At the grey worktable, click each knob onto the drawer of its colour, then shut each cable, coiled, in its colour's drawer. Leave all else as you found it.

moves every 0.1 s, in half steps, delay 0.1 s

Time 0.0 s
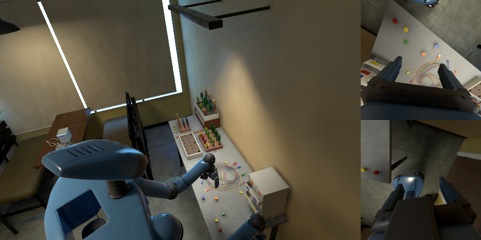C534 R563826401501600500562500421094e494793368 L515811503500600500438500579094e448777466

hold
B501502499
B503507497
B507514493
B511521490
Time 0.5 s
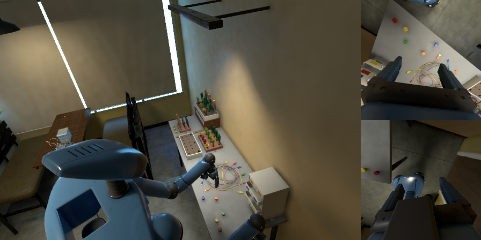C534 R562826402500600501561500421094e493793370 L515810505500600500439500579094e448777469

B514528487
B517534484
L499502506 B520539481
B523544479
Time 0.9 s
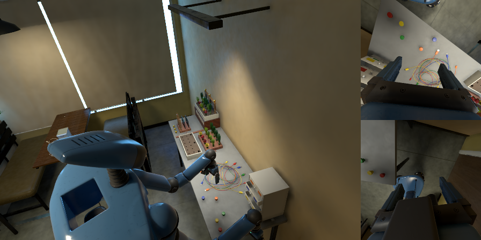C534 R560826412501600500557500418094e490793382 L518811516500600500443500582094e450777483

B525549477
B527552474
B529555472
B530558472
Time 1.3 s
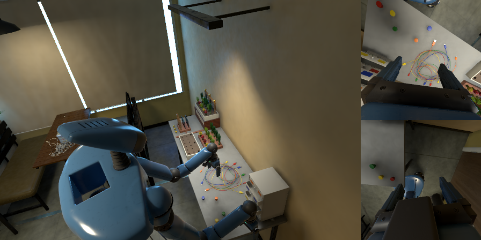C534 R557826425501600500550500414094e485793401 L524811533500600500450500586094e453777505

B531561471
B532562470
B533562470
B533562470
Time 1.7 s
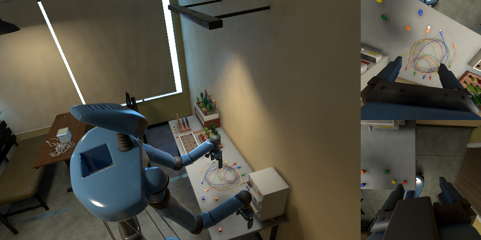C534 R556826443501600500542500409094e482793425 L532811553500600500458500591094e459777531

B532561470
B530558471
B529556473
B527553475
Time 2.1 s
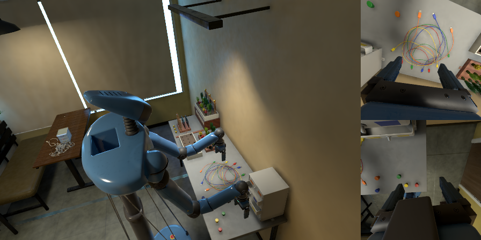C534 R556826459501600500534500406094e481793448 L542811571500600500466500594094e468777556

B525549476
B523544478
B520539481
B517534484
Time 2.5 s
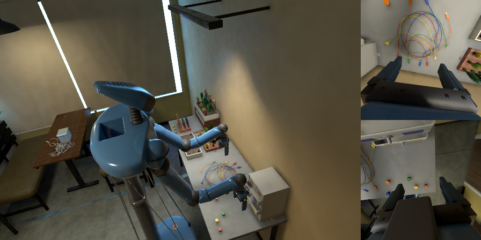C534 R557826471501600500528500404094e481793465 L551811584500600500473500596094e475777574

B514528486
B511522489
R498498496 B507515493
B504508496
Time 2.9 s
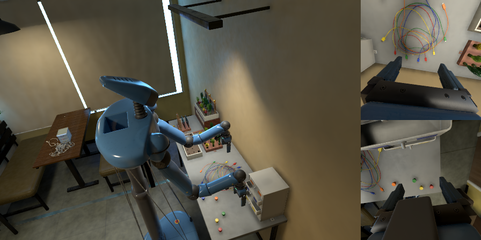C534 R558826478500600500524500403094e482793474 L556811590500600500476500597094e480777583

hold
hold
hold
hold
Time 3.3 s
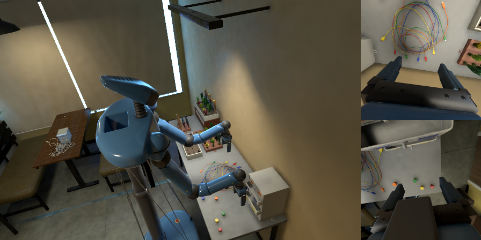C534 R558826477501600500524500403094e482793474 L556811589500600500476500597094e480777583

hold
hold
R499502502 L499504502
R500514500e500514500 L500512500e500514500
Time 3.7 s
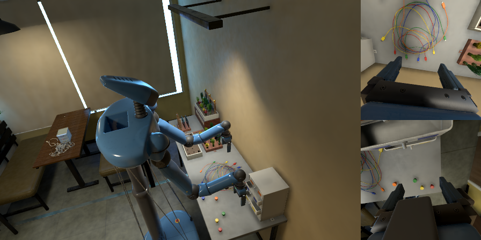C534 R558826478501600500524500403094e482793474 L556811590500600500476500597094e480777583

R499530497e500530500 L499528497e500530500
R499542497e500540500 L499542497e500540500
R500550500e497542501 L500550500e498542499
R499546502e498542499 L500546500e498542499
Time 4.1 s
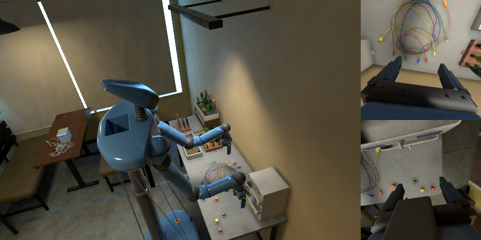C534 R558835477501600500524500403094e481801474 L556820590500600500476500597094e480785583

R499540502e500540500 L499540502e500540500
R500538500e500540500 L499538502e500540500
R500538500e500540500 L500538500e500540500
R500536500e500540500 L499538497e500540500
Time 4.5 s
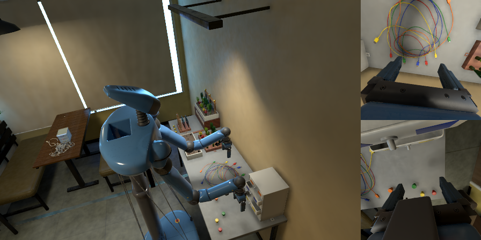C534 R558844477501600500524500403094e481810474 L556829590500600500476500597094e480794583

R500534500e502540501 L500534500e500540500
R500524500e504536500 L500524500e504534500
hold
R498500499
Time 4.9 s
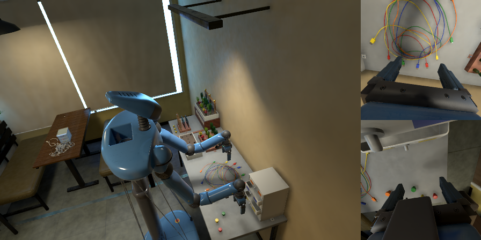C534 R558850477500600500524500403094e482817474 L556835590500600500476500597094e480801583

hold
hold
hold
R492504509497490498500 L492498502497492493500
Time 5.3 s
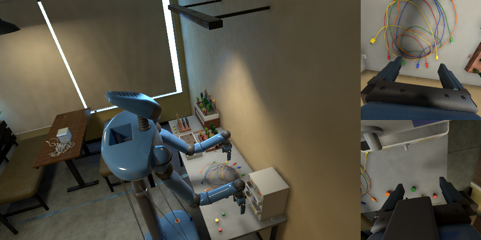C534 R558849477501600500524500403094e482816474 L556834590500600500476500597094e480800583

R484508519493476496466 L483496501494480487500
R473512530489462496500 L468490502490468482500
R463514539485452494500 L457484505483458478500
R458516543482444494500 L450482505477450480500
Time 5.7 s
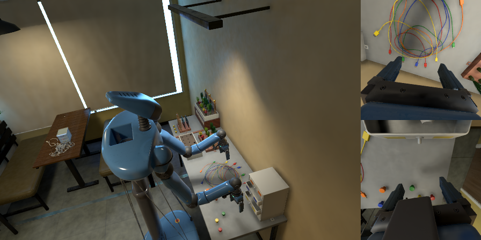C534 R552852483505600493549491413093e474819477 L550832590514599493455512589094e470808585

R457516544481442496500 L449482504475448483500
R460518544482442499500 L447482503473448486500
R464518541481442500500 L446482505471448490500
R464518541480442502500 L446482505470448492500
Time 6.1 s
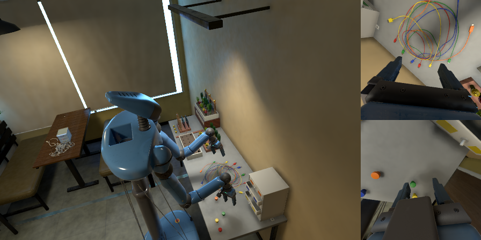C534 R544856493513598482581479445060e464822479 L538828591530594483427535559094e455816586

R464516541480442502500 L446482505468448495500
R462514540480442502500 L446480505467448497500
R462514540477444503500 L446480505466450498500
R465516540476444505500 L444480504464452502500
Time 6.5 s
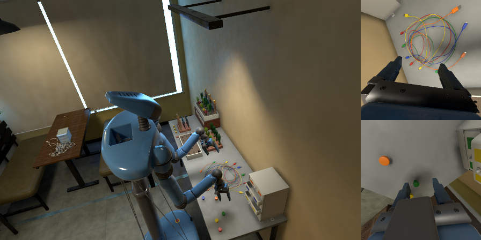C534 R535859502521594473596476490060e456824479 L526823593542587474413547517094e442821586

R468514539478444506500 L446482505463452504500
R468514539478444506500 L448482506465452505500
R468514539476444505500 L448482506464452506500
R469514537475444504500 L449482504464454506500
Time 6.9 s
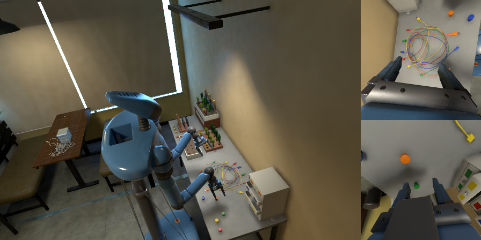C534 R528862511531589467592482536060e451824478 L514819594550580468414542471094e430823584

R469514537475444504500 L453484505466458506500
R469512537476446505500 L463486504472466504500
R472512535476452505500 L476490502481478505500
R479510527480462502500 L490496501491490504500
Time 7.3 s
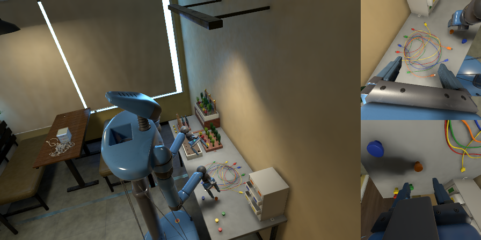C534 R521865519542584465570495572060e448824477 L505816595556575465424530442094e423824580

R487506518487474502500 L499500502497496501500
R494504510495486501500
hold
hold
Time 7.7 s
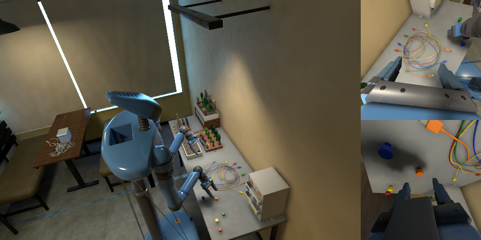C534 R520866522546582466560500580060e447824477 L505816595557575465425529440094e422824580

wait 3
R499498497
hold
hold
R500500500
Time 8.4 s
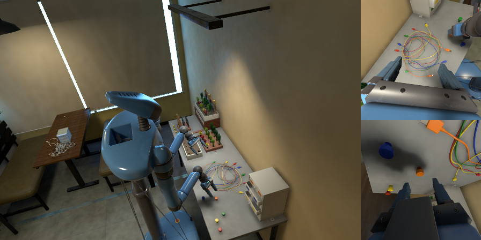C534 R519866522546582466560500580060e447824476 L505816595557575465425529440094e422824580

hold
R500502500500500500484
R505516496
R510532492
R515544490
R517548487
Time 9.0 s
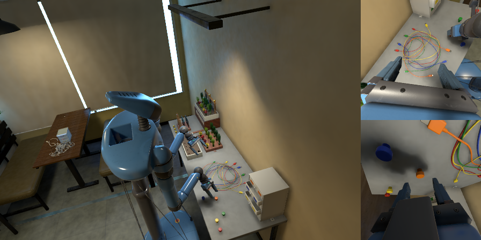C534 R521871520546582466560500580047e447824476 L505816595557575465425529440094e422824580

R516544489
R512536491
R506520494
R501506498
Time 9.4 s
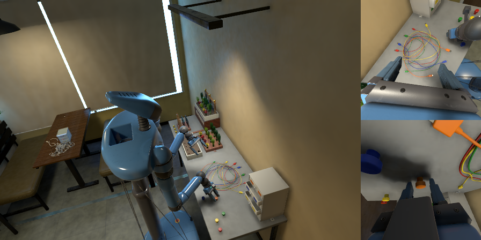C534 R524880518546582465560500580044e447824476 L505816595557575465425529440094e422824580

hold
R500498500500500500460
R500498500500500500460
R500500500500500500460
hold
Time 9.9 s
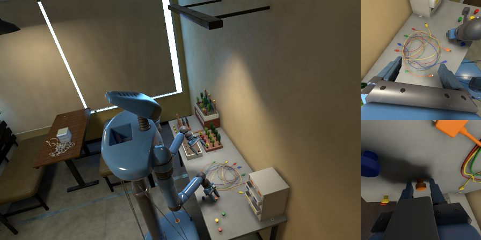C534 R524880518546582466560500580044e447824476 L505816595557575465425529440094e422824580

hold
R500498500500500500466
hold
hold
hold
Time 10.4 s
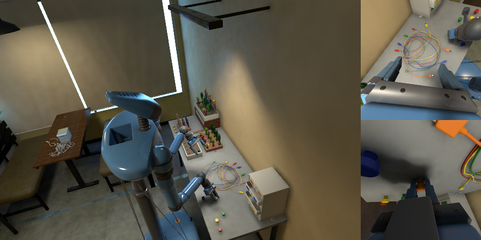C534 R524880518546582466560500580024e447824476 L505816595557575465425529440094e422824580

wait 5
R500482500
R500458500501502498500
R505434496508508498500
R512418491517516494500
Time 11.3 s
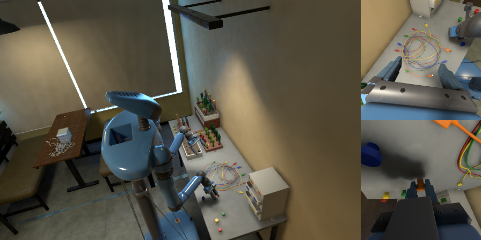C534 R525872518546583467562497578024e447824476 L505816595557575465425529440094e422824580

R524426484529528490500
R531444479539538486500
R535456477541542485500
R538460476544544484500
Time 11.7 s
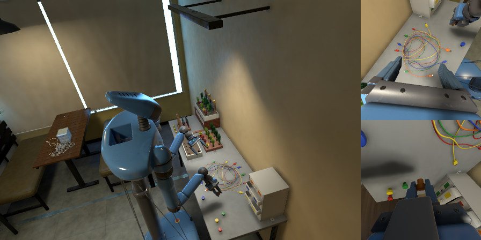C534 R531858514546586478578472555024e446824474 L505816595557575465425529440094e422824580

R538462476544544484500
R536460475541542485500
R536460475541542485500
R539458474543544486500
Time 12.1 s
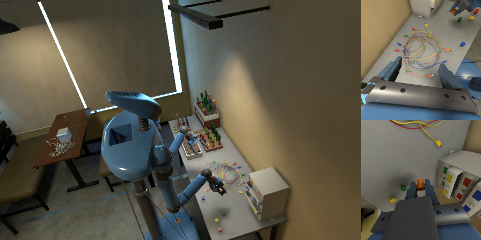C534 R539849508551585491586450514024e445824473 L505816595557575465425529440094e422824580

R540458472545544487500
R541456473543542486500
R541456473543542486500
R541454471545542487500
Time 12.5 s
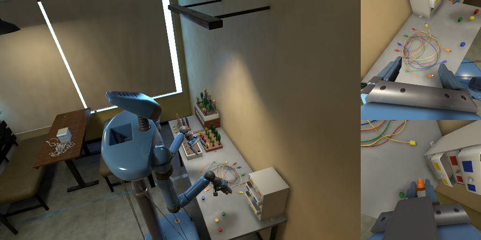C534 R548840502558581501577445468024e446824474 L505816595557575465425529440094e422824580

R542452472548540486500
R542452472548540486500
R543452470547540488500
R544452468548538489500
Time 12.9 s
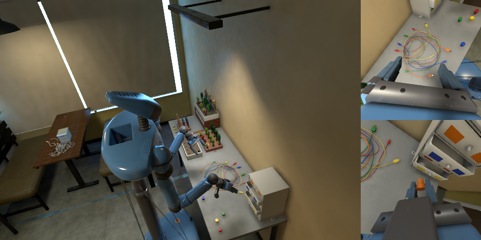C534 R558829495568573510556458429024e449824474 L505816595557575465425529440094e422824580

R544450468548536489500
R547450468550536490500
R551454470550532490500
R555462474546528490500
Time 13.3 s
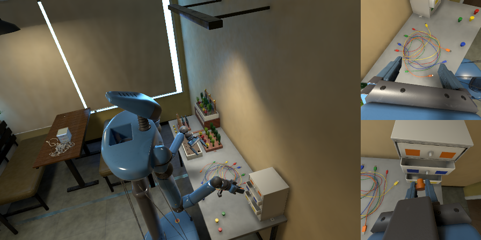C534 R568819488576562517531487406024e455824474 L505816595557575465425529440094e422824580

R551482488529518494500
R542502499513508498500
R524506503
hold
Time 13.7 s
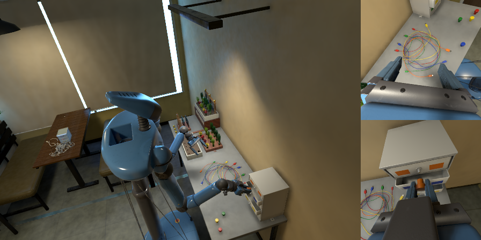C534 R577817487580558519523500403024e461823474 L505816595557575465425529440094e422824580

hold
hold
hold
R513502501
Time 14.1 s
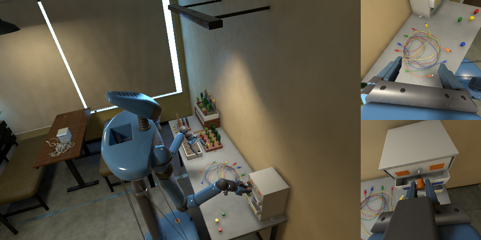C534 R577817487580557519523500403024e461823474 L505816595557575465425529440094e422824580

R526502504
R527500505
R525500505
R522500506
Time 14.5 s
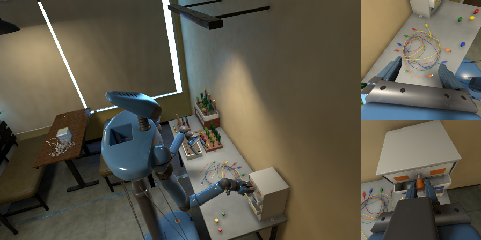C534 R583817488580558519523500403024e466822474 L505816595557575465425529440094e422824580

R520502505
R520504505
R519504504
R520506502
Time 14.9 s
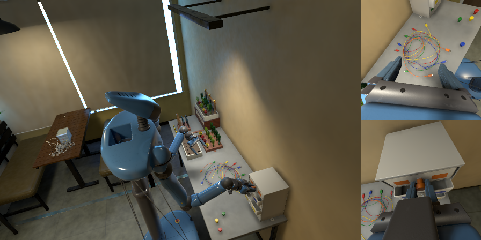C534 R585817489579558519524500403024e468821474 L504816595557575465425530441094e422824580

hold
hold
R507504500
R498502496
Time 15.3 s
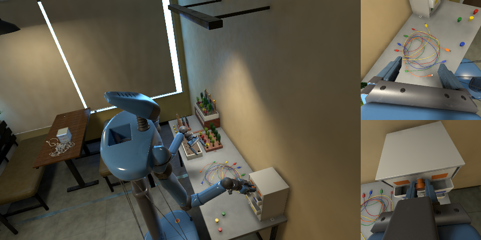C534 R585817489580557519524500403024e468821474 L505816595557575465425529440094e422824580

R487502495
R479500492
R482500494
hold
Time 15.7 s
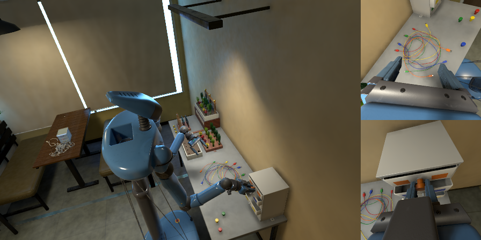C534 R582817488580557519524500403024e466822474 L505816595557575465425529440094e422824580

hold
hold
R507500500
R513502501
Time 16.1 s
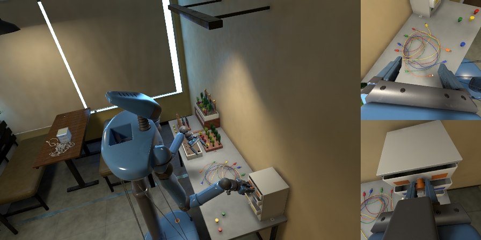C534 R583817488580558519524500403024e466822474 L505816595557575465425529440094e422824580

R518502501
R516502500500502500518
R512502500
hold
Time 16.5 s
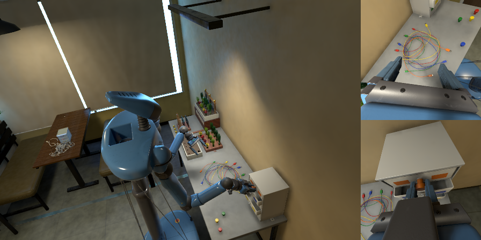C534 R585817488580557519523500403031e468821474 L505816595557575465425529440094e422824580

hold
hold
hold
hold
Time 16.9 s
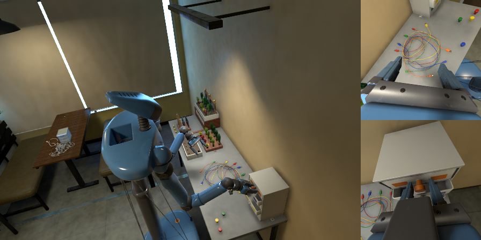C534 R586818488580557518523500403042e468821474 L505816595557575465425529441094e422824580

hold
R481494496
R461490491503500502500
R436494494510504506500
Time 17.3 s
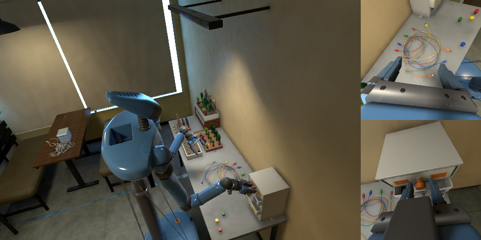C534 R580816487579558519522502403042e465822474 L505816595557575465425529440094e422824580

R416502501518508513518
R410524514531512523500
R414544528542516532500
R419556535544520540500
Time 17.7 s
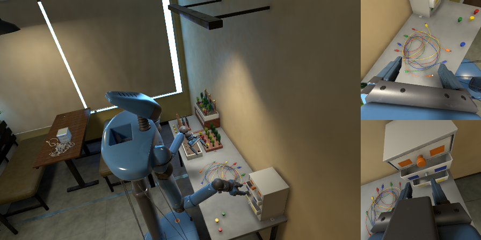C534 R563821491572565526512525404060e452824473 L505816595557575465425529440094e422824580

R423560536542522543500
R425560537539522544500
R422558537538522546500
R420556536535524546500
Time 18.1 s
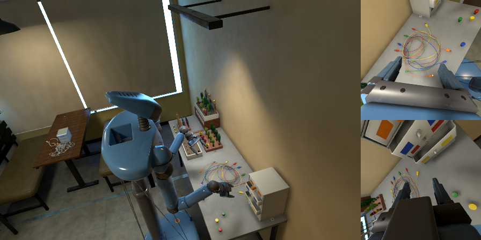C534 R546834499553576537483552417060e443824473 L505816595557575465425529440094e422824580

R421554535531524549500
R422554533528524551500
R424554534524522554500
R424552534519522553500
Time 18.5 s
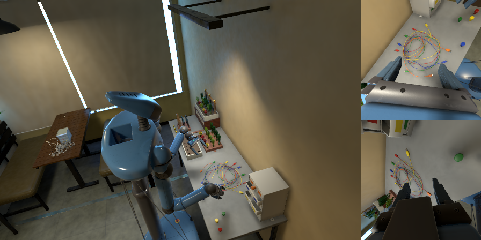C534 R529847506530583546447555435060e436824472 L505816595557575465425529440094e422824580

R422552533516524556500
R423550531513522557500
R422550530509520559500
R424548530503520558500
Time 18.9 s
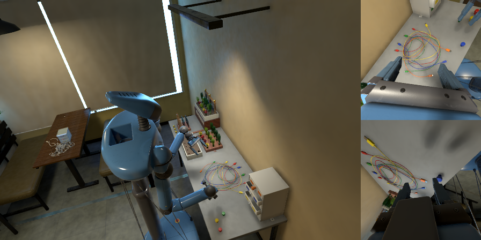C534 R511858514501585552418531451060e433824471 L505816595557575465425529440094e422824580

R431542526501518554500
R447532519501512542500
R464522514499508530500
R482510508498504515500
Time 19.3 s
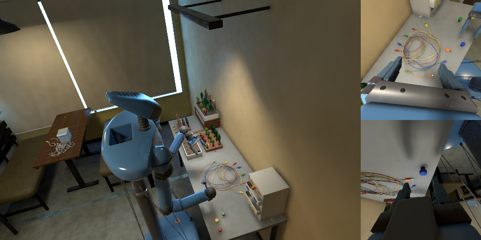C534 R499866518479582553408502461060e433824471 L505816595557575465425529440094e422824580

R495502501500500504500
hold
hold
R497516505500500500484
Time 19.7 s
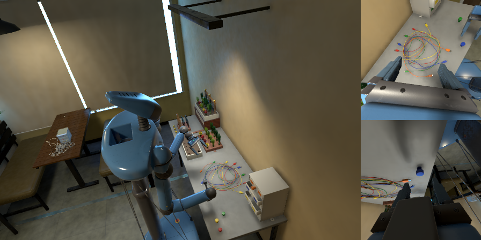C534 R499866519477582553408500461060e434824471 L505816595557575465425529440094e422824580

R495534513
R492546518
R490550520
R490546517
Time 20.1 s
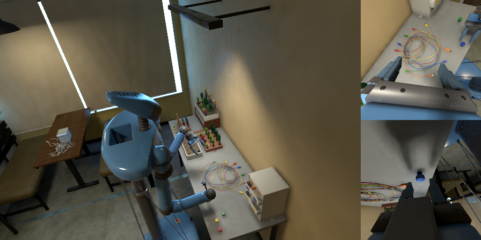C534 R497875522477582553408500461044e433824470 L505816595557575465425529440094e422824580

R492536514
R496520507
hold
hold
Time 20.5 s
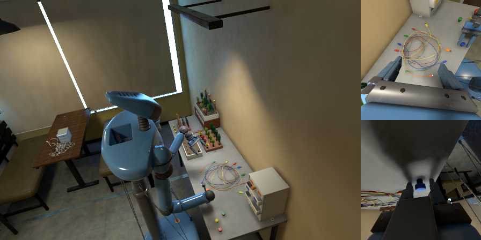C534 R496881524477582553408500461044e433824469 L505816595557575465425529440094e422824580

R500500500500500500460
R500500500500500500460
R500498500500500500460
hold
R500500500
R500500500500500500469
hold
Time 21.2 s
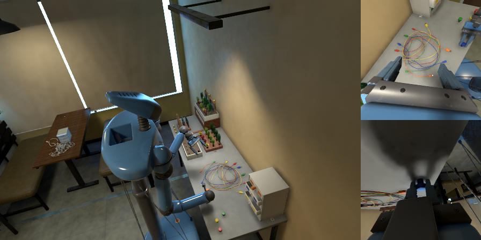C534 R496880524477582553408500461024e433824470 L505816595557575465425529440094e422824580

hold
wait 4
R500480500
R503456499499500497500
R516432493503498488500
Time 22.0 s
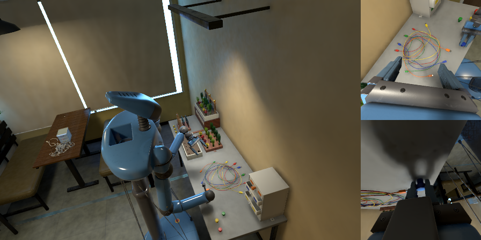C534 R496877524478582553408500461023e433824469 L505816595557575465425529440094e422824580

R531418483505494475500
R551426472504488458500
R568444464503484444500
R575456461499480439500
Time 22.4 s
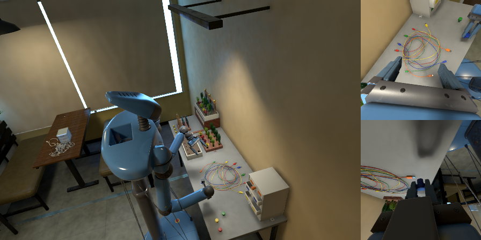C534 R505861519495584554414524455023e430823470 L505816595557575465425529440094e422824580

R576460459493480438500
R577460457486478438500
R577460457482478440500
R575460456478476443500
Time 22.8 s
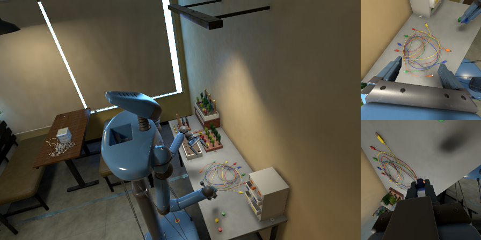C534 R521852510525583550442554440023e430823471 L505816595557575465425529440094e422824580

R575460456475476444500
R573460455469476447500
R573460455465476449500
R571458454464476451500
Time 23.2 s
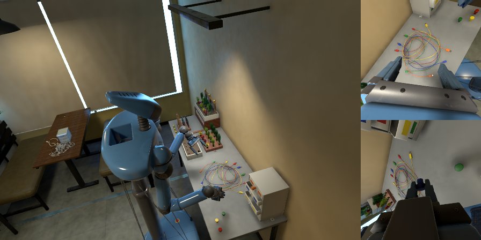C534 R538844500550576540479556420023e433824472 L505816595557575465425529440094e422824580

R570458456460476453500
R570458456457478456500
R570460456455478459500
R574464458452480462500
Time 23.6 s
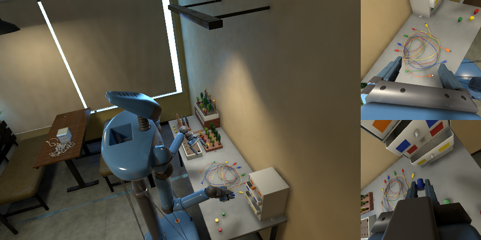C534 R554834490569566529511530405023e440824473 L505816595557575465425529440094e422824580

R574472465457484467500
R564488482471490478500
R548504498487496490500
R523506504
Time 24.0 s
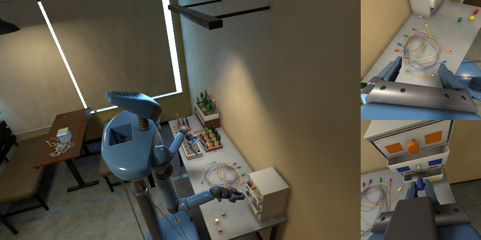C534 R569830484579558520524501403023e448824473 L505816595557575465425529440094e422824580

R505502503
hold
hold
hold
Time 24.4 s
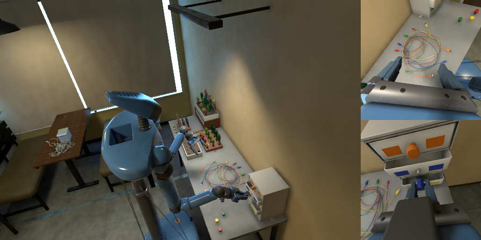C534 R571831485579557520524500403023e449824473 L505816595557575465425529440094e422824580

R512502503
R526502506
R528500507
R524500507
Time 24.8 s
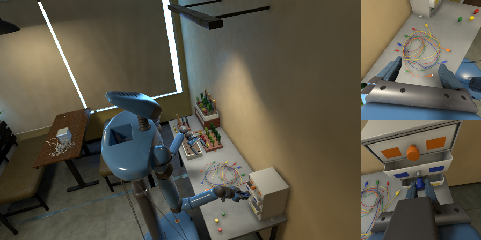C534 R574831485579557520524500403023e453824473 L505816595557575465425529440094e422824580

R524498507
R524498507
R528500507
R531502507
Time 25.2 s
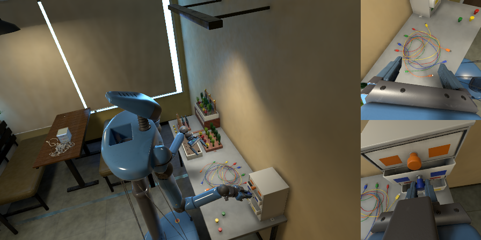C534 R580831487579557520524500403023e458823473 L505816595557575465425529440094e422824580

R529500506
R526502506
R523504504
R521506503
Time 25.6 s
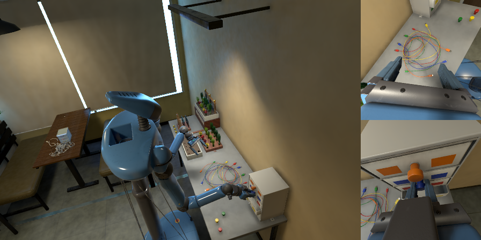C534 R585831488579558520524500403023e463822474 L505816595557575465425529441094e422824580

R521506503
hold
hold
R509506501
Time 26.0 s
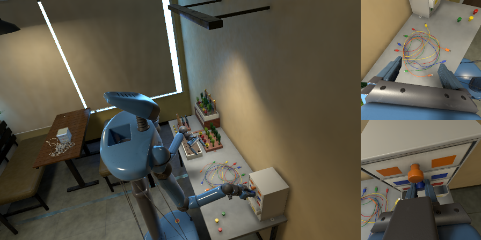C534 R585831488579558520524500403023e463822474 L504816595557575465425530441094e422824580

R499504497
R489502496
R480500495500498500500
R480500495
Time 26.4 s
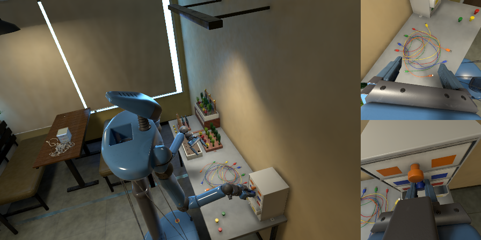C534 R584831488580557520524500403023e461823474 L506816595557575465425529440094e423824580

hold
hold
hold
hold
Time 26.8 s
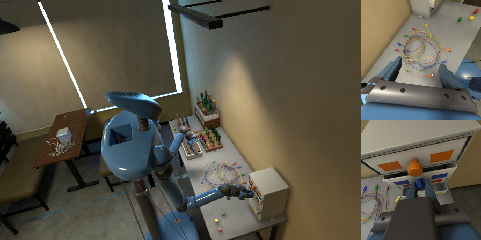C534 R582831488579557520524500403023e460823474 L505816595557575465425529440094e422824580

R509500501
R515500502
R517500503
R517502503500498500519
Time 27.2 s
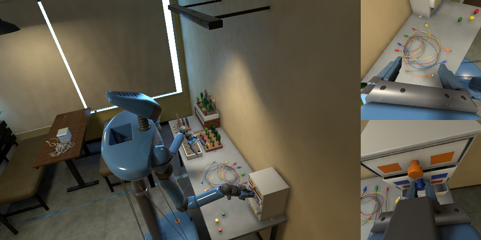C534 R584831488579557520524500403023e462823474 L505816595557575465425529440094e422824580

R512502503
hold
hold
hold
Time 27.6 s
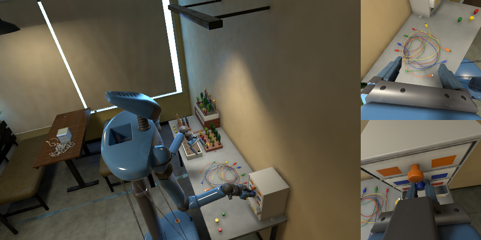C534 R585831488579557520524500403034e463822474 L505816595557575465425529441094e422824580

hold
hold
hold
hold
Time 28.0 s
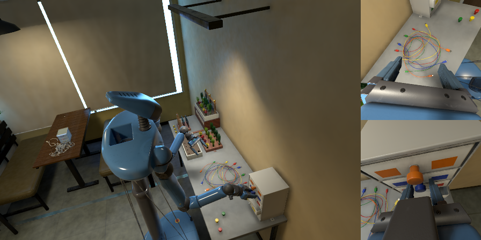C534 R586831489579557520525500403042e463822474 L505816595557575465425529440094e422824580

hold
R484494495
R462488489497500501500
R437490481487496502500
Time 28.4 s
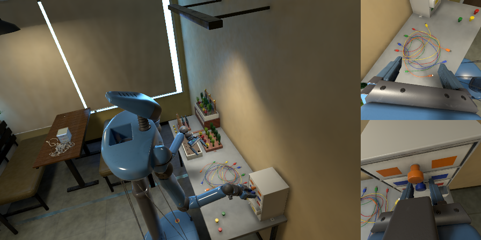C534 R583830488579558520525500403042e460823473 L505816595557575465425529440094e422824580

R420498474476492505518
R423518473462486510500
R435536473450480514500
R442544472445476518500
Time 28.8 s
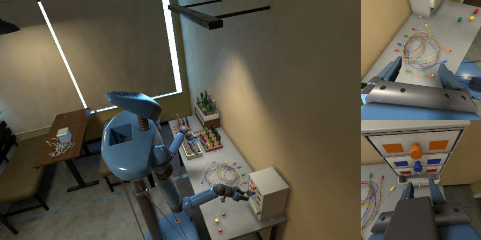C534 R567832482575565513533480408042e449824473 L505816595557575465425529441094e422824580

R446546473446476521500
R446546473449476523500
R444544474451474524500
R442542472451474527500
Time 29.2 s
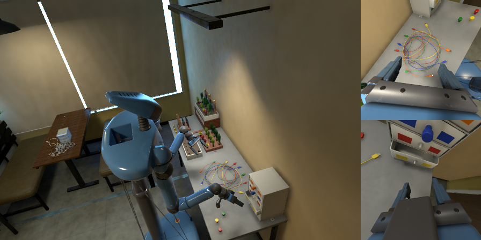C534 R555842476562578496554454430060e443824473 L505816595557575465425529440094e422824580

R444540474454472531500
R444542474456472532500
R446540473457472533500
R446538473460472537500
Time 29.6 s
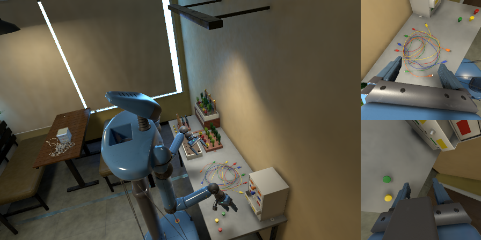C534 R542851470546586479578449462060e440824472 L505816595557575465425529440094e422824580

R445538475460472539500
R445538475462474540500
R445534475464474541500
R450532475467474541500
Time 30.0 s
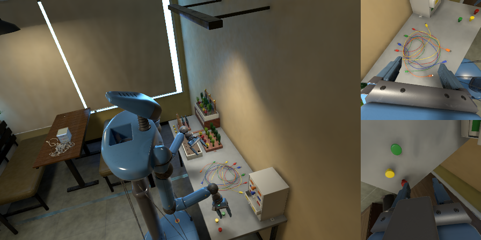C534 R530860465526588460595469493060e438824472 L505816595557575465425529440094e422824580

R455530478469478540500
R464522483476484532500
R477514488484488523500
R487508495493494512500
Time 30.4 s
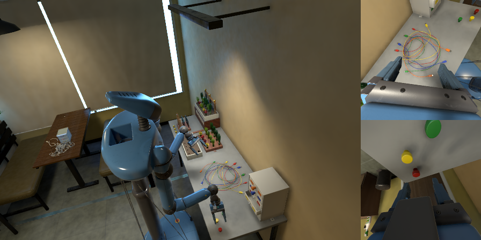C534 R521866460510583445599496512060e439824471 L505816595557575465425529440094e422824580

hold
hold
hold
R501514494500500500484
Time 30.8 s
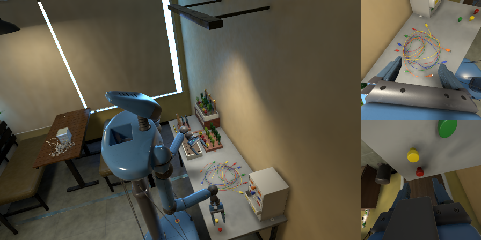C534 R520866460508582443599500514060e439824471 L505816595557575465425529440094e422824580

R502532485
R502546480
R503550479
R502546480
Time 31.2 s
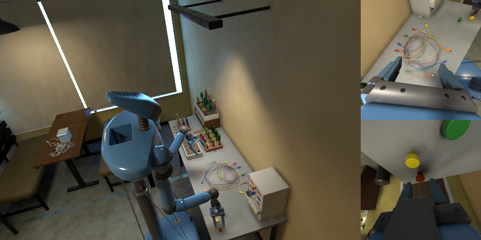C534 R521875456508582443599500514044e438824472 L505816595557575465425529440094e422824580

R502536485
R501520491
hold
hold
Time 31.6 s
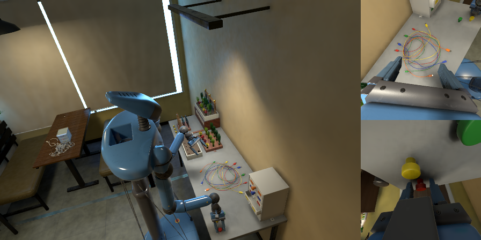C534 R521881454508582443599500514044e438824472 L505816595557575465425529440094e422824580

R500500500500500500460
R500500500500500500460
R500500500500500500460
hold
R500500500500500500462
hold
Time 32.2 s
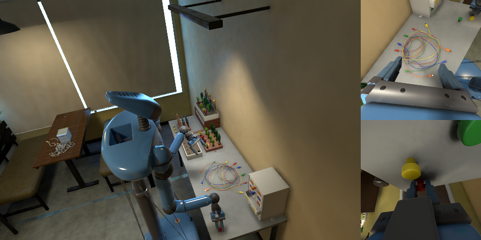C534 R521881454508582443599500514024e438824472 L505816595557575465425529440094e422824580

hold
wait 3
R500480500
R502456501501500498500
R510434506507504488500
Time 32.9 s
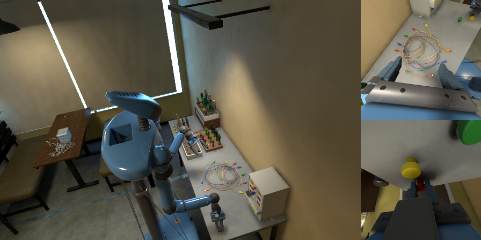C534 R521878454508582443599500514023e438824472 L505816595557575465425529440094e422824580

R522422513515510479500
R538436522524518468500
R550458530530522457500
R555472533535524453500
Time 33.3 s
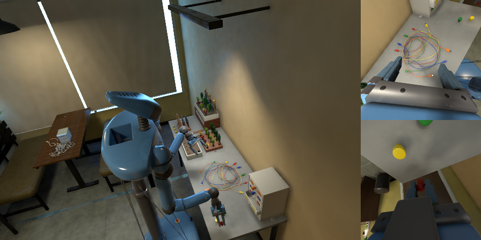C534 R528863458520586454598479503023e438824472 L505816595557575465425529440094e422824580

R554476534538526455500
R554476534542528457500
R556476535544528461500
R554474534545528464500
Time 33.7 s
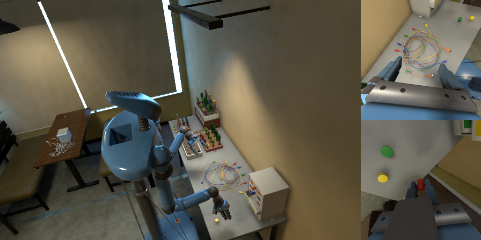C534 R540858465542587474583451473023e438824472 L505816595557575465425529440094e422824580

R555472533546528465500
R555472533549528469500
R554474534551528472500
R552474533552528475500
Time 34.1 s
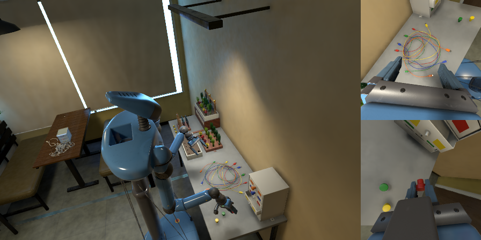C534 R552852473560580493560450438023e440824473 L505816595557575465425529440094e422824580

R552472533553526478500
R551470532554526479500
R551472532555526482500
R555476533553522485500
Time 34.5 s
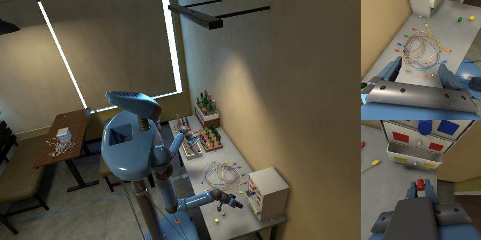C534 R564846480573568510537473411023e444824473 L505816595557575465425529440094e422824580

R558482532549520487500
R553496524533512492500
R542508516514504497500
R522508506
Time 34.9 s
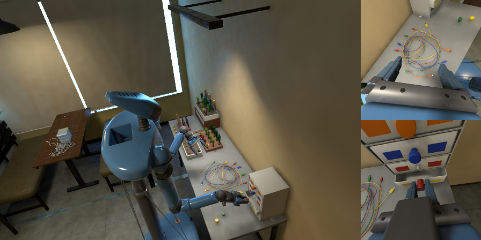C534 R576844486579557520525499403023e451824473 L505816595557575465425529440094e422824580

R506502501
R500498500500500500500
hold
R500500500
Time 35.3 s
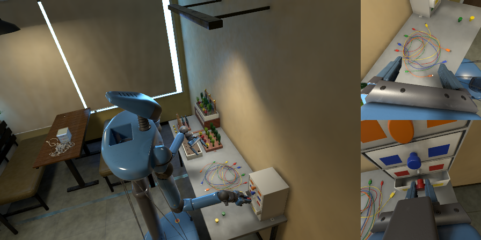C534 R578844486579557520525500403023e452824473 L505816595557575465425529440094e422824580

R511500504
R524500507
R526500506
R524500507
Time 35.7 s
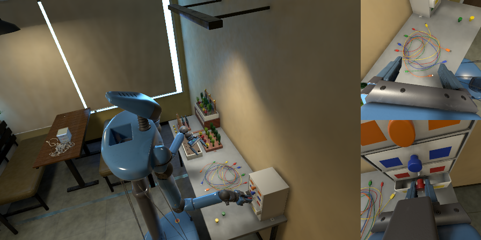C534 R581844487579557520525500403023e456824473 L505816595557575465425529440094e422824580

R522500506
R520502505
R519504504
R519506504
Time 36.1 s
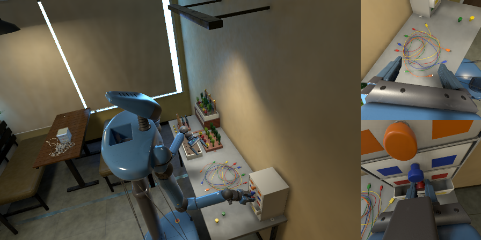C534 R585844489579557520525500403023e460823474 L505816595557575465425529441094e422824580

R519506504
hold
hold
R507504500
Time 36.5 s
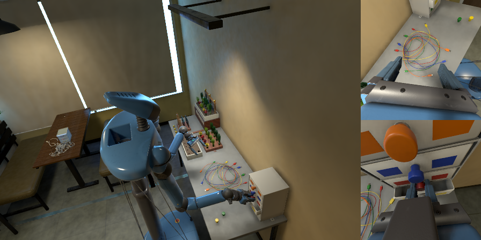C534 R585844489579557520524500403023e460823474 L504816595557575465425530441094e422824580

R497502498
R487502495
R478500494
R480500495
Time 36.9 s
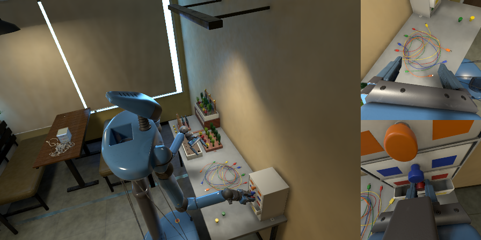C534 R584844488580557520524500403023e457824474 L506816595557575465425529440094e423824580

hold
hold
hold
R509500501
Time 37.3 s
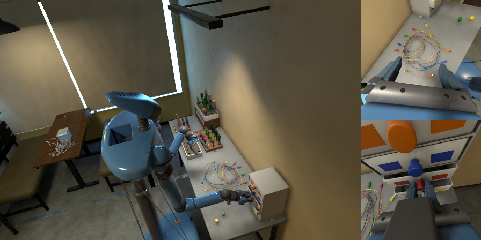C534 R582844488580557520524500403023e456824473 L505816595557575465425529440094e422824580

R515500502
R517500503
R517502503500500500519
hold
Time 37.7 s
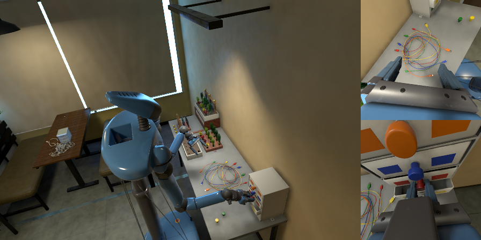C534 R585844489580557520524500403023e460823474 L505816595557575465425529440094e422824580

R504502500
hold
hold
hold
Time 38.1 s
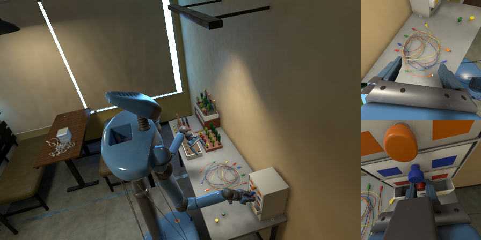C534 R586844489580557520524500403040e460823474 L505816595557575465425529441094e422824580

R500498500
hold
hold
hold
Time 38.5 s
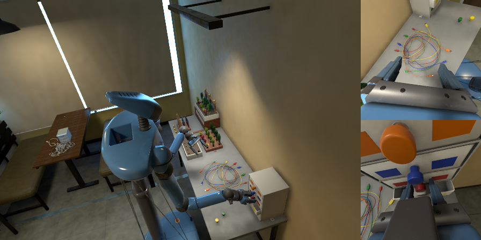C534 R586844489579557520524500403042e460823474 L505816595557575465425529440094e422824580

hold
R482494494
R459488490497498501500
R434488486486494503500
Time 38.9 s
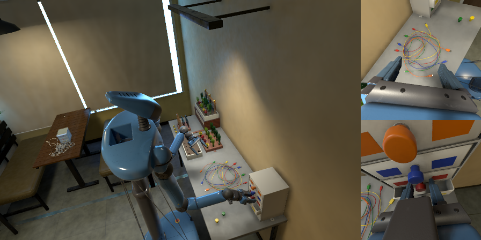C534 R583844488579558520525500403042e456824473 L505816595557575465425529440094e422824580

R415494482474488505518
R418508486459480510500
R430522489448472513500
R440530492444470516500
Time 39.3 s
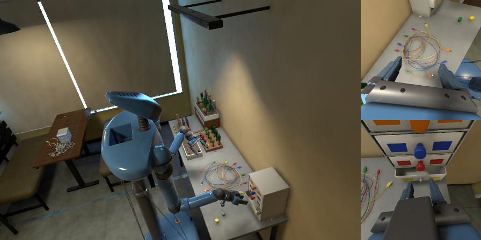C534 R566844485574566514536479409042e444824473 L505816595557575465425529441094e422824580

R441534493445468518500
R440530492448468520500
R438528491450468522500
R440526492450466522500
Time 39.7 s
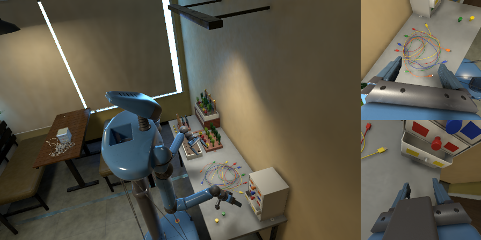C534 R553851483562579501561453436060e439824472 L505816595557575465425529440094e422824580

R441528490451466524500
R441528490453466528500
R441526490455466529500
R441524490455464529500
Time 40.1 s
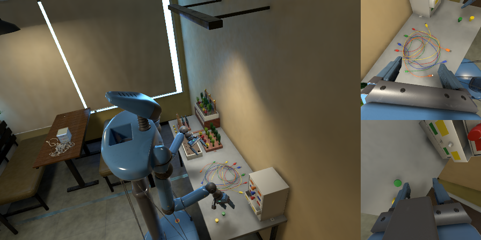C534 R539857481547587484583450474060e436824471 L505816595557575465425529440094e422824580

R443524490457464530500
R443524490457466533500
R443522490457466533500
R445522491459466534500
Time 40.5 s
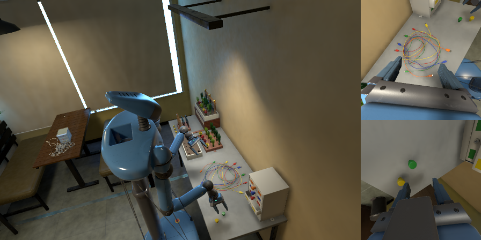C534 R526862479533588465594469513060e434824468 L505816595557575465425529440094e422824580

R450520491462470533500
R463514492470476527500
R475508495480484518500
R488504497489492510500
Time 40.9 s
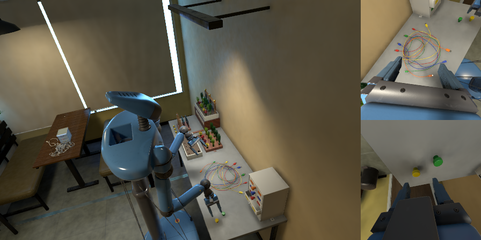C534 R517866477524583449593496537060e434824467 L505816595557575465425529440094e422824580

R496500500
hold
hold
R503516495500500500484
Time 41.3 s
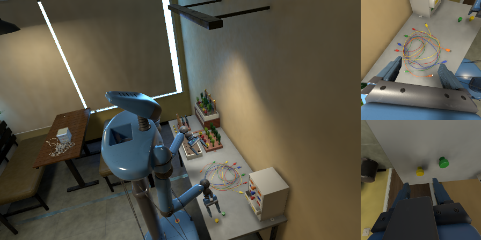C534 R516866477522582447592500539060e434824467 L505816595557575465425529440094e422824580

R505534487
R507546484
R508550482
R508546482
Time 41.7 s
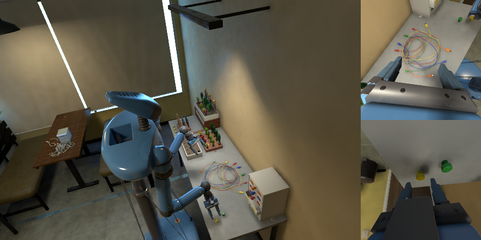C534 R517874474522582447592501539044e434824467 L505816595557575465425529440094e422824580

R506536485
R503520490
hold
hold
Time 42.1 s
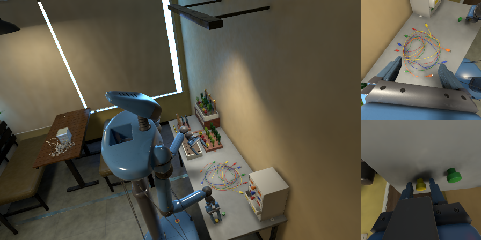C534 R518881471522582447592500539044e433824468 L505816595557575465425529440094e422824580

R499498502501500498460
R500500500500500500460
R500500500500500500460
R500498500500500500460
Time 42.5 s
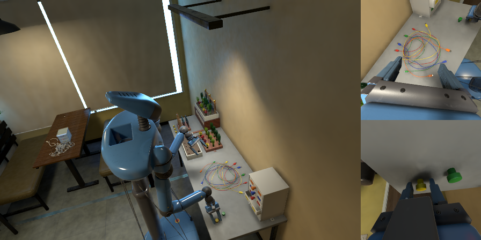C534 R518881471522582447592500539035e433824468 L505816595557575465425529440094e422824580

R500498500500500500472
R500500500
hold
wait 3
R500478500
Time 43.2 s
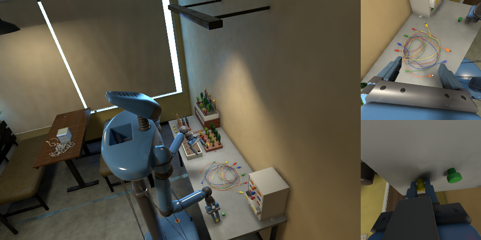C534 R518881471523582447592500539023e433824468 L505816595557575465425529440094e422824580

R502454501503502499500
R511434504512508491500
R524426507521516480500
R534448509533524471500
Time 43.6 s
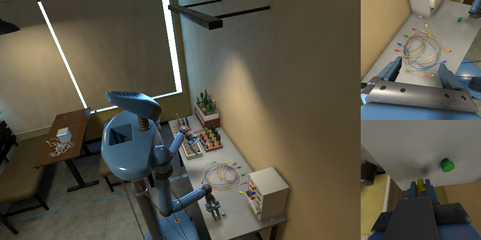C534 R520869472525584452593493535023e433823468 L505816595557575465425529440094e422824580

R544476512541530466500
R547488514545534464500
R547490514545534467500
R547490514547536468500
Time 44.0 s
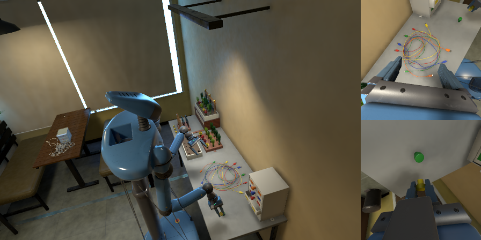C534 R530864475538588472592462505023e431823469 L505816595557575465425529440094e422824580

R547490514548536470500
R547490514547536472500
R548488512549536473500
R547486511550536474500
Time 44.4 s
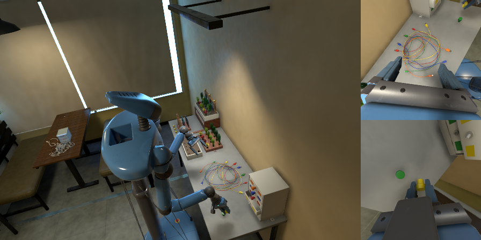C534 R540862478552585491578448464023e432823471 L505816595557575465425529440094e422824580

R547486511551534477500
R547486511552534480500
R547486511553534481500
R547486511554534483500
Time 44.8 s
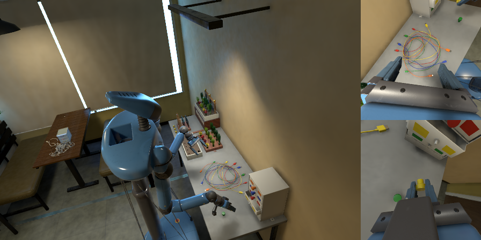C534 R551858480566575507555459427023e433824473 L505816595557575465425529440094e422824580

R547488511556532484500
R551490512555530486500
R554492511549528487500
R551502512532518493500
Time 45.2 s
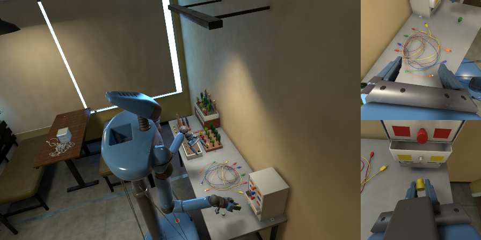C534 R562856483577561519530490405023e438824473 L505816595557575465425529440094e422824580

R542512511514508497500
R524510507
R506502501500500500500
hold
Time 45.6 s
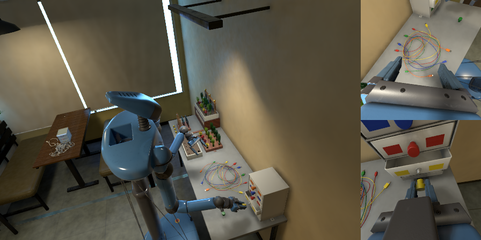C534 R570858485580557520524500403023e443824473 L505816595557575465425529440094e422824580

hold
hold
hold
R514502504
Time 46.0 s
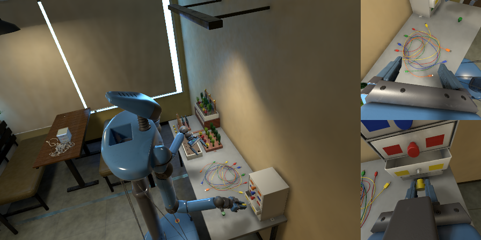C534 R569858484580557520524500403023e443824473 L505816595557575465425529440094e422824580

R527502509
R530500508
R524500507
R524498507
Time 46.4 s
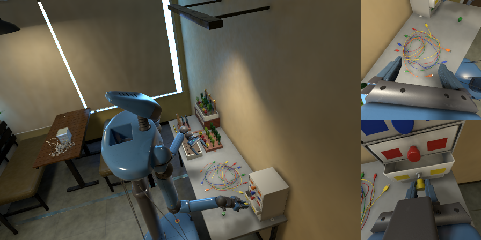C534 R575858486579557520524500403023e449824473 L505816595557575465425529440094e422824580

R526498506
R531498507
R533502508
R531502507
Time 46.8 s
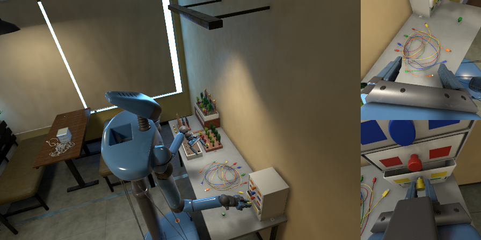C534 R581858487580557520525500403023e455824473 L505816595557575465425529440094e422824580

R528504507
R522504506
R519506504
R519508504
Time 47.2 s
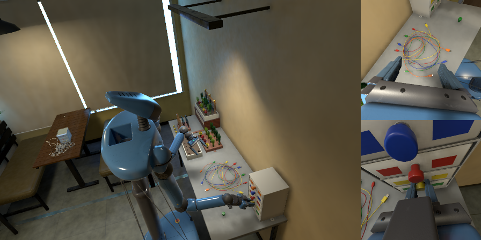C534 R585858489579557520524500403023e459823474 L505816595557575465425529441094e422824580

hold
hold
R507506500
R497504498
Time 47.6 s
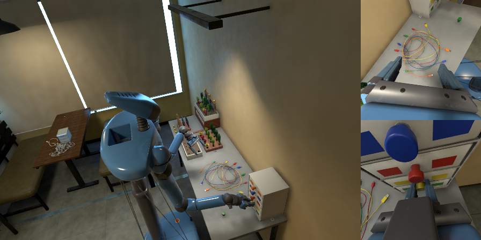C534 R585858489579557520524500403023e459823474 L504816595557575465425529441094e422824580

R486500496
R478498494
R481498496
hold
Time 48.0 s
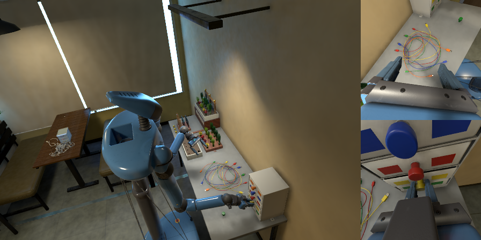C534 R583858488579557520524500403023e456824473 L506816595557575465425529440094e423824580

hold
hold
R508500502
R515500502
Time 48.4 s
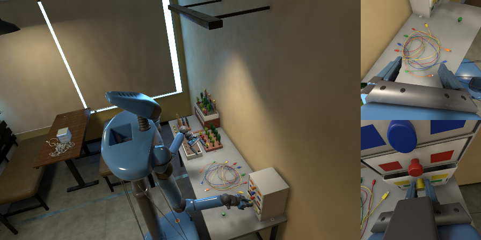C534 R582858488579558520524500403023e456824473 L505816595557575465425529440094e422824580

R519500504
R517500503500500500518
hold
R504500500
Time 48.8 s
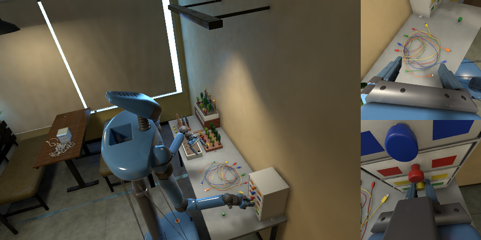C534 R585858489579558520524500403024e459823474 L505816595557575465425529440094e422824580

hold
hold
hold
hold
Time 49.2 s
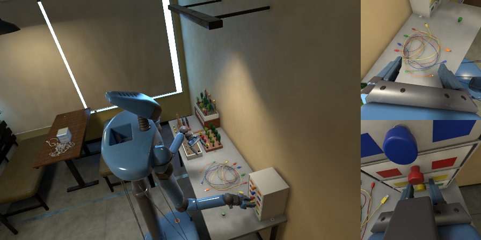C534 R586858489579558520524500403041e459823474 L505816595557575465425529441094e422824580

hold
hold
R481494496
R461488491497498501500
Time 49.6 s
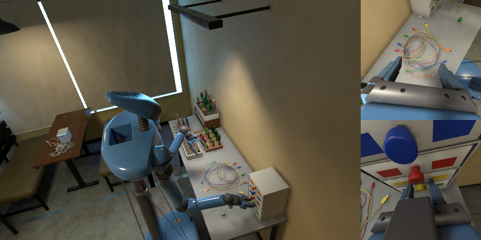C534 R585857489579557520524500403041e457823474 L505816595557575465425529440094e422824580

R437484488487492502500
R423486489474484505518
R430498496459476510500
R447510503451468513500
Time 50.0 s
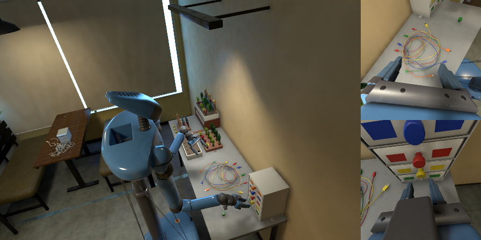C534 R571855486576563518533487406041e446824473 L505816595557575465425529441094e422824580

R455516506447466515500
R457518505449466516500
R457516505450466517500
R456514504449466519500
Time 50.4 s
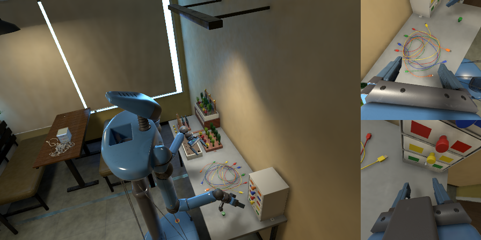C534 R561858487564576508558459429059e444824473 L505816595557575465425529440094e422824580

R456512504451464520500
R456512504453464521500
R456512504452464523500
R456512504452464525500
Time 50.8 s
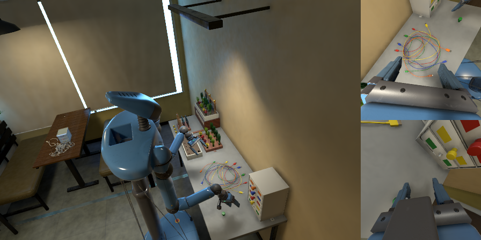C534 R551861488551585493579450466059e444824473 L505816595557575465425529440094e422824580

R457512502454466526500
R457512502454466526500
R455510501455466529500
R455510501456468532500
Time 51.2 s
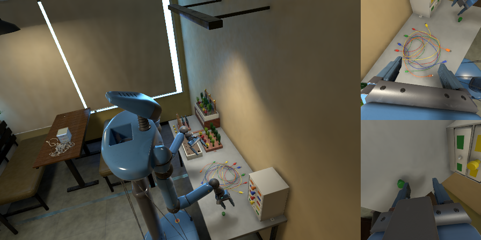C534 R541864489538589474592462507059e446824474 L505816595557575465425529440094e422824580

R458510501457470533500
R462508501458474531500
R469504500467480525500
R478502501478486517500
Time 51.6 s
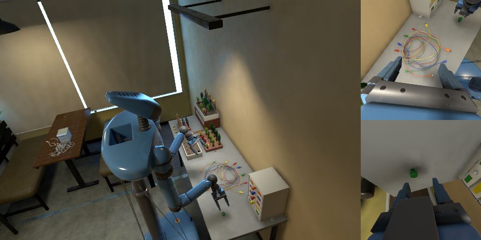C534 R532866489526584452593491535059e449824476 L505816595557575465425529440094e422824580

R488500500489494510500
hold
R500500500
hold
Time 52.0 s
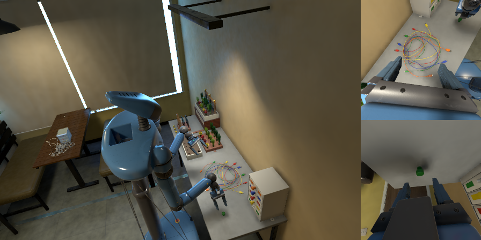C534 R530866489522582447592500539059e450824477 L505816595557575465425529440094e422824580

R500504500500500500484
R503516495
R505530487
R506544482
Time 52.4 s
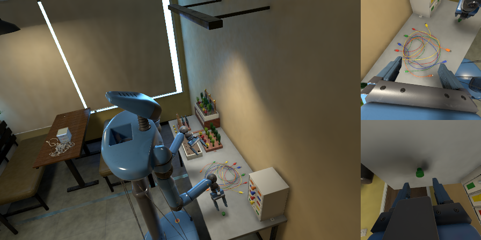C534 R530869488522582447592500539058e450824476 L505816595557575465425529440094e422824580

R508552479
R508548482
R506536485
R502518492
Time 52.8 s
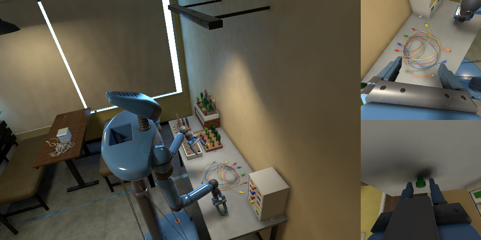C534 R532880484522582447592500539043e450824476 L505816595557575465425529440094e422824580

hold
R500500500
R500500500500500500460
R500500500500500500460
R500500500500500500460
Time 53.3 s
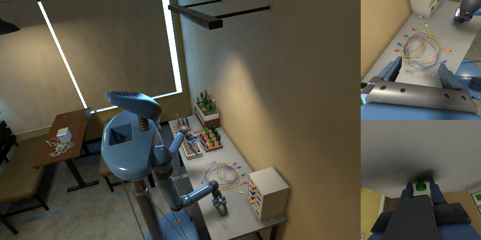C534 R532880484522582447592500539043e450824476 L505816595557575465425529440094e422824580

hold
R500498500500500500468
hold
hold
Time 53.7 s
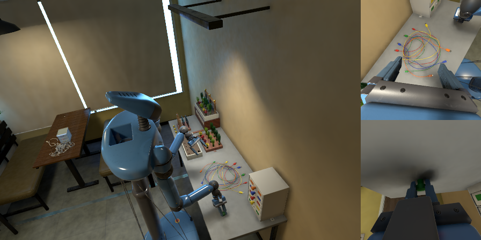C534 R532880484522582447592500539024e450824476 L505816595557575465425529440094e422824580

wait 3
R500480500
R502456501504502498500
R511438502513506489500
R522434502526514480500
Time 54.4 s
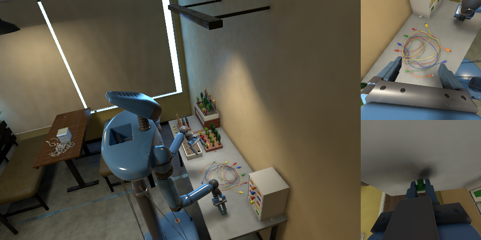C534 R533874484523583449592497538024e448824475 L505816595557575465425529440094e422824580

R533458503535522472500
R540488503543526467500
R541502501547530468500
R542504504549532469500
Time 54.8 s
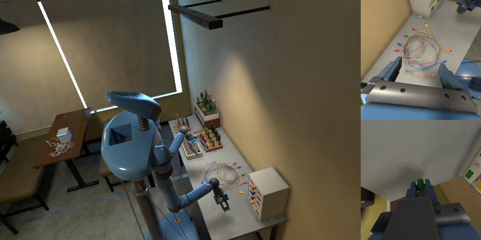C534 R540867484535588469594469517024e445824473 L505816595557575465425529440094e422824580

R542504504549534469500
R540504503550536471500
R540502503549536476500
R540502503550536478500
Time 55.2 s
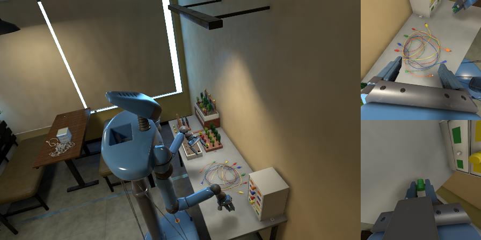C534 R550868485549587491583450476024e443824473 L505816595557575465425529440094e422824580

R541502501550536478500
R539502500552536480500
R538502502552536482500
R538500499551536484500
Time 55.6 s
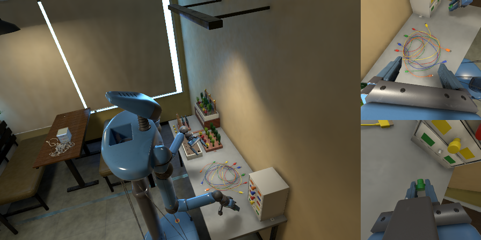C534 R559868485562578508563456436024e443824473 L505816595557575465425529440094e422824580

R538498499551538484500
R539498500553536485500
R544502500552534487500
R548506501547532491500
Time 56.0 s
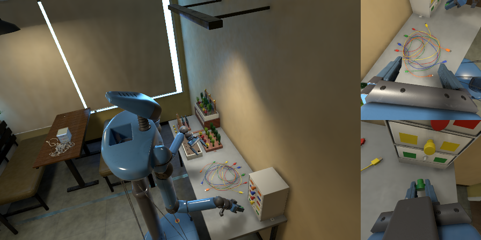C534 R567868485574564518537482409024e445824473 L505816595557575465425529440094e422824580

R548512505532520493500
R540516507514508497500
R523510504
hold
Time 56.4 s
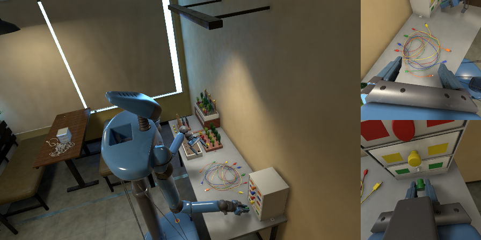C534 R577871486580557520525500403024e452824473 L505816595557575465425529440094e422824580

hold
hold
hold
R513500505
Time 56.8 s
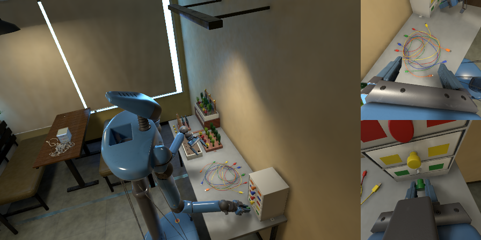C534 R577871486579557520525500403024e452824473 L505816595557575465425529440094e422824580

R525500508
R528500507
R525500505
R522500506
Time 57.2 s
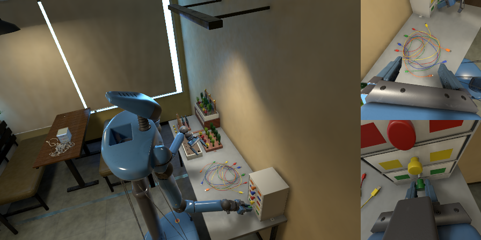C534 R583871488579557520525500403024e458823473 L505816595557575465425529440094e422824580

R519502504
R519502504
R519504504
hold
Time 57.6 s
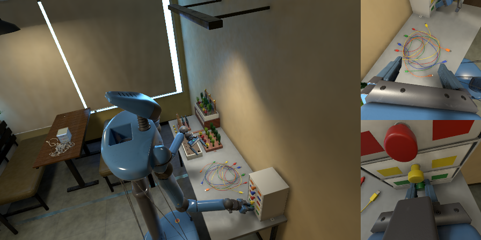C534 R585871489579557520525500403024e461823474 L505816595557575465425529441094e422824580

hold
R517506503
hold
R515506502
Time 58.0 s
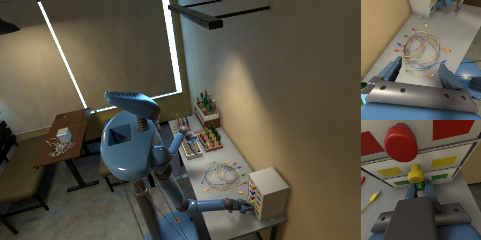C534 R585871489579557520525500403024e461823474 L504816595557575465425529441094e422824580

R507504500
R497502498
R486500496
R478498494
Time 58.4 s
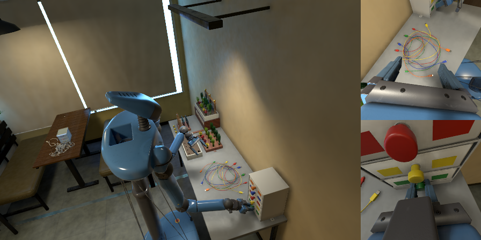C534 R584871488579557520525500403024e459823474 L506816595557575465425529440094e422824580

R481498496
R492498498
hold
hold
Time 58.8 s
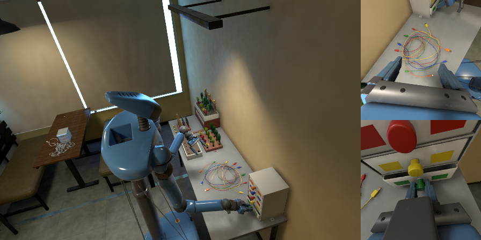C534 R582871488579558520525500403024e457824473 L505816595557575465425529440094e422824580

R509498501
R515500502
R517500503
R515500502500500500518
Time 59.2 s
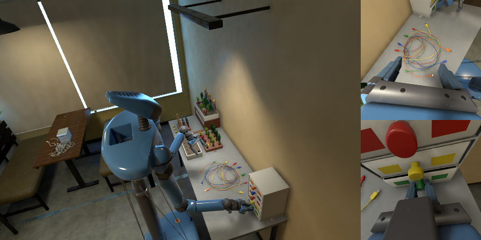C534 R584871488579557520524500403024e459823474 L505816595557575465425529440094e422824580

R511500502
hold
hold
hold
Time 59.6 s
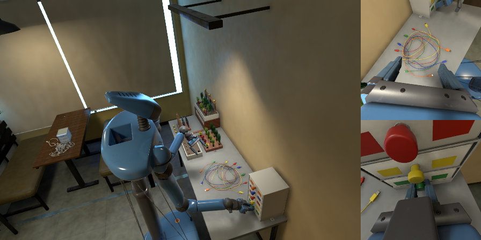C534 R586871489579557520524500403037e460823474 L505816595557575465425529441094e422824580

hold
hold
R497498501
hold
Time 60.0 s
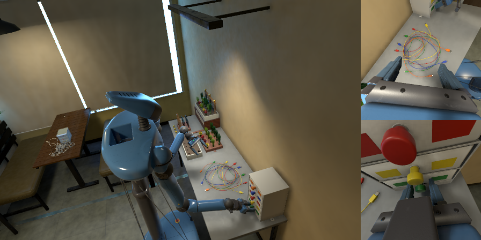C534 R586871489579557520524500403042e461823474 L505816595557575465425529441094e422824580

hold
hold
L514516497503506502460
L527536493509510505460
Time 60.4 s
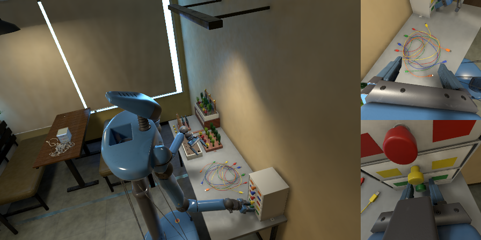C534 R586871489579557520525500403042e460823474 L506818595556575465424529442094e423824580

L543558491514516511460
L556574489520520514500
L564582487522522513460
L565586488525524513465
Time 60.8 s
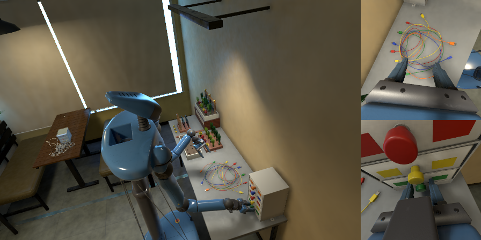C534 R586871489579557520525500403042e460823474 L518833592543585469414529458054e429824582

L565586488529526515500
L564586489529528517500
L564584489531530518500
L563584491530532520500
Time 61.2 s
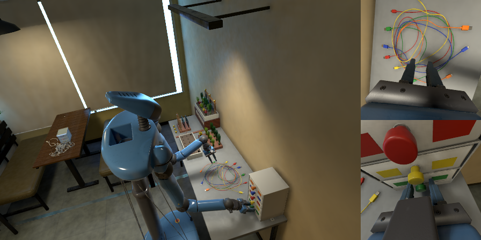C534 R586871489579557520524500403042e460823474 L532852590526595481404523483030e443821583

L562584490530532525500
L558578493529532526500
L545558494522526525500
L528536496515518518500
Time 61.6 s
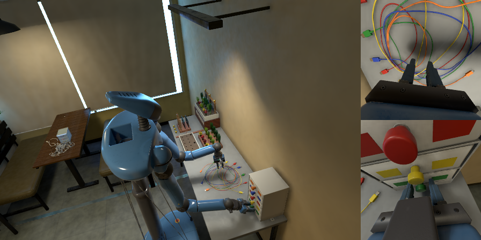C534 R586871489579558520524500403042e460823474 L545869588504600497401504509030e462813582

L513516498507510509500
hold
L499498502500500500500
hold
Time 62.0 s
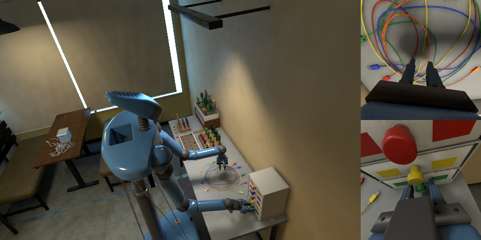C534 R586871489579557520525500403042e460823474 L546871587500600500401500514030e467811581

L500500500
hold
hold
hold
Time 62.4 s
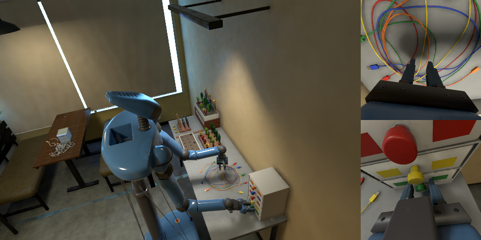C534 R586871489579557520525500403042e460823474 L546871587500600500401500514030e467811581

L498498499
hold
hold
hold
L500514500500500500488
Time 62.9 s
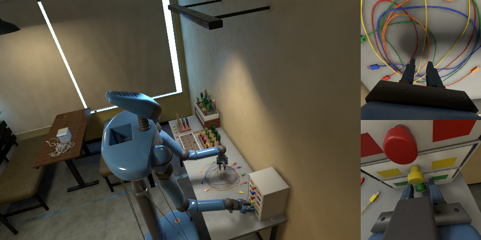C534 R586871489579557520525500403042e460823474 L546871587500600500401500514030e466811581

L498530499
L497540501
L497542501
L498538499
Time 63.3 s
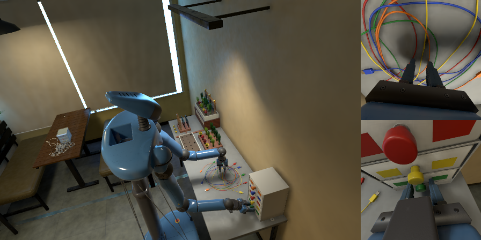C534 R586871489579557520525500403042e460823474 L546879587500600500401500514018e467811581

L500530500
L500516500
hold
hold
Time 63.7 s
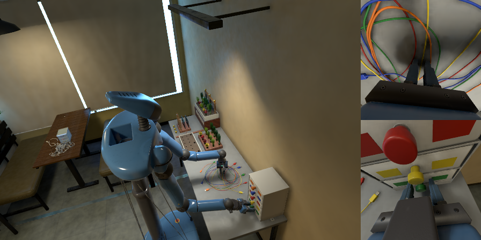C534 R586871489579557520525500403042e460823474 L546883587500600500401500514018e467810581

L500504500500500500482
hold
hold
hold
L500504500
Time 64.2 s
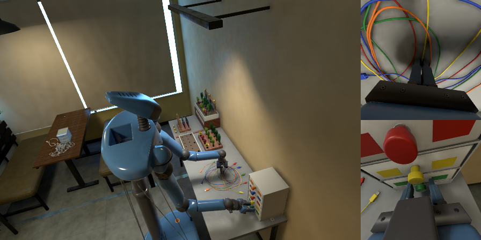C534 R586871489579557520525500403042e460823474 L546883587500600500401500514001e467810581

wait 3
L500502500
L500490500
L500474500
L500466500
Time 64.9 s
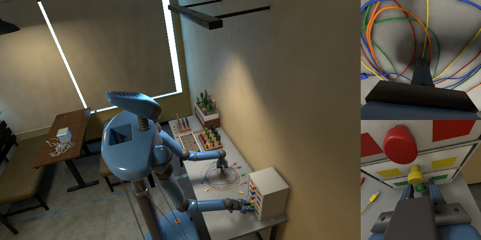C534 R586871489579557520525500403042e460823474 L546882587500600500401500514001e467811581

L498468499
L498480499
L500492500
hold
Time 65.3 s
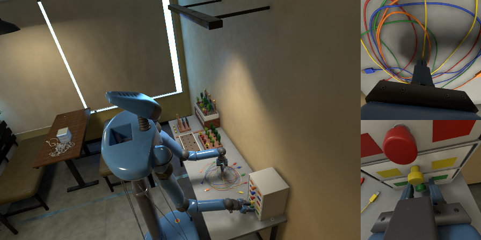C534 R586871489579557520525500403042e460823474 L546876587500600500401500514001e466811581

hold
L500480500500500493500
L502456501501500482500
L499432502502500478500
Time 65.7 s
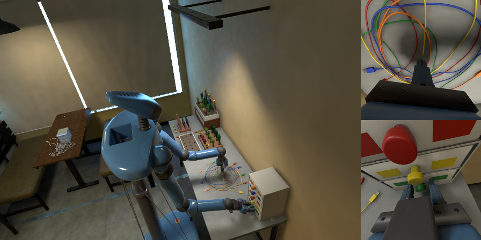C534 R586871489579558520525500403042e460823474 L546873587504600500401504514001e462813581

L499418502503500476500
L500412500504500474500
L500410500503500476500
L500410500502500478500
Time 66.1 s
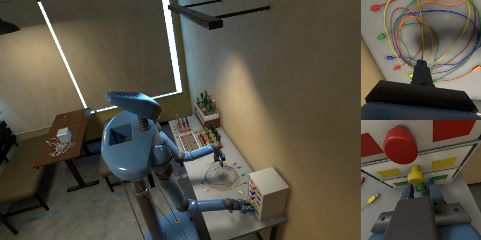C534 R586871489579557520525500403042e460823474 L546855587523597502404523514001e454817580

L502410501501500479500
L500410500501500479500
L499410502502500480500
L499410502501500482500
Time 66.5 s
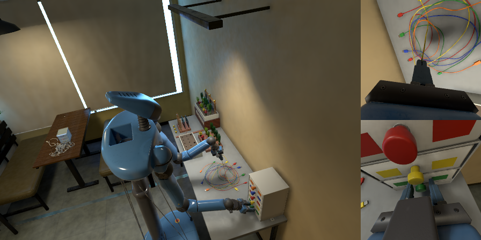C534 R586871489579557520525500403042e460823474 L546835588539592503409538514001e453818580

L500410500501500482500
L498410499502500480500
L498408499502500480500
L499408502501500482500
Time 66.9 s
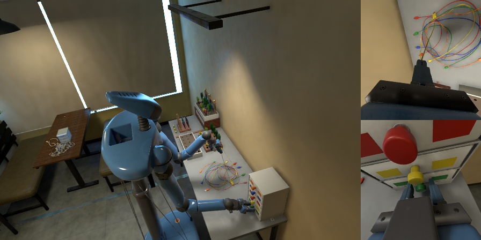C534 R586871489579557520525500403042e460823474 L545815588552585504415551515001e455817581

L499412502501500482500
L500428500500500484500
L498448499500500488500
L500470500501500494500
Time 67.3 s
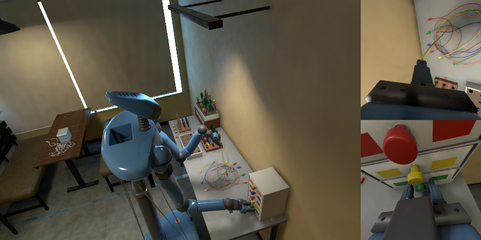C534 R586871489579557520525500403042e460823474 L545797588562578505422561515001e460814581

hold
hold
hold
hold
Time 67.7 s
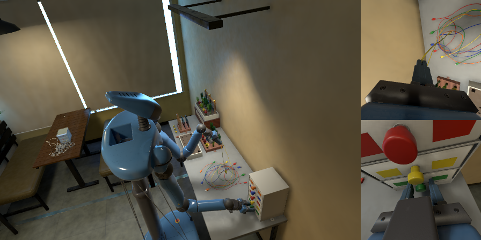C534 R586871489579557520525500403042e460823474 L545795588564577505423562516001e461814581

hold
hold
hold
hold
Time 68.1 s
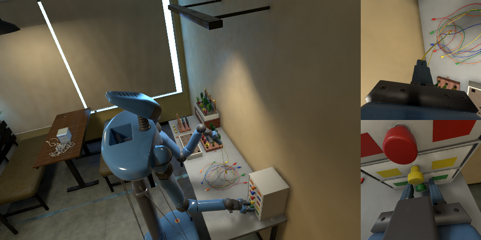C534 R586871489579557520525500403042e460823474 L545795588564577505423562516001e461814581

L508512486500502504500
L520528475498504511500
L528548477499506521500
L530562492502508524500
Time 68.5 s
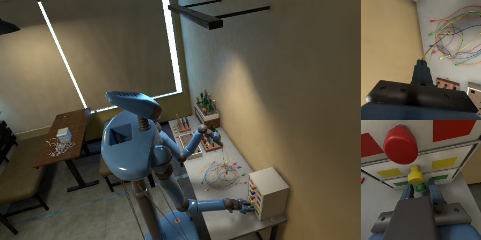C534 R586871489579557520525500403042e460823474 L548800584559581503420558517001e463813580

L517558531504504521500
L499546564507500516500
L489534582506500513500
L486530587506498513500
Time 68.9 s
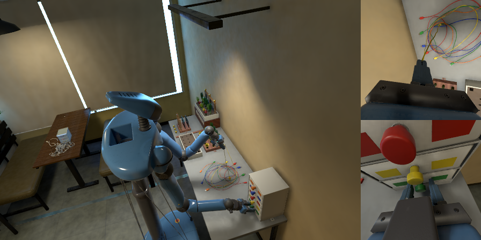C534 R586871489579558520525500403042e460823474 L551812593546589505413544521001e464812584

L485530584507498511500
L487532581506498513500
L488538579502498515500
L489544577500498519500
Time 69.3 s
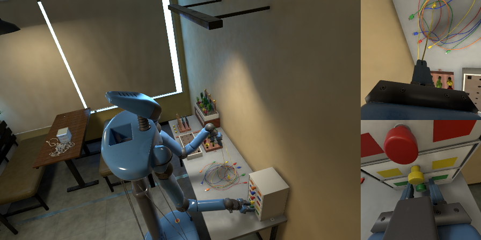C534 R586871489579557520525500403042e460823474 L548819611537593509408534521001e464811591

L489554570498500522500
L490560564496500526500
L491566555493500528500
L492566549490500529500
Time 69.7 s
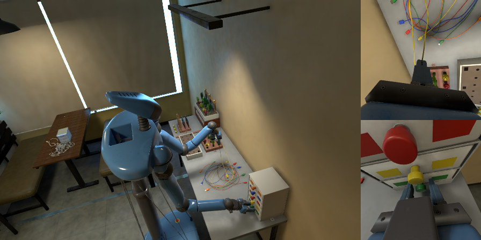C534 R586871489579557520525500403042e460823474 L546831627519598507404517520001e468807597

L494556538491500527500
L495540525492500521500
L498508499500500504500
L504474474506500485500
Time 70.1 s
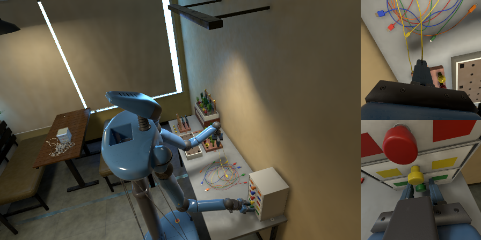C534 R586871489579558520525500403042e460823474 L545842634501600500402501520001e472803601

L506452455510498476500
L509440442510498471500
L512436437508500470500
L512438437505500473500
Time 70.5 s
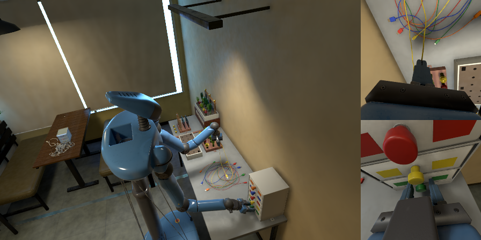C534 R586871489579557520525500403042e460823474 L546831623520598507404518520001e466809594

L509438438503500476500
L509438438502502478500
L510438436500502477500
L508436435500502477500
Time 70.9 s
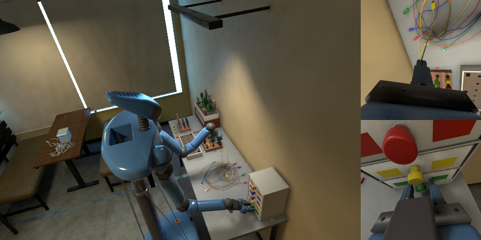C534 R586871489579557520525500403042e460823474 L549818609538592509409536521001e464812588

L508436435499502478500
L507438437495502481500
L507450449496502484500
L505462464495502488500
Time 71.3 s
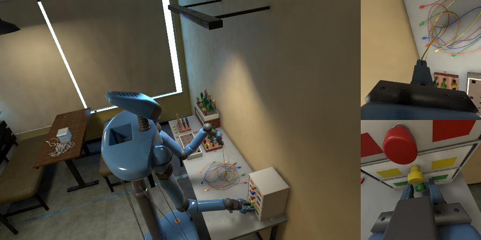C534 R586871489579557520525500403042e460823474 L550804595553585507416550521001e464812583

L502480480497502493500
hold
hold
hold
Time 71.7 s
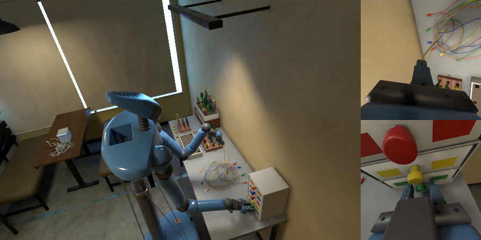C534 R586871489579557520525500403042e460823474 L551800591556582506419554521001e465812583

hold
hold
hold
L513510494501502505500
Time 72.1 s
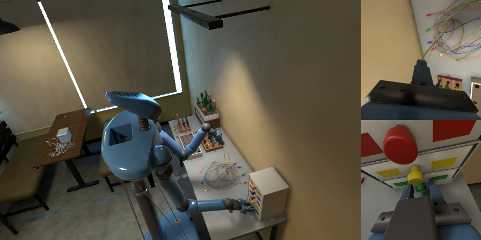C534 R586871489579557520525500403042e460823474 L551800592556582505419554522001e465812583

L524522487500504512500
L523540477499506518500
L508554470498508520500
L475550471
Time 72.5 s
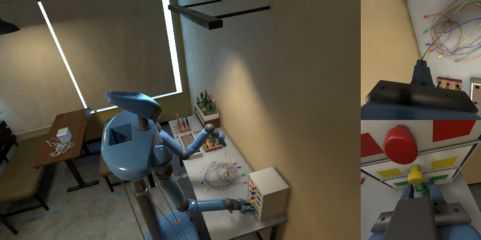C534 R586871489579557520525500403042e460823474 L555807588548588503414546524001e468810581

L442538477
L424528483499500497500
L422526486
L425526486498502499500
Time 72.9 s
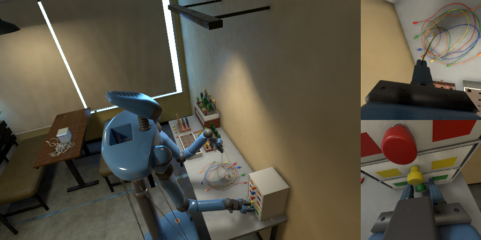C534 R586871489579557520525500403042e460823474 L542816583546589502414544525001e453818579

L426528484
L428534485498500503500
L429540486498500508500
L432550485499500513500
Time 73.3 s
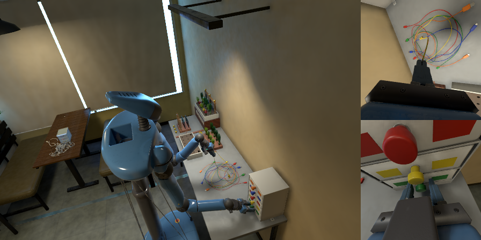C534 R586871489579557520525500403042e460823474 L526823580545589501414544525001e437823578

L440558488499500518500
L448566490499500521500
L452572490498500522500
L455574490499500525500
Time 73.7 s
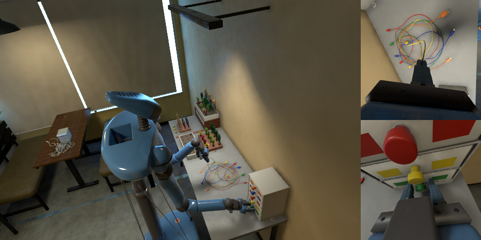C534 R586871489579557520525500403042e460823474 L513836577533594500409532525001e426824578

L457574491499500525500
L456572492499500525500
L456568492499502525500
L465556493499502521500
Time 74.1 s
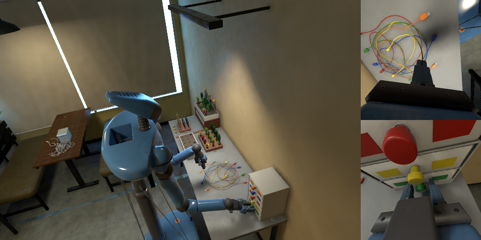C534 R586871489579557520525500403042e460823474 L503853575514599500404514525001e420824578

L477538496501500514500
L500506500501500503500
L524474503501500491500
L544450508499498483500
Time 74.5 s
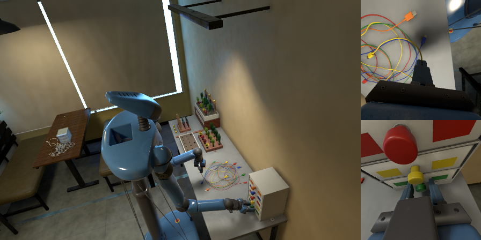C534 R586871489579557520525500403042e460823474 L501858575507600500404507526001e421824578

L556438512499498478500
L560434512501498479500
L558434511501498479500
L558432511501500479500
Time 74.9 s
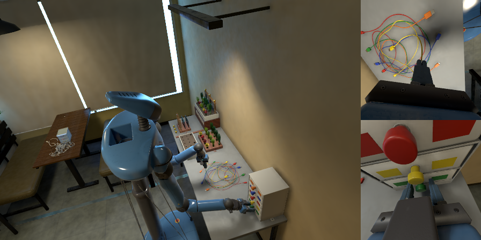C534 R586871489579557520525500403042e460823474 L513845577522597500405522524001e430824578

L558432511501500479500
L558434511502500480500
L558434511502500480500
L558432511501500482500
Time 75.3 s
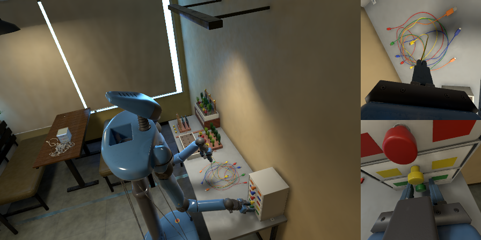C534 R586871489579557520525500403042e460823474 L526830580537593501410536525001e441822578

L558432511501500482500
L557434513503500483500
L557432513502500485500
L556432512501500487500
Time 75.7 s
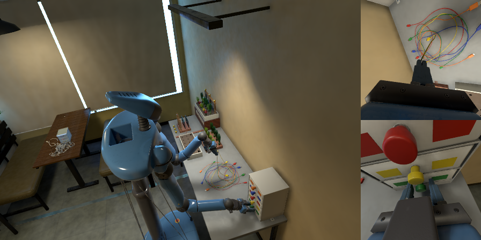C534 R586871489579557520525500403042e460823474 L539815582549587502415547525001e454817579

L556432512503500488500
L556432512503500488500
L554436511503500488500
L544446508502500492500
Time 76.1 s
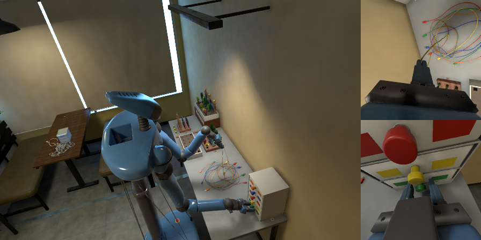C534 R586871489579557520525500403042e460823474 L551800585557582503420554526001e467811580

L531460507501500494500
L516478505
hold
hold
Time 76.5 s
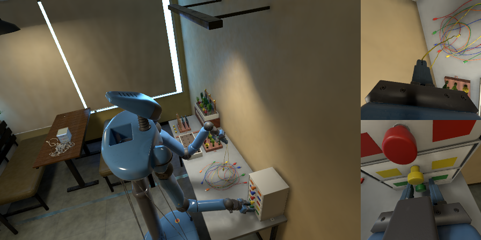C534 R586871489579557520525500403042e460823474 L557793586559580504422557526001e472807581

hold
hold
hold
hold
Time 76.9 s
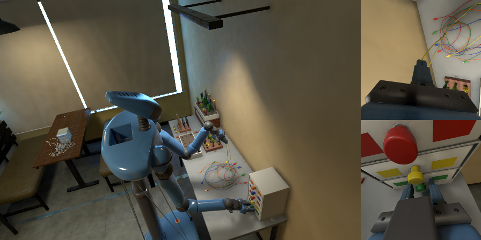C534 R586871489579557520525500403042e460823474 L557793586560580504422557526001e471808581

hold
hold
hold
hold
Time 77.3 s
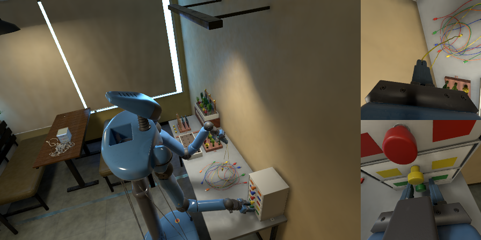C534 R586871489579557520525500403042e460823474 L557793586560580504422557526001e471808581

hold
L502502478497502501500
L503506453496504502500
L501510431493506503500
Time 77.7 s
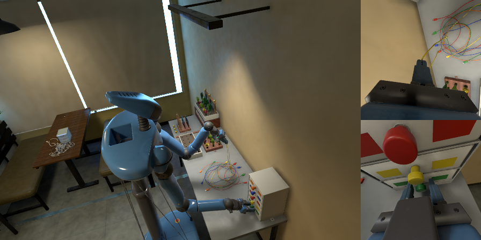C534 R586871489579557520525500403042e460823474 L557793583559581502422557526001e471808579

L502512415492508505500
L501512408492508505500
L501512408491506507500
L500512409492506509500
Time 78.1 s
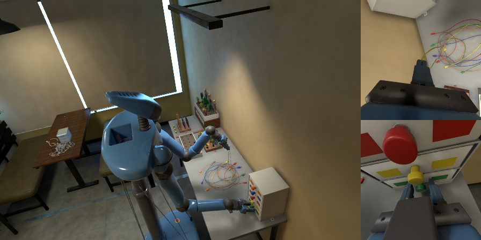C534 R586871489579557520525500403042e460823474 L558796564556583495421555527001e472807572

L500514409492506509500
L500518409494506510500
L500526418496506514500
L498548448500504519500
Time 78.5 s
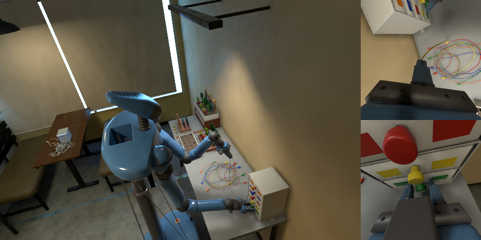C534 R586871489579557520525500403042e460823474 L558800544549586489418550528001e474805564

L495574481505502524500
L492584509506500522500
L488582532506500517500
L484578546506500510500
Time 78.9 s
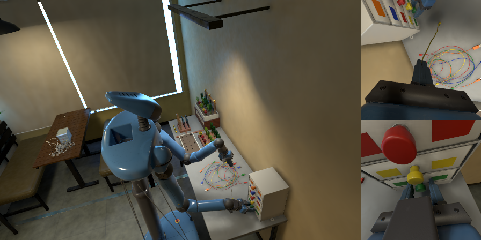C534 R586871489579557520525500403042e460823474 L557816541534594491412535531001e472806564

L484572551504502505500
L482570554504502505500
L483570553505500508500
L483572553505500508500
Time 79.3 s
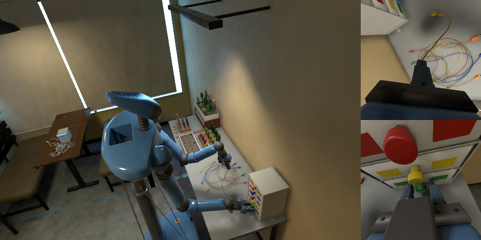C534 R586871489579557520525500403042e460823474 L553833553529596494410529533001e465811570

L482572554505500508500
L482570554504500509500
L483570553504500509500
L483570553503498511500
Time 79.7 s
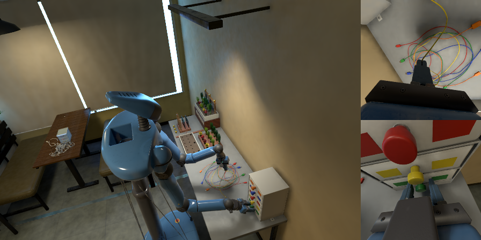C534 R586871489579557520525500403042e460823474 L549849565522598497408522533001e460815574

L482570554505498512500
L482570554503500514500
L481570552502500513500
L481570552501498514500
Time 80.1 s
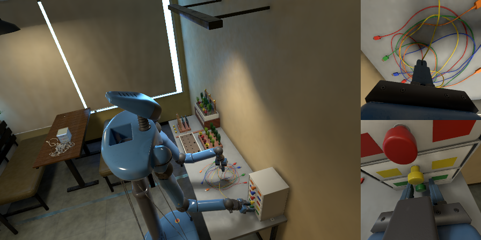C534 R586871489579557520525500403042e460823474 L546865577512599500406512533001e459815578

L479568551500498516500
L484554542501500514500
L489540531501500510530
L493520516
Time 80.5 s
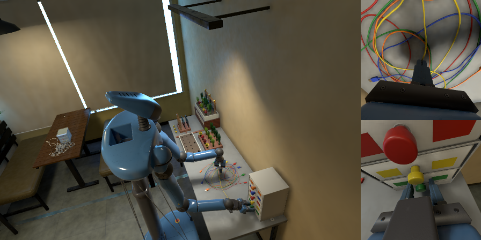C534 R586871489579557520525500403042e460823474 L542878587501600500406501533001e462814581

L497504505
L498498499500500500500
hold
hold
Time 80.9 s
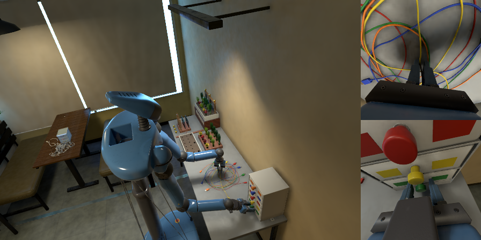C534 R586871489579557520525500403042e460823474 L541880588500600500405500533026e462814581

hold
hold
L500498500500500500525
L503486499501500494500
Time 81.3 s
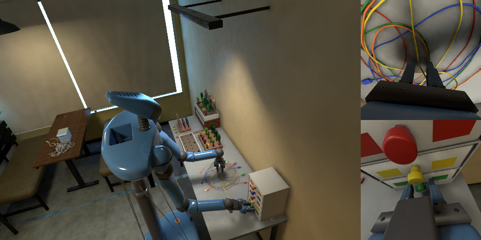C534 R586871489579557520525500403042e460823474 L541880588500600500405500533030e462814581

L504472500501500487500
L504458500501500479500
L506446501502500473500
L504440500504500474500
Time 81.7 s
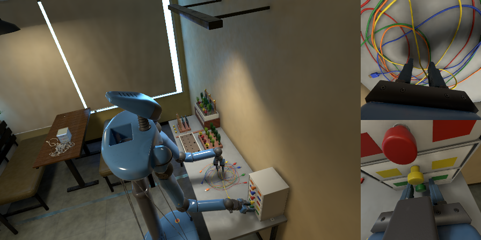C534 R586871489579557520525500403042e460823474 L542873588512599501406512533053e454817581

L504440500502500478500
L504452500501500482500
L504466500502500489500
L503482499501500494500
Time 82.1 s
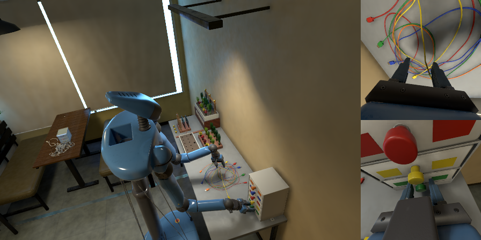C534 R586871489579557520525500403042e460823474 L543861588528596502409526533055e448819580

hold
hold
hold
hold
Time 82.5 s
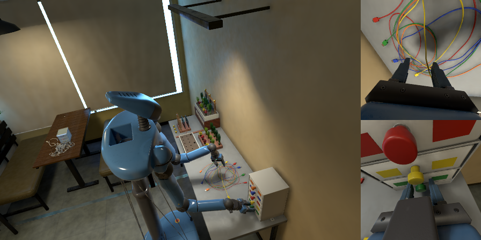C534 R586871489579557520525500403042e460823474 L543860588530596503410527533055e448820580

hold
hold
hold
hold
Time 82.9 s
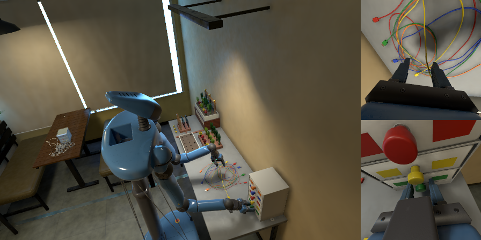C534 R586871489579557520525500403042e460823474 L543860588529596503410527533055e448820580

hold
hold
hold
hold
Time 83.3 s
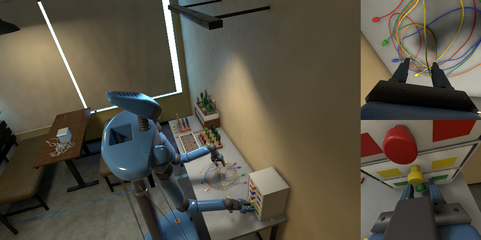C534 R586871489579557520525500403042e460823474 L543860588529596503410527533055e448820580

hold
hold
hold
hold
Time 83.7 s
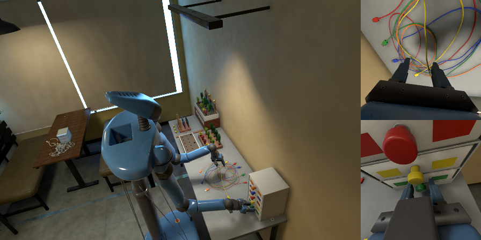C534 R586871489579557520525500403042e460823474 L543860588529596503410527533055e448820580

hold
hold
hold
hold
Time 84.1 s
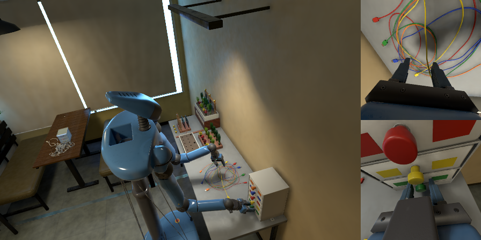C534 R586871489579557520525500403042e460823474 L543860588529596503410527533055e448820580

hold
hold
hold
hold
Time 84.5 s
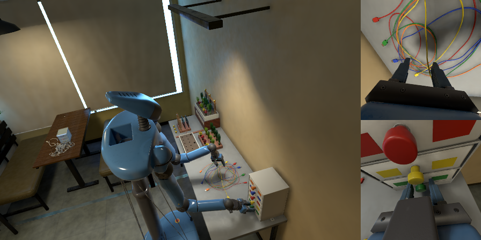C534 R586871489579557520525500403042e460823474 L543860588529596503410527533055e448820580

R486494496 L502502480494496499494
R470488492 L505504456487494499500
R453476489493498500500 L506508427479492499500
R448460490485498502504 L506508404475488499500
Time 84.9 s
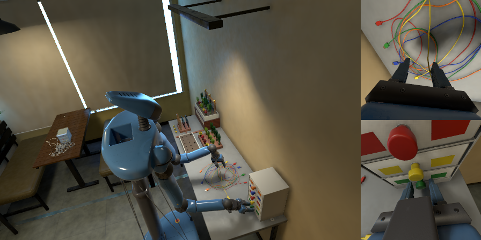C534 R581869488579558520525499403042e454824473 L544861582530595497409529528055e448820579

R461446495468498507500 L507510395471486502500
R486438501454500510500 L507512390468486507500
R523454504457506509500 L509512391468486511500
R550478506468508507500 L509512391470484515500
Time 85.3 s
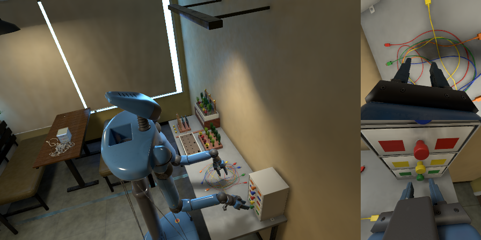C534 R575858487576565504526476406046e453824474 L545863558528594479406531511049e451818575

R551498505482506503500 L508512388471482518500
R536508503 L507510390472482520500
R518506501 L503510393474482524500
L502508399477484526500
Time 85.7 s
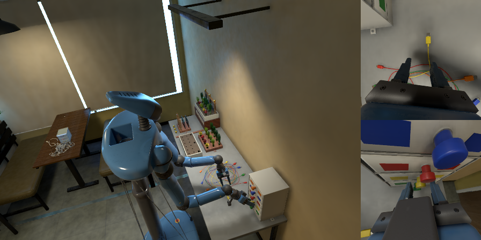C534 R585858488574567494523466409046e462823476 L547866534518591463402517493049e459815570

L500506421482486522500
L501504447488490516500
L501502475495496509500
hold
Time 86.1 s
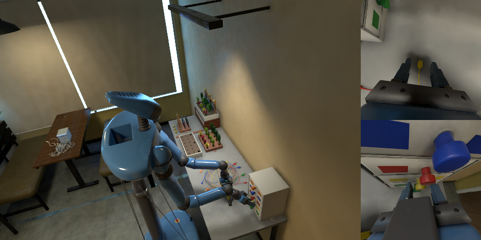C534 R585858488574567494523466409046e462823476 L547868518508588454401500483049e465811565

L500498500
hold
hold
hold
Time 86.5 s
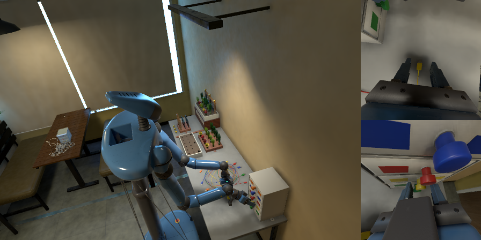C534 R585858488574567494523466409046e462823476 L547868518508588454401500483049e466810565

R500500500500500500460 L500514500500498500484
R499500497500500500460 L498532499500496500500
R499500497500500500460 L498544499500496500500
L498548499500496500500
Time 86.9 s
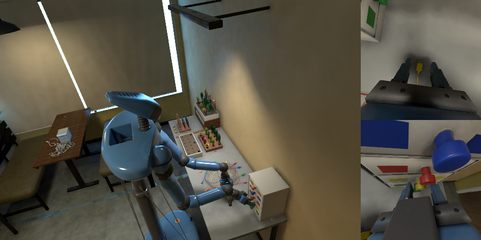C534 R585858487574567494523466409046e462823476 L547874518509588454402500481049e466810565

L498544499500496500500
R499500502500500500466 L498534499
R501498498 L500518500
hold
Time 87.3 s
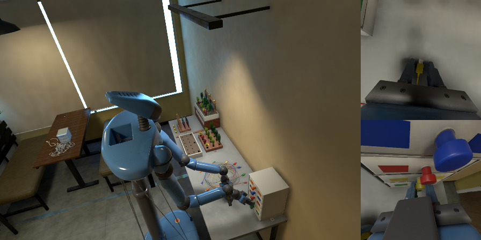C534 R584858488574567494523466409024e462823476 L547881518510588454402500479033e467810565

hold
L499500502500500500466
hold
hold
hold
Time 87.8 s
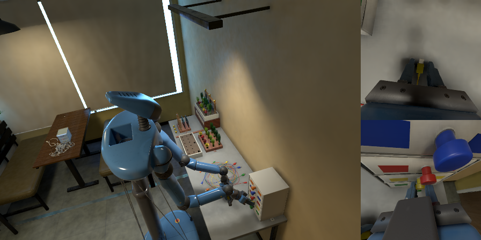C534 R584858488574567494523466409024e462823476 L547881518510588454402500479031e467810565

hold
hold
R498498496
R482498494
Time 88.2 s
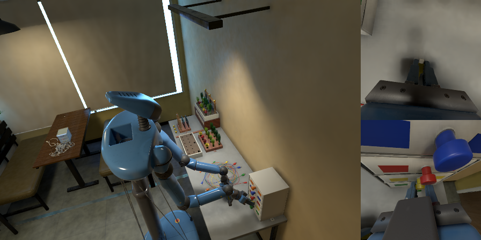C534 R584858488574567494523466409024e462823476 L547881518510588454402500479015e467810565

R460498488
R437498481
R418498477
R410498475 L498500499
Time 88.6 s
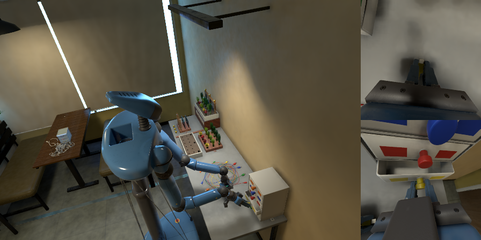C534 R572858485574567494523466409024e449824474 L547881518510588454402500479015e467810565

R410498475
R411498473
R415498475
R432498478
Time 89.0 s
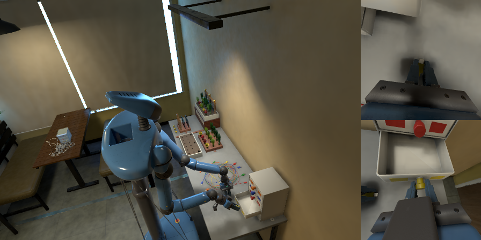C534 R552858480574567494523466409024e429823471 L547881518510588454402500479015e467810565

R452498483
R474498489
R492498493498500499522
hold
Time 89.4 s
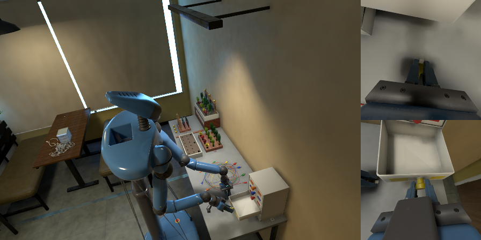C534 R545858478574567494523466409024e422822470 L547881518510588454402500479015e467810565

hold
hold
hold
hold
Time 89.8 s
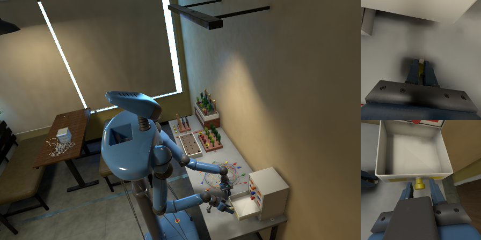C534 R545858477575566494523466409046e422822470 L547881518510588454402500479015e467810565

hold
hold
hold
R482492499 L500480500
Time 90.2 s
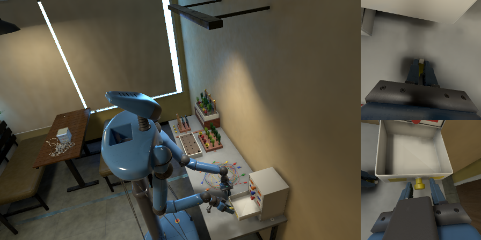C534 R545858478575566494523466409046e422822470 L547881518510588454402500479015e467810565

R461482500505500499500 L500454500502504497500
R446470517524502495500 L501426503503518488500
R442464535542504492500 L500408504507534476500
R463468543549504492500 L497414510513554463500
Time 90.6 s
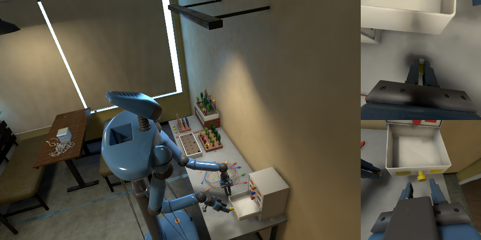C534 R535852481577564504521481404046e411818469 L547867518512589455401510493015e463812566

R486476543551504493500 L497430512518572455500
R497480540550504495500 L499442513522580451500
R501482538547504495500 L502446513524580452500
R498480534545506494500 L502448513526580453500
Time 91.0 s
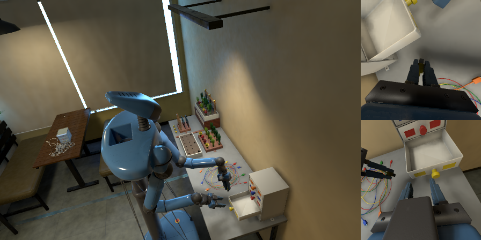C534 R533847490580555524517517403046e406816470 L547852521521589460423540550015e459814566

R494478534547506495500 L497446512528580454500
R494476534546506497500 L495444513531580456500
R495476532546506497540 L499444513533580457500
R494476529548506498540 L499446513534580458500
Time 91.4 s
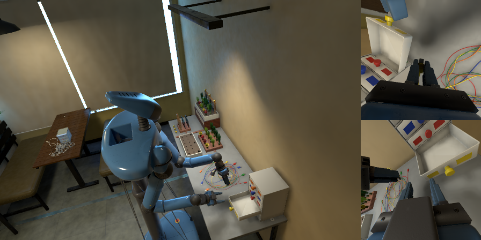C534 R532842497583542537513549414046e404815470 L546840524529589466482540590015e457815566

R495476527547506500540 L499444513538580460500
R496476526546506501540 L499444513540580461500
R495476525547506503540 L498442515541580462500
R493476524547506503534 L498440515543580463500
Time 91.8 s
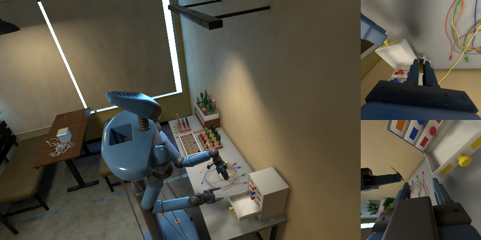C534 R531837503585528545509577437074e402814469 L546828527537588472547508588015e458815565

R494476522546506504500 L500432516546582462500
R494476522545504506500 L500414519550584455500
R495476520545504506500 L499392521554586448500
R493478519546506509500 L497372524551580442500
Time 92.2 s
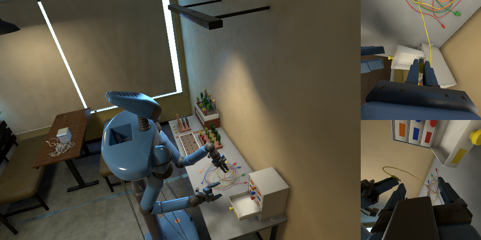C534 R530832508586514549503594467094e401813466 L546809532551583477583459537015e460814564

R491478523546504509500 L497360524543568435500
R486472531540504507500 L496354523532550435500
R483468541534504506500 L496352523521534438500
R479466548530502504500 L496352523511522442500
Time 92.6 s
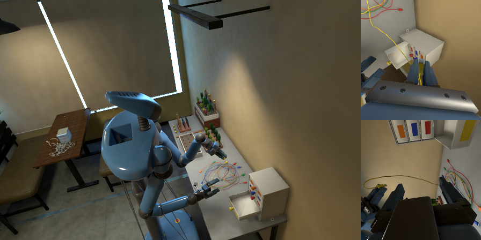C534 R527826515587504549497600498094e402812456 L545777537576559470559420491015e463812565

R477466551526502504500 L497350521506516443500
R479470548528504507500 L496350523506512443500
R480476542532504512500 L493350524508510444500
R486484531534502518500 L491350523510508443500
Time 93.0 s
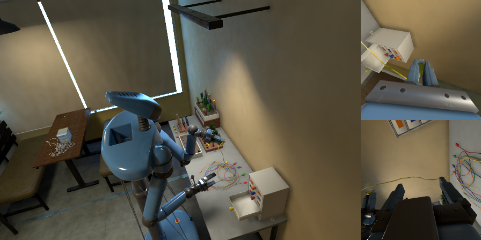C534 R522820525588499547490597521094e412813442 L543744542590524464519404481015e471807567

R490492520537502524500 L490348524512506444500
R493498516536502529500 L490348524515504448500
R493502516535502530500 L487350525516502449500
R492504514533502531500 L487352525516498449500
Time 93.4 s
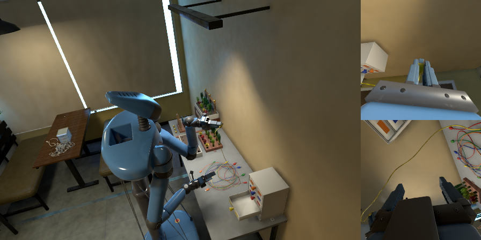C534 R520819529589504546472584547094e417814440 L541710547592491462479407470015e485795570

R491504515532500533500 L487352525518496450500
R490506517532500533500 L486354524519496453500
R490506517532502533500 L486354524518494457500
R487506518531502534500 L486354524519492460500
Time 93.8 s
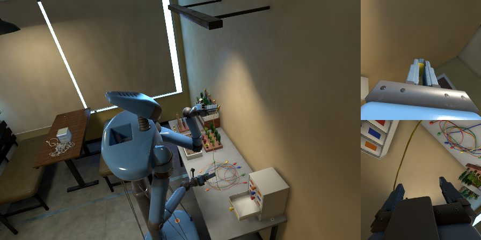C534 R518821533587515548454560565094e420815439 L538678553586465462450425456015e498777575

R486508520530500536500 L485356526521492461500
R485508521529500538500 L485356526520490463500
R483508520527500537500 L485356526518490466500
R482506522526500539500 L486358524517488471500
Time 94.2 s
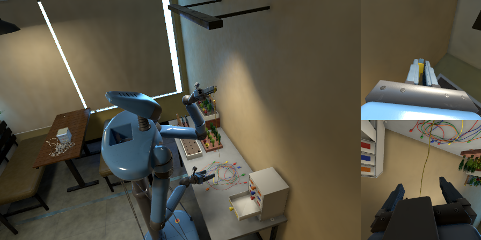C534 R515823537581528552441529575094e422816441 L534646558576448461436449442015e507754582

R481506524526500539500 L486360524519488472500
R481504521522500534500 L486360524518488474500
R483504518517500526500 L486360527516488477500
R489502510510500515500 L487358525513488482500
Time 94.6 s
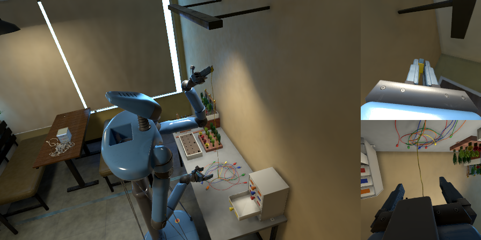C534 R511824542572538558438500578094e424817443 L531614564569439460434471430015e509728590

L490360520511488486500
R500498500 L494366515508492491500
L495374509506494494500
L497398505
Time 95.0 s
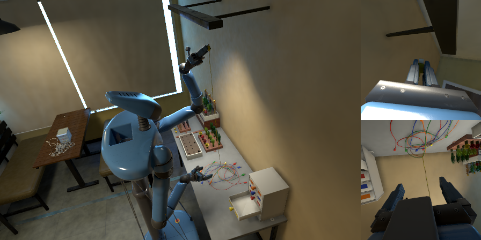C534 R510824542571539558438498578094e424817443 L529585567566437459437482424015e502701593

L501424503
L503448502
L503464502
L503482502500500500500
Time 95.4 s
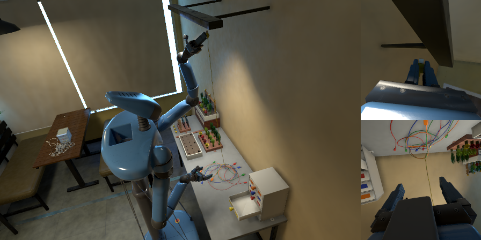C534 R510824542571539558437498578094e424817443 L529572567566437460437482424015e497688592

hold
hold
hold
hold
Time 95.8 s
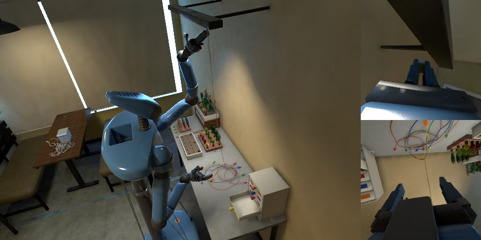C534 R510824542571539558437498578094e424817443 L529571568566437460437483424015e496688593

hold
hold
hold
L500498500
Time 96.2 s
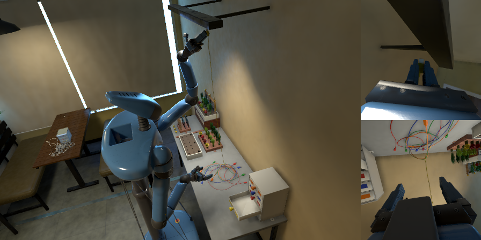C534 R510824542571539558437498578094e424817443 L529571568566437460437483424015e496688593

hold
hold
hold
hold
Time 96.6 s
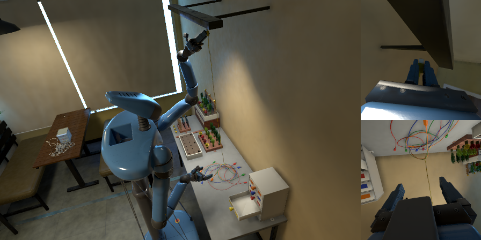C534 R510824542571539558437498578094e424817443 L529571568566437460437483424015e496688593

hold
hold
hold
hold
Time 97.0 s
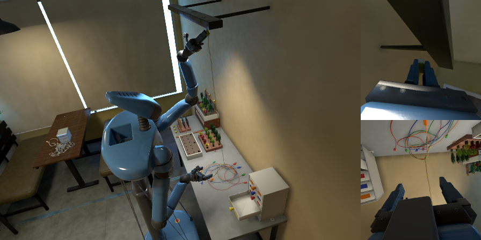C534 R510824542571539558437498578094e424817443 L529571568566437460437483424015e496688593

hold
hold
hold
R500500500503500502500
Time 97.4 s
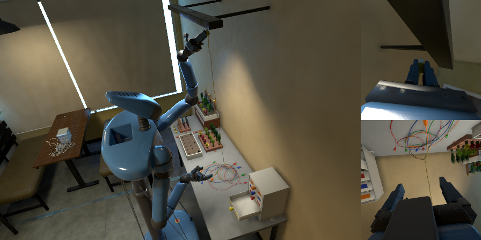C534 R510824542571539558437498578094e424817443 L529571568566437460437483424015e496688593

R508500507515506509500
R516500516531512518500
R525500529550520530500
R533500538567526540500 L500500500
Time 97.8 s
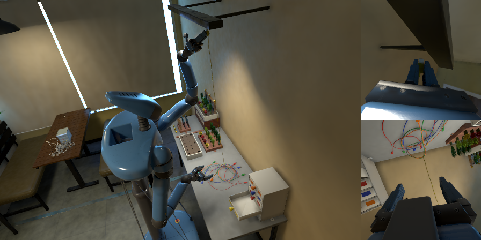C534 R514824546572535560447471580094e425818447 L529571567566437460437483424015e496688592

R538502541575528547500
R538502541578526549500
R538500541580522550500
R538498541579520551500
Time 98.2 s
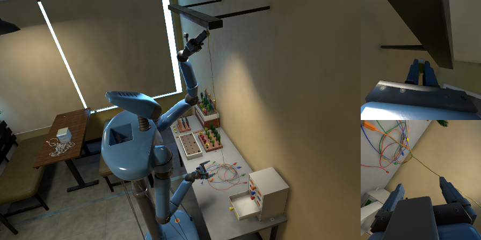C534 R522824555573524564482417552094e430822455 L529571568566437460437482424015e496688592

R538500541578518553500
R537500543578516553500
R537500543579512554500
R537500543578510556500
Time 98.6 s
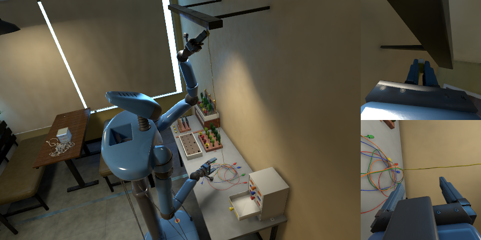C534 R531824565573514567523403495094e437824464 L529571567566437460437482424015e496688592

R537502540574508556500
R533502538571506554500
R527500530556502543500
R518500520538500530500
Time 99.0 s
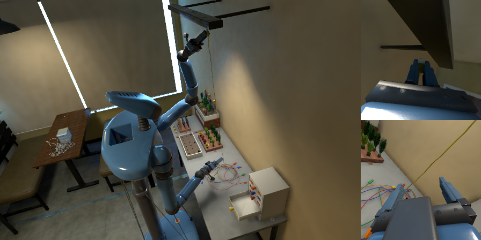C534 R539825573572506569555433449094e444824472 L529571568566437460437482424015e496688592

R508500510521500515500
hold
hold
hold
hold
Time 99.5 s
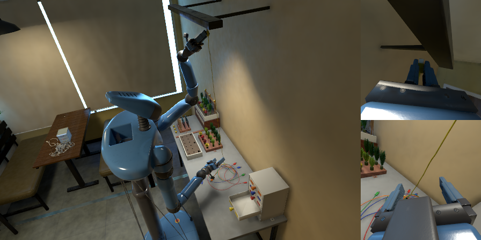C534 R540825574571504570559442444094e445824473 L529571567566437460437483424015e496688592

R512502512
R525502524502500501500
R533502534
R539504537502500501500
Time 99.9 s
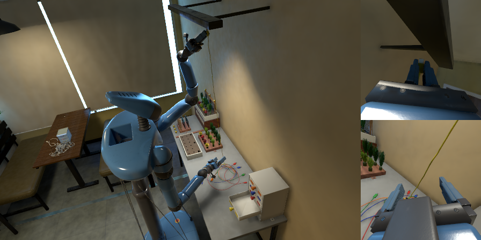C534 R544825579571504570559443443094e449824478 L529571567566437460437483424015e496688592

R539504540502500504500
R538504539
R538506539
R539506537501500503500
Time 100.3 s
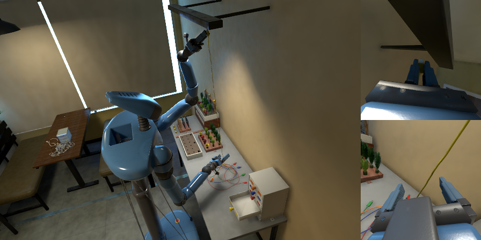C534 R553827587571504570560444442094e458822487 L529571568566437460437482424015e496688592

R533504534
R526502527501500503500
R514502515
hold
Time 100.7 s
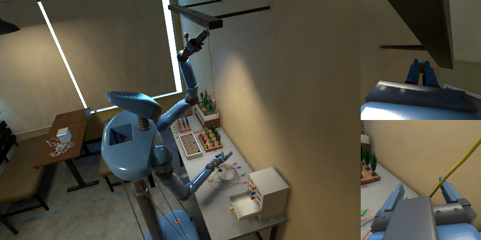C534 R560827593571505570561446442094e463820493 L529571568566437460437482424015e496688592

hold
hold
hold
R492498493500500500460 L500504500
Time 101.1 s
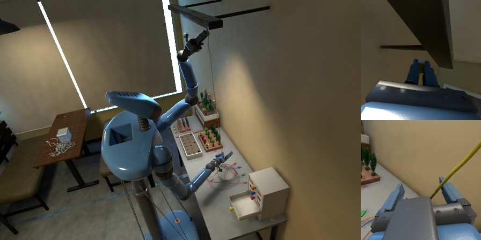C534 R559827593571505570561446442094e463820493 L529571567566437460437483424015e496688592

R488498486500500500460 L500508500
R483498481500500500460 L500506500
R482498480501500498460
R481498482501500498460 L498498499
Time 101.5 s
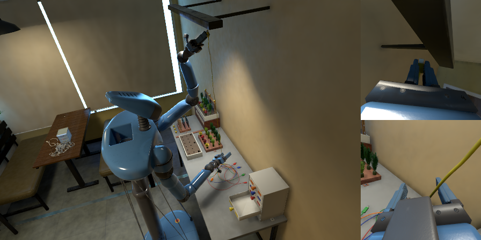C534 R556827590571505570561446442062e460822490 L529572568566437460437482424015e497689593

R482498483500502500460 L498496499
R484496484500502500460 L498494499
R484500484500500500466
R490500489 L500496500
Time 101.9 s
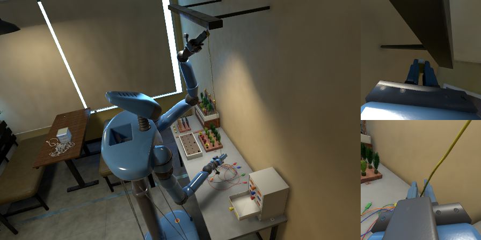C534 R552827586572505570560446441006e456823486 L529572568566437460437483424015e496688592

L500496500
hold
R501498498
R502492480500504500500
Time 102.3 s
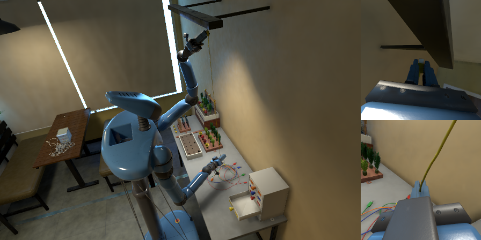C534 R552827585572505570561446441004e456823485 L529571568566437460437483424015e496688592

R502488462500506500500 L498498499
R502482445501508498500
R504478435501512498500
R504476435503512499500
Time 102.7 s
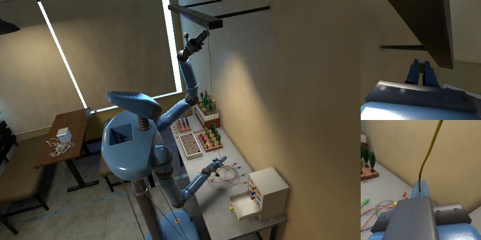C534 R552823574576504565556446438004e451824480 L529571568566437460437483424015e496688592

R507476434502512501500
R504478435500512500500
R504478435500512500500
R505478433502514501500
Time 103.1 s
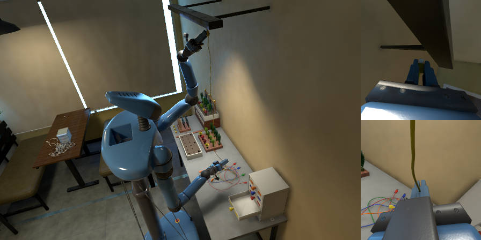C534 R553819560581504558551447433004e445824474 L529571568566437460437483424015e496688592

R505478433500514500500
R505478433500514500500
R505478433500514500500
R505478433500514500500
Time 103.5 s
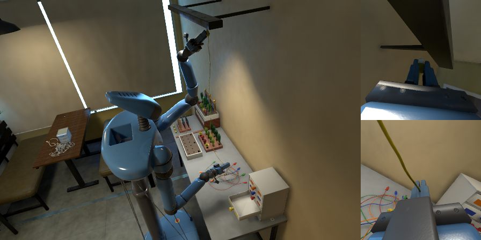C534 R554814545587505549544447427004e440824469 L529571567566437460437483424015e496688592

R504478435502514501500
R503480444502514501500
R503484453500512500500
R502490473
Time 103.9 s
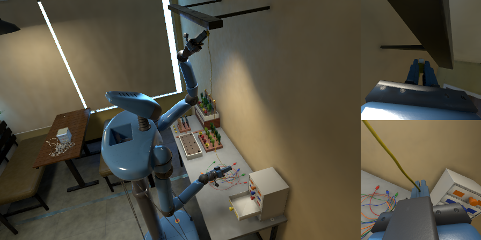C534 R555810532591505541537448423004e435824467 L529571567566437460437483424015e496688592

R501498491500502500500
hold
hold
hold
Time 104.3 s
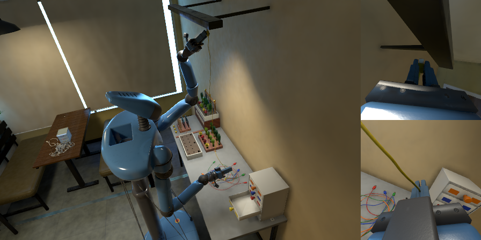C534 R555810531592505540536448423004e435824467 L529571568566437460437482424015e496688592

hold
hold
hold
hold
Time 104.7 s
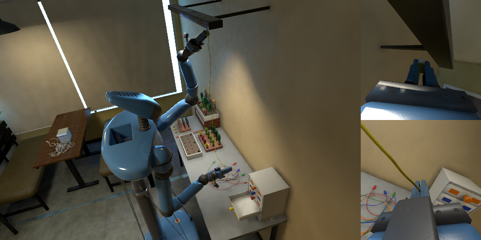C534 R555810531592505540536448423004e435824467 L529571567566437460437483424015e496688592

hold
hold
hold
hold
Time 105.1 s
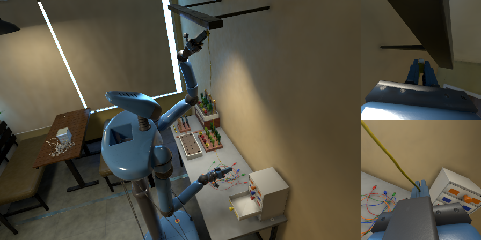C534 R555810531592505540536448423004e435824467 L529571567566437460437483424015e496688592

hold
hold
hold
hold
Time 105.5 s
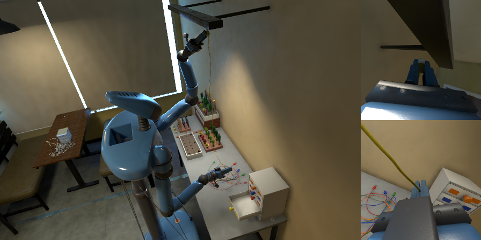C534 R555810531592505540536448423004e435824467 L529571567566437460437483424015e496688592

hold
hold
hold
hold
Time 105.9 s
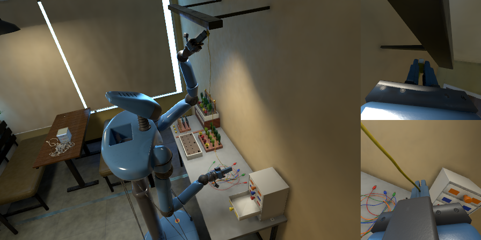C534 R555810531592505540536448423004e435824467 L529571567566437460437483424015e496688592

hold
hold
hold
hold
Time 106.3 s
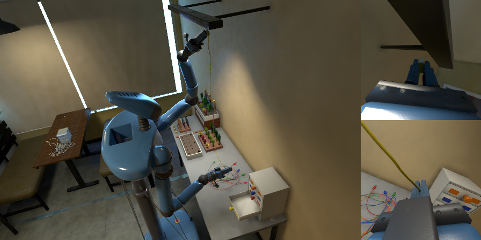C534 R555810531592505540536448423004e435824467 L529571567566437460437483424015e496688592

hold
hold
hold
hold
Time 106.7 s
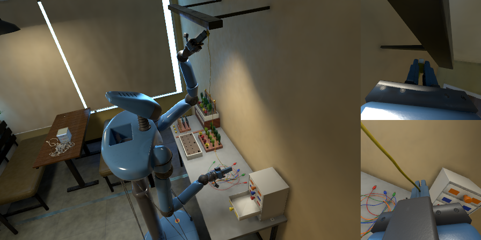C534 R555810531592505540536448423004e435824467 L529571567566437460437483424015e496688592

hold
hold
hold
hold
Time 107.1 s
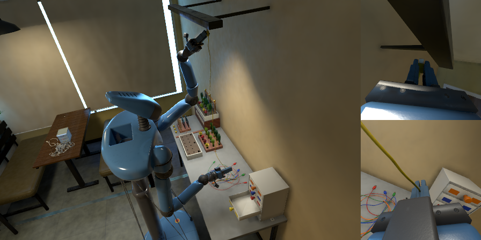C534 R555810531592505540536448423004e435824467 L529571567566437460437483424015e496688592

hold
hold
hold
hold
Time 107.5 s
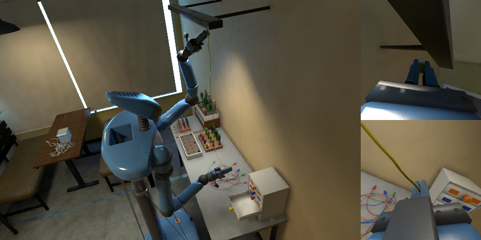C534 R555810531592505540536448423004e435824467 L529571567566437460437483424015e496688592

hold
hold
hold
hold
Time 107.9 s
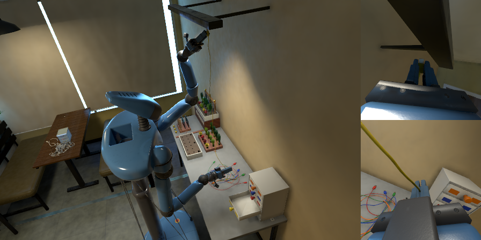C534 R555810531592505540536448423004e435824467 L529571567566437460437483424015e496688592

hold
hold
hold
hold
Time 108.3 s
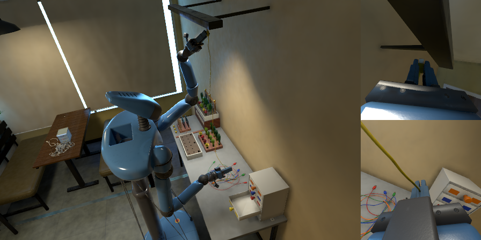C534 R555810531592505540536448423004e435824467 L529571567566437460437483424015e496688592

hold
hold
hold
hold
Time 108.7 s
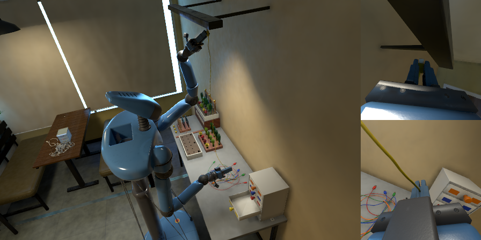C534 R555810531592505540536448423004e435824467 L529571567566437460437483424015e496688592

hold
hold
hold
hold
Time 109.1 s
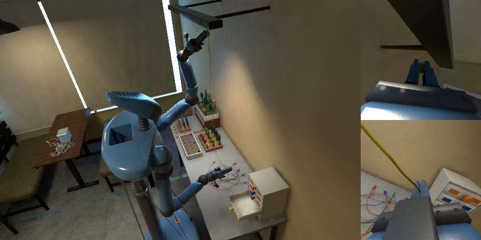C534 R555810531592505540536448423004e435824467 L529571567566437460437483424015e496688592

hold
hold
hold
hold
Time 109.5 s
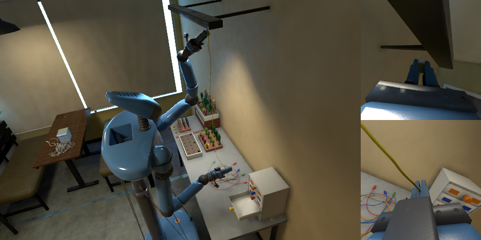C534 R555810531592505540536448423004e435824467 L529571567566437460437483424015e496688592

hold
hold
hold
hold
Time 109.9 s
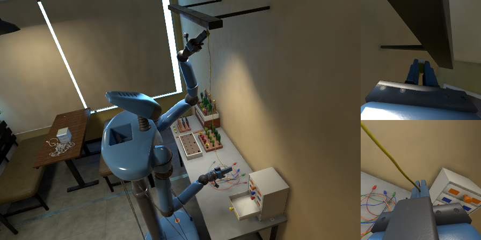C534 R555810531592505540536448423004e435824467 L529571567566437460437483424015e496688592

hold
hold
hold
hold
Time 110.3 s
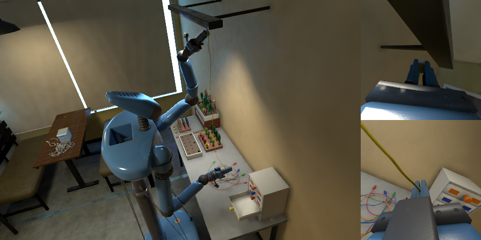C534 R555810531592505540536448423004e435824467 L529571567566437460437483424015e496688592

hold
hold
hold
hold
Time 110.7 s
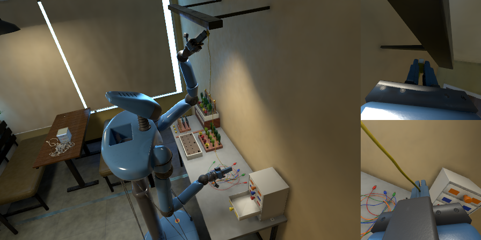C534 R555810531592505540536448423004e435824467 L529571567566437460437483424015e496688592

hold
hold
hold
R493514512500496500500
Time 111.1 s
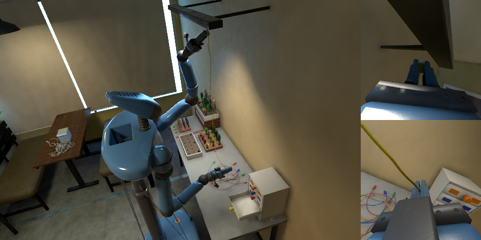C534 R555810531592505540536448423004e435824467 L529571567566437460437483424015e496688592

R486532527498492499500
R482548543498486499500
R479554555498482499500
R481548570498480499500 L499504502
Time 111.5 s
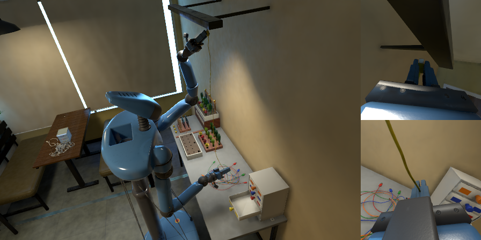C534 R551819540587505548543447427004e435824466 L529571567566437460437483424015e496688592

R487540581500480500500 L499508502
R491532585500482500500 L500518500
R492528588500482500500 L500528500
R495528587497484501500 L502538501
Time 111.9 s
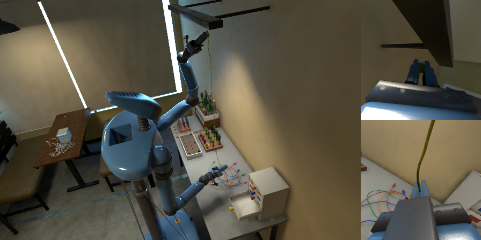C534 R550827558580504560552446434004e442824471 L529575568566437460437483424015e498692593

R495534583496486502500 L500546500
R495544579494486506500 L500552500
R494554573492488509500 L500552500
R493558566492490509500 L498544499
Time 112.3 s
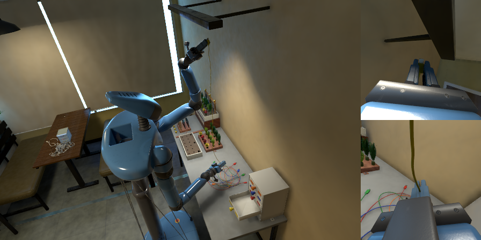C534 R549836576573510567561446442004e450824479 L529586568566437460437482424015e503702594

R494560557489492510500 L498536499
R496552546490494508500 L499524497
R495536532494494506500 L499514497
R498508503499498502500 L498502499
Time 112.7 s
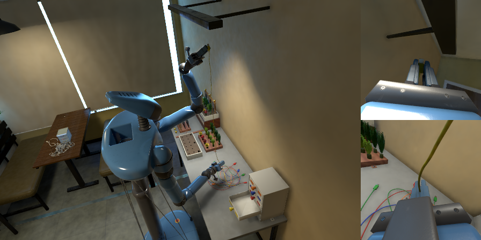C534 R548847586569518570567446448004e456823486 L529592568566437460437482424015e505708594

R500478477502504497500 L498490499
R501454452507506492500 L497476498
R503438437511508490500 L497466498
R503434428511510490500 L497456498
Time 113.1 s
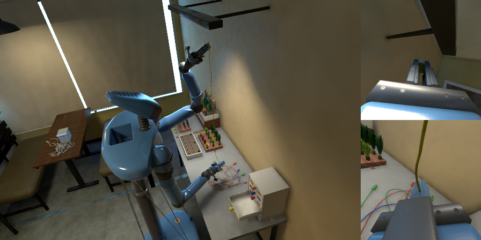C534 R549839577572512568562446444004e451824480 L529588568566437460437483424015e503704594

R505440421510512492500 L498448499
R505452417507514492500 L500446500
R504462414505516496500 L500448500
R504472414501516498500 L499458502
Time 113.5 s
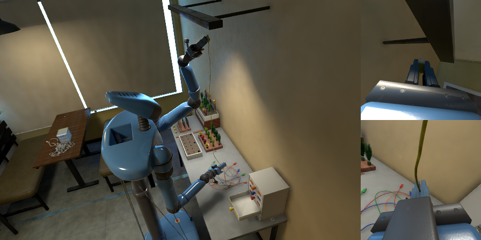C534 R549828560579505561554446435004e442824471 L529576567566437460437483424015e499693593

R505478417500516500500 L497470501
R501486417500516500500 L500486500
R494492415500516500500 L500500500
R486500415499514502500 L500514500
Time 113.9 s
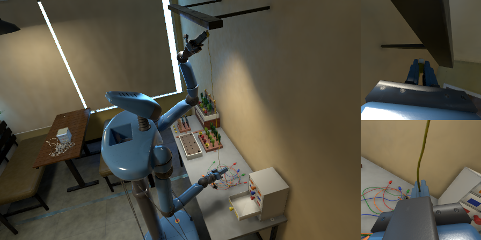C534 R549825541586505551546446429004e433823465 L529573568566437460437483424015e497689593

R479508418499514502500 L500526500
R474516419499514502500 L500538500
R471520420498512503500 L500548500
R472526423497512505500 L500556500
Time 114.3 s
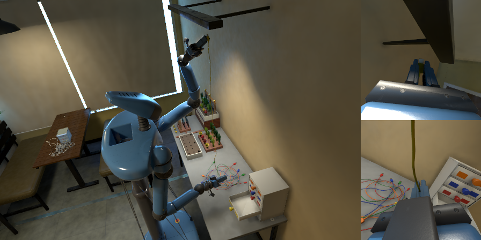C534 R542829521590509542540446426004e420820459 L529583568566437460437482424015e501697593

R472532425496514507500 L500562500
R475544429494516510500 L500562500
R476552435495514513500 L500560500
R477556440495514513500 L500552500
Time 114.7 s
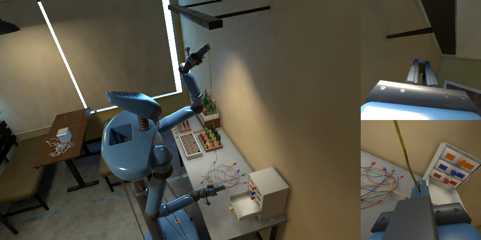C534 R537838508593516533536446424004e409816458 L529595568566437460437482424015e505710594

R481556447495512513500 L500540500
R483548458496510511500 L498526499
R488536470497508510500 L498514499
R499508495499502502500 L501502498
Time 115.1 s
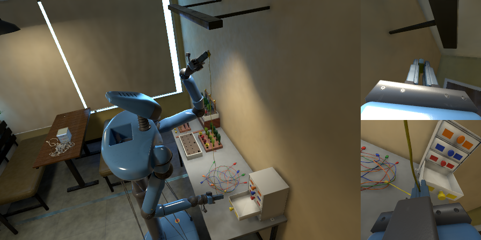C534 R533848498593525525535447423004e404814460 L529601568566437460437483424015e507717594

R508480518502496497500 L501490498
R518456541503490490500 L500476500
R523444555505486487500 L500464500
R523440563506486485500 L500452500
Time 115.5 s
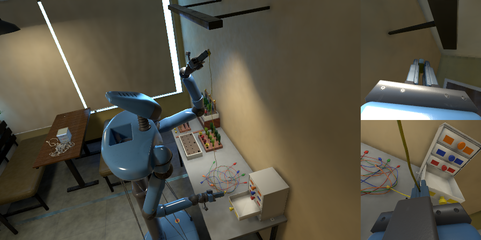C534 R536840506593519531536447424004e408816459 L529597567566437460437483424015e506712594

R524440565506486485500 L497442501
R525448571504486489500 L497434501
R528456575503486490500 L497432501
R528464577504486493500 L498438499
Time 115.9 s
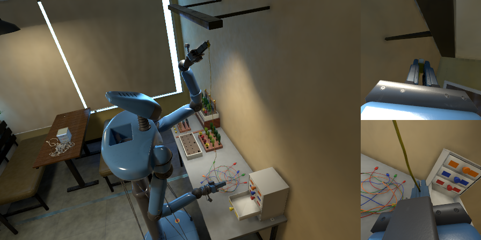C534 R543829521591509541539446426004e419820459 L529583567566437459437483424015e502699594

R527468579503488495500 L500446500
R527464576502490497500 L500456500
R525454568503492499500 L499466502
R517442554 L499478502
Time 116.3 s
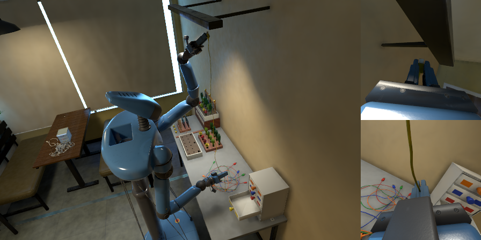C534 R549820537588505548543447427004e432823464 L529573567566437460437482424015e497689593

R509434540503498499500 L497486501
R504444525 L497492501
R502458515502500501500 L498496499
R500476507
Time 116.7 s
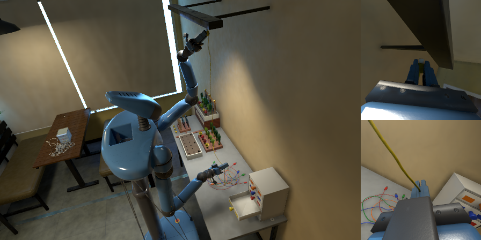C534 R550808544587505549544448427004e438824468 L529571568566437460437483424015e496688593

hold
hold
hold
R500500500
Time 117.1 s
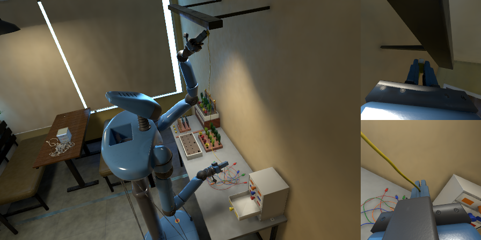C534 R550807544587505549544448427004e438824468 L529571568566437460437483424015e496688592

hold
hold
hold
hold
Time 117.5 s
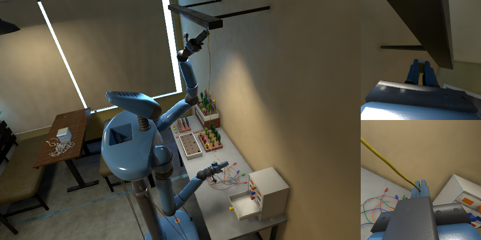C534 R550807544587505549544448427004e438824468 L529571568566437460437483424015e496688592

hold
hold
hold
hold
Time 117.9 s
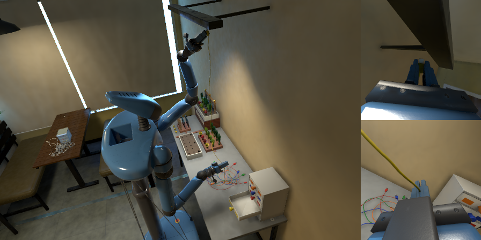C534 R550807544587505549544448427004e438824468 L529571568566437460437483424015e496688592

hold
hold
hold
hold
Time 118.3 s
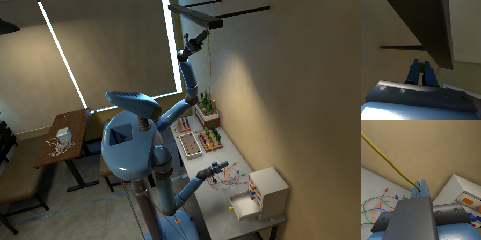C534 R550807544587505549544448427004e438824468 L529571568566437460437483424015e496688592

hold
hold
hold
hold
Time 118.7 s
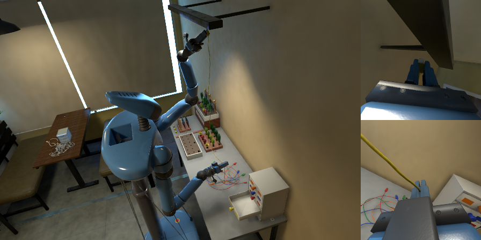C534 R550807544587505549544448427004e438824468 L529571568566437460437483424015e496688592

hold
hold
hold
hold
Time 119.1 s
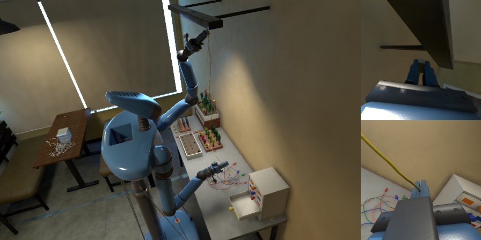C534 R550807544587505549544448427004e438824468 L529571568566437460437483424015e496688592

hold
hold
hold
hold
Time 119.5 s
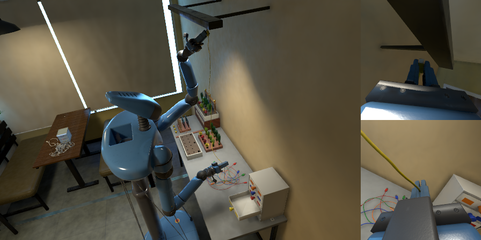C534 R550807544587505549544448427004e438824468 L529571568566437460437483424015e496688592

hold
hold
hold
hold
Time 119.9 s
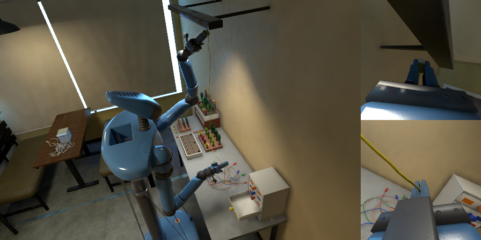C534 R550807544587505549544448427004e438824468 L529571568566437460437483424015e496688592

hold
R483506497500498500500
R465512496500494500500
R458520496499492497500
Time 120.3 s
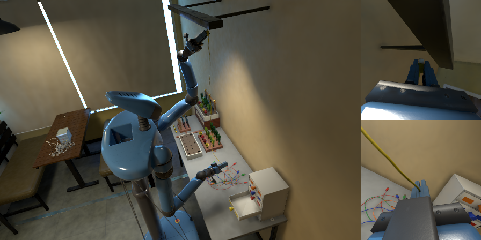C534 R547809544586505550545448428004e435824466 L529571568566437460437482424015e496688592

R460530497499492497500
R466540498498492499500
R474544501498492499500 L500500500
R479544504500492500500
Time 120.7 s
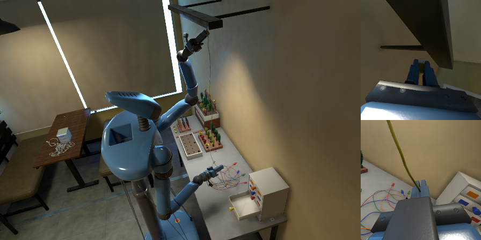C534 R539817543583505555549446431004e429822460 L529571567566437460437483424015e496688592

R485538502500494500500
R492522502
R497508501
hold
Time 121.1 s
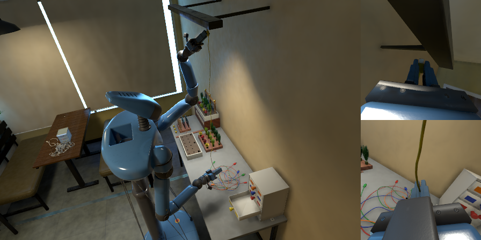C534 R537822544582505558551446432004e428822459 L529571568566437460437483424015e496688592

hold
hold
hold
hold
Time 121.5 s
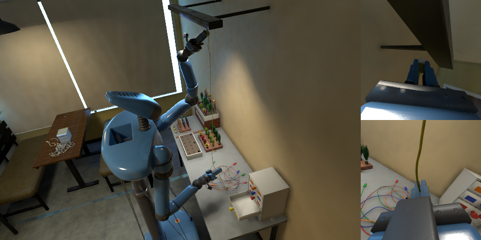C534 R537822544582505558551446432004e428822459 L529571568566437460437483424015e496688592

hold
hold
hold
R518502497500504500500 L500502500
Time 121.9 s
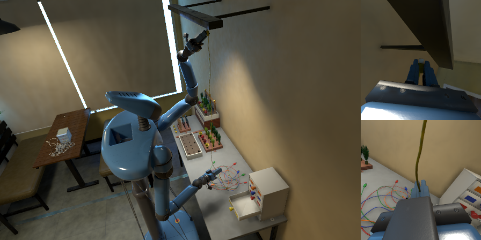C534 R537822544582505558551446432004e428822459 L529571568566437460437483424015e496688592

R540508491500508500500 L500508500
R560514489500510500500 L500514500
R573518490499512502500 L502518501
R579520496499510502500 L502524501
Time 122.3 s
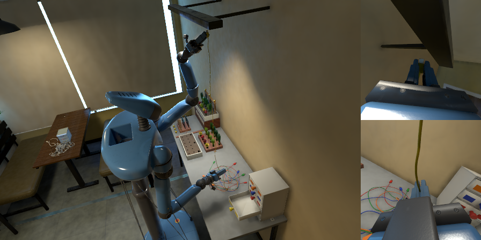C534 R549825542586505552546446429004e434824466 L529574568566437460437482424015e498690593

R581522501499508502500 L500530500
R579524508499508502500 L500538500
R578524514498506503500 L498544499
R575526514495506504500 L498552499
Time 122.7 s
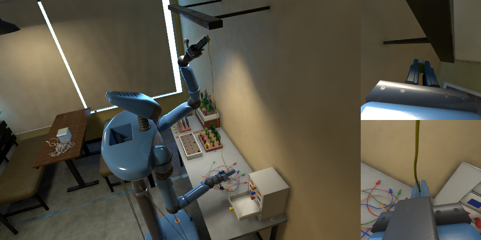C534 R567831544588506547543446427004e447824475 L529582568566437460437482424015e501698593

R574530516497504505500 L500558500
R571538514495504509500 L500564500
R566546514493504512500 L501568498
R557556513492504514500 L501568498
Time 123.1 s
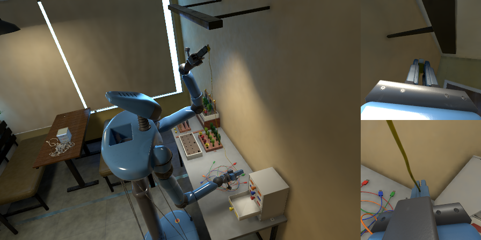C534 R583839547589513544543446428004e462822483 L529596568566437460437482424015e506712594

R551564512491502515500 L498564499
R549566511492502518500 L498554499
R548564512492502518500 L498542499
R539552509491502515500 L500528500
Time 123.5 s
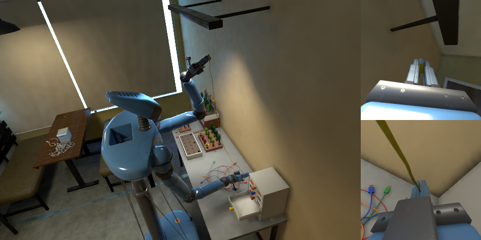C534 R595853549587527541549447430004e475817489 L529609568566437460437482424015e508724594

R525536505494502510500 L500514500
R499506502499500502500 L498500499
R474478496503498495500 L497488498
R455458490507498488500 L495474497
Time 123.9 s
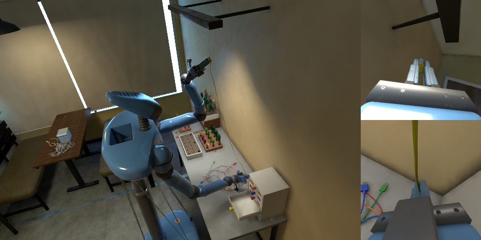C534 R596856550586530540550447431004e477817490 L530610568566437460437482424015e508725595

R444444488509498485500 L495464497
R438438487508498482500 L497452498
R440440488507496484500 L497442501
R440442488509496485500 L499436502
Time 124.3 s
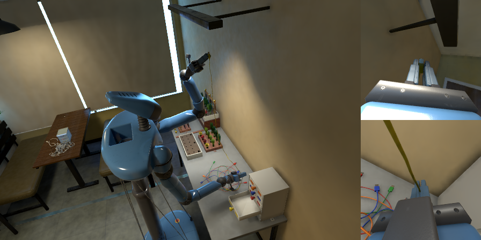C534 R583844547588517544545446429004e462822483 L529600567566437459437483424015e506715594

R438442487508496486500 L502434501
R435448485506496490500 L500434500
R430454484505496491500 L496436500
R428462485504496493500 L496440500
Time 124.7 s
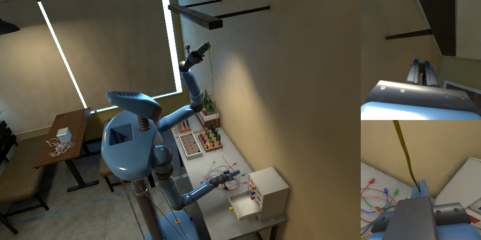C534 R569832544588508547543446428004e448824475 L529585568566437459437483424015e502701594

R426466484503496495500 L497446501
R427464487502496497500 L500454500
R433458488501496498500 L500462500
R446446493 L500470500
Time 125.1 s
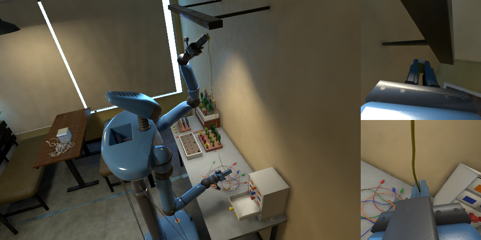C534 R552824541587505549544446428004e435824467 L529575567566437460437483424015e498691593

R460436497502498501500 L500478500
R474442501 L500484500
R484458500503500499500 L502490501
R493476500
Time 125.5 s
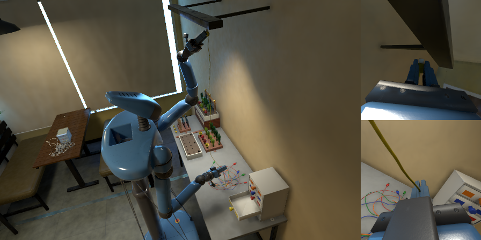C534 R546812540587505550545447428004e432823464 L529571567566437460437483424015e496688592

hold
hold
hold
hold
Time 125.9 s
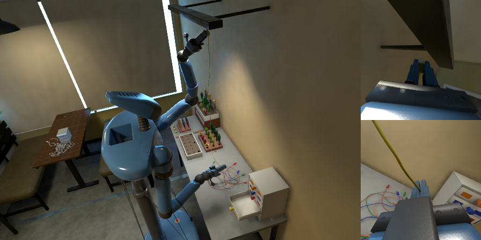C534 R546811541587505550545447428004e432823464 L529571568566437460437483424015e496688592

hold
hold
hold
hold
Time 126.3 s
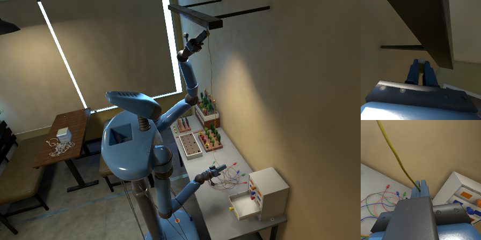C534 R546811541587505550545447428004e432823464 L529571567566437460437483424015e496688592

hold
hold
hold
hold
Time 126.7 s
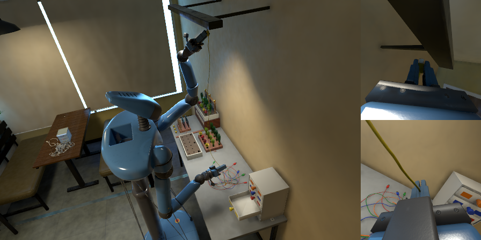C534 R546811541587505550545447428004e432823464 L529571567566437460437483424015e496688592

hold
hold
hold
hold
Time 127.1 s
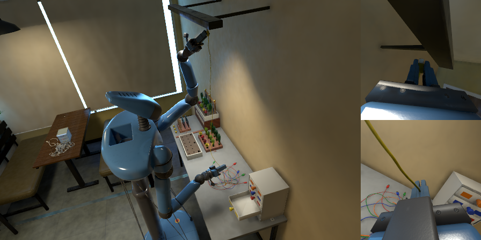C534 R546811541587505550545447428004e432823464 L529571568566437460437483424015e496688592

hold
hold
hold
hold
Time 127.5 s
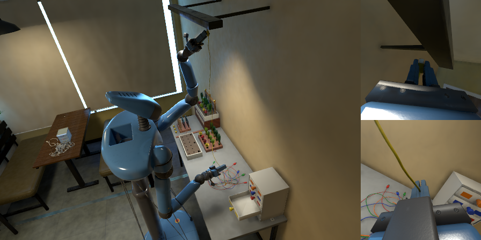C534 R546811541587505550545447428004e432823464 L529571567566437460437483424015e496688592

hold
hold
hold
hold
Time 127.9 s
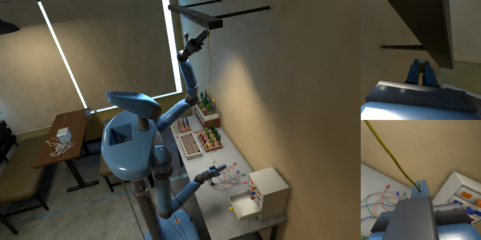C534 R546811541587505550545447428004e432823464 L529571567566437460437483424015e496688592

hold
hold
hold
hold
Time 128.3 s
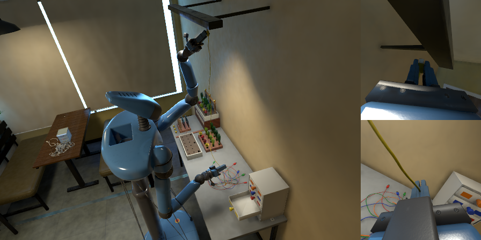C534 R546811541587505550545447428004e432823464 L529571567566437460437483424015e496688592

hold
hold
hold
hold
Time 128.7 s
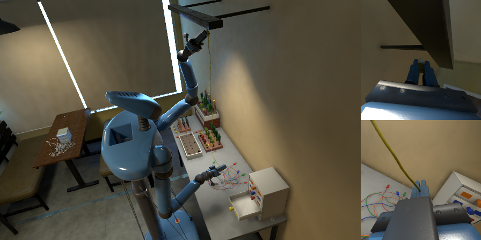C534 R546811541587505550545447428004e432823464 L529571567566437460437483424015e496688592

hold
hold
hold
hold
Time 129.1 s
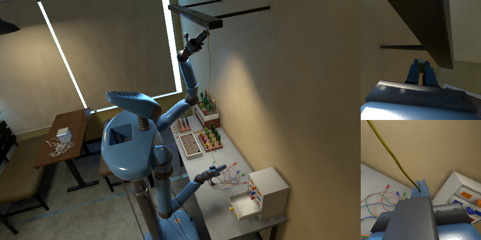C534 R546811541587505550545447428004e432823464 L529571567566437460437483424015e496688592

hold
R500500500500500500512 L480498495498500492500
L459496487496498484500
L442494480494498478500
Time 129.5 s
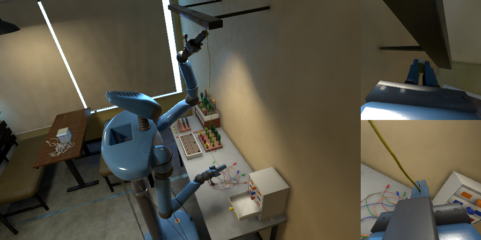C534 R546811541587505550545447428004e432823464 L525571566563432461437485424015e498690591

R498498499 L429492474494500475500
L424494471492502474500
R500502500 L425492474489504475500
R503516507499500502500 L428480476488506477500
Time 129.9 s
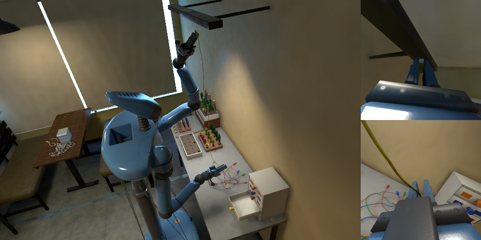C534 R546811541587505550545447428016e432823464 L509569561548419465434492425015e501694582

R508532514497498501500 L436468478487508478500
R512546519497496501500 L455452485489508484500
R516554521497494501500 L476442490492508490500
R515558523499494502500 L487442495493508496500
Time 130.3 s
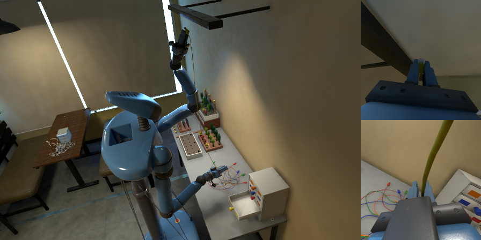C534 R548821544585506552547446430016e435824466 L499560557536412470429495430015e498689574

R513560522499496502500 L492448498494506499500
R511560521496496502500 L496454500496504500500
R510560518494496506500 L496462500497504498500
R510562515495496509500 L497478498
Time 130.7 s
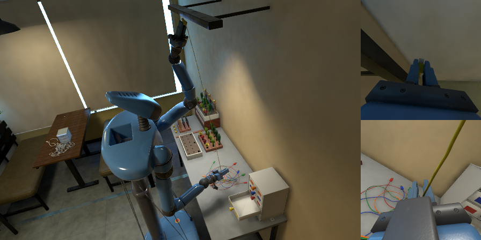C534 R551834549583509555550446433016e439824469 L497549557534410471426493433015e493680573

R506564513495496509500 L498492499
R504560509493498508500 L500498500
R500556507492500509500
R500554507492500509500
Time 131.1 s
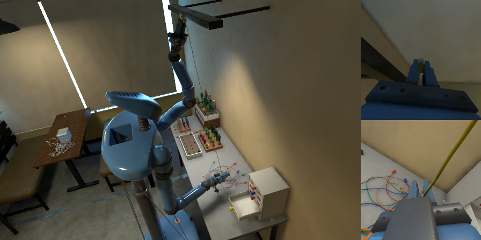C534 R552847551582517555555446436016e441824471 L498549557534410472426493433015e492680572

R500552504492500509500
R499546502495500509500
R497542501495500509500
R498538499494500506500
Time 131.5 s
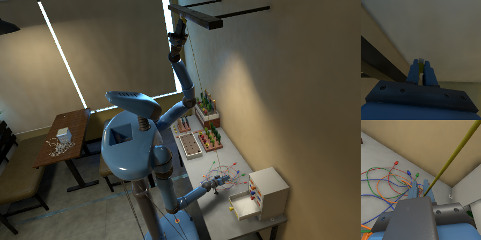C534 R552857552580525554558447438016e444824472 L498549557534411471426493433015e492680572

R498532499495500504500
R499534497496500507500
R499536497496500507500
R499536495495500504500
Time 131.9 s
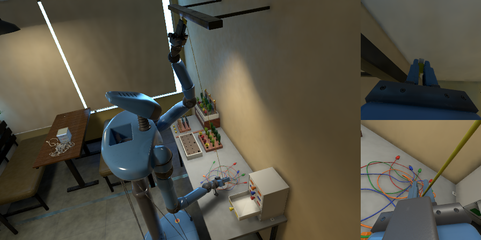C534 R552863552579529554560448440016e445824473 L498550557535411471426493433015e493680573

R499532495495500504500
R499526495
R500514496
hold
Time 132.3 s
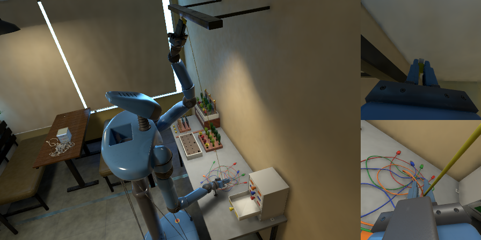C534 R552866552578532553561448441016e445824474 L498549557534411471426493433015e492680573

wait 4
R500508496
hold
hold
hold
L498486503494502494500
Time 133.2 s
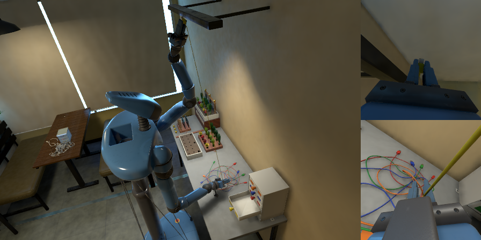C534 R552866552578532553562448441016e446824474 L498549557535411471426493433015e492680573

L499480506491502492500
L500476507490502489500
L499474509490504489500
L497474510488504488500
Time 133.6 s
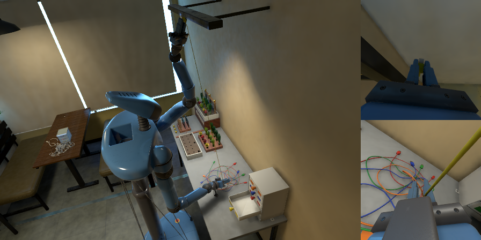C534 R552866552578532553561448441017e446824474 L498547558530408474425494435015e492680573

L497472510488504488500
L498472508488504488500
L497472510488502488500
hold
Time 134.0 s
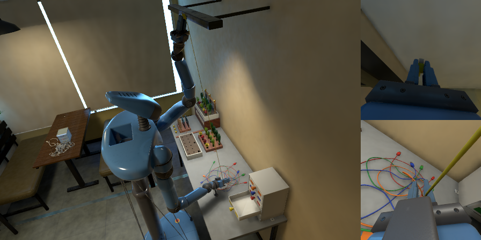C534 R552865553578532553561448441017e445824474 L498544560525406478423494437015e491679572

hold
hold
hold
hold
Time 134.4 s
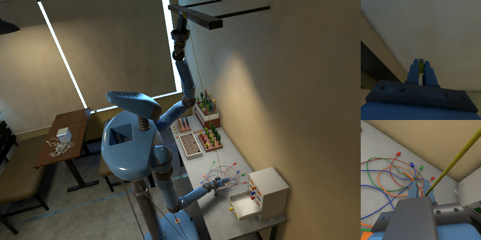C534 R552865553578532553561448441017e445824474 L499543560524405479423494437015e491679572

hold
hold
hold
hold
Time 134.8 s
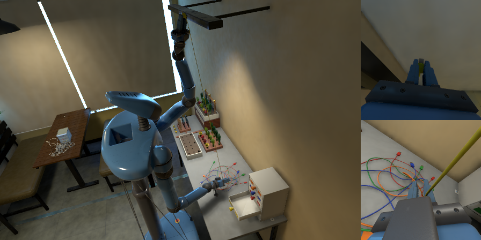C534 R552865553578532553561448441017e445824474 L499543560524405479423494437015e491679572

hold
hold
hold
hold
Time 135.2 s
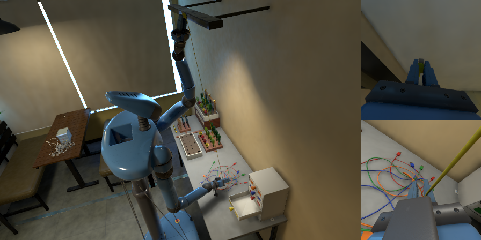C534 R552865553578532553561448441017e445824474 L499543560524405479423494437015e491679572

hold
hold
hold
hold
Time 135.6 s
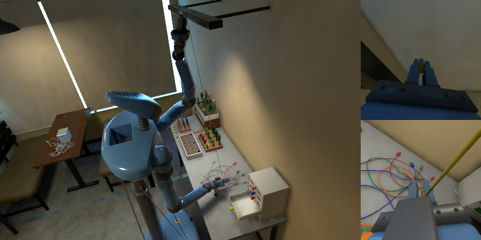C534 R552865553578532553561448441017e445824474 L499544560524405479423494437015e491679572

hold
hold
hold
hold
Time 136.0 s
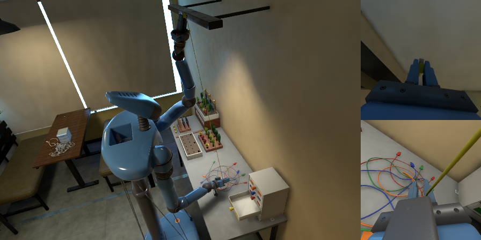C534 R552865553578532553561448441017e445824474 L499543560524405479423494437015e491679572

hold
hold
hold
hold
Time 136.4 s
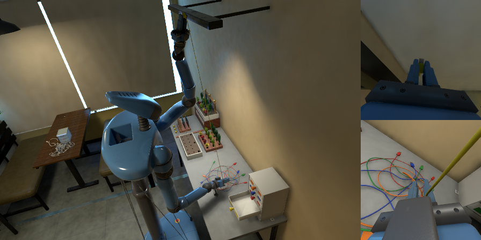C534 R552865553578532553561448441017e445824474 L499544560524405479423494437015e491679572

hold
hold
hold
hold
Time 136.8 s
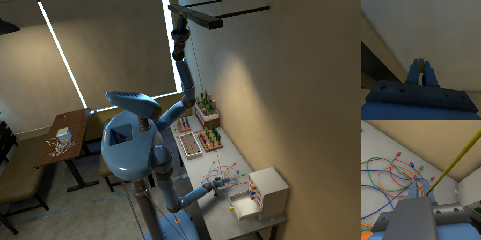C534 R552865553578532553561448441017e445824474 L499543560524405479423494437015e491679572

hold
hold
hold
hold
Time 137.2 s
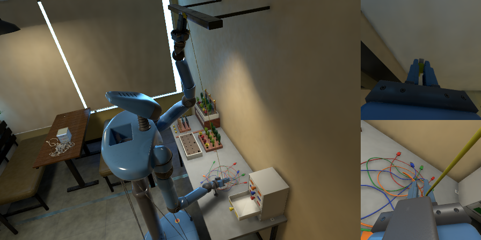C534 R552865553578532553561448441017e445824474 L499543560524405479423494437015e491679572

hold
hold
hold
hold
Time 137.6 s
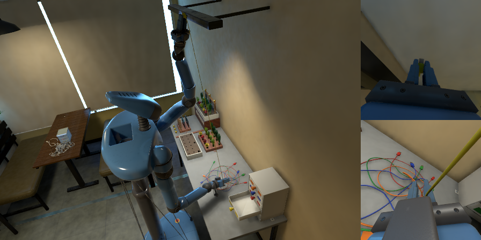C534 R552865553578532553561448441017e445824474 L499543560524405479423494437015e491679572

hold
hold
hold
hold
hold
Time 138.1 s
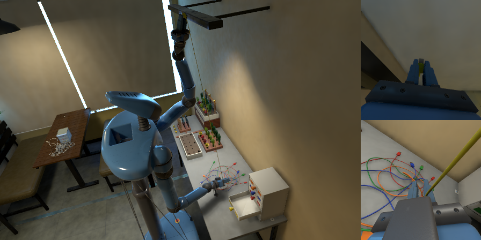C534 R552865553578532553561448441017e445824474 L499543560524405479423494437015e491679572

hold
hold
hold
L492490498498500496500
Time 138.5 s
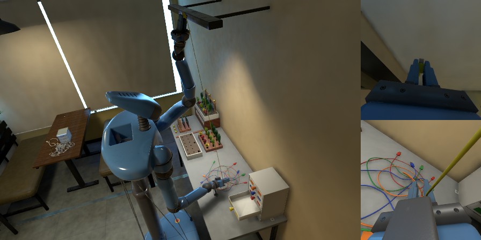C534 R552865553578532553561448441017e445824474 L499543560524405479423494437015e491679572

L492498493500498500500
L492502490502498504500
R501518491500500500515 L493504489504498505500
L494506490506498506500
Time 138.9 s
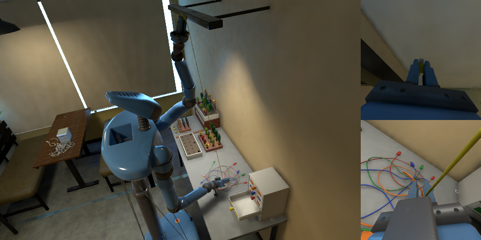C534 R552865552578532553562448441017e445824474 L498547558529408475424494435015e492680572

L496506491504498505500
L499500495501498503500
R500510496
R500508496501500498497 L500494500
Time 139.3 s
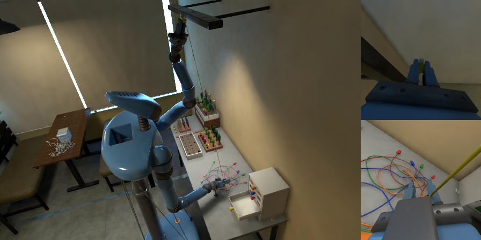C534 R552866552578532553562448441032e446824474 L497548557532410472425493434015e492680572

hold
hold
R499508497500500500509
hold
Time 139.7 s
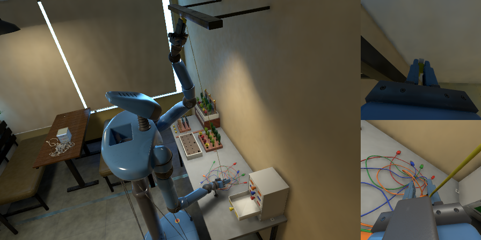C534 R552866552578531554561447441030e446824474 L498548557533410472425493434015e492680572

hold
hold
hold
hold
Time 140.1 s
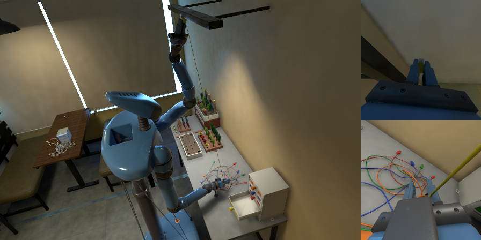C534 R552866552578531554561447441032e446824474 L498548557533410472425493434015e492680572

hold
hold
R501498491503502499538 L498498499499500497500
R501488487 L498504499
R502472485505502496500 L498506499500498500500
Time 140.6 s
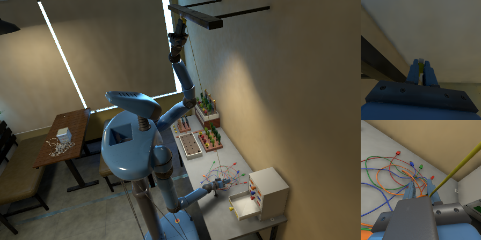C534 R552865551579531553561448440032e445824473 L497549557532409472425494434015e493681572

R501456482507504492500 L501508498
R498440487509504489500
R493432491507502488500 L503504499502500501500
R491430495507500488500
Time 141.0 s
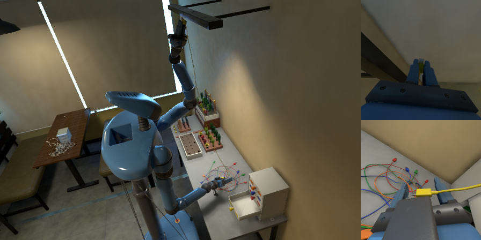C534 R552853548582523553556447436070e441824470 L497550557533410472426494433015e494682572

R491430495508500491500 L500500500
R490430497508500491500
R490432497506500490500
R489432496506500490500
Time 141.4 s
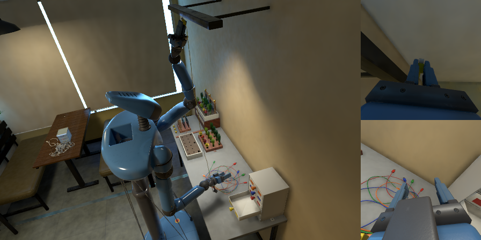C534 R549838547583514554552446434070e437824467 L497550557533410472426494433015e494682572

R489432496509500489500
R490440497508500491500
R492452498506500494500
R497472498
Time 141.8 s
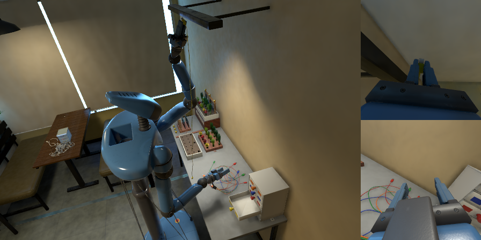C534 R547825547584506554549446431070e435824466 L497550557533410472426494433015e494682572

R501492498501500498500
hold
hold
hold
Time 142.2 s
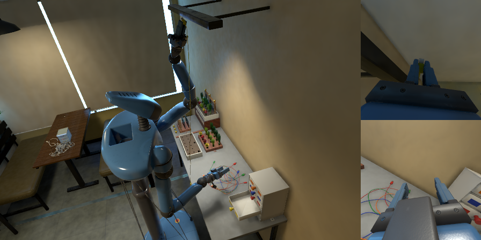C534 R547824546584505554548446431070e435824466 L497550557533410472426494433015e494682572

hold
hold
hold
hold
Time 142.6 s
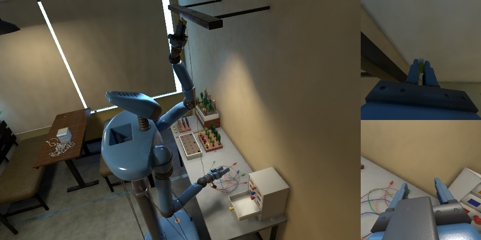C534 R547824546584505554548446431070e435824466 L497550557533410472426494433015e494682572

hold
hold
hold
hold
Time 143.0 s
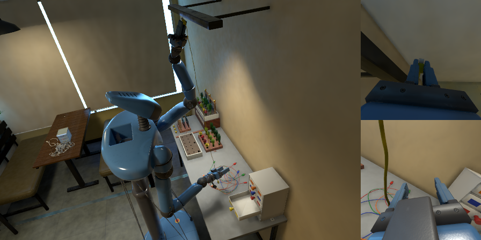C534 R547824546584505554548446431070e435824466 L497550557533410472426494433015e494682572

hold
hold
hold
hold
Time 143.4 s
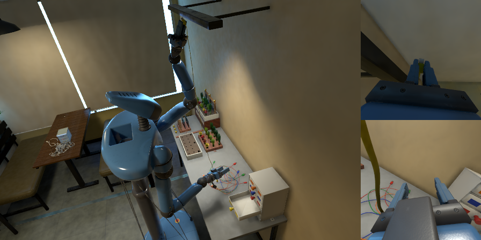C534 R547824546584505554548446431070e435824466 L497550557533410472426494433015e494682572

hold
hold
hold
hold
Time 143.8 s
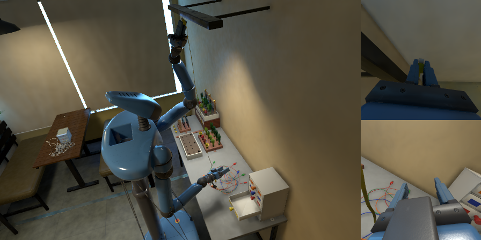C534 R547824546584505554548446431070e435824466 L497550557533410472426494433015e494682572

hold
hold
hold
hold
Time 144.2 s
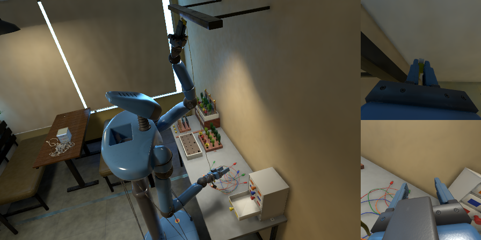C534 R547824546584505554548446431070e435824466 L497550557533410472426494433015e494682572

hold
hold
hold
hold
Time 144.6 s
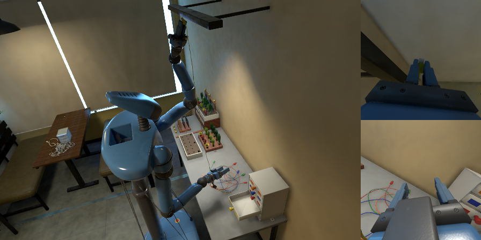C534 R547824546584505554548446431070e435824466 L497550557533410472426494433015e494682572

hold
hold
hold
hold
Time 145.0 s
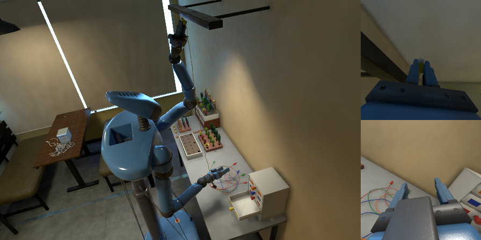C534 R547824546584505554548446431070e435824466 L497550557533410472426494433015e494682572

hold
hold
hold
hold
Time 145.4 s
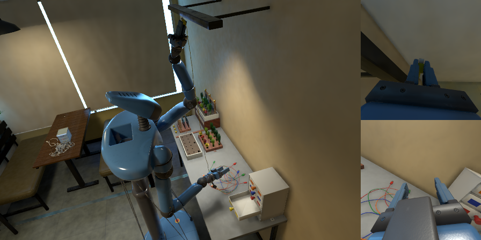C534 R547824546584505554548446431070e435824466 L497550557533410472426494433015e494682572

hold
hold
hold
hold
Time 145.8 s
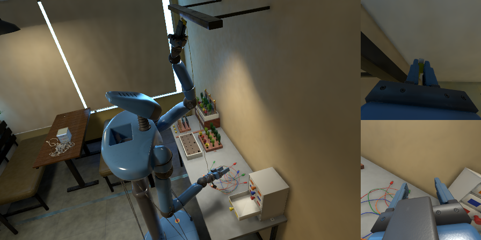C534 R547824546584505554548446431070e435824466 L497550557533410472426494433015e494682572

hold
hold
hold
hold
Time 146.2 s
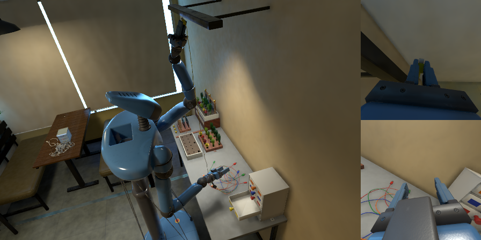C534 R547824546584505554548446431070e435824466 L497550557533410472426494433015e494682572

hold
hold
R482500494500498500524 L504516500502498501500
R466500487500496500500 L509532501504496505500
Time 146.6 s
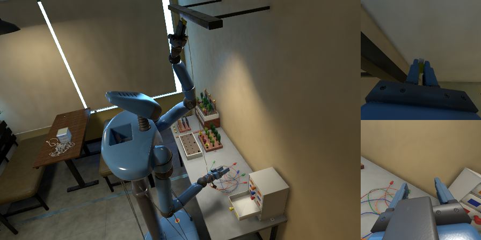C534 R546824546583505555549446431070e434823465 L498552557533410471426494433015e494683572

R457502482 L511538502506496506500
R456500481501496498500 L512540500506494506500
R453502481501494498500 L517540503507494509500
R452502483500494500500 L525536505508494510500
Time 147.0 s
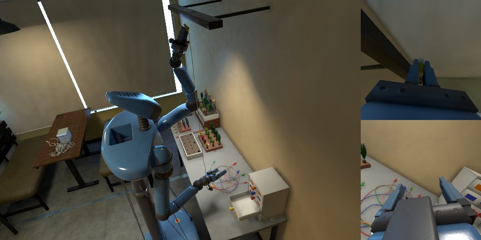C534 R535825541581505558551446433094e426821458 L502562557540414469430493429015e498689574

R450502491497494501500 L534528509508494510500
R447504499497492501500 L538518511507494511500
R448504509499488502500 L541510513506496513500
R450504517499488502500 L541506513506498513500
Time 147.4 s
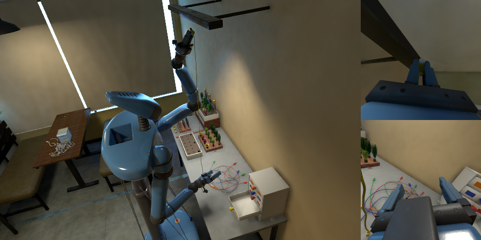C534 R525825541578506563556446437094e420818451 L509566559548419466433491426015e499691580

R454502519499488502500 L540504512506498513500
R457502518499488502500 L540502512506498513500
R459504518499488502500 L540502512505498512500
R465502516499490502500 L538502511505498512500
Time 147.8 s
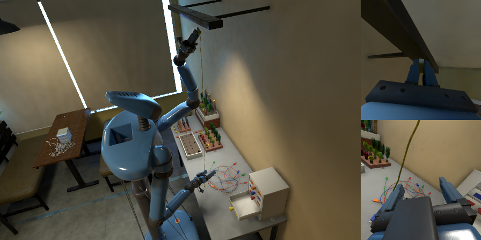C534 R515826545572508569562446442094e419816445 L518566562556426463435488425015e498689585

R480500509500494500500 L540504512505498512500
R493500503 L540504512505500512500
L540504512503500514500
L535506511503500514500
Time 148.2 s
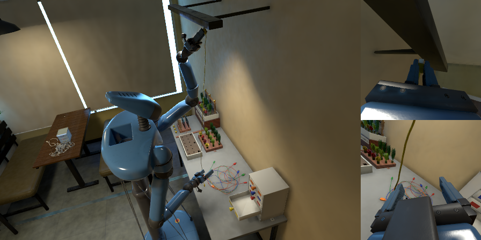C534 R513826546570508571563446444094e420816444 L527567564563433461437485424015e496687588

L525516508504500509500
L516524505501500505500
L506516501
R500500500 L503504499
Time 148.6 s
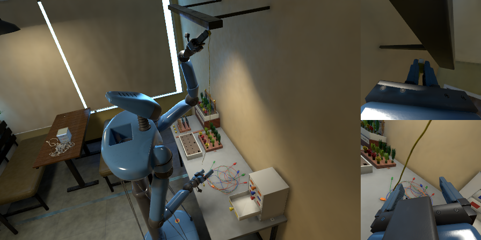C534 R513826546570508571563446444094e420816444 L531571566566436460437482424015e497688590

hold
hold
hold
hold
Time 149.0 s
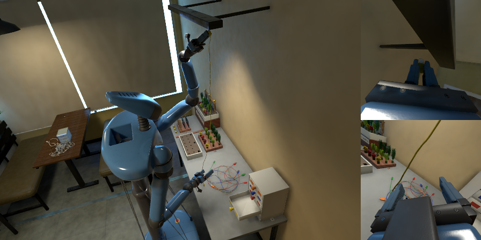C534 R513826546570508571563446444094e420816444 L531571566566436460437482424015e497688590

hold
R500500500 L497500501
hold
hold
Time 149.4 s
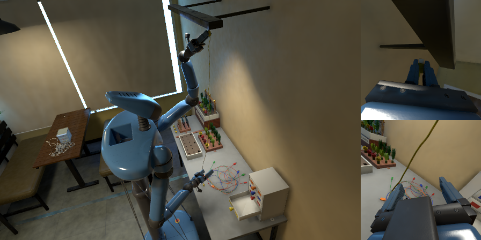C534 R513826546570508571563446444094e420816444 L531571566566436460437483424015e497688590

hold
hold
hold
hold
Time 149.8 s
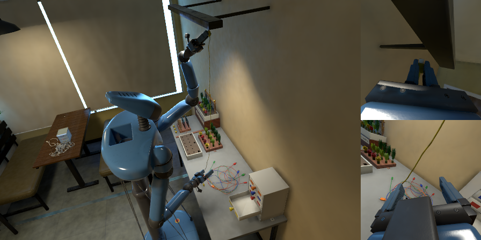C534 R513826546570508571563446444094e420816444 L531571566566436460437483424015e497688590

hold
hold
hold
hold
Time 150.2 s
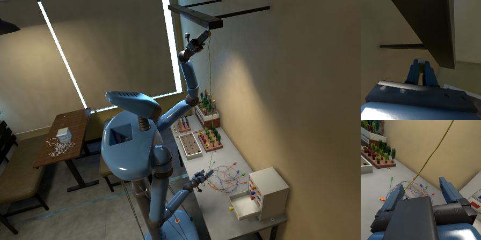C534 R513826546570508571563446444094e420816444 L531571566566436460437482424015e497688590

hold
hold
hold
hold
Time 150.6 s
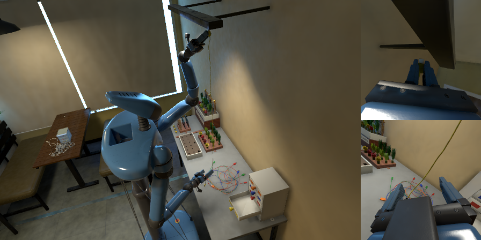C534 R513826546570508571563446444094e420816444 L531571566566436460437482424015e497688590

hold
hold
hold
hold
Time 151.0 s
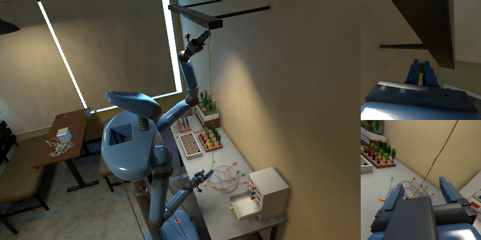C534 R513826546570508571563446444094e420816444 L531571566566436460437482424015e497688590

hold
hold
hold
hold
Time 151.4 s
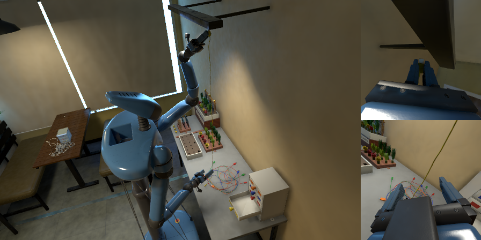C534 R513826546570508571563446444094e420816444 L531571566566436460437482424015e497688590

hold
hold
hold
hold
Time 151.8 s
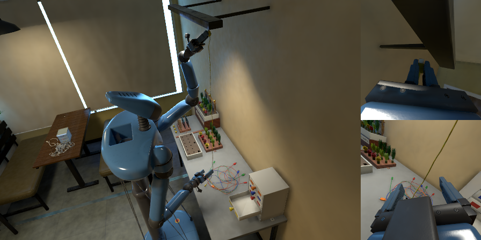C534 R513826546570508571563446444094e420816444 L531571566566436460437482424015e497688590

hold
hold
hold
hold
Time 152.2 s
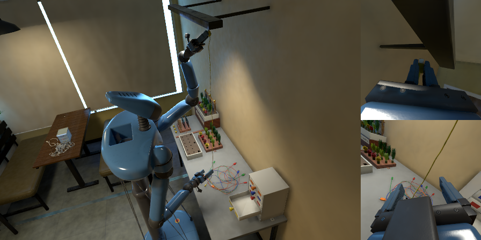C534 R513826546570508571563446444094e420816444 L531571566566436460437482424015e497688590

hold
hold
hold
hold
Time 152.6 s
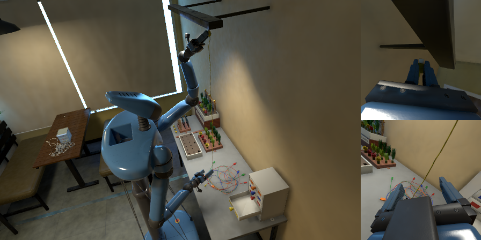C534 R513826546570508571563446444094e420816444 L531571566566436460437482424015e497688590

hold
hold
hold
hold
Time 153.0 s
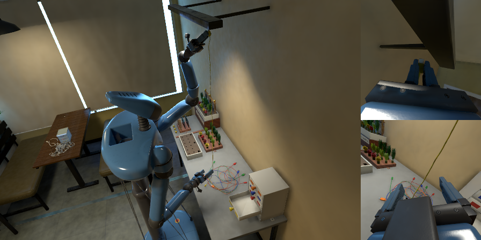C534 R513826546570508571563446444094e420816444 L531571566566436460437482424015e497688590

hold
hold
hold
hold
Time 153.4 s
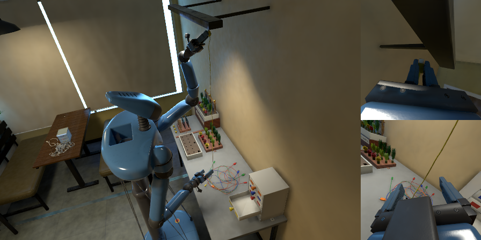C534 R513826546570508571563446444094e420816444 L531571566566436460437482424015e497688590

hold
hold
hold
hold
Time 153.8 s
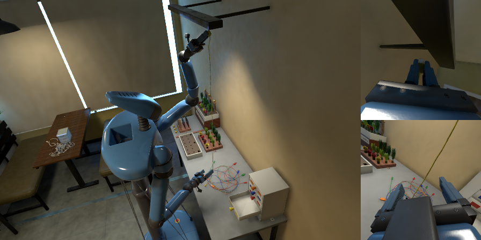C534 R513826546570508571563446444094e420816444 L531571566566436460437482424015e497688590

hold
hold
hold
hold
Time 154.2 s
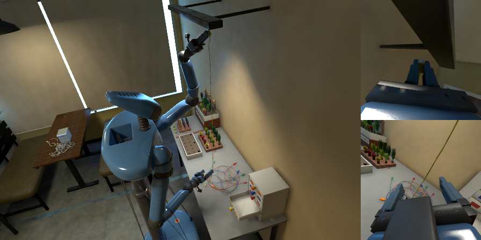C534 R513826546570508571563446444094e420816444 L531571566566436460437482424015e497688590

R502500501
R514500511
R530500525501502498500
R541500533502502497500
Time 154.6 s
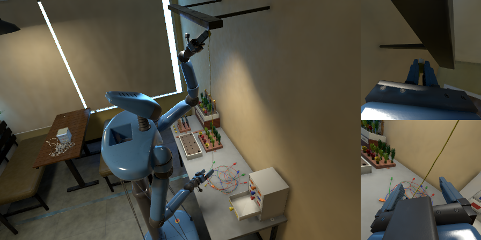C534 R516826549570507571562446444094e422818447 L531571566566436460437483424015e497688590

R548502538501502498500
R549502539503502499500
R549502539503504499500
R548502538
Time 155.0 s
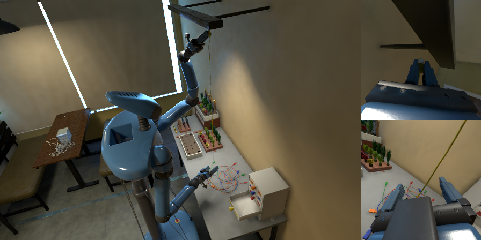C534 R527827557572505569560446441094e430822458 L531571566566436460437482424015e497688590

R545502538500502500500
R541502533500502500500
R535500528
R519500516
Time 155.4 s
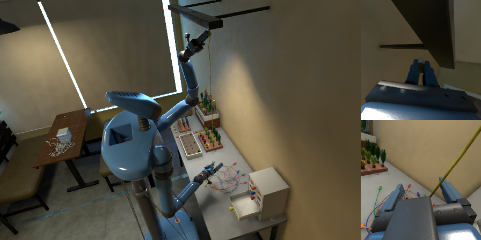C534 R536827565573505569560446440094e438824467 L531571566566436460437482424015e497688590

R505500503
hold
hold
hold
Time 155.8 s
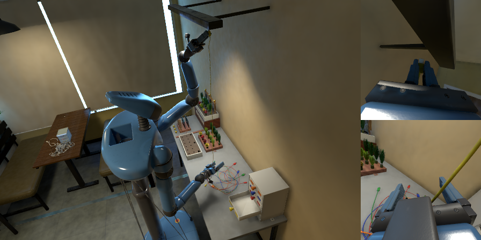C534 R537827565573505568560446440094e439824467 L531571566566436460437483424015e497688590

hold
hold
hold
hold
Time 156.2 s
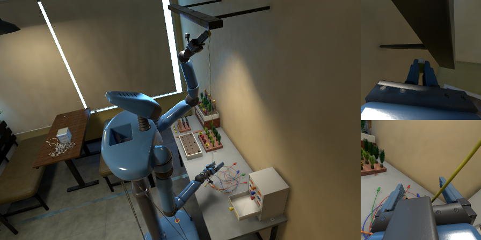C534 R537827565573505568560446440094e439824467 L531571566566436460437482424015e497688590

R498498499488500488500 L498498499
R497498498473500475500 L496496495
R492498493460498462500 L491494492
R488496488451496453500 L486492489
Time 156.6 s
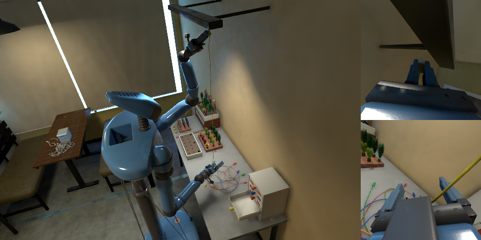C534 R536827565573505568549427453094e438824466 L530571565566436460437482424015e497688589

R487494487444496446500 L478488489498502496500
R487490487440496441500 L472486493
R489490491439496438500 L469490505497500498500
R496490495439496438500 L465494519498500499500
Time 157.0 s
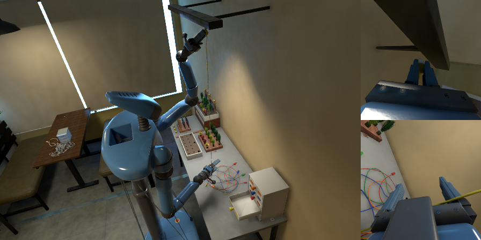C534 R533826562573503568511401494094e436824464 L525568564565435461437482425015e496686588

R498492499437496437500 L464504525500502500500
R499492502437498437500 L464512525502504504500
R501492503437498437500 L466520522503504507500
R500492500439498438500 L469526514503502507500
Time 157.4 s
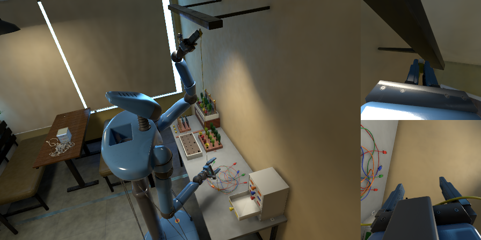C534 R533824562572502569465415539094e436823464 L517571569565437459435482426015e494686597

R499490497439500438500 L472532504503502507500
R499490497437500437500 L475534495505504508500
R499490497439500438500 L478536487505506508500
R499490497439500438500 L481540482505506508500
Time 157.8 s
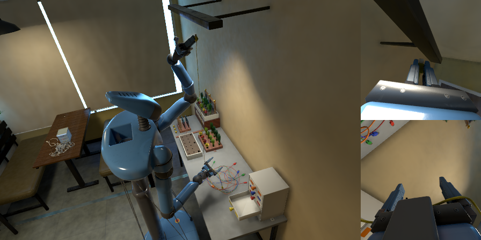C534 R533822562573500569435466568094e435823463 L511579569567441455434480427015e494689603

R498490499437500437500 L480540479505504508500
R498490499438500435500 L478538475505504508500
R498488499440500436500 L480538472505506508500
R498488499439500438500 L483540466507506509500
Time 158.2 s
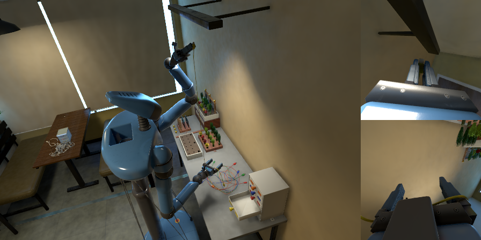C534 R533820562572497569435532569094e435823463 L507588564569447451433479429015e496692602

R497488498437502437500 L486538461507506509500
R497490498438502435500 L491536457505506508500
R496490500440502436500 L500532453503508507500
R497490498440504436500 L508526451504508505500
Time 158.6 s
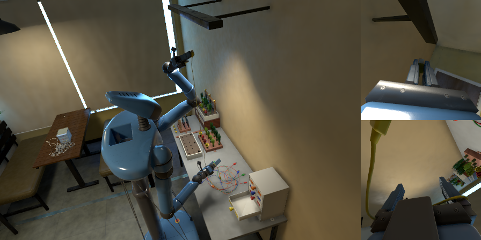C534 R532817562572495569465584542094e435823463 L505596555569452446431478431015e500695593

R497488498440504436500 L513520454502506504500
R497488498440504436500 L511514462501506503500
R496490500438506435500 L495510485501506503500
R496490500438506435500 L477510512503506502500
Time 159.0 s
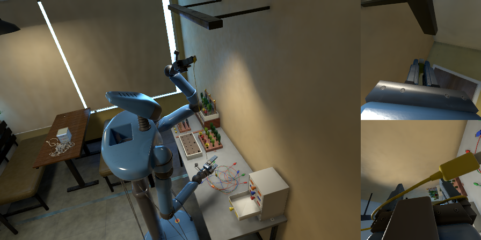C534 R531815561572492569513599498094e434823462 L507600547568455442428477435015e502698585

R496488500440508436500 L470516531503508502500
R497488501440510436500 L473522538502508504500
R497490501442512438500 L484530535503508507500
R497490498442512438500 L492534525505508508500
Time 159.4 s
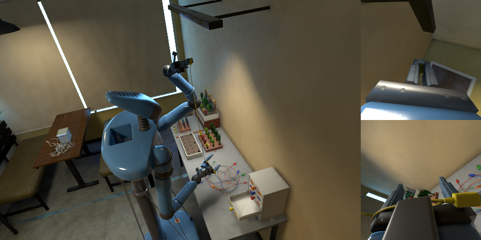C534 R530813561572489568554571454094e434823462 L501605554566459437425476438015e500699601

R496490495442512438500 L500538516506508506500
R496488495443512436500 L506542510506508506500
R498488496443514436500 L506544506506508506500
R497490498443514436500 L506544506508508507500
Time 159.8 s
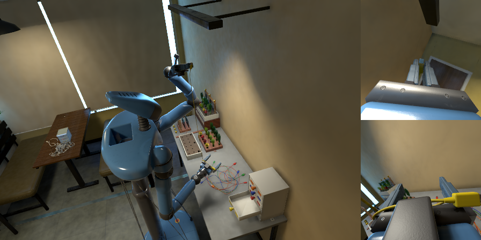C534 R530811560573484567569513428094e434823461 L502614557563465431423475441015e498706612

R496492500442514438500 L508544507508506507500
R494492499440514436500 L511544509508506507500
R494492499440514436500 L517544503508508507500
R494494499442514438500 L523544497506508506500
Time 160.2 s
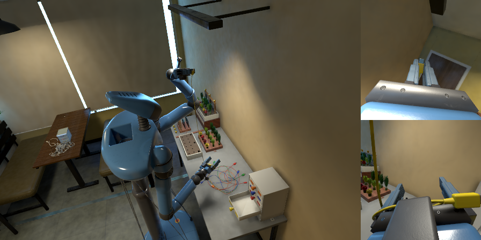C534 R528809560571480567551449431094e434823461 L504624558561472426421475444015e499713616

R496496500442514438500 L528540491506506506500
R497496498440514436500 L531536483506506506500
R494496499442514438500 L533530475506506506500
R493496500442514438500 L529526471504506505500
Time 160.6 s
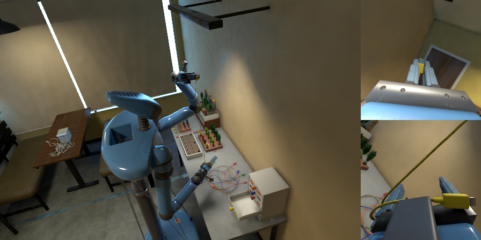C534 R527808560569478569510408461094e433823460 L511632555559477422419473447015e502720611

R496498500446512442500 L496522460503506502500
R496500500452510448500 L459518452505506503500
R493498500449512444500 L435520461506504506500
R493498500443512439500 L425526474508504507500
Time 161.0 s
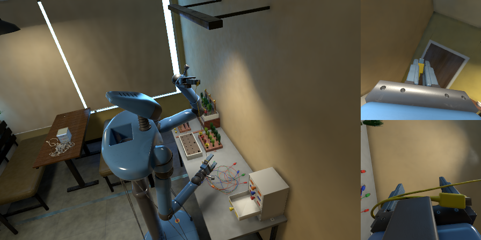C534 R526808560566477572466406501094e432823460 L505637546556482419418473450015e505720604

R495500501442514438500 L427536478510506506500
R496502502441514439500 L432544474514506508500
R497502501439514438500 L447550468514506511500
R499500497440514436500 L461552468513506510500
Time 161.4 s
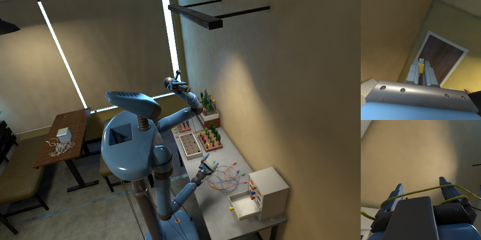C534 R525808561564480574431442543094e431823460 L490647541554493416418472450015e504716603

R498500496440512436500 L479552473511506509500
R497502498442512438500 L495550481512504507500
R496502502441510435500 L506548494510504506500
R495502504442506433500 L513548501508504507500
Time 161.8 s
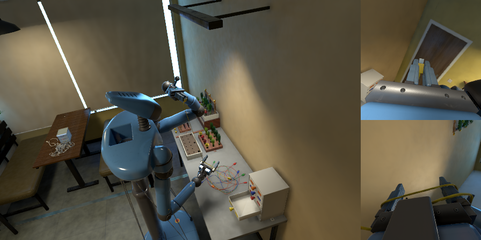C534 R525809560562483577423504563094e431822460 L488658536551503414418472451015e506720599

R497502505445502432500 L519548500506502506500
R496500502446500431500 L521548492505502503500
R495500501450500428500 L529546482505502503500
R495500501453498426500 L535542477503502502500
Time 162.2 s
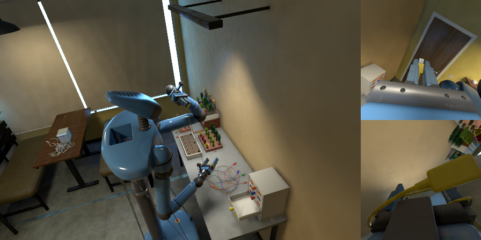C534 R524809561554485583442565549093e430823461 L493669535549508413418471451015e508731593

R495500501454494424500 L542536476502502501500
R493500503458494429500 L546530478
R495500504474496457500 L530518488
R498500503492498486500
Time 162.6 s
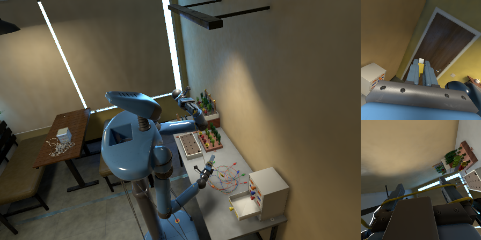C534 R523809561544486589479595525093e431823464 L502676530548509413417471452015e509742584

R499498502499500497500
hold
hold
hold
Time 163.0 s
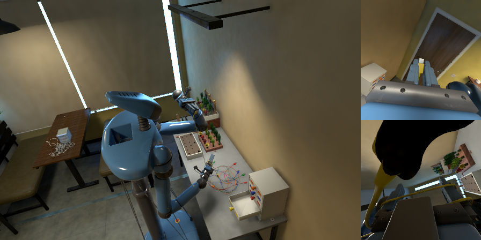C534 R522809561544486589481595525093e431823464 L502676531548509413417471452015e509742584

L503498499
L503498499
hold
hold
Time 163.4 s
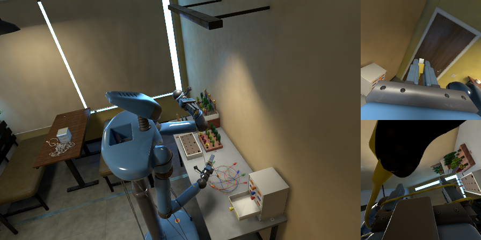C534 R523809561544486589480595525093e431823464 L502676530548509413417471452015e509742584

hold
hold
R492500498488496477500 L533504484498500503500
R485500494477492456500 L568508471495500509500
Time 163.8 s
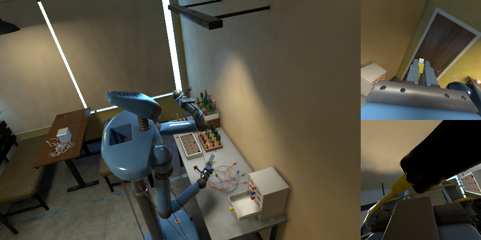C534 R522809561542486590487597521093e431823464 L505676529548509413418470452015e509744582

R475500483481490465500 L593508457490498517500
R466498475487488483500 L606508451486496524500
R461496472489488491500 L610512456485496529500
R461492472491490492500 L610518468483496529500
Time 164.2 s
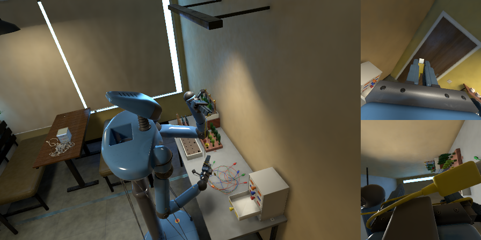C534 R515809556532491594503600509093e426822463 L527678520548509413425453454015e508752571

R463490476491490492500 L612528480482496531500
R467490478489488491500 L613536490482496531500
R470488480490488489500 L613544497482496531500
R473488479490490489500 L610552503482496531500
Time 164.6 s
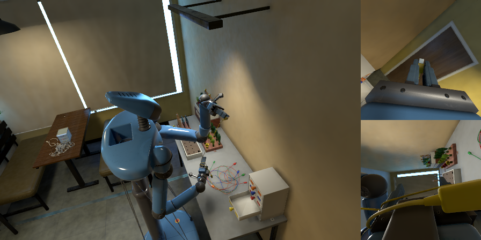C534 R507806551524497597510600501093e421821463 L552686516547509412440431460015e506759570

R476486481490490489500 L604560508483496529500
R477484484489488487500 L599566514483494529500
R476482486489488487500 L593572520483494529500
R480482486489490487500 L586576521483496529500
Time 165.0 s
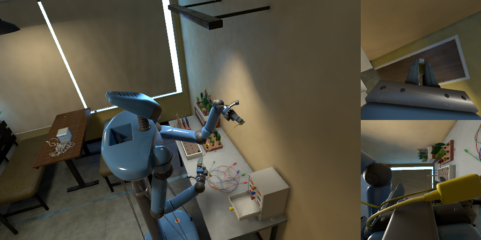C534 R502803547516503599519598494093e419820465 L574701519548509413459414469015e504764573

R484480488494494490500 L578584502484496530500
R487476487499496495500 L571590482484496530500
R487474487500498496500 L566596472483496529500
R488474488503498495500 L559600472483496529500
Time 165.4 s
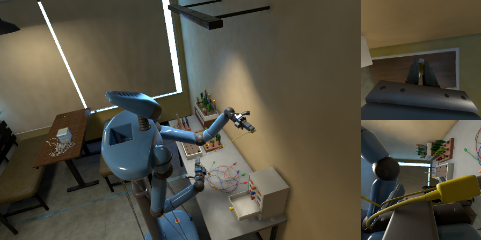C534 R499798544513505599525597492093e418820466 L591721517548508413480404480015e502769572

R491474492504498493500 L551604477484496530500
R492474493502496492500 L546606485484496530500
R494472494501496491500 L537612492483496532500
R496470495501496491500 L531616495482496534500
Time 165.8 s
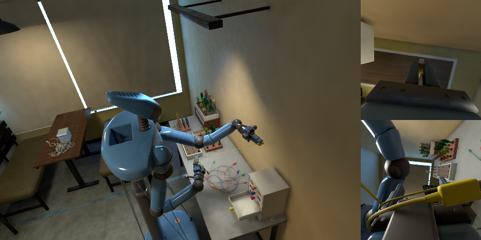C534 R497793542510503599530595494093e419821467 L601745513548509413505400492015e500773571

R495468497502496489500 L522616499481496533500
R497468498503496488500 L512616503482496531500
R497466498503496488500 L501616510482496534500
R500462500502494485500 L493616516482496534500
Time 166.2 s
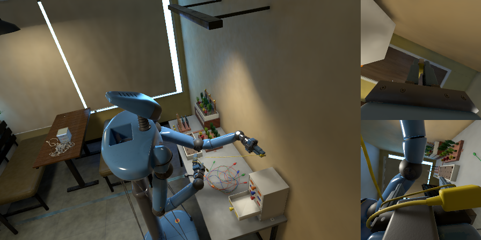C534 R497785542507500600538592497093e423822468 L604771513548508413530405507015e497779571

R505454503502492480500 L483614529481496535500
R509442508504490477500 L474608540480498537500
R515432514506490471500 L463600550479500539500
R519424518503488467500 L454592559479502539500
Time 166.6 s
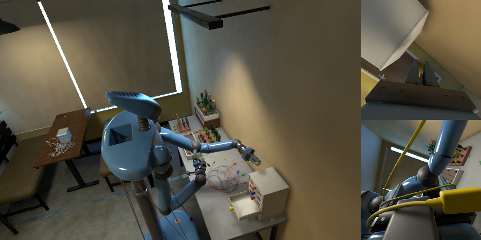C534 R499773543500497600554584502093e437824471 L598795522547509412555419521015e491789576

R524416521504486465500 L441582560479504539500
R530410525505486464500 L433572562481504540500
R534406529507488465500 L432550564480504542500
R537400531507488469500 L433528562478504545500
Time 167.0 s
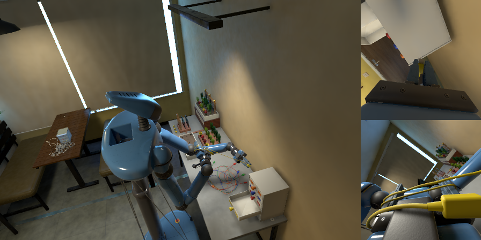C534 R505754549489495599574566512093e467821479 L585811536543509410577444531015e480801582

R542398534508488475500 L433506558479506548500
R549400539507488481500 L431490554478506552500
R554406542504490489500 L414484547477506558500
R556416543505490496500 L398484535475506562500
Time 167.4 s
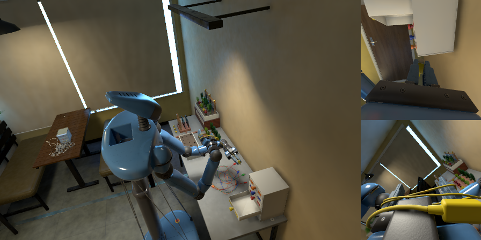C534 R516732557478493597581554522093e495807489 L568811548536509407593485535015e468809587

R555438540501492503500 L386488516477506563500
R555460537498496508500 L377492499478506564500
R558484535496498514500 L375492487478504564500
R566502534493498519500 L379488477480502565500
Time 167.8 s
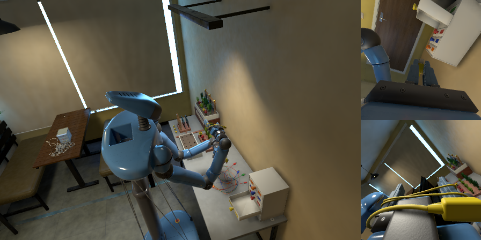C534 R531723567473493596576560526093e507796496 L539809549529509405586542530015e449819585

R581514536490500524500 L386472472480500565500
R591522538488500528500 L395452473482498561500
R593528535490502529500 L409428474482496557500
R587532530490502529500 L425410474483496553500
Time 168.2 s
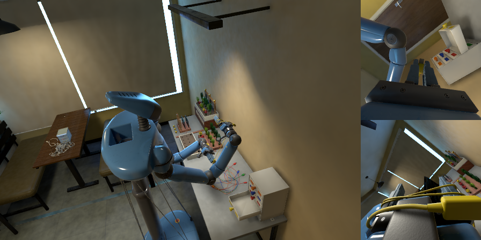C534 R548726574474494596563575522093e512789498 L519799544528509404561575525015e431824581

R575532526489502526500 L439396478485498549500
R563532519489502522500 L452388483487498546500
R548532512493502516500 L465382489486498543500
R534528509495502513500 L474380494486498543500
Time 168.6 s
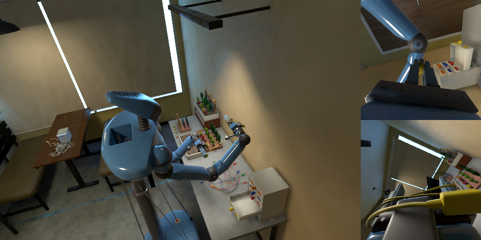C534 R562734579475496597549586516093e516783500 L508775540528509404529594517015e434823582

R520526505496502511500 L483378497487498541500
R511526502498502508500 L492376498488496540500
R503528499497502505500 L502378501488496540500
R498528496498500503500 L514380504487496541500
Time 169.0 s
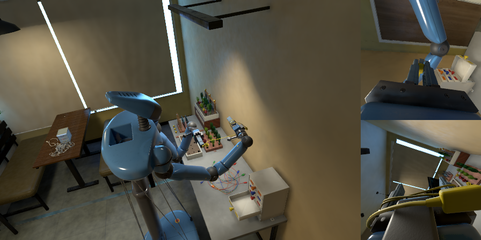C534 R565739579476497597543589513093e515784499 L507749540527510404498600509015e457815588

R492532493498500503500 L531384507486496543500
R491536492498500503500 L545390510485496545500
R489538491498500503500 L561400515485496545500
R487536490500502504500 L575410519486494543500
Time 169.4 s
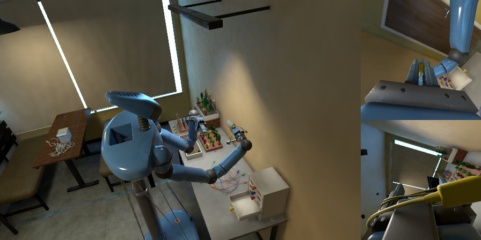C534 R563747578476498597541591512093e512789497 L516725543527509404465594500015e482797594

R486536489 L588424520486494543500
R485538486498500503500 L597440520485494545500
R483542485498500503500 L607464524484494554500
R480548483498502503500 L611488524481492563500
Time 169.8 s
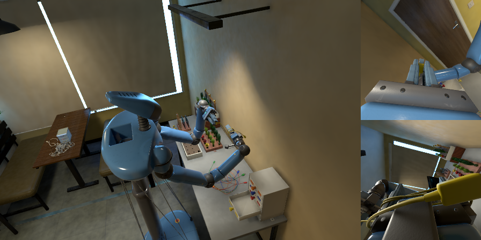C534 R560756575478498597538592511093e507796495 L537712547526509404434574489015e494781597

R478546482498502503500 L612518522480492569500
R478540482498502503500 L609544520480492572500
R481534482501502503500 L597566516479492571500
R482530480501502503500 L586586512480490569500
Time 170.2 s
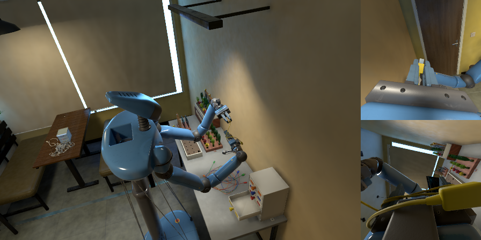C534 R555765571480498598536593509093e500803491 L561719552526508404406527477015e497776596

R482526480499502502500 L570602507481492568500
R483524481500502500500 L553610501482492566500
R483522478500504500500 L533608496484492567500
R483518478500504500500 L511598493483494564500
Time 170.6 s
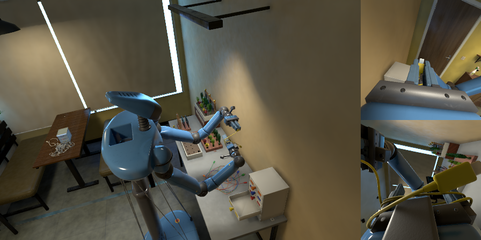C534 R552771566482498598535593508093e494808488 L573742552527509404408474472015e493783594

R484510479501502498500 L494578490488496544500
R489504484500502496500 L486554489495498520500
R493502491 L489528491
R497500498500500500500 L495508497499500502500
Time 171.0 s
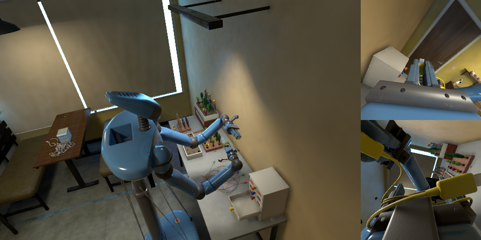C534 R549773563484498599537593508093e490811486 L571754550527509404416453472015e488790592

hold
hold
R500498500
hold
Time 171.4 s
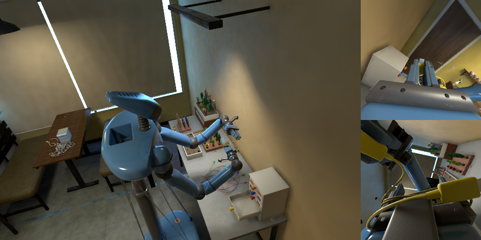C534 R549773563484498599537593508093e490811486 L571755550527508404416453472015e488790592

hold
R498498499
hold
hold
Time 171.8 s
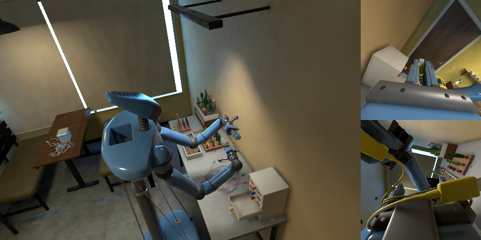C534 R549773563484498599537593508093e490811486 L571754550527508404416453472015e488790592

L500500500500500500514
hold
hold
hold
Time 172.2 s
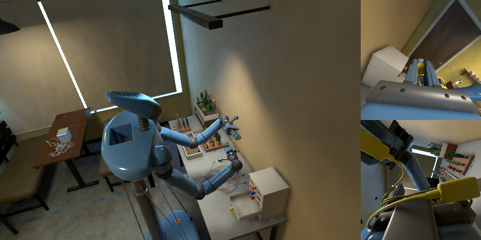C534 R549773563484498599537593508093e490811486 L571755550527508404416453472029e488790592

hold
hold
L499498502
L498498520
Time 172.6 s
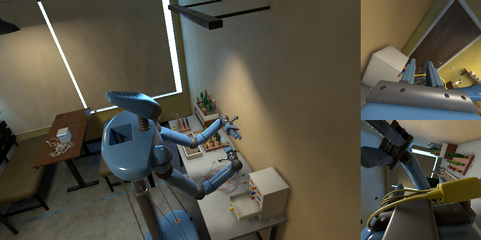C534 R549773563484498599537593508093e490811486 L571755550527508404416453472029e488790592

R500500496 L494502538501500498500
R503510483497502501500 L485520552504498493500
R507522465495506501500 L477542554504496489521
R513536438491510499500 L475558527504496486500
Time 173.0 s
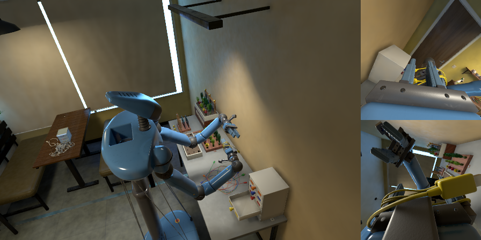C534 R550775559486500599536593505093e489812484 L569759560529509405415457470029e485793597

R517548417488512500500 L475564492506496485500
R518554406488512505500 L479564473505496487500
R520556403487512506500 L481560473504496489500
R521556406488514509500 L482556475505496491500
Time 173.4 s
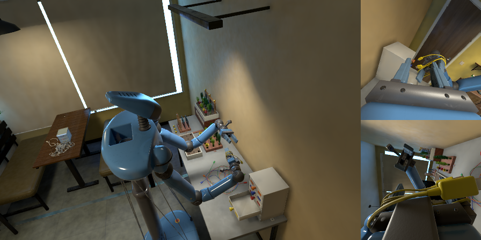C534 R554787539495509599534594493093e485815476 L564773557533509406412467466050e475803593

R519556409488514509500 L482556480505496491500
R517556408488512512500 L481556482505498491500
R520554407489510514500 L480556479507498492500
R518556406491510515500 L479558476506498494500
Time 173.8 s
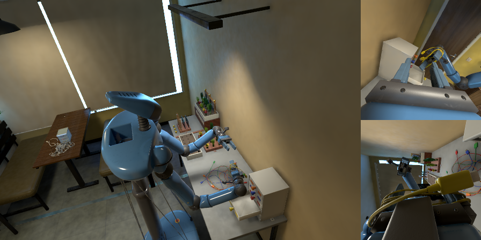C534 R559799518503517598524595482093e482816469 L560786553536511407411474462050e467810589

R518556406490512517500 L482558475506498494500
R520562412489512522500 L481556477506498494500
R524570421490512524500 L481556477508498495500
R524586440488512528500 L480558479508498495500
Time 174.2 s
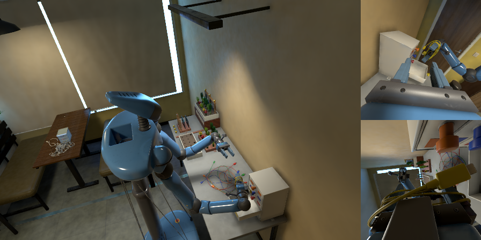C534 R563813499509525596507596474093e483815463 L556799547538514409411480460050e459815586

R524598459483512529500 L482558480508498495500
R522596478480512525500 L482558480508500495500
R520590491477510523500 L480558479508500495500
R517588494466508517500 L480556479509500496500
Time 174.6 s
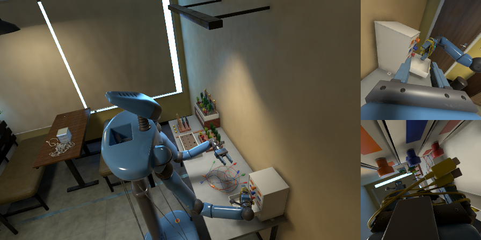C534 R568835493510540591484591462093e485814461 L552812543540518410410486458050e451818583

R517582491457506509500 L478558478509502496500
R512560491452504499500 L478558478509502496500
R506538490450502491500 L480556479509502496500
R503528488449500488500 L483550481508502498500
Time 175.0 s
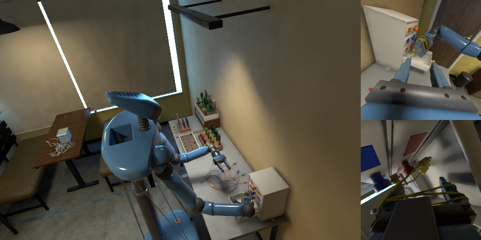C534 R571849490512569572482573434093e486814465 L547825538539523411409492458050e445820581

R500524488449500488500 L486540485505502499500
R500522488450498491500 L491522492503500499500
R498518487453496493500
R497512489462498494500
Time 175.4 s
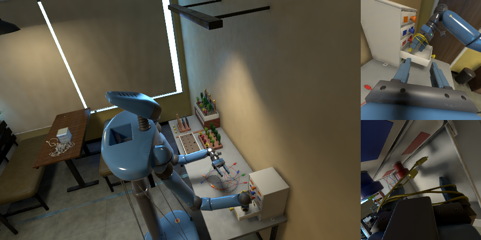C534 R571853488517589542488544411093e483816470 L545830536539525411409494458050e443821580

R498508492473500495490 L500500500
R499504495487500499490
R498502499496498500490
R500500500500500500490
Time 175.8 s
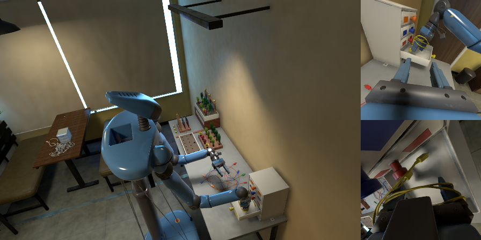C534 R571855487519594530489532406083e481817472 L545830536539525411409494458050e443821580

R500500500500500500490
R500498500500500500490
R499498502500500500490
R500498500500500500490
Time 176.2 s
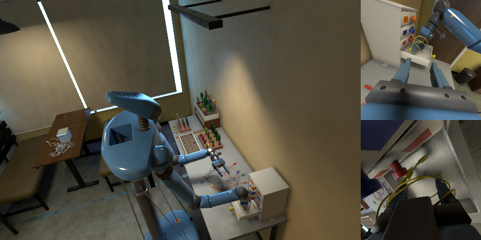C534 R571855487519594530489532406073e482817472 L545830536539525411409494458050e443821580

R500500500500500500490
R500500500500500500490
R500500500500500500490
R498500499500500500490
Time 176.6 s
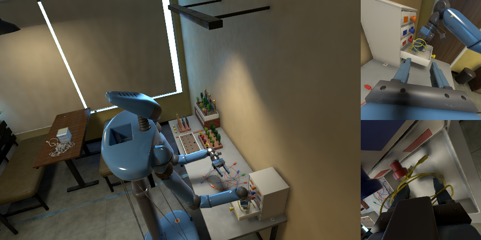C534 R571855487519594530489532406063e482817472 L545830536539525411409494458050e443821580

R498498499500500500490
R500498500500500500490
R500500500500500500476
hold
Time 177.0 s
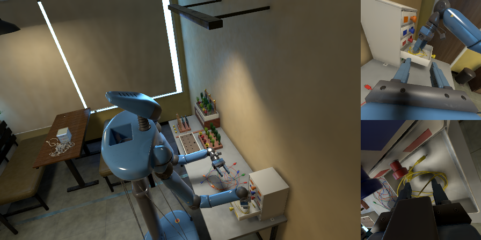C534 R571855487519594530489532406053e482817472 L545830536539525411409494458050e443821580

hold
hold
hold
hold
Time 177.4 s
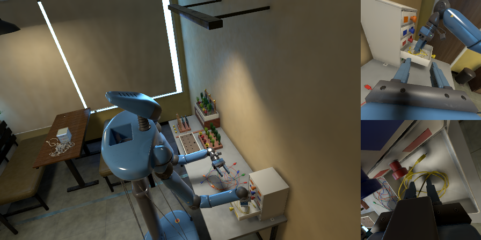C534 R571855487519594530489532406029e482817472 L545830536539525411409494458050e443821580

hold
R501502491501502503500
R503506483501504503500
R503508479500504504500
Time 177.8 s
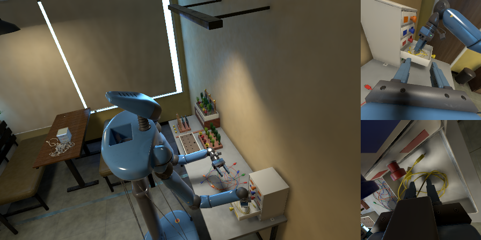C534 R571855485518594530487532406029e482816471 L545830536539525411409494458050e443821580

R503510479500504504500
R503508479500506504500
R502506480500506504500
R500504488501502503500
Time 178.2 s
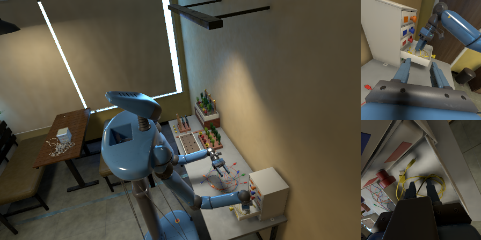C534 R572857480516594529482532407029e484815470 L545830536539525411409494458050e443821580

hold
hold
hold
hold
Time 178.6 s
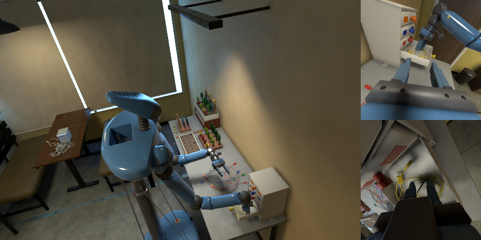C534 R572858480515594529482532407029e484815469 L545830536539525411409494458050e443821580

hold
R500502500
hold
hold
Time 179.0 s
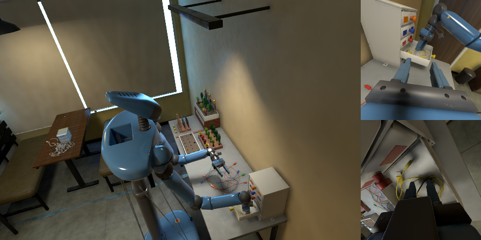C534 R572858480515594529482532407029e484815470 L545830536539525411409494458050e443821580

hold
R500496500
R497480498499500497500
R493460496498498496500
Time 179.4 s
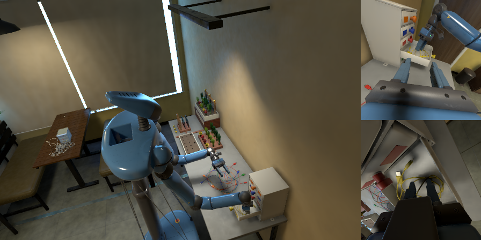C534 R572856480516594529482532407029e484815470 L545830536539525411409494458050e443821580

R488444493498496496500
R486436492499496495500
R488442493498496496500
R492454493498496496500
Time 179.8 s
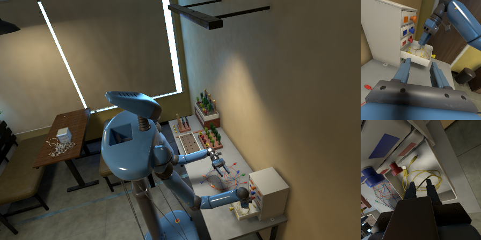C534 R569844478519594528486531406029e483816469 L545830536539525411409494458050e443821580

R496474495
hold
hold
hold
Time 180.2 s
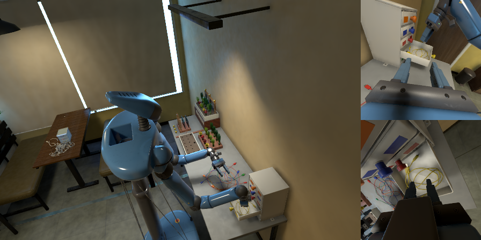C534 R568840477519594528487530406029e483816469 L545830536539525411409494458050e443821580

hold
hold
hold
hold
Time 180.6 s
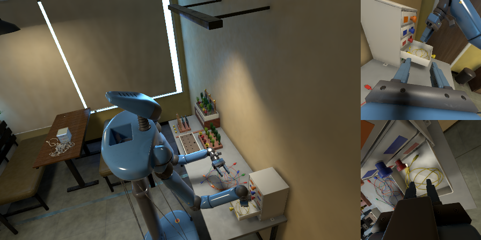C534 R568840477519594528487530406029e483816469 L545830536539525411409494458050e443821580

hold
hold
hold
hold
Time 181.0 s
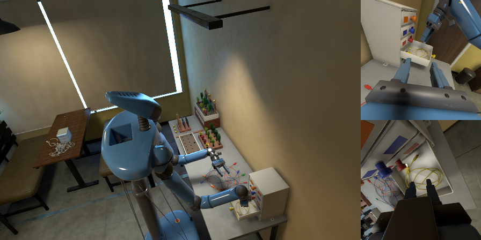C534 R568840477519594528487530406029e484816469 L545830536539525411409494458050e443821580

R481502500500502496470 L488496516507500497540
R460506502500504488500 L474490536514500492540
R433510502500506484500 L454484559522498490540
R415512503500506481500 L442480575528498489540
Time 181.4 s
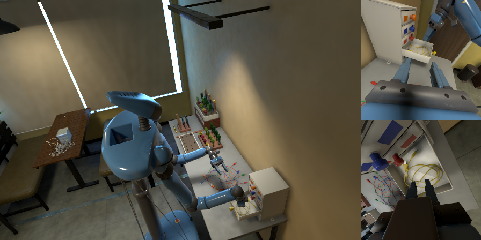C534 R560842478527592527487531406009e472820470 L540829543541532415409502458063e438822581

R407516503501506482500 L437480583531496491531
R410520502501510482500 L435480587534492494500
R420532497503516479500 L436480588534490497500
R432544492504520474500 L438480589536488498500
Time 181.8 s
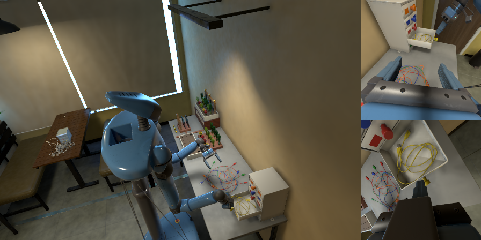C534 R541847478543587525484534407000e442824473 L526824562547549427412518455094e428824581

R459554494503518479500 L438480589534486502500
R488556500503512488500 L437480591533482503500
R520540505501504494500 L438482589533480508500
R543518509501498498500 L443482585530480508500
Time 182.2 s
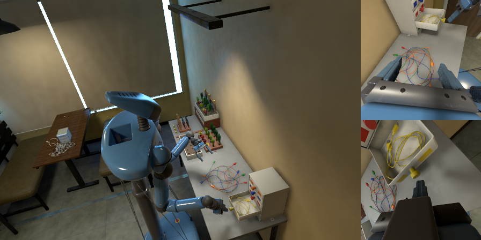C534 R537858478555581522480538410000e427823475 L511819582555566449418528450094e422824579

R564504514500494500500 L455486568523482509500
R576500517499492497500 L470490547516486507500
R584498519499492497500 L485494526
R586498521501494498500 L495498509
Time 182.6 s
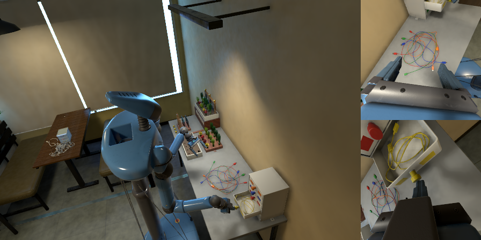C534 R553858481554580525485538409000e443824473 L504817593556574463422531445094e421824579

R586498521501494498500
R584500522500494500500
R577500520500496500500
R564498517500496500500
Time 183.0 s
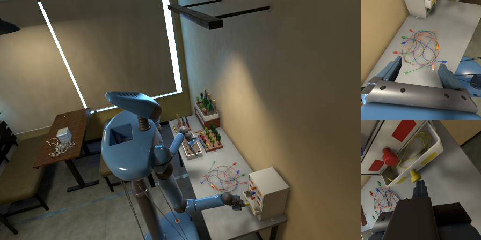C534 R571858486553580527489539408000e461823472 L504817593556575463422531445094e421824579

R547498511
R533498508
R514498504
R506498501
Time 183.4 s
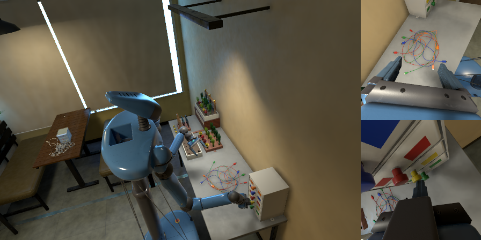C534 R578858487553580528490539408000e468821473 L504817593556574463422531445094e421824579

hold
hold
hold
hold
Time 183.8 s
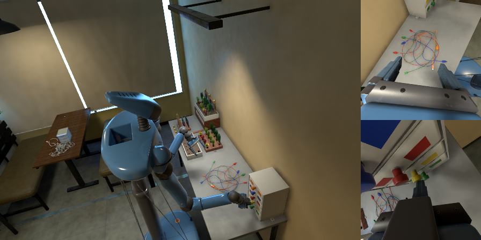C534 R578858487552580528490539408000e468821473 L504817593556574463422531445094e421824579

L502502501
L503502502
hold
hold
hold
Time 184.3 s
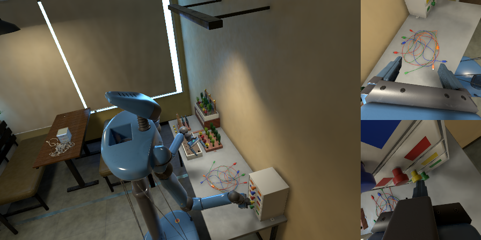C534 R578858488552580528490539408000e468821473 L504817593556574463422531445094e421824580

L504510498509510496460
L503522495518524492460
L502536492528542489460
L502544489537554485500
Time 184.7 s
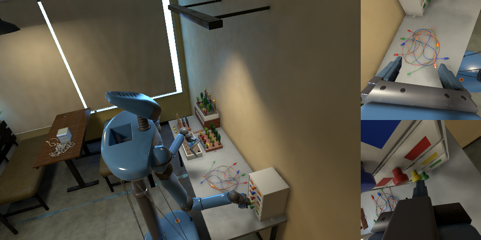C534 R578858488552580528490539408000e468821473 L504822592553576463416542465079e420824578

L503548488541560482470
L503550488541562482500
L502550489541564482500
L502548489539566481500
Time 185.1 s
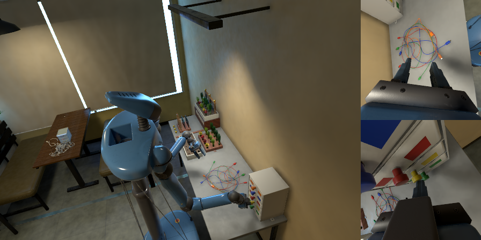C534 R578858488552580528490539408000e468821473 L505832589547581464420556521049e417824577

L502548489538566483500
L503548490538566483500
L503546490536566482500
L502546489534568483500
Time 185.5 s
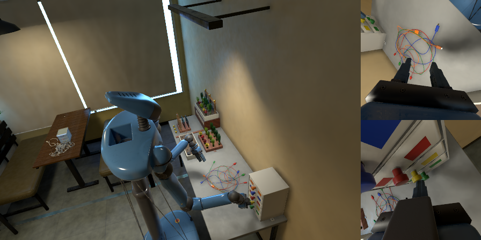C534 R578858488552580528490539408000e468821473 L505843587540585466451552570049e415824576

L502546489533568484500
L502546489533568484500
L501544491533570484500
L502544492530570485500
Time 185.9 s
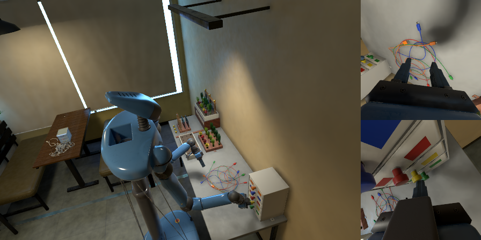C534 R578858488552580528490539408000e468821473 L505853585533589468501533594049e414824576

L503544490529570487500
L502544489529572487500
L503544490527572486500
L502540492523566488500
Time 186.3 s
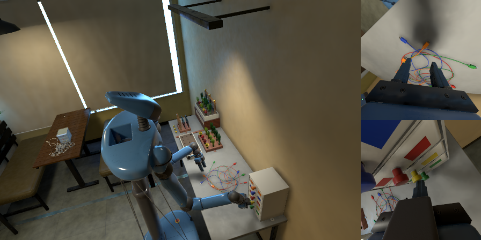C534 R578858488552580528490539408000e468821473 L505863582526592471554511584049e415824577

L500532496518554492500
L502522497513538494500
L501510498507520497500
hold
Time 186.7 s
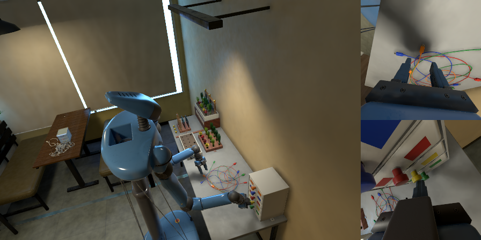C534 R578858488552580528490539408000e468821473 L505868581522594474577500564049e416824577

hold
L503514499500498500478
L502530497
L502542497
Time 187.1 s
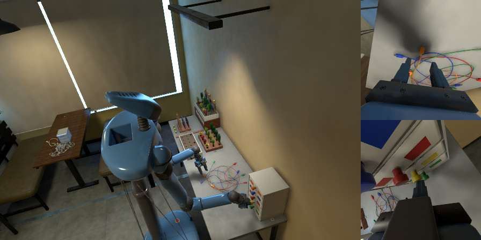C534 R578858488552580528490539408000e468821473 L505871581522594474576500564049e415824577

L502548497
L502544497
L501534498
L502518501
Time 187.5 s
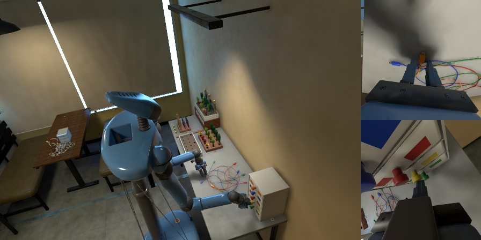C534 R578858488552580528490539408000e468821473 L505880580522594474576500565027e415824577

hold
hold
L500500500500500500472
hold
hold
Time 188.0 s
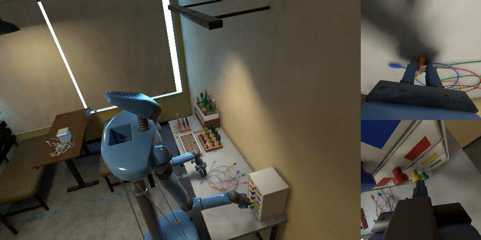C534 R578858488552580528490539408000e468821473 L505881580522594474576500564025e415824577

hold
hold
hold
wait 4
L508482502505500503500
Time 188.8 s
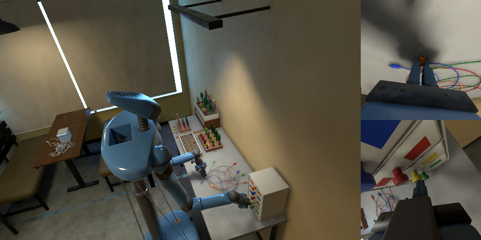C534 R578858488552580528490539408000e468821473 L505881580522594474576500565011e415824577

L512462503510498506500
L520444502514494508500
L524430503517490510500
L526422504519486511500
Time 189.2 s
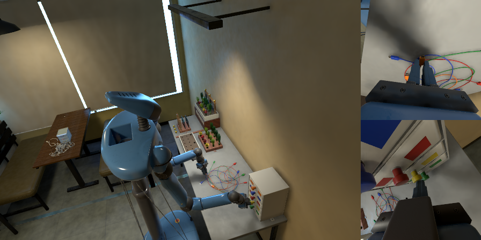C534 R578858488552580528490539408000e468821473 L509869581518597485573497568011e420824578

L527422502518484508500
L531422502515482502500
L535422504510482494500
L537424504505486487500
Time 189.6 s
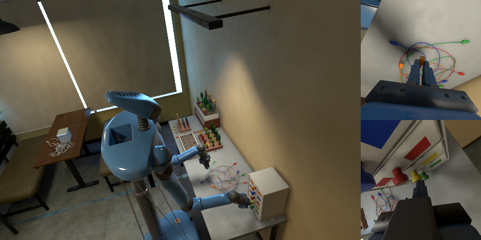C534 R578858487552580528490539408000e468821473 L515851582518598498564490576011e431824578

L541424501503488483500
L545424503501490479500
L545424503499492478500
L545426503497492477500
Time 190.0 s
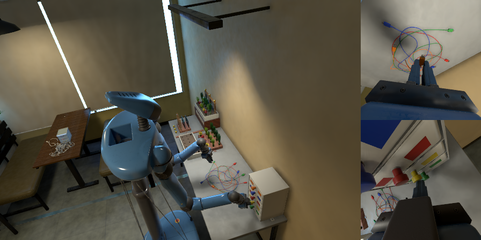C534 R578858488552580528490539408000e468821473 L525832582534594501554479581011e439822579

L547424503497492477500
L546424504497492477500
L545424506497492477500
L545426510498492480500
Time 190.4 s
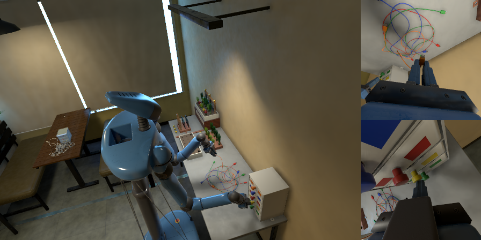C534 R578858488552580528490539408000e468821473 L534817583548588502546473585011e447820579

L546426516498490480500
L544428524499490483500
L543430530499490483500
L543432537498488485500
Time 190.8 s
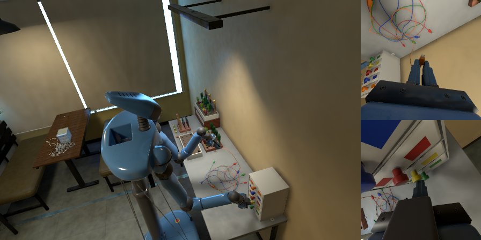C534 R578858487552580528490539408000e468821473 L543801588559580505535469588011e458815581

L541434541498488487500
L541434541500488488500
L541438541500490488500
L533450534499492490500
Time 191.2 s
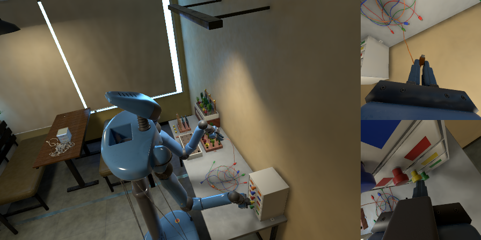C534 R578858488552580528490539408000e468821473 L552786596566575509525467591011e469809585

L522462525500494493500
L513480513
hold
hold
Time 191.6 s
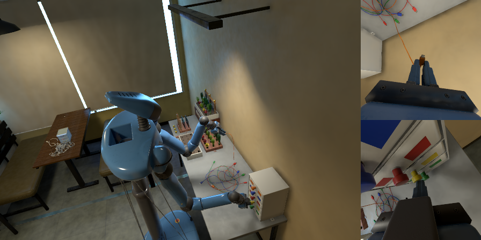C534 R578858488552580528490539408000e468821473 L555781600568573511521466592011e473806587

hold
hold
hold
hold
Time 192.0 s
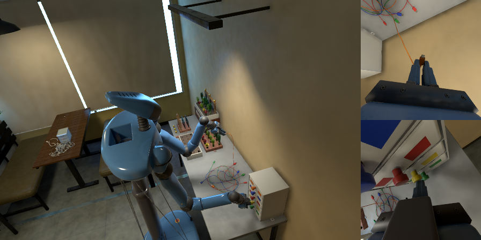C534 R578858488552580528490539408000e468821473 L555781600568572511521466592011e473806587

hold
hold
hold
L497510517499496502500
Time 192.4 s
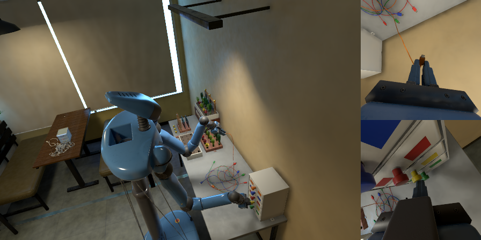C534 R578858488552580528490539408000e468821473 L555781600568572511521466592011e473806587

L493520540498490503500
L488528560498486508500
L483536571497484510500
L483540576496482511500
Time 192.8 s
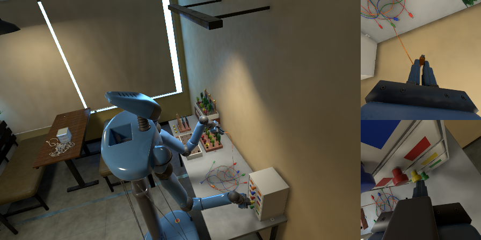C534 R578858487552580528490539408000e468821473 L552787611563576516514469594011e470807591

L483540576496480511500
L482544573495482513500
L481550568494482515500
L478560557493484516500
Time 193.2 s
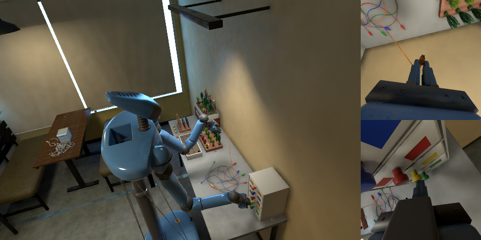C534 R578858488552580528490539408000e468821473 L548797628553583520503474597011e467808597

L476570544492486518500
L474578531490488520500
L476582521488490521500
L477584515487490522500
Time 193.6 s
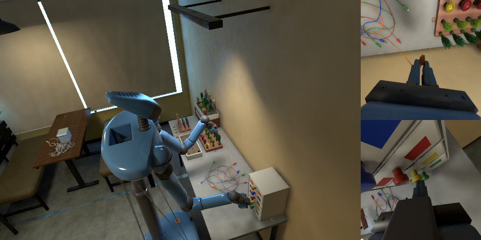C534 R578858488552580528490539408000e468821473 L542813635538591518497482598011e463810599

L477584512487490522500
L473582510489492522500
L470582508488492521500
L465580500489490519500
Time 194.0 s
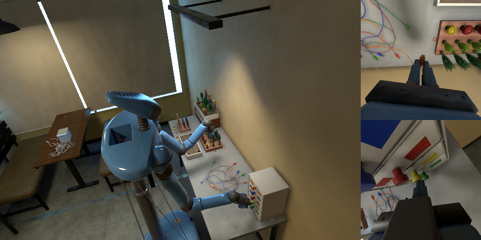C534 R578858487552580528490539408000e468821473 L536832637521597510493491599011e460812599

L460576493490488517500
L457572486492490514500
L455570482494490510500
L454570480494490510500
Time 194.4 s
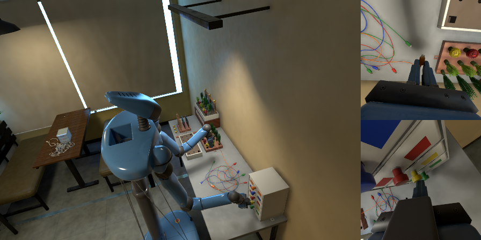C534 R578858488552580528490539408000e468821473 L526848635510599505485496599011e453816596

L453568477494490510500
L452566476494488510500
L451566473495488509500
L451564469497488505500
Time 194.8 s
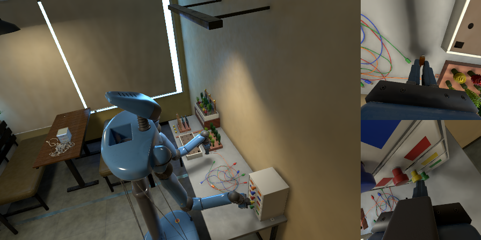C534 R578858488552580528490539408000e468821473 L515863629502600501477499597011e444820591

L453560465498486503500
L451556464499484502500
L452554462499486502500
L463546469499488502500
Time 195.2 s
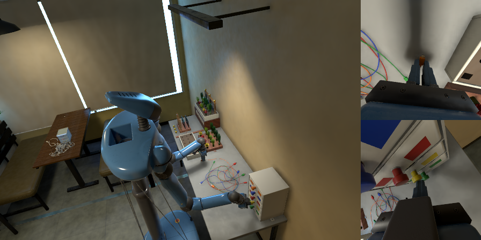C534 R578858488552580528490539408000e468821473 L504876621501600501466500594011e433823585

L474532477499490502522
L487518487
hold
hold
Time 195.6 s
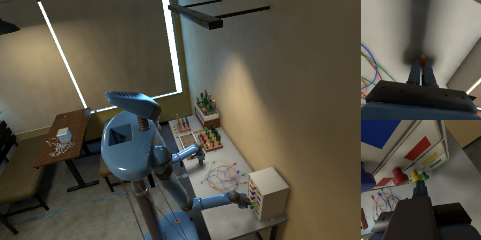C534 R578858488552580528490539408000e468821473 L500881618500600500462500593026e428824583

hold
hold
hold
hold
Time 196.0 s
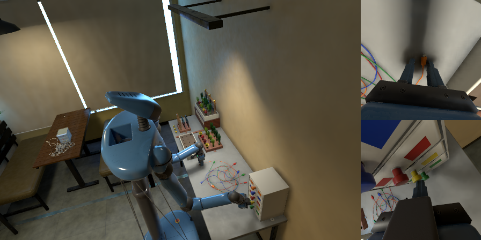C534 R578858488552580528490539408000e468821473 L500880618500600500462500593033e429824583

L502498501500500500525
L502488501502500497500
L503474502503500490500
L505458503506500485500
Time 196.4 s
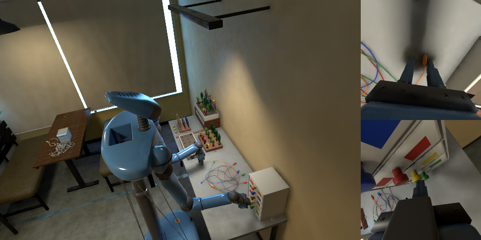C534 R578858488552580528490539408000e468821473 L500877618504600502462500593033e427824582

L505446503508500482500
L506440501508500482500
L506442501509500485500
L506454501508500486500
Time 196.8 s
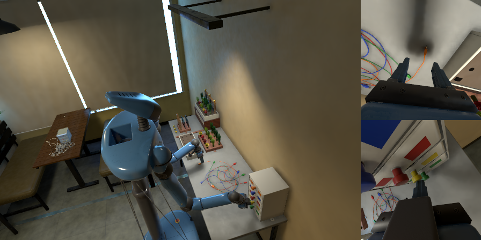C534 R578858488552580528490539408000e468821473 L501865619517598508462499592058e422824579

L503468502506500490500
L503484502
L502496501
hold
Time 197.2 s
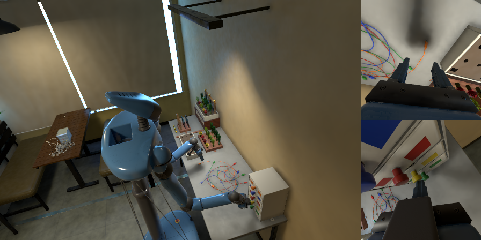C534 R578858488552580528490539408000e468821473 L502860619522597511462498592058e420824578

hold
hold
hold
hold
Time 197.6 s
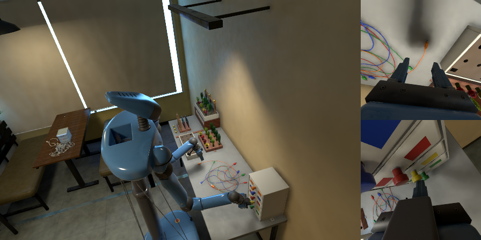C534 R578858488552580528490539408000e468821473 L502860619521597511462498592058e420824578

hold
hold
hold
hold
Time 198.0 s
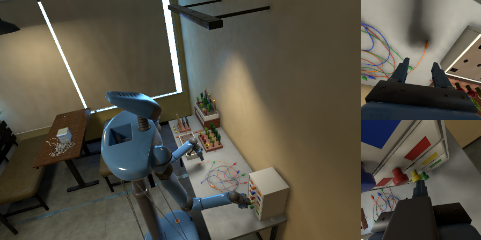C534 R578858488552580528490539408000e468821473 L502860619521597511462498592058e420824578

hold
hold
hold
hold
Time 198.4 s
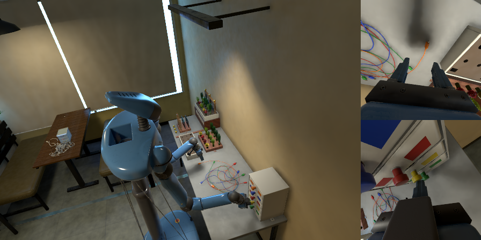C534 R578858488552580528490539408000e468821473 L502860619521597511462498592058e420824578

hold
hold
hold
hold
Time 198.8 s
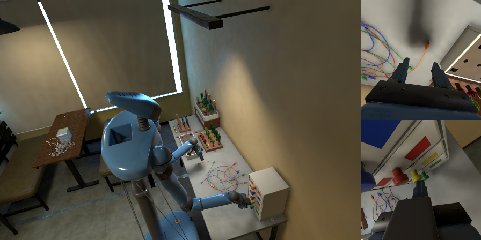C534 R578858488552580528490539408000e468821473 L502860619521597511462498592058e420824578

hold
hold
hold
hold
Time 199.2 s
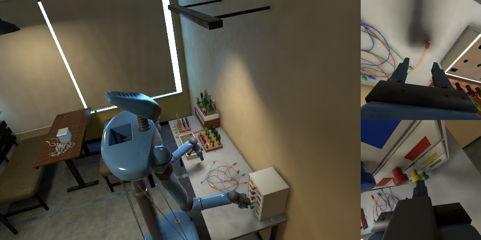C534 R578858488552580528490539408000e468821473 L502860619521597511462498592058e420824578

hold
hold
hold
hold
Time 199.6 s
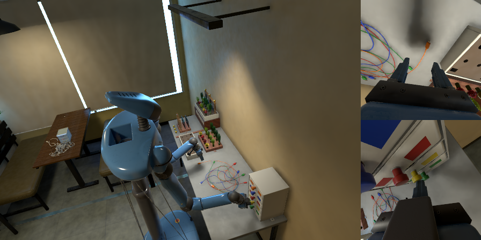C534 R578858488552580528490539408000e468821473 L502860619521597511462498592058e420824578

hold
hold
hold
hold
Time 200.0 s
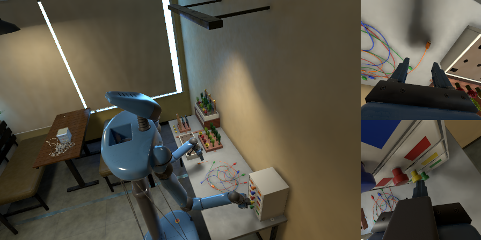C534 R578858488552580528490539408000e468821473 L502860619521597511462498592058e420824578

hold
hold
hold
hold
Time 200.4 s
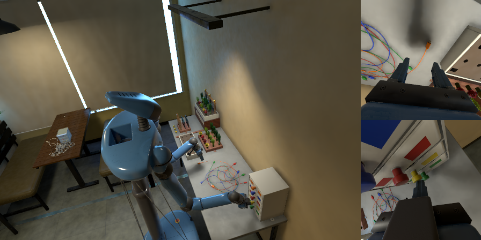C534 R578858488552580528490539408000e468821473 L502860619521597511462498592058e420824578

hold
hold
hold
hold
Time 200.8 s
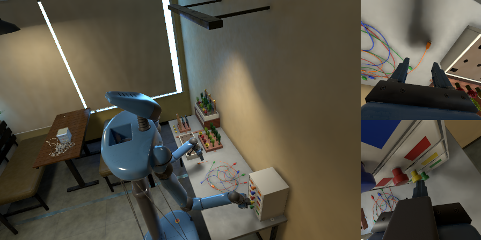C534 R578858488552580528490539408000e468821473 L502860619521597511462498592058e420824578

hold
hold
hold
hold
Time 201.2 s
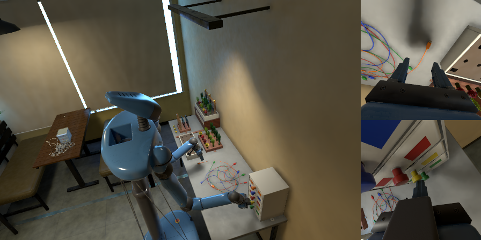C534 R578858488552580528490539408000e468821473 L502860619521597511462498592058e420824578

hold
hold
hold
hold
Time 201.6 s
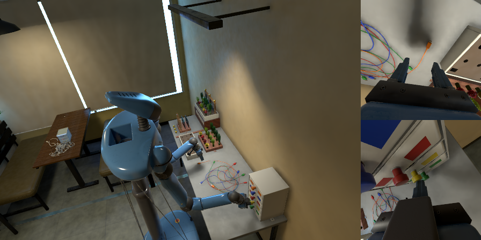C534 R578858488552580528490539408000e468821473 L502860619521597511462498592058e420824578

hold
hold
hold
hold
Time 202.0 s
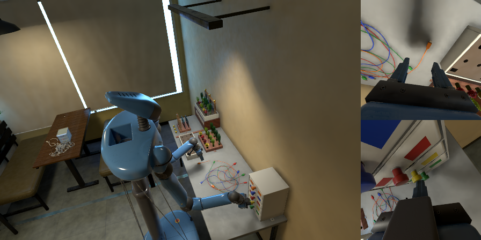C534 R578858488552580528490539408000e468821473 L502860619521597511462498592058e420824578

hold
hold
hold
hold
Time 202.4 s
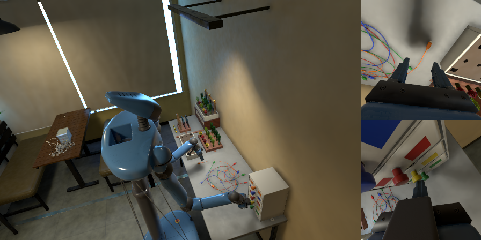C534 R578858488552580528490539408000e468821473 L502860619521597511462498592058e420824578

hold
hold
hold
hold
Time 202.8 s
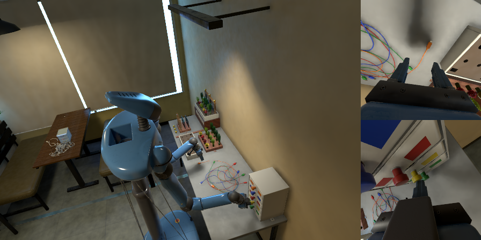C534 R578858488552580528490539408000e468821473 L502860619521597511462498592058e420824578

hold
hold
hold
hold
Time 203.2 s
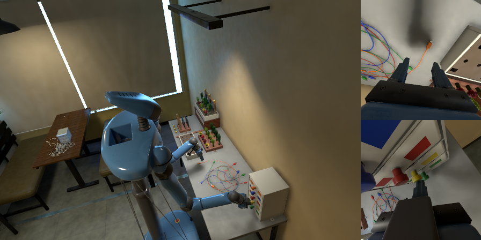C534 R578858488552580528490539408000e468821473 L502860619521597511462498592058e420824578

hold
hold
R504498500 L502502497500500500491
R489490496501500498500 L501504482500496500500
R473478491505502499500 L497506461500490500500
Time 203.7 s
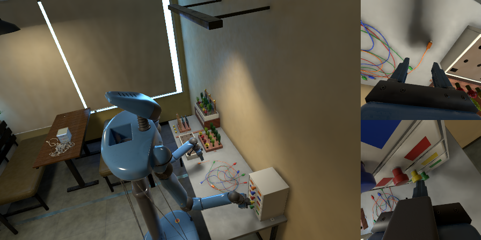C534 R578858487553580528490539408000e467822472 L502860618521597511461498592058e419824578

R459468487525516496500 L495508434500486500500
R456460488547528495540 L493510414501484498500
R472466497562536497540 L490512403504484498500
R492474505571540498540 L490514399502484497500
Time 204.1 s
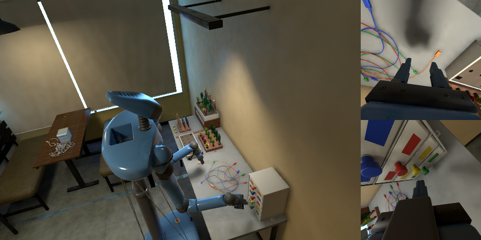C534 R570851485559571539479560423000e456824472 L501863603520597514452497587049e412824576

R505480508576540501540 L492516400502486497500
R508482507577538504540 L495516402501488494500
R506482506577538508538 L497516403501488491500
R504480505577536511500 L494514408501490491500
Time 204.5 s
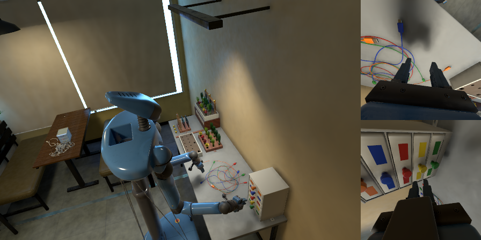C534 R571846487572545552461589477029e449824472 L499866580523596519442497582049e407824580

R502480504577534511500 L495508427501494491500
R503480502577532511500 L497506450500496493500
R503480502581530513500 L499504474499498497500
R504480500584528515500 L501502491
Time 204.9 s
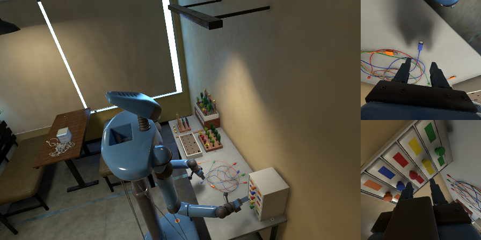C534 R572842487583520552455579541046e444824473 L498868566527594521438500579049e408824582

R504482500585526518500
R503482499583524517500
R501484498585522518500
R501486498586520521500 L500498500
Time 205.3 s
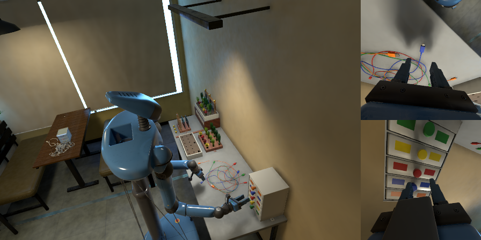C534 R573838487591501541461530587046e440824474 L498868566527594521438500579049e408824582

R503486499586518521500
R503488499586516521500
R503488499583518524500
R503486499582522526500
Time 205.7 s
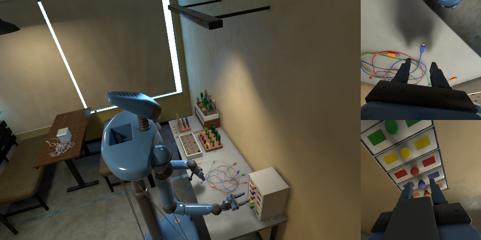C534 R573836487596494526474463589046e437824473 L498868566527594521438500579049e408824582

R503482499581526525500
R501480498577528523500
R501482498576528517500
R502484497575526514500
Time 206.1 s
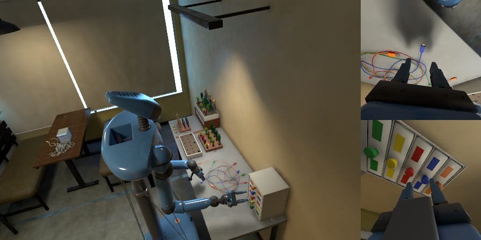C534 R574832487600503505500415553046e436824472 L498868566527594521438500579049e408824582

R502486497576522513500
R501490498577518511500
R501490498577516511500
R500492500577516511500
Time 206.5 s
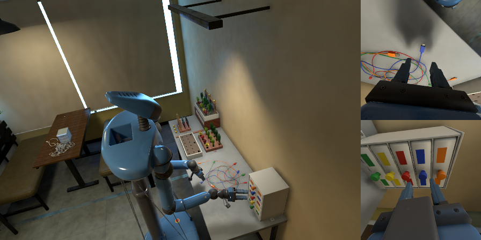C534 R574829486599513493513401495046e438824471 L498868566527594521438500579049e408824582

R501494503578516514500
R505496503575514514500
R526500506565512513500
R549506508554510511500
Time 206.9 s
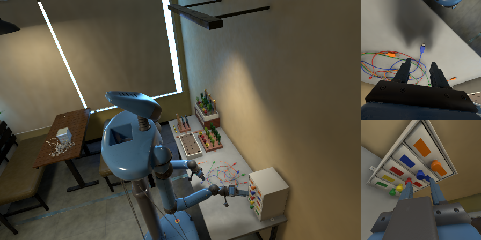C534 R575828487596527494518422440046e443824473 L498868566527594521438500579049e408824582

R554510507531506507500
R546508504
R525504501
hold
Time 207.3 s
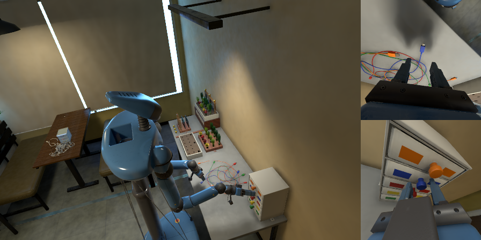C534 R586830488595532496518436425046e453824475 L498868566527594521438500579049e408824582

R498498499500500500500
hold
hold
hold
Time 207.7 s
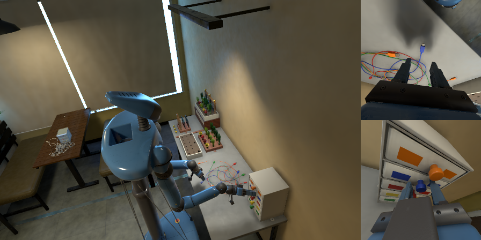C534 R586830488595532496518436425046e453824475 L498868566527594521438500579049e408824582

hold
R500500500
hold
hold
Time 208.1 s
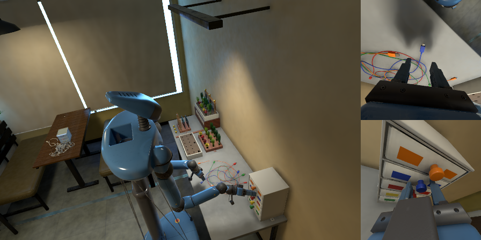C534 R586830488595532496518436426046e453824475 L498868566527594521438500579049e408824582

R497498498500500500460 L500514500500500500484
R495498497499500502460 L502532501
R495498497499500502460 L502544501
R498498499500500500464 L500548500
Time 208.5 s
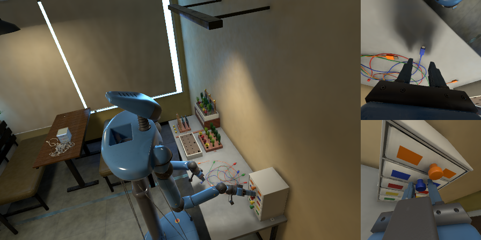C534 R585830488594533496519436426025e452824475 L498874566527594521438500579033e408824582

L500544500
L500534500
L501518498
hold
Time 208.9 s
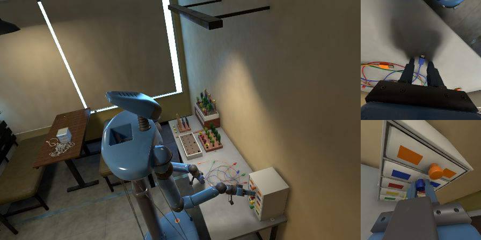C534 R585830488594533496519436426023e452824475 L498882566527594521438500579033e408824582

hold
L498500499500500500466
hold
hold
hold
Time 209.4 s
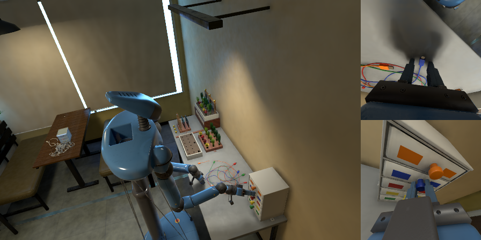C534 R585830488594533496519436426023e452824475 L498882566527594521438500579023e408824582

hold
hold
R497498498
R481498493
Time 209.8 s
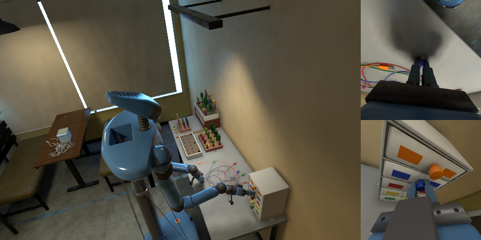C534 R585830488594533496519436426023e452824475 L498882566527594521438500579012e408824582

R460498488
R437498481
R420498478
R410498475
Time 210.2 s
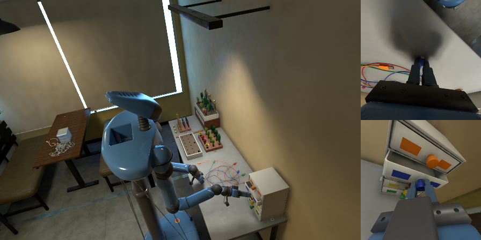C534 R572830485594532496519436426023e439824472 L498882566527594521438500579012e408824582

R409498474
R409498474
R413498474
R432498478 L500498500
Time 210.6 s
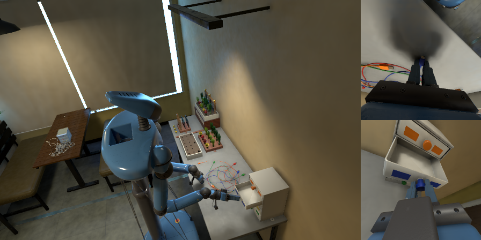C534 R553830480595532496519436426023e419821469 L498882566527594521438500579012e408824582

R452498483
R476498490
R492498493500500500523
hold
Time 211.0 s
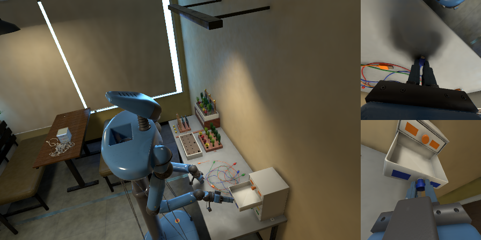C534 R546830478594533496519436426023e412818468 L498882566527594521438500579012e408824582

hold
hold
hold
hold
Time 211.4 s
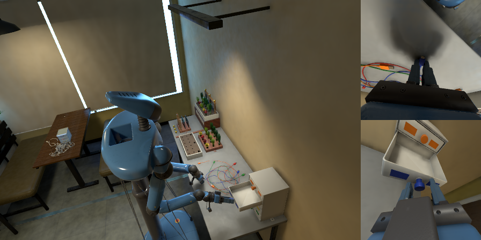C534 R546830477595532496519436426046e412818468 L498882565527594521438500579012e408824582

hold
hold
hold
hold
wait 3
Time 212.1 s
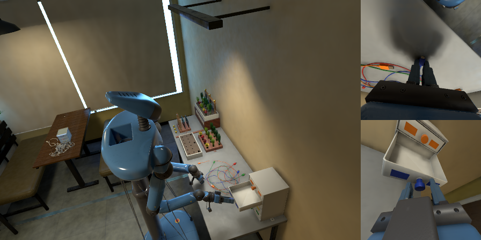C534 R546830478594533496519436426046e412818468 L498882566527594521438500579012e408824582

L497500501
hold
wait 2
R479496499 L500478500
R456492500504500500500 L501454498500504500500
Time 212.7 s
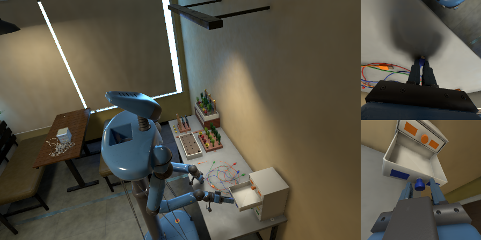C534 R546830478594532496519436426046e410818468 L498881566527594521438500579012e408824582

R439486508524500498500 L503426499502516501500
R434484521541498497500 L505408499504532505500
R455486529548496498500 L511408497508554507500
R483492532549496499500 L515420498510572506500
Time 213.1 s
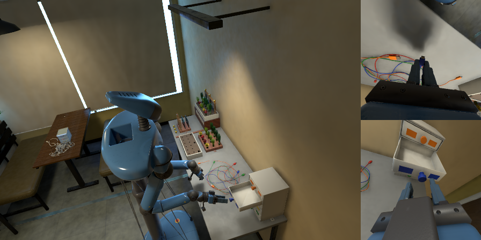C534 R533827481595532504519453414046e398811466 L499864565529594518454497589012e409824581

R498494531549498499500 L519430500514582504500
R500494531548498501500 L520434498518584501500
R497492528547498500500 L518434497519586500500
R494490526544498500500 L518432497521588496500
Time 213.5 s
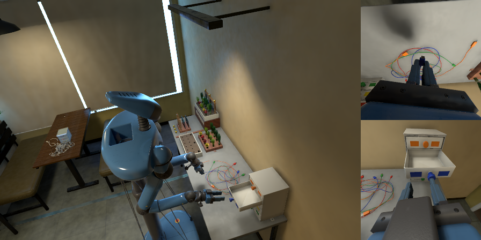C534 R532825487595527517521488403046e397811466 L503848565535593509514486598012e412824580

R493490524544498500500 L524426495524594491500
R495488525544498500500 L532416493530600485500
R496490526544498500500 L551398493536602475500
R496490526544498500540 L568384491538598464500
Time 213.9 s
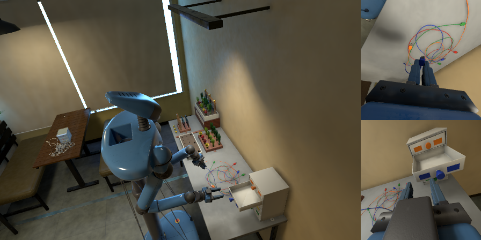C534 R530823493594520526522521405046e396810466 L509830564546589498572465559012e420824577

R495486527544496500540 L578378490533580459500
R492482533544494500540 L584376492528560456500
R488480544540492496540 L586376493520542454500
R483476555534492490529 L585374494515528455500
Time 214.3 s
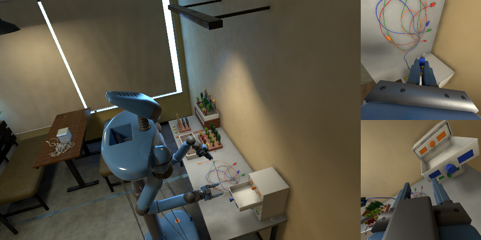C534 R529819501593508535526554420079e396810461 L529800562570570485571429501012e439822576

R479472562533490487500 L580372499511520458500
R478472564535488488500 L575370498511518458500
R477472563538486490500 L567364500512516456500
R477474558541486494500 L559362502513514459500
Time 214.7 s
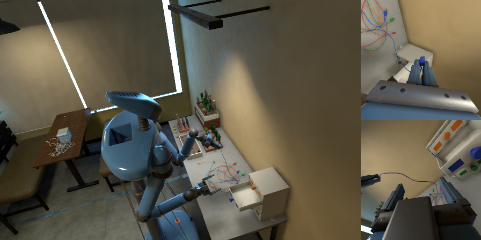C534 R525814512591492542535569436094e403811448 L544775561584550480548413486011e459815576

R482480545543488502500 L553360506513512459500
R489490531544490512500 L544358508515510460500
R492496521544492519500 L537356508516508461500
R495500513544494524500 L531352507517508459500
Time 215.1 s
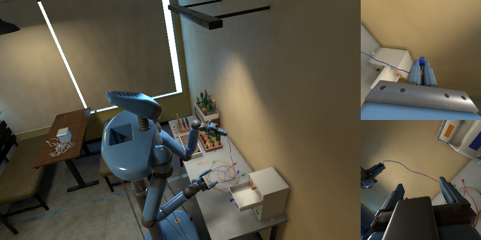C534 R521811521588481544536587466094e411812442 L555743562594525476518405473011e477803577

R496502511540494526500 L524352507517508459500
R497504512540494526500 L515352509518506462500
R498506511539496528500 L507352511518504462500
R497506512538496530500 L501352510518504462500
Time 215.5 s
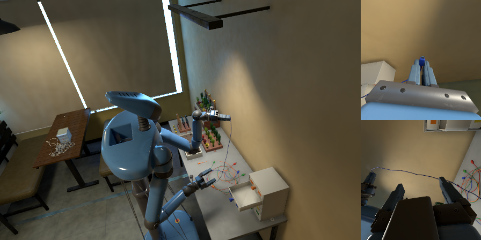C534 R521812524589485543518598497094e415813440 L560710564596500473488409460011e492787581

R497506512538496530500 L495352509517502464500
R496508511536496529500 L488352509519500465500
R496510511535498530500 L480354507519500465500
R495510513535498530500 L473354507519500465500
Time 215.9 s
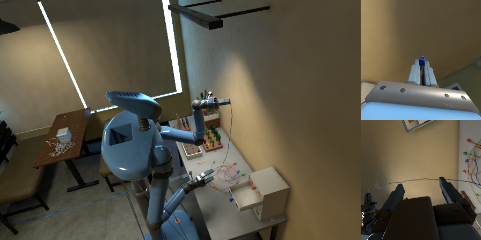C534 R520814526591494542495596526094e418813438 L559677566593478469464423448012e503768585

R495510513534498532500 L467354508519498465500
R494512515532498533500 L461358507519498465500
R493512516532498533500 L453360505519496465500
R493512516533498534500 L447362503519494465500
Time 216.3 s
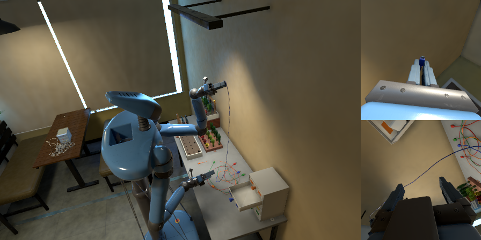C534 R519816529590505543472582550094e421814438 L551646568585459466447443437012e508747589

R493514516533500534500 L440364499519494467500
R490514517531500534500 L436366499518494469500
R487512518530500536500 L436368499516494470500
R486512520530500536500 L438370498515496471500
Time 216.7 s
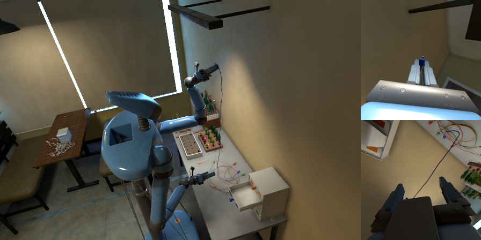C534 R517819533587518546453557567094e423815439 L538615568574444462439468428012e508724593

R488512521528498535500 L450370498511496478500
R487512522527498537500 L464376497506496485500
R484512523529500538500 L480398498502498492500
R482512522527500537500 L491426499
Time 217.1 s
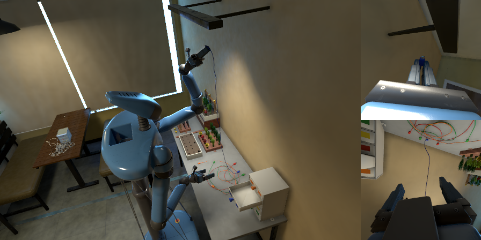C534 R514822538580530552440525576094e424816442 L528588567567437460437482424012e502701593

R483510520523498532500 L500448500
R487506518519498527500 L503464502
R492504509511498516500 L502482501
hold
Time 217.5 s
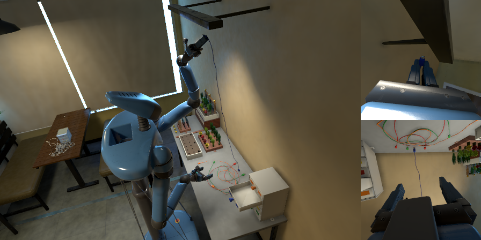C534 R511824542571539558437498578094e424817444 L527577567566437460437482424012e499693593

R500500500500500500500 L500500500
hold
hold
hold
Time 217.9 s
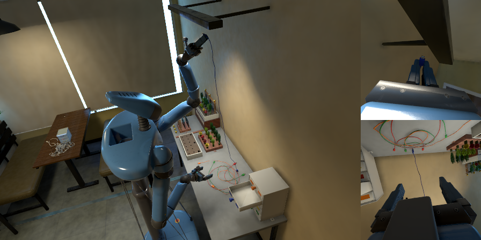C534 R511824542571539559437497578094e424817444 L527577567566437460437482424012e499693593

hold
hold
hold
hold
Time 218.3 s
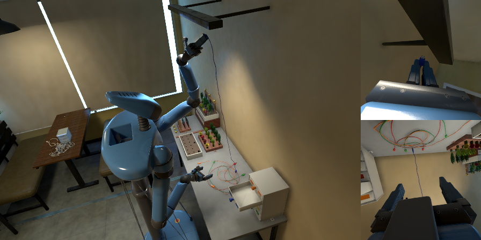C534 R511824542571539559437497578094e424817444 L527577567566437460437482424012e499693593

hold
hold
hold
hold
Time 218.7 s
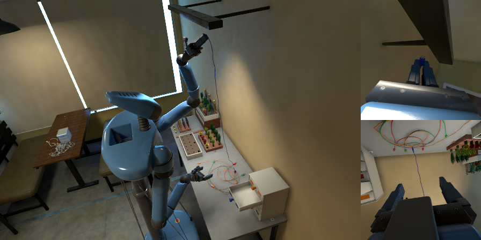C534 R511824542571539559437498578094e424817444 L527577567567437460437482424012e499693593

hold
hold
hold
hold
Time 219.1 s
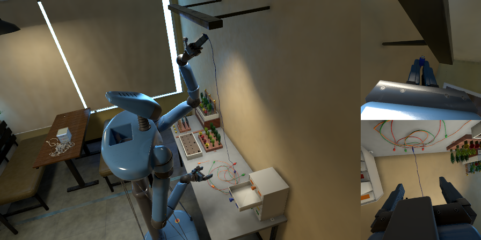C534 R511824542571539559437498578094e424817444 L527577567567437460437482424012e499693593

hold
hold
hold
R509500505514508508500
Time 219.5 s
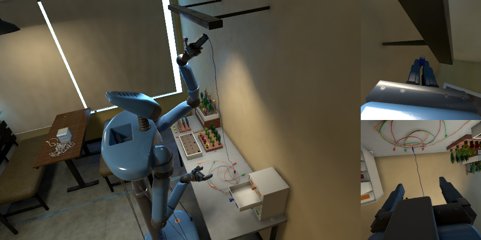C534 R511824542571539559437498578094e424817444 L527577567567437460437482424012e499693593

R520500514531516518500
R533500522550522530500
R544500528566528537500
R547502530574530544500
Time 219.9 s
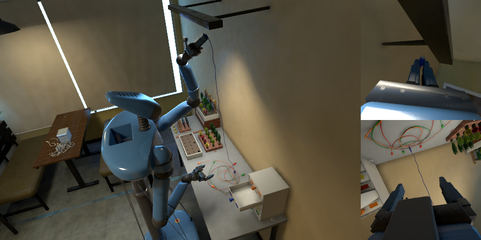C534 R516824546573534560451464580094e426819449 L527577567567437460437482424012e499693593

R548500533577528546500
R550500534579526547500
R551500532581524548500
R549500531581522548500
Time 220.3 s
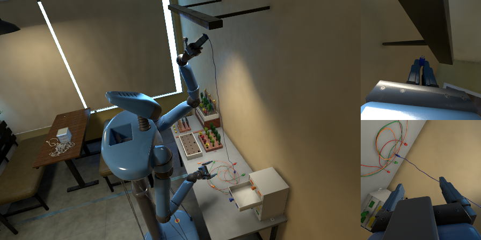C534 R527825553576523561487413548094e432822459 L527577567567437460438482424012e499693593

R548500533581518548500
R548500533580514550500
R550500534580512550500
R550500534581510552500
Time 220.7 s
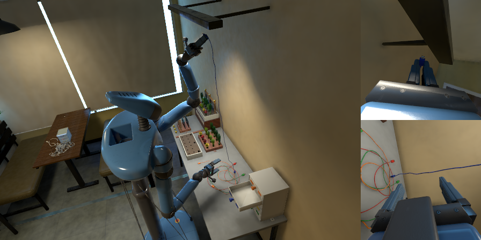C534 R538825561577513563526404488094e439824468 L527577567567437460438482424012e499693593

R550502534577508550500
R557504541564506541500
R564506549547502530500
R558506548525500517500
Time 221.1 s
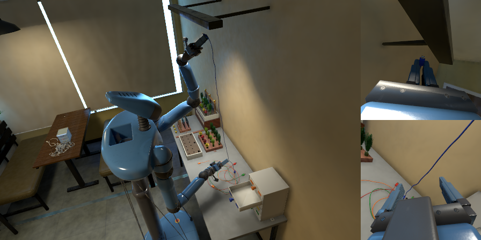C534 R551826570577505564552437442094e450824478 L527577567567437460438482424012e499693593

R549506543509500508500
R544504540
R543504537501500503500 L498498499501500498500
R539506532
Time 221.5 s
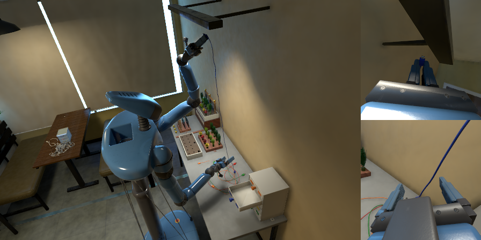C534 R562827579577504564555445438094e460822488 L528577567566437460437482424012e499693593

R530504527501498503500
R516502516
hold
hold
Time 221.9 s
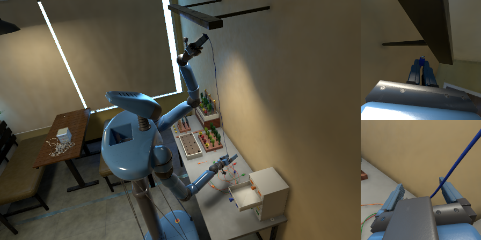C534 R568828584576505565557446438094e465820492 L528577568566437460437483424012e499693593

hold
hold
hold
hold
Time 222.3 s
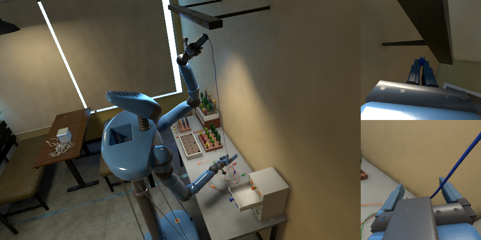C534 R568828584576505565557446438094e465820492 L527577567566437460437483424012e499693593

hold
R498498499488500488500
R498498499472498476500
R498498499459498464500 L496498495
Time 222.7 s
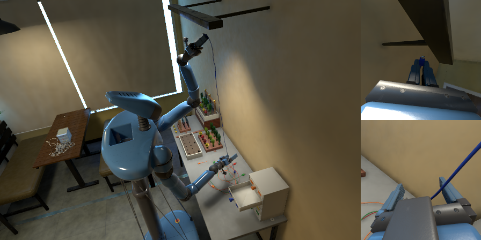C534 R568828584576505565552435444094e464820491 L528577567566437460437483424012e499693593

R497496498449498453500 L495496497498500499500
R497494498440496448500 L496492502
R497492498436496443500 L495490509498502499500
R498492499434496442500 L488492521
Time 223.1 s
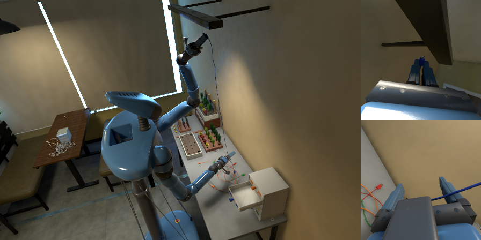C534 R567826584576504565520404482094e464820491 L527576568566436460437482425012e499692593

R498492499434496442500 L482498531
R500490500435496441500 L482506538500502500500
R500492500434498440500 L485512540501502503500
R500492500434498440500 L493518535502502504500
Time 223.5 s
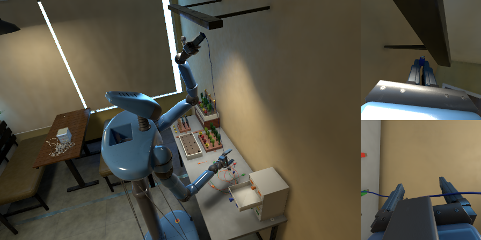C534 R567825583576503565476408531094e464821491 L523577575566436459436482425012e496693603

R498490499435498441500 L499526530503504507500
R498490496434498442500 L505532524503504507500
R496490495434498442500 L509534517503504507500
R494490494435498441500 L514536508505504508500
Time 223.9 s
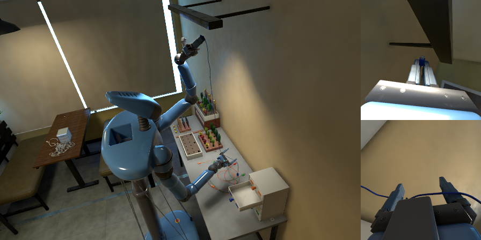C534 R566823583576501565443453567094e463821490 L524583581567440456435481427012e495697612

R491490495435500438500 L516536500505504508500
R490488494435500438500 L515538498505506508500
R490488494435500441500 L513538494505506508500
R488488493435500441500 L509538489505506508500
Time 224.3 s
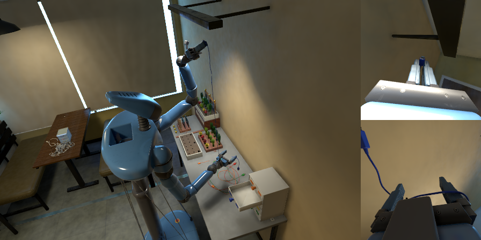C534 R564820582576499565436519575094e461821489 L528592581569446451433479428012e497703614

R486488492435500441500 L506538482505506508500
R485488491436500439500 L507538472505506508500
R485488491436502439500 L507534465506506506500
R484488488436502439500 L509530457504506505500
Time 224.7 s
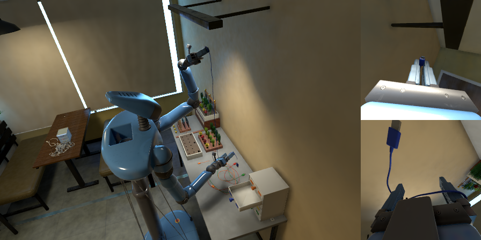C534 R561818580575496565460576551094e459822487 L529600576569452447431478431012e499708611

R483488490436502439500 L510524452504506505500
R481488489436504439500 L505516452502506504500
R479490488436504439500 L495512457501508503500
R479488488436506439500 L474512477501508503500
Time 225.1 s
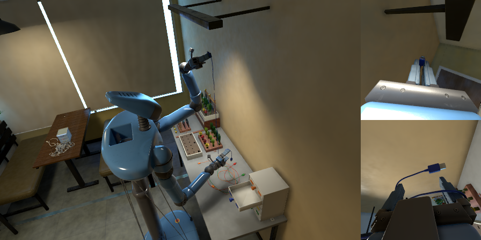C534 R557816578575493566503600506093e455823484 L530605565568455442428478434012e503710603

R479488488436508439500 L454512503502506504500
R478488489436508439500 L449518519502506504500
R478488489437510437500 L454524522502508504500
R478490487439512438500 L465532516504508505500
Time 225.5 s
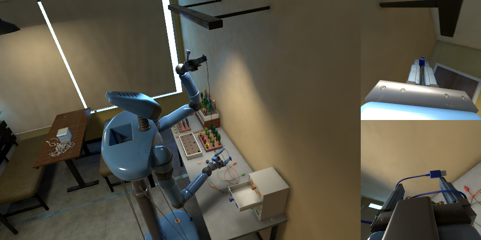C534 R552813575575490565546579459093e452824480 L521609568566457438426476437012e500712611

R479488485441512439500 L473536510506508506500
R480488483439512438500 L482540503508508507500
R479488485439512438500 L485542498508508507500
R476490486439512438500 L485542494508508507500
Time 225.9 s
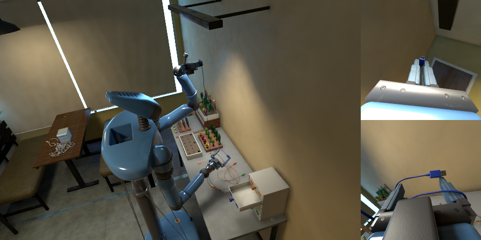C534 R548811572575485564565524428093e448824477 L516618569564464432423476440012e498716619

R475490487439514438500 L485542494508508507500
R475488487439514438500 L488542493506508506500
R476490486439512438500 L492544493506508506500
R478492487439514438500 L499544490508508507500
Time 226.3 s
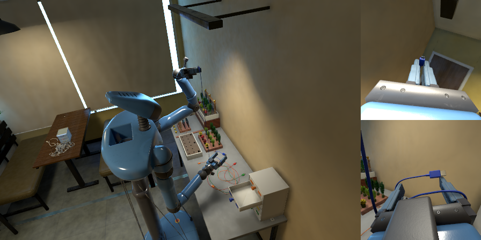C534 R542809569573480565554459427093e444824473 L513628568562470427421475444012e498722622

R477492488440514436500 L506542482508506507500
R477494488440514436500 L512538477506506506500
R477496488439514438500 L513534470506508506500
R478496489441512439500 L511528462506508506500
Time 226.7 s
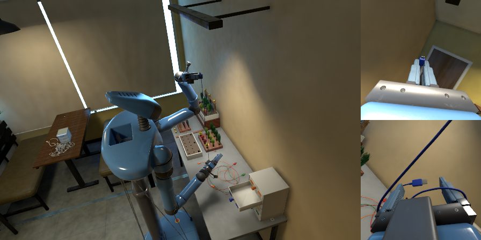C534 R537808566570477567515412454093e441824469 L515637563559477423419474447012e500727618

R478498489443512443500 L503522455504506505500
R480498490447512445500 L472518453503504502500
R482500492450512447500 L439518454505504503500
R481498493447512445500 L419522464506506506500
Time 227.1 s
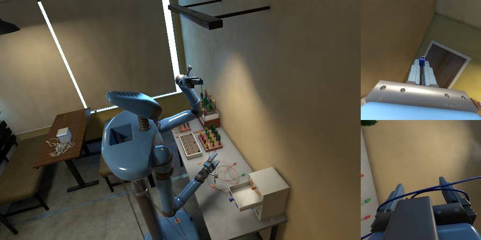C534 R533808564567477570472404494093e437824466 L510641553556481420418473449012e503727611

R478498494442514440500 L412528471509506508500
R481502493439514438500 L417538472512506507500
R484502493439514438500 L424544467514506508500
R486502492439512438500 L442548465513506510500
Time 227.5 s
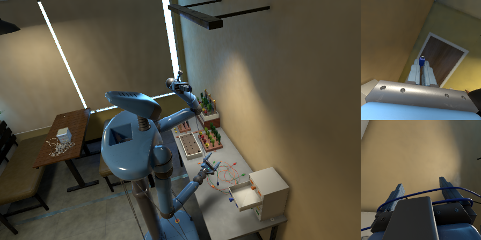C534 R529808563565479573435434538093e434823463 L492650546554491416418472450012e502721613

R488502493440512436500 L459550467513506510500
R488500493440512436500 L479550476514504508500
R490502494440512436500 L495548485512504507500
R490502497441508435500 L505548496509504505500
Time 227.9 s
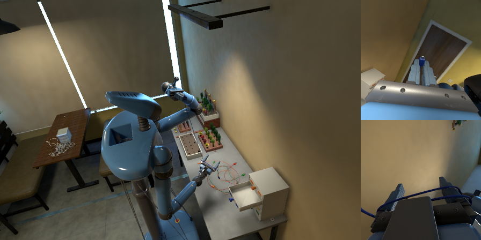C534 R526809561563482576422494563093e432823461 L486661541551502414418472450012e504722609

R488500500442504433500 L510548499507504504500
R490500501444502430500 L516546496506504506500
R490500501448500427500 L522546487504502505500
R493500500452498428500 L532544482503502502500
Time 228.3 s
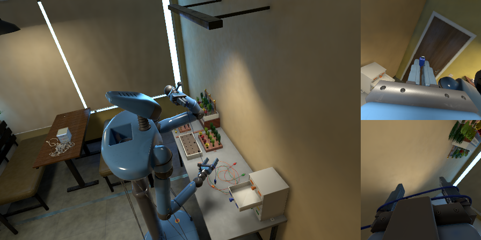C534 R524809561555485582438558553093e430823461 L490671540549507413418471451012e506732604

R495500501453496426500 L540540480
R493500503454494424500 L547534479502500501500
R493500503460492430500 L548528482
R496500502475494455500 L532514489
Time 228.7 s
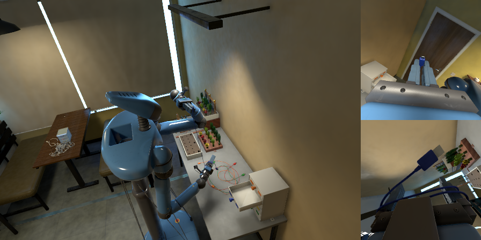C534 R522809561543486589481595524093e431823464 L500679535548509413417471452012e508745592

hold
L497500501500500500500
hold
hold
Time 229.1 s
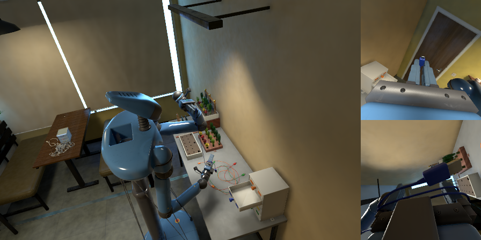C534 R522809562541486590488597520093e432823464 L501680535548509413417471451012e508746591

L500498500
hold
L500498500
hold
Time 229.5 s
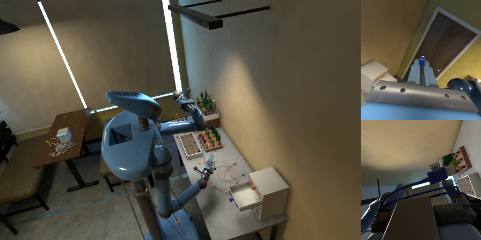C534 R522809562541486590487597521093e432823464 L501680535548509413417471451012e508746591

hold
L500498500
L500498500
R495500497497500493500 L514500492499500502500
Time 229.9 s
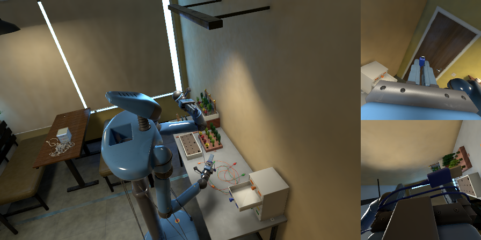C534 R522809562541486590487597521093e432823464 L501680535548509413417471452012e508746591

R486500492489496479500 L549502476495500509500
R476498486483490474500 L582504463491498515500
R468498476486488480500 L602506454487496522500
R462496470488488488500 L611510454483496529500
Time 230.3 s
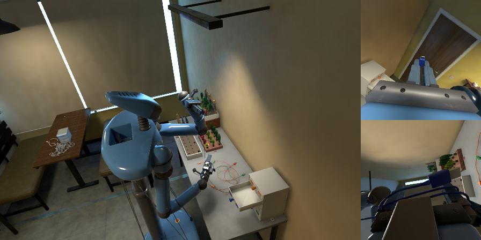C534 R517809559534489593501599511093e428822464 L517681528548509413422459453012e508753579

R460492469490488489500 L615518463481496533500
R461490475490488489500 L614526477482496531500
R464490479489488491500 L614536488482494531500
R468488479489490491500 L613544497481494533500
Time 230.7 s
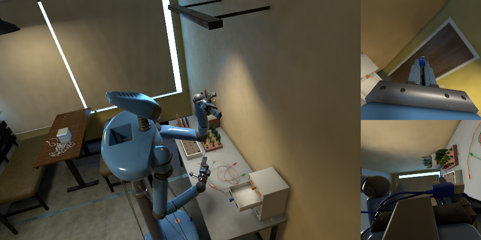C534 R509807552525495597508600503093e422821463 L542686521547509412436436458012e506760573

R471486478488490488500 L611552505481496533500
R475484480489488487500 L605560511482496531500
R475484483489488487500 L600568515482494531500
R477482484491490488500 L593572516482494531500
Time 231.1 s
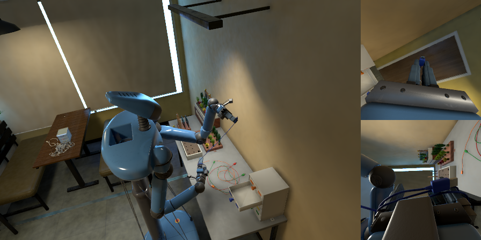C534 R503804548517502599517598495093e419820464 L565700523547509412455417467012e503767575

R480480486493492489500 L584580508482496531500
R484478488493494491500 L577586495482496531500
R486474489500496493500 L571590482483496532500
R488472488501496494500 L565596473483496532500
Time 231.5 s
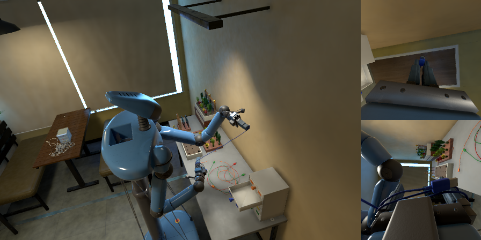C534 R499799545513505599524597492093e418820465 L583719522547509412478405479012e501772575

R490474489501496494500 L556602475484494530500
R491472492502498492500 L551606481483494532500
R492470493503498490500 L543610486482496531500
R494470494503496490500 L533614492481496533500
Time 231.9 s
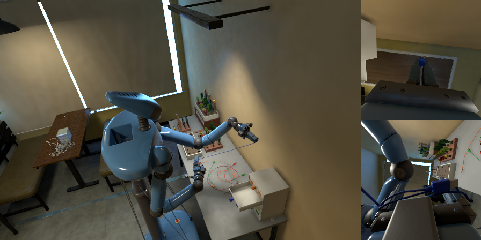C534 R497793543511503599530595494093e418820467 L595742517548509413502400491012e498778573

R495468497502496489500 L524616498481496535500
R495466497502496489500 L517618503481496535500
R498466496503494488500 L507618509481496535500
R500460500502492485500 L494616518481496535500
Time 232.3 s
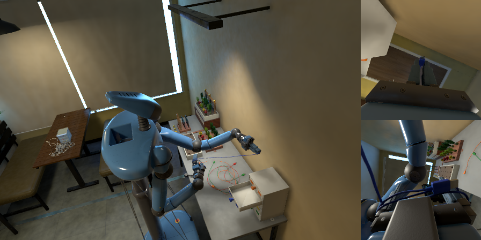C534 R496786542507500600538592497093e422822468 L599769518548509413529405507012e493785574

R506450506502492480500 L484612530480496537500
R510440511504492474500 L474608543479496539500
R515428514505490468500 L463600555479500539500
R519420518504486465500 L452590565479502539500
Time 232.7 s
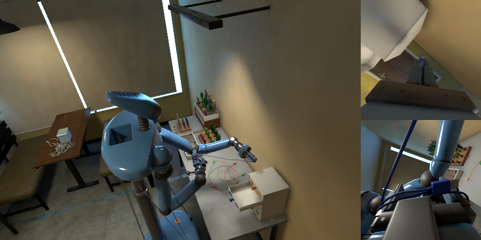C534 R499773544500497600555583502093e437824471 L593793527547509412555419522012e486795578

R526412523504486463500 L441578568478504541500
R531406526505486464500 L434564568479504543500
R535402530507486465500 L435544566478506545500
R541398533507488469500 L438520565478506545500
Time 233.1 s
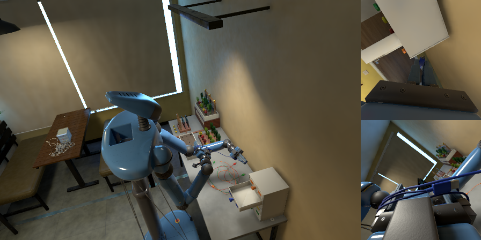C534 R505753550488495599575565512093e468821479 L580807542542509410578446531012e475804585

R546396536507488476500 L439498564478506549500
R551400540507488484500 L431484557477506554500
R558406544505488491500 L416480548478506561500
R560420545504490498500 L398484535477506566500
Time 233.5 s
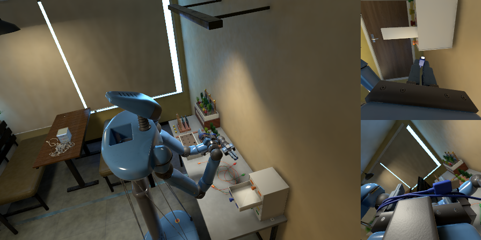C534 R517731558477493597581554523093e496806490 L564806555535509407593489534012e466810590

R557444541501494505500 L385490513476506567500
R560470540497496512500 L378492495475504569500
R568492538493498519500 L376488482476502572500
R580510538490500524500 L382478476478500573500
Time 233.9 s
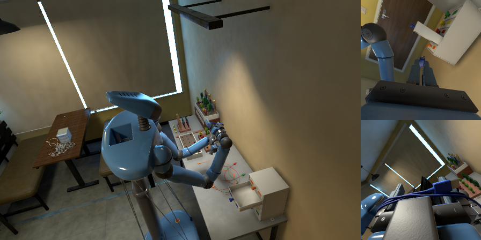C534 R531723568473493596575561526093e507795497 L538804555529509405585544530012e447819587

R596524538489500531500 L394458472479498567500
R603532538488502532500 L407434473482498561500
R596534534489502531500 L422412475482498557500
R581536527490502529500 L438396479483496553500
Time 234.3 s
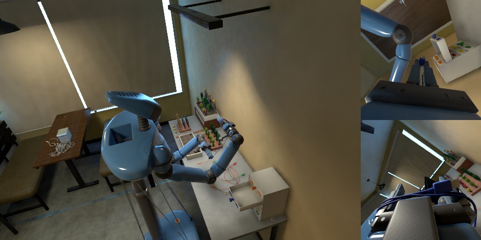C534 R552728576474495596559578520093e513787499 L517791550528509404553582523012e434823583

R565536520490502524500 L454386484485496549500
R550534513492502518500 L467380490487498546500
R534532509494502515500 L476378493486498543500
R520530505496502511500 L487378495486496543500
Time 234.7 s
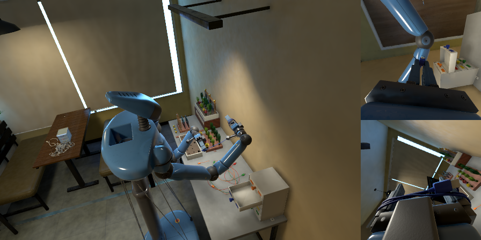C534 R564736580475497597545588515093e516783500 L509762547527509404515598514012e444821586

R509528501496502507500 L498376496486496543500
R500530496497502505500 L507376500485496545500
R494534494498502503500 L521380503485496545500
R491538492498502503500 L541386506487496546500
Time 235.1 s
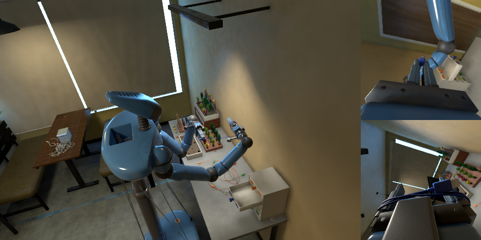C534 R564743579476498597542590512093e514786499 L511739548527509404486599505012e468808595

R487538490500500504500 L559396510486496547500
R488540488500500504500 L575408514484494546500
R488540488498502503500 L589422518484494546500
R485540486498502503500 L598440519485494549500
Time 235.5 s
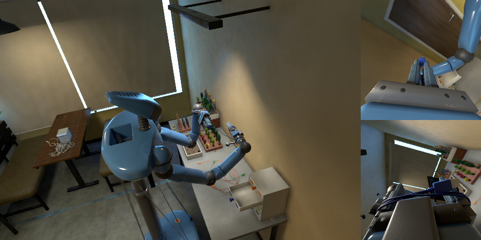C534 R562751577477498597540591511093e510793496 L527719551527509404451587495012e487789600

R481544484498500503500 L606464521483494555500
R480546483498500503500 L611490521481492563500
R476546481500502504500 L610524519479492571500
R476544481500502504500 L605554516477490577500
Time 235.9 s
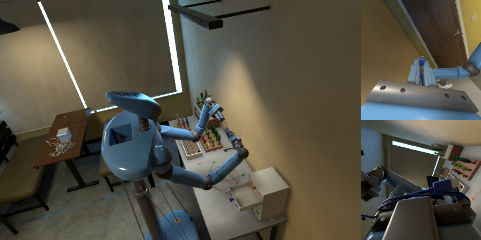C534 R557762573479498598537592510093e503800493 L551716555526509404417553482012e495779600

R479538481499502502500 L592576513478490576500
R482530480499502502500 L577594508480492572500
R482528480499504502500 L561608503480492572500
R483524478 L540612498481492570500
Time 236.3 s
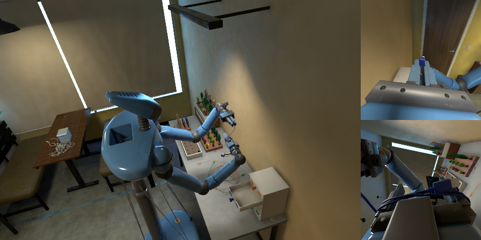C534 R553769569481499598535593508093e496806490 L568735557527508404404497473012e493782598

R482520475500502500500 L518608492482492569500
R483516478501504498500 L500592488484494558500
R485510482 L487570487490496536500
R490504485501502498500 L483544490495498516500
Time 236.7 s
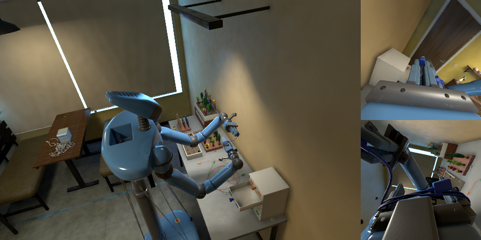C534 R549773564484498599536593508093e491811486 L569756554528509404416454472012e487791595

R493500491 L490520494499500506500
hold
hold
hold
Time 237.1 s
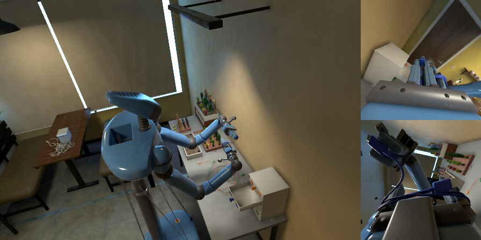C534 R549773563484498599537593508093e490811486 L568758554527509404416453472012e485793594

hold
hold
L498498499500500500518
hold
hold
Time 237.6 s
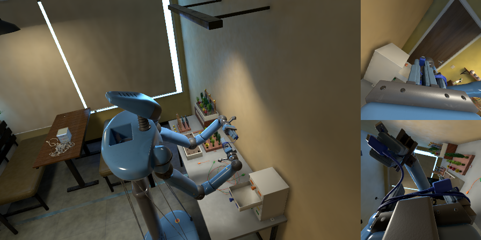C534 R549773563484498599537593508093e490811486 L568758554527509404416453472012e485793594

hold
hold
hold
hold
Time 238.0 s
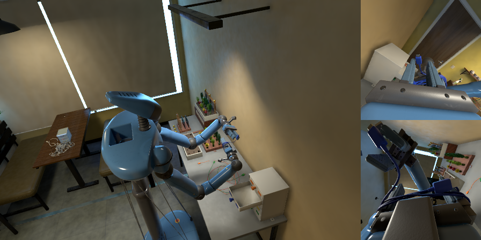C534 R549773563484498599537593508093e490811486 L568758554527509404416453472030e485793594

hold
L499500506
R500500500 L497498524
R500500496498500499500 L493502540499500497500
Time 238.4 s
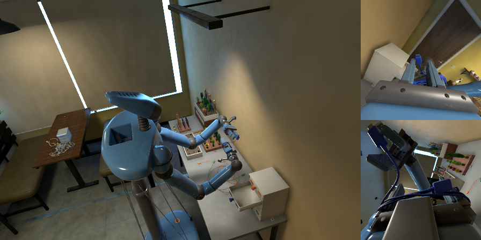C534 R549773563484498599537593508093e490811486 L568758555527509404417453472030e485793595

R505504480497502498500 L483526548499498490500
R508508458493506496500 L474552540498496485520
R514514429491508492500 L472560509498496485500
R518518406487510490500 L476560479499496486500
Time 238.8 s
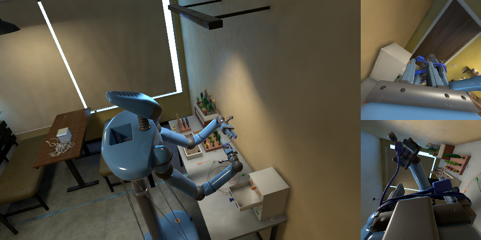C534 R551775557487502599539592503093e490812482 L564765564530505405414459471030e478800597

R520520396485512491500 L479556464498498487500
R521522394484512493500 L480554463498498487500
R522524397484512495500 L482554468499496490500
R523524399483512497500 L481556473500496493500
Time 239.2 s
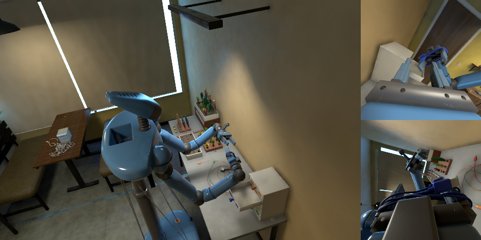C534 R555779533496514599544589489093e489813473 L560778557532501405411468469050e468809592

R521522398482512499500 L480556472500496493500
R522522397483510501500 L480554472501496491500
R522524397483510506500 L479554469500496493500
R524532400482512510500 L480556467501496494500
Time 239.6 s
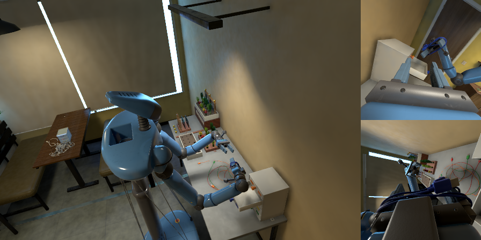C534 R560785511505527596543587474093e491811464 L555790551536499407410473466050e459815587

R526554413481514517500 L481556470501496494500
R527574435482516522500 L481554470501496494500
R525584461483516525500 L480556472502498497500
R522590483481514524500 L480556472502498497500
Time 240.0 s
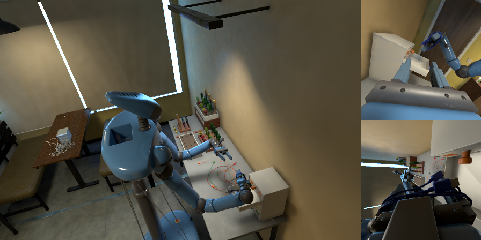C534 R566798493510540591526587459093e491811460 L551803543538498408410477463050e450819583

R521594492475514522500 L482556471503496495500
R520590493467514520500 L482554471505496496500
R515568490457512509500 L483548474505498496500
R509546489451510501500 L486538480
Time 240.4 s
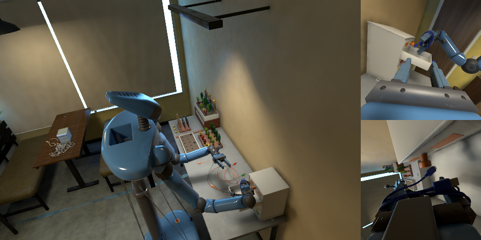C534 R571819490512564576507576435093e491811462 L547816536541500409410482460050e444821581

R504534489450510498500 L490520489
R503528488451512496500
R501522487452512495500 L499500502
R498518487455512494500
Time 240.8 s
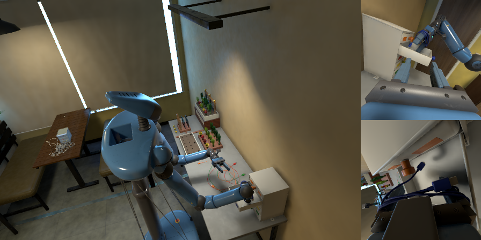C534 R572825488518584550503551414093e490812468 L546819535540500409410482460050e442821580

R499512490465510496500
R498508492477508496490
R499504495488504497490
R498500499496500500490
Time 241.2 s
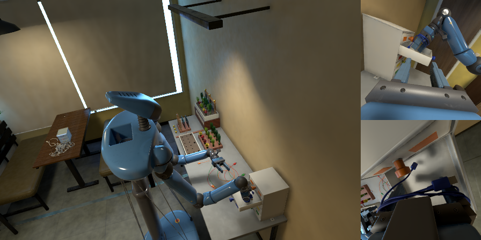C534 R571828486524593528498530404093e488813472 L546819535540500409410482460050e442821580

R500498500
hold
R500500500502500501490
R500500500502500501490
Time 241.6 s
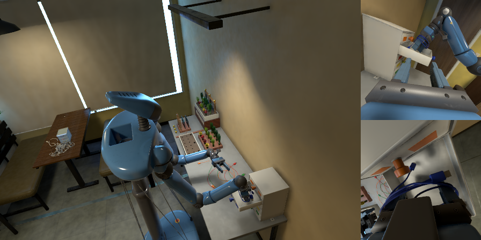C534 R571828486524593528498529404079e488813472 L546819535540500409410482460050e442821580

R500498500500500500490
R500498500500500500490
R500500500500500500490
R500500500500500500490
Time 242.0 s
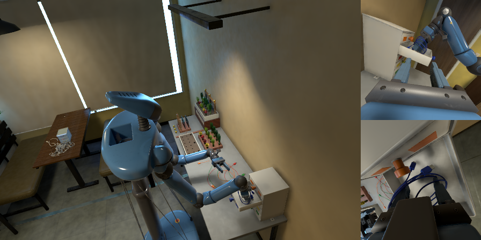C534 R571828486523593528498529404056e488813472 L546819535540500409410482460050e442821580

R500500500500500500476
hold
hold
R498500499
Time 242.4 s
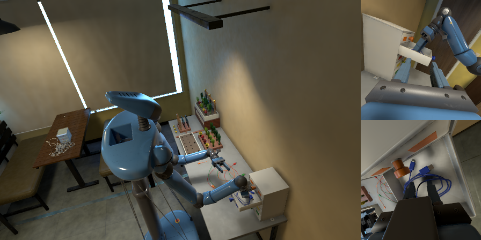C534 R571828486523593528498529404030e488813472 L546819535540500409410482460050e442821580

R501502491500502500500
R501506482501504503500
R502508478500504504500
R503508479500504504500
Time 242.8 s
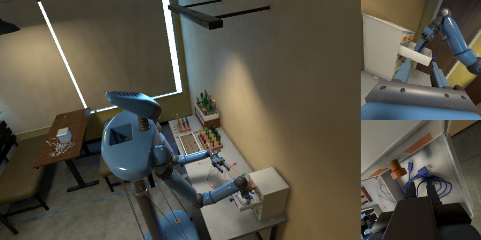C534 R572829483522593528496529404030e489813471 L546819535540500409410482460050e442821580

R503508479500506504500
R502506480500504504500
R502502489501502503500
R499500497
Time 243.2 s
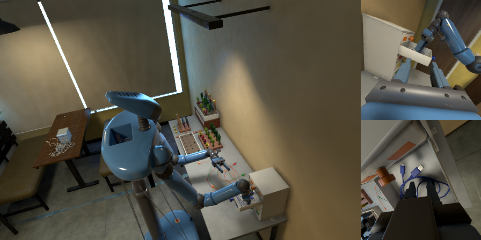C534 R572831479520594527492529405030e490812469 L546819535540500409410482460050e442821580

hold
hold
R497480498498500492500
R493458496499502483500
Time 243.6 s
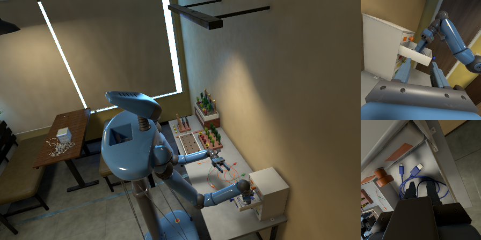C534 R572829479522594527492529405030e489813469 L546819535540500409410482460050e442821580

R490442494498502476500
R486434492497502473500
R487438490498502476500
R491452492499502483500
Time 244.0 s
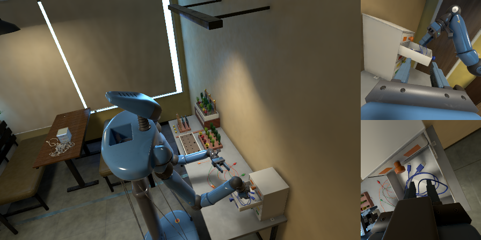C534 R569816477540588525496529404030e485815469 L545819535540500409410482460050e442821580

R497474498499500490500
R500492500
hold
hold
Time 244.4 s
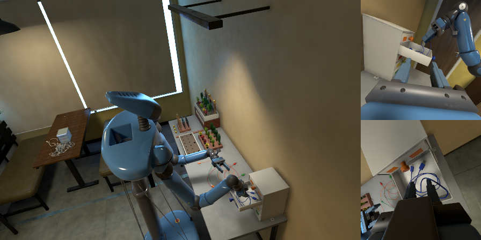C534 R569812477544587524497528404030e484815469 L546819535540500409410482460050e442821580

hold
hold
hold
hold
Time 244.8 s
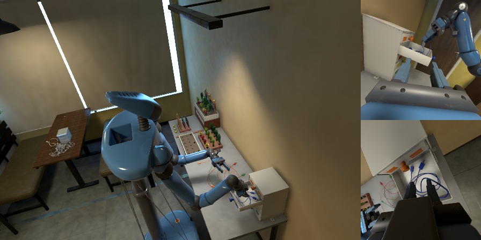C534 R569812477544587524497528404030e484815469 L546819535540500409410482460050e442821580

hold
hold
hold
hold
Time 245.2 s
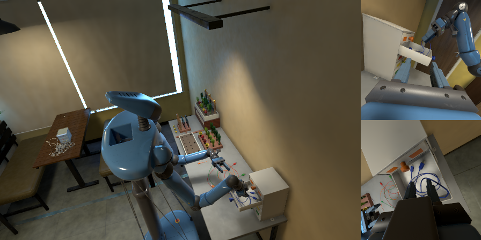C534 R569812477544587524497528404030e484815469 L546819535540500409410482460050e442821580

hold
R494486499499502495500
R489474496499502490500
R488472486499504490500
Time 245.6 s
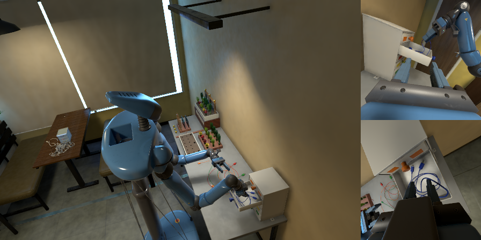C534 R568810476547585523497528404030e483816469 L546819535540500409410482460050e442821580

R492478474500506493520
R498490464500508496500
R503500460500508500500
R505504461499508502500
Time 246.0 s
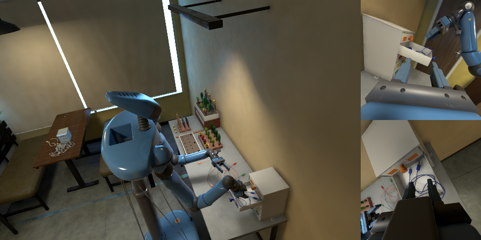C534 R567807469551583520493528404048e482816467 L545819535540500409410482460050e442821580

R503502467499508502500
R500502481
R499500495500502500500
hold
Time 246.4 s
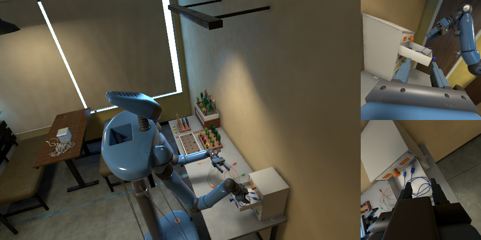C534 R567808465551584518489528404050e483816465 L546819535540500409410482460050e442821580

hold
hold
hold
hold
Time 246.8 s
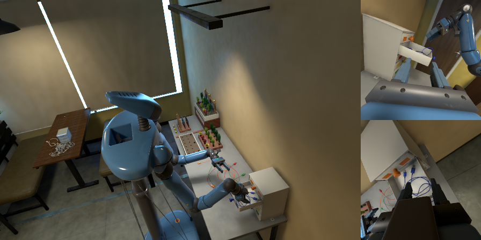C534 R568808465551584518489527404050e483816465 L546819535540500409410482460050e442821580

hold
hold
hold
R490506494502502501474
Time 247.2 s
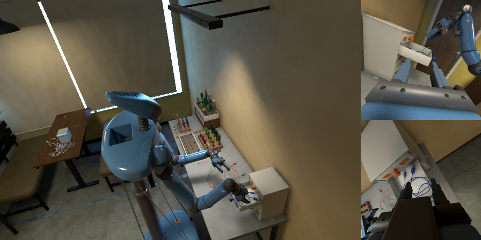C534 R567808465551584518489527404050e483816465 L546819535540500409410482460050e442821580

R477514488501504503500
R469518486501504503500
R465520484501506503500
R465522484501506503500
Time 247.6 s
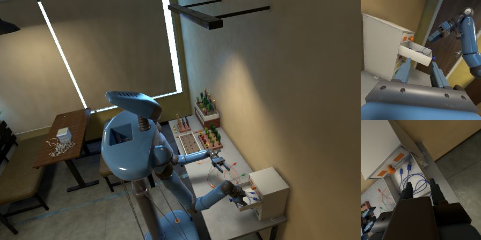C534 R561811462551585517485528405031e477818465 L546819535540500409410482460050e442821580

R467524485500506504500
R476530490502504508500
R489536496503502511500
R499534502503500511500
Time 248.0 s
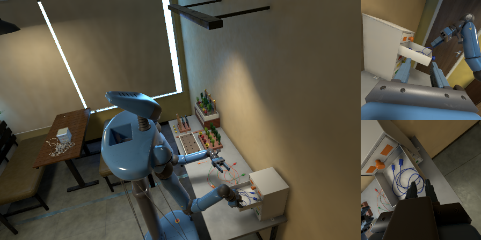C534 R556818460546587517481528406024e471820466 L545819535540500409410482460050e442821580

R505524503502498508500
R505512503
hold
hold
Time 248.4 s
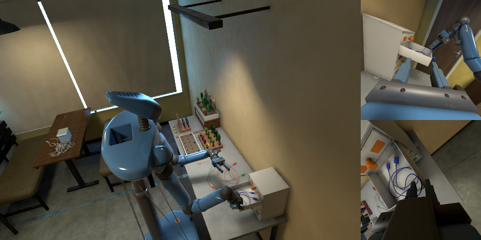C534 R557822460543589518481528406024e472820466 L546819535540500409410482460050e442821580

R498498499500500500476
hold
hold
hold
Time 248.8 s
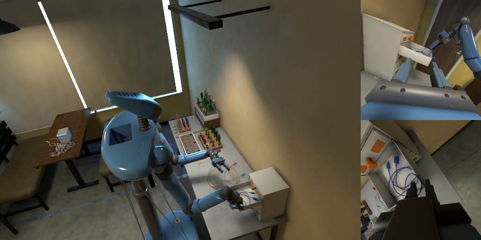C534 R557821460543589518480528406017e472820466 L546819535540500409410482460050e442821580

hold
hold
hold
hold
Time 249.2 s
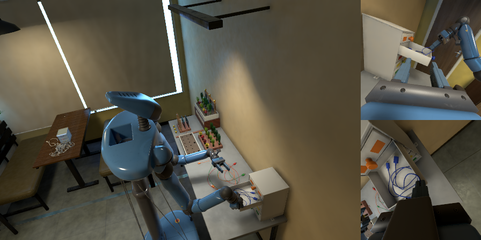C534 R557821460543589518481528406001e472820466 L545819535540500409410482460050e442821580

hold
hold
R502500501
R508496510500498500500
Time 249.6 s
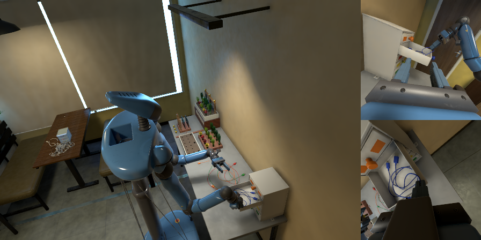C534 R557821460543589518481529406001e472820466 L546819535540500409410482460050e442821580

R518494517500496500500
R522494522500494500500
R526492523500492500500
R526492523501492503500
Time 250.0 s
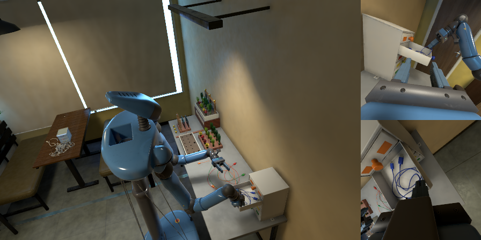C534 R562820465542589520485528405001e476818466 L546819535540500409410482460050e442821580

R524492521502494501500
R522492522500494500500
R519492518500494500500
R512494512
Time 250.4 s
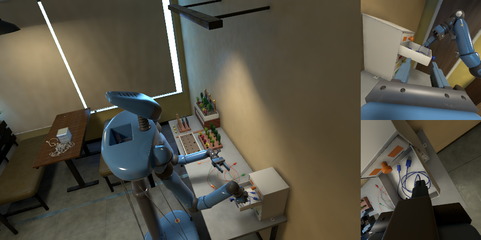C534 R567819469540589522489529405001e482816467 L546819535540500409410482460050e442821580

hold
hold
R498500499
R498502499
R499512502500500504500
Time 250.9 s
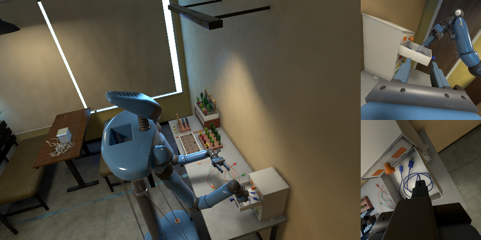C534 R567819470540589522489529405001e482816467 L546819535540500409410482460050e442821580

R498524503501500510500
R500532504503498511500
R500536504502498513500
R499532502502500513500
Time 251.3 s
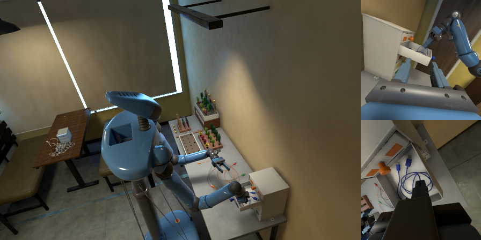C534 R567824470533591524488529405001e483816467 L546819535540500409410482460050e442821580

R499526502501500510519
R499516502
hold
R497500501
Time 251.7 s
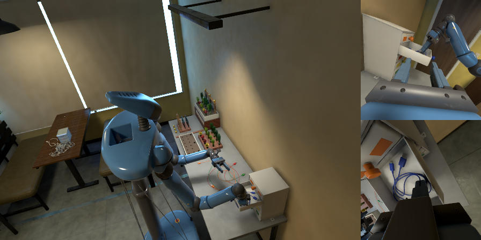C534 R567829471528593524486529405001e483816467 L546819535540500409410482460050e442821580

hold
hold
hold
hold
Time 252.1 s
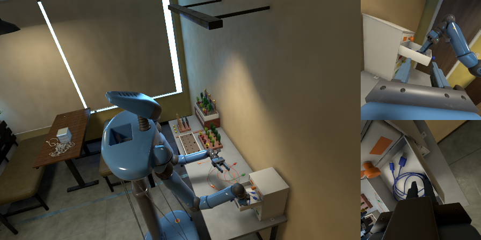C534 R567829471528593524486529405020e483816467 L546819535540500409410482460050e442821580

R501496498
R501482498499500495500
R501462498498500487500
R498448499499500483500
R498442499498500480500
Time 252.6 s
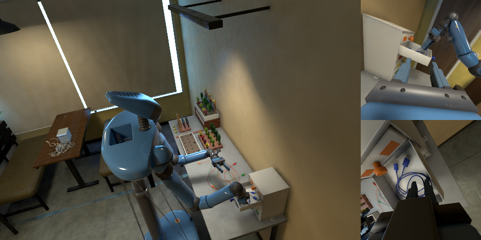C534 R567820471537590523489529405020e482816467 L546819535540500409410482460050e442821580

R499446502498500480500
R499456502498500485500
R500476500498500492500
hold
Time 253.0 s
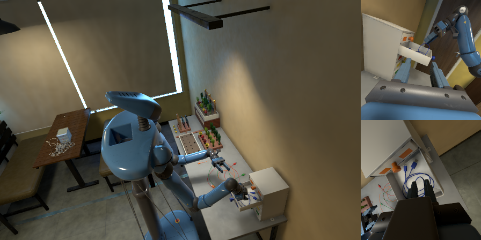C534 R567813471546586521492528404020e482816467 L545819535540500409410482460050e442821580

hold
R500500500
R496500502500500500480 L498498503503498499540
R483502506 L488498516509498496540
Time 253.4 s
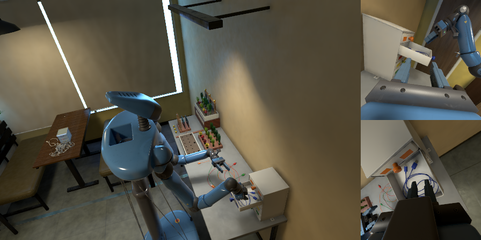C534 R567813471546586521492528404020e482816467 L546819535541500409410483460050e442821580

R462506510499498497500 L473498533517500491540
R439512517500498496500 L456496555529500487540
R419518522500498496500 L443496573540496487540
R411522524 L435496582547494488540
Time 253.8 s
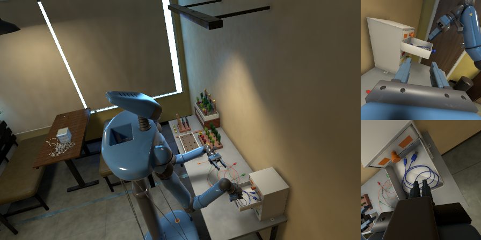C534 R554816474548585522494528404000e469821470 L537819547543516411410499456050e435823581

R413524521501498498500 L435496587547492491540
R423536508504504493500 L436498588550490495530
R437548497506512490500 L438498589549488499500
R469554498507512492500 L437498591547484503500
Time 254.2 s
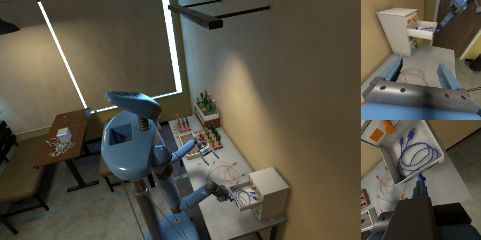C534 R536825476554582522491531406000e444824473 L521818569552548429415522452094e426824581

R503552502505508499500 L437498591545482506500
R528534507504502500500 L439498592544480512500
R545512510502496501500 L443498587539478516500
R564502514501494498500 L455498568530480513500
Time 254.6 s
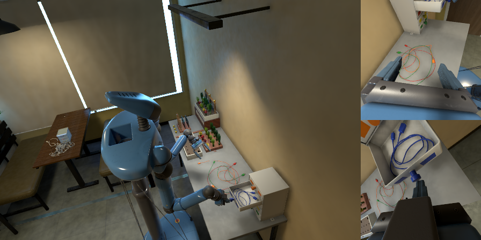C534 R544831478554581524491534406000e442824473 L508817588556570456421531448094e421824579

R575500519499494497500 L467498548520486510500
R579500519499494497500 L483498525510492506500
R581498520501494498500 L496500507
R583498521503494499500
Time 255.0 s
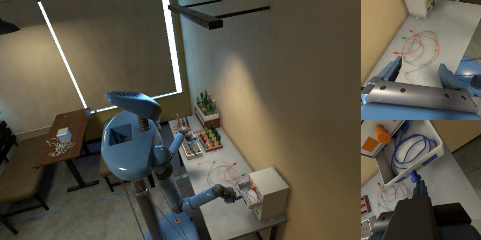C534 R559831482554580526495534406000e458823472 L504817593556575464422532445094e421824579

R581498520502494501500
R573498518
R561498515500498500500
R542498511
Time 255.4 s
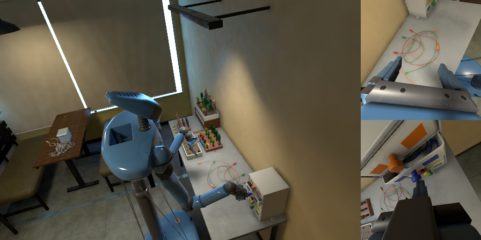C534 R575831486552580528498535406000e473820472 L504817593556575464422532446094e421824579

R528498507
R514498504501500498500
hold
L502500501
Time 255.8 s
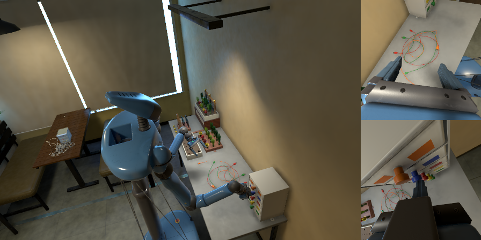C534 R578831487552580529498535406000e476819472 L504817593556575464422532446094e421824579

R506502501
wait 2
L503502502
hold
L504502500
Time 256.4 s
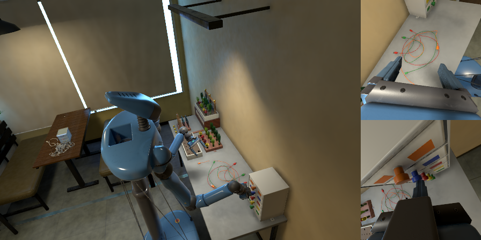C534 R578831487552580529498535406000e476819472 L504817593556575464422532446094e421824579

L504502500
hold
hold
R490490494 L501516510510510499460
R472480488507504497500 L498534520524520495460
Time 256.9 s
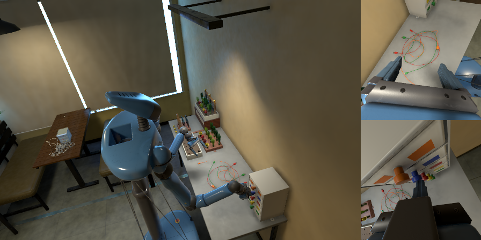C534 R578831487552580529498535406000e476819472 L504817593556575464422533447094e421824579

R459470490528512496500 L494554529538532495460
R456464492551522493540 L490566536548542494460
R473470498567530493540 L488570540551550496500
R491478507576534497540 L487572541552556498500
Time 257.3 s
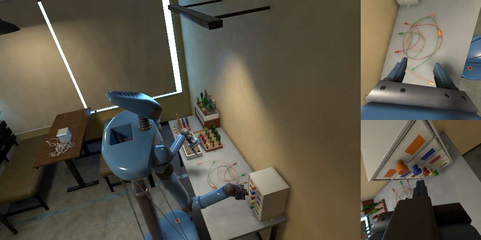C534 R570824485560568542489559420000e464822470 L504830600550582473414547482054e418824577

R504484509581534501540 L492572542551558500500
R507486509581532504538 L492570542549558504500
R505486508582528507500 L491568539546560509500
R504484505582526511500 L489566538543562509500
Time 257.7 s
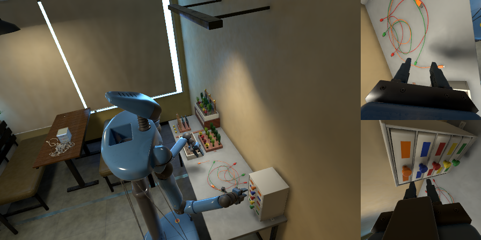C534 R571820487572537558474593473043e454824471 L501846609540591486418542538050e417824576

R503484502581524513500 L490562536540564512500
R502486501582524514500 L489560535537566515500
R502488501583522517500 L491558534535566516500
R503486502585518518500 L492554533529562517500
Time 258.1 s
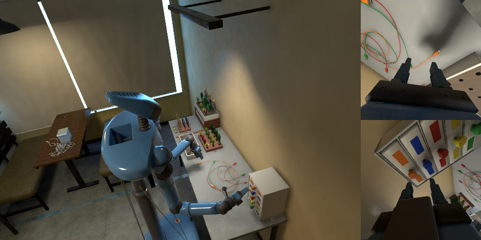C534 R572817487581508558464585538046e447824472 L499860617526596497445517582050e419824578

R503488499586516521500 L494542526521550515500
R501490498586514521500 L494530518514534511500
R501488498586514521500 L495514509509518505500
R502490497584512522500
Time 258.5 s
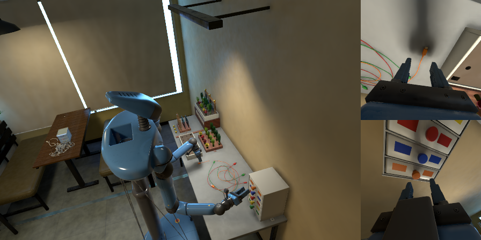C534 R572815487588486546462537585046e441824474 L498869622517598504475500597050e420824579

R502492497584508522500 L498498499500500500500
R502496497583508524500 L500500500
R502498497584510527500
R504496498583512528500
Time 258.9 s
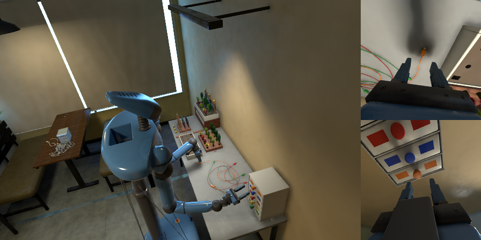C534 R573814486594479527468471590046e437824473 L498869622517598504476500597050e420824579

R504496498580518526500
R500496496578522525500
R499498497579522524500
R500496496579520519500
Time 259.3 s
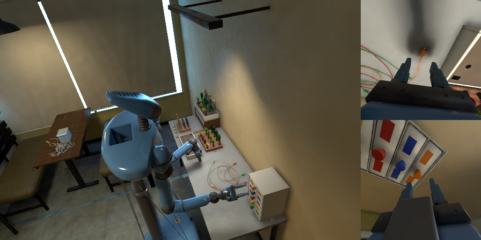C534 R573813486599490503490419557046e436824472 L498869622517598504476500597050e420824579

R502498497580514517500
R501500498581510516500
R500500500581510516500
R499500502580510517500
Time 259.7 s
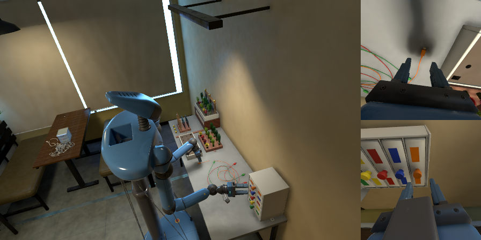C534 R573813485599505491505400499046e439824472 L498869622517598504475500597050e420824579

R499502502581510520500
R504504505578510521500
R526508506570510519500
R549512508557508518500
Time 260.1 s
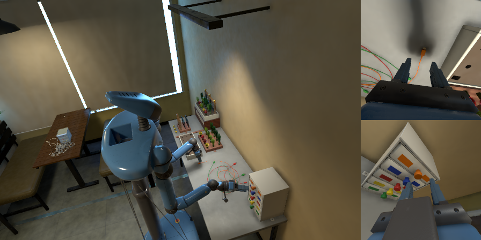C534 R574814486597525493516421441046e446824473 L498869622517598504475500597050e420824579

R554512507532504509500
R546510504510502503500
R524504503
hold
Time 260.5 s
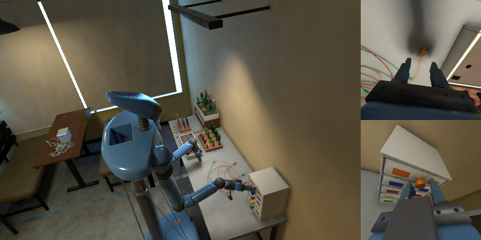C534 R585816488594533496519436426046e456824475 L498869622517598504475500597050e420824579

R498498499
hold
R500500500
hold
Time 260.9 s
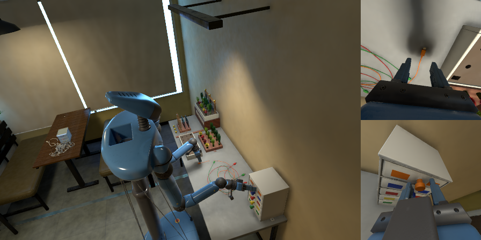C534 R585816487595532496519436426046e456824475 L498869622517598504475500597050e420824579

hold
R502500501 L498498499
hold
R500500500
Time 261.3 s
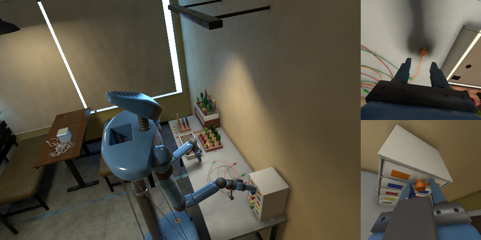C534 R585816488595532496519436426046e456824475 L498869622517598504475500597050e420824579

hold
hold
R500500500500500500460 L499516502500504500484
R498500499500500500460 L498532503500508500500
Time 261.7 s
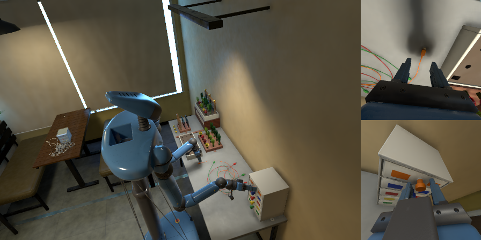C534 R585816488595532496519436426046e456824475 L497870622517598504477500597050e420824579

R498500499500500500460 L497542505500508500500
L498548503500508500500
L499546502500506500500
R500498500500500500464 L500536500
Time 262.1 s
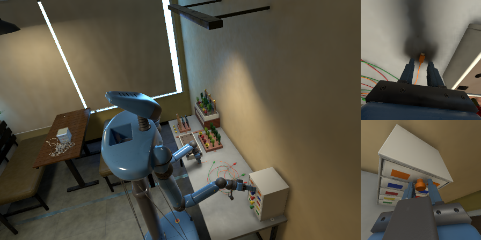C534 R585817488594533496519436426025e456824475 L497880623517599503482500598034e420824578

L498518499
hold
hold
L500500500500500500466
hold
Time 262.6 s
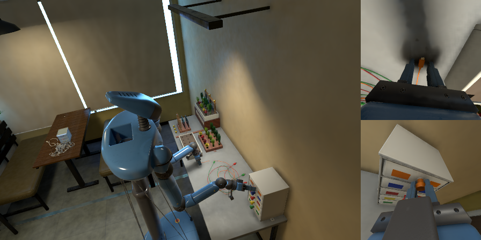C534 R585817488594533496519436426023e456824475 L497883623517598503482500598034e420824578

hold
hold
hold
hold
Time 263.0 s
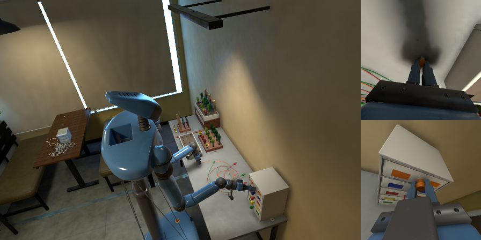C534 R585817488594533496519436426023e456824475 L497883623517599503482500598011e420824578

R497498498
R482498494
R462498489
R436498483
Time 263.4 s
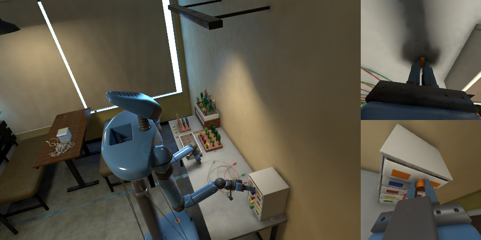C534 R581817487594533496519436426023e452824474 L497883623517599503482500598011e420824578

R418498477
R410498475
R409498474
R410498475
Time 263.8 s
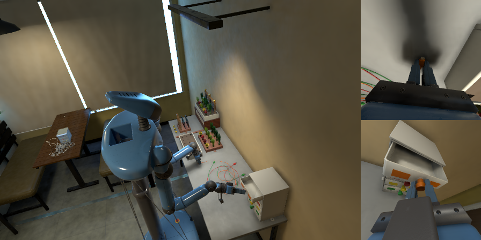C534 R562817482594533496519436426023e432824471 L497883623517598503482500598011e420824578

R415498475
R431498480
R451498485
R474498489
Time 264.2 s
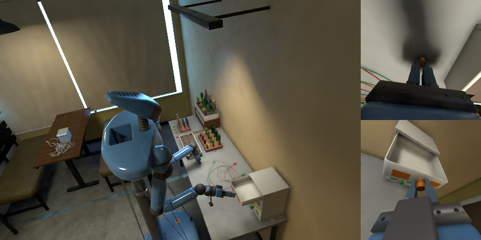C534 R547817478594533496519436426023e416820468 L497883623517598503482500598011e420824578

R491498495500500500523
hold
hold
hold
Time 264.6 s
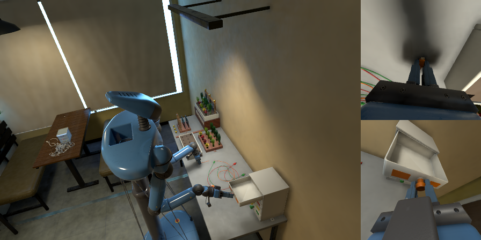C534 R546817478594533496519436426023e415819468 L497883623517599503482500598011e420824578

hold
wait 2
R500500500
hold
hold
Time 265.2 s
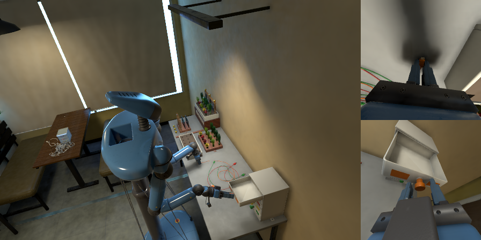C534 R546816478594533496519436426046e415819468 L497883623517599503482500598011e420824578

R480496498 L500480500
R459492499504500500500 L502456501500502500500
R440488511522496499500 L508430502504512498500
R434488526539494497500 L518410506508524498500
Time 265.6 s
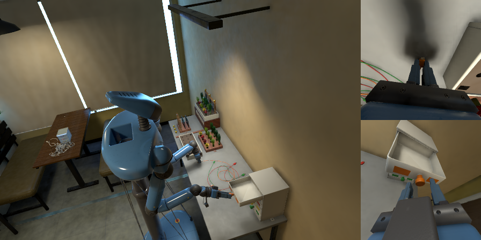C534 R538815479594533499520441422046e406816467 L498874624518598504486499599011e420824579

R453490532546494497500 L532402509514538497500
R481494535549492496500 L544404512519554495500
R497496536548492498500 L554408516524564495500
R498496534547494500500 L561406518528568496500
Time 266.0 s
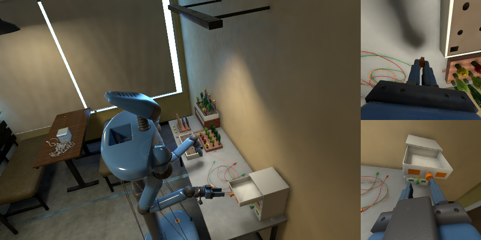C534 R532813486595528515523472407046e398812467 L507852626524597510524485596011e428824583

R498494531547494500500 L566392514533572492500
R494492529546494501500 L567380509535570484500
R491492527546496501500 L560370501537562478500
R491492527546496501500 L553366492536552470500
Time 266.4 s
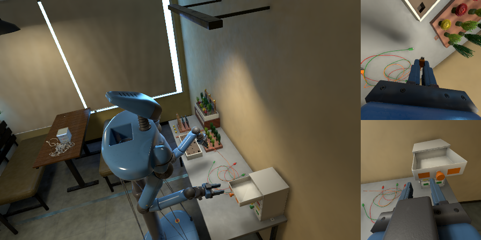C534 R531812492594521527526506404046e397811468 L521826628541589518563458565011e439821588

R494490526546496501500 L549364485535544465500
R495490525546496501540 L544360480533536459500
R495492525546496504540 L539360474532532458500
R494492522545496506540 L535360472529530459500
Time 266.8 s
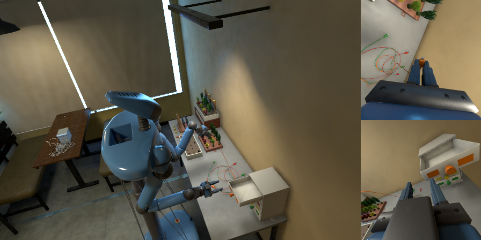C534 R529810498593511536528540413053e396810467 L531795624570568523561427530011e446820590

R492490521545494506540 L533358471531528460500
R492490521545496506500 L531356472532526461500
R494492522545496506500 L527358470532524461500
R493492524545496506500 L526358469532522461500
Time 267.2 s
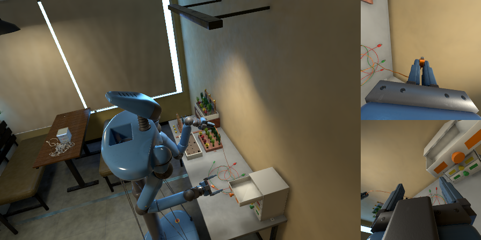C534 R528808502591502541528569433093e396810464 L537764617590538519539408499011e456815594

R490494533544494508500 L522356467532520461500
R484494546544492508500 L519356465533518464500
R481496556544492505500 L513356463532516466500
R479498559540494503500 L510356464532516466500
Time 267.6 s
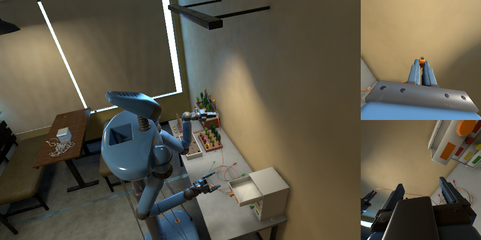C534 R525807512589492544527589462093e400810452 L541732609599508512511405472011e470806597

R481500556541494506500 L508356463532514466500
R483500548541494510500 L505358461529514466500
R489502535539494516500 L500358461529512466500
R494504522539494521500 L496360460531510467500
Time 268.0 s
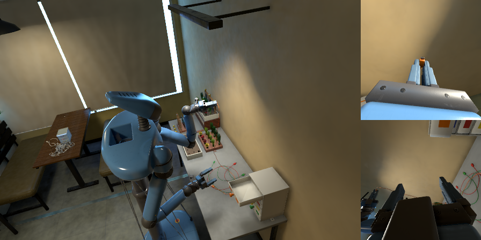C534 R521808522588485545520598493093e411812441 L542700601598481500484415450011e485791601

R495506516537496524500 L492362458528510468500
R495508513536496526500 L491360457527510470500
R496510511535496528500 L489360456526508471500
R496510511535496528500 L484364456526506471500
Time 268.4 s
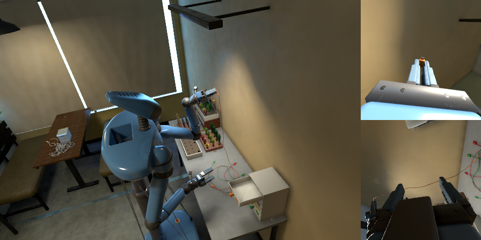C534 R520810525589491544500598521093e415813439 L541669591591461487462434435011e498771602

R497512512532496528500 L483366455524506472500
R496514514531498530500 L480364456523506474500
R494514515533498531500 L478366454523506474500
R492514514533498531500 L477366456521506476500
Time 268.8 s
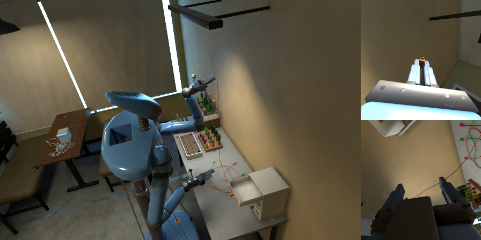C534 R519813528590500545478587545093e418814439 L536639581581447475448456427011e506749600

R494514515532498533500 L475368455520504477500
R493516516531498534500 L473370456517504480500
R490516517529500533500 L475368460515504483500
R490516517528500535500 L478366466514504485500
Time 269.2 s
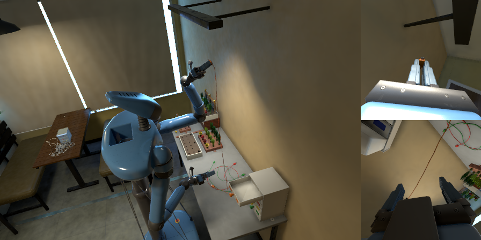C534 R518816532588512547458565563093e421814439 L531610572571439464440475424011e507723597

R490516517528500535500 L482372475509504489500
R489518519528500535500 L488380486504502493500
R485518521527500537500 L492402493
R485516521527500537500 L498428499499500497500
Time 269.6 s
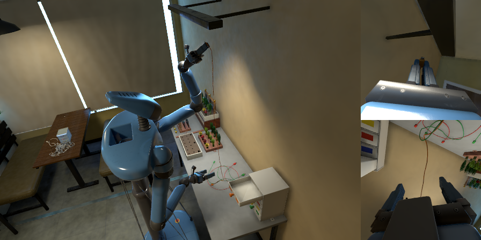C534 R515820536583525550444536574093e423816440 L528584567566437460437482424011e502699594

R484516523527498537500 L502450501
R484516523524498538500 L503466502
R484514519520500533500 L503484502
R486510515517500526500 L502496501
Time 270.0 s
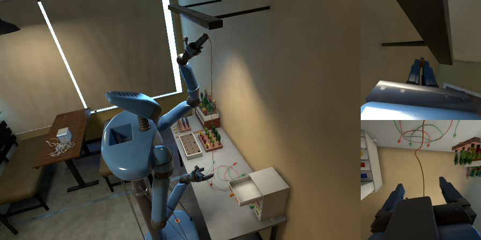C534 R512824541574536557438505578093e424817443 L528576567566436460437483424011e499692593

R491506511510500515500
hold
hold
hold
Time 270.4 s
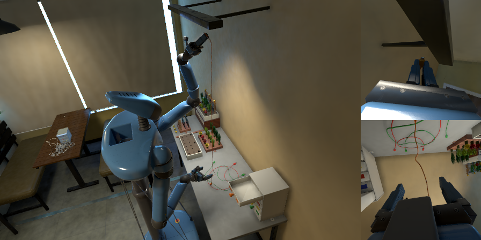C534 R510824542571539558437498578093e424817443 L528576567566436460437483424011e499692593

hold
hold
R501498498 L498498499
hold
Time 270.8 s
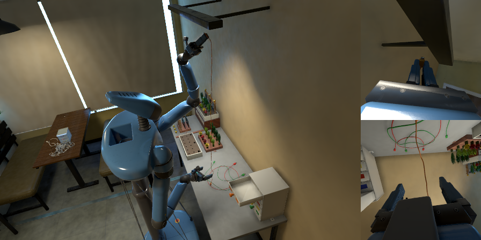C534 R511824542571539558437498578093e424817443 L528576567566436460437483424011e499692593

hold
hold
hold
hold
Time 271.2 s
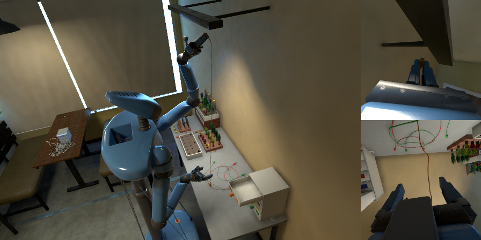C534 R511824542571539558437498578093e424817443 L528575567566436460437483424011e499692593

hold
hold
hold
hold
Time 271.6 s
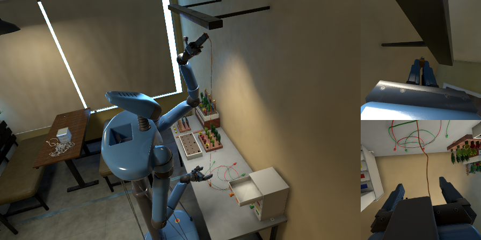C534 R511824542571539558437498578093e424817443 L528575567566436460437483424011e499692593

hold
hold
hold
hold
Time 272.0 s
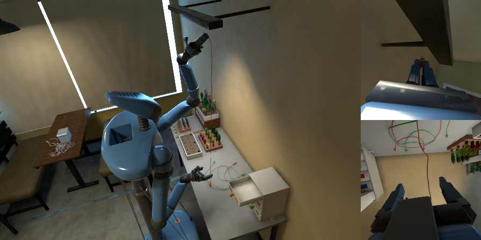C534 R511824542571539558437498578093e424817443 L528575567566436460437483424011e499692593

hold
hold
R499500502514504511500
R499500502530512520500
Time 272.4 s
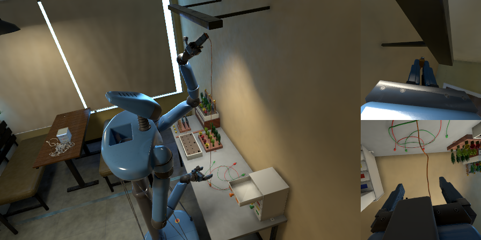C534 R511824542571538559439492579093e424817443 L528575567566436460437483424011e499692593

R500500504549520531500
R500500507564524541500
R500502507570524546500
R499502506574524551500
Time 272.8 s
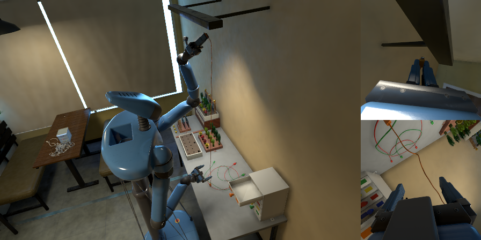C534 R511824544571532563461443572093e422816443 L528575567566436460437483424011e499692593

R499502506576522552500
R498500508576520552500
R498500508575518554500
R500500507574514556500
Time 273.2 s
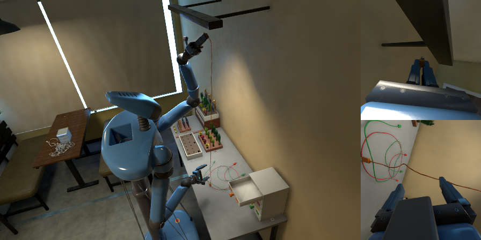C534 R510825545570522568502404529093e421816442 L528575567566436460437483424011e499692593

R500502507573512557500
R499502506573512557500
R498502508573510557500
R501500510571506556500
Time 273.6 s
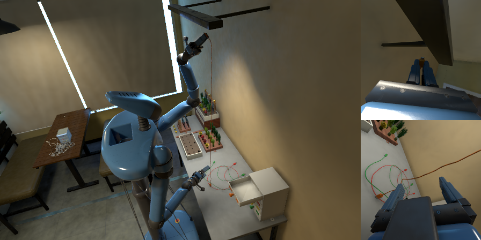C534 R510825547569513572543414474093e420816442 L528575567566436460437483424011e499692593

R518502525560504547500
R534504541544504535500
R541506548525502520500
R542506546512502507500 L501500503
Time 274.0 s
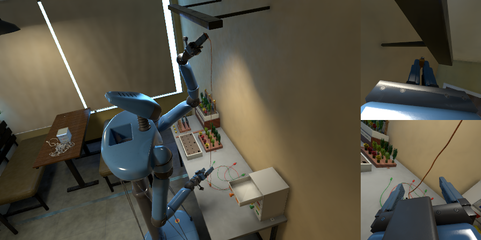C534 R517826554568505573562443447093e425819450 L528575567566436460437483424011e499692593

R542506543
R538506541501502503500
R534504537501502503500
R527502530
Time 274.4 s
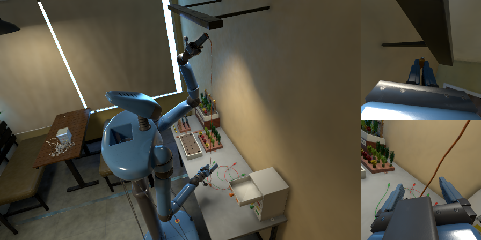C534 R526827564569505572562445444093e433823460 L528575567566436460437483424011e499692593

R516502516502500501500
hold
hold
hold
hold
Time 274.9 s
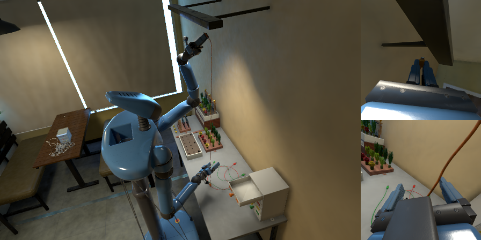C534 R528828566569505572563446444093e435823462 L528575567566436460437483424011e499692593

hold
R497500501
hold
hold
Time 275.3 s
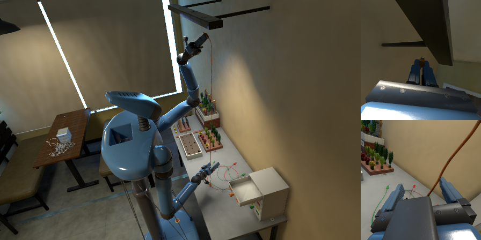C534 R527828566569505572563446444093e435823462 L528575567566436460437483424011e499692593

R500498500
hold
R500498500497500498500
R500500500488500488500
R498500499478498475500 L498498499
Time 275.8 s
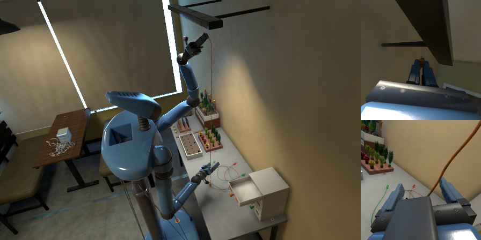C534 R528828566569505572561441446093e435823462 L528575567566436460437483424011e499692593

R497498498462496461500 L497496498
R496496495452496451500 L493494496498500499500
R496494495449496442500 L487490495
R496492495444496437500 L479486499498500496500
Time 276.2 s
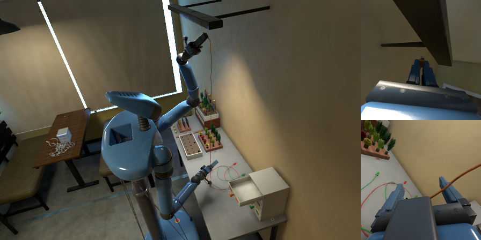C534 R527827565569504573534410473093e435823461 L526574567566436460437482424011e498691592

R498492496441498435500 L473490510
R498492499441498435500 L465496519498502499500
R497490501441496435500 L461504523
R499490502441496435500 L458512524502502504500
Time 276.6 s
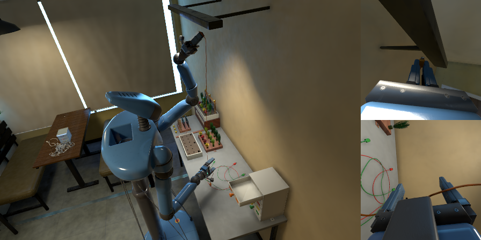C534 R526825565569503573486402517093e434823461 L519573570565435461436482425011e497690597

R500492500441498435500 L458518517504502505500
R500492500441498435500 L460524509503504507500
R499492497443498436500 L465532500505504508500
R501490498444498434500 L466534494505504508500
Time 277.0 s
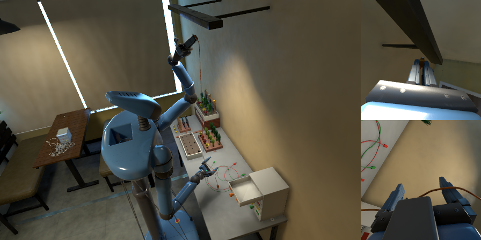C534 R526823565569501573444437554093e434823461 L510579572567439457435481426011e494691606

R501490498442500433500 L470536487505504508500
R501490498442500433500 L475538480505504508500
R498490499441500435500 L475540476505506508500
R499488497441500435500 L472538472505506508500
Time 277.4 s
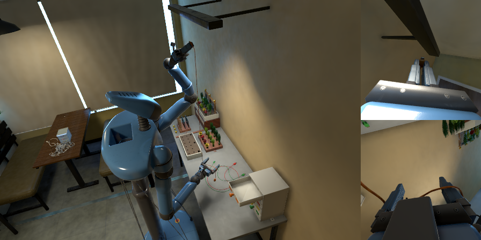C534 R526821564569499573427499569093e434823461 L504588569568444453434480428011e495693609

R499488497444500434500 L473538470505506508500
R499488497444502434500 L475538467505506508500
R498490499442502433500 L483538462505506508500
R500490500441502435500 L491536457505506508500
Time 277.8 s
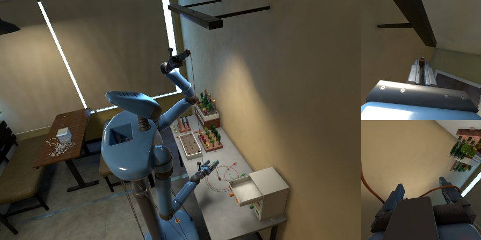C534 R526819564569496573444562556093e434823460 L499597562569450448432479430011e497695605

R501490498441504435500 L500532453505506508500
R500488496442504433500 L508526451504506505500
R498490496444504434500 L514520453502506504500
R499490497443504436500 L514514462502506504500
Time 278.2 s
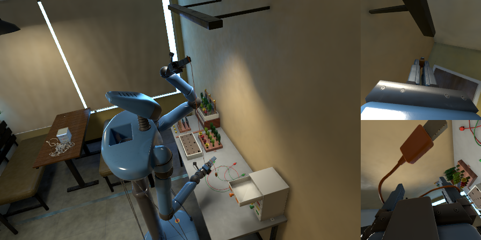C534 R526817564569494572487597520093e434823460 L501603551569454444430478433011e501698591

R499488497441506435500 L498510485501508503500
R499488497443506436500 L478510513501508503500
R497490501443508436500 L473516530502506504500
R499488502442510433500 L476522537502506504500
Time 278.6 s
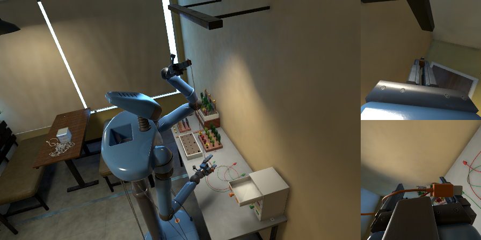C534 R526814563569492572535590476093e433823460 L498606551567457439427477436011e501698597

R501488498444512434500 L483528532504508505500
R500490496445512435500 L492534525506508506500
R501490494445512435500 L501538517506508506500
R501490494444514434500 L506540513506508506500
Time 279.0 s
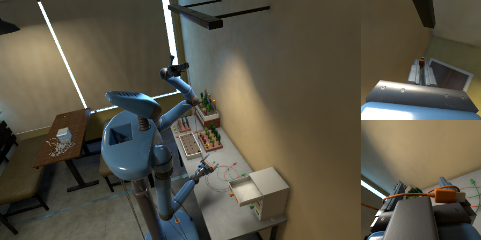C534 R526812562570487570567545441093e433823460 L496613558565462434424476439011e496703614

R500490496444514434500 L508542507506508506500
R499490497444514434500 L509544505508508507500
R499490497443514436500 L509544508508508507500
R499492497443514436500 L513544510506508506500
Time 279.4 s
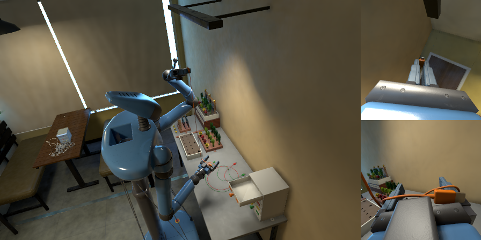C534 R526810561570483569566480428093e433823460 L498623559563468429422475443011e496711621

R499492497443514436500 L520544505506506506500
R499494497444514434500 L526542499508506507500
R498494496445514435500 L529540490508508507500
R497496498444514437500 L533536484506508506500
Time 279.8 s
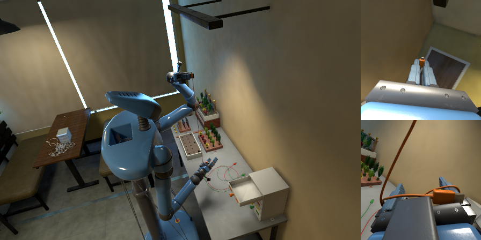C534 R526809561568479570534425443093e433823460 L503632560560475424420474446011e498720620

R498498499443516436500 L537530478506506506500
R499498497443516436500 L531526472504506505500
R498498499446514442500 L500520461503504502500
R497500498452512448500 L466518452503504502500
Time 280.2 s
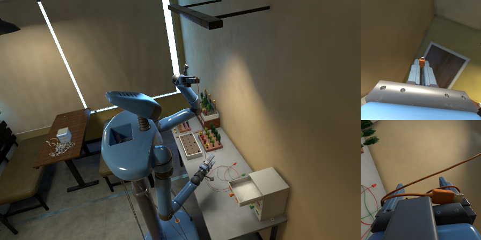C534 R526808561566478571488403481093e432823460 L508639553557479421419473449011e503725611

R497498498449512444500 L439520462507504504500
R497498498445514440500 L428524476508506507500
R497500501442514438500 L429532479511506509500
R497502501442514438500 L435540476513506510500
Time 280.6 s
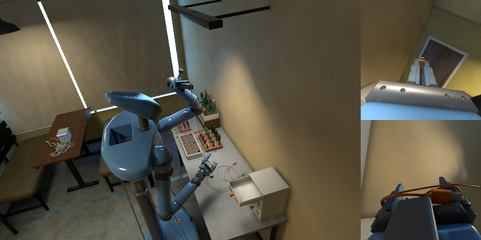C534 R525808560564478573446419523093e432823460 L494644546555487418418472450011e503719611

R500502500442514438500 L447548471514506508500
R501502498440514436500 L463550469514506508500
R499502497440514436500 L480550474511506509500
R499502497442514438500 L496550484511504509500
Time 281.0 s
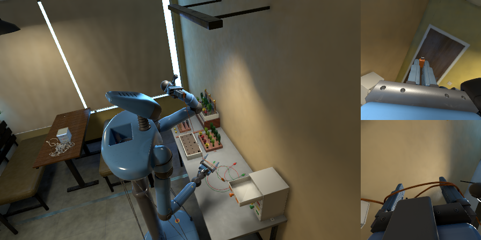C534 R525809560563481576423470556093e431822460 L485656540552498415418472451011e503718608

R500502500443510436500 L508548495510504506500
R498500503442506433500 L514546504509504505500
R495500504443504431500 L520546502506502506500
R495500504446502431500 L522546494504502505500
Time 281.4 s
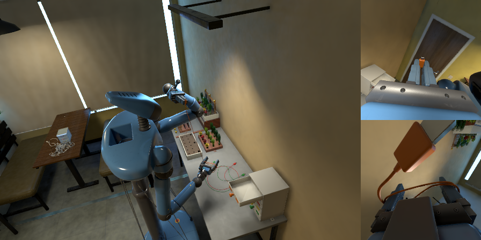C534 R524809561559484579428535560093e430822460 L488666540550506414418471451011e505726605

R496500502450498428500 L527544486503502502500
R496500500452496428500 L536542479503502502500
R495500501455494427500 L544536477
R493500503460494430500 L546530481
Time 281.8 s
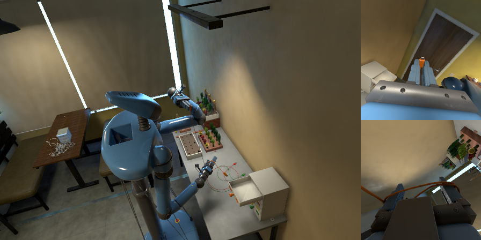C534 R523809561548486586462585535093e431823463 L496676536548509413417471452011e508739595

R495500504475496455500 L529518490500500500500
hold
hold
hold
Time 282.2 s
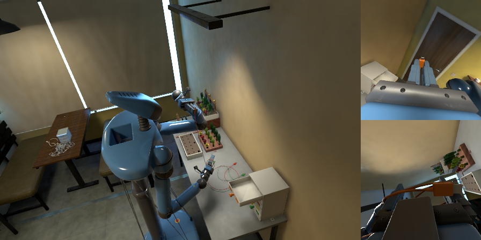C534 R523809562544486589479595525093e431823464 L500678535548509413418471451011e508744591

hold
hold
R501500498
R503500499
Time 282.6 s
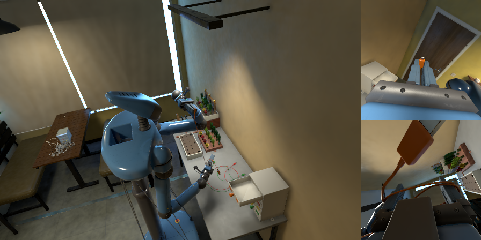C534 R523809561544486589479594525093e431823464 L500678535548509413418471451011e508744592

L500498500
hold
hold
hold
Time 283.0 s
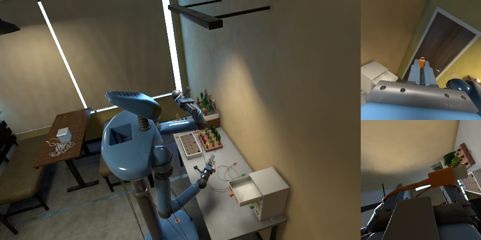C534 R523809562544486589479594525093e431823464 L500678535548509413418471451011e508744591

hold
R492500498488496474500 L531504486498500503500
R484500495476492453500 L566508474496500507500
R477498484479490464500 L592508459491498515500
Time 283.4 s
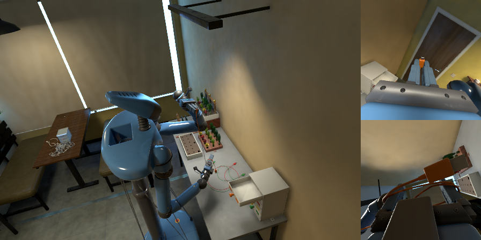C534 R521809561539487591495599516093e431823464 L507679532548509413418468452011e508748586

R467498473487488483500 L606506451486496524500
R460496469489488491500 L610512456483496529500
R459492471491488492500 L611518466482496531500
R463490476492490490500 L611526478482494531500
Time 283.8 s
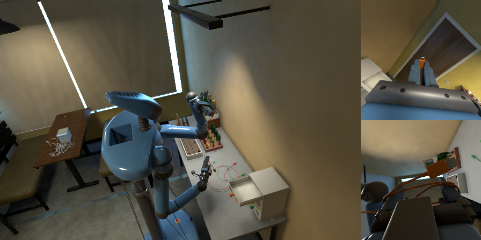C534 R513808555530492595504600507093e425822463 L531682522547509412428446456011e507756574

R466490480490490489500 L611534489482494531500
R468488479487488490500 L612544499482496531500
R473486479488488488500 L612552504482496531500
R476486481490490489500 L606560509482494531500
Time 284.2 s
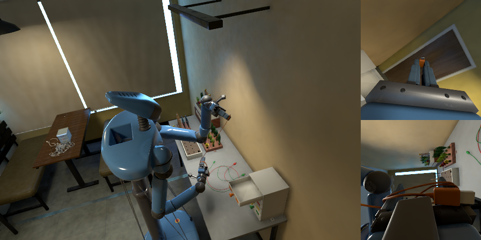C534 R506806550521499598512599499093e420821463 L555692521547509412445425462011e505763573

R475484483488490488500 L597564516483494529500
R477482484489488487500 L589572518483496529500
R480480486491490488500 L581578516482496531500
R484478488494494490500 L577584499482496531500
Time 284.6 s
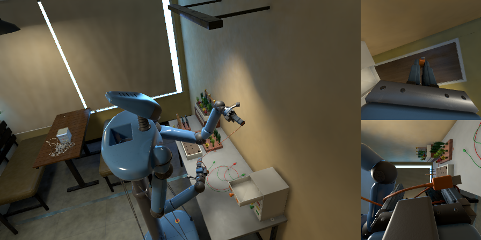C534 R501802546514505599521597492093e419821465 L576708524548509412465410472011e503768576

R486476489500496493500 L572590480483496529500
R488474488503498495500 L564596471484496530500
R488474488503498495500 L559600472483496532500
R489472491502496492500 L550602478483496532500
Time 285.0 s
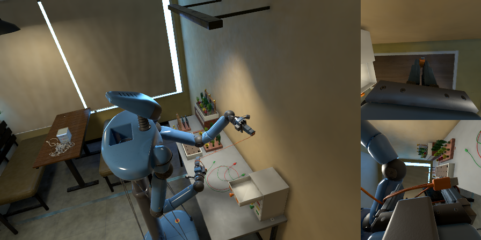C534 R499797544512504599526596493093e418820466 L591729519547509412489402484011e500774574

R492472493502496492500 L543608486482494531500
R496470495501496491500 L536612494482494531500
R495468497502496489500 L528614496482496534500
R495468497503496488500 L519616500482496534500
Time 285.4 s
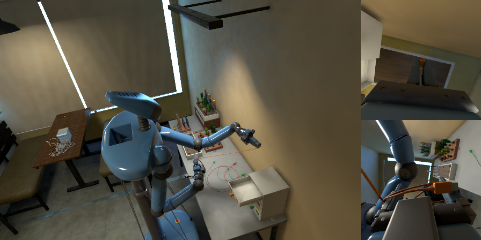C534 R497790542509502600533594495093e420821467 L599754517548508413514401498011e497779573

R498468496503496488500 L509620505482496534500
R499462497502494485500 L496616514481496535500
R502456504503492483500 L488612523480496537500
R508446510504492477500 L478610538480496537500
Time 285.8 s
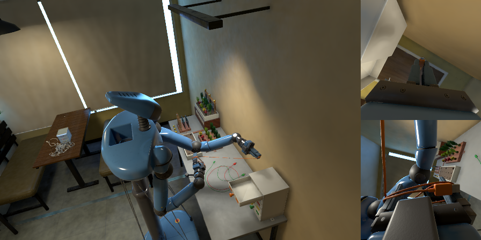C534 R497782542505500600543590498093e427823469 L599780519548509413540409513011e492788574

R513434513503490472500 L468604551480498537500
R518424517503488467500 L458592559479502539500
R523416520504486465500 L448582564478504541500
R528410524505486464500 L435574566478504541500
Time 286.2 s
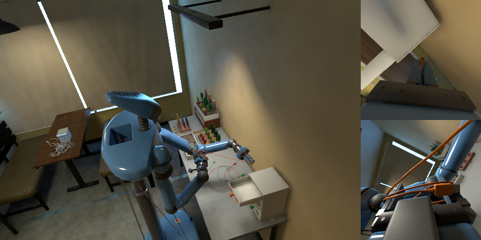C534 R501766546495497600563577506093e449824474 L590801532545509411565428526011e483797581

R533406527505486464500 L427562564480504542500
R537402531508488467500 L432532564481504544500
R542398534509488473500 L442504563479506548500
R548398538508488479500 L438488558477506551500
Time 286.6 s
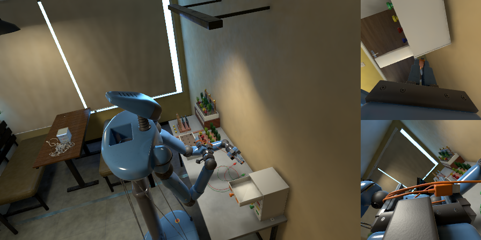C534 R511742553482494598580557518093e480817483 L574809548539509408587464534011e473806587

R553402541505488487500 L427484552476506556500
R558414544503490495500 L407486540477506563500
R558428544502492501500 L390488525476506567500
R557452541500494507500 L380494506478504568500
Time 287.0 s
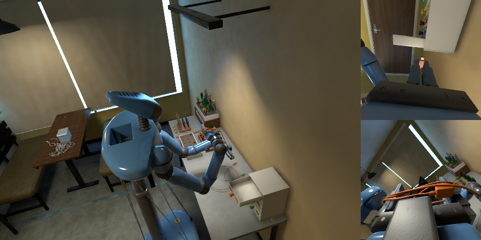C534 R523726562475493596580555525093e502801493 L556806556533508406594508533011e460814589

R556478538497496512500 L376496489479504567500
R569498536492500518500 L378490479480502569500
R585512537490500524500 L385478474480500572500
R596524538488500528500 L398454472481498568500
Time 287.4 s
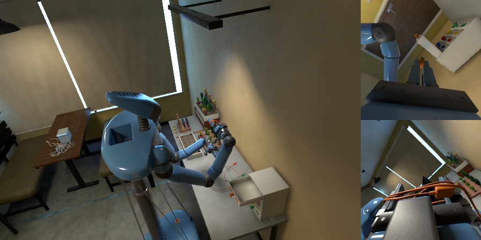C534 R538724570473493596570567524093e509793497 L529803552528509404576559528011e440822585

R599530538488502528500 L411430473483498560500
R590532532488502528500 L426410475484498554500
R576534524489502526500 L441396479485498549500
R559532519490502520500 L456388483486498547500
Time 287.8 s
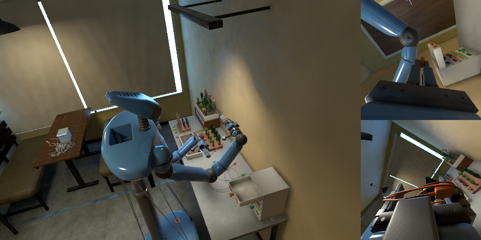C534 R557731578474496597553583518093e515785499 L513785547528509404543588521011e433823583

R546530513493502516500 L468382488487498546500
R530528508495502513500 L477380491486498543500
R519526504495502509500 L486376496486496543500
R507526500497500505500 L497376498487496541500
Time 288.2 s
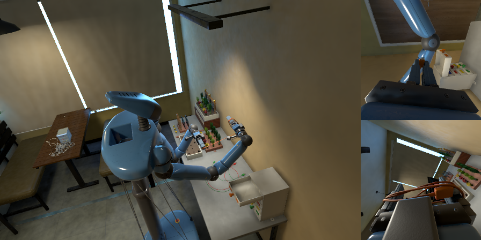C534 R565738580476497597544589513093e516783500 L508759546528509404510599512011e448819588

R499528497498500503500 L507378500487496541500
R494534494498500503500 L522380502486496543500
R492536490498502503500 L539384505485496545500
R490538489 L558396509485496545500
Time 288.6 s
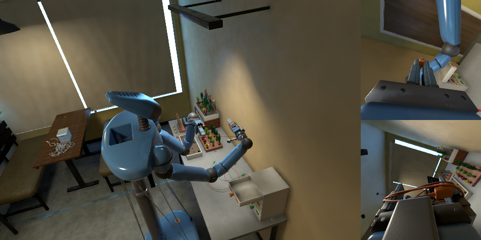C534 R564745579477498597541590512093e513787498 L513733547527509404476597503011e474804595

R487538490501500503500 L572406512485496545500
R486538489500500504500 L585420518485496545500
R486538489498502503500 L597438520487494546500
R483544485498502503500 L606462521484492554500
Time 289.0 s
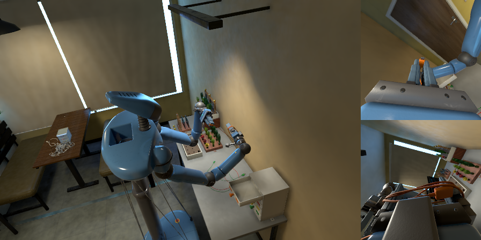C534 R561753576478498597539591511093e509794496 L531715550526509404444583493011e490785599

R480548483498500503500 L609484520481492563500
R478546482500500504500 L610516519480492569500
R477542480500502504500 L606544517479492574500
R479538481 L596570515478490576500
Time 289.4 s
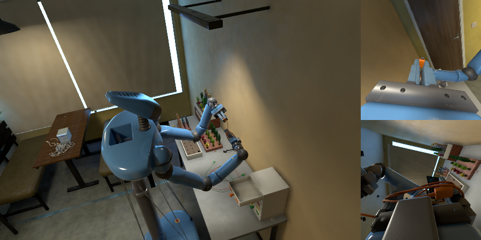C534 R557764572479498598536593509093e502802492 L555718554526509404411542480011e495778599

R481532482499502502500 L583588512479490571500
R482528480 L566604507480492569500
R483524478500504500500 L548610501481492568500
R483520478500504500500 L526606495484492567500
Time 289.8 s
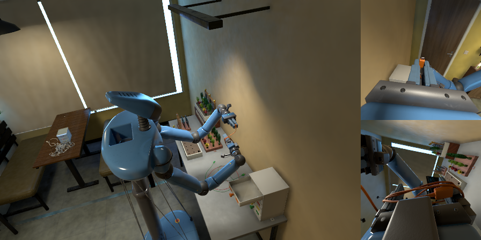C534 R553770568481498598535593508093e495807489 L570739556527508404405487472011e493783597

R481516477500504500500 L506598490483494564500
R484510479 L491576488488496544500
R489506484501502498500 L482552487495498520500
R493502491 L486528492498498508500
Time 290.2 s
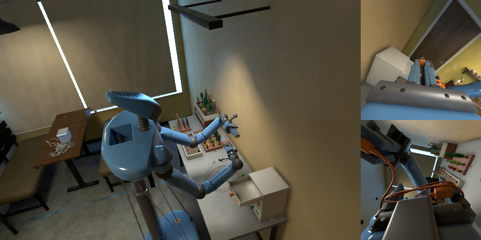C534 R550773563484498599536593508093e491811486 L570756553527509404416454472011e487792594

L495510497499500502500
hold
R500500500
hold
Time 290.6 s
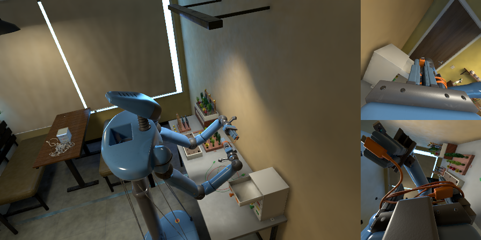C534 R550773563484498599536593508093e490811486 L569757553527508404416453472011e486793593

hold
L497498501
R497498501
hold
hold
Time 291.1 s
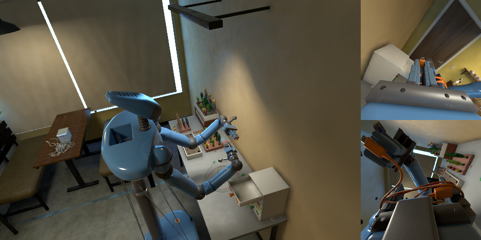C534 R549773563484498599536593508093e490811486 L569757553527508404416453472011e486793594

hold
L500500500500500500518
hold
hold
hold
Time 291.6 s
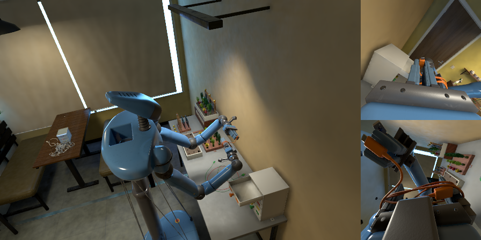C534 R549773563484498599536593508093e490811486 L569757553527508404416453472027e486793594

hold
hold
hold
hold
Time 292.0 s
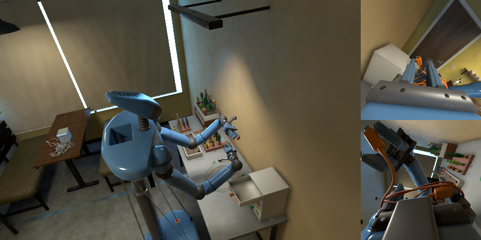C534 R549773563484498599536593508093e490811486 L569757553527508404416453472029e486793594

L498498511
L496496530
R502500489499502497500 L488508544501498494500
R505500473497504493500 L477530547500498484500
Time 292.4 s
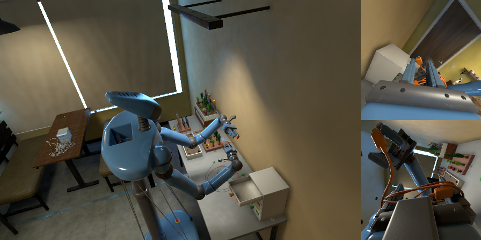C534 R550773562484498599537593507093e490811486 L568758559528508404416455471029e485793596

R510500448492506490500 L469548528501496479520
R516500421488508488500 L469554493502496478500
R520502403488510486500 L473554468501496479500
R522502397486512485500 L477550461501496482500
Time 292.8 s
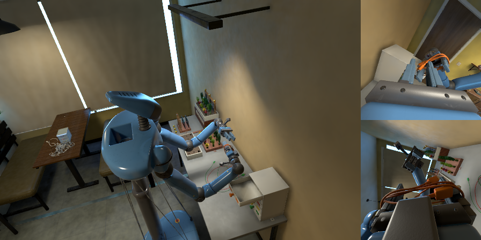C534 R553774547491507599545589498093e491811479 L562769560532504405410469469039e475803595

R522502397484512488500 L478548463502496485500
R521502398483514490500 L478548466501498487500
R521502401483514490500 L476548470501498487500
R523502399482512492500 L476548470501496487500
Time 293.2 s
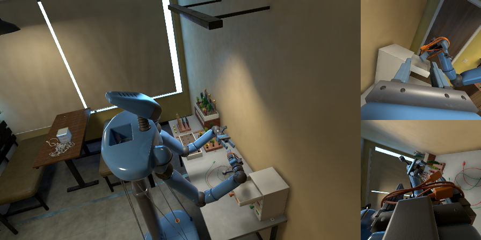C534 R558774523503520598552584481093e493811470 L557780552535501406408479466049e465811589

R522502397480512495500 L477550468503496488500
R523506395480512498500 L478550466503498488500
R525522403479514504500 L477548465502498489500
R528548417478516513500 L477548465503496490500
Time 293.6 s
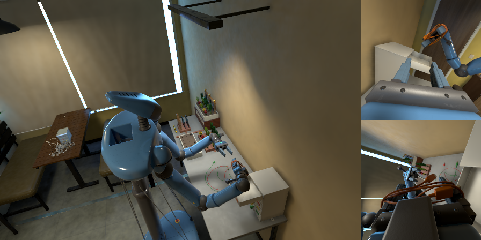C534 R563777501512535593550579464093e496807461 L552791544537499407408489463049e455816585

R529568440479518520500 L477550468503496490500
R525582466481516524500 L478550471503498490500
R523588485481516524500 L480546472505498491500
R520592493478516522500 L480540474504498493500
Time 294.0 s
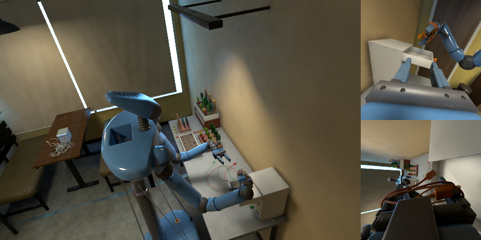C534 R569794491516550585531579447093e495808459 L547802537539500408408497461049e447820581

R518582492469518517500 L487526483503498495500
R515562490460522504500 L493510491
R512540488455522497500
R507530488455522494500
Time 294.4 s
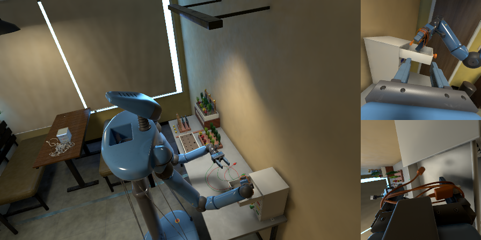C534 R572809489524572565516563424093e492810464 L545806535540500408408499460049e444821580

R504524489456522492500
R503520488458520492500
R500514488465518493500
R499508490473514495500 L500500500
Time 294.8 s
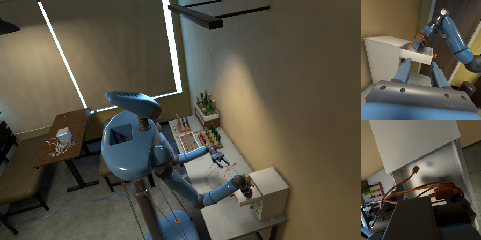C534 R573813487537586535506536407093e489813470 L545805535540500408408499460049e444821580

R499506495482508499490
R499502497493504500490
R500500500500500500490
hold
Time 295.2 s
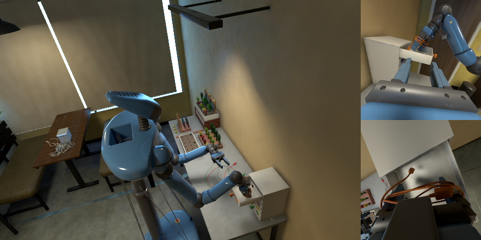C534 R573814486538588527503528404083e489813472 L545806535540500408408499460049e444821580

R500500500500500500490
R500500500500500500490
R500498500500500500490
hold
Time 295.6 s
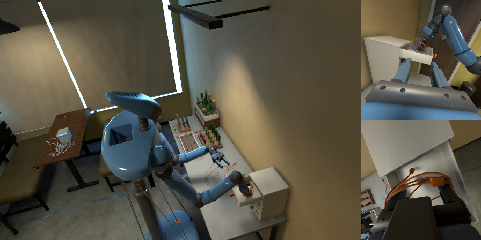C534 R573814486538588527503528404073e489813472 L545806535540500408408499460049e444821580

R498500499500500500490
R498500499500500500490
R500500500500500500460
R500498500500500500460
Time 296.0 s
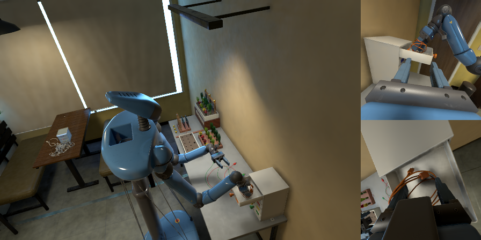C534 R573814486538588527503528404072e489813472 L545806535540500408408499460049e444821580

R499498502500500500460
R499500502500500500473
hold
hold
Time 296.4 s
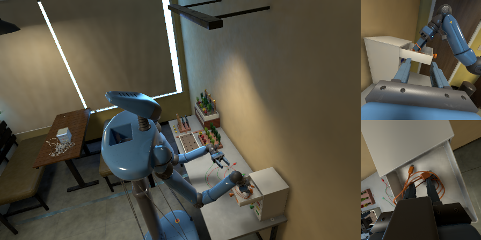C534 R573814486538588527503528404030e489813472 L545806535540500408408499460049e444821580

R500500496500502500500
R501504487501504503500
R502508480500504504500
R504508477500504504500
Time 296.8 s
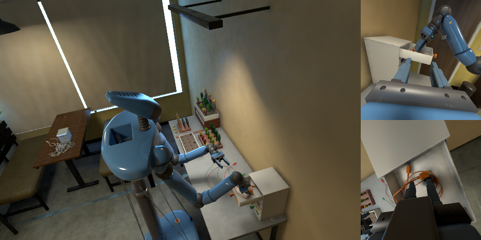C534 R573815483537589526500528404030e489813471 L545806535540500408408499460049e444821580

R504508477501504503500
R502508478501504503500
R500506484501504503500
R501500494499502502500
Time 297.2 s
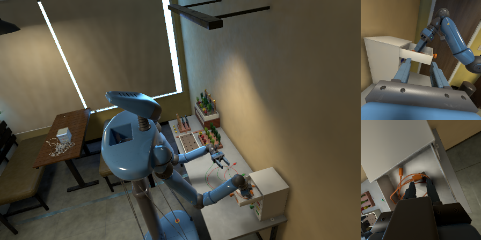C534 R574817479536590526497529404030e489813469 L545806535540500408408499460049e444821580

R500498500
hold
hold
hold
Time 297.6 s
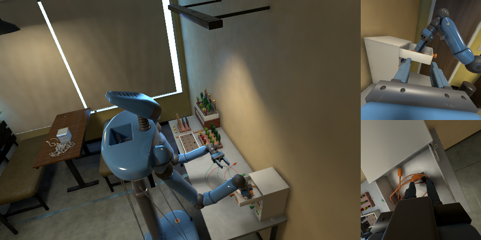C534 R574817479536590525496528404030e490812469 L545806535540500408408499460049e444821580

hold
R495480497500500493500
R490458494500502484500
R485442491499502478500
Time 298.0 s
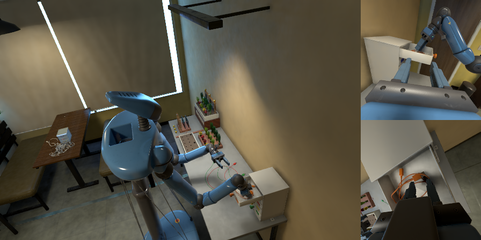C534 R573812478541588525497529404030e488813469 L545806535540500408408499460049e444821580

R483434490496502475500
R485440491497502477500
R488454493499502483500
R493474496
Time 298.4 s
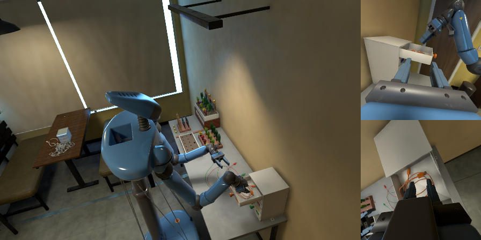C534 R570800476556580523501527404030e486814469 L545805535540500408408499460049e444821580

R498492499499500497500
hold
hold
hold
hold
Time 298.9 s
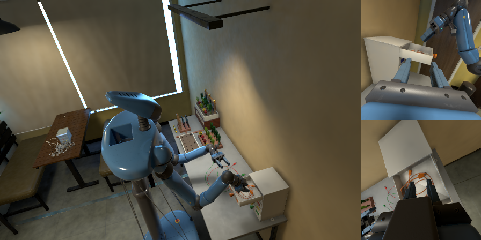C534 R569799476557579522501526404030e486814469 L545806535540500408408499460049e444821580

R481504500501500498470 L488502516508500498540
R460510502 L474506536517498494540
R438514503499502497500 L456512558530494492540
R421518504500502496500 L443516573540492491540
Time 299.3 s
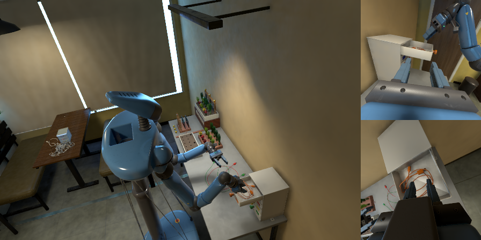C534 R562801476558579522501527404019e479818469 L540807542542511410409508458054e439822581

R409522504499502497500 L437516583544490493540
R410526502499502502500 L435518587544486496500
R420540497502504508500 L436518588546484501500
R435556492503506514500 L438518589545482506500
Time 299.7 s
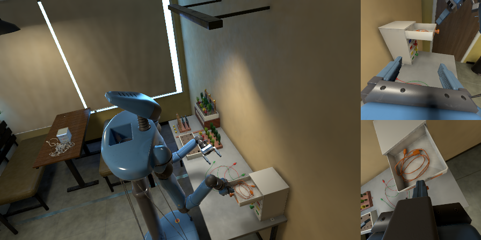C534 R542807477558579521498527404000e459823471 L526811562551538423414525455094e429824581

R465558496503504511500 L439520592543480509500
R495550501504504505500 L436520592541480513500
R521530508504500500500 L437518591538478518500
R541510510 L440516585533476519500
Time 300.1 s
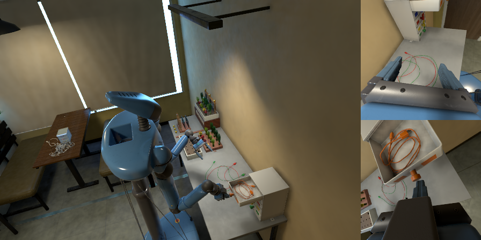C534 R540818477554581522495530405000e450824472 L512815582557563448419532451094e422824580

R561500515500496500500 L452512569525480517500
R575500519501494498500 L467508548518486513500
R581498520501494498500 L486506524509492508500
R581498520503494499500 L496502507
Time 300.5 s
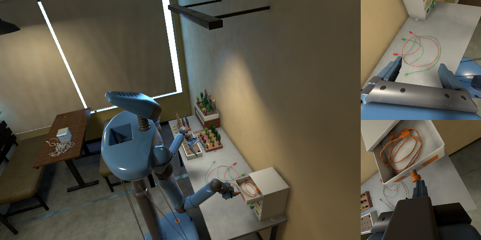C534 R555818481554580525499530405000e463823471 L504817593556574463422532446094e421824579

R581498520
R579498519503496499500
R569498518 L500500500
R556500515502498501500
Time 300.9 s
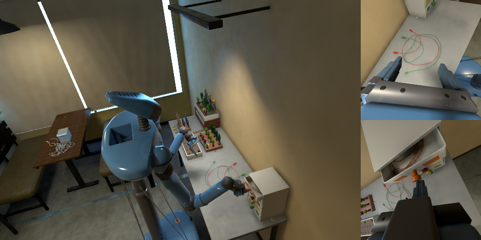C534 R572818485553580528502532405000e477818472 L504817593556575464422532446094e421824579

R542500511
R530498508
R514498504
hold
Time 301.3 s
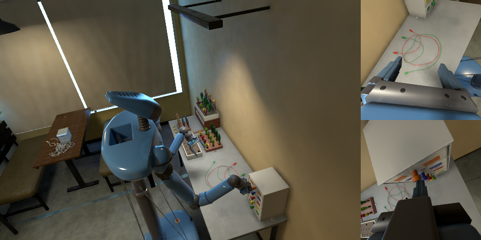C534 R578818487552580529502533405000e483816472 L504817593556575464422532446094e421824579

hold
hold
hold
hold
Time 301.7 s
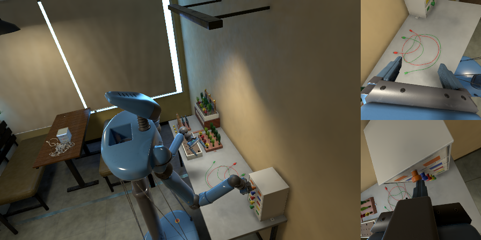C534 R578818487552581529502533405000e483816472 L504817593556575464422532446094e421824579

L504502500
L506502501
hold
L503502502
hold
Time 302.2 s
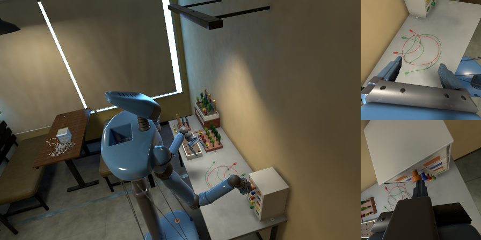C534 R578818487552581529502533405000e483816472 L504817593556575464422532446094e421824579

hold
R490490494501500498500 L505506503508510498460
R472482488505502499540 L509514508518522492460
R458486489530512501540 L513522513530536488460
R455492494555522502540 L514528515539548486466
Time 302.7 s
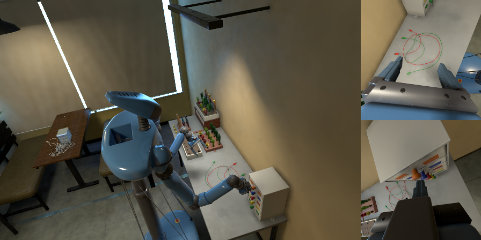C534 R575815486553579532500537407000e478818470 L506819594555576465418540458077e422824580

R472504500570528507540 L516530516541556485500
R491516507579532512540 L518530517542558483500
R503522511580532517530 L518532517542558483500
R505520512579530519500 L519534518541560485500
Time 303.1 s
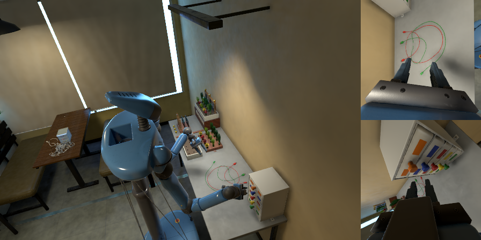C534 R570817486558558557478579442038e466822468 L510826598550580467417555510050e425824582

R502518508577528523500 L518532520540560487500
R501516505578528525500 L517530519539562486500
R502516504578528525500 L515530518538562487500
R503516502577526527500 L517532519538562487500
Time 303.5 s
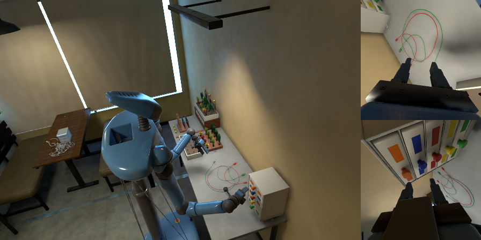C534 R571822488566526571454588510046e457823469 L514834603543586471444550566050e429824584

R503516502578524530500 L518532517537564489500
R503516502578522533500 L518530517534566490500
R504518500577522532500 L517530519533566492500
R503518499576520533500 L515532518533566492500
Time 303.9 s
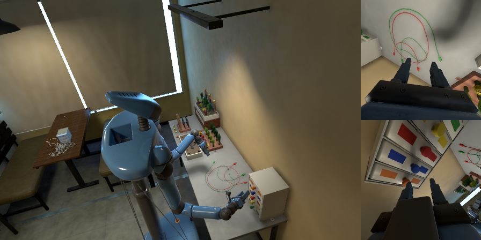C534 R572825488574504568443558558046e451824471 L518841606537589474483534592050e434823586

R504518498577518534500 L516530516530568492500
R504520498577518534500 L516530516527568493500
R502522497576516533500 L517530519527568493500
R502522497576514533500 L515530518526570495500
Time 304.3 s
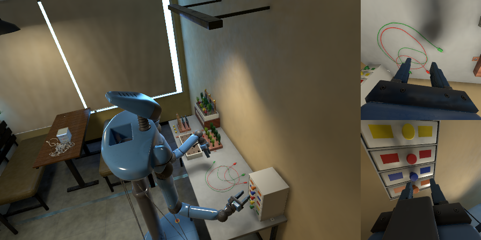C534 R572829487584488554446499584046e445824473 L521848610529593477534513593050e439822588

R505524496576514533500 L515530518524570495500
R505526496576514533500 L515530518523570497500
R502526497576512533500 L516530516520570498500
R502526497576512533500 L516530516519572500500
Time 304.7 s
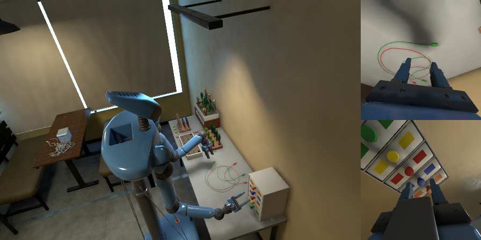C534 R574835486592484536462439570046e442824473 L525855614520596480577497564050e445820591

R502528497576512533500 L515528518516572500500
R501532498575510535500 L515528518513572501500
R503540499571514537500 L513528517512574503500
R502546501568518543500 L514528515509574505500
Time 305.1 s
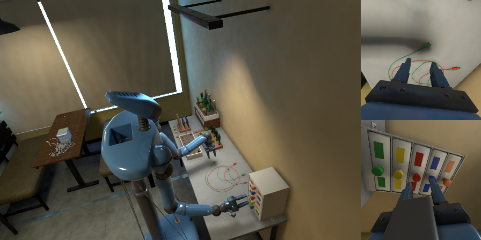C534 R574842486598494521488404525046e439824473 L528861618509598483599493513050e453816594

R500554500567522547500 L514528515505572508500
R501558498566528546500 L511526516502566508500
R500558500567532544500 L507518511499552506500
R500552500567536540500 L505512508497536505500
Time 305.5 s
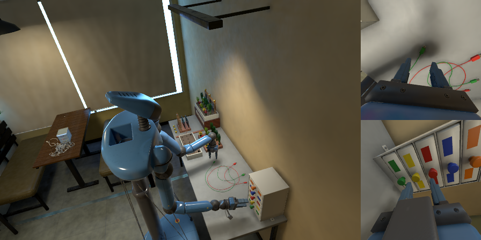C534 R574854486598521506522406473046e440824472 L531867621495599485592499461050e462811597

R498544499572536536500 L502506504501520503500
R500538500574534532500
R516540505571532528500 L500498500500500500500
R537542508562528525500
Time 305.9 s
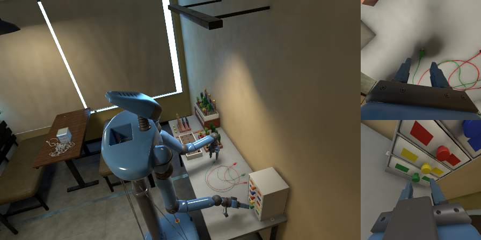C534 R575864486589545499528443423046e446824473 L531869622491599485586500450050e464810598

R549534508536518517500 L500500500
R547522507512506507500
R528510503
R509502501500500500500
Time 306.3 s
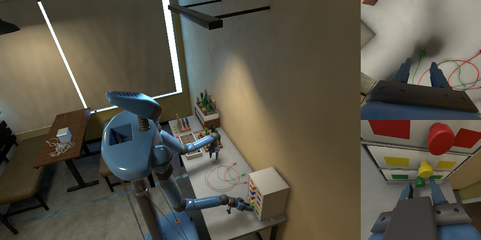C534 R585871488584554501523466409046e458823475 L532869622491598485587500450050e464810598

hold
hold
hold
hold
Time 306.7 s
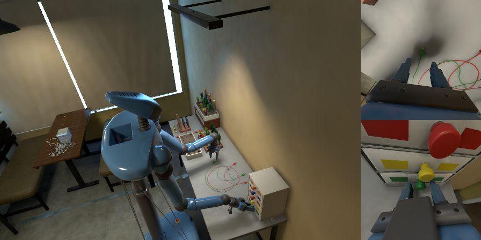C534 R585871488584554501523466409046e458823475 L531869622491598485587500450050e464810598

hold
R502500501 L498500499
R500500500
hold
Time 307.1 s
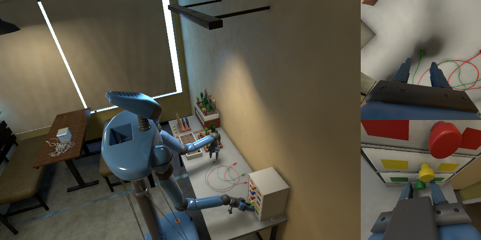C534 R585871488584554501523466409046e458823475 L531869622491598485587500450050e463810598

hold
hold
R503500499500500500460 L498514499500502500484
R505498499500500500460 L497530498500504500500
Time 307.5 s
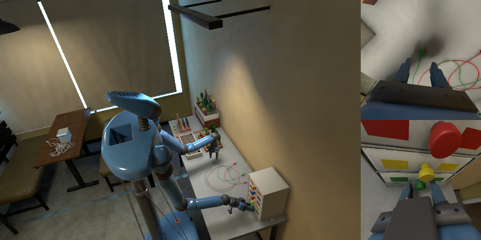C534 R585871488584554501523466409046e458823475 L531870622491598485586500450050e463810598

R504498500500500500460 L498544496500504500500
L498550496500504500500
L499544497
L500534500
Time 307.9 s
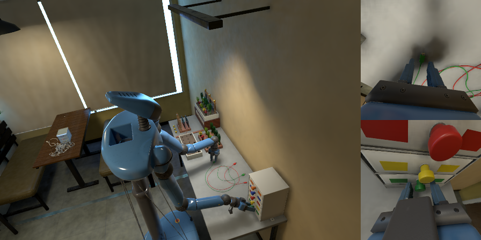C534 R586871488584554501523466409045e459823475 L531880621490598485585501447034e464810598

R498500499500500500460 L500518500
R498500499500500500469
L498498499501500498500
L498498499501500498466
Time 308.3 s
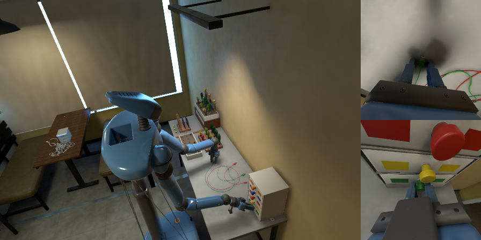C534 R586871488584554501523466409024e459823475 L531882621491598485585500447034e464810598

L498500499500500500500
L500500500
hold
hold
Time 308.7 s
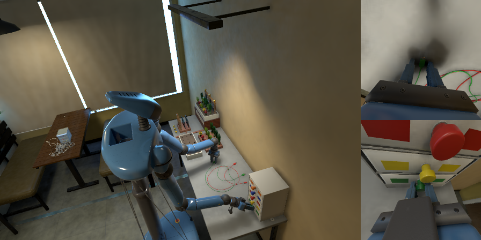C534 R586871488584554501523466409024e459823475 L531882621491598485585500447018e464810598

hold
hold
hold
R498498496
R482498492
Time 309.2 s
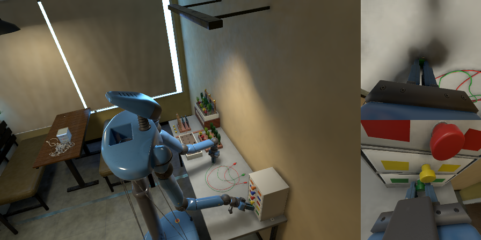C534 R585871488584554501523466409024e458823475 L531882621491598485585500447011e464810598

R462498486
R438498479
R419498475
R410498472
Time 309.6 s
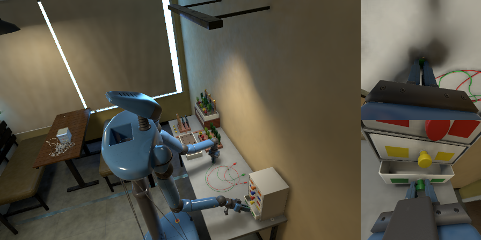C534 R572871485584554502523466409024e445824473 L531882621491598485585500447011e464810598

R408498471
R410498472
R414498472
R432498478
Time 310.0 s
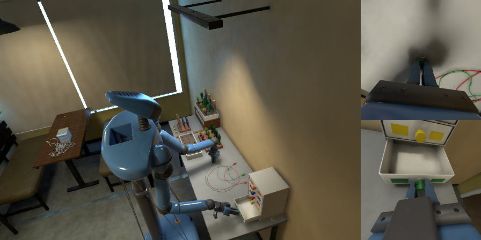C534 R552871480584554502523466409024e425822471 L531882621491598485585500447011e464810598

R453496481
R475496487
R493496491498502499522
hold
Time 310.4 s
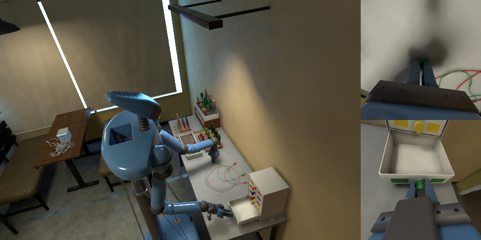C534 R546871478584554501523466409024e419821471 L531882621491598485585500447011e464810598

R503496495500500500500
hold
hold
hold
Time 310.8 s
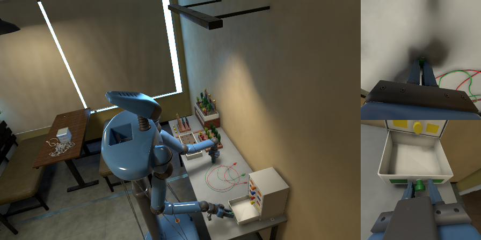C534 R546871478584554501523466409046e419821471 L531882621491598485585500447011e464810598

hold
hold
hold
hold
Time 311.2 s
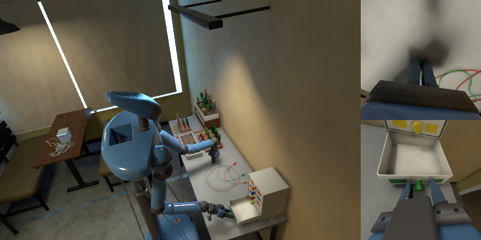C534 R546871478584554501523466409046e419821471 L531882621491598485585500447011e464810598

hold
R498500499 L498498499
hold
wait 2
R480494498 L500480500
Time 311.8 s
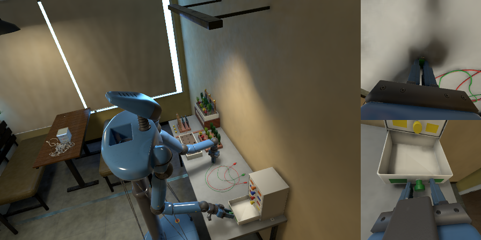C534 R546871478584554501523466409046e419821471 L530882621491598485585500447011e464810598

R460486497503502499500 L500454500501500498500
R445472507521504496500 L504424500502500492500
R440464518541508494500 L510398499504502486500
R460466525548510494500 L518378497508502475500
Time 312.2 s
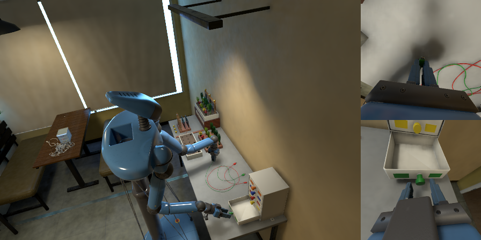C534 R537867479585553505521476405046e407816471 L531870621495599487585497447011e460812596

R485474529551512493500 L525366494513504463500
R499478530551512493500 L534362490514506453500
R500478531550510495500 L540362487516508446500
R498474531547508495500 L542360483515508444500
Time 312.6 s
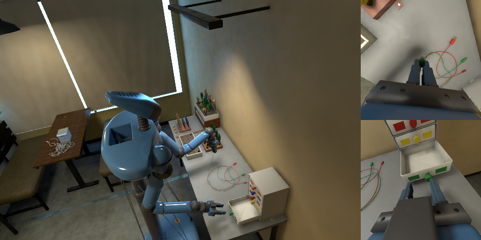C534 R533861485588544516511513401046e404815470 L537840620525597496579477443011e454816593

R496468535548506494500 L540360484514508445500
R494460541543504491500 L538358483515510448500
R493452547536500486500 L536356482513510450500
R492448553528496484500 L533354480512510452500
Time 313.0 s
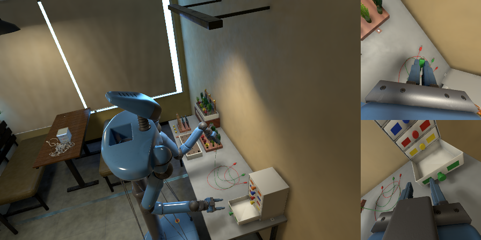C534 R532853493591532525509545411046e402813466 L545810616561579503561456434011e455816592

R489446554525494482540 L529354478511510453500
R486446555522492483540 L526352476511510453500
R485450552522492483540 L521352476512510456500
R485452549521492484540 L517354475511510458500
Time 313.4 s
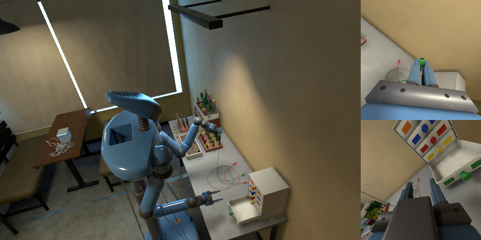C534 R529842504593514534520559421046e403813456 L551777611585553504538444426011e462812594

R485452549522492487540 L514354476511510458500
R484454546525492489528 L511354474510510459500
R483456544530492492500 L505354473510508459500
R486462536536492498500 L501354470509510461500
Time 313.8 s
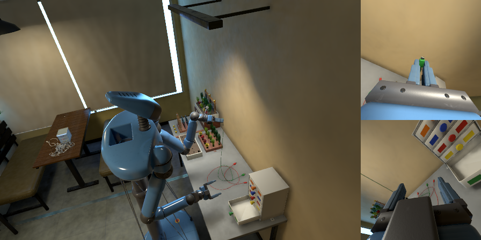C534 R526832514592499540530570435086e407813448 L554745605597525500515443419011e473804596

R489470526539494505500 L498354468509510461500
R490480520540496512500 L495354469510510464500
R493486516539498516500 L491356469510510464500
R495488513538498518500 L487356467509510466500
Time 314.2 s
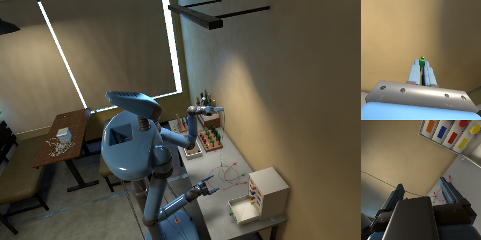C534 R524826520590491542527587460094e411813444 L553713598600497494493448415011e485792599

R495490513538498518500 L484358465508510467500
R496492511537498520500 L481358465508512467500
R496494511538498522500 L477360465507512469500
R493496512539500525500 L473360463506510471500
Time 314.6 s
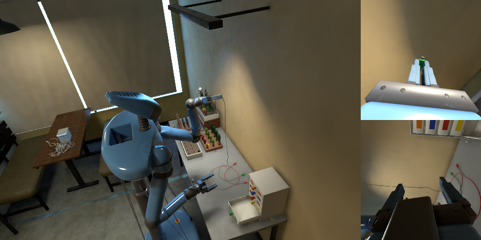C534 R523824522591493541513598487094e415814442 L549681591595473484474457414011e497774601

R493496512539500525500 L471362462506512471500
R496496511539500525500 L470364461505512473500
R495498513536500526500 L469364463504512474500
R492498514536500526500 L466364463503512476500
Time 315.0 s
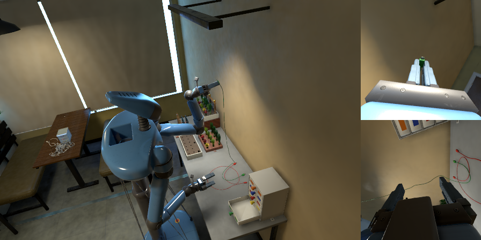C534 R522823525592499540494598517094e418814440 L543651582586455475458468415011e505753600

R492498514536500529500 L464366462503512479500
R494498515535500530500 L462368461502512480500
R494500515534500529500 L460368462502514480500
R491502515534500529500 L462366466500514484500
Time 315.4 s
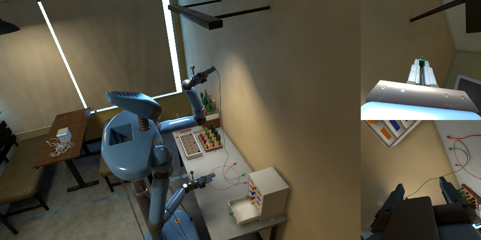C534 R520823528591508541473586543094e421814439 L535621574575443466446477419011e508729597

R490502517533500531500 L468366472500510488500
R490500517533500531500 L476370479501508491500
R490502517533500531500 L483380485499506495500
R486502520532500533500 L490402494
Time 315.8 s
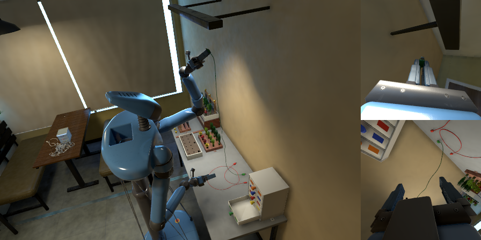C534 R518824532588519544455563563094e422815439 L529592568567437460438483424011e503704594

R486502520531500534500 L496428500
R487500522531500534500 L502450501
R486502524529500533500 L503464502
R483502525529500533500 L503482502
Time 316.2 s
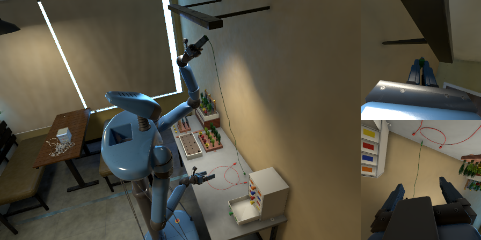C534 R515824537582530550442533575094e424816441 L527577567566437460437482424011e499692593

R482500522528500535500
R483498520526498531500
R484498519521498524500
R489498510511498513500
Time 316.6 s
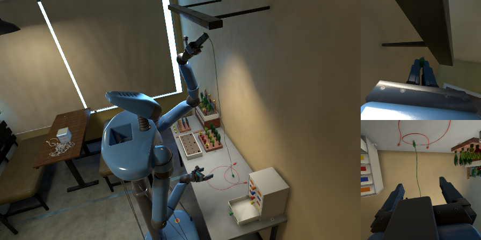C534 R511824541573538557438502578094e424817443 L528575567566437460438482424011e498692593

hold
R500500500
R500500500500500500500
hold
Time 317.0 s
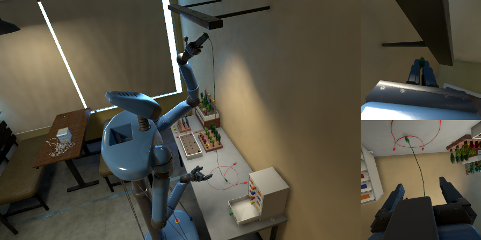C534 R510824542571539559437498578094e424817443 L528575567566437460438482424011e498692593

hold
hold
hold
hold
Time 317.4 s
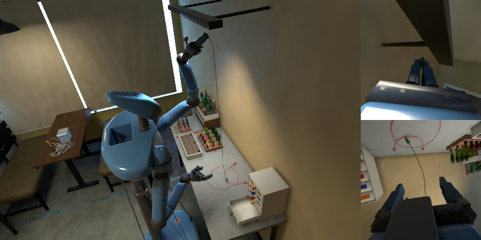C534 R510824542571539559437498578094e424817443 L528575567567437460438482424011e498692593

hold
hold
R500500500
hold
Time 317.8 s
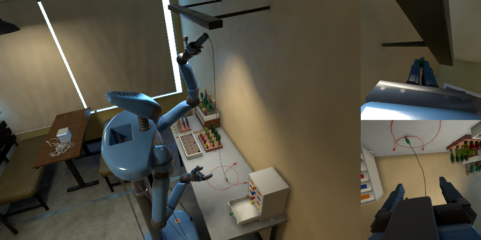C534 R510824542571539559437498578094e424817443 L528575567567437460438482424011e498692593

hold
hold
hold
hold
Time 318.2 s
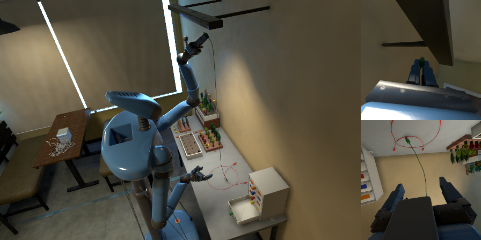C534 R510824542571539559437498578094e424817443 L528575567567437460438482424011e498692593

hold
hold
hold
hold
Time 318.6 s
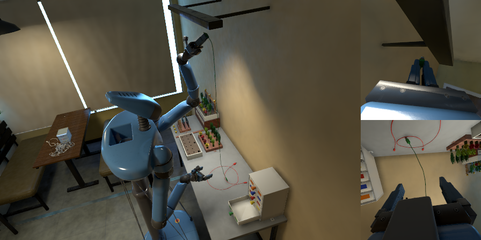C534 R510824542571539559437498578094e424817443 L528575567567437460438482424011e498692593

hold
hold
hold
hold
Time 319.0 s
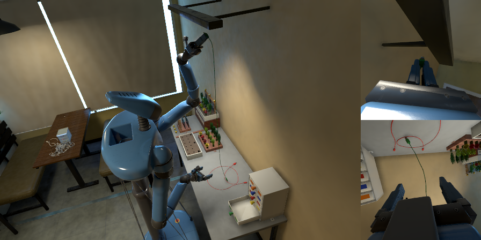C534 R510824542571539559437498578094e424817443 L528575567567437460438482424011e498692593

hold
hold
hold
hold
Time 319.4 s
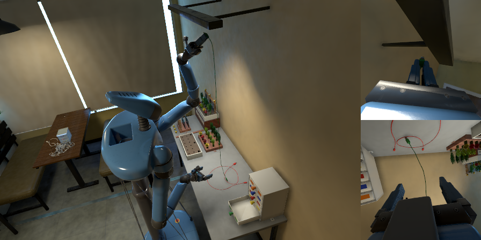C534 R510824542571539559437498578094e424817443 L528575567567437460438482424011e498692593

hold
hold
R506500506514506508500
R512500512531514518500
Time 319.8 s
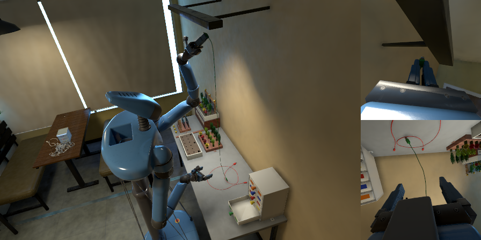C534 R511824543571538559439493579094e424817444 L528575567567437460438482424011e498692593

R519500518549522531500
R525500524564526541500
R528500528573528546500
R528502528576526548500
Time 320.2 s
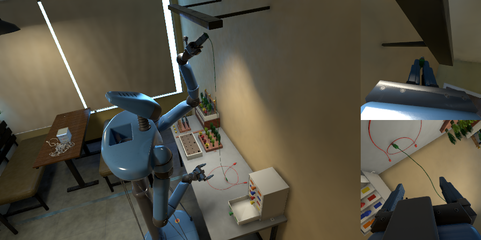C534 R516824548573531561463443573094e426819448 L528575567567437460438482424011e498692593

R528500528578524549500
R529500526577522550500
R529500526579518551500
R528500528579516551500
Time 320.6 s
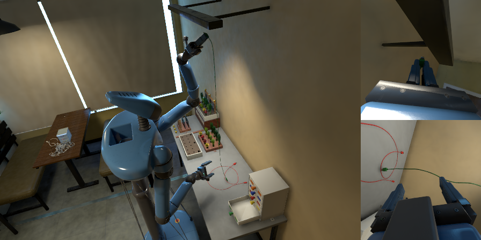C534 R523824554573520565502404528094e429821454 L528575567567437460438482424011e498692593

R526502527578514553500
R528500528578512553500
R528500528577508555500
R528502531575506554500
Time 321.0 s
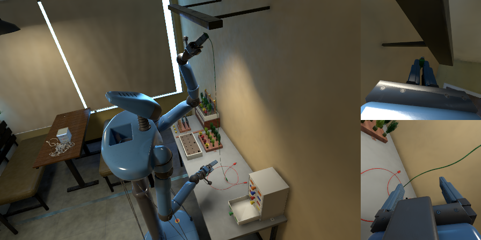C534 R529825560573510568541414469094e433823460 L528575567567437460438482424011e498692593

R539504540561504543500
R550504548545502534500
R550504548525502520500
R545506545509502508500
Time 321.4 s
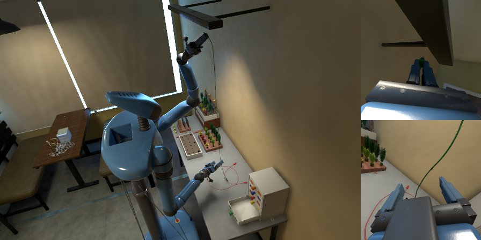C534 R539826570572504569558443442094e442824471 L528575567567437460438482424011e498692592

R543508542
R541506541501500503500
R535504535
R529504529501500503500
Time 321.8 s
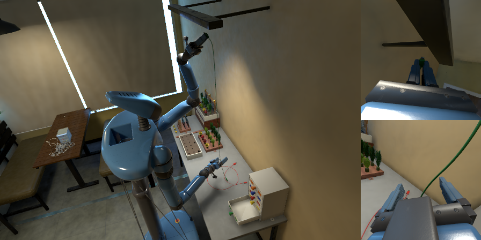C534 R548827579573505569559445441094e451824480 L528575567567437460438482424011e498692593

R516502516
hold
hold
R498498499
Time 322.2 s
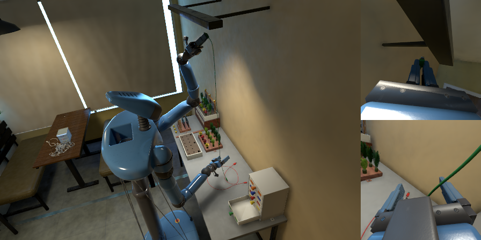C534 R550828581573505569560446441094e453824482 L528575567567437460438482424011e498692593

R500500500498500496500
R500500500488500488500
R500498500477498477500 L500498500
R498498499461496463500 L497496498
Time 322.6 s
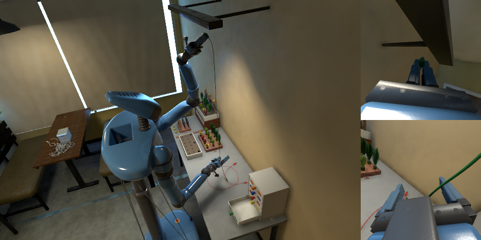C534 R550827581573505569555435447094e453824482 L528575567567437460438482424011e498692592

R498498496450496452500 L495492497499500497500
R496494495445496444500 L493490500498500496500
R498492496441496439500 L489488507498502496500
R498492499439498438500 L483490518
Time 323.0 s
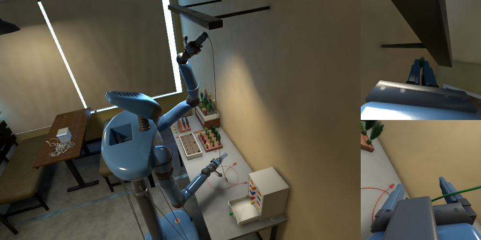C534 R550826580572504569522404482094e453824482 L527573568565435461437483425011e498691593

R497492501439498438500 L475496527
R499492502439498438500 L471504534499502502500
R500490500439498438500 L471512534501502503500
R500490500437498437500 L475520530502502504500
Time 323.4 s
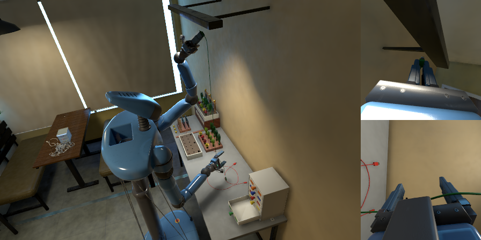C534 R550825581572502569475407528094e452824482 L521574574565436460436482425011e496691602

R499492497437498437500 L481526524503504507500
R499490497439498438500 L487530518505504508500
R498490496439500438500 L489534510505504508500
R497490498440500436500 L493538503505504508500
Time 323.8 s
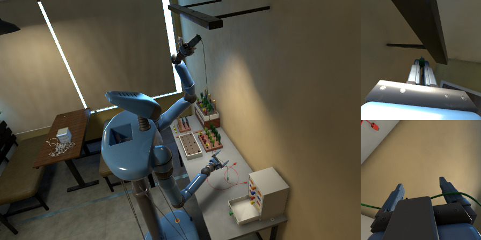C534 R549823580572500569440451563094e452824481 L518581578567440456435481427011e494694611

R495490497440500436500 L495538497505504508500
R496488495439500438500 L496538491505506508500
R494488494437500437500 L495540488505506508500
R492488493438502435500 L492540482505506508500
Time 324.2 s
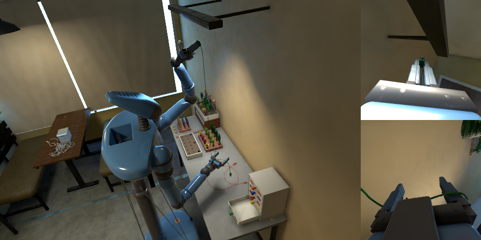C534 R548820579572498569432516571094e451824480 L517590577569446452433480428011e495699615

R492488493440502436500 L493538477505504508500
R491490492440502436500 L494536471505506508500
R492488490440502436500 L498536464505506508500
R491488492440502436500 L503532455506506506500
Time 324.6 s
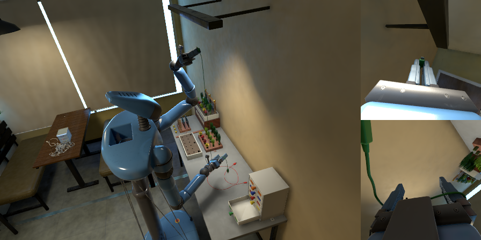C534 R546818578572496570455574551094e450824478 L515599571570451447432478430011e497703612

R489488491440504436500 L508526451504506505500
R490490489440504436500 L511520451502508504500
R490490489440504436500 L508514456502508504500
R487490490440506436500 L487510478501506503500
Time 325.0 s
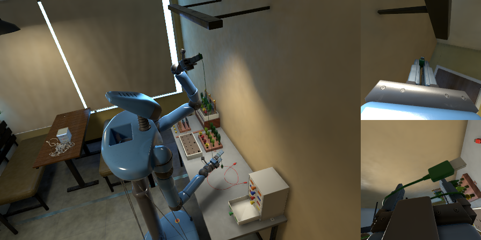C534 R544816576571493570500600510094e448824476 L517603561568455442429478434011e502706602

R487488490440508436500 L467510504501506503500
R486488492440510436500 L461514519502508504500
R486488492441512435500 L464522525502508504500
R487488490443512436500 L474530524504508505500
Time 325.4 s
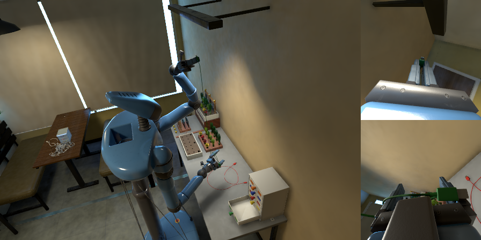C534 R541813573572490568545582464094e445824474 L510607563566458438426476437011e499706611

R488490488442512438500 L483534518506508506500
R488490486442514438500 L490538508506508506500
R489490484443514436500 L493540503506506506500
R488488486443512436500 L496542500506506506500
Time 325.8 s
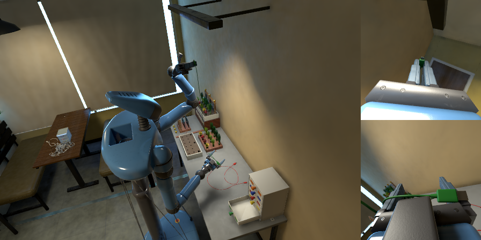C534 R539811571573485567568529433094e443824471 L508616566564463433424476440011e496711620

R487490487442514438500 L495544497508508507500
R486490489440514436500 L499544497508508507500
R486490489442514438500 L503544499508508507500
R487492490442514438500 L508544498508508507500
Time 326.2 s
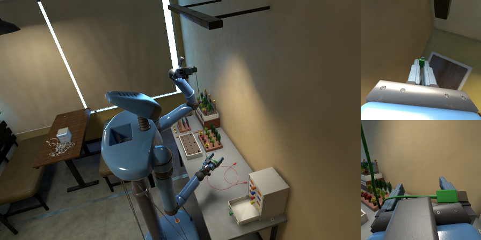C534 R535810568572481567559465427094e441824469 L507626566562470428422475443011e496718623

R487494490443514436500 L512542491508506507500
R486494489443514436500 L519538483506506506500
R486494489442514438500 L523536477506506506500
R486496489440516436500 L526530469504508505500
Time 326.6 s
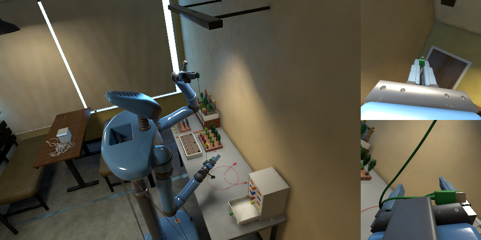C534 R533808566569478569522416451094e438824466 L511634563559476423420474446011e499724620

R486498492442514438500 L521524464504506505500
R488500493448512443500 L492520455505504503500
R488500493453512449500 L454518447505504503500
R488498493450512447500 L432520457504506505500
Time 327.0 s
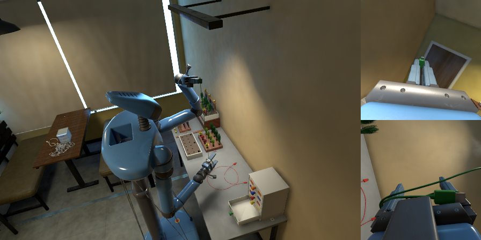C534 R530808564566477571478403489094e436824464 L510640553557481420419473448011e503725611

R488498493442514440500 L422524470508506507500
R487500495442514438500 L422532475510506506500
R489502496442514438500 L427540471512506507500
R491502495439514438500 L441548467513506510500
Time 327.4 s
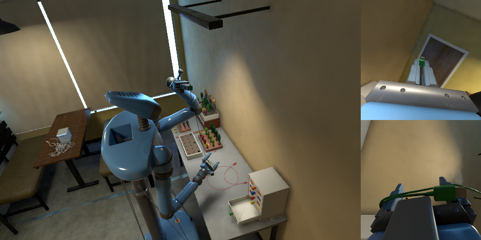C534 R527808563564478574438428533094e434823462 L493647546554489417418473450011e502720612

R492502493439514438500 L456550465513506510500
R493502491440512436500 L475550471513506510500
R493502491440512436500 L491548480512504507500
R493502496441510435500 L502546492510504506500
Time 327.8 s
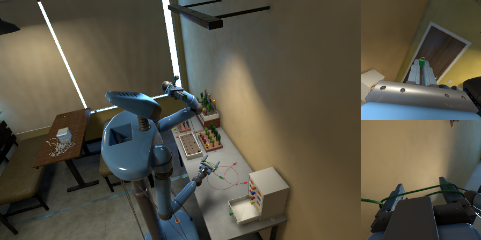C534 R526809561563482576422485561093e432823460 L487658540552501414418472450011e504720607

R493500500442506433500 L511544502508504507500
R493500503445504432500 L516546500506504506500
R495500501446502431500 L518546492505502503500
R495500501450498428500 L526544483503502502500
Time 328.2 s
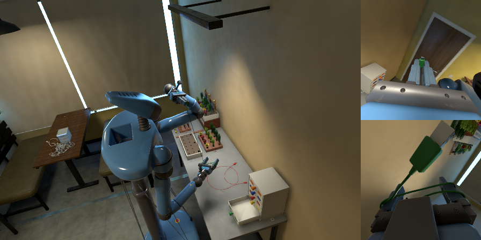C534 R524809561557485581434550556093e431823461 L490669540549507413418471451011e506729604

R493500500451496426500 L536542479
R493500500453494426500 L544538477
R493500503460494430500 L544530480502500501500
R497500505475496455500 L528518489
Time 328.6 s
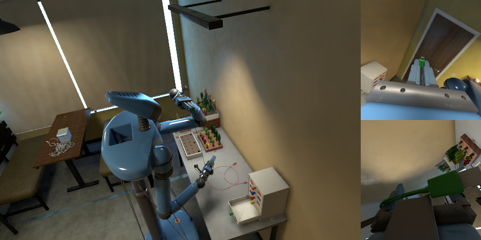C534 R523809561546486588473592529093e431823463 L499677535548509413417471451011e508742593

hold
L498498503
hold
R498498499
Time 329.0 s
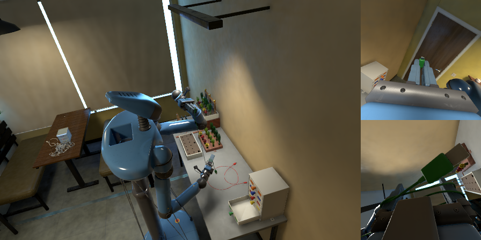C534 R523809562544486589479594525093e431823464 L500678535549509413418471451011e508743592

hold
L502500497
hold
hold
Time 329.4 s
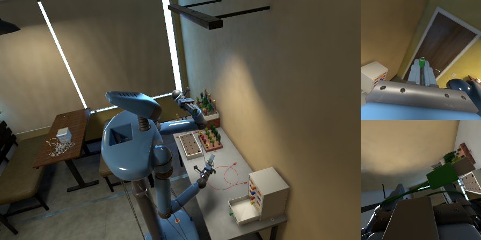C534 R523809562544486589478594525094e431823464 L500678535549509413418471451011e508743591

hold
hold
hold
R494500499488496474500 L531504486496500502500
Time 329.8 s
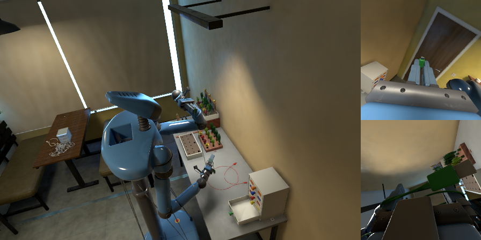C534 R522809562544486589479594525094e431823464 L500678535549509413418471451011e508743591

R485500494476492453500 L567508473496500507500
R475500483479490464500 L592508459491500515500
R467498473487488483500 L605506453486496524500
R462496470490488489500 L610510456483496529500
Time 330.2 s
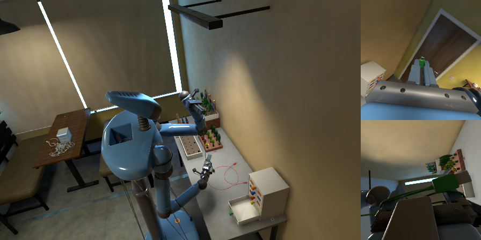C534 R517809559534490593501599511093e428822463 L519680527548509413422458453011e508752578

R461492472489488491500 L611518466482496531500
R461490475489488491500 L610526479482494531500
R464490479490490489500 L611534489482494531500
R470488480490490489500 L613544497482496531500
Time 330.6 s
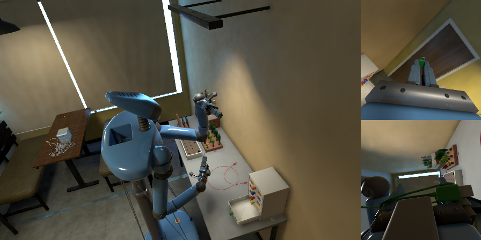C534 R509807552526495597508600503093e422821463 L543686521548509413436436458011e506760573

R473488479490488489500 L610552503482496531500
R475486480488488488500 L603558510482494531500
R475484483488490488500 L597564516482494531500
R476482486489490487500 L591572519483496529500
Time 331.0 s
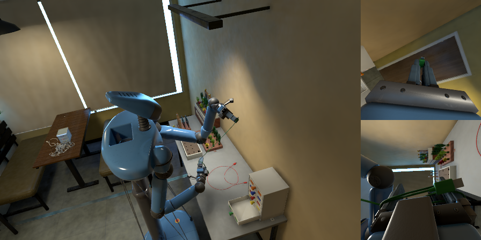C534 R503804548518502598516599495093e419820464 L567699522548509413455417467011e504766575

R480482486489490487500 L584578515483496529500
R484478488494492490500 L578584498482496531500
R487476487500496493500 L572590480482496531500
R488474488503498495500 L564594471484494530500
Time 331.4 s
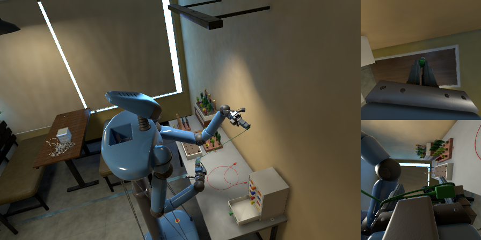C534 R499800545512506599524597492093e419820466 L584718522547508412477405478011e502771575

R490472489504498493500 L559598472484494530500
R491472492502498492500 L550604478482496531500
R490472494501496491500 L543608486482496531500
R493472496502496489500 L536612494483496532500
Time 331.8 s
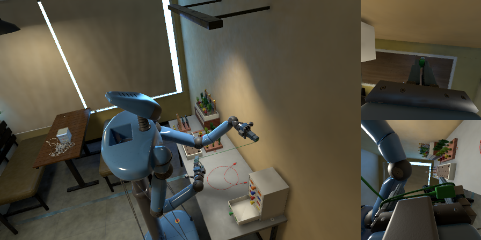C534 R497794543511503599529596494093e419820466 L596741517548508413501400491011e499776573

R496470495502496489500 L528616496482496534500
R495468497502496489500 L519616500482494534500
R497466498503496488500 L509618505481494535500
R498462499504494486500 L496616514481496535500
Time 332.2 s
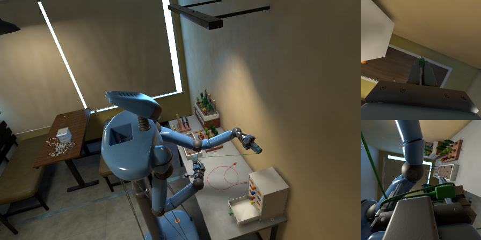C534 R497787542508501600537593496093e422821468 L600767517548509413527404505011e495783573

R503456502504492481500 L488614523480496534500
R509444508503492476500 L480608537479496536500
R513434513503490472500 L470604550479498539500
R518426517503488467500 L456594558479502539500
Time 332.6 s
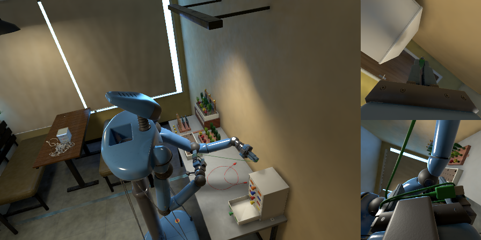C534 R498775544501498600553585501093e436824471 L596791525548509413552417521011e488793577

R523418520505488464500 L445584565479504539500
R528410524505486464500 L435574566480504542500
R532406528505486464500 L427560564480504542500
R537400531506486466500 L433532565479506543500
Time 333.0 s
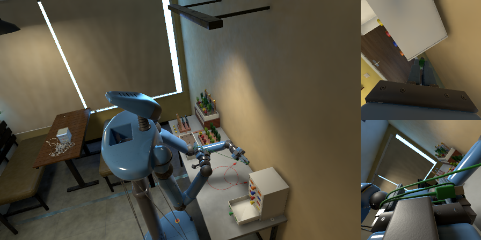C534 R505755549489496599573567511093e465822478 L582808539543509410575442531011e477803584

R542398534508488475500 L441504565479506548500
R549398539508488482500 L438488558478506552500
R553402541506488485500 L425484551476506556500
R556414543504490493500 L408482538475506562500
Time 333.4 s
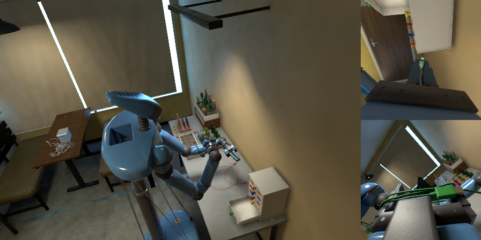C534 R515733557478493597581554522093e494808489 L568808553537509407592481535011e468809589

R560430545501492503500 L388484524476506567500
R557456541499494509500 L379490505476506567500
R557480536496496514500 L376494489477506566500
R572500536492500521500 L380486480478502568500
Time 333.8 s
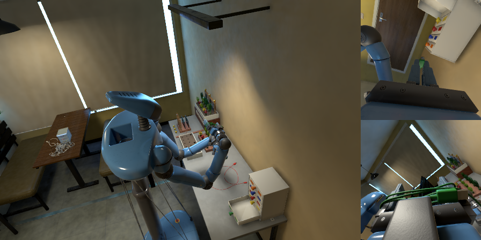C534 R528723567473493596577558526093e506796496 L542806555529509405589534531011e450818588

R587514538492500525500 L385472474479498571500
R596526538490500529500 L396450471480498565500
R599532538488502532500 L411428473481498559500
R590534532489502531500 L428408476484496554500
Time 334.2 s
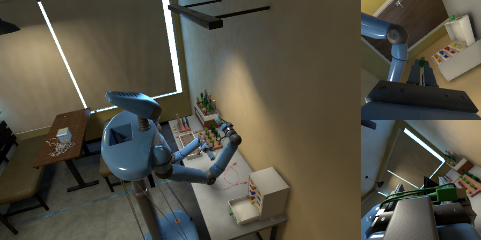C534 R548727575474495596562575521093e512788499 L520796550528509404560577524011e434823583

R575536526489502526500 L442394480487496550500
R560534517489502522500 L455386485486498547500
R547532511492502518500 L467382490485498545500
R533530508494502515500 L479378492486496543500
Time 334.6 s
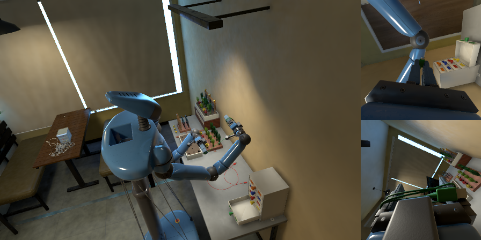C534 R563735580475497597547587515093e516783500 L509769546528510404522596516011e439822584

R519528504496502511500 L487378495486496543500
R507528500498502508500 L497378498486498543500
R499530497499502506500 L509378501487496541500
R494532494498502503500 L524382503486496543500
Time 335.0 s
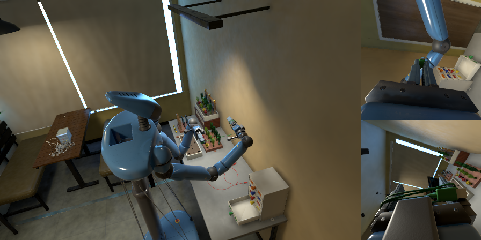C534 R565741580476497597542590513093e515785499 L509745546527510404494599508011e461813592

R491536492498502503500 L538386506485496545500
R489538491 L557396510485496545500
R487540490498500503500 L572408512485494545500
R487538487498500503500 L588422517486494547500
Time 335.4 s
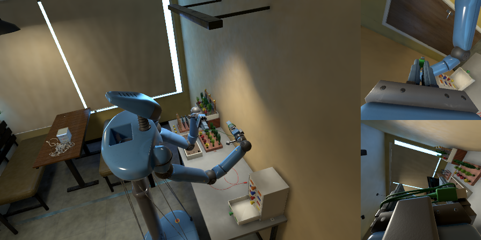C534 R562749578477498597540591511093e511791497 L521723548527509404460592498011e484794598

R487538487498502503500 L597438520486494547500
R483542485500502504500 L606460521483494553500
R480546483500500504500 L611484521482492561500
R478546482498502503500 L609518520480492569500
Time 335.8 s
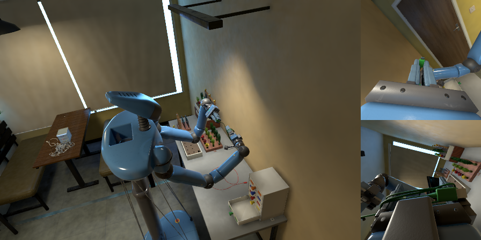C534 R558760574478498598537592510093e505798494 L547713553526509404423561485011e494780599

R476544481498502503500 L605546518478490576500
R479536481499502502500 L596570515479490574500
R482530480499502502500 L583588510480492572500
R482528480499502502500 L565602504480492569500
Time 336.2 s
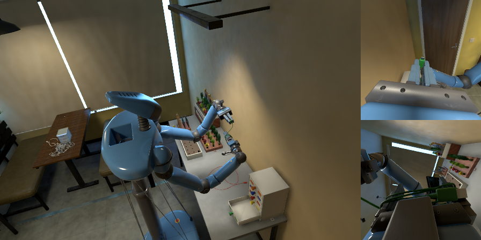C534 R554767570480499598536593508093e498805491 L565726556527509404404515475011e495779598

R483526478500502500500 L548612501481492568500
R483522478500504500500 L526608495481492568500
R483518478500504500500 L506598490483494564500
R484510479501502498500 L491576488488496544500
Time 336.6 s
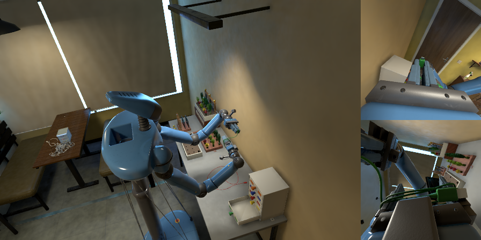C534 R551773566483499599535593507093e492809487 L572750555527508404412462472011e490788595

R487504483501502498500 L484554488494498522500
L488528493
hold
R500500500
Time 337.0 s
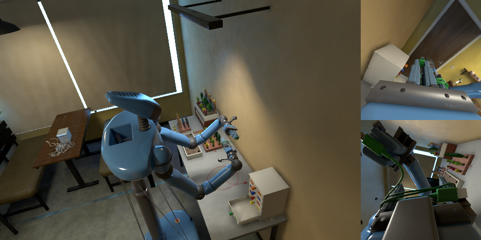C534 R549773563484499599536593507093e490811486 L569757553527508404416453472011e486792594

hold
hold
hold
R498498499 L496498500
hold
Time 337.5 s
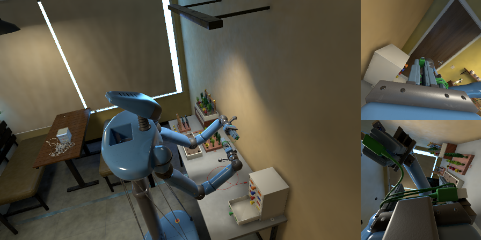C534 R549773563484499599536593507093e490811486 L569757553527508404416453472011e486792594

R498498499
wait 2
L500500500500500500518
hold
R500498500
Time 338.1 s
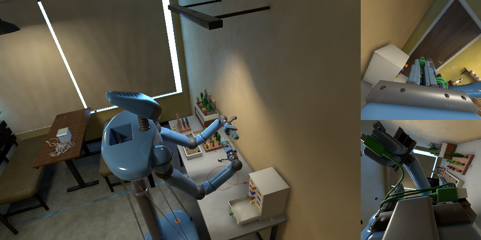C534 R549773563484499599536593507093e490811486 L569757553527508404416453472011e486793594

hold
hold
hold
hold
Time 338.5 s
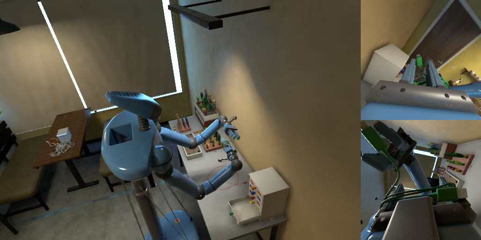C534 R549773563484499599536593507093e490811486 L569757553527508404416453472029e486793594

hold
L498498503
L496496519
R499502497 L495500536
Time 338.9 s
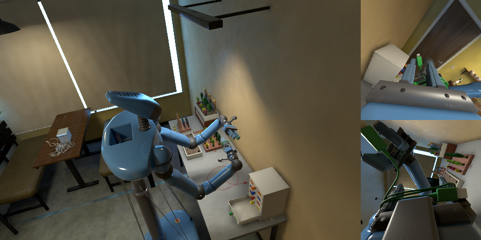C534 R549773563484499599536593507093e490811486 L569757554527508404416453472029e486792595

R503514483498502499500 L488520551504498493500
R506528466495506501500 L480542553510494487520
R510544443491508504500 L477558523511494486500
R514556425490510506500 L477564488511494486500
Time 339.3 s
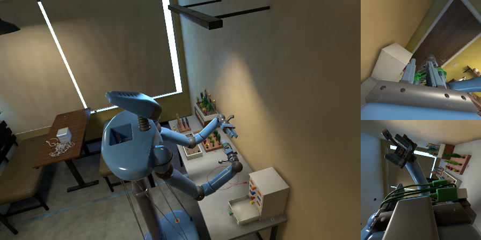C534 R551778558487501599536593503093e488813482 L566763564531511405414460468029e481797598

R516564414488512509500 L480562472510496487500
R518566411488512512500 L482558471509498489500
R519568413488510512500 L483556474511498490500
R518568415487510513500 L484556476511496490500
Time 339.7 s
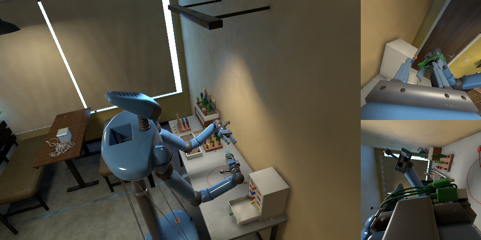C534 R554792539495509599529596493093e483816475 L562777559534515407412471463049e472805593

R517566417490512517500 L483558478510498492500
R515566416492510518500 L482556475510498492500
R516568414490510520500 L482554475510498492500
R517566412492510521500 L482556475511500493500
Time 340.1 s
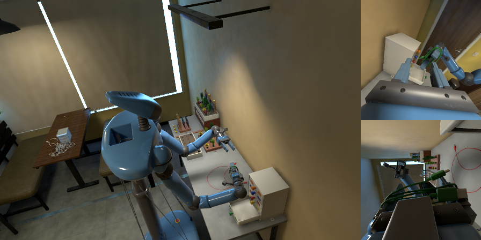C534 R558807520501516599515598484093e480817469 L558789554538519409411480459049e464812589

R516566414495508525500 L482556475511500493500
R518568418495508527500 L484556476511500493500
R520576428494512529500 L482556475510502494500
R522586439492514530500 L482556475512502495500
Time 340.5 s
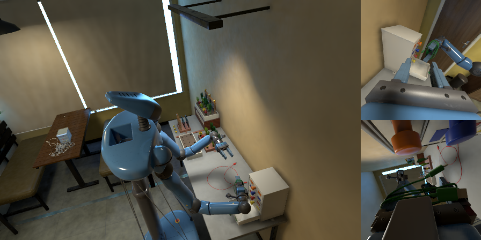C534 R563825499505521598491597479093e482816463 L554804547539525411410489458049e457816585

R523596458485514529500 L481558477512502495500
R523600474479516527500 L482556475512502495500
R522600487475516522500 L482556475512502495500
R520596493469512517500 L481556477513504494500
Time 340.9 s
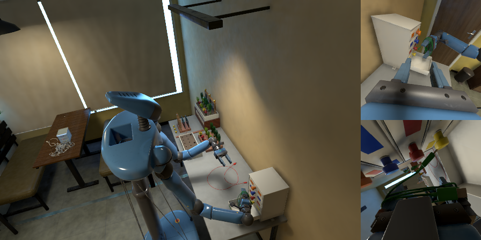C534 R567844493510533594471591471093e486814461 L550815543538532413409496458049e451818582

R517578494459508506500 L481556477513506494500
R515560490452504495500 L481556477512506495500
R508544491451500489500 L482548480511504497500
R506530490451496485500 L486538485509504496500
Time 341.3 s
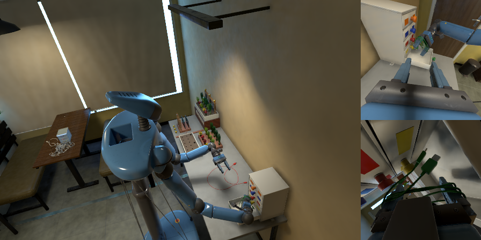C534 R571860491513560579467578446093e485814464 L546827538536538415408503462049e446820580

R503524490451494485500 L492520490
R502522489450492487500 L497506498502500501500
R498520487450490491500
R495516488453490493500 L500500500
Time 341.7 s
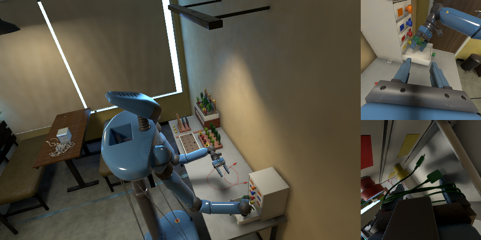C534 R571866489518584552478554419093e481817469 L545831536536541416407505463049e445821580

R496512491464492495500
R497510493476496497490
R499504495487498499490
R498500499496498500490
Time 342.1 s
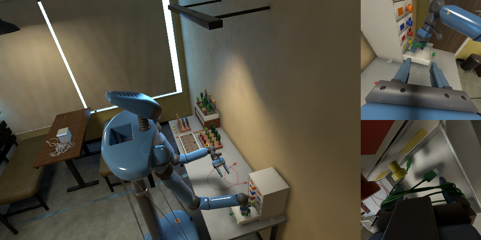C534 R571868487518593531483534407093e480817472 L545831536536541416407505463049e445821580

hold
R500500500500500500490
R500500500500500500490
R500498500500500500490
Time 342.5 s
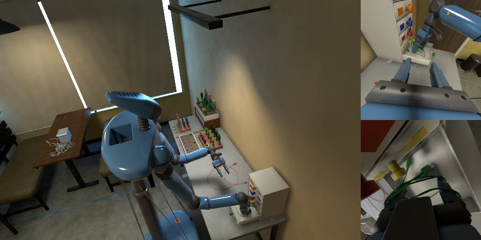C534 R571868487518594530484533407083e480817472 L545831536536541416407505463049e445820580

hold
R500500500500500500490
R500500500502500501490
R500500500502500501490
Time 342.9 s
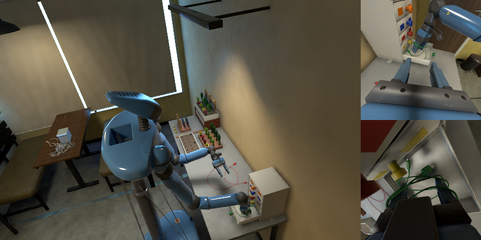C534 R571868487518594530484533407073e480817472 L545831536536541416407505463049e445821580

hold
R500500500500500500490
R500498500498500499490
R498498499498500499490
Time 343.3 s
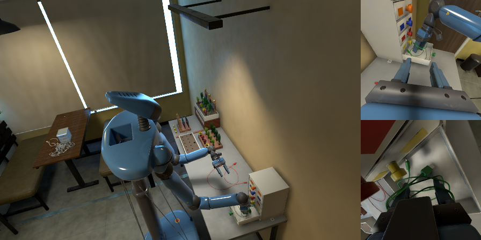C534 R571868487518594530484533407063e480817472 L545831536536541416407505463049e445821580

hold
hold
R500500500502500501490
R500500500502500501490
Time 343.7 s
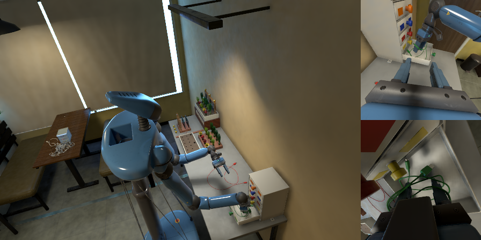C534 R570868487518594530484533407053e480817472 L545831536536541416407505463049e445821580

R500500500500500500490
hold
R499498502500500500490
R500498500500500500490
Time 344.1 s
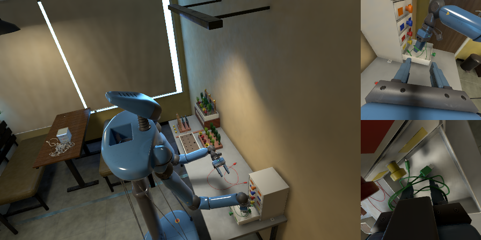C534 R571868487518594530484533407043e480817472 L545831536536541416407505463049e445821580

R500500500500500500490
R500500500500500500490
R500498500500500500495
R500498500500500500504
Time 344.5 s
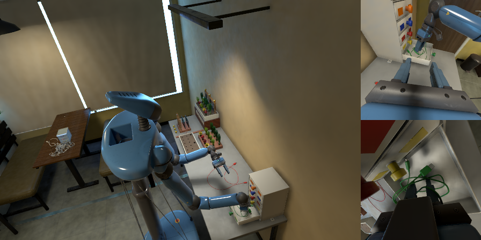C534 R571868487518594530484533407026e480817472 L545831536536541416407505463049e445821580

hold
R498500499
R501504491500502500500
R501508482501504503500
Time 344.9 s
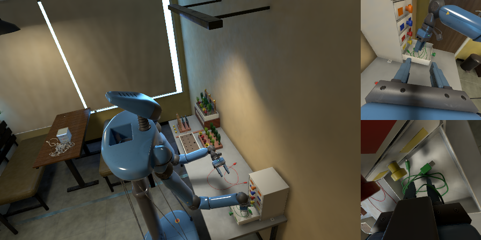C534 R571868486518594530484533407030e480817472 L545831536536541416407505463049e445820580

R503508479500506504500
R503508479500506504500
R502510478500506504500
R502508480501504503500
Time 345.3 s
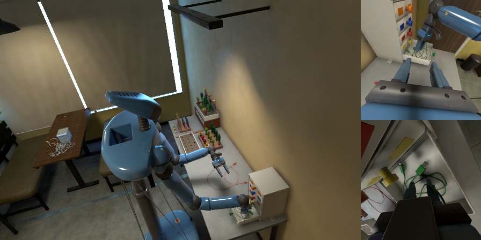C534 R571871482516594530479532408030e482816470 L545831536536541416407505463049e445821580

hold
hold
R500498500
hold
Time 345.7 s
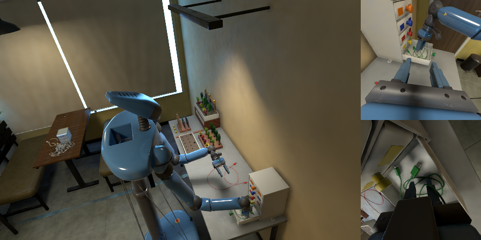C534 R571871480516594530477533408030e483816470 L545831536536541416407505463049e445820580

hold
hold
L500500500
L502500501
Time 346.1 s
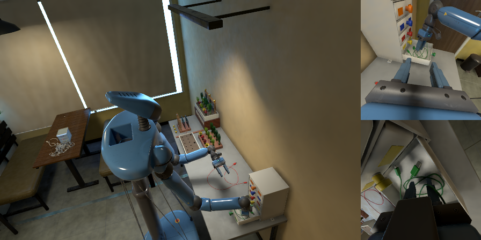C534 R571871480516594530477533408030e483816470 L545831536536541416407505463049e445820580

hold
hold
hold
R498496499
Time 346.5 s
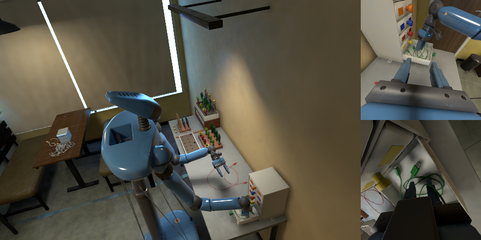C534 R571871480516594530478533408030e483816470 L545831536536541416407505463049e445820580

R498482496
R494464494499498497500
R488446493498496496500
R486436492498496496500
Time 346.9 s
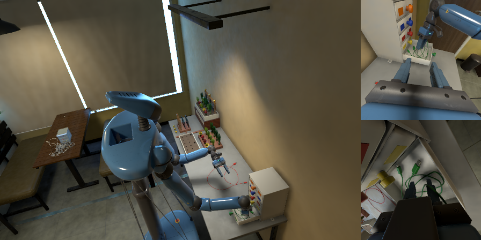C534 R571866479517594529479532408030e481817469 L545831536536541416407505463049e445820580

R488442493498496496500
R491456495
R495476497
hold
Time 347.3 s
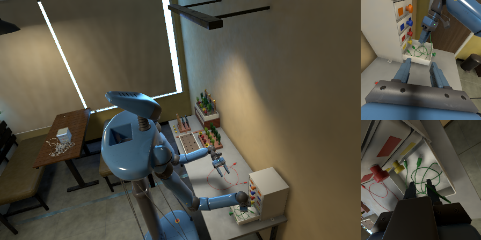C534 R568854477518594528482531407030e480817469 L545831536536541416407505463049e445820580

hold
hold
hold
R500498500
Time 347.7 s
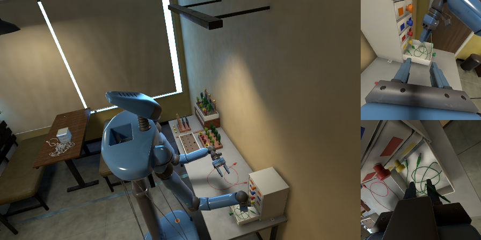C534 R568854477518594528481531407030e480817469 L545831536536541416407505463049e445820580

hold
hold
hold
hold
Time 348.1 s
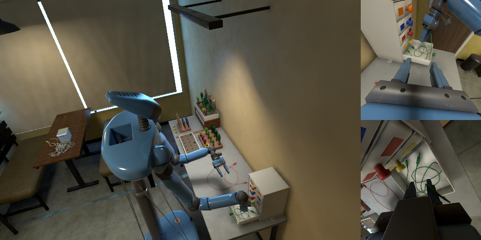C534 R568854477518594528482531407030e480817469 L545831536536541416407505463049e445820580

hold
hold
hold
hold
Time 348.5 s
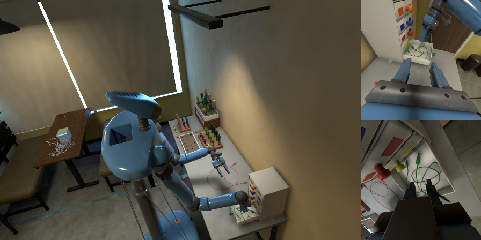C534 R568854477518594528482531407030e480817469 L545831536536541416407505463049e445820580

hold
hold
R500516500
R498534499501502503500
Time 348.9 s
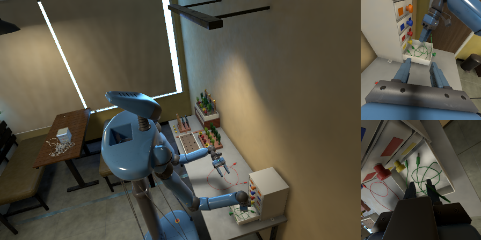C534 R568854477518594528482531407030e480817469 L545831536536541416407505463049e445820580

R497544498501504505500
R497546498503510507490
R498538499505528512500
R498526499506548517500
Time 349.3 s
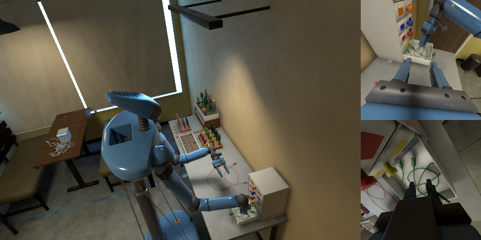C534 R568864477515594529474532409030e480817469 L545831536536541416407505463049e445820580

R500514500509560520500
R499506502511566521500
R500502500510568522500
R500502500510566522500
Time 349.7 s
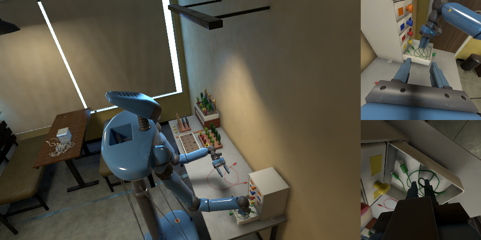C534 R568867477514595529431530434020e480817469 L545831536536541416407505463049e445820580

R500502500510566522500
R498504499510568522500
R498504499510568522500
R500504500508568521500
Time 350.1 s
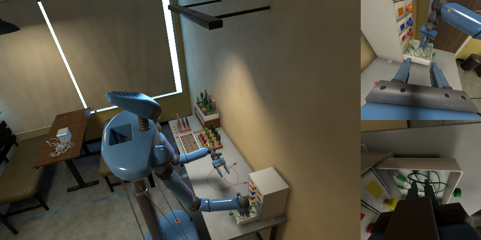C534 R568868477513595529404519479020e481817469 L545831536536541416407505463049e445820580

R500502500507566523500
R499502502508562521500
R500502500507550516500
R500500500503534511500
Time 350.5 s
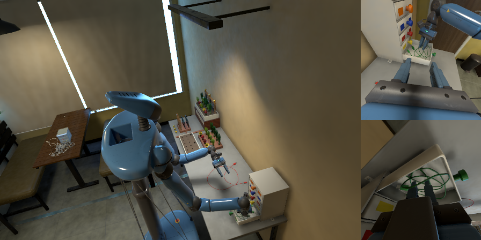C534 R568869477511595529404503527020e481816469 L545831536536541416407505463049e445820580

R500500500501516505500
hold
R498500499500500500500
hold
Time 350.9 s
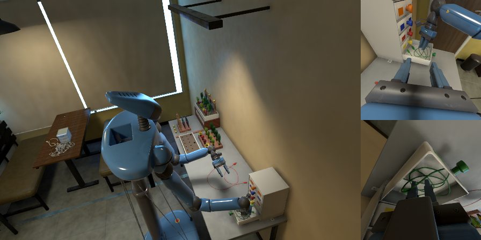C534 R568869477511595529407499538020e482816469 L545831536536541416407505463049e445820580

R500498500
hold
hold
hold
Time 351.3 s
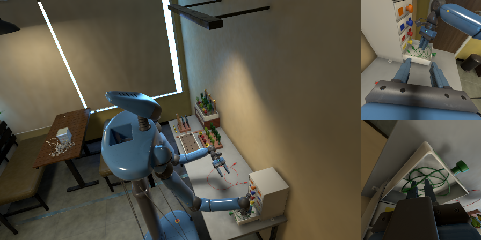C534 R568869477511595529407499538020e482816469 L545831536536541416407505463049e445820580

R498496499499486495500
R498490499495468488500
R498486499494454483500
R498484499492446482500
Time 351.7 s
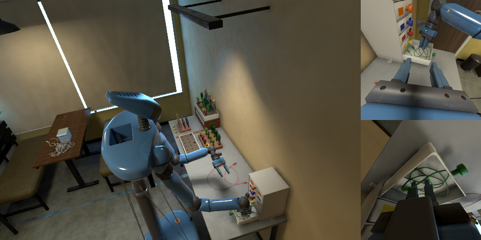C534 R568867477512595529403506522020e481817469 L545831536536541416407505463049e445820580

R497484498491442480500
R497482498492440479500
R497482498492442479500
R498482499491442480500
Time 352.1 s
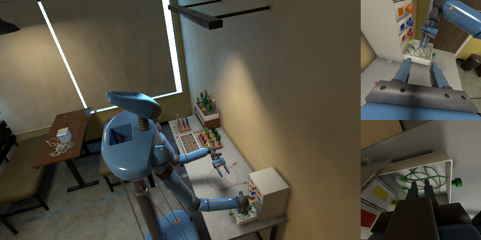C534 R567864476514595529405521478020e479817469 L545831536536541416407505463049e445820580

R498482499491442480500
R498482499491440480500
R498484499489440479500
R498484499489442479500
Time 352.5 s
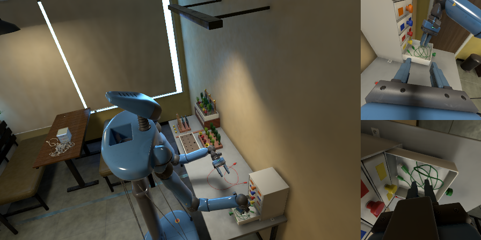C534 R567860476516595528429531437020e479818469 L545831536536541416407505463049e445820580

R497482498491442480500
R497482498490444482500
R497486498489452484500
R498490499492462486500
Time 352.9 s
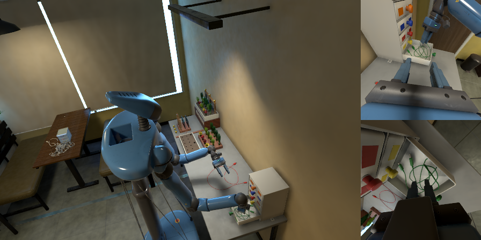C534 R566856476518594528467532411020e478818469 L545831536536541416407505463049e445820580

R500494500497478493500
hold
R500498500500500500500
hold
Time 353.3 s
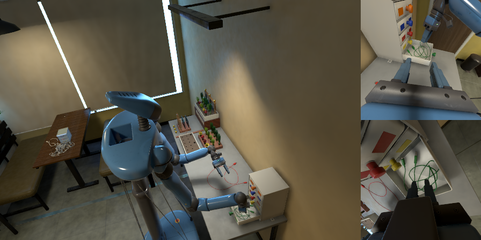C534 R566855476518594528481531407020e478818469 L545831536536541416407505463049e445820580

R498500496500500500480
R494502483500502507500
R492506467501506514500
R497520466501506517500
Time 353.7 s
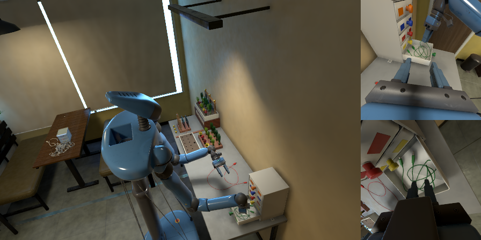C534 R565856472514595528477530408009e480817468 L545831536536541416407505463049e445820580

R499534474502506515500
R501538491502506508500
R503538507
R503538514
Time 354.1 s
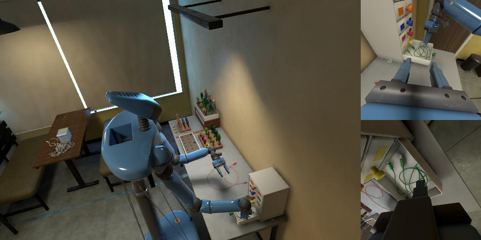C534 R565864469508595529472530409000e482816466 L545831536536541416407505463049e445820580

R504536516500500500500
R504534516
R502526513
R499498506
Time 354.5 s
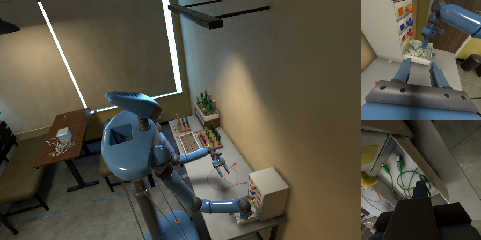C534 R566871473508595529472530409000e482816467 L545831536536541416407505463049e445820580

R495468501501496498500
R489448498499494497500
R488440497498494499500
R489444498498494499500
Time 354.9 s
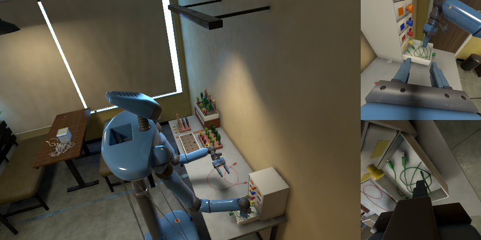C534 R564862473508595529475530408000e481817468 L545831536536541416407505463049e445820580

R494456499498496499500
R496476500
hold
hold
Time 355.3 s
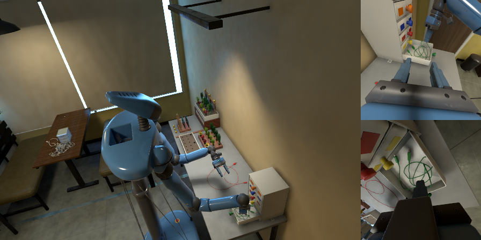C534 R563856473508596528477529407000e481817468 L545831536536541416407505463049e445820580

hold
R497502517501496498524
R492506537499492497500
R490510552499488497500
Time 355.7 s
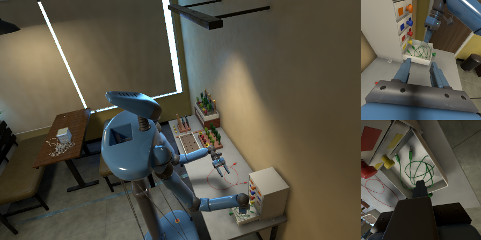C534 R563856476508596528480529407000e480817469 L545831536536541416407505463049e445820580

R490516557502488497500
R492530549501492498500
R493544535
R495548520503500499500
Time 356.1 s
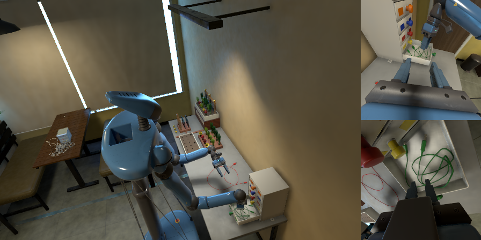C534 R561863487507595529486530406024e477818472 L545831536536541416407505463049e445820580

R498544511503502499500
R499538506502504501500
R499532506502502501490
R498520511500500500500
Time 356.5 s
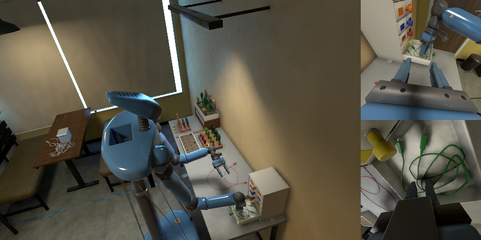C534 R561872489507595531484531406024e476819472 L545831536536541416407505463049e445820580

R500506516498498499500
R498504520500496500500
R499504521502494501500
R499502521501494498500
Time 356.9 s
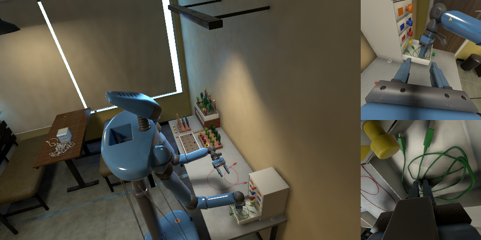C534 R561873493507595530487531406014e476819474 L545831536536541416407505463049e445820580

R499502521501496498500
R498502520500496500500
R499504518500496500500
R500504512 L500500500
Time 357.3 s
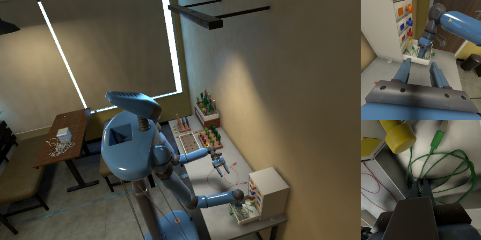C534 R561873496508595530490531405014e476819475 L545831536536541416407505463049e445820580

R500500504
R498484499
R498462492501498498500
R498442485501496498500
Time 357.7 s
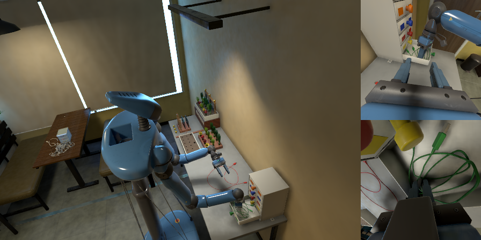C534 R561869496508595530491531405014e476819475 L545832536536541416407505463049e445820580

R497432482498496499500
R496438484
R498452487498498499500
R500474493
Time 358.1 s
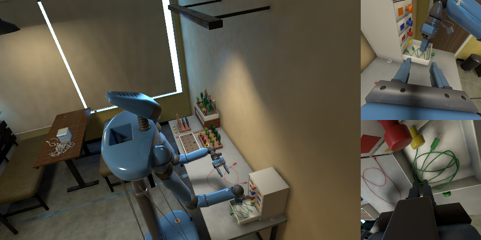C534 R560856493508595530494530405014e477818474 L545831536536541416407505463049e445820580

hold
R500500500
hold
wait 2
R498504499500514507504
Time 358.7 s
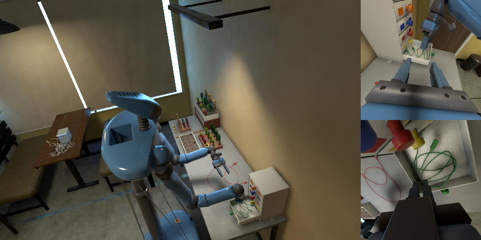C534 R560855492508595529494530405014e477818474 L545831536536541416407505463049e445820580

R498508496502530513500
R499512495502540515500
R497514493504544516500
R496512495503544518500
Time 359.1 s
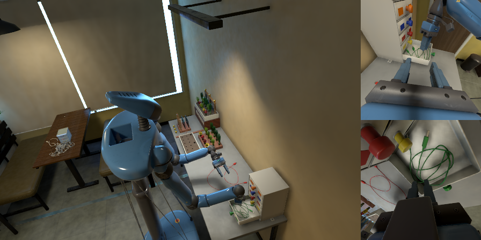C534 R559858491506595530465530411018e478818473 L545831536536541416407505463049e445820580

R496512495503544518500
R496512495501546517500
R496514495500546519500
R496514495500544519500
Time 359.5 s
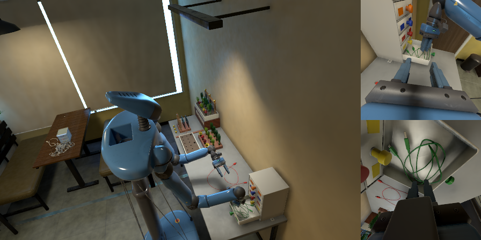C534 R558861490502595530433523430018e478818473 L545831536536541416407505463049e445820580

R497512493500544519500
R497514493500546519500
R496514495499546518500
R496518495499544518500
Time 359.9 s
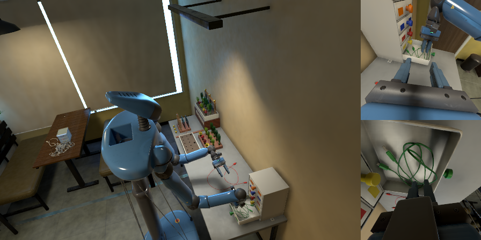C534 R558864489499596529410512458018e479818473 L545831536536541416407505463049e445820580

R495524497500538516500
R496530500500524512500
R496534502500510507500
R497532505
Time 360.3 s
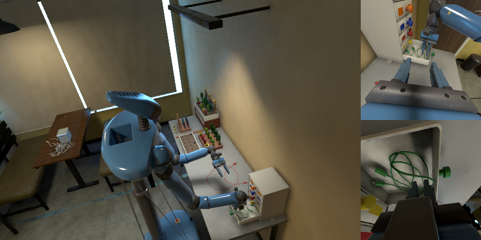C534 R557870489495595530403503476018e480817473 L545831536536541416407505463049e445820580

R497526505501500503482
R499514502
hold
R497506501
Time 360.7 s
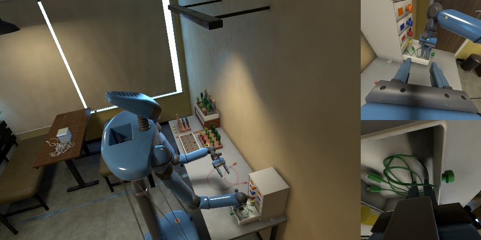C534 R557873489495595530403502476009e480817473 L545831536536541416407505463049e445820580

hold
hold
hold
hold
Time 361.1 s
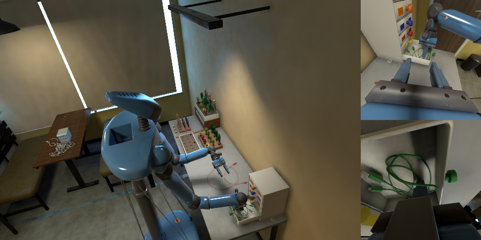C534 R557873489494595530403502476000e480817473 L545831536536541416407505463049e445820580

hold
hold
hold
hold
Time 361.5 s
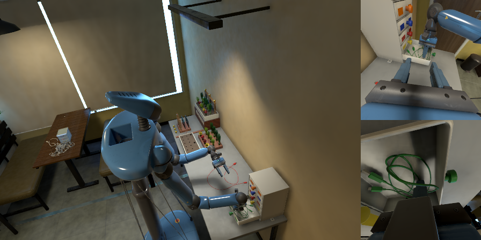C534 R557873489494595530403502476000e480817473 L545831536536541416407505463049e445820580

R509492501500500493500
R518476501499502486500
R521468501500504484500
R518468501500504484500
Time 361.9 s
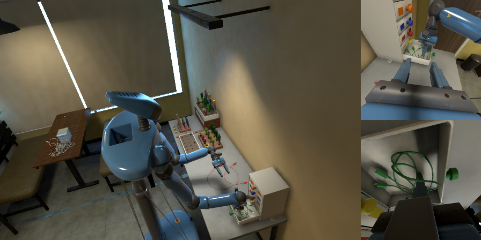C534 R560869490503595530403510478000e478818473 L545832536536541416407505463049e445820580

R509480501
R503492499
R501498498501502498500
hold
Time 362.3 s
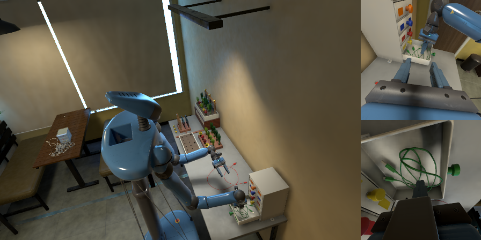C534 R561866490508595530403514480000e477818473 L545831536536541416407505463049e445820580

R500500500500500500500
R499496502
R495480501
R491460499501502498500
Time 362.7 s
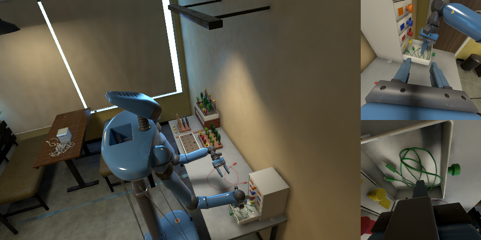C534 R561865490508595530403514480000e477819473 L545831536536541416407505463049e445820580

R488440500513506487500
R488432505528514472518
R497452510548526463500
R507474511562538458500
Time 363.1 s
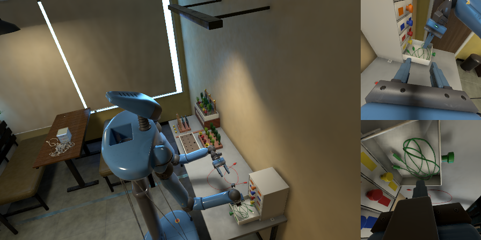C534 R559853491528584546406534495000e465822471 L545831536536541416407505463049e445820580

R511484509568548459500
R513486505570552465500
R513488501572556473500
R511488497571560482500
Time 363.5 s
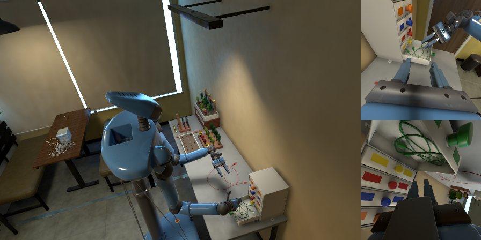C534 R562849492571537560430542557018e444824473 L545831536536541416407505463049e445820580

R509490493570562488500
R508492491570564492500
R506498485561562499500
R503502483548560505500
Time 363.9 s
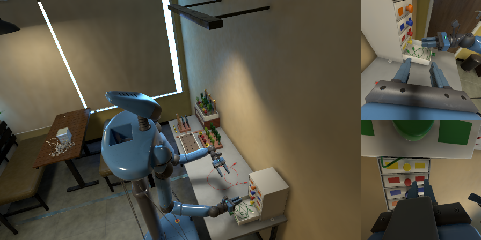C534 R564847491593512536463511592018e431823474 L545831536536541416407505463049e445820580

R502504485525558505500
R501506487506556506500
R500506484519558516500
R498510485543562526500
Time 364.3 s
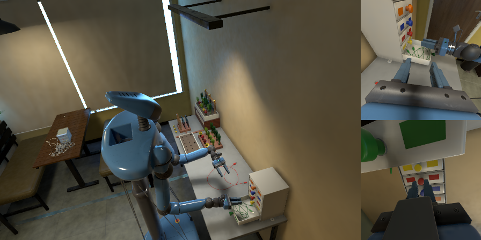C534 R564848487599515496505494600018e431823469 L545831536536541416407505463049e445820580

R494516487559564533500
R493518489565564539500
R490520494567560547500
R487522499567556556500
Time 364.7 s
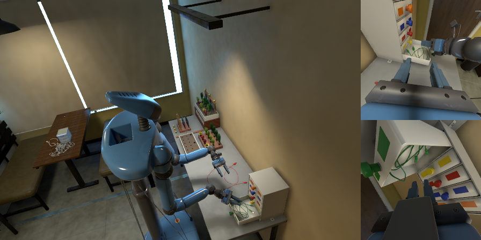C534 R562853486575558468561458568018e442824472 L545831536536541416407505463049e445820580

R483520501564550564500
R483516506562544572500
R482516508555534579500
R480516507550524581500
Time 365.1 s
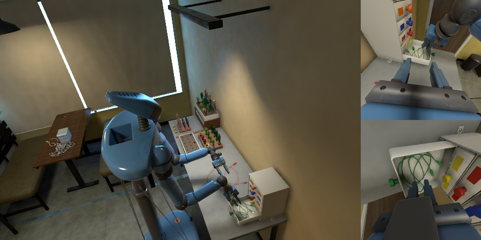C534 R558857488530594484591476533018e465822478 L545831536536541416407505463049e445820580

R485530502534514560500
R492550498517506534500
R495554497505504515500
R499542497
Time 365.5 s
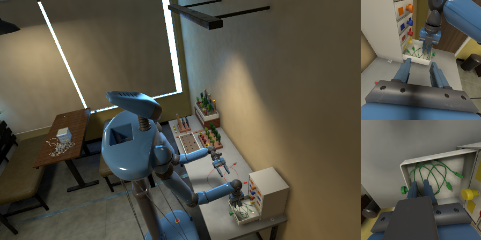C534 R556866488500600500597500524018e478818478 L545832536536541416407505463049e445820580

R498522499500500500500
hold
R501500498
hold
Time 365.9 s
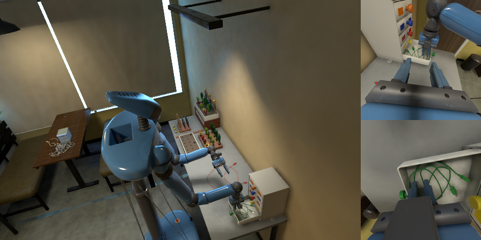C534 R556869488499600500597501524018e477818478 L545831536536541416407505463049e445820580

hold
hold
R502506501500500500495
R502514504
R502518504
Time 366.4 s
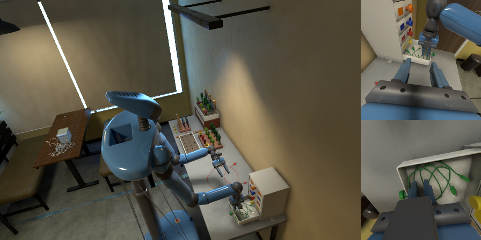C534 R556870488500600500597501524018e478818478 L545831536536541416407505463049e445820580

R501520503
R501518503
R499516502
R502510501
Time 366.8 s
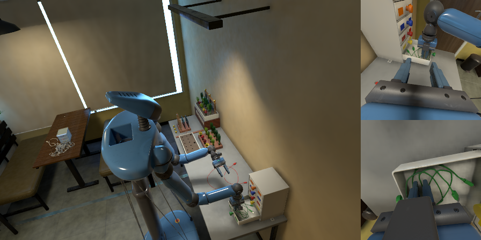C534 R557874489499600500597501524013e478818478 L545831536536541416407505463049e445820580

R500504500
hold
R498504499500500500487
hold
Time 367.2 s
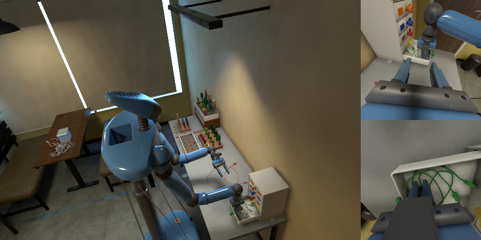C534 R557875489500600500597500524013e478818478 L545831536536541416407505463049e445820580

hold
hold
hold
hold
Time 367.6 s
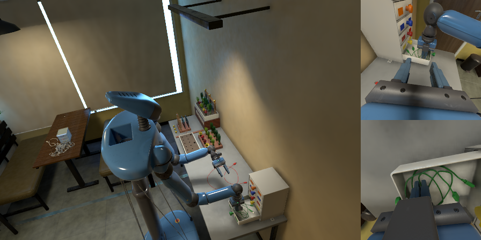C534 R557875489500600500597500524001e478818478 L545831536536541416407505463049e445820580

hold
hold
hold
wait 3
R504488500501502494500
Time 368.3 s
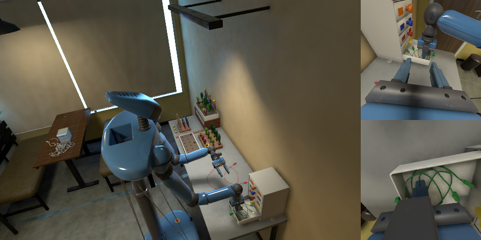C534 R557875489500600500597500524001e478818478 L545831536536541416407505463049e445820580

R513474501504502486500
R522462502506502478500
R527462502508504475500
R532472501506504474500
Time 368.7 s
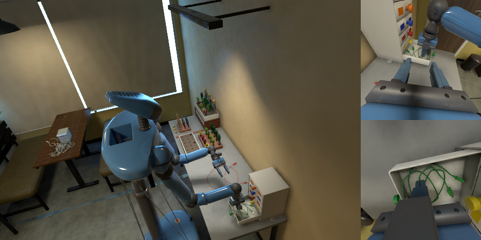C534 R560869490512599503597487522001e474820477 L545831536536541416407505463049e445820580

R537480501507504472500
R538490502509504473500
R540498503509504473500
R540512503508506475500
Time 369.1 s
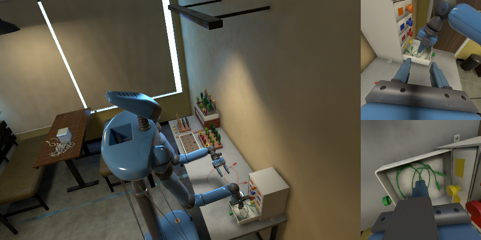C534 R569865490533594509592466518001e470821476 L545831536536541416407505463049e445820580

R536524503507506476500
R527526502506504482500
R518522501504502489500
R509512501
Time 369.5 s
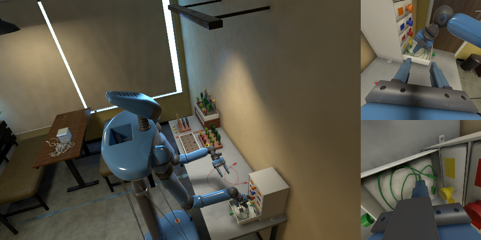C534 R576870490547588512587452513001e469821475 L545831536536541416407505463049e445820580

hold
hold
R497500501
R496502507497498501500
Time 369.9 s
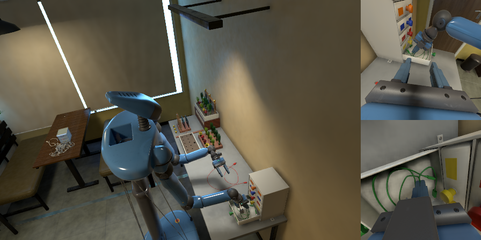C534 R576871491548587512586451512001e468821475 L545831536536541416407505463049e445820580

R495504516496494502500
R496504519496492502500
R496504519497494501513
R498502511497498501500
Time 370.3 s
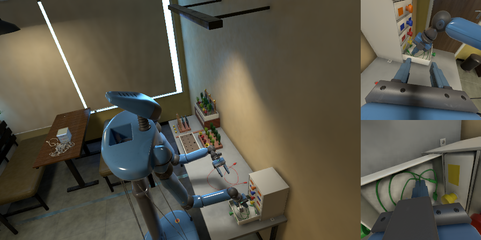C534 R576872494546588512586452517001e469821476 L545831536536541416407505463049e445820580

R498500503
hold
hold
hold
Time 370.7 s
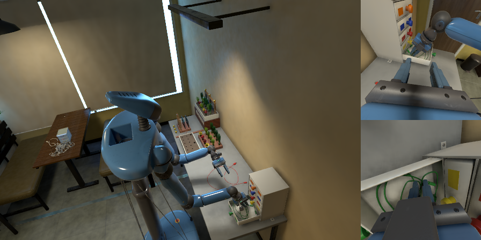C534 R575871495547588511586452518013e469821477 L545831536536541416407505463049e445820580

R498502499
R490492497499498502500
R484480495500498504500
R479466492499500506500
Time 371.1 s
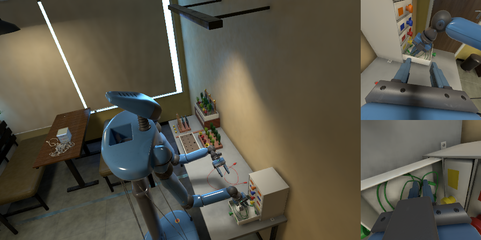C534 R574870494545588511586453519014e468821476 L545832536536541416407505463049e445820580

R476458490498500508500
R473456491498500508500
R473458491499500506500
R477464491499500506500
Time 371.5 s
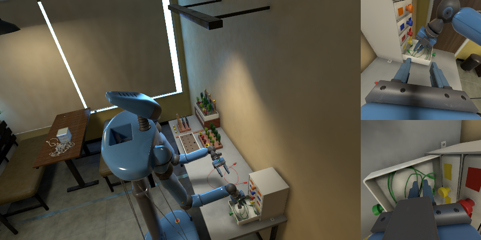C534 R569861492541591510589458519014e466822476 L545831536536541416407505463049e445820580

R485472494
R493484496
R497496498499500502500
hold
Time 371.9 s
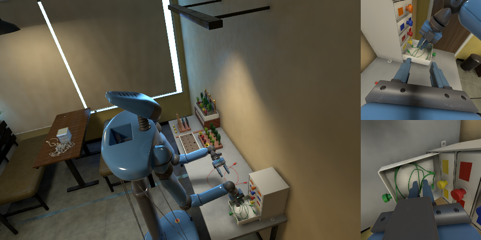C534 R566856491539592510590460519014e466822476 L545831536536541416407505463049e445820580

hold
hold
R500502500500506504500
R500504500501510510500
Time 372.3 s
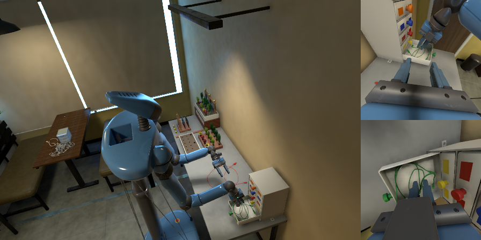C534 R566857491538592509590461519014e467822476 L545831536536541416407505463049e445820580

R502504501501510510500
R501506498500510512500
R501506498500510512500
R500506500500510512500
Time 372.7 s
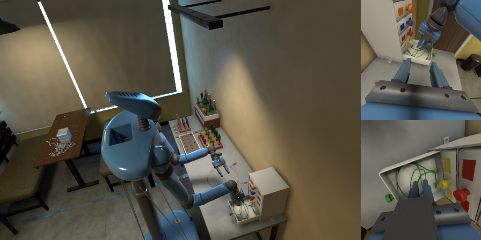C534 R566858491531595507594469511014e471820477 L545831536536541416407505463049e445820580

R500504500502510513500
R501504498502510513500
R501506498500510512500
R500504500499510509500
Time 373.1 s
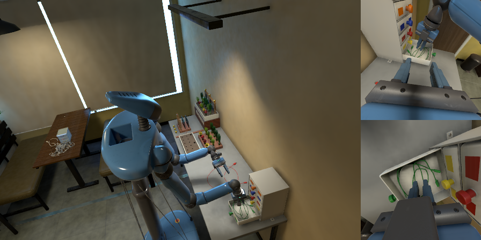C534 R566859491522597506597478504014e476819477 L545831536536541416407505463049e445820580

R500502500500506504500
hold
hold
R500498500500500500486
hold
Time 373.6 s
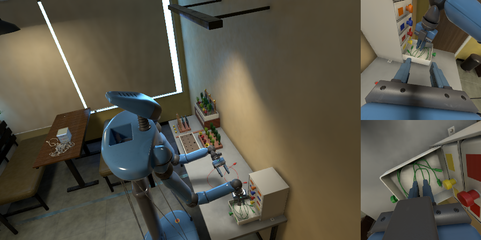C534 R566860491519598505598481500014e477818478 L545831536536541416407505463049e445820580

hold
hold
hold
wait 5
R489506487499498506500
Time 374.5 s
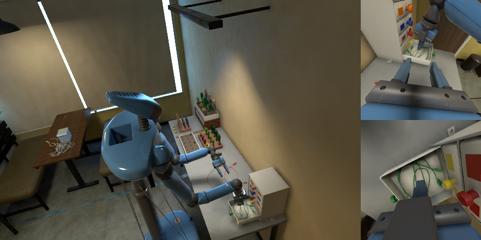C534 R567860491519598505598481500000e478818478 L545831536536541416407505463049e445820580

R477514472496494514500
R470520464494492518500
R471524462494492518500
R480534472495494516500
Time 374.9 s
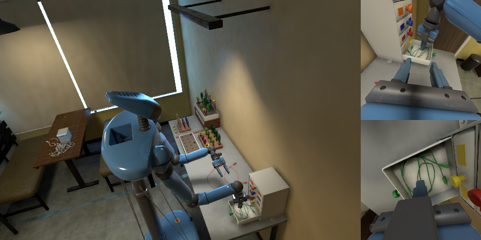C534 R562863485509600502599491505000e478818476 L545831536536541416407505463049e445820580

R489542484497498512500
R494540494498500508500
R499532497498500503500
R511518502500496496500
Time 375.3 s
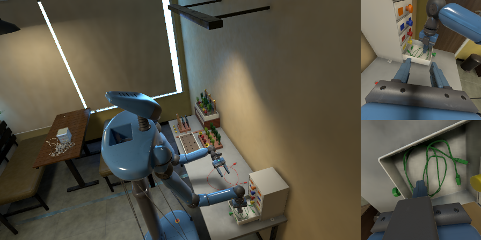C534 R559872481501600500600499507000e479817476 L545831536536541416407505463049e445820580

R522504506503494488500
R527498509503494483500
R530496508504494481500
R532498509504494481500
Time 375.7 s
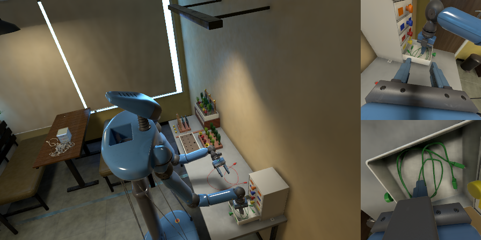C534 R564873483510599502599490511000e479818476 L545831536536541416407505463049e445820580

R532498509504494481500
R529498510504494481500
R524494507503496483500
R502486504504498486500
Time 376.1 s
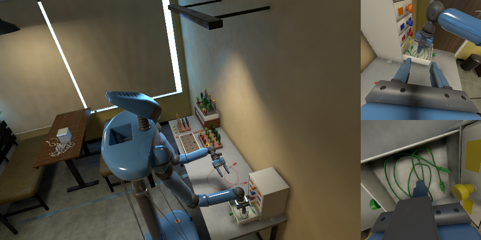C534 R571873485523597506596476515000e477818475 L545831536536541416407505463049e445820580

R483476501504498486500
R469464498504500486500
R463452496505500484500
R462446494504500486500
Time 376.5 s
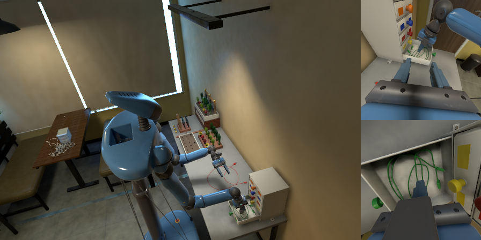C534 R567866485534594508593465514000e466822474 L545831536536541416407505463049e445820580

R466446491503500488500
R472454493502500489500
R478466494502500492500
R488482497
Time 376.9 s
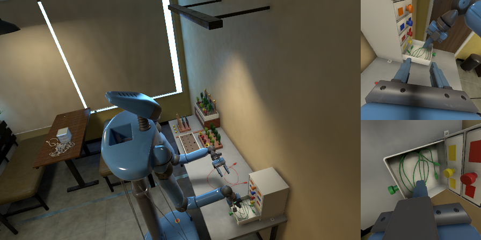C534 R560855483542590510589457514000e457824474 L545831536536541416407505463049e445820580

hold
hold
hold
hold
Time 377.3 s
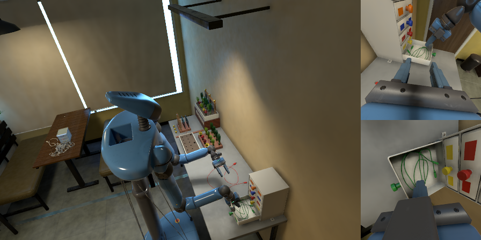C534 R559854483543590511589456514000e457824474 L545831536536541416407505463049e445820580

hold
R502500501
hold
R500500500
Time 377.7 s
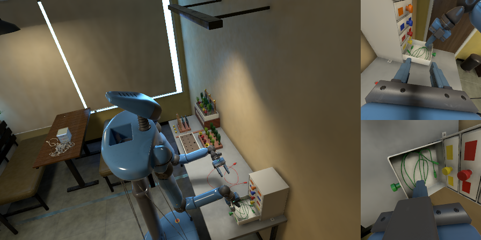C534 R559854483543590511589456514000e457824474 L545831536536541416407505463049e445820580

hold
hold
R481504493498498499500 L503502502508504486500
R459510487498496499500 L507504504519508472500
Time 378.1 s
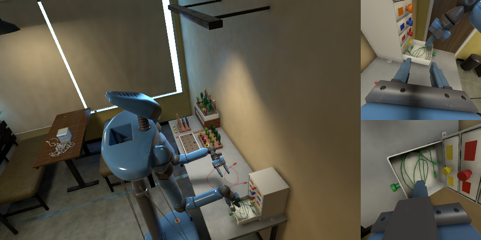C534 R558854483543590511588456514000e455824473 L546832536536541416407510464049e445820580

R435516480498496499500 L510508506530512457500
R420524474498494496500 L515510509539518446500
R418536474500496488500 L518510508545522440500
R431544480503498483500 L520510510547522440500
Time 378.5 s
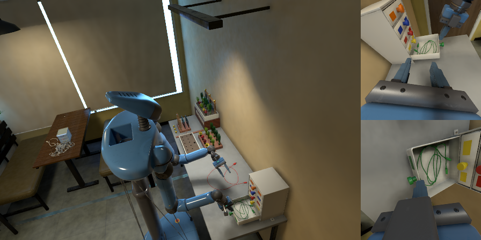C534 R542860478547588511586452518000e436824473 L549834538543548424416552485049e445821579

R459554490504498481500 L519512511549524441500
R492558498502500485500 L519512511550526444500
R522540506502500492500 L519512511552528445500
R544516512502500497500 L520512510553530446500
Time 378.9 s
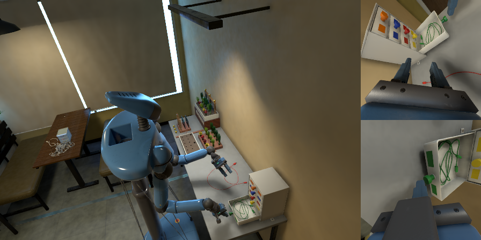C534 R538871477556582514580443517000e426823474 L553836540552554434448581525049e444821578

R564502514 L522512511556530449500
R576500517499500497500 L519510511556530452500
R583500521500500496500 L517510510556532452500
R584500522500500496500 L519510511557534455500
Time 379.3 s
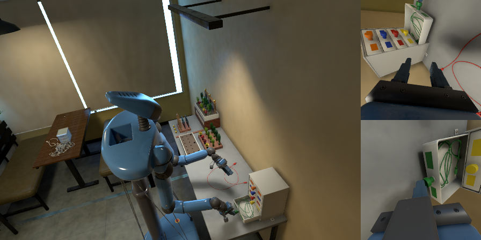C534 R554872481557581514579441517000e441824473 L557839543560559445490573567049e444821577

R586498523502500497500 L519512511558534458500
R584498522502500497500 L519510511559534459500
R577500520 L516510512561536460500
R565500515499500497500 L516510512562536462500
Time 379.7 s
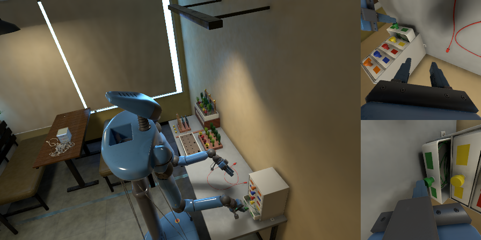C534 R573872485559579515578439516000e458823474 L561841545566561456530533590049e444821576

R547498511 L517510510563536465500
R530498508 L517508510564536466500
R514498504 L515508509565538469500
L515510509564538471500
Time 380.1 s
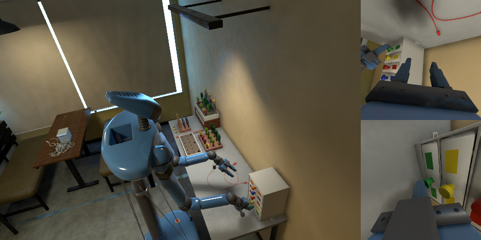C534 R580872487559579514577439517000e465822474 L565844547571562467556479580049e445820575

L519510511565538473500
L519510511566538474500
R506498501 L519510511568538475500
L517510510567538477500
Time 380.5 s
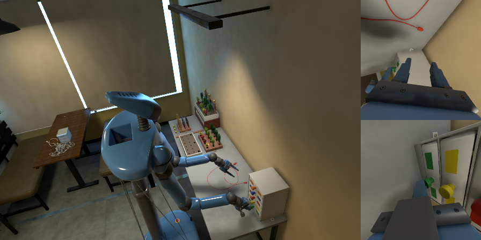C534 R580872487559579514578439517000e465822474 L569846550575562477565435539049e446820574

L517508510568538480500
L519510511569538483500
L519510511567538484500
L517510510569538485500
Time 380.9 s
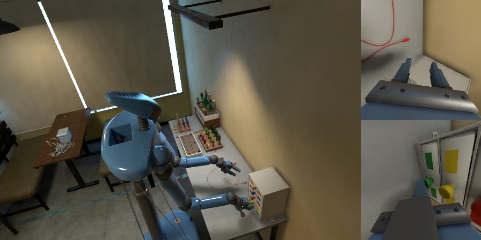C534 R580872487559579514578439517000e465822474 L573848552579560486558421481049e448819573

L517508510571538486500
L517508510570538488500
L517508510569538490500
L515510509570538492500
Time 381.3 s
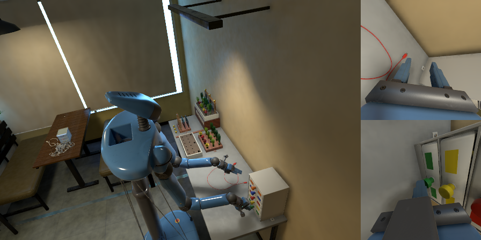C534 R580872487559579514578439517000e465822474 L576849554582558495537441428049e450819572

L515510509570538492500
L515508509567536493500
L514506508553528497500
L511504504536518498500
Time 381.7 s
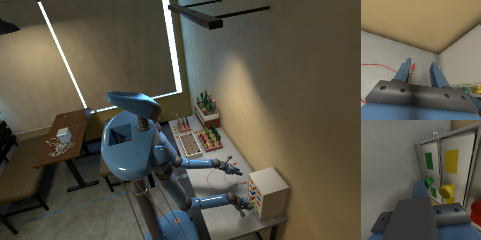C534 R580872487559579514578439517000e465822474 L579851556584555501512482402049e452818571

L505502503517508499500
L502502501504502500500
hold
hold
hold
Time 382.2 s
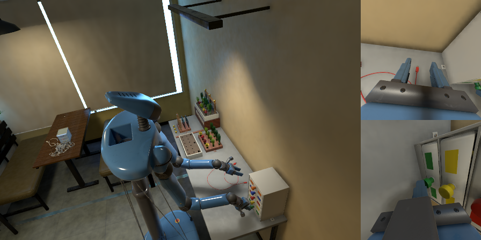C534 R580872487559579514578439517000e465822474 L580851556584554502509490401049e453818571

hold
hold
L502502501
hold
L502502501
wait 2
R497492498
R484486495
R467480492
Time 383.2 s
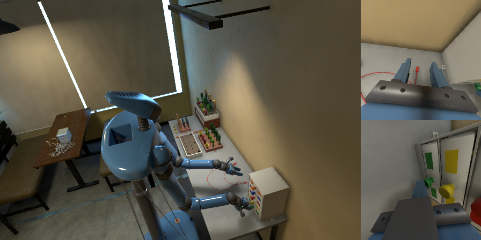C534 R579870487560579514577439517000e463822474 L580852556584555502509490401049e453818571

R457476491
R461478491 L497498501
R472484493
R486492496
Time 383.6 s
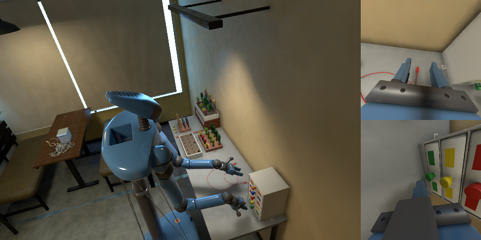C534 R571866485560579515577438517000e456824473 L580852556584554502509490401049e453818571

hold
hold
hold
L500498500
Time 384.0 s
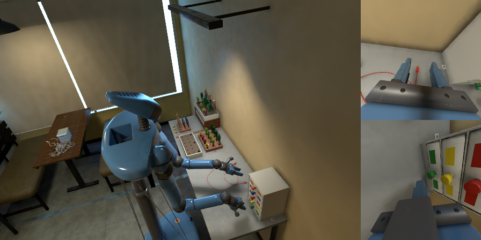C534 R570866485560579515577438516000e455824473 L580852556584555502509490401049e453818571

R498496499e500506500 Le500506500
Re503516499 L500498500e500516500
Re503526499 L500498500e497526501
Re504530500 Le500530500
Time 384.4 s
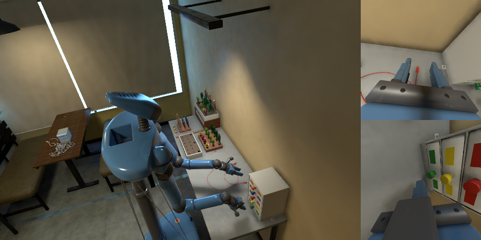C534 R570865485560579515577438516000e455827473 L580852556584555502509490401049e453821571

R502500501e504530500 Le500530500
Re504524500 L500498500e500526500
R500500500 L500500500e500518500
hold
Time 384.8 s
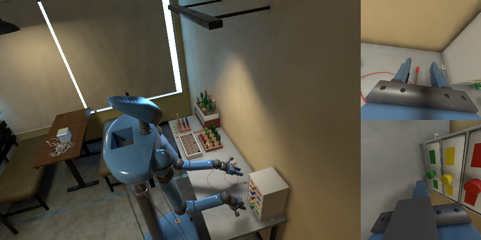C534 R570866485560579514577438516000e456833473 L580852556584554502509490401049e453826571

hold
hold
hold
R500490500508512498540 L511516497502500508500
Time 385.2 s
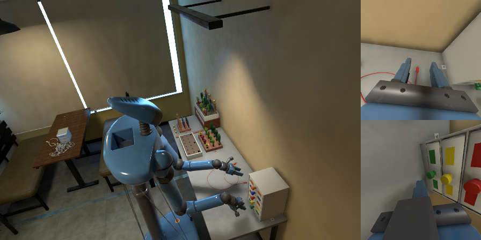C534 R570866485560579515577438516000e456833473 L580852556584554502509490401049e453826571

R502476501519528495540 L525534496504500516500
R505464503530544492540 L541550494506500529500
R510454503538556490540 L548562494507500539500
R510448503547562488527 L541552494507500535500
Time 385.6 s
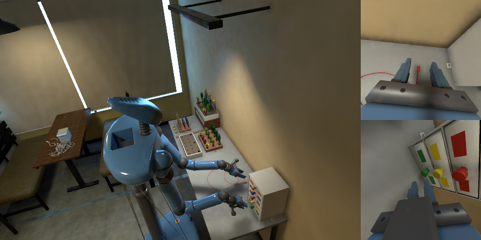C534 R571858485568572511573435479033e453833474 L589862555571570505510496401049e469818568

R509446505552564487500 L525534496505500526500
R506444506556560484500 L508516498502500515500
R509444505558558481500 L500502500
R528456507554550483500
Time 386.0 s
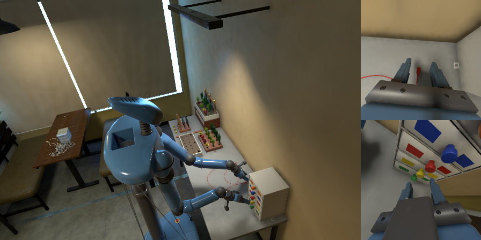C534 R573846486580560504543448426046e450833474 L592867555561579507510500401049e478810566

R550472509549540485500
R556494508531524491500
R545508506
R527508502503502499500
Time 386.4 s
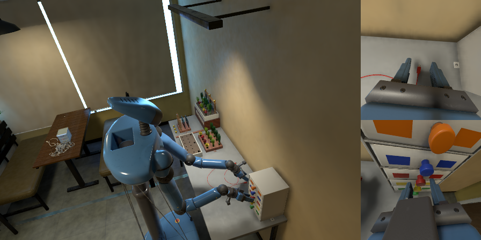C534 R584844488584554502524466409046e458832475 L592867555562579507510500401049e478811566

hold
hold
R497498501
hold
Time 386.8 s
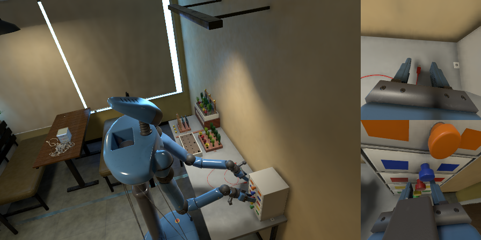C534 R585844488584554502523466409046e459832475 L592867555562578507510500401049e478811566

hold
R501500498500500500460 L500516500500500500484
R499500497500500500460 L498530499
R498500499500500500460 L497542498
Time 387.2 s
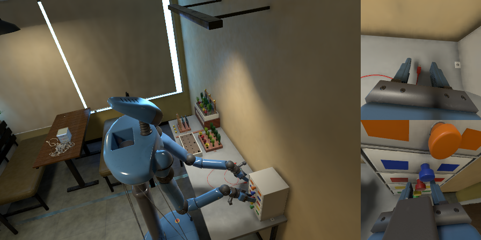C534 R585844488584554502523466409046e459832475 L592871555561579507511500401049e478810566

L497548498
R500500500500500500465 L498546499
L500534500
L498518499
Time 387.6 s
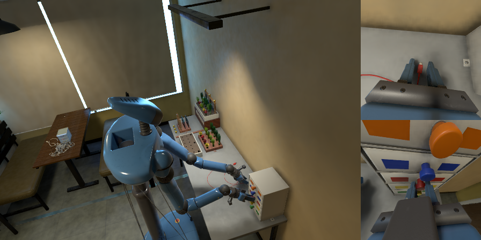C534 R585844488584554502523466409023e459832475 L591880554562578507511500401033e481807565

hold
hold
L500500500500500500466
hold
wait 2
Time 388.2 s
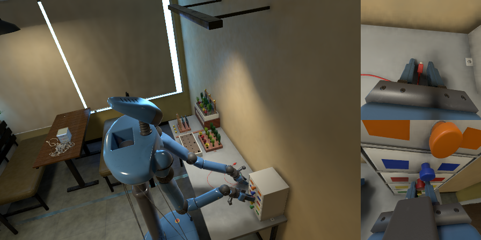C534 R585844488584554502523466409023e459832475 L591881554562578506510500401032e481807565

hold
hold
R498498496
R484498493
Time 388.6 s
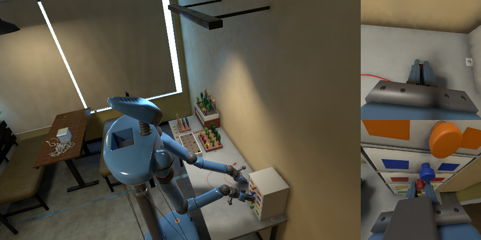C534 R585844488584554502523466409023e458832475 L591881554562578506510500401011e482807565

R462498486
R437498481
R418498477
R410498475
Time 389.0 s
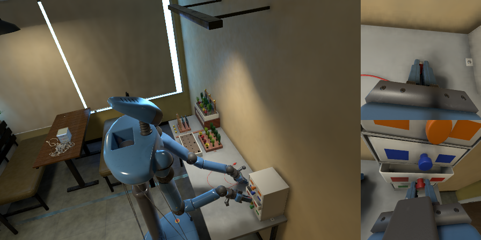C534 R575844486584554502523466409023e446833473 L591881554562578506510500401011e482807565

R410498472
R410498472
R414498472
R432498478
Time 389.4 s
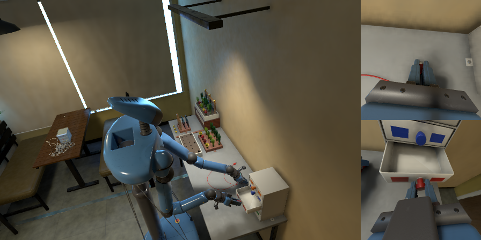C534 R555844481584554502524466409023e425831471 L591881554562578506510500401011e482807565

R452498483
R475498487
R492498493500500500523
hold
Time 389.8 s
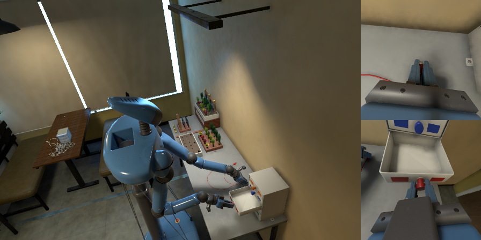C534 R546844478584554502524466409023e418830471 L591881555562578506510500401011e481807565

hold
hold
hold
hold
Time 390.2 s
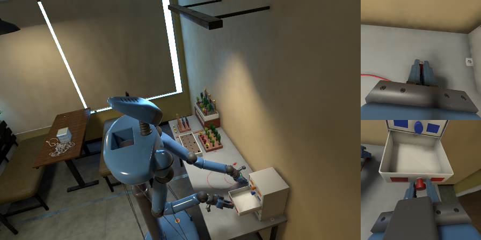C534 R546844478584554502523466409046e418830471 L591881554562578507510500401011e481807565

hold
hold
hold
hold
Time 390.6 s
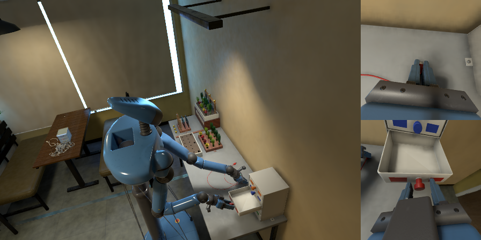C534 R546844478584554502523466409046e418830471 L591881554562578506510500401011e482807565

L500498500
L499498502
hold
hold
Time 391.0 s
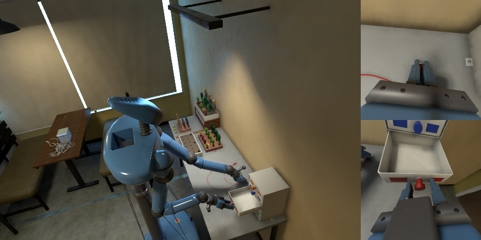C534 R546844478584554502523466409046e418830471 L591881555562578507510500401011e481807565

hold
R480494498 L501478498
R462486498503500499500 L501454498
R446472517519498495500 L498422499498500499500
R442460540538494490500 L497394501499500495500
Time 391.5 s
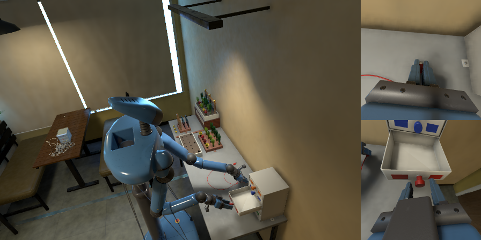C534 R541842478585553504523469408046e411827471 L592874554562579506510500401011e478811566

R462462552546494490500 L496374502496500491500
R486468555547494491500 L495362501493500484500
R500470551547494491500 L492358502490500478500
R500472547546494493500 L486360503488500474500
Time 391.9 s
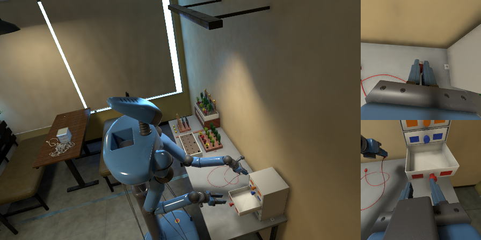C534 R533834489588542524526500404046e403824471 L590845555569572503510495401011e471816568

R498472543545496494500 L478360506486500469500
R494468541545496494500 L474356505484500465500
R494466538545496494500 L471352506483502462500
R494466534546496497500 L470354508483504462500
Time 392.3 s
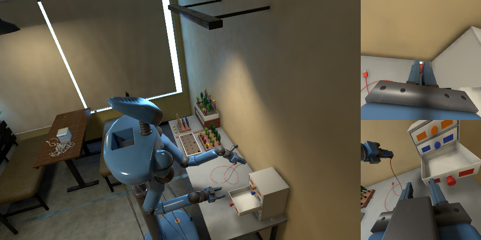C534 R533827498588527539530532410046e402823470 L585814555584553495507481402011e465820570

R493468531547496500500 L472358509483504462500
R494468529547496500540 L473356507483504462500
R494468526546498501540 L471354506484504465500
R493470524547498503540 L468354507485504466500
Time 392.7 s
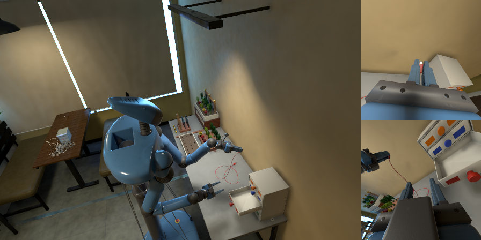C534 R532820505587511548532561428046e401822468 L578782557596527487496468405011e465821572

R492470521546496504540 L465354507488504465500
R493472519545496506540 L465356507488506465500
R494474518547496507538 L465356507488506465500
R494474518546498509500 L465356507490506466500
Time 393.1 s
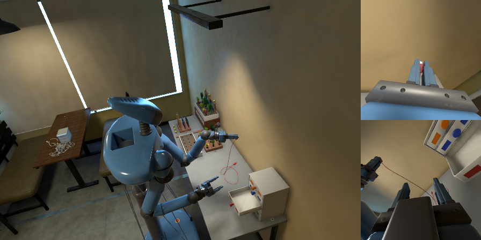C534 R530814510586496551530584455078e401822464 L570750559598500482484462409011e471817573

R492470521544500508500 L465356507492506467500
R489468526544502508500 L463358508492506467500
R487470530543502507500 L463358508493508468500
R486468531539504505500 L463356508495508469500
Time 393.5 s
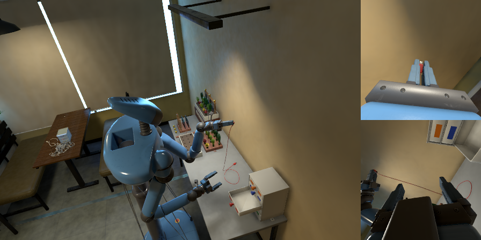C534 R528808515587485547524596486094e404822454 L562718560594474478470462413011e483807575

R486474527540504507500 L463358508495506469500
R488484523540502512500 L461360507494508471500
R493492516537500515500 L461360507496508472500
R496500511537496520500 L460358509497506473500
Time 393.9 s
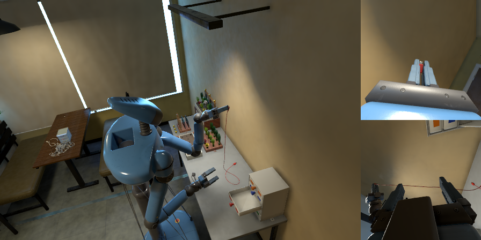C534 R525803520589478540517597516094e413823445 L554686562585453475456467416011e496791578

R497504510537494524500 L460360509498506476500
R496508511534494525500 L458360508499508478500
R496512511533496527500 L460360509501508479500
R496514511533496527500 L461362507500506481500
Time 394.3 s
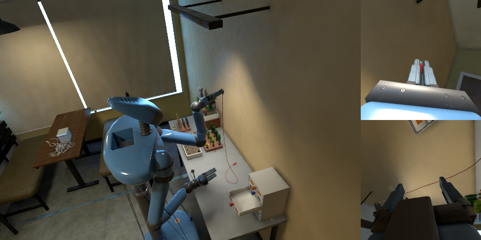C534 R525805522591484538499591542094e416824443 L545655564573439471447475419011e506768582

R495516513532496528500 L460364509500506484500
R495518513531496530500 L461364507501508487500
R491520515532494533500 L460364509502506489500
R490522517532494533500 L460364509501506491500
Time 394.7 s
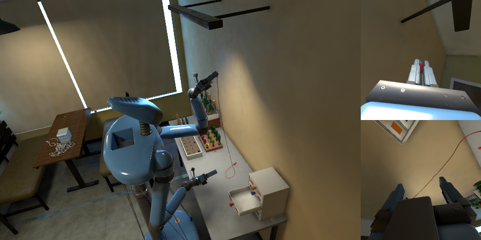C534 R524809525592495538478575563094e419824442 L537625566564431466440482422011e509741587

R489524519529496533500 L465364507500506493500
R487524522528496535500 L471364506499504497500
R486524524528494535500 L478368506500502500500
R483524525525494536500 L484378504500502500500
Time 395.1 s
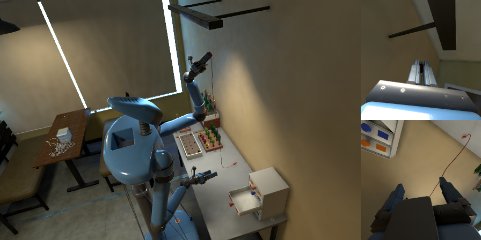C534 R521814530590510542459550576094e422825442 L530594567560429464436484425011e504712590

R477526526524494538500 L490400501
R476526528524494538500 L497426501
R473524530523494539500 L502450501
R473524530521494538500 L503466502
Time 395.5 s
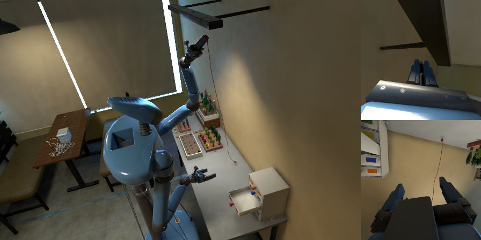C534 R516820536583527549445520581094e425826444 L527574567560429463435485425011e495695590

R474522529517492534500 L503482502
R477516523513494529500
R486506512509496517500
R493502503
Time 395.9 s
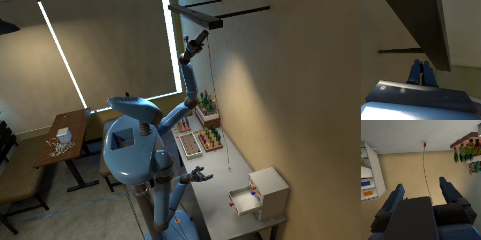C534 R511824542573539557439496579094e426827445 L528571568560429463436484425011e494692589

R498500499
hold
hold
hold
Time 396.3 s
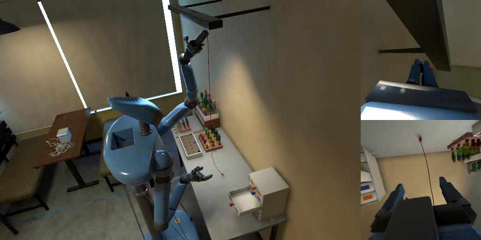C534 R510824542572539558439495579094e425827445 L528571567560429463436484425011e494692589

hold
hold
hold
hold
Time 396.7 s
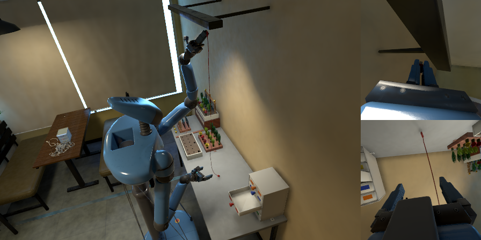C534 R511824542572539558439495579094e425827445 L528571568560429463436484425011e494692589

hold
hold
hold
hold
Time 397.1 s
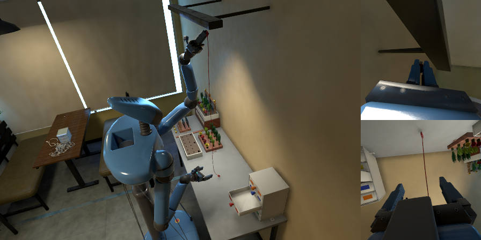C534 R511824542572539558439496579094e425827445 L528571568560429463436484425011e494692589

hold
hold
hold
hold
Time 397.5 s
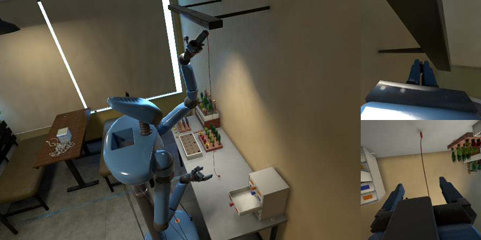C534 R511824542572539558439496579094e425827445 L528571568560429463436484425011e494692589

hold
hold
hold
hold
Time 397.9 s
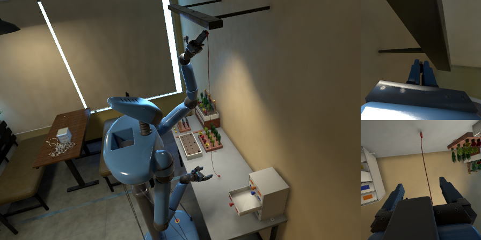C534 R511824542572539558439496579094e425827445 L528571568560429463436484425011e494692589

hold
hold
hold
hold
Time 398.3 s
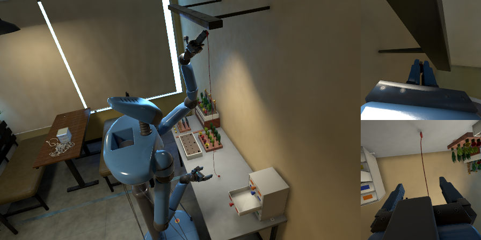C534 R511824542572539558439496579094e425827445 L528571568560429463436484425011e494692589

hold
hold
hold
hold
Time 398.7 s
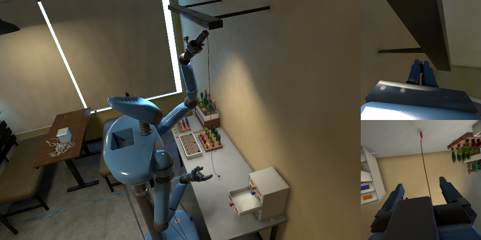C534 R511824542572539558439496579094e425827445 L528571568560429463436484425011e494692589

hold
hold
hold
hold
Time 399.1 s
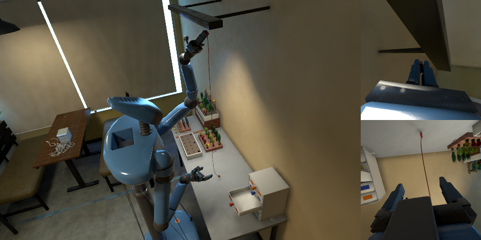C534 R511824542572539558439496579094e425827445 L528571568560429463436484425011e494692589

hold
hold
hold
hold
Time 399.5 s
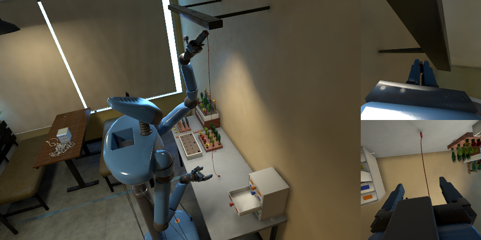C534 R511824542572539558439496579094e425827445 L528571568560429463436484425011e494692589

R502500504514506508500
R505500508531514518500
R507502509550520530500
R509502512565524539500
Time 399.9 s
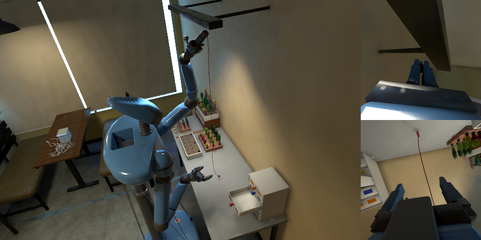C534 R511824543572536559446477581094e425827445 L528571568560429463436484425011e494692589

R510500515573524546500
R510500515574524548500
R510500515575522549500
R510500515577520550500
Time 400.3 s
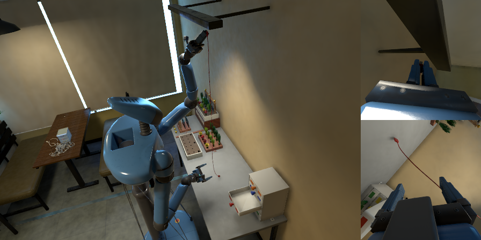C534 R514824546573527563478423559094e425827446 L528571568560429463436484425011e494692589

R510500515576518552500
R508502514576516552500
R508502514578514553500
R510500515578510553500
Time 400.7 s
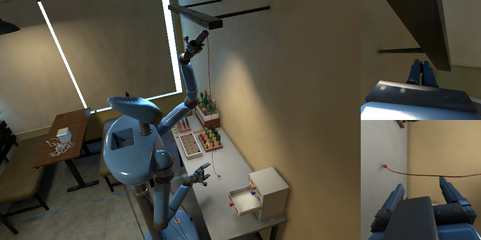C534 R516825549572517567518402506094e425828448 L528571568560429463436484425011e494692589

R510500515577508555500
R512500519572506555500
R526502531561504546500
R542506543546504532500
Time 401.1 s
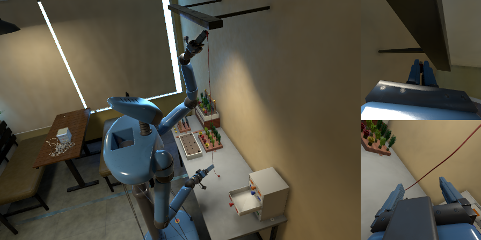C534 R519825553571507570553429454094e427829452 L528571567560429463436484425011e494692589

R548506545526502518500
R544506543509502508500 L502500501
R541506541502502504500
R540506538501502503500
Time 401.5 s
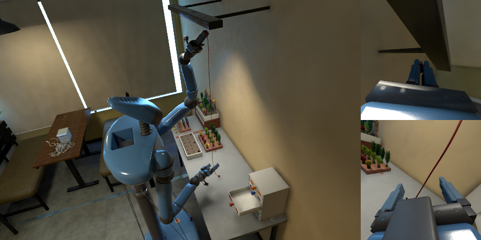C534 R529826563572504569560445441094e436832463 L528571568560429463436484425011e494692589

R538504534501502503500
R529502529501502503500
R516502516
hold
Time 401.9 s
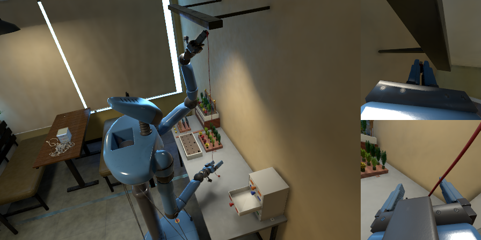C534 R536827570573504569560447440094e442833470 L528571567560429463436484425011e494692589

hold
hold
hold
R500500500488498488500 L503498499
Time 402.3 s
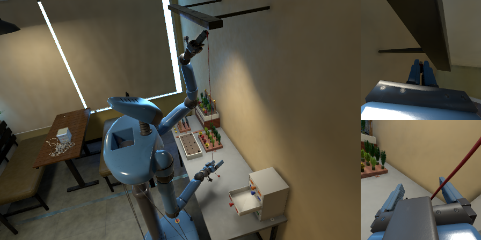C534 R536827570573505568560447440094e442833470 L528571567560429463436484425011e494692589

R498500499473498475500 L507498500
R494498494461498463500 L501496494
R491496492451496453500 L492494490498500499500
R490496489445496444500 L482490492
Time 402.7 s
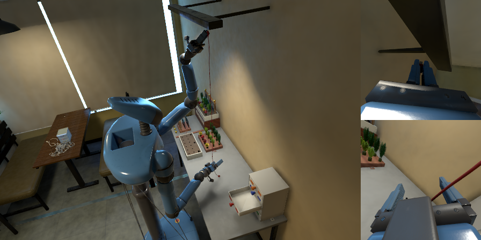C534 R536827570573505569546423456094e441833469 L528570567560429463436484425011e494692588

R488494488441496439500 L474488496498500499500
R491494492439496438500 L470492508498502499500
R497496498437496437500 L467498520
R499496502438498435500 L466508526502502501500
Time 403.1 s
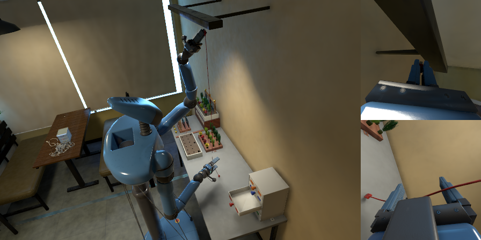C534 R534826568572503569505400499094e439833467 L523569567559428464435484426011e493691590

R499496502440498436500 L466516526502502504500
R500496500439498438500 L467524520503502507500
R501494498439498438500 L470530512504504509500
R499494497440498436500 L471534502507504511500
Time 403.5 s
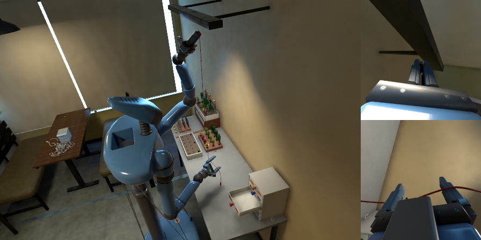C534 R534825568572501570459419543094e439833467 L515573572561431462434483426011e492693599

R498494499441500435500 L474538496507504511500
R498496499441500435500 L478542489507504511500
R498496499440500436500 L481544482506504510500
R499496497440502436500 L479544476506506510500
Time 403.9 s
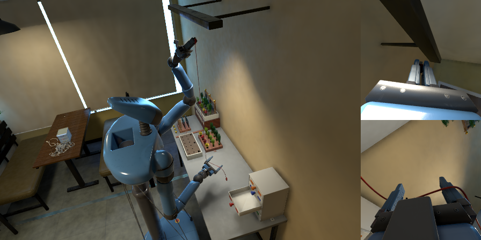C534 R533824568571498570432473568094e439833467 L510582571566438456434481427011e493696604

R498494496440502436500 L480544472507506509500
R497494498438502435500 L478544466507506509500
R497494498439502434500 L479546462507506509500
R496494495441504435500 L482544457507506509500
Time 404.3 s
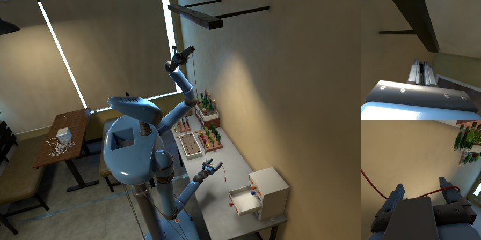C534 R533823567571496571436539566094e438833466 L505593564568445451432479430011e495699602

R496494495441504435500 L487542451505506508500
R497494498441504435500 L495538446505506508500
R498494496441504435500 L501534443505506508500
R496494495441504435500 L509526445504508505500
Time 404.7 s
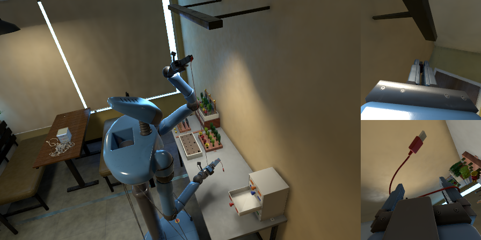C534 R532822567570493571471588538093e438833465 L503602554568451446430478432011e500702589

R496494495441506435500 L512520456502508504500
R496494495441508435500 L499516486502506504500
R495496497441510435500 L480514514502506504500
R494496499441510435500 L474518531502508504500
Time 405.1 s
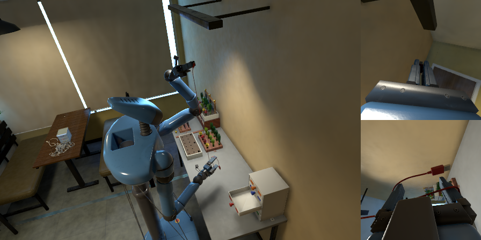C534 R532821565570490571519598494094e437833464 L504607546567454441427477435011e501704587

R494494499443512436500 L479526539502508504500
R498494496442514438500 L489534535504508505500
R499494495442514438500 L497538528506508506500
R498494492443514436500 L504542521505508508500
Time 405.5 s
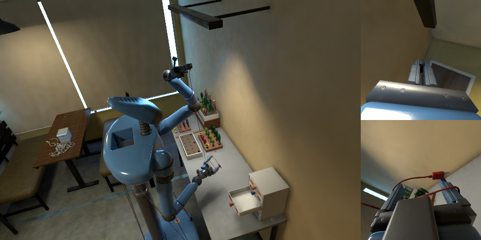C534 R530820565571488569558565452093e436832464 L500613554565458436425477439011e499708605

R496494491443514436500 L508544514507508509500
R495494492443514436500 L509546508508506507500
R494494494443514436500 L508546507508506507500
R495494497443514436500 L511546509508508507500
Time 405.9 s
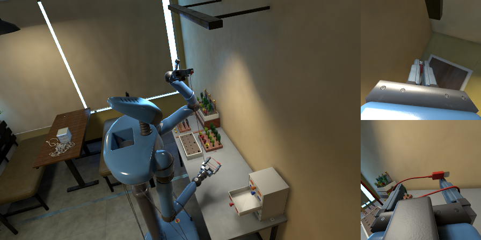C534 R530819563571483568570506428093e435832462 L502623557563465431423475441011e498716613

R495494497443514436500 L515546509508508507500
R496494495441516435500 L520548505508508507500
R494496494443516436500 L524546498508506507500
R493496496443514436500 L529542490508506507500
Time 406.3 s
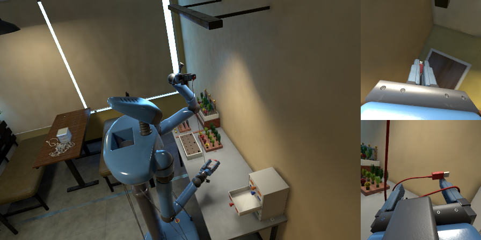C534 R528818562570479568548443433093e434832462 L506634559561472426421474445011e499724616

R493496496443514436500 L532538482506508506500
R496496495443514436500 L533532475504506505500
R495498497442514438500 L529528471504506505500
R495500497446514442500 L497522459504506505500
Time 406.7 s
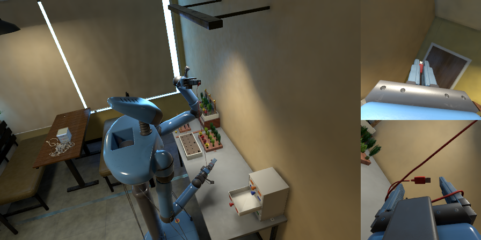C534 R527817561567477570504406465094e433832461 L513642555558478422419473448011e503731609

R495500497452512448500 L461518449505504503500
R492498498449512444500 L437520458507504504500
R492498498445514440500 L426526472508506507500
R494500499442514438500 L426534475509506508500
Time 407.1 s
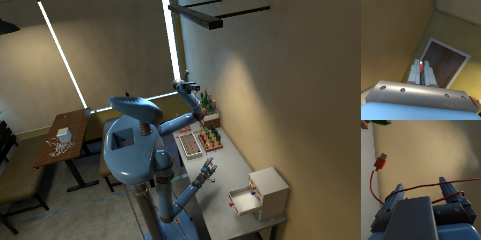C534 R526817561565477573462408505094e432832460 L504647545556483419418473450011e505728604

R496502500440516436500 L431544471514506508500
R498502499442514438500 L445550467514506508500
R499502497442514438500 L459552467513506510500
R498502496440514436500 L478552471513504510500
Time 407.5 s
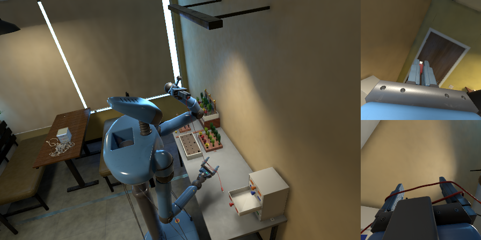C534 R525817561563480575428447546094e431831460 L490657539553494415418472451011e505725600

R498502496440514436500 L493550480512504507500
R498504499441510435500 L505548491510504506500
R496504502442506433500 L513548501508504507500
R495502504445504432500 L517548499506504506500
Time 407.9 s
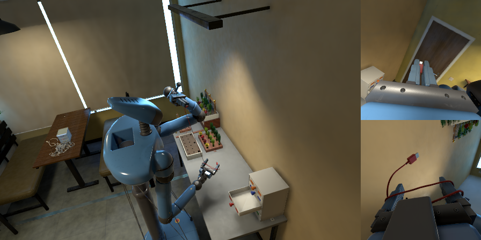C534 R525818560561483578423510563093e430831460 L489669535551504414418472450011e507731597

R493502503447502429500 L520546491505502503500
R495500501448498427500 L527544481503502502500
R495500501451496426500 L533542475502502504500
R493502503454496424500 L542536476
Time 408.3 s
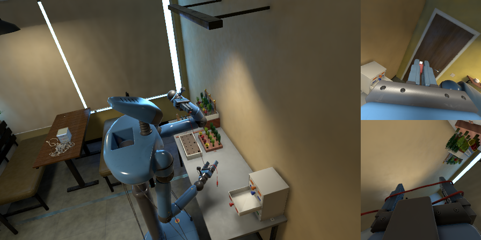C534 R523818561553485584446570546093e430832462 L495679533548508413417471451011e509744589

R493502503458494429500 L546530478
R495500504475494455500 L529518490500500500500
R498500503491498483500 L508504498
hold
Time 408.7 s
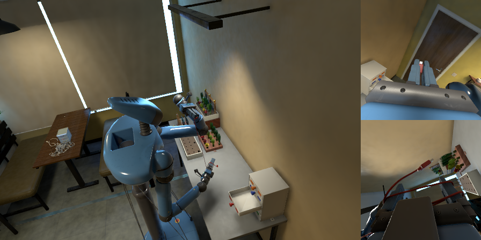C534 R523818561544486589479594525093e431832464 L503685529548509413418471452011e509751583

hold
R498500499
hold
L501498498
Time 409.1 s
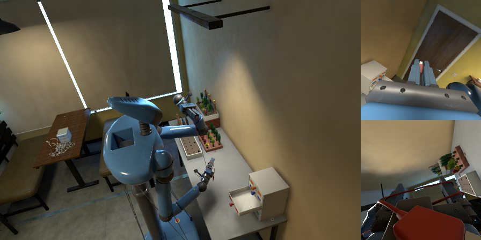C534 R522818561544486589480595525093e431832464 L502685530548509413418471451011e509751583

L501498498
hold
L498498499
hold
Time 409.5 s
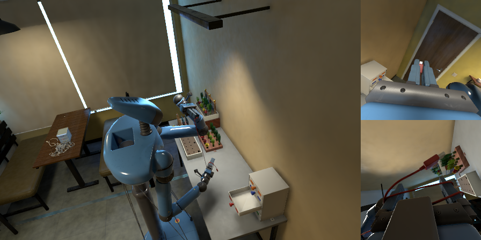C534 R523818561544486589480595525093e431832464 L502685529548509413418471451011e509751582

hold
hold
R494500499488496477500 L531504486498500503500
R484500495477492456500 L566508472495500509500
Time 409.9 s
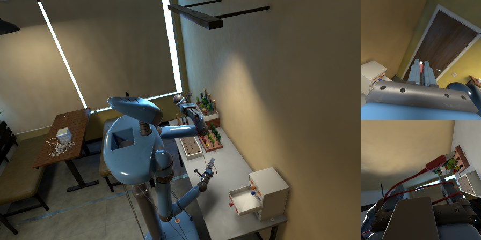C534 R522818561543486589482595524093e431832464 L503685529548509413418471451011e509753580

R475500483479490464500 L592508459491498515500
R467500473488488481500 L606506451487496522500
R461496472490488489500 L611512454483496529500
R458492473489488491500 L611518466482496531500
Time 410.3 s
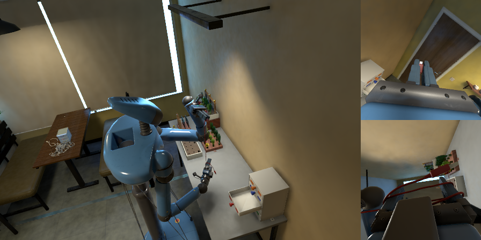C534 R516818557533490594502599510093e426831463 L524687520548509413423456454011e507761569

R461492475491488492500 L613526479482496531500
R465490477492488490500 L612534487483496529500
R468488479490488489500 L612544495483496529500
R472488481490490489500 L610550503482494531500
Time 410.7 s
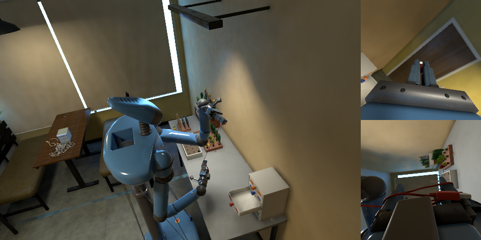C534 R508816551524495597509600503093e421830463 L548694515547509412437434459011e506767568

R474486482488490488500 L604558508482494531500
R475484483488488488500 L597564513483496529500
R477484484489488487500 L592572517483496529500
R480482486489490487500 L587578519484496530500
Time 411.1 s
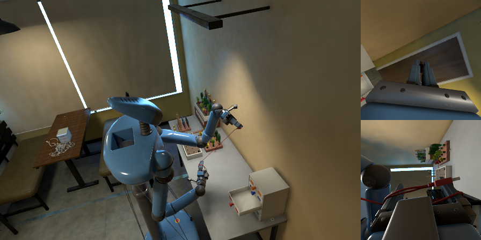C534 R503813547516502599517598495093e419829465 L571707517547509412456416468011e504773572

R482478487494494490500 L580584503484496530500
R487476487500496493500 L573588483483496529500
R487476487501498494500 L564596471483496529500
R488474488501498494500 L559600472484496530500
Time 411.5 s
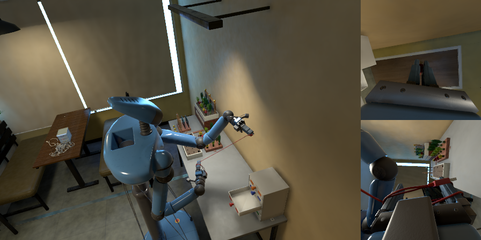C534 R499808545512505599524597492093e418829466 L589727516547508412478405479011e503777571

R491472492502496492500 L552604480484496530500
R492474493502496492500 L546608485484496530500
R494472494502498492500 L538612490483496532500
R493470496502496492500 L532614493483496532500
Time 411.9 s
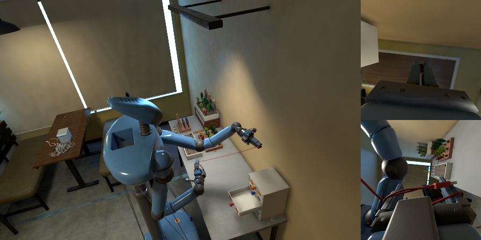C534 R497803542510503599529595494093e419829467 L600750511547509412501400491011e501782570

R495468497502496489500 L521616496482496531500
R498468496503496488500 L512616503482496534500
R499466497503494488500 L504618509482496534500
R500462500502494485500 L494618518482496534500
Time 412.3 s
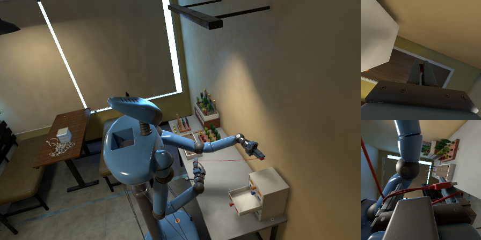C534 R497796542507501600537593497093e423831469 L604776511548509412526404505011e498787570

R504454505502492480500 L484614528481496535500
R509444508504492477500 L475608539480496537500
R515432514505490473500 L463600550480498537500
R518422517503488467500 L452592558479502539500
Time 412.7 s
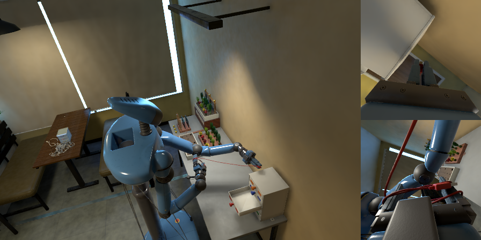C534 R498785543501498600551586501093e437833471 L600802518548509413551416519011e491798575

R523416520505486464500 L443582564479504539500
R530412525505486464500 L434572563479504539500
R534406529506488466500 L433552562479504543500
R537400531507488469500 L433530562478506545500
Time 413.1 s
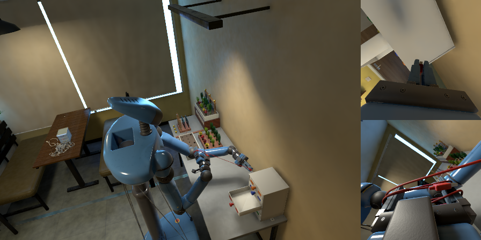C534 R504766548490496599572569510093e466831479 L587819532543509410574440530011e480809582

R544398535508488475500 L432508560479506548500
R549400539507488481500 L430490556478506552500
R553406541507488488500 L417484546478506557500
R556414543505490496500 L400484536478506561500
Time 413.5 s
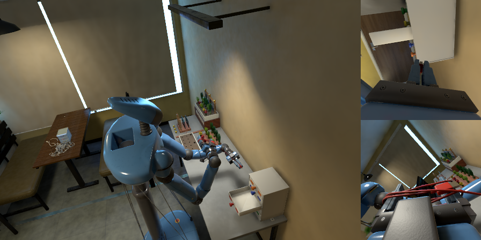C534 R514744556479493598581554521093e494817489 L572820545537509407591478534011e469818587

R556436543501492503500 L385488518477504563500
R556460538498496508500 L377492499477504563500
R558482535495498513500 L376492485478504564500
R564500533494498518500 L381488478479504567500
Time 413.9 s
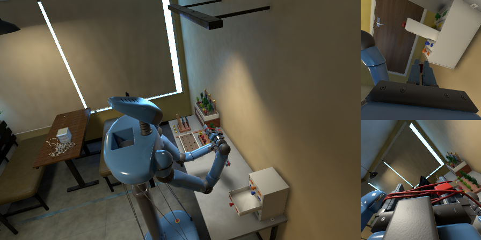C534 R527732565473493596578557526093e507805496 L546818548530509405590528532011e449828585

R579514535491500523500 L387472475480500565500
R593522539488500528500 L395452473481498563500
R592528536489502531500 L410430472482496557500
R587532533490502529500 L425412474484496554500
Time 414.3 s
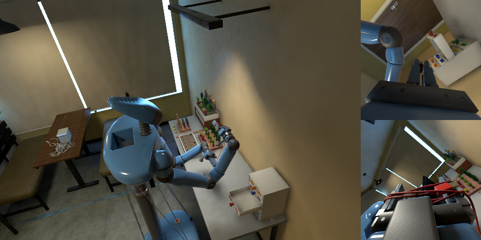C534 R545735573473494596565572523093e512798498 L522810543528509404565572526011e432832581

R575532526489502526500 L438396479485498549500
R563532519489502522500 L451388485485498545500
R548532512492502518500 L465382489486496543500
R536530510494502515500 L475380492486496543500
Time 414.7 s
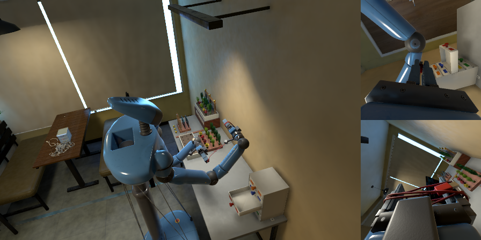C534 R560742578474496597551585517093e516792500 L510788539527509404533592518011e434832581

R522528506496502511500 L483378497487498541500
R511526502498502508500 L491378499488498540500
R503526499497502505500 L502378501487496541500
R498530496498500503500 L514380504486496543500
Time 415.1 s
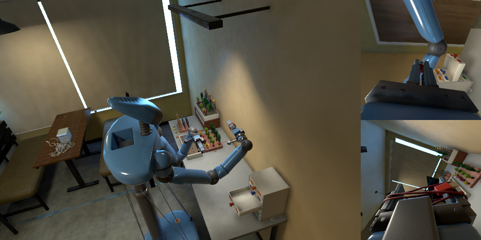C534 R565748579476497597543589514093e515793499 L507761539527510404502599511011e457824587

R492534493498500503500 L530384508486496543500
R492536490498502503500 L544390512486496543500
R490536489500502504500 L561400515486496543500
R487536490500500504500 L575410519485494545500
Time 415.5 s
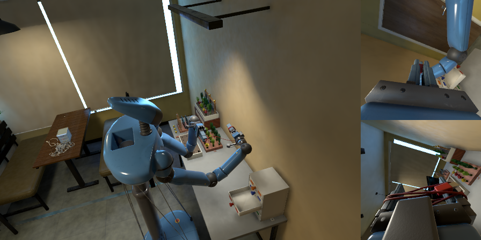C534 R563755578477498597541590512093e512799497 L515737541526509404470595501011e482806593

R486536489498500503500 L588424520485494545500
R486538489 L598440523487494546500
R483544485498502503500 L607464524484494554500
R480548483 L613488525481492563500
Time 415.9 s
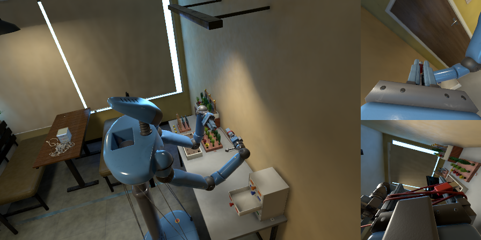C534 R560764575477498597539592511093e507805495 L535721545526509404438578491011e494790596

R478546482500502504500 L612518522480492569500
R478540482 L607544519480492572500
R479534481499502502500 L597568516480490572500
R482530480499502502500 L586586512480490569500
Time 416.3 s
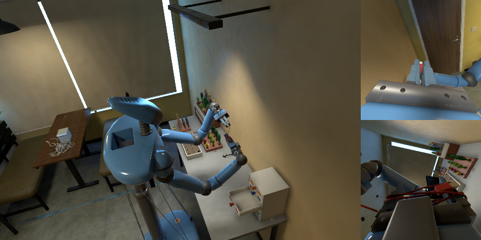C534 R556774571479498598536593510093e500812491 L559726550526509404408534478011e497785596

R482526480499502502500 L570602507481492568500
R482524480500502500500 L553610501481494568500
R483520478500504500500 L533608496482492566500
R484518476500504500500 L512600491484492563500
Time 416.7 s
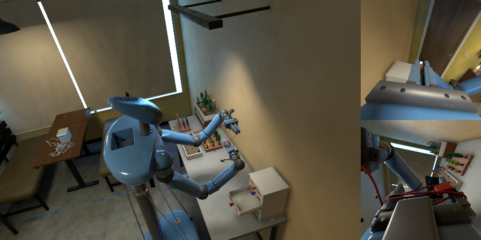C534 R552780567481498598536593508093e494817488 L573748551527508404406480472011e493792594

R486510480 L494578490488496544500
R489504484501502498500 L486552489494498522500
R493502491 L488528493
hold
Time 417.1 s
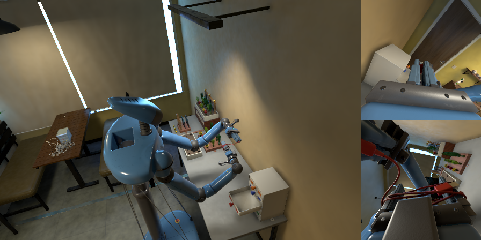C534 R549782563484498599536593508093e490820486 L572763549527509404416453472011e488799592

hold
hold
hold
hold
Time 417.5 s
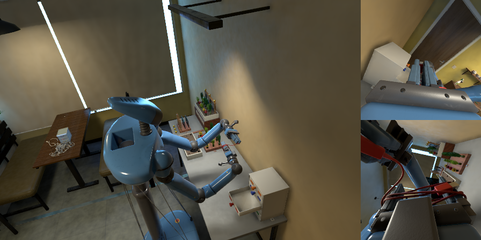C534 R549782563484498599536593508093e490820486 L572764549527509404416453472011e488799592

L498498499500500500518
hold
L500500500
hold
hold
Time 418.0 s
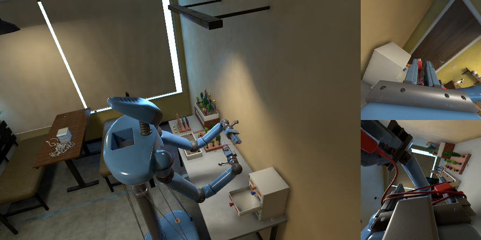C534 R549782563484498599536593508093e490820486 L572764549527509404416453472029e488799592

R498500499
hold
hold
L498498511
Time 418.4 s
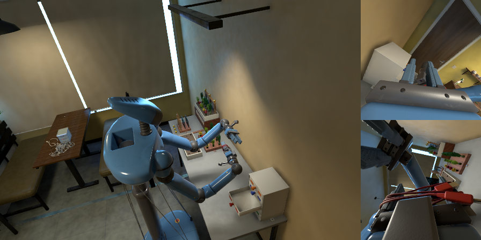C534 R549782563484498599536593508093e490820486 L572764549527509404416453472029e488799592

L497498528
R502502489498502499500 L490508545500500496500
R506508471495504497500 L479530555501498491500
R511516446491506495500 L474548540501496487520
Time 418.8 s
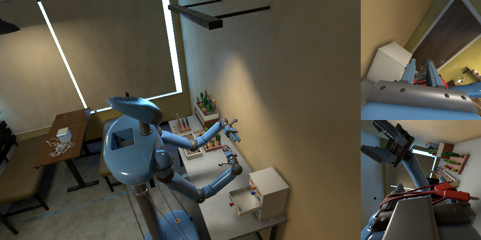C534 R550783560485500599537593506093e490820484 L570767558528508404415456471029e486801596

R516522421488508493500 L474558505500496484500
R519526402486510492500 L475560480500496484500
R521526394485512494500 L475558471501498487500
R523528395483512497500 L480554472502498489500
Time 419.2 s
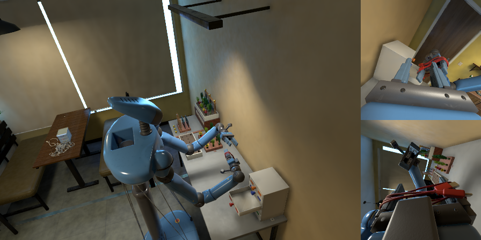C534 R554788540493511599542590493093e489822476 L564780556532505405411466469049e476812593

R522530397484512500500 L479554476502496489500
R521530398483510501500 L478554478501496491500
R521530398483510501500 L478554478501498491500
R522530397484510504500 L479552476502498492500
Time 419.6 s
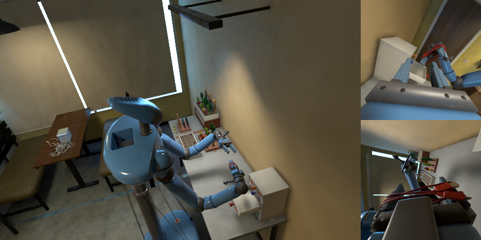C534 R559795517502523597540589478093e489822468 L559792551534503406410473466049e467819589

R522534397485510510500 L479552476501496494500
R525546408485512514500 L479554476501496494500
R527566423483516520500 L479554476504498493500
R527582446481518524500 L479554476504498493500
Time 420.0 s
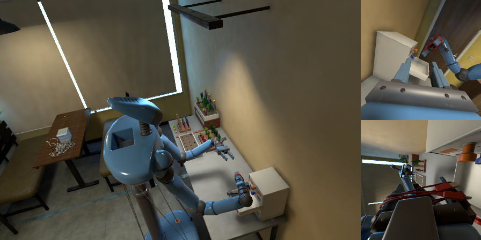C534 R564806496508535594528589465093e490820460 L555804546537503407410478463049e458824585

R526590471483518525500 L478554478503498495500
R523592488480518523500 L478554478503498495500
R520594493471518518500 L479554476503498495500
R518582492462514513500 L479556476505498496500
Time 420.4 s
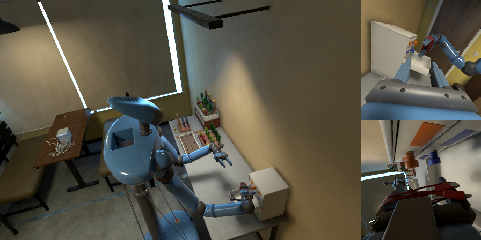C534 R570827492513551585507585448093e489821461 L550816540539504408409483461049e450828583

R512558491455510506500 L478554478505498496500
R507540488449508500500 L480548479505498496500
R503532488447506499500 L482542483505498496500
R498526487449506500500 L487530487
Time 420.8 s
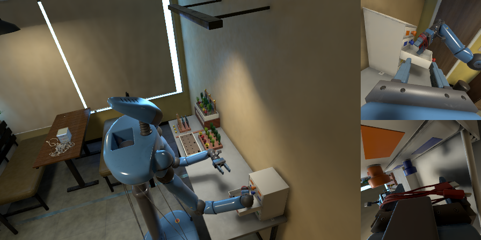C534 R572838489516578560501561420093e489821466 L546827536540506409409488459049e443830580

R497522486452506499500 L494512494
R495516488458506501500 L498502499502500501500
R496512491467506501500
R497508493480504502490
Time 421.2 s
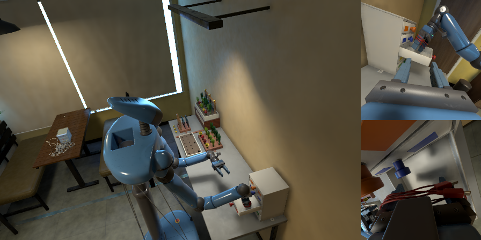C534 R571842487518593532497533406093e489822471 L545829535540507409410488459049e442830580

R499502497493500500490
R501500498498500499490
R500500500500500500500
R499498502500500500490
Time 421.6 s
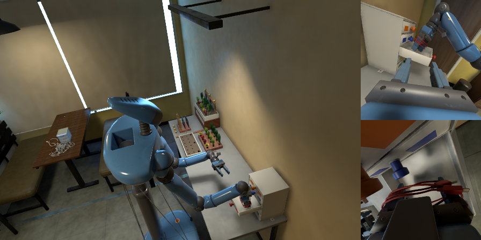C534 R571842486518594528496529404083e489822472 L545829535540507409410488459049e442830580

R500498500500500500490
R500500500500500500490
R498500499500500500490
R498498499500500500460
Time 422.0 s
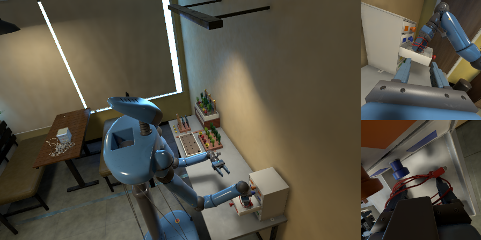C534 R571842486518594528496529404073e489822472 L545829535540507409410488459049e442830580

R500498500500500500490
R500500500500500500460
R500500500500500500460
R500500500500500500460
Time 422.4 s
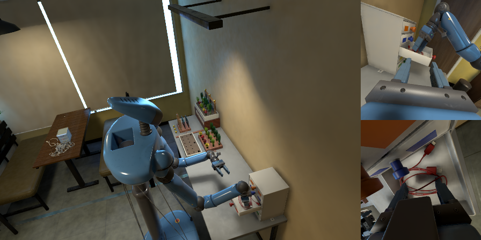C534 R571842486518594528496529404063e489822472 L545829535540507409410488459049e442830580

R500500500500500500467
hold
hold
R499498502500500500497
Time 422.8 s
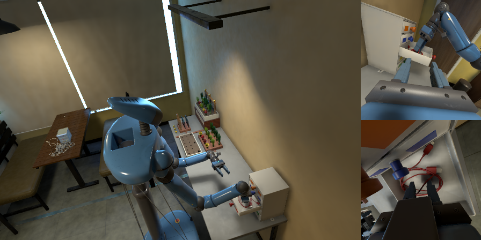C534 R571842486518594528496529404030e489822472 L545829535540507409410488459049e442830580

R499498502500500500490
hold
R500500500500500500510
hold
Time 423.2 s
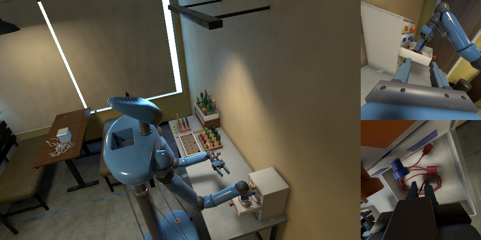C534 R571842486518594528496529404020e489822472 L545829535540507409410488459049e442830580

hold
hold
hold
hold
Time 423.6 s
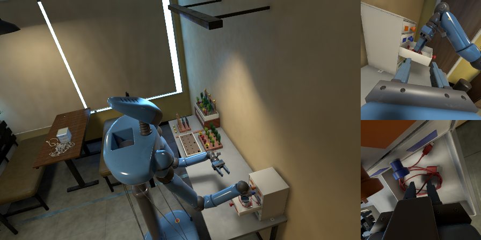C534 R571842486518594528496529404030e489822472 L545829535540507409410488459049e442830580

hold
hold
hold
hold
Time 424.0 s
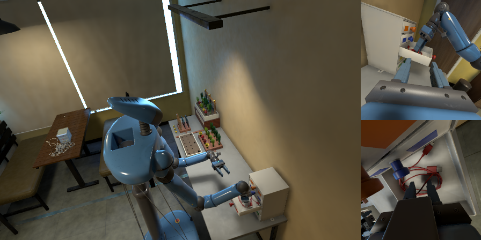C534 R571842486518594528496529404030e489822472 L545829535540507409410488459049e442830580

hold
hold
hold
hold
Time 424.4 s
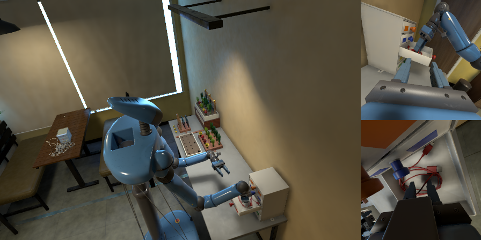C534 R571842486518594528496529404030e489822472 L545829535540507409410488459049e442830580

hold
hold
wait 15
R499500495
R501504487502502501500
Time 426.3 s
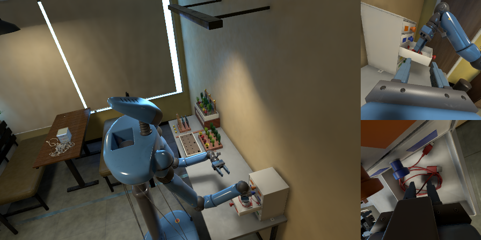C534 R571842486518594528496529404030e489822472 L545829535540507409410488459049e442830580

R502508480501504503500
R504508477500506504500
R503508479500506504500
R503508479501506503500
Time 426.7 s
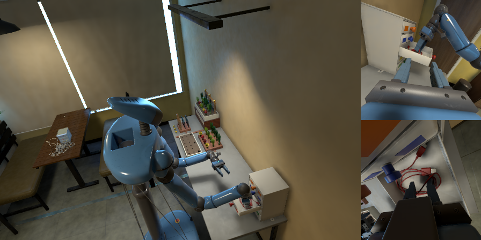C534 R572844482516595528492529405030e489821470 L545829535540507409410488459049e442830580

R502504485
R500500493
hold
hold
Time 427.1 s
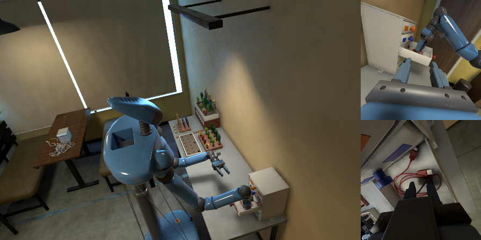C534 R572845479516595528490530405030e490821469 L545829535540507409410488459049e442830580

hold
R497480498500500493500
R491460495498502485500
R488442493497502477500
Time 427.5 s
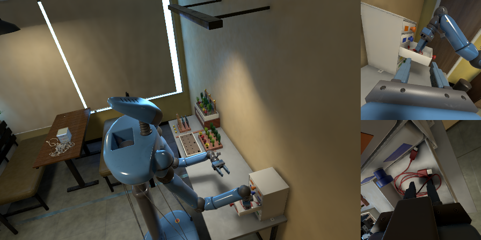C534 R571842479520594527491530405030e488822469 L546829535540507409410488459049e442830580

R486432492497502473500
R489438491498502476500
R492452493499500483500
R497474498
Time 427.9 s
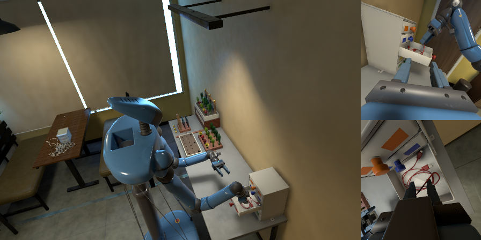C534 R569828477537589525495529404030e484824469 L545829535540507409410488459049e442830580

R498494499499500497500
R500500500
hold
hold
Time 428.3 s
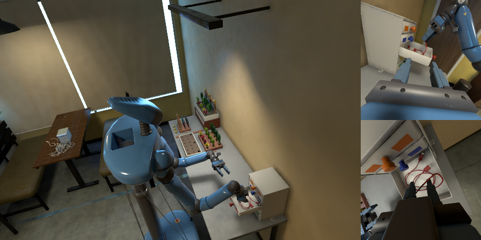C534 R568826477539589525496529404030e484824469 L545829535540507409410488459049e442830580

hold
R500500500503508502490
R500500500509516505490
R500500500511526509490
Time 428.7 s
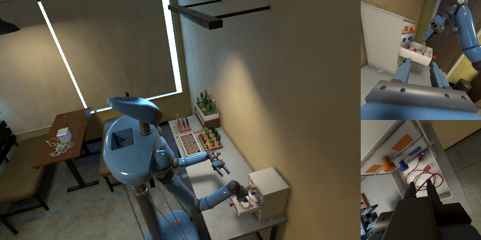C534 R568826477539589525491530405029e484824469 L545829535540507409410488459049e442830580

R500500500514536511490
R499502502517540510490
R497502501517538510490
R497500501513530510483
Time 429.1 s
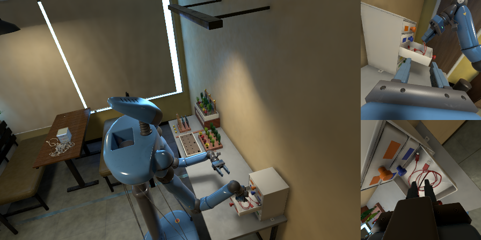C534 R568827477539589525464539415011e483825469 L545829535540507409410488459049e442830580

R500500500509520508500
R500500500505510503500
hold
hold
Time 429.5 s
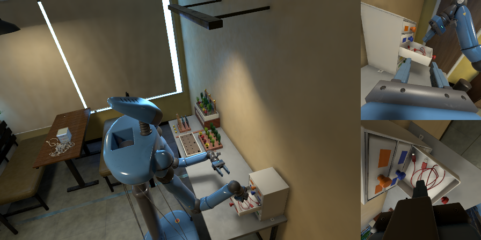C534 R568827477538589525452542423000e484824469 L545829535540507409410488459049e442830580

hold
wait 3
R497500501502506501520
R495502501505512503500
R492502502507514504500
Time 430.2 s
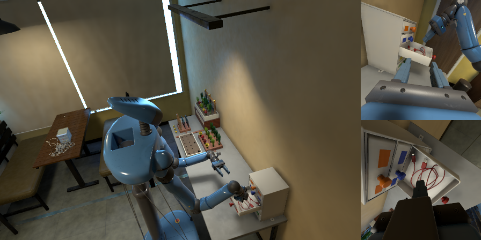C534 R568827477538589525449543425000e483825469 L545829535540507409410488459049e442830580

R490502501507514504500
R490504501505514503500
R492504502505514503500
R491504504507514504500
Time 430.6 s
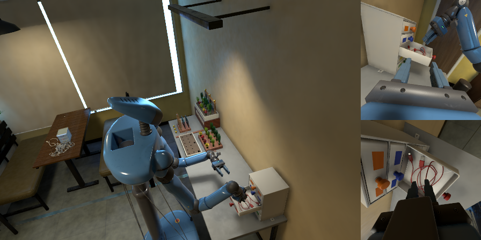C534 R566828478539589525439545434020e481826469 L545829535540507409410488459049e442830580

R491504504507514504500
R490504501507514504500
R492506502506512506500
R494516506504508509500
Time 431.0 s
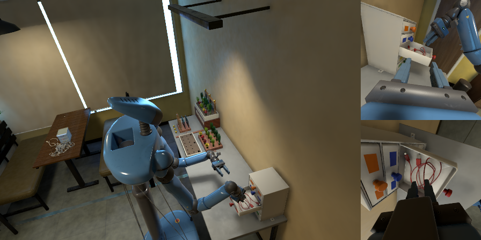C534 R564829478538589525432546442020e479827470 L545829535540507409410488459049e442830580

R499526509503504511500
R504532509502500513500
R506532510502498513500
R506530510500496512500
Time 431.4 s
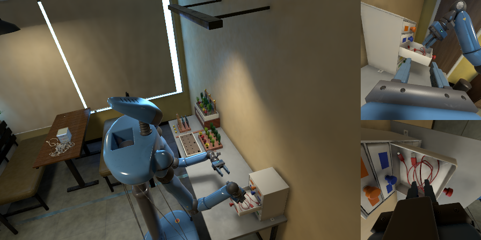C534 R564836480530592526427540445020e480826470 L545829535540507409410488459049e442830580

R505526508500496512500
R501516505
hold
hold
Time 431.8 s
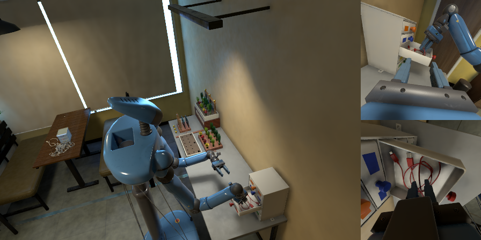C534 R565840481524593527426536444020e482825470 L545829535540507409410488459049e442830580

R498498499500500500480
hold
hold
hold
hold
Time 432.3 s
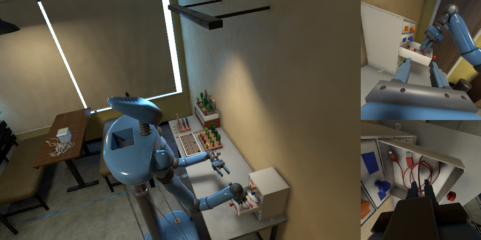C534 R565840481524593527426536444007e482825470 L545829535540507409410488459049e442830580

hold
R500500500
hold
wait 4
R512498503504510498500
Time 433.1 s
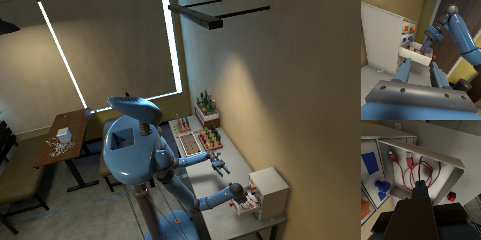C534 R565840481524593527426536444001e482825470 L545829535540507409410488459049e442830580

R525498505507520492500
R531500507510524492500
R533502508511524490500
R533506508510524487500
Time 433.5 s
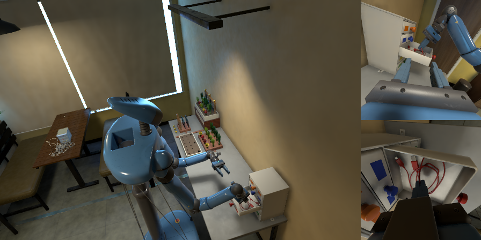C534 R571840483534590528420544459001e481826471 L545829535540507409410488459049e442830580

R531510507511524486500
R528512507512520484500
R522512506509516485525
R512506503
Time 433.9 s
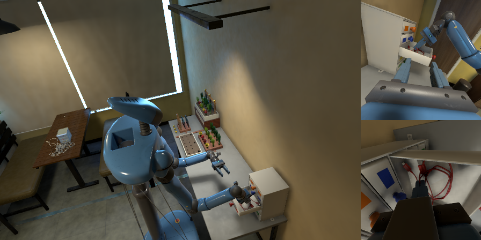C534 R578843484548583529420555476001e477827471 L545829535540507409410488459049e442830580

R504500500502502497500
hold
hold
hold
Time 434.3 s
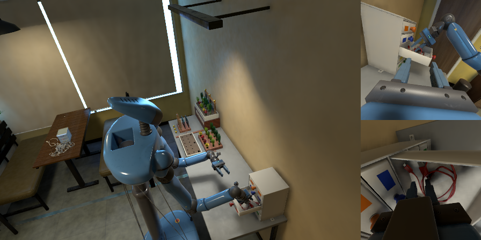C534 R578843484550582529421556477025e476828471 L545829535540507409410488459049e442830580

hold
hold
R499498502
R496486500
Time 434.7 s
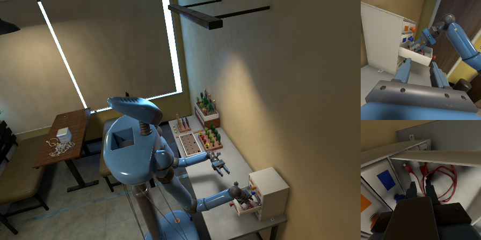C534 R578842484550582529421556477025e476828471 L545829535540507409410488459049e442830580

R492472498498500499500
R480462495494492499500
R467454492488482497500
R458454489483474497500
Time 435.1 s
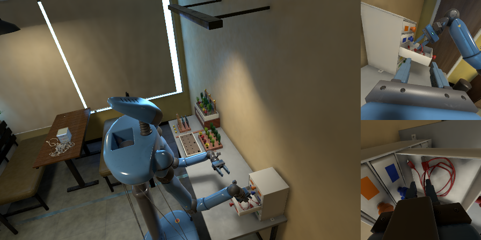C534 R574835483549583528423556469025e476828471 L545829535540507409410488459049e442830580

R454458487480470498500
R459466490482474499500
R469474493485478498500
R483486497
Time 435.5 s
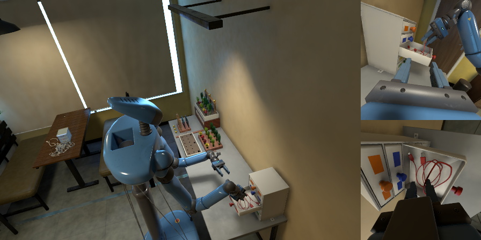C534 R565827481546585526433552447025e477828471 L545829535540507409410488459049e442830580

hold
R500500500
hold
hold
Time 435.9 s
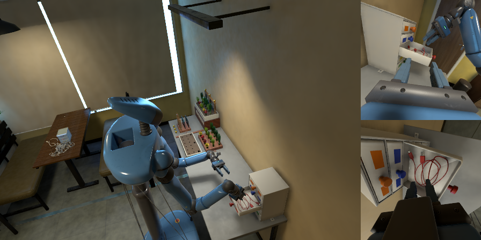C534 R564827481545585526433552446025e477827471 L545829535540507409410488459049e442830580

R488502497495490497474
R474506496488478493500
R459510494480466490500
R450510491474456489500
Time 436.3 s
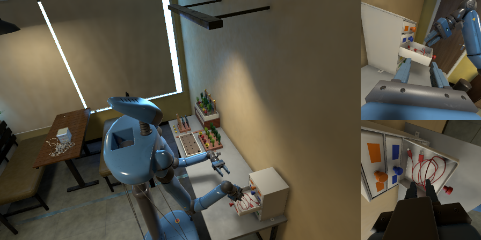C534 R559828480545586525445549432011e472829471 L545829535540507409410488459049e442830580

R443512490474452489500
R442514491474452489500
R440518492475452487500
R436522490476458486500
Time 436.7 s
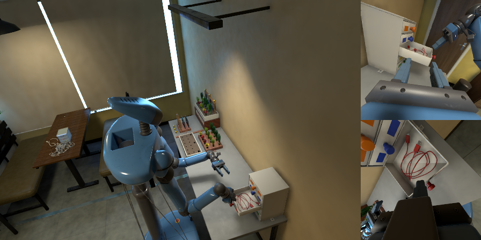C534 R547831478544586524479536409000e460832471 L545829535540507409410488459049e442830580

R437534488485480482500
R443548490498504480500
R473554495504510486500
R505550503506506494500
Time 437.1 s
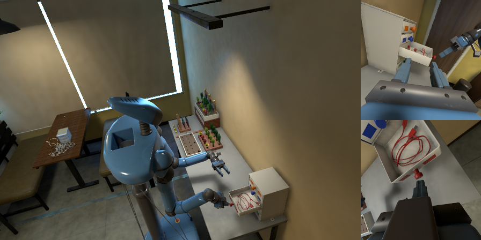C534 R536841476553582522488533406000e436833474 L545829535540507409410488459049e442830580

R533532508
R549512511501496498500
R564502514501494498500
R575500519501494498500
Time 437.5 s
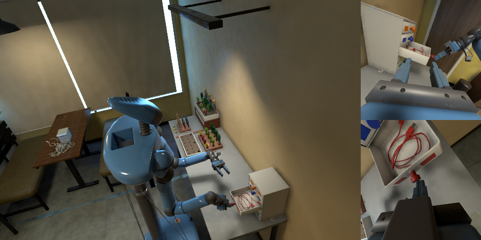C534 R546845479554580525490535407000e443833473 L545829535540507409410488459049e442830580

R581498520499494497500
R581498520499494497500
R583498521501494498500
R580498522502496501500
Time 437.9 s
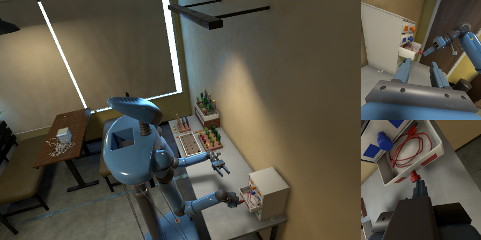C534 R564845483554580527495536407000e460832472 L545829535540507409410488459049e442830580

R572498520502496501500
R561498515
R544498512500498500500
R528498507
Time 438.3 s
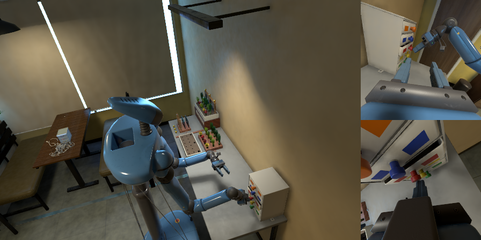C534 R577845487552580529497536407000e473829472 L545829535540507409410488459049e442830580

R514498504
hold
hold
hold
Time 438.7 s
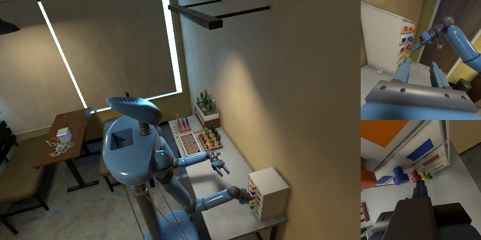C534 R578845487552580529497536407000e474828472 L545829535540507409410488459049e442830580

R493492496501502494540
R479480492502502489540
R462470489500502488540
R450464487499504486540
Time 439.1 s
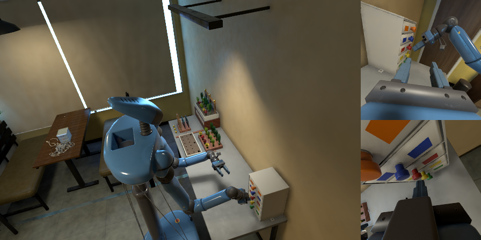C534 R574841486557577529498536407003e469830472 L546829535540507409410488459049e442830580

R444462485499504486540
R446462484498504487532
R457468486499504490500
R468478491500504493500
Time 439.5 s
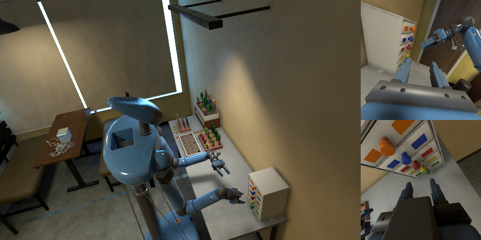C534 R563833482565571526498536407050e457833472 L545829535540507409410488459049e442830580

R484490495500502496500
hold
hold
hold
R499498502
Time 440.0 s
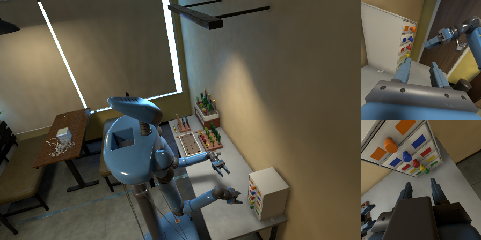C534 R561832482567570526498536407050e454833472 L545829535540507409410488459049e442830580

hold
hold
R500500500
hold
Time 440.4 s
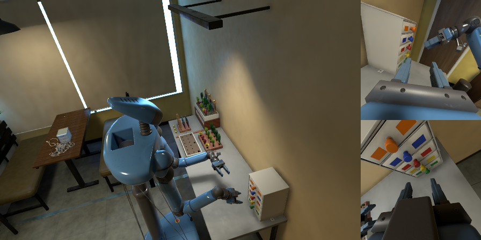C534 R561832482567570526498536407050e454833472 L545829535540507409410488459049e442830580

hold
hold
hold
hold
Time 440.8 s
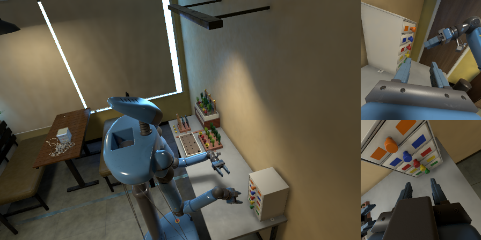C534 R561832482567570526498536407050e454833472 L545829535540507409410488459049e442830580

hold
hold
hold
hold
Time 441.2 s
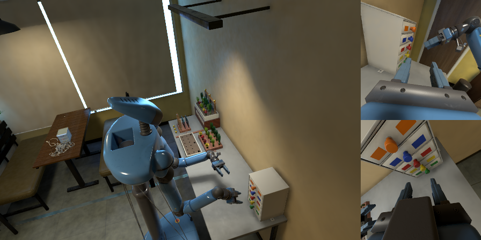C534 R561832482567570526498536407050e454833472 L545829535540507409410488459049e442830580

done
